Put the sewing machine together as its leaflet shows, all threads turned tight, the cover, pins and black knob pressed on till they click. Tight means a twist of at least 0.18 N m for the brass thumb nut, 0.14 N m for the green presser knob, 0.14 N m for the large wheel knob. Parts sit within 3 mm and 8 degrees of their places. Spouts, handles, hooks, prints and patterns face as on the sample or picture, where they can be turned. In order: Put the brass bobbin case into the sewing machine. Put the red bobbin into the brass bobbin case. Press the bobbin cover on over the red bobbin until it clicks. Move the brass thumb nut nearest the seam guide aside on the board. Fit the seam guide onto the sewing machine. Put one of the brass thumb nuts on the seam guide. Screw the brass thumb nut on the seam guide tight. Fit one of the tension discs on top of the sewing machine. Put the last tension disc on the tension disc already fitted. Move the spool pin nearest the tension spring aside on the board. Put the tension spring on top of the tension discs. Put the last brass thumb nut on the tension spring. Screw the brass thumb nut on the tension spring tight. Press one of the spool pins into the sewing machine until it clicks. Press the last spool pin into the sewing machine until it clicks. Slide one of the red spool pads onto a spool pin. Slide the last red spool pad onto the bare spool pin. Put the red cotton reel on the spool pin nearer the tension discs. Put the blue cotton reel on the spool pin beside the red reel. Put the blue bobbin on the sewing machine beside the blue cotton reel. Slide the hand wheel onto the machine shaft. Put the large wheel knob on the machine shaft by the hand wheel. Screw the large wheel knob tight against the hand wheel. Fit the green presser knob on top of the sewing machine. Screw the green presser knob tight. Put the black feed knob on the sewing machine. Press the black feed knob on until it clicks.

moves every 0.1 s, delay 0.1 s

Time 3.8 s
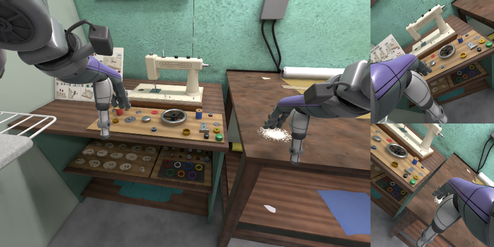C535 R554557313500600500501500600096t515488623i521606624m504606625r487607622e615540255 L461543318500600500499500400096t515512623i521394624m504394625r487393622e394522269 E500535

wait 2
R500501500 L500501500
Re501497498 Le499498499
Re501495496 Le499496498
Re501494496 Le499495497
Re501494495 Le499494497
Re501493495 Le498494497
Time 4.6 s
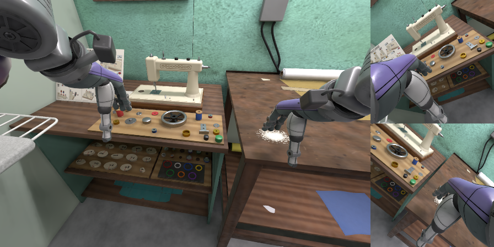C535 R554560314500600500501500600096t515488623i521606624m504606625r487607622e615540254 L461547318500600500499500400096t515512623i521394624m504394625r487393622e393522269 E500535

Re501491494 Le498492496
R500502500e501490494 L500502500e498492496
Re501488493 Le498491496
Re501488493 Le498491496
Re501487493 Le498489496
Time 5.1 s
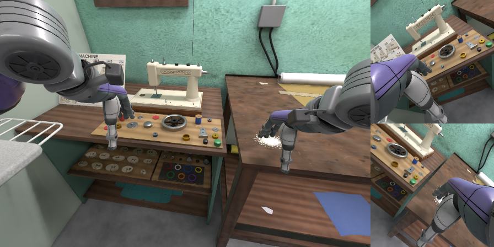C535 R554568316500600500501500600096t515488623i521606624m504606625r487607622e616543253 L461555320500600500499500400096t515512623i521394624m504394625r487393622e392526269 E500535

Re501488493 Le498490496
Re501487493 Le499489496
Re501486493 Le499488496
Re500486494 Le499488496
Re500486494 Le499488496
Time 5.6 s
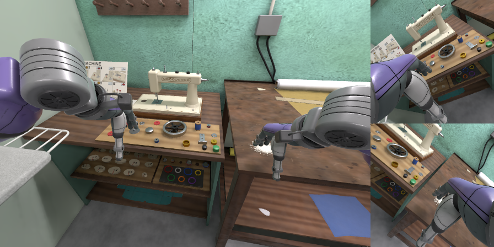C535 R554579318500600500501500600096t515488623i521606624m504606625r487607622e616546252 L461566323500600500499500400096t515512623i521394624m504394625r487393622e392531269 E500535

Re500486494 Le499488496
Re500485494 Le499487496
Re499485495 Le500487496
Re499485495 Le500487496
Re499485495 Le500486496
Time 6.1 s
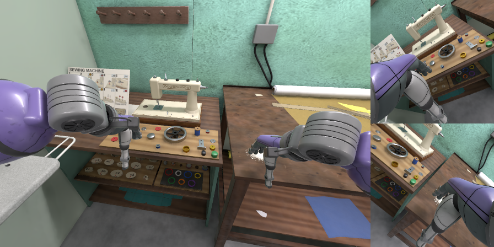C535 R554591321500600500501500600096t515488623i521606624m504606625r487607622e616550252 L461577325500600500499500400096t515512623i521394624m504394625r487393622e392535270 E500535

Re498486495 Le501487496
Re498485495 Le501485496
Re498484495 Le501485496
Re497485496 Le502485496
R500499500e497486496 Le502486496
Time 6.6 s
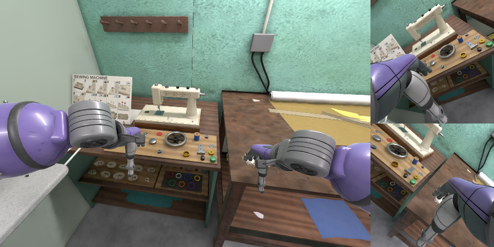C535 R554603325500600500501500600096t515488623i521606624m504606625r487607622e614554253 L461589329500600500499500400096t515512623i521394624m504394625r487393622e392539271 E500535

Re497488496 Le502489496
Re498491497 L500499499e502491497
Re498493498 Le501492498
R501499500e499494498 Le501494498
R500497500e499494498 L500498501
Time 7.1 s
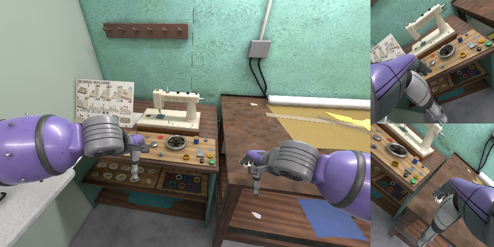C535 R554611328500600500501500600096t515488623i521606624m504606625r487607622e613557255 L461597332500600500499500400096t515512623i521394624m504394625r487393622e393542273 E500535

L500499500
hold
hold
hold
hold
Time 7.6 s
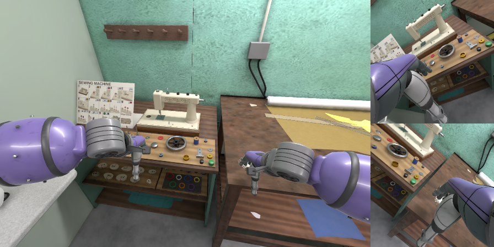C535 R554612329500600500501500600096t515488623i521606624m504606625r487607622e613558256 L462599333500600500499500400096t515512623i521394624m504394625r487393622e394543274 E500535

hold
hold
R498499499500500502500
R494500498499500504500
R490500496497500507500
R485500494496501510500
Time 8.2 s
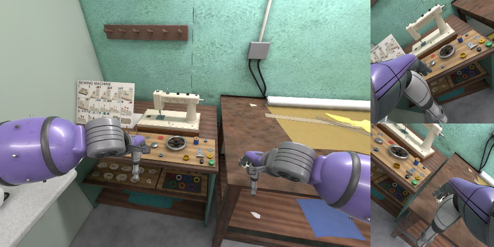C535 R552612328494600498501502600096t515488623i521606624m504606625r487607622e613558256 L462599333500600500499500400096t515512623i521394624m504394625r487393622e394543274 E500535

R481499492496502513500
R476497489495502517500e502498498
R473495487493502520500e502496498
R470492487491503523500e502498497
R467487486490504526500e502500496
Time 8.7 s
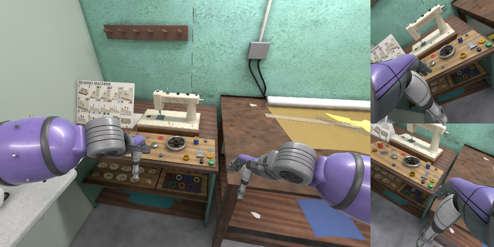C535 R537610322462591487502515599096t515488623i521606624m504606625r487607622e613558255 L461599333500600500499500400096t515512623i521394624m504394625r487393622e394543274 E500535

R466483485489506528500e502500496
R466477486487507530500e502499496
R466471487485509532500e502499496
R469465489483511534500e503500495
R472459492481512537500e503500495
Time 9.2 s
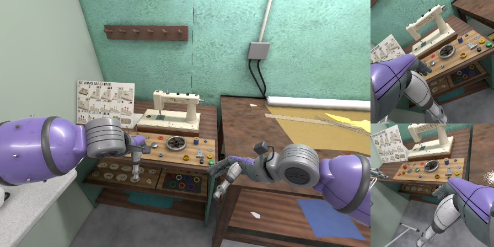C535 R517595314416550478501541591096t515488623i521606624m504606625r487607622e615558253 L462599333500600500499500400096t515512623i521394624m504394625r487393622e394543274 E500535

R478454497479513538500e503499495
R485450503476515539500e502499495
R493450509474517540500e502500494
R501450516472519541500e502500494
R511454522470520541500e503499495
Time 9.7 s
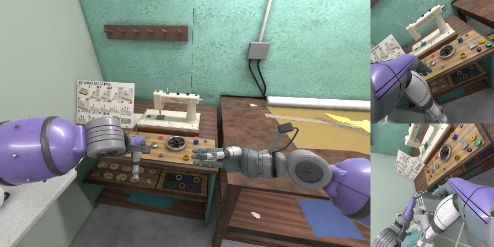C535 R510566318403475502482572567096t515488623i521606624m504606625r487607622e616557250 L461599333500600500499500400096t515512623i521394624m504394625r487393622e394543274 E500535

R521461527468521542500e503499494
R529472530468522541500
R536482532466523540500
R542496532464524540500
R546508529463525539500
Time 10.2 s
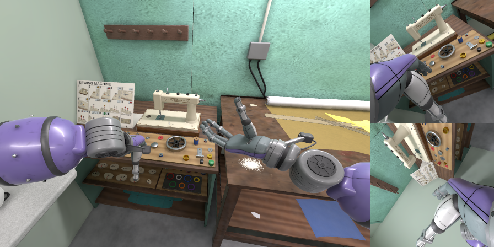C535 R529551336456438565443575533096t515488623i521606624m504606625r487607622e617557247 L461599333500600500499500400096t515512623i521394624m504394625r487393622e394543274 E500535

R548519523463526538500
R547527516463527536500e502499495
R543531508464526535500
R537529500466525534500
R529523494468524533500
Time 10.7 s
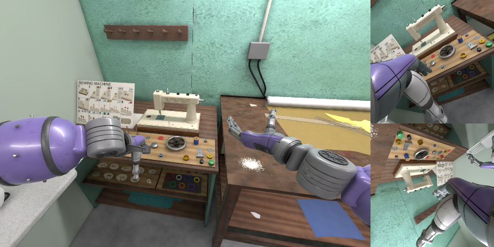C535 R555567345526492596414544527096t515488623i521606624m504606625r487607622e619555244 L461599333500600500499500400096t515512623i521394624m504394625r487393622e394543274 E500535

R521514489471523533500
R514505485474522533500e502487504
R507495482476521532500e502485505
R500486480478520531500e502485505
R494480478481518529500e501485505
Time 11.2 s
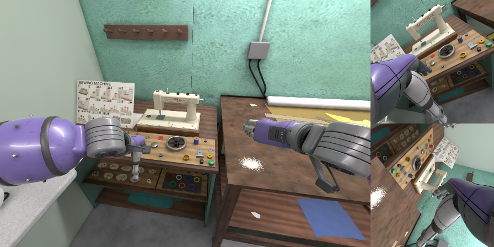C535 R563570335545557569414508550096t515488623i521606624m504606625r487607622e620548246 L461599333500600500499500400096t515512623i521394624m504394625r487393622e394543274 E500535

R491477475483517528500e502484503
R489474473484515526500e502485502
R488473471484513523500e502486502
R489474471485512520500e501486502
R489476470486511518500e501486500
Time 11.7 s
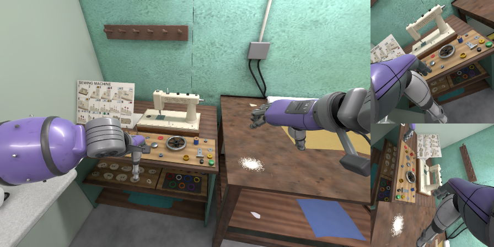C535 R556558319526589536431490572096t515488623i521606624m504606625r487607622e621540247 L462599333500600500499500400096t515512623i521394624m504394625r487393622e394543274 E500535

R489478469487510516500e501486498
R490481470487508513500
R492483471488507511500
R493486474490506509500
R495487477491506507500
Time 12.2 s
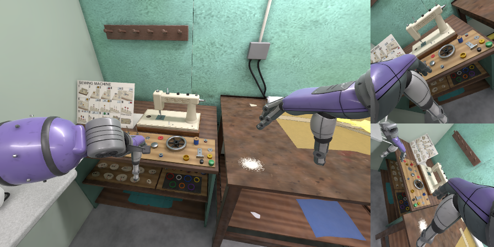C535 R551548302507599513446493584096t515488623i521606624m504606625r487607622e621535246 L461599333500600500499500400096t515512623i521394624m504394625r487393622e394543274 E500535

R496489479492505505500
R497491482493504504500e500492499
R497494486494503503500
R498495490496502502500
R499497494498501502500
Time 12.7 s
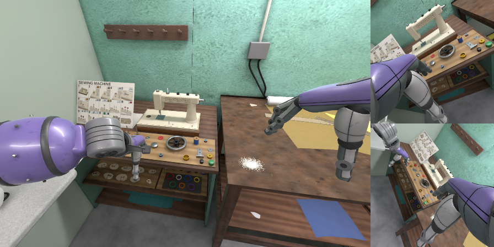C535 R549544293501600501452499588096t515488623i521606624m504606625r487607622e621531246 L462599333500600500499500400096t515512623i521394624m504394625r487393622e394543274 E500535

R500499497
hold
hold
hold
B502501500
B507503499
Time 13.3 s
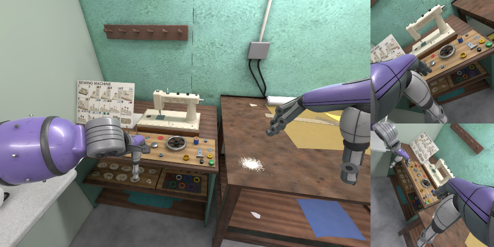C535 R549543292500600501452499588096t515488623i521606624m504606625r487607622e622531245 L461599333500600500499500400096t515512623i521394624m504394625r487393622e394543274 E500535

B515507497
B523512496
B530515495
B537519493
B543521492
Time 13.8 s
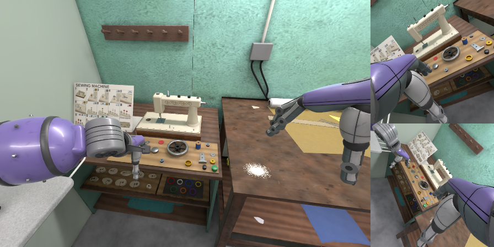C535 R549543292500600501452499588096t515488623i521606624m504606625r487607622e622531245 L461599333500600500499500400096t515512623i521394624m504394625r487393622e394543274 E500535

B549524491
B555527490
B558528490
B561530489
B562530489
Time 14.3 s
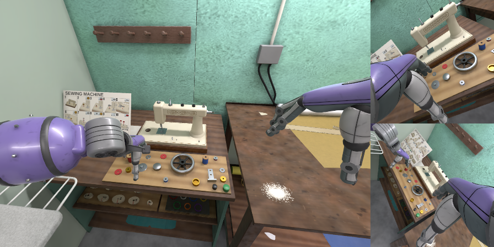C535 R549543292500600501452499588096t515488623i521606624m504606625r487607622e622531245 L462599333500600500499500400096t515512623i521394624m504394625r487393622e394543274 E500535

B562531489
B562531489
B562530489
B560529489
B557528490
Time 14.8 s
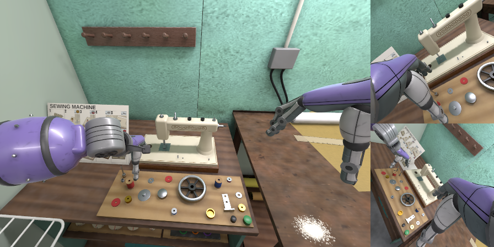C535 R549543292500600501452499588096t515488623i521606624m504606625r487607622e622531245 L462599333500600500499500400096t515512623i521394624m504394625r487393622e394543274 E500535

B552526491
B548524491
B543521492
B535517494
B529514495
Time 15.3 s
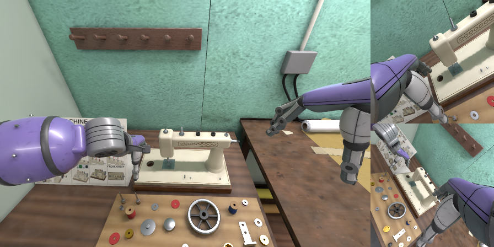C535 R549543292500600500452500588096t515488623i521606624m504606625r487607622e622531244 L462599333500600500499500400096t515512623i521394624m504394625r487393622e394543273 E500535

R501499497500500500500 B521510496
B513507498
B505503499
hold
hold
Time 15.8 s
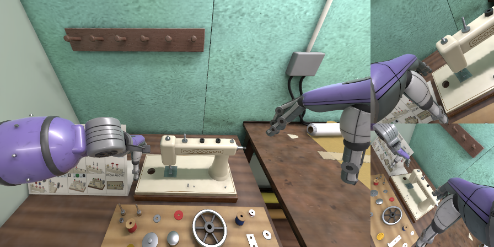C535 R549543292500600500452500588096t515488623i521606624m504606625r487607622e622531245 L462599333500600500499500400096t515512623i521394624m504394625r487393622e394543274 E500535

hold
hold
hold
hold
hold
E500506
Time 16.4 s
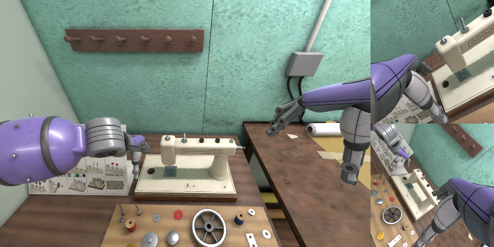C535 R549543292500600500452500588096t515488623i521606624m504606625r487607622e622531245 L461599333500600500499500400096t515512623i521394624m504394625r487393622e394543274 E500535

E499523
E498541
E498545
E499532
hold
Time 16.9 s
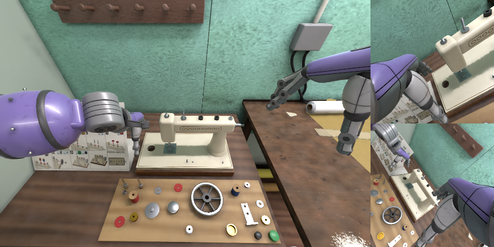C544 R548539294500600500452500588096t515488623i521606624m504606625r487607622e621527248 L461595335500600500500500400096t515512623i521394624m504394625r487393622e393539275 E500544

hold
hold
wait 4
Ri499500500m500490500r500497501
Ri497500500m500466493r500476499
Ri495500500m501445471r501442481
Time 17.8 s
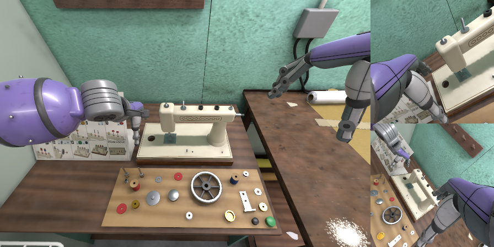C546 R548539294500600500452500588096t515488623i520606624m504593625r488599623e622527248 L461594335500600500500500400096t515512623i521394624m504394625r487393622e393539275 E500546

Ri495500500m502451457r502440455
Rm502473461r503462450
Rm501492480
Rm501497492r501499485
Rm500500495r500501494
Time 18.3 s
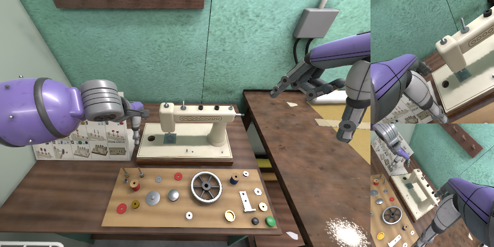C546 R548539294500600500452500588072t515488623i515605624m506543578r490540570e622527248 L461594335500600500500500400096t515512623i521394624m504394625r487393622e393539275 E500546

hold
hold
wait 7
R500501501i500498501 L498500500
R501509506t500506502i500488502 L491499500500502500500
R501519512500501500500t500511501i500483499 L481499499500504500500
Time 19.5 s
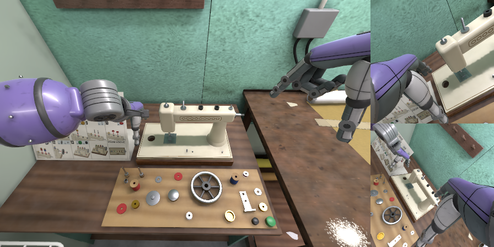C546 R548539295500600500452500588071t515488623i515604624m506544575r490541566e622527248 L460594335500600500499500400096t515512623i521394624m504394625r487393622e392538274 E500546

R501531519500503500500t500511501i500486497 L468500499500507500500
R501541523500504500500t500511500i500490490 L457502499500511500500
R501546522500504500500t500509496i501490484 L451503499500513500500
R500551521501504500500t500511489i501490486 L448504499500514500500
R499553517501505500500t500512483i500497492 L449504499500515500500
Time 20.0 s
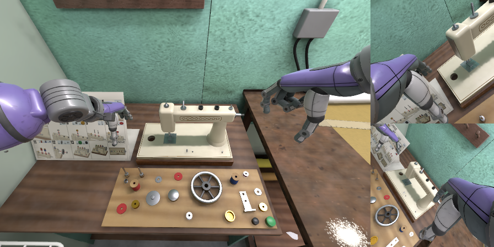C546 R549559305500600499457500590041t516506623i516579612m506544575r490541566e622534247 L440595335500600500482500402096t515512623i521394624m504394625r487393622e380536256 E500546

R498555512500505500500t500510486i500498498 L449505499500516500500
R497555507500505500500t499503499i500496499m500500499r500500499 L449505499500515500500
R496555503501505500500t500510502i502487496m500500497r500500497 L449506500500514500500
R495553497501506499500t500501498i500499500m500499500r500499500e498517500 L453507500500513500500
R494553491501506499500t501509494i501494499m500500499r500500499 L457508499500512500500
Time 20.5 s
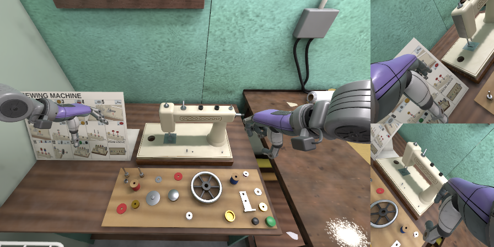C546 R548589310500600500465500594022t515520612i517569605m506544573r490541565e620544247 L412598334500600500456500410096t515512623i521394624m504394625r487393622e376534245 E500546

R493552485500505500500t501497496i499507503m500500502r500500501 L469508499500509500500
R493551479500505500500i499505501m500500501r500500501 L481508499500505500500
R492546475501505500500t500495500 L492505500500502501500
R491545470500505500500
R490543466500504500500
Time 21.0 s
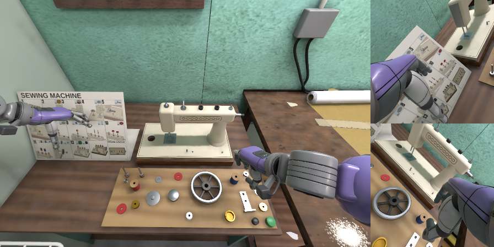C546 R543616299500600500475500597026t516518607i516576607m506543574r490540566e618556244 L400601334500600500446500416096t515512623i521394624m504394625r487393622e376535244 E500546

R490540464500504500500
R491534466501504500500
R493530470501503499500e493518490
R496524481500502499500
R498518491
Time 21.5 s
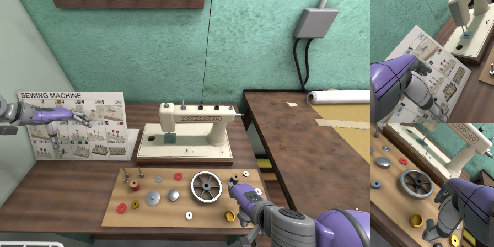C546 R539635282500600500481500598027t516518607i516576607m506543574r490540566e614567238 L400601334500600500446500416096t515512623i521394624m504394625r487393622e376535244 E500546

R499510498
hold
R500500500
hold
R500501500
R499506500
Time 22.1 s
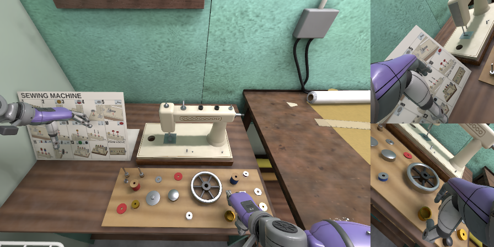C546 R538639281500600500482500598027t516518607i516576607m506543574r490540566e613569238 L400601334500600500446500416096t515512623i521394624m504394625r487393622e376535244 E500546

R498511500
R498513500
R498512500
R499509500500500501500
R500506500
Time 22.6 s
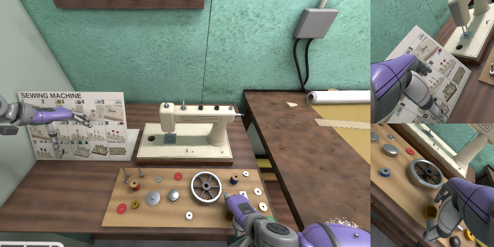C546 R537645280500600500482500598027t516518607i516576607m506543574r490540566e611572237 L400601334500600500446500416096t515512623i521394624m504394625r487393622e376535244 E500546

R500504500
hold
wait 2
Rt501505499i501495500
hold
Rt500505500
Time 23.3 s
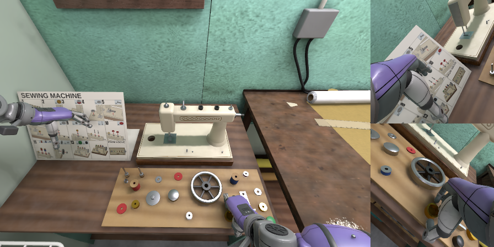C546 R537646280500600500482500598023t517520606i517573607m506543574r490540566e611572237 L400601334500600500446500416096t515512623i521394624m504394625r487393622e376535244 E500546

Ri500495500
hold
Rt500499500i500495500
Rt500497500i500500501
Rt500501499i500499499m500500499r500500499
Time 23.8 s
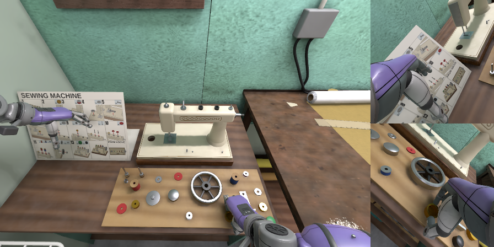C546 R537646280500600500482500598018t516523607i517567608m506543574r490540566e611572237 L400601334500600500446500416096t515512623i521394624m504394625r487393622e376535244 E500546

Rt501504499i501497498m500500497r500500497
Rt501507498i501494497
Rm500500497r500500497
Rt500506499i501494499m500500497r500500497
Rm500500497
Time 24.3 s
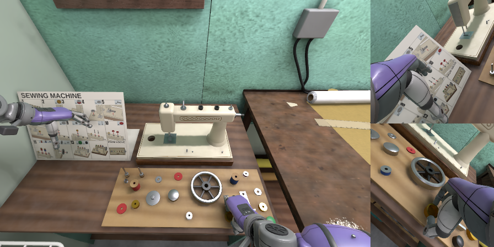C546 R537646280500600500482500598015t517525606i517567607m506543570r490540562e611572237 L400601334500600500446500416096t515512623i521394624m504394625r487393622e376535244 E500546

Rm500500497r500500497
Rm500500497r500501497
R500496501
R498489501i501493497m500500497r500501497
R489484504
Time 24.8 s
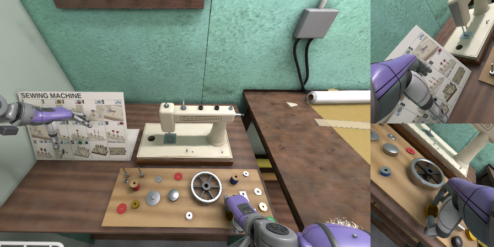C546 R537643281500600500482500598015t517525607i518567608m506543566r490541558e612571237 L400601334500600500446500416096t515512623i521394624m504394625r487393622e376535244 E500546

R476482509
R463482514m500501498r500501499e475523523
R457485518500499499500e467528529
R455488520e461528530
R454489522e458524529
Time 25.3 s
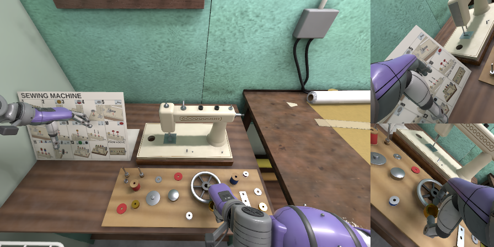C546 R518635288500600500481500598016t517525607i518567608m506544563r490542556e597583249 L400601334500600500446500416096t515512623i521394624m504394625r487393622e376535244 E500546

R455490523e457518528
R456492524500499501500e457514527
R455493527e456511527
R457493528501499500500e456506526
R457492530e456501525
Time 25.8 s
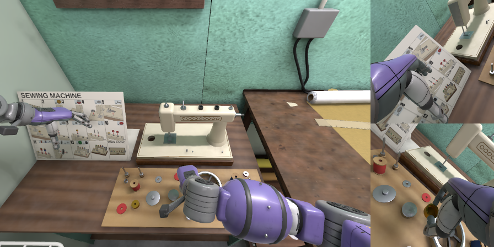C546 R494631302500600500480500598016t517525607i518567608m506544563r490542556e573590264 L400601334500600500446500416096t515512623i521394624m504394625r487393622e376535244 E500546

R460494531500499500500
R462494533
R464495534
R465495537
R467496540501499501500
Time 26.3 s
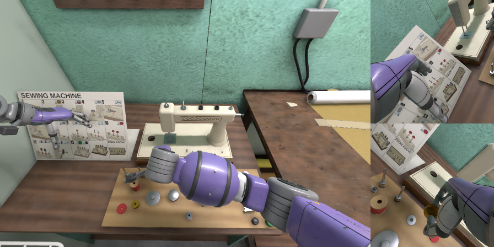C546 R473628321501600499479501598016t517525607i518567608m506544563r490542556e551587275 L400601334500600500446500416096t515512623i521394624m504394625r487393622e376535244 E500546

R471497543e467482518
R474498545e469474522
R480499547500499500500e472466525
R487501548e474462523
R494505547e475465518
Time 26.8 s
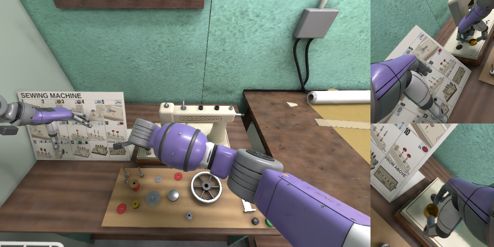C546 R460627345501600499477501597016t517525607i518567608m506544563r490542556e533572287 L400601334500600500446500416096t515512623i521394624m504394625r487393622e376535244 E500546

R501509541501500501500e477474510
R504512530e481486502
R503513515
R502512504
hold
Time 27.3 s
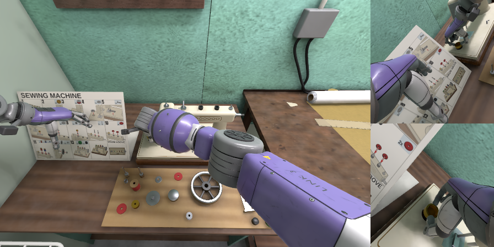C546 R461633358500600499477501597016t517525607i518567608m506544563r490542556e523565288 L400601334500600500446500416096t515512623i521394624m504394625r487393622e376535244 E500546

hold
R501500500501500500500
hold
hold
hold
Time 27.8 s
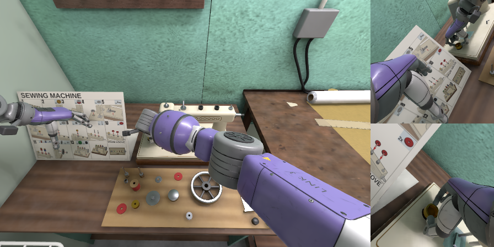C546 R461633358500600500477500597016t517525607i518567608m506544563r490542556e524565288 L400601334500600500446500416096t515512623i521394624m504394625r487393622e376535244 E500546

R500501501
R500502501
R499503500
R500504500
R500505500
R500504500
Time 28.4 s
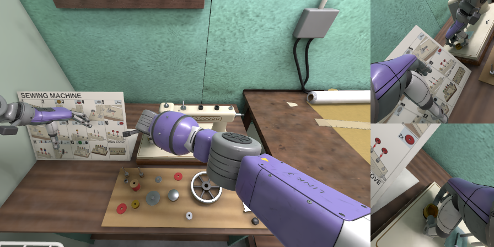C546 R461635358500600500477500597016t517525607i518567608m506544563r490542556e523566288 L400601334500600500446500416096t515512623i521394624m504394625r487393622e376535244 E500546

R500504500t500505497i501494498m500501500r500501500
hold
hold
R500500500
hold
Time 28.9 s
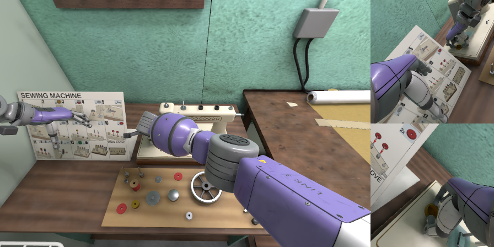C546 R461636358500600500477500597016t517525607i518567608m506545563r490543556e522566287 L400601334500600500446500416096t515512623i521394624m504394625r487393622e376535244 E500546

Rt500504498i501495498
Rt500501499i500498499
Rt500499500i500501500
Rt500498500
Rt500498500i500502500
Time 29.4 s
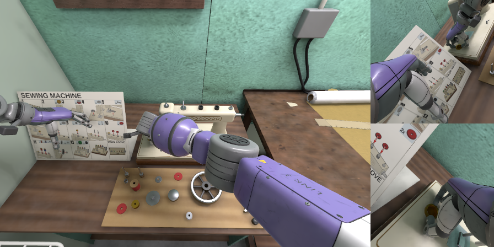C546 R461636358500600500477500597017t517525607i518568608m506545563r490543556e522566287 L400601334500600500446500416096t515512623i521394624m504394625r487393622e376535244 E500546

Rt500497500i500503500
Rt499496500i499505500
Rt499497500i499505500
Ri499504500
Ri500503500
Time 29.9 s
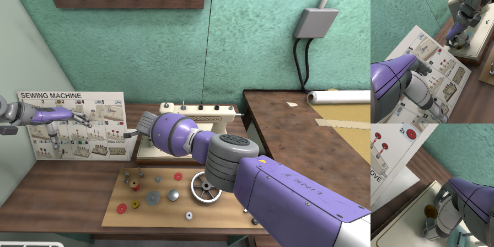C546 R461636358500600500477500597024t516520607i517573608m506545563r490543556e522566287 L400601334500600500446500416096t515512623i521394624m504394625r487393622e376535244 E500546

R500499500
R500493498
R499488495i500499500m500499503r500499502
R497488483m500499506r500498506
R497491469r500497507
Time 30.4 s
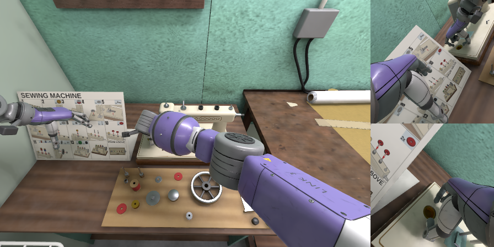C546 R460632354500600500477500597024t516520607i517574608m506544566r490542558e527567288 L400601334500600500446500416096t515512623i521394624m504394625r487393622e376535244 E500546

R504494457499499500500i500499500m500500506r500498506e535512502
R513496451t501501500m500500505r500499504e541513500 Le500497501
R526499453m500499505r500500503e546513497
R536499460500499500500t500501500e549510494
R543501468e551507492
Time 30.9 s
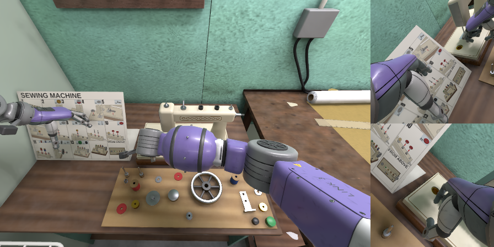C546 R470630331499600501476499597023t517521607i517573608m506543574r490540566e549573288 L400601334500600500446500416096t515512623i521394624m504394625r487393622e376534244 E500546

R549501474499499500500e553503491
R552502480e553500489
R554501484499499499500e553496486
R554502488e551493483
R554502491499499500500e550489480
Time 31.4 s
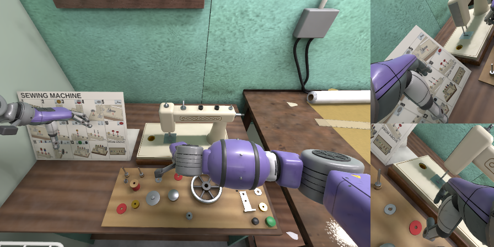C546 R497630320500600501475499597022t516521607i517573608m506543574r490540566e578573280 L400601334500600500446500416096t515512623i521394624m504394625r487393622e376534244 E500546

R555502493499499500500e549486478
R555502495e546483476
R555502496500499500500e544481474
R554502498500498500500
R555503499
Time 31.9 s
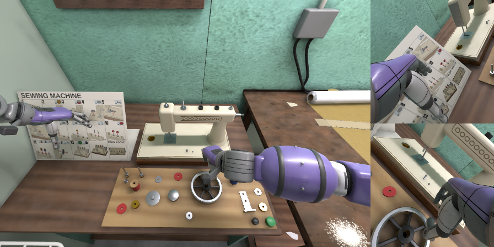C546 R527631318499600500473499596022t516521607i517573608m506543574r490540566e602563267 L400601334500600500446500416096t515512623i521394624m504394625r487393622e376534244 E500546

R556503501
R555505501
R553506501500499500500
R548509502e516481481
R541511502
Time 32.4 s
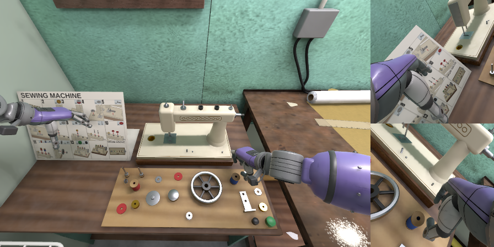C546 R556634318499600500471499596022t516521607i517573608m506543574r490540566e616552252 L400601334500600500446500416096t515512623i521394624m504394625r487393622e376534244 E500546

R524513502
R511514501
R502509500
R500503500
hold
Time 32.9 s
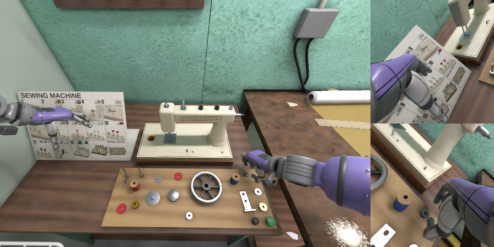C546 R563639318499600500471500596022t516521607i517573608m506543574r490540566e617552250 L400601334500600500446500416096t515512623i521394624m504394625r487393622e376534244 E500546

hold
R498508500t500501500i500499500
R496516499t500503499i500496499m500500499r500500499
R497516499t500501500i500499500m500501500r500500501
R498511500t500503499i500497499m500500499r500500499
R500506500500500499500t500501500i500500501m500500501r500500501
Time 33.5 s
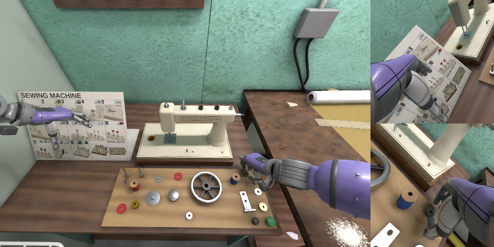C546 R562645318499600500471500596020t516523606i517571607m506544574r490540566e615556252 L400601334500600500446500416096t515512623i521394624m504394625r487393622e376534244 E500546

Ri500498500m500499500r500500499
Ri500501500m500500501r500500501
hold
Rt501502500i500497500
Rt501505500i500496500
Ri501496500
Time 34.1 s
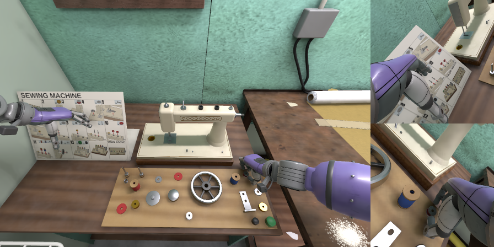C546 R562646318500600500471500596015t517526606i517568607m506543575r490540566e615556252 L400601334500600500446500416096t515512623i521394624m504394625r487393622e376534244 E500546

Ri500495500
hold
Rt500501500i500496500
Rt500502500i500495500
Rt500502500
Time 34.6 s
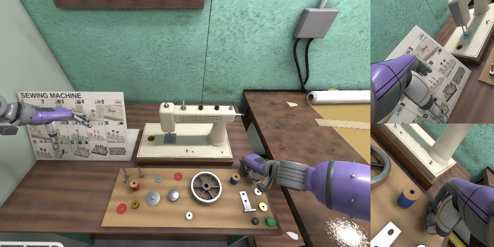C546 R562646318500600500471500596008t517530606i518562608m506543575r490540566e615556252 L400601334500600500446500416096t515512623i521394624m504394625r487393622e376534244 E500546

Rt500503500i500495500
Rt500501499i500499499m500500499r500500499
Rt501503498i501497498m500500497r500500498
Rt501506497i501495497r500500497
Rm500500497r500500497
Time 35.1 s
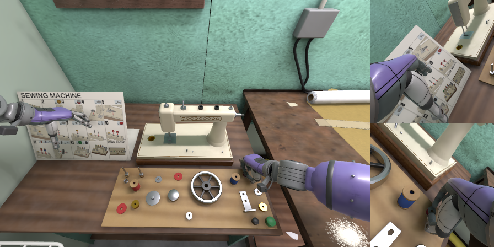C546 R562645318500600500471500596007t518531606i518561607m506544572r490540565e615556252 L400601334500600500446500416096t515512623i521394624m504394625r487393622e376534244 E500546

Rt500505498m500500497r500500497
Rm500500497r500500497
Rm500500497r500500497
R500501500
R500500500m500500497r500501497
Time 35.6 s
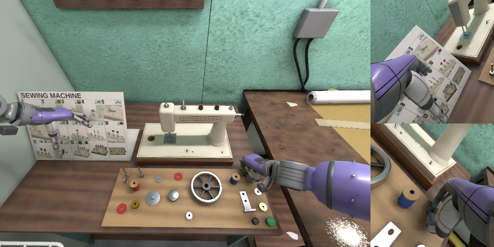C546 R562645318500600500471500596006t517531607i518561608m506544568r490540560e615556252 L400601334500600500446500416096t515512623i521394624m504394625r487393622e376534244 E500546

R499493500
R497484500m500500497r500501497
R490473500
R479467499
R467469499m500501498r500501499
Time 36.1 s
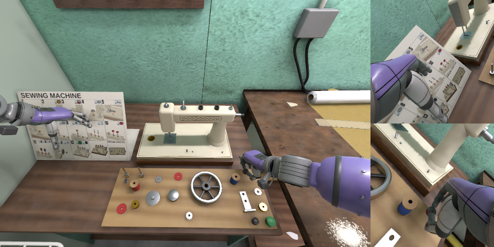C546 R557635318500600500471500596006t518531607i518561608m506544564r490541556e616553252 L400601334500600500446500416096t515512623i521394624m504394625r487393622e376534244 E500546

R458474499e490503519
R452479499499501500500e483508526
R449484499e478513530
R448488500500501500500e473517531
R448491501e468518531
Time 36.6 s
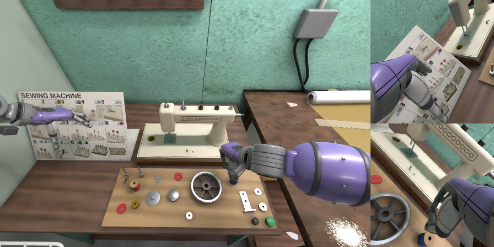C546 R532624317500600500473500596007t518531607i518561608m506545563r490542556e607558265 L400601334500600500446500416096t515512623i521394624m504394625r487393622e376534244 E500546

R446492502e463518531
R448495503500501500500e460517529
R449496504e457515527
R448497506e454512525
R448498508e452511522
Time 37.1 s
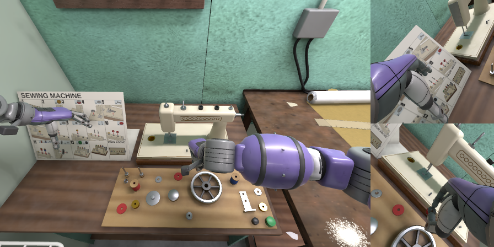C546 R503622320500600500474500597007t518531607i518561608m506545563r490542556e584567281 L400601334500600500446500416096t515512623i521394624m504394625r487393622e376534245 E500546

R448499509500501500500e451509519
R449501512e449507516
R449502516e449504513
R452504520501501501500e451501510
R455505525e451498507
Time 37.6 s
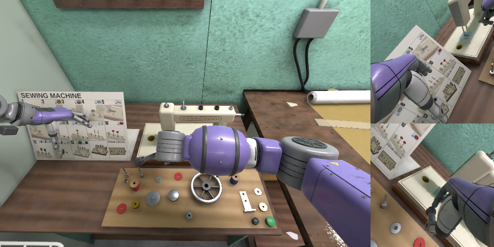C546 R475622327500600500475501597007t518531607i518561608m506545563r490542556e556570289 L400601334500600500446500416096t515512623i521394624m504394625r487393622e376534244 E500546

R460507532e452495505
R467508538500501500500
R477511545
R487512547e464487501
R497513543e471485502
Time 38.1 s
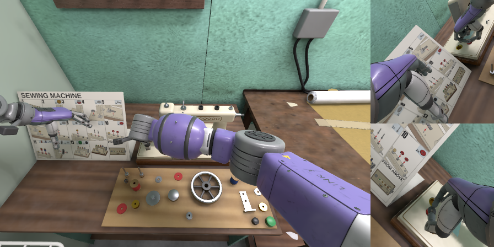C546 R459627348501600499477502597007t518531607i518561608m506545563r490542556e532565291 L400601334500600500446500416096t515512623i521394624m504394625r487393622e376534244 E500546

R504511535e477490499
R505512521e486498496
R504512509e492502496
hold
R501502501
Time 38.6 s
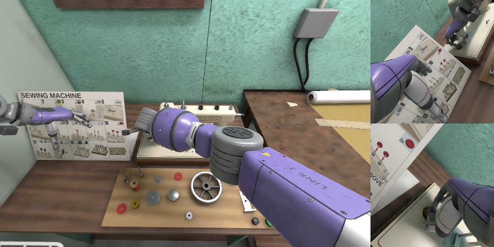C546 R461633358500600499477501597007t518531607i518561608m506545563r490542556e524563289 L400601334500600500446500416096t515512623i521394624m504394625r487393622e376534244 E500546

hold
hold
R501500500500500503500
R501500500499500506500
R501502501
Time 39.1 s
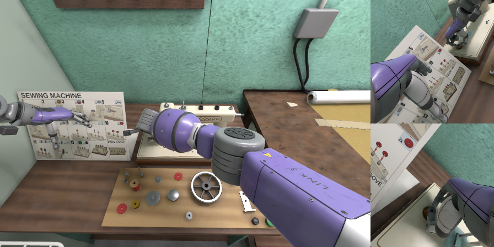C546 R461633357496600499477500597007t518531607i518561608m506545563r490542556e526564290 L400601334500600500446500416096t515512623i521394624m504394625r487393622e376534244 E500546

R501504500499500502500
R502506500
R501506501
R501505501
R501504501 L500500500
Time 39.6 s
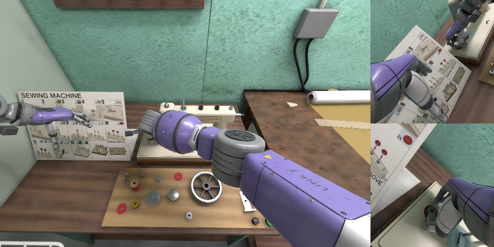C546 R460635357495600498477500597007t518531607i518561608m506545563r490542556e525565289 L400601334500600500446500416096t515512623i521394624m504394625r487393622e376534245 E500546

R502503501
hold
hold
hold
Li501500500r500508501
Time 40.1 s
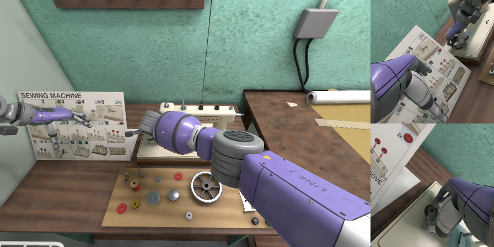C546 R460635358495600499477500597007t518531607i518561608m506545563r490542556e525565289 L400601334500600500446500416096t515512623i521394624m504394625r487393622e376534245 E500546

Li502500500m501500500r500538496
Li502500500m502500500r502563471
Lr502554450
Lr503528454
Lr501505473
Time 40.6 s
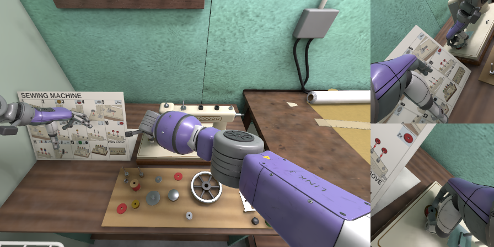C546 R460635357495600499477500597007t518531607i518561608m506545563r490542556e525565289 L400601334500600500446500416096t515512623i523394624m506394625r490460577e376534245 E500546

hold
Lr500499495
hold
hold
hold
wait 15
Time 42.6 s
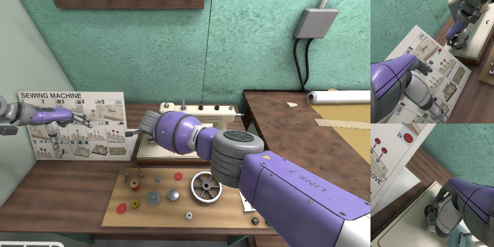C546 R460635357495600499477500597007t518531607i518561608m506545563r490542556e525565289 L400601334500600500446500416096t515512623i523394624m506394625r490460566e376534244 E500546

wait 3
Rr500501500 L501500500i501502501
Rt500502499i500497499 L505501497t500494501i501509501m500506500
Rt500499500i500501500r500499500 L510503494t500489501i500514501m500512500
Rr500499500 L516505492t500489501i500512500m500512500
R501501500t500498500i500502500 L521506490t500488500i500510500m500512500
R501494499t500495500i500505500m500499503r500499502 L526508486500501500500t500487500i500511500m500512500
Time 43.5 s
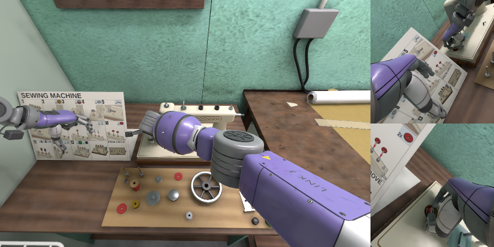C546 R460636357496600499477500597008t517530607i518562608m506545563r490542556e525565289 L406603331500600500446500416076t515500624i524410625m506407625r490460566e375534243 E500546

R499487496t500496500i499505500m500499506r500499505 L530509483t500487500i500512500m500512500
R496482484500499501500m500500507r500498506 L533509482t500487500i500511500m500512500
R495481471500498501500m500500506r500499506 L535510481t500489500i500512500m500512500
R500481461500497500500m500500505r500499505e532501506 L536511480t500490500i500511500m500512500
R508481456500497500500m500500504r500500504e536501505 L536512480500501499500t500491500i500506500m500507500
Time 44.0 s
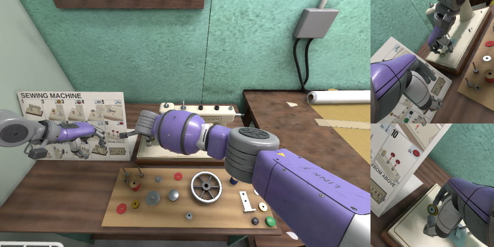C546 R459627346495600499475500597014t518526607i517567608m506544571r490540564e536565292 L424608321499600500446500416038t515481624i524429626m506427625r490460566e375535241 E500546

R520482457500497500500e542501503 L537513479t500496500i500504500m500505500
R531484462499497499500e546500501 L538513479t500497500m500503500
R540485470499496499500e549497499 L538513479t500498499i500503499m500502499
R546486478499496499500e551494496 L537514480500501500500t501485497i499508498m500507498r500500498
R548487485499497499500e551491493 L536514481t500499500i500501500m500501500r500500501
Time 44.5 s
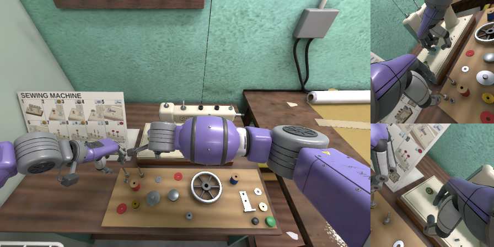C546 R477618328496600499469499595014t518526607i517567608m506544574r490540566e562564291 L444616309500600500444500417023t515472624i523435625m506433624r490460566e377540245 E500546

R549488489499497499500e551489490 L536515481t501491498i499504499m500505499r500500499
R551489492499496499500e551487487 L535515481t499506501i501495501m501497501r500500501
R553490494500496499500e551485483 L533516482
R553491497500496499500e549483479 L530519483
R552491499500496499500e546481476 L525520486500501500500i500499500
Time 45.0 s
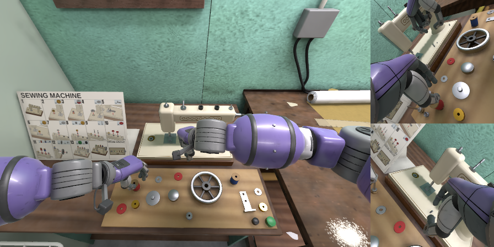C546 R505612324497600499463499593014t518526607i517567608m506544574r490540566e589557283 L463624299500600500444500417025t515473624i524433625m507433625r490460566e382550254 E500546

R552491501499496499500 L519520490
R551493501499497499500 L512518493
R552492503500497499500 L507515495
R552492504500496499500 L503511498
R553492505500496500500 L501506500
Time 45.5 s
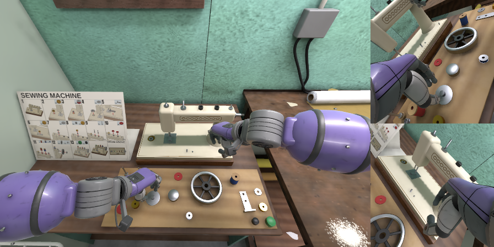C546 R533607325499600499456500590014t518526607i517567608m506544574r490540566e610547267 L469633296500600500443500418026t515474624i524433625m507433625r490460566e387558256 E500546

R553493506500497500500e524479469 L500502500
R551494506500497499500e519481472 Le500497503
R553493507500497499500e516484472 L499500500
R552494507500497499500e512486476
R552494508500497499500e509489480
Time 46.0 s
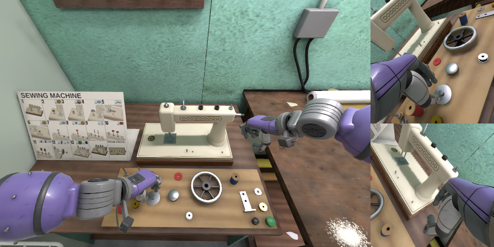C546 R562603328499600500451500587014t518526607i517567608m506544574r490540566e620537251 L469634296500600500443500418026t515474624i524433625m507433625r490460566e387558257 E500546

R549494508
R545494508500498500500
R535495506501498500500
R523497504
R511499502500499499500
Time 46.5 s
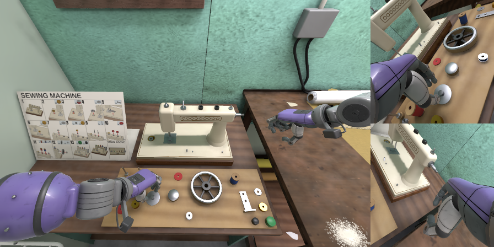C546 R582601332499600500448499586014t518526607i517567608m506544574r490540566e622535245 L469634296500600500443500418026t515474624i524433625m507433625r490460566e387558257 E500546

hold
R500500500
hold
L500501500
L501506500
L502512499
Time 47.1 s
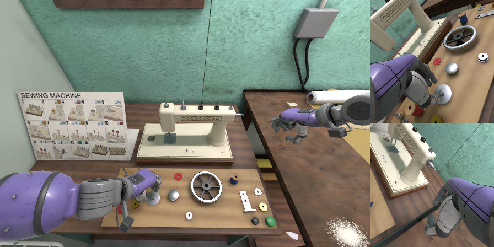C546 R583601332500600500448500585014t518526607i517567608m506544574r490540566e622535245 L469635296500600500443500418026t515474624i524433625m507433625r490460566e387558257 E500546

L502515499
L501514499
L500511500
L500507500
L500503501
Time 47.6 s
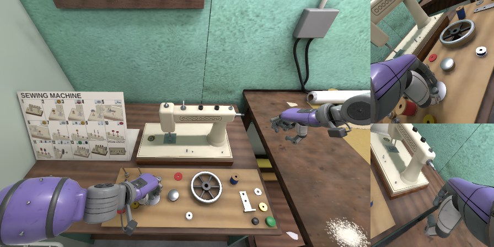C546 R583601332500600500448500585014t518526607i517567608m506544574r490540566e622535245 L470641295500600500443500418026t515474624i524433625m507433625r490460566e389562257 E500546

L500501500
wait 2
Lt500498500i500502500m500503500
Lt500496500i500504500m500505500
Li500504500
Lt500497500i500504500m500505500
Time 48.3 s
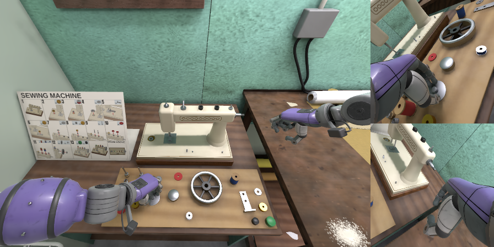C546 R583601332500600500448500585014t518526607i517567608m506544574r490540566e622535245 L470641295500600500443500418020t515471624i524436625m507436625r490460566e389562257 E500546

Lt500497500i500504500m500505500
Li500504500m500505500
Lt500497500i500505500m500505500
Lt500497500i500505500m500505500
Lt500497500i500505500m500505500
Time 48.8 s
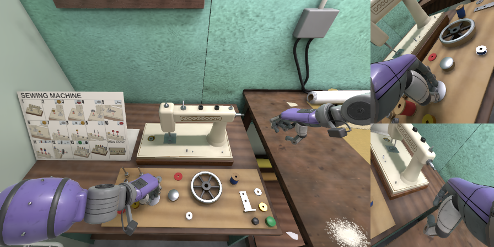C546 R583601332500600500448500585014t518526607i517567608m506544574r490540566e622535245 L470641295500600500443500418010t515467624i524442625m507443625r490460566e389562257 E500546

Lt500501500i500505500m499500500
Li500505500
Lt501492498i499503499m499505498r500500499
Lt501484495i498505497m500509496r500500497
Lt501489497i499502498m500506498
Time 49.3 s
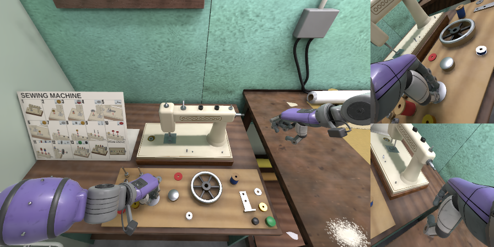C546 R583601332500600500448500585014t518526607i517567608m506544574r490540566e622535245 L470641295500600500443500418006t515467624i524446626m506446625r490460565e389562257 E500546

Lt501488497i499504498m500505498r500500497
Lt501487496i498506498m499507497r500500497
Lt501486495i498507497
Lr500500497
Lr500499497
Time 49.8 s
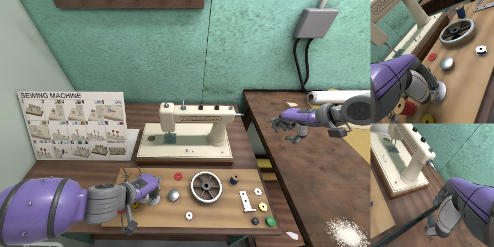C546 R583601332500600500448500585014t518526607i517567608m506544574r490540566e622535245 L470641295500600500443500418005t516465624i524445625m506446625r490460561e389562257 E500546

L500499501
L500492502
L500484505t500487496r500499498
L498478517500499500500
L496477531499498500500
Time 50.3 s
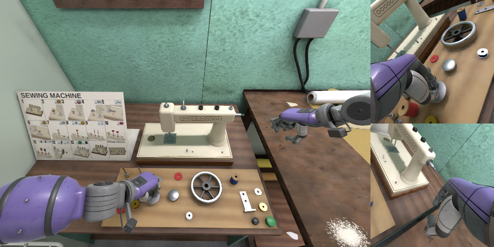C546 R583601332500600500448500585014t518526607i517567608m506544574r490540566e622535245 L469637297500600500444500417004t515465624i524445625m506446625r490458557e388559258 E500546

L495479542499498500500t501485495i498508497m500509496r500499499
L494481549500498500500t501483494i498509497m500510495e506483521
L493485550500498500500t501481493i498510496e509485522
L493487552501497500500m499510494e511488522
L492490552501497500500i498509496
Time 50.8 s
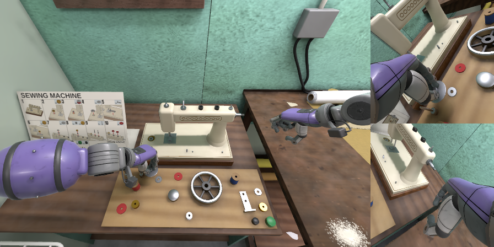C546 R583601332500600500448500585014t518526607i517567608m506544574r490540566e622535245 L466627321500600499447500415004t515465624i524446625m507446626r490457556e391551269 E500546

L491492552500498500500
L491494554500498500500
L492497551500498500500
L492502544501498500500
L493508534501498500500e519501515
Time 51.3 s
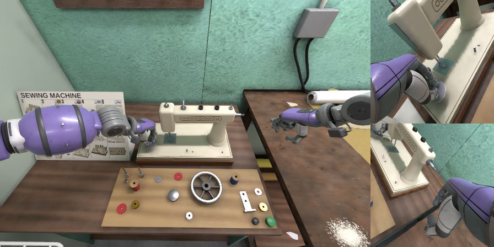C546 R583601332500600500448500585014t518526607i517567608m506544574r490540566e622535244 L462624349500600499450499413004t515465624i524446625m506446625r490457556e401548280 E500546

L495513520e514503510
L498513508
L499510500t501484495i498507497m500508496
Lt500487496i498506498m500507497
hold
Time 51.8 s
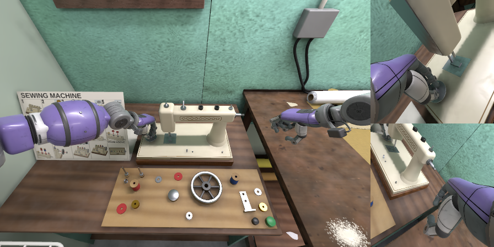C546 R583601332500600500448500585014t518526607i517567608m506544574r490540566e622535245 L460629357500600500452500412004t515465624i524446625m506446625r490457556e405550283 E500546

hold
hold
hold
L500503500
L500506500
L500506500
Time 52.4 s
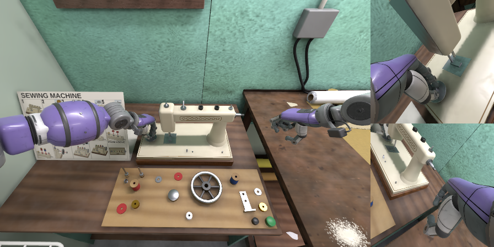C546 R583601332500600500448500585014t518526607i517567608m506544574r490540566e622535245 L460630357500600500452500412004t515465624i524446625m506446625r490457556e406551283 E500546

L500506499i498507497m500509495
L500507499t501485495i498508497
L500509499t501482493m499509495
L500510498t501480493i498509497m499510495
L500509498
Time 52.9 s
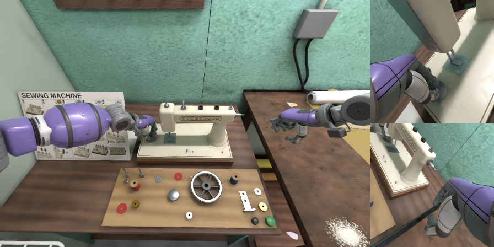C545 R583601332500600500448500585014t518526607i517567608m506544574r490540566e622535245 L460631358501600501452501412004t515466624i524446625m506447625r490457556e406552284 E500546

L499506499
L499503498
L500500498
L500498499
L500498499
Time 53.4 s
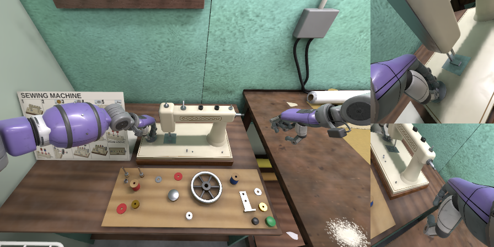C546 R583601332500600500448500585014t518526607i517567608m506544574r490540566e622535245 L460630357500600500452500412004t515465624i524446626m506446625r490457556e406551283 E500546

hold
hold
hold
L501497499
L500495499
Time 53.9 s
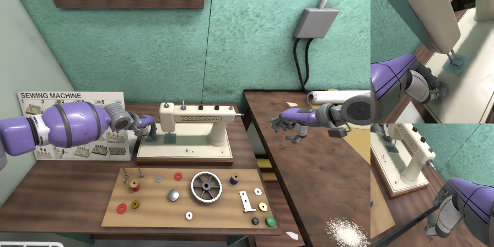C546 R583601332500600500448500585014t518526607i517567608m506544574r490540566e622535245 L460630357500600500452500412004t515464624i525446626m507446626r490457556e405551283 E500546

L500496500
hold
Lt500485494i497508496
Lt500488496i498507497m499509495
hold
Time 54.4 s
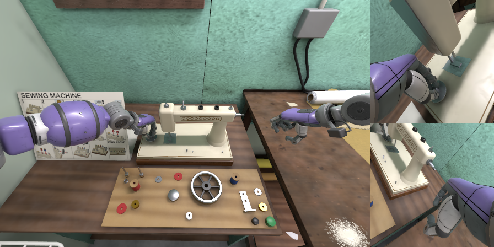C546 R583601332500600500448500585014t518526607i517567608m506544574r490540566e622535245 L460629357500600500452500412004t515465624i524446625m506446625r490457556e405550283 E500546

L499501500500500497500m499508496
L499502500500500495500
L498504500500500496500
L499504500
L500505500
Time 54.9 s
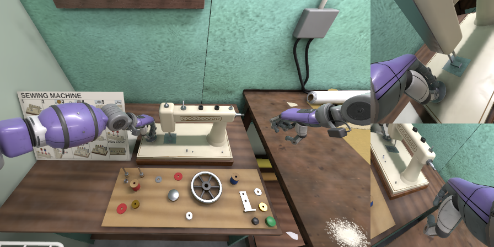C546 R583601332500600500448500585014t518526607i517567608m506544574r490540566e622535245 L460630357506600500452503413004t515465624i524446625m506446625r490457556e405552282 E500546

L500506500t501486495
L500507499m500508496
L500509499t501484495i497508497m500509496
L500511499t501482493i497509496m500510495
L500513499t501481493m499510495
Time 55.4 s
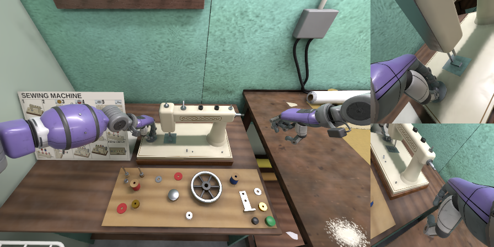C545 R583601332500600500448500585014t518526607i517567608m506544574r490540566e622535245 L460631358506600501452503412004t516466624i524446625m506447625r490457556e405552283 E500546

Lt501480492
L500512498
L499508498
L499505499
L499501499
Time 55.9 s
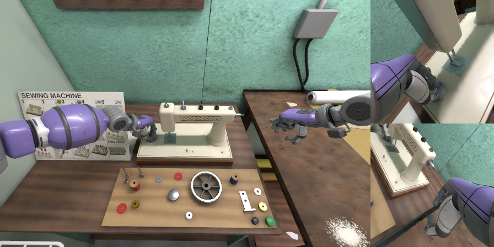C546 R583601332500600500448500585014t518526607i517567608m506544574r490540566e622535245 L460631357505600500451503413004t515465623i524446625m505447625r490457556e405552282 E500546

L499498499
L500497499
hold
hold
Rt500499501i500501502m500500501 L500498500
Rt500494509i500509511m499501512
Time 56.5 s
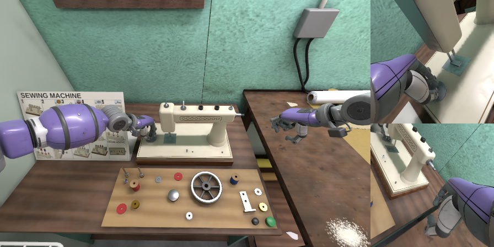C546 R583601332500600500448500585014t518526607i517567608m506544574r490540566e622535244 L460631357505600500452503413004t515464623i524445625m505446625r490457556e405552282 E500546

Rt500481517i500523517m498513534
Rt499469515i504532513m499541547 Lt502482494i497511496m500511494
Rt500469507i505524505m501555537
Rt498480500i506512500m502544518
Ri504506499m502528503
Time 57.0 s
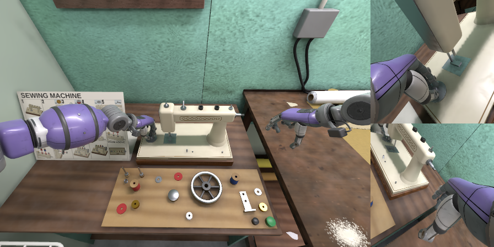C546 R583601332500600500448500585087t517493624i521602625m505588625r490540566e622535245 L460631357505600500452503413004t515464624i524445626m506446625r490457556e405552282 E500546

Rm500512499
Rt499499500
hold
hold
hold
R494504492500499500500t500510501i500494501m500494500 Lt500491497i499506498m500506497
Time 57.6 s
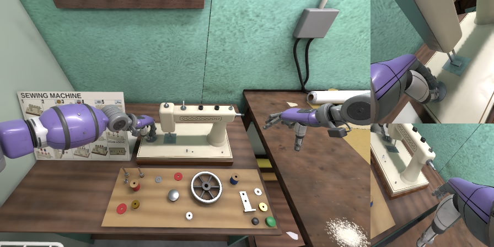C546 R583601332500600500448500585096t515488623i524605625m506606625r490540566e622535245 L460631357505600500452503413004t516464624i524445626m506446625r490457556e405552282 E500546

R487509484500497500500t500511501i500488501m500488500 Lt500499500i500500501m500501500
R482514475500494500500t500512501i500489500m500488500 Lt500501500i500499500m500499500
R479519468500492500500t500512500m500488500 L500498499t500501500i500498500m500498500
R480520464500492500500t500513500i500493499m500488500 L500491499t500502499i499498499m500498499e497492500
R482521463500491501500t500513500i500489500m500488500 L499481498t500502500i500497500m500497500e493487499
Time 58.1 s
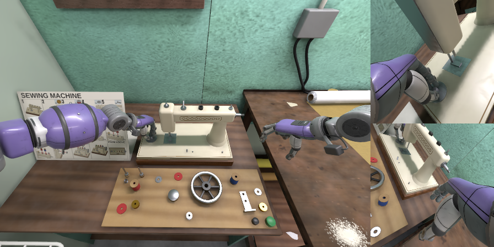C546 R575608320500600500440500580072t515504624i524592625m506591625r490540566e624535239 L460630357506600500452503413008t515466624i524443626m506444626r490457556e404551282 E500546

R485523462500490501500t500512500i500488500m500488500 L495469495t500506500i500492500m500491500r500501504e486483495
R487524461499490500500t500511500i500488500m500488500 L491461490500501501500t500504501i500493500r500502506e480479489
R490524461499491500500t500499500i500499500m500499500 L484459484r500503507e476477483
R494526462500491500500t500504500i500497500m500498500r500500499 L478462480499501501500r500501505
R497530465500491500500t500501500i500496500m500497500r500500501 L471467476499502501500r500500504
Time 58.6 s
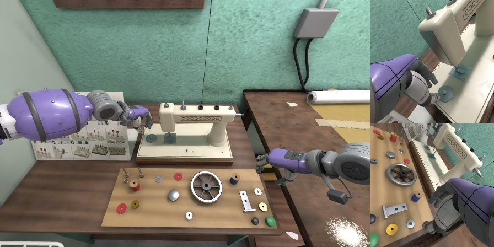C546 R568620299500600500427500568046t515517625i524578625m506577625r490540566e625535232 L455611352504600501451503413021t515472625i523435626m506435626r490460562e393540275 E500546

R500530470500492500500t500504500r500500501 L466471476500502501500
R501526481500495500500t500501500i500499500m500499500 L461477476499502501500r500500502
R501520492t500506499i500498499m500498499r500500499 L459482478499502502500
R501512498t500501500i500498500m500499500r500500499 L455487480
Rt500503500 L453492483500501501500
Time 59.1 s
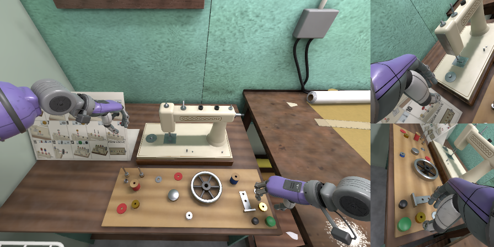C546 R568634288500600500421500561036t515522624i524573625m506573625r490540566e625538232 L435598339502600500448501415022t515472625i523435626m506435626r490460566e380534256 E500546

R500500500t500506499i500496500m500497500r500500498 L455499486499502501500
Rt500499500i501500500m501500500r500500501 L459506490
Ri500501500r500500501 L470510495500501501500
Rm500501500 L485511498
L493509499
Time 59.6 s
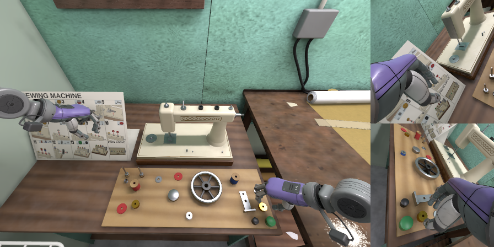C546 R568634288500600500421500561035t515523624i524572625m507572625r490540566e625538232 L415599334500600500446500416022t515472625i523435626m506435626r490460566e377534247 E500546

hold
hold
hold
R499507499
R498514498
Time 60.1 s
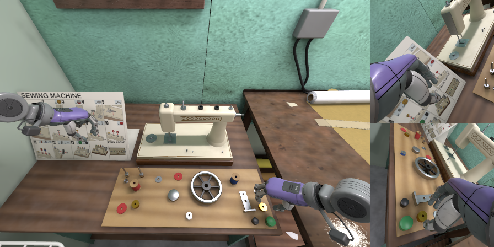C546 R568635288500600500421500561036t515522624i524572625m506572625r490540566e625538233 L413601334500600500446500416022t515472625i523435626m506435626r490460566e376534247 E500546

R498516498
R499515499
R499512500
R500509500
R500504500500499500500
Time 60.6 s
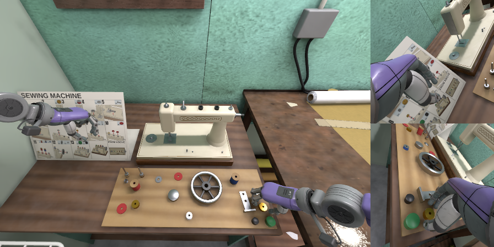C546 R567642288500600500421500561036t515522624i524572625m506572625r490540566e623542236 L414601334500600500446500416022t515472625i523435626m506435626r490460566e376534246 E500546

hold
hold
hold
Rt500505500i500495500m500496500
hold
Rt500505500i500495500m500496500
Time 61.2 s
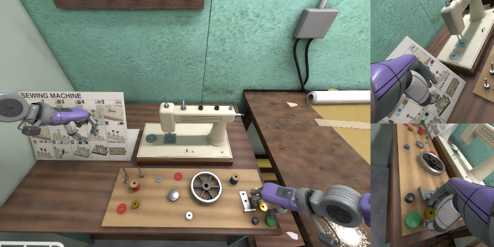C546 R567643287500600500420500560029t515525624i524569625m506569625r490540566e623542236 L414601334500600500446500416022t515472625i523435626m506435626r490460566e376534247 E500546

Rt500504500i500495500m500496500
Rt500504500i500495500m500496500
Rt500504500i500495500m500496500
Rt500499500i500499500m500496500
Rm500498500
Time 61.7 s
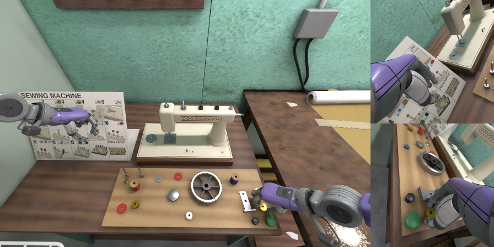C546 R567643288500600500420500560022t515527625i524564626m506564625r490540566e623542236 L414601334500600500446500416022t515472625i523435626m506435626r490460566e376534247 E500546

Rt501508498i499496499m500498499r500500499
Rt501515496i499493498m500497498r500500497
hold
Ri499493498m500495498r500500497
Rt502511497r500500497
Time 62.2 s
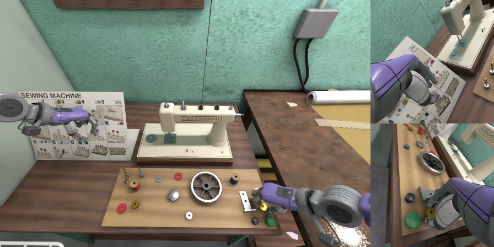C546 R567643288500600500420500560019t514530624i524563625m506564625r490540563e623542236 L414601334500600500446500416022t515472625i523435626m506435626r490460566e376534247 E500546

hold
Rr500500497
hold
Rr500501497
R500496500500501500500
R499488500
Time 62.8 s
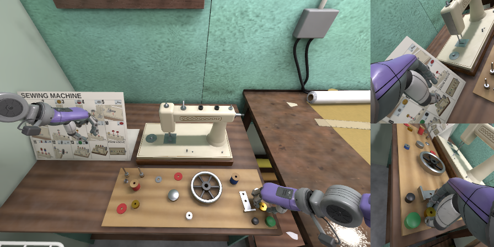C546 R567643287500600500420500561019t515529624i524563625m506564625r490541558e624542236 L413601334500600500446500416022t515472625i523435626m506435626r490460566e376534247 E500546

R492483497500502500500r500501498
R482481493499505500500
R474483489499507500500 L500500500
R466490487500508500500t502513497i499492498r500501499
R461497486500509500500t503515496i499491497m500493498
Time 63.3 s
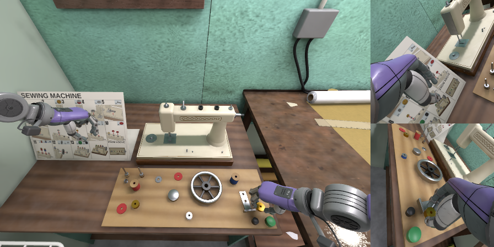C546 R559634284501600499426501567019t515529624i524563625m506564625r490542556e624541234 L414601334500600500446500416022t515472625i523435626m506435626r490460566e376534247 E500546

R461505487501509501500t503517495i499490497m500493497
R467513489501508501500
R479516493500506500500i498491497
R491515497500503500500
R499510499
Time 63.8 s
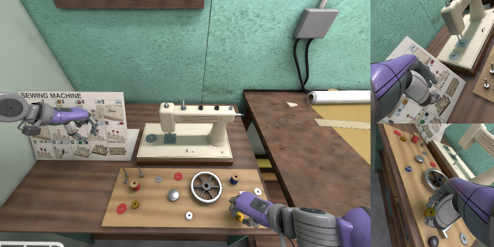C546 R543639278500600500435500576018t515530624i524563625m506563625r490543556e620554238 L414601334500600500446500416022t515472625i523435626m506435626r490460566e377534247 E500546

R500504499
R500501500
hold
hold
R500501500
R500503500
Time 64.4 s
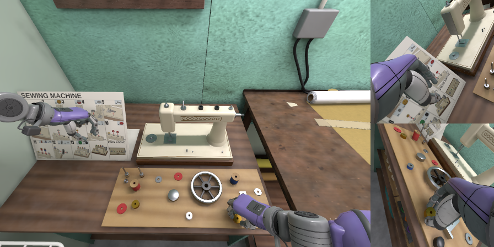C546 R542641278500600500435500576018t515530624i524563625m506563625r490543556e620555238 L414601334500600500446500416022t515472625i523435626m506435626r490460566e376534247 E500546

R499504500
R499504500
R500503500
hold
hold
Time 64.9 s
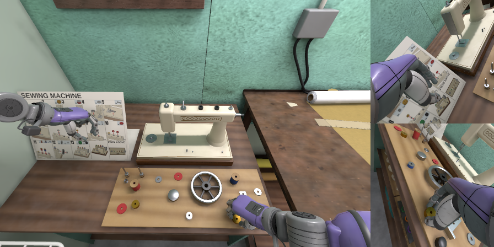C546 R542643278500600500435500576018t515530624i524563625m506563624r490543556e619556238 L414601334500600500446500416022t515472625i523435626m506435626r490460566e376534247 E500546

Rt503515496m500494498
Rt501507498i499496499m500497499
Rt500499500i500501500m500501500
hold
Rt500499500i500502500m500502500
Rt500498500i500502500m500502500
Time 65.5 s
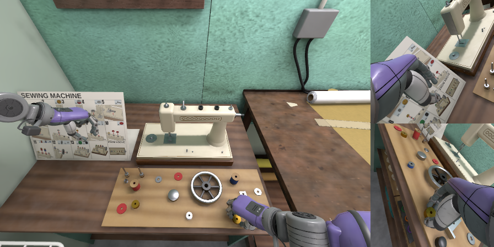C546 R542643278500600500435500576022t515528624i524564625m506565625r490543556e619556238 L414601334500600500446500416022t515472625i523435626m506435626r490460566e376534247 E500546

Rt500496500i500504500m500504500
Rt500495500i500507500m500505500r500498504
Rt500494500i500507500r500497506
Ri500506500r500498508
hold
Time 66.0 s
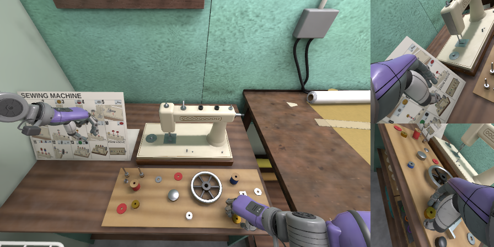C546 R542643278500600500435500576034t515522624i524571625m506570625r490540561e619556238 L414601334500600500446500416022t515472625i523435626m506435626r490460566e376534247 E500546

R499496500i499503500r500500505
R499490500t501504500i500499500m500499500r500500502
R501487501500497500500t501511498i499495499m500496499r500500499
R502487502500494500500t500500501i500501500m500501500r500500499
R503489503500492500500t500499500i500501500m500501500r500500501
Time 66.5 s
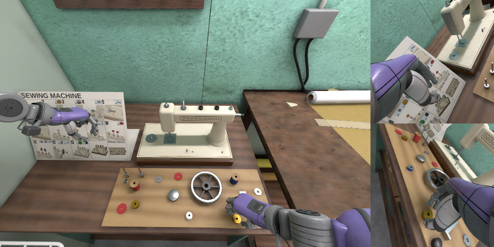C546 R543638279500600500432500573027t515528623i523570625m506568624r490540564e621553238 L414601334500600500446500416022t515472625i523435626m506435626r490460566e376534247 E500546

R504493504500491500500t500496501i501500501m500502501
R503496503500493500500
Rt500499500i500498500
hold
hold
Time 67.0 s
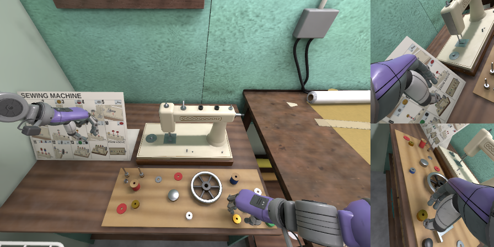C546 R544636280500600500425500567032t515523624i524570625m507570625r490540566e621550238 L414601334500600500446500416022t515472625i523435626m506435626r490460566e376534247 E500546

hold
Rt500498501i500503501m500498499
Rt499489502i498513502m499487492
Rt499477501i495525501m499476475
Rt500473499i495529498m499478461
Rt501479498i495519497m501487464
Rt501485497i496511497m501496478
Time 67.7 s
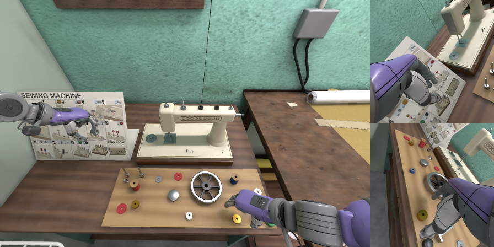C546 R544636280500600500425500567062t515496625i518601625m506544586r490540566e621550238 L414601334500600500446500416022t515472625i523435626m506435626r490460566e376534247 E500546

hold
Rm500500494
hold
hold
hold
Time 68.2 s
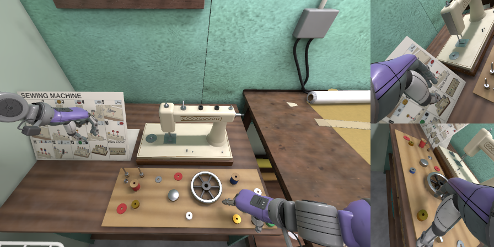C546 R544636280500600500425500567071t515488623i516605624m506544575r490540566e621550238 L414601334500600500446500416022t515472625i523435626m506435626r490460566e376534247 E500546

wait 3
R504498503500494500500t500509502i500491502
R507496506500487500500t500514502i500486502
R508496508500484500500t500515499i499484496
R508497508500483500500t500512494i500488492
R508498508500482500500t500511487i500489485
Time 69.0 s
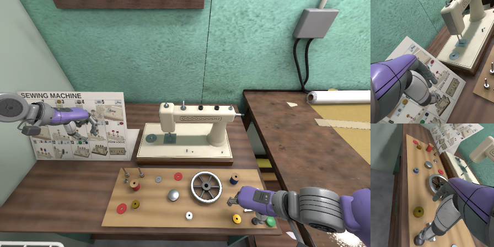C546 R547635283500600500413500549045t515505622i515586621m506544574r490540566e622545241 L414601334500600500446500416022t515472625i523435626m506435626r490460566e376534247 E500546

R507498508500482500500t501511484i501489486
R507499507500482500500t501510488i501490491
R507499507500482500500i500497497
R507499507499482500500i501497499
R507500507499482500500t500502500i500499500
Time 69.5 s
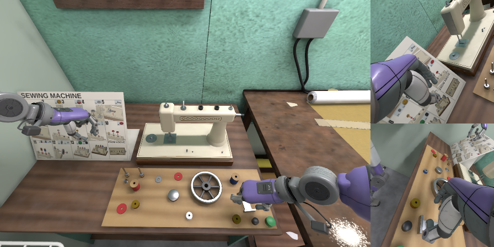C546 R551634287500600500402500517026t516518607i516575608m506544574r490540566e621543246 L414601334500600500446500416022t515472625i523435626m506435626r490460566e376534247 E500546

R507502508500482500500t500503499i501496499m500500499r500500499
R507504507500483500500t500502500i500498500m501500500r500501500
R505508505500487500500r500501500
R503511503500492500500t500505499i500495499m500500498r500500498
R501508501t500499500i500499500m499500500r500499500
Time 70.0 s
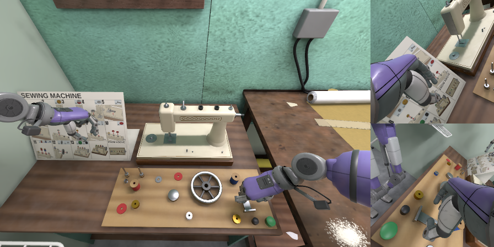C546 R554637290500600500400500492021t516521606i517571607m507544574r490541565e618546251 L414601334500600500446500416022t515472625i523435626m506435626r490460566e376534246 E500546

R500503500500499500500t501500500i500501500
Rt500499501m500500501
hold
R500501499
R500507498
R501514497500501500500
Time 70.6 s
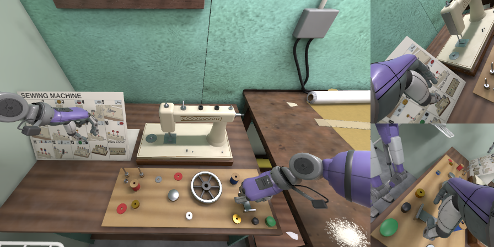C546 R554638290500600500400500491021t516522607i517571607m506544574r490540566e618547252 L414601334500600500446500416022t515472625i523435626m506435626r490460566e376534247 E500546

R501519498
R500519499
R500515500
R500509500
R499505500
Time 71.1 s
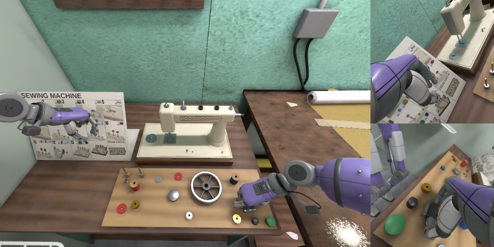C546 R554647289500600500400500491021t516522607i517571607m506544574r490540566e616552253 L414601334500600500446500416022t515472625i523435626m506435626r490460566e376534246 E500546

hold
hold
Rt500503500i500498501
Rt501505500i501496501
Ri501495501
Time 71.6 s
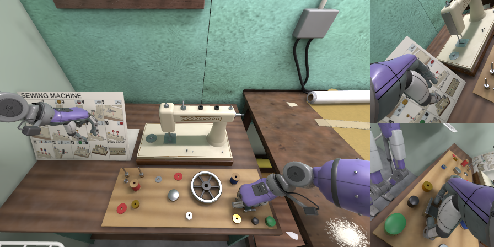C546 R554648289500600500400500491018t517524607i517570608m506544574r490540566e616552254 L414601334500600500446500416022t515472625i523435626m506435626r490460566e376534247 E500546

Rt500503500i500495500
Rt500502500i500495500
Ri500495500
Rt501502500i501495500
Rt501503500i501495500
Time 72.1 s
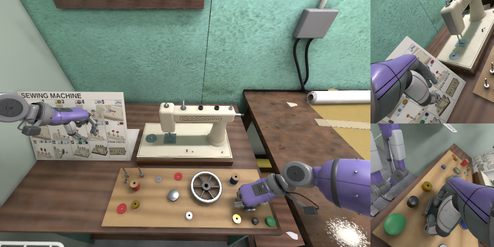C546 R554647289500600500400500491011t518528607i518563608m506544574r490540566e616552254 L414601334500600500446500416022t515472625i523435626m506435626r490460566e377534247 E500546

Rt500500499i500499499
Rt499503498i500497498m500500499r500501499
Rm500500497r500500498
R500500500t500504499i501496499r500500497
Ri501495498m500500497r500500497
Rt500504498i501494498m500500497r500500497
Rt500505498i501493498m500500497r500500497
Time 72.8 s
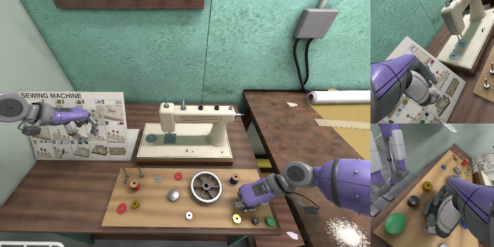C546 R554648289500600500400500491010t517529607i518564608m506544570r490540562e616552254 L414601334500600500446500416022t515472625i523435626m506435626r490460566e376534247 E500546

R500499500t500506497i501492497m500500497
R500492500500502500500m500500497r500501498
R498484501500504500500t501507497i502491496m500500497r500501498
R492476504500509500500
R486471507500515500500m500501498r500501498
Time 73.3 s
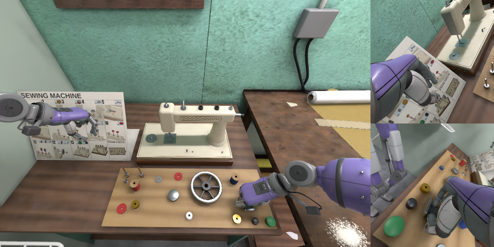C546 R553643289500600500400500496010t518529607i518563608m506544566r490541559e618548252 L414601334500600500446500416022t515472625i523435626m506435626r490460566e376534247 E500546

R481473511500518500500
R477479514500518500500
R475486516500518500500t500508496m500501498r500501498
R475488517500519500500e494500514
R476490517500519501500
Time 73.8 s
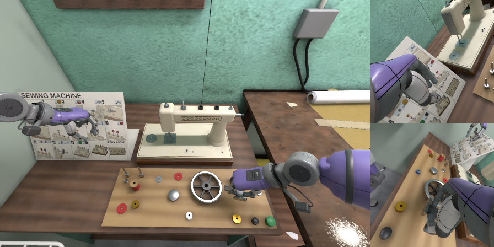C546 R542632296501600500404501528010t518529607i519563608m506545563r490542556e617546255 L414601334500600500446500416022t515472625i523435626m506435626r490460566e376534247 E500546

R476492517500518501500
R477494517500518500500
R478495518500519500500
R478495518500520500500
R479495518500519500500
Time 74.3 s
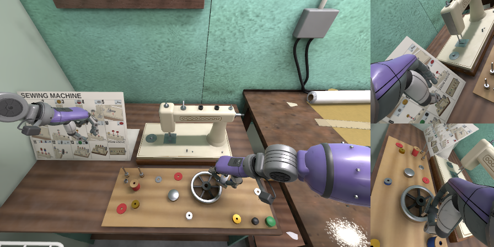C546 R530628306500600499419500559010t518529607i519563608m506545562r490543555e611554262 L414601334500600500446500416022t515472625i523435626m506435626r490460566e376534246 E500546

R479496518500518500500
R479497519501518500500
R479497520501519500500
R479497520500519500500
R479498520500519500500e473514519
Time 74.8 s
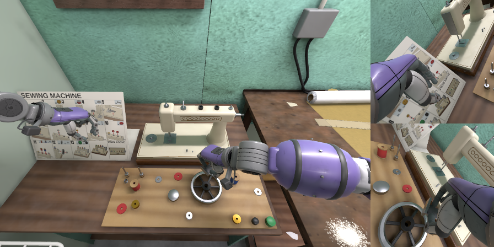C546 R518626316500600500444500583010t518529607i519563608m506545562r490543555e600564270 L414601334500600500446500416022t515472625i523435626m506435626r490460566e376534246 E500546

R479499521501518500500
R478499522501518500500
R478499522500518500500
R478500524500518500500
R477501526501518500500
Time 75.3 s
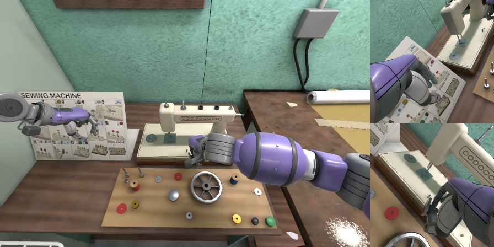C546 R506625328500600499476500597010t518529607i519563608m506545562r490543555e582571279 L414601334500600500446500416022t515472625i523435626m506435626r490460566e376534247 E500546

R478505525501516500500
R480509523500514500500
R488512514500509500500e476504506
R496512506501505500500e489503502
R500507501
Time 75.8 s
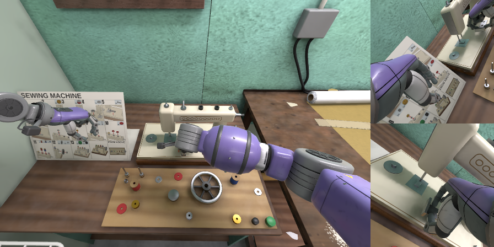C546 R497630339500600499500501600010t518529607i519563608m506545562r490543555e567575284 L414601334500600500446500416022t515472625i523435626m506435626r490460566e377534246 E500546

hold
hold
hold
R501500500500500502500
R502501500501501503500
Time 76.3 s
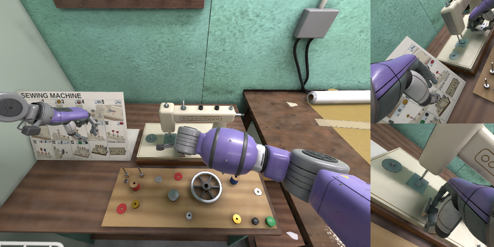C546 R497631339499600500501500600010t518529607i519563608m506545562r490543555e567575283 L414601334500600500446500416022t515472625i523435626m506435626r490460566e376534246 E500546

R501502500
R500503500
R500503500
R500503500
R500502500
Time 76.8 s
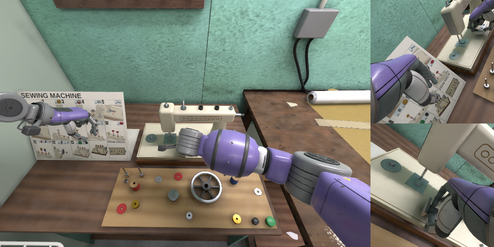C546 R498632339497600501502499600010t518529607i519563608m506545562r490543555e568576282 L414601334500600500446500416022t515472625i523435626m506435626r490460566e376534246 E500546

hold
hold
hold
R500504500
R500508500
R500509500
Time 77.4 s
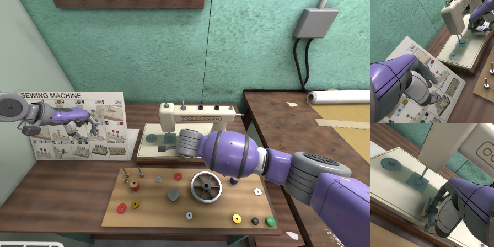C546 R498634339497600501502499600010t518529607i519563608m506545562r490543555e567577282 L414601334500600500446500416022t515472625i523435626m506435626r490460566e376534246 E500546

R500505500
R500503500
hold
hold
Rt500505498i500493497
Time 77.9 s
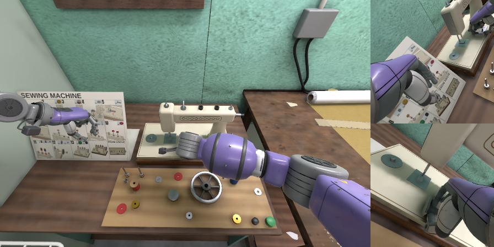C546 R497636339497600501502499600010t518529607i519563608m506545562r490543555e567577281 L414601334500600500446500416022t515472625i523435626m506435626r490460566e376534247 E500546

Rt500502499i500497499
Rt500499500i500501500
Rt500498500
Rt500497500i501502500
Rt500497500i500503500
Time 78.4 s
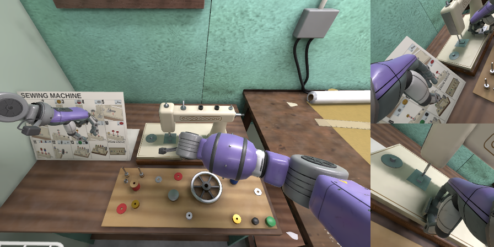C546 R498636339497600501502499600013t518527607i518564608m506545562r490543555e567577281 L414601334500600500446500416022t515472625i523435626m506435626r490460566e376534246 E500546

Rt499495500i499507500m500499502r500499502
Rt499497500i498507500m500498506r500499505
Ri498506499m500498507r500499505
Rm500499507r500499505
R500499500i499501499m500500506r500499505
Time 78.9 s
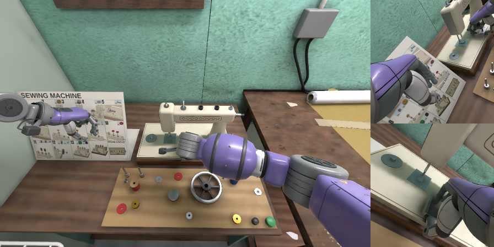C546 R498636339497600501502499600020t517523607i517573608m506543570r490541561e567577281 L414601334500600500446500416022t515472625i523435626m506435626r490460566e376534246 E500546

R500492500t500501499i500498500r500499505
R501484499
R505481493500498500500m500500501
R511483486499495500500i500499500
R517488479500492500500e529491494
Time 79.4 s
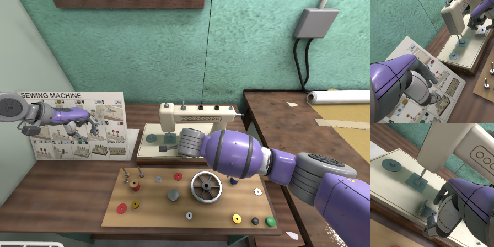C546 R500629336497600501499499600018t517524606i517571607m506543574r490540566e572575281 L414601334500600500446500416022t515472625i523435626m506435626r490460566e377534246 E500546

R520493474500491500500
R517497478499493500500
R512499484499496500500
R505500492
hold
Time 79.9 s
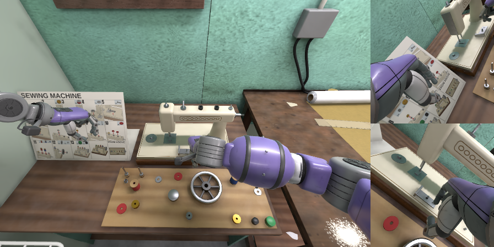C546 R507627326497600501488499599018t517524606i517570607m506543574r490540566e584573277 L414601334500600500446500416022t515472625i523435626m506435626r490460566e376534247 E500546

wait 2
Rt500499501i500501502m500500501
Rt501494509i500508511m499501512
Rt502482517i501521517m499512533
Rt499471516i504530514m499542547
Rt500471508i506522506m501555538
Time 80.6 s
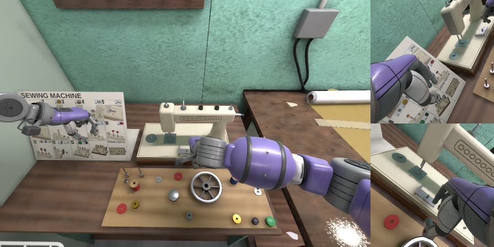C546 R507627326497600500488499599040t519513620i517586623m505548598r490540566e584573277 L414601334500600500446500416022t515472625i523435626m506435626r490460566e376534247 E500546

Rt497481501i504510500m501548518
Ri504504499m501528502
hold
hold
R507500493500497499500t499507501i500494501m500494500
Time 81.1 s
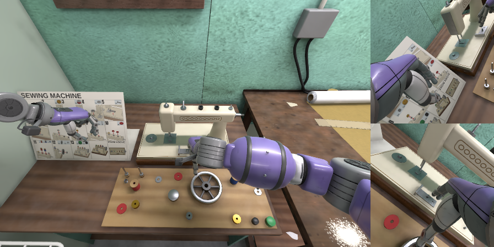C546 R507627326497600500488499599096t515489623i524605625m506606625r490540566e584573277 L414601334500600500446500416022t515472625i523435626m506435626r490460566e376534247 E500546

R515500485500495499500t500513501i500488501m500488500
R523502476500492500500t500515501i500488500m500488500
R526505471500490500500t500513500i500490499m500489499
R528506469500488499500t500512500i500489500m500488500e535486476
R527506469500487499500t500514500i500487500m500488500e534483476
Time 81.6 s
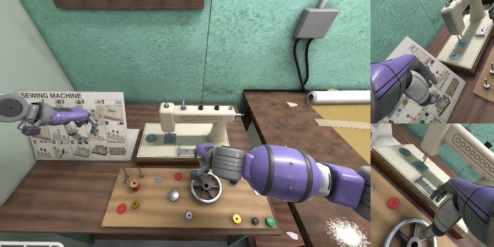C546 R517628315498600500475499597070t515506624i524589625m506591625r490540566e599569267 L414601334500600500446500416022t515472625i523435626m506435626r490460566e376534247 E500546

R527506469499487500500t500513500i500487500m500488500
R527506468499487500500t500510500i500489500m500488500
R526504467500487499500t500501500i500499500m500498500
R525503465500487499500t500506499i500497500m500497500r500500498
R524502465499487500500t500501500m500497500r500500501
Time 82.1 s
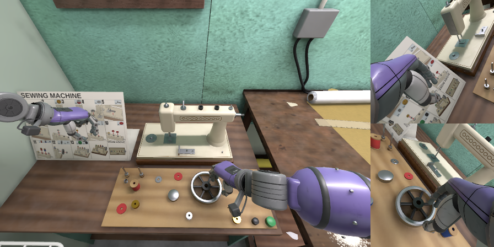C546 R532631297499600500452499588042t515519624i524575625m506576625r490540566e614559251 L414601334500600500446500416022t515472625i523435626m506435626r490460566e376534246 E500546

R522501466500488500500t500503500m500497500r500500501
R519500467500490499500t500499500
R517502469500492499500t500503500i500498500m500499500
R510506481499495500500t500499500i500499500
R504510491499498500500
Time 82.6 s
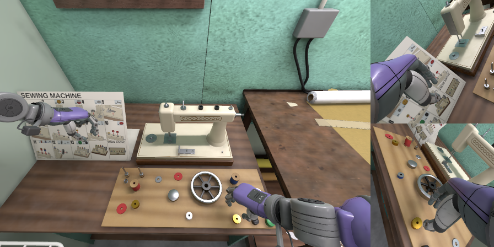C546 R543632280500600500436500577035t515523624i524572625m506573625r490540566e622549238 L414601334500600500446500416022t515472625i523435626m506435626r490460566e376534247 E500546

R501508498i500501500
hold
R500500500500500500500
hold
R500501500
R499507500
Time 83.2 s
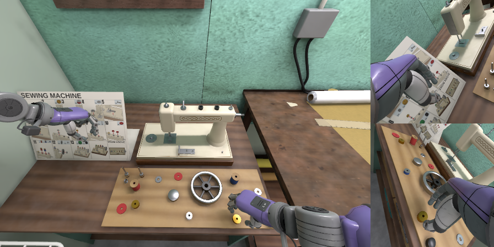C546 R543634279500600500435500576036t515521624i524572625m506573625r490540566e621550238 L414601334500600500446500416022t515472625i523435626m506435626r490460566e376534246 E500546

R498513499
R498516499
R499515499
R499512500
R500509500
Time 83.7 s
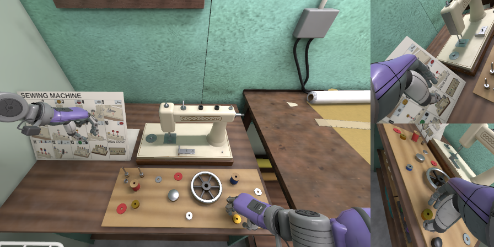C546 R542641278500600500435500576036t515521624i524572625m506573625r490540566e620555239 L414601334500600500446500416022t515472625i523435626m506435626r490460566e376534246 E500546

Re499500504
hold
hold
hold
Rt500502500i500497500m500497500
Rt500505500i500495500m500495500
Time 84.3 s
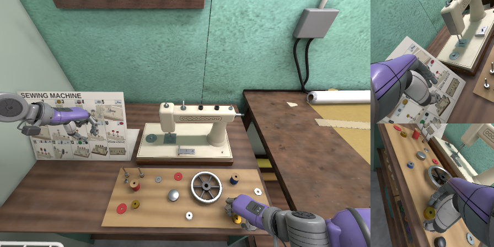C546 R542643278500600500435500576036t515521624i524572625m506572625r490540566e619555240 L414601334500600500446500416022t515472625i523435626m506435626r490460566e376534246 E500546

Ri500495500
Rt500504500i500495500m500495500
Rt500504500i500495500m500495500
Rt500504500i500495500m500495500
Rt500504500i500495500m500495500
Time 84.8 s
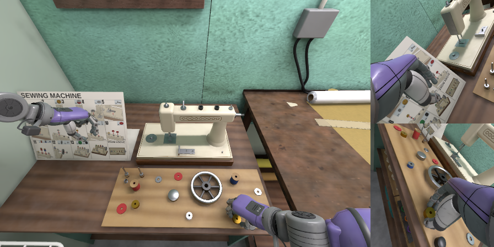C546 R542643278500600500435500576023t515527624i524565625m506565625r490540566e619555240 L414601334500600500446500416022t515472625i523435626m506435626r490460566e376534246 E500546

Rt500499500i500499500m500495500
Rt500506499i499497499m500498499r500500499
Rt501513496i499495498m500496497r500500497
Rt501517495i499494498m500496497
Rt501512496i499495498m500496498r500500497
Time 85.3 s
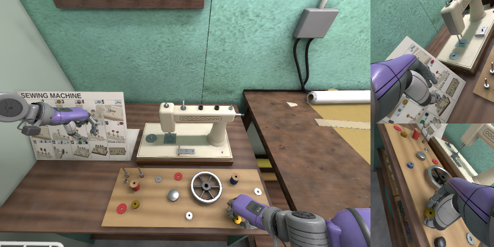C546 R542643278500600500435500576019t515529624i524563625m506563625r490540564e619555240 L414601334500600500446500416022t515472625i523435626m506435626r490460566e376534246 E500546

Rt501512497i499493498m500494498r500500497
hold
Ri499492498m500493498r500500497
R499499500t502513497r500500497
R499492501500499500500t502514496
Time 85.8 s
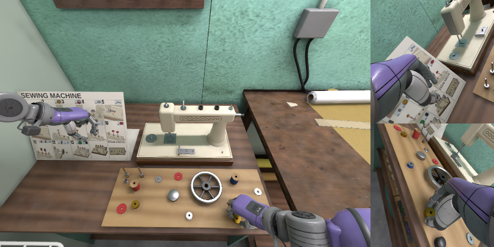C546 R542643278500600500435500576019t515529624i524563625m506562625r490540560e619555240 L414601334500600500446500416022t515472625i523435626m506435626r490460566e376534246 E500546

R496485504r500501497
R488482514500498500500t502515496
R478482526500496500500
R471483536500495500500t502516495i498491497m500492496r500501499
R470486539500495500500t502517495
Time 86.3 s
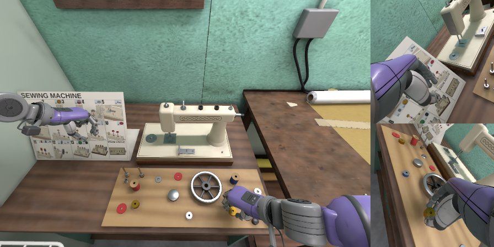C546 R535635286500600500432500573018t515529624i524563625m506563625r490541557e616556249 L414601334500600500446500416022t515472625i523435626m506435626r490460566e376534247 E500546

R469487541500494500500r500502499
R469487542500493500500m499493497e476501543
R470488542500493500500e475496541
R471488543500494500500e473494539
R472488544501494500500
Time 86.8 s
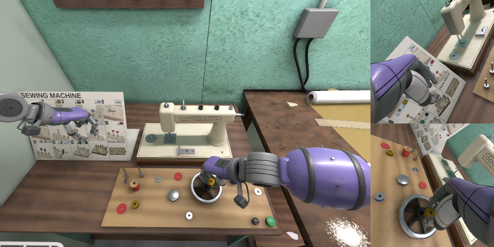C546 R519628309500600500424501565018t515529624i524563625m506562625r490544555e603556271 L414601334500600500446500416022t515472625i523435626m506435626r490460566e376534247 E500546

R472489544500494500500
R473489543500494501500
R474491543501495501500
R479496537501496500500
R484501529500497500500
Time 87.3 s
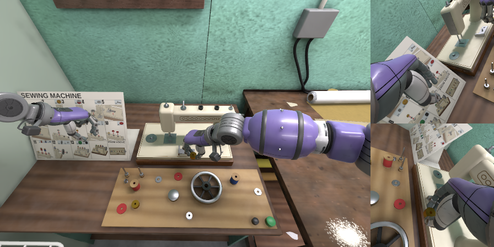C546 R505623332500600500417500556018t515529624i523563625m506562625r490544555e586552287 L414601334500600500446500416022t515472625i523435626m506435626r490460566e376534246 E500546

R491507517e484500509
R497510506
R501508501501500500500
hold
hold
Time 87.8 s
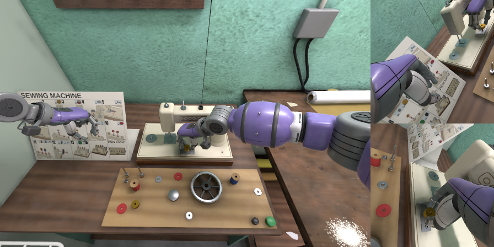C546 R501626339500600500416500554018t515529624i523563625m506562625r490544555e582553289 L414601334500600500446500416022t515472625i523435626m506435626r490460566e376534246 E500546

hold
R499500500
R498501500
R498502500
R499503500
R500503500
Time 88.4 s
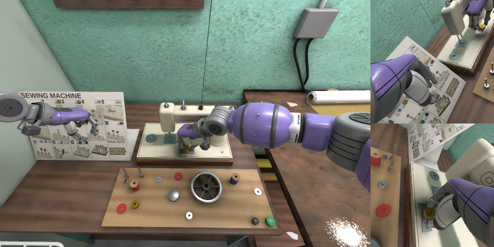C546 R501627339500600500416500554018t515529624i523563625m506562625r490544555e581554289 L414601334500600500446500416022t515472625i523435626m506435626r490460566e376534246 E500546

R500503499
hold
hold
R501499500
R501496500
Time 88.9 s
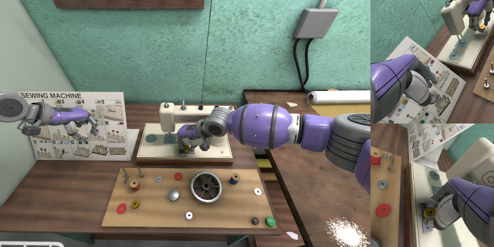C546 R501627339500600500416500554018t515529624i523563625m506562625r490544555e581554289 L414601334500600500446500416022t515472625i523435626m506435626r490460566e376534247 E500546

R500496500
hold
hold
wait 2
R500501500
R500502500
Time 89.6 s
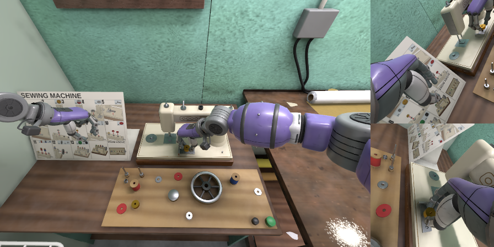C546 R501626339500600500416500554018t515529624i523563625m506562625r490544555e581553289 L414601334500600500446500416022t515472625i523435626m506435626r490460566e376534246 E500546

R500503500
R500504500
R500504500
hold
hold
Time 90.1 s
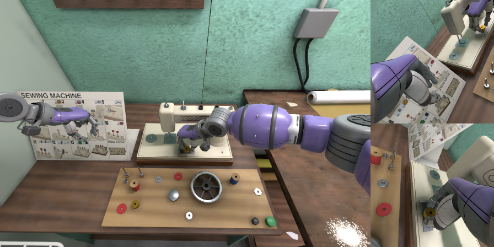C546 R501628339500600500416500554018t515529624i523563625m506562625r490544555e581554289 L414601334500600500446500416022t515472625i523435626m506435626r490460566e376534246 E500546

hold
R499502500
R499505500
hold
hold
hold
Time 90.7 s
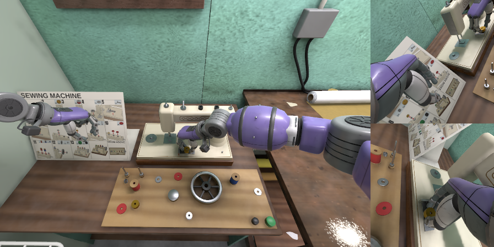C546 R501629339500600500416500554018t515529624i523562625m506562625r490544555e580555289 L413601334500600500446500416022t515472625i523435626m506435626r490460566e376534246 E500546

R499501499500515500500e502511495
R499501499500531500500
R499500499500541500500
R499500500500547500500
R499500500501550500500
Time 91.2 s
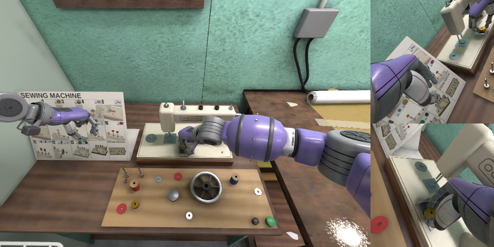C546 R501629338501600499457501590018t513529624i523562625m506563625r490544555e578565285 L414601334500600500446500416022t515472625i523435626m506435626r490460566e376534246 E500546

R500500500501551500500e469522499
R500500500501551500500
R499500500501551500500
R499500500500552500500e452514502
R499500500500551500500
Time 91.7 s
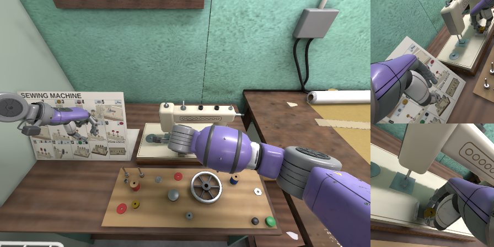C546 R501629339499600500547501588018t513529624i523562625m506563625r490544555e558575285 L414601334500600500446500416022t515472625i523435626m506435626r490460566e376534247 E500546

R499500499500541499500
R499500499500522499500
hold
R500500499
Rt505516495
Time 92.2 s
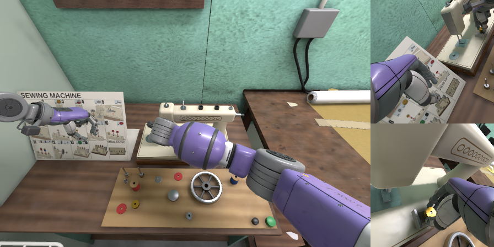C546 R501629338500600500576500565018t514530624i524563625m506563625r490544555e547577285 L413601334500600500446500416022t515472625i523435626m506435626r490460566e376534246 E500546

Rt503509498i499495499m500495499
R500499500500499500500t500501500i500499500m500499500
R500499500500489500500t499499500i500501500m500501500
R500500501500471500500t499499500i500501500m500502500e530494502
R501500501500457500500t499498500i500502500m500502500
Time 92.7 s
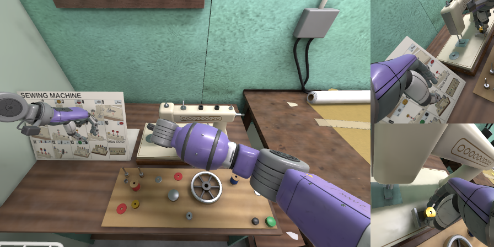C546 R501629339500600500561500579022t514528624i524565626m506565625r490544555e554576285 L414601334500600500446500416022t515472625i523435626m506435626r490460566e377534246 E500546

R501500500500452500500
R501500500500450500500m500501499e547485498
R500499500500451500500
R501499500499450501500
R501500500499450501500e530475501
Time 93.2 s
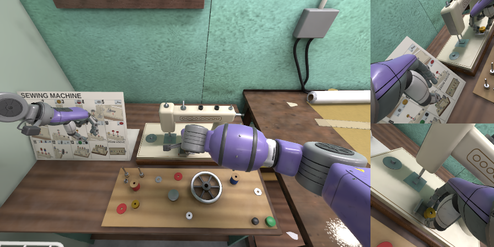C546 R501629338501600500475500597025t513527624i524566626m506566625r490544555e576568285 L414601334500600500446500416022t515472625i523435626m506435626r490460566e376534246 E500546

R501500501500452501500t501500500i500501500r500498504
R501499501500459501500
R501500501500463500500m501501501r500498506
R500499502500474501500r500499505
hold
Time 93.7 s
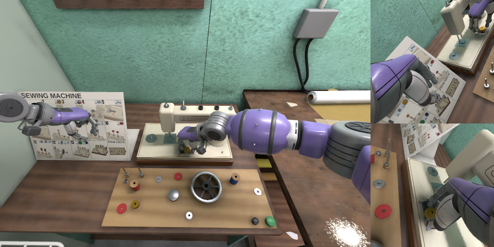C546 R501629338500600500417500555026t514527624i524567626m506568625r490541562e581556288 L414601334500600500446500416022t515472625i523435626m506435626r490460566e376534247 E500546

R500499501r500500502
R500499501500500500500
hold
Rt501502500i500498500m500498500r500499503
R500500500500501500500t501505500i500494500m500494500
R500500500500502500500t500501500i500494500
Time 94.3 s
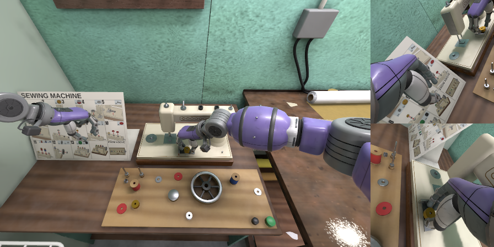C546 R501629339500600500416500554025t515527625i524566626m507567626r490540565e581556288 L414601334500600500446500416022t515472625i523435626m506435626r490460566e376534247 E500546

R500500500500504500500i500493500m500494500
R500501500500506500500t501506499i499497499m500498499r500500499
R500501499499516499500t501514497i499495498m499496498r500500497e501514494
R501501498499531499500t502520494i498493497m499493496
R501500500500541500500t503519494i499492497m499492496r500500497
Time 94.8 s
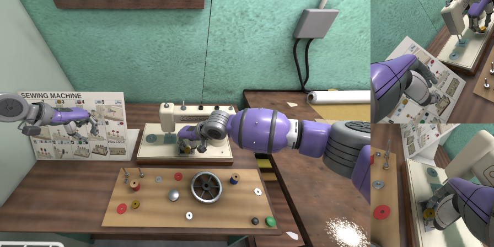C546 R501629338501600499428501569019t514529624i524562626m506564626r490540565e581561286 L414601334500600500446500416022t515472625i523435626m506435626r490460566e376534246 E500546

R500500501501546500500t504517495i498491497m500491496r500500497
R500500501501548500500t504516495i498490497r500500497
R500500501501548500500r500500497
R500500501501549500500r500500497e461518502
R500499500500548499500
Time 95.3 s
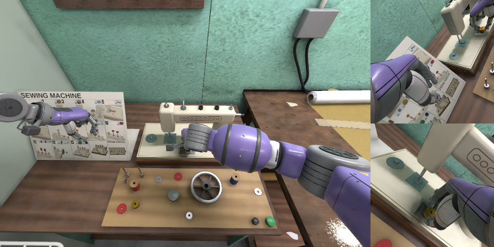C546 R501629339499600500506500600018t514529624i524562626m506563625r490540560e568574284 L414601334500600500446500416022t515472625i523435626m506435626r490460566e376534246 E500546

R500499500500549499500r500501498e454507505
R500500500500548499500
R500499500500539499500
R500499499500519499500i498492497r500501498
hold
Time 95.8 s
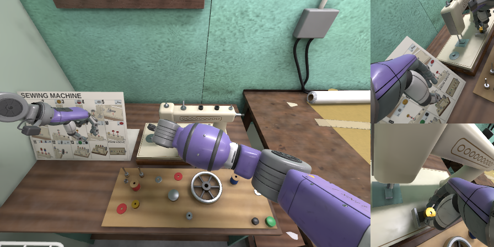C546 R501629339500600500576500566018t514529624i524562626m506563625r490541558e548577284 L414601334500600500446500416022t515472625i523435626m506435626r490460566e377534246 E500546

hold
R500499500500500500500t502517495i499491497r500502499
Rt501510498i499495499m500496499r500501500
R500500500500499500500t500501500i500499500m500499500r500499500
R500500500500489500500t500499500i500501500m500501500e512497502
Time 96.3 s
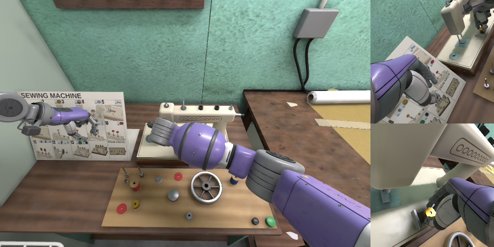C546 R501629339500600500576500565020t515528624i524563626m506563626r490543556e547577285 L414601334500600500446500416022t515472625i523435626m506435626r490460566e376534246 E500546

R500500500500470500500t500499500i500502500m500501500
R500500500500455500500t500498500i500502500m500502500
R500500500500451500500t500498500i499502500m500502500e548488500
R500500500500450500500
R500500500499451500500i500502500r500500501
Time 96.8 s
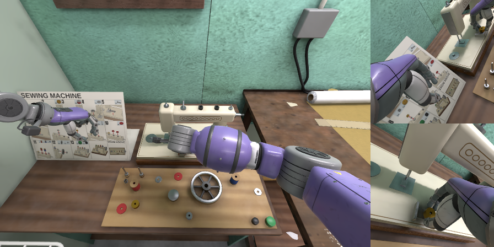C546 R501629339501600500511499599026t515525625i523566626m506566626r490541556e568572285 L414601334500600500446500416022t515472625i523435626m506435626r490460566e376534246 E500546

R500500500499450501500t500501500m500501500r500500503e537479499
R500500499499450501500t500501500r500499505
R501500500500452501500r500499506
R501500500500457501500r500499506e511473508
R501500501499463501500r500500505
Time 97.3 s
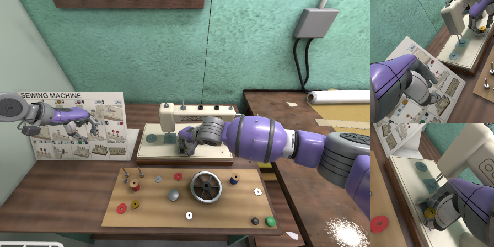C546 R501629338501600500430501572026t515526625i524567626m506567626r490540563e581560286 L414601334500600500446500416022t515472625i523435626m506435626r490460566e376534246 E500546

R500499502500475501500
R499499502500490501500
hold
hold
R500500500500501500500t500502500i500497500m500498500
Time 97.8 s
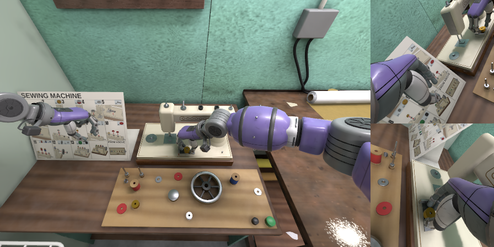C546 R501629339500600500416500554026t515526625i524567626m506567626r490540566e581556289 L414601334500600500446500416022t515472625i523435626m506435626r490460566e376534247 E500546

R500500500500503500500t500506500i500493500m500494500
R500500500500505500500
R500500500500508500500t500501500i500493500m500494500
R500501499500521500500t501506498i499496498m500498498e501519491
R500501499500534500500t501513496i499494497m500495497r500500498
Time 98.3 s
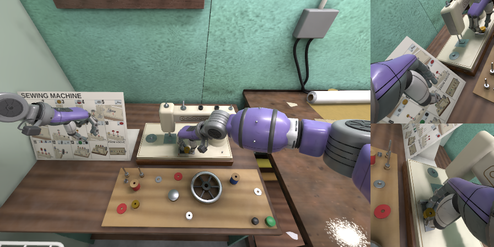C546 R501629339500600500427500568021t514527625i524562626m506563626r490540566e581560287 L414601334500600500446500416022t515472625i523435626m506435626r490460566e377534246 E500546

R501501500500542500500t503520494i498492497m500492496r500500497
R501500501500548500500i498491497m499490496
R501499501501548500500r500500497
R501500501501549499500t501515496m499491497r500500497e466520501
R501500501500548499500
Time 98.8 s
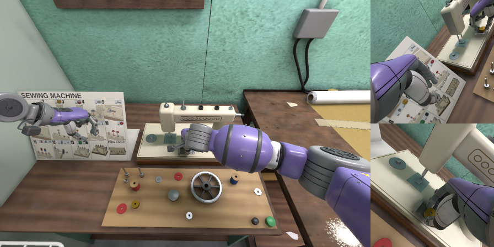C546 R501629339499600500502500600019t516529624i524562625m506563625r490540561e570573283 L414601334500600500446500416022t515472625i523435626m506435626r490460566e377534246 E500546

R501499500500549500500t500513496i499494498m500494497r500500497e456511504
R501499500500548500500e455505505
R501500499500547499500r500501497
R500499499500533499500m500494498
R500499499500514499500
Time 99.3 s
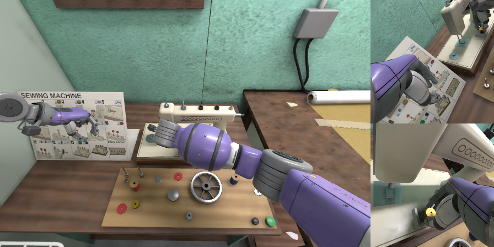C546 R501629339499600500575500566019t515529624i524562625m506564625r490541557e548577284 L414601334500600500446500416022t515472625i523435626m506435626r490460566e377534246 E500546

Ri499493498m500493497r500501499
hold
Rt501513497m500493497
Rt500506499i499497499m500497499
R501500499500497500500t500499500i500501500m500501500r500499500
R501500500500483500500
R500500500500464500500t500498500i500502500m500502500e537494502
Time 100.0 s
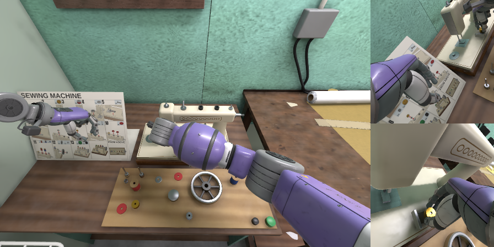C546 R501629339500600500574500567021t515528625i525563626m506565625r490542556e550577284 L414601334500600500446500416022t515472625i523435626m506435626r490460566e377534246 E500546

R500500500500453500500t499498500i500502500m500503500
R501500499499450500500i500503500
R500500499499449500500e547484499
R500499500500450501500i500502500r500500501
R500500499500450501500i499502500r500499505
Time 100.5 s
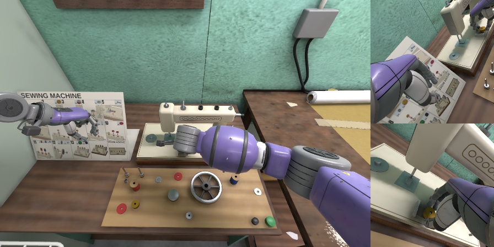C546 R501629339501600500498500600027t515525625i525566625m506568625r490541556e573570284 L414601334500600500446500416022t515472625i523435626m506435626r490460566e376534246 E500546

R500499499500449501500t500501500r500500507e528473503
R500499500499453501500r500500507
R500499500499459501500r500500505
R500500500500465501500
R500498501501478501500
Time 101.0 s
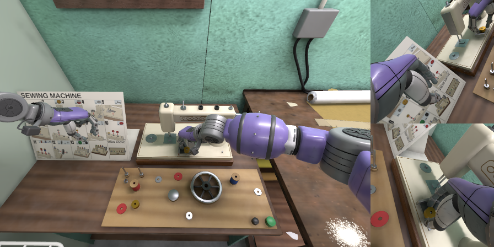C546 R501629338501600500424501564027t515526625i524568626m506568625r490541565e581557288 L414601334500600500446500416022t515472625i523435626m506435626r490460566e376534246 E500546

R500498501500492501500
R500500500
hold
Rt500503500i500497500m500497500
R500500500500501500500t500506500i500495500m500495500
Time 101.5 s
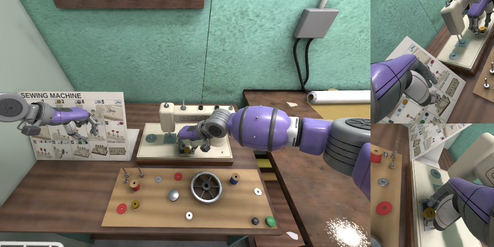C546 R501629339500600500416500554026t515527625i524567626m506567625r490541565e581556288 L414601334500600500446500416022t515472625i523435626m506435626r490460566e376534246 E500546

R500500500500502500500i500495500m500495500
R500500500500504500500t500500499i500494500m500495500
R499500500500509500500t500505499i500498499m500498499
R499501499500521500500t501512497i499496498m500496498r500500499e501519491
R500501499500534500500t502519495i499494498m500494497r500500497
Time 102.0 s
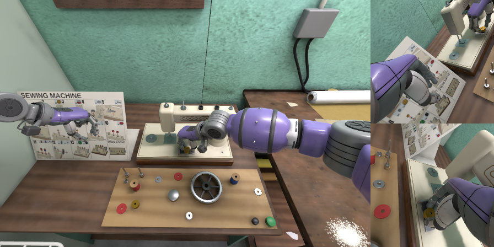C546 R501629338500600500426501568020t514528625i524563625m506563625r490541565e581560286 L414601334500600500446500416022t515472625i523435626m506435626r490460566e376534246 E500546

R501500500500543500500t504520494i499493498m499492497
R500500501501547500500m499491496r500500497
R499500501501549500500i498491497r500500497
R500499501501548500500e466519500
R500499501500549500500m500492497r500500497
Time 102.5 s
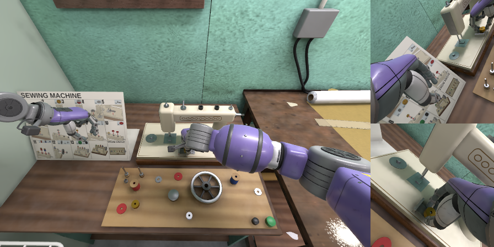C546 R501629338499600500502500600018t515530624i524563625m506563625r490541561e571573283 L414601334500600500446500416022t515472625i523435626m506435626r490460566e376534246 E500546

R500500501500549499500e455511504
R500500501500549499500r500501497e453506506
R500499501500548499500
R500499500500534499500
R500499500500514499500i499492498r500501499
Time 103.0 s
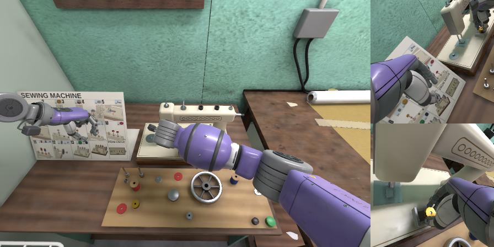C546 R501629338499600500575501566018t515530624i524563625m506563625r490542557e548578284 L414601334500600500446500416022t515472625i523435626m506435626r490460566e377534246 E500546

hold
hold
Rt502516495i499493498m500493497r499501499
R500500500500495500500t501507498i499497499m500497499r500501500
R500500501500478500500t500499500i500501500m500501500r500499500
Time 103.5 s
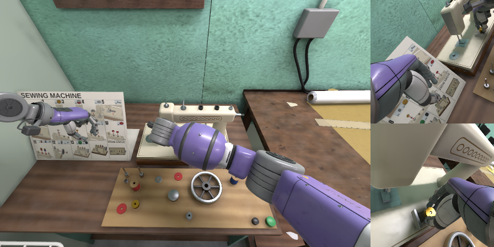C546 R501629339500600500575500567019t515530624i524563625m506563625r490543556e548578284 L414601334500600500446500416022t515472625i523435626m506435626r490460566e377534246 E500546

R500500501500460500500t500499500r501499501e540493502
R500500500500452500500t500499500i500502500m500502500
R501500499500450500500t499499500i500503500m500502500
R501500499500450500500t499498500i500503500m500503500e545483498
R500500500500450500500m500502500
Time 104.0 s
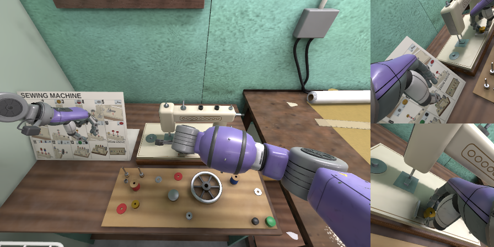C546 R501629339501600500500500600025t515526625i524566625m506566625r491542557e571572284 L414601334500600500446500416022t515472625i523435626m506435626r490460566e376534246 E500546

R500500500499451501500i500501500
R500501499499451501500r500500501e524473504
R501500500499454501500t500501500r499499505
R501499500499461501500r499499505
R500500501500469501500r500499506
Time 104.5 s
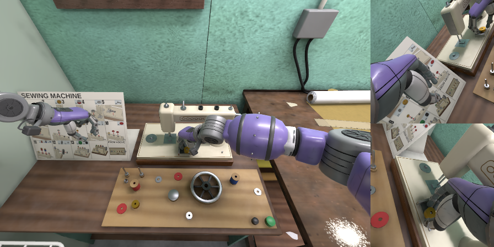C546 R501630338501600500425501566027t515526625i524567625m506567625r490541561e581559287 L414601334500600500446500416022t515472625i523435626m506435626r490460566e376534247 E500546

R500499502501484501500r500499505
R500499501500495500500
hold
hold
R500501500500501500500t500506500i500495500m500495500
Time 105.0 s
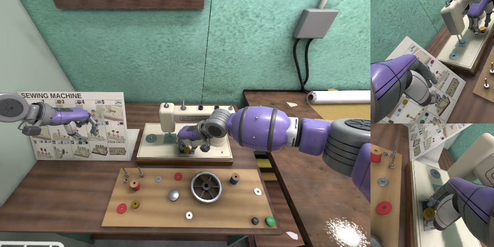C546 R501629339501600500416500554026t515526625i524567625m506567625r490540566e581556288 L414601334500600500446500416022t515472625i523435626m506435626r490460566e376534247 E500546

R500501500500502500500
R500500499500504500500t500504500i500494500m500495500
R499500499500509500500i499499500m500499500
R499501499500521500500t501510497i499496498m500496498r500500499e501519491
R500501500500534500500t502516495i499493498m500493497r500500497
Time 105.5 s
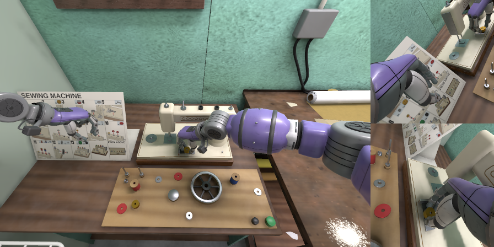C546 R501629338501600500426501567020t514529625i524563626m506564626r490540566e581560286 L414601334500600500446500416022t515472625i523435626m506435626r490460566e376534247 E500546

R500500501500543500500t504520493i499492497m500491496
R500499501501547500500t504518494r500500497
R500499501501549500500i498491497r500500497
R500499501501548500500e467520500
R500499501501549500500r500500497
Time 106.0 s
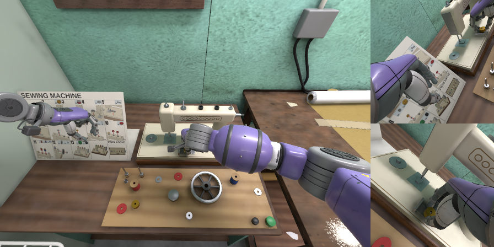C546 R501629338500600500502500600018t515530624i524563625m506563625r490540561e570574283 L414601334500600500446500416022t515472625i523435626m506435626r490460566e376534247 E500546

R500499501500549500500e456511504
R500499501500549499500r500501497e454505506
R500499501500548499500
R500499500500534499500
R500499500500515499500t503519495i499492498r500501499
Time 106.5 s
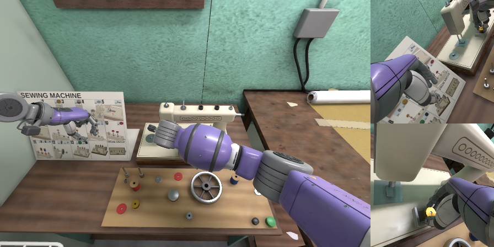C546 R501629338499600500575501567018t514530624i524563625m506563625r490541557e548578284 L414601334500600500446500416022t515472625i523435626m506435626r490460566e377534246 E500546

hold
hold
R500499500500499500500t503517495i498493498r500501499
R500499500500495500500t501508498i499497499m500497499
R500500501500478500500t500499500i500500499m500500499r500499500e523496501
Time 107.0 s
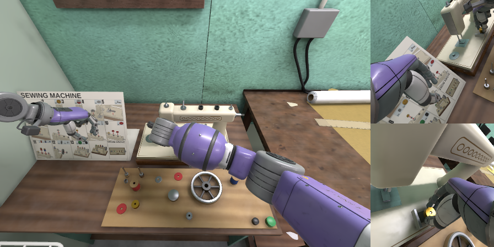C546 R501629338500600500574500567019t515530625i524563626m506563625r490543556e548578284 L414601334500600500446500416022t515472625i523435626m506435626r490460566e376534246 E500546

R500500501500461500500t500499500i500501500m500501500r500499501
R500500500500452500500t500499500i500502500m500502500
R500500499500450500500t500499499i500503500m500502500e548486499
R501500499500449500500t499498499i500503500m500503500
R501500500499449500500t499497499m500502500
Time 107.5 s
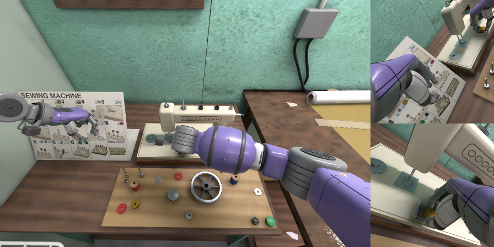C546 R501629339501600500501500600025t515526624i524566625m506566625r490542557e570572284 L414601334500600500446500416022t515472625i523435626m506435626r490460566e376534247 E500546

R500501500499450501500t499498500e533477501
R500500499499451501500t500499500i500501500r500499504
R501499500500455501500t500501500r500499505
R500499500500460501500r500499506
R500499501500468501500r500500505
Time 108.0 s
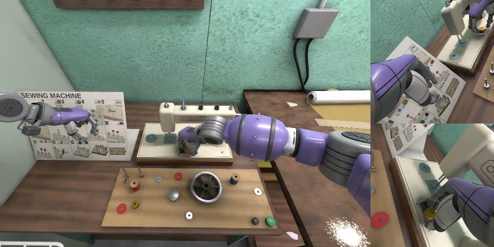C546 R501630338501600500425501566028t515525624i524568625m506567625r490541562e581560287 L414601334500600500446500416022t515472625i523435626m506435626r490460566e376534247 E500546

R500499502500483501500r500500504
hold
hold
R500500500500501500500t500501500i500499500m500498500
R500500500500502500500t500505500i500495500m500495500
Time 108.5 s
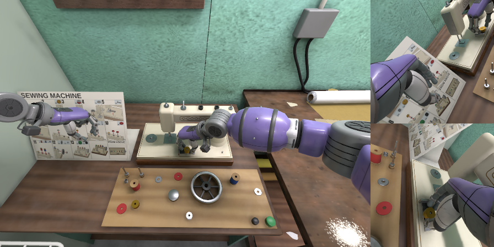C546 R501629339500600500416500554027t515525624i524567625m506567625r490541566e581557288 L414601334500600500446500416022t515472625i523435626m506435626r490460566e376534247 E500546

R500500500500504500500
R500500500500509500500t500504500i500495500m500495500
R500501499499521500500t500499500i499495500m500499500e501517492
R500501499499534500500t501506498i499498499m500497498
R500500500500543500500t502513496i499496498m500494497r500500497
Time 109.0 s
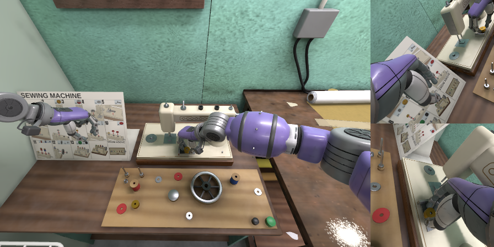C546 R501629338500600499437501577021t514527624i524562626m506564626r490541566e581563285 L414601333500600500446500416022t515472625i523435626m506435626r490460566e376534246 E500546

R501500501501547500500t503518495i499494498m499491496
R501500501501549500500i499493498r500500497
R500499501501549499500t502516496r500500497e465520500
R500499501500549499500
R500500500500548499500t500516495r500500497e457510504
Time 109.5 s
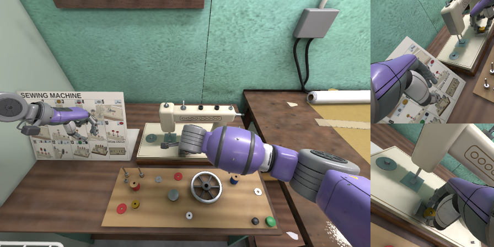C546 R501629339499600500520500598018t516529624i524562625m505563625r490541561e566576283 L414601334500600500446500416022t515472625i523435626m506435626r490460566e376534246 E500546

R501500500500549500500e454505505
R501499500500547499500r500501497
R500499500500534499500
R500500499500514499500
Rr500501498
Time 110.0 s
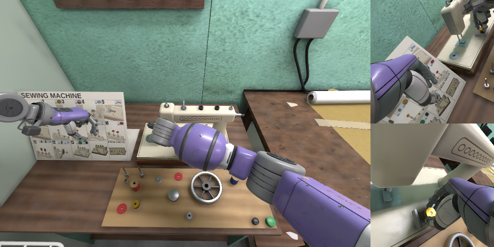C546 R501629339500600500577500564018t515530624i524562625m505563625r490542557e547578284 L414601334500600500446500416022t515472625i523435626m506435626r490460566e377534246 E500546

hold
Rt501514496r500501499
R501499500500499500500t500506498i499497499m500497499
R501500500500497500500t500499500i500501500m500501500r500499501
R501500500500483500500t500499500
R500500500500465500500t500499500i500502500m500502500e537495502
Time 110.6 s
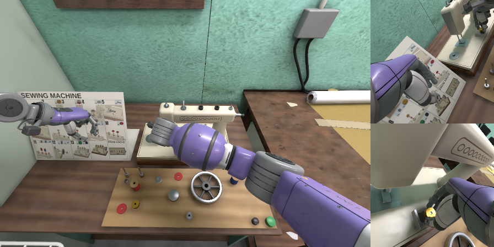C546 R501629339500600500574500567021t515528624i524563625m505564625r490542556e550578284 L414601334500600500446500416022t515472625i523435626m506435626r490460566e377534246 E500546

R500500500500453500500t500499500i500502500m500502500
R501500499500450500500t499499500i500502500m500502500
R501500499499450500500e546484498
R500500499499450500500
R499499500500450501500i500502500r500500502
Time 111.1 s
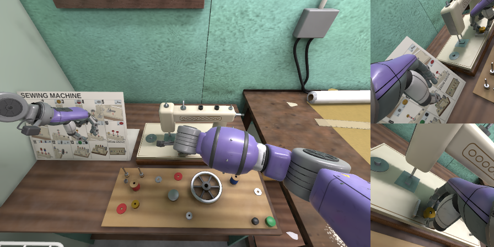C546 R501629339501600500497500600025t515526624i524566625m505567625r490541557e573571284 L414601334500600500446500416022t515472625i523435626m506435626r490460566e376534246 E500546

R499500500499450501500m500501500r500499505e528474504
R500500500499453501500m501501500r500499506
R500499500500459501500t501500500r500499506
R500499500500464501500
R500498501500478501500r500500503
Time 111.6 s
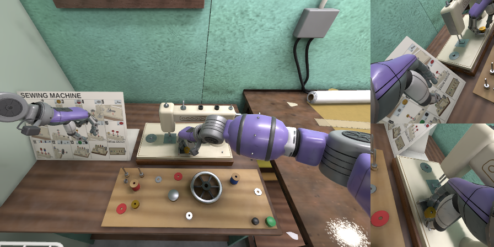C546 R501630338501600500423501564026t515526624i524567625m506568625r490540564e581558287 L414601334500600500446500416022t515472625i523435626m506435626r490460566e376534246 E500546

hold
hold
hold
Rt500505500i499495500m500495500
R500500501500502500500
R500500500500504500500i500495500m500495500
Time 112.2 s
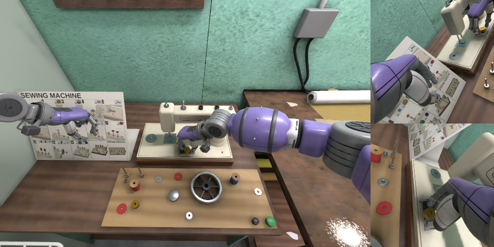C546 R501629338501600500416500555023t515528624i524565625m506565625r490540566e581557288 L414601334500600500446500416022t515472625i523435626m506435626r490460566e376534246 E500546

R499500500500508500500t500503499i500499499m500499499
R499501499499521500500t501510497i499497499m500496498r500500498e500517491
R500501499500535500500t501516495i499494498m499493497r500500497
R500500500501543500500t502517495i499493498m499492497
R500500501501547500500i499492498r500500497
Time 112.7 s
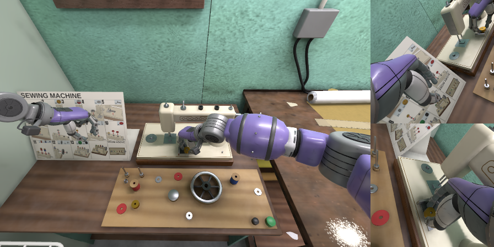C546 R501629338501600499443501582019t514530624i524564625m506564625r490540564e579567284 L414601334500600500446500416022t515472625i523435626m506435626r490460566e376534246 E500546

R500500501501549500500m500492497r500500497
R500500501501549500500t503516495e466520500
R500500501500548500500r500500497
R500500501500549500500e456511504
R500500500500548499500e454505505
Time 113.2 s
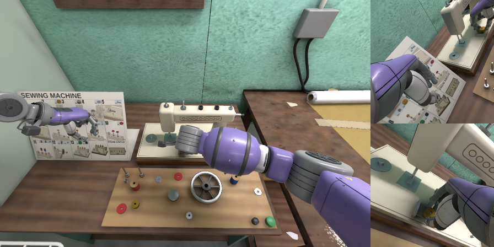C546 R501629339499600500529501596018t514530624i524563625m506563625r490540560e561577283 L414601334500600500446500416022t515472625i523435626m506435626r490460566e376534247 E500546

R500499500500547499500r500501498
R500499500500533499500
R500500500500516499500
Rr500501499
hold
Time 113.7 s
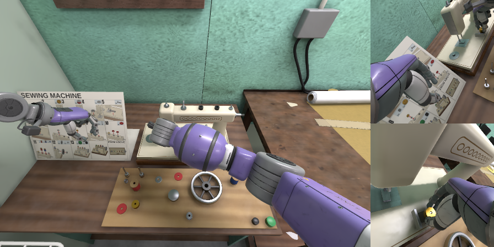C546 R501629339500600500577500564018t514530624i524563625m506563625r490541557e547578284 L414601334500600500446500416022t515472625i523435626m506435626r490460566e377534246 E500546

Rt503515496m500494498r500501499
R500500500500499500500t501507498i499497499m500497499
R500500500500497500500t500499500i500501500m500501500r500499501
R500500500500483500500t500499500r500499501
R500500501500465500500t500499500i500502500m500502500e537495502
R500500500500454500500t500498500i500502500m500502500
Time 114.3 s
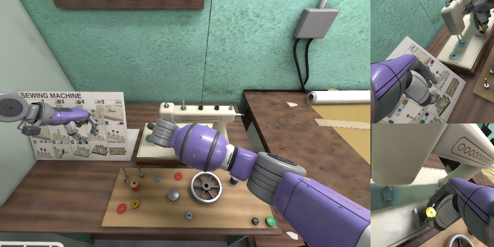C546 R501629339500600500564500576022t515528624i524564625m506565625r490541557e554578284 L414601334500600500446500416022t515472625i523435626m506435626r490460566e377534246 E500546

R501500499499450500500
R501500500499450500500e546483498
R500500500500450500500i500501500m500501500r500499504
R500499500500451501500i500501500r500499506
R500500499499451501500i500501500e528475504
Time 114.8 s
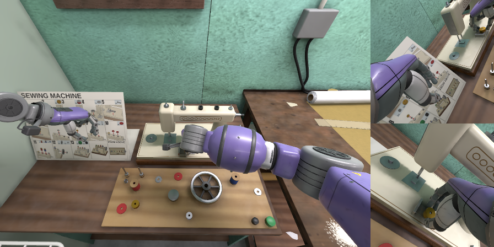C546 R501630339501600500478500598026t515526624i524566625m506567625r490541559e576570283 L414601334500600500446500416022t515472625i523435626m506435626r490460566e376534247 E500546

R500500500499453501500m500501500r500500505
R500499501499459501500
R500499502500465501500
R500499502500480501500r500500501
R500499501500493501500
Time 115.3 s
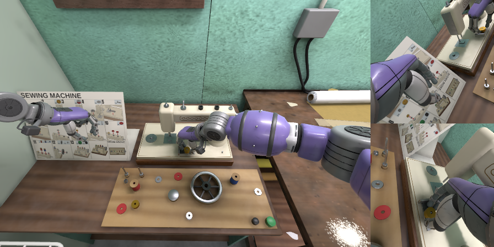C546 R501629339501600500417500556027t515526624i524567625m506568625r490540565e581558288 L414601334500600500446500416022t515472625i523435626m506435626r490460566e376534246 E500546

hold
hold
R500500500500501500500t500502500i500497500m500497500
R500500500500502500500t500504500i500495500m500495500
R500500500500505500500i500495500m500495500
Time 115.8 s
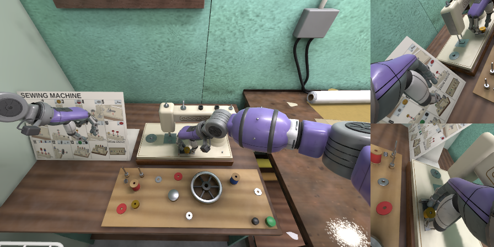C546 R501629338500600500416500555024t515527624i524566625m506566625r490540566e581558287 L414601334500600500446500416022t515472625i523435626m506435626r490460566e376534246 E500546

R500500500500509500500t500499500i500495500m500495500
R500501499500521500500t501504499i499498499m500498499e500517491
R500501500500534500500t502511497i499496498m500496497r500500498
R501500500500543500500t502517495i498494497m500493496r500500497
R500500501500547500500t502516496i499493498m500492497
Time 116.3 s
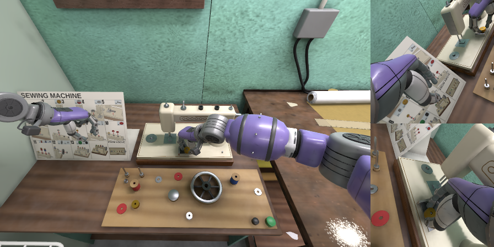C546 R501630338500600499443500582019t515529624i524563625m506564625r490540565e580567283 L414601334500600500446500416022t515472625i523435626m506435626r490460566e376534247 E500546

R500500501501549500500i499492498r500500497
R500499501501549499500r500500497e466520500
R500499501500549499500
R500500500500549500500r500500497e456511504
R501500500500549500500e454505505
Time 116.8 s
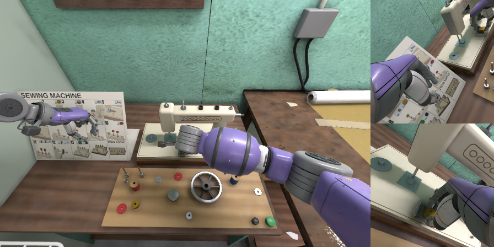C546 R501629339499600500529501596018t515529624i524562625m506563625r490540560e561577283 L414601334500600500446500416022t515472625i523435626m506435626r490460566e376534246 E500546

R501500500500548499500
R500499499500533499500t502516495i498494498r500501498
R500499499500515499500
hold
Rt501515496r500501499
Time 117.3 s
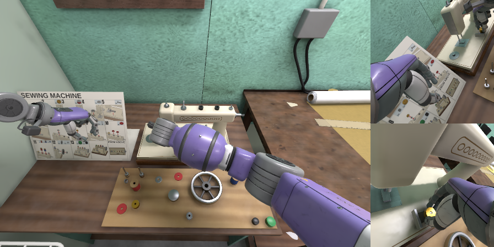C546 R501630338500600500577500564018t515530624i524563625m506564625r490541557e546579283 L414601334500600500446500416022t515472625i523435626m506435626r490460566e377534246 E500546

Rt501513496i499493498
R501500500500499500500t500506498i500497499m500497498
R501500500500497500500t500499500i500501500m500501500r500499501
R500500500500483500500
R500500500500464500500t500499500i500502500m500502500e537495502
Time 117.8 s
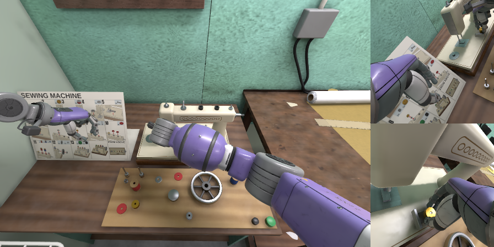C546 R501630339500600500570500572022t516528624i524564625m506565625r490541557e550579283 L414601334500600500446500416022t515472625i523435626m506435626r490460566e377534247 E500546

R500500500500454500500t499498500i500502500m500502500
R501500500500451500500m500502500
R500500500500450501500e546484499
R500500499499450501500
R500500499499449500500
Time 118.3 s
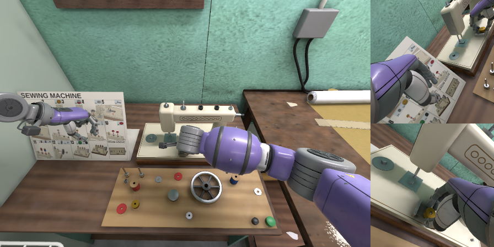C546 R501630339501600500488500599026t515526624i524566625m506567625r490541557e573572283 L414601334500600500446500416022t515472625i523435626m506435626r490460566e376534246 E500546

R500500500500449501500i500501500r500499503e528474503
R500499500500454501500r500499506
R500499501500460501500i500501500
R500500501499466501500r500500505
R500498502500479501500
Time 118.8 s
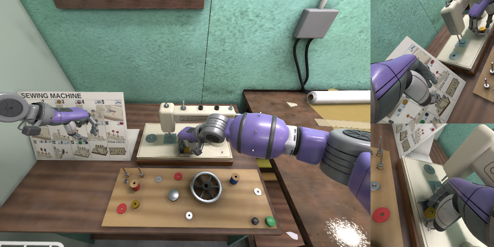C546 R501630338501600500420501559026t515526624i524567625m506567625r490540564e581559287 L414601334500600500446500416022t515472625i523435626m506435626r490460566e376534247 E500546

Rr500500502
Rr500500501
hold
Rt500502500i500497500m500497500
Rt500505500i500495500m500495500
R500500500500502500500i500495500m500495500
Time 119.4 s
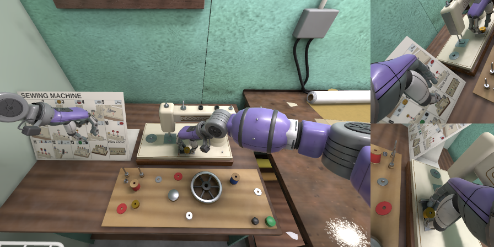C546 R501629339500600500416500554023t515527624i524565625m506565625r490540566e581558288 L414601334500600500446500416022t515472625i523435626m506435626r490460566e376534247 E500546

R500500499500504500500t500499500i500495500m500495500
R500501499500508500500t501503499i499498499m500498499
R500502499499522500500t502510497i499496498m500496497r500500498e500519491
R500501499499536500500t502518495i498494497m499493496r500500497
R500500500500545500500t503518495i499492498m499492497
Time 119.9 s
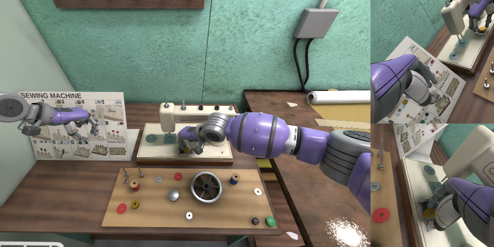C546 R501630338500600499437501578020t514529624i524563625m506564625r490540564e581564284 L414601334500600500446500416022t515472625i523435626m506435626r490460566e376534246 E500546

R500500500501549500500m499491497r500500497
R500500501501549500500m500491497r500500497
R500500501501549500500e464520500
R500500500500549499500m500492497r500500497
R500500500500549499500e454511504
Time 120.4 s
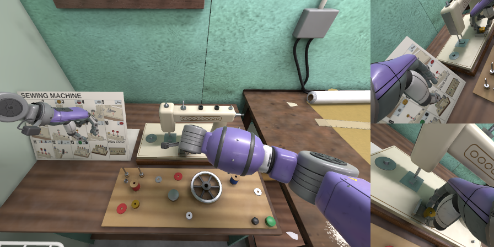C546 R501630339499600500522501598019t515529624i524563625m506563625r490540560e565577282 L414601334500600500446500416022t515472625i523435626m506435626r490460566e376534247 E500546

R500500500500548499500e453505505
R500499500501547499500t501516495r500501498
R500499500501533499500
R500500500500515499500
Rr500501499
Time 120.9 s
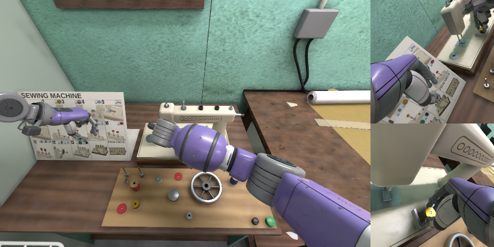C546 R501630339500600500577500564019t515529624i524563625m506563625r490541557e547579283 L414601334500600500446500416022t515472625i523435626m506435626r490460566e377534247 E500546

R500499500500500500500
hold
R500500500t502514496m500493497r500501499
R500500500500499500500t501506499i499497499m500497499r500501500
R500500500500497500500t500499500i500501500m500501500r500499500
R500500500500482500500t500499500i500501500m500501500r500499501
R500500500500463500500t500499500i500502500m500502500e538495502
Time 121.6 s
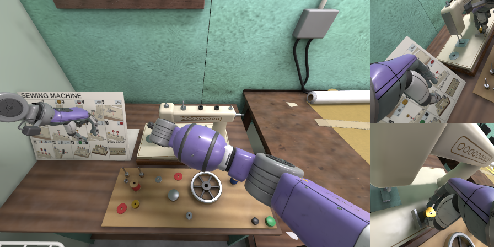C546 R501630339500600500573500568021t515528624i524564626m506564625r490542556e550579283 L414601334500600500446500416022t515472625i523435626m506435626r490460566e377534247 E500546

R500500500500453500500t500498500i500502500m500502500
R500500500499450500500i500502500
R500500500499450500500e545484499
R500500500500450501500i500502500m500501500r500499503
R500500499500451501500t500501500m500501500r500499505
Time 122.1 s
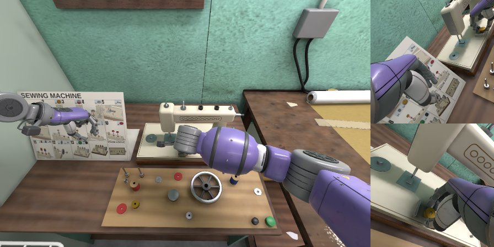C546 R501630339501600500495500600026t515526624i524566626m506566625r490542557e573572283 L414601334500600500446500416022t515472625i523435626m506435626r490460566e376534246 E500546

R501500499499450501500m500501500r500499506e528473504
R500500500499454501500r500499506
R500499501499458501500r500500504
R500499502500466501500
R500498502501482501500
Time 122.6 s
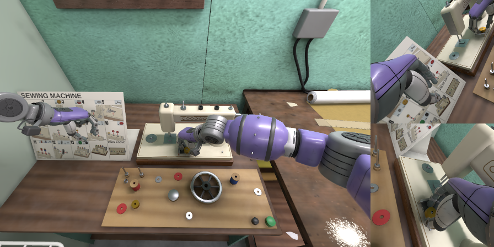C546 R501630338501600500422501562026t515526624i524567625m506567625r490540565e581559287 L414601334500600500446500416022t515472625i523435626m506435626r490460566e376534247 E500546

hold
R500500500499499500500
hold
Rr500500501
R500500500500501500500t500504500i499496500m500496500
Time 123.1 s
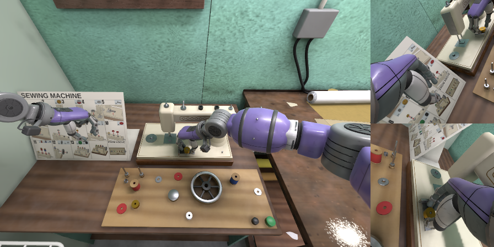C546 R501630339500600500416500554026t515526624i524568625m506567625r490540565e581558287 L414601334500600500446500416022t515472625i523435626m506435626r490460566e376534247 E500546

Rt500505500i499494500m500495500
R500500500500502500500t500502500m500495500
R500500500500505500500i500499500m500499500
R500501500500511500500t501508498i500497499m500497498r500500499
R500501499500525500500t501515496i499494498m500494497r500500497e500521490
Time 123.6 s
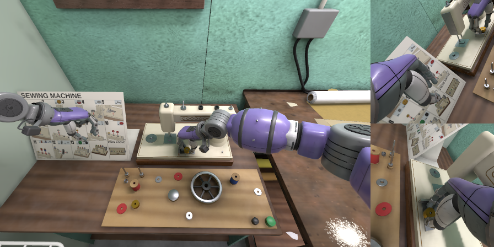C546 R501630339500600500419500559021t515528625i524564626m506564626r490540566e581560287 L414601334500600500446500416022t515472625i523435626m506435626r490460566e376534246 E500546

R500501499500538500500t502518494i499492497m500492496
R500500500500546500500t503517495m500492497r500500497
R500500501501548500500i499491497r500500497
R500500501501549500500m500491497
R499499501501549500500r500500497e463518501
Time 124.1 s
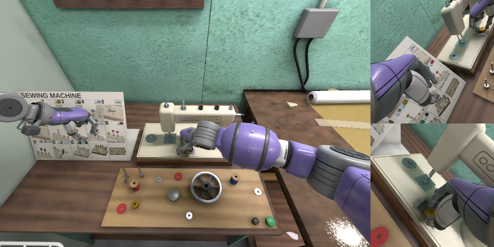C546 R501630338499600500480500598018t514530624i524563625m506563625r490541562e573574282 L414601334500600500446500416022t515472625i523435626m506435626r490460566e376534246 E500546

R499500501500549499500
R500500501500549499500t503517495i498492498r500501497e454508505
R500499500500548499500
R500499500500545499500
R500500500500528499500t504518495r500501498e471500502
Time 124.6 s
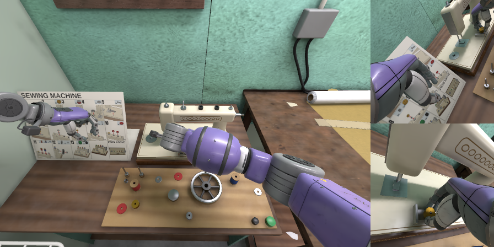C546 R501630339499600500565500576018t514529624i524562625m507563625r490541558e549579283 L414601334500600500446500416022t515472625i523435626m506435626r490460566e377534247 E500546

hold
hold
R500500500500500500500
Rt502513496i499494498m499494498r500501500
R500500500500499500500t501504499i500498499m500498499r500501500
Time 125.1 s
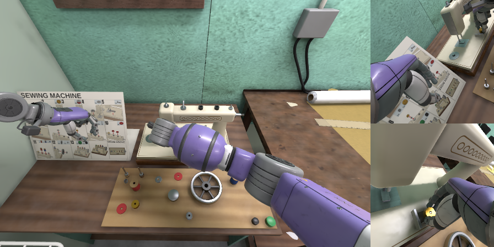C546 R501630338500600500577500564018t515530624i524563625m507563625r490542556e547579283 L414601334500600500446500416022t515472625i523435626m506435626r490460566e376534246 E500546

R500500501500495500500t500499500i500501500m500501500r500499500
R500500501500478500500t500499500i500501500r500499500
R500500501500460500500t500499500i500502500m500502500
R500500500500452500500t500498500i500503500m500502500e548491500
R501500499500451500500t499498500m500503500
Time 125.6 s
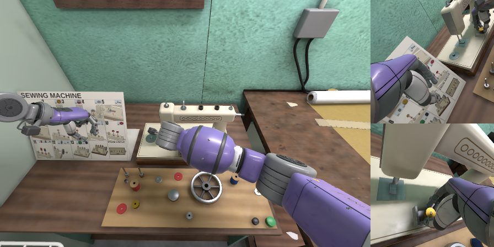C546 R501630339500600500545500589023t516526625i524565625m506565625r490542556e561577283 L414601334500600500446500416022t515472625i523435626m506435626r490460566e376534246 E500546

R500500499499450500500
R500500499499450500500e539479500
R500501500499450501500t500501500i500501500r500499504
R500500500499450501500r500499505
R500500500500455501500r500500506e515473508
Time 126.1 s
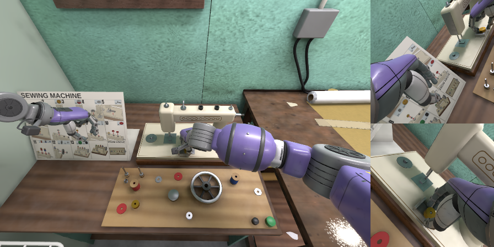C546 R501630338501600499455501589027t515525625i524567625m506567625r490541558e579567284 L414601334500600500446500416022t515472625i523435626m506435626r490460566e376534246 E500546

R501499500500460501500r500499506
R501499501500469501500
R500500502500484501500r500499503
hold
hold
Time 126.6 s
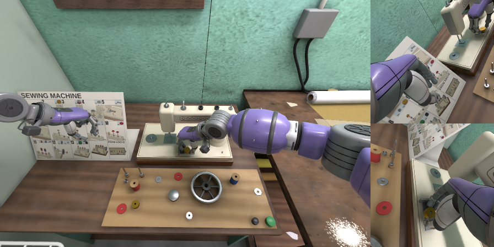C546 R501630339500600500416500554026t515526625i524567625m506567625r490540565e581559287 L414601334500600500446500416022t515472625i523435626m506435626r490460566e376534247 E500546

hold
R500500500500501500500t500506500i499495500m500495500
R500500500500502500500
R500500500500505500500t500501500i500495500m500495500
R499500499500509500500t500503499i500499499m500499499
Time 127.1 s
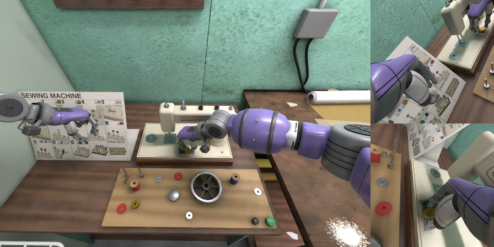C546 R501630339500600500418500557022t515528625i524564626m506564626r490540566e581559287 L414601334500600500446500416022t515472625i523435626m506435626r490460566e376534247 E500546

R499501499499522500500t501510497i499496498m500496498r500500499e500519491
R500500499499536500500t502517495i499494498m500494497r500500497
R500499500500544500500t503520494i499492498m499491496
R500499501501548500500t503518495m499490496r500500497
R500499501501548500500r500500497
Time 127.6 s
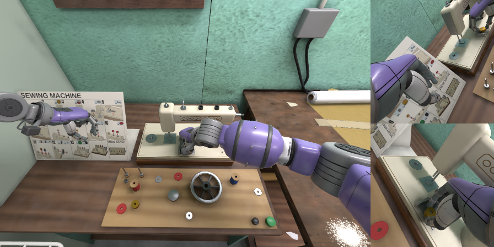C546 R501630338500600499469501595018t514530624i524563625m506564625r490540563e577571282 L414601334500600500446500416022t515472625i523435626m506435626r490460566e376534246 E500546

R500499501501548499500m500491497
R500499501501549499500r500500497e458515502
R500499501500549499500e456508505
R500499501500550499500t503518495r500501497
R500499500500547499500e453503503
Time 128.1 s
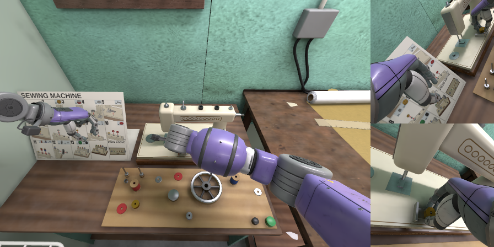C546 R501630339499600500555501584018t514529624i524562625m506563625r490540559e555579283 L414601334500600500446500416022t515472625i523435626m506435626r490460566e376534246 E500546

R500499500500533499500
Rt504518495r500501499
hold
R501499500501500500500
Rt503518494r500501499
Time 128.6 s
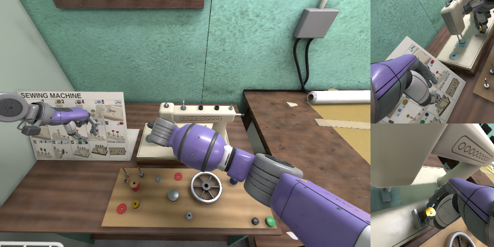C546 R501630339500600500577500564018t515530625i524563625m506563625r490542557e546579283 L414601334500600500446500416022t515472625i523435626m506435626r490460566e376534246 E500546

hold
Rt503516495i498493498m500493497
R500500500500499500500t501506498i499497499m500497499
R500500500500497500500t500499500i500501500m500501500r500499501
R500500500500482500500t500499500
R500500500499463500500t500499500i500502500m500502500
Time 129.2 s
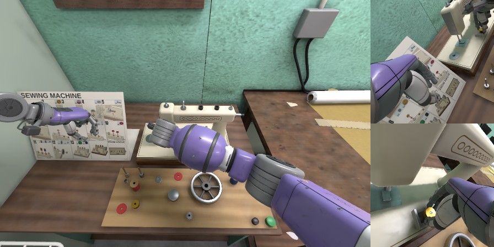C546 R501630339500600501569500573022t515527625i524564625m506565626r490542557e550579283 L414601334500600500446500416022t515472625i523435626m506435626r490460566e377534246 E500546

R500500500499453500500t500499500i500502500m500502500e547491501
R500500500500451500500t500498500i500503500m500503500
R500500500500451500500t500497500i500502500
R500500500500450500500e541480499
R500500499499450501500t500499500r500499502
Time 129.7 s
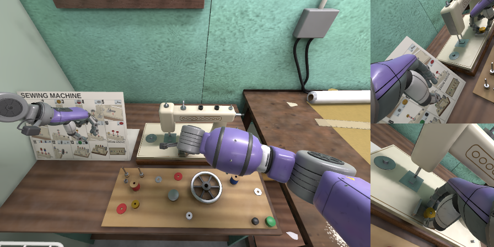C546 R501630339501600500485500599028t515524625i524567625m506568626r490542557e573573283 L414601334500600500446500416022t515472625i523435626m506435626r490460566e376534246 E500546

R500500499499450501500t500501500r500499505
R500500500499454501500r500499506
R501499501500460501500r500499506e508473511
R501499501500466501500t500501500r500500504
R500499502500481501500r500500503
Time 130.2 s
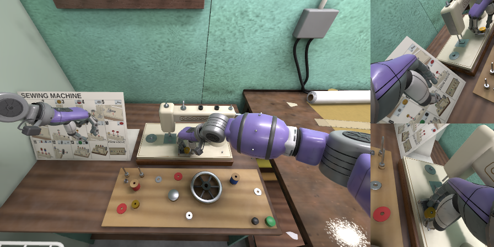C546 R501630338501600500419501558027t515525625i524567625m506568626r490540564e581560287 L414601334500600500446500416022t515472625i523435626m506435626r490460566e376534247 E500546

hold
hold
R500500500500501500500t500502500i500499500m500498500
R500500500500503500500t500506500i500495500m500494500
R500500499500505500500
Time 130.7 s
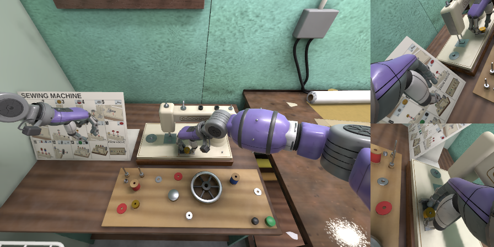C546 R501630339500600500417500555024t515527625i524566625m506566626r490540566e581559287 L414601334500600500446500416022t515472625i523435626m506435626r490460566e376534247 E500546

R500500499500508500500t500501500i500495500m500494500
R499501499499521500500t500505499i499498500m500498499e500519491
R500501500499536500500t501512496i499496498m500495497r500500498
R501500500500545500500t503519494i499494497m499492496r500500497
R500500500501548500500t504520494i499492497m499490496
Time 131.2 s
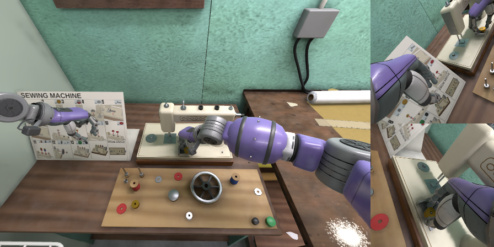C546 R501630338500600499452501588019t514530624i524564625m506564626r490540564e579569283 L414601334500600500446500416022t515472625i523435626m506435626r490460566e376534246 E500546

R500500501501548500500t503518495r500500497
R499499501501548500500r500500497e465519500
R499499501501548499500
R500499501500550499500m500492497r500500497e454510504
R500499501500549499500
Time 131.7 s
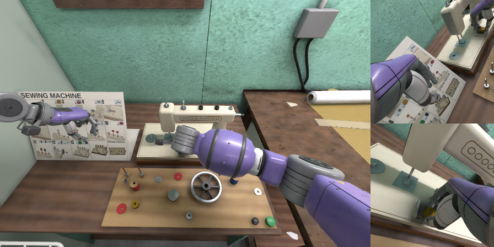C546 R501630339499600500539501592018t515529625i524563625m506563625r490540560e560579282 L414601334500600500446500416022t515472625i523435626m506435626r490460566e376534247 E500546

R500499501500547499500e453502504
R500499500500532499500t502519494r500501498
R500499500500514499500
hold
Rr500501499
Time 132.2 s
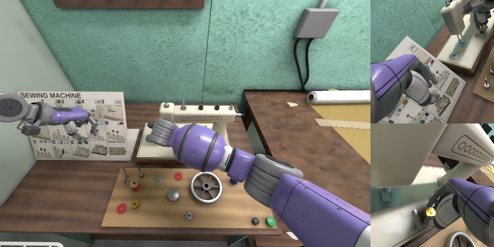C546 R501630338500600500577500564018t515530625i524563625m506563625r490541557e546579283 L414601334500600500446500416022t515472625i523435626m506435626r490460566e376534246 E500546

hold
hold
Rr500501499
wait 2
R501499501501499500500t501511497i499496499m500495498
R501499501501495500500t500502500i500499500m500499500
R500499501500478500500t500499500i500501500m500501500
R500499501500460500500t500499500i500502500m500502500
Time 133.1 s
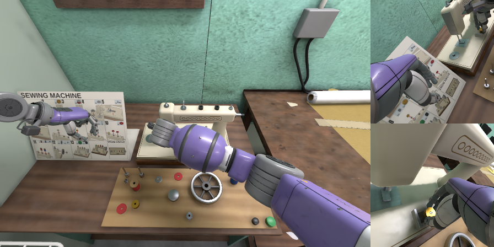C546 R501630339500600501571500570020t515528625i524563625m506563626r490543556e551579283 L414601334500600500446500416022t515472625i523435626m506435626r490460566e377534246 E500546

R501500500500453500500t500499500i500503500m500502500e548491500
R501500499499451500500t499499500i500503500m500503500
R501500499499450500500t499499499
R500500499500449501500t499499499e541480499
R500500499500450501500
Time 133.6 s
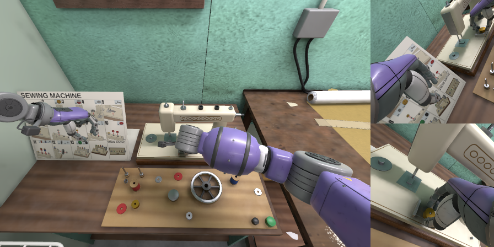C546 R501629339501600500492500600027t515525625i524566625m506567626r490543556e574572282 L414601334500600500446500416022t515472625i523435626m506435626r490460566e376534246 E500546

R500500499499450500500m500501500r500499503
R500501499499454500500t500501500r500499505
R500500500499459501500i500501500r500499505
R500499501500468502500r500499506e502478510
R500498501500484502500r500499505
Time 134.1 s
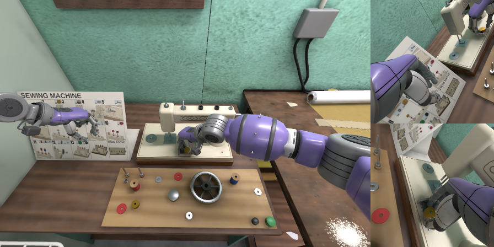C546 R501630339501600500421501561027t515526624i524567625m506568626r490542561e581560286 L414601334500600500446500416022t515472625i523435626m506435626r490460566e376534246 E500546

Rr500499504
hold
R500500500500500500500
Rt500505500i500496500m501494499r500500501
R499500500500501500500
R499500500500503500500t500505500i500496500m500494500
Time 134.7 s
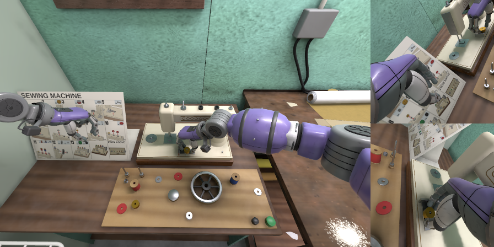C546 R501630339500600500416500554023t515528624i524566625m506565625r490540566e581559287 L414601334500600500446500416022t515472625i523435626m506435626r490460566e376534247 E500546

R500500500500505500500t500499500i499496500m499500500
R500501499500513500500i499496500m500501500e501512494
R500501499500528499500t501507498i499498499m500497498r500500499e499524488
R500501500500540500500t501513497i499496499m500494498r500500497
R501500501500547500500t501516496i499494498m500491497
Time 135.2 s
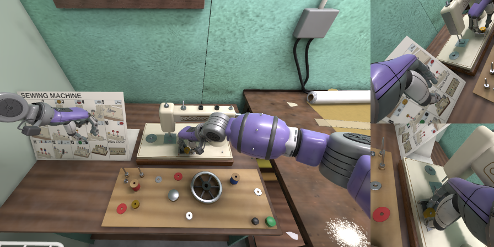C546 R501630338500600499436501577020t515528624i524563625m506564625r490541566e580567283 L414601334500600500446500416022t515472625i523435626m506435626r490460566e376534246 E500546

R501499501500549500500t501516496i499493498r500500497
R500500501501548500500t501517495i499492497m500491496r500500497
R500500501501549499500r500500497e462517501
R501499501500549499500i499493498r500500497
R501500501500548499500m499491497r500500497e455507505
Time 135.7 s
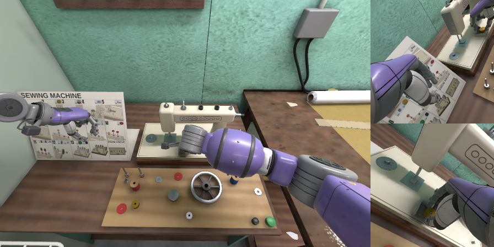C546 R501630339499600500520501598018t515529624i524562625m507563625r490541561e563579281 L414601334500600500446500416022t515472625i523435626m506435626r490460566e376534247 E500546

R500499501501548500500
R500499500501542499500i498494498r500501497e459501503
R501500499500525499500
hold
Rt502517495r499501499
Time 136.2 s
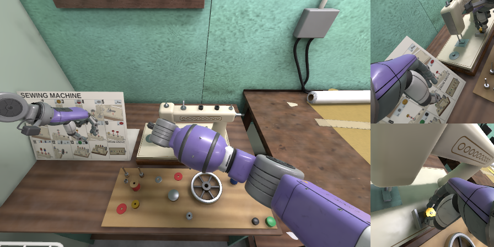C546 R501629338500600500577500564018t515529624i523562625m506563625r490542557e547580283 L414601334500600500446500416022t515472625i523435626m506435626r490460566e377534246 E500546

hold
Rt501512497i499496499m500495498r500501500
R500500500t500503500i500499500m500499500r501500500
R500500500500492500500t499499500i500501500m500501500r501499500
R500500500500473500500t499499500i500501500m500502500
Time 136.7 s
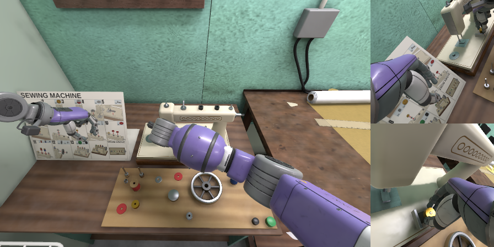C546 R501629339500600500576500565020t515528625i523563625m506563626r490542556e548580283 L414601334500600500446500416022t515472625i523435626m506435626r490460566e377534246 E500546

R501500500500457500500t499498500i500502500m500502500
R501500500499451500500t500498500i500503500m500503500e549490500
R500500500499450500500
R499500500500451501500i500501500e543482499
R500500500500451501500
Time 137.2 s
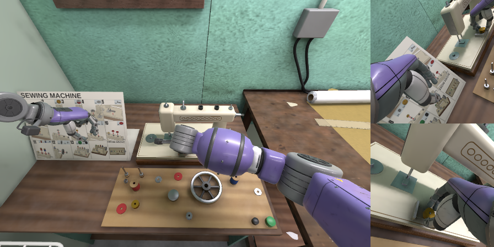C546 R501630339501600500505500600027t515525625i524566625m506567626r490542556e571574282 L414601334500600500446500416022t515472625i523435626m506435626r490460566e376534246 E500546

R500500500499450501500r500499505
R500500499499451501500i500501500
R500499500500455501500t500501499r500499506e515472510
R500499500500460501500r500500505
R500498502500471501500r500500504
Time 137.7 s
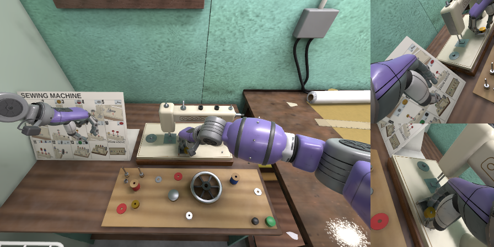C546 R501630338501600500427501568026t515526624i524567625m506567626r491540562e581561286 L414601334500600500446500416022t515472625i523435626m506435626r490460566e376534246 E500546

Rr500500503
R499500500500497501500
R500500500
hold
Rt500499500m500498499
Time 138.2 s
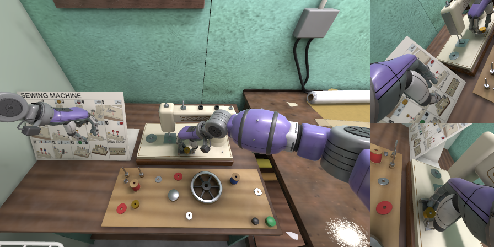C546 R501630339500600500416500554026t515526624i524567625m506567626r491540566e581560287 L414601334500600500446500416022t515472625i523435626m506435626r490460566e376534246 E500546

R499500500500501500500t500504500i500495500m500494499
R499500500500502500500
R500500500500503500500i500495500m500496500
R500500500500505500500t500501500i500499500m501500500
R500501499499516500500t501507498i499497499m500497499r500500499e500513492
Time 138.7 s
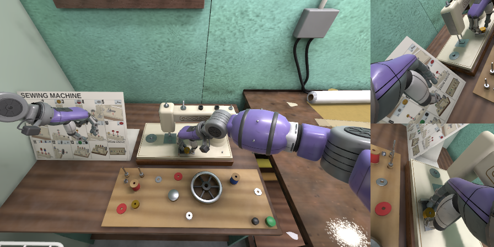C546 R501629339500600500418500557021t515527624i524564626m506563626r491540566e581560286 L414601334500600500446500416022t515472625i523435626m506435626r490460566e376534246 E500546

R500501499499531499500t501514496i499494498m500494497r500500497
R500500500500542499500t502517495i499492497m499492496
R500500500501547500500r500500497
R500500500501548500500t503516496i499492498m499491497r500500497
R500499501501549500500
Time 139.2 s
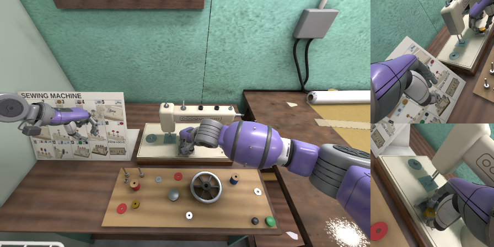C546 R501630339500600499470501595018t514529624i524563625m506563625r491540562e574574281 L414601334500600500446500416022t515472625i523435626m506435626r490460566e376534247 E500546

R500499501501549500500r500500497
R500500500500548499500e457514503
R500500500500548499500t503517495r499501497e455505507
R500499500500548499500
R500499500500540499500
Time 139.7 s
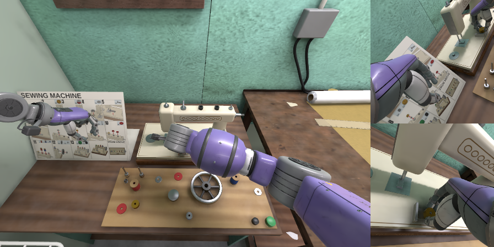C546 R501630339499600500556501583018t515529624i524562625m506562625r490541558e552580282 L414601334500600500446500416022t515472625i523435626m506435626r490460566e376534246 E500546

R500500500500521499500r500501499
hold
Rt503514496i499494498m500494497r500501499
Rt503511497i499495498m500495498r500501499
Rt501506499i499497499m500497499
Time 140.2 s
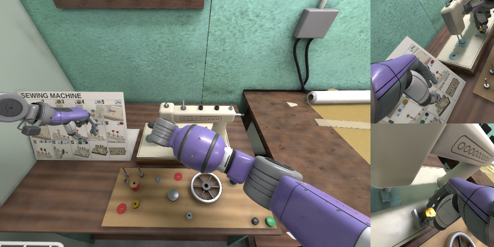C546 R501630339500600500576500565019t515529624i524562625m506562625r490543556e546580282 L414601334500600500446500416022t515472625i523435626m506435626r490460566e376534246 E500546

R500500500500499500500t500501500i500499500m500499500r500500501
R500500500500489500500t500499500i500501500m500501500r500499501
R500500500500470500500t500499500i500501500m500502500e531497501
R500500500500456500500t500498500i500502500m500502500
R500500500500451500500i500503500m500502500
R500500500500451500500t500498500i500502500e547486499
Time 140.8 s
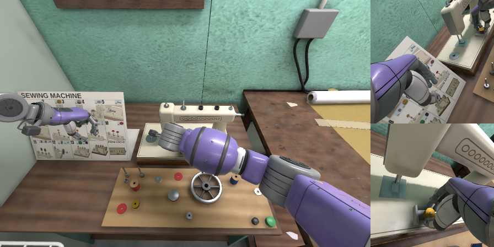C546 R501630339500600500539500592024t515526625i524564625m506565625r490542557e562578282 L414601334500600500446500416022t515472625i523435626m506435626r490460566e376534247 E500546

R500500500500450500500t500500499i500502500m500502500r500499502
R500500500499450501500t500501500m500502500r500499504
R501500500499449501500t500501500r500499506e532475503
R500500500499453501500m501501500r500499506
R501500500500456501500
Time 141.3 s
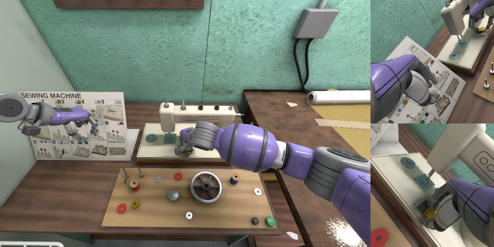C546 R501630338501600500449501586026t515526624i524567625m506567625r490541562e580567283 L414601334500600500446500416022t515472625i523435626m506435626r490460566e376534247 E500546

R500499500500461501500r500500503
R500499502500475501500
R500499502500491501500
hold
hold
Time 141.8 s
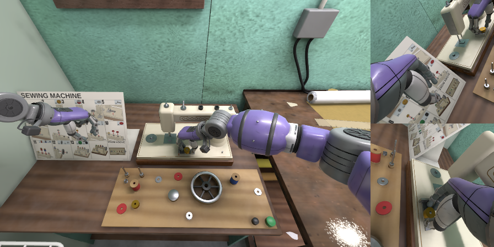C546 R501630339500600500416500554027t515526624i524567625m507568625r490540566e581561286 L414601334500600500446500416022t515472625i523435626m506435626r490460566e376534246 E500546

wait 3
R499501500
hold
hold
Rt500502500i500498500m500498500
Rt500505500i500495500m500495500
Rm500495500
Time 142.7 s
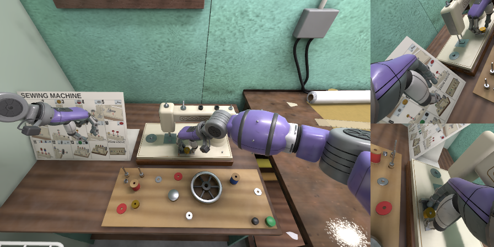C546 R501630339500600500416500554025t515526624i524566625m507567625r490540566e581561286 L414601334500600500446500416022t515472625i523435626m506435626r490460566e376534247 E500546

Rt500499500i500495500m500494500
Rt500504499i499498499m500498499
Rt502517495i498493497m499493496r500500498
Rt503529490i498488495m499489494r500500497
Rt504532488i498485495m499486494
Rr500500497
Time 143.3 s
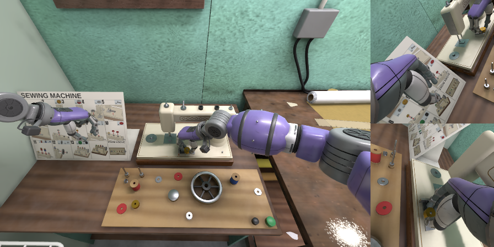C546 R501630339500600500416500554018t515529624i524562625m506563625r490540564e581561286 L414601334500600500446500416022t515472625i523435626m506435626r490460566e376534247 E500546

R499500499500512500500r500500497e501510494
R499500499500528500500
R500500500500537500500t504530488m500486494r500501497
R500500500500540500500
R499500500500540500500
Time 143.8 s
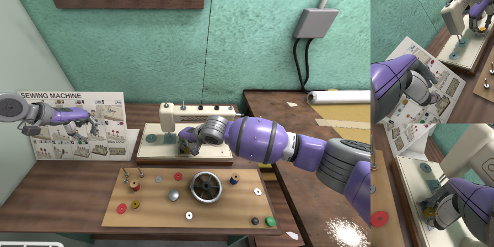C546 R501630339500600500445500583017t514530624i525562625m506563625r490541559e579570282 L414601334500600500446500416022t515472625i523435626m506435626r490460566e376534247 E500546

R499500500501539500500r500501498
R500499500501527500500
R500499500500512500500
Rt505530488m499486493r500501498
hold
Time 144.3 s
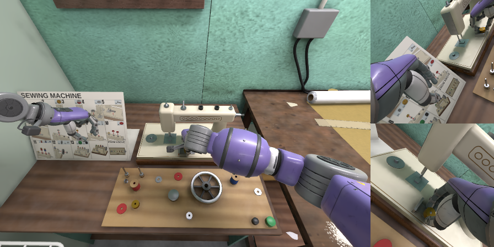C546 R501630339500600500488500599018t514530624i525562625m507563625r490542557e573576280 L414601334500600500446500416022t515472625i523435626m506435626r490460566e376534246 E500546

R499500500500501500500
R499500500500518500500
R499500500500539500500e467512502
R499500500500550500500
R499499500500552499500
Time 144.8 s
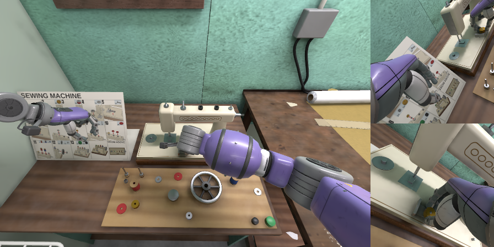C546 R501630339499600500525500597018t514530624i525562625m507562625r490543555e561580281 L413601334500600500446500416022t515472625i523435626m506435626r490460566e376534247 E500546

R500499500500537499500
R500499500501516499500
hold
hold
hold
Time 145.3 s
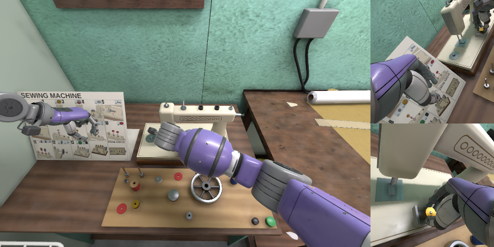C546 R501630339500600501563500577018t514530624i525562625m507563625r490543555e551582281 L414601334500600500446500416022t515472625i523435626m506435626r490460566e376534246 E500546

hold
Rt506530488i496485495
hold
R500499501
hold
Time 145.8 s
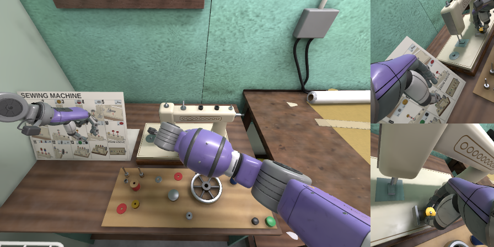C546 R501630339500600501563500577018t515529624i523562626m507562625r490543555e551582281 L414601334500600500446500416022t515472625i523435626m506435626r490460566e376534246 E500546

hold
R500499501500499500500t503519494i499490497m499492497
R500499501500495500500t500503499i500498499m500499499
R500499501500476500500t500499500i500501500m500501500e525495502
R500499501500457500500t500499500i499502500m501502500
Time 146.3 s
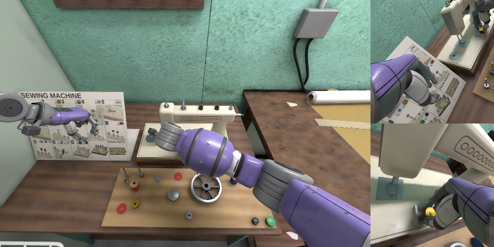C546 R501630339500600501551499586021t516527625i524562625m506563625r490543555e556581281 L414601334500600500446500416022t515472625i523435626m506435626r490460566e377534246 E500546

R501500499499448500500t500499500i500503500m500502500
R501500499499447500500t499499500i500503500m500503500e548482500
R501500499499445500500t499498499i500503500
R500500500499449501500
R500500500500469502500i500502500r500499502
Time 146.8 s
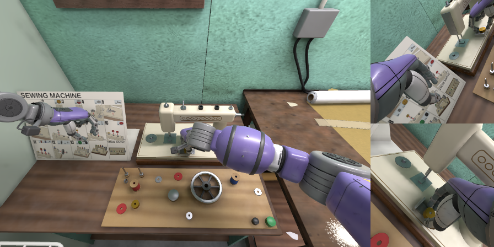C546 R501630339501600500458501591027t516525624i523567626m506567625r490543555e577571281 L414601334500600500446500416022t515472625i523435626m506435626r490460566e376534246 E500546

R500500500500489501500t499500500m500501500r500499505
Rt500501501r500499506
R500500500r500499505
Rt500501500r500499505
Rr500499504
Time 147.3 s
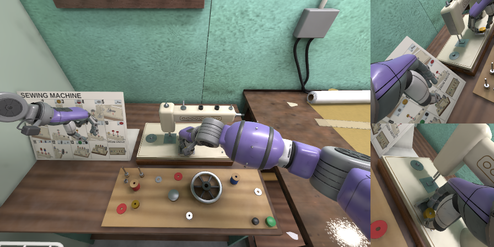C546 R501629339500600500449500586028t515525625i523568626m506568625r490541563e579570282 L414601334500600500446500416022t515472625i523435626m506435626r490460566e376534246 E500546

Rr500499503
R500502499
Rr500500501
hold
hold
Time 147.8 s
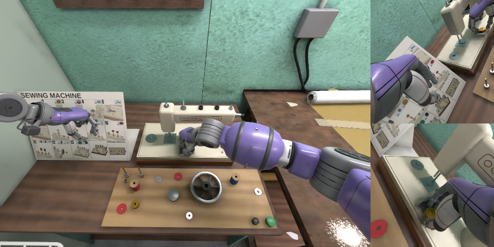C546 R501630338500600500449500586027t515526624i523568626m506568625r490540566e579570281 L414601334500600500446500416022t515472625i523435626m506435626r490460566e376534246 E500546

Rt500504500i500494500m500495500
hold
Rt500504500i500494500m500495500
Rt499500500i500499500m500499500
Rt501512497i499494498m500495498r500500499
Rt502523492i498488496m499490495r500500497
Rt503531488i498484494m499486493
Rt503529488r500500497
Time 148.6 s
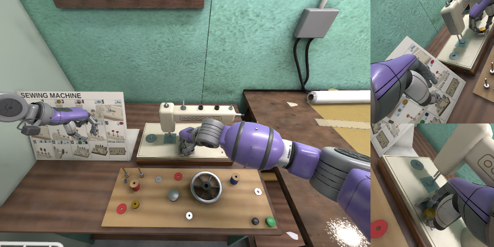C546 R501630338500600500449500586018t515530624i523563626m506563625r490541564e579570281 L414601334500600500446500416022t515472625i523435626m506435626r490460566e376534246 E500546

R500499500500511500500t503529488i498484494m500486494r500500497e496503499
R500499500500533500500
R500500501500548500500r500500497e470521497
R500500501501553500500
R501499500501542500500t507529488m498485493r500501497
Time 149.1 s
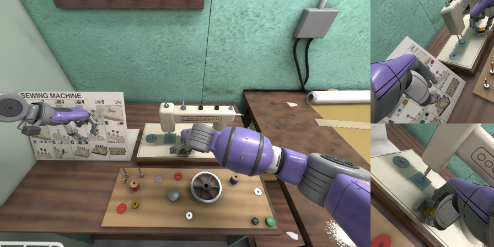C546 R501630339499600499498501600017t512530624i525561625m507563625r490541560e568578280 L414601334500600500446500416022t515472625i523435626m506435626r490460566e376534247 E500546

R501499500500521499500
R501499500500506499500t511529489m498483493r500501498
R502499500
Rt512529488m500484493r500501499
R501499500500506500500e496498503
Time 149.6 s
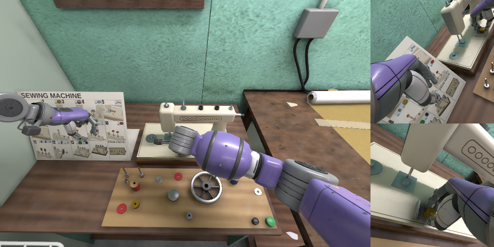C546 R501630338500600500527500596016t511530624i526561625m505562625r490542557e563580280 L414601334500600500446500416022t515472625i523435626m506435626r490460566e376534246 E500546

R501499500500517500500
R500499500500525500500
R500499500500528500500
R500499500500522500500t512530488i495485494r500501499
hold
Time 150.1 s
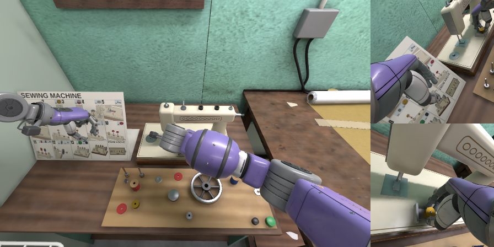C546 R501630338499600500559500581016t510531623i526561625m507563625r490543556e552582280 L414601334500600500446500416022t515472625i523435626m506435626r490460566e377534246 E500546

R501499500500503500500t516530488i495484494
hold
hold
hold
R499500500500499500500t513524491i497487495m499490495
R499500500500496500500t505508499i499496499m499496499
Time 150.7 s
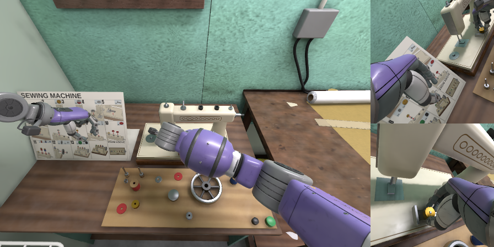C546 R501630338500600500563500578017t511530624i524562625m507562625r490543555e552582280 L414601334500600500446500416022t515472625i523435626m506435626r490460566e376534247 E500546

R499499501500483500500t500499500i500501500m500501500
R500500501499469500500t500499500i500501500e531493502
R500500500500462500500t500499500i500502500m501502500
R500500499500464500500t500499500i500502500m500502500
R500500499500478500500t500497500i500504500m500504500
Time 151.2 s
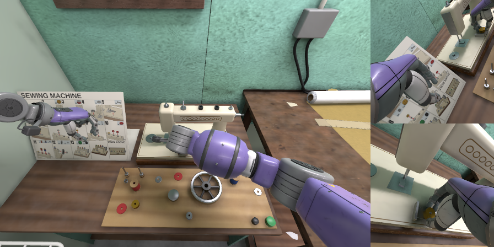C546 R501630339500600501521499598022t511527624i525564626m507564625r490543555e566579280 L414601334500600500446500416022t515472625i523435626m506435626r490460566e376534246 E500546

R500500500t500497499m500504499
Rt501498500m500502500r500499502
R500500500500500500500t502500500r500498506
Rt504503501i499496500m499498501r500497510
Rt503505500i499494499m499495500
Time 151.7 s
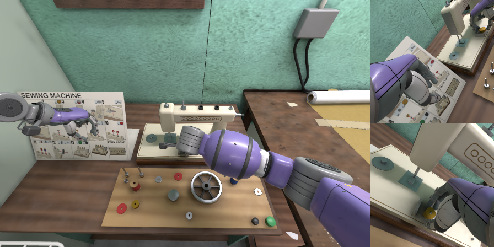C546 R501630338500600501507499600028t512525624i525568626m507568625r490542559e568578280 L414601334500600500446500416022t515472625i523435626m506435626r490460566e376534246 E500546

Rt502505500i499494500m500495500
Rt501505500m500495500
Rt501505499i499497499m500498499
Rt502515495i499493497m500493496r500500498
Rt503525490i498488495m499489494r500500497
Rt503527490i498486495m499487494
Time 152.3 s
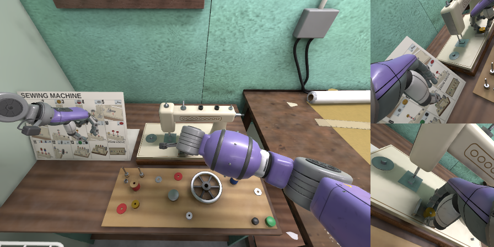C546 R501630338500600500507500600019t515530624i524563625m506563625r490540565e568578280 L414601334500600500446500416022t515472625i523435626m506435626r490460566e376534246 E500546

R500500501500504500500i498486495r500500497
R500500501500521500500r500500497e482504502
R500500500500537500500m500488495
R501500500500528500500r500501497
hold
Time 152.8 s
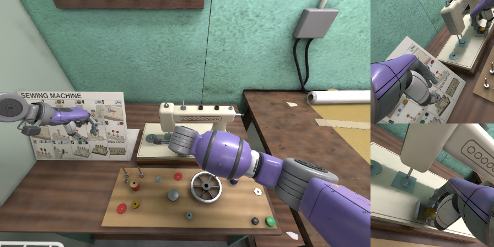C546 R501630338499600500540500592017t510531623i525561625m506564625r490540560e558581280 L414601334500600500446500416022t515472625i523435626m506435626r490460566e377534246 E500546

Rt510526490i497489496m499486494r500501497
hold
R502500500500502499500t512526490r500501498
R502500500500510500500
R502500500500517500500
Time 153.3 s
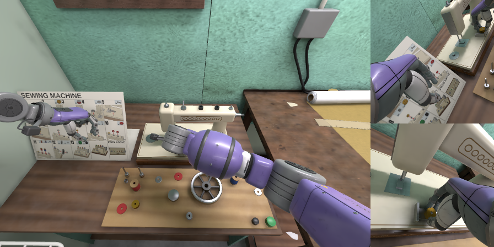C546 R501630339500600501546500589016t509531623i524561625m506564625r490542557e556581280 L414601334500600500446500416022t515472625i523435626m506435626r490460566e377534246 E500546

R502500499499513500500
Rt514526490i497488496r500501499
hold
Rt514526490i497485495m500489495
hold
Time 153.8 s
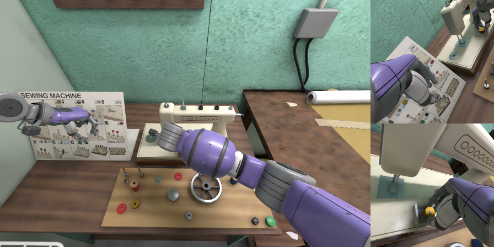C546 R501630338499600500558500581016t511531623i525563625m506561624r490543555e553582280 L414601334500600500446500416022t515472625i523435626m506435626r490460566e376534247 E500546

hold
R499499501500501500500 Lt500501500i500498500m500501499
Lt499509501i499488502m500508494
Rt514526490i496484494m500490496 Lt500524502i497474502m499519477
Lt500534499i495466498m500520461
Lt501531497i495473496m500511463
Rt515527489 Li495485496m501503477
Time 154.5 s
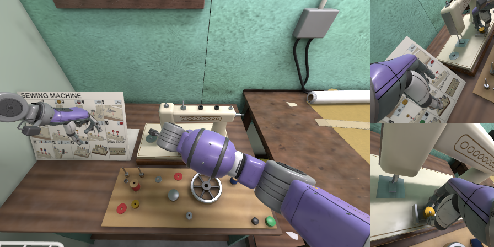C546 R501630338500600500559500581016t511531623i525563625m506561624r490543555e553582280 L414601334500600500446500416053t515499626i520404627m505456593r490460566e376534247 E500546

Lt500509498i496494498m501500488
Lm500500493
Li499500500m500500496
Rt508514496i498492497m500495498 L505502499t500495501i500505501
Rt499500500i500499500m500499500 L514506496t500489502i500511502
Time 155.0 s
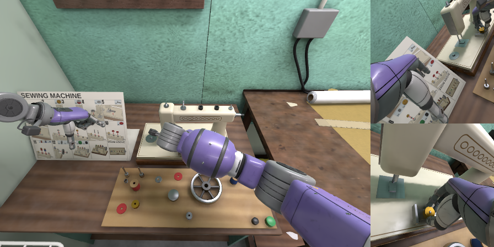C546 R501630338500600500559500581016t511531623i525563625m506561624r490543555e553582280 L414601334500600500446500416072t515512623i515395624m506457575r490460566e376534247 E500546

Rt500499500i500501500m500501500 L524511492t500488501i500511501
Rt501499500i500502500m500502500 L532515489t500489499i500513495e502500506
R499496500t502499500i500502500m500502500 L537516487t500490494i500512491
R500488500t502498500i500503500m500502500 L537516487t500489487i501512484
R506483497500497500500t503494500i499505500m500506500r500498504e513494505 L538519486t501489484i501511487
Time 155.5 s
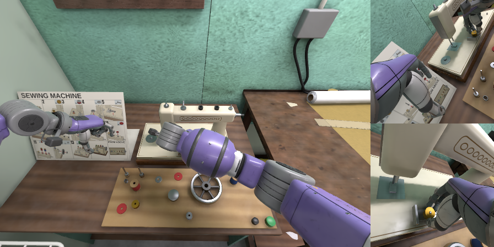C546 R501629338499600500559500581022t511528624i525565625m506564625r490543555e553581281 L429608328500600500446500416042t515494621i515416619m506457575r490460566e378536250 E500546

R517483492500493500500t503495500r500497506 L538518487t501490488i501509492
R530485488500489499500r500498508 L538518487t500494493i500503497
R539486486500485500500 L537518488i501503499
R544488485500483500500t501500501r500500504 L537521487t500496499i500502500
R545490487499482500500e559485481 L537521488t500497499i500503499m500500499r500500499
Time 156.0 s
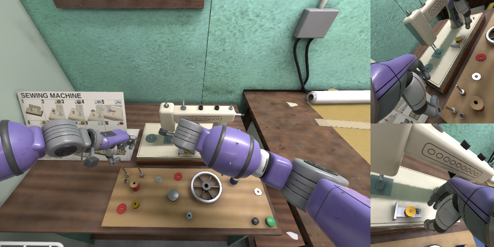C546 R515620333500600501543500590032t514523624i524570625m506570625r490541564e576578276 L449618321500600500446500416025t516482606i517426607m506457575r490460566e382543258 E500546

R543491490499482500500r500500502e556479479 L535523488500501500500t500499500i500501500r500501500
R542490492500482500500e552476477 L534525488t500499500i500502500r500500499
R541491493500482500500 L531528489t501495499i501506498m500500498r500500498
R539491495499482500500 L526531491t501500500i500501500m500500501r500499500e518525512
R540490497499482500500 L519530494t500500501i499497501m500500501r500500501e516521509
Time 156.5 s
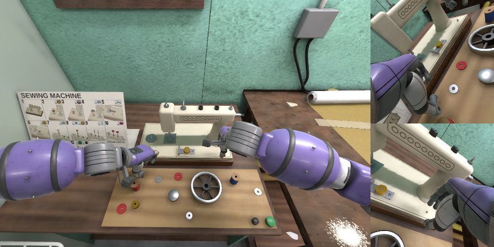C546 R538615328500600500510500599032t515523625i524570625m506570625r490541566e603566264 L467631315500600500445500416018t517477606i517432606m506457573r490460564e391556266 E500546

R541489498500482500500 L510526496t500502501
R540489499500482500500 L503516499
R540489500499482500500 L500507500
R543487503499482501500
R543487504500483501500
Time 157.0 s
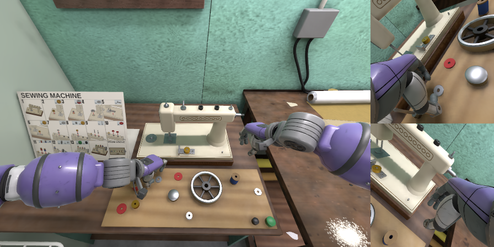C546 R560609327500600499476501597032t515523625i524570625m506570625r490541566e619549249 L471641314500600500445500416022t517479607i516427608m506457574r490460566e395561267 E500546

R543486506501484500500
R542485508500484500500
R536487508500487500500
R526490507500491500500
R514495504500494500500
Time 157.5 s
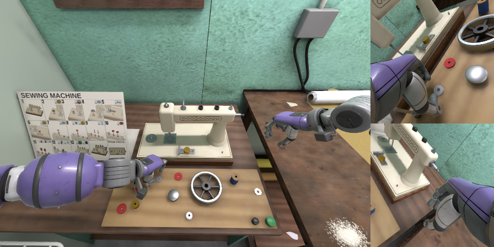C546 R581602331500600500451500587032t515523625i524570625m506570625r490541566e622541243 L471641314500600500445500416022t517479607i516427608m506457574r490460566e395561267 E500546

R505498501
hold
hold
hold
L502508499
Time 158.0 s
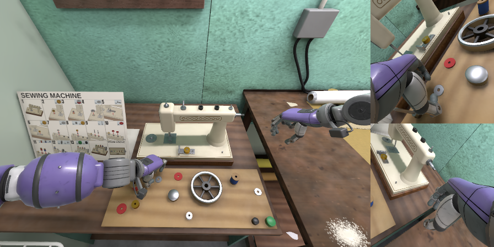C546 R584601332500600500448500585032t515523625i524570625m506570625r490541566e622541243 L471641314500600500445500416022t517479607i516427608m506457574r490460566e395561267 E500546

L503516498
L502516498
L501511499
L500505500
L500502500
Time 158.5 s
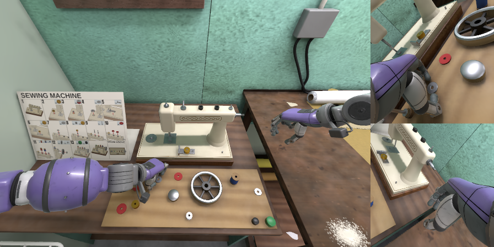C546 R584601332500600500448500585032t515523625i524570625m506570625r490541566e622541243 L472647313500600500445500416022t517479607i516427608m506457574r490460566e397565266 E500546

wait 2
Lt501495500i501505500
hold
L500500500i501505500
Lt500498500i501505500
Li500505500
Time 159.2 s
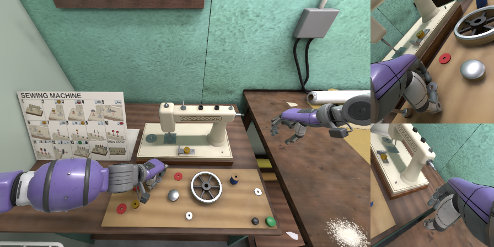C546 R584601332500600500448500585032t515523625i524570625m506570625r490541566e622541243 L472647313500600500445500416014t518474607i518433608m506457574r490460566e397565266 E500546

Lt500498500i500505500
Lt500497500i500505500
Lt500500499i501502499
Lt500497498i501504497m500500497r500500497
hold
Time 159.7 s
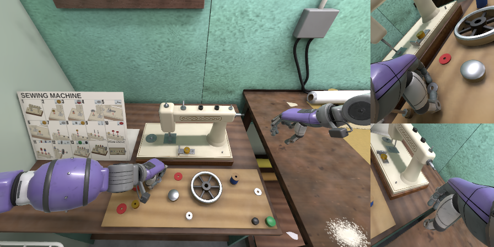C546 R584601332500600500448500585032t515523625i524570625m506570625r490541566e622541243 L472647313500600500445500416012t517473606i518436608m506457574r490460565e397565266 E500546

Lt500496498i500505498m500500497r500500497
Lt500497499m500500497r500500497
Lm500500497
Li501506498m500500497r500500497
Lm500500497r500499497
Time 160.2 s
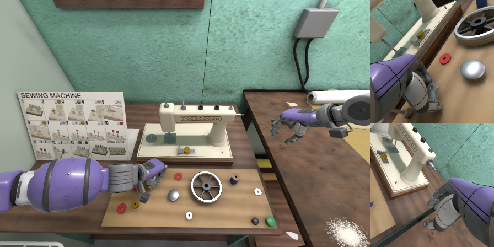C546 R584601332500600500448500585032t515523625i524570625m506570625r490541566e622541243 L472647313500600500445500416011t518472607i517436608m506457568r490460560e397565266 E500546

L500499500
L500495500m500499497
L500487500t499497498r500499499
L500479501500499500500
L501470502
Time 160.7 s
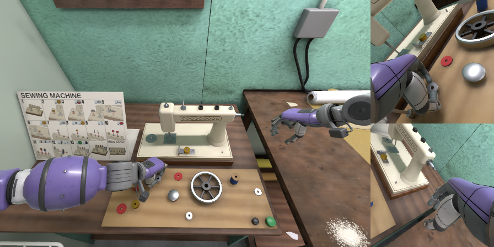C546 R584601332500600500448500585032t515523625i524570625m506570625r490541566e622541243 L472642313500600500446500416012t518472607i517436608m506456565r490458558e395563266 E500546

L503461505500498500500e494479507
L504457507
L506455510500498500500
L506457512499498500500
L508457515499498500500
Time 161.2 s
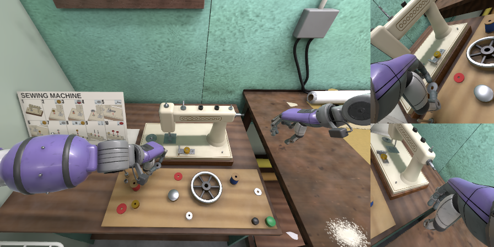C546 R584601332500600500448500585032t515523625i524570625m506570625r490541566e622541243 L474620318500600500449500414012t518472607i517436608m506456565r490458558e393552271 E500546

L510458517500497500500
L511459519500497500500e509481517
L512461521500498500500e512479519
L513463523500498500500
L514465525500497500500
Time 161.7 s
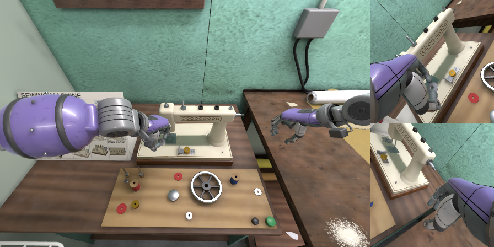C546 R584601332500600500448500585032t515523625i524570625m506570625r490541566e622541243 L481598328500600500453500412012t518472607i517436608m506456565r490458558e398542279 E500546

L515466526500497500500
L516467528500498500500
L517470529500498500500
L519472532501498500500
L520476533501498500500
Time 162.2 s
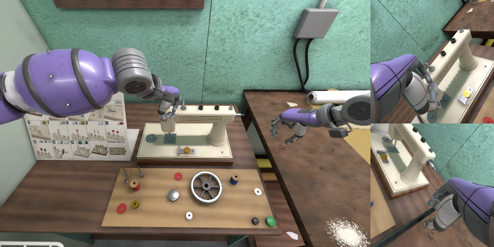C546 R584601332500600500448500585032t515523625i524570625m506570625r490541566e622541243 L490581344500600500457500410012t518472607i517436608m506456565r490458558e410535290 E500546

L519483532501498500500e529488517
L517493529500498500500
L513502522
L506510511501499500500
L501511503
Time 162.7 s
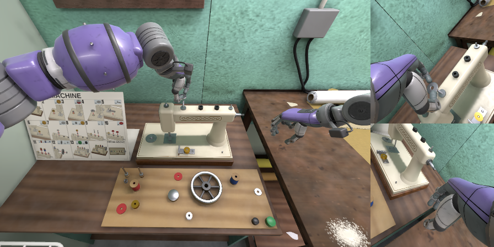C546 R584600331500600500448500585032t515523625i524570625m506570625r490541566e622541243 L497578357500600499459499409012t518472607i517436608m506456565r490458558e422533296 E500546

L500506500
hold
hold
hold
L500501500
hold
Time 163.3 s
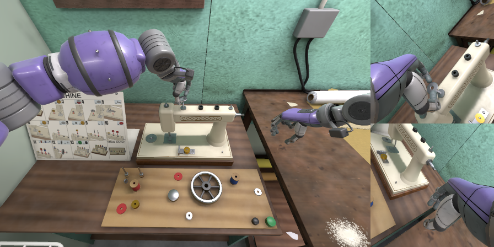C546 R584600332500600500448500585032t515523625i524570625m506570625r490541566e622541243 L497580357500600500459500409012t518472607i517436608m506456565r490458558e422534296 E500546

L500502500
L500503500
L500504500
L500504500
hold
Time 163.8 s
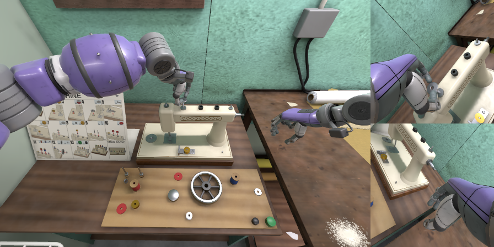C546 R584600331500600500448500585032t515523625i524570625m506570625r490541566e622541243 L497581357500600500459500409012t518472607i517436608m506456565r490458558e422535296 E500546

hold
hold
L500506500
L500513500
L499516500
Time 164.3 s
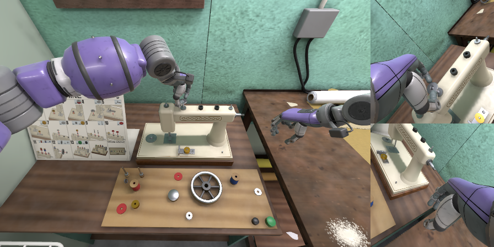C546 R584600332500600500448500585032t515523625i524570625m506570625r490541566e622541243 L497584357500600500459500409012t518472607i517436608m506456565r490458558e422536296 E500546

L500515500
L500511500
L500506500
hold
L500501500
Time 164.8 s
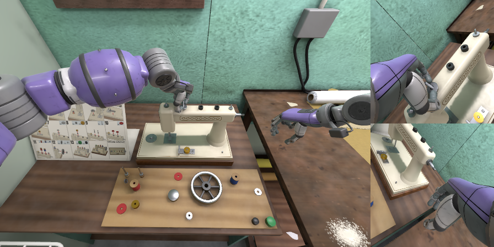C546 R584600332500600500448500585032t515523625i524570625m506570625r490541566e622541243 L497589357500600500459500409011t518472607i517436608m506456565r490458558e422539295 E500546

hold
hold
Ri500501500 Lt498497499i501506497
Rt500496500i499506501m500496498
Rt500486501i497517502m499483487
Rt500474500i496528500m499474468
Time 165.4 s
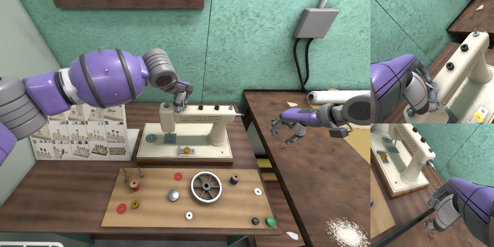C546 R584600331500600500448500585034t515521625i524574626m506568624r490541566e622541243 L497589357500600500459500409011t516472607i518436608m506456565r490458558e422539295 E500546

Rt501470498i495528497m500480462
Rt501478497i494518496m501491469
Rm501499480
Rm501499490
Rt500498500i499501500m500500495
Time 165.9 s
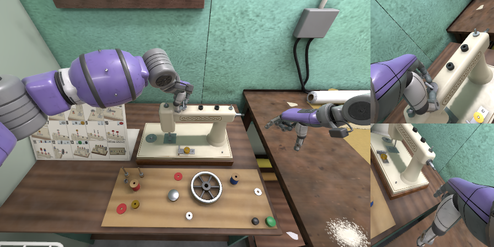C546 R584600331500600500448500585070t515489623i516605624m506544577r490541566e622541243 L497589357500600500459500409011t516472607i518436608m506456565r490458558e422539295 E500546

hold
hold
hold
R494504495500502500500t500503501i500497501 Lt501498498i501504498
R488508489500504500500t500508502i500492502 Lt500499499i500502499
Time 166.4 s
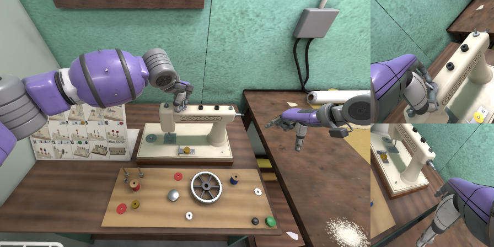C546 R583601331500600500448500586072t515488623i515606624m506544574r490541566e622541243 L497589357500600500459500409011t516472607i518436608m506456565r490458558e422539295 E500546

R483514481500506500500t500511501i500489501 Lt500501500i500499500
R480520474499508500500t500512500i500487499 L500498500t499502500
R479524469500511500500t500509498i500488494 L500491500t499503500i500498500
R481527468500512500500t500509493i500488486 L499482500t499505500i499493500m500501503r500501503
R484531467500513500500t500512486i501488484 L498477499t500503500m500500506r500501505e498485500
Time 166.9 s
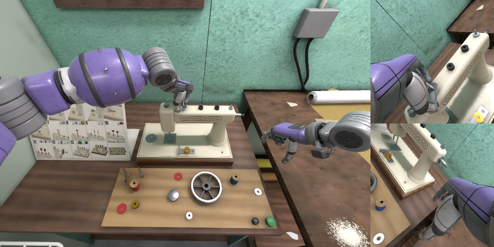C546 R574611319500600500462500592047t515503623i515586622m506544574r490541566e624540237 L497586357500600500459500409015t516475607i517434608m506456565r490458558e422537295 E500546

R489533468500513500500t500511485i501490489 L495478498t501502499m500501507r500501506
R494535471500513500500t500510488i500497495 L482484495500501500500m500500506r500501505
R497539475500512500500t500505495i500497499 L467493492
R499538482500511500500i500497500 L456498489500502500500m500500502r500500502
R501537488500509500500i500499500e495519503 L451503486499502500500i500501499r500500501
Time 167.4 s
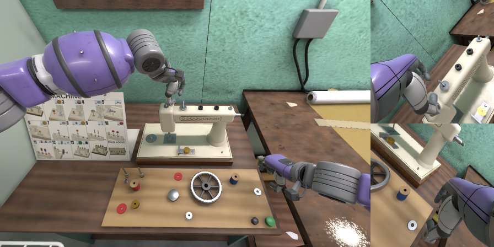C546 R569630303500600500484500599026t516518607i516575608m506544574r490541566e623547235 L487579354500600501458500409020t516477606i517428608m506456573r490460565e411534290 E500546

R501529495500505500500t501505499i501496499m500500499r500500499 L450506486499503500500m500500501
R501518499501502500500t501502500i500499500m501500500r500499500 L451508487499503500500e463500470
R501509500500501500500t501503499i501496499m500500499 L451509487500503500500e466498468
R500503500t500508498i501491497m500500497r500500498 L450509486500503500500
Rt500499500i500499500m499500500r500501500 L451511486
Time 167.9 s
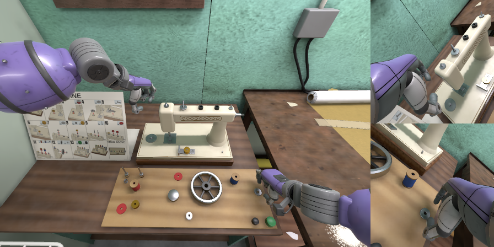C546 R570641301500600500491500600020t517522606i517571607m506544574r490540566e621552236 L460582347500600501453501412020t516477606i517429607m506456574r490460566e391534273 E500546

Rt500498500i499504501m500500501r500500501 L451513486499502500500
Rt500496501 L451513486499503500500
L451513487500503500500
L453515487500503500500
L453518487
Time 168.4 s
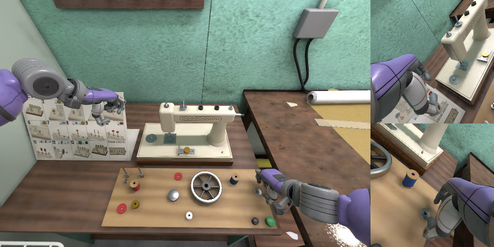C546 R570641301500600500491500600022t517521606i517572607m506544574r490540566e621552236 L434589339500600500449500414020t516477606i517429607m506456574r490460566e380535255 E500546

L457519488500502500500
L462520489500502500500
L473520493
L486516497500501501500
L495510499
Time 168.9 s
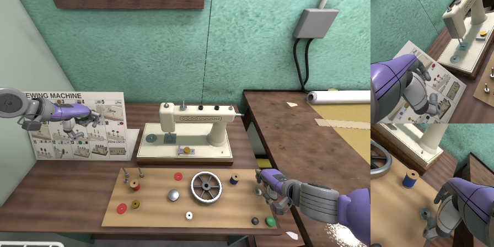C546 R570641301500600500491500600022t517521606i517572607m506544574r490540566e621552236 L414599334500600500447500415020t516477606i517429607m506456574r490460566e377536246 E500546

hold
hold
hold
hold
R498509500 L500500500
R496517500
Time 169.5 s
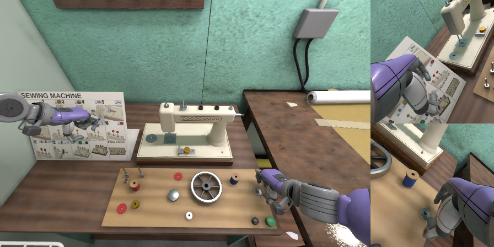C546 R570641301500600500491500600022t517521606i517573607m506544574r490540566e621553236 L414601334500600500446500416020t516477606i517429607m506456574r490460566e377536246 E500546

R498516500
R499511500
hold
R500502500
hold
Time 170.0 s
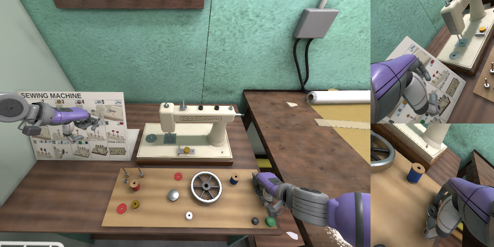C546 R569648301500600500491500600022t517521606i517572607m506544574r490540566e619557237 L414601334500600500446500416020t516477606i517429607m506456574r490460566e376536246 E500546

hold
Rt500503500i500498501
Rt501505500i501496501
Ri501495500
Ri500495500
Ri500495500
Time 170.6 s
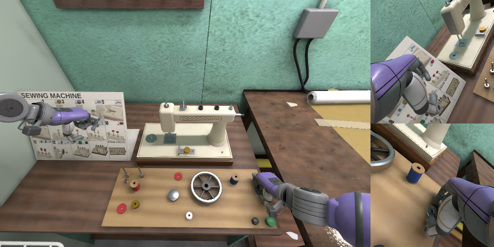C546 R569648301500600500491500600015t517526606i517568608m506544574r490540566e619557236 L414601334500600500446500416020t516477606i517429607m506456574r490460566e376536246 E500546

Rt500501500i500495500
Rt500502500i501495500
Rt500503500i501495500
Rt500500499i500499499r500500499
Rt500503498i500497498m500500498r500500497
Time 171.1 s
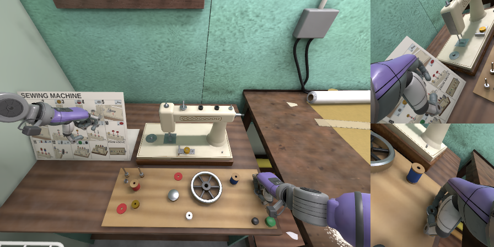C546 R569647301500600500491500600012t517527607i518564608m506544574r490540566e619557237 L414601334500600500446500416020t516477606i517429607m506456574r490460566e377536246 E500546

Rm500500497
R500500500t501504499i501496499m500500497r500500497
Rt500503499m500500497r500500497
Rm500500497
Rm500500497r500500497
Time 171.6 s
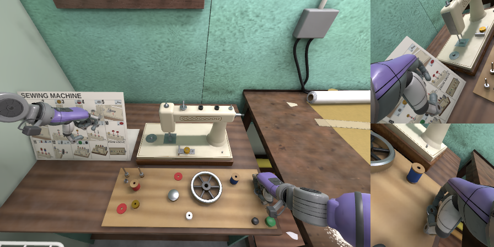C546 R569647301500600500491500600011t518528607i518564608m506544569r490540561e619557237 L414601334500600500446500416020t516477606i517429607m506456574r490460566e377536246 E500546

R500500500
R500497500m500500497r500501498
R500492500
R499484501501499500500
R497477503501498500500m500501498r500501499
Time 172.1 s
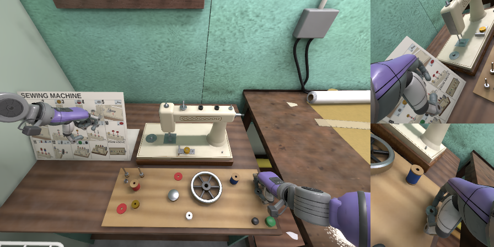C546 R568644301500600500490500600011t517528607i518564608m506544566r490541559e620555236 L414601334500600500446500416020t516477606i517429607m506456574r490460566e376536246 E500546

R493468506500497500500
R488462510499496500500
R484463513499495500500
R480464515500494500500
R477465518500494500500
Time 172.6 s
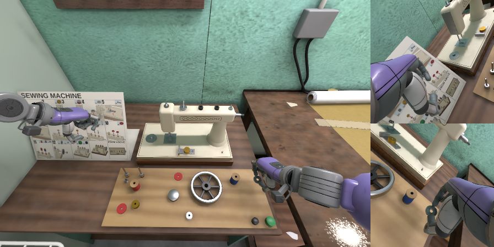C546 R562625307500600500482500598012t518528607i518564608m506545564r490542558e621549239 L414601334500600500446500416020t516477606i517429607m506456574r490460566e376536246 E500546

R476467519500494500500
R475470520500494500500e493503523
R474471521500494500500
R472472522500494500500
R472474521500494500500
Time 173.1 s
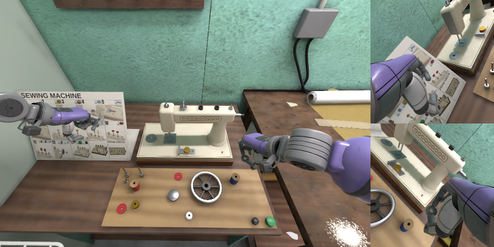C546 R548608318500600500471500596012t518528607i518564608m506545564r490542558e617552251 L414601334500600500446500416020t516477606i517429607m506456574r490460566e376536246 E500546

R472474522500494500500
R472475523500493500500
R471475524500493500500
R471477523500494500500
R469477524501494501500
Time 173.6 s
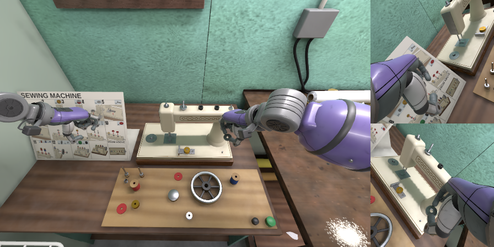C546 R532595330500600499460501591012t518528607i518564608m506545564r490542558e606554268 L414601334499600500446500416020t516477606i517429607m506456574r490460566e376536246 E500546

R469478524501494501500
R470479524500494500500e474492530
R470480524500494500500
R469481524501494500500
R469482524501495500500
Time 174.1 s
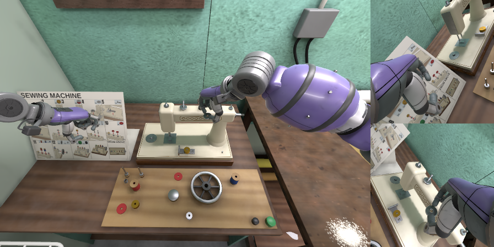C546 R515583343500600500449500586012t518528607i518564608m506545564r490542558e591551284 L414601334500600500446500416020t516477606i517429607m506456574r490460566e376536246 E500546

R468483525500495500500
R468485526500495500500
R471490523501496500500
R476496519501497500500
R486504511
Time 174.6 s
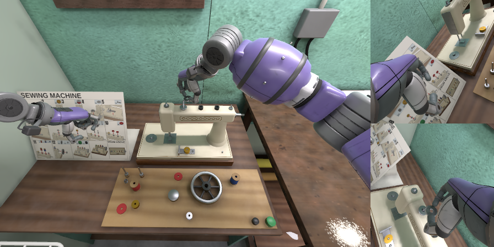C546 R499577356500600499442501582012t518528607i518564608m506545564r490542558e573547295 L414601334500600500446500416020t516477606i517429607m506456574r490460566e377536246 E500546

R495509504
R499508501
R500503500
hold
hold
R501501500
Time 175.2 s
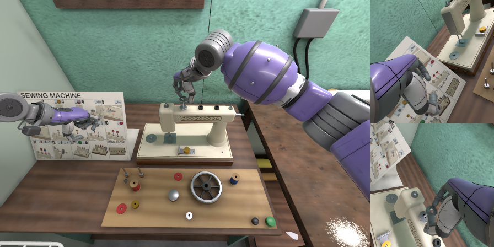C546 R498580357500600500442500582012t518528607i518564608m506545564r490542558e572548295 L414601334500600500446500416020t516477606i517429607m506456574r490460566e376536246 E500546

Rt501503498r500501499
R500502500
R500503500
R500504500
R500504500
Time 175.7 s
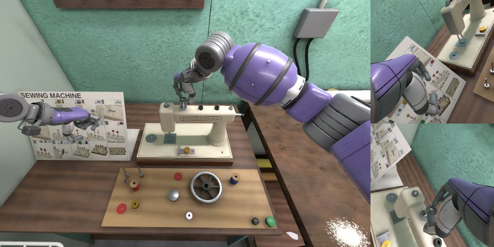C546 R498581357500600500442500582012t519528607i518564608m506545564r490543557e572549295 L414601334500600500446500416020t516477606i517429607m506456574r490460566e376536246 E500546

hold
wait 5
R499499500
hold
hold
hold
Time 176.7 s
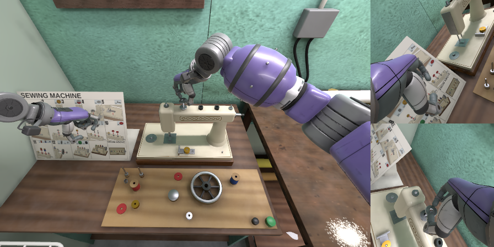C546 R498582357500600500442500582012t519528607i518564608m506545564r490543557e572549295 L414601334500600500446500416020t516477606i517429607m506456574r490460566e376536246 E500546

R500506500
R500512499
R500514499
R500512500
R500509500
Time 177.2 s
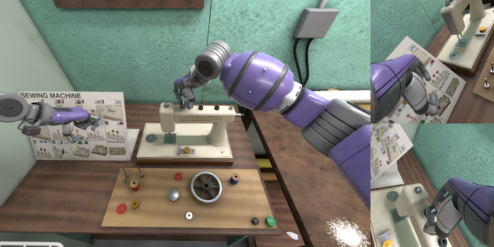C546 R498587357500600500442500582012t519528607i518564608m506545564r490543557e572552294 L414601334500600500446500416020t516477606i517429607m506456574r490460566e376536246 E500546

R500505500
R500503500
hold
hold
hold
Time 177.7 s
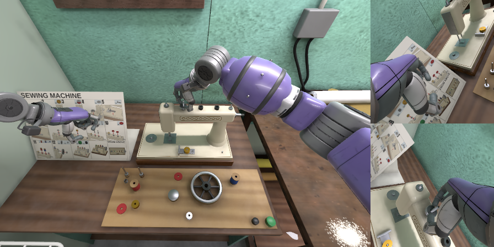C546 R498588357500600500442500582012t519528607i518564608m506545564r490543557e572552294 L414601334500600500446500416020t516477606i517429607m506456574r490460566e376536246 E500546

Rt499501499i500497499
Rt500499500i500499500
Ri500501500
Rt500498500i500502500
Rt500497500i500504500
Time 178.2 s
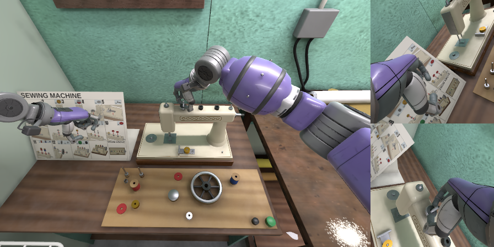C546 R498588357500600500442500582013t519527607i518565608m506545564r490543557e572552294 L414601334500600500446500416020t516477606i517429607m506456574r490460566e376536246 E500546

Rt499495500i499506500m500499504r500499504
Rm500499507r500499505
Rt498498500m500499507r500499505
Rt499500500m500500506r500499505
Rr500499504
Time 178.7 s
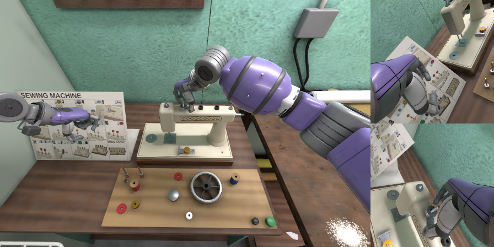C546 R498588357500600500442500582020t517522607i517571608m506544572r490541563e572552294 L414601334500600500446500416020t516477606i517429607m506456574r490460566e376536246 E500546

R500497500i500500499e501495501
R500491500m500500501
R500484500
R500480500
R497481499500499500500
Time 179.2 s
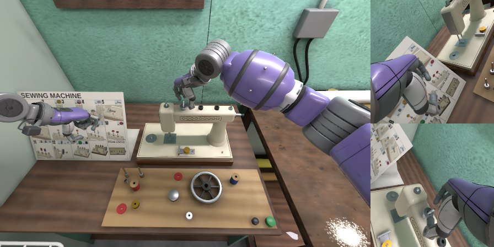C546 R498582357500600500442500582020t517523607i517571607m506544574r490541566e572549295 L414601334500600500446500416020t516477606i517429607m506456574r490460566e376536246 E500546

R495487497500498500500
R495494496
hold
hold
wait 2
Ri500500501
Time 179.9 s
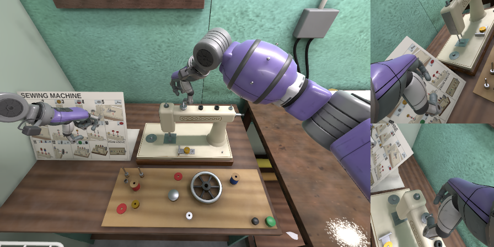C546 R496579356500600500441500581020t517523607i517571608m506544574r490541566e571547295 L414601334500600500446500416020t516477606i517429607m506456574r490460566e376536246 E500546

Rt500498504i499504506
Rt501489513i498514515
Rt502477517i498526516
Rt498470512i499528509
Rt498476504
Rt497488499i501508498
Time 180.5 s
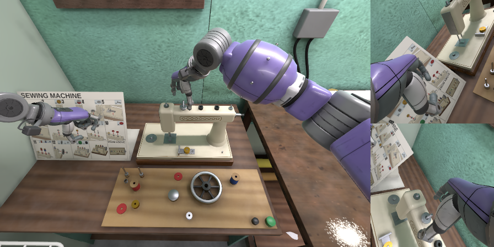C546 R496579356500600500441500581066t516492624i515603624m506544574r490541566e571547295 L414601334500600500446500416020t516477606i517429607m506456574r490460566e376536246 E500546

Rt499495499
hold
Ri500501500
hold
hold
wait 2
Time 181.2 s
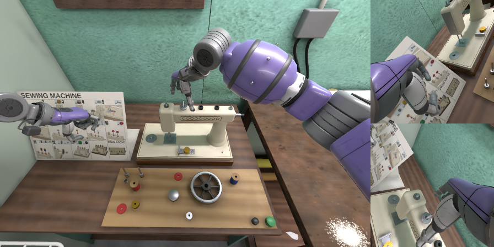C546 R496579356500600500441500581073t515487623i515606623m506544574r490541566e571547295 L414601334500600500446500416020t516477606i517429607m506456574r490460566e376536246 E500546

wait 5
R499499500t500503501i500497501
R494493497499498501500t500508502i500488502
R488489492499496501500t500513502i500483502
R477492484499494501500t500513501i500485501
R467499478499492501500t500510500i500489500
R461507474499491501500t500508499i500489500
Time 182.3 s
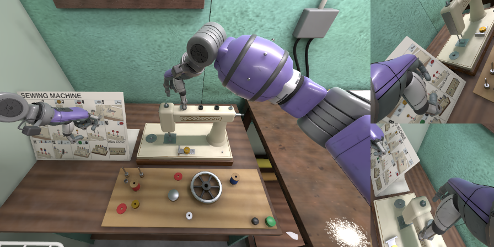C546 R487576349499600498434500575047t516503625i515587626m506544574r490541566e567547297 L413601334500600500446500416020t516477606i517429607m506456574r490460566e376536246 E500546

R462512475499490501500t500509500i500489500e482506503
R462516475499489502500t500510500i500489500e481508502
R464517476499489502500t500510500i500488500
R465520476498489501500t500509500i500488500
R466522477498489501500t500509500i500494500
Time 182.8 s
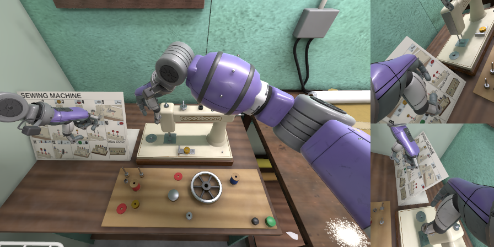C546 R467584336497600496421500561024t515517625i515569626m506544574r490541566e556552297 L413601334500600500446500416020t516477606i517429607m506456574r490460566e376536246 E500546

R466525478498489502500t500510500i500495500
R468526479498489502500t500504499i500497499
R470528480498489501500t500504499i501493499m500500499r500500499
R471531480498489501500i500499500m500500501r500500501
R473535482499489501500t499504500
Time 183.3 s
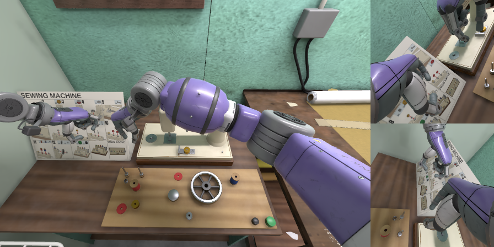C546 R449599324496600491410501543012t516526624i516562625m506544574r490541565e543560295 L414601334500600500446500416020t516477606i517429607m506456574r490460566e376536246 E500546

R476537484499490501500m500500501r500500501e481508494
R481540488498491501500t500501500i500498499m500500499e484500498
R488539493499493501500t500502500i499501500m500500499e487500498
R494532496499495501500t500501500e491506495
R498521499
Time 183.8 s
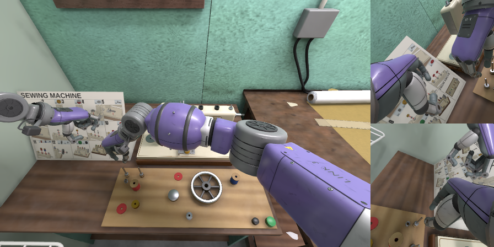C546 R440619318497599488404500528010t515529624i515564625m506544574r490541566e534563292 L414601334500600500446500416020t516477606i517429607m506456574r490460566e377536246 E500546

R500511500i500501500
hold
hold
R500508498
R500517497
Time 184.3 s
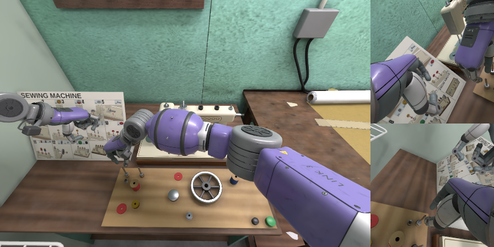C546 R440623318497599488404500528010t515529624i515564625m506544574r490541566e534565291 L414601334500600500446500416020t516477606i517429607m506456574r490460566e376536246 E500546

R500523498
R500524499
R500524499
R500521500
R500516500
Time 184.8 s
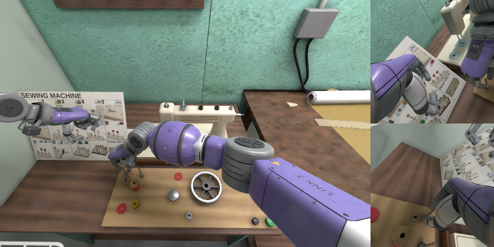C546 R440636318497599488404500528010t515529624i515564625m506544574r490541566e530570287 L414601334500600500446500416020t516477606i517429607m506456574r490460566e376536246 E500546

R499510500
R500505500
hold
hold
hold
Rt500504500i500495500
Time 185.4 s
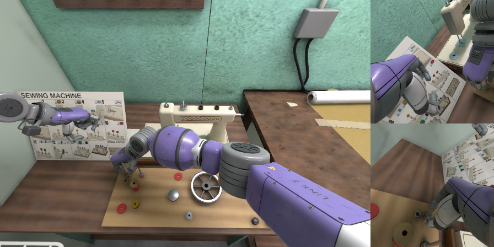C546 R440639317496599488404500528010t515529624i515564625m506544574r490541566e529572286 L414601334500600500446500416020t516477606i517429607m506456574r490460566e376536246 E500546

hold
Rt500504500i501495500
Rt500504500i501495500
Rt500504500
Rt500504500i500498500
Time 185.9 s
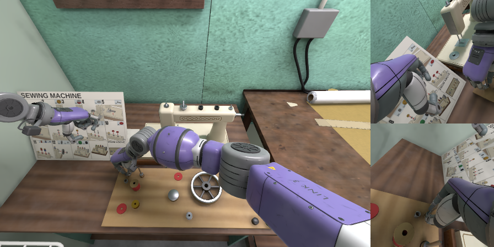C546 R440639317497599488404500528000t515535624i516557626m506544574r490541566e529572286 L414601334500600500446500416020t516477606i517429607m506456574r490460566e376536246 E500546

Rt500503499i500496498r500500499
Rt500501500i499500500
hold
Rt500502500i500498500
Rt500507498i501492497m500500498r500500498
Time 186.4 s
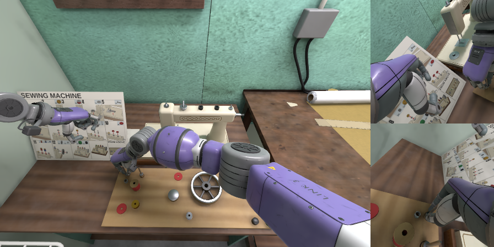C546 R440638318497599488404500528000t515537624i516556626m506544574r490541566e529572286 L414601334500600500446500416020t516477606i517429607m506456574r490460566e376536246 E500546

Rt501510497i502489496m500500497r500500497
Rt500508497i501492497m500500497
R500497500t501507498i501495498m500500497r500500497
R500493500t501506498m500500497r500500497
R500489500t501507498i501493498m500500497
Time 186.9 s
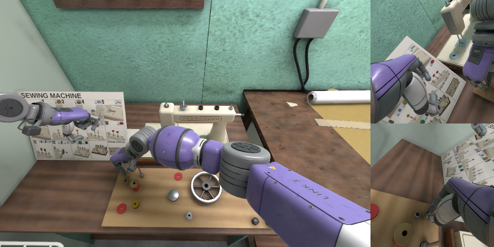C546 R440637317497599488404500528000t515538624i516555625m506544569r490541561e530571287 L414601334500600500446500416020t516477606i517429607m506456574r490460566e376536246 E500546

R500486499500499500500t501508497i501492497m500500497r500501497
R498486491500498500500t501509497i501490497m500500497
R497488478500496500500t501508497i501492497m500500497r500501497e509495505
R496492466500494500500t501507498m500500497
R495496458500493500500t501506498i501494498r500501498
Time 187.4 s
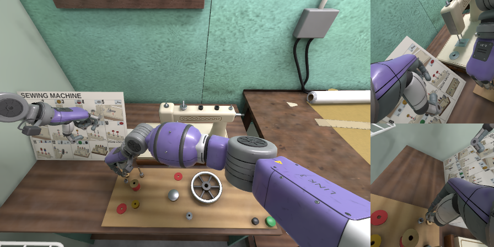C546 R439631309497599488403500522000t515538624i516554625m507544565r490542557e534569289 L414601334500600500446500416020t516477606i517429607m506456574r490460566e376536246 E500546

R495504460500493500500i501495498m500501499
R496510468500494500500t501506499r500501500
R497514479499496500500t501505499r500500501
R498514490t501506498m500500501
R500509499
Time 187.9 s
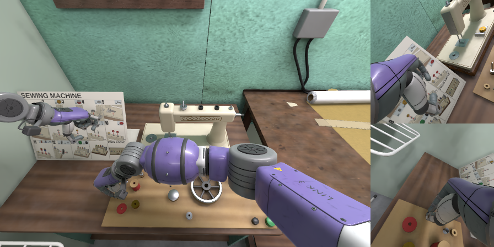C546 R437636294498599488401500514000t515538624i516555625m507545564r490543557e534574286 L414601334500600500446500416020t516477606i517429607m506456574r490460566e376536246 E500546

R500504500t501504499i500496499r500500501
Rt501505499m500499501
R500500500t501507498i501493498
Rt501506498i501494498m500500499
Rt501504499i501495499m500501500
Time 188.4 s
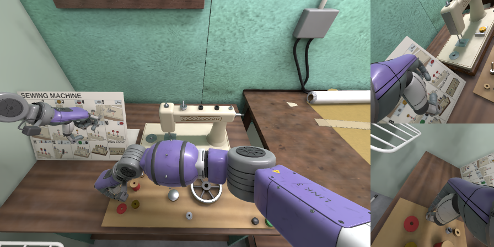C546 R437637294498599488401500514000t515539624i516555625m507544565r490543558e534574285 L414601334500600500446500416020t516477606i517429607m506456574r490460566e376536246 E500546

Rt501502499i501497499m500500501r500499501
R500502501i500497499m500499503r500499502
R500503501t501502499i500498499m500499503r500499503
R500504500t500502500m500500503r500499503
R500504500m500500503
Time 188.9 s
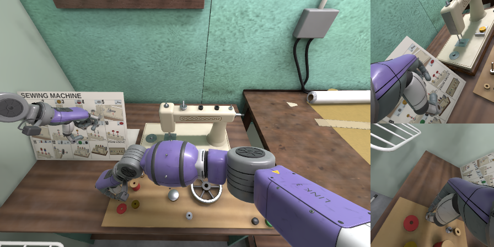C546 R437638295498599488401500514000t516538624i516555625m507544568r490541561e534575285 L414601334500600500446500416020t516477606i517429607m506456574r490460566e376536246 E500546

Rt501505499i501495499m500500501
Ri501496499m500500499r500500499
Rt500503499i500497499
Rm499500500
Rt500502499i500498499m500500501r500500501 Lt500497500i500502500
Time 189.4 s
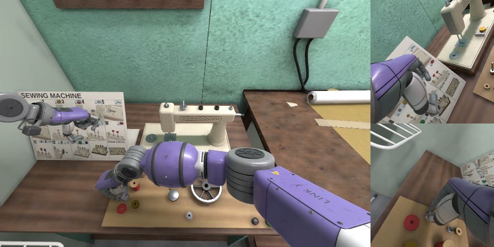C546 R437639295498599488401500514000t516538624i516555626m507544568r490541561e533575285 L414601334500600500446500416020t516477606i517429607m506456574r490460566e376536246 E500546

Rt500501500i500499500r500500501 L502501498t500499500i500501500
Rt501500500i500501500m501500500 L503503497t500496499i500503499m500500498r500500498
Rt500499500i500501500 L504504497t501497500i500503500m500500501r500500501
R500499500t500498500i500502500 L504504497t500499500i500502500m500500499r500499500
R500492500t500497500i500503500 L504504496t500500501i500501501m500500501r500500501
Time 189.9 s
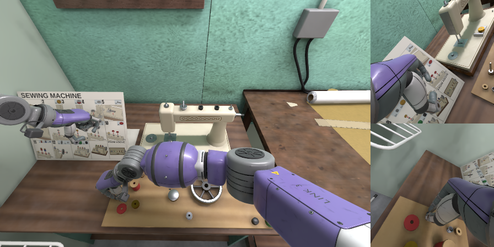C546 R437638295498599488401500514000t516536624i516557626m507544569r490541562e534575285 L415602332500600500446500416014t517474606i517433607m506457574r490460566e376537245 E500546

R501484501t500494500i500506500m499500500 L504504496i500501500
R501479500i499505500m499500502r500500502e504489509 L506505495500499499500t501497499i501504499m500500498r500500498
R500477500m499499503r500499503 L508508493t501499500i500501500m500500501r500500501
R500477500m500499503r500499503 L511510490i500499501m500500501r500500501
R501477500m500500502r500500502 L513512489500499500500
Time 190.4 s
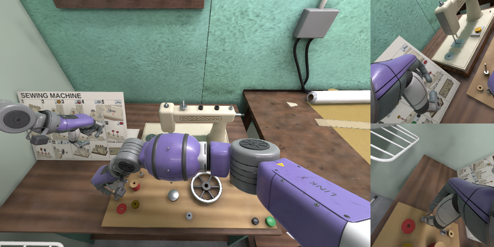C546 R438628295498599488401500514007t516531624i515562626m506543572r490540564e536570289 L419606329500600500447500415012t518473606i518434608m506457574r490460566e376537244 E500546

R510479502500501500500m500501502r500500502 L515514488i500499500
R522482506501503500500t499500500 L516516487499499500500e500500500
R536484510501505499500 L517517486500499500500
R546486511501507500500 L517518485500499500500
R552488512501508500500 L518522484500498500500
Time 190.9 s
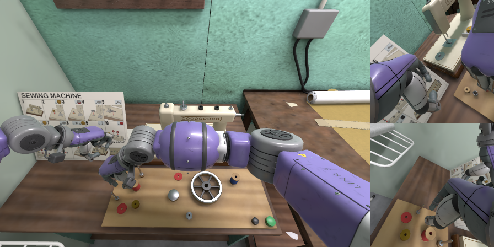C546 R452618299497599490402500521008t515531624i515563626m506544574r490540566e551567291 L428615322500600500449500414013t518473607i518433608m506457574r490460566e376539244 E500546

R552489513500508499500e551491498 L518522485500498500500
R552490514500509499500e549489495 L518524485
R553491514501509499500e549490490 L517525485500499500500
R553493513501509499500e547490486 L515525487500498500500
R552493512501510499500 L511525491
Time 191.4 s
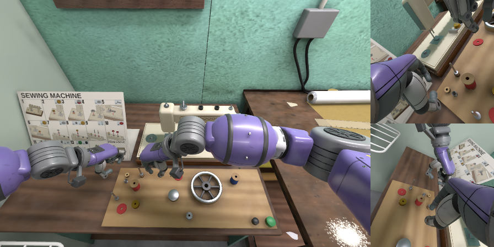C546 R480613306496600492407500537008t515531624i515563626m506544574r490540566e578562287 L437628314500600500451500413013t518473607i518433608m506457574r490460566e378545246 E500546

R553493514501510499500 L508524493500499500500
R552494513501510499500 L506520495
R552494513501510499500 L503515497
R552493513501510499500 L501511499
R552493513501510499500e533482475 L500508500
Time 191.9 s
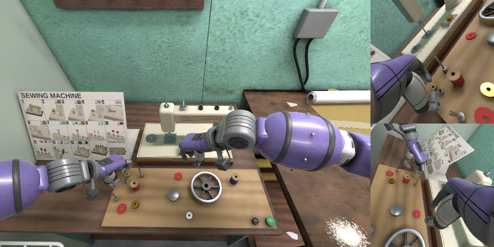C546 R509609313496600495416500554008t515531624i515563626m506544574r490540566e600555274 L439638311500600500452500412013t518473607i518433608m506457574r490460566e380551248 E500546

R553494513501511499500e531481473 L500507499
R553494513501510499500
R552494513501510499500 L500500501500499500500
R554495514500510499500
R552495514500510499500 L500500500
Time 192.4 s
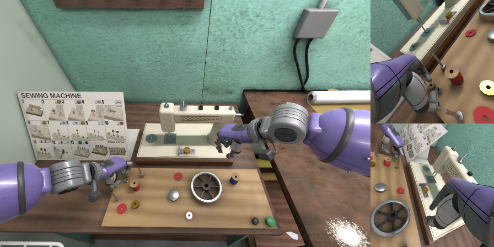C546 R538605320497600498428500570008t515531624i515563626m506544574r490540566e615546259 L440639311500600500453500412013t518473607i518433608m506457574r490460566e380552248 E500546

R553494514501510498500
R553494513501509498500
R553495513501508499500
R552496513501508499500
R551495513501508499500
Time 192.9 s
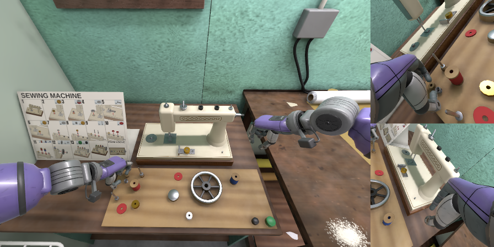C546 R567602327499600500441500581008t515531624i515563626m506544574r490540566e621540247 L440639311500600500453500412013t518473607i518433608m506457574r490460566e380552248 E500546

R545495511500507499500
R536496509500505499500
R523497506500503499500
R512499503
hold
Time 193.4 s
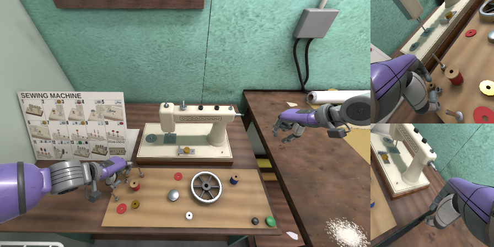C546 R583601331500600500448500585008t515531624i515563626m506544574r490540566e622538244 L439639311500600500453500412013t518473607i518433608m506457574r490460566e380552248 E500546

hold
hold
L502506499
L503512499
L502515499
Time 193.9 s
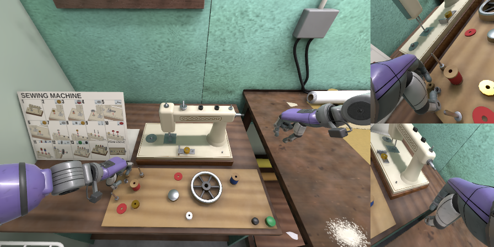C546 R584601331500600500448500585008t515531624i515563626m506544574r490540566e622538244 L440642311500600500453500412013t518473607i518433608m506457574r490460566e381553248 E500546

L501513500
L501511499
L500507500
hold
L500501500
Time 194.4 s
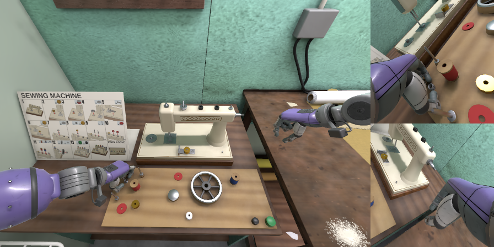C546 R584601332500600500448500585008t515531624i515563626m506544574r490540566e622538244 L440647311500600500453500412013t518473607i518433607m506457574r490460566e382556249 E500546

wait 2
Lt500497500i500502500
Lt500495500i500505500
hold
Li501505500
Li501505500
Lt500499500i501505500
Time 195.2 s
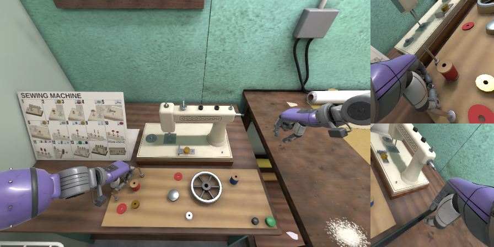C546 R583601331500600500448500585008t515531624i515563626m506544574r490540566e622538244 L440647311500600500453500412005t518468607i518438608m506457574r490460566e382556249 E500546

Lt500498500i500505500
Lt500497500i500505500
Lt500500499i500501499
Lt500498498i500503498m500500498r500500498
Li501503497m500500497r500500497
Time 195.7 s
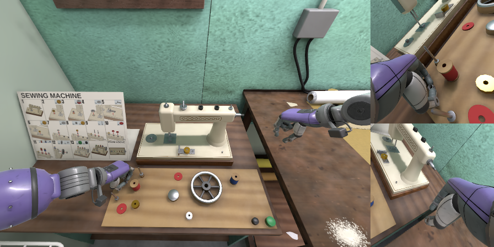C546 R583601331500600500448500585008t515531624i515563626m506544574r490540566e622538244 L440647311500600500453500412003t517467607i518442608m506457574r490460566e382556249 E500546

Lt501496498i501504498m500500497
Lm500500497r500500497
Lt500498499m500500497r500500497
Li500503499m500500497
Lt499499500m500500497r500499498
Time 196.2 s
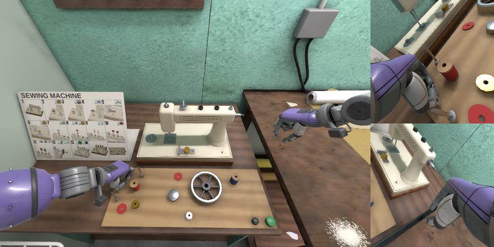C546 R584601331500600500448500585008t515531624i515563626m506544574r490540566e622538244 L440647311500600500453500412002t518466606i519442608m506457569r490459561e382556249 E500546

L500497500
L500492500
L501484500500501500500e496489501
L501477501e495485501
L504469504500501500500
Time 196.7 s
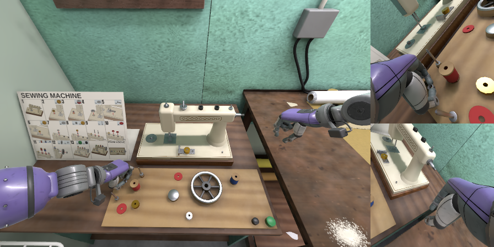C546 R584601331500600500448500585008t515531624i515563626m506544574r490540566e622538244 L441642311500600500452500412002t517466606i518442608m506457567r490459560e381552249 E500546

L508462507500502500500
L513461509500502500500
L516461511500502500500
L518462514500502500500
L520465515500502500500
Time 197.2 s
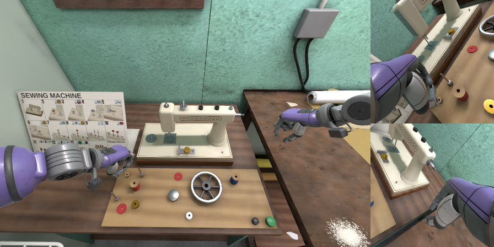C546 R584601331500600500448500585008t515531624i515563626m506544574r490540566e622538244 L447622315500600500449500414002t517466606i518442608m506457567r490459560e380546251 E500546

L522467516500503500500
L523469517500503500500e509493523
Re500496501 L524469519500503500500
L525470521
L526471521500502500500
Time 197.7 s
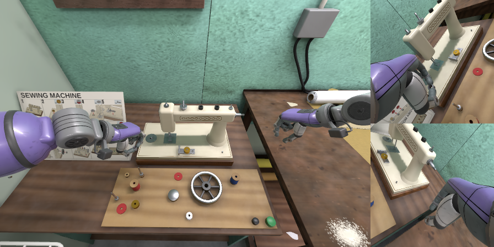C546 R583601332500600500448500585008t515531624i515563626m506544574r490540566e622537244 L459604325500600500445500416002t517466606i518442608m506457567r490459560e386542264 E500546

L527473521500503500500
L527474522500503500500
L527475523500502500500
L528476523500502500500
L529477523501502500500
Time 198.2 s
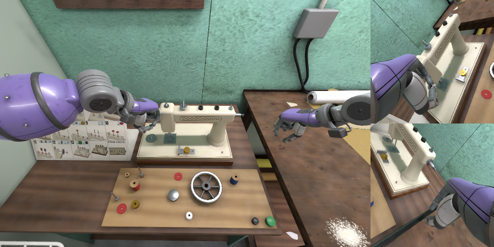C546 R584601332500600500448500585008t515531624i515563626m506544574r490540566e622537244 L474590337500600500442500419002t517466606i518442608m506457567r490459560e397540279 E500546

L529478524501502500500
L529480525500502500500
L530481526500503500500
L529484525e532490521
L527490522501501500500e529492517
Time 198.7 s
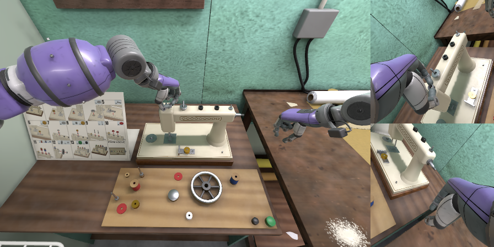C546 R584601332500600500448500585008t515531624i515563626m506544574r490540566e622537244 L490579350500600499438499422002t517466606i518442608m506457567r490459560e414535292 E500546

L522497519501501499500
L512505512
L504510504
L500508500
hold
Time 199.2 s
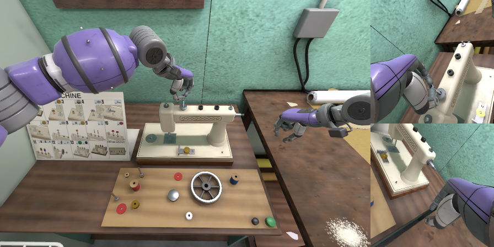C546 R584601331500600500448500585008t515531624i515563626m506544574r490540566e622537244 L498579357500600500437500422002t517466606i518442608m506457567r490459560e421536295 E500546

hold
hold
L500501500
L499501501
L499502501
L500503500
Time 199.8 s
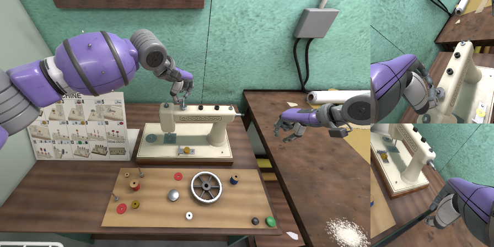C546 R584601331500600500448500585008t515531624i515563626m506544574r490540566e622537244 L497580357500600500437500422002t517466606i518442608m506457567r490459560e421536295 E500546

L500504500
L500504500
hold
hold
hold
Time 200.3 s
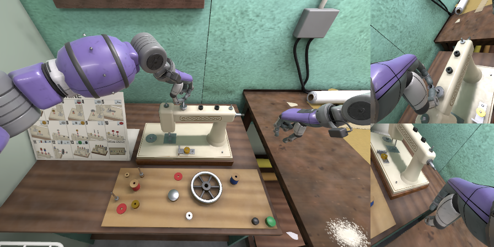C546 R584601331500600500448500585008t515531624i515563626m506544574r490540566e622537244 L497582357501600500437500422002t517466606i518442608m506457567r490459560e421537295 E500546

L500505500
L500510500
L500512500
L500510500
L500507500
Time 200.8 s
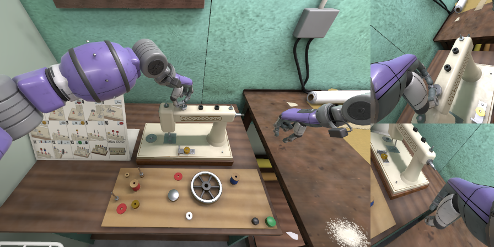C546 R584601331500600500448500585008t515531624i515563626m506544574r490540566e622537244 L497586357500600500437500422002t517466606i518442608m506457567r490459560e421539295 E500546

L500504500
L500503500
hold
hold
Lm500500501
Lt500499500i500501500
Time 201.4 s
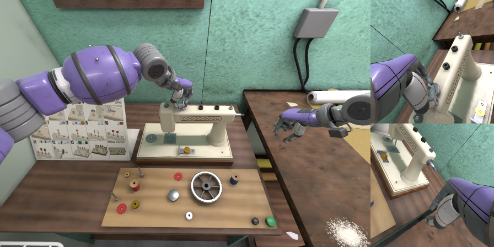C546 R584601331500600500448500585008t515531624i515563626m506544574r490540566e622537244 L497587357501600500437500422002t517466606i518442608m506457567r490459560e421540295 E500546

Lt500501500i500499500m500500499
Lt500502500m500500499
Lt500502500i500498500
Lt500503500i500497500
Lt500505501i499493500m500500502r500500501
Lt500503500m500500504r500501503
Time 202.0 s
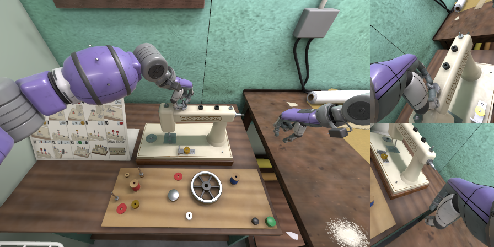C546 R584601331500600500448500585008t515531624i515563626m506544574r490540566e622537244 L497587357500600500437500422007t517470607i518439608m506457567r490459560e421540295 E500546

Lm500500506r500501504
Lm500500505r500501504
L500498500r500500503
L500492500m500500502r500500502
L500485500
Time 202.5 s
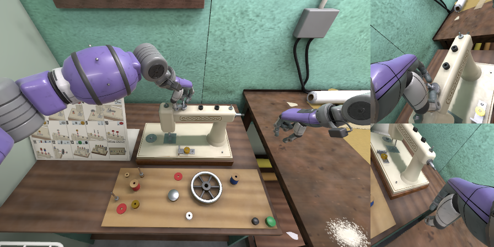C546 R584601331500600500448500585008t515531624i515563626m506544574r490540566e622537244 L497587357500600500437500422012t517472607i517434608m506457573r490460565e421539295 E500546

L500477500
L500470500e500482502
L500467500
L500468500
L501474500
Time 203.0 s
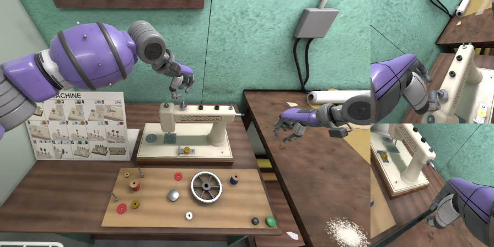C546 R584601331500600500448500585008t515531624i515563626m506544574r490540566e622537244 L497572357501600500437501422012t517472607i517434608m506457574r490460566e421531295 E500546

L500483499
L500492500
L500497500
hold
hold
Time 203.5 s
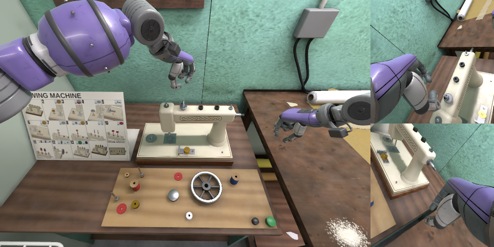C546 R583601331500600500448500585008t515531624i515563626m506544574r490540566e622537244 L497566357500600500437500422012t517472607i517434608m506457574r490460566e421529296 E500546

hold
Lt500502504i500496505m500500504
Lt501513513i498485514m499497520
Lt501526517i502470516m498476542
Lt499534512i505468510m500445545
Lt499527504i507478502m501446529
Lt497515499i505490499m502460508
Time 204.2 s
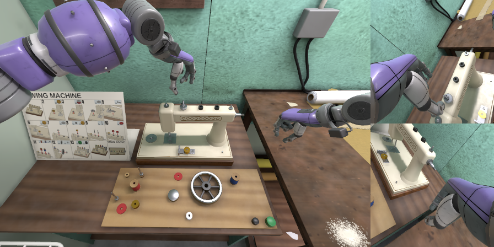C546 R584601331500600500448500585008t515531624i515563626m506544574r490540566e622537244 L497566357500600500437500422077t517503625i520399626m505421623r490460566e421529296 E500546

Lm501483499
Lm500493499
L499500499t499497501i501503501m500504500
L496502493500498500500t500491501i501508500m500511500
L492506486500494500500t500489501i500511500m500513500
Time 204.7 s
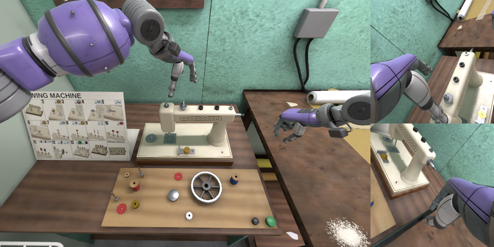C546 R584601331500600500448500585008t515531624i515563626m506544574r490540566e622537244 L497566356501600500437500422096t515510624i524398625m506398625r490460566e420529295 E500546

L487514477500489500500t500488500i500510499m500512500
L483521470500486500500t500489500i500510500m500513501
L482524467499484500500t500488500i500513500m500512500e476507486
L482525468499483500500t500487500i500513500m500512500
L483525470500483500500t500489500i500512500m500511500
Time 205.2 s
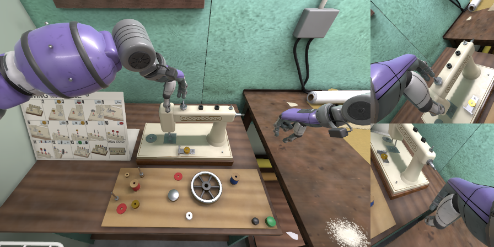C546 R584601331500600500448500585008t515531624i515563626m506544574r490540566e622537244 L489575342501600500458501409059t515491625i524417625m506418625r490460566e408534288 E500546

L484524472499483500500t500490500i500505500m500505500
L483524472499482501500t500498500i500505500m500504500
L484524473499482501500t500497500
L484524474500482500500t500500499i500501500
L484524475500482500500t500494499i500502500m500503499r500500499
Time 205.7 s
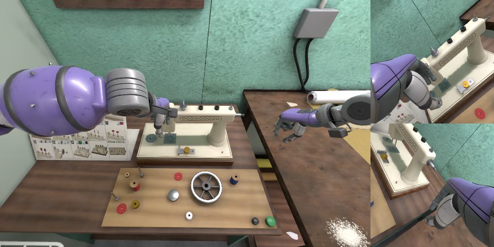C546 R584601331500600500448500585008t515531624i515563626m506544574r490540566e622537244 L480589327500600500490500401039t515481625i524427625m506427625r490460566e403541283 E500546

L485523475499483500500t500499500i500501500m500501500r500500501e497512495
L485524475499483500500t500496500i500503500m500502500r500500499e498512495
L484524475500482501500t500500501i500499500m500499500r500500501
L484525475500482501500i500499500m500499500
L484525476499483500500t500501500i500499500
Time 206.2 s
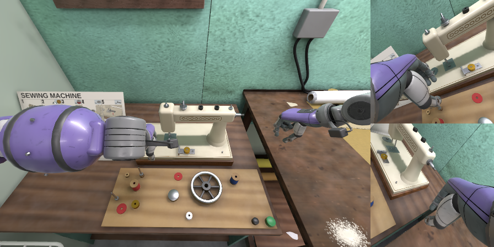C546 R584601332500600500448500585008t515531624i515563626m506544574r490540566e622537244 L471602313500600501523500403034t515478624i524428625m506428625r490460566e401550280 E500546

L483527475499482500500
L483527474500482501500
L483529474500482501500e500520490
L482531474500482500500e498519487
L481533474500483500500e497520485
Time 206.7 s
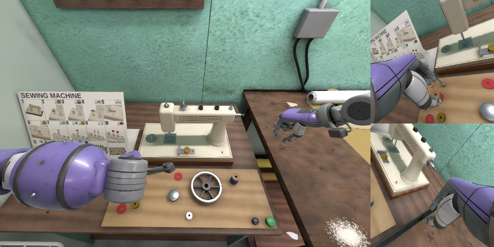C546 R584601331500600500448500585008t515531624i515563626m506544574r490540566e622537244 L462616299500600500554500416036t515478624i524428625m506428625r490460566e401561274 E500546

L483533476499484500500e498519484
L485533479499486500500e499517485
L490527487500491501500
L495520494500495501500
L499510499
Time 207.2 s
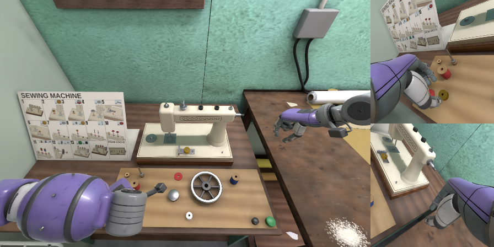C546 R584601331500600500448500585008t515531624i515563626m506544574r490540566e622537244 L454633289500600500572500431036t515479624i524428625m506428625r490460566e400569267 E500546

hold
hold
hold
L502506501
L502513503
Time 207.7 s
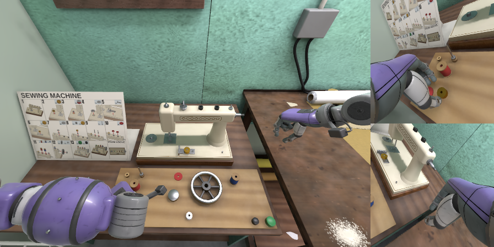C546 R584601331500600500448500585008t515531624i515563626m506544574r490540566e622537244 L455635289500600500573500431036t515479624i524428625m506428625r490460566e401570267 E500546

L502516502
L501515501
L500512501
L500508500
hold
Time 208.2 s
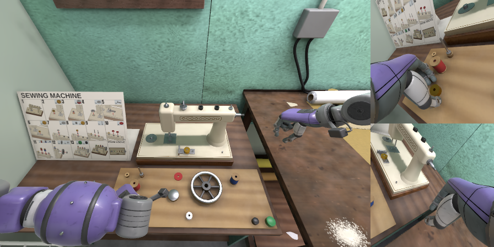C546 R584601331500600500448500585008t515531624i515563626m506544574r490540566e622537244 L455642290500600500573500431036t515479624i524428625m506428625r490460566e403573266 E500546

L500501500
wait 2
Lt500497500i500503500m500502500
Lt500495500i500505500m500505500
Li500505500
Lt500496500i500505500m500505500
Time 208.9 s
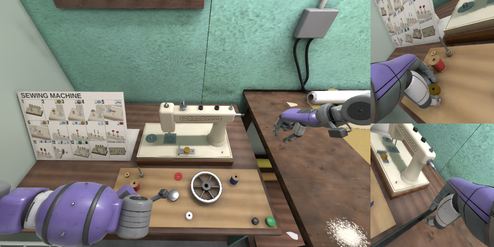C546 R584601331500600500448500585008t515531624i515563626m506544574r490540566e622537244 L455643290500600500573500431028t515475624i524432625m506432625r490460566e403573266 E500546

Lt500496500i500505500m500505500
Li500505500m500505500
Lt500499500i500505500m500505500
Lt500498499i500502499m500501499
Lt500490498i499504499m500503499r500500498
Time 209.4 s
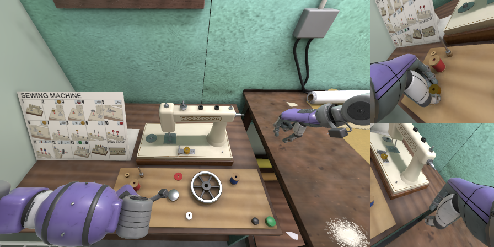C546 R584601331500600500448500585008t515531624i515563626m506544574r490540566e622537244 L455643290500600500573500431021t515474625i524437626m506437625r490460566e403573266 E500546

Lt501483496i499506498m500505498r500500497
Lt502482495i499507498m500507497
Lt502483495i499510497m500509497r500500497
Lr500500497
Li498510497
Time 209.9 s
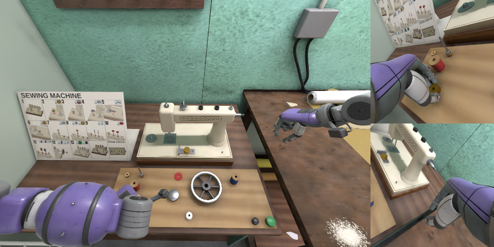C546 R584601331500600500448500585008t515531624i515563626m506544574r490540566e622537244 L455643290500600500573500431018t516470624i525437625m506437625r490460562e403573266 E500546

Lt501483495r500500497
L500499500
L500492500e498495503
L500482501500499499500r500499497e497492505
L502470503500498499500e497490506
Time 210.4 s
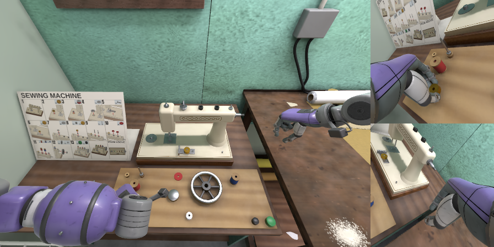C546 R584601331500600500448500585008t515531624i515563626m506544574r490540566e622537244 L455639290500600500573500432018t516471624i524437625m506437625r490459559e402571267 E500546

L504460507500497500500e500489509
L508455512500496500500r500499499e507478524
L512455517500495500500e515460541
L515454522500495501500e520451545
L517456526499494501500e522453537
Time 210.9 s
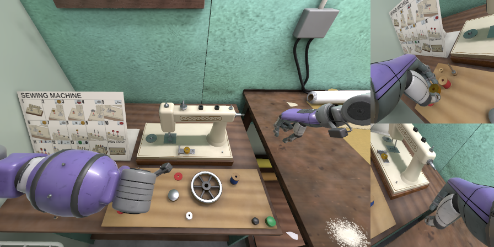C546 R584601331500600500448500585008t515531624i515563626m506544574r490540566e622537244 L460615297501600501578500437018t516471624i524437625m506437625r490458556e407555282 E500546

L519460529499494500500e523459529
R500500500 L521462532500494500500e524462524
L522465533500494500500e526460521
L522466535500494500500e528454519
L523468536500494500500e532452516
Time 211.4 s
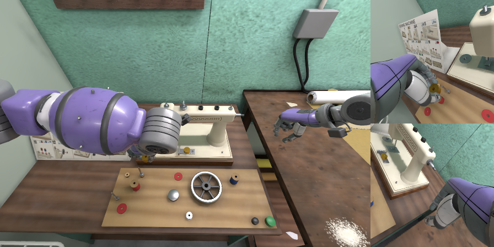C546 R584601332500600500448500585008t515531624i515563626m506544574r490540566e622537244 L471595315500600500585500447018t516471624i524437625m506437625r490458556e420533295 E500546

L524470537500494500500e534454511
L524470539500494500500e534461507
L524473539500494500500e534479506
L525476539500495500500e533489505
L526477540501495500500
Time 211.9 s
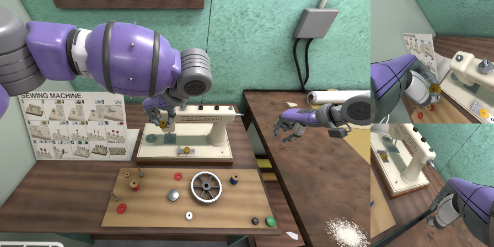C546 R584601331500600500448500585008t515531624i515563626m506544574r490540566e622537244 L485580335500600499590500457018t516471624i524437625m506437625r490458556e439516300 E500546

L525479541501495500500
L525482541501495500500
L522489536
L516497527501498500500
L508506516
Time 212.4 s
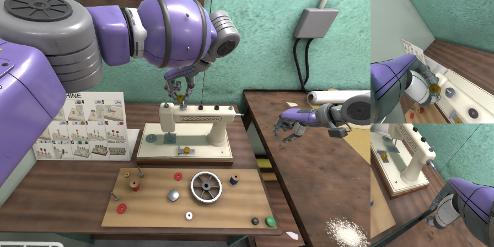C546 R583601332500600500448500585008t515531624i515563626m506544574r490540566e622537244 L497572354500600499593500464018t516471624i524437625m506437625r490458556e461517300 E500546

L503511506501499500500e507513501
L500508501e499510501
L499503500501500500500
L500500500
hold
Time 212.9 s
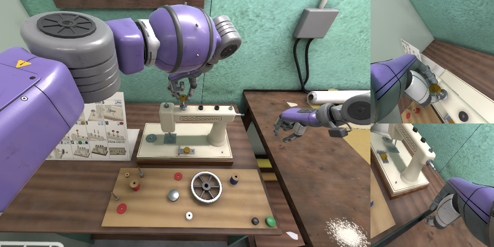C546 R584601332500600500448500585008t515531624i515563626m506544574r490540566e622537244 L498576356500600500593500464018t516471624i524437625m506437625r490458556e463521300 E500546

hold
hold
L500500501
L500500502
L500502501e500507501
L500503500e499509501
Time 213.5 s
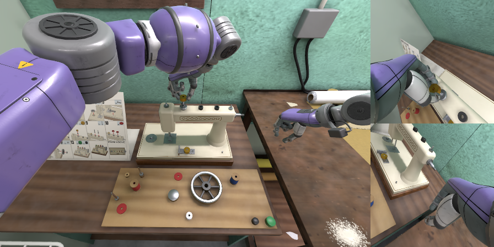C546 R584601332500600500448500585008t515531624i515563626m506544574r490540566e622537244 L498576357500600500593500464018t516471624i524437625m506437625r490458556e463522300 E500546

L500504500
L500503500
Lt500483495m499509496r500499499
hold
L500500500
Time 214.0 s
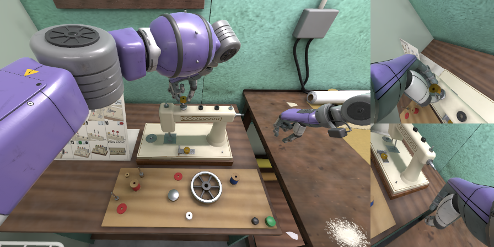C546 R584601332500600500448500585008t515531624i515563626m506544574r490540566e622537244 L498577357500600500593500464018t516471624i524437625m506437625r490457555e463524300 E500546

hold
hold
L500502500
L500504500
L500505500
L500504500
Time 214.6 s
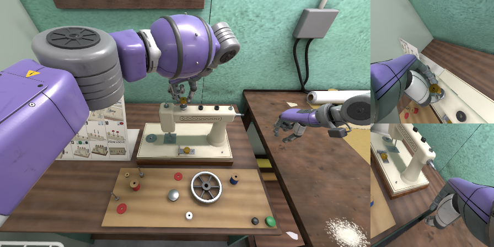C546 R584601332500600500448500585008t515531624i515563626m506544574r490540566e622537244 L498579357500600500593500464018t515471624i524437625m506438625r490457555e463525300 E500546

hold
hold
L500500500500522500500
L500500500500545500500
L500500500500554500500e445489500
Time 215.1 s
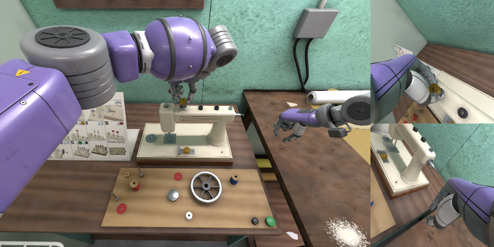C546 R583601332500600500448500585008t515531624i515563626m506544574r490540566e622537244 L498579357500600500577500437018t515470624i524437625m505438625r490457555e453523301 E500546

L500500500499554500500
L500500500499553500500e450495493
L500500500500553499500
L500500500500553499500e459503490
L500500500499553499500
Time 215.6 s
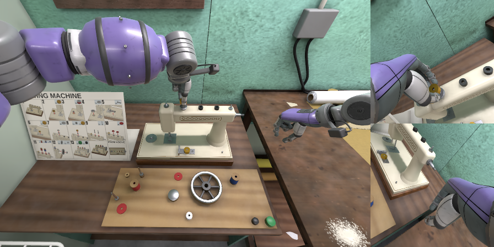C546 R584601332500600500448500585008t515531624i515563626m506544574r490540566e622537244 L498579357500600500489500401018t515470624i524437625m505438625r490457555e428521298 E500546

L500500500499549500500e477502492
L500500500500544499500
L500500500500541499500
L500500500500541499500
L501500500500542500500
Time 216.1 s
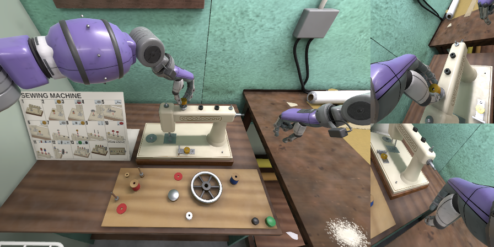C546 R584601332500600500448500585008t515531624i515563626m506544574r490540566e622537244 L498579357500600500419500442018t515471624i524437625m505438625r490457555e421527296 E500546

L501500500500545500500e524527508
L500500500500549500500
L501500499500536500500
L501500499500515500500t499483495m500508497
hold
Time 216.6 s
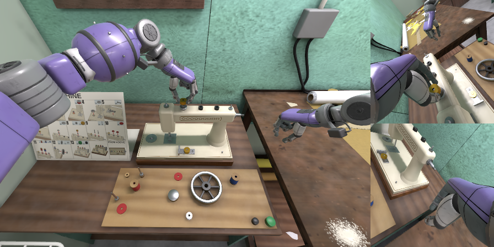C546 R584601332500600500448500585008t515531624i515563626m506544574r490540566e622537244 L498579357500600499400500503018t516471624i524438625m505438625r490457555e434535299 E500546

hold
Lt500484495i499507498m500507497
L501500501500495501500t500493498i500503499m500503499
L500500501500478501500t501500500i500499500m500499500
L500500501501461501500t500501500
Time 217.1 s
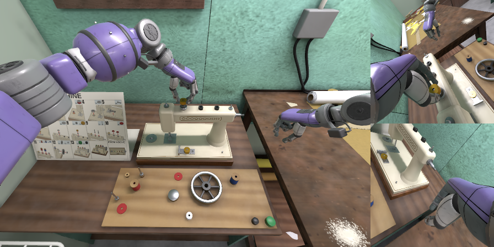C546 R583601332500600500448500585008t515531624i515563626m506544574r490540566e622537244 L498579357499600499401499489020t515473625i524438625m505438625r490457555e431535299 E500546

L499499500501455500500t500501500i500498500m500498500
L500499500501456499500t500501500i500498500m500498500e478482493
L501500500500457499500t500502500i500497500m500497500
L501500499500457499500e499489500
L500500500500455499500r500500501
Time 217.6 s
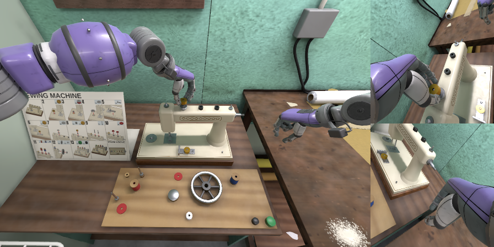C546 R584601332500600500448500585008t515531624i515563626m506544574r490540566e622537244 L498579357499600500440499420026t514475625i524433626m505434625r490457555e421527296 E500546

L500500500500451499500t501500500r500502504
L500499501500448500500r500503506
L500499501500446500500m501499500r500503507e538494511
L501500501500445500500t500499500r500501506
L500500501500447501500r500500504
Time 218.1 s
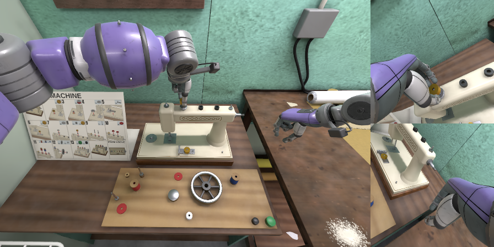C546 R584601332500600500448500585008t515531624i515563626m506544574r490540566e622537244 L498579357501600500531500405027t515475625i524433626m506432625r490460563e436525300 E500546

L500501500499447501500r500500503e553503506
L500500499499446501500
L501500499500449501500
L501501498500466501500
hold
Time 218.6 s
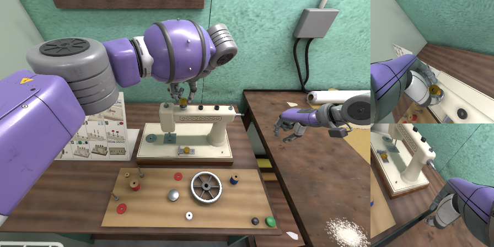C546 R583601331500600500448500585008t515531624i515563626m506544574r490540566e622537244 L498579357500600501593500463027t515474625i524433626m506432625r490460566e462528301 E500546

hold
hold
Lt500497500i500503500m500503500
L501500500500502500500t500494500i500506500m500505500
L500500500500505500500m500505500
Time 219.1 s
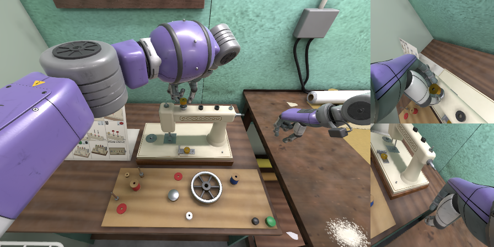C546 R584601332500600500448500585008t515531624i515563626m506544574r490540566e622537244 L498579357500600500593500463022t515472625i524435626m506434626r490460566e462528301 E500546

L499500500500509499500t500497500i499501500m500501500
L500500501499525499500t500493498i499504499m500503499r500500499e473493502
L500500501499543500500t501487496i499507498m500505498r500500497
L500500500500551500500t501482494i499510497m500509496
L500500500500552500500i499508497r500500497e450495496
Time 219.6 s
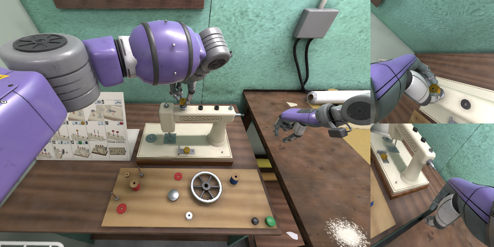C546 R584601332500600500448500585008t515531624i515563626m506544574r490540566e622537244 L498579357500600500559500419018t515470624i524437626m506436625r490460564e446526301 E500546

L500500500500553500500t501482494i498509497m499509496r500500497
L500500500500552499500m499509497
L500500501500552499500r500500497e460502489
L500500501500553499500
L500499501500550499500r500499497e478503492
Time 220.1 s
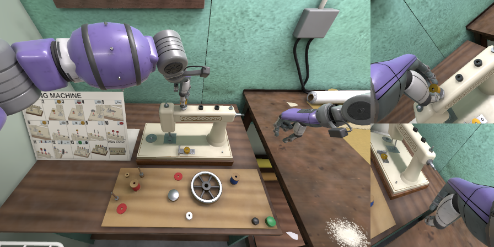C546 R584601332500600500448500585008t515531624i515563626m506544574r490540566e622537244 L498579356499600500465500406018t515470624i524437625m506437625r490460560e424526297 E500546

L500499501499545499500
L500500501500543500500
L500500501500543500500r500499498
L500499501500543500500
L500499501500546500500
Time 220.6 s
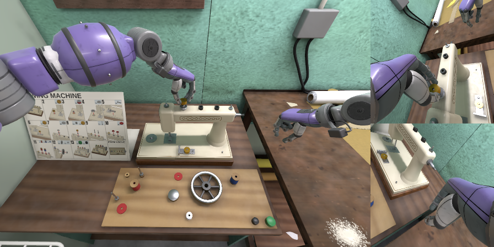C546 R584601332500600500448500585008t515531624i515563626m506544574r490540566e622537244 L498579357499600500408499460018t516470624i524438625m506437625r490458556e424532297 E500546

L501500501500546499500t499482494m500507497r500498499
L501500500499529499500
L501499500500511500500
L501499500500502501500
hold
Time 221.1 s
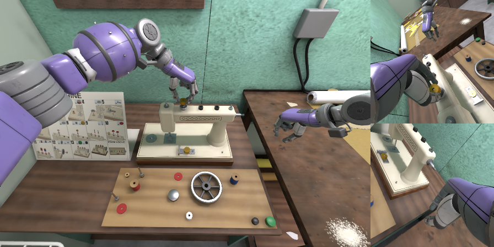C546 R584601332500600500448500585008t515531624i515563626m506544574r490540566e622537244 L498579357500600500400500503018t516470624i524438625m506437625r490457555e434535299 E500546

Lt498482494
Lt498486496i499507498m500505498
L501500500500499500500t499495499i500502499m500502499
L501500501500495500500t500501500i500499500m500499500
L501500501500478501500t500501500i500498500
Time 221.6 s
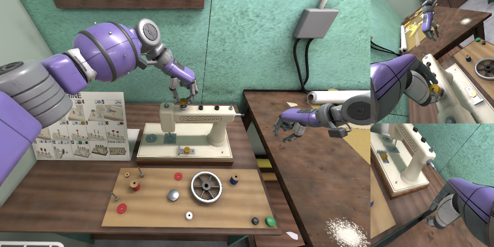C546 R584601332500600500448500585008t515531624i515563626m506544574r490540566e622537244 L498579357501600500400501500020t516472625i524437625m506437625r490457555e433535299 E500546

L500500500499461501500t500501500i500498500m500498500e467492491
L500500499499456500500t500501500i500497500m500497500
L500500499500456500500m500497500
L501500499500456500500
L501500500500456499500i500499500r500502503
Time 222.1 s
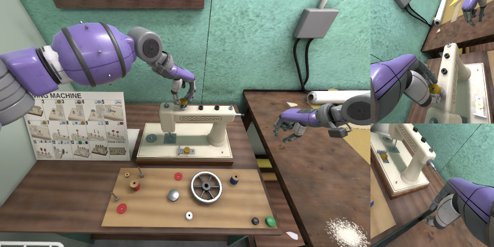C546 R584601332500600500448500585008t515531624i515563626m506544574r490540566e622537244 L498579357499600499428499430026t516474625i524433625m506434625r490457555e421529296 E500546

L500500501500455499500t499500500m500499500r500501505
L500500500500452500500r500501505
L501499500500448500500r500501506
L501500501500447500500r500501505
L500500501500447501500m501500500r500501504
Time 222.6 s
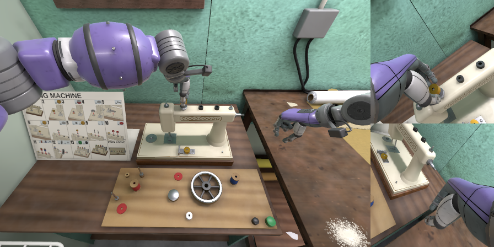C546 R584601332500600500448500585008t515531624i515563626m506544574r490540566e622537244 L498579357501600499510499401026t515474625i524433625m506433625r490459563e432525299 E500546

L500500500500446501500r500501503e550500509
L500500500500446501500
L500500500500445501500
L501501498499448500500
L501501498499466500500
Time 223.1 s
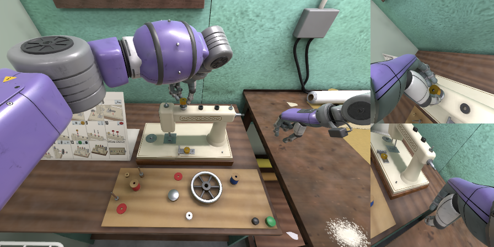C546 R584601331500600500448500585008t515531624i515563626m506544574r490540566e622537244 L498579357501600501588500453027t515474625i524433625m507433625r490460566e458528301 E500546

L500501498
L499500499500498501500e503497499
hold
hold
hold
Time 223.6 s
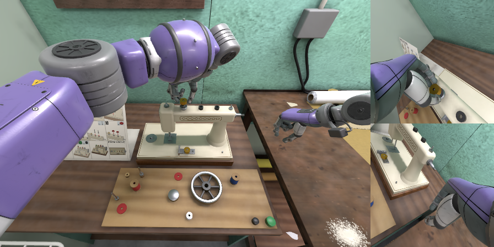C546 R584601332500600500448500585008t515531624i515563626m506544574r490540566e622537244 L498579357500600500594500465027t515474625i524433625m507433625r490460566e463528301 E500546

hold
L500500500500501500500t500493500i500505500m500505500
L500500500500502500500
L500500501500504500500t500494500i500506500m500505500
L500500501500509500500t500495498i499502499m500501499
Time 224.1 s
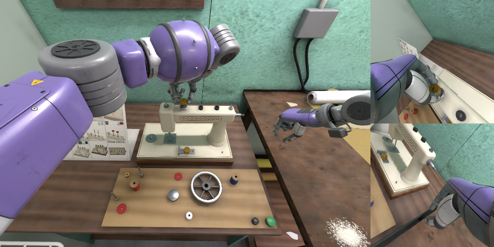C546 R584601332500600500448500585008t515531624i515563626m506544574r490540566e622537244 L498579357500600500592500461020t515471625i524436626m507435626r490460566e462528301 E500546

L500501500500526500500t501489496i499505498m499504498r500500498
L500501500500543499500t501482494i498507497m499507497r500500497e454493502
L499500500500551499500t502482494i499508497m500509496
L499499501499552500500i499508498m500508497r500500497
L500500501499552500500r500500497e453497493
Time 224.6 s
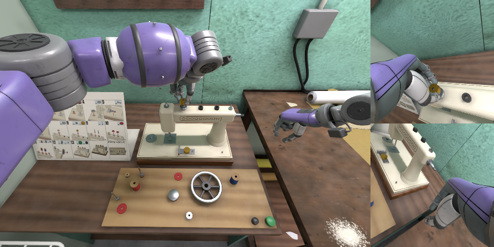C546 R584601332500600500448500585008t515531624i515563626m506544574r490540566e622537244 L498580357500600500541500409018t516470624i524437625m506437625r490460563e440526301 E500546

L500499501500552499500t500482495
L500499500500553499500r500500497
L500500501500551499500e469504490
L501500501500549499500r500499497
L501500501500545499500e489503496
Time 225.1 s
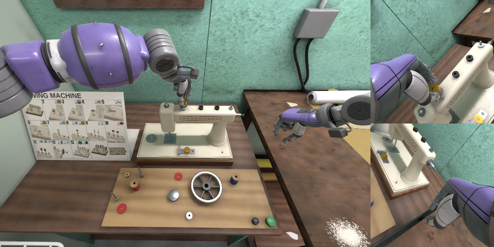C546 R584601332500600500448500585008t515531624i515563626m506544574r490540566e623537244 L498579356499600499450499413018t516470625i524437625m506436625r490460559e422527296 E500546

L500500501500544500500
L500499501500543500500r500499498
L501500501500543500500
L501500501500546500500
L501500501500546499500t499482494m500506498r500499499
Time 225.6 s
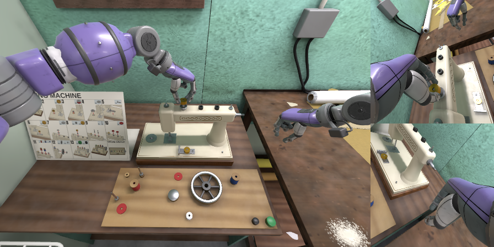C546 R584600331500600500448500585008t515531624i515563626m506544574r490540566e623537244 L498579357499600500403499477018t516470625i524437625m506437625r490458556e427533298 E500546

L501500500500529499500
L501499500500510500500
hold
hold
L502500500t499486496i499506498m500505498
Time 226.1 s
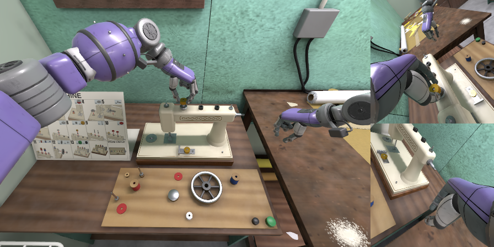C546 R584600331500600500448500585008t515531624i515563626m506544574r490540566e623537244 L498579357500600500400500503018t516470625i524437625m506437625r490457555e434535299 E500546

L502500500499495501500t500495499i500502500m500502500
L501500500499478501500t500501500i500499500m500499500e480494495
L501500500500461501500t500501500i500498500m500498500
L500500500500455500500t500501500i500497500m500497500
L500500499500455499500t501501500i500497500m500497500
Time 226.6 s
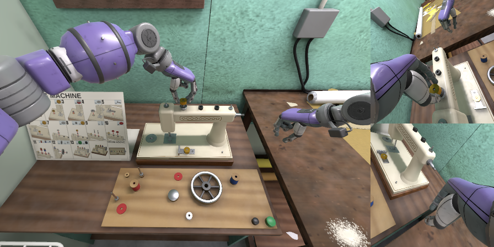C546 R584601332500600500448500585008t515531624i515563626m506544574r490540566e622537244 L498579357499600500410499457023t515473625i524435625m506435625r490457555e423531296 E500546

L501500499500457500500t501502500i500497500
L501500500500457500500r500501502
L500500500500455500500r500502505
L500500500500452500500t499500499i499500500r500501505
L501500501500448500500r500501506
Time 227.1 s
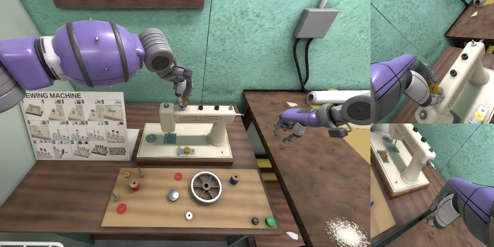C546 R584601332500600500448500585008t515531624i515563626m506544574r490540566e622537244 L498579356500600499472499404027t516475625i524432625m506433625r490459559e425524297 E500546

L501500501501447500500r500501506
L500500501501447500500e543497510
L500500500500445500500
L500500500499445501500t500499500r500500501
L501500499499447501500e555507502
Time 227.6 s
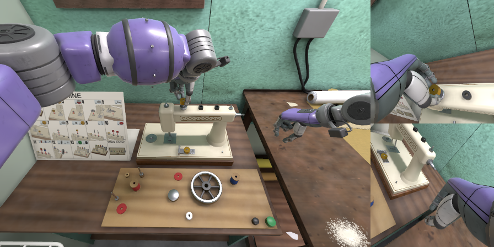C546 R584601331500600500448500585008t515531624i515563626m506544574r490540566e622537244 L498579357501600500565500424027t515475624i524433625m506433625r490460565e447524301 E500546

L501501499499449500500
L500500498500466500500
L500501498500486501500
hold
hold
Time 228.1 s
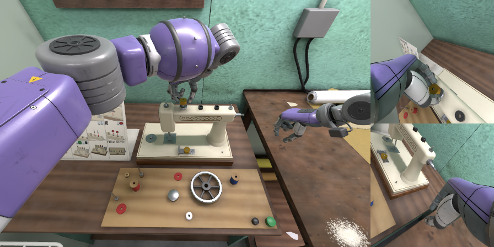C546 R584600331500600500448500585008t515531624i515563626m506544574r490540566e622537244 L498579357500600500594500465026t515474624i524433625m506433625r490460566e463527301 E500546

L500500500500501500500t500499500i500502500m500502500
L500500500500503500500t500496500i500505500m500505500
L500500500500505500500i500505500
L500500500500509500500t500496500i500506500m500502500
L500500501500525500500t500497499i500502499m500502499e474493502
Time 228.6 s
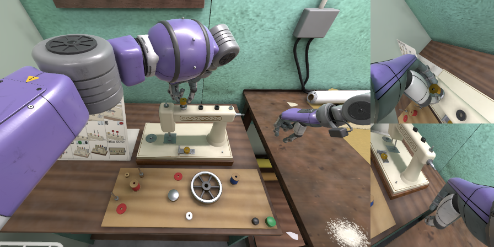C546 R584600331500600500448500585008t515531624i515563626m506544574r490540566e622537244 L498579357500600500590500457021t516472624i524436626m506436626r490460566e460526301 E500546

L500500501499543500500t500490497i499504498m500505498r500500498
L500500500499551500500t501484495i499506497m500508496r500500497
L500500500500552499500t501484495i499507498e448494495
L500500500500553499500t501484495i499507498m500508497r500500497
L500499500500552499500r500500497
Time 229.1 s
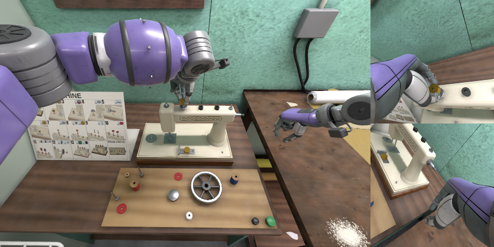C546 R584601332500600500448500585008t515531624i515563626m506544574r490540566e622537244 L498580357500600500524500403018t516470624i524437625m506437625r490460562e436523300 E500546

L500499500499553499500t500484495e460502489
L500500500500552500500r500500497
L500500501500548499500e478503492
L500499501500544499500r500499497
L500499501500542499500
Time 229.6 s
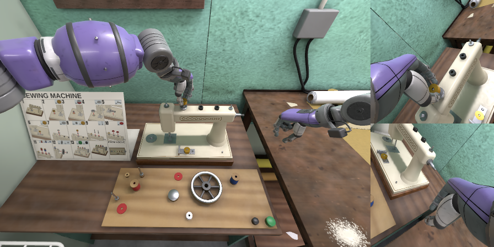C546 R584601332500600500448500585008t515531624i515563626m506544574r490540566e622537244 L498580357499600500437499422018t516470624i524437625m506437625r490460558e421525296 E500546

L500499501500541500500
L500499501500542500500r500499499
L500499501500546500500
L501499501500546500500
L501499500500532500500t499484495r499499499
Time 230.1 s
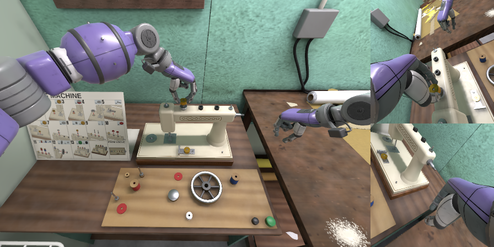C546 R584601332500600500448500585008t515531624i515563626m506544574r490540566e622537244 L498579357500600500400500491018t517470624i524437625m506437625r490458556e431534299 E500546

L501499500500513500500
L501499500500503500500
hold
hold
L501499500500499501500t498487497i499506499m500506498
L501500500500495501500t499495499i500502499m500502499
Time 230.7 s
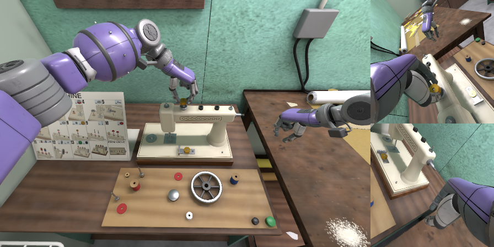C546 R584601332500600500448500585008t515531624i515563626m506544574r490540566e622537244 L498580357501600500400501503018t517471624i524437625m506437625r489457556e434535299 E500546

L501500501500478501500t500501500i500499500m500499500
L500500501500461501500i500498500
L500500500500456500500t501501499i500498500m500497500e470484491
L500500499500457500500i500498500
L501500499500457500500
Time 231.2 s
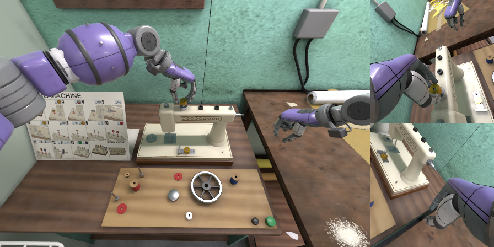C546 R584601332500600500448500585008t515531624i515563626m506544574r490540566e623537244 L498579357499600500414499449023t517474624i524435625m506435625r489457555e422529296 E500546

L501500499500457499500e499489499
L500500500500455499500
L500500501500452500500t499499500m500499500r500501502
L501500501500448500500m500499500e529493510
L501499500500446500500t499500501i500499500r500501505
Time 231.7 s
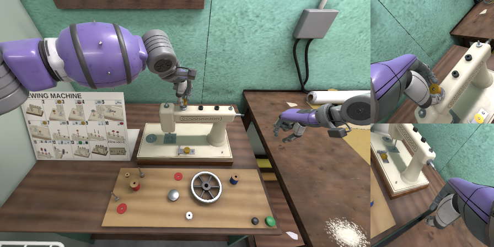C546 R584601332500600500448500585008t515531624i515563626m506544574r490540566e622537244 L498580357500600499480499402024t517473623i524434625m506434625r489458556e428524298 E500546

L500500500500445500500t499501501m500499500r501501505e546497511
L500500500500445500500r501501505
L500500500500447501500t499500500r500501504
L500501500499446501500r500501503e556507502
L501500499499448501500r500500503
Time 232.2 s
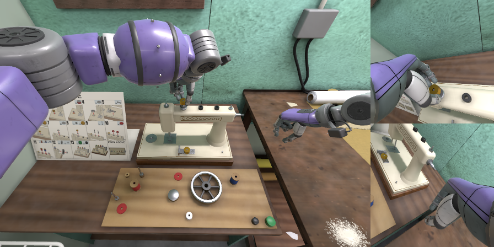C546 R584601332500600500448500585008t515531624i515563626m506544574r490540566e622537244 L498579357501600500572500431026t516474624i524433625m506433625r490460563e453525301 E500546

L501500498499467501500
L500501498500487500500r500500501
hold
hold
L501500500500502501500t499498500i500502500m500502500
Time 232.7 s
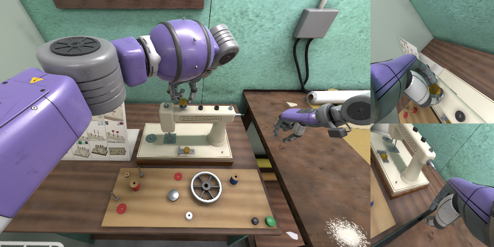C546 R584601332500600500448500585008t515531624i515563626m506544574r490540566e623537244 L498579357501600500594500465026t516474624i524433625m506433625r490460566e463527301 E500546

L501500500500503501500t499495500i500505500m500505500
L500500500500504500500
L499500500500509500500t500496500i499505500m500499500
L500500501499526500500t501496499i499501499m500501499
L500500501499542500500t501489497i499504498m500504498r500500498e456489501
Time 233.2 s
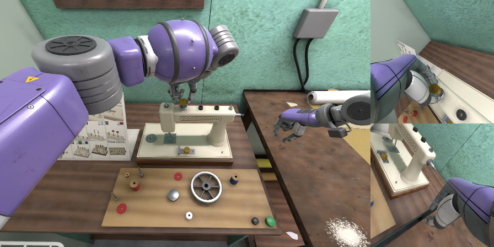C546 R584601332500600500448500585008t515531624i515563626m506544574r490540566e622537244 L498579357500600500588500453021t515471625i524436626m506435625r490460566e457526301 E500546

L499500500500550499500t501484495i499507498m500509497r500500497
L499500499500552499500t500483495i499507498
L499500500500552500500i499507498r500500497e452498493
L499500500500553500500t498484495r500500497
L499500500499553500500
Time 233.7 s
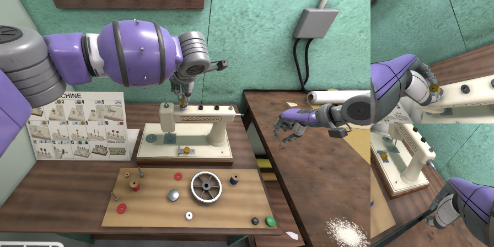C546 R584601332500600500448500585008t515531624i515563626m506544574r490540566e622537244 L498579357499600500513500401018t517470624i524438625m507436625r490460562e431524299 E500546

L499500500499551499500r500499497e469505490
L499500501500548499500e478502492
L499500501500544499500
L499500502500541499500t498484495m499508497r500499498
L499500502500542499500
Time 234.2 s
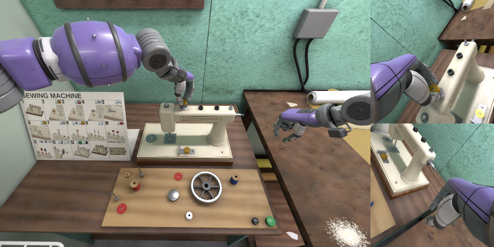C546 R584601332500600500448500585008t515531624i515563626m506544574r490540566e622537244 L498580356499600500431499427018t516470624i524438625m507436625r490459558e421527296 E500546

L500499502500542499500
L500500502499546500500r500499499
L500500502499546500500
L501499502499531499500
hold
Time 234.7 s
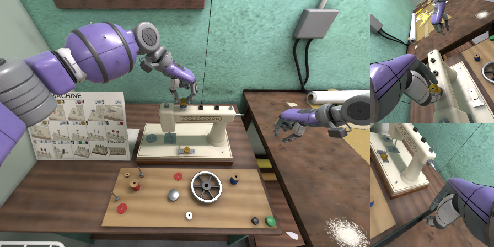C546 R584601332500600500448500585008t515531624i515563626m506544574r490540566e622537244 L498580356499600500400499498018t517470624i524438625m506436625r490457556e434535299 E500546

L501499501500502499500t496484494
hold
hold
L501500502500499500500t497487496i499505499m500506498
L501500502500494500500t499495499i500502500m500502499
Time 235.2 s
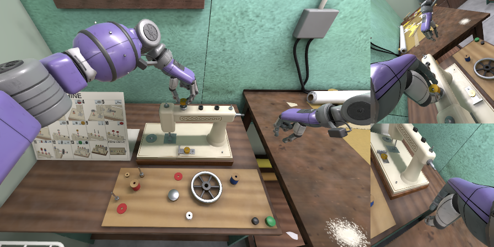C546 R584601332500600500448500585008t515531624i515563626m506544574r490540566e622537244 L498580356500600500400500503018t516470624i524438625m506436625r490457556e434535299 E500546

L501500502500478500500t500501500i500499500m500499500
L501500502499461500500m500499500e468491491
L500500501499455500500t500501500i500498500m500498500
L500500500500455500500i500498500m500498500
L501500499500457499500
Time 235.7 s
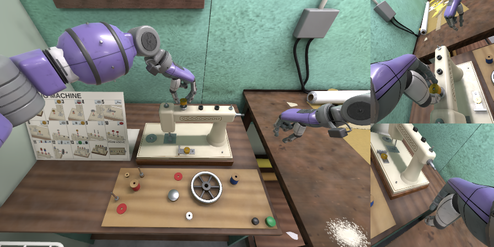C546 R584601332500600500448500585008t515531624i515563626m506544574r490540566e622537244 L498580357499600500414499450023t516473624i524435625m506435625r490457556e422529296 E500546

L501500499500456499500
L500500500500455500500
L501499501500451500500r500501502
L501499501500448500500t500501500i500499500m500499500r500502504
L500500501500447500500r500502506
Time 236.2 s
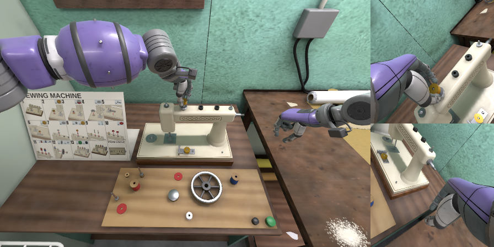C546 R584601332500600500448500585008t515531624i515563626m506544574r490540566e622537244 L498579357500600499480499402024t516473624i524434625m506433625r490458557e428524298 E500546

L500500501501445500500r500501505
L500500500500446501500t499500500r500501504e550501509
L501501500499446501500
L501500500500445501500
L500501499500448500500e555508498
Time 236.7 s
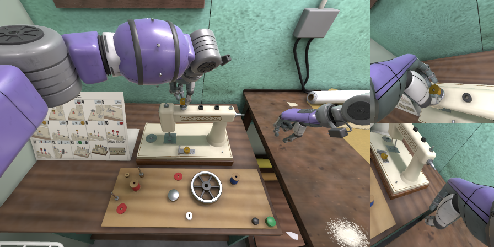C546 R584600331500600500448500585008t515531624i515563626m506544574r490540566e622537244 L498579357501600500572500431026t515474624i524433625m506433625r490460564e453526301 E500546

L500501498499466500500
Lr500500501
Li499499500
L500500499500500500500r500500502
hold
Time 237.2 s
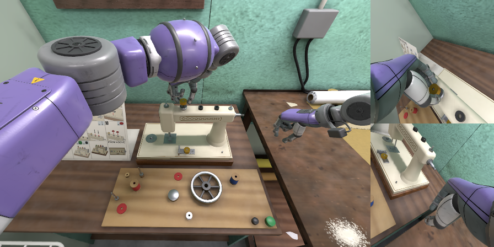C546 R584601332500600500448500585008t515531624i515563626m506544574r490540566e622537244 L498580357500600500593500464026t515474624i524433625m506433625r490460565e463527301 E500546

hold
L500500500500501500500t500498500i500502500m501501500
L500500500500502500500t500495500i500504500m501504500
L500500501500505500500
L500500501500509500500t500495500i500504500m500504500
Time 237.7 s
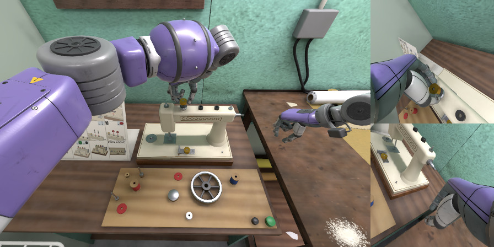C546 R584601332500600500448500585008t515531624i515563626m506544574r490540566e622537244 L498580357500600500593500462022t515471624i523435625m507434625r490460566e462527301 E500546

L500500501500525500500t500496499i500501500m500501500
L500500500500543500500t501490497i500504499m499504498r500499498e455491502
L499500500500551500500t502484495i499507498m499507497r500500497
L499500500500552500500t501483495m500508497
L499500500500552500500t500483495i499508498m500508497r500500497e451497493
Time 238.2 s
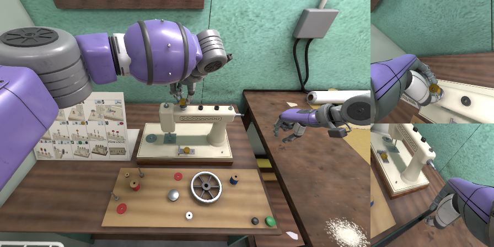C546 R584601332500600500448500585008t515531624i515563626m506544574r490540566e622537244 L498580357500600500551500414019t517470624i524436625m506436625r490460564e441524301 E500546

L499500501499553499500r500500497
L499500501499553499500t499483495
L499500501500551499500i499507498r500500497e467504489
L500500501500549499500
L500500501500544499500e488503495
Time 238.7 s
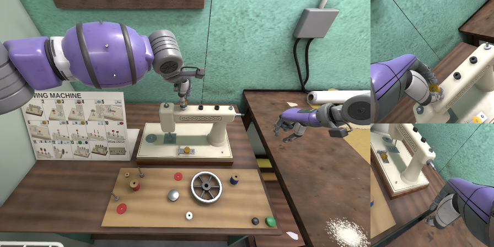C546 R584601332500600500448500585008t515531624i515563626m506544574r490540566e622537244 L498580356499600499458499409018t517470624i524437625m506436625r490460560e422525296 E500546

L500499502500542499500t499483494m500508497r500499498
L500499502500541500500
L500500502500542500500
L500500502500546499500t498483495r500499498
L501499502499546499500
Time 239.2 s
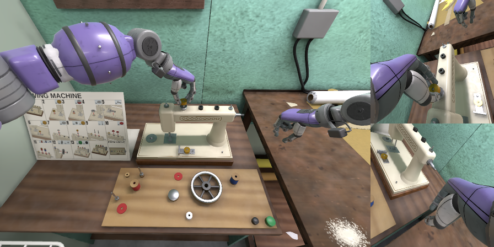C546 R584601332500600500448500585008t515531624i515563626m506544574r490540566e622537244 L498580357499600500406499466018t517470624i524437625m506436625r490459557e426533298 E500546

L501499501499531499500
L502499501500512499500
L501499501
hold
Lt498486496i499505499m500506498r500499500
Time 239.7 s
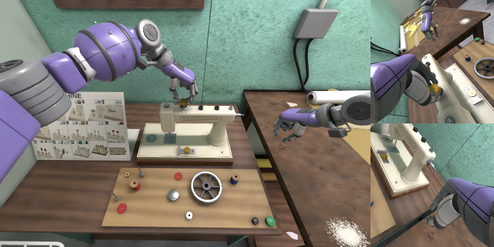C546 R584601332500600500448500585008t515531624i515563626m506544574r490540566e622537244 L498580357500600500400500503018t516470625i524438625m506436625r490458556e434535300 E500546

L502500501499499500500t499495498i500502499m500502499
L501500501499496500500t500501500i500499500m500499500r500501500
L501500501500480501500t500501500m500499500r500501500
L501500501500462501500t500501500i500498500m500498500
L500500500500455500500t500501500i500498500m500497500
L500500499500456499500t500502500i500497500m500498500e478481493
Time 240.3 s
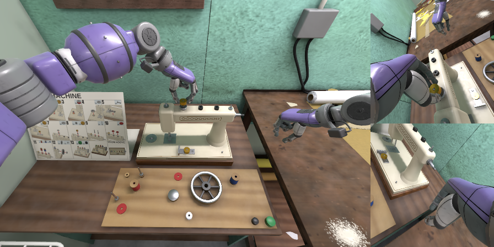C546 R584601332500600500448500585008t515531624i515563626m506544574r490540566e622537244 L498580357499600500406499466023t516473625i524436625m506434625r490458556e424532297 E500546

L501500500500456499500
L501500500500456499500r500500502e498487499
L501499500500455499500t499500500r500501505
L500500500500452500500r500502507
L500500501500449500500r500502506
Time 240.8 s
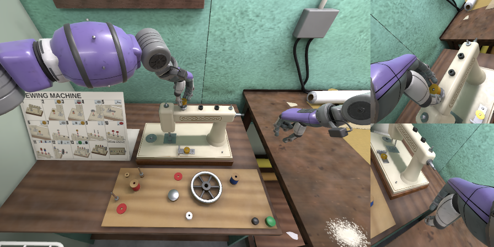C546 R584601332500600500448500585008t515531624i515563626m506544574r490540566e622537244 L498580357500600500461500408027t516475625i524433625m506433625r490459559e424525297 E500546

L501500501500446500500r500500505e538494511
L500500501500447500500
L500499500500446501500
L500500499500447501500r500500501e552504506
L501501499499447501500
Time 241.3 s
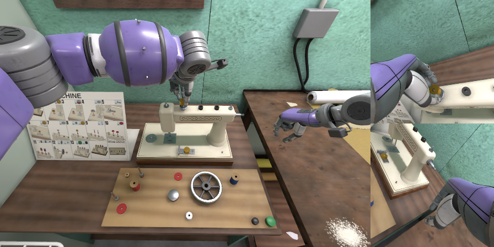C546 R584601332500600500448500585008t515531624i515563626m506544574r490540566e622537244 L498579357501600500555500417027t515475625i524433625m506433625r490459565e447524301 E500546

L501501499499448500500
L501501498499464500500
L500501498500486501500
hold
hold
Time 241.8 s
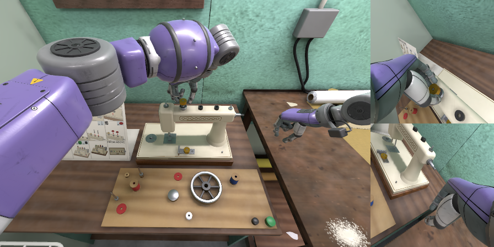C546 R583601332500600500448500585008t515531624i515563626m506544574r490540566e622537244 L498580357500600501593500465027t515475625i524433625m506433625r490460566e463528301 E500546

L500500500499501500500t500497500i499502500m500501500
L501500500499502500500t500494500i499505500m500505500
L500500500500504500500t500494500
L500500500500509500500t500494500m500502500e489495501
L500500500500526500500t500495498m500502499
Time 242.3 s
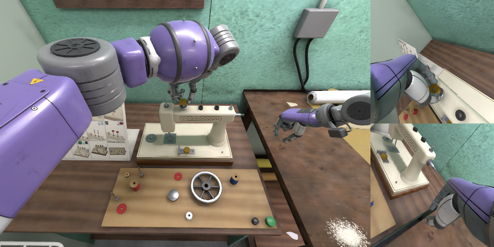C546 R584601332500600500448500585008t515531624i515563626m506544574r490540566e622537244 L498580357500600500592500460021t516471625i524436626m506435626r490460566e461527301 E500546

L500500501500543500500t500488496i499505498m500504498r500500498
L499500500500551499500t501483494i499509497m500508497r500500497e448492499
L500500500500553499500t501482494m500508497
L500500501500552500500r500500497
L500500501499552500500r500500497e457499491
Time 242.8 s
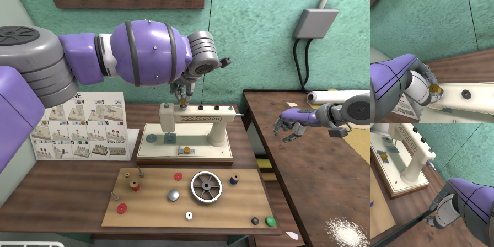C546 R584601332500600500448500585008t515531624i515563626m506544574r490540566e622537244 L498580357500600500533500406018t516470624i524437625m506436625r490460563e436524300 E500546

L500500501499553499500
L500500501500552499500r500500497
L500500501500548499500e478504492
L500499501500543499500
L500499501500542499500r500499498
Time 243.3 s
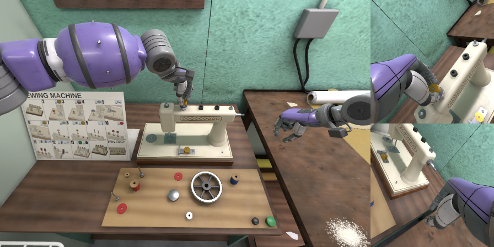C546 R584601332500600500448500585008t515531624i515563626m506544574r490540566e623537244 L498580356499600499443499418018t515470624i524437625m506436625r490460559e421526296 E500546

L500500501500542500500
L501499501500543500500
L501499501500545500500r500499499
L501500501500546500500
L501499500500532500500
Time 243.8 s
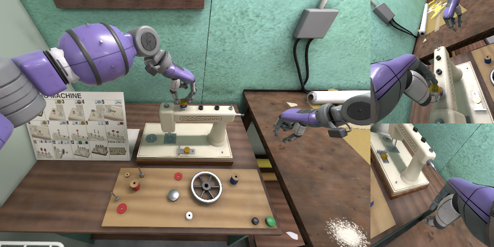C546 R584601332500600500448500585008t515531624i515563626m506544574r490540566e622537244 L498580357500600500401500483019t516470624i524437625m506436625r490458557e431534299 E500546

L501499499500514500500
hold
hold
L501500500500499501500t500486496i499506498m500505498r500499499
L501500500500495501500t500494498i500502499m500502499r500499500
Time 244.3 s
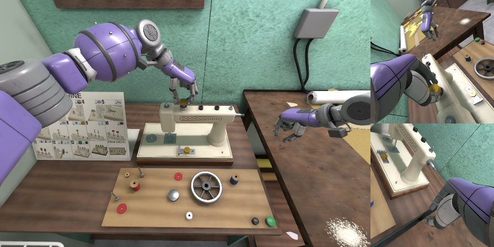C546 R584601332500600500448500585008t515531624i515563626m506544574r490540566e622537244 L498580357500600500400500503019t516470624i524437625m506437625r490458556e434535299 E500546

L501500500500478501500t500501500i500499500m500499500r500501500
L501500501500461500500i500498500m500499500r500501501e466491491
L500500500500454499500t501501500i500497500m500497500
L500500499500456499500t501501500m500497500
L501499499500458500500i500498500
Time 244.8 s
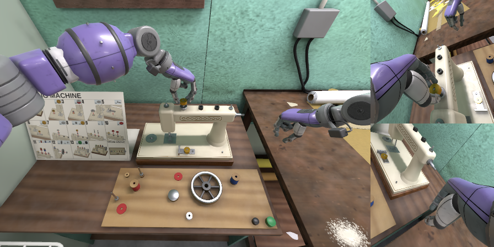C546 R584600331500600500448500585008t515531624i515563626m506544574r490540566e623537244 L498580357499600500414499449024t516473625i524435625m507435625r490458557e422529296 E500546

L501500499499457500500
L500500500500454499500
L500500501500452499500r500501503
L500500501500449500500t499500500r500501505
L500500501500447501500r500501505
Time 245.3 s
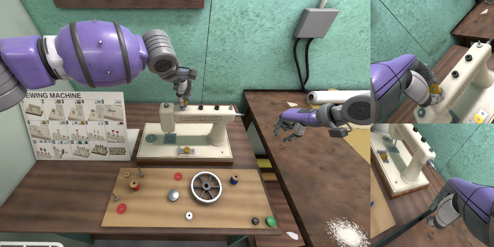C546 R584600331500600500448500585008t515531624i515563626m506544574r490540566e623537244 L498580356500600499481499402026t516474625i524433625m507433625r490459558e428524298 E500546

L500500501500446501500r500501506
L500500500500446500500e549501508
L500501499500447500500
L500500499500446501500r500500501
L501502499499448501500
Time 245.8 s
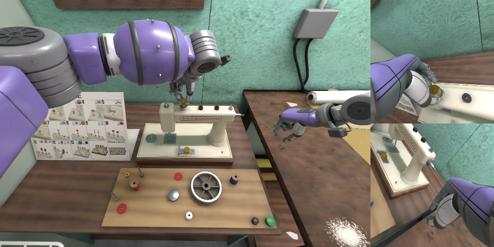C546 R584601332500600500448500585008t515531624i515563626m506544574r490540566e622537244 L498580357501600501572500431026t515474625i524433625m507433625r490460565e453526302 E500546

L501501499499466501500
L500501498
hold
hold
Lt500497500i500501501m500501501r500500501
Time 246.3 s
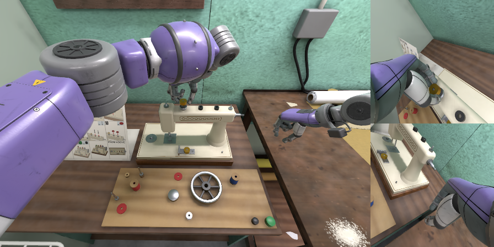C546 R584601332500600500448500585008t515531624i515563626m506544574r490540566e622537244 L498580357500600500593500464026t515474625i524433625m507433625r490460565e463528301 E500546

L501500500500502500500t500494500i500504501m500504501
L500500500500504499500i500505500m500505500
L500500500500509499500t500495500i499507500m500506500e489494502
L500500501500526500500t500496499i499504499m500503499
L500500501500543500500t500489497i499506498m500505498r500500498
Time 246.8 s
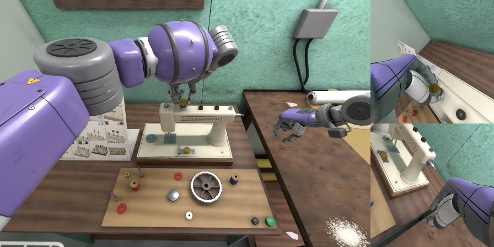C546 R584601331500600500448500585008t515531624i515563626m506544574r490540566e622537244 L498580357500600500588500453020t515471625i524437626m507436626r490460566e457526301 E500546

L500500500500551500500t501482494i499508497m499508496r500500497
L500500500500552500500t502480493i499508497e450493495
L500500500499552500500r500500497
L500499500499552500500t501482494r500500497
L500499501500552499500m500508497e460503490
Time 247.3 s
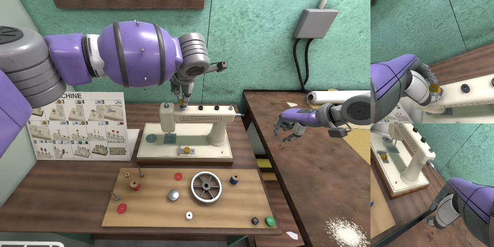C546 R584601332500600500448500585008t515531624i515563626m506544574r490540566e622537244 L498580357499600499513499401018t516470624i524437625m506436625r490460562e431525299 E500546

L500499501500551499500r500500497
L500499501500547499500e478503492
L500499501500544499500r500499497
L500499501500543499500
L500499501500541500500
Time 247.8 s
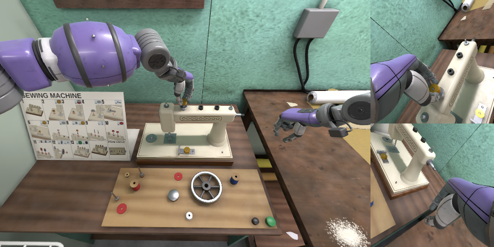C546 R584601332500600500448500585008t515531624i515563626m506544574r490540566e622537244 L498580356500600500431499427018t515470624i524437625m506437625r490459558e421528295 E500546

L501499501500542500500r500499498
L501499501500546500500
L501499501500547500500
L501499500500531500500t499482494m500507497r500499499
L502499499499513500500
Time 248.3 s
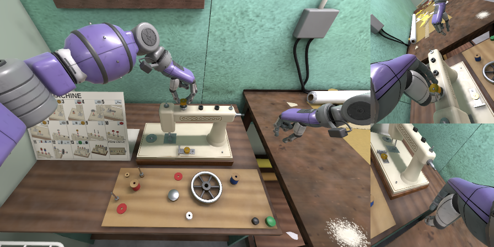C546 R584601332500600500448500585008t515531624i515563626m506544574r490540566e622537244 L498580357500600500400500498018t517470624i524437625m506437625r490458556e433535299 E500546

hold
L501499500
hold
Lt499485496i498507498m500505498
L501499500500499501500t500494498i499502499m500502499
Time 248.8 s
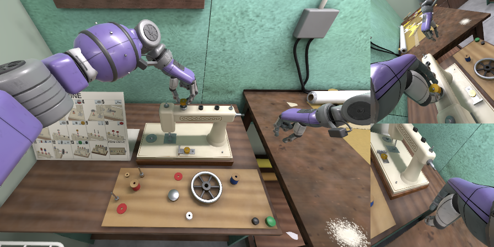C546 R584601332500600500448500585008t515531624i515563626m506544574r490540566e622537244 L498580357500600500400500503018t516470624i524437625m506437625r490457555e435535300 E500546

L501499500500496501500t500501500i500499500m500499500
L501500500500480501500t500501500m500499500
L500500500500462501500t500501500i500498500m500498500e466492491
L500500499500455500500t500501500i500497500m500497500
L500500499500455499500i500497500m500497500
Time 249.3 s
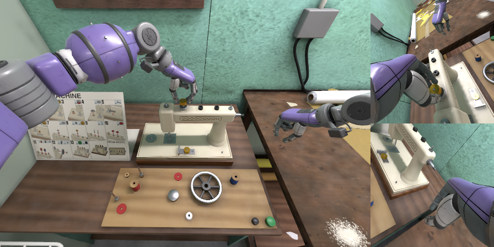C546 R584601331500600500448500585008t515531624i515563626m506544574r490540566e622537244 L498580357499600500406499466023t515473625i524435625m506435625r490457555e424531296 E500546

L501500500500457499500
L501500500500457500500r500501503
L500500500500456500500m500499500r500501505
L500500500500452500500r500501505
L500500500500449500500t499500500r500501506
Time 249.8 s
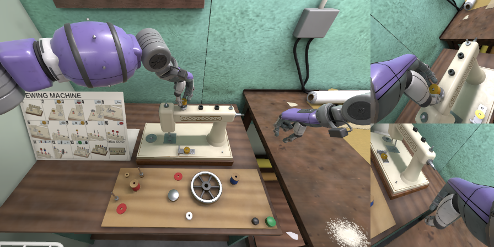C546 R584601331500600500448500585008t515531624i515563626m506544574r490540566e622537244 L498580356500600499461499408027t516474625i524433625m506433625r490458559e424525297 E500546

L501499501500447500500r500501505
L501499501500446500500r500501504e544497510
L500500500500447501500
L500500500500446501500r500500501
L500502499500445501500r500500501e556507503
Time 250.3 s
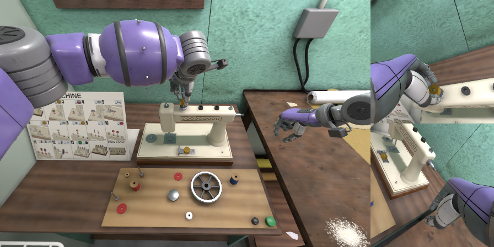C546 R584601332500600500448500585008t515531624i515563626m506544574r490540566e622537244 L498580357501600500555500416027t515474625i524433625m506432625r490460565e447525301 E500546

L500501499499447501500
L501500498499464500500
L501500498499485500500
hold
hold
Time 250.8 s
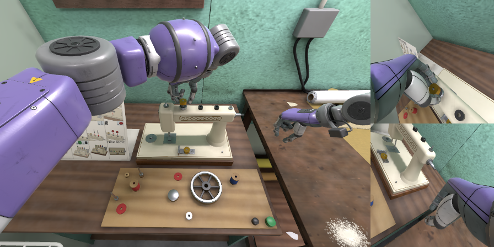C546 R583601331500600500448500585008t515531624i515563626m506544574r490540566e622537244 L498579357500600500594500465027t515474625i524433625m506432625r490460566e463527301 E500546

L500501500500501500500t500497500i499502500m500502500
L501501500500502500500t500494500i499505500m500505500
L500500500500504500500t500494500i500505500
L500500500500509500500t500494500i500503500m500505500
L500500501500526500500t501493498i500503499m500503499
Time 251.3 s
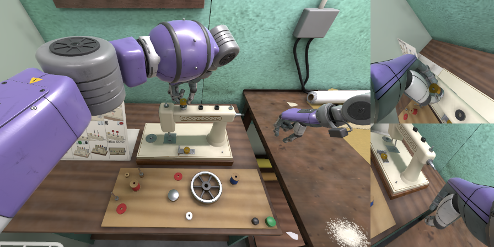C546 R584601331500600500448500585008t515531624i515563626m506544574r490540566e622537244 L498580357500600500592500460021t515471625i524436626m506435626r490460566e461527301 E500546

L500500501500543500500t501487496i499506498m500505497r500500497e454491501
L499500500500551500500t502482494i499508497m500508496
L499500500500552499500r500500497
L500500501500552499500t501481494i498508498m500508497r500500497e450496492
L500499501500552500500
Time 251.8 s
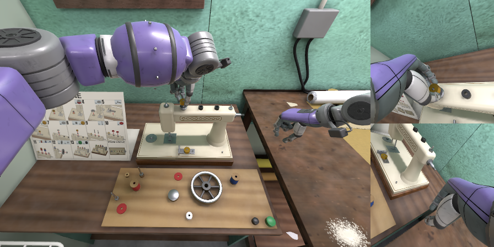C546 R584601332500600500448500585008t515531624i515563626m506544574r490540566e622537244 L498580357500600500533500406018t516470625i524437625m506436625r490460563e435524300 E500546

L500499501500553500500m500508497r500500497
L500500501499551499500e468505490
L500500501500548499500t500482494i499509497r500499497e478502492
L500499501500544499500
L500499501500542499500
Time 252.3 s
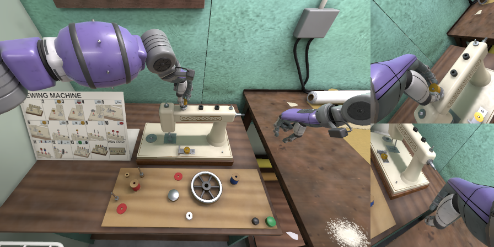C546 R584601332500600500448500585008t515531624i515563626m506544574r490540566e622537244 L498580356499600500443499418018t516470625i524437625m506436625r490459558e421526296 E500546

L501499501500541499500r500499498
L501499501500542500500
L501499501500546500500
L501499501500546500500
L501499500500532499500
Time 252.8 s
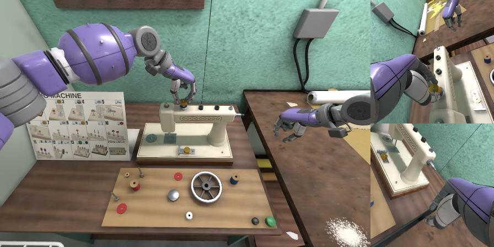C546 R584601332500600500448500585008t515531624i515563626m506544574r490540566e622537244 L498580357499600500401499483018t516470625i524437625m506437625r490458556e431534299 E500546

hold
Lt498481494i499508498r500499500
hold
Lt498485495i499506498m500505498
Lt500494498i499502499m500502499
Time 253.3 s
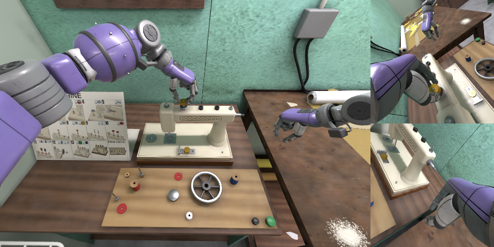C546 R584601332500600500448500585008t515531624i515563626m506544574r490540566e622537244 L498580357500600500400500503018t516470625i524438625m506437625r490457556e434535299 E500546

L501500500500497501500t501500500i500499500m500499500r500501500
L501500501500480501500t501501500i500498500m500499500
L501500501500462501500t500501500i500498500m500498500e467491491
L500500499500455500500t500501500i500497500m500497500
L500500498500456499500t501501500
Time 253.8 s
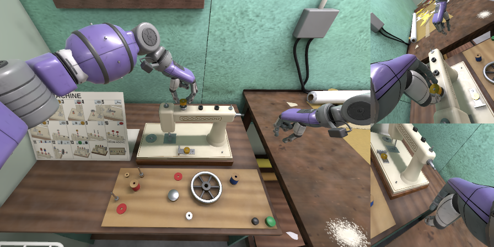C546 R584601331500600500448500585008t515531624i515563626m506544574r490540566e622537244 L498580357499600500406499465023t516474625i524435625m506435625r490458556e424531296 E500546

L500500499500457499500
L500500500500457500500t500501500m500499500r500501503
L500500500500456500500r500501505
L501500500500452500500t499500499r500501506
L501499501500448500500r500501506
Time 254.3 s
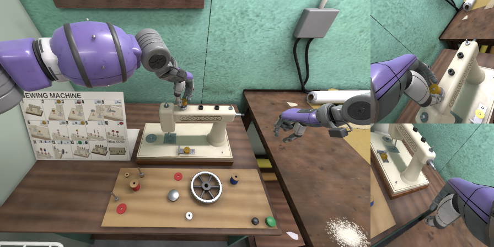C546 R584601331500600500448500585008t515531624i515563626m506544574r490540566e622537244 L498580356500600499460499408026t516475625i524433625m506433625r490459560e424524297 E500546

L501499501500446500500r500501505
L500500501500446500500i499499500
L500501500500446501500e548501508
L500500500500446501500
L500500500500447501500
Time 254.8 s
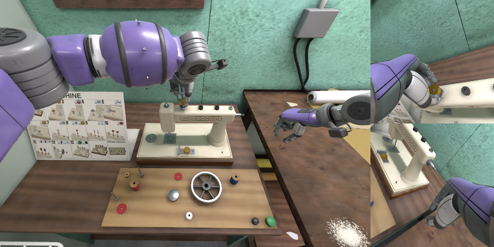C546 R584601332500600500448500585008t515531624i515563626m506544574r490540566e622537244 L498580357501600500556500417027t515474624i523432625m506433625r490460566e447525301 E500546

L500501499499448500500
L501501498499465500500
L501501498499485501500
hold
hold
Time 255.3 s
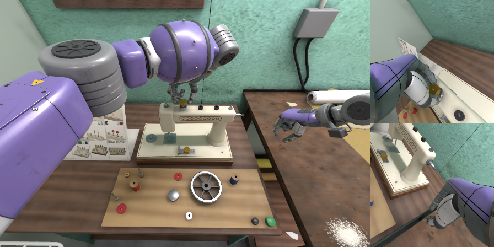C546 R583601332500600500448500585008t515531624i515563626m506544574r490540566e622537244 L498580357500600500594500465027t515474624i523432625m506433625r490460566e463528301 E500546

Li500502500m500501500
Lt500496500i500505500m500505500
hold
Li500505500m500505500
Li500502499m500502499
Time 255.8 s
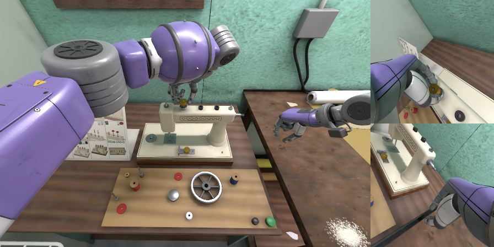C546 R584601332500600500448500585008t515531624i515563626m506544574r490540566e622537244 L498580357500600500593500464022t516472624i523436626m506436626r490460566e463528301 E500546

Lt501486496i499507498m500507497r500500498
Lt502475491i498512495m500512494r500500497
Lt503471489i498515495m500514494
L500500499500501500500m499514494r500500497e498496500
L500499500500516500500t503472489m499515493r500500497e482493502
L500499501500534500500
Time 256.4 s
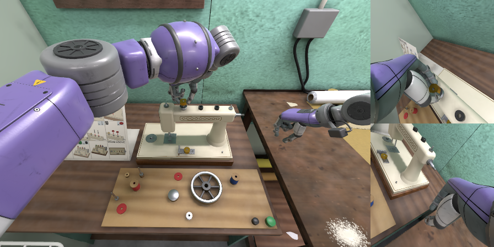C546 R584601332500600500448500585008t515531624i515563626m506544574r490540566e622537244 L498580357500600500592500461018t516470624i524437625m506437625r490460562e460527301 E500546

L499499501500545499500i497515495r500500497
L500500500500548499500e452492499
L500500500500548500500
L500500501500547500500t501472489m500514494r500499498
L500499501500548499500e458500491
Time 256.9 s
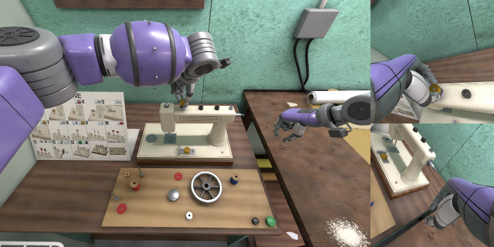C546 R584601332500600500448500585008t515531624i515563626m506544574r490540566e622537244 L498580357499600500533500406017t517470624i523437625m506438625r490460558e436524300 E500546

L500500500500548499500
L501500500500548500500r500499499
L501500500499546500500
L501499501500531499500e488503496
L501499501501513499500r500499499
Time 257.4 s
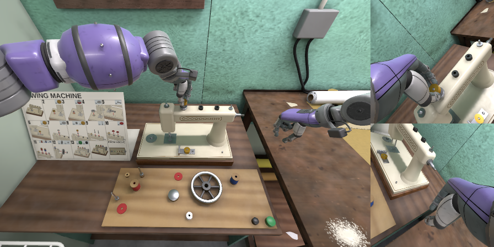C546 R584601332500600500448500585008t515531624i515563626m506544574r490540566e623537244 L498580357500600499451499413018t517470624i523437625m506438625r490458556e422526296 E500546

hold
hold
L501500500499517500500e499499499
L501500500499534500500
L501500500500541500500
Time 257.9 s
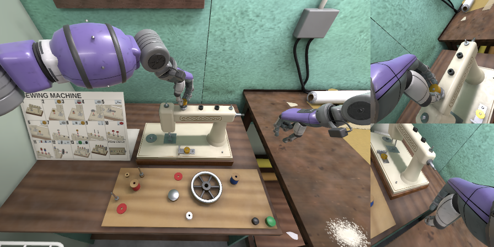C546 R584601332500600500448500585008t515531624i515563626m506544574r490540566e622537244 L498580357500600499432499426017t517470624i523438625m506438625r490457555e421527295 E500546

L501499500501542500500t499471488m499513494
L501499500500541500500e522524507
L501499499500528500500
L501500499500512500500
hold
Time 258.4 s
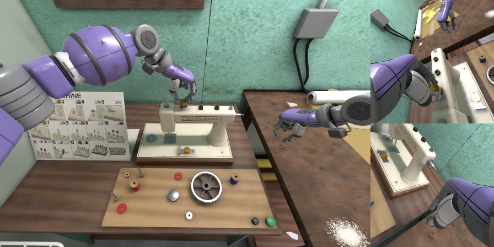C546 R584601332500600500448500585008t515531624i515563626m506544574r490540566e622537244 L498580357500600500402500479017t519470624i523437625m505439625r490457555e428536297 E500546

Lt496471488m500511495
L501499499500502501500
L501499499500511501500
L501500500500522501500t495471488i499515495
L501500500500527501500
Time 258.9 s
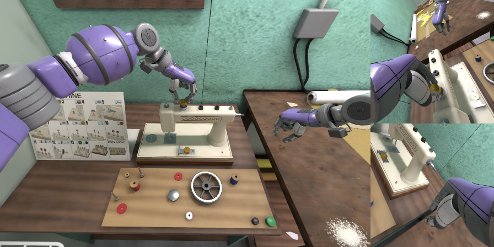C546 R584601332500600500448500585008t515531624i515563626m506544574r490540566e622537244 L498580357500600500400500491017t519470624i523437625m505439625r490457555e433536299 E500546

L501500500500527501500
L501500499500519500500t494472488i498514495
hold
hold
Lt492472488
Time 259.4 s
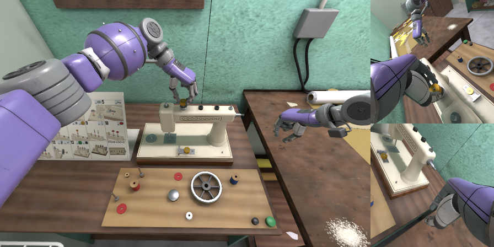C546 R584601332500600500448500585008t515531624i515563626m506544574r490540566e622537244 L498580357501600500402501521016t519470624i524437625m505439625r490457555e442536301 E500546

Lt496478492i498512496m500508496
L501499499500500501500t497491498i499504499m500503499
L501499499500497501500t500501500i500499500m500499500
L500500499500484501500i500499500m500498500
L500500499500470501500t499501499i500498500m500498500
L499500500500462501500t499501499i500497500m500497500e459498490
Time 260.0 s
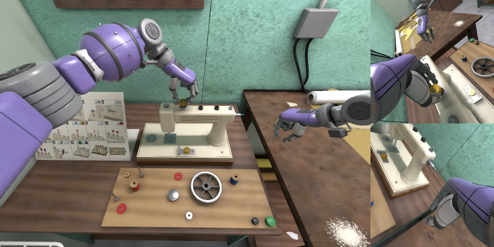C546 R584601332500600500448500585008t515531624i515563626m506544574r490540566e622537244 L498580357499600500400499498022t519473624i524436626m505437625r490457555e433537299 E500546

L500500500500463500500t500501500i500497500m500497500
L500500499500476499500t501501500
L501500499500491499500t499500500i500498500m500498500r500501502
L500500500t498500500i500499500m501498500r500501505
Lt497500501r500501506
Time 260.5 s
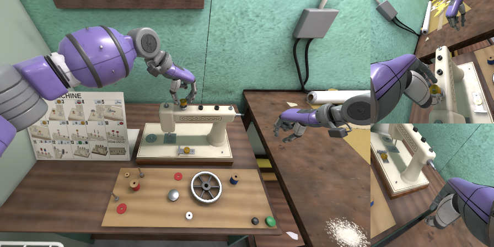C546 R584601332500600500448500585008t515531624i515563626m506544574r490540566e622537244 L498580357500600500408500462026t518474624i524432626m505434625r490458557e424535296 E500546

Lt497499501i500503500m501501501r500502509
Lt498496501i500506500m501504501
Lt499494500
Lt499496500i500506500m500506500
Lt500497499i500502499m500502499
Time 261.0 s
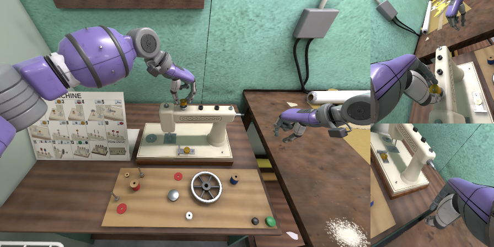C546 R584601332500600500448500585008t515531624i515563626m506544574r490540566e622537244 L498580357500600500407500462021t515473625i524438626m506437626r490460566e424535296 E500546

Lt501487496i499506498m500506497r500499498
Lt502476492i498510496m499510495r500500497
Lt503469488i497514495m499514493r500500497
L500500500500502500500m499514494r500500497
L500500501500518500500r500500497
L500499501500536500500r500500497
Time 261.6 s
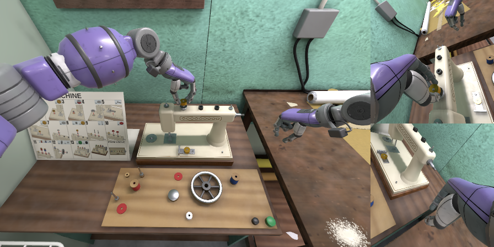C546 R584601332500600500448500585008t515531624i515563626m506544574r490540566e622537244 L498580357500600500404500472017t517470624i524438625m506438625r490460562e426536297 E500546

L501499500500531500500t500472489i498515495r500500497
L501499500500514500500
L501499499500504500500t494472489m500511495r500499497
hold
hold
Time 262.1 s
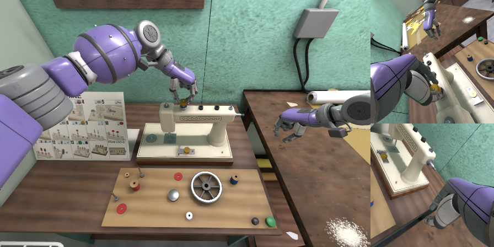C546 R584601332500600500448500585008t515531624i515563626m506544574r490540566e622537244 L498580357500600500400500499016t521470624i524439625m505439625r490459558e434537299 E500546

L500499500500510500500t493472489r500499499
L500499500500518500500
L501500500500514500500t491472489r500499499
hold
hold
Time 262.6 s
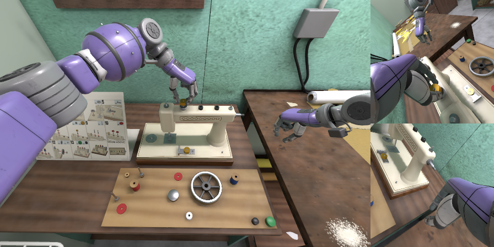C546 R584601332500600500448500585008t515531624i515563626m506544574r490540566e622537244 L498580357500600500401500517016t520470624i525438626m505440625r490458556e440536300 E500546

hold
Lt495479493i498511496m500507497r500499500
Lt497492498i499504499m500502499r500499500
Lt501500500i500499500m500499500r500501500
Lt500501500i500499500m500498500r500501500
L500500499t500501500i500498500m500498500
Lt499501500i500497500m500497500
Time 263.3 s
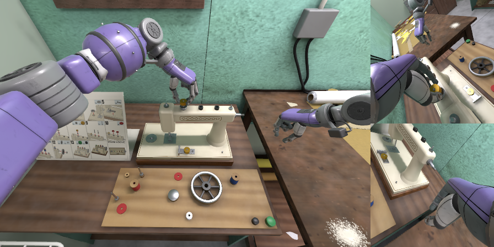C546 R584601332500600500448500585008t515531624i515563626m506544574r490540566e622537244 L498580357500600500401500517020t521473625i525437626m505438625r490458556e440536300 E500546

Lt499504499i500494500m500494500r500500502
Lt496506499i500494500m501492500r500501505
Lt496504499m501494500r500501505
Lt496501500r500501506
L500498500r500501505
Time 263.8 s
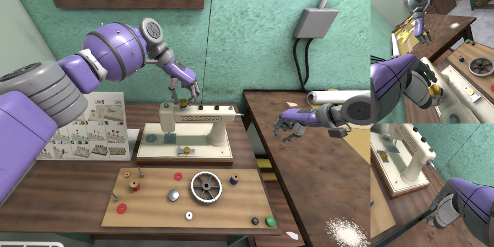C546 R584601332500600500448500585008t515531624i515563626m506544574r490540566e622537244 L498580357500600500401500517033t517478624i525430626m506430625r490459561e440536300 E500546

L500491500i499500499m501500500
L500485500r500500502
L500489500t500499500i499500500
L500496500r500500501
hold
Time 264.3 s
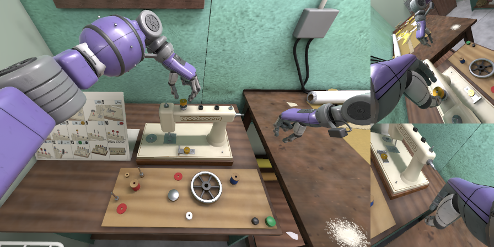C546 R584601332500600500448500585008t515531624i515563626m506544574r490540566e622537244 L498576357500600500401500517033t515477624i523430625m507430625r490460566e440534301 E500546

hold
hold
Lt500504501i500495501m499504498
Lt499514502i498483502m499516487
Lt500526501i496472500m499525469
Lt500530498i493472497m500522460
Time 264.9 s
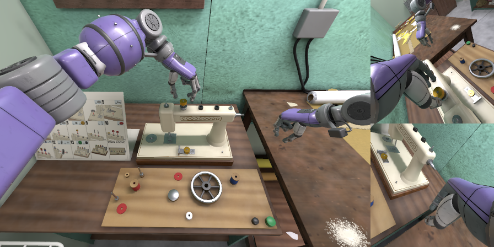C546 R584601332500600500448500585008t515531624i515563626m506544574r490540566e622537244 L498575357500600500401500517045t515490626i522413628m505447610r490460566e440534301 E500546

Lt500522496i493482496m501510469
Lt500511497m501502481
Lm500500491
Lt500502500i500499500m500500495
hold
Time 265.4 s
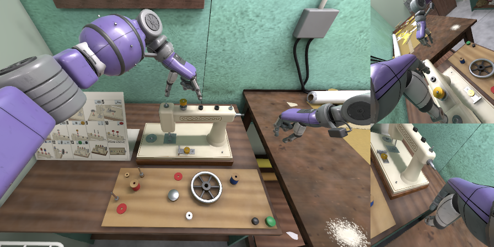C546 R584601332500600500448500585008t515531624i515563626m506544574r490540566e622537244 L498575357500600500401500517071t515512623i515395624m506457575r490460566e440534301 E500546

hold
hold
L494497494500498501500t500492502i500503501e485497498
L487496487499495501500t500487502i500508502e469498494
L477501479499491500500t500484501i500511501
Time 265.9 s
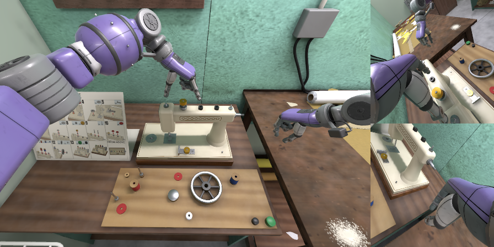C546 R583601332500600500448500585008t515531624i515563626m506544574r490540566e622537244 L495574354499600500401499514064t515506625i515398625m506457574r490460566e434533299 E500546

L470510472498489499500t500489500i500512501
L468516469498487499500t500491500i500511500
L468519469497485500500t500489500i500512500
L469522470497485500500t500487500i500511500
L469524472497485499500t500490500i500511500e458506468
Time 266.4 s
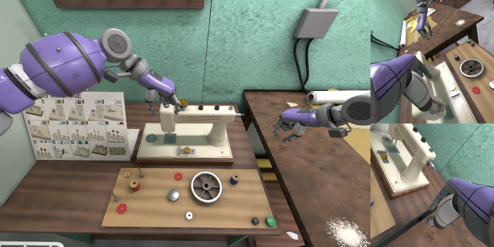C546 R584601332500600500448500585008t515531624i515563626m506544574r490540566e622537244 L479583338500600496401499488035t515487625i515417626m506457574r490460566e405540286 E500546

L470526473497484499500t500491500i500512500
L470529474497483499500t500492500i500512500
L471531476497484499500t500491500i500512500
L473532479498485499500t500495500i500506500
L475536480498485499500t500496500i500504500
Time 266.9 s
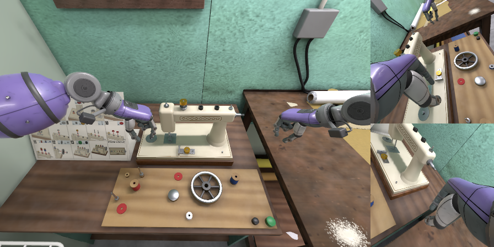C546 R584601332500600500448500585008t515531624i515563626m506544574r490540566e622537244 L463599325504600492409500459014t515474625i515434626m506457574r490460566e388543268 E500546

L477539482498486499500t500497499i500505499
L482542486498487499500t501489497i502512497m500500498r500500498
L488540491498489500500t500498500i499500500m500499500r499500500
L493533496499493500500i499496501r500500501e500506497
L497524498500496500500m500500501r500500501
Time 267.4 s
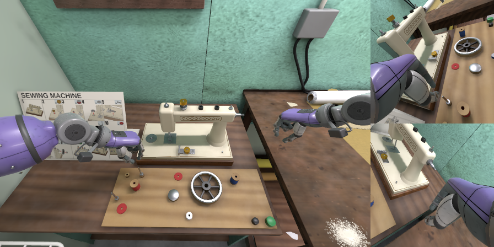C546 R584601332500600500448500585008t515531624i515563626m506544574r490540566e622537244 L455620318507599490420499440007t515469624i515438625m506456574r490460566e384548259 E500546

L500510501
L500504500
hold
hold
L501507499
L502516497
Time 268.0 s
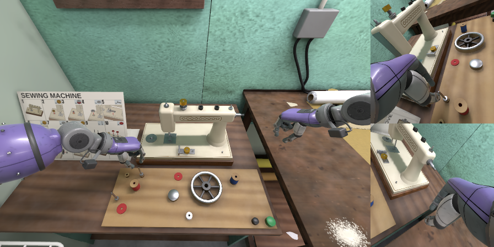C546 R584601332500600500448500585008t515531624i515563626m506544574r490540566e622537244 L455623318507599490421500439009t515471625i515436626m506456574r490460566e384549259 E500546

L501522497
L500524500
L500524500
L500521500
L501516500
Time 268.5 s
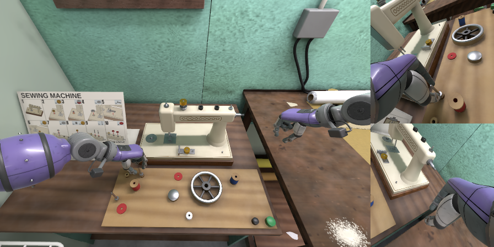C546 R584601332500600500448500585008t515531624i515563626m506544574r490540566e622537244 L455635317507599490421500439009t515471625i515436626m506456574r490460566e387554260 E500546

L500510500
hold
L500501500
hold
hold
Lt500494500i501506500
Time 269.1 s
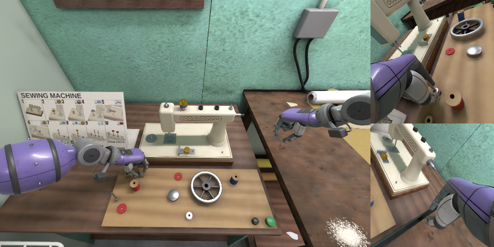C546 R584601332500600500448500585008t515531624i515563626m506544574r490540566e622537244 L455639317507599490421500439009t515471625i515436626m506456574r490460566e388556261 E500546

hold
Lt500494500i501507500
Lt500497499i500504499
Lt500493498i501508498m500500498r500500498
Lt500498500i500501500m500500501r500500499
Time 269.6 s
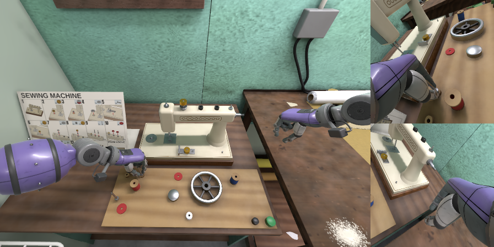C546 R584601332500600500448500585008t515531624i515563626m506544574r490540566e622537244 L455638317507599490421500439000t515463624i516444625m506456574r490460566e388556261 E500546

Lt500501500m500500501
Lt500497499i500504499m500500499
Lt501492497i502509496m500500497r500500497
Li501508497
Lt501493498i501506498m500500497r500500497
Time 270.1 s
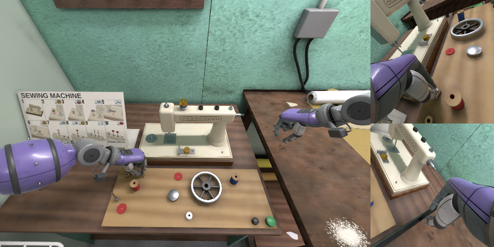C546 R584601332500600500448500585008t515531624i515563626m506544574r490540566e622537244 L455638317507599490421500439000t515462624i517446625m506456572r490460563e388556261 E500546

L500497500t501490497i501509497m500500497r500500497
L500492500i502510497m500500497
L500486500m500500497r500500497
L500482500t501492498i502509497m500500497r500499497
L502475502499502500500t501494498i501507497m500500497
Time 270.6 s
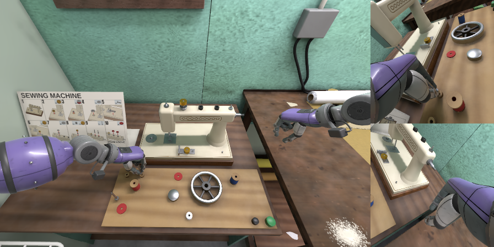C546 R584601332500600500448500585008t515531624i515563626m506544574r490540566e622537244 L455633317507599490421500439000t515462624i517446625m506456567r490459559e386554260 E500546

L506464504499504500500t501496499i500505498m500500497r500499499
L511456507500505500500t501497499i500503499m500499499r500499500e498483507
L516455510500505500500t501497499i500502499m500500501r500500502e502484512
L521455513500506500500t501498499m500500503r500500503e507488517
L526457517500506500500t501498500i500502500m500501503e512490522
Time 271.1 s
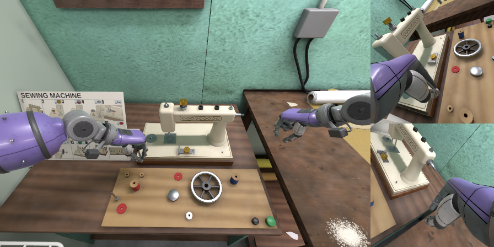C546 R584601332500600500448500585008t515531624i515563626m506544574r490540566e622537244 L462610322506599490415500447000t515462624i516445625m506456566r490459559e387546265 E500546

L529462518499506500500t501496499i501504499m500500503r500500502
L531462521499507499500t501492498i501509497m500500501r499500500
L533465521500507500500t501493498i501507497m500499498r500500498
L534468522501507500500t500495498i500504498m500500497
L537470524500507500500t500496499i500503499
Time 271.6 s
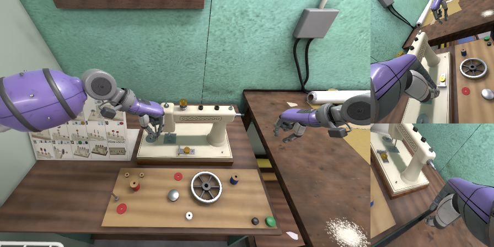C546 R584601332500600500448500585008t515531624i515563626m506544574r490540566e622537244 L479591333505599489409500458000t515462624i516446625m506456567r490458559e399542280 E500546

L538473526500507500500t500497499i500502499m500501500r500500501e538488531
L539475526500506500500t501495499i501505499m500500501
L539477526501506500500
L539481527501506500500m500500499r500500499
L541483529501506500500t501497499i501504499r500500499
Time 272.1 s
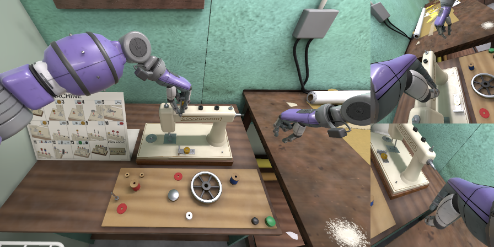C546 R584601332500600500448500585008t515531624i515563626m506544574r490540566e622537244 L500578347503599488405500469000t515462624i516445626m506456567r490458560e423537296 E500546

L538490526500505500500t501498499i500503499m500500501r500500501
L532496522500503500500i500502499
L520505515501502500500t501499499m500500503r500500502
L509510507t500499500i500501500r500501502
L502510503t500498500m500500502r500501502
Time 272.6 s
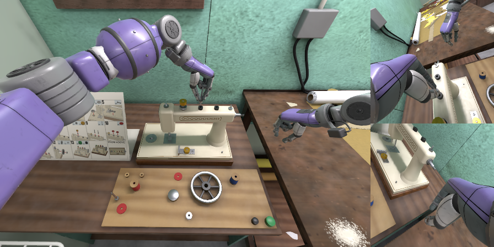C546 R583601332500600500448500585008t515531624i515563626m506544574r490540566e622537244 L514577357502599488403499476000t516463624i516445626m506456569r490459561e445535301 E500546

Lt501494499i501506498r500500501
Lt501495499i501505498m500500499r500499499
L500500500t500496499
Li500503499r500500499
L499501500500500499500t500497499i500502499m500500501r500501500
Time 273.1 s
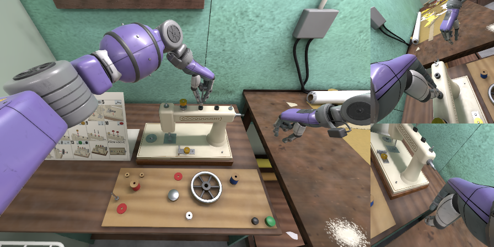C546 R584601332500600500448500585008t515531624i515563626m506544574r490540566e622537244 L514579357503599488403500475000t515462624i516445625m506456569r490458561e445536301 E500546

L498501500499500497500t500498500i500502500r500501501
L498502500499500497500m500500502r500500502
L499504500r500500502
L501506500t500498499m500500502
L501507500i500502499
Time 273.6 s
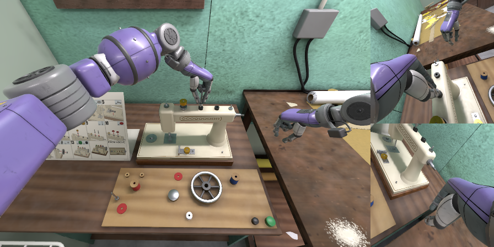C546 R584601332500600500448500585008t515531624i515563626m506544574r490540566e622537244 L514580357506599487403503475000t515462625i516445626m506456571r490459563e444538301 E500546

L500508500r500500501
L499509500t500499500
L499510500e499501500
Le499501501
Lm500500501
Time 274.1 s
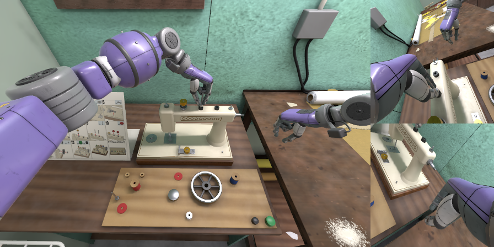C546 R584601332500600500448500585008t515531624i515563626m506544574r490540566e622537244 L514582357506599488403503476000t516462624i516444626m506456572r490459564e444538301 E500546

hold
hold
L499509500
L498512501
L498514501
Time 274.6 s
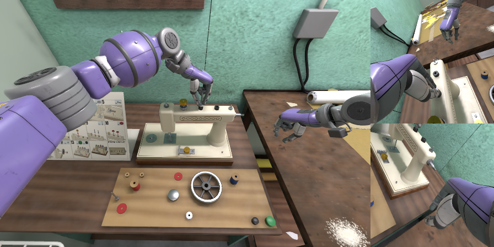C546 R584601332500600500448500585008t515531624i515563626m506544574r490540566e622537244 L514583357506599488403503475000t516462624i516444626m506456573r490459564e444539301 E500546

L498515500
hold
L498513500i500501500
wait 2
L499510500
L499506500
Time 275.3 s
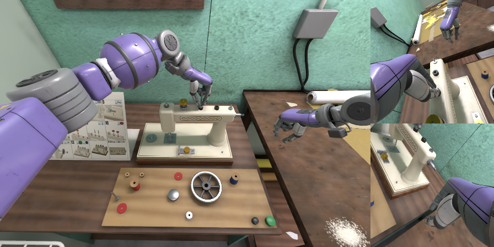C545 R584601332500600500448500585008t515531624i515563626m506544574r490540566e622537245 L514583357507599488403504475000t516462624i516444626m506456573r490459564e444539301 E500546

L500503500i500503500
L500500500
L500500500
Li500502499
hold
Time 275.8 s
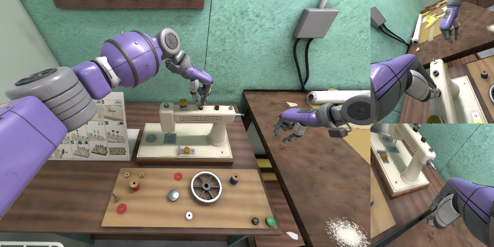C546 R584601332500600500448500585008t515531624i515563626m506544574r490540566e622537244 L514583357506599487403503475000t516463625i516445626m506456573r490459564e444539301 E500546

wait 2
Lt500499500i500501500
Lt500501500i500499500
Lt500502500i500499500
Lt500503500i500498500
Lt500503500i500497500
Lt500506500i499492500
Lt500507500i499489499m500500501r500500501
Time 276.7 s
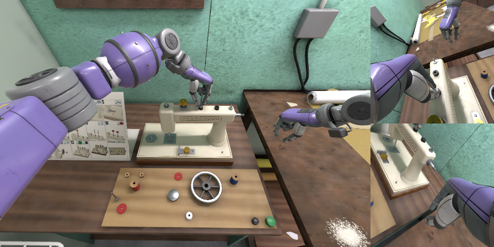C546 R584601332500600500448500585008t515531624i515563626m506544574r490540566e622537244 L514583357506599487403502475002t516466625i516442626m506456573r490459564e444539301 E500546

Lt500504500i499492499
Li500498500r500501502
L500498500i500501500
L500490500i500502500
L500481500
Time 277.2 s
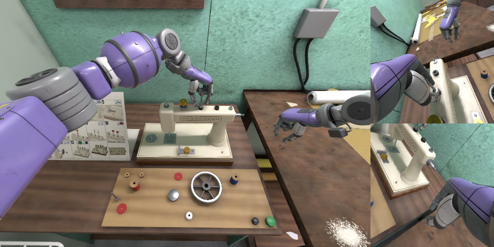C546 R584601332500600500448500585008t515531624i515563626m506544574r490540566e622537244 L514582357506599487403502475010t515471625i515435626m507456574r490460566e444538301 E500546

L500474500
L500471499
L498474497
L493480495500499500500e487488499
L482489486500497500500
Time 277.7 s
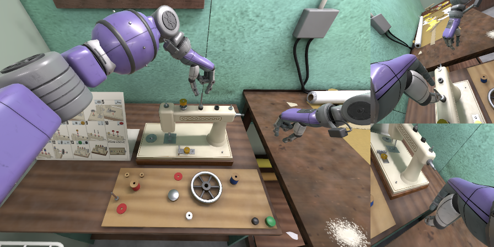C546 R584601332500600500448500585008t515531624i515563626m506544574r490540566e622537244 L513569356506599488403502475010t516471625i515435625m507456574r490460566e441531301 E500546

L470499477500495500500
L462507470499493500500
L460511467499493500500
L460514467500492500500e445505473
L460517466500492501500
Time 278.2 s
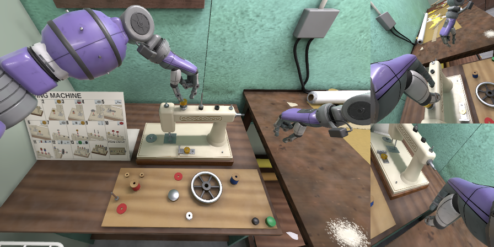C546 R584601331500600500448500585008t515531624i515563626m506544574r490540566e622537244 L496570342507599489407502465010t516471625i515435625m507456574r490460566e412534291 E500546

L460518467499492501500
L461519468499491500500
L461520469499491500500
L461522468499491500500
L463522469499491501500
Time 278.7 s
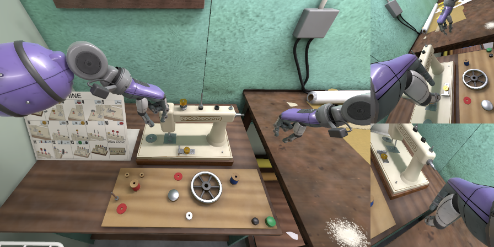C546 R584601332500600500448500585008t515531624i515563626m506544574r490540566e622537244 L474580325508599490414502449010t516471625i515435625m507456574r490460566e389537270 E500546

L463523470499491501500
L462525471500491501500
L463527471500491500500
L464529472499491500500
L465532472499491501500
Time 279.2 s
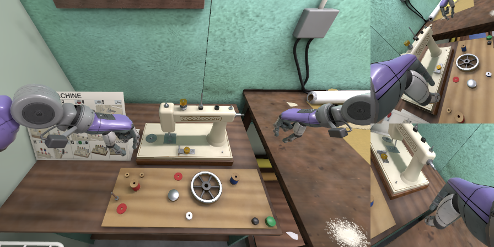C546 R584601332500600500448500585008t515531624i515563626m506544574r490540566e622537244 L454594309509599491424501435010t516471625i515435625m507456574r490460566e376536245 E500546

L467535474500492501500
L470538476500492500500
L476540481500493500500
L482541486500494501500
L490534493499496501500
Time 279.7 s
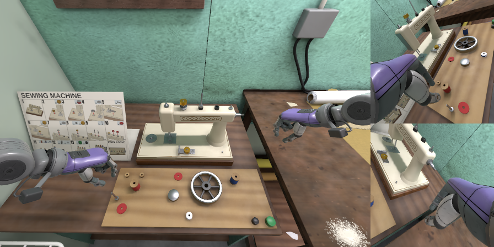C546 R584601332500600500448500585008t515531624i515563626m506544574r490540566e622537244 L438614296510599492435501424010t516471625i515435625m507456574r490460566e373535232 E500546

L497524498
L500512500500499500500
hold
hold
hold
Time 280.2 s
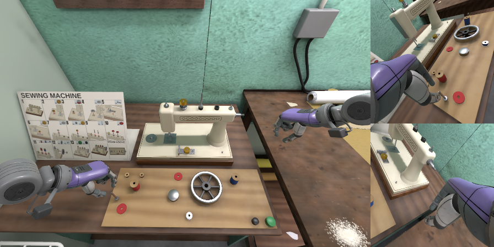C546 R584601332500600500448500585008t515531624i515563626m506544574r490540566e622537244 L437622295510599492437500422010t516471625i515435625m507456574r490460566e374537233 E500546

L501507499
L502516498
L502522498
L501525499
L500524500e504509513
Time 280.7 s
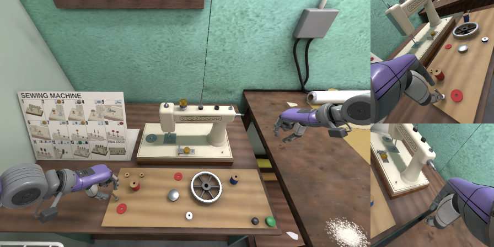C546 R584601332500600500448500585008t515531624i515563626m506544574r490540566e622537244 L437630294510599492437500422010t516471625i515435625m507456574r490460566e375541236 E500546

L500522500e503507511
L500515501
L500510499
L500505500
hold
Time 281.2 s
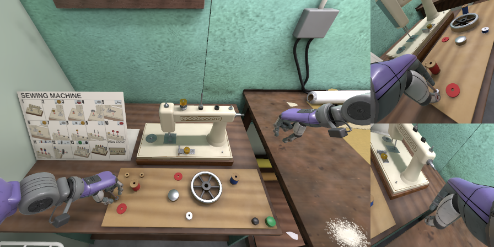C546 R584601332500600500448500585008t515531624i515563626m506544574r490540566e622537244 L437639294510599492437500422010t516471625i515435625m507456574r490460566e376544240 E500546

hold
Lt500496500i500503500
Lt499494500i500505500
Li500505500
Lt500495500i501505500
Lt500497499i500502499
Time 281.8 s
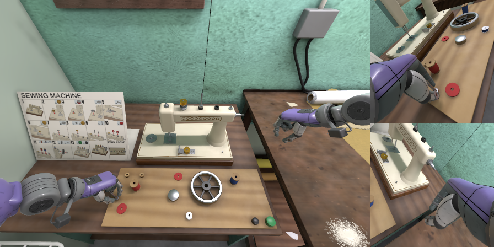C546 R584601332500600500448500585008t515531624i515563626m506544574r490540566e622537244 L437639294510599492437500422002t515465625i516440626m507456574r490460566e376544240 E500546

Lt501493498i501507498m500500499r500499498
Lt500499500i500501500m500500501r500499500
Lt500496499i500504499m500500499r500500499
Lt500492497i501508497m500500497r500500497
Lt501489496i502510496
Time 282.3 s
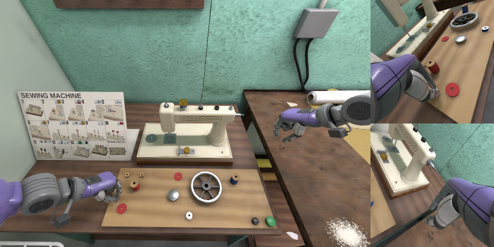C546 R584601332500600500448500585008t515531624i515563626m506544574r490540566e622537244 L437639294510599492437500422000t515462624i516444625m507456573r490460565e376544240 E500546

Lm500500497r500500497
L500499500t501491497i501508497m500500497r500500497
L500494500m500500497
L500489500m500500497r500499497
L500484501500501500500
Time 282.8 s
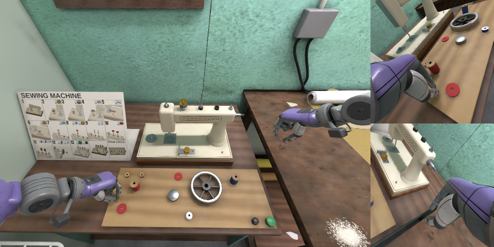C546 R584601332500600500448500585008t515531624i515563626m506544574r490540566e622537244 L437637294510599492437500422000t515461624i516445624m507456568r490459560e376542239 E500546

L502479502500502500500m500500497r500499497
L506470504500503500500
L512461507500504500500
L519458511500505500500m500499497r500499499
L526458515500506500500
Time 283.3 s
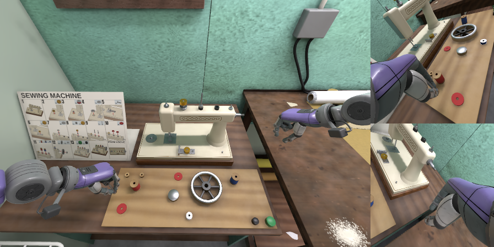C546 R584601332500600500448500585008t515531624i515563626m506544574r490540566e622537244 L441621297509599492433500426000t515461624i516445624m507456565r490458557e375538237 E500546

L530461519500507500500
L533463521500508500500
L534467522500508500500
L537469524500507499500
L537472524499507499500e518500542
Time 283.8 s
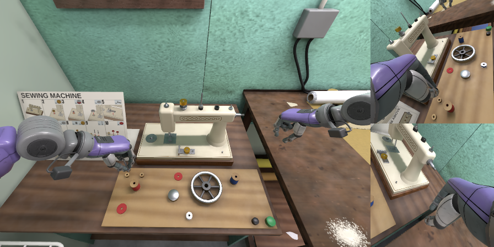C546 R584601332500600500448500585008t515531624i515563626m506544574r490540566e622537244 L458601307508599491424500436000t515461624i516445624m507455563r490457556e379539253 E500546

L538473525500508500500e522497544
L538475525500508500500
L540476526500508500500
L540478527501508500500
L541478528501508500500
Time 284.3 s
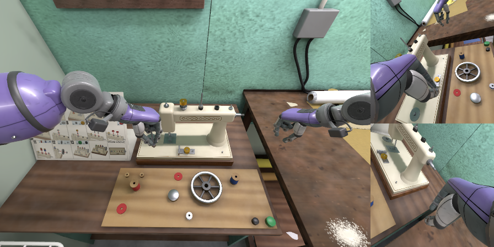C546 R584601332500600500448500585008t515531624i515563626m506544574r490540566e622537244 L479587321506599489415500448000t515461624i516445624m507455563r490457556e394538277 E500546

L540480527500508500500
L540482527500507500500e541492532
L540483528501507499500e543491529
L541484529501507499500
L542487529501507500500
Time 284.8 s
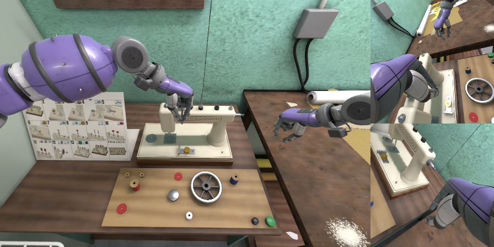C546 R584601332500600500448500585008t515531624i515563626m506544574r490540566e622537244 L501577336505599488408500461000t515461624i516445624m507455563r490457556e418535294 E500546

L543488530501507500500t502491497
L543492531501506500500
L541496531501506500500
L535504527501505500500
L527512521501503500500
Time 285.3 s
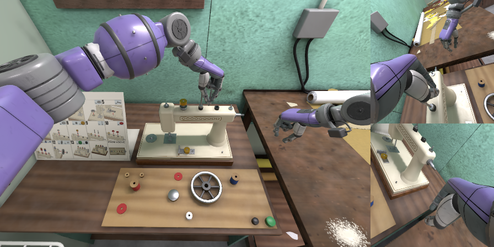C546 R584601332500600500448500585008t515531624i515563626m506544574r490540566e622537244 L524573352503599488404500473000t515461624i516445624m507455563r490457556e450533301 E500546

L514516512501502500500
L504515505
L499509502
hold
hold
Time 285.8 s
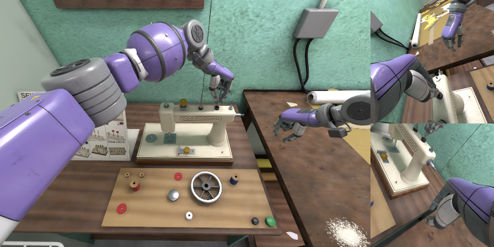C546 R584601332500600500448500585008t515531624i515563626m506544574r490540566e622537244 L529579356503599488403500475000t515461624i516445624m507455563r490457556e459535301 E500546

hold
L499501501499500498500
L498501501498500497500
L498503501498500498500
L499506500
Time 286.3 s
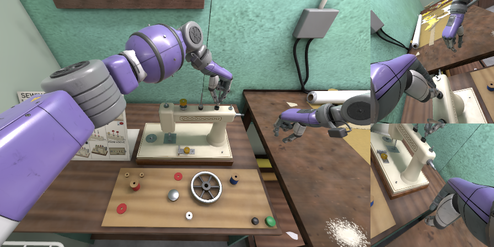C546 R584601332500600500448500585008t515531624i515563626m506544574r490540566e622537244 L529579357506599487403502475000t515461624i516445624m507455563r490457556e459536301 E500546

L501507500
L500507500
L500508500
L499509500
hold
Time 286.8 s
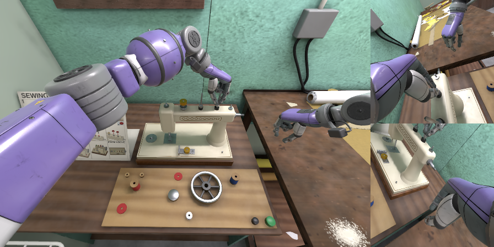C546 R584601332500600500448500585008t515531624i515563626m506544574r490540566e622537244 L529582357506599487403503475000t516460623i516445624m507455563r490457556e459538301 E500546

hold
hold
L499509501
L498513501
L498515501
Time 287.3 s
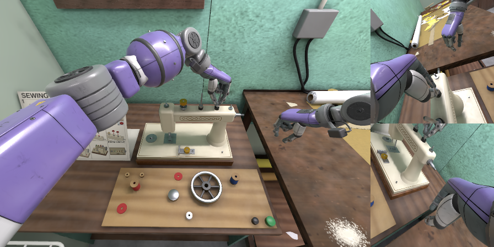C546 R584601332500600500448500585008t515531624i515563626m506544574r490540566e622537244 L529582357507599487403503475000t516460623i516444624m507455563r490457556e459538301 E500546

L498515501
hold
hold
hold
hold
L499510500
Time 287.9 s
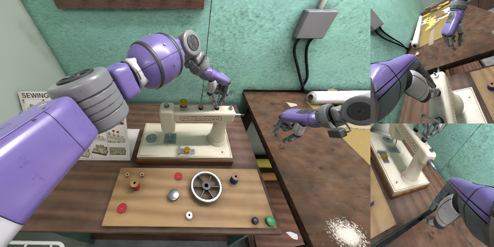C545 R584601332500600500448500585008t515531624i515563626m506544574r490540566e622537245 L529583357507599487403504475000t516460623i516445624m507455563r490457556e459539301 E500546

L500506500
L500503500
L500500500e499496501
L500500500
hold
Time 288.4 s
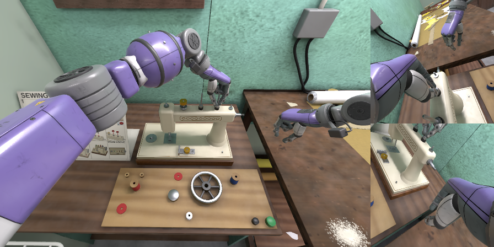C546 R584601331500600500448500585008t515531624i515563626m506544574r490540566e622537244 L529583357506599486403503475000t516460623i516445624m507455563r490457556e459537301 E500546

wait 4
Lt500496499i501504499
Lt501500500i500501500
Lt500501500i500499500
Lt500502500i500498500
Lt500502500i500498500
Lt500503500i499497500
hold
Lt500503500i500499500m500500501r500500501
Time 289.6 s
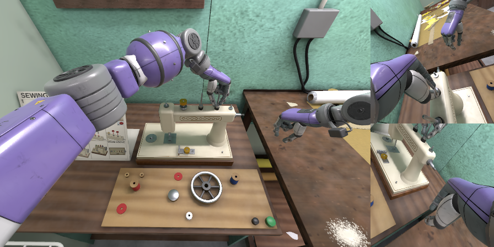C546 R584601332500600500448500585008t515531624i515563626m506544574r490540566e622537244 L529583357506599486403502475002t516465624i516441625m507455563r490457556e459537301 E500546

Lt500503500i500499500m500501505r500501505
Lt499503501i499498501m500501504
L500496500i499498501m500501507r500501505
L500490500t499502500m499500504r500501505
L500483500i500499500m499499504
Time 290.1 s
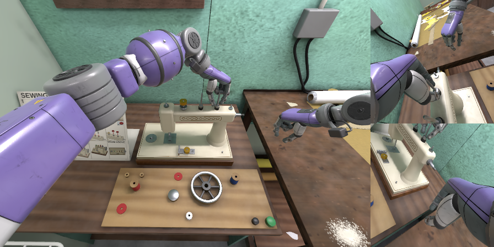C546 R584601332500600500448500585008t515531624i515563626m506544574r490540566e622537244 L529581357506599486403502475006t515468625i515438626m507456570r490459563e459536301 E500546

L500479500t500501500m500500502r500501503
L500476500m500500502
L501476500m500500502
L499479499m500500502
L497485497
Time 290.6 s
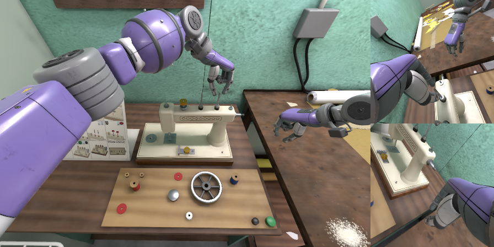C546 R584601332500600500448500585008t515531624i515563626m506544574r490540566e622537244 L529569356506599487403502475008t515469625i515437626m506456573r490460566e458530301 E500546

L496492497m500500501
L498496498m500500501
hold
hold
hold
Lt500501500i500498500
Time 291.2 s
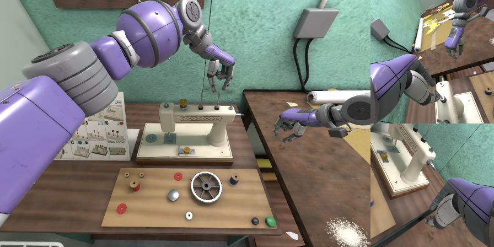C546 R584601332500600500448500585008t515531624i515563626m506544574r490540566e622537244 L528566356506599486403502475008t515469625i515437626m506456574r490460566e456529301 E500546

Lt500510502i499488502
Lt500525502i499472502
Lt500536499i500464498
Lt500533497i501471496
Li501484496
hold
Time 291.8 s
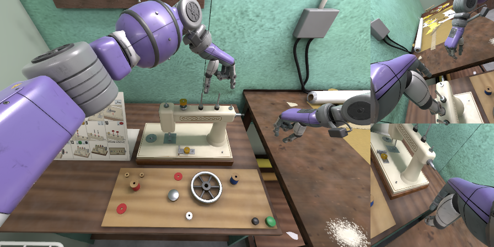C546 R584601332500600500448500585008t515531624i515563626m506544574r490540566e622537244 L528566356506599486403502475066t515507624i515398625m506456574r490460566e456529301 E500546

hold
hold
hold
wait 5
L494499495500499500500t500494501i499502500
L486498489500498500500t500488501i499507500e469500500
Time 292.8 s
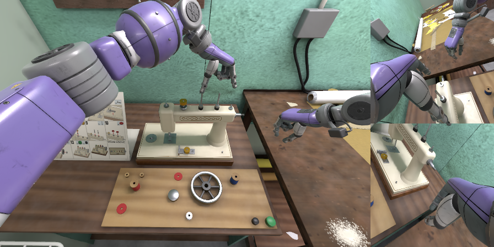C546 R583601332500600500448500585008t515531624i515563626m506544574r490540566e622537244 L527566355506599487403502475068t515511623i515399625m506456574r490460566e454530301 E500546

L476503481500498500500t500485500i500511500e453503498
L469508473500497500500t500488496
L465514469499497500500t500489490i500509491
L463515468499496500500t501488484i501512483
L464518469500496500500t501490487i501511484
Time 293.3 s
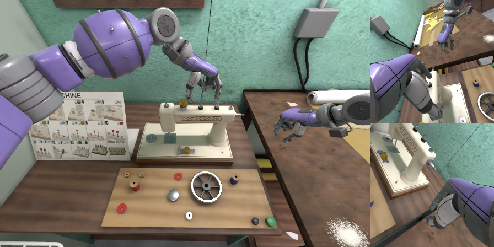C546 R584600331500600500448500585008t515531624i515563626m506544574r490540566e622537244 L510571341507599487405502469037t516489615i515418617m506456574r490460566e426534297 E500546

L463520469500496500500t500495492i500503492
L463520469499496500500t499500499i499498500e455507475
L464521470499496501500t500499499i500501499e460504474
L465521471499496501500
L465523471499496501500
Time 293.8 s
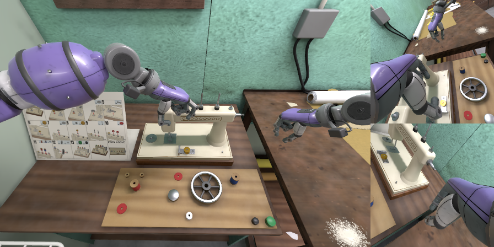C546 R584601332500600500448500585008t515531624i515563626m506544574r490540566e622537244 L490582325507599488408502461029t516483607i516423608m506456574r490460566e402538283 E500546

L465523472500496500500
L464525471500495500500
L465526472500495501500
L466527473499496501500
L467527474499496500500
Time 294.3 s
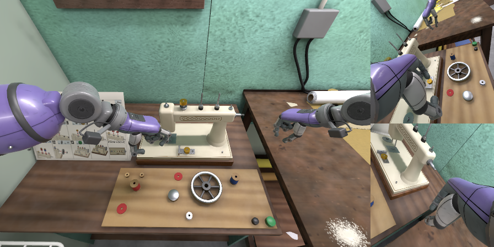C546 R584601332500600500448500585008t515531624i515563626m506544574r490540566e622537244 L471596309507599489412501453028t516483607i516423608m506456574r490460566e385542263 E500546

L467528475500495500500
L467531475500495501500
L468533476500496501500
L470535478500496501500
L472537479500496501500
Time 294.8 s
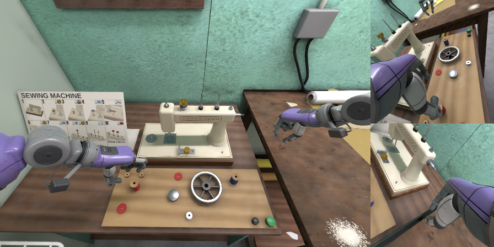C546 R584601332500600500448500585008t515531624i515563626m506544574r490540566e622537244 L454613296507599490416501446028t516483607i516423608m506456574r490460566e377541244 E500546

L474540481500496501500
L477542483500496500500
L483543487500497500500
L489540492500497501500e503510506
L494533496
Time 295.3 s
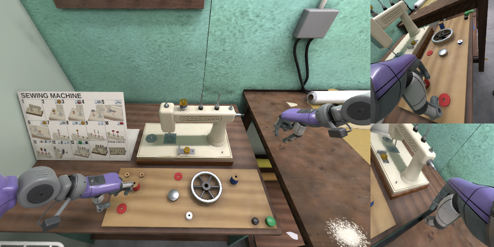C546 R584601332500600500448500585008t515531624i515563626m506544574r490540566e622537244 L443635288507599490420500440028t516483607i516423608m506456574r490460566e376544240 E500546

L498521500500499500500
L499511500
L500503500
hold
hold
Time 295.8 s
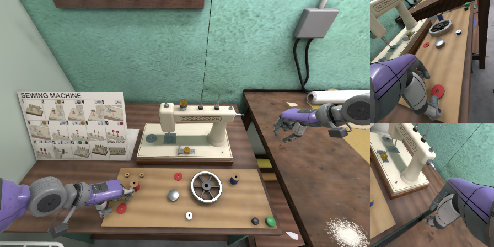C546 R584601332500600500448500585008t515531624i515563626m506544574r490540566e622537244 L443641288508599490420500440028t516483607i516423608m506456574r490460566e377546242 E500546

L501508499
L502516497
L502516498
L501511500
L500506500
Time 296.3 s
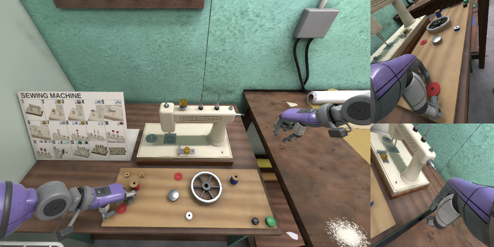C546 R584601332500600500448500585008t515531624i515563626m506544574r490540566e622537244 L444647287508599490420500440028t516483607i516423608m506456574r490460566e378549244 E500546

hold
hold
Lt500497500i500503500
Lt501495500i501505500
L500500500i501505500
Lt501496500i501505500
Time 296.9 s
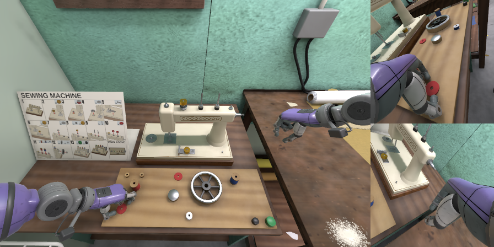C546 R584601332500600500448500585008t515531624i515563626m506544574r490540566e622537244 L444647287507599490420500440022t517479607i517427608m506456574r490460566e378550244 E500546

Li500505500
Li500505500
Lt499504500i500505500
Li500505500
Li501505500
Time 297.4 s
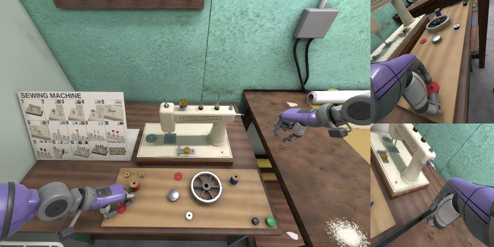C546 R584601332500600500448500585008t515531624i515563626m506544574r490540566e622537244 L444647287507599490420500440019t516480607i517435608m506456574r490460566e378550244 E500546

Li501505500
Li501505500
Li500501500
Lt500497499i500501498m500500499
Lt500495499i500503498m500500497r500500497
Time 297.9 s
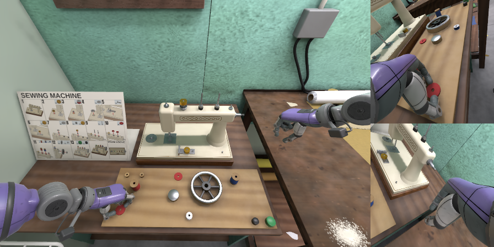C546 R584601332500600500448500585008t515531624i515563626m506544574r490540566e622537244 L444647287507599490420500440019t516481607i518439608m506456574r490460566e378550244 E500546

hold
Lm500500497r500500497
Lm500500497r500500497
Lm500500497
Lm500500497r500500497
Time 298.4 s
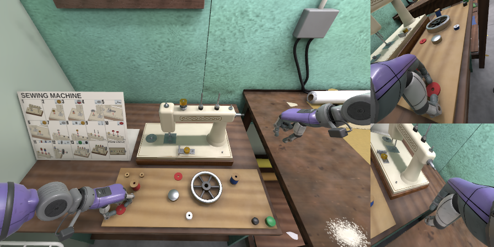C546 R584601332500600500448500585008t515531624i515563626m506544574r490540566e622537244 L444647287507599490420500440018t516479607i518437608m507456569r490460561e378549244 E500546

hold
L500497501m500500497r500499498
L500492501
L501483501
L503475502m500499499r500499499
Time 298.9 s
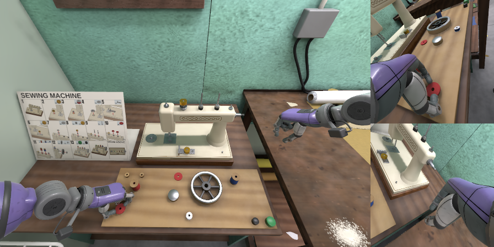C546 R584601331500600500448500585008t515531624i515563626m506544574r490540566e622537244 L444643287507599490420500440017t516479607i518437609m507456565r490459558e377547242 E500546

L506467505
L510461509
L514458513
L516461516500499500500
L519464518
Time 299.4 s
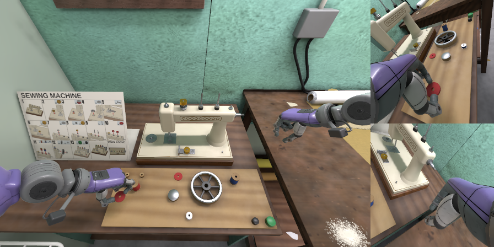C546 R584601332500600500448500585008t515531624i515563626m506544574r490540566e622537244 L449623293507599490421500439018t516479607i518437609m507455565r490458558e376542241 E500546

L521464520
L522467521
L524468523e508499526
L524470524500499500500
L525471525
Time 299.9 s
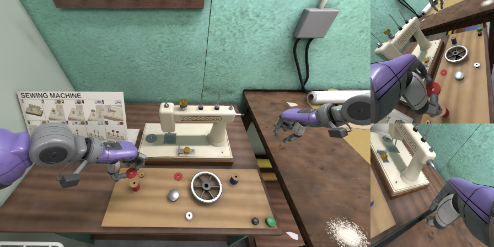C546 R584601331500600500448500585008t515531624i515563626m506544574r490540566e622537244 L462605305507599490421500438018t516479607i518437609m507455565r490458558e380541253 E500546

L526472526
L527473526
L527474527500499500500
L528475527
L527477527
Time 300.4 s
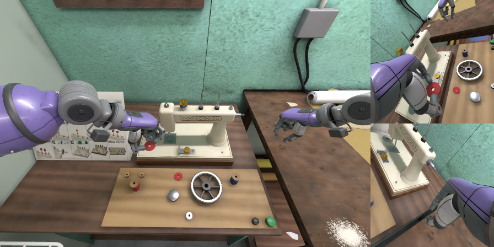C546 R584600331500600500448500585008t515531624i515563626m506544574r490540566e622537244 L476590319507599490422499437018t516479607i518437609m507455565r490458558e390541270 E500546

L528477528
L528478528e527490529
L528479528
L529479529501499500500
L530481529
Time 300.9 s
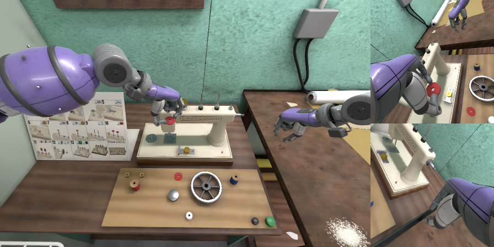C546 R584601332500600500448500585008t515531624i515563626m506544574r490540566e622537244 L492579334507599490422499437018t516479607i518437609m507455565r490458558e405537286 E500546

L530481529
L530483530500499499500
L530484530
L529487529501499500500
L528491528
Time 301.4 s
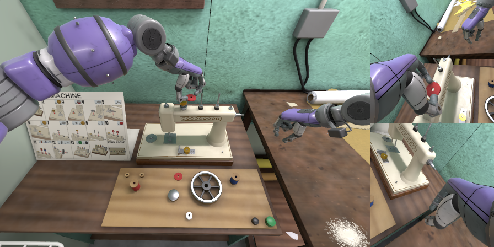C546 R584601332500600500448500585008t515531624i515563626m506544574r490540566e622537244 L508570351508599490423500436018t516479607i518437609m507455565r490458558e426533297 E500546

L524498524
L514505515
L505510506e507501502
L500508501
L500503500
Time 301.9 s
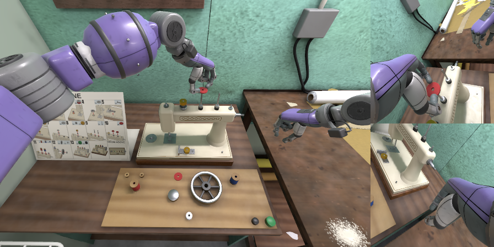C546 R584601332500600500448500585008t515531624i515563626m506544574r490540566e622537244 L515571357508599490423500436018t516479607i518437609m507455565r490458558e436533300 E500546

hold
hold
L499501500
L498502501
L499503501t498498498
L500504500
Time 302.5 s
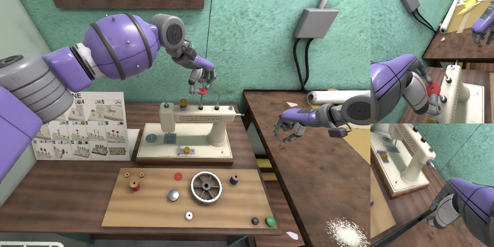C546 R584601332500600500448500585008t515531624i515563626m506544574r490540566e622537244 L515572358508599491423500436018t516479607i518437609m507455565r490458558e435533300 E500546

L500504500
L500504500
hold
hold
hold
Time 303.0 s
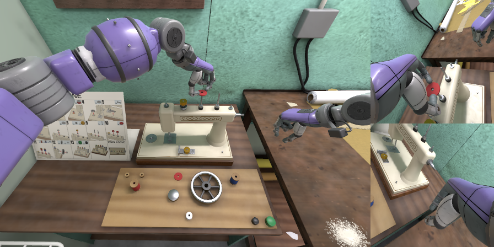C546 R584601332500600500448500585008t515531624i515563626m506544574r490540566e622537244 L515574358508599491423500436018t515479607i518437609m507455565r490458558e435534300 E500546

L500506500
L500512500
L500515500
L500514500
L500514500
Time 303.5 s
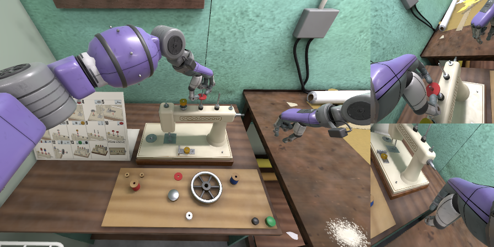C546 R584601332500600500448500585008t515531624i515563626m506544574r490540566e622537244 L515579357508599491423500436018t515479607i518437609m507455565r490458558e435537299 E500546

L500514500
L500513500
L500511500
L500508500
L500505500
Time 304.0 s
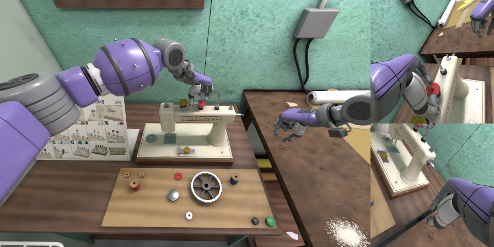C546 R584601332500600500448500585008t515531624i515563626m506544574r490540566e622537244 L515586358508599491423500436018t515479607i518437609m507455565r490458558e435541299 E500546

hold
L500501500
Lt501498499i501506497
hold
Li501504498
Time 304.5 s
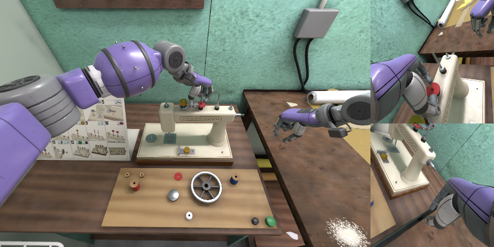C546 R584601332500600500448500585008t515531624i515563626m506544574r490540566e622537244 L515586358508599491423500436018t516479607i518437608m507455565r490458558e435541299 E500546

Lt499499500i500501500
Lt499500499i500499500
Lt499502500i500498500
Lt499503500i500498500
Lt499505501i499494500m500501502r500501502
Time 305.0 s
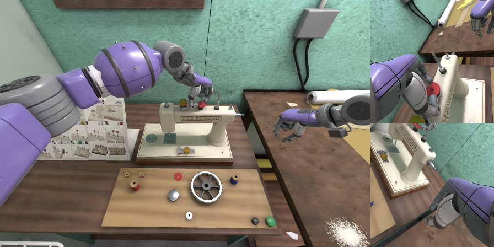C546 R584601332500600500448500585008t515531624i515563626m506544574r490540566e622537244 L515586358508599491423500436020t515481607i518435608m507455565r490458558e435541299 E500546

Lt499507504i498488499m500501505r500501505
Lt500504502m500500506r500501506
Lt501500499m500500506r500501505
Lt502497497m500500505r500501503
L500498500r500500502
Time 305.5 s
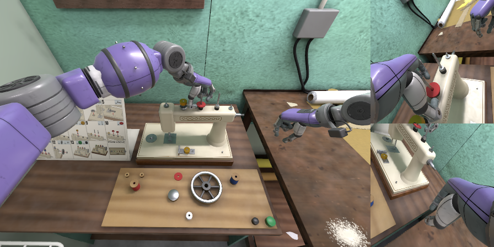C546 R584601332500600500448500585008t515531624i515563626m506544574r490540566e622537244 L515586358508599491423500436030t515485608i516423608m507456573r490460564e435541299 E500546

L500491500t501498499
L500482500r500500501
L500475500
L499471499e499482502
L498472496500501500500
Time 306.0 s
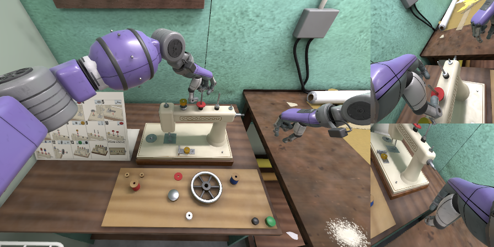C546 R584601332500600500448500585008t515531624i515563626m506544574r490540566e622537244 L515576357508599491423500436028t516483607i516423608m507456574r490460566e435536300 E500546

L496475492500502500500
L492488480499504500500
L487503469499505500500
L483518465500506500500
L482528464500508500500e467514486
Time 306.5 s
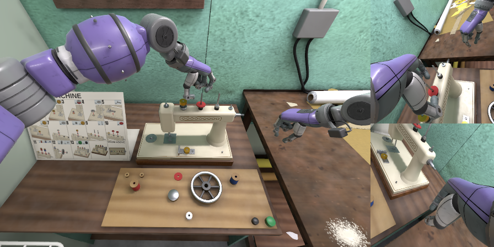C546 R584601332500600500448500585008t515531624i515563626m506544574r490540566e622537244 L509573345507599491419500442028t516483607i516423608m507456574r490460566e424535296 E500546

L482535465499509500500
L483538468499509500500
L484541471499509500500
L485541475500509500500
L486545476500509500500
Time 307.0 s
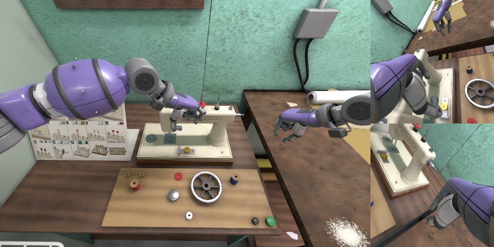C546 R584601332500600500448500585008t515531624i515563626m506544574r490540566e622537244 L500594329505599489410500456028t516483607i516423608m507456574r490460566e410546288 E500546

L488545480500509500500e489518488
L488547483499509500500e493517489
L489548485499509500500
L491550487500508500500
L493551489500508500500
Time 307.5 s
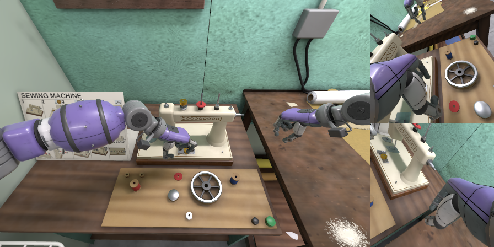C546 R584601332500600500448500585008t515531624i515563626m506544574r490540566e622537244 L494620319504599488404500471028t516483607i516423608m507456574r490460566e407557282 E500546

L496549493500507500500
L498543497500506500500
L499533498
L499522499e506507500
L499511500501501501500e503502501
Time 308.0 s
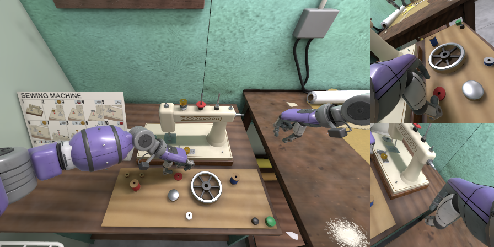C546 R584601332500600500448500585008t515531624i515563626m506544574r490540566e622537244 L492641317503599487402500480028t516483607i516423608m507456574r490460566e412567279 E500546

L500503501e501500501
L500500500500500500500
hold
L500501500
L501508499
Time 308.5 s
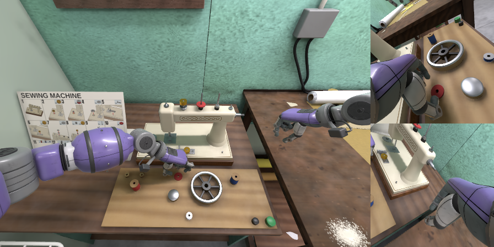C546 R584601332500600500448500585008t515531624i515563626m506544574r490540566e622537244 L492641317502599488402500481028t516483607i516423608m507456574r490460566e412567280 E500546

L501515497
L501515497
L500511499
L500506500
hold
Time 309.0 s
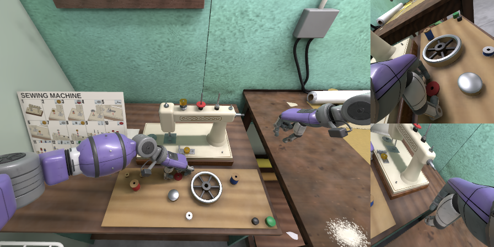C546 R584601332500600500448500585008t515531624i515563626m506544574r490540566e622537244 L493647316502599488402500481028t516483607i516423608m507456574r490460566e414570279 E500546

hold
Lt500497500i500503500
L500500500t500495500i500505500
hold
Li500505500
Lt500498500i500505500
Li500505500
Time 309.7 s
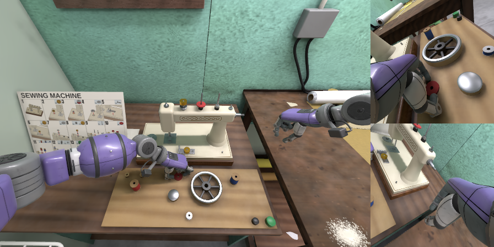C546 R584601332500600500448500585008t515531624i515563626m506544574r490540566e622537244 L493647316502599488402500481020t516478607i517429608m507456574r490460566e414570279 E500546

Lt500504500i501505500
Li501505500
Lt500498499i500501499
Lt500494499i500502499m500500497r500500497
Lt500499500i500502500m500501500r500500501
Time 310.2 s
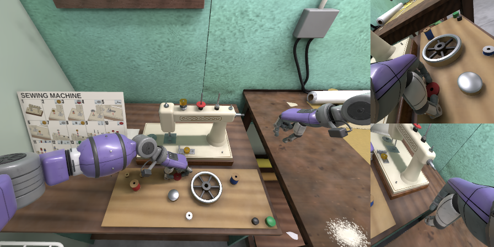C546 R584601332500600500448500585008t515531624i515563626m506544574r490540566e622537244 L493647316502599488402500481018t516478606i518435607m507456574r490460566e414570279 E500546

Lt501500500i500501500r500500501
Lt500498499i500503499m499500500r500499500
Lt500496499i500503498m500500497r500500497
Lt500496499i501504498r500500497
Lm500500497r500500497
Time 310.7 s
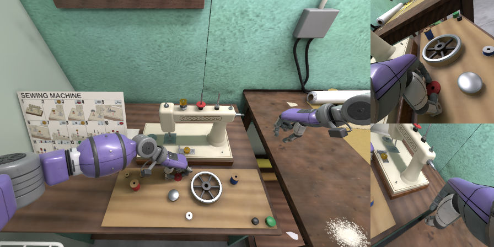C546 R584601332500600500448500585008t515531624i515563626m506544574r490540566e622537244 L493647316502599488402500481016t517477607i517434608m506457572r490460564e414570279 E500546

Lm500500497r500500497
Lm500500497
Lm500500497r500500497
L500500500
L500497500t499498499m500499498r500499498
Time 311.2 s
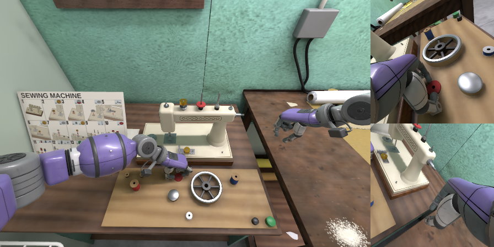C546 R584601332500600500448500585008t515531624i515563626m506544574r490540566e622537244 L493647316502599488402500481016t518476607i518434608m506457567r490460560e414570279 E500546

L500492500
L501483500500499500500
L501475501500497500500t499498498m500500499r500499499
L502465503500496500500
L504459504500495500500e490479506
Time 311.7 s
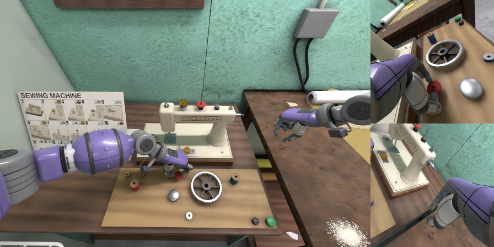C546 R584601332500600500448500585008t515531624i515563626m506544574r490540566e622537244 L493638317502599488403500478016t517476607i518434608m506456565r490458558e410565279 E500546

L507455506500494500500e493477508
L508457507499494500500e496480508
L510458509499494500500e500482509
L511458511500494500500e502482510
L513458513500493500500e506482511
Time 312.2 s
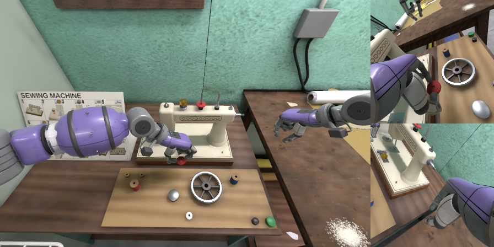C546 R584601331500600500448500585008t515531624i515563626m506544574r490540566e622537244 L497615320504599488406500467016t517476607i518434608m506456565r490458557e409554284 E500546

L514460514500493500500e509483512
L516460516500493500500e512482513
L517463517500493500500e514484513
L518463520500493499500e517483514
L519465520500493500500e520482514
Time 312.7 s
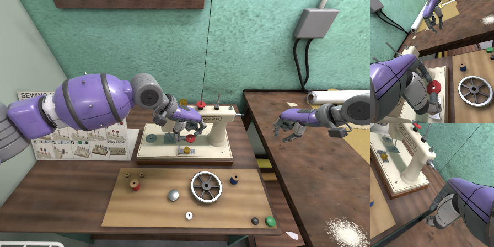C546 R584601332500600500448500585008t515531624i515563626m506544574r490540566e622537244 L506593329505599489411500455016t517476607i518434608m506456565r490458557e416545291 E500546

L521465522500493500500e523481514
L522467524500493500500
L522471526500493500500
L522473527501494500500
L524474529501494500500
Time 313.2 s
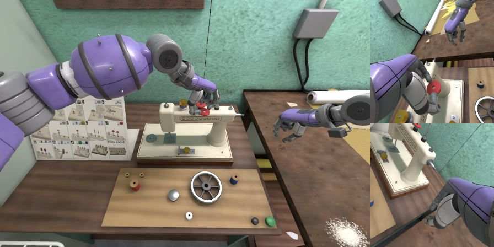C546 R584601332500600500448500585008t515531624i515563626m506544574r490540566e622537244 L517576342507599489418500443016t517476607i518434608m506456565r490458557e431536299 E500546

L525479529501494500500
L523488527501495500500
L519498523500496500500
L511507514
L504511506
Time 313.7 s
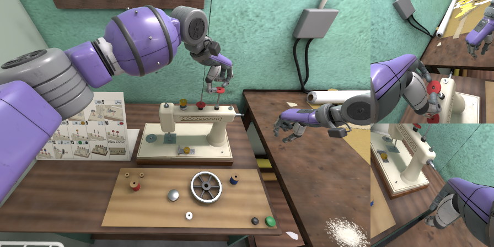C546 R584601332500600500448500585008t515531624i515563626m506544574r490540566e622537244 L529569356508599489423499436016t517476607i518434608m506456565r490458557e448532301 E500546

L500509502
hold
hold
hold
L499501502
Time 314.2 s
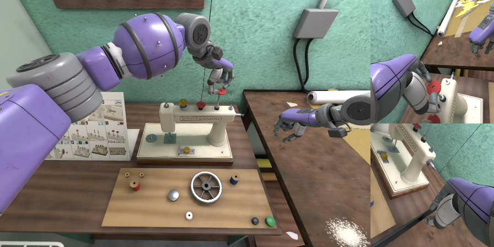C546 R584601332500600500448500585008t515531624i515563626m506544574r490540566e622537244 L529572357508599490423500436016t517476607i518434608m506456565r490458557e448533301 E500546

L498502504
L499503503
L499504501
L500504500
L500503500
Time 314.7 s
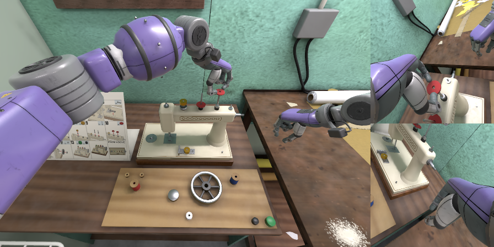C546 R584601332500600500448500585008t515531624i515563626m506544574r490540566e622537244 L529573358508599490423500436016t517476607i518434608m506456565r490458557e448534301 E500546

L500502500
hold
hold
hold
L500506500
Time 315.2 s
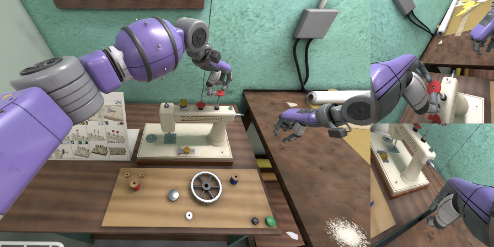C546 R584601332500600500448500585008t515531624i515563626m506544574r490540566e622537244 L529574358508599490423500436016t517476607i518434608m506456565r490458557e448534301 E500546

L500512500
L500515500e499504500
L500514500
L500514500t498498498i501505499
L500514500
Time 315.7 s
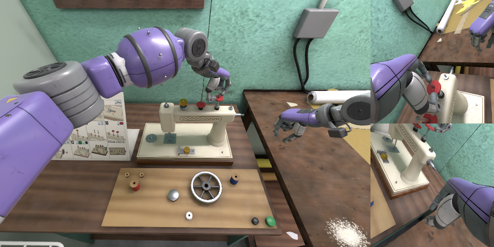C546 R584601332500600500448500585008t515531624i515563626m506544574r490540566e622537244 L529581358508599490423500436016t517476607i518434608m506456565r490458557e448537301 E500546

L500513500
L499511500
L500509500
L500505500
L500503500
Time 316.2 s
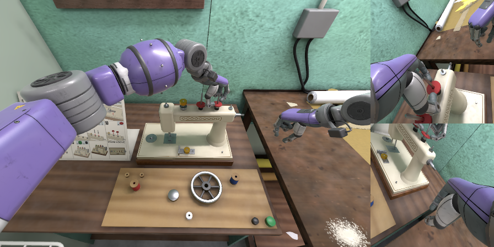C546 R584601332500600500448500585008t515531624i515563626m506544574r490540566e622537244 L529586358508599490423500436016t516476606i518434609m506456565r490458557e448540301 E500546

hold
hold
Lt500499500i500503499
Lt500500501i500501500
Lt500501500i500499500
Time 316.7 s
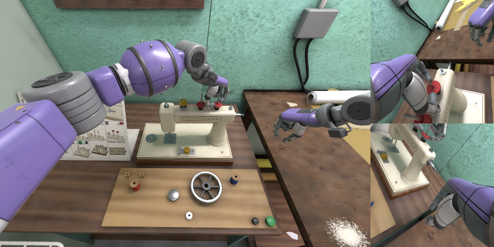C546 R584601332500600500448500585008t515531624i515563626m506544574r490540566e622537244 L529586358508599490423500436016t516476607i518434609m506456565r490458557e448540301 E500546

Lt500502500i500498500
Lt500503500i500497500
Lt499504500i499495500m500500501r500500501
Lt500505500i499492500m500501505r500501504
Lt500502499i498494499m500500506r500501505
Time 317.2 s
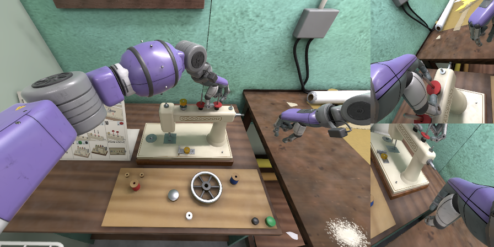C546 R584601332500600500448500585008t515531624i515563626m506544574r490540566e622537244 L529586358508599490423500436023t515481607i517428609m506456566r490458559e448540301 E500546

Lt501501500i499497499m500500506r500501505
Lm500500505r500501504
L500495500r500501503
L500488500
L500480500r500500501
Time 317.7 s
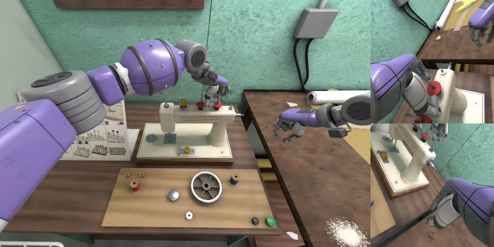C546 R584601332500600500448500585008t515531624i515563626m506544574r490540566e622537244 L529584358508599490423500436026t516482607i516425608m506457574r490460565e448539301 E500546

L500476500r500500501
L500472500
L500469500
L500468500e501480501
L500465500
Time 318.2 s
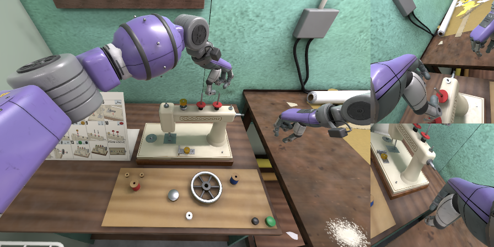C546 R584601332500600500448500585008t515531624i515563626m506544574r490540566e622537244 L528569358508599490423500436026t516482607i516425608m506457574r490460566e448531301 E500546

L500467500
L500476500
L500487500
hold
L500499500
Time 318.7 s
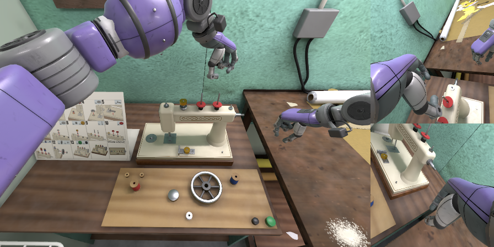C546 R584601332500600500448500585008t515531624i515563626m506544574r490540566e622537244 L529558357508599490423500436026t516482607i516425608m506457574r490460566e449525301 E500546

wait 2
Lt500500501i500499502m500500501
Lt501504508i500493510m499499512
Lt503514515i502481516m498488533
Lt500524515i504474513m499458547
Lt500525508i506479506m501445538
Lt500517501i506490501
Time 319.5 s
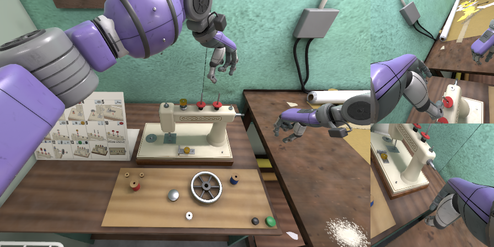C546 R584601332500600500448500585008t515531624i515563626m506544574r490540566e622537244 L529558357508599490423500436068t518500623i519401624m504433618r490460566e449525301 E500546

Lt498507499i504497500m502472502
Lt498503500
hold
hold
hold
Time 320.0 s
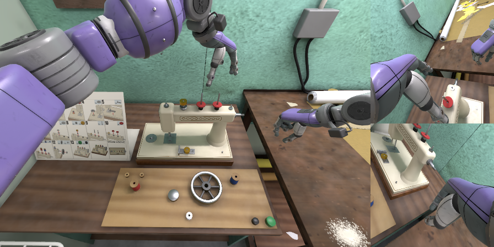C546 R584601332500600500448500585008t515531624i515563626m506544574r490540566e622537244 L529558357508599490423500436096t516512623i524395624m507394625r490460566e449525301 E500546

L493500495t499495501i500505501m500506500
L484501489500499500500t499489501i500511501m500511500
L473507482501498501500t500485501i500512500m500512500
L466514477501498501500t500487500i500511500m500512500
L462518475500497501500t500488500i500511500m500512500e452509489
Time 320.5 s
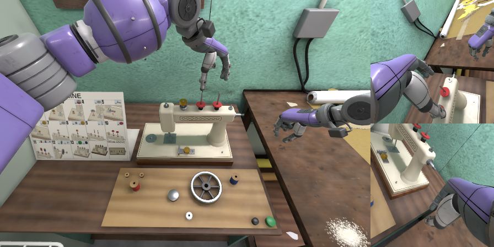C546 R584601332500600500448500585008t515531624i515563626m506544574r490540566e622537244 L518561350507599492424500435075t515497624i524408625m507407625r490460566e434528300 E500546

L460521473500497501500t500487500i500513500m500512500e451508485
L460523473501497501500t500493500i500511500m500512500e453510482
L461524473501497501500t500495500i500505500m500505500e456511479
L461525473500497501500t500497500i500504500m500505500
L462524474500497501500t500497500m500503500
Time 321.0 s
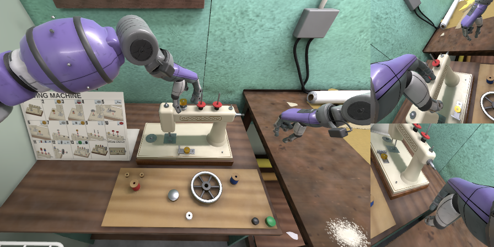C546 R584601332500600500448500585008t515531624i515563626m506544574r490540566e622537244 L496573336506600494429500430050t515486624i524422625m506421625r490460566e409534289 E500546

L463527474501497502500t500501500i500501500m500501500
L463527475501496502500t500496500i500503500m500503500r500500499
L462528475500496501500t500498500i500501500m500501500r500499500
L463528475501497501500t500497500i500502500m500502500r500500499
L465530476501497502500i500499500m500499500r500500501
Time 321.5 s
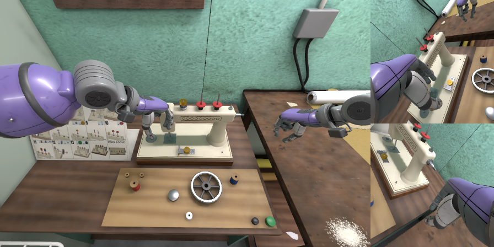C546 R584601332500600500448500585008t515531624i515563626m506544574r490540566e622537244 L476588322504600497434501425043t515483624i524425625m506424625r490459566e391540272 E500546

L465533476501496502500
L467534477500496501500m500499500e480502466
L469535479500497501500
L471538480501497502500
L473541482501497502500
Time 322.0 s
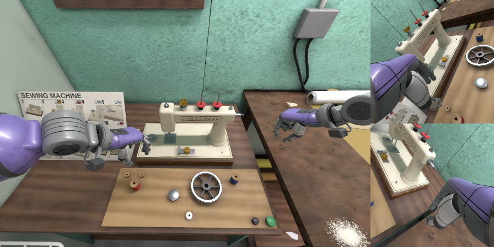C546 R584601332500600500448500585008t515531624i515563626m506544574r490540566e622537244 L458607310501600499439500421044t515482624i524424625m506423625r490460566e380542253 E500546

L480542486501497501500
L485543490
L493533495500499501500
L497524498500499501500
L500511500
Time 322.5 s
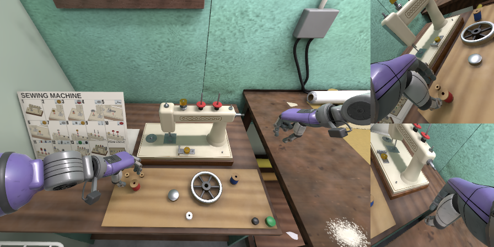C546 R584601332500600500448500585008t515531624i515563626m506544574r490540566e622537244 L451626306500600500441500419044t515482624i524424625m506423625r490460566e379548249 E500546

hold
hold
hold
L501507500
L503515499
L502519499
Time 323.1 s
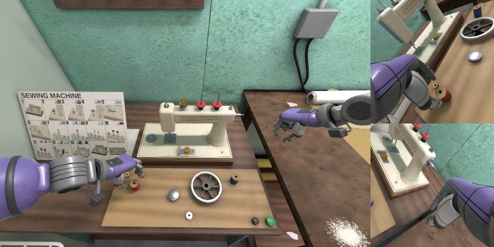C546 R584601332500600500448500585008t515531624i515563626m506544574r490540566e622537244 L452630305500600500442500419044t515482624i524424625m506423625r490460566e380550249 E500546

L501519500
L500515500
L500510499
L500504500
hold
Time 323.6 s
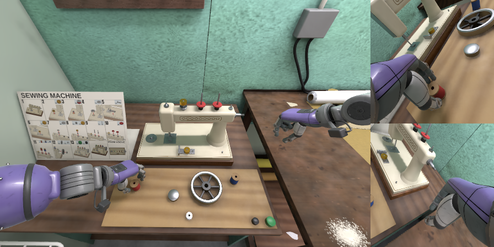C546 R584601332500600500448500585008t515531624i515563626m506544574r490540566e622537244 L452637305500600500442500419044t515482624i524424625m506423625r490460566e382554250 E500546

hold
L500500500
Lt500497500i500503500m500503500
Lt500495500i500505500m500505500
Li500505500m500505500
Lt500496500i500505500m500505500
Lt500496500i500505500m500505500
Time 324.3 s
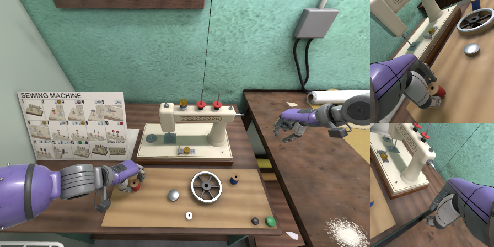C546 R584601332500600500448500585008t515531624i515563626m506544574r490540566e622537244 L452637305500600500442500419033t515478624i524430625m506429625r490460566e382554250 E500546

Lt500496500i500505500m500505500
Lt500496500i500505500m500505500
Lt500496500i500505500m500505500
Lt500501500i500501500m500503500
Lt500493498i499503499m500502499r500500499
Lt501485496i499506498m500505497r500500497
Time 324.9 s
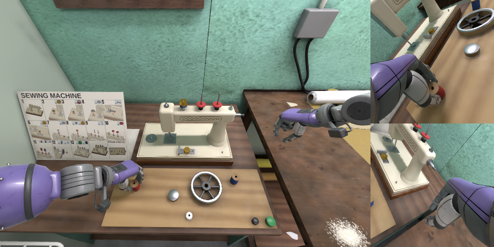C546 R584601332500600500448500585008t515531624i515563626m506544574r490540566e622537244 L452637305500600500442500419026t515476625i524435626m506435626r490460566e382554250 E500546

Lt502480495i499508498m499507497
Lt502482495i499509497r500500497
Lm499508497r500500497
Li499510497m500508497r500500497
Lr500500497
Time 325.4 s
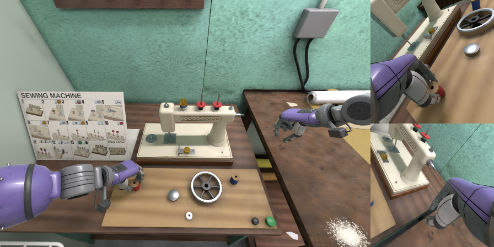C546 R584601332500600500448500585008t515531624i515563626m506544574r490540566e622537244 L452637305500600500442500419023t515473624i524435625m506435625r490460562e382554250 E500546

hold
L500499500t501489497i498507498m500505498r500499497
L500492500
L500483501r500499498e497489501
L503473502500501500500r500499498
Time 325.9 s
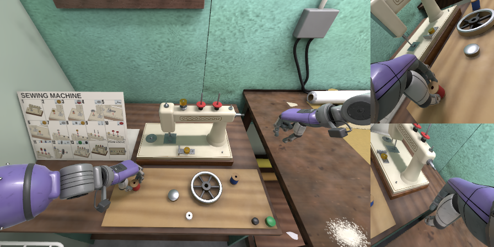C546 R584601332500600500448500585008t515531624i515563626m506544574r490540566e622537244 L452635305500600500442500419023t515473624i524435625m506435625r490459558e381551250 E500546

L506463504
L510457509500501500500
L515454513500502500500
L519456515r500499500
L522457517499502500500
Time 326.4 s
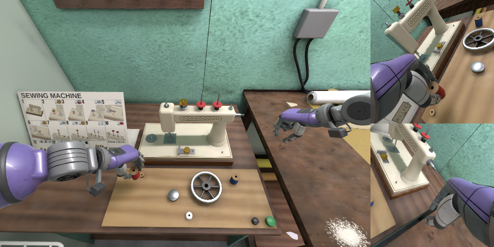C546 R584601332500600500448500585008t515531624i515563626m506544574r490540566e622537244 L457613310500600500440500420023t515474624i523435625m506435625r490458556e381545254 E500546

L524459520500503500500e511489527
L525461522500503500500
L526463523500502500500
L528464523500502499500
L529467524500502500500
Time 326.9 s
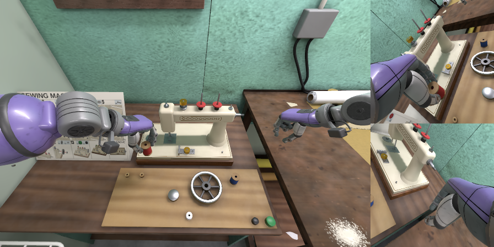C546 R584601332500600500448500585008t515531624i515563626m506544574r490540566e622537244 L471592321500600500436500423023t515474624i523435625m506435625r490457556e389540270 E500546

L530468525500502500500
L532468526500502500500e529486532
L531470526501502500500e529484529
L532470527501503500500
L532472527
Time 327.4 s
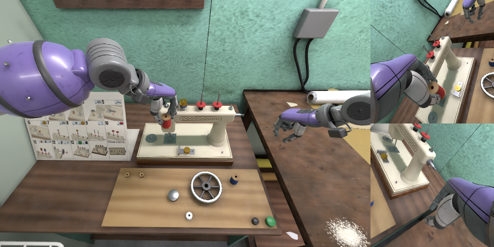C546 R584601331500600500448500585008t515531624i515563626m506544574r490540566e622537244 L488575335500600500433500426023t515473624i523435625m506435625r490457556e405532286 E500546

L533472528501502499500
L534475528501502500500t500488497
L534477528500502500500t500487497
L533481527t501485496i499508498m500506498
L529488524501501500500t501484496i499509498m500507498
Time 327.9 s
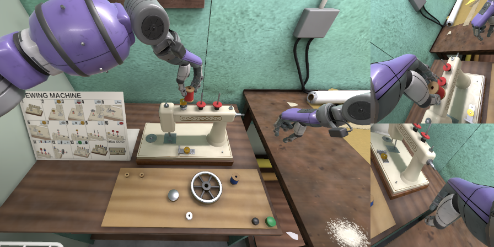C546 R584600331500600500448500585008t515531624i515563626m506544574r490540566e622537244 L506561350500600499430499429023t514473624i523435625m506435625r490457556e427526298 E500546

L522496519t502483495i499510497
L511505510
L504509504501500499500t501486497i499508498m500506498e502502500
L500507501t501489497i499507498m500505498
hold
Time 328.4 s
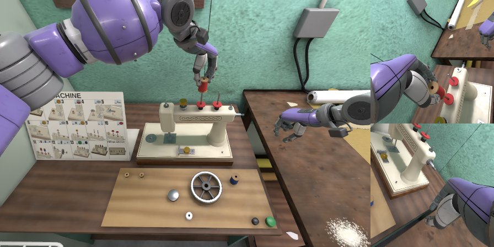C546 R584601332500600500448500585008t515531624i515563626m506544574r490540566e622537244 L514561356500600500429500429023t514473624i524435625m506435625r490457556e434526300 E500546

hold
Lt502488497
L500501500
L500502501499500499500
L499502502498500498500
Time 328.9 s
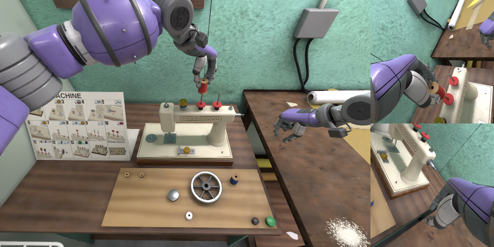C546 R584601332500600500448500585008t515531624i515563626m506544574r490540566e622537244 L514562356500600500429501429023t515474624i524435625m506435625r490457556e434526300 E500546

L499503501
L500504500
L500504500
L500503500
hold
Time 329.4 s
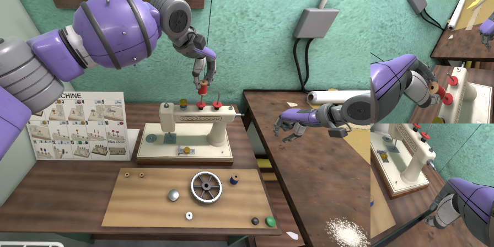C546 R584601332500600500448500585008t515531624i515563626m506544574r490540566e622537244 L514564357502600499429501429023t515474624i524435625m506435625r490457556e434528300 E500546

hold
hold
L500507500
L500514500
L500517499
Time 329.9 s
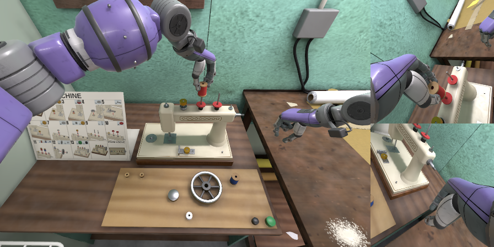C546 R584601332500600500448500585008t515531624i515563626m506544574r490540566e622537244 L514567357502600499429500429023t515474624i524435625m506435625r490457556e434529300 E500546

L500516499
L500516500
L500516500
L500511500
L500507500
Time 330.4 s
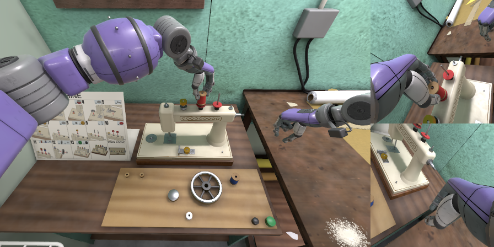C546 R584601332500600500448500585008t515531624i515563626m506544574r490540566e622537244 L514575357502600499429501429023t515474624i524435625m506435625r490457556e433534299 E500546

hold
hold
Li498507498
Rt500496501i500507501m500500504
Rt500483502i499521502m499502520
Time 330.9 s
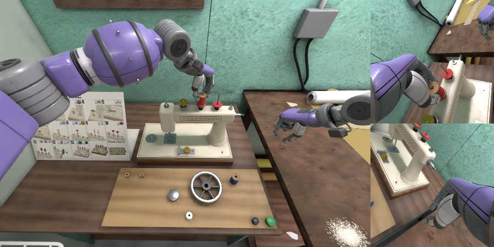C546 R584601332500600500448500585009t515530625i515564626m506544575r490540566e622537244 L514575357502600499429501429023t515474624i524435625m506435625r490457556e433534299 E500546

Rt500468501i505533501m498523542
Rt500464498i507531498m499553545
Rt500473496i507522496m499553529
Ri505511497m502540509
Rm502518500
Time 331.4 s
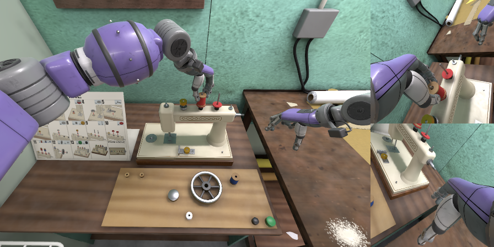C546 R584601332500600500448500585095t515490623i522601626m505598626r490540566e622537244 L514575357502600499429501429023t515474624i523435625m506435625r490457556e433534299 E500546

hold
hold
Rm500501500
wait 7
R492503496t500509502i500497501m500497500 Lt501491498i499505499m500503499
R483507491t500515502i500491501m500492500 Lt500497500i500502500m500501500
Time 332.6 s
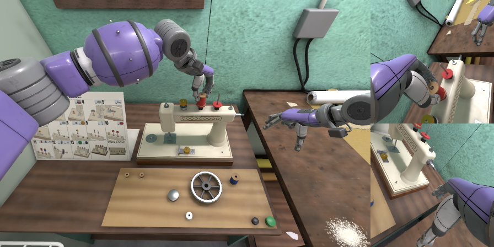C546 R582601331500600500448500585096t515490623i524605625m506606625r490540566e622537244 L514575357502600499429501429024t515474624i523435625m506435625r490457556e433534299 E500546

R473512485500501500500t500517502i500488501m500488500 Lt500501500i500499500m500499500
R466516481t500513500i500490500m500488500 L500499500t500501500i500499500m500499500
R462519479t500511500i500491499m500488500 L500492500t500502500i500498500m500498500
R460521477t500512500i500490500m500488500 L499483500t500502500i500498500m500497500
R460522477i500489500m500488500 L497478499t500504500i500494500m500494500r500501501
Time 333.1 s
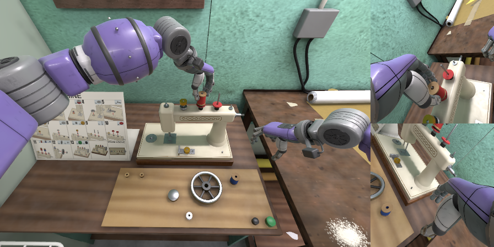C546 R564610321500600500449500586061t515512625i524587625m506587625r490540566e622541244 L514572357502600499429500429029t515476624i524433626m506433625r490457556e433532299 E500546

R461524479500501500500i500489500m500489500 L492479498t500503500r500501505e493487499
R466527482i500495500m500495500 L478485496500499500500m500496500r500501505e480490495
R473529485t500499500i500500499m500499500 L465493493500498500500r500501505e468497490
R484525490t501504499i500498499m500498499r500500499 L456499490500498500500r500501505e461501485
R494519496t500501500i500498500m500498500r501500500 L452504489499498500500r500501504
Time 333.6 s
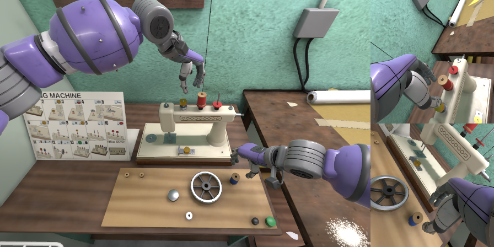C546 R548624312500600500449500586046t515517625i524579625m506578625r490540566e618550249 L500565354502600499431501428037t515479624i524427626m506427625r490459563e421529295 E500546

R499511499t500503499r500500499 L450506489499497500500r500501503
Rt500499500r500500501 L452509489500497501500
L451510489500497501500
L451511489500497500500
Rt500499500 L451512489499497500500e467503471
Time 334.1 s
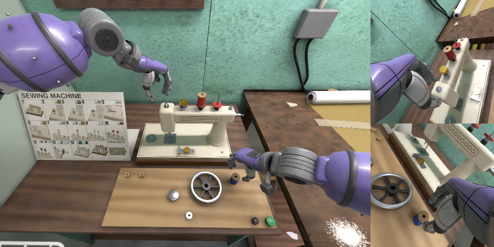C546 R548627312500600500449500586043t515518624i524577625m506576625r490540567e617552250 L473570348502600500435501424037t515479624i524427626m506427625r490460566e400533282 E500546

L451513489499497501500e469501469
L452514489500497501500
L453515489500497501500
L454516489500497500500
L453517489500497500500
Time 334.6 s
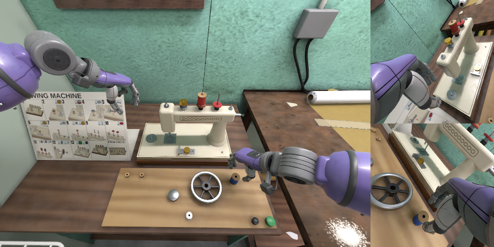C546 R548627312500600500449500586044t515518624i524577625m506576625r490540567e617552249 L447578342501600500440501420037t515479624i524427626m506427625r490460566e385535265 E500546

L454518489500497501500
L454520490500497501500
L455523490500497500500
L458525490500497500500
L463529491
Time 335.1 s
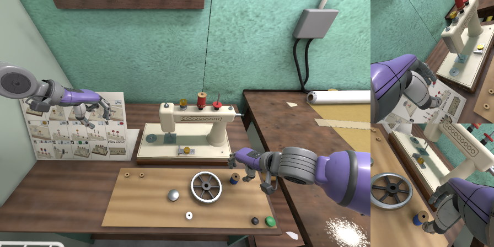C546 R548627312500600500449500586044t515518624i524577625m506576625r490540567e617552249 L423589336501600500444501417037t515479624i524427626m506427625r490460566e378536249 E500546

L470530493500498501500
L481526496
L492518498500499500500
L498511499
hold
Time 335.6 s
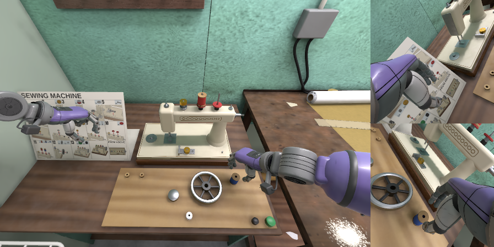C546 R548627312500600500449500586044t515518624i524577625m506576625r490540567e617552249 L414601334500600500446500416037t515479624i524427626m506427625r490460566e377538246 E500546

L500500500
hold
R500501500
R499508500
R498515499
R499519499
R500519500
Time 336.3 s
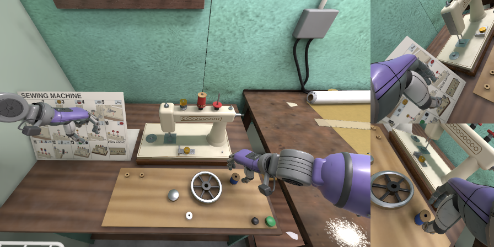C546 R547631311500600500449500586044t515518624i524577625m506576625r490540567e616555250 L413601334500600500446500416037t515479624i524427626m506427625r490460566e377538246 E500546

R500514500
R500510500
R500505500
hold
hold
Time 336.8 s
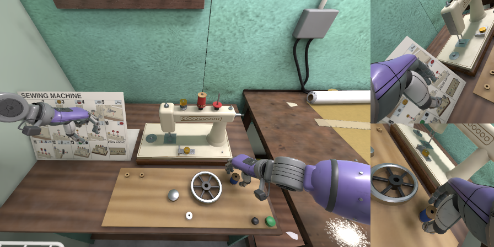C546 R547637311500600500449500586044t515518624i524577625m506576625r490540567e615557250 L414601334500600500446500416037t515479624i524427626m506427625r490460566e377538246 E500546

Rt500503500i500497500m500497500
Rt500505500i500495500m500495500
Ri500495500m500495500
Rt500504500i500495500m500495500
Rt500504500i500495500m500495500
Ri500495500m500495500
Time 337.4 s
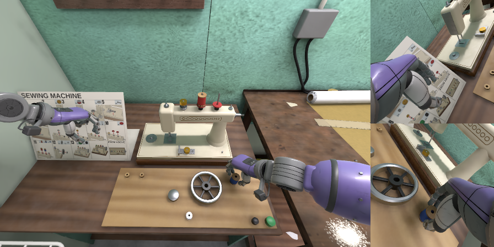C546 R547637311500600500449500586031t515523624i524569625m506569625r490540567e615557250 L414601334500600500446500416037t515479624i524427626m506427625r490460566e377538246 E500546

Rt500504500i500495500m500495500
Rt500504500i500495500m500495500
Rt500499500i500495500m500499500
Rt500504499i500499499m500498499r500500499
Rt501511498i499497499m500495498r500500497
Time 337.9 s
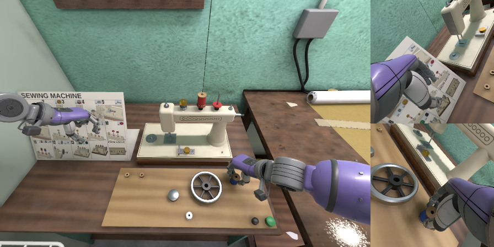C546 R548637311500600500449500586026t515524625i524564626m506565626r490540566e615557250 L414601334500600500446500416037t515479624i524427626m506427625r490460566e377538246 E500546

Rt501517496i499495498m500493497
Rt501513497i499495499m500494498r500500497
Rt501513497i499493499m500493498r500500497
Ri499493498r500500497
Rm500492497r500500497
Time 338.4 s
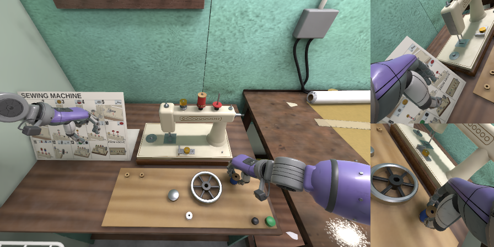C546 R548637311500600500449500586023t515526624i524564626m506565626r490540561e615557250 L414601334500600500446500416037t515479624i524427626m506427625r490460566e377538246 E500546

Rt501514497r500500497
R500499500t501514496
R500492500t501515496r500501497
R500483501
R499470502i499493498m499492497
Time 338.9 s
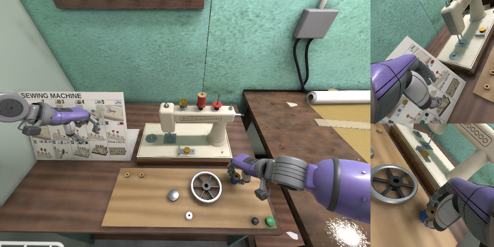C546 R547633311500600500449500586023t515526624i524564625m507565625r490541557e616556250 L414601334500600500446500416037t515479624i524427626m506427625r490460566e377538246 E500546

R498461504t502516496r500501499e507480501
R497454507e506478504
R496451510 Le500497501
R494450513500499501500t502517496i499492498r500501499
R492450517t502517495m500492497
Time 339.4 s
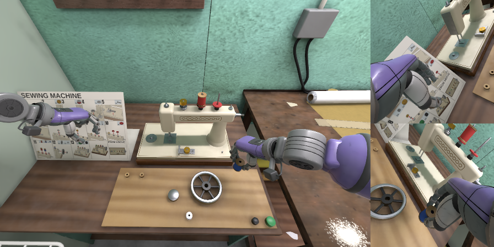C546 R546609316500600501449499586023t515527624i524564625m506564625r490542556e618545252 L414601334500600500446500416037t515479624i524427626m506427625r490460566e377537246 E500546

R491454519499499500500 L500501500
R490454522
R490455525500499500500
R489457526
R488458528500499500500
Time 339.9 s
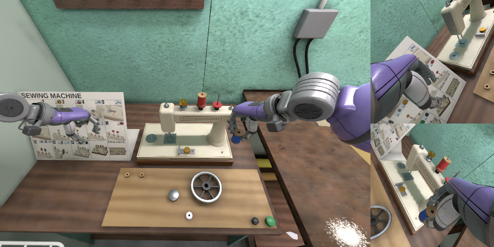C546 R540584328500600500447500585022t515527624i524564625m506564625r490543555e614540263 L413601334500600500446500416037t515479624i524427626m506427625r490460566e377537246 E500546

R487459530
R486460533500499500500e480485530
R487465533
R486466536
R485471536501499500500
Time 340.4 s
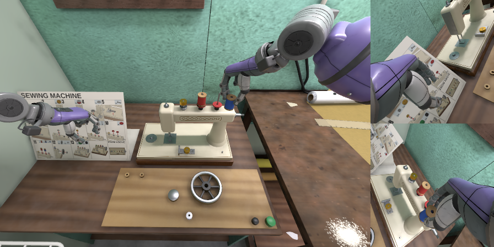C546 R533563346500600499446501584022t515527624i524564625m506564625r490543555e602533279 L413601334500600500446500416037t515479624i524427626m506427625r490460566e377537246 E500546

R487482531
R490494524
R495504514
R498511505
R500509500
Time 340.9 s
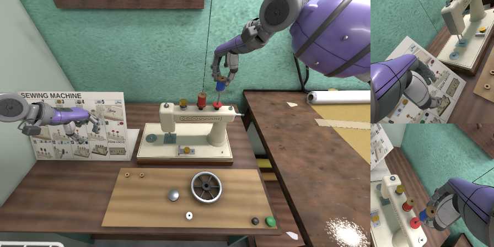C546 R529561356500600500445500584022t515527624i524564625m506564625r490543555e594532286 L414601334500600500446500416037t515479624i524427626m506427625r490460566e377537246 E500546

hold
R500500500i498491497
hold
hold
R501501500
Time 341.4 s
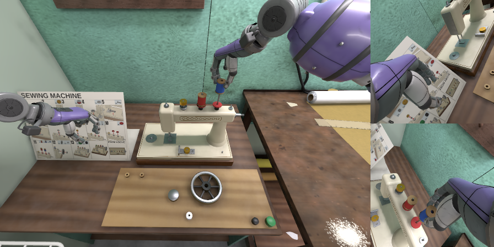C546 R529562356500600500446500584022t515527624i524564625m506564625r490543555e594533286 L414601334500600500446500416037t515479624i524427626m506427625r490460566e377537246 E500546

R501502500
R501503500
R500504500
R500504500
R500503500
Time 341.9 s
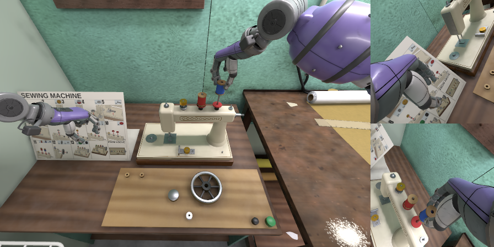C546 R529563356500600500445500584022t515527624i524564625m506564625r490543555e594534286 L413601334500600500446500416037t515479624i524427626m506427625r490460566e377537246 E500546

R500502500
hold
hold
hold
R500507500
R500514500
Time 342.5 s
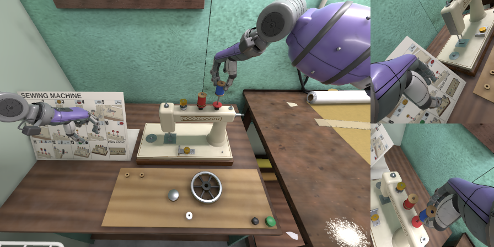C546 R529564356500600500445500584022t515527624i524564625m506564625r490543555e594534285 L414601334500600500446500416037t515479624i524427626m506427625r490460566e377537246 E500546

R501517500
R500516500e502504498
R500516500
R500514500
R500511500
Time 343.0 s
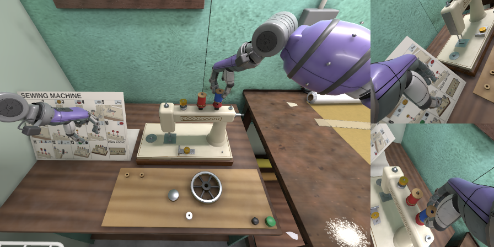C546 R529573356500600500445500584022t515527624i524564625m506564625r490543555e595538285 L414601334500600500446500416037t515479624i524427626m506427625r490460566e377537246 E500546

R500507500
hold
hold
Rt501513497i499493498m500494498
Rt500504499i500498499m500498499
Rt500499500i500501500m500501500
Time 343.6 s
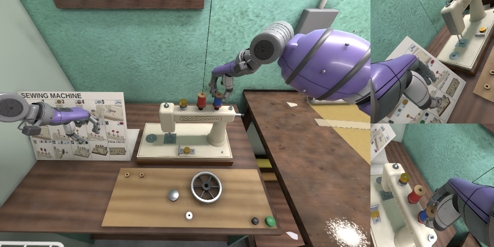C546 R529575356500600500445500584023t515527624i524564625m506564625r490543555e595538284 L413601334500600500446500416037t515479624i524427626m506427625r490460566e377537246 E500546

Rt500499500i500501500m500501500
Rt500498500i500502500m500502500
Rt500498500i500502500m500502500
Rt500495500i500506500m500507500r500499502
Rt500496500r500499505
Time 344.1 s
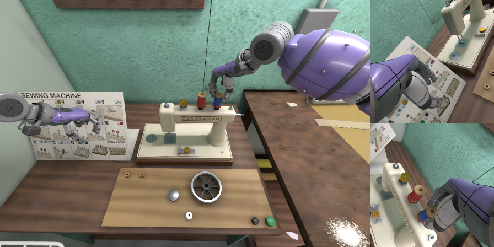C546 R529576356500600500445500584029t515524624i524567625m506567625r490543555e595539284 L414601334500600500446500416037t515479624i524427626m506427625r490460566e377537246 E500546

Rt500498500r500499506
Ri499502500r500499505
R500498500r500499505
R500490500r500499504
R500481500
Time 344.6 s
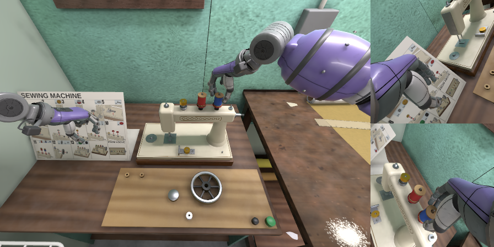C546 R529575356500600500446500584037t515521624i523573625m506573626r490541564e595538284 L414601334500600500446500416037t515479624i524427626m506427625r490460566e377537246 E500546

R499476497r500500502
R497478491500499500500
R492489479500498500500
R488504467500498500500
R486518459500497500500e513506488
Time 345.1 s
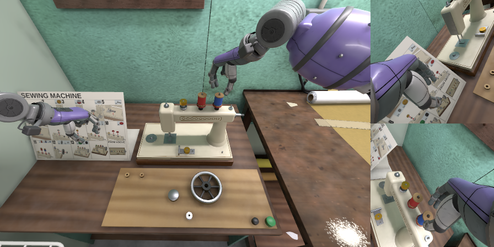C546 R526566350500600500444500583037t515521624i523573625m506573626r490540566e597535283 L413601334500600500446500416037t515479624i524427626m506427625r490460566e377537246 E500546

R486526457499496500500e513508488
R485529458499496500500
R485533458499496500500
R486532460500496500500
R487534460500496500500
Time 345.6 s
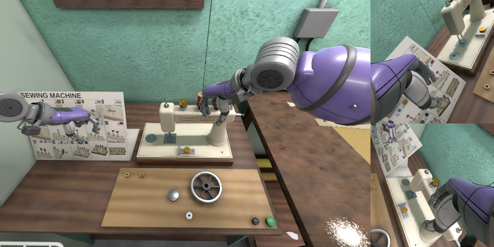C546 R519581327500600500439500579037t515521624i523573625m506573626r490540566e603542277 L414601334500600500446500416037t515479624i524427626m506427625r490460566e377537246 E500546

R486536460500496500500
R486537461499496500500
R487536462499496500500
R487537462500495500500e497522493
R488538464500495500500e496523492
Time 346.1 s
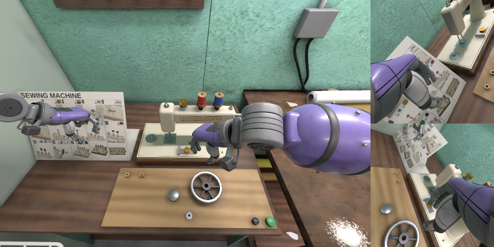C546 R511600306500600500433500574037t515521624i523573625m506573626r490540566e602554273 L413601334500600500446500416037t515479624i524427626m506427625r490460566e377537246 E500546

R488539464500496500500e494526491
R488541464500496500500
R489541467500496500500
R491541471499497500500
R492539475500498500500
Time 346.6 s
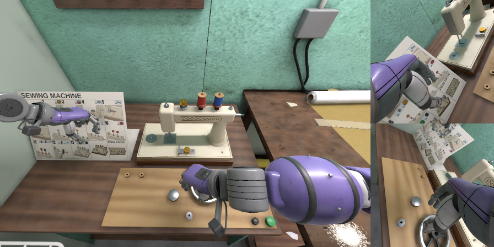C546 R505622287500600500427500569037t515521624i523573625m506573626r490540566e598570267 L414601334500600500446500416037t515479624i524427626m506427625r490460566e377537246 E500546

R495532485500498500500
R498522494e497508495
R500512499e499502499
Re500501500
hold
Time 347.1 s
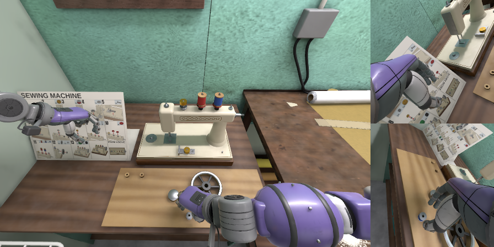C546 R503635281500600500426500567037t515521624i523573625m506573626r490540566e596575264 L414601334500600500446500416037t515479624i524427626m506427625r490460566e377537246 E500546

R500500500
R500501500t500502500i500498500m500498500
R499507499t500505499m500497499r500500499
R498512498t500502500m500498500r500499500
R499515499t500505499i500498499m500497499r500500499
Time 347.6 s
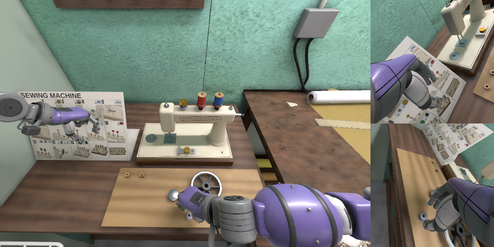C546 R503636281500600500426501567032t515524624i523571625m506571625r490540566e596576263 L413601334500600500446500416037t515479624i524427626m506427625r490460566e376537246 E500546

R499515499t500499500i501500500m500500501r500500501
R499512499m500501500
R500508500i500501501
Rt500499501
hold
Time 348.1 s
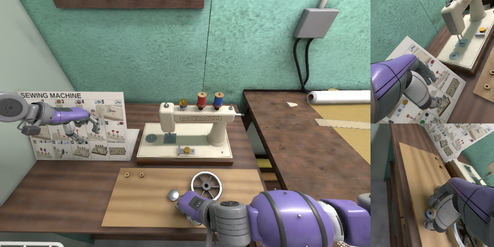C546 R503642281500600500426500567033t515523624i524571625m506571625r490540567e595578261 L414601334500600500446500416037t515479624i524427626m506427625r490460566e377537246 E500546

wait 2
Rt500504500i500496500m500498500
Rt500506500i500494500m500495500
Rt500506500i500494500
Rt500505500i500494500m500495500
Rt500505500i500494500m500495500
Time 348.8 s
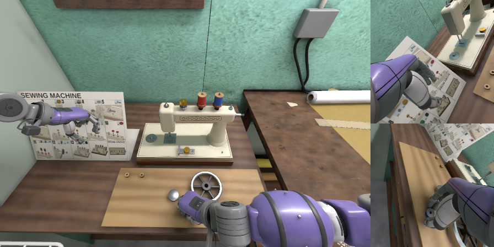C546 R503642281500600500426500567022t515529625i524565626m506567625r490540567e595578261 L414601334500600500446500416037t515479624i524427626m506427625r490460566e376537246 E500546

Rt500505500i500494500m500495500
Rt500505500i500493500m500495500
Rt500500499i500499499m500495500
Rt500506498i499496498m500499499r500500499
Rt501513496i499494498m500497498r500500497
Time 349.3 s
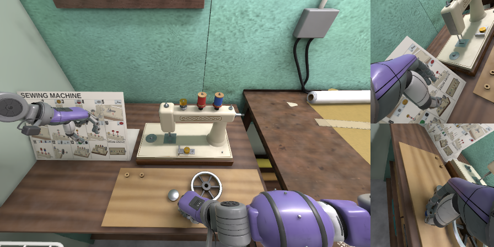C546 R503642281500600500426500567015t515531625i524560626m506561626r490540567e595578261 L414601334500600500446500416037t515479624i524427626m506427625r490460566e377537246 E500546

Rt502518494i499492497m500495497
Rt502514496i499493498m500495498r500500497
Rt502512497r500500497
Ri498492497r500500497
Rr500500497
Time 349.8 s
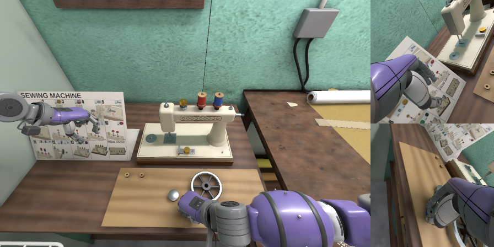C546 R503642281500600500426500567012t514534624i525560626m506562625r490540562e595578261 L414601334500600500446500416037t515479624i524427626m506427625r490460566e376537246 E500546

hold
Rt503512496r500501497
R500499500
R500492500
R501483502500501500500i498492498m500495498r500501498e503492505
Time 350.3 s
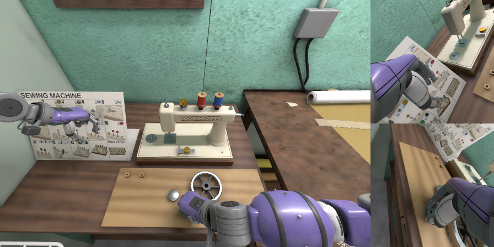C546 R503642281500600500426500567012t514534624i525560625m506561625r490541558e595578261 L414601334500600500446500416037t515479624i524427626m506427625r490460566e376537246 E500546

R505472508500502500500e507485508
R510463514500503500500e511479510
R515459521500504500500e515474510
R518458526500504500500i498491497r500501499e516470509
R519459529500504500500t503511497
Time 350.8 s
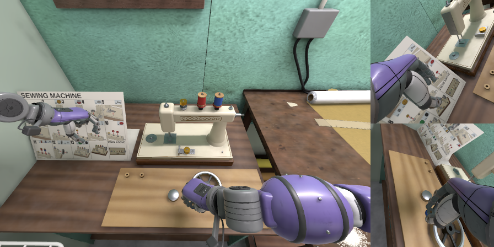C546 R508624288500600500429500571012t515534624i524560626m506561625r490542556e602566266 L414601334500600500446500416037t515479624i524427626m506427625r490460566e377537246 E500546

R520461531500504500500
R520463532500504500500
R520463533500505500500
R520463534500505500500
R520464535500505500500
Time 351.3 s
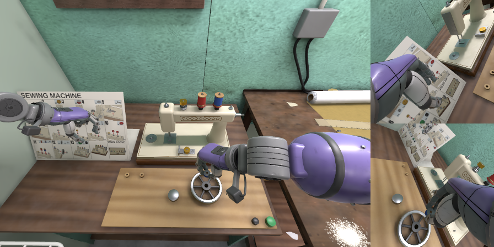C546 R519603305500600500435500576012t515533624i524560626m506561625r490543555e608550267 L414601334500600500446500416037t515479624i524427626m506427625r490460566e377537246 E500546

R520464536500505500500
R520465536500506499500e503477504
R520466536500505499500e501479505
R519467537500505500500e499483506
R519468539500505500500t503513496e497486508
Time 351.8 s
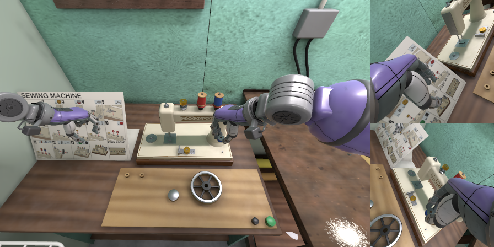C546 R529585324500600500443500582012t515533624i524560626m506561625r490543555e610539269 L413601334500600500446500416037t515479624i524427626m506427625r490460566e377537246 E500546

R518468540500505500500t503512496e494487510
R517471541500505500500t503513496e492489512
R517475542501504500500t503515496i498490497m500495498e489490514
R515487540501504500500t503516495i497489496m500494497
R512500535501503500500t503517494m500493497
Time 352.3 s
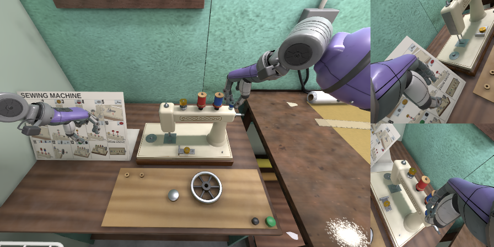C546 R539569346499600500450500587012t516534624i525560626m506561625r490543555e605534276 L414601334500600500446500416037t515479624i524427626m506427625r490460566e377537246 E500546

R508518525500503499500
R503528514500503499500
R501527506
R500518501t502511497i498491497m500496499
R500509499
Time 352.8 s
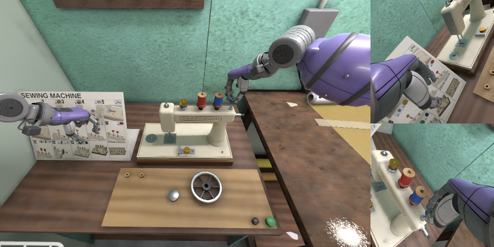C546 R542579356500600499454501589011t516534624i524560626m506561625r490543555e602539278 L414601334500600500446500416037t515479624i524427626m506427625r490460566e377537246 E500546

R500503499
Rt502512496m500496498
hold
R500500500500500501500
R501501501500500504500
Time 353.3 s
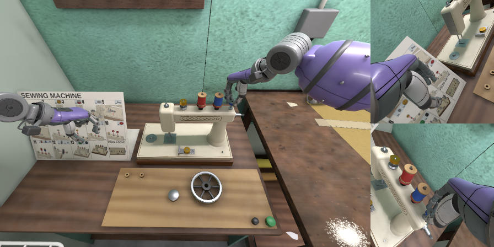C546 R542580356500600500454500589012t516533624i524560626m506561625r490543555e602539278 L413601334500600500446500416037t515479624i524427626m506427625r490460566e377537246 E500546

R503502501499500506500
R502503500499500505500
R501504500
R500504500
R500504500
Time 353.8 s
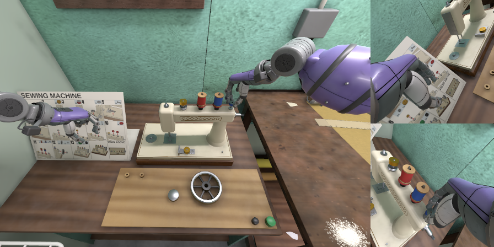C546 R542582356493600499454498589012t516533624i524560626m506561625r490543555e603541277 L413601334500600500446500416037t515479624i524427626m506427625r490460566e376537246 E500546

R499503500
hold
Rt502514496
Rt502516495i498490496m500495498
R500502500t502517495i498489496m500494498
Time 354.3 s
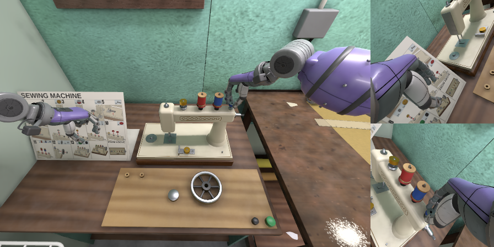C546 R542583356493600499454498589012t515533624i524560626m506561624r490543555e603541277 L413601334500600500446500416037t515479624i524427626m506427625r490460566e377537246 E500546

R500504500
R500507500t502517494
R500510500
R500511500
hold
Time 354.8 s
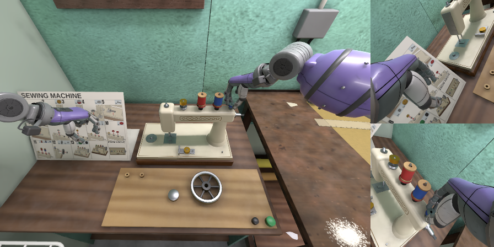C546 R542585356493600499454498589011t515534624i524559626m506561625r490543555e603542277 L414601334500600500446500416037t515479624i524427626m506427625r490460566e377537246 E500546

hold
R500501500
R500499500
hold
Rt503514496i498490497m500495498
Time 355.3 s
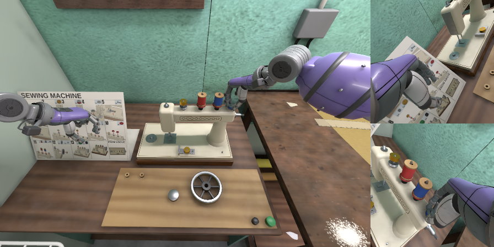C546 R542585356493600499454498589011t515534624i524559626m506561625r490543555e603542276 L414601334500600500446500416037t515479624i524427626m506427625r490460566e377537246 E500546

Rt503511497i498492497m500496498
hold
Rt502509498i499493498m500497499
Rt500503499i500498500m500499500
Rt499500500i500501500m500501500
R500500500t500499500i500501500m500501500
Rt500498500i500502500m500502500
Rt500498500i500502500m500503500
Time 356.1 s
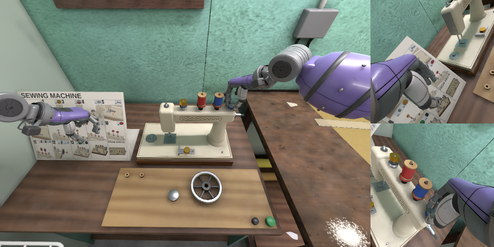C546 R542585356493600499454498589016t515531625i524562626m506563625r490543555e603542276 L413601334500600500446500416037t515479624i524427626m506427625r490460566e377537246 E500546

Rt500495500i499507500m500506500r500499502
Rt500495500i499507499m500506500r500499505
Ri500505499m500503500r500498507
Rr500498507
R500499500r500499505
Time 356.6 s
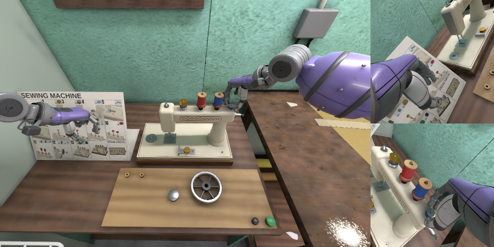C546 R542585356493600499454498589028t514526625i524569625m506569625r490541562e603542277 L413601334500600500446500416037t515479624i524427626m506427625r490460566e377537246 E500546

R500495500r500499503
R500490500r500500502e501492501
R500489500
R500491500
R500495500
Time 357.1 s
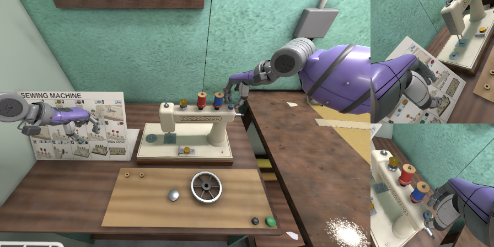C546 R542581356493600499454498589028t514526625i524569625m506568625r490540566e603539277 L414601334500600500446500416037t515479624i524427626m506427625r490460566e377537246 E500546

R500498500
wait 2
Rt501498500i500503500m500501500
Rt500484502i500519500m500511501r500500506
Rt499463498i499537495m500527499r498509529
Rt500449488i498551485m498550490r497547548
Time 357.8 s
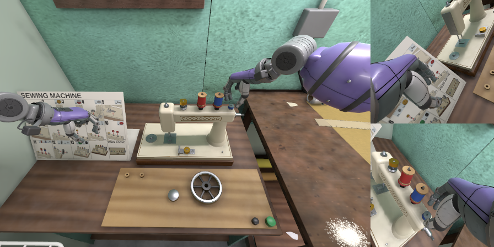C546 R542580356493600499454498589046t515517626i524580626m506575626r490540570e603539277 L413601334500600500446500416037t515479624i524427626m506427625r490460566e377537246 E500546

Rt500454481i497538485m498545486r496581534
Rt500472483i498525486m498534484r498575511
Rt501489490r502541493
Rt501497496r502518491
Rr501509494
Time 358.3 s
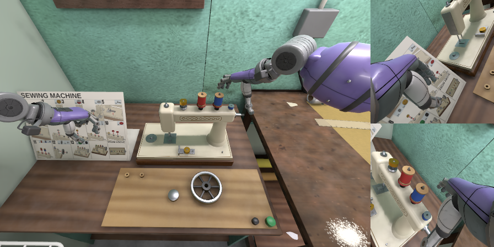C546 R542580356493600499454498589096t515464607i521629607m504629609r487623609e603539277 L413601334500600500446500416037t515479624i524427626m506427625r490460566e377537246 E500546

R500495499t500504504i500495504m500495504r500500502
R499486498500499500500r500497504
R496476492500498500500t500504504i500495504m500495504r500496504
R491470482500498499500t500503503i500499501m500499501r500498502
R486473470500497499500t500502501i500499501
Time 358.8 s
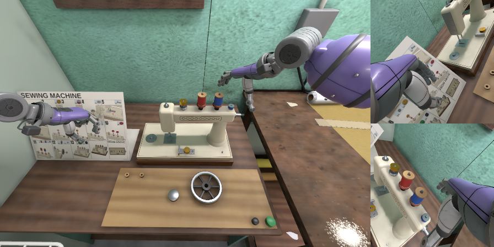C546 R541573353493600499452498588096t515468611i521624611m504625612r488625610e604536276 L414601334500600500446500416037t515479624i524427626m506427625r490460566e376537246 E500546

R482484460500496499500t500499500i500499501m500499502
R480498455500496499500t500501500m500500501
R480509456500496499500t500505503i500497502m500497501e508500490
R481519458499495499500t500501500i500499500m500499500e507503491
R482526461499495499500t500504502i500497501m500497501
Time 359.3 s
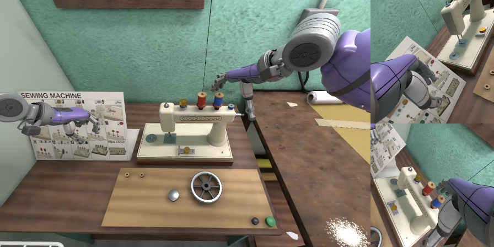C546 R531570331496600500446498584096t515472613i521622613m504623614r488624610e609535271 L413601334500600500446500416037t515479624i524427626m506427625r490460566e376537246 E500546

R483533464500495499500t500498500i500501500m500500501
R485536468500495500500t500501501i500500501m499500500
R487540471500495500500t500505503i500497502m500499500
R489544474500495499500t500499499i500501500m500501500
R490545478500496499500i500501499
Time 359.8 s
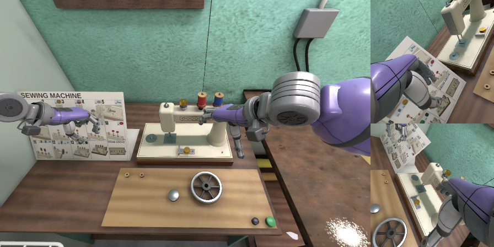C546 R523589313497600500439499579096t515474615i521620614m504622614r488624610e610545268 L414601334500600500446500416037t515479624i524427626m506427625r490460566e377537246 E500546

R492547482500496499500m500501500e496521496
R494548486500496499500e496520496
R495550489500496499500e495522495
R496550492500496499500e494523495
R498546495501496500500e494521495
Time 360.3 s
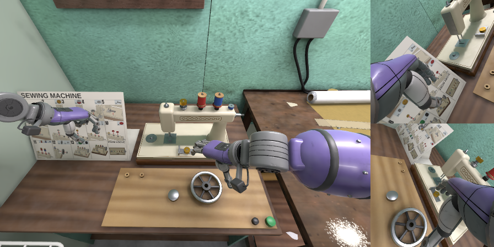C546 R519616305499600499433500574096t515471613i521622613m504623614r488624610e607557265 L414601334500600500446500416037t515479624i524427626m506427625r490460566e377537246 E500546

R499539497e495517496
R500527499500499500500e495512497
R500516500e497507498
hold
hold
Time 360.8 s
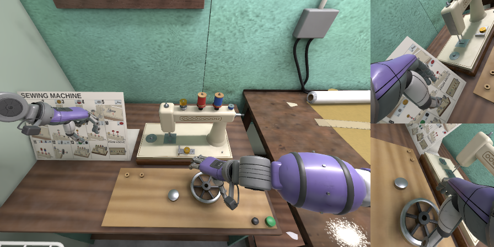C546 R519631304500600500430500572096t515471613i521622613m504623614r488624611e605563264 L413601334500600500446500416037t515479624i524427626m506427625r490460566e377537246 E500546

hold
hold
R500500500
R500502500
R500509500
R500516500
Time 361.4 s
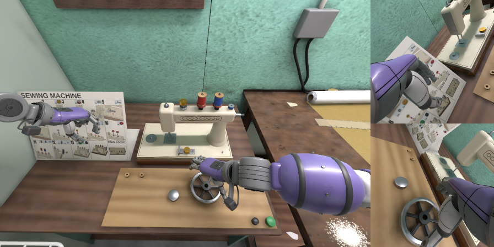C546 R519632304500600500430500572096t515471613i521622613m504623614r488624610e605563264 L414601334500600500446500416037t515479624i524427626m506427625r490460566e377537246 E500546

R500521500
R500524500
R500519500
R500511500
R500505500
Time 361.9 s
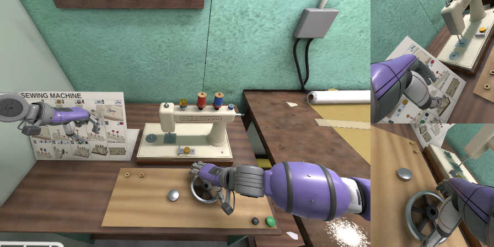C546 R519642304500600500430500572096t515471613i521622613m504623614r488624610e602568263 L414601334500600500446500416037t515479624i524427626m506427625r490460566e377537246 E500546

hold
R500500500
hold
Rt500501501i500499501m500497502r500496503
Rt500504502i500497503m500495504r500494504
Rm500495504r500494504
Rt500503502i500496504m500495504r500495504
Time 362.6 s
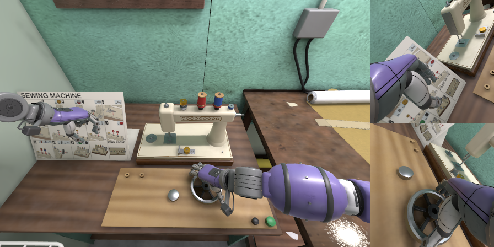C546 R519643304500600500430500572096t515473614i521621615m504620617r488620614e602568263 L413601334500600500446500416037t515479624i524427626m506427625r490460566e377537246 E500546

Rt500501501i500494504m500495504r500495503
Ri500493504m500494503r500495503
Rt500501500i500492504m500494503r500494503
Rt500503502m500494503r500495503
Rt500504503i500501500m500495503r500496503
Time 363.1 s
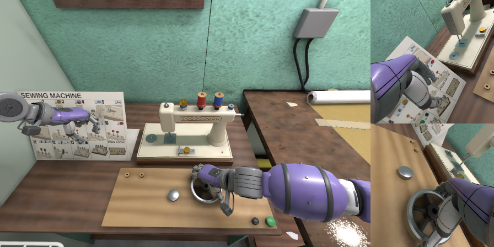C546 R519643304500600500430500572096t515476616i521613620m504612622r488612619e602568263 L414601334500600500446500416037t515479624i524427626m506427625r490460566e377537246 E500546

Rt500504503i500502499m500495502r500496502
Rt500504502m500500499r500495502
Rt500508502i500493502m500497500
Rt500517504i500487504m500492501
Rt500525505i499483505m500487502
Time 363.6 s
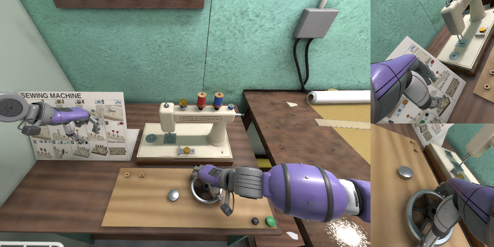C546 R519643304500600500430500572096t516484620i521611620m504610623r488606622e602568263 L414601334500600500446500416037t515479624i524427626m506427625r490460566e376537246 E500546

Rt500522505m500487502r500495501
Rm500486502r500494501
Rt499521504
Rt498521504
hold
R500500500
R501493500500501501500t496520504i500484505m501486502
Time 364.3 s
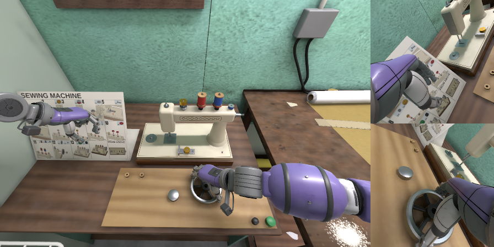C546 R519643304500600499430500572096t517484621i521611621m504610624r487605622e602568263 L414601334500600500446500416037t515479624i524427626m506427625r490460566e377537246 E500546

R503483501499502503500
R509472505496505508500
R516467509493507512500
R522468512492508514500
R525474512491508514500e519470491
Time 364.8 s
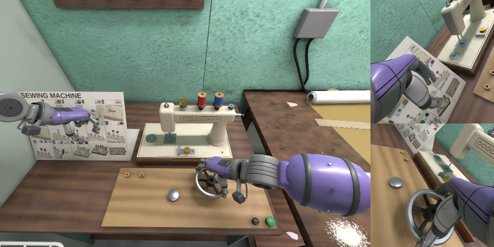C546 R525630307484598491438497578096t515483620i521611621m504610624r487605622e610558259 L413601334500600500446500416037t515479624i524427626m506427625r490460566e376537246 E500546

R526478514491509514500e516471492
R525481515491509514500
R525483515491509514500
R525485515491510514500t497520503r501495501
R525485515491510514500
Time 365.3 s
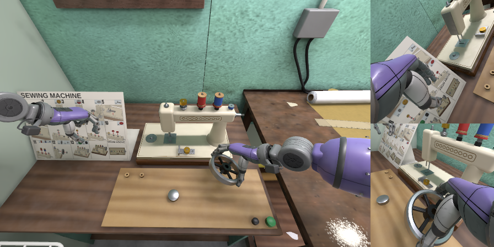C546 R537620314457588481453496588096t514483621i521611621m504610624r487605622e617547254 L413601334500600500446500416037t515479624i524427626m506427625r490460566e376537246 E500546

R524486515491509514500
R522487515491509515500t498518503m500485502r502493502
R522488516491509515500
R522488516491509515500
R522488517491509515500
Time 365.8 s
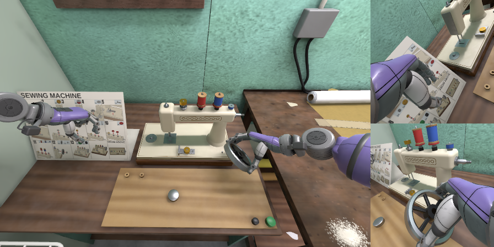C546 R549613323432569477469501595096t514484621i521611621m504610624r487605622e618549250 L413601334500600500446500416037t515479624i524427626m506427625r490460566e376537246 E500546

R521489518491509515500
R520490518492509514500
R521490519491509514500e494514501
R520490519491509514500t499517503m501484502e493518501
R519491519491509514500e491518503
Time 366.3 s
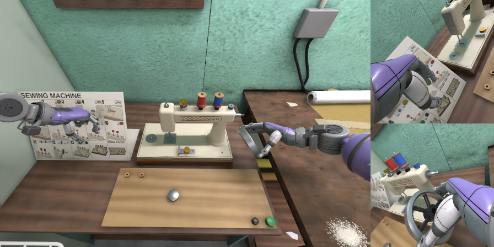C546 R560606333413544481484511598096t514484621i521611621m504610624r487606622e615556251 L413601334500600500446500416037t515479624i524427626m506427625r490460566e376537246 E500546

R518491521492509514500e490517506
R518489524492509514500e487517510
R516491525491509514500e485518513
R512488528491509514500e482516516
R507490529491509514500t500516503e480515519
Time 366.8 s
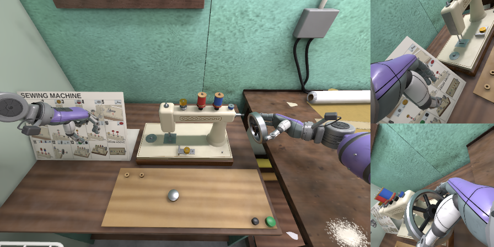C546 R568600346402517491495524597096t514484621i521611621m504610624r487605622e608566257 L413601334500600500446500416037t515479624i524427626m506427625r490460566e376537246 E500546

R495491527492509513500e482514515
R483494521493507510500e485515507
R480496512496505507500e490513500
R484498503498503503500e496508496
R491499500e499503497
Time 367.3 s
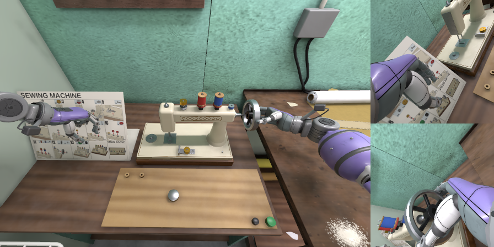C546 R562597356400500501501534594096t514484620i521611621m504610624r487605622e601572260 L413601334500600500446500416037t515479624i524427626m506427625r490460566e377537246 E500546

Re500501499
hold
hold
R499499500500501503500
R498500501500502504500
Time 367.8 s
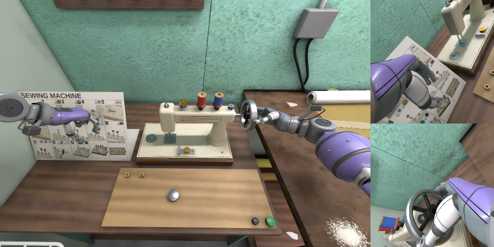C546 R561597356400499502502535594096t514484620i521611621m504610624r487605622e600573260 L414601334500600500446500416037t515479624i524427626m506427625r490460566e377537246 E500546

R495500501500502503500t500515503i498484504m500483502
R491499500
R490500499
R492499500
R495499500
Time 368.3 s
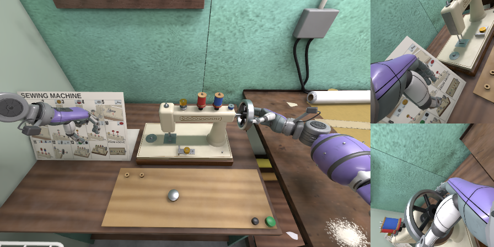C546 R557597356400496504502535594096t515483620i520610621m503609624r487605622e600575259 L413601334500600500446500416037t515479624i524427626m506427625r490460566e377537246 E500546

R496499500
hold
R498499500
hold
hold
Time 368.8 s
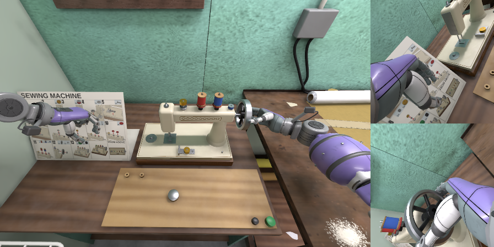C546 R556597356400496504502535594096t515483620i520610621m503609624r487605622e599575259 L413601334500600500446500416037t515479624i524427626m506427625r490460566e377537246 E500546

R495499500
R491499500
R489499500
R491499500
R493500500
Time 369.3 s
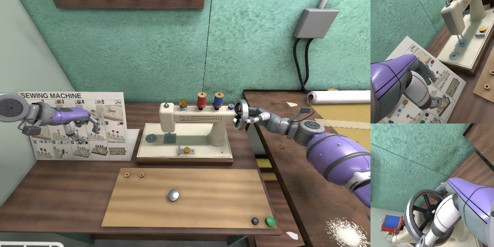C546 R552597356400496504502535594096t515483620i520610621m503609624r487605622e599576258 L413601334500600500446500416037t515479624i524427626m506427625r490460566e377537246 E500546

R496499500t498516503i500485504
R498499500
hold
R498499500
hold
R498500500t497512503i500489504m501487503r501495501
Rt500504501i500496501m500496501r500498500
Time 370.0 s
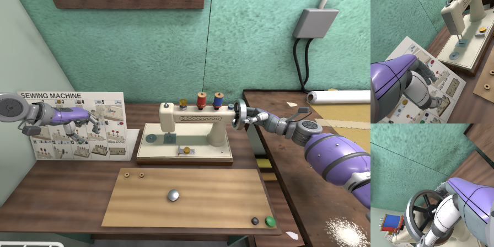C546 R552597356400496504502535594096t514483620i521610621m503609624r487605622e599576259 L413601334500600500446500416037t515479624i524427626m506427625r490460566e376537246 E500546

Rt501500500i500501500m500501500r500501500
Rt501499499i500501499m500501499r500502500
Rt501499499i500502499m500502499r500502499
Rt500498498i500502498m500502498r500502499
Rt500496498i500506496m500507495r500507496
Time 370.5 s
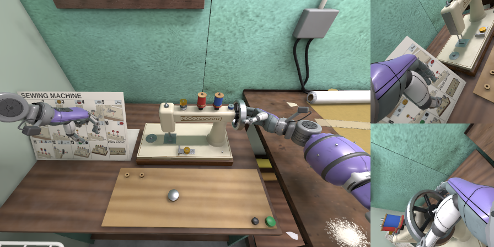C546 R551597356400496504502534594096t515480618i521613619m503612623r487607621e599576259 L414601334500600500446500416037t515479624i524427626m506427625r490460566e377537246 E500546

Rt505491494i500509494m500510493r501512492
Rt499493496i500507496r501512492
Rt498496497i500502499m501504497
Rt498498499r500504498
hold
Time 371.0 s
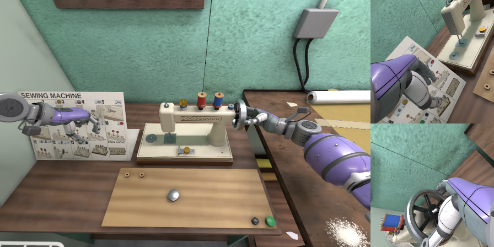C546 R551597356400496504502535594096t514473614i521621615m504622616r488621613e599576259 L414601334500600500446500416037t515479624i524427626m506427625r490460566e377537246 E500546

R501500500
R508500500
R515499500
R521499500
R524500500
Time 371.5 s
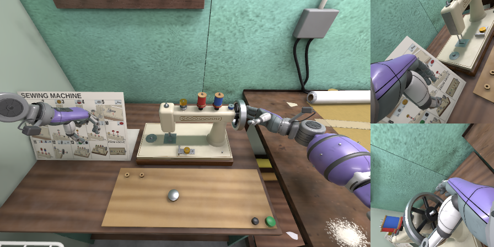C546 R557597356400496504502535594096t515473614i521620615m504622616r488622612e599575259 L414601334500600500446500416037t515479624i524427626m506427625r490460566e377537246 E500546

R521500500501499499500e503493505
R516500499502498498500
R508500499502498498500
hold
hold
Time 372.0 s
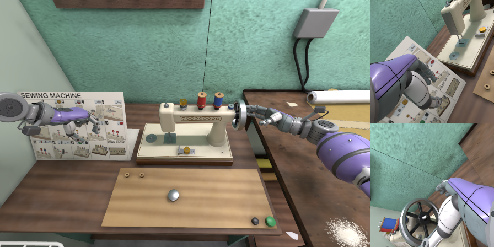C546 R564597356400498502501532595096t515473614i521620615m504622616r488622612e600573261 L413601334500600500446500416037t515479624i524427626m506427625r490460566e377537246 E500546

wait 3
Rt500503502i501496503m500497501r500492503
Rt500508506i502491507m501493505r500459504
Rt499512508i503486509m502488508r501426480
Rt502512506m502488507r502432455
Rt500508503r501462456
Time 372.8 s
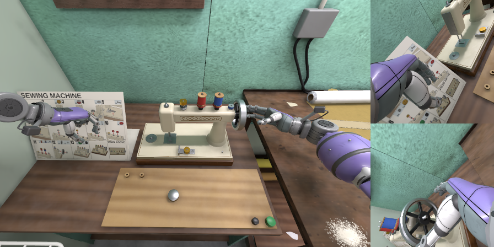C546 R564597356400498502501532595096t515482621i523610622m506613622r489561607e600573261 L413601334500600500446500416037t515479624i524427626m506427625r490460566e377537246 E500546

Rm500496502r501491472
hold
Rr501500495
hold
Rr500500499
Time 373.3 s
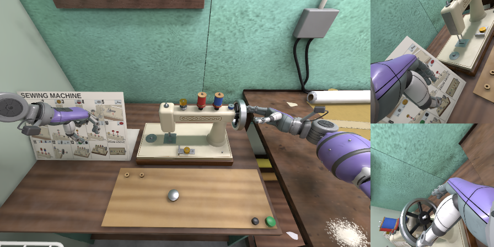C546 R564597356400498502501532595096t515488623i524606624m506607625r490540566e600573261 L414601334500600500446500416037t515479624i524427626m506427625r490460566e377537246 E500546

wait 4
R500489500502498498500t500509502i500497501m500497500
R499477500504496496500t500514502i500492501m500491500
R497463498506494493500t500517501i500489501m500488500
R493454495508492490500t500512500i500488500m500488500
R487453489510491489500t500511500i500489500m500488500
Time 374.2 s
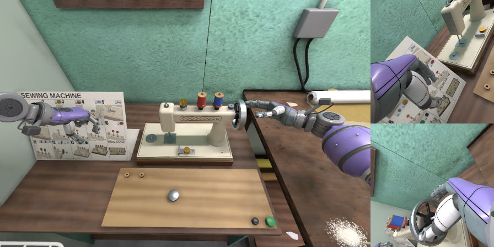C546 R563586355400506495497526597078t515503625i524595626m506597625r490540566e605567260 L414601334500600500446500416037t515479624i524427626m506427625r490460566e376537246 E500546

R481458484510490488500i500489500m500488500e517478494
R474468478510489488500t500507500i500501500m500497500e515480492
R470479475510489488500t500511499i500499500m500499500r500500499
R467489473511489489500t500501500i500498500m500498500r500500499
R466497473511489489500i500496500m500495500r501500500
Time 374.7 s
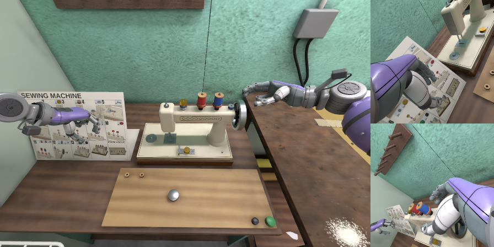C546 R550569344407531480482509598055t515517624i524587626m506587625r490540566e612558256 L414601334500600500446500416037t515479624i524427626m506427625r490460566e377537246 E500546

R468504475510490489500t500496500i500496500m500495500r500500501
R467507475510490488500i500496500
R468510476510489488500t500510499m500497499r500500499
R469512477510489488500t500500501i500499500m500499500r500500499
R470515478510490488500t500498500i500499499
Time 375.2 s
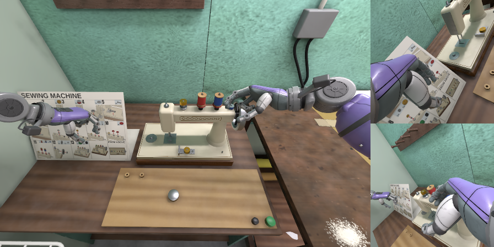C546 R533574330422555471464497593048t515518624i524581626m506580625r490540566e613558255 L414601334500600500446500416037t515479624i524427626m506427625r490460566e377537246 E500546

R470516479511490488500r500500501e498499506
R470517479510489488500i500499500
R471518480510490489500
R472520480510490489500
R472522480510490488500
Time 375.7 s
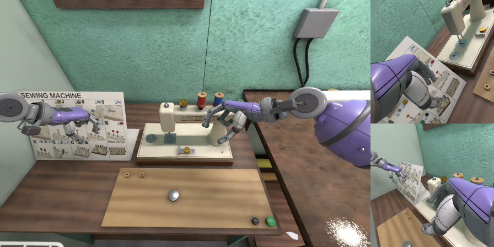C546 R517584318442576471445490583052t515513624i524580625m506581625r490540566e610559260 L413601334500600500446500416037t515479624i524427626m506427625r490460566e377537246 E500546

R472524480510490488500
R472526481510489488500
R472528481511489488500
R473529482511490488500
R474532482510490488500
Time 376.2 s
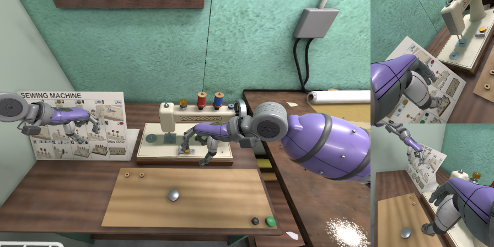C546 R503598308466592479427489568052t515513624i524580625m506580625r490540566e601566266 L414601334500600500446500416037t515479624i524427626m506427625r490460566e377537246 E500546

R474536482510490488500
R476539483510490488500
R479542485510490488500
R483544489510490489500e477517503
R487545492509491490500e480516501
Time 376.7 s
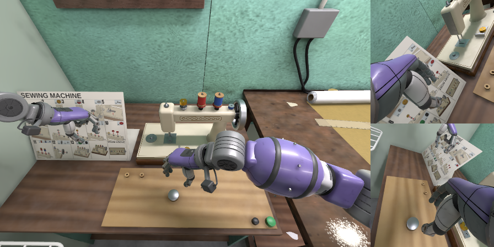C546 R491620300491599492414496551052t515513624i524580625m506580625r490540566e587577270 L414601334500600500446500416037t515479624i524427626m506427625r490460566e377537246 E500546

R494535496506495494500e487512498
R498524498503498497500
R500512499
hold
R500500500500500500500
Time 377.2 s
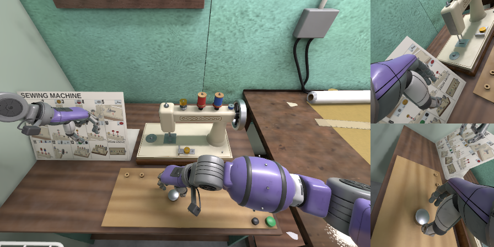C546 R489634298500600500411500545052t515513624i524580625m506580625r490540566e583581269 L413601334500600500446500416037t515479624i524427626m506427625r490460566e376537246 E500546

hold
R500501500
R500507499
R499513498
R498516498
R499515499
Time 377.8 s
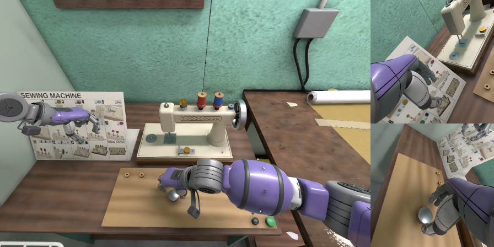C546 R488638298500600500411500545052t515513624i524580625m506580625r490540566e582583268 L413601334500600500446500416037t515479624i524427626m506427625r490460566e377537246 E500546

R500513499
R500509500
R500504500
hold
hold
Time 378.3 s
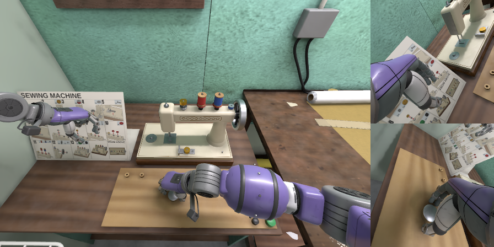C546 R488642297500600500411500545052t515513624i524580625m506580625r490540566e582584267 L414601334500600500446500416037t515479624i524427626m506427625r490460566e377537246 E500546

Rt500505500i500495500m500495500
hold
Rt500505500i500495500m500495500
Rt500504500i500495500m500495500
Rt500504500i500495500m501495500
Ri500495500m501495500
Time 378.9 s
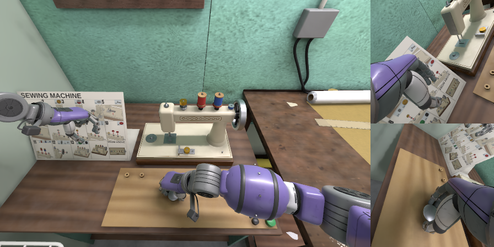C546 R488642297500600500411500545038t515520624i524572626m506572625r490540566e582584267 L414601334500600500446500416037t515479624i524427626m506427625r490460566e377537246 E500546

Rt500504500i500494500m500495500
Rt500499500i500499500m500498500
Rt500508499i499496499m500497499r500500499
Rt501517497i499493498m500494498r500500497
Rt502523494i499490497m499492496
Rr500500497
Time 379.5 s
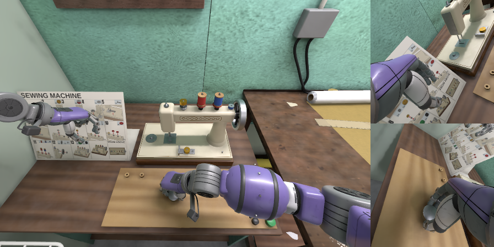C546 R488642297500600500411500545032t515522624i524569625m506569625r490540564e582584267 L414601334500600500446500416037t515479624i524427626m506427625r490460566e377537246 E500546

Rt502522494i499488497m500489496r500500497
Rm500489497r500500497
Ri498487497r500500497
hold
R500500500r500501497
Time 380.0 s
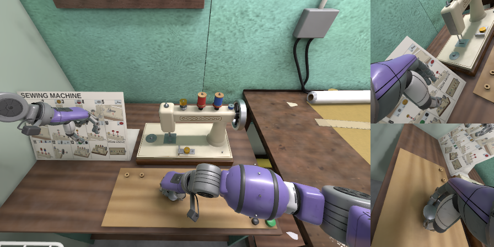C546 R488642297500600500411500545032t515523624i524569625m506569625r490540560e582584267 L414601334500600500446500416037t515479624i524427626m506427625r490460566e377537246 E500546

R501496500
R503490500499500501500
R513485503498502504500r500501498
R527483505496504508500
R538484507494506512500
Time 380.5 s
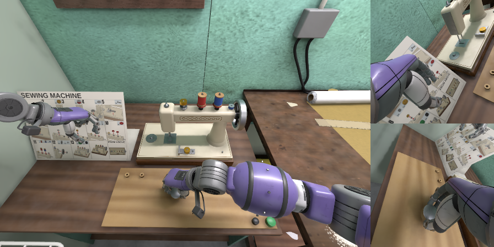C546 R494637298494600497412496547032t515523624i524569625m506569625r490542556e589580265 L414601334500600500446500416037t515479624i524427626m506427625r490460566e377537246 E500546

R544485510493507514500
R543487510492507515500
R542487512492507515500
R541489513492508515500
R538489514492508515500e519485481
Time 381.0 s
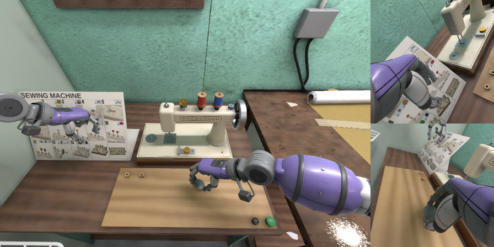C546 R516629304466593486423481560032t515523624i524569625m506569625r490542556e608565256 L414601334500600500446500416037t515479624i524427626m506427625r490460566e377537246 E500546

R536490514492508515500e513497477
R533490514493508515500
R534490516492508515500
R534489516492507516500
R532489517493507516500
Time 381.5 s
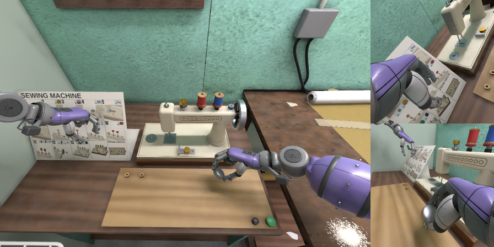C546 R534623312440577481440471574032t515523624i524569625m506569625r490542556e613566246 L413601334500600500446500416037t515479624i524427626m506427625r490460566e376537246 E500546

R531489518493508515500
R530488519492508515500
R529488519492508515500e491515499
R527489520493507515500e486520500
R528489522492508515500e484520505
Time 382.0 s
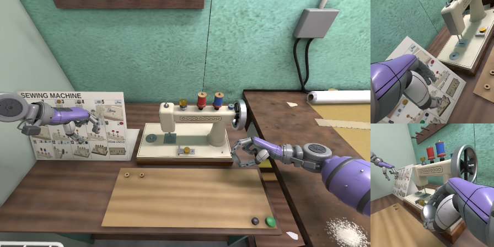C546 R550616322418554483460467586032t515523624i524569625m506569625r490542556e609573244 L413601334500600500446500416037t515479624i524427626m506427625r490460566e376537246 E500546

R526488524492508515500e483517510
R525487526492508515500e482515514
R523486528493508515500e480513519
R521486529493507515500e479509524
R519484533492507515500e477505530
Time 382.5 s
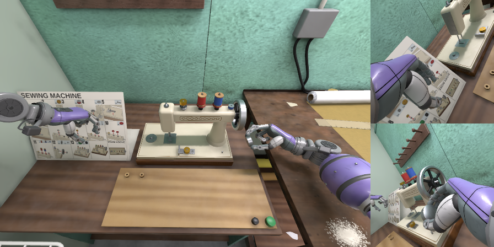C546 R563607337404526490482472594032t515523624i524569625m506569625r490542556e598580253 L414601334500600500446500416037t515479624i524427626m506427625r490460566e376537246 E500546

R515483537492508515500e478498534
R508483536493508514500
R498484533494507512500
R490488526495505509500
R487494513
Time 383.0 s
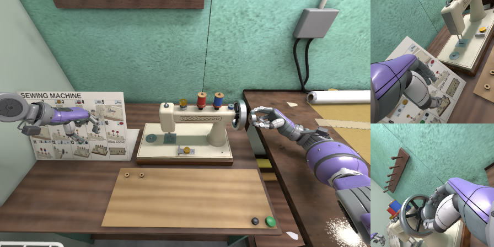C546 R565598355400502500500482598032t515523624i524569625m506569625r490542556e588578268 L413601334500600500446500416037t515479624i524427626m506427625r490460566e377537246 E500546

R489498504499501502500
hold
R499500500500501500500
hold
hold
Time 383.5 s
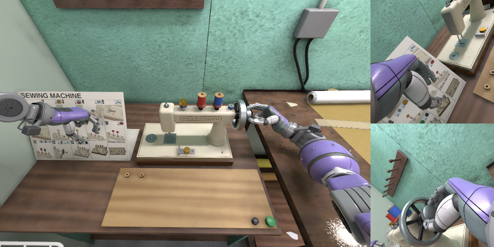C546 R562597356400500501501483598032t515523624i524569625m506569625r490542556e588580266 L414601334500600500446500416037t515479624i524427626m506427625r490460566e377537246 E500546

R499501500
R498501500
R497501500
R497500500
R496500500
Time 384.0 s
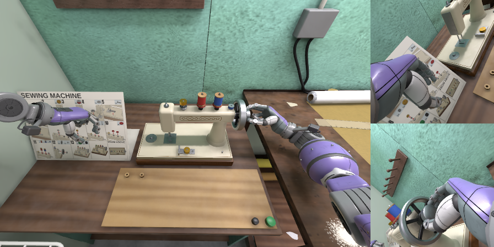C546 R561598356400500501501483598032t515523624i524569625m506569625r490542556e588580266 L414601334500600500446500416037t515479624i524427626m506427625r490460566e377537246 E500546

R496500500
hold
hold
hold
R498500500
R496500500
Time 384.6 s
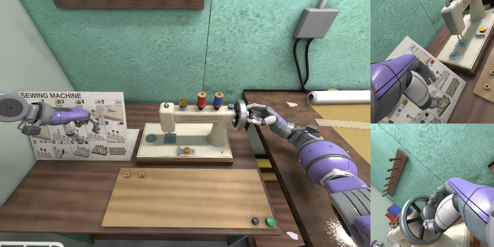C546 R560598356400500501501483598032t515523624i524569625m506569625r490542556e587581266 L413601334500600500446500416037t515479624i524427626m506427625r490460566e376537246 E500546

R496500500
hold
hold
R500500500478500500500t501520495i498488497m500491497r500501500
R499499500456500500500e536484480
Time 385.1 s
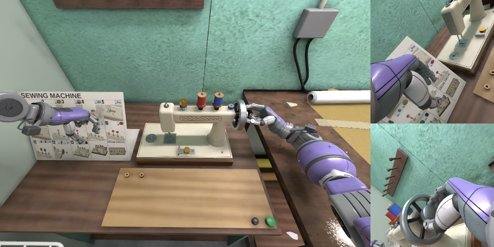C546 R559598356400500501501495600032t515522624i524569625m506569625r490542556e590581263 L414601334500600500446500416037t515479624i524427626m506427625r490460566e377537246 E500546

R499499500448500501500t501519496i498490498
R499500500448500501500
R499500500447500500500
R499500499448500500500m500492498
R499500500447500501500
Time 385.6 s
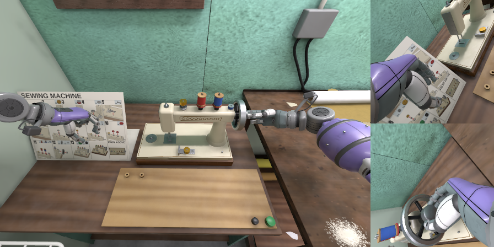C546 R559598356400500501500580561032t514522624i523569626m506569625r490543556e602565266 L413601334500600500446500416037t515479624i524427626m506427625r490460566e376537246 E500546

R499500500450500500500
R499499500469500499500
R499498500489500500500
Rt504518496
R499499500
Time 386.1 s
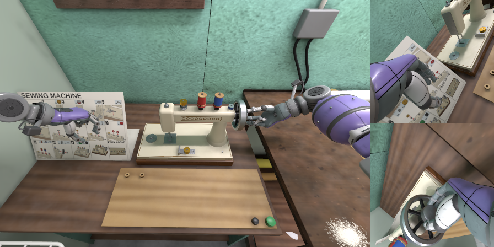C546 R559598356400500502500599517032t514522624i523569626m506570625r490543556e596558277 L413601334500600500446500416037t515479624i524427626m506427625r490460566e376537246 E500546

Rt502513497i499492498m500493498
R499499500501499500500t500505499i500497499m500498499
R499500500505499500500t499500500i500501500m500501500e505499495
R499500500523500500500t499499500i500501500m500501500
R499500500542500500500t499498500i500502500m500502500
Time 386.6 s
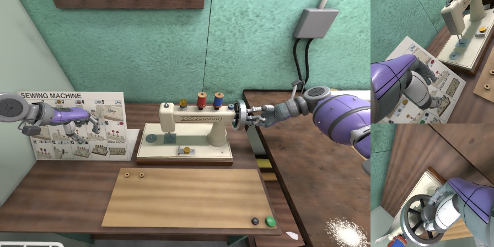C546 R559598356400500501500595532036t514520624i524571626m506571625r490543556e599559273 L414601334500600500446500416037t515479624i524427626m506427625r490460566e377537246 E500546

R500500499550500500500t500498500i500503500m500502500
R500500499552501500500t500497500i500503500m500503500
R501500500552501500500t500499500
R501501500552501500500e478534490
R501502500552501500500t501501500i500501500r500498504
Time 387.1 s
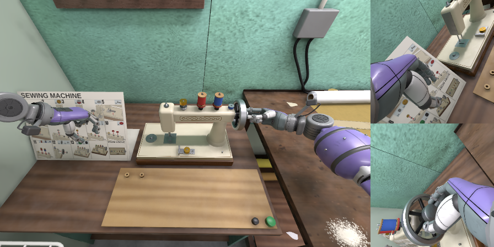C546 R558597356400500500501528596041t514518624i524574626m506574626r490543556e598576260 L413601334500600500446500416037t515479624i524427626m506427625r490460566e377537246 E500546

R501501500548501500500r500499505
R499503499531500500500r500499505
Rr500499505
R499500500502500500500i500499500r500499505
Rr500499504
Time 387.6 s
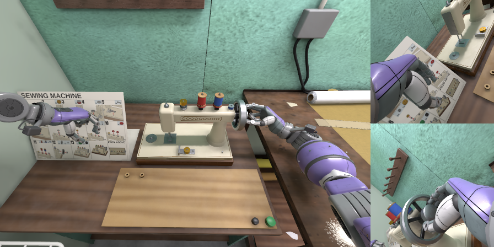C546 R559598356400500501501482598041t515519624i524575626m506575626r490541564e587581265 L414601334500600500446500416037t515479624i524427626m506427625r490460566e377537246 E500546

hold
hold
hold
R500500500499500500500t500505500i500494500m500494500
R501500500497500500500
R501500500495500500500t500505500i500493500m500494500
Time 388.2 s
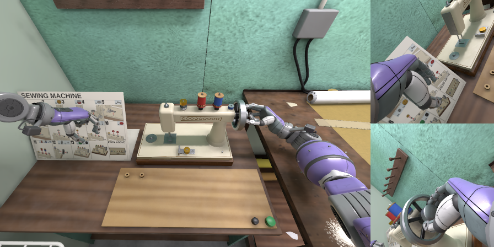C546 R559598356400500502501484599035t515521625i524571626m506571626r490540566e588582265 L414601334500600500446500416037t515479624i524427626m506427625r490460566e377537246 E500546

R500500500491500500500t501501499i500497499m500499499
R500500500476500500500t502508498i499494498m500496498r500500499
R500500499459499501500t502515497i499492498m500494498r500500497
R500500499452500501500t503520496i499490498m500492498
R500500500449500500500t503518496r500500497
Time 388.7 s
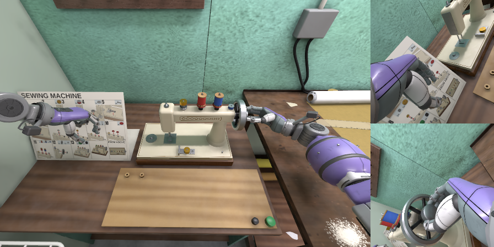C546 R558598356400500501500537593033t514522624i524570626m506570625r490540563e598575260 L413601334500600500446500416037t515479624i524427626m506427625r490460566e377537246 E500546

R500500500450500500500i498489497m500492497r500500497
R501500500448500500500
R501500500448500500500r500500497
R501499500453500500500
R501499500471500500500m500493498r500501497
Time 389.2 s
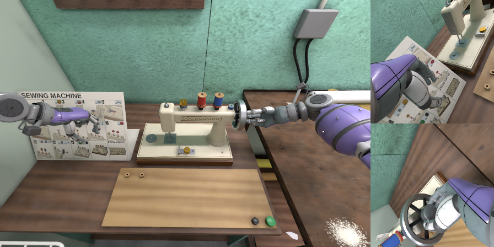C546 R558598356400500501500597526032t515522624i524570626m506569625r490540559e597560275 L414601334500600500446500416037t515479624i524427626m506427625r490460566e377537246 E500546

R501499500490500500500
R501499500
R501499500500500500500r500501498
hold
Rt502513497i499492498m500494498r500501499
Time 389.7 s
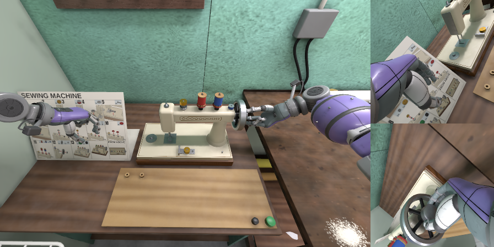C546 R558598356400500501500599517032t514522624i524570626m506569625r490542556e595559277 L414601334500600500446500416037t515479624i524427626m506427625r490460566e377537246 E500546

R501500500502500500500t501504499i500497499m500498499r500500501
R501500500506500500500t500499500i500501500m500501500r500499501
R500500501523500500500t500499500i500501500m500501500r500499501e518509478
R500500501542500501500t500499500i500502500m500502500
R500499499550500501500t500498500i500503500m500502500
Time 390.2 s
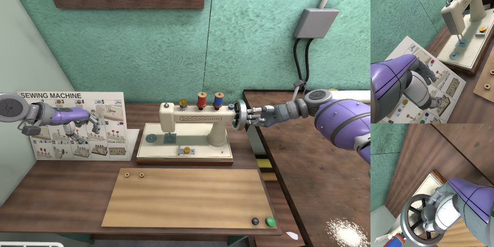C546 R558598356400500500500588548037t515519624i524571626m506571625r490541557e601562269 L414601334500600500446500416037t515479624i524427626m506427625r490460566e376537246 E500546

R500499500552501500500m500502500
R500500500553501500500t499499500
R500500500553501500500t499500500m500501500e478534489
R501501500552501500500t500501500i500501500r500499503
R501501500549501500500m500501500r500499506
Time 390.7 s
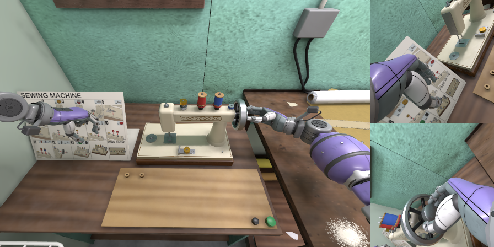C546 R559597356400501501501510599040t514519624i524574626m506574625r490541558e594579261 L413601334500600500446500416037t515479624i524427626m506427625r490460566e376537246 E500546

R499502499531501500500i499500500
R498500500511500501500r500500505
Rr500500503
R500500500500500500500
Rr500500501
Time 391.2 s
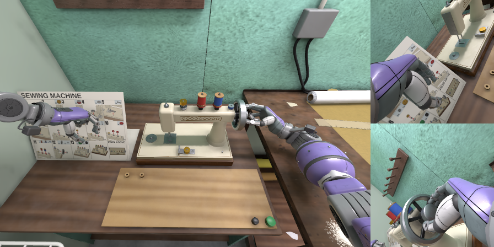C546 R558598356400500501501482598040t515519624i523574626m506574625r490540565e587582265 L413601334500600500446500416037t515479624i524427626m506427625r490460566e377537246 E500546

Rr500500501
Rt500503500i500497500m500497500
R500500500499500500500t500505500i500494500m500495500
R500500500498500500500m500495500
R500500500496500500500t500499500i500499500m500495500
R500500500491500500500t501506499i500497499m500497499
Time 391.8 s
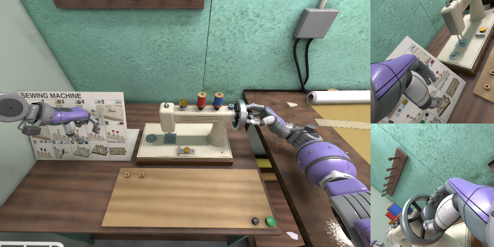C546 R559598356400500502501485599035t514521625i524571626m506571626r490540566e588582264 L413601334500600500446500416037t515479624i524427626m506427625r490460566e377537246 E500546

R500500500475500500500t502513497i499494498m500495497r500500497
R500500500459500501500t502519496i499491498m500493497e533481486
R500500500451500501500r500500497
R500500500449500501500t503518496m499492498r500500497
R500500500449500501500t503517496
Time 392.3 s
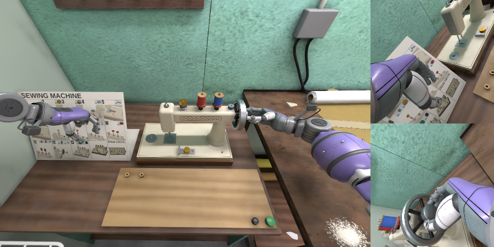C546 R558598356400500501500553585033t514523624i524570625m507570625r490540562e601571261 L413601334500600500446500416037t515479624i524427626m506427625r490460566e376537246 E500546

R500500500449500500500r500500497
R500500500448500500500
R500500501453500500500i499491498r500501497
R500499501471500500500
R500499500
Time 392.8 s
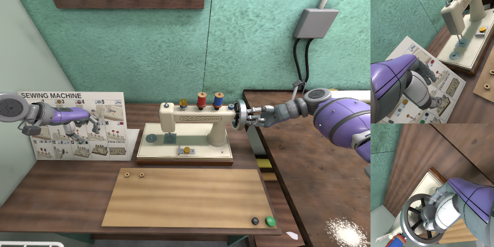C546 R559598356400500501500598518032t514522624i524570625m506570625r490541558e596559277 L414601334500600500446500416037t515479624i524427626m506427625r490460566e377537246 E500546

R500500500499500500500r500501498
hold
Rt502513497i499493498m500495498r500501499
R500500500501500500500t501504499i500498499m500498499r500500501
R500500500505500500500t500499500i500501500m500501500r500499501
R500500500523500500500t500499500i500501500m500501500r500499501
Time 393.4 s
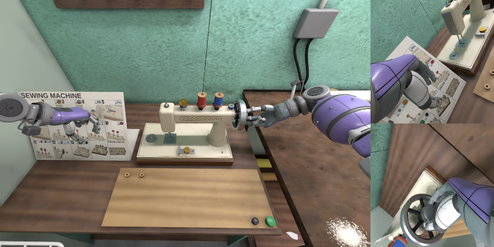C546 R558598356400500501500598519034t515521624i524571625m506570625r490542557e597559276 L414601334500600500446500416037t515479624i524427626m506427625r490460566e377537246 E500546

R500500500542500500500t500499500i500502500m500502500e522517466
R500499500551500500500t500498500i500502500m500502500
R500499500553500500500i500502500m500502500
R500500500553501500500t500499500
R500501500552501500500
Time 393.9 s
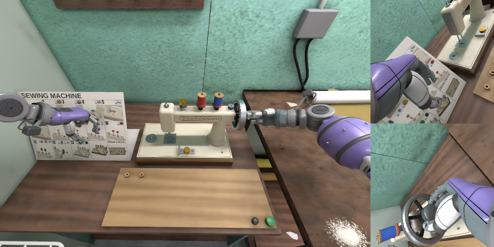C546 R558598356400500500500555584039t515519624i524573625m506573625r490541557e600573261 L413601334500600500446500416037t515479624i524427626m506427625r490460566e376537246 E500546

R501501500552501500500i500501500m500501500r500500501
R500501500549500500500r500499505
R499502499530500500500r500499506
R498501500511500501500r500499506
Rr500500504
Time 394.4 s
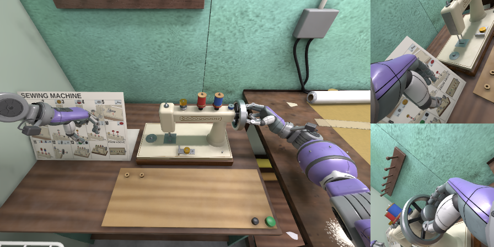C546 R559598356400501501501483599041t515519624i524574625m506574625r490540562e587582265 L414601334500600500446500416037t515479624i524427626m506427625r490460566e377537246 E500546

hold
Rm501500500
Rr500500501
hold
R501500500
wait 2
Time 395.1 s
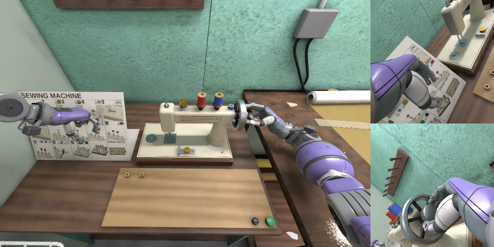C546 R559598356400500501501482598041t515519624i524574625m507574625r490540566e586582266 L413601334500600500446500416037t515479624i524427626m506427625r490460566e377537246 E500546

hold
R500500500499500500500t500505500i500495500m500495500
R500500500497500500500
R500500500495500500500m500495500
R500500500491500500500t500501500i499500500m500499500e511498492
R500500500476500500500t501508499i499497500m499497499r500500499
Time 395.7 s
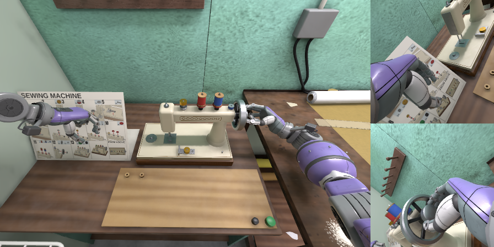C546 R559598356400500501501490599035t514520625i524571625m507571626r490540566e589582264 L414601334500600500446500416037t515479624i524427626m506427625r490460566e377537246 E500546

R500500500459500500500t502515497i499494499m499494498r500500497
R499499500451500500500t503519496i499492498m499492497
R500500501450500501500t503517496m500492497r500500497
R500500501450501501500t503518496i499491498m500490497r500500497
R500500501450501500500e504466526
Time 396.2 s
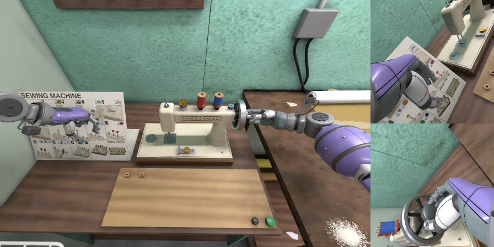C546 R558598356400499501500569572033t514522624i523570625m506570625r490540562e602568263 L413601334500600500446500416037t515479624i524427626m506427625r490460566e376537246 E500546

R500500501450500500500m500491498r500500497
R501500501453500500500m500492498r500500497
R500499501470500500500
R500499501r500501498
hold
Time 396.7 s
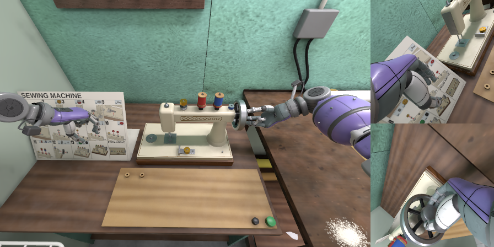C546 R559598356400500501500599517033t513522624i523570625m506569626r490541558e596558277 L414601334500600500446500416037t515479624i524427626m506427625r490460566e377537246 E500546

hold
R500500501501500500500t503514497i499494499m500494498r500501499
R500500501505500500500t501505499i500498499m500498499r499500500
R500500501523500500500t500499500i500501500m500501500r500499500
R500500501542500500500i500501500r500499501
R500499500550500500500t500499500i500502500m500502500
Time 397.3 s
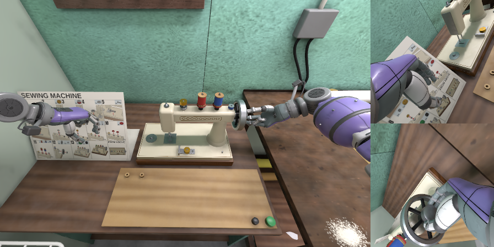C546 R559598356400501501501592539036t514520624i523571625m506570626r490541557e601562269 L414601334500600500446500416037t515479624i524427626m506427625r490460566e377537246 E500546

R499499500553500500500t499498500i500503500m500503500e504530470
R500500500553500500500t499497500m500503500
R500500500552500500500t500499500
R500501500552500501500t501500500m500502500r500500504
R500502500548500501500t501501500m500501500r500499506
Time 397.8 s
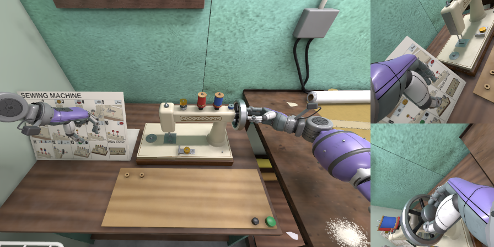C546 R559597356400501501501519598041t513518624i523574625m506574626r490541558e594579261 L413601334500600500446500416037t515479624i524427626m506427625r490460566e376537246 E500546

R499502499531501501500t501501500r500499506
Rt501501500r500500504
R499500499
Rr500500502
Rr500500501
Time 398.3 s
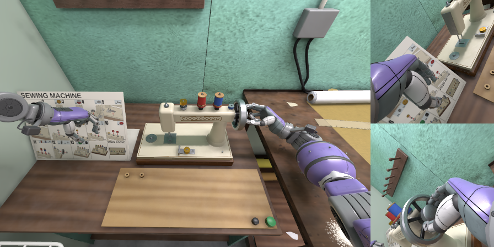C546 R558598356400500502502483598040t515519624i523574625m506575626r490540565e587582265 L413601334500600500446500416037t515479624i524427626m506427625r490460566e376537246 E500546

hold
Rt500505500i500495500m500494500
R500500500499500500500
R500500500497500500500t500505500i500495500m500494500
R500500500495500500500i500499500m500498499
R500500500484500500500t501510498i500496499m500495498r500500498e516494491
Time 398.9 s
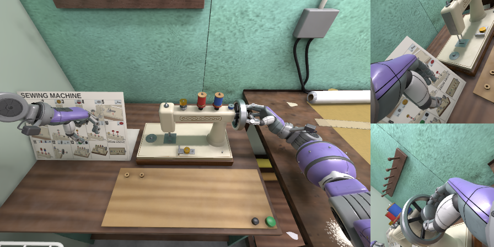C546 R558598356400500502502486599035t514521625i524571626m506571626r490540566e588582264 L414601334500600500446500416037t515479624i524427626m506427625r490460566e377537246 E500546

R500500500466499500500t502517496i499493498m500492497r500500497
R500500500453500500500t503519495i499492498m500492497
R500500500451501501500t503519496i499491498m500490497r500500497
R501500500449500501500r500500497
R501500501450500501500t503518496
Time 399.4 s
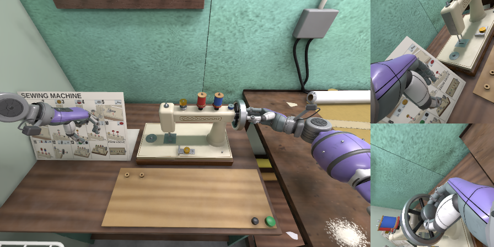C546 R558598356400500501501554584032t514523624i524570625m506570625r490540562e602569262 L413601334500600500446500416037t515479624i524427626m506427625r490460566e376537246 E500546

R501500501450500500500r500500497
R501500501450500500500
R501499501460500500500
R501499501480500499500m499492497r500501498
hold
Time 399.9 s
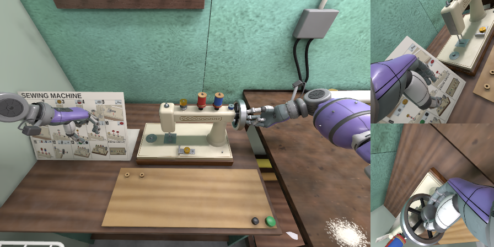C546 R559598356400500501500598519032t514522625i524569625m506570626r490540559e596558277 L414601334500600500446500416037t515479624i524427626m506427625r490460566e377537246 E500546

hold
Rt505519495m500491497r500501499
hold
Rt503514497i499493499m500493498
R501500501501501501500t500505499i500498499m500498499
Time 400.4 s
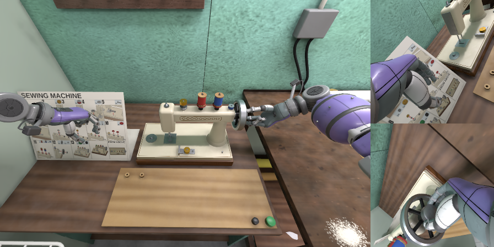C546 R558598356400501501501599517032t515523624i524570625m506570626r490542557e596558278 L414601334500600500446500416037t515479624i524427626m506427625r490460566e377537246 E500546

R501500501506501501500t499499500i500501500m500501500r500499501
R500500501524500501500t499499500m500501500e517508479
R500500501542500500500t500499500i500502500m500502500
R500500499550500500500t500498500i500503500m500502500
R500499499552500500500t500498500i500503500m500503500
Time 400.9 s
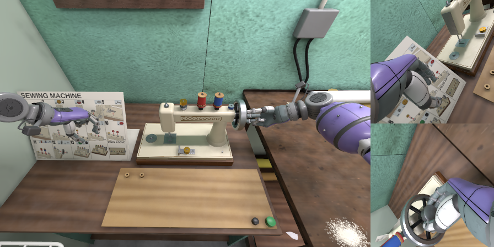C546 R558598356400500501501583556037t514519625i524572625m506572626r490541557e602565266 L413601334500600500446500416037t515479624i524427626m506427625r490460566e376537246 E500546

R500500501554500500500r500500502
R500500501553501500500t501500500r500499505
R501501500552501501500r500499506
R501501499549501501500i499500500r500500505
R499501500532501501500t500501500r500500504
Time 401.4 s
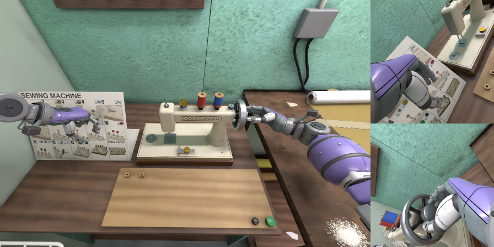C546 R559598356400501501501501600041t515518625i524574625m506574626r490540563e589581263 L413601334500600500446500416037t515479624i524427626m506427625r490460566e376537246 E500546

hold
hold
hold
hold
R500501500t500502500m501499500
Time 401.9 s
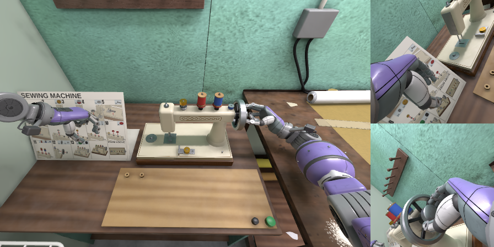C546 R558598356400500501501483598040t515519625i523574625m506574626r490540566e587582265 L413601334500600500446500416037t515479624i524427626m506427625r490460566e376537246 E500546

R500501500499500500500t500506500i500495500m501494500
R500500500498500500500
R501500500496500500500t500501500i500495500m500494500
R500500500491500500500t500505499i500499500m500498499e511497493
R500500500475500500500t501512497i500496499m499495497r500500498
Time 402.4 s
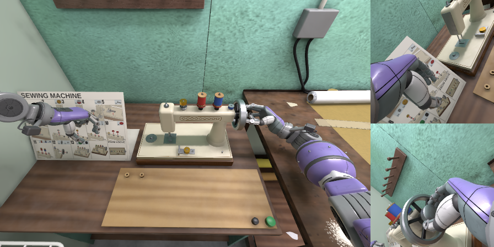C546 R558598356400500501501487599035t515520625i524571626m507570626r490540566e589581264 L414601334500600500446500416037t515479624i524427626m506427625r490460566e377537246 E500546

R500500499458500501500t502520495i499494498m499493496r500500497
R500499500452500501500t503520495i499492498m499492497
R501499501450500500500i499491498m500491498r500500497
R501500501450500500500r500500497
R501500501449500500500e503465526
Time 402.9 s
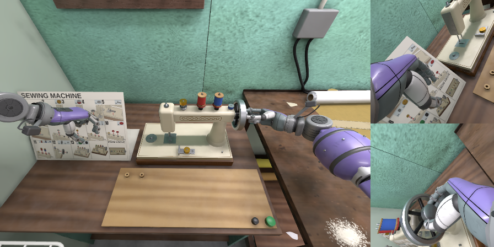C546 R558598356400500501500562579032t514523624i524571625m506570625r490540562e602568264 L413601334500600500446500416037t515479624i524427626m506427625r490460566e376537246 E500546

R501500501449500500500r500500497
R501500501452500500500
R501499501470500500500m500492497r500501497
hold
hold
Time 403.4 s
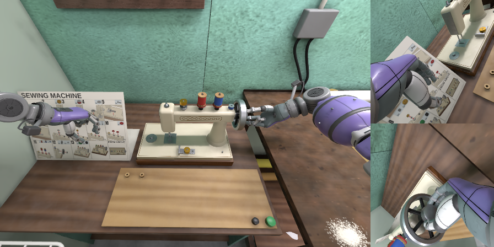C546 R558598356400500501500599517032t513522624i524570625m506569625r490541558e596558277 L414601334500600500446500416037t515479624i524427626m506427625r490460566e377537246 E500546

R501500500500500500500t505519495i498492498r500501499
hold
R501500501
Rt504519496r500501499
hold
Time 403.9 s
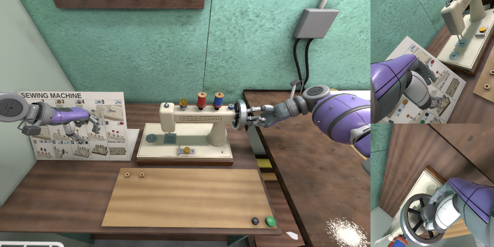C546 R558598356400501501501599517032t515522624i523570625m506569625r490542556e596558277 L414601334500600500446500416037t515479624i524427626m506427625r490460566e377537246 E500546

Rt503514497i499494499m500494498
R501500501501500501500t501505499i500498499m500498499
R501500501506500501500t500499500i500501500m500501500r500499501
R501500501523500500500t500499500i500501500m500501500
R500500501542500500500t500499500i500502500m500502500
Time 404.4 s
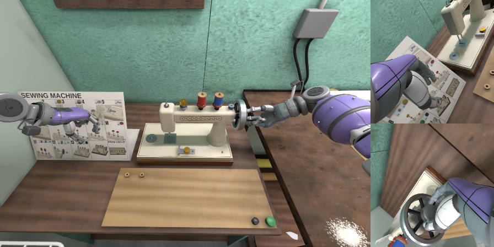C546 R558598356400500501501597525035t515520625i524571625m506570625r490542556e599560273 L414601334500600500446500416037t515479624i524427626m506427625r490460566e377537246 E500546

R500499500550500500500t500499500i500503500m500502500
R500499499553500500500t499499500i500502500m500502500e504529470
R500500500554500500500m500502500
R500500501552500500500
R500501500552501500500m500502500r500499504
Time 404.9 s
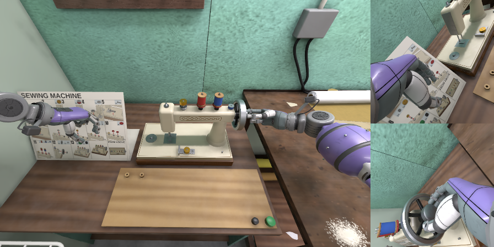C546 R558598356400501500501539592040t515519625i524574625m506573626r490542557e598576260 L413601334500600500446500416037t515479624i524427626m506427625r490460566e376537246 E500546

R500501500550501501500m500501500r500499505
R499502499531501501500t500501500r500499506
Rr500499505
Rr500500504
hold
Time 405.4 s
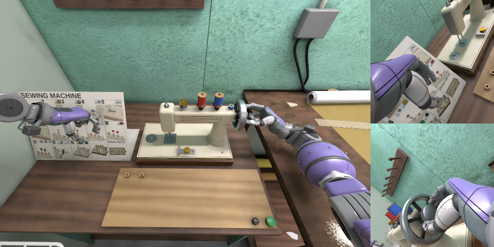C546 R558598356400500502502482598040t515519625i524574625m506574626r490540564e587582264 L414601334500600500446500416037t515479624i524427626m506427625r490460566e377537246 E500546

hold
Rr500500501
Rt500506500i500496500m500494500
R500500500499500500500
R500500500497500500500t500506500i500496500m500494500
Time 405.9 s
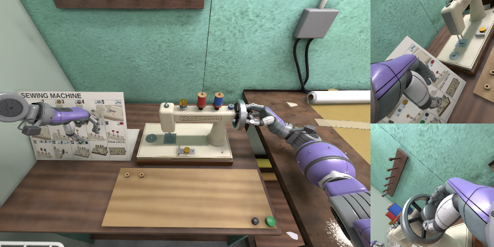C546 R558598356400500502502483599035t515521625i524572625m506571626r490540566e587582264 L413601334500600500446500416037t515479624i524427626m506427625r490460566e377537246 E500546

R500500500494500500500t501504499i500499500m500498499
R500500500483499500500t501511497i500496499m500496498r500500498
R500500500466499500500t502518495i499493498m500493497r500500497
R500500500454500500500t502519495i499492498m500492497
R501500500450501501500m500492497r500500497
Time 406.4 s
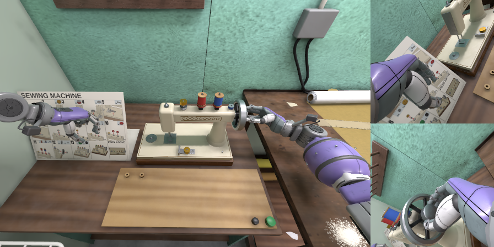C546 R558598356400500501501529596032t514523624i524571625m506570625r490540563e597577260 L414601334500600500446500416037t515479624i524427626m506427625r490460566e377537246 E500546

R501500501450501501500t503518496r500500497e522463513
R501500501450500500500
R501500501450500500500r500500497
R501500501448500500500
R501500501460500500500
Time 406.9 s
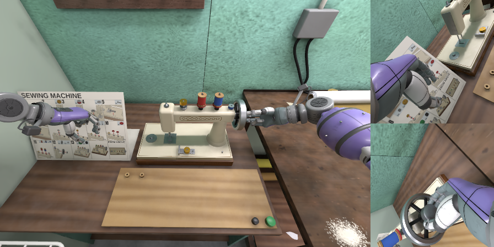C546 R558598356400500501500594534032t515523624i524571625m506570625r490541559e599561272 L414601334500600500446500416037t515479624i524427626m506427625r490460566e377537246 E500546

R501500501480500500500r500501498
hold
hold
Rr500501499
hold
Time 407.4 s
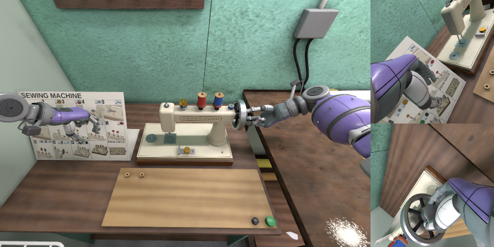C546 R558598356400500501500599517032t514523624i524570625m506570625r490542557e596558277 L414601334500600500446500416037t515479624i524427626m506427625r490460566e377537246 E500546

Rt503513497i499495499m500495498
R501500501501500500500t501504500i500498500m500498500
R501500501507500500500t500499500i500501500m500501500r500499501
R501500501525500500500t500499500i500502500m500501500
R500500500543500501500t500499500i500502500m500502500
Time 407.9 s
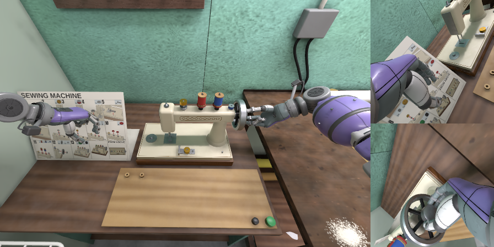C546 R558598356400501501501595533036t515520625i524571625m506571625r490541557e599560273 L414601334500600500446500416037t515479624i524427626m506427625r490460566e377537246 E500546

R500500499552500500500t500499500i500503500m500502500e515526464
R500499500552500500500i500501500
R500499500552500500500t500499500r500500501
R500501500552500500500m500501500r500499503
R500501500552501500500r500499505
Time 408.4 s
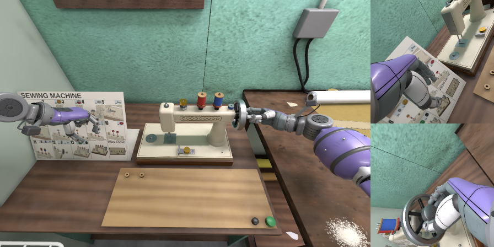C546 R558598356400501500501526596040t514519625i524573625m506573625r490541559e597577260 L413601334500600500446500416037t515479624i524427626m506427625r490460566e376537246 E500546

R500501500547501501500i500501500r500499506
R499502500528500501500t500501500r500500505
R498500500509500501500
hold
R500500499r500500501
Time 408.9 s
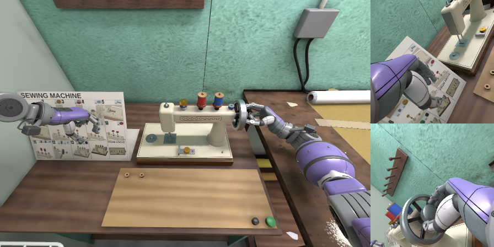C546 R558598356400500502502483598040t515519625i524574625m506574625r490540565e587582265 L413601334500600500446500416037t515479624i524427626m506427625r490460566e377537246 E500546

hold
Rt500502500i500499500m500499500
Rt500506500i500496500m500495500
R500500500499500500500
R500500500496500500500t500501499i500496500m500495500
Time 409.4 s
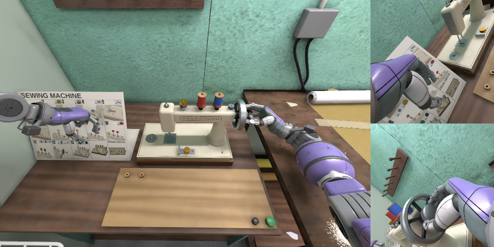C546 R558598356400500502502483599035t514522625i524572625m506571626r490540566e587582265 L413601334500600500446500416037t515479624i524427626m506427625r490460566e377537246 E500546

R500500500493500500500t501505499i499500500m500499499
R500500500480500500500t502512497i499497499m500496498r500500498e519494489
R500500500463500500500t502519496i499494499m500493498r500500497
R501499500453500501500t503520495i499492498m500492497
R501499501450500501500r500500497
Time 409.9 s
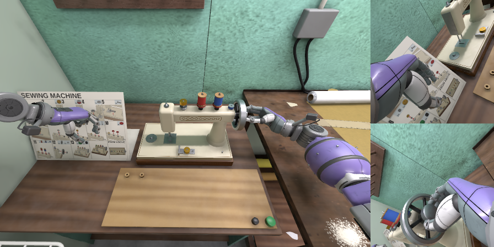C546 R558598356400500501501532595032t513523624i524571625m506570625r490540563e598576260 L413601334500600500446500416037t515479624i524427626m506427625r490460566e376537246 E500546

R501500501449500500500r500500497
R501500501450500500500e508465524
R501500501449500500500r500500497
R501500501449500500500
R501500501465500499500
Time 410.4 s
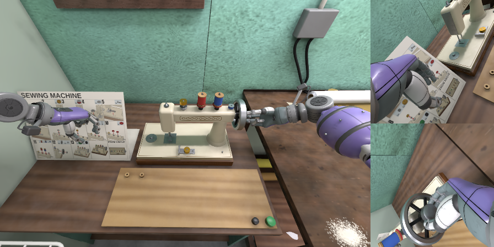C546 R558598356400499501499595530032t514523624i523571625m507570625r490540559e599560273 L414601334500600500446500416037t515479624i524427626m506427625r490460566e377537246 E500546

R501500501485500499500m499493498r500501498
hold
R501500501
Rr500501499
hold
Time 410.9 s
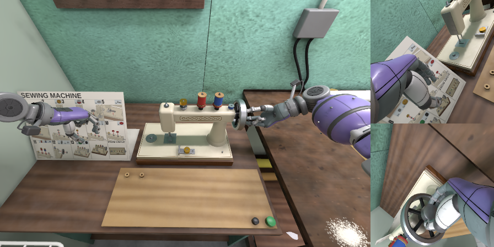C546 R558598356400500502500599517032t513523624i523571625m506570625r490542557e596558277 L414601334500600500446500416037t515479624i524427626m506427625r490460566e377537246 E500546

Rt503511498i500496499m500495499
R501500501502500500500t500502500i500499500m500499500r500499500
R501501501510500500500t500499500i500501500m500501500
R501501501529500500500t500499500i500502500m500502500
R500500500545500500500t500499500i500502500m500502500
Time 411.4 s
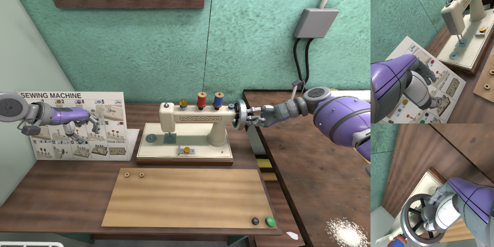C546 R558598356400500502501593536037t514520625i523572625m506571625r490541557e600561272 L414601334500600500446500416037t515479624i524427626m506427625r490460566e377537246 E500546

R500499499552500500500m500502500e512525466
R500500500553500499500i500499500
R500500501552500499500t500499500i500499500r500500503
R500501500553500500500i500500501
R501501500553500501500i500501500
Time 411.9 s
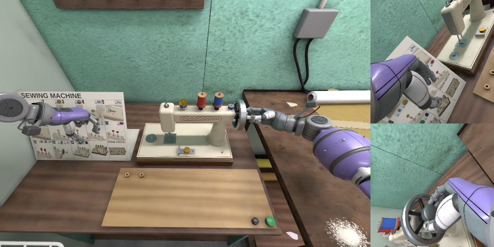C546 R558597356400501501501524597039t514519625i523573625m506573625r490541559e597577260 L414601334500600500446500416037t515479624i524427626m506427625r490460566e377537246 E500546

R499502499545501501500r500500502
R498501499524501501500t501500500m500501500r500499503
hold
Rr500500503
Ri500501500r500500503
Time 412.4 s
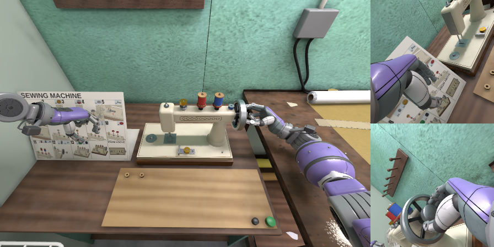C546 R558598356400500502502482598040t514519625i523573625m506574625r490540563e587582265 L413601334500600500446500416037t515479624i524427626m506427625r490460566e376537246 E500546

Rt501506500i500497501m501496500r500500504
R499500501498500500500m501495500
R500500501497500500500t500506500i500496500r500500501
R500500500495500500500t500501500i500493500
R500500500487500500500t501506499i500496499m500498499
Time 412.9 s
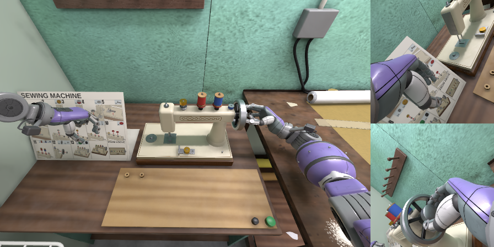C546 R558598356400500502502487599035t514521625i524570626m507571626r490540566e588582264 L413601334500600500446500416037t515479624i524427626m506427625r490460566e376537246 E500546

R500500500470500500500t502513497i499494498m499495498r500500497e527488486
R500500500456500500500t503518496i499493498m499493498
R500500500450500501500t503516496m500494498r500500497
R500500500450500501500t503516496i499492498m500493498r500500497
R500500501449500500500t503517496i499491498r500500497
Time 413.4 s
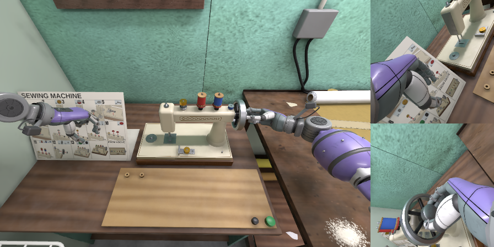C546 R558598356400500501500558581033t514522624i524570625m506570625r490540562e602570262 L413601334500600500446500416037t515479624i524427626m506427625r490460566e376537246 E500546

R500500501449500500500t503518496i499490498m500492498r500500497
R501500501450501500500i499491498r500500497
R501499501457500500500
R500499501475500500500r500501498
hold
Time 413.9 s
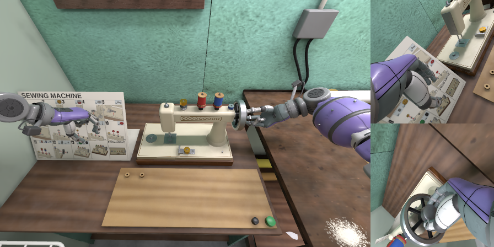C546 R558598356400501501501598518032t513522624i524569625m507569625r490541558e596558277 L414601334500600500446500416037t515479624i524427626m506427625r490460566e377537246 E500546

hold
Rt504519495r500501499
hold
Rt504517496i498492498m499493498r500501499
R501500501501500501500t502508499i499496499m500497499
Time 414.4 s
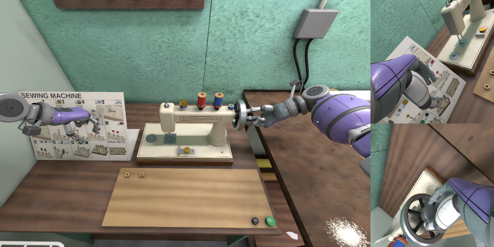C546 R558598356400501501501599517032t514522624i524570625m506570625r490542557e596558277 L414601334500600500446500416037t515479624i524427626m506427625r490460566e377537246 E500546

R500500501503500501500t500499500i501500500m501500500r500499501
R500500501517500501500i501501500m501501500r500499501e514506484
R500500501537500500500t500499500i500502500m500502500
R500500499549500500500t500498500i500502500m500502500
R500499499553500500500t499498500i500503500m500503500
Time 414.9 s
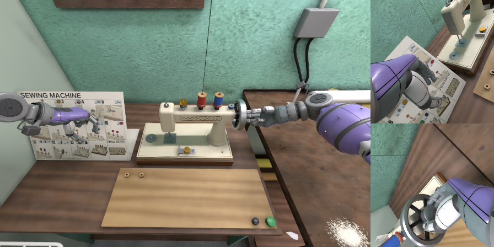C546 R558598356400500501501581559038t515519625i524572625m507572625r490541557e602564266 L413601334500600500446500416037t515479624i524427626m506427625r490460566e376537246 E500546

R500500500553501500500
R500500501553501500500t500499500i500502500r500500501
R500501500552500500500t501501500r500499504
R501501500551500500500i499500500r500499506e462524514
R500502499538501501500m499500500r500499506
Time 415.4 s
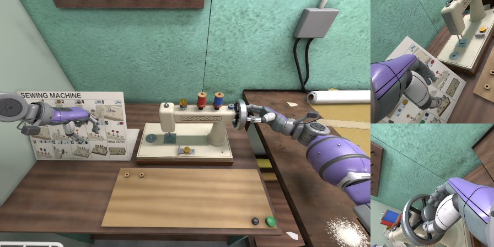C546 R558598356400501501501497600041t515518625i524574626m507574625r490540561e591581262 L413601334500600500446500416037t515479624i524427626m506427625r490460566e376537246 E500546

Rr500500504
R499501499503500501500
Rr500500502
Rr500500501
hold
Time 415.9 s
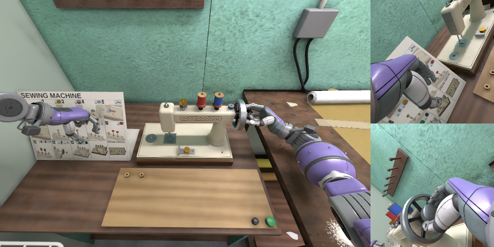C546 R558598356400500502502483598040t515519625i524574625m506574625r490540566e587582265 L413601334500600500446500416037t515479624i524427626m506427625r490460566e376537246 E500546

Rt500505500i500495500m500495500
R500500500499500500500t500506500
R500500500497500500500i500495500m500495500
R500500500495500500500t501503499i500498499m500499499
R500500500487500500500t501510498i499496499m500496498r500500499
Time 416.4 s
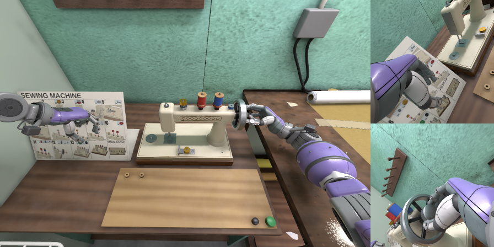C546 R558598356400499502502487599035t514521625i524571626m506571626r490540566e588582264 L414601334500600500446500416037t515479624i524427626m506427625r490460566e376537246 E500546

R500500500470500500500t502517496i499493498m500493497r500500497
R500500500456500500500t502519495i499492498m500492497e535476488
R500500500450500501500i499491498m500492498r500500497
R501500501449500501500t503518496r500500497
R501500501449500500500t503517496
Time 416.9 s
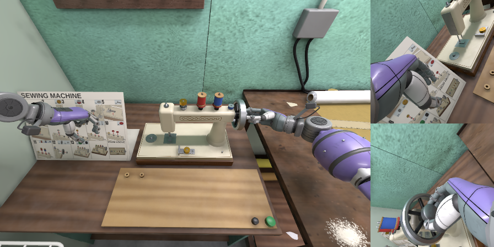C546 R558598356400499501500559581033t514522624i524570625m506570625r490540562e602570262 L413601334500600500446500416037t515479624i524427626m506427625r490460566e376537246 E500546

R501500501450500500500r500500497
R501500501448501500500
R501500501457500500500r500501497
R501499501477500500500
R501499501493500500500
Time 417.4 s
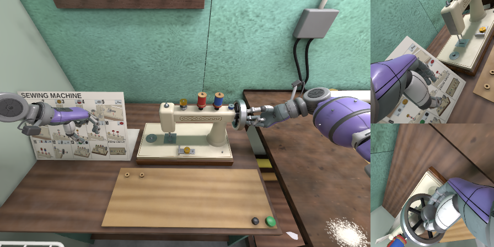C546 R558598356400500502501598518033t514522624i524570625m506570625r490541558e597558276 L414601334500600500446500416037t515479624i524427626m506427625r490460566e377537246 E500546

Rt504518496r500501499
hold
hold
R500500501501500501500t503516497i499493499m500494498r500501499
R500500501506500501500t501507499i500497499m500497499
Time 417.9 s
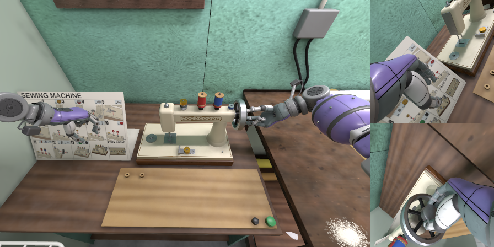C546 R558598356400501502501599517033t514522624i524570625m506570625r490542556e596558277 L414601334500600500446500416037t515479624i524427626m506427625r490460566e377537246 E500546

R500500501523500500500t500499500i500501500m500501500r500499500e516508480
R500500501542500500500i500501500r500499501
R500500500551500500500t500499500i500502500m500502500
R500499500552500500500t500499500i500503500m500503500
R500499500552500500500t500498500
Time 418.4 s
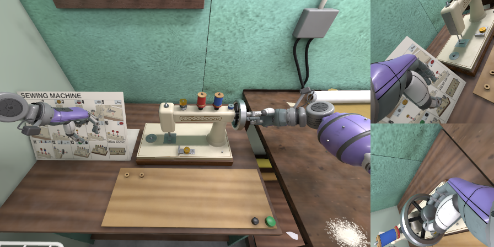C546 R558598356400501501501564577038t515519624i524572625m506572625r490542557e602568263 L413601334500600500446500416037t515479624i524427626m506427625r490460566e376537246 E500546

R500500500553500500500e477536489
R501501500552501501500t500500499m500501500r500499504
R500501500549501501500t500501500m500501500r500499505
R499502499531501501500r500499506
R498500500512500501500r500499505
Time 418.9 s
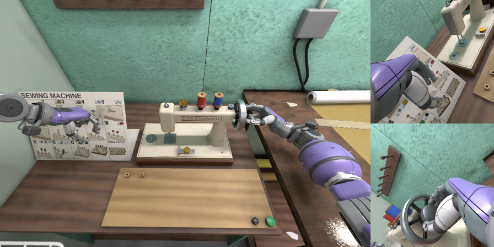C546 R558598356400500502502484599040t515519624i524574625m506574625r490541562e588582264 L414601334500600500446500416037t515479624i524427626m506427625r490460566e377537246 E500546

hold
Rr500500502
Rt500503500i500498500m500497500r500500501
R500500500499500500500t500505500i500495500m500495500r500500501
R500500500498500500500t500505500m500495500
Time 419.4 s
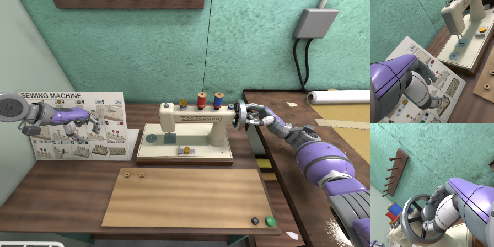C546 R558598356400500502502483599036t515521625i524572625m506572625r490540566e587582265 L414601334500600500446500416037t515479624i524427626m506427625r490460566e377537246 E500546

R500500500495500500500t501500500i500495500m500498500
R500500500490500500500t501504499i500499500m500498499
R500500500475500500500t502512498i499496499m500495498r500501498
R500501500459500500500t502519496i499494498m500492497r500500497
R500500500452500501500t502519496i499493498
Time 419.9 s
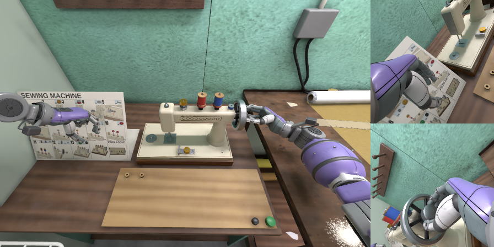C546 R558598356400500501501520598033t515522624i524570625m506570625r490541564e595579260 L414601334500600500446500416037t515479624i524427626m506427625r490460566e377537246 E500546

R500500500450500501500i499491498m500491498r500500497
R501500500449500501500r500500497
R501500500450500500500
R501500501450500500500r500500497e492470534
R501500501453501500500
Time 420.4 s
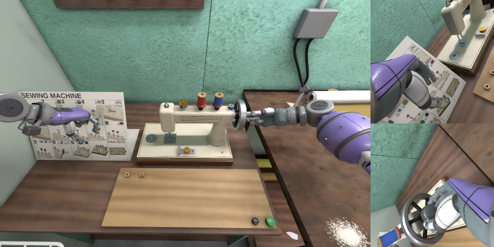C546 R558598356400499501500591542032t515522625i524570625m506570625r490540560e601562270 L414601334500600500446500416037t515479624i524427626m506427625r490460566e377537246 E500546

R501500500470501500500
Rr500501498
hold
hold
R500500500501499500500t502514497i499494499m500494498
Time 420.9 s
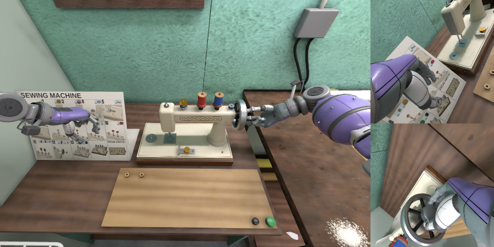C546 R558598356400500502500599517032t515522625i524569625m506570626r490541557e597558277 L414601334500600500446500416037t515479624i524427626m506427625r490460566e377537246 E500546

R500500500506499500500t500505499i500498499m500498499
R500500501524500500500t500499500i500501500m500501500r500500501
R500500500542500500500t499499500i500501500m500501500
R500500500550500500500t500499500i500502500m500502500
R500499500552501500500t500498500i500502500m500503500
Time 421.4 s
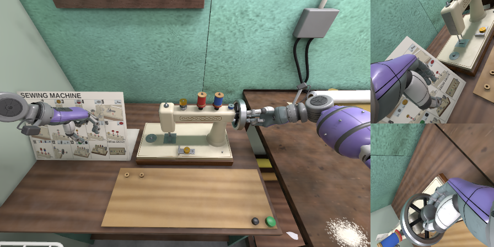C546 R558598356400500501501577564037t515520625i524572625m506572626r490541558e602566265 L413601334500600500446500416037t515479624i524427626m506427625r490460566e376537246 E500546

R500500500552501500500t500497500i500503500m500503500e490533478
R500500500552500500500t500498500
R501501501553500500500r500499503
R500502500549501501500t500501500i499500500r500499505
R498501499530501501500r500499506
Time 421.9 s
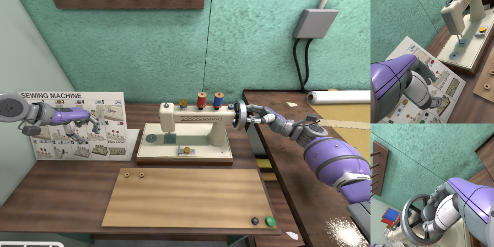C546 R558598356400500501501493600041t515518625i524574625m506575626r490540561e589582263 L414601334500600500446500416037t515479624i524427626m506427625r490460566e377537246 E500546

Rr500500505
R500500500502500500500
R500500500
hold
hold
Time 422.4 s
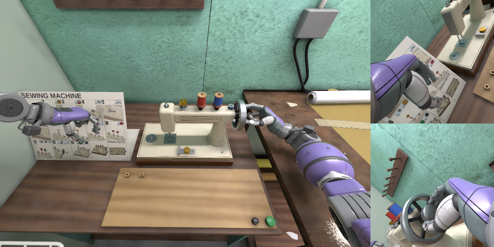C546 R558598356400500502502482598041t515519625i524574625m506575626r490540566e587583264 L414601334500600500446500416037t515479624i524427626m506427625r490460566e377537246 E500546

R500500500499500500500t500504500i500497500m500496500
R501500500498500500500t500506500i500495500m500494500
R501501500495500500500t500506500i500495500
R500500500491500500500t500500499i500495500
R500500500475499500500t501508498i500498499m500496498e522492487
R500500500459499501500t502515497i499495499m500493498r500500497
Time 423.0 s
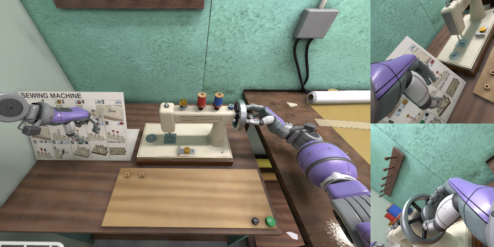C546 R558598356400500502502495600035t514520625i524570626m507571626r490540566e591581261 L414601334500600500446500416037t515479624i524427626m506427625r490460566e377537246 E500546

R500500500451500501500t503521495i499493498m499491497
R500500500449501500500t502519496r500500497e528463506
R500500500450500500500i499492498r500500497
R500501500450500500500
R500501500449500500500t501516496i499493498r500500497
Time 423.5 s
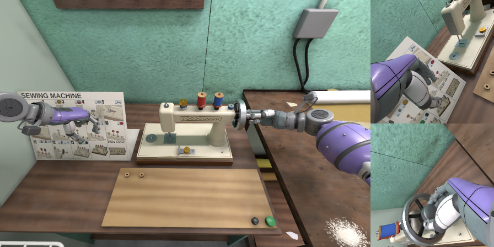C546 R558598356400500501500575566033t515523624i524570625m506570626r490541561e602565266 L413601334500600500446500416037t515479624i524427626m506427625r490460566e377537246 E500546

R501500500452500500500t501518496i499492499m500491497r500500497
R501500500470500500500
Rr500501498
Ri499493498r500501498
hold
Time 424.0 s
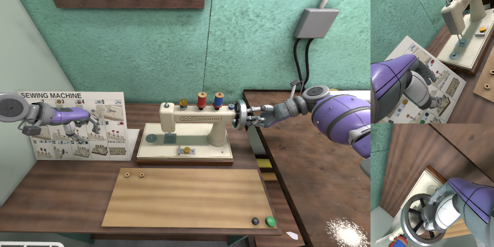C546 R558598356400500502500599517033t515522625i524569626m506570626r490541558e596558277 L414601334500600500446500416037t515479624i524427626m506427625r490460566e377537246 E500546

hold
Rr499501499
Rt501510498i499496499m500495498r500501500
R500500500501500500500t500499500i500500501m500499500r500500501
R500500500513500500500i500501500m500501500r501499501
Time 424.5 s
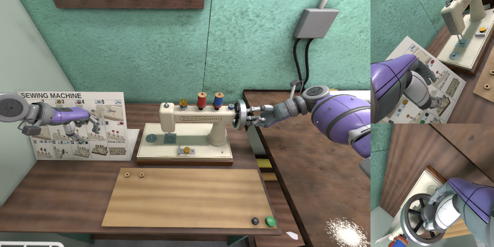C546 R558598356400500501500598517033t515522625i524570625m506570626r490542556e596559277 L414601334500600500446500416037t515479624i524427626m506427625r490460566e377537246 E500546

R500500500534500500500t500499500i500502500m500502500r500499500e521513470
R500500500548500500500t500499500m500503500
R500499500552501500500t500498500i500503500m500503500
R500499500552501500500
R500500500553501499500t500499500r500500503
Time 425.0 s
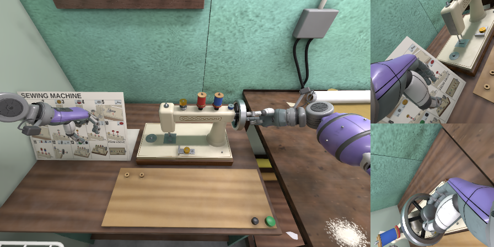C546 R558598356400500501501563577040t515519625i524573626m506574626r490541556e601571261 L413601334500600500446500416037t515479624i524427626m506427625r490460566e376537246 E500546

R500500501552501500500r500499505
R500501501552500500500t500501500r500499506
R499502500541501500500r500499506
R498501499520501501500
R499500499506500501500r500500503
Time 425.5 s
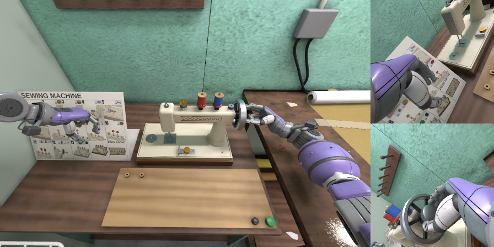C546 R558598356400500502502484599040t515519625i524574626m506574626r490540564e587583264 L414601334500600500446500416037t515479624i524427626m506427625r490460566e377537246 E500546

hold
hold
Rt500506500i500494500m500494500
hold
Rt500506500i500494500m500494500
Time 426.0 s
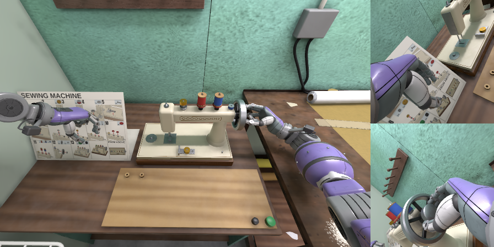C546 R558598356400499502502483598035t515521625i524571626m506571626r490540566e586583264 L413601334500600500446500416037t515479624i524427626m506427625r490460566e377537246 E500546

Rt500507498i499497499m500496498
R500500500t501519495i498491497m500491496r500501498
Rt502530490i498486496m500486494r500500497
R501500500491500500500t503532489i498484496m499485494e511497493
R501500500476500500500t503532489i498484496m499484494r500500497
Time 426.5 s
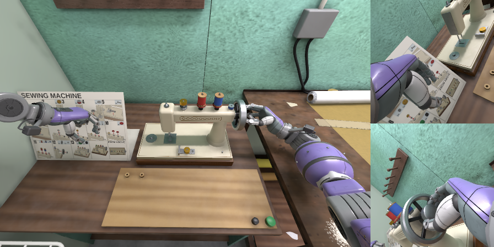C546 R558598356400499502502487599032t515523624i524569625m506570625r490540563e588582263 L414601334500600500446500416037t515479624i524427626m506427625r490460566e377537246 E500546

R501500500465500500500r500500497
R501500500462500500500
R501500501462500500500r500500497
R501500501461500500500
R502501500470501500500
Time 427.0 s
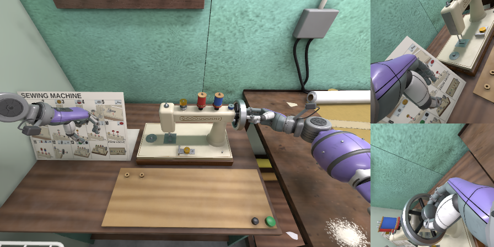C546 R558598356400500501501553585031t515523624i524569625m506570625r490540559e601572261 L414601334500600500446500416037t515479624i524427626m506427625r490460566e377537246 E500546

R502501500485501500500r500501498
hold
hold
Rr500501499
hold
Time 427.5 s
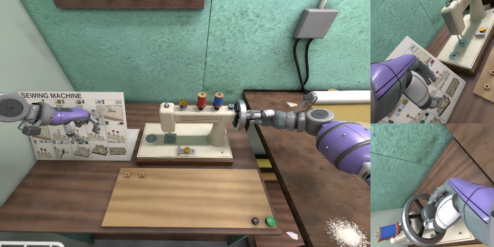C546 R558598356400500502501564577031t515523624i524569625m506570625r490542557e602569262 L414601334500600500446500416037t515479624i524427626m506427625r490460566e377537246 E500546

R501500500492500500500
R501500500480499500500e503484512
R501500501473499500500
R501500500473500500500
R501500500480500500500
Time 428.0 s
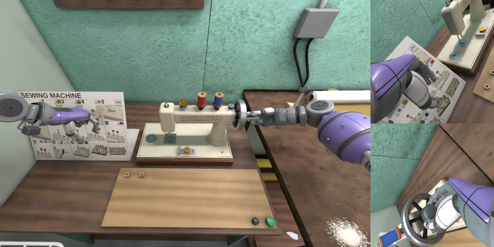C546 R558597356400500502501586551031t513524624i524569625m506570625r490542556e602563268 L414601334500600500446500416037t515479624i524427626m506427625r490460566e377537246 E500546

hold
Rt508531489r500501499
hold
R501501499499500500500
R501501500485500500500
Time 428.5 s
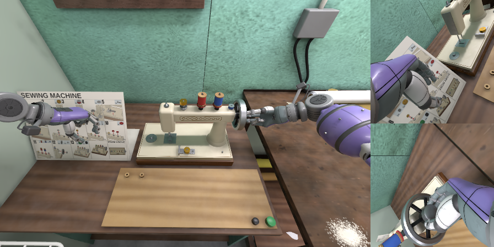C546 R558597356400500502501590544031t513523624i524569625m506570625r490543556e602562269 L414601334500600500446500416037t515479624i524427626m506427625r490460566e377537246 E500546

R501502500466499501500
R501501500466499500500
R501500499482500500500t510532489
R501500499495500500500
hold
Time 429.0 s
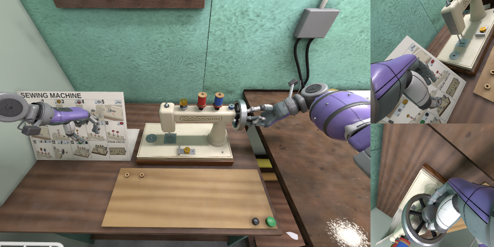C546 R558598356400500502500600508030t510524624i525568625m506570625r490543555e594557280 L414601334500600500446500416037t515479624i524427626m506427625r490460566e377537246 E500546

Rt514532489
hold
Rt510523494i497490497m500489497
R501501499500500500500t503507499i499497499m500497499
R501501499504500500500t499499500i500501500m500501500
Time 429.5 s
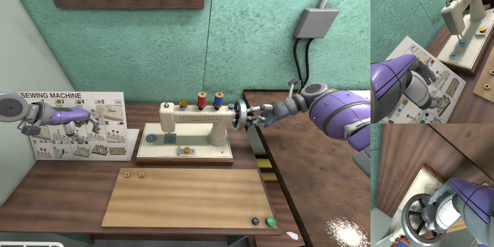C546 R558598356400500502501600508032t510523624i525568625m506570626r490543555e594557280 L414601334500600500446500416037t515479624i524427626m506427625r490460566e377537246 E500546

R501501499515500500500t500499500i500501500m500501500
R501500499526499500500t500499500i500502500m500502500
R500499499531499500500t499499499i500503500m500503500e519511473
R500499500529500500500t500497499i500505500m500504500r500499502
R500499500517501500500t503498500i499504500m500502500r500499505
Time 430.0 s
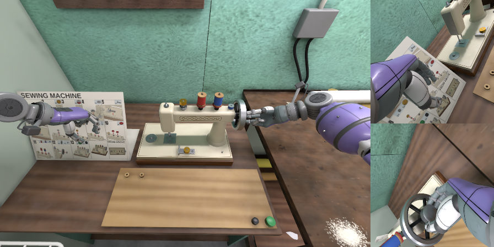C546 R558598356400501501501587549039t510519624i525572625m506574626r490543556e602562269 L413601334500600500446500416037t515479624i524427626m506427625r490460566e376537246 E500546

Rt504499501i499502500r500499506
Rt504501501r500499505
Rr500499505
Rr500499504
Rt501502500i500499500m500499500r500499503
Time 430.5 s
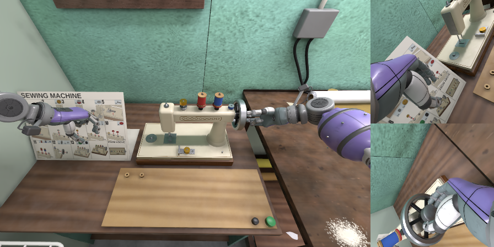C546 R558598356400500502501585553041t514519625i524575625m506575626r490541564e603563267 L413601334500600500446500416037t515479624i524427626m506427625r490460566e377537246 E500546

Rt501506500i500495500m500494500
Ri500495500
Rt500502500i500495500m500494500
Rt500507499m500497499
Rt501518496i499492498m500493497r500500498
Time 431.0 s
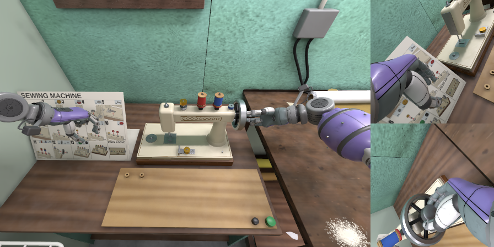C546 R558598356400500502501585553035t515521625i524571626m506570626r490540566e602563267 L414601334500600500446500416037t515479624i524427626m506427625r490460566e377537246 E500546

Rt503528491i498488496m500488495r500500497
R500500500491500500500t503530490i498486496m500487495
R500500501476500501500t503530490i498485496m499486495r500500497
R500500501475500500500r500500497
R500501500487499500500t508529491m499484495
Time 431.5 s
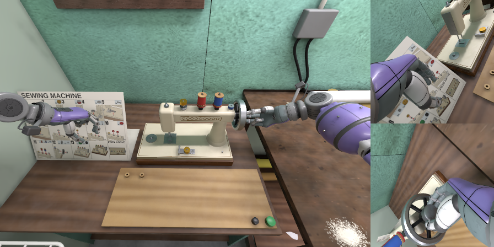C546 R558597356400500502501595531031t508524624i525568625m507571625r490540561e599560273 L414601334500600500446500416037t515479624i524427626m506427625r490460566e377537246 E500546

Rt513529491i497488497r500500497
R500501498499500500500
Rt515530490m498484494r500501497
hold
hold
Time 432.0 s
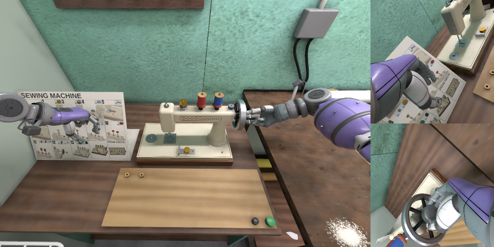C546 R558598356400500502501596529031t508524624i525569625m506571626r490541557e599559274 L414601334500600500446500416037t515479624i524427626m506427625r490460566e377537246 E500546

R500501499494500500500t516530490i497487496r500501499
R500501499485499500500
R500501499485499500500
R500500500492500500500t517531490i497486496m500486495r500501499
hold
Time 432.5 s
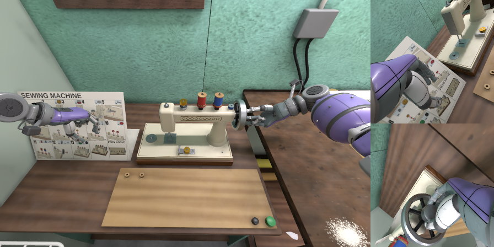C546 R558598356400500502501599514031t513523624i525569625m505570625r490542556e595558278 L414601334500600500446500416037t515479624i524427626m506427625r490460566e377537246 E500546

hold
hold
hold
hold
hold
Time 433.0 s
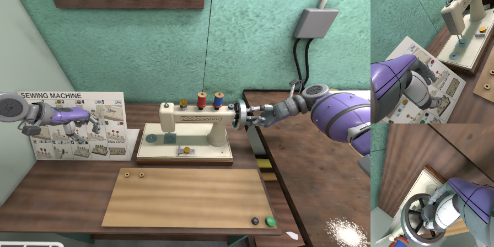C546 R558598356400500502501599514031t515523625i525569625m506570625r490543555e595558278 L414601334500600500446500416037t515479624i524427626m506427625r490460566e377537246 E500546

Rt506519495i498492498m500491497
Rt501503500i500499500m500498500
Rt500499500i500501500m500501500
Rt500499500i500502500m500501500
Rt501499500i500502500m500502500
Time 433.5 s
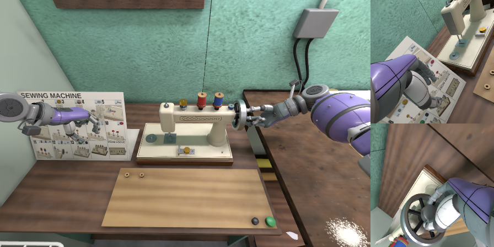C546 R558598356400500502501599513035t514521625i526571625m506571626r490543555e595558278 L414601334500600500446500416037t515479624i524427626m506427625r490460566e377537246 E500546

Rt501498500i500502500m500503500
Rt501493500i499507500m500507500r500499503
Rt500494500m500505500r500499505
Rt500497500i498504500r500499506
Rr500499506
R503500500m501500500r500499505
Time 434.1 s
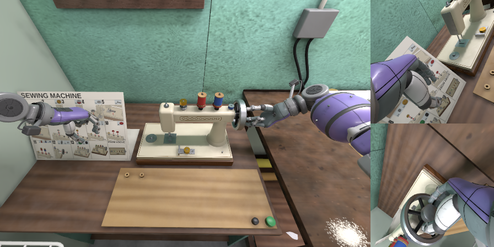C546 R558598356400500502501599512047t515515625i524578625m506577626r490542561e595558278 L414601334500600500446500416037t515479624i524427626m506427625r490460566e377537246 E500546

R512500500r500499504
R518501497502498499500t500501500
R517503489507493496500
R513505482510490494500
R510505477512488493500
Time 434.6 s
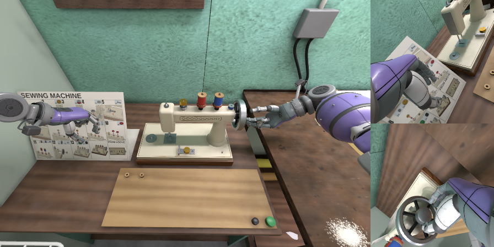C546 R564599352400504495503598519046t515516625i524577625m507577626r490540566e598557276 L414601334500600500446500416037t515479624i524427626m506427625r490460566e377537246 E500546

R506505476512488493500
R504506477512488493500e520497480
R503506478512488493500
R502505478512487493500
R501504478512487493500
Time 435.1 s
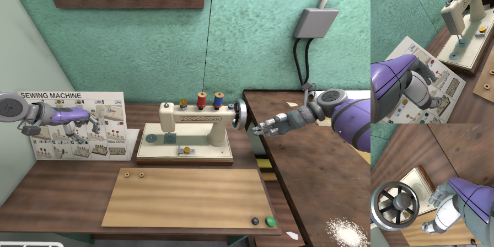C546 R567602339405521476509590542046t515516625i524577625m507577626r490540566e608556265 L414601334500600500446500416037t515479624i524427626m506427625r490460566e376537246 E500546

R501504480512488494500
R501505480512488493500
R500505480512488493500
R500505480512488493500
R500505480512488493500
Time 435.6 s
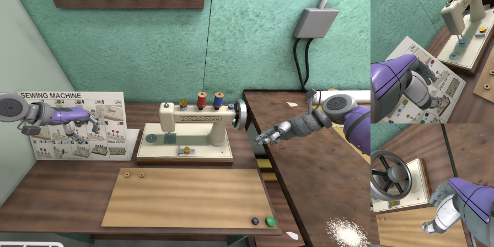C546 R568605327417540462508577563046t515516625i524577625m507577626r490540566e615553255 L413601334500600500446500416037t515479624i524427626m506427625r490460566e376537246 E500546

R500504481512488493500
R500504481512487493500
R500505480512487493500
R500505480512488493500
R499505481511488494500
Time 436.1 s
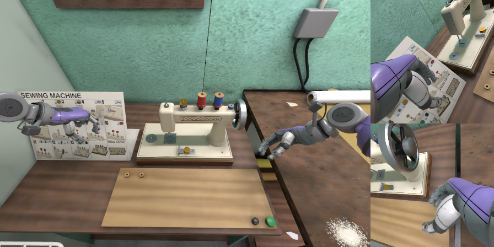C546 R569609317433560456500560580046t515516625i524577625m507577626r490540566e620549246 L414601334500600500446500416037t515479624i524427626m506427625r490460566e376537246 E500546

R499505480512488493500
R500505480512488493500
R500505480512488493500
R499506480511488493500
R499507480512488493500
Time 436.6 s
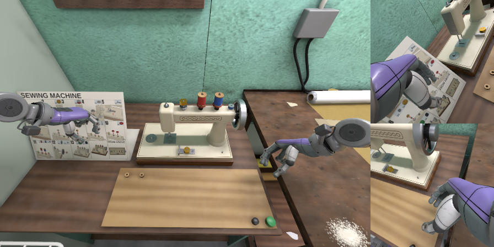C546 R569612306452578459488541591046t515516625i524577625m507577626r490540566e623542237 L414601334500600500446500416037t515479624i524427626m506427625r490460566e376537246 E500546

R499507479512488493500
R499507478512487493500
R500507478512487494500
R500508478512488494500
R500510478512488493500
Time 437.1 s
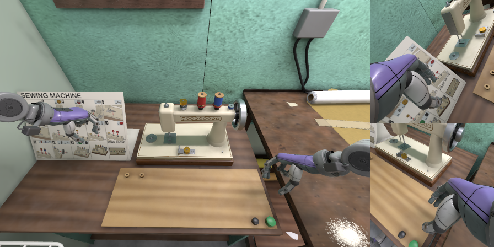C546 R570617295472591469470522593046t515516625i524577625m507577626r490540566e625533229 L414601334500600500446500416037t515479624i524427626m506427625r490460566e376537246 E500546

R500510478511488493500
R500511477511488493500
R500513477512488493500
R499515478512489493500
R499516480511489494500
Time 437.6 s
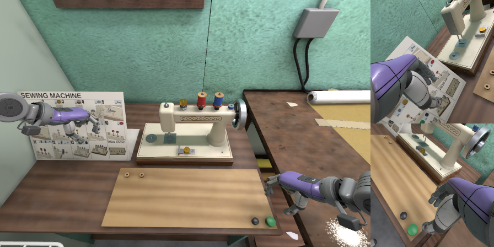C546 R570623283490599486451507587046t515516625i524577625m507577626r490540566e626528225 L414601334500600500446500416037t515479624i524427626m506427625r490460566e377537246 E500546

R500518482510489494500
R500518489507492495500
R499518495505495497500
R500512498503497498500
hold
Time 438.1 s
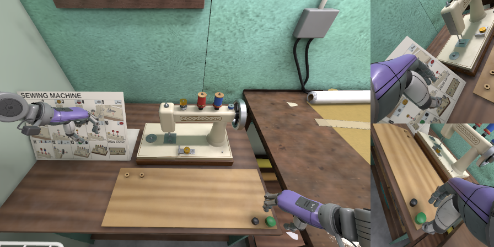C546 R570633277499600500440500580046t515516625i524577625m507577626r490540566e626531225 L414601334500600500446500416037t515479624i524427626m506427625r490460566e376537246 E500546

hold
hold
R499507500t500502499m500499499
R498515499t500509499i500496500m500495499r500500499
R499519498t500502500i500498500m500497500r500500501
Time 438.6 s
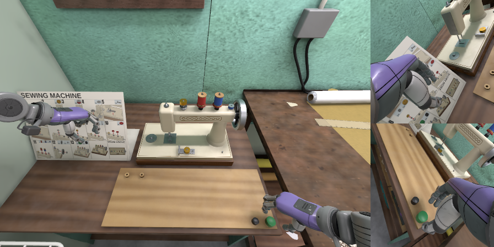C546 R570635277500600500439500579044t515517624i524577625m507577625r490540566e626534226 L414601334500600500446500416037t515479624i524427626m506427625r490460566e377537246 E500546

R500517499t500506499i500497499m500497499r499500500
R499514499t500498500i500499500m500501500r500500501
R500509500
R500504500
R500501500
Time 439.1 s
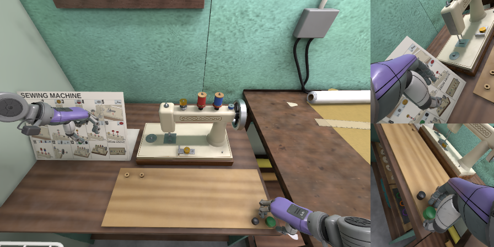C546 R570642276500600500439500579039t515520624i524574625m507574625r490540566e625539228 L414601334500600500446500416037t515479624i524427626m506427625r490460566e376537246 E500546

hold
hold
Rt500504500i500495500m500496500
hold
Rt500504500i500495500m500496500
Rt500504500i500495500m500496500
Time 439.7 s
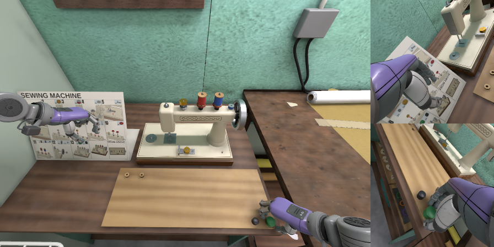C546 R570642276500600500439500579032t515524624i524569625m507571625r490540566e625539228 L413601334500600500446500416037t515479624i524427626m506427625r490460566e376537246 E500546

Ri500495500m500496500
Rt500503500i500495500m500496500
Rt500504500i500495500m500496500
Rt500499500i500499500m500496500
Rm500496500
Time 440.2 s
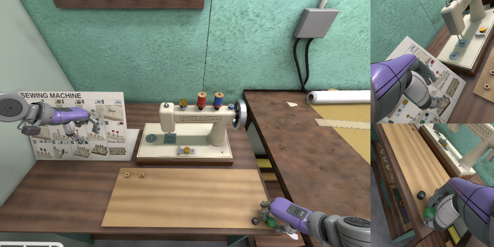C546 R570642276500600500439500579023t515526625i524564626m507565625r490540566e625539228 L414601334500600500446500416037t515479624i524427626m506427625r490460566e376537246 E500546

Rm500496501
Rm500495500
Rt500507499i500497499m500499499r500500499
Rt500513498i499494499m499498498r500500497
Rt500511498i499496499m499499498
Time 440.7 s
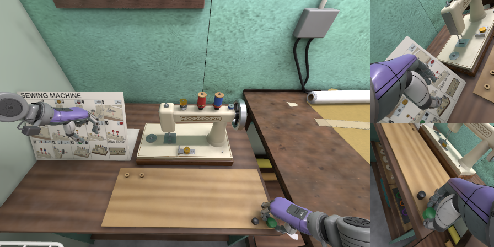C546 R570642276500600500439500579022t515526624i524563625m506563625r490540565e625539228 L414601334500600500446500416037t515479624i524427626m506427625r490460566e376537246 E500546

Ri499495499m500496498r500500497
Rt501510497i499494498m500495498r500500497
Rt501511497i499493498m500494498r500500497
Rr500500497
Rr500500497
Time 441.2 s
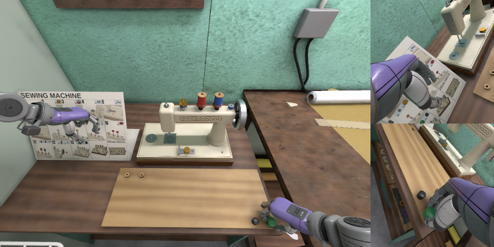C546 R570642276500600500439500579021t515527624i523563625m506563625r490541560e625539228 L414601334500600500446500416037t515479624i524427626m506427625r490460566e376537246 E500546

R500496500
R500488500500499500500r500501497
R497478503500497500500
R492468507500495500500
R487462512500493500500r500501499
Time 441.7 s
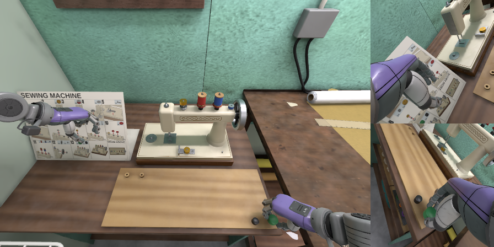C546 R568633278500600500436500577021t515527624i523563625m506562625r490541557e626533226 L413601334500600500446500416037t515479624i524427626m506427625r490460566e376537246 E500546

R480460516500491500500
R474462520500490500500
R471464523500489500500
R469467525500488501500
R467469527500488501500e495520527
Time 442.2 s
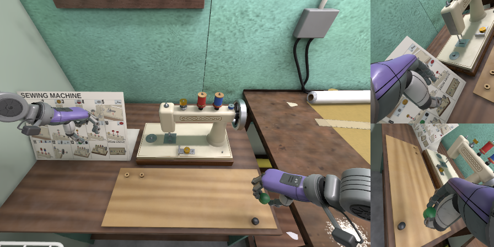C546 R555613289500600500423500563021t515527624i523563625m506562625r490542556e625535230 L414601334500600500446500416037t515479624i524427626m506427625r490460566e377537246 E500546

R466471529500488500500
R466472530500488500500
R466475529499488500500
R465475531500487501500
R465477531500487501500
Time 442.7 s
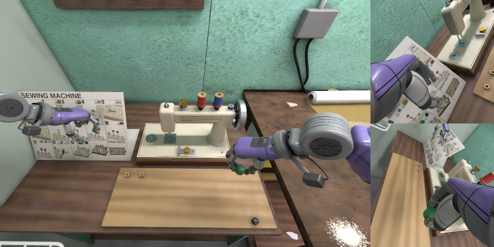C546 R536599305500600500410500543021t515527624i523563625m506562625r490542556e618546252 L413601334500600500446500416037t515479624i524427626m506427625r490460566e377537246 E500546

R466478531500488500500t501513497i499493498m500494498r499501500
R465479532501488500500t501515496i499492497
R465479533501487500500t502517495i499491497m500493497
R465481532501488500500
R464481533500488500500
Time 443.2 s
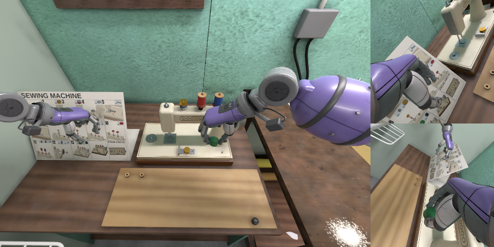C546 R517587322500600500402500521020t515527624i524562625m507562625r489543556e600550277 L413601334500600500446500416037t515479624i524427626m506427625r490460566e377537246 E500546

R465482533500488500500
R465483534501488500500
R464485535501489500500e452486531
R465486534501490500500
R465487536501490500500
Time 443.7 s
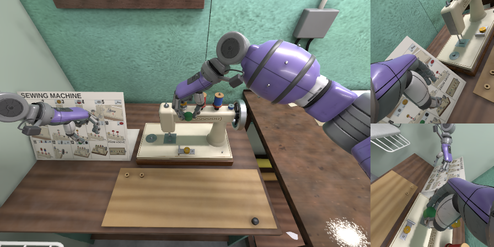C546 R498578341500600500400500498020t515527624i524562625m507562625r489543556e574545295 L413601334500600500446500416037t515479624i524427626m506427625r490460566e376537246 E500546

R465489536501491500500
R467493533501492500500
R474499527500494500500
R484506519501496500500
R493510509
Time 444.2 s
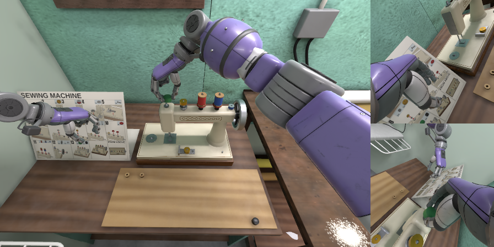C546 R482576356499600499401499484020t515527624i524562625m507562625r489543556e542535301 L414601334500600500446500416037t515479624i524427626m506427625r490460566e377537246 E500546

R499510504
Rt501511497i499494498m499495498
hold
hold
R500502499m500495498
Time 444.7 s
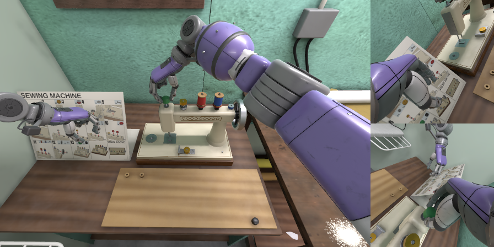C546 R482578357499600500401499484020t515527624i524562625m506562625r489543556e540536301 L414601334500600500446500416037t515479624i524427626m506427625r490460566e377537246 E500546

hold
R500503500
R500503500
R500504500
R500503500
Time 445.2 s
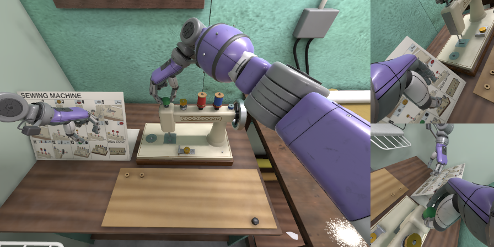C546 R482580357499600500401499484020t515527624i524562625m506562625r489543556e541537301 L414601334500600500446500416037t515479624i524427626m506427625r490460566e377537246 E500546

hold
R500501500
hold
hold
R500503500
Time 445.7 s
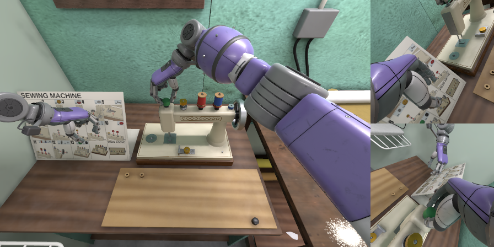C546 R482581357499600500401499484020t515527624i524562625m506562625r489543556e541538301 L413601334500600500446500416037t515479624i524427626m506427625r490460566e377537246 E500546

R500505500
R500504500
hold
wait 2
R500501500499514500500
R500501500499528500500
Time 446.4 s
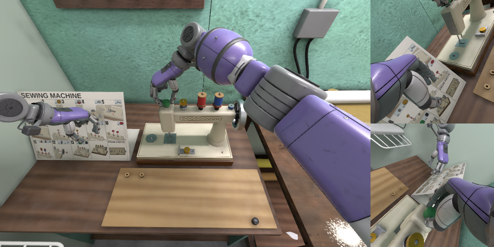C546 R482582357500600500401500487020t515527624i524562625m506562625r489543556e544540301 L414601334500600500446500416037t515479624i524427626m506427625r490460566e377537246 E500546

R501501500500535501500e544510497
R501501500500540501500t502514497i498492498m500494498
R501501500500545500500t502516496m500493497
R500501499499547500500i498491497m500492497
R500501499499547501500
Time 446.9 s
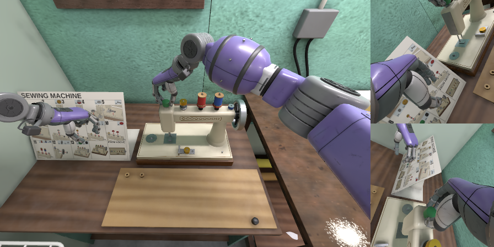C546 R482582357500600500417500556020t514528624i524563625m506563625r489543556e561541299 L414601334500600500446500416037t515479624i524427626m506427625r490460566e377537246 E500546

R500501500500547501500
R500501499500548500500
R500501499499549499500e473494505
R499501500499549499500
R499500500500549499500
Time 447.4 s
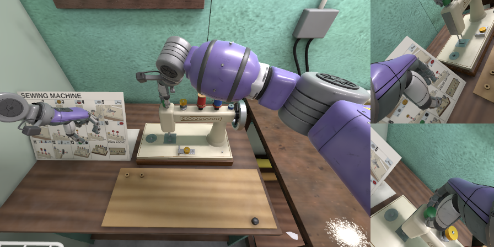C546 R482582357498600500491500600020t514528624i524563625m506563625r489543556e552539300 L414601334500600500446500416037t515479624i524427626m506427625r490460566e376537246 E500546

R499500499500549499500t504515496
R499501499499549499500e450487496
R499501499499545499500e450478494
R499500499500528499500
R499500499500511500500
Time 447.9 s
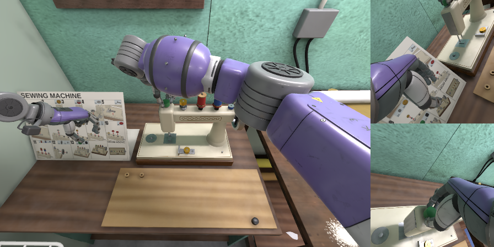C546 R482582357499600501569500573020t514528624i523563625m506563625r489543556e529534299 L414601334500600500446500416037t515479624i524427626m506427625r490460566e377537246 E500546

R499500499
hold
Rt503512497i499493498m500494498
R499500499500499499500t501504499i500498499m500498499
R500500500500495499500t500499500i500501500m500501500
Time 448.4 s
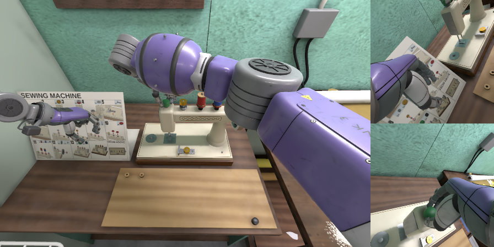C546 R482582357499600501572500570020t515528624i524563625m506563625r489543556e529534299 L413601334500600500446500416037t515479624i524427626m506427625r490460566e376537246 E500546

R500500500499479500500t500498500i500501500m500501500
R500500500499461500500t500498500i500501500m500502500e543498507
R500501500500453500500i500501500
R500500500500452500500
R500500500500453500500e543500499
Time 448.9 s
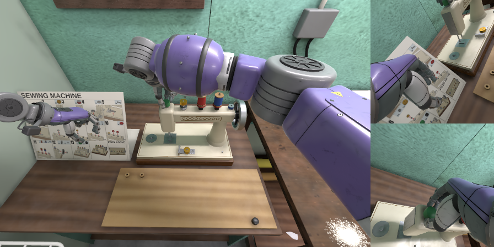C546 R482582357499600500522500598025t515525624i524565625m506566625r489543556e548534301 L413601334500600500446500416037t515479624i524427626m506427625r490460566e376537246 E500546

R500500500500452501500
R501500500500452501500
R501499500500453501500
R500500501500454500500
R499500501501456500500t500501500
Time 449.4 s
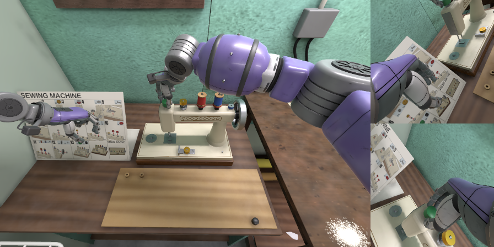C546 R482582357499600500438500579026t515525624i524566625m506566625r489543556e562536299 L413601334500600500446500416037t515479624i524427626m506427625r490460566e376537246 E500546

R500500500501456500500
R501500500500457500500i500501500m500501500r500499502
R500500500500458500500m500502500r500499503
R500501500500462500500
R500500500501466500500r500499502
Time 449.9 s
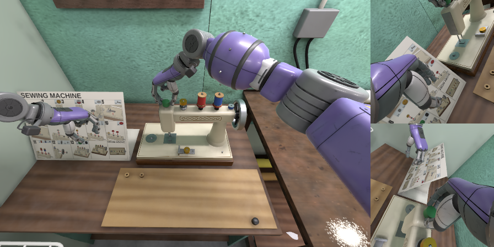C546 R482582357499600499401499511026t515526624i524567625m506567625r489542558e550539301 L413601334500600500446500416037t515479624i524427626m506427625r490460566e376537246 E500546

R500500500501477500500i500501500r501499504
R500500500r501499505
hold
Rr500499502
Rt500501500i500499500m500499500r500499503
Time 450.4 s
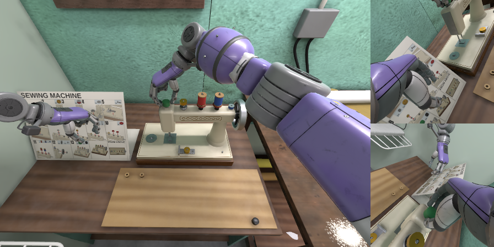C546 R482582357499600500401499484027t515526624i524568625m506568625r490541564e541537301 L413601334500600500446500416037t515479624i524427626m506427625r490460566e376537246 E500546

R500500500500501500500t500504500i500496500m500495500
R500500500500502500500
R500501500500504500500t500499500i500496500m500495500
R500501500500507500500t500502500i500499500m500499500
R501501501500519500500t501510498i499497499m500497498r500500498e529503500
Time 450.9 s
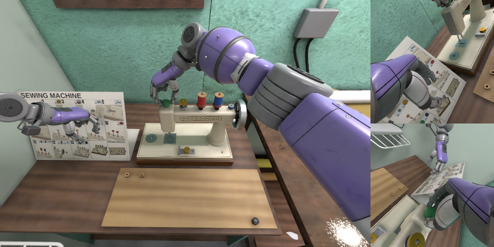C546 R482582357499600500401499488024t515526624i524564625m506564626r490540566e544538301 L414601334500600500446500416037t515479624i524427626m506427625r490460566e377537246 E500546

R501500501500533500500t502517496i499495498m499494497r500500497
R501500499500539501500t502518495i499493498m499493497
R500500499499542501500t502517495i498491498m500492497r500500497
R499500500499543501500m500491497r500500497
R499500500499545501500i498490497r500500497e508501499
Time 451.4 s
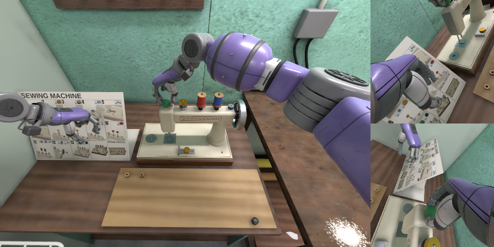C546 R482582357500600500414500551020t514529624i524565625m506564625r490540563e562537300 L414601334500600500446500416037t515479624i524427626m506427625r490460566e376537246 E500546

R499500500499546501500i499491497r500500497e496509500
R499500500499550500500
R499500500500553500500t504516495m500492497r500501497e474494504
R500500500500556500500
R500500501499555500500
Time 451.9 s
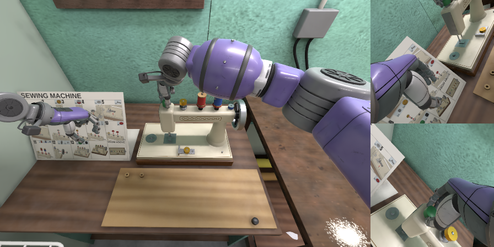C546 R482583357498600500486499599020t514529624i524564625m506564625r490541558e553537301 L413601334500600500446500416037t515479624i524427626m506427625r490460566e377537246 E500546

R499500500499557500500i498492498r500501499e446493501
R499499500499556499500e441486496
R500499500499545499500
R500499500500523499500t504518495r500501499
R500500500500507499500
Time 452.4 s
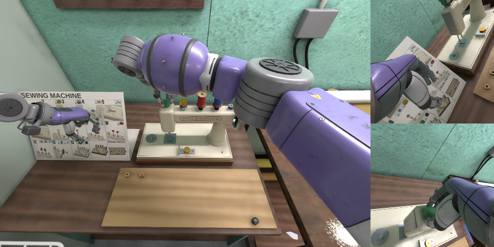C546 R482582357498600501570501572020t513528624i524563625m506563625r490542557e530534299 L414601334500600500446500416037t515479624i524427626m506427625r490460566e377537246 E500546

hold
hold
R500500500499499500500t503510498i499496499m500496499
R500500500499495500500t500501500i500499500m500499500
R500500500499479500500t500499500i500501500m500501500
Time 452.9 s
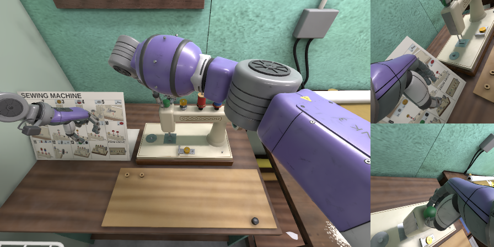C546 R482582357499600501570500571021t513528624i524563625m506564625r490543556e530534299 L414601334500600500446500416037t515479624i524427626m506427625r490460566e377537246 E500546

R500500500499462500500t500499500i500502500m500502500e542497507
R500500500499454500500t500499500i500502500m500502500
R500500500500452500500t500499500i500502500m500502500
R501501499500451500500e544501499
R501501499500452500500
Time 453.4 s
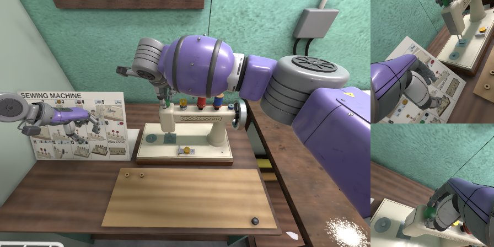C546 R482582357499600501505499600026t513525624i524566626m506566625r490543556e553534301 L414601334500600500446500416037t515479624i524427626m506427625r490460566e377537246 E500546

R501500500500451500500i500501500m500501500r500499503
R500500500499451500500t501500500i500501500r500499505
R500499501499453501500r500499505
R500499501500456501500r500499505
R500500501500457501500r500499504
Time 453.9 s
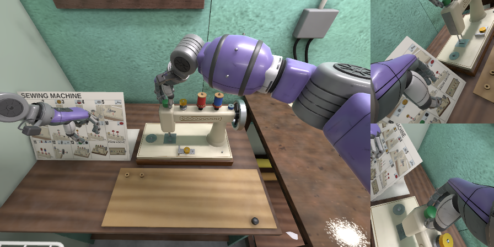C546 R482582357499600500426500567028t514525624i524567626m506568626r490541561e562537299 L414601334500600500446500416037t515479624i524427626m506427625r490460566e377537246 E500546

R500500501500456500500r500499504
R500501500501459500500
R499500500501462500500
R499500500500466500500t501501500
R500500500500477500500
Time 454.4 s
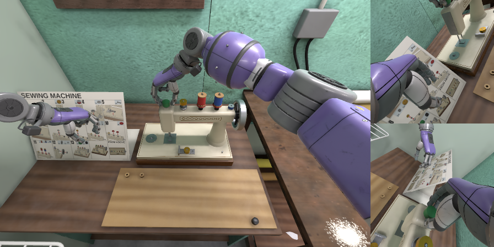C546 R482582357499600500400499499028t514525624i524568626m506568626r490540565e545538301 L413601334500600500446500416037t515479624i524427626m506427625r490460566e376537246 E500546

R500500500
R501500500501498499500
hold
hold
R500501501500501500500t500502500i500498500m500498500
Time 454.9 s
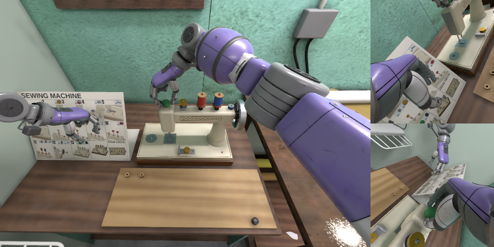C546 R482582357499600500401499484027t515526624i524568626m506568626r490540566e541537301 L413601334500600500446500416037t515479624i524427626m506427625r490460566e376537246 E500546

R500500501500503500500t500505500i500494500m500495500
R500500500500505500500t500505500m500495500
R501500500500509500500t500500499i500497500m500494500
R501501501500521500500t500506499i499497499m500498499e533504500
R501501500500534500500t501513497i499494498m500495497r500500498
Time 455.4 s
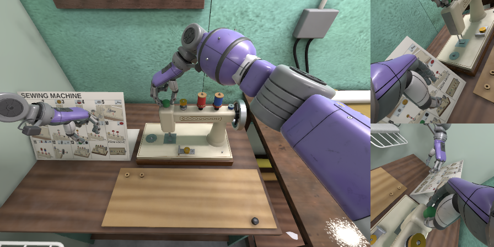C546 R482582357499600500400499495023t515526625i524564626m506564626r490540566e549539301 L414601334500600500446500416037t515479624i524427626m506427625r490460566e377537246 E500546

R501500499499542501500t502519495i498492497m500493496r500500497
R501500499499544501500t503519494i498491497m499492496
R500500500500543500500t504517495r500500497
R499500500500546500500i498490497m499491496r500500497e506504498
R500499500500549501500
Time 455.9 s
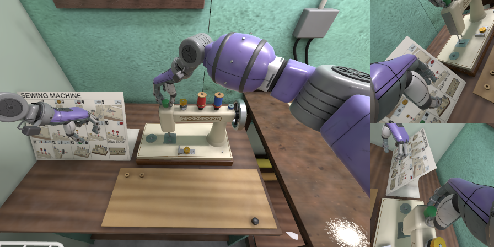C546 R482583357500600500425500566020t514529624i524564626m506564625r490540562e562538299 L414601334500600500446500416037t515479624i524427626m506427625r490460566e377537246 E500546

R500499500500552501500m500492497r500500497
R499499500499554500500
R499499501499555500500e460494504
R500499501500556500500r500501498
R500499500500556499500e446491499
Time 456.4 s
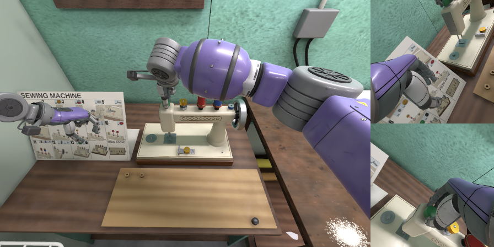C546 R482582357498600500514501599020t514529624i524564625m506563625r490540558e546537301 L413601334500600500446500416037t515479624i524427626m506427625r490460566e376537246 E500546

R500499500500555499500e441488494
R500499500500539499500t504517495r500501499
R500499500500518500500
hold
Rr499501499
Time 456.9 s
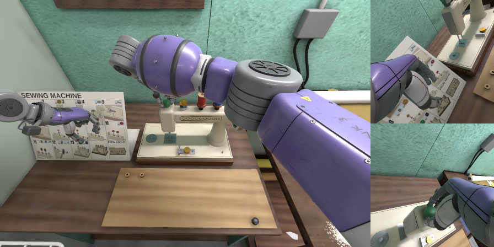C546 R482583357499600501572500570020t514529624i523564625m506563625r490542556e529534299 L414601334500600500446500416037t515479624i524427626m506427625r490460566e377537246 E500546

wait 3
R500498501
hold
hold
R500499500500499500500t502512497i499494498m500495498
R500499500500495500500t501503500i500499500m500499500
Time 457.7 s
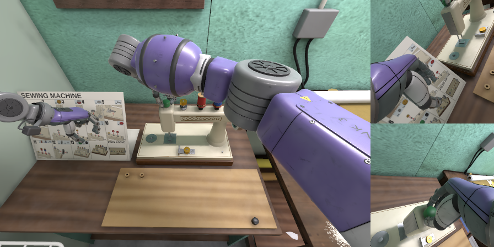C546 R482583357499600500571501570020t514528624i523564625m506563625r489543555e529534299 L414601334500600500446500416037t515479624i524427626m506427625r490460566e377537246 E500546

R500499501500479500500t500499500i500501500m500501500
R500499501500462500500t500499500i500501500m500501500
R500500500500453500500t500499500i500502500m500502500e551498505
R501500499500451500500t500499500i500503500m500502500
R500500499500452500500i500502500
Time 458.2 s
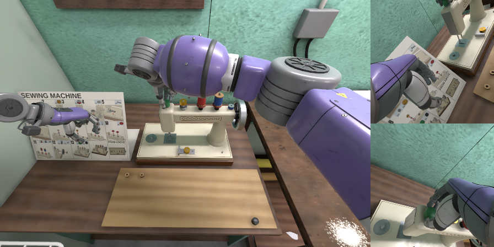C546 R482582357499600500514500599026t515525625i524566626m505566625r489543555e549534301 L413601334500600500446500416037t515479624i524427626m506427625r490460566e376537246 E500546

R500500500500452501500t500499499e538502497
R500501500500452501500i500501500m500501500r500499502
R501501500500451500500t500500499r500499505
R501501500500454500500t500501500m501501500r501497506
R500499500500455501500r501498507
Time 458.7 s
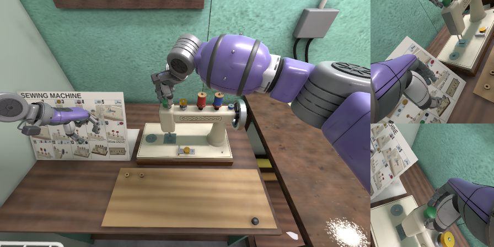C546 R482582357500600500432500574028t515525624i524568626m506567625r490541560e562536300 L413601334500600500446500416037t515479624i524427626m506427625r490460566e376537246 E500546

R499500500500456501500r500499505
R499500501501456501500r500500504
R500500500501458501500
R500501500500462500500
R500501500501465499500
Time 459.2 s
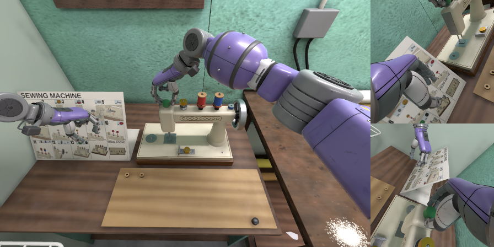C546 R482582357499600499400499505027t515526624i524568626m506568625r490540566e550539301 L413601334500600500446500416037t515479624i524427626m506427625r490460566e376537246 E500546

R499500500501477500500
R500499500
hold
hold
hold
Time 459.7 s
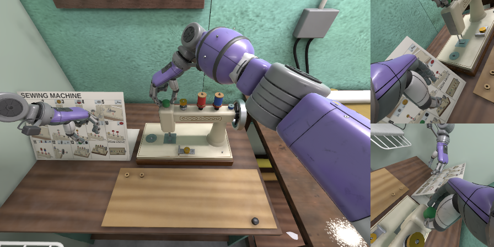C546 R482582357499600500401499484028t515525624i524568626m506568625r490540566e541537301 L413601334500600500446500416037t515479624i524427626m506427625r490460566e376537246 E500546

hold
R500501500
hold
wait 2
Rt500504500i500495500m500495500
R500501500500502500500t500505500i500494500
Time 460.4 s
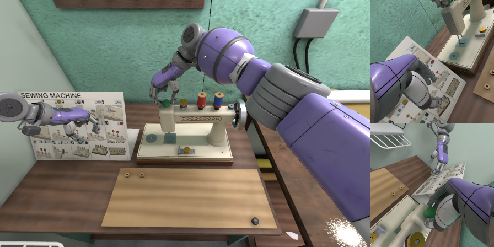C546 R482582357499600500401499485026t515526624i524567626m506567626r490540566e541537301 L414601334500600500446500416037t515479624i524427626m506427625r490460566e377537246 E500546

R500501500500504500500i500494500m500494500
R500500500500508500500t500501500i500499500m500499500
R501500501500522499500t501508498i499496498m500496498r500500499e532504500
R501501501500535500500t502515496i499494498m499494497r500500497
R501500500500541501500t503519494i499491497m499492496
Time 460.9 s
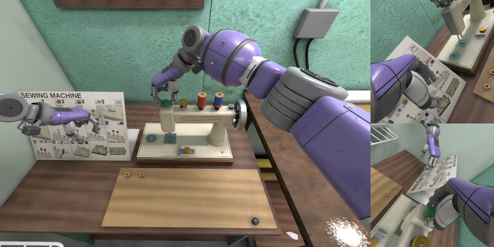C546 R482583357500600500401500517021t514528624i524564625m506564625r490540565e554539300 L414601334500600500446500416037t515479624i524427626m506427625r490460566e377537246 E500546

R500500500499543501500t502517495r500500497
R500500499499544501500i498490497m500491496r500500497e518496498
R500500499500546501500m500491497e507501499
R500500500500548501500r500500497
R499500500499550500500
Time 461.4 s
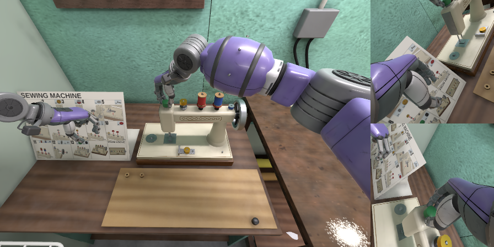C546 R482583357499600500445499584020t514529624i524564625m506564625r490540560e562539299 L413601334500600500446500416037t515479624i524427626m506427625r490460566e376537246 E500546

R499500500499553500500t503516495r500501497
R499500500499556500500
R500500500500556500500e451496503
R499500500499555500500m500492497r500501499e447490499
R499500500499555500500e441486495
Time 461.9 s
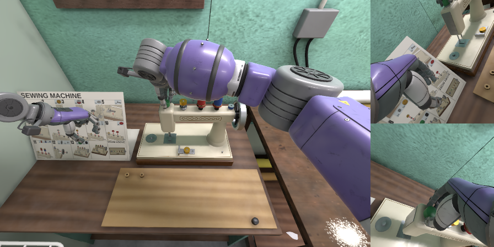C546 R482583357498600500542501591020t514528624i524563625m506563625r490541557e541537301 L413601334500600500446500416037t515479624i524427626m506427625r490460566e376537246 E500546

R500499499500541499500
R500499499500520499500t503518495r500501499
hold
hold
hold
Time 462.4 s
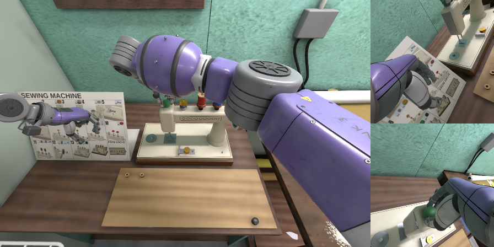C546 R482583357499600501571500570020t514528624i524563625m506563625r490543556e529535299 L414601334500600500446500416037t515479624i524427626m506427625r490460566e377537246 E500546

hold
hold
R499499500
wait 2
Rt502512497i499494498m500494498
R500499500500495500500t501504499i500498499m500498499
R500499500500479500500t500499500i500501500m500501500e525496506
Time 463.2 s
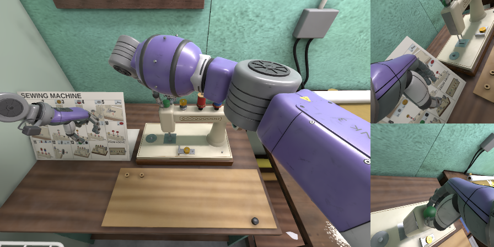C546 R482583357499600501571500571020t514528624i524564625m506563626r490543556e530535299 L413601334500600500446500416037t515479624i524427626m506427625r490460566e377537246 E500546

R500500500500462500500t500499500i500501500m500501500
R500500500500454500500t500498500i500502500m500502500
R500500500500452500500t500498500i500502500m500502500e547499502
R500500500500452500500t499498500
R500500500500453501500t500499500i500501500m500502500r500500501
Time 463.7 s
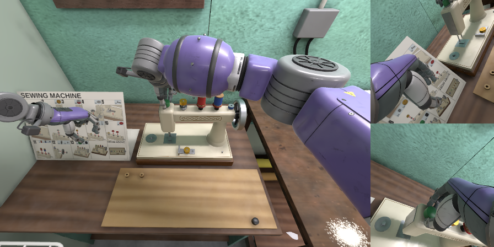C546 R482582357500600500504500600026t515525624i524567625m506566626r490543556e553533301 L413601334500600500446500416037t515479624i524427626m506427625r490460566e376537246 E500546

R501500500500453501500t500501500i500501500r500499504e531503496
R501500500500453501500t500501500
R501500501500454501500r500499505
R500501501500456500500r500499505
R500500501500457500500
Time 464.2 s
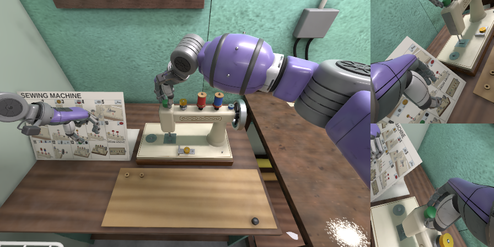C546 R482582356499600500426500567027t515526624i524568625m506568626r490541561e562536299 L413601334500600500446500416037t515479624i524427626m506427625r490460566e376537246 E500546

R500500501500456500500r500499503
R500501500501458500500r500499502
R499501500501463500500
R500500500500465500500r500500501
R500499500500477500500
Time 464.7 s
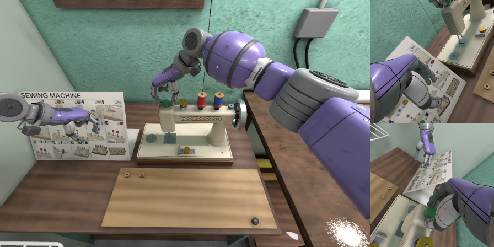C546 R482582357499600500400499499027t515526624i524568625m506568626r490540565e545538301 L413601334500600500446500416037t515479624i524427626m506427625r490460566e376537246 E500546

R500500500501491500500r500500501
Rt501500500
hold
hold
hold
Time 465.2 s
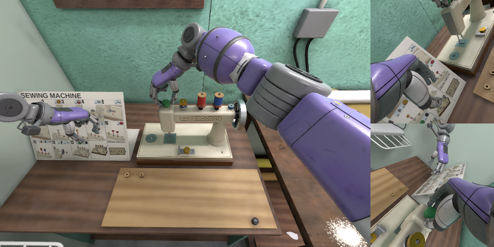C546 R482582357499600500401499484028t515525624i524568625m506568626r490540566e541537301 L413601334500600500446500416037t515479624i524427626m506427625r490460566e376537246 E500546

Rt500505500i500495500m500495500
R500500500500502500500m500494500
R500500500500505500500t500505500i500495500m500494500
R500500500500509500500t500502500i500499500m500498499
R501501500500521499500t500508498i499497499m500496498r500500499e531503500
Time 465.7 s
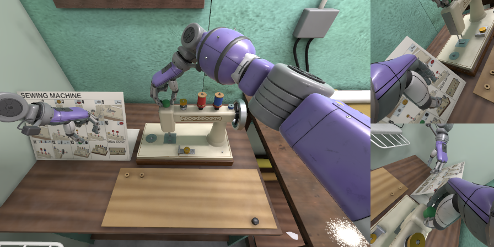C546 R482582357499600500401499489022t515527625i524564626m506564626r490540566e545538301 L414601334500600500446500416037t515479624i524427626m506427625r490460566e377537246 E500546

R501501500499535500500t502515496i499494498m500493497r500500497
R501500499499541501500t503519494i498491497m500491496
R500500499500544501500r500500497
R499500499500544500500i498490497m499490496r500500497
R499500499499545501500e505503499
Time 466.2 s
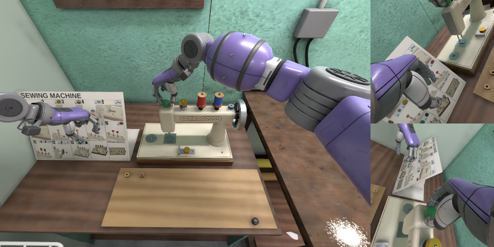C546 R482582357500600500416500554020t514529624i524564625m507564625r490540563e562536299 L413601334500600500446500416037t515479624i524427626m506427625r490460566e376537246 E500546

R500500500499547501500r500500497e494510500
R500500500500551500500
R499500500500552499500r500501497e472493505
R499499500500554499500
R500499500500555499500
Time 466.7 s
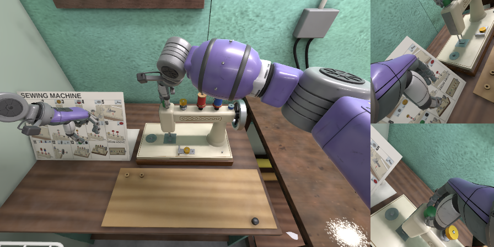C546 R482582357498600500491500600020t515529624i524564625m506564625r490541558e552537301 L413601334500600500446500416037t515479624i524427626m506427625r490460566e376537246 E500546

R500500500499555499500r500501498e446492499
R500500500499555499500e440487494
R500499499500541499500
R500499499500520499500m500492497r500502499
hold
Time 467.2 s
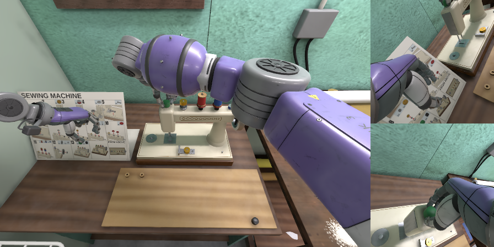C546 R482583357498600501571501571020t515529624i524563625m506563625r490542556e529534299 L414601334500600500446500416037t515479624i524427626m506427625r490460566e377537246 E500546

hold
hold
R500500500500499500500t501508498i499496499m500496499
R500500500500495500500t499500500i500501500m499500500
R500500500500479500500t500499500m500501500
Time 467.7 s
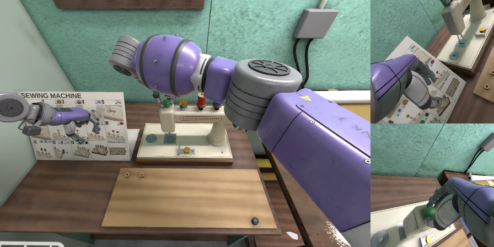C546 R482583357499600501571501571021t515528624i524564625m506563626r490544555e530534299 L414601334500600500446500416037t515479624i524427626m506427625r490460566e377537246 E500546

R500500500500462500500t500499500i500501500m500502500e543498507
R500500500500454500500t500498500i500502500m501502500
R500500500500452500500t500498500i500502500m500502500
R500500500500452501500i500502500e544501499
R500500500500451501500m500502500r500498503
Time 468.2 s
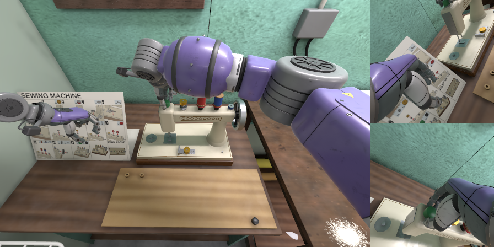C546 R482583357499600500505500600026t515525624i524567626m506566626r490544555e553534301 L413601334500600500446500416037t515479624i524427626m506427625r490460566e377537246 E500546

R500500500500452500500t500501500r500498504
R500500500500452500500t500501500r500499505
R501500501500454501500r500499505
R501500501500456501500r500499505
R500500501500457501500r500499504
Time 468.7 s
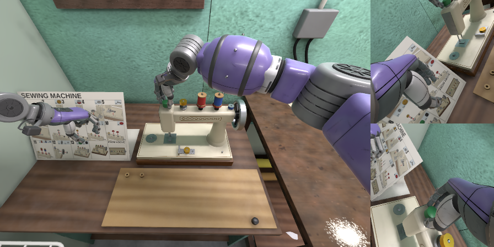C546 R482583357500600500426500568027t515526624i524568626m506568626r490541562e562538299 L413601334500600500446500416037t515479624i524427626m506427625r490460566e377537246 E500546

R499499501500456501500r500499503
R500500500501458500500
R500500500501462500500
R500501500501465500500r500500501
R499500500501477500500
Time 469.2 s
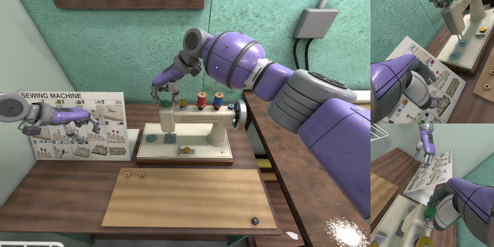C546 R482583357499600499400499499027t515526624i524568626m506568626r490540565e545539301 L413601334500600500446500416037t515479624i524427626m506427625r490460566e377537246 E500546

hold
R501500500500498499500
hold
hold
hold
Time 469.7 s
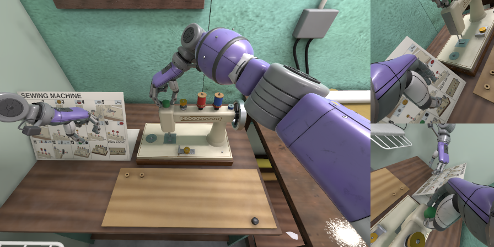C546 R482583357499600500401499484028t515525625i524568626m506568626r490540566e541537301 L413601334500600500446500416037t515479624i524427626m506427625r490460566e376537246 E500546

hold
R500500500500501500500t500505500i500495500m500495500
R500500500500503500500i500494500m500494500
R500500501500505500500t500501500i500494500m500494500
R500500501500508500500t500503499i500498499m500498499
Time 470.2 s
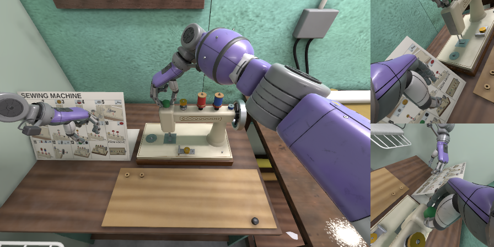C546 R482583357499600500401499487023t515526625i524564626m506565626r490540566e543538301 L414601334500600500446500416037t515479624i524427626m506427625r490460566e377537246 E500546

R501501501500521500500t501510497i499496498m500496497r500500499e533504500
R501501500500535500500t501517496i498494498m500493497r500500497
R501500499500541501500t502520495i498492498m500492497
R500499500500543501500t503518495i498491498r500500497
R499500500499544501500i498490497m500491496r500500497
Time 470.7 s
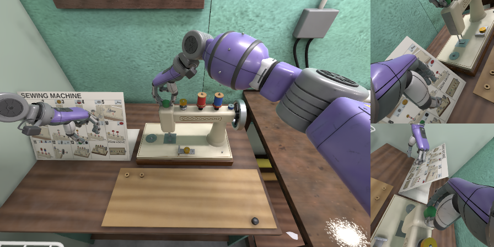C546 R482583357500600500408499539020t514529624i524564626m506564626r490540563e561538300 L413601334500600500446500416037t515479624i524427626m506427625r490460566e376537246 E500546

R499500499499545501500t503516495r500500497e505504499
R500500500499548500500r500500497
R500500500499550500500
R499500500500553500500t503517495r500501497
R499500500500554500500e462495504
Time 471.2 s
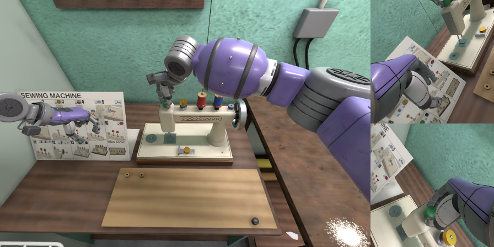C546 R482583357499600500472500596020t515529624i524564626m506564625r490540559e556538300 L413601334500600500446500416037t515479624i524427626m506427625r490460566e377537246 E500546

R500499500499555500500
R500500500499556500500r500501498e446492499
R500500500499556499500e440489495
R500499499500541499500
R500499499500519499500m499492497r500501500
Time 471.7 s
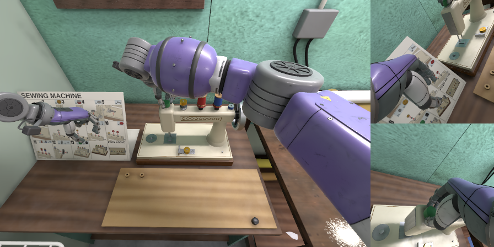C546 R482583357499600501565500576020t514529624i524563625m506564625r490542556e531534299 L414601334500600500446500416037t515479624i524427626m506427625r490460566e377537246 E500546

hold
R500500499499501500500t504512497i499494498m500494498
hold
Rm500495498
Rt501506499i499497499m500497499
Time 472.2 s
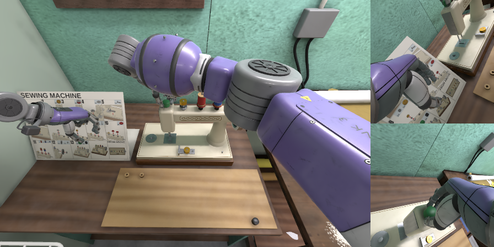C546 R482582357499600500572501570020t515529624i524564625m506564625r490543556e529534299 L413601334500600500446500416037t515479624i524427626m506427625r490460566e376537246 E500546

R500500500500498500500t499500500i500499500m499500500
R500500500500486500500t499499500i500501500m500501500
R500500500500468500500t500498500i500501500m500502500
R500500500500456500500t500498500i500502500m500502500e548498506
R500500500500453500500t500498500i500502500m500502500
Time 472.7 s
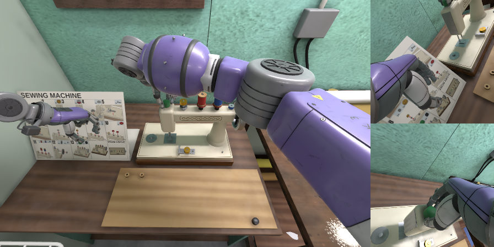C546 R482582357499600500546500589025t515526625i524566626m506566626r490543556e542534301 L414601334500600500446500416037t515479624i524427626m506427625r490460566e377537246 E500546

R500500500500452500500
R500500500500452501500r500499504e541501497
R501500500500452501500r500498506
R501500500500452501500t500501500m501501500r500497507
R500501501500453501500r500499505
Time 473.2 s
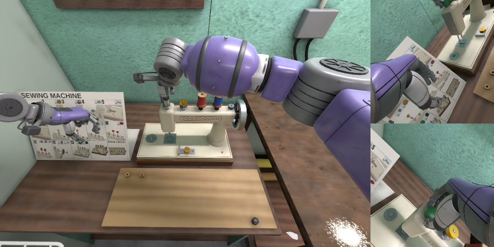C546 R482583356500600500459500591028t515525625i524568626m506568626r490541561e561536300 L413601334500600500446500416037t515479624i524427626m506427625r490460566e376537246 E500546

R500499501500456501500r500500503
R500499501500456500500r500500502
R500500501501456500500
R500500501501457501500r500500501
R500501500500460500500
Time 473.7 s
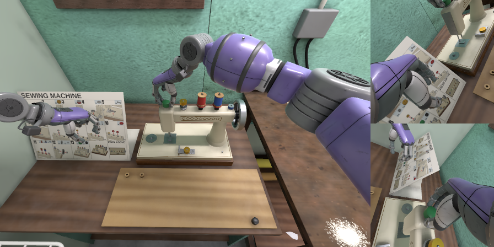C546 R482583357499600500405499532027t515526625i524568626m506568626r490540565e556540300 L413601334500600500446500416037t515479624i524427626m506427625r490460566e377537246 E500546

R499500500501463500500
R499500499501472500500
R500500499501485500500
hold
R501500501500500499500
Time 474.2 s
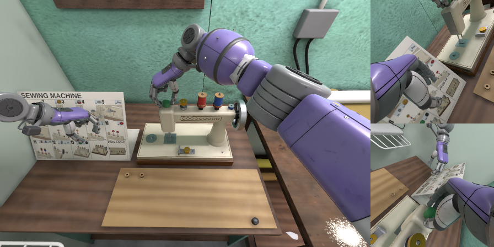C546 R482583357498600500401498484028t515525625i524568626m506568626r490540566e542538301 L414601334500600500446500416037t515479624i524427626m506427625r490460566e377537246 E500546

hold
hold
hold
hold
hold
R500501500
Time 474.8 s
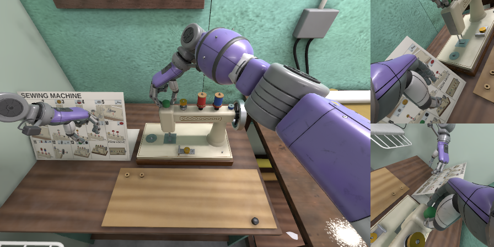C546 R482583357499600500401499484028t515525625i524568626m506568626r490540566e541537301 L413601334500600500446500416037t515479624i524427626m506427625r490460566e377537246 E500546

hold
hold
hold
R501500500500501500500t500506500i500494500m500494500
R501500500500502500500
R500500500500504500500t500504500i500494500m500494500
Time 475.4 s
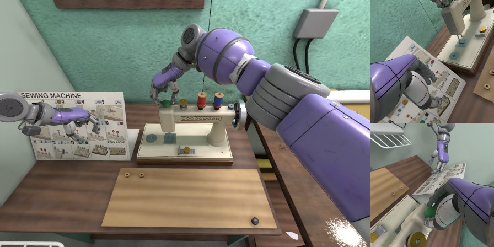C546 R482583357499600500401499486022t515527625i524564626m507565626r490540566e542538301 L414601334500600500446500416037t515479624i524427626m506427625r490460566e377537246 E500546

R500500501500509500500t501506499i499497499m500498499
R501501501500522500500t502513496i499495498m499495497r500500498e533504500
R501500501500535500500t502519494i498492497m499493496r500500497
R501500500500541501500t502519494i498491497m499492497
R500500500500542501500i498489497m500491497r500500497
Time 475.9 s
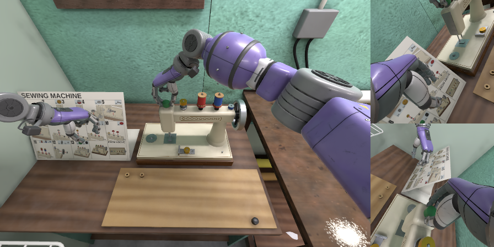C546 R482583357500600500405500532020t515530624i524564626m506565625r490540563e558539300 L413601334500600500446500416037t515479624i524427626m506427625r490460566e376537246 E500546

R500500500499544501500r500500497
R499500500499546501500t501518495e505504499
R500500500499549500500r500500497
R500500500499553500500
R500500501500554500500
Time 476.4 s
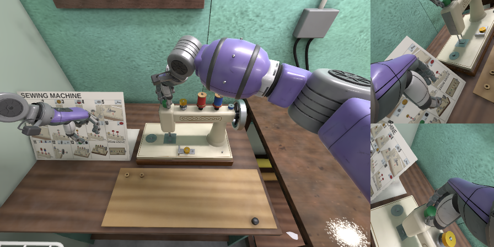C546 R482583357499600499463500593020t515530625i524564626m506565626r490540559e559538300 L413601334500600500446500416037t515479624i524427626m506427625r490460566e377537246 E500546

R500500501500556500500t502518494r500501498e461495504
R500500501500556500500
R500500500499555500500e447491499
R500500500499555500500i498491497r500501499
R500499500500538499500e456493493
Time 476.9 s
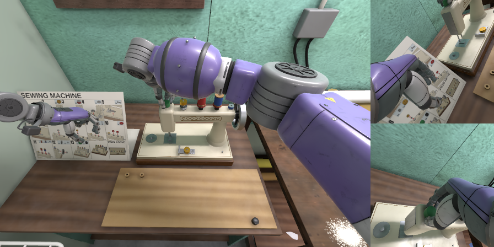C546 R482583357498600500560501580020t514529625i524563626m506564625r490542557e534536300 L414601334500600500446500416037t515479624i524427626m506427625r490460566e377537246 E500546

R501499499500517499500
Rr500501499
R501499500500500500500
hold
Rt501517495m500493497
R501500500500499500500t500508498i499496499m500497499
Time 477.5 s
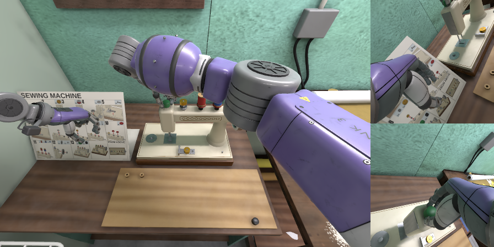C546 R482583357499600500572501569020t515529625i524563626m506564625r490543555e529535299 L414601334500600500446500416037t515479624i524427626m506427625r490460566e377537246 E500546

R501500500500497500500t500499500i500501500m500501500
R500500500500484500500t500499500
R500500500500466500500t500499500i500502500m500502500
R501500500500455500500t500498500i500502500m500502500e549499506
R501500500500452501500t500497500i500503500m500503500
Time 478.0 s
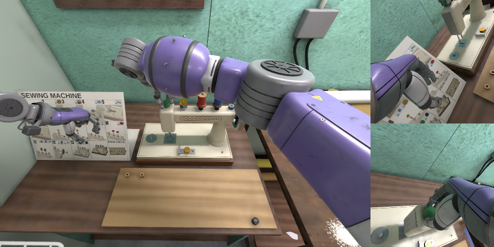C546 R482583357499600500544500590025t516526625i524565626m506566626r490543555e543535301 L414601334500600500446500416037t515479624i524427626m506427625r490460566e377537246 E500546

R500500500500453501500
R499500499500452500500t499499500i500502500r500499502e540501497
R499500499500451500500t500501500r500499505
R499499500500452501500r500499506
R500500501500453501500r500499505
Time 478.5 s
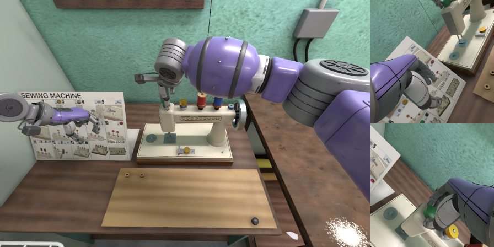C546 R482583356500600500458500591029t515524625i524569626m506568626r490542559e561536300 L414601334500600500446500416037t515479624i524427626m506427625r490460566e377537246 E500546

R500499501500455501500r500499505
R500500501500456501500i500499500r500499504
R499500501501456501500r500499503
R499500500501458501500
R499500500500461500500
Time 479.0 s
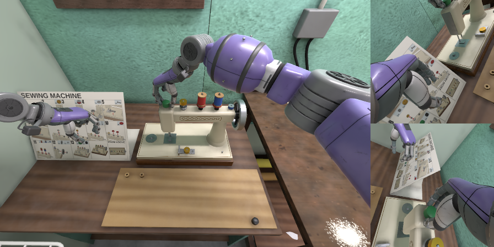C546 R482583357499600500405499530028t515525625i524568626m506568626r490540565e556540300 L413601334500600500446500416037t515479624i524427626m506427625r490460566e376537246 E500546

R500500500500464499500
R500500500501472500500
R500500500501487500500
hold
hold
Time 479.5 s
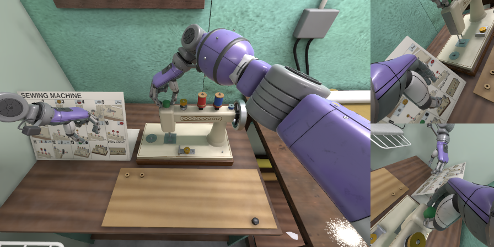C546 R482583357499600500401499484028t515525625i524568626m506568626r490540566e541538301 L414601334500600500446500416037t515479624i524427626m506427625r490460566e377537246 E500546

hold
Rt500507500i500493500m500494500
hold
Rt500504499i500493499m500494499
Rt500508497i499495498
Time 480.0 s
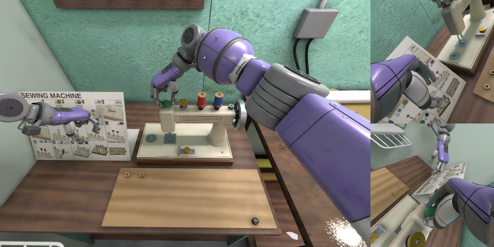C546 R482583357499600500401499484022t515527625i524563626m506564626r490540566e541537301 L414601334500600500446500416037t515479624i524427626m506427625r490460566e377537246 E500546

Rt501520494i498490497m500491496r500500498
Rt503531489i497485495m499486494r500500497
R501500501500508500500t504533487i497483494m499485493
R500500501500521500500m499484493r500500497e535505500
R500500500500531500500r500500497
R500500500500537501500t503532487m500486493
R500500500500540501500r500500497
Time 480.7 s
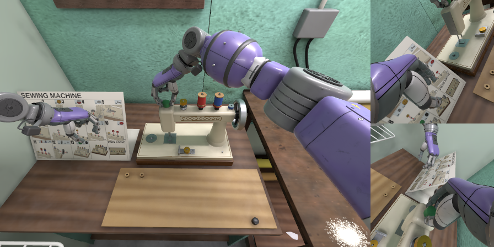C546 R482583357500600500402500519019t516529624i525563626m506563625r490540561e557539300 L413601334500600500446500416037t515479624i524427626m506427625r490460566e376537246 E500546

R500500500499542501500
R500500499499544501500r500501497e511499498
R500500500499545500500e500509499
R500500500499548500500
R500500500500552500500i496483493m499485493r500501499e478497504
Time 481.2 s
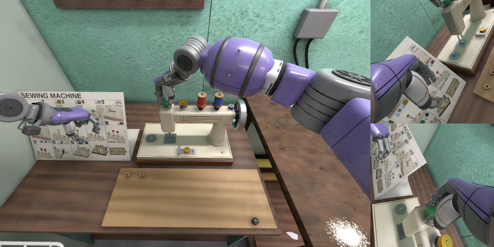C546 R482583357499600499444500583019t515530624i525563626m507564625r490541557e561540299 L414601334500600500446500416037t515479624i524427626m506427625r490460566e376537246 E500546

R500500500500555500500
R500500501499554500500e458494503
R500499500500542500500r499501499
R500499500500521499500
hold
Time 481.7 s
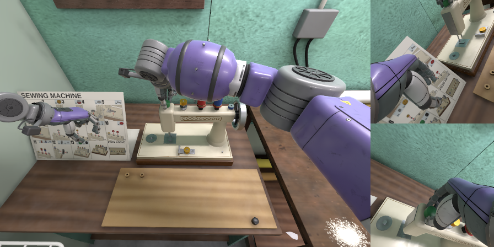C546 R482583357498600501527500596019t515529624i524563625m507564625r490542556e545538301 L414601334500600500446500416037t515479624i524427626m506427625r490460566e377537246 E500546

R501499500t504529489i497484495m499487495r500501500
Rt504523492i498487496m499489496
R501499500500507500500
R501499500500518500500t503523492
R500500500500525500500e474495498
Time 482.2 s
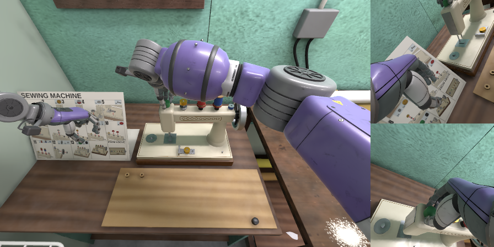C546 R482583357498600500537500593019t516529625i525563626m506563625r489543556e541538301 L414601334500600500446500416037t515479624i524427626m506427625r490460566e376537246 E500546

R500500500500527500500e471489498
R500499500500522500500
hold
R501499500500502500500t504527490i497486495m499488495
Rt505530489i497484494m499486494
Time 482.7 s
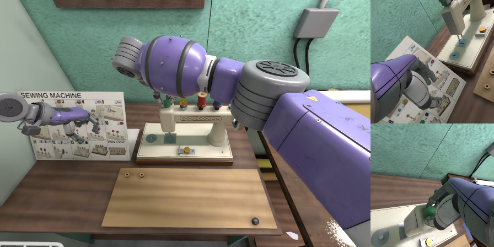C546 R482583357498600501565500576020t514529625i525563626m506564625r489544556e532535299 L414601334500600500446500416037t515479624i524427626m506427625r490460566e377537246 E500546

Rt506532487i496483494m499485493
R501500500t503517495i498491497m500492497
R501500500500499500500t500499500i500501500m501500500
R501500500500488500500t500499500m500501500
R500500500500471500500t500499500i500502500m500502500
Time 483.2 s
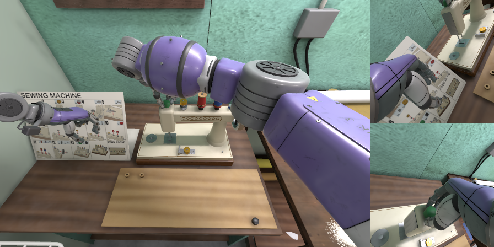C546 R482583357498600501560500580023t514527625i525564626m506565626r489544556e535535300 L414601334500600500446500416037t515479624i524427626m506427625r490460566e377537246 E500546

R500500500500459500500t500499500i500502500m500503500e543498504
R501500500500454500500t500498500i500503500m500503500
R500500500500453500500t500497500i500503500m500503500
R500501499500454500500m500501500
R500500499500454500500t500499500i499502500r500498504e531501497
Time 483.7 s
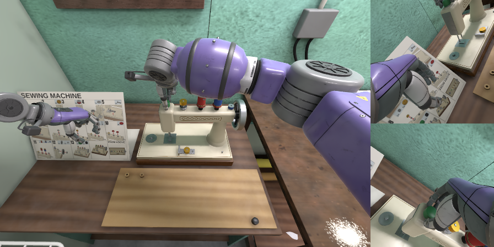C546 R482583357499600500483500599029t514524625i525568626m506568626r489544556e556536301 L413601334500600500446500416037t515479624i524427626m506427625r490460566e376537246 E500546

R500500500500453501500t500501500r500497506
R500499501501464501500i499500500r501497507
R499498501501482501500t501502500r500499506
Rr500500504
hold
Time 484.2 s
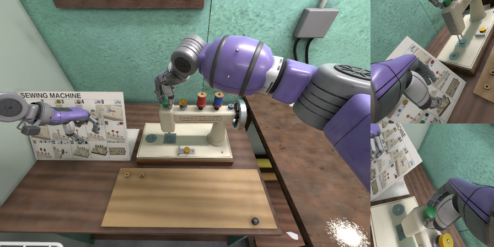C546 R482583357499600500437499578028t515525625i524568626m506568626r490540565e563536299 L413601334500600500446500416037t515479624i524427626m506427625r490460566e376537246 E500546

R500501500r500500501
Rr500500501
hold
R500501499
hold
hold
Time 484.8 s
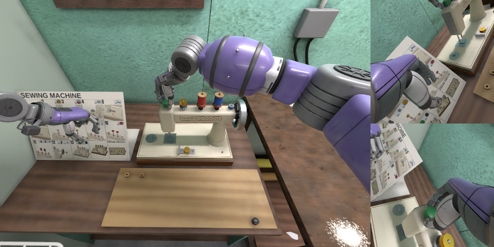C546 R482583357499600500437499578028t515525625i524568626m506568626r490540566e563537299 L414601334500600500446500416037t515479624i524427626m506427625r490460566e376537246 E500546

hold
Rt500506500i500494500m500494500
hold
Rt500506500i500493500m500494500
Rt500507498i499496498m500497498
Rt501519494i498491497m500492496r500500498
Rt503530488i497486494m499487493r500500497
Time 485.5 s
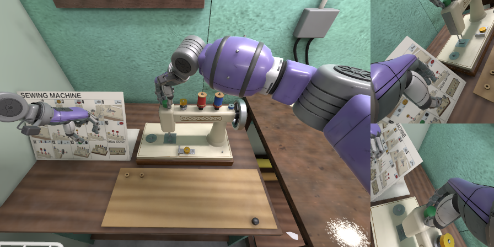C546 R482583357499600500437499578021t515529625i524564626m506565625r490540566e563537299 L414601334500600500446500416037t515479624i524427626m506427625r490460566e376537246 E500546

R500500500500508500500t503532486i498484494m499485493
R500500500500522500500i498483494m500485493r500500497
R500499501500532500500t504531487m500485494r500500497e488493502
R500499501500536500500
R501499501500529500500t508531488m499483493r500501497
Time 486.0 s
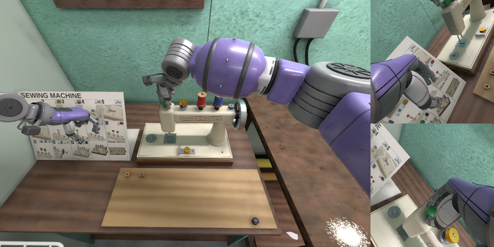C546 R482584357499600500474499597018t510531624i525562625m506565625r490540561e558536300 L414601334500600500446500416037t515479624i524427626m506427625r490460566e377537246 E500546

R502499501500514500500t511531488
hold
Rt513531487r500501497
R502499501
R502499501500505500500t514531487
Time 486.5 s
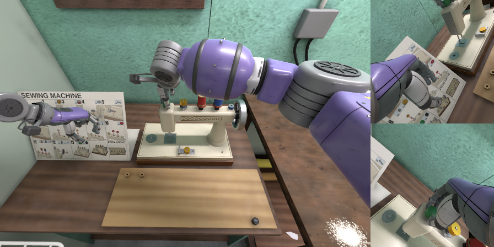C546 R482584357499600501486499599018t510530624i525561625m507565625r490542557e556536301 L414601334500600500446500416037t515479624i524427626m506427625r490460566e377537246 E500546

R502499501499512500500
R502499501499513500500
Rt514532487r500501500
hold
R502499500500501500500t515532486
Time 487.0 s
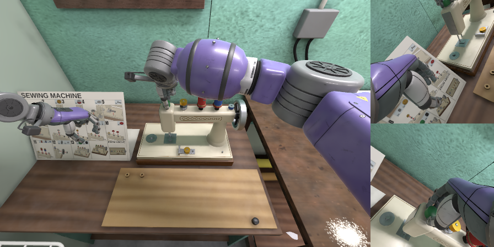C546 R482584357499600500499500600018t511530624i525562625m507565625r490543556e553536301 L414601334500600500446500416037t515479624i524427626m506427625r490460566e377537246 E500546

hold
hold
R501499501499521500500
R501499501499538500500t515532486i496484494e467496500
R501499500500529500500
Rt521532486m498481491
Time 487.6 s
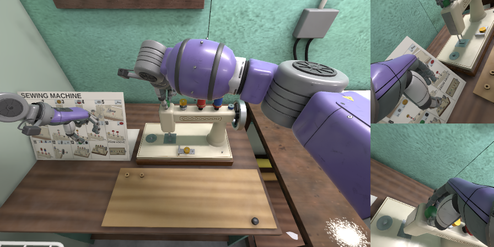C546 R482583357499600500531500595017t507531623i526561625m507566626r490543556e544535301 L414601334500600500446500416037t515479624i524427626m506427625r490460566e377537246 E500546

R502499500
Rm498485493
Rt515525490i496487495m499489495
R499499500500500500500t505509498i498495499m500496499
R499499500500496500500t500499500i500501500m501501500
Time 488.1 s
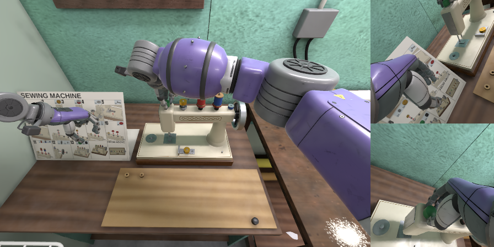C546 R482583357499600501535500594017t510530624i526562625m506562625r490543556e544535301 L414601334500600500446500416037t515479624i524427626m506427625r490460566e377537246 E500546

R499500500500481500500t500499500i500501500m500501500
R499500500500464500500t501498500i500502500m500502500
R499500500500456500500t501499500i500502500m500502500e536500498
R499500500500458500500t501496500i500504500m500505500r500499501
R500499500500474500500t503497500i499504500m500505500r500499505
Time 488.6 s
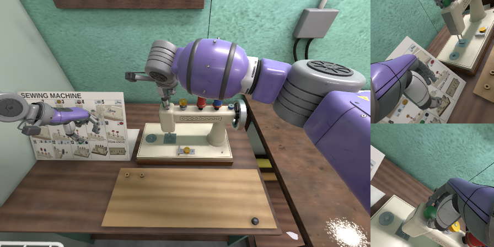C546 R482583357499600500482500598024t510527624i526565626m507566625r490543556e557535300 L413601334500600500446500416037t515479624i524427626m506427625r490460566e376537246 E500546

Rt504498500i498502500m500503500r500497507
Rt504500500m499500500r500498507
Rm500498500r500499505
Rt502503500i499496500m500498500r500500503
Rt501505500i499494500m500495500
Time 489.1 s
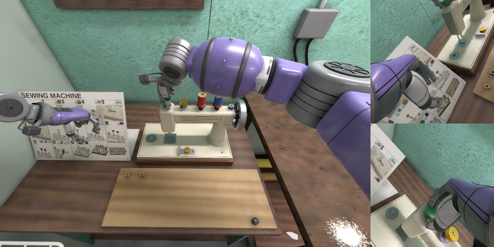C546 R482583357499600500467500594029t514525624i524568626m506568625r490540565e559536300 L414601334500600500446500416037t515479624i524427626m506427625r490460566e377537246 E500546

Ri499494500m500495500
Rt500499500i500498499m500495500
Rt500504499i500496499m500498499
Rt501515496i499491497m499494497r500500498
Rt502521494i498488497m499492497r500500497
Rm500492497
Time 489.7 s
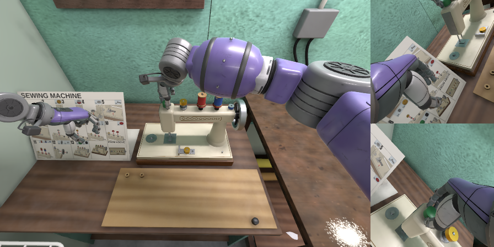C546 R482583357499600500467500595021t515528624i524563626m506564625r490540565e559536300 L414601334500600500446500416037t515479624i524427626m506427625r490460566e377537246 E500546

R500500500500502500500t502520494i498488496m500492497r500500497
R500500500500512500500r500500497
R500500500500523500500
R500500500500528500500t503521493m500491496r500501497
R501500500500527500500t506522493i498488496m500490496e480496502
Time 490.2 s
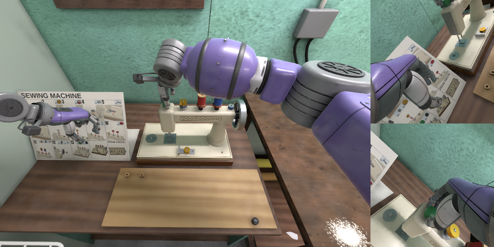C546 R482583357499600500489500599019t512529624i524562625m506564625r490540560e554536301 L414601334500600500446500416037t515479624i524427626m506427625r490460566e377537246 E500546

R501500500500518500500t508525491i497487496m499488495r500501497
R502500500t511526490i497486495m499486494
Rt513527490r500501498
hold
R502500500500502500500
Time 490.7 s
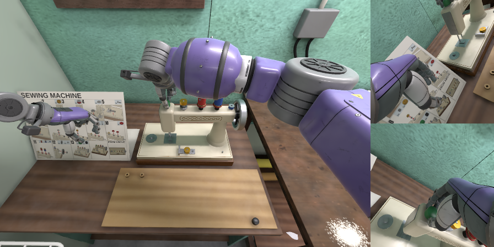C546 R482583357498600501510499599018t509530623i525561625m507565625r490542557e550535301 L414601334500600500446500416037t515479624i524427626m506427625r490460566e377537246 E500546

R502500500499512500500t514527490i496487495m498485494r500501499
R502500500499521500500
R502500500500516499500t516527490
hold
Rt518527489i496485494m500489494
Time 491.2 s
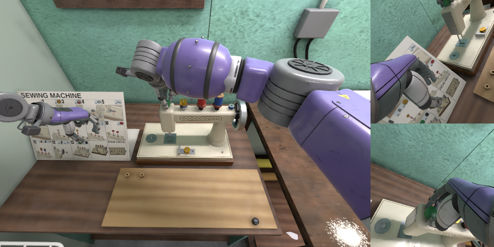C546 R482583357499600501530499595017t508530623i525562625m506562625r490543555e545535301 L414601334500600500446500416037t515479624i524427626m506427625r490460566e377537246 E500546

R500500500499501500500
hold
Rt518527489i495483494m499489495
R499500500500502500500
R499500500500507500500
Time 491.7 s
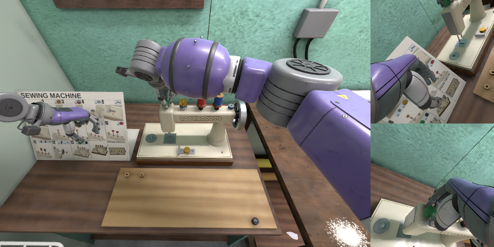C546 R482583357499600500530500595017t510530623i524563626m506562624r490543555e544535301 L413601334500600500446500416037t515479624i524427626m506427625r490460566e376537246 E500546

R499500500500511500500
R499500500500508500500
hold
hold
Rt511514496i498491497m500494498
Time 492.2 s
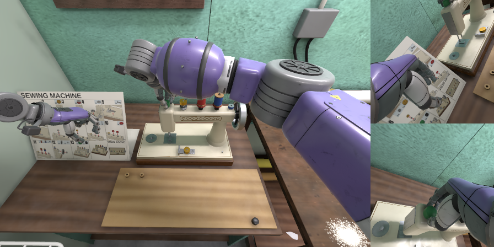C546 R482583357499600501539500592017t509530623i524563626m506562624r490543555e542535301 L413601334500600500446500416037t515479624i524427626m506427625r490460566e376537246 E500546

Rt500499500i500499500m500499500
Ri500501500m500501500
Rt501499500i500502500m500502500
Rt502498500i500503500m500502500
Rt502497500i500503500m500502500
Rt504493501i499508500m500507500r500498504
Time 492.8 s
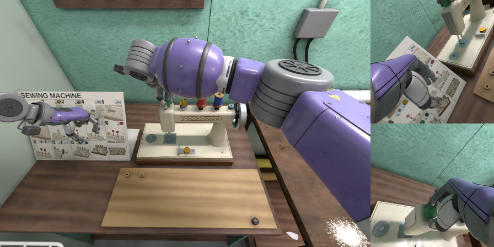C546 R482583357499600500540500592023t508527623i524566626m506565625r490543555e541535301 L413601334500600500446500416037t515479624i524427626m506427625r490460566e376537246 E500546

Rt505495501i499506499m500508500r500497506
Rt505497501i500503499m500505500r500497507
Rm500501501r500499506
R500494500t502500500r500500504
R500485500r500500503
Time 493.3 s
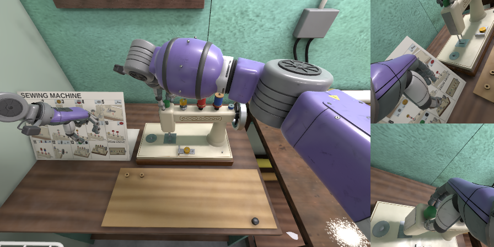C546 R482583357499600500540500592035t514522624i524572625m506572625r490540564e541535301 L414601334500600500446500416037t515479624i524427626m506427625r490460566e376537246 E500546

R503478496t501500500m500499500
R508475489500498500500e516485501
R517481480500496501500
R526496471501494501500
R533511466501493501500
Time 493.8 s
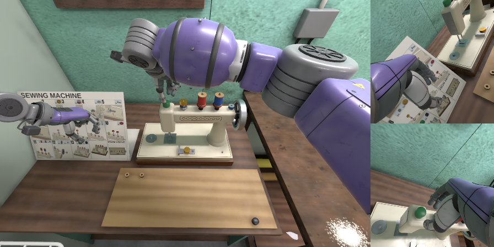C546 R487573351498600501536500593034t515522624i524572625m506571626r490540566e553531301 L414601334500600500446500416037t515479624i524427626m506427625r490460566e377537246 E500546

R536521465500493500500
R535527467500493500500e548514488
R534530469500492501500e547514485
R534532471500491501500e546515481
R534532473500491501500
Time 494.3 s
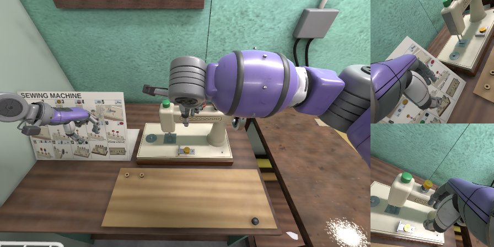C546 R506585333496600503523498597034t515522624i524572625m506571626r490540566e579538294 L414601334500600500446500416037t515479624i524427626m506427625r490460566e377537246 E500546

R533532474500492501500
R534534473500492501500
R534533473501491501500
R533533473501491501500e538508464
R533533473500491501500e536505462
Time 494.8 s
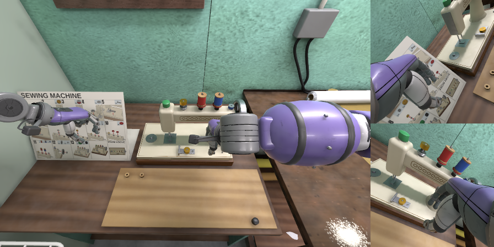C546 R524603318494600504506497600034t515522624i524572625m506571626r490540566e601546277 L413601334500600500446500416037t515479624i524427626m506427625r490460566e376537246 E500546

R534533472500491501500e534504458
R532530471501492501500e530502457
R533529469501492502500
R532528468500492502500
R532526465500492501500
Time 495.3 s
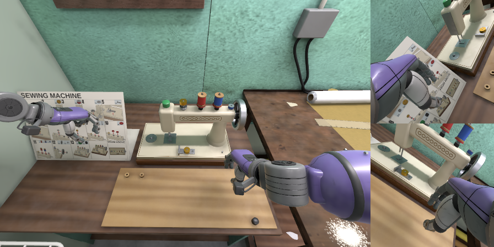C546 R541620302491599504490495599034t515522624i524572625m506571626r490540566e618546253 L413601334500600500446500416037t515479624i524427626m506427625r490460566e377537246 E500546

R531523463500493501500
R530520459500493501500
R525514461500494501500
R518509467500495501500
R511509476500497501500
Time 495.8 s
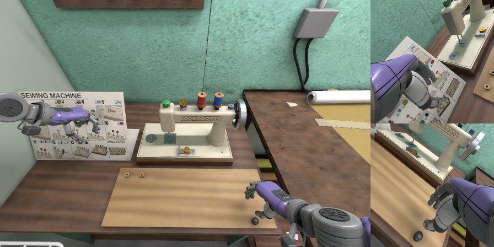C546 R556630282488599503478495597034t515522624i524572625m506571626r490540566e624539231 L413601334500600500446500416037t515479624i524427626m506427625r490460566e376537246 E500546

R505511487
R502509496
hold
R500501500
hold
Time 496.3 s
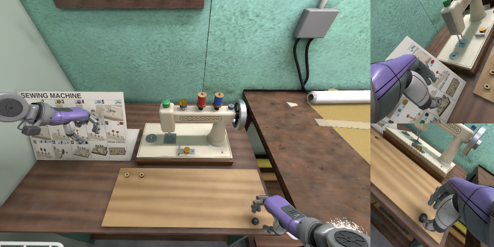C546 R559634277488599503476494597034t515522624i524572625m506571626r490540566e625540230 L414601334500600500446500416037t515479624i524427626m506427625r490460566e377537246 E500546

hold
hold
hold
R500499501
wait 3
R498506500t500502500m500498499
R497513500t501511498i499496499m500494498r500501499
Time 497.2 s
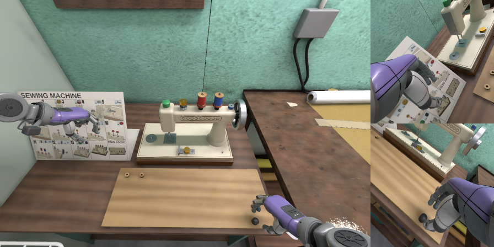C546 R558635277488599503476494597034t515522624i524572625m506571625r490540566e624540231 L414601334500600500446500416037t515479624i524427626m506427625r490460566e377537246 E500546

R497517499500499500500t500502500i499499500m500498500r500501500
R499516500t501511498i499494500m500495499r500500498
R500512500t500495501i500500501m500503501r500500501
R500508500
hold
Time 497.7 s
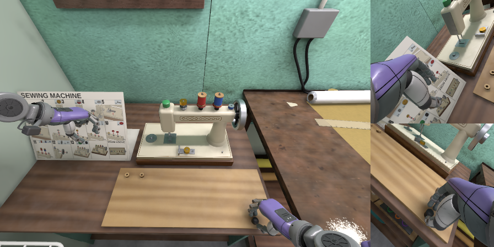C546 R558642277488599503475494597027t515527624i523568625m506569625r490540566e623545235 L414601334500600500446500416037t515479624i524427626m506427625r490460566e377537246 E500546

hold
R500500500
hold
Rt500503500i500497500m500497500
Rt500505500i500495500m500495500
Ri500495500m500495500
Rt500504500i500495500m500495500
Rt500504500i500495500m500495500
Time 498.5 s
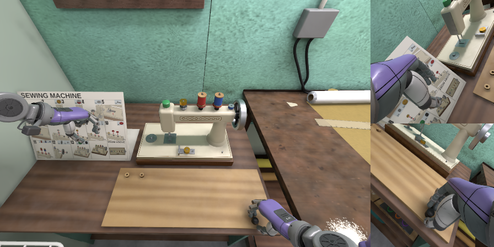C546 R558642277488599503475494597022t515528624i523564625m506565625r490541566e623545235 L413601334500600500446500416037t515479624i524427626m506427625r490460566e377537246 E500546

Ri500495500m500495500
Rt500504500i500494500m500495500
Rt500499500i500499500m500495500
Rt500502499i500498499m500499499
Rt500509497i499496498m500497498r500500499
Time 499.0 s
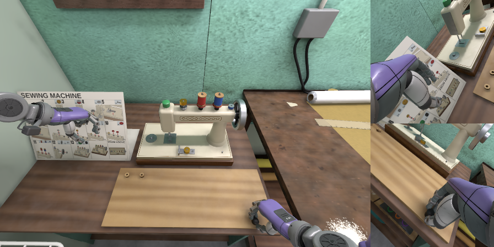C546 R558642277488599503475494597015t515529625i524560626m506559626r490541566e623545235 L414601334500600500446500416037t515479624i524427626m506427625r490460566e377537246 E500546

Rt501516496i499493498m500496498r500500497
Rt501516496i499493498m500494498
Ri499492497m500494497r500500497
Ri498491497m499492497r500500497
Rt501514495m499492496
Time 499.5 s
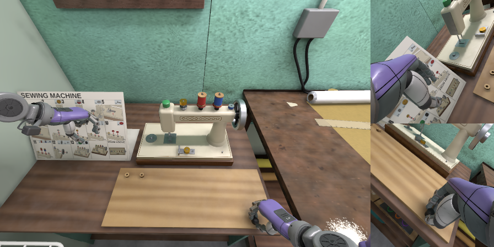C546 R558642277488599503475494597012t515532624i524559625m507559625r490541563e623545235 L414601334500600500446500416037t515479624i524427626m506427625r490460566e377537246 E500546

Rt501515495r500500497
Rm500493497r500501497
R500499500t502516495i499491497
R499493501500502500500r500501497
R498486504500504500500
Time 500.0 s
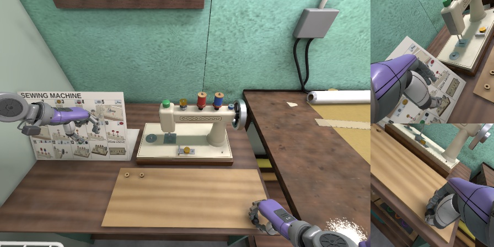C546 R558642277488599503475494597012t515532624i524559626m506559625r490542558e623545235 L414601334500600500446500416037t515479624i524427626m506427625r490460566e377537246 E500546

R494482514500509500500e499498507
R490482523500514500500r500501499e496504517
R488485527500517500500
R488489528500518500500
R489491527500518500500
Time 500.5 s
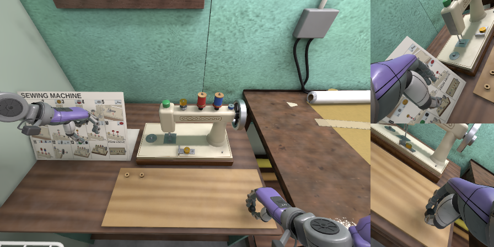C546 R553633287488599505498494600012t516532624i524559625m506559625r490543556e621548243 L414601334500600500446500416037t515479624i524427626m506427625r490460566e377537246 E500546

R490492527500518499500
R491493526500518499500
R491493525500518500500
R491493525500517500500e482511529
R491494525500517499500e480510529
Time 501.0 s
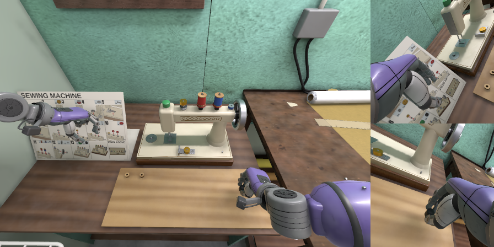C546 R548629301491599508531495595012t516532624i524559625m506559625r490543556e612556258 L414601334500600500446500416037t515479624i524427626m506427625r490460566e377537246 E500546

R492494526501518499500e479510527
R492494526501518500500
R492494525500518500500
R492494526500517500500
R492494527500517500500
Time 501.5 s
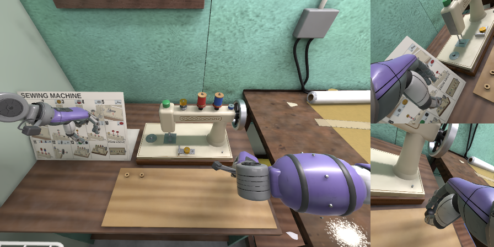C546 R544626315494599511561495579012t516532624i524559625m506559625r490543556e600561271 L414601334500600500446500416037t515479624i524427626m506427625r490460566e377537246 E500546

R492495527500518500500
R492495529500518500500e473504522
R493496531500517499500e472502521
R493500531500515499500e472503518
R494505526501513500500
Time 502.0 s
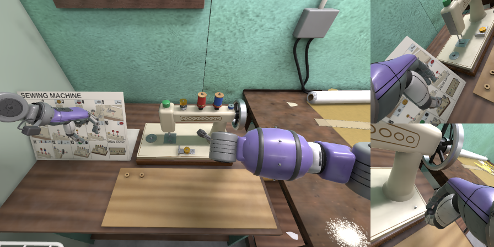C546 R540624331499599512583495555012t516532624i524559625m506559625r490543556e585564282 L413601334500600500446500416037t515479624i524427626m506427625r490460566e377537246 E500546

R497509516501509500500
R499510506
R500508501500501500500
hold
hold
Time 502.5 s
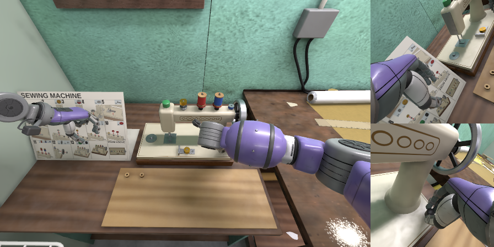C546 R539628337500599512589494545012t516532624i524559625m506559625r490543556e580566284 L414601334500600500446500416037t515479624i524427626m506427625r490460566e376537246 E500546

hold
Ri497490496
R500501500
R500502501
R500503500
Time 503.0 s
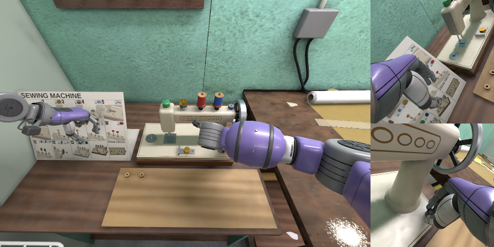C546 R539628337500599512589494546012t516532624i523559625m506559625r490543556e580566284 L413601334500600500446500416037t515479624i524427626m506427625r490460566e377537246 E500546

R500504500
R500504500
hold
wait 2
R500501500
R500503500
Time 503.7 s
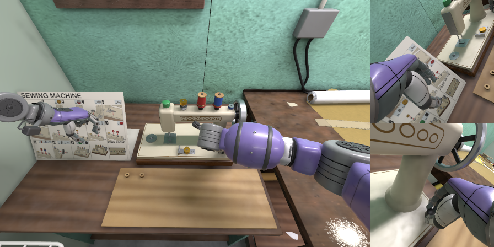C546 R539629337500599512589494546012t516532624i523559625m506559625r490543556e580567283 L414601334500600500446500416037t515479624i524427626m506427625r490460566e377537246 E500546

R500504500
R500504500
hold
hold
Rt501517494i499491497m500494497
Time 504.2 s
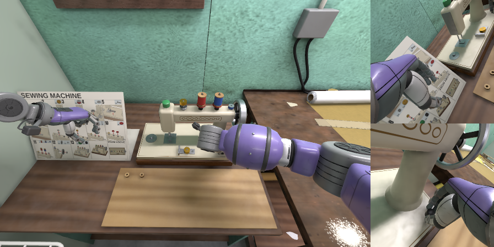C546 R539631337500599512589494546012t516532624i523559625m506559625r490543556e579568283 L414601334500600500446500416037t515479624i524427626m506427625r490460566e377537246 E500546

hold
Rt501513496i499493498m500495498
Rt500504499i499498499m500498499
Rt500499500i499500500m499500500
Rt500498500i499501500m500501500
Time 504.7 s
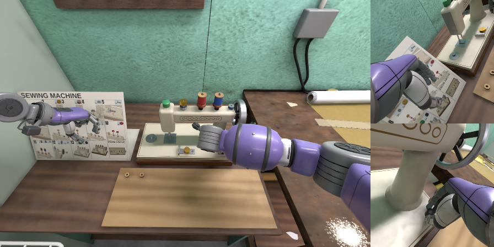C546 R539631337500599512589494546013t515532624i524560626m506559625r490543556e580568283 L414601334500600500446500416037t515479624i524427626m506427625r490460566e377537246 E500546

Rt500498500i500502500m500502500
Rt500498500i500502500m500503500
Rt500497500i500504500m500504500
Ri500504500m500504500r500499502
Rt500499500r500499505
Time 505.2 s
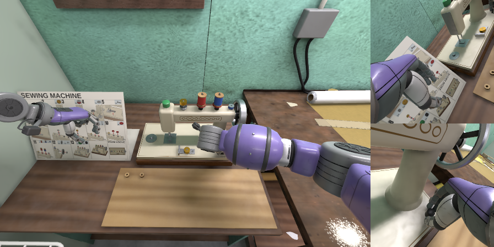C546 R539631337500599512589494546021t515528624i523563626m506563625r490543556e579568283 L414601334500600500446500416037t515479624i524427626m506427625r490460566e377537246 E500546

Rr500499505
R500499500r500499506
R500496500r500499505
R500492500r500499504
R500490500
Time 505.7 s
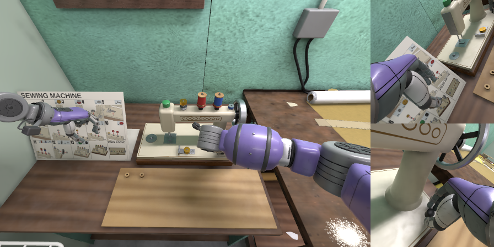C546 R539630337500599512589494546023t515527624i523566626m506565625r490541564e580567283 L414601334500600500446500416037t515479624i524427626m506427625r490460566e377537246 E500546

R500491500
R500495500
hold
hold
Rt500503500i501496500m500498500
Rt500505500i501494500m500496500
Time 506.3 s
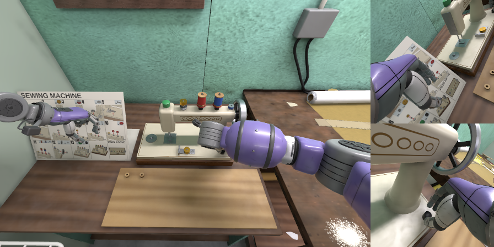C546 R539627337500599512589494546023t515527624i523565626m506565625r490540565e580566283 L413601334500600500446500416037t515479624i524427626m506427625r490460566e377537246 E500546

Ri500494500m500496500
Rt500504500i500494500m500495500
Rt500504500i500494500m500495500
Rt500504500i500494499m500495500
Rt499504500i500493499m500495500
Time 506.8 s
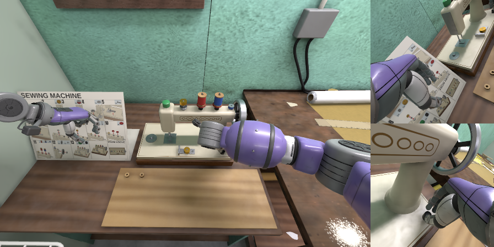C546 R539627337500599512589494546008t516534624i524556626m506558625r490540565e580566283 L414601334500600500446500416037t515479624i524427626m506427625r490460566e377537246 E500546

Rt499504500m500495500
Rt500504500m500495500
Rt500504500m500496500
Rt500505500
R500502500t500502499i499500500
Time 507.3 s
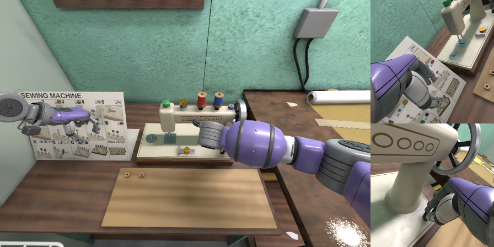C546 R539627337500599512589494546000t515540624i524550625m506551625r490540565e580566283 L414601334500600500446500416037t515479624i524427626m506427625r490460566e377537246 E500546

R500505500t501507497i499496499m500496498r500500499
R500507500t501513495i498493498m499493497r500500497
R499509500t501506498i499496499m500497499
R500511500t501507498r500500497e498501501
R501512500r500500497
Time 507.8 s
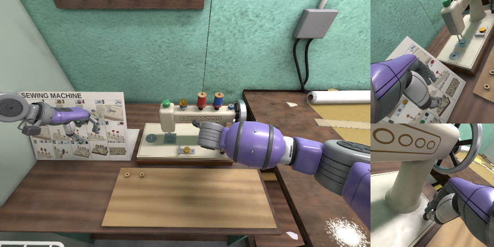C545 R539628338500599513589494545000t515541624i524549625m506548623r490540563e580566284 L414601334500600500446500416037t515479624i524427626m506427625r490460566e377537246 E500546

R501514500r500501498
R502516500
R502516500
hold
R502511500
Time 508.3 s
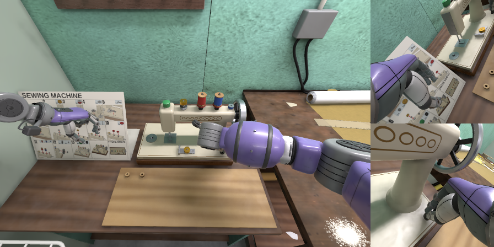C545 R538628338499599513589495546000t515541624i524549625m506548623r490541560e580566285 L414601334500600500446500416037t515479624i524427626m506427625r490460566e377537247 E500546

R502506500
R502501500
R501497500
R501496500r500500501
Rt501508498m499497499
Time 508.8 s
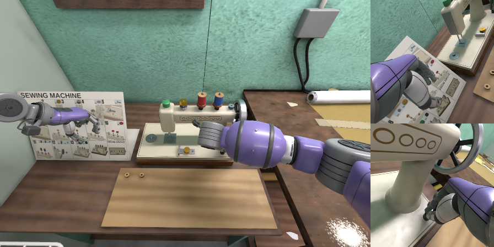C546 R539627337500599512589495546000t515541624i524549625m506549625r490541560e580566284 L413601334500600500446500416037t515479624i524427626m506427625r490460566e376537246 E500546

Rt501509497i499496498r500500499
Rt501510497m499496498
Rt501511496i498495498r500500498
Rt501512496m500495498r500501498
R499501499t501512495i498494497m500495497
Rt501504498i499497499m500498499r500501497
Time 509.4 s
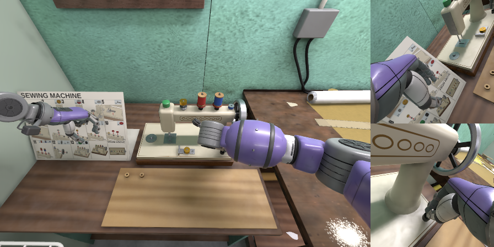C546 R539627337500599512589494546000t515543624i523550625m506549625r490542558e580566284 L413601334500600500446500416037t515479624i524427626m506427625r490460566e376537246 E500546

Rt500502499i500498499m500499499r500500499
Rr500500501
Ri500498499m500499500r500499502
Rt500503499m500499500r500499502
Rt500501499i499500500m500501500r500499502
Rt500495500i501506501m501507500r500499504
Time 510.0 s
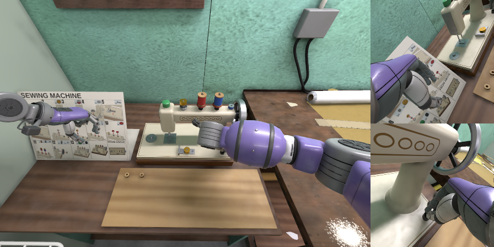C546 R538627337500599512589494546000t515541624i524550625m506550625r490541559e580566284 L414601334500600500446500416037t515479624i524427626m506427625r490460566e376537246 E500546

Rt500488500i501514501m500515500r500499506
Rt500486501i500515500m500516501r500499505
hold
hold
Rm500501500r500500501
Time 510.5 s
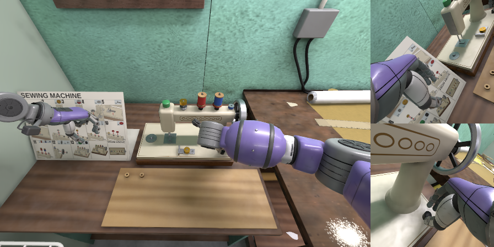C546 R539627337500599512589494546024t515527624i524566625m506567626r490540565e580566284 L414601334500600500446500416037t515479624i524427626m506427625r490460566e376537246 E500546

hold
R500502500
R500506500
R500509500
R500509500
R500507500
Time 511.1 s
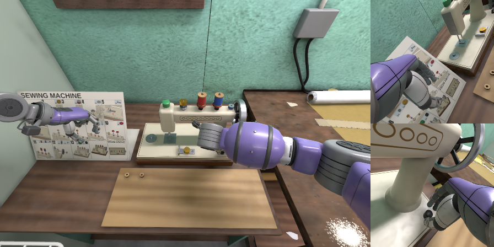C546 R539630337500599512589494546025t515527625i524566625m506567626r490540566e580567283 L414601334500600500446500416037t515479624i524427626m506427625r490460566e376537246 E500546

hold
hold
hold
Rt500506500i500495500m500494500
hold
Rt500506500i500495500m500494500
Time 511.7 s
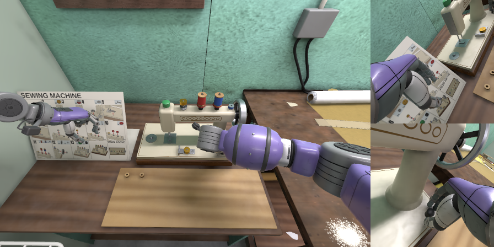C546 R539631337500599512589494546020t515529625i524564625m506564626r490540566e579568283 L414601334500600500446500416037t515479624i524427626m506427625r490460566e376537246 E500546

Rt500505500i500495500m500494500
Rt500500499i500495500m500494500
Rt500505498i499498499m500497498
Rt501514496i499495498m500495497r500500497
Rt502522493i498492497m500493495
R500499500t502521493i498491497m500492496r500500497
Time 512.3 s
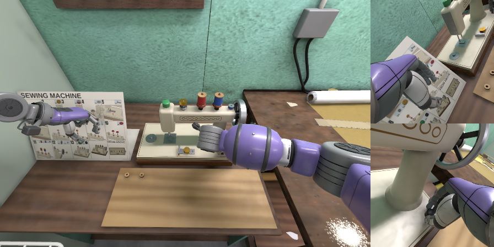C546 R539631337500599512589494546012t515532624i524560625m506559626r490540565e579568283 L413601334500600500446500416037t515479624i524427626m506427625r490460566e376537246 E500546

R500498500t502521493i498490497m499490496r500500497
R501497500t501520493i498489496
Rm499490495r500500497
Rm500490495r500501497
hold
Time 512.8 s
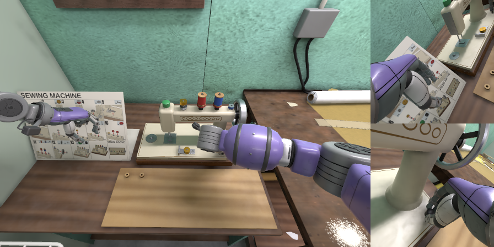C546 R539631337500599512589495546011t515533624i524560625m506559625r490540560e580568283 L414601334500600500446500416037t515479624i524427626m506427625r490460566e377537246 E500546

Rr500501497
R500498500t501511497i499495498m500495498r500500499
Rt500501500i500501500m499500500r500499501
Rt500499500m500501500
Rt500499500i500502500m500502500
Rt500499500i500502500r500500501
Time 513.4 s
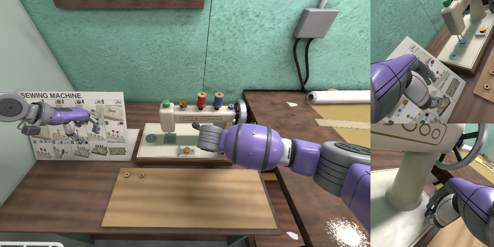C546 R539630337500599512589494546015t515531625i524562626m506560626r490540559e580567283 L413601334500600500446500416037t515479624i524427626m506427625r490460566e377537246 E500546

Rt500498500i500503500m500503500
Rt500492499i500508500m500509499r500500503
Rt500489499i500511500m500512499r500500504
Rr500500505
Rt500496500m500505500
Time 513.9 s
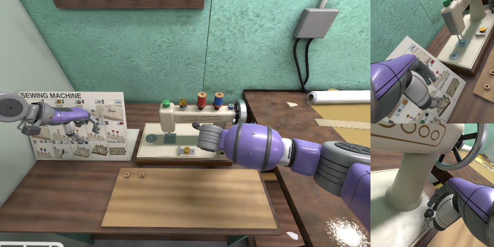C546 R539630337500599512589494546034t515522624i524571626m506571625r490540563e580567283 L413601334500600500446500416037t515479624i524427626m506427625r490460566e377537246 E500546

Ri500501500r500500502
Rr500500501
R500496500r500500501
R500489499
R503485494500497500500e510491500
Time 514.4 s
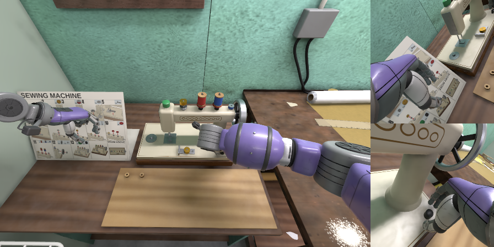C546 R539628337500599512589494546039t515520624i524574626m506574625r490540566e580567283 L414601334500600500446500416037t515479624i524427626m506427625r490460566e377537246 E500546

R506487484499494500500e519490495
R512490474498490500500e527491488
R517493467497486500500e535490481
R522493465497484500500
R524492467497484499500
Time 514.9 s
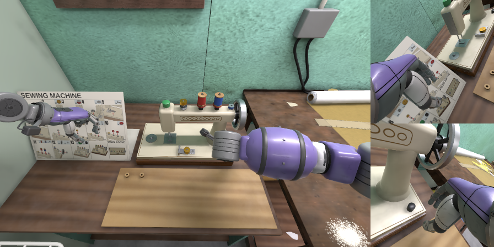C546 R546622323498600509577496563039t515520624i524574626m506574625r490540566e596561275 L414601334500600500446500416037t515479624i524427626m506427625r490460566e376537246 E500546

R525490472497484499500
R527488475497483499500
R529485478497483499500
R531483480497483499500
R531480485497485499500
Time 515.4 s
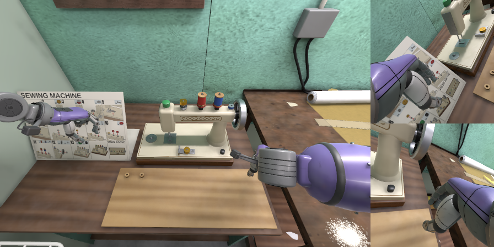C546 R561615309498600503554498584039t515520624i524574626m506574625r490540566e615549257 L413601334500600500446500416037t515479624i524427626m506427625r490460566e376537246 E500546

R531478489498486499500
R527479493498488499500
R519484496499492499500
R511491499499496499500
R504497500
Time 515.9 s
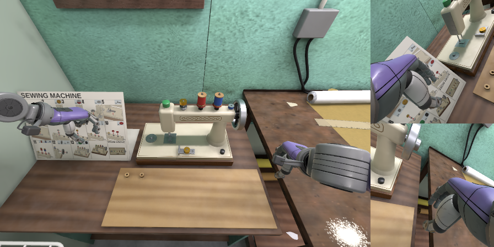C546 R573606305500600500537500593039t515520624i524574626m506574625r490540566e623537240 L413601334500600500446500416037t515479624i524427626m506427625r490460566e376537246 E500546

R501499501500500500500
R500500500
hold
hold
hold
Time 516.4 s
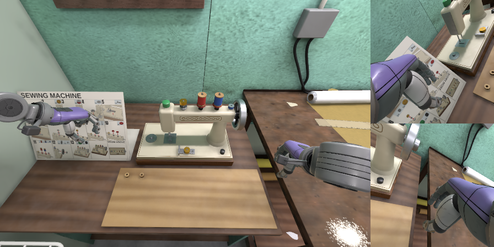C546 R573606305500600500537500593039t515520624i524574626m506574625r490540566e624537239 L414601334500600500446500416037t515479624i524427626m506427625r490460566e376537246 E500546

hold
hold
hold
hold
hold
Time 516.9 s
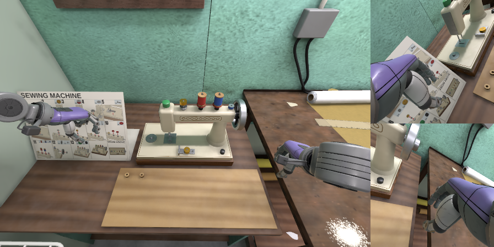C546 R573606305500600500537500593039t515520624i524574626m506574625r490540566e624537239 L414601334500600500446500416037t515479624i524427626m506427625r490460566e376537246 E500546

done
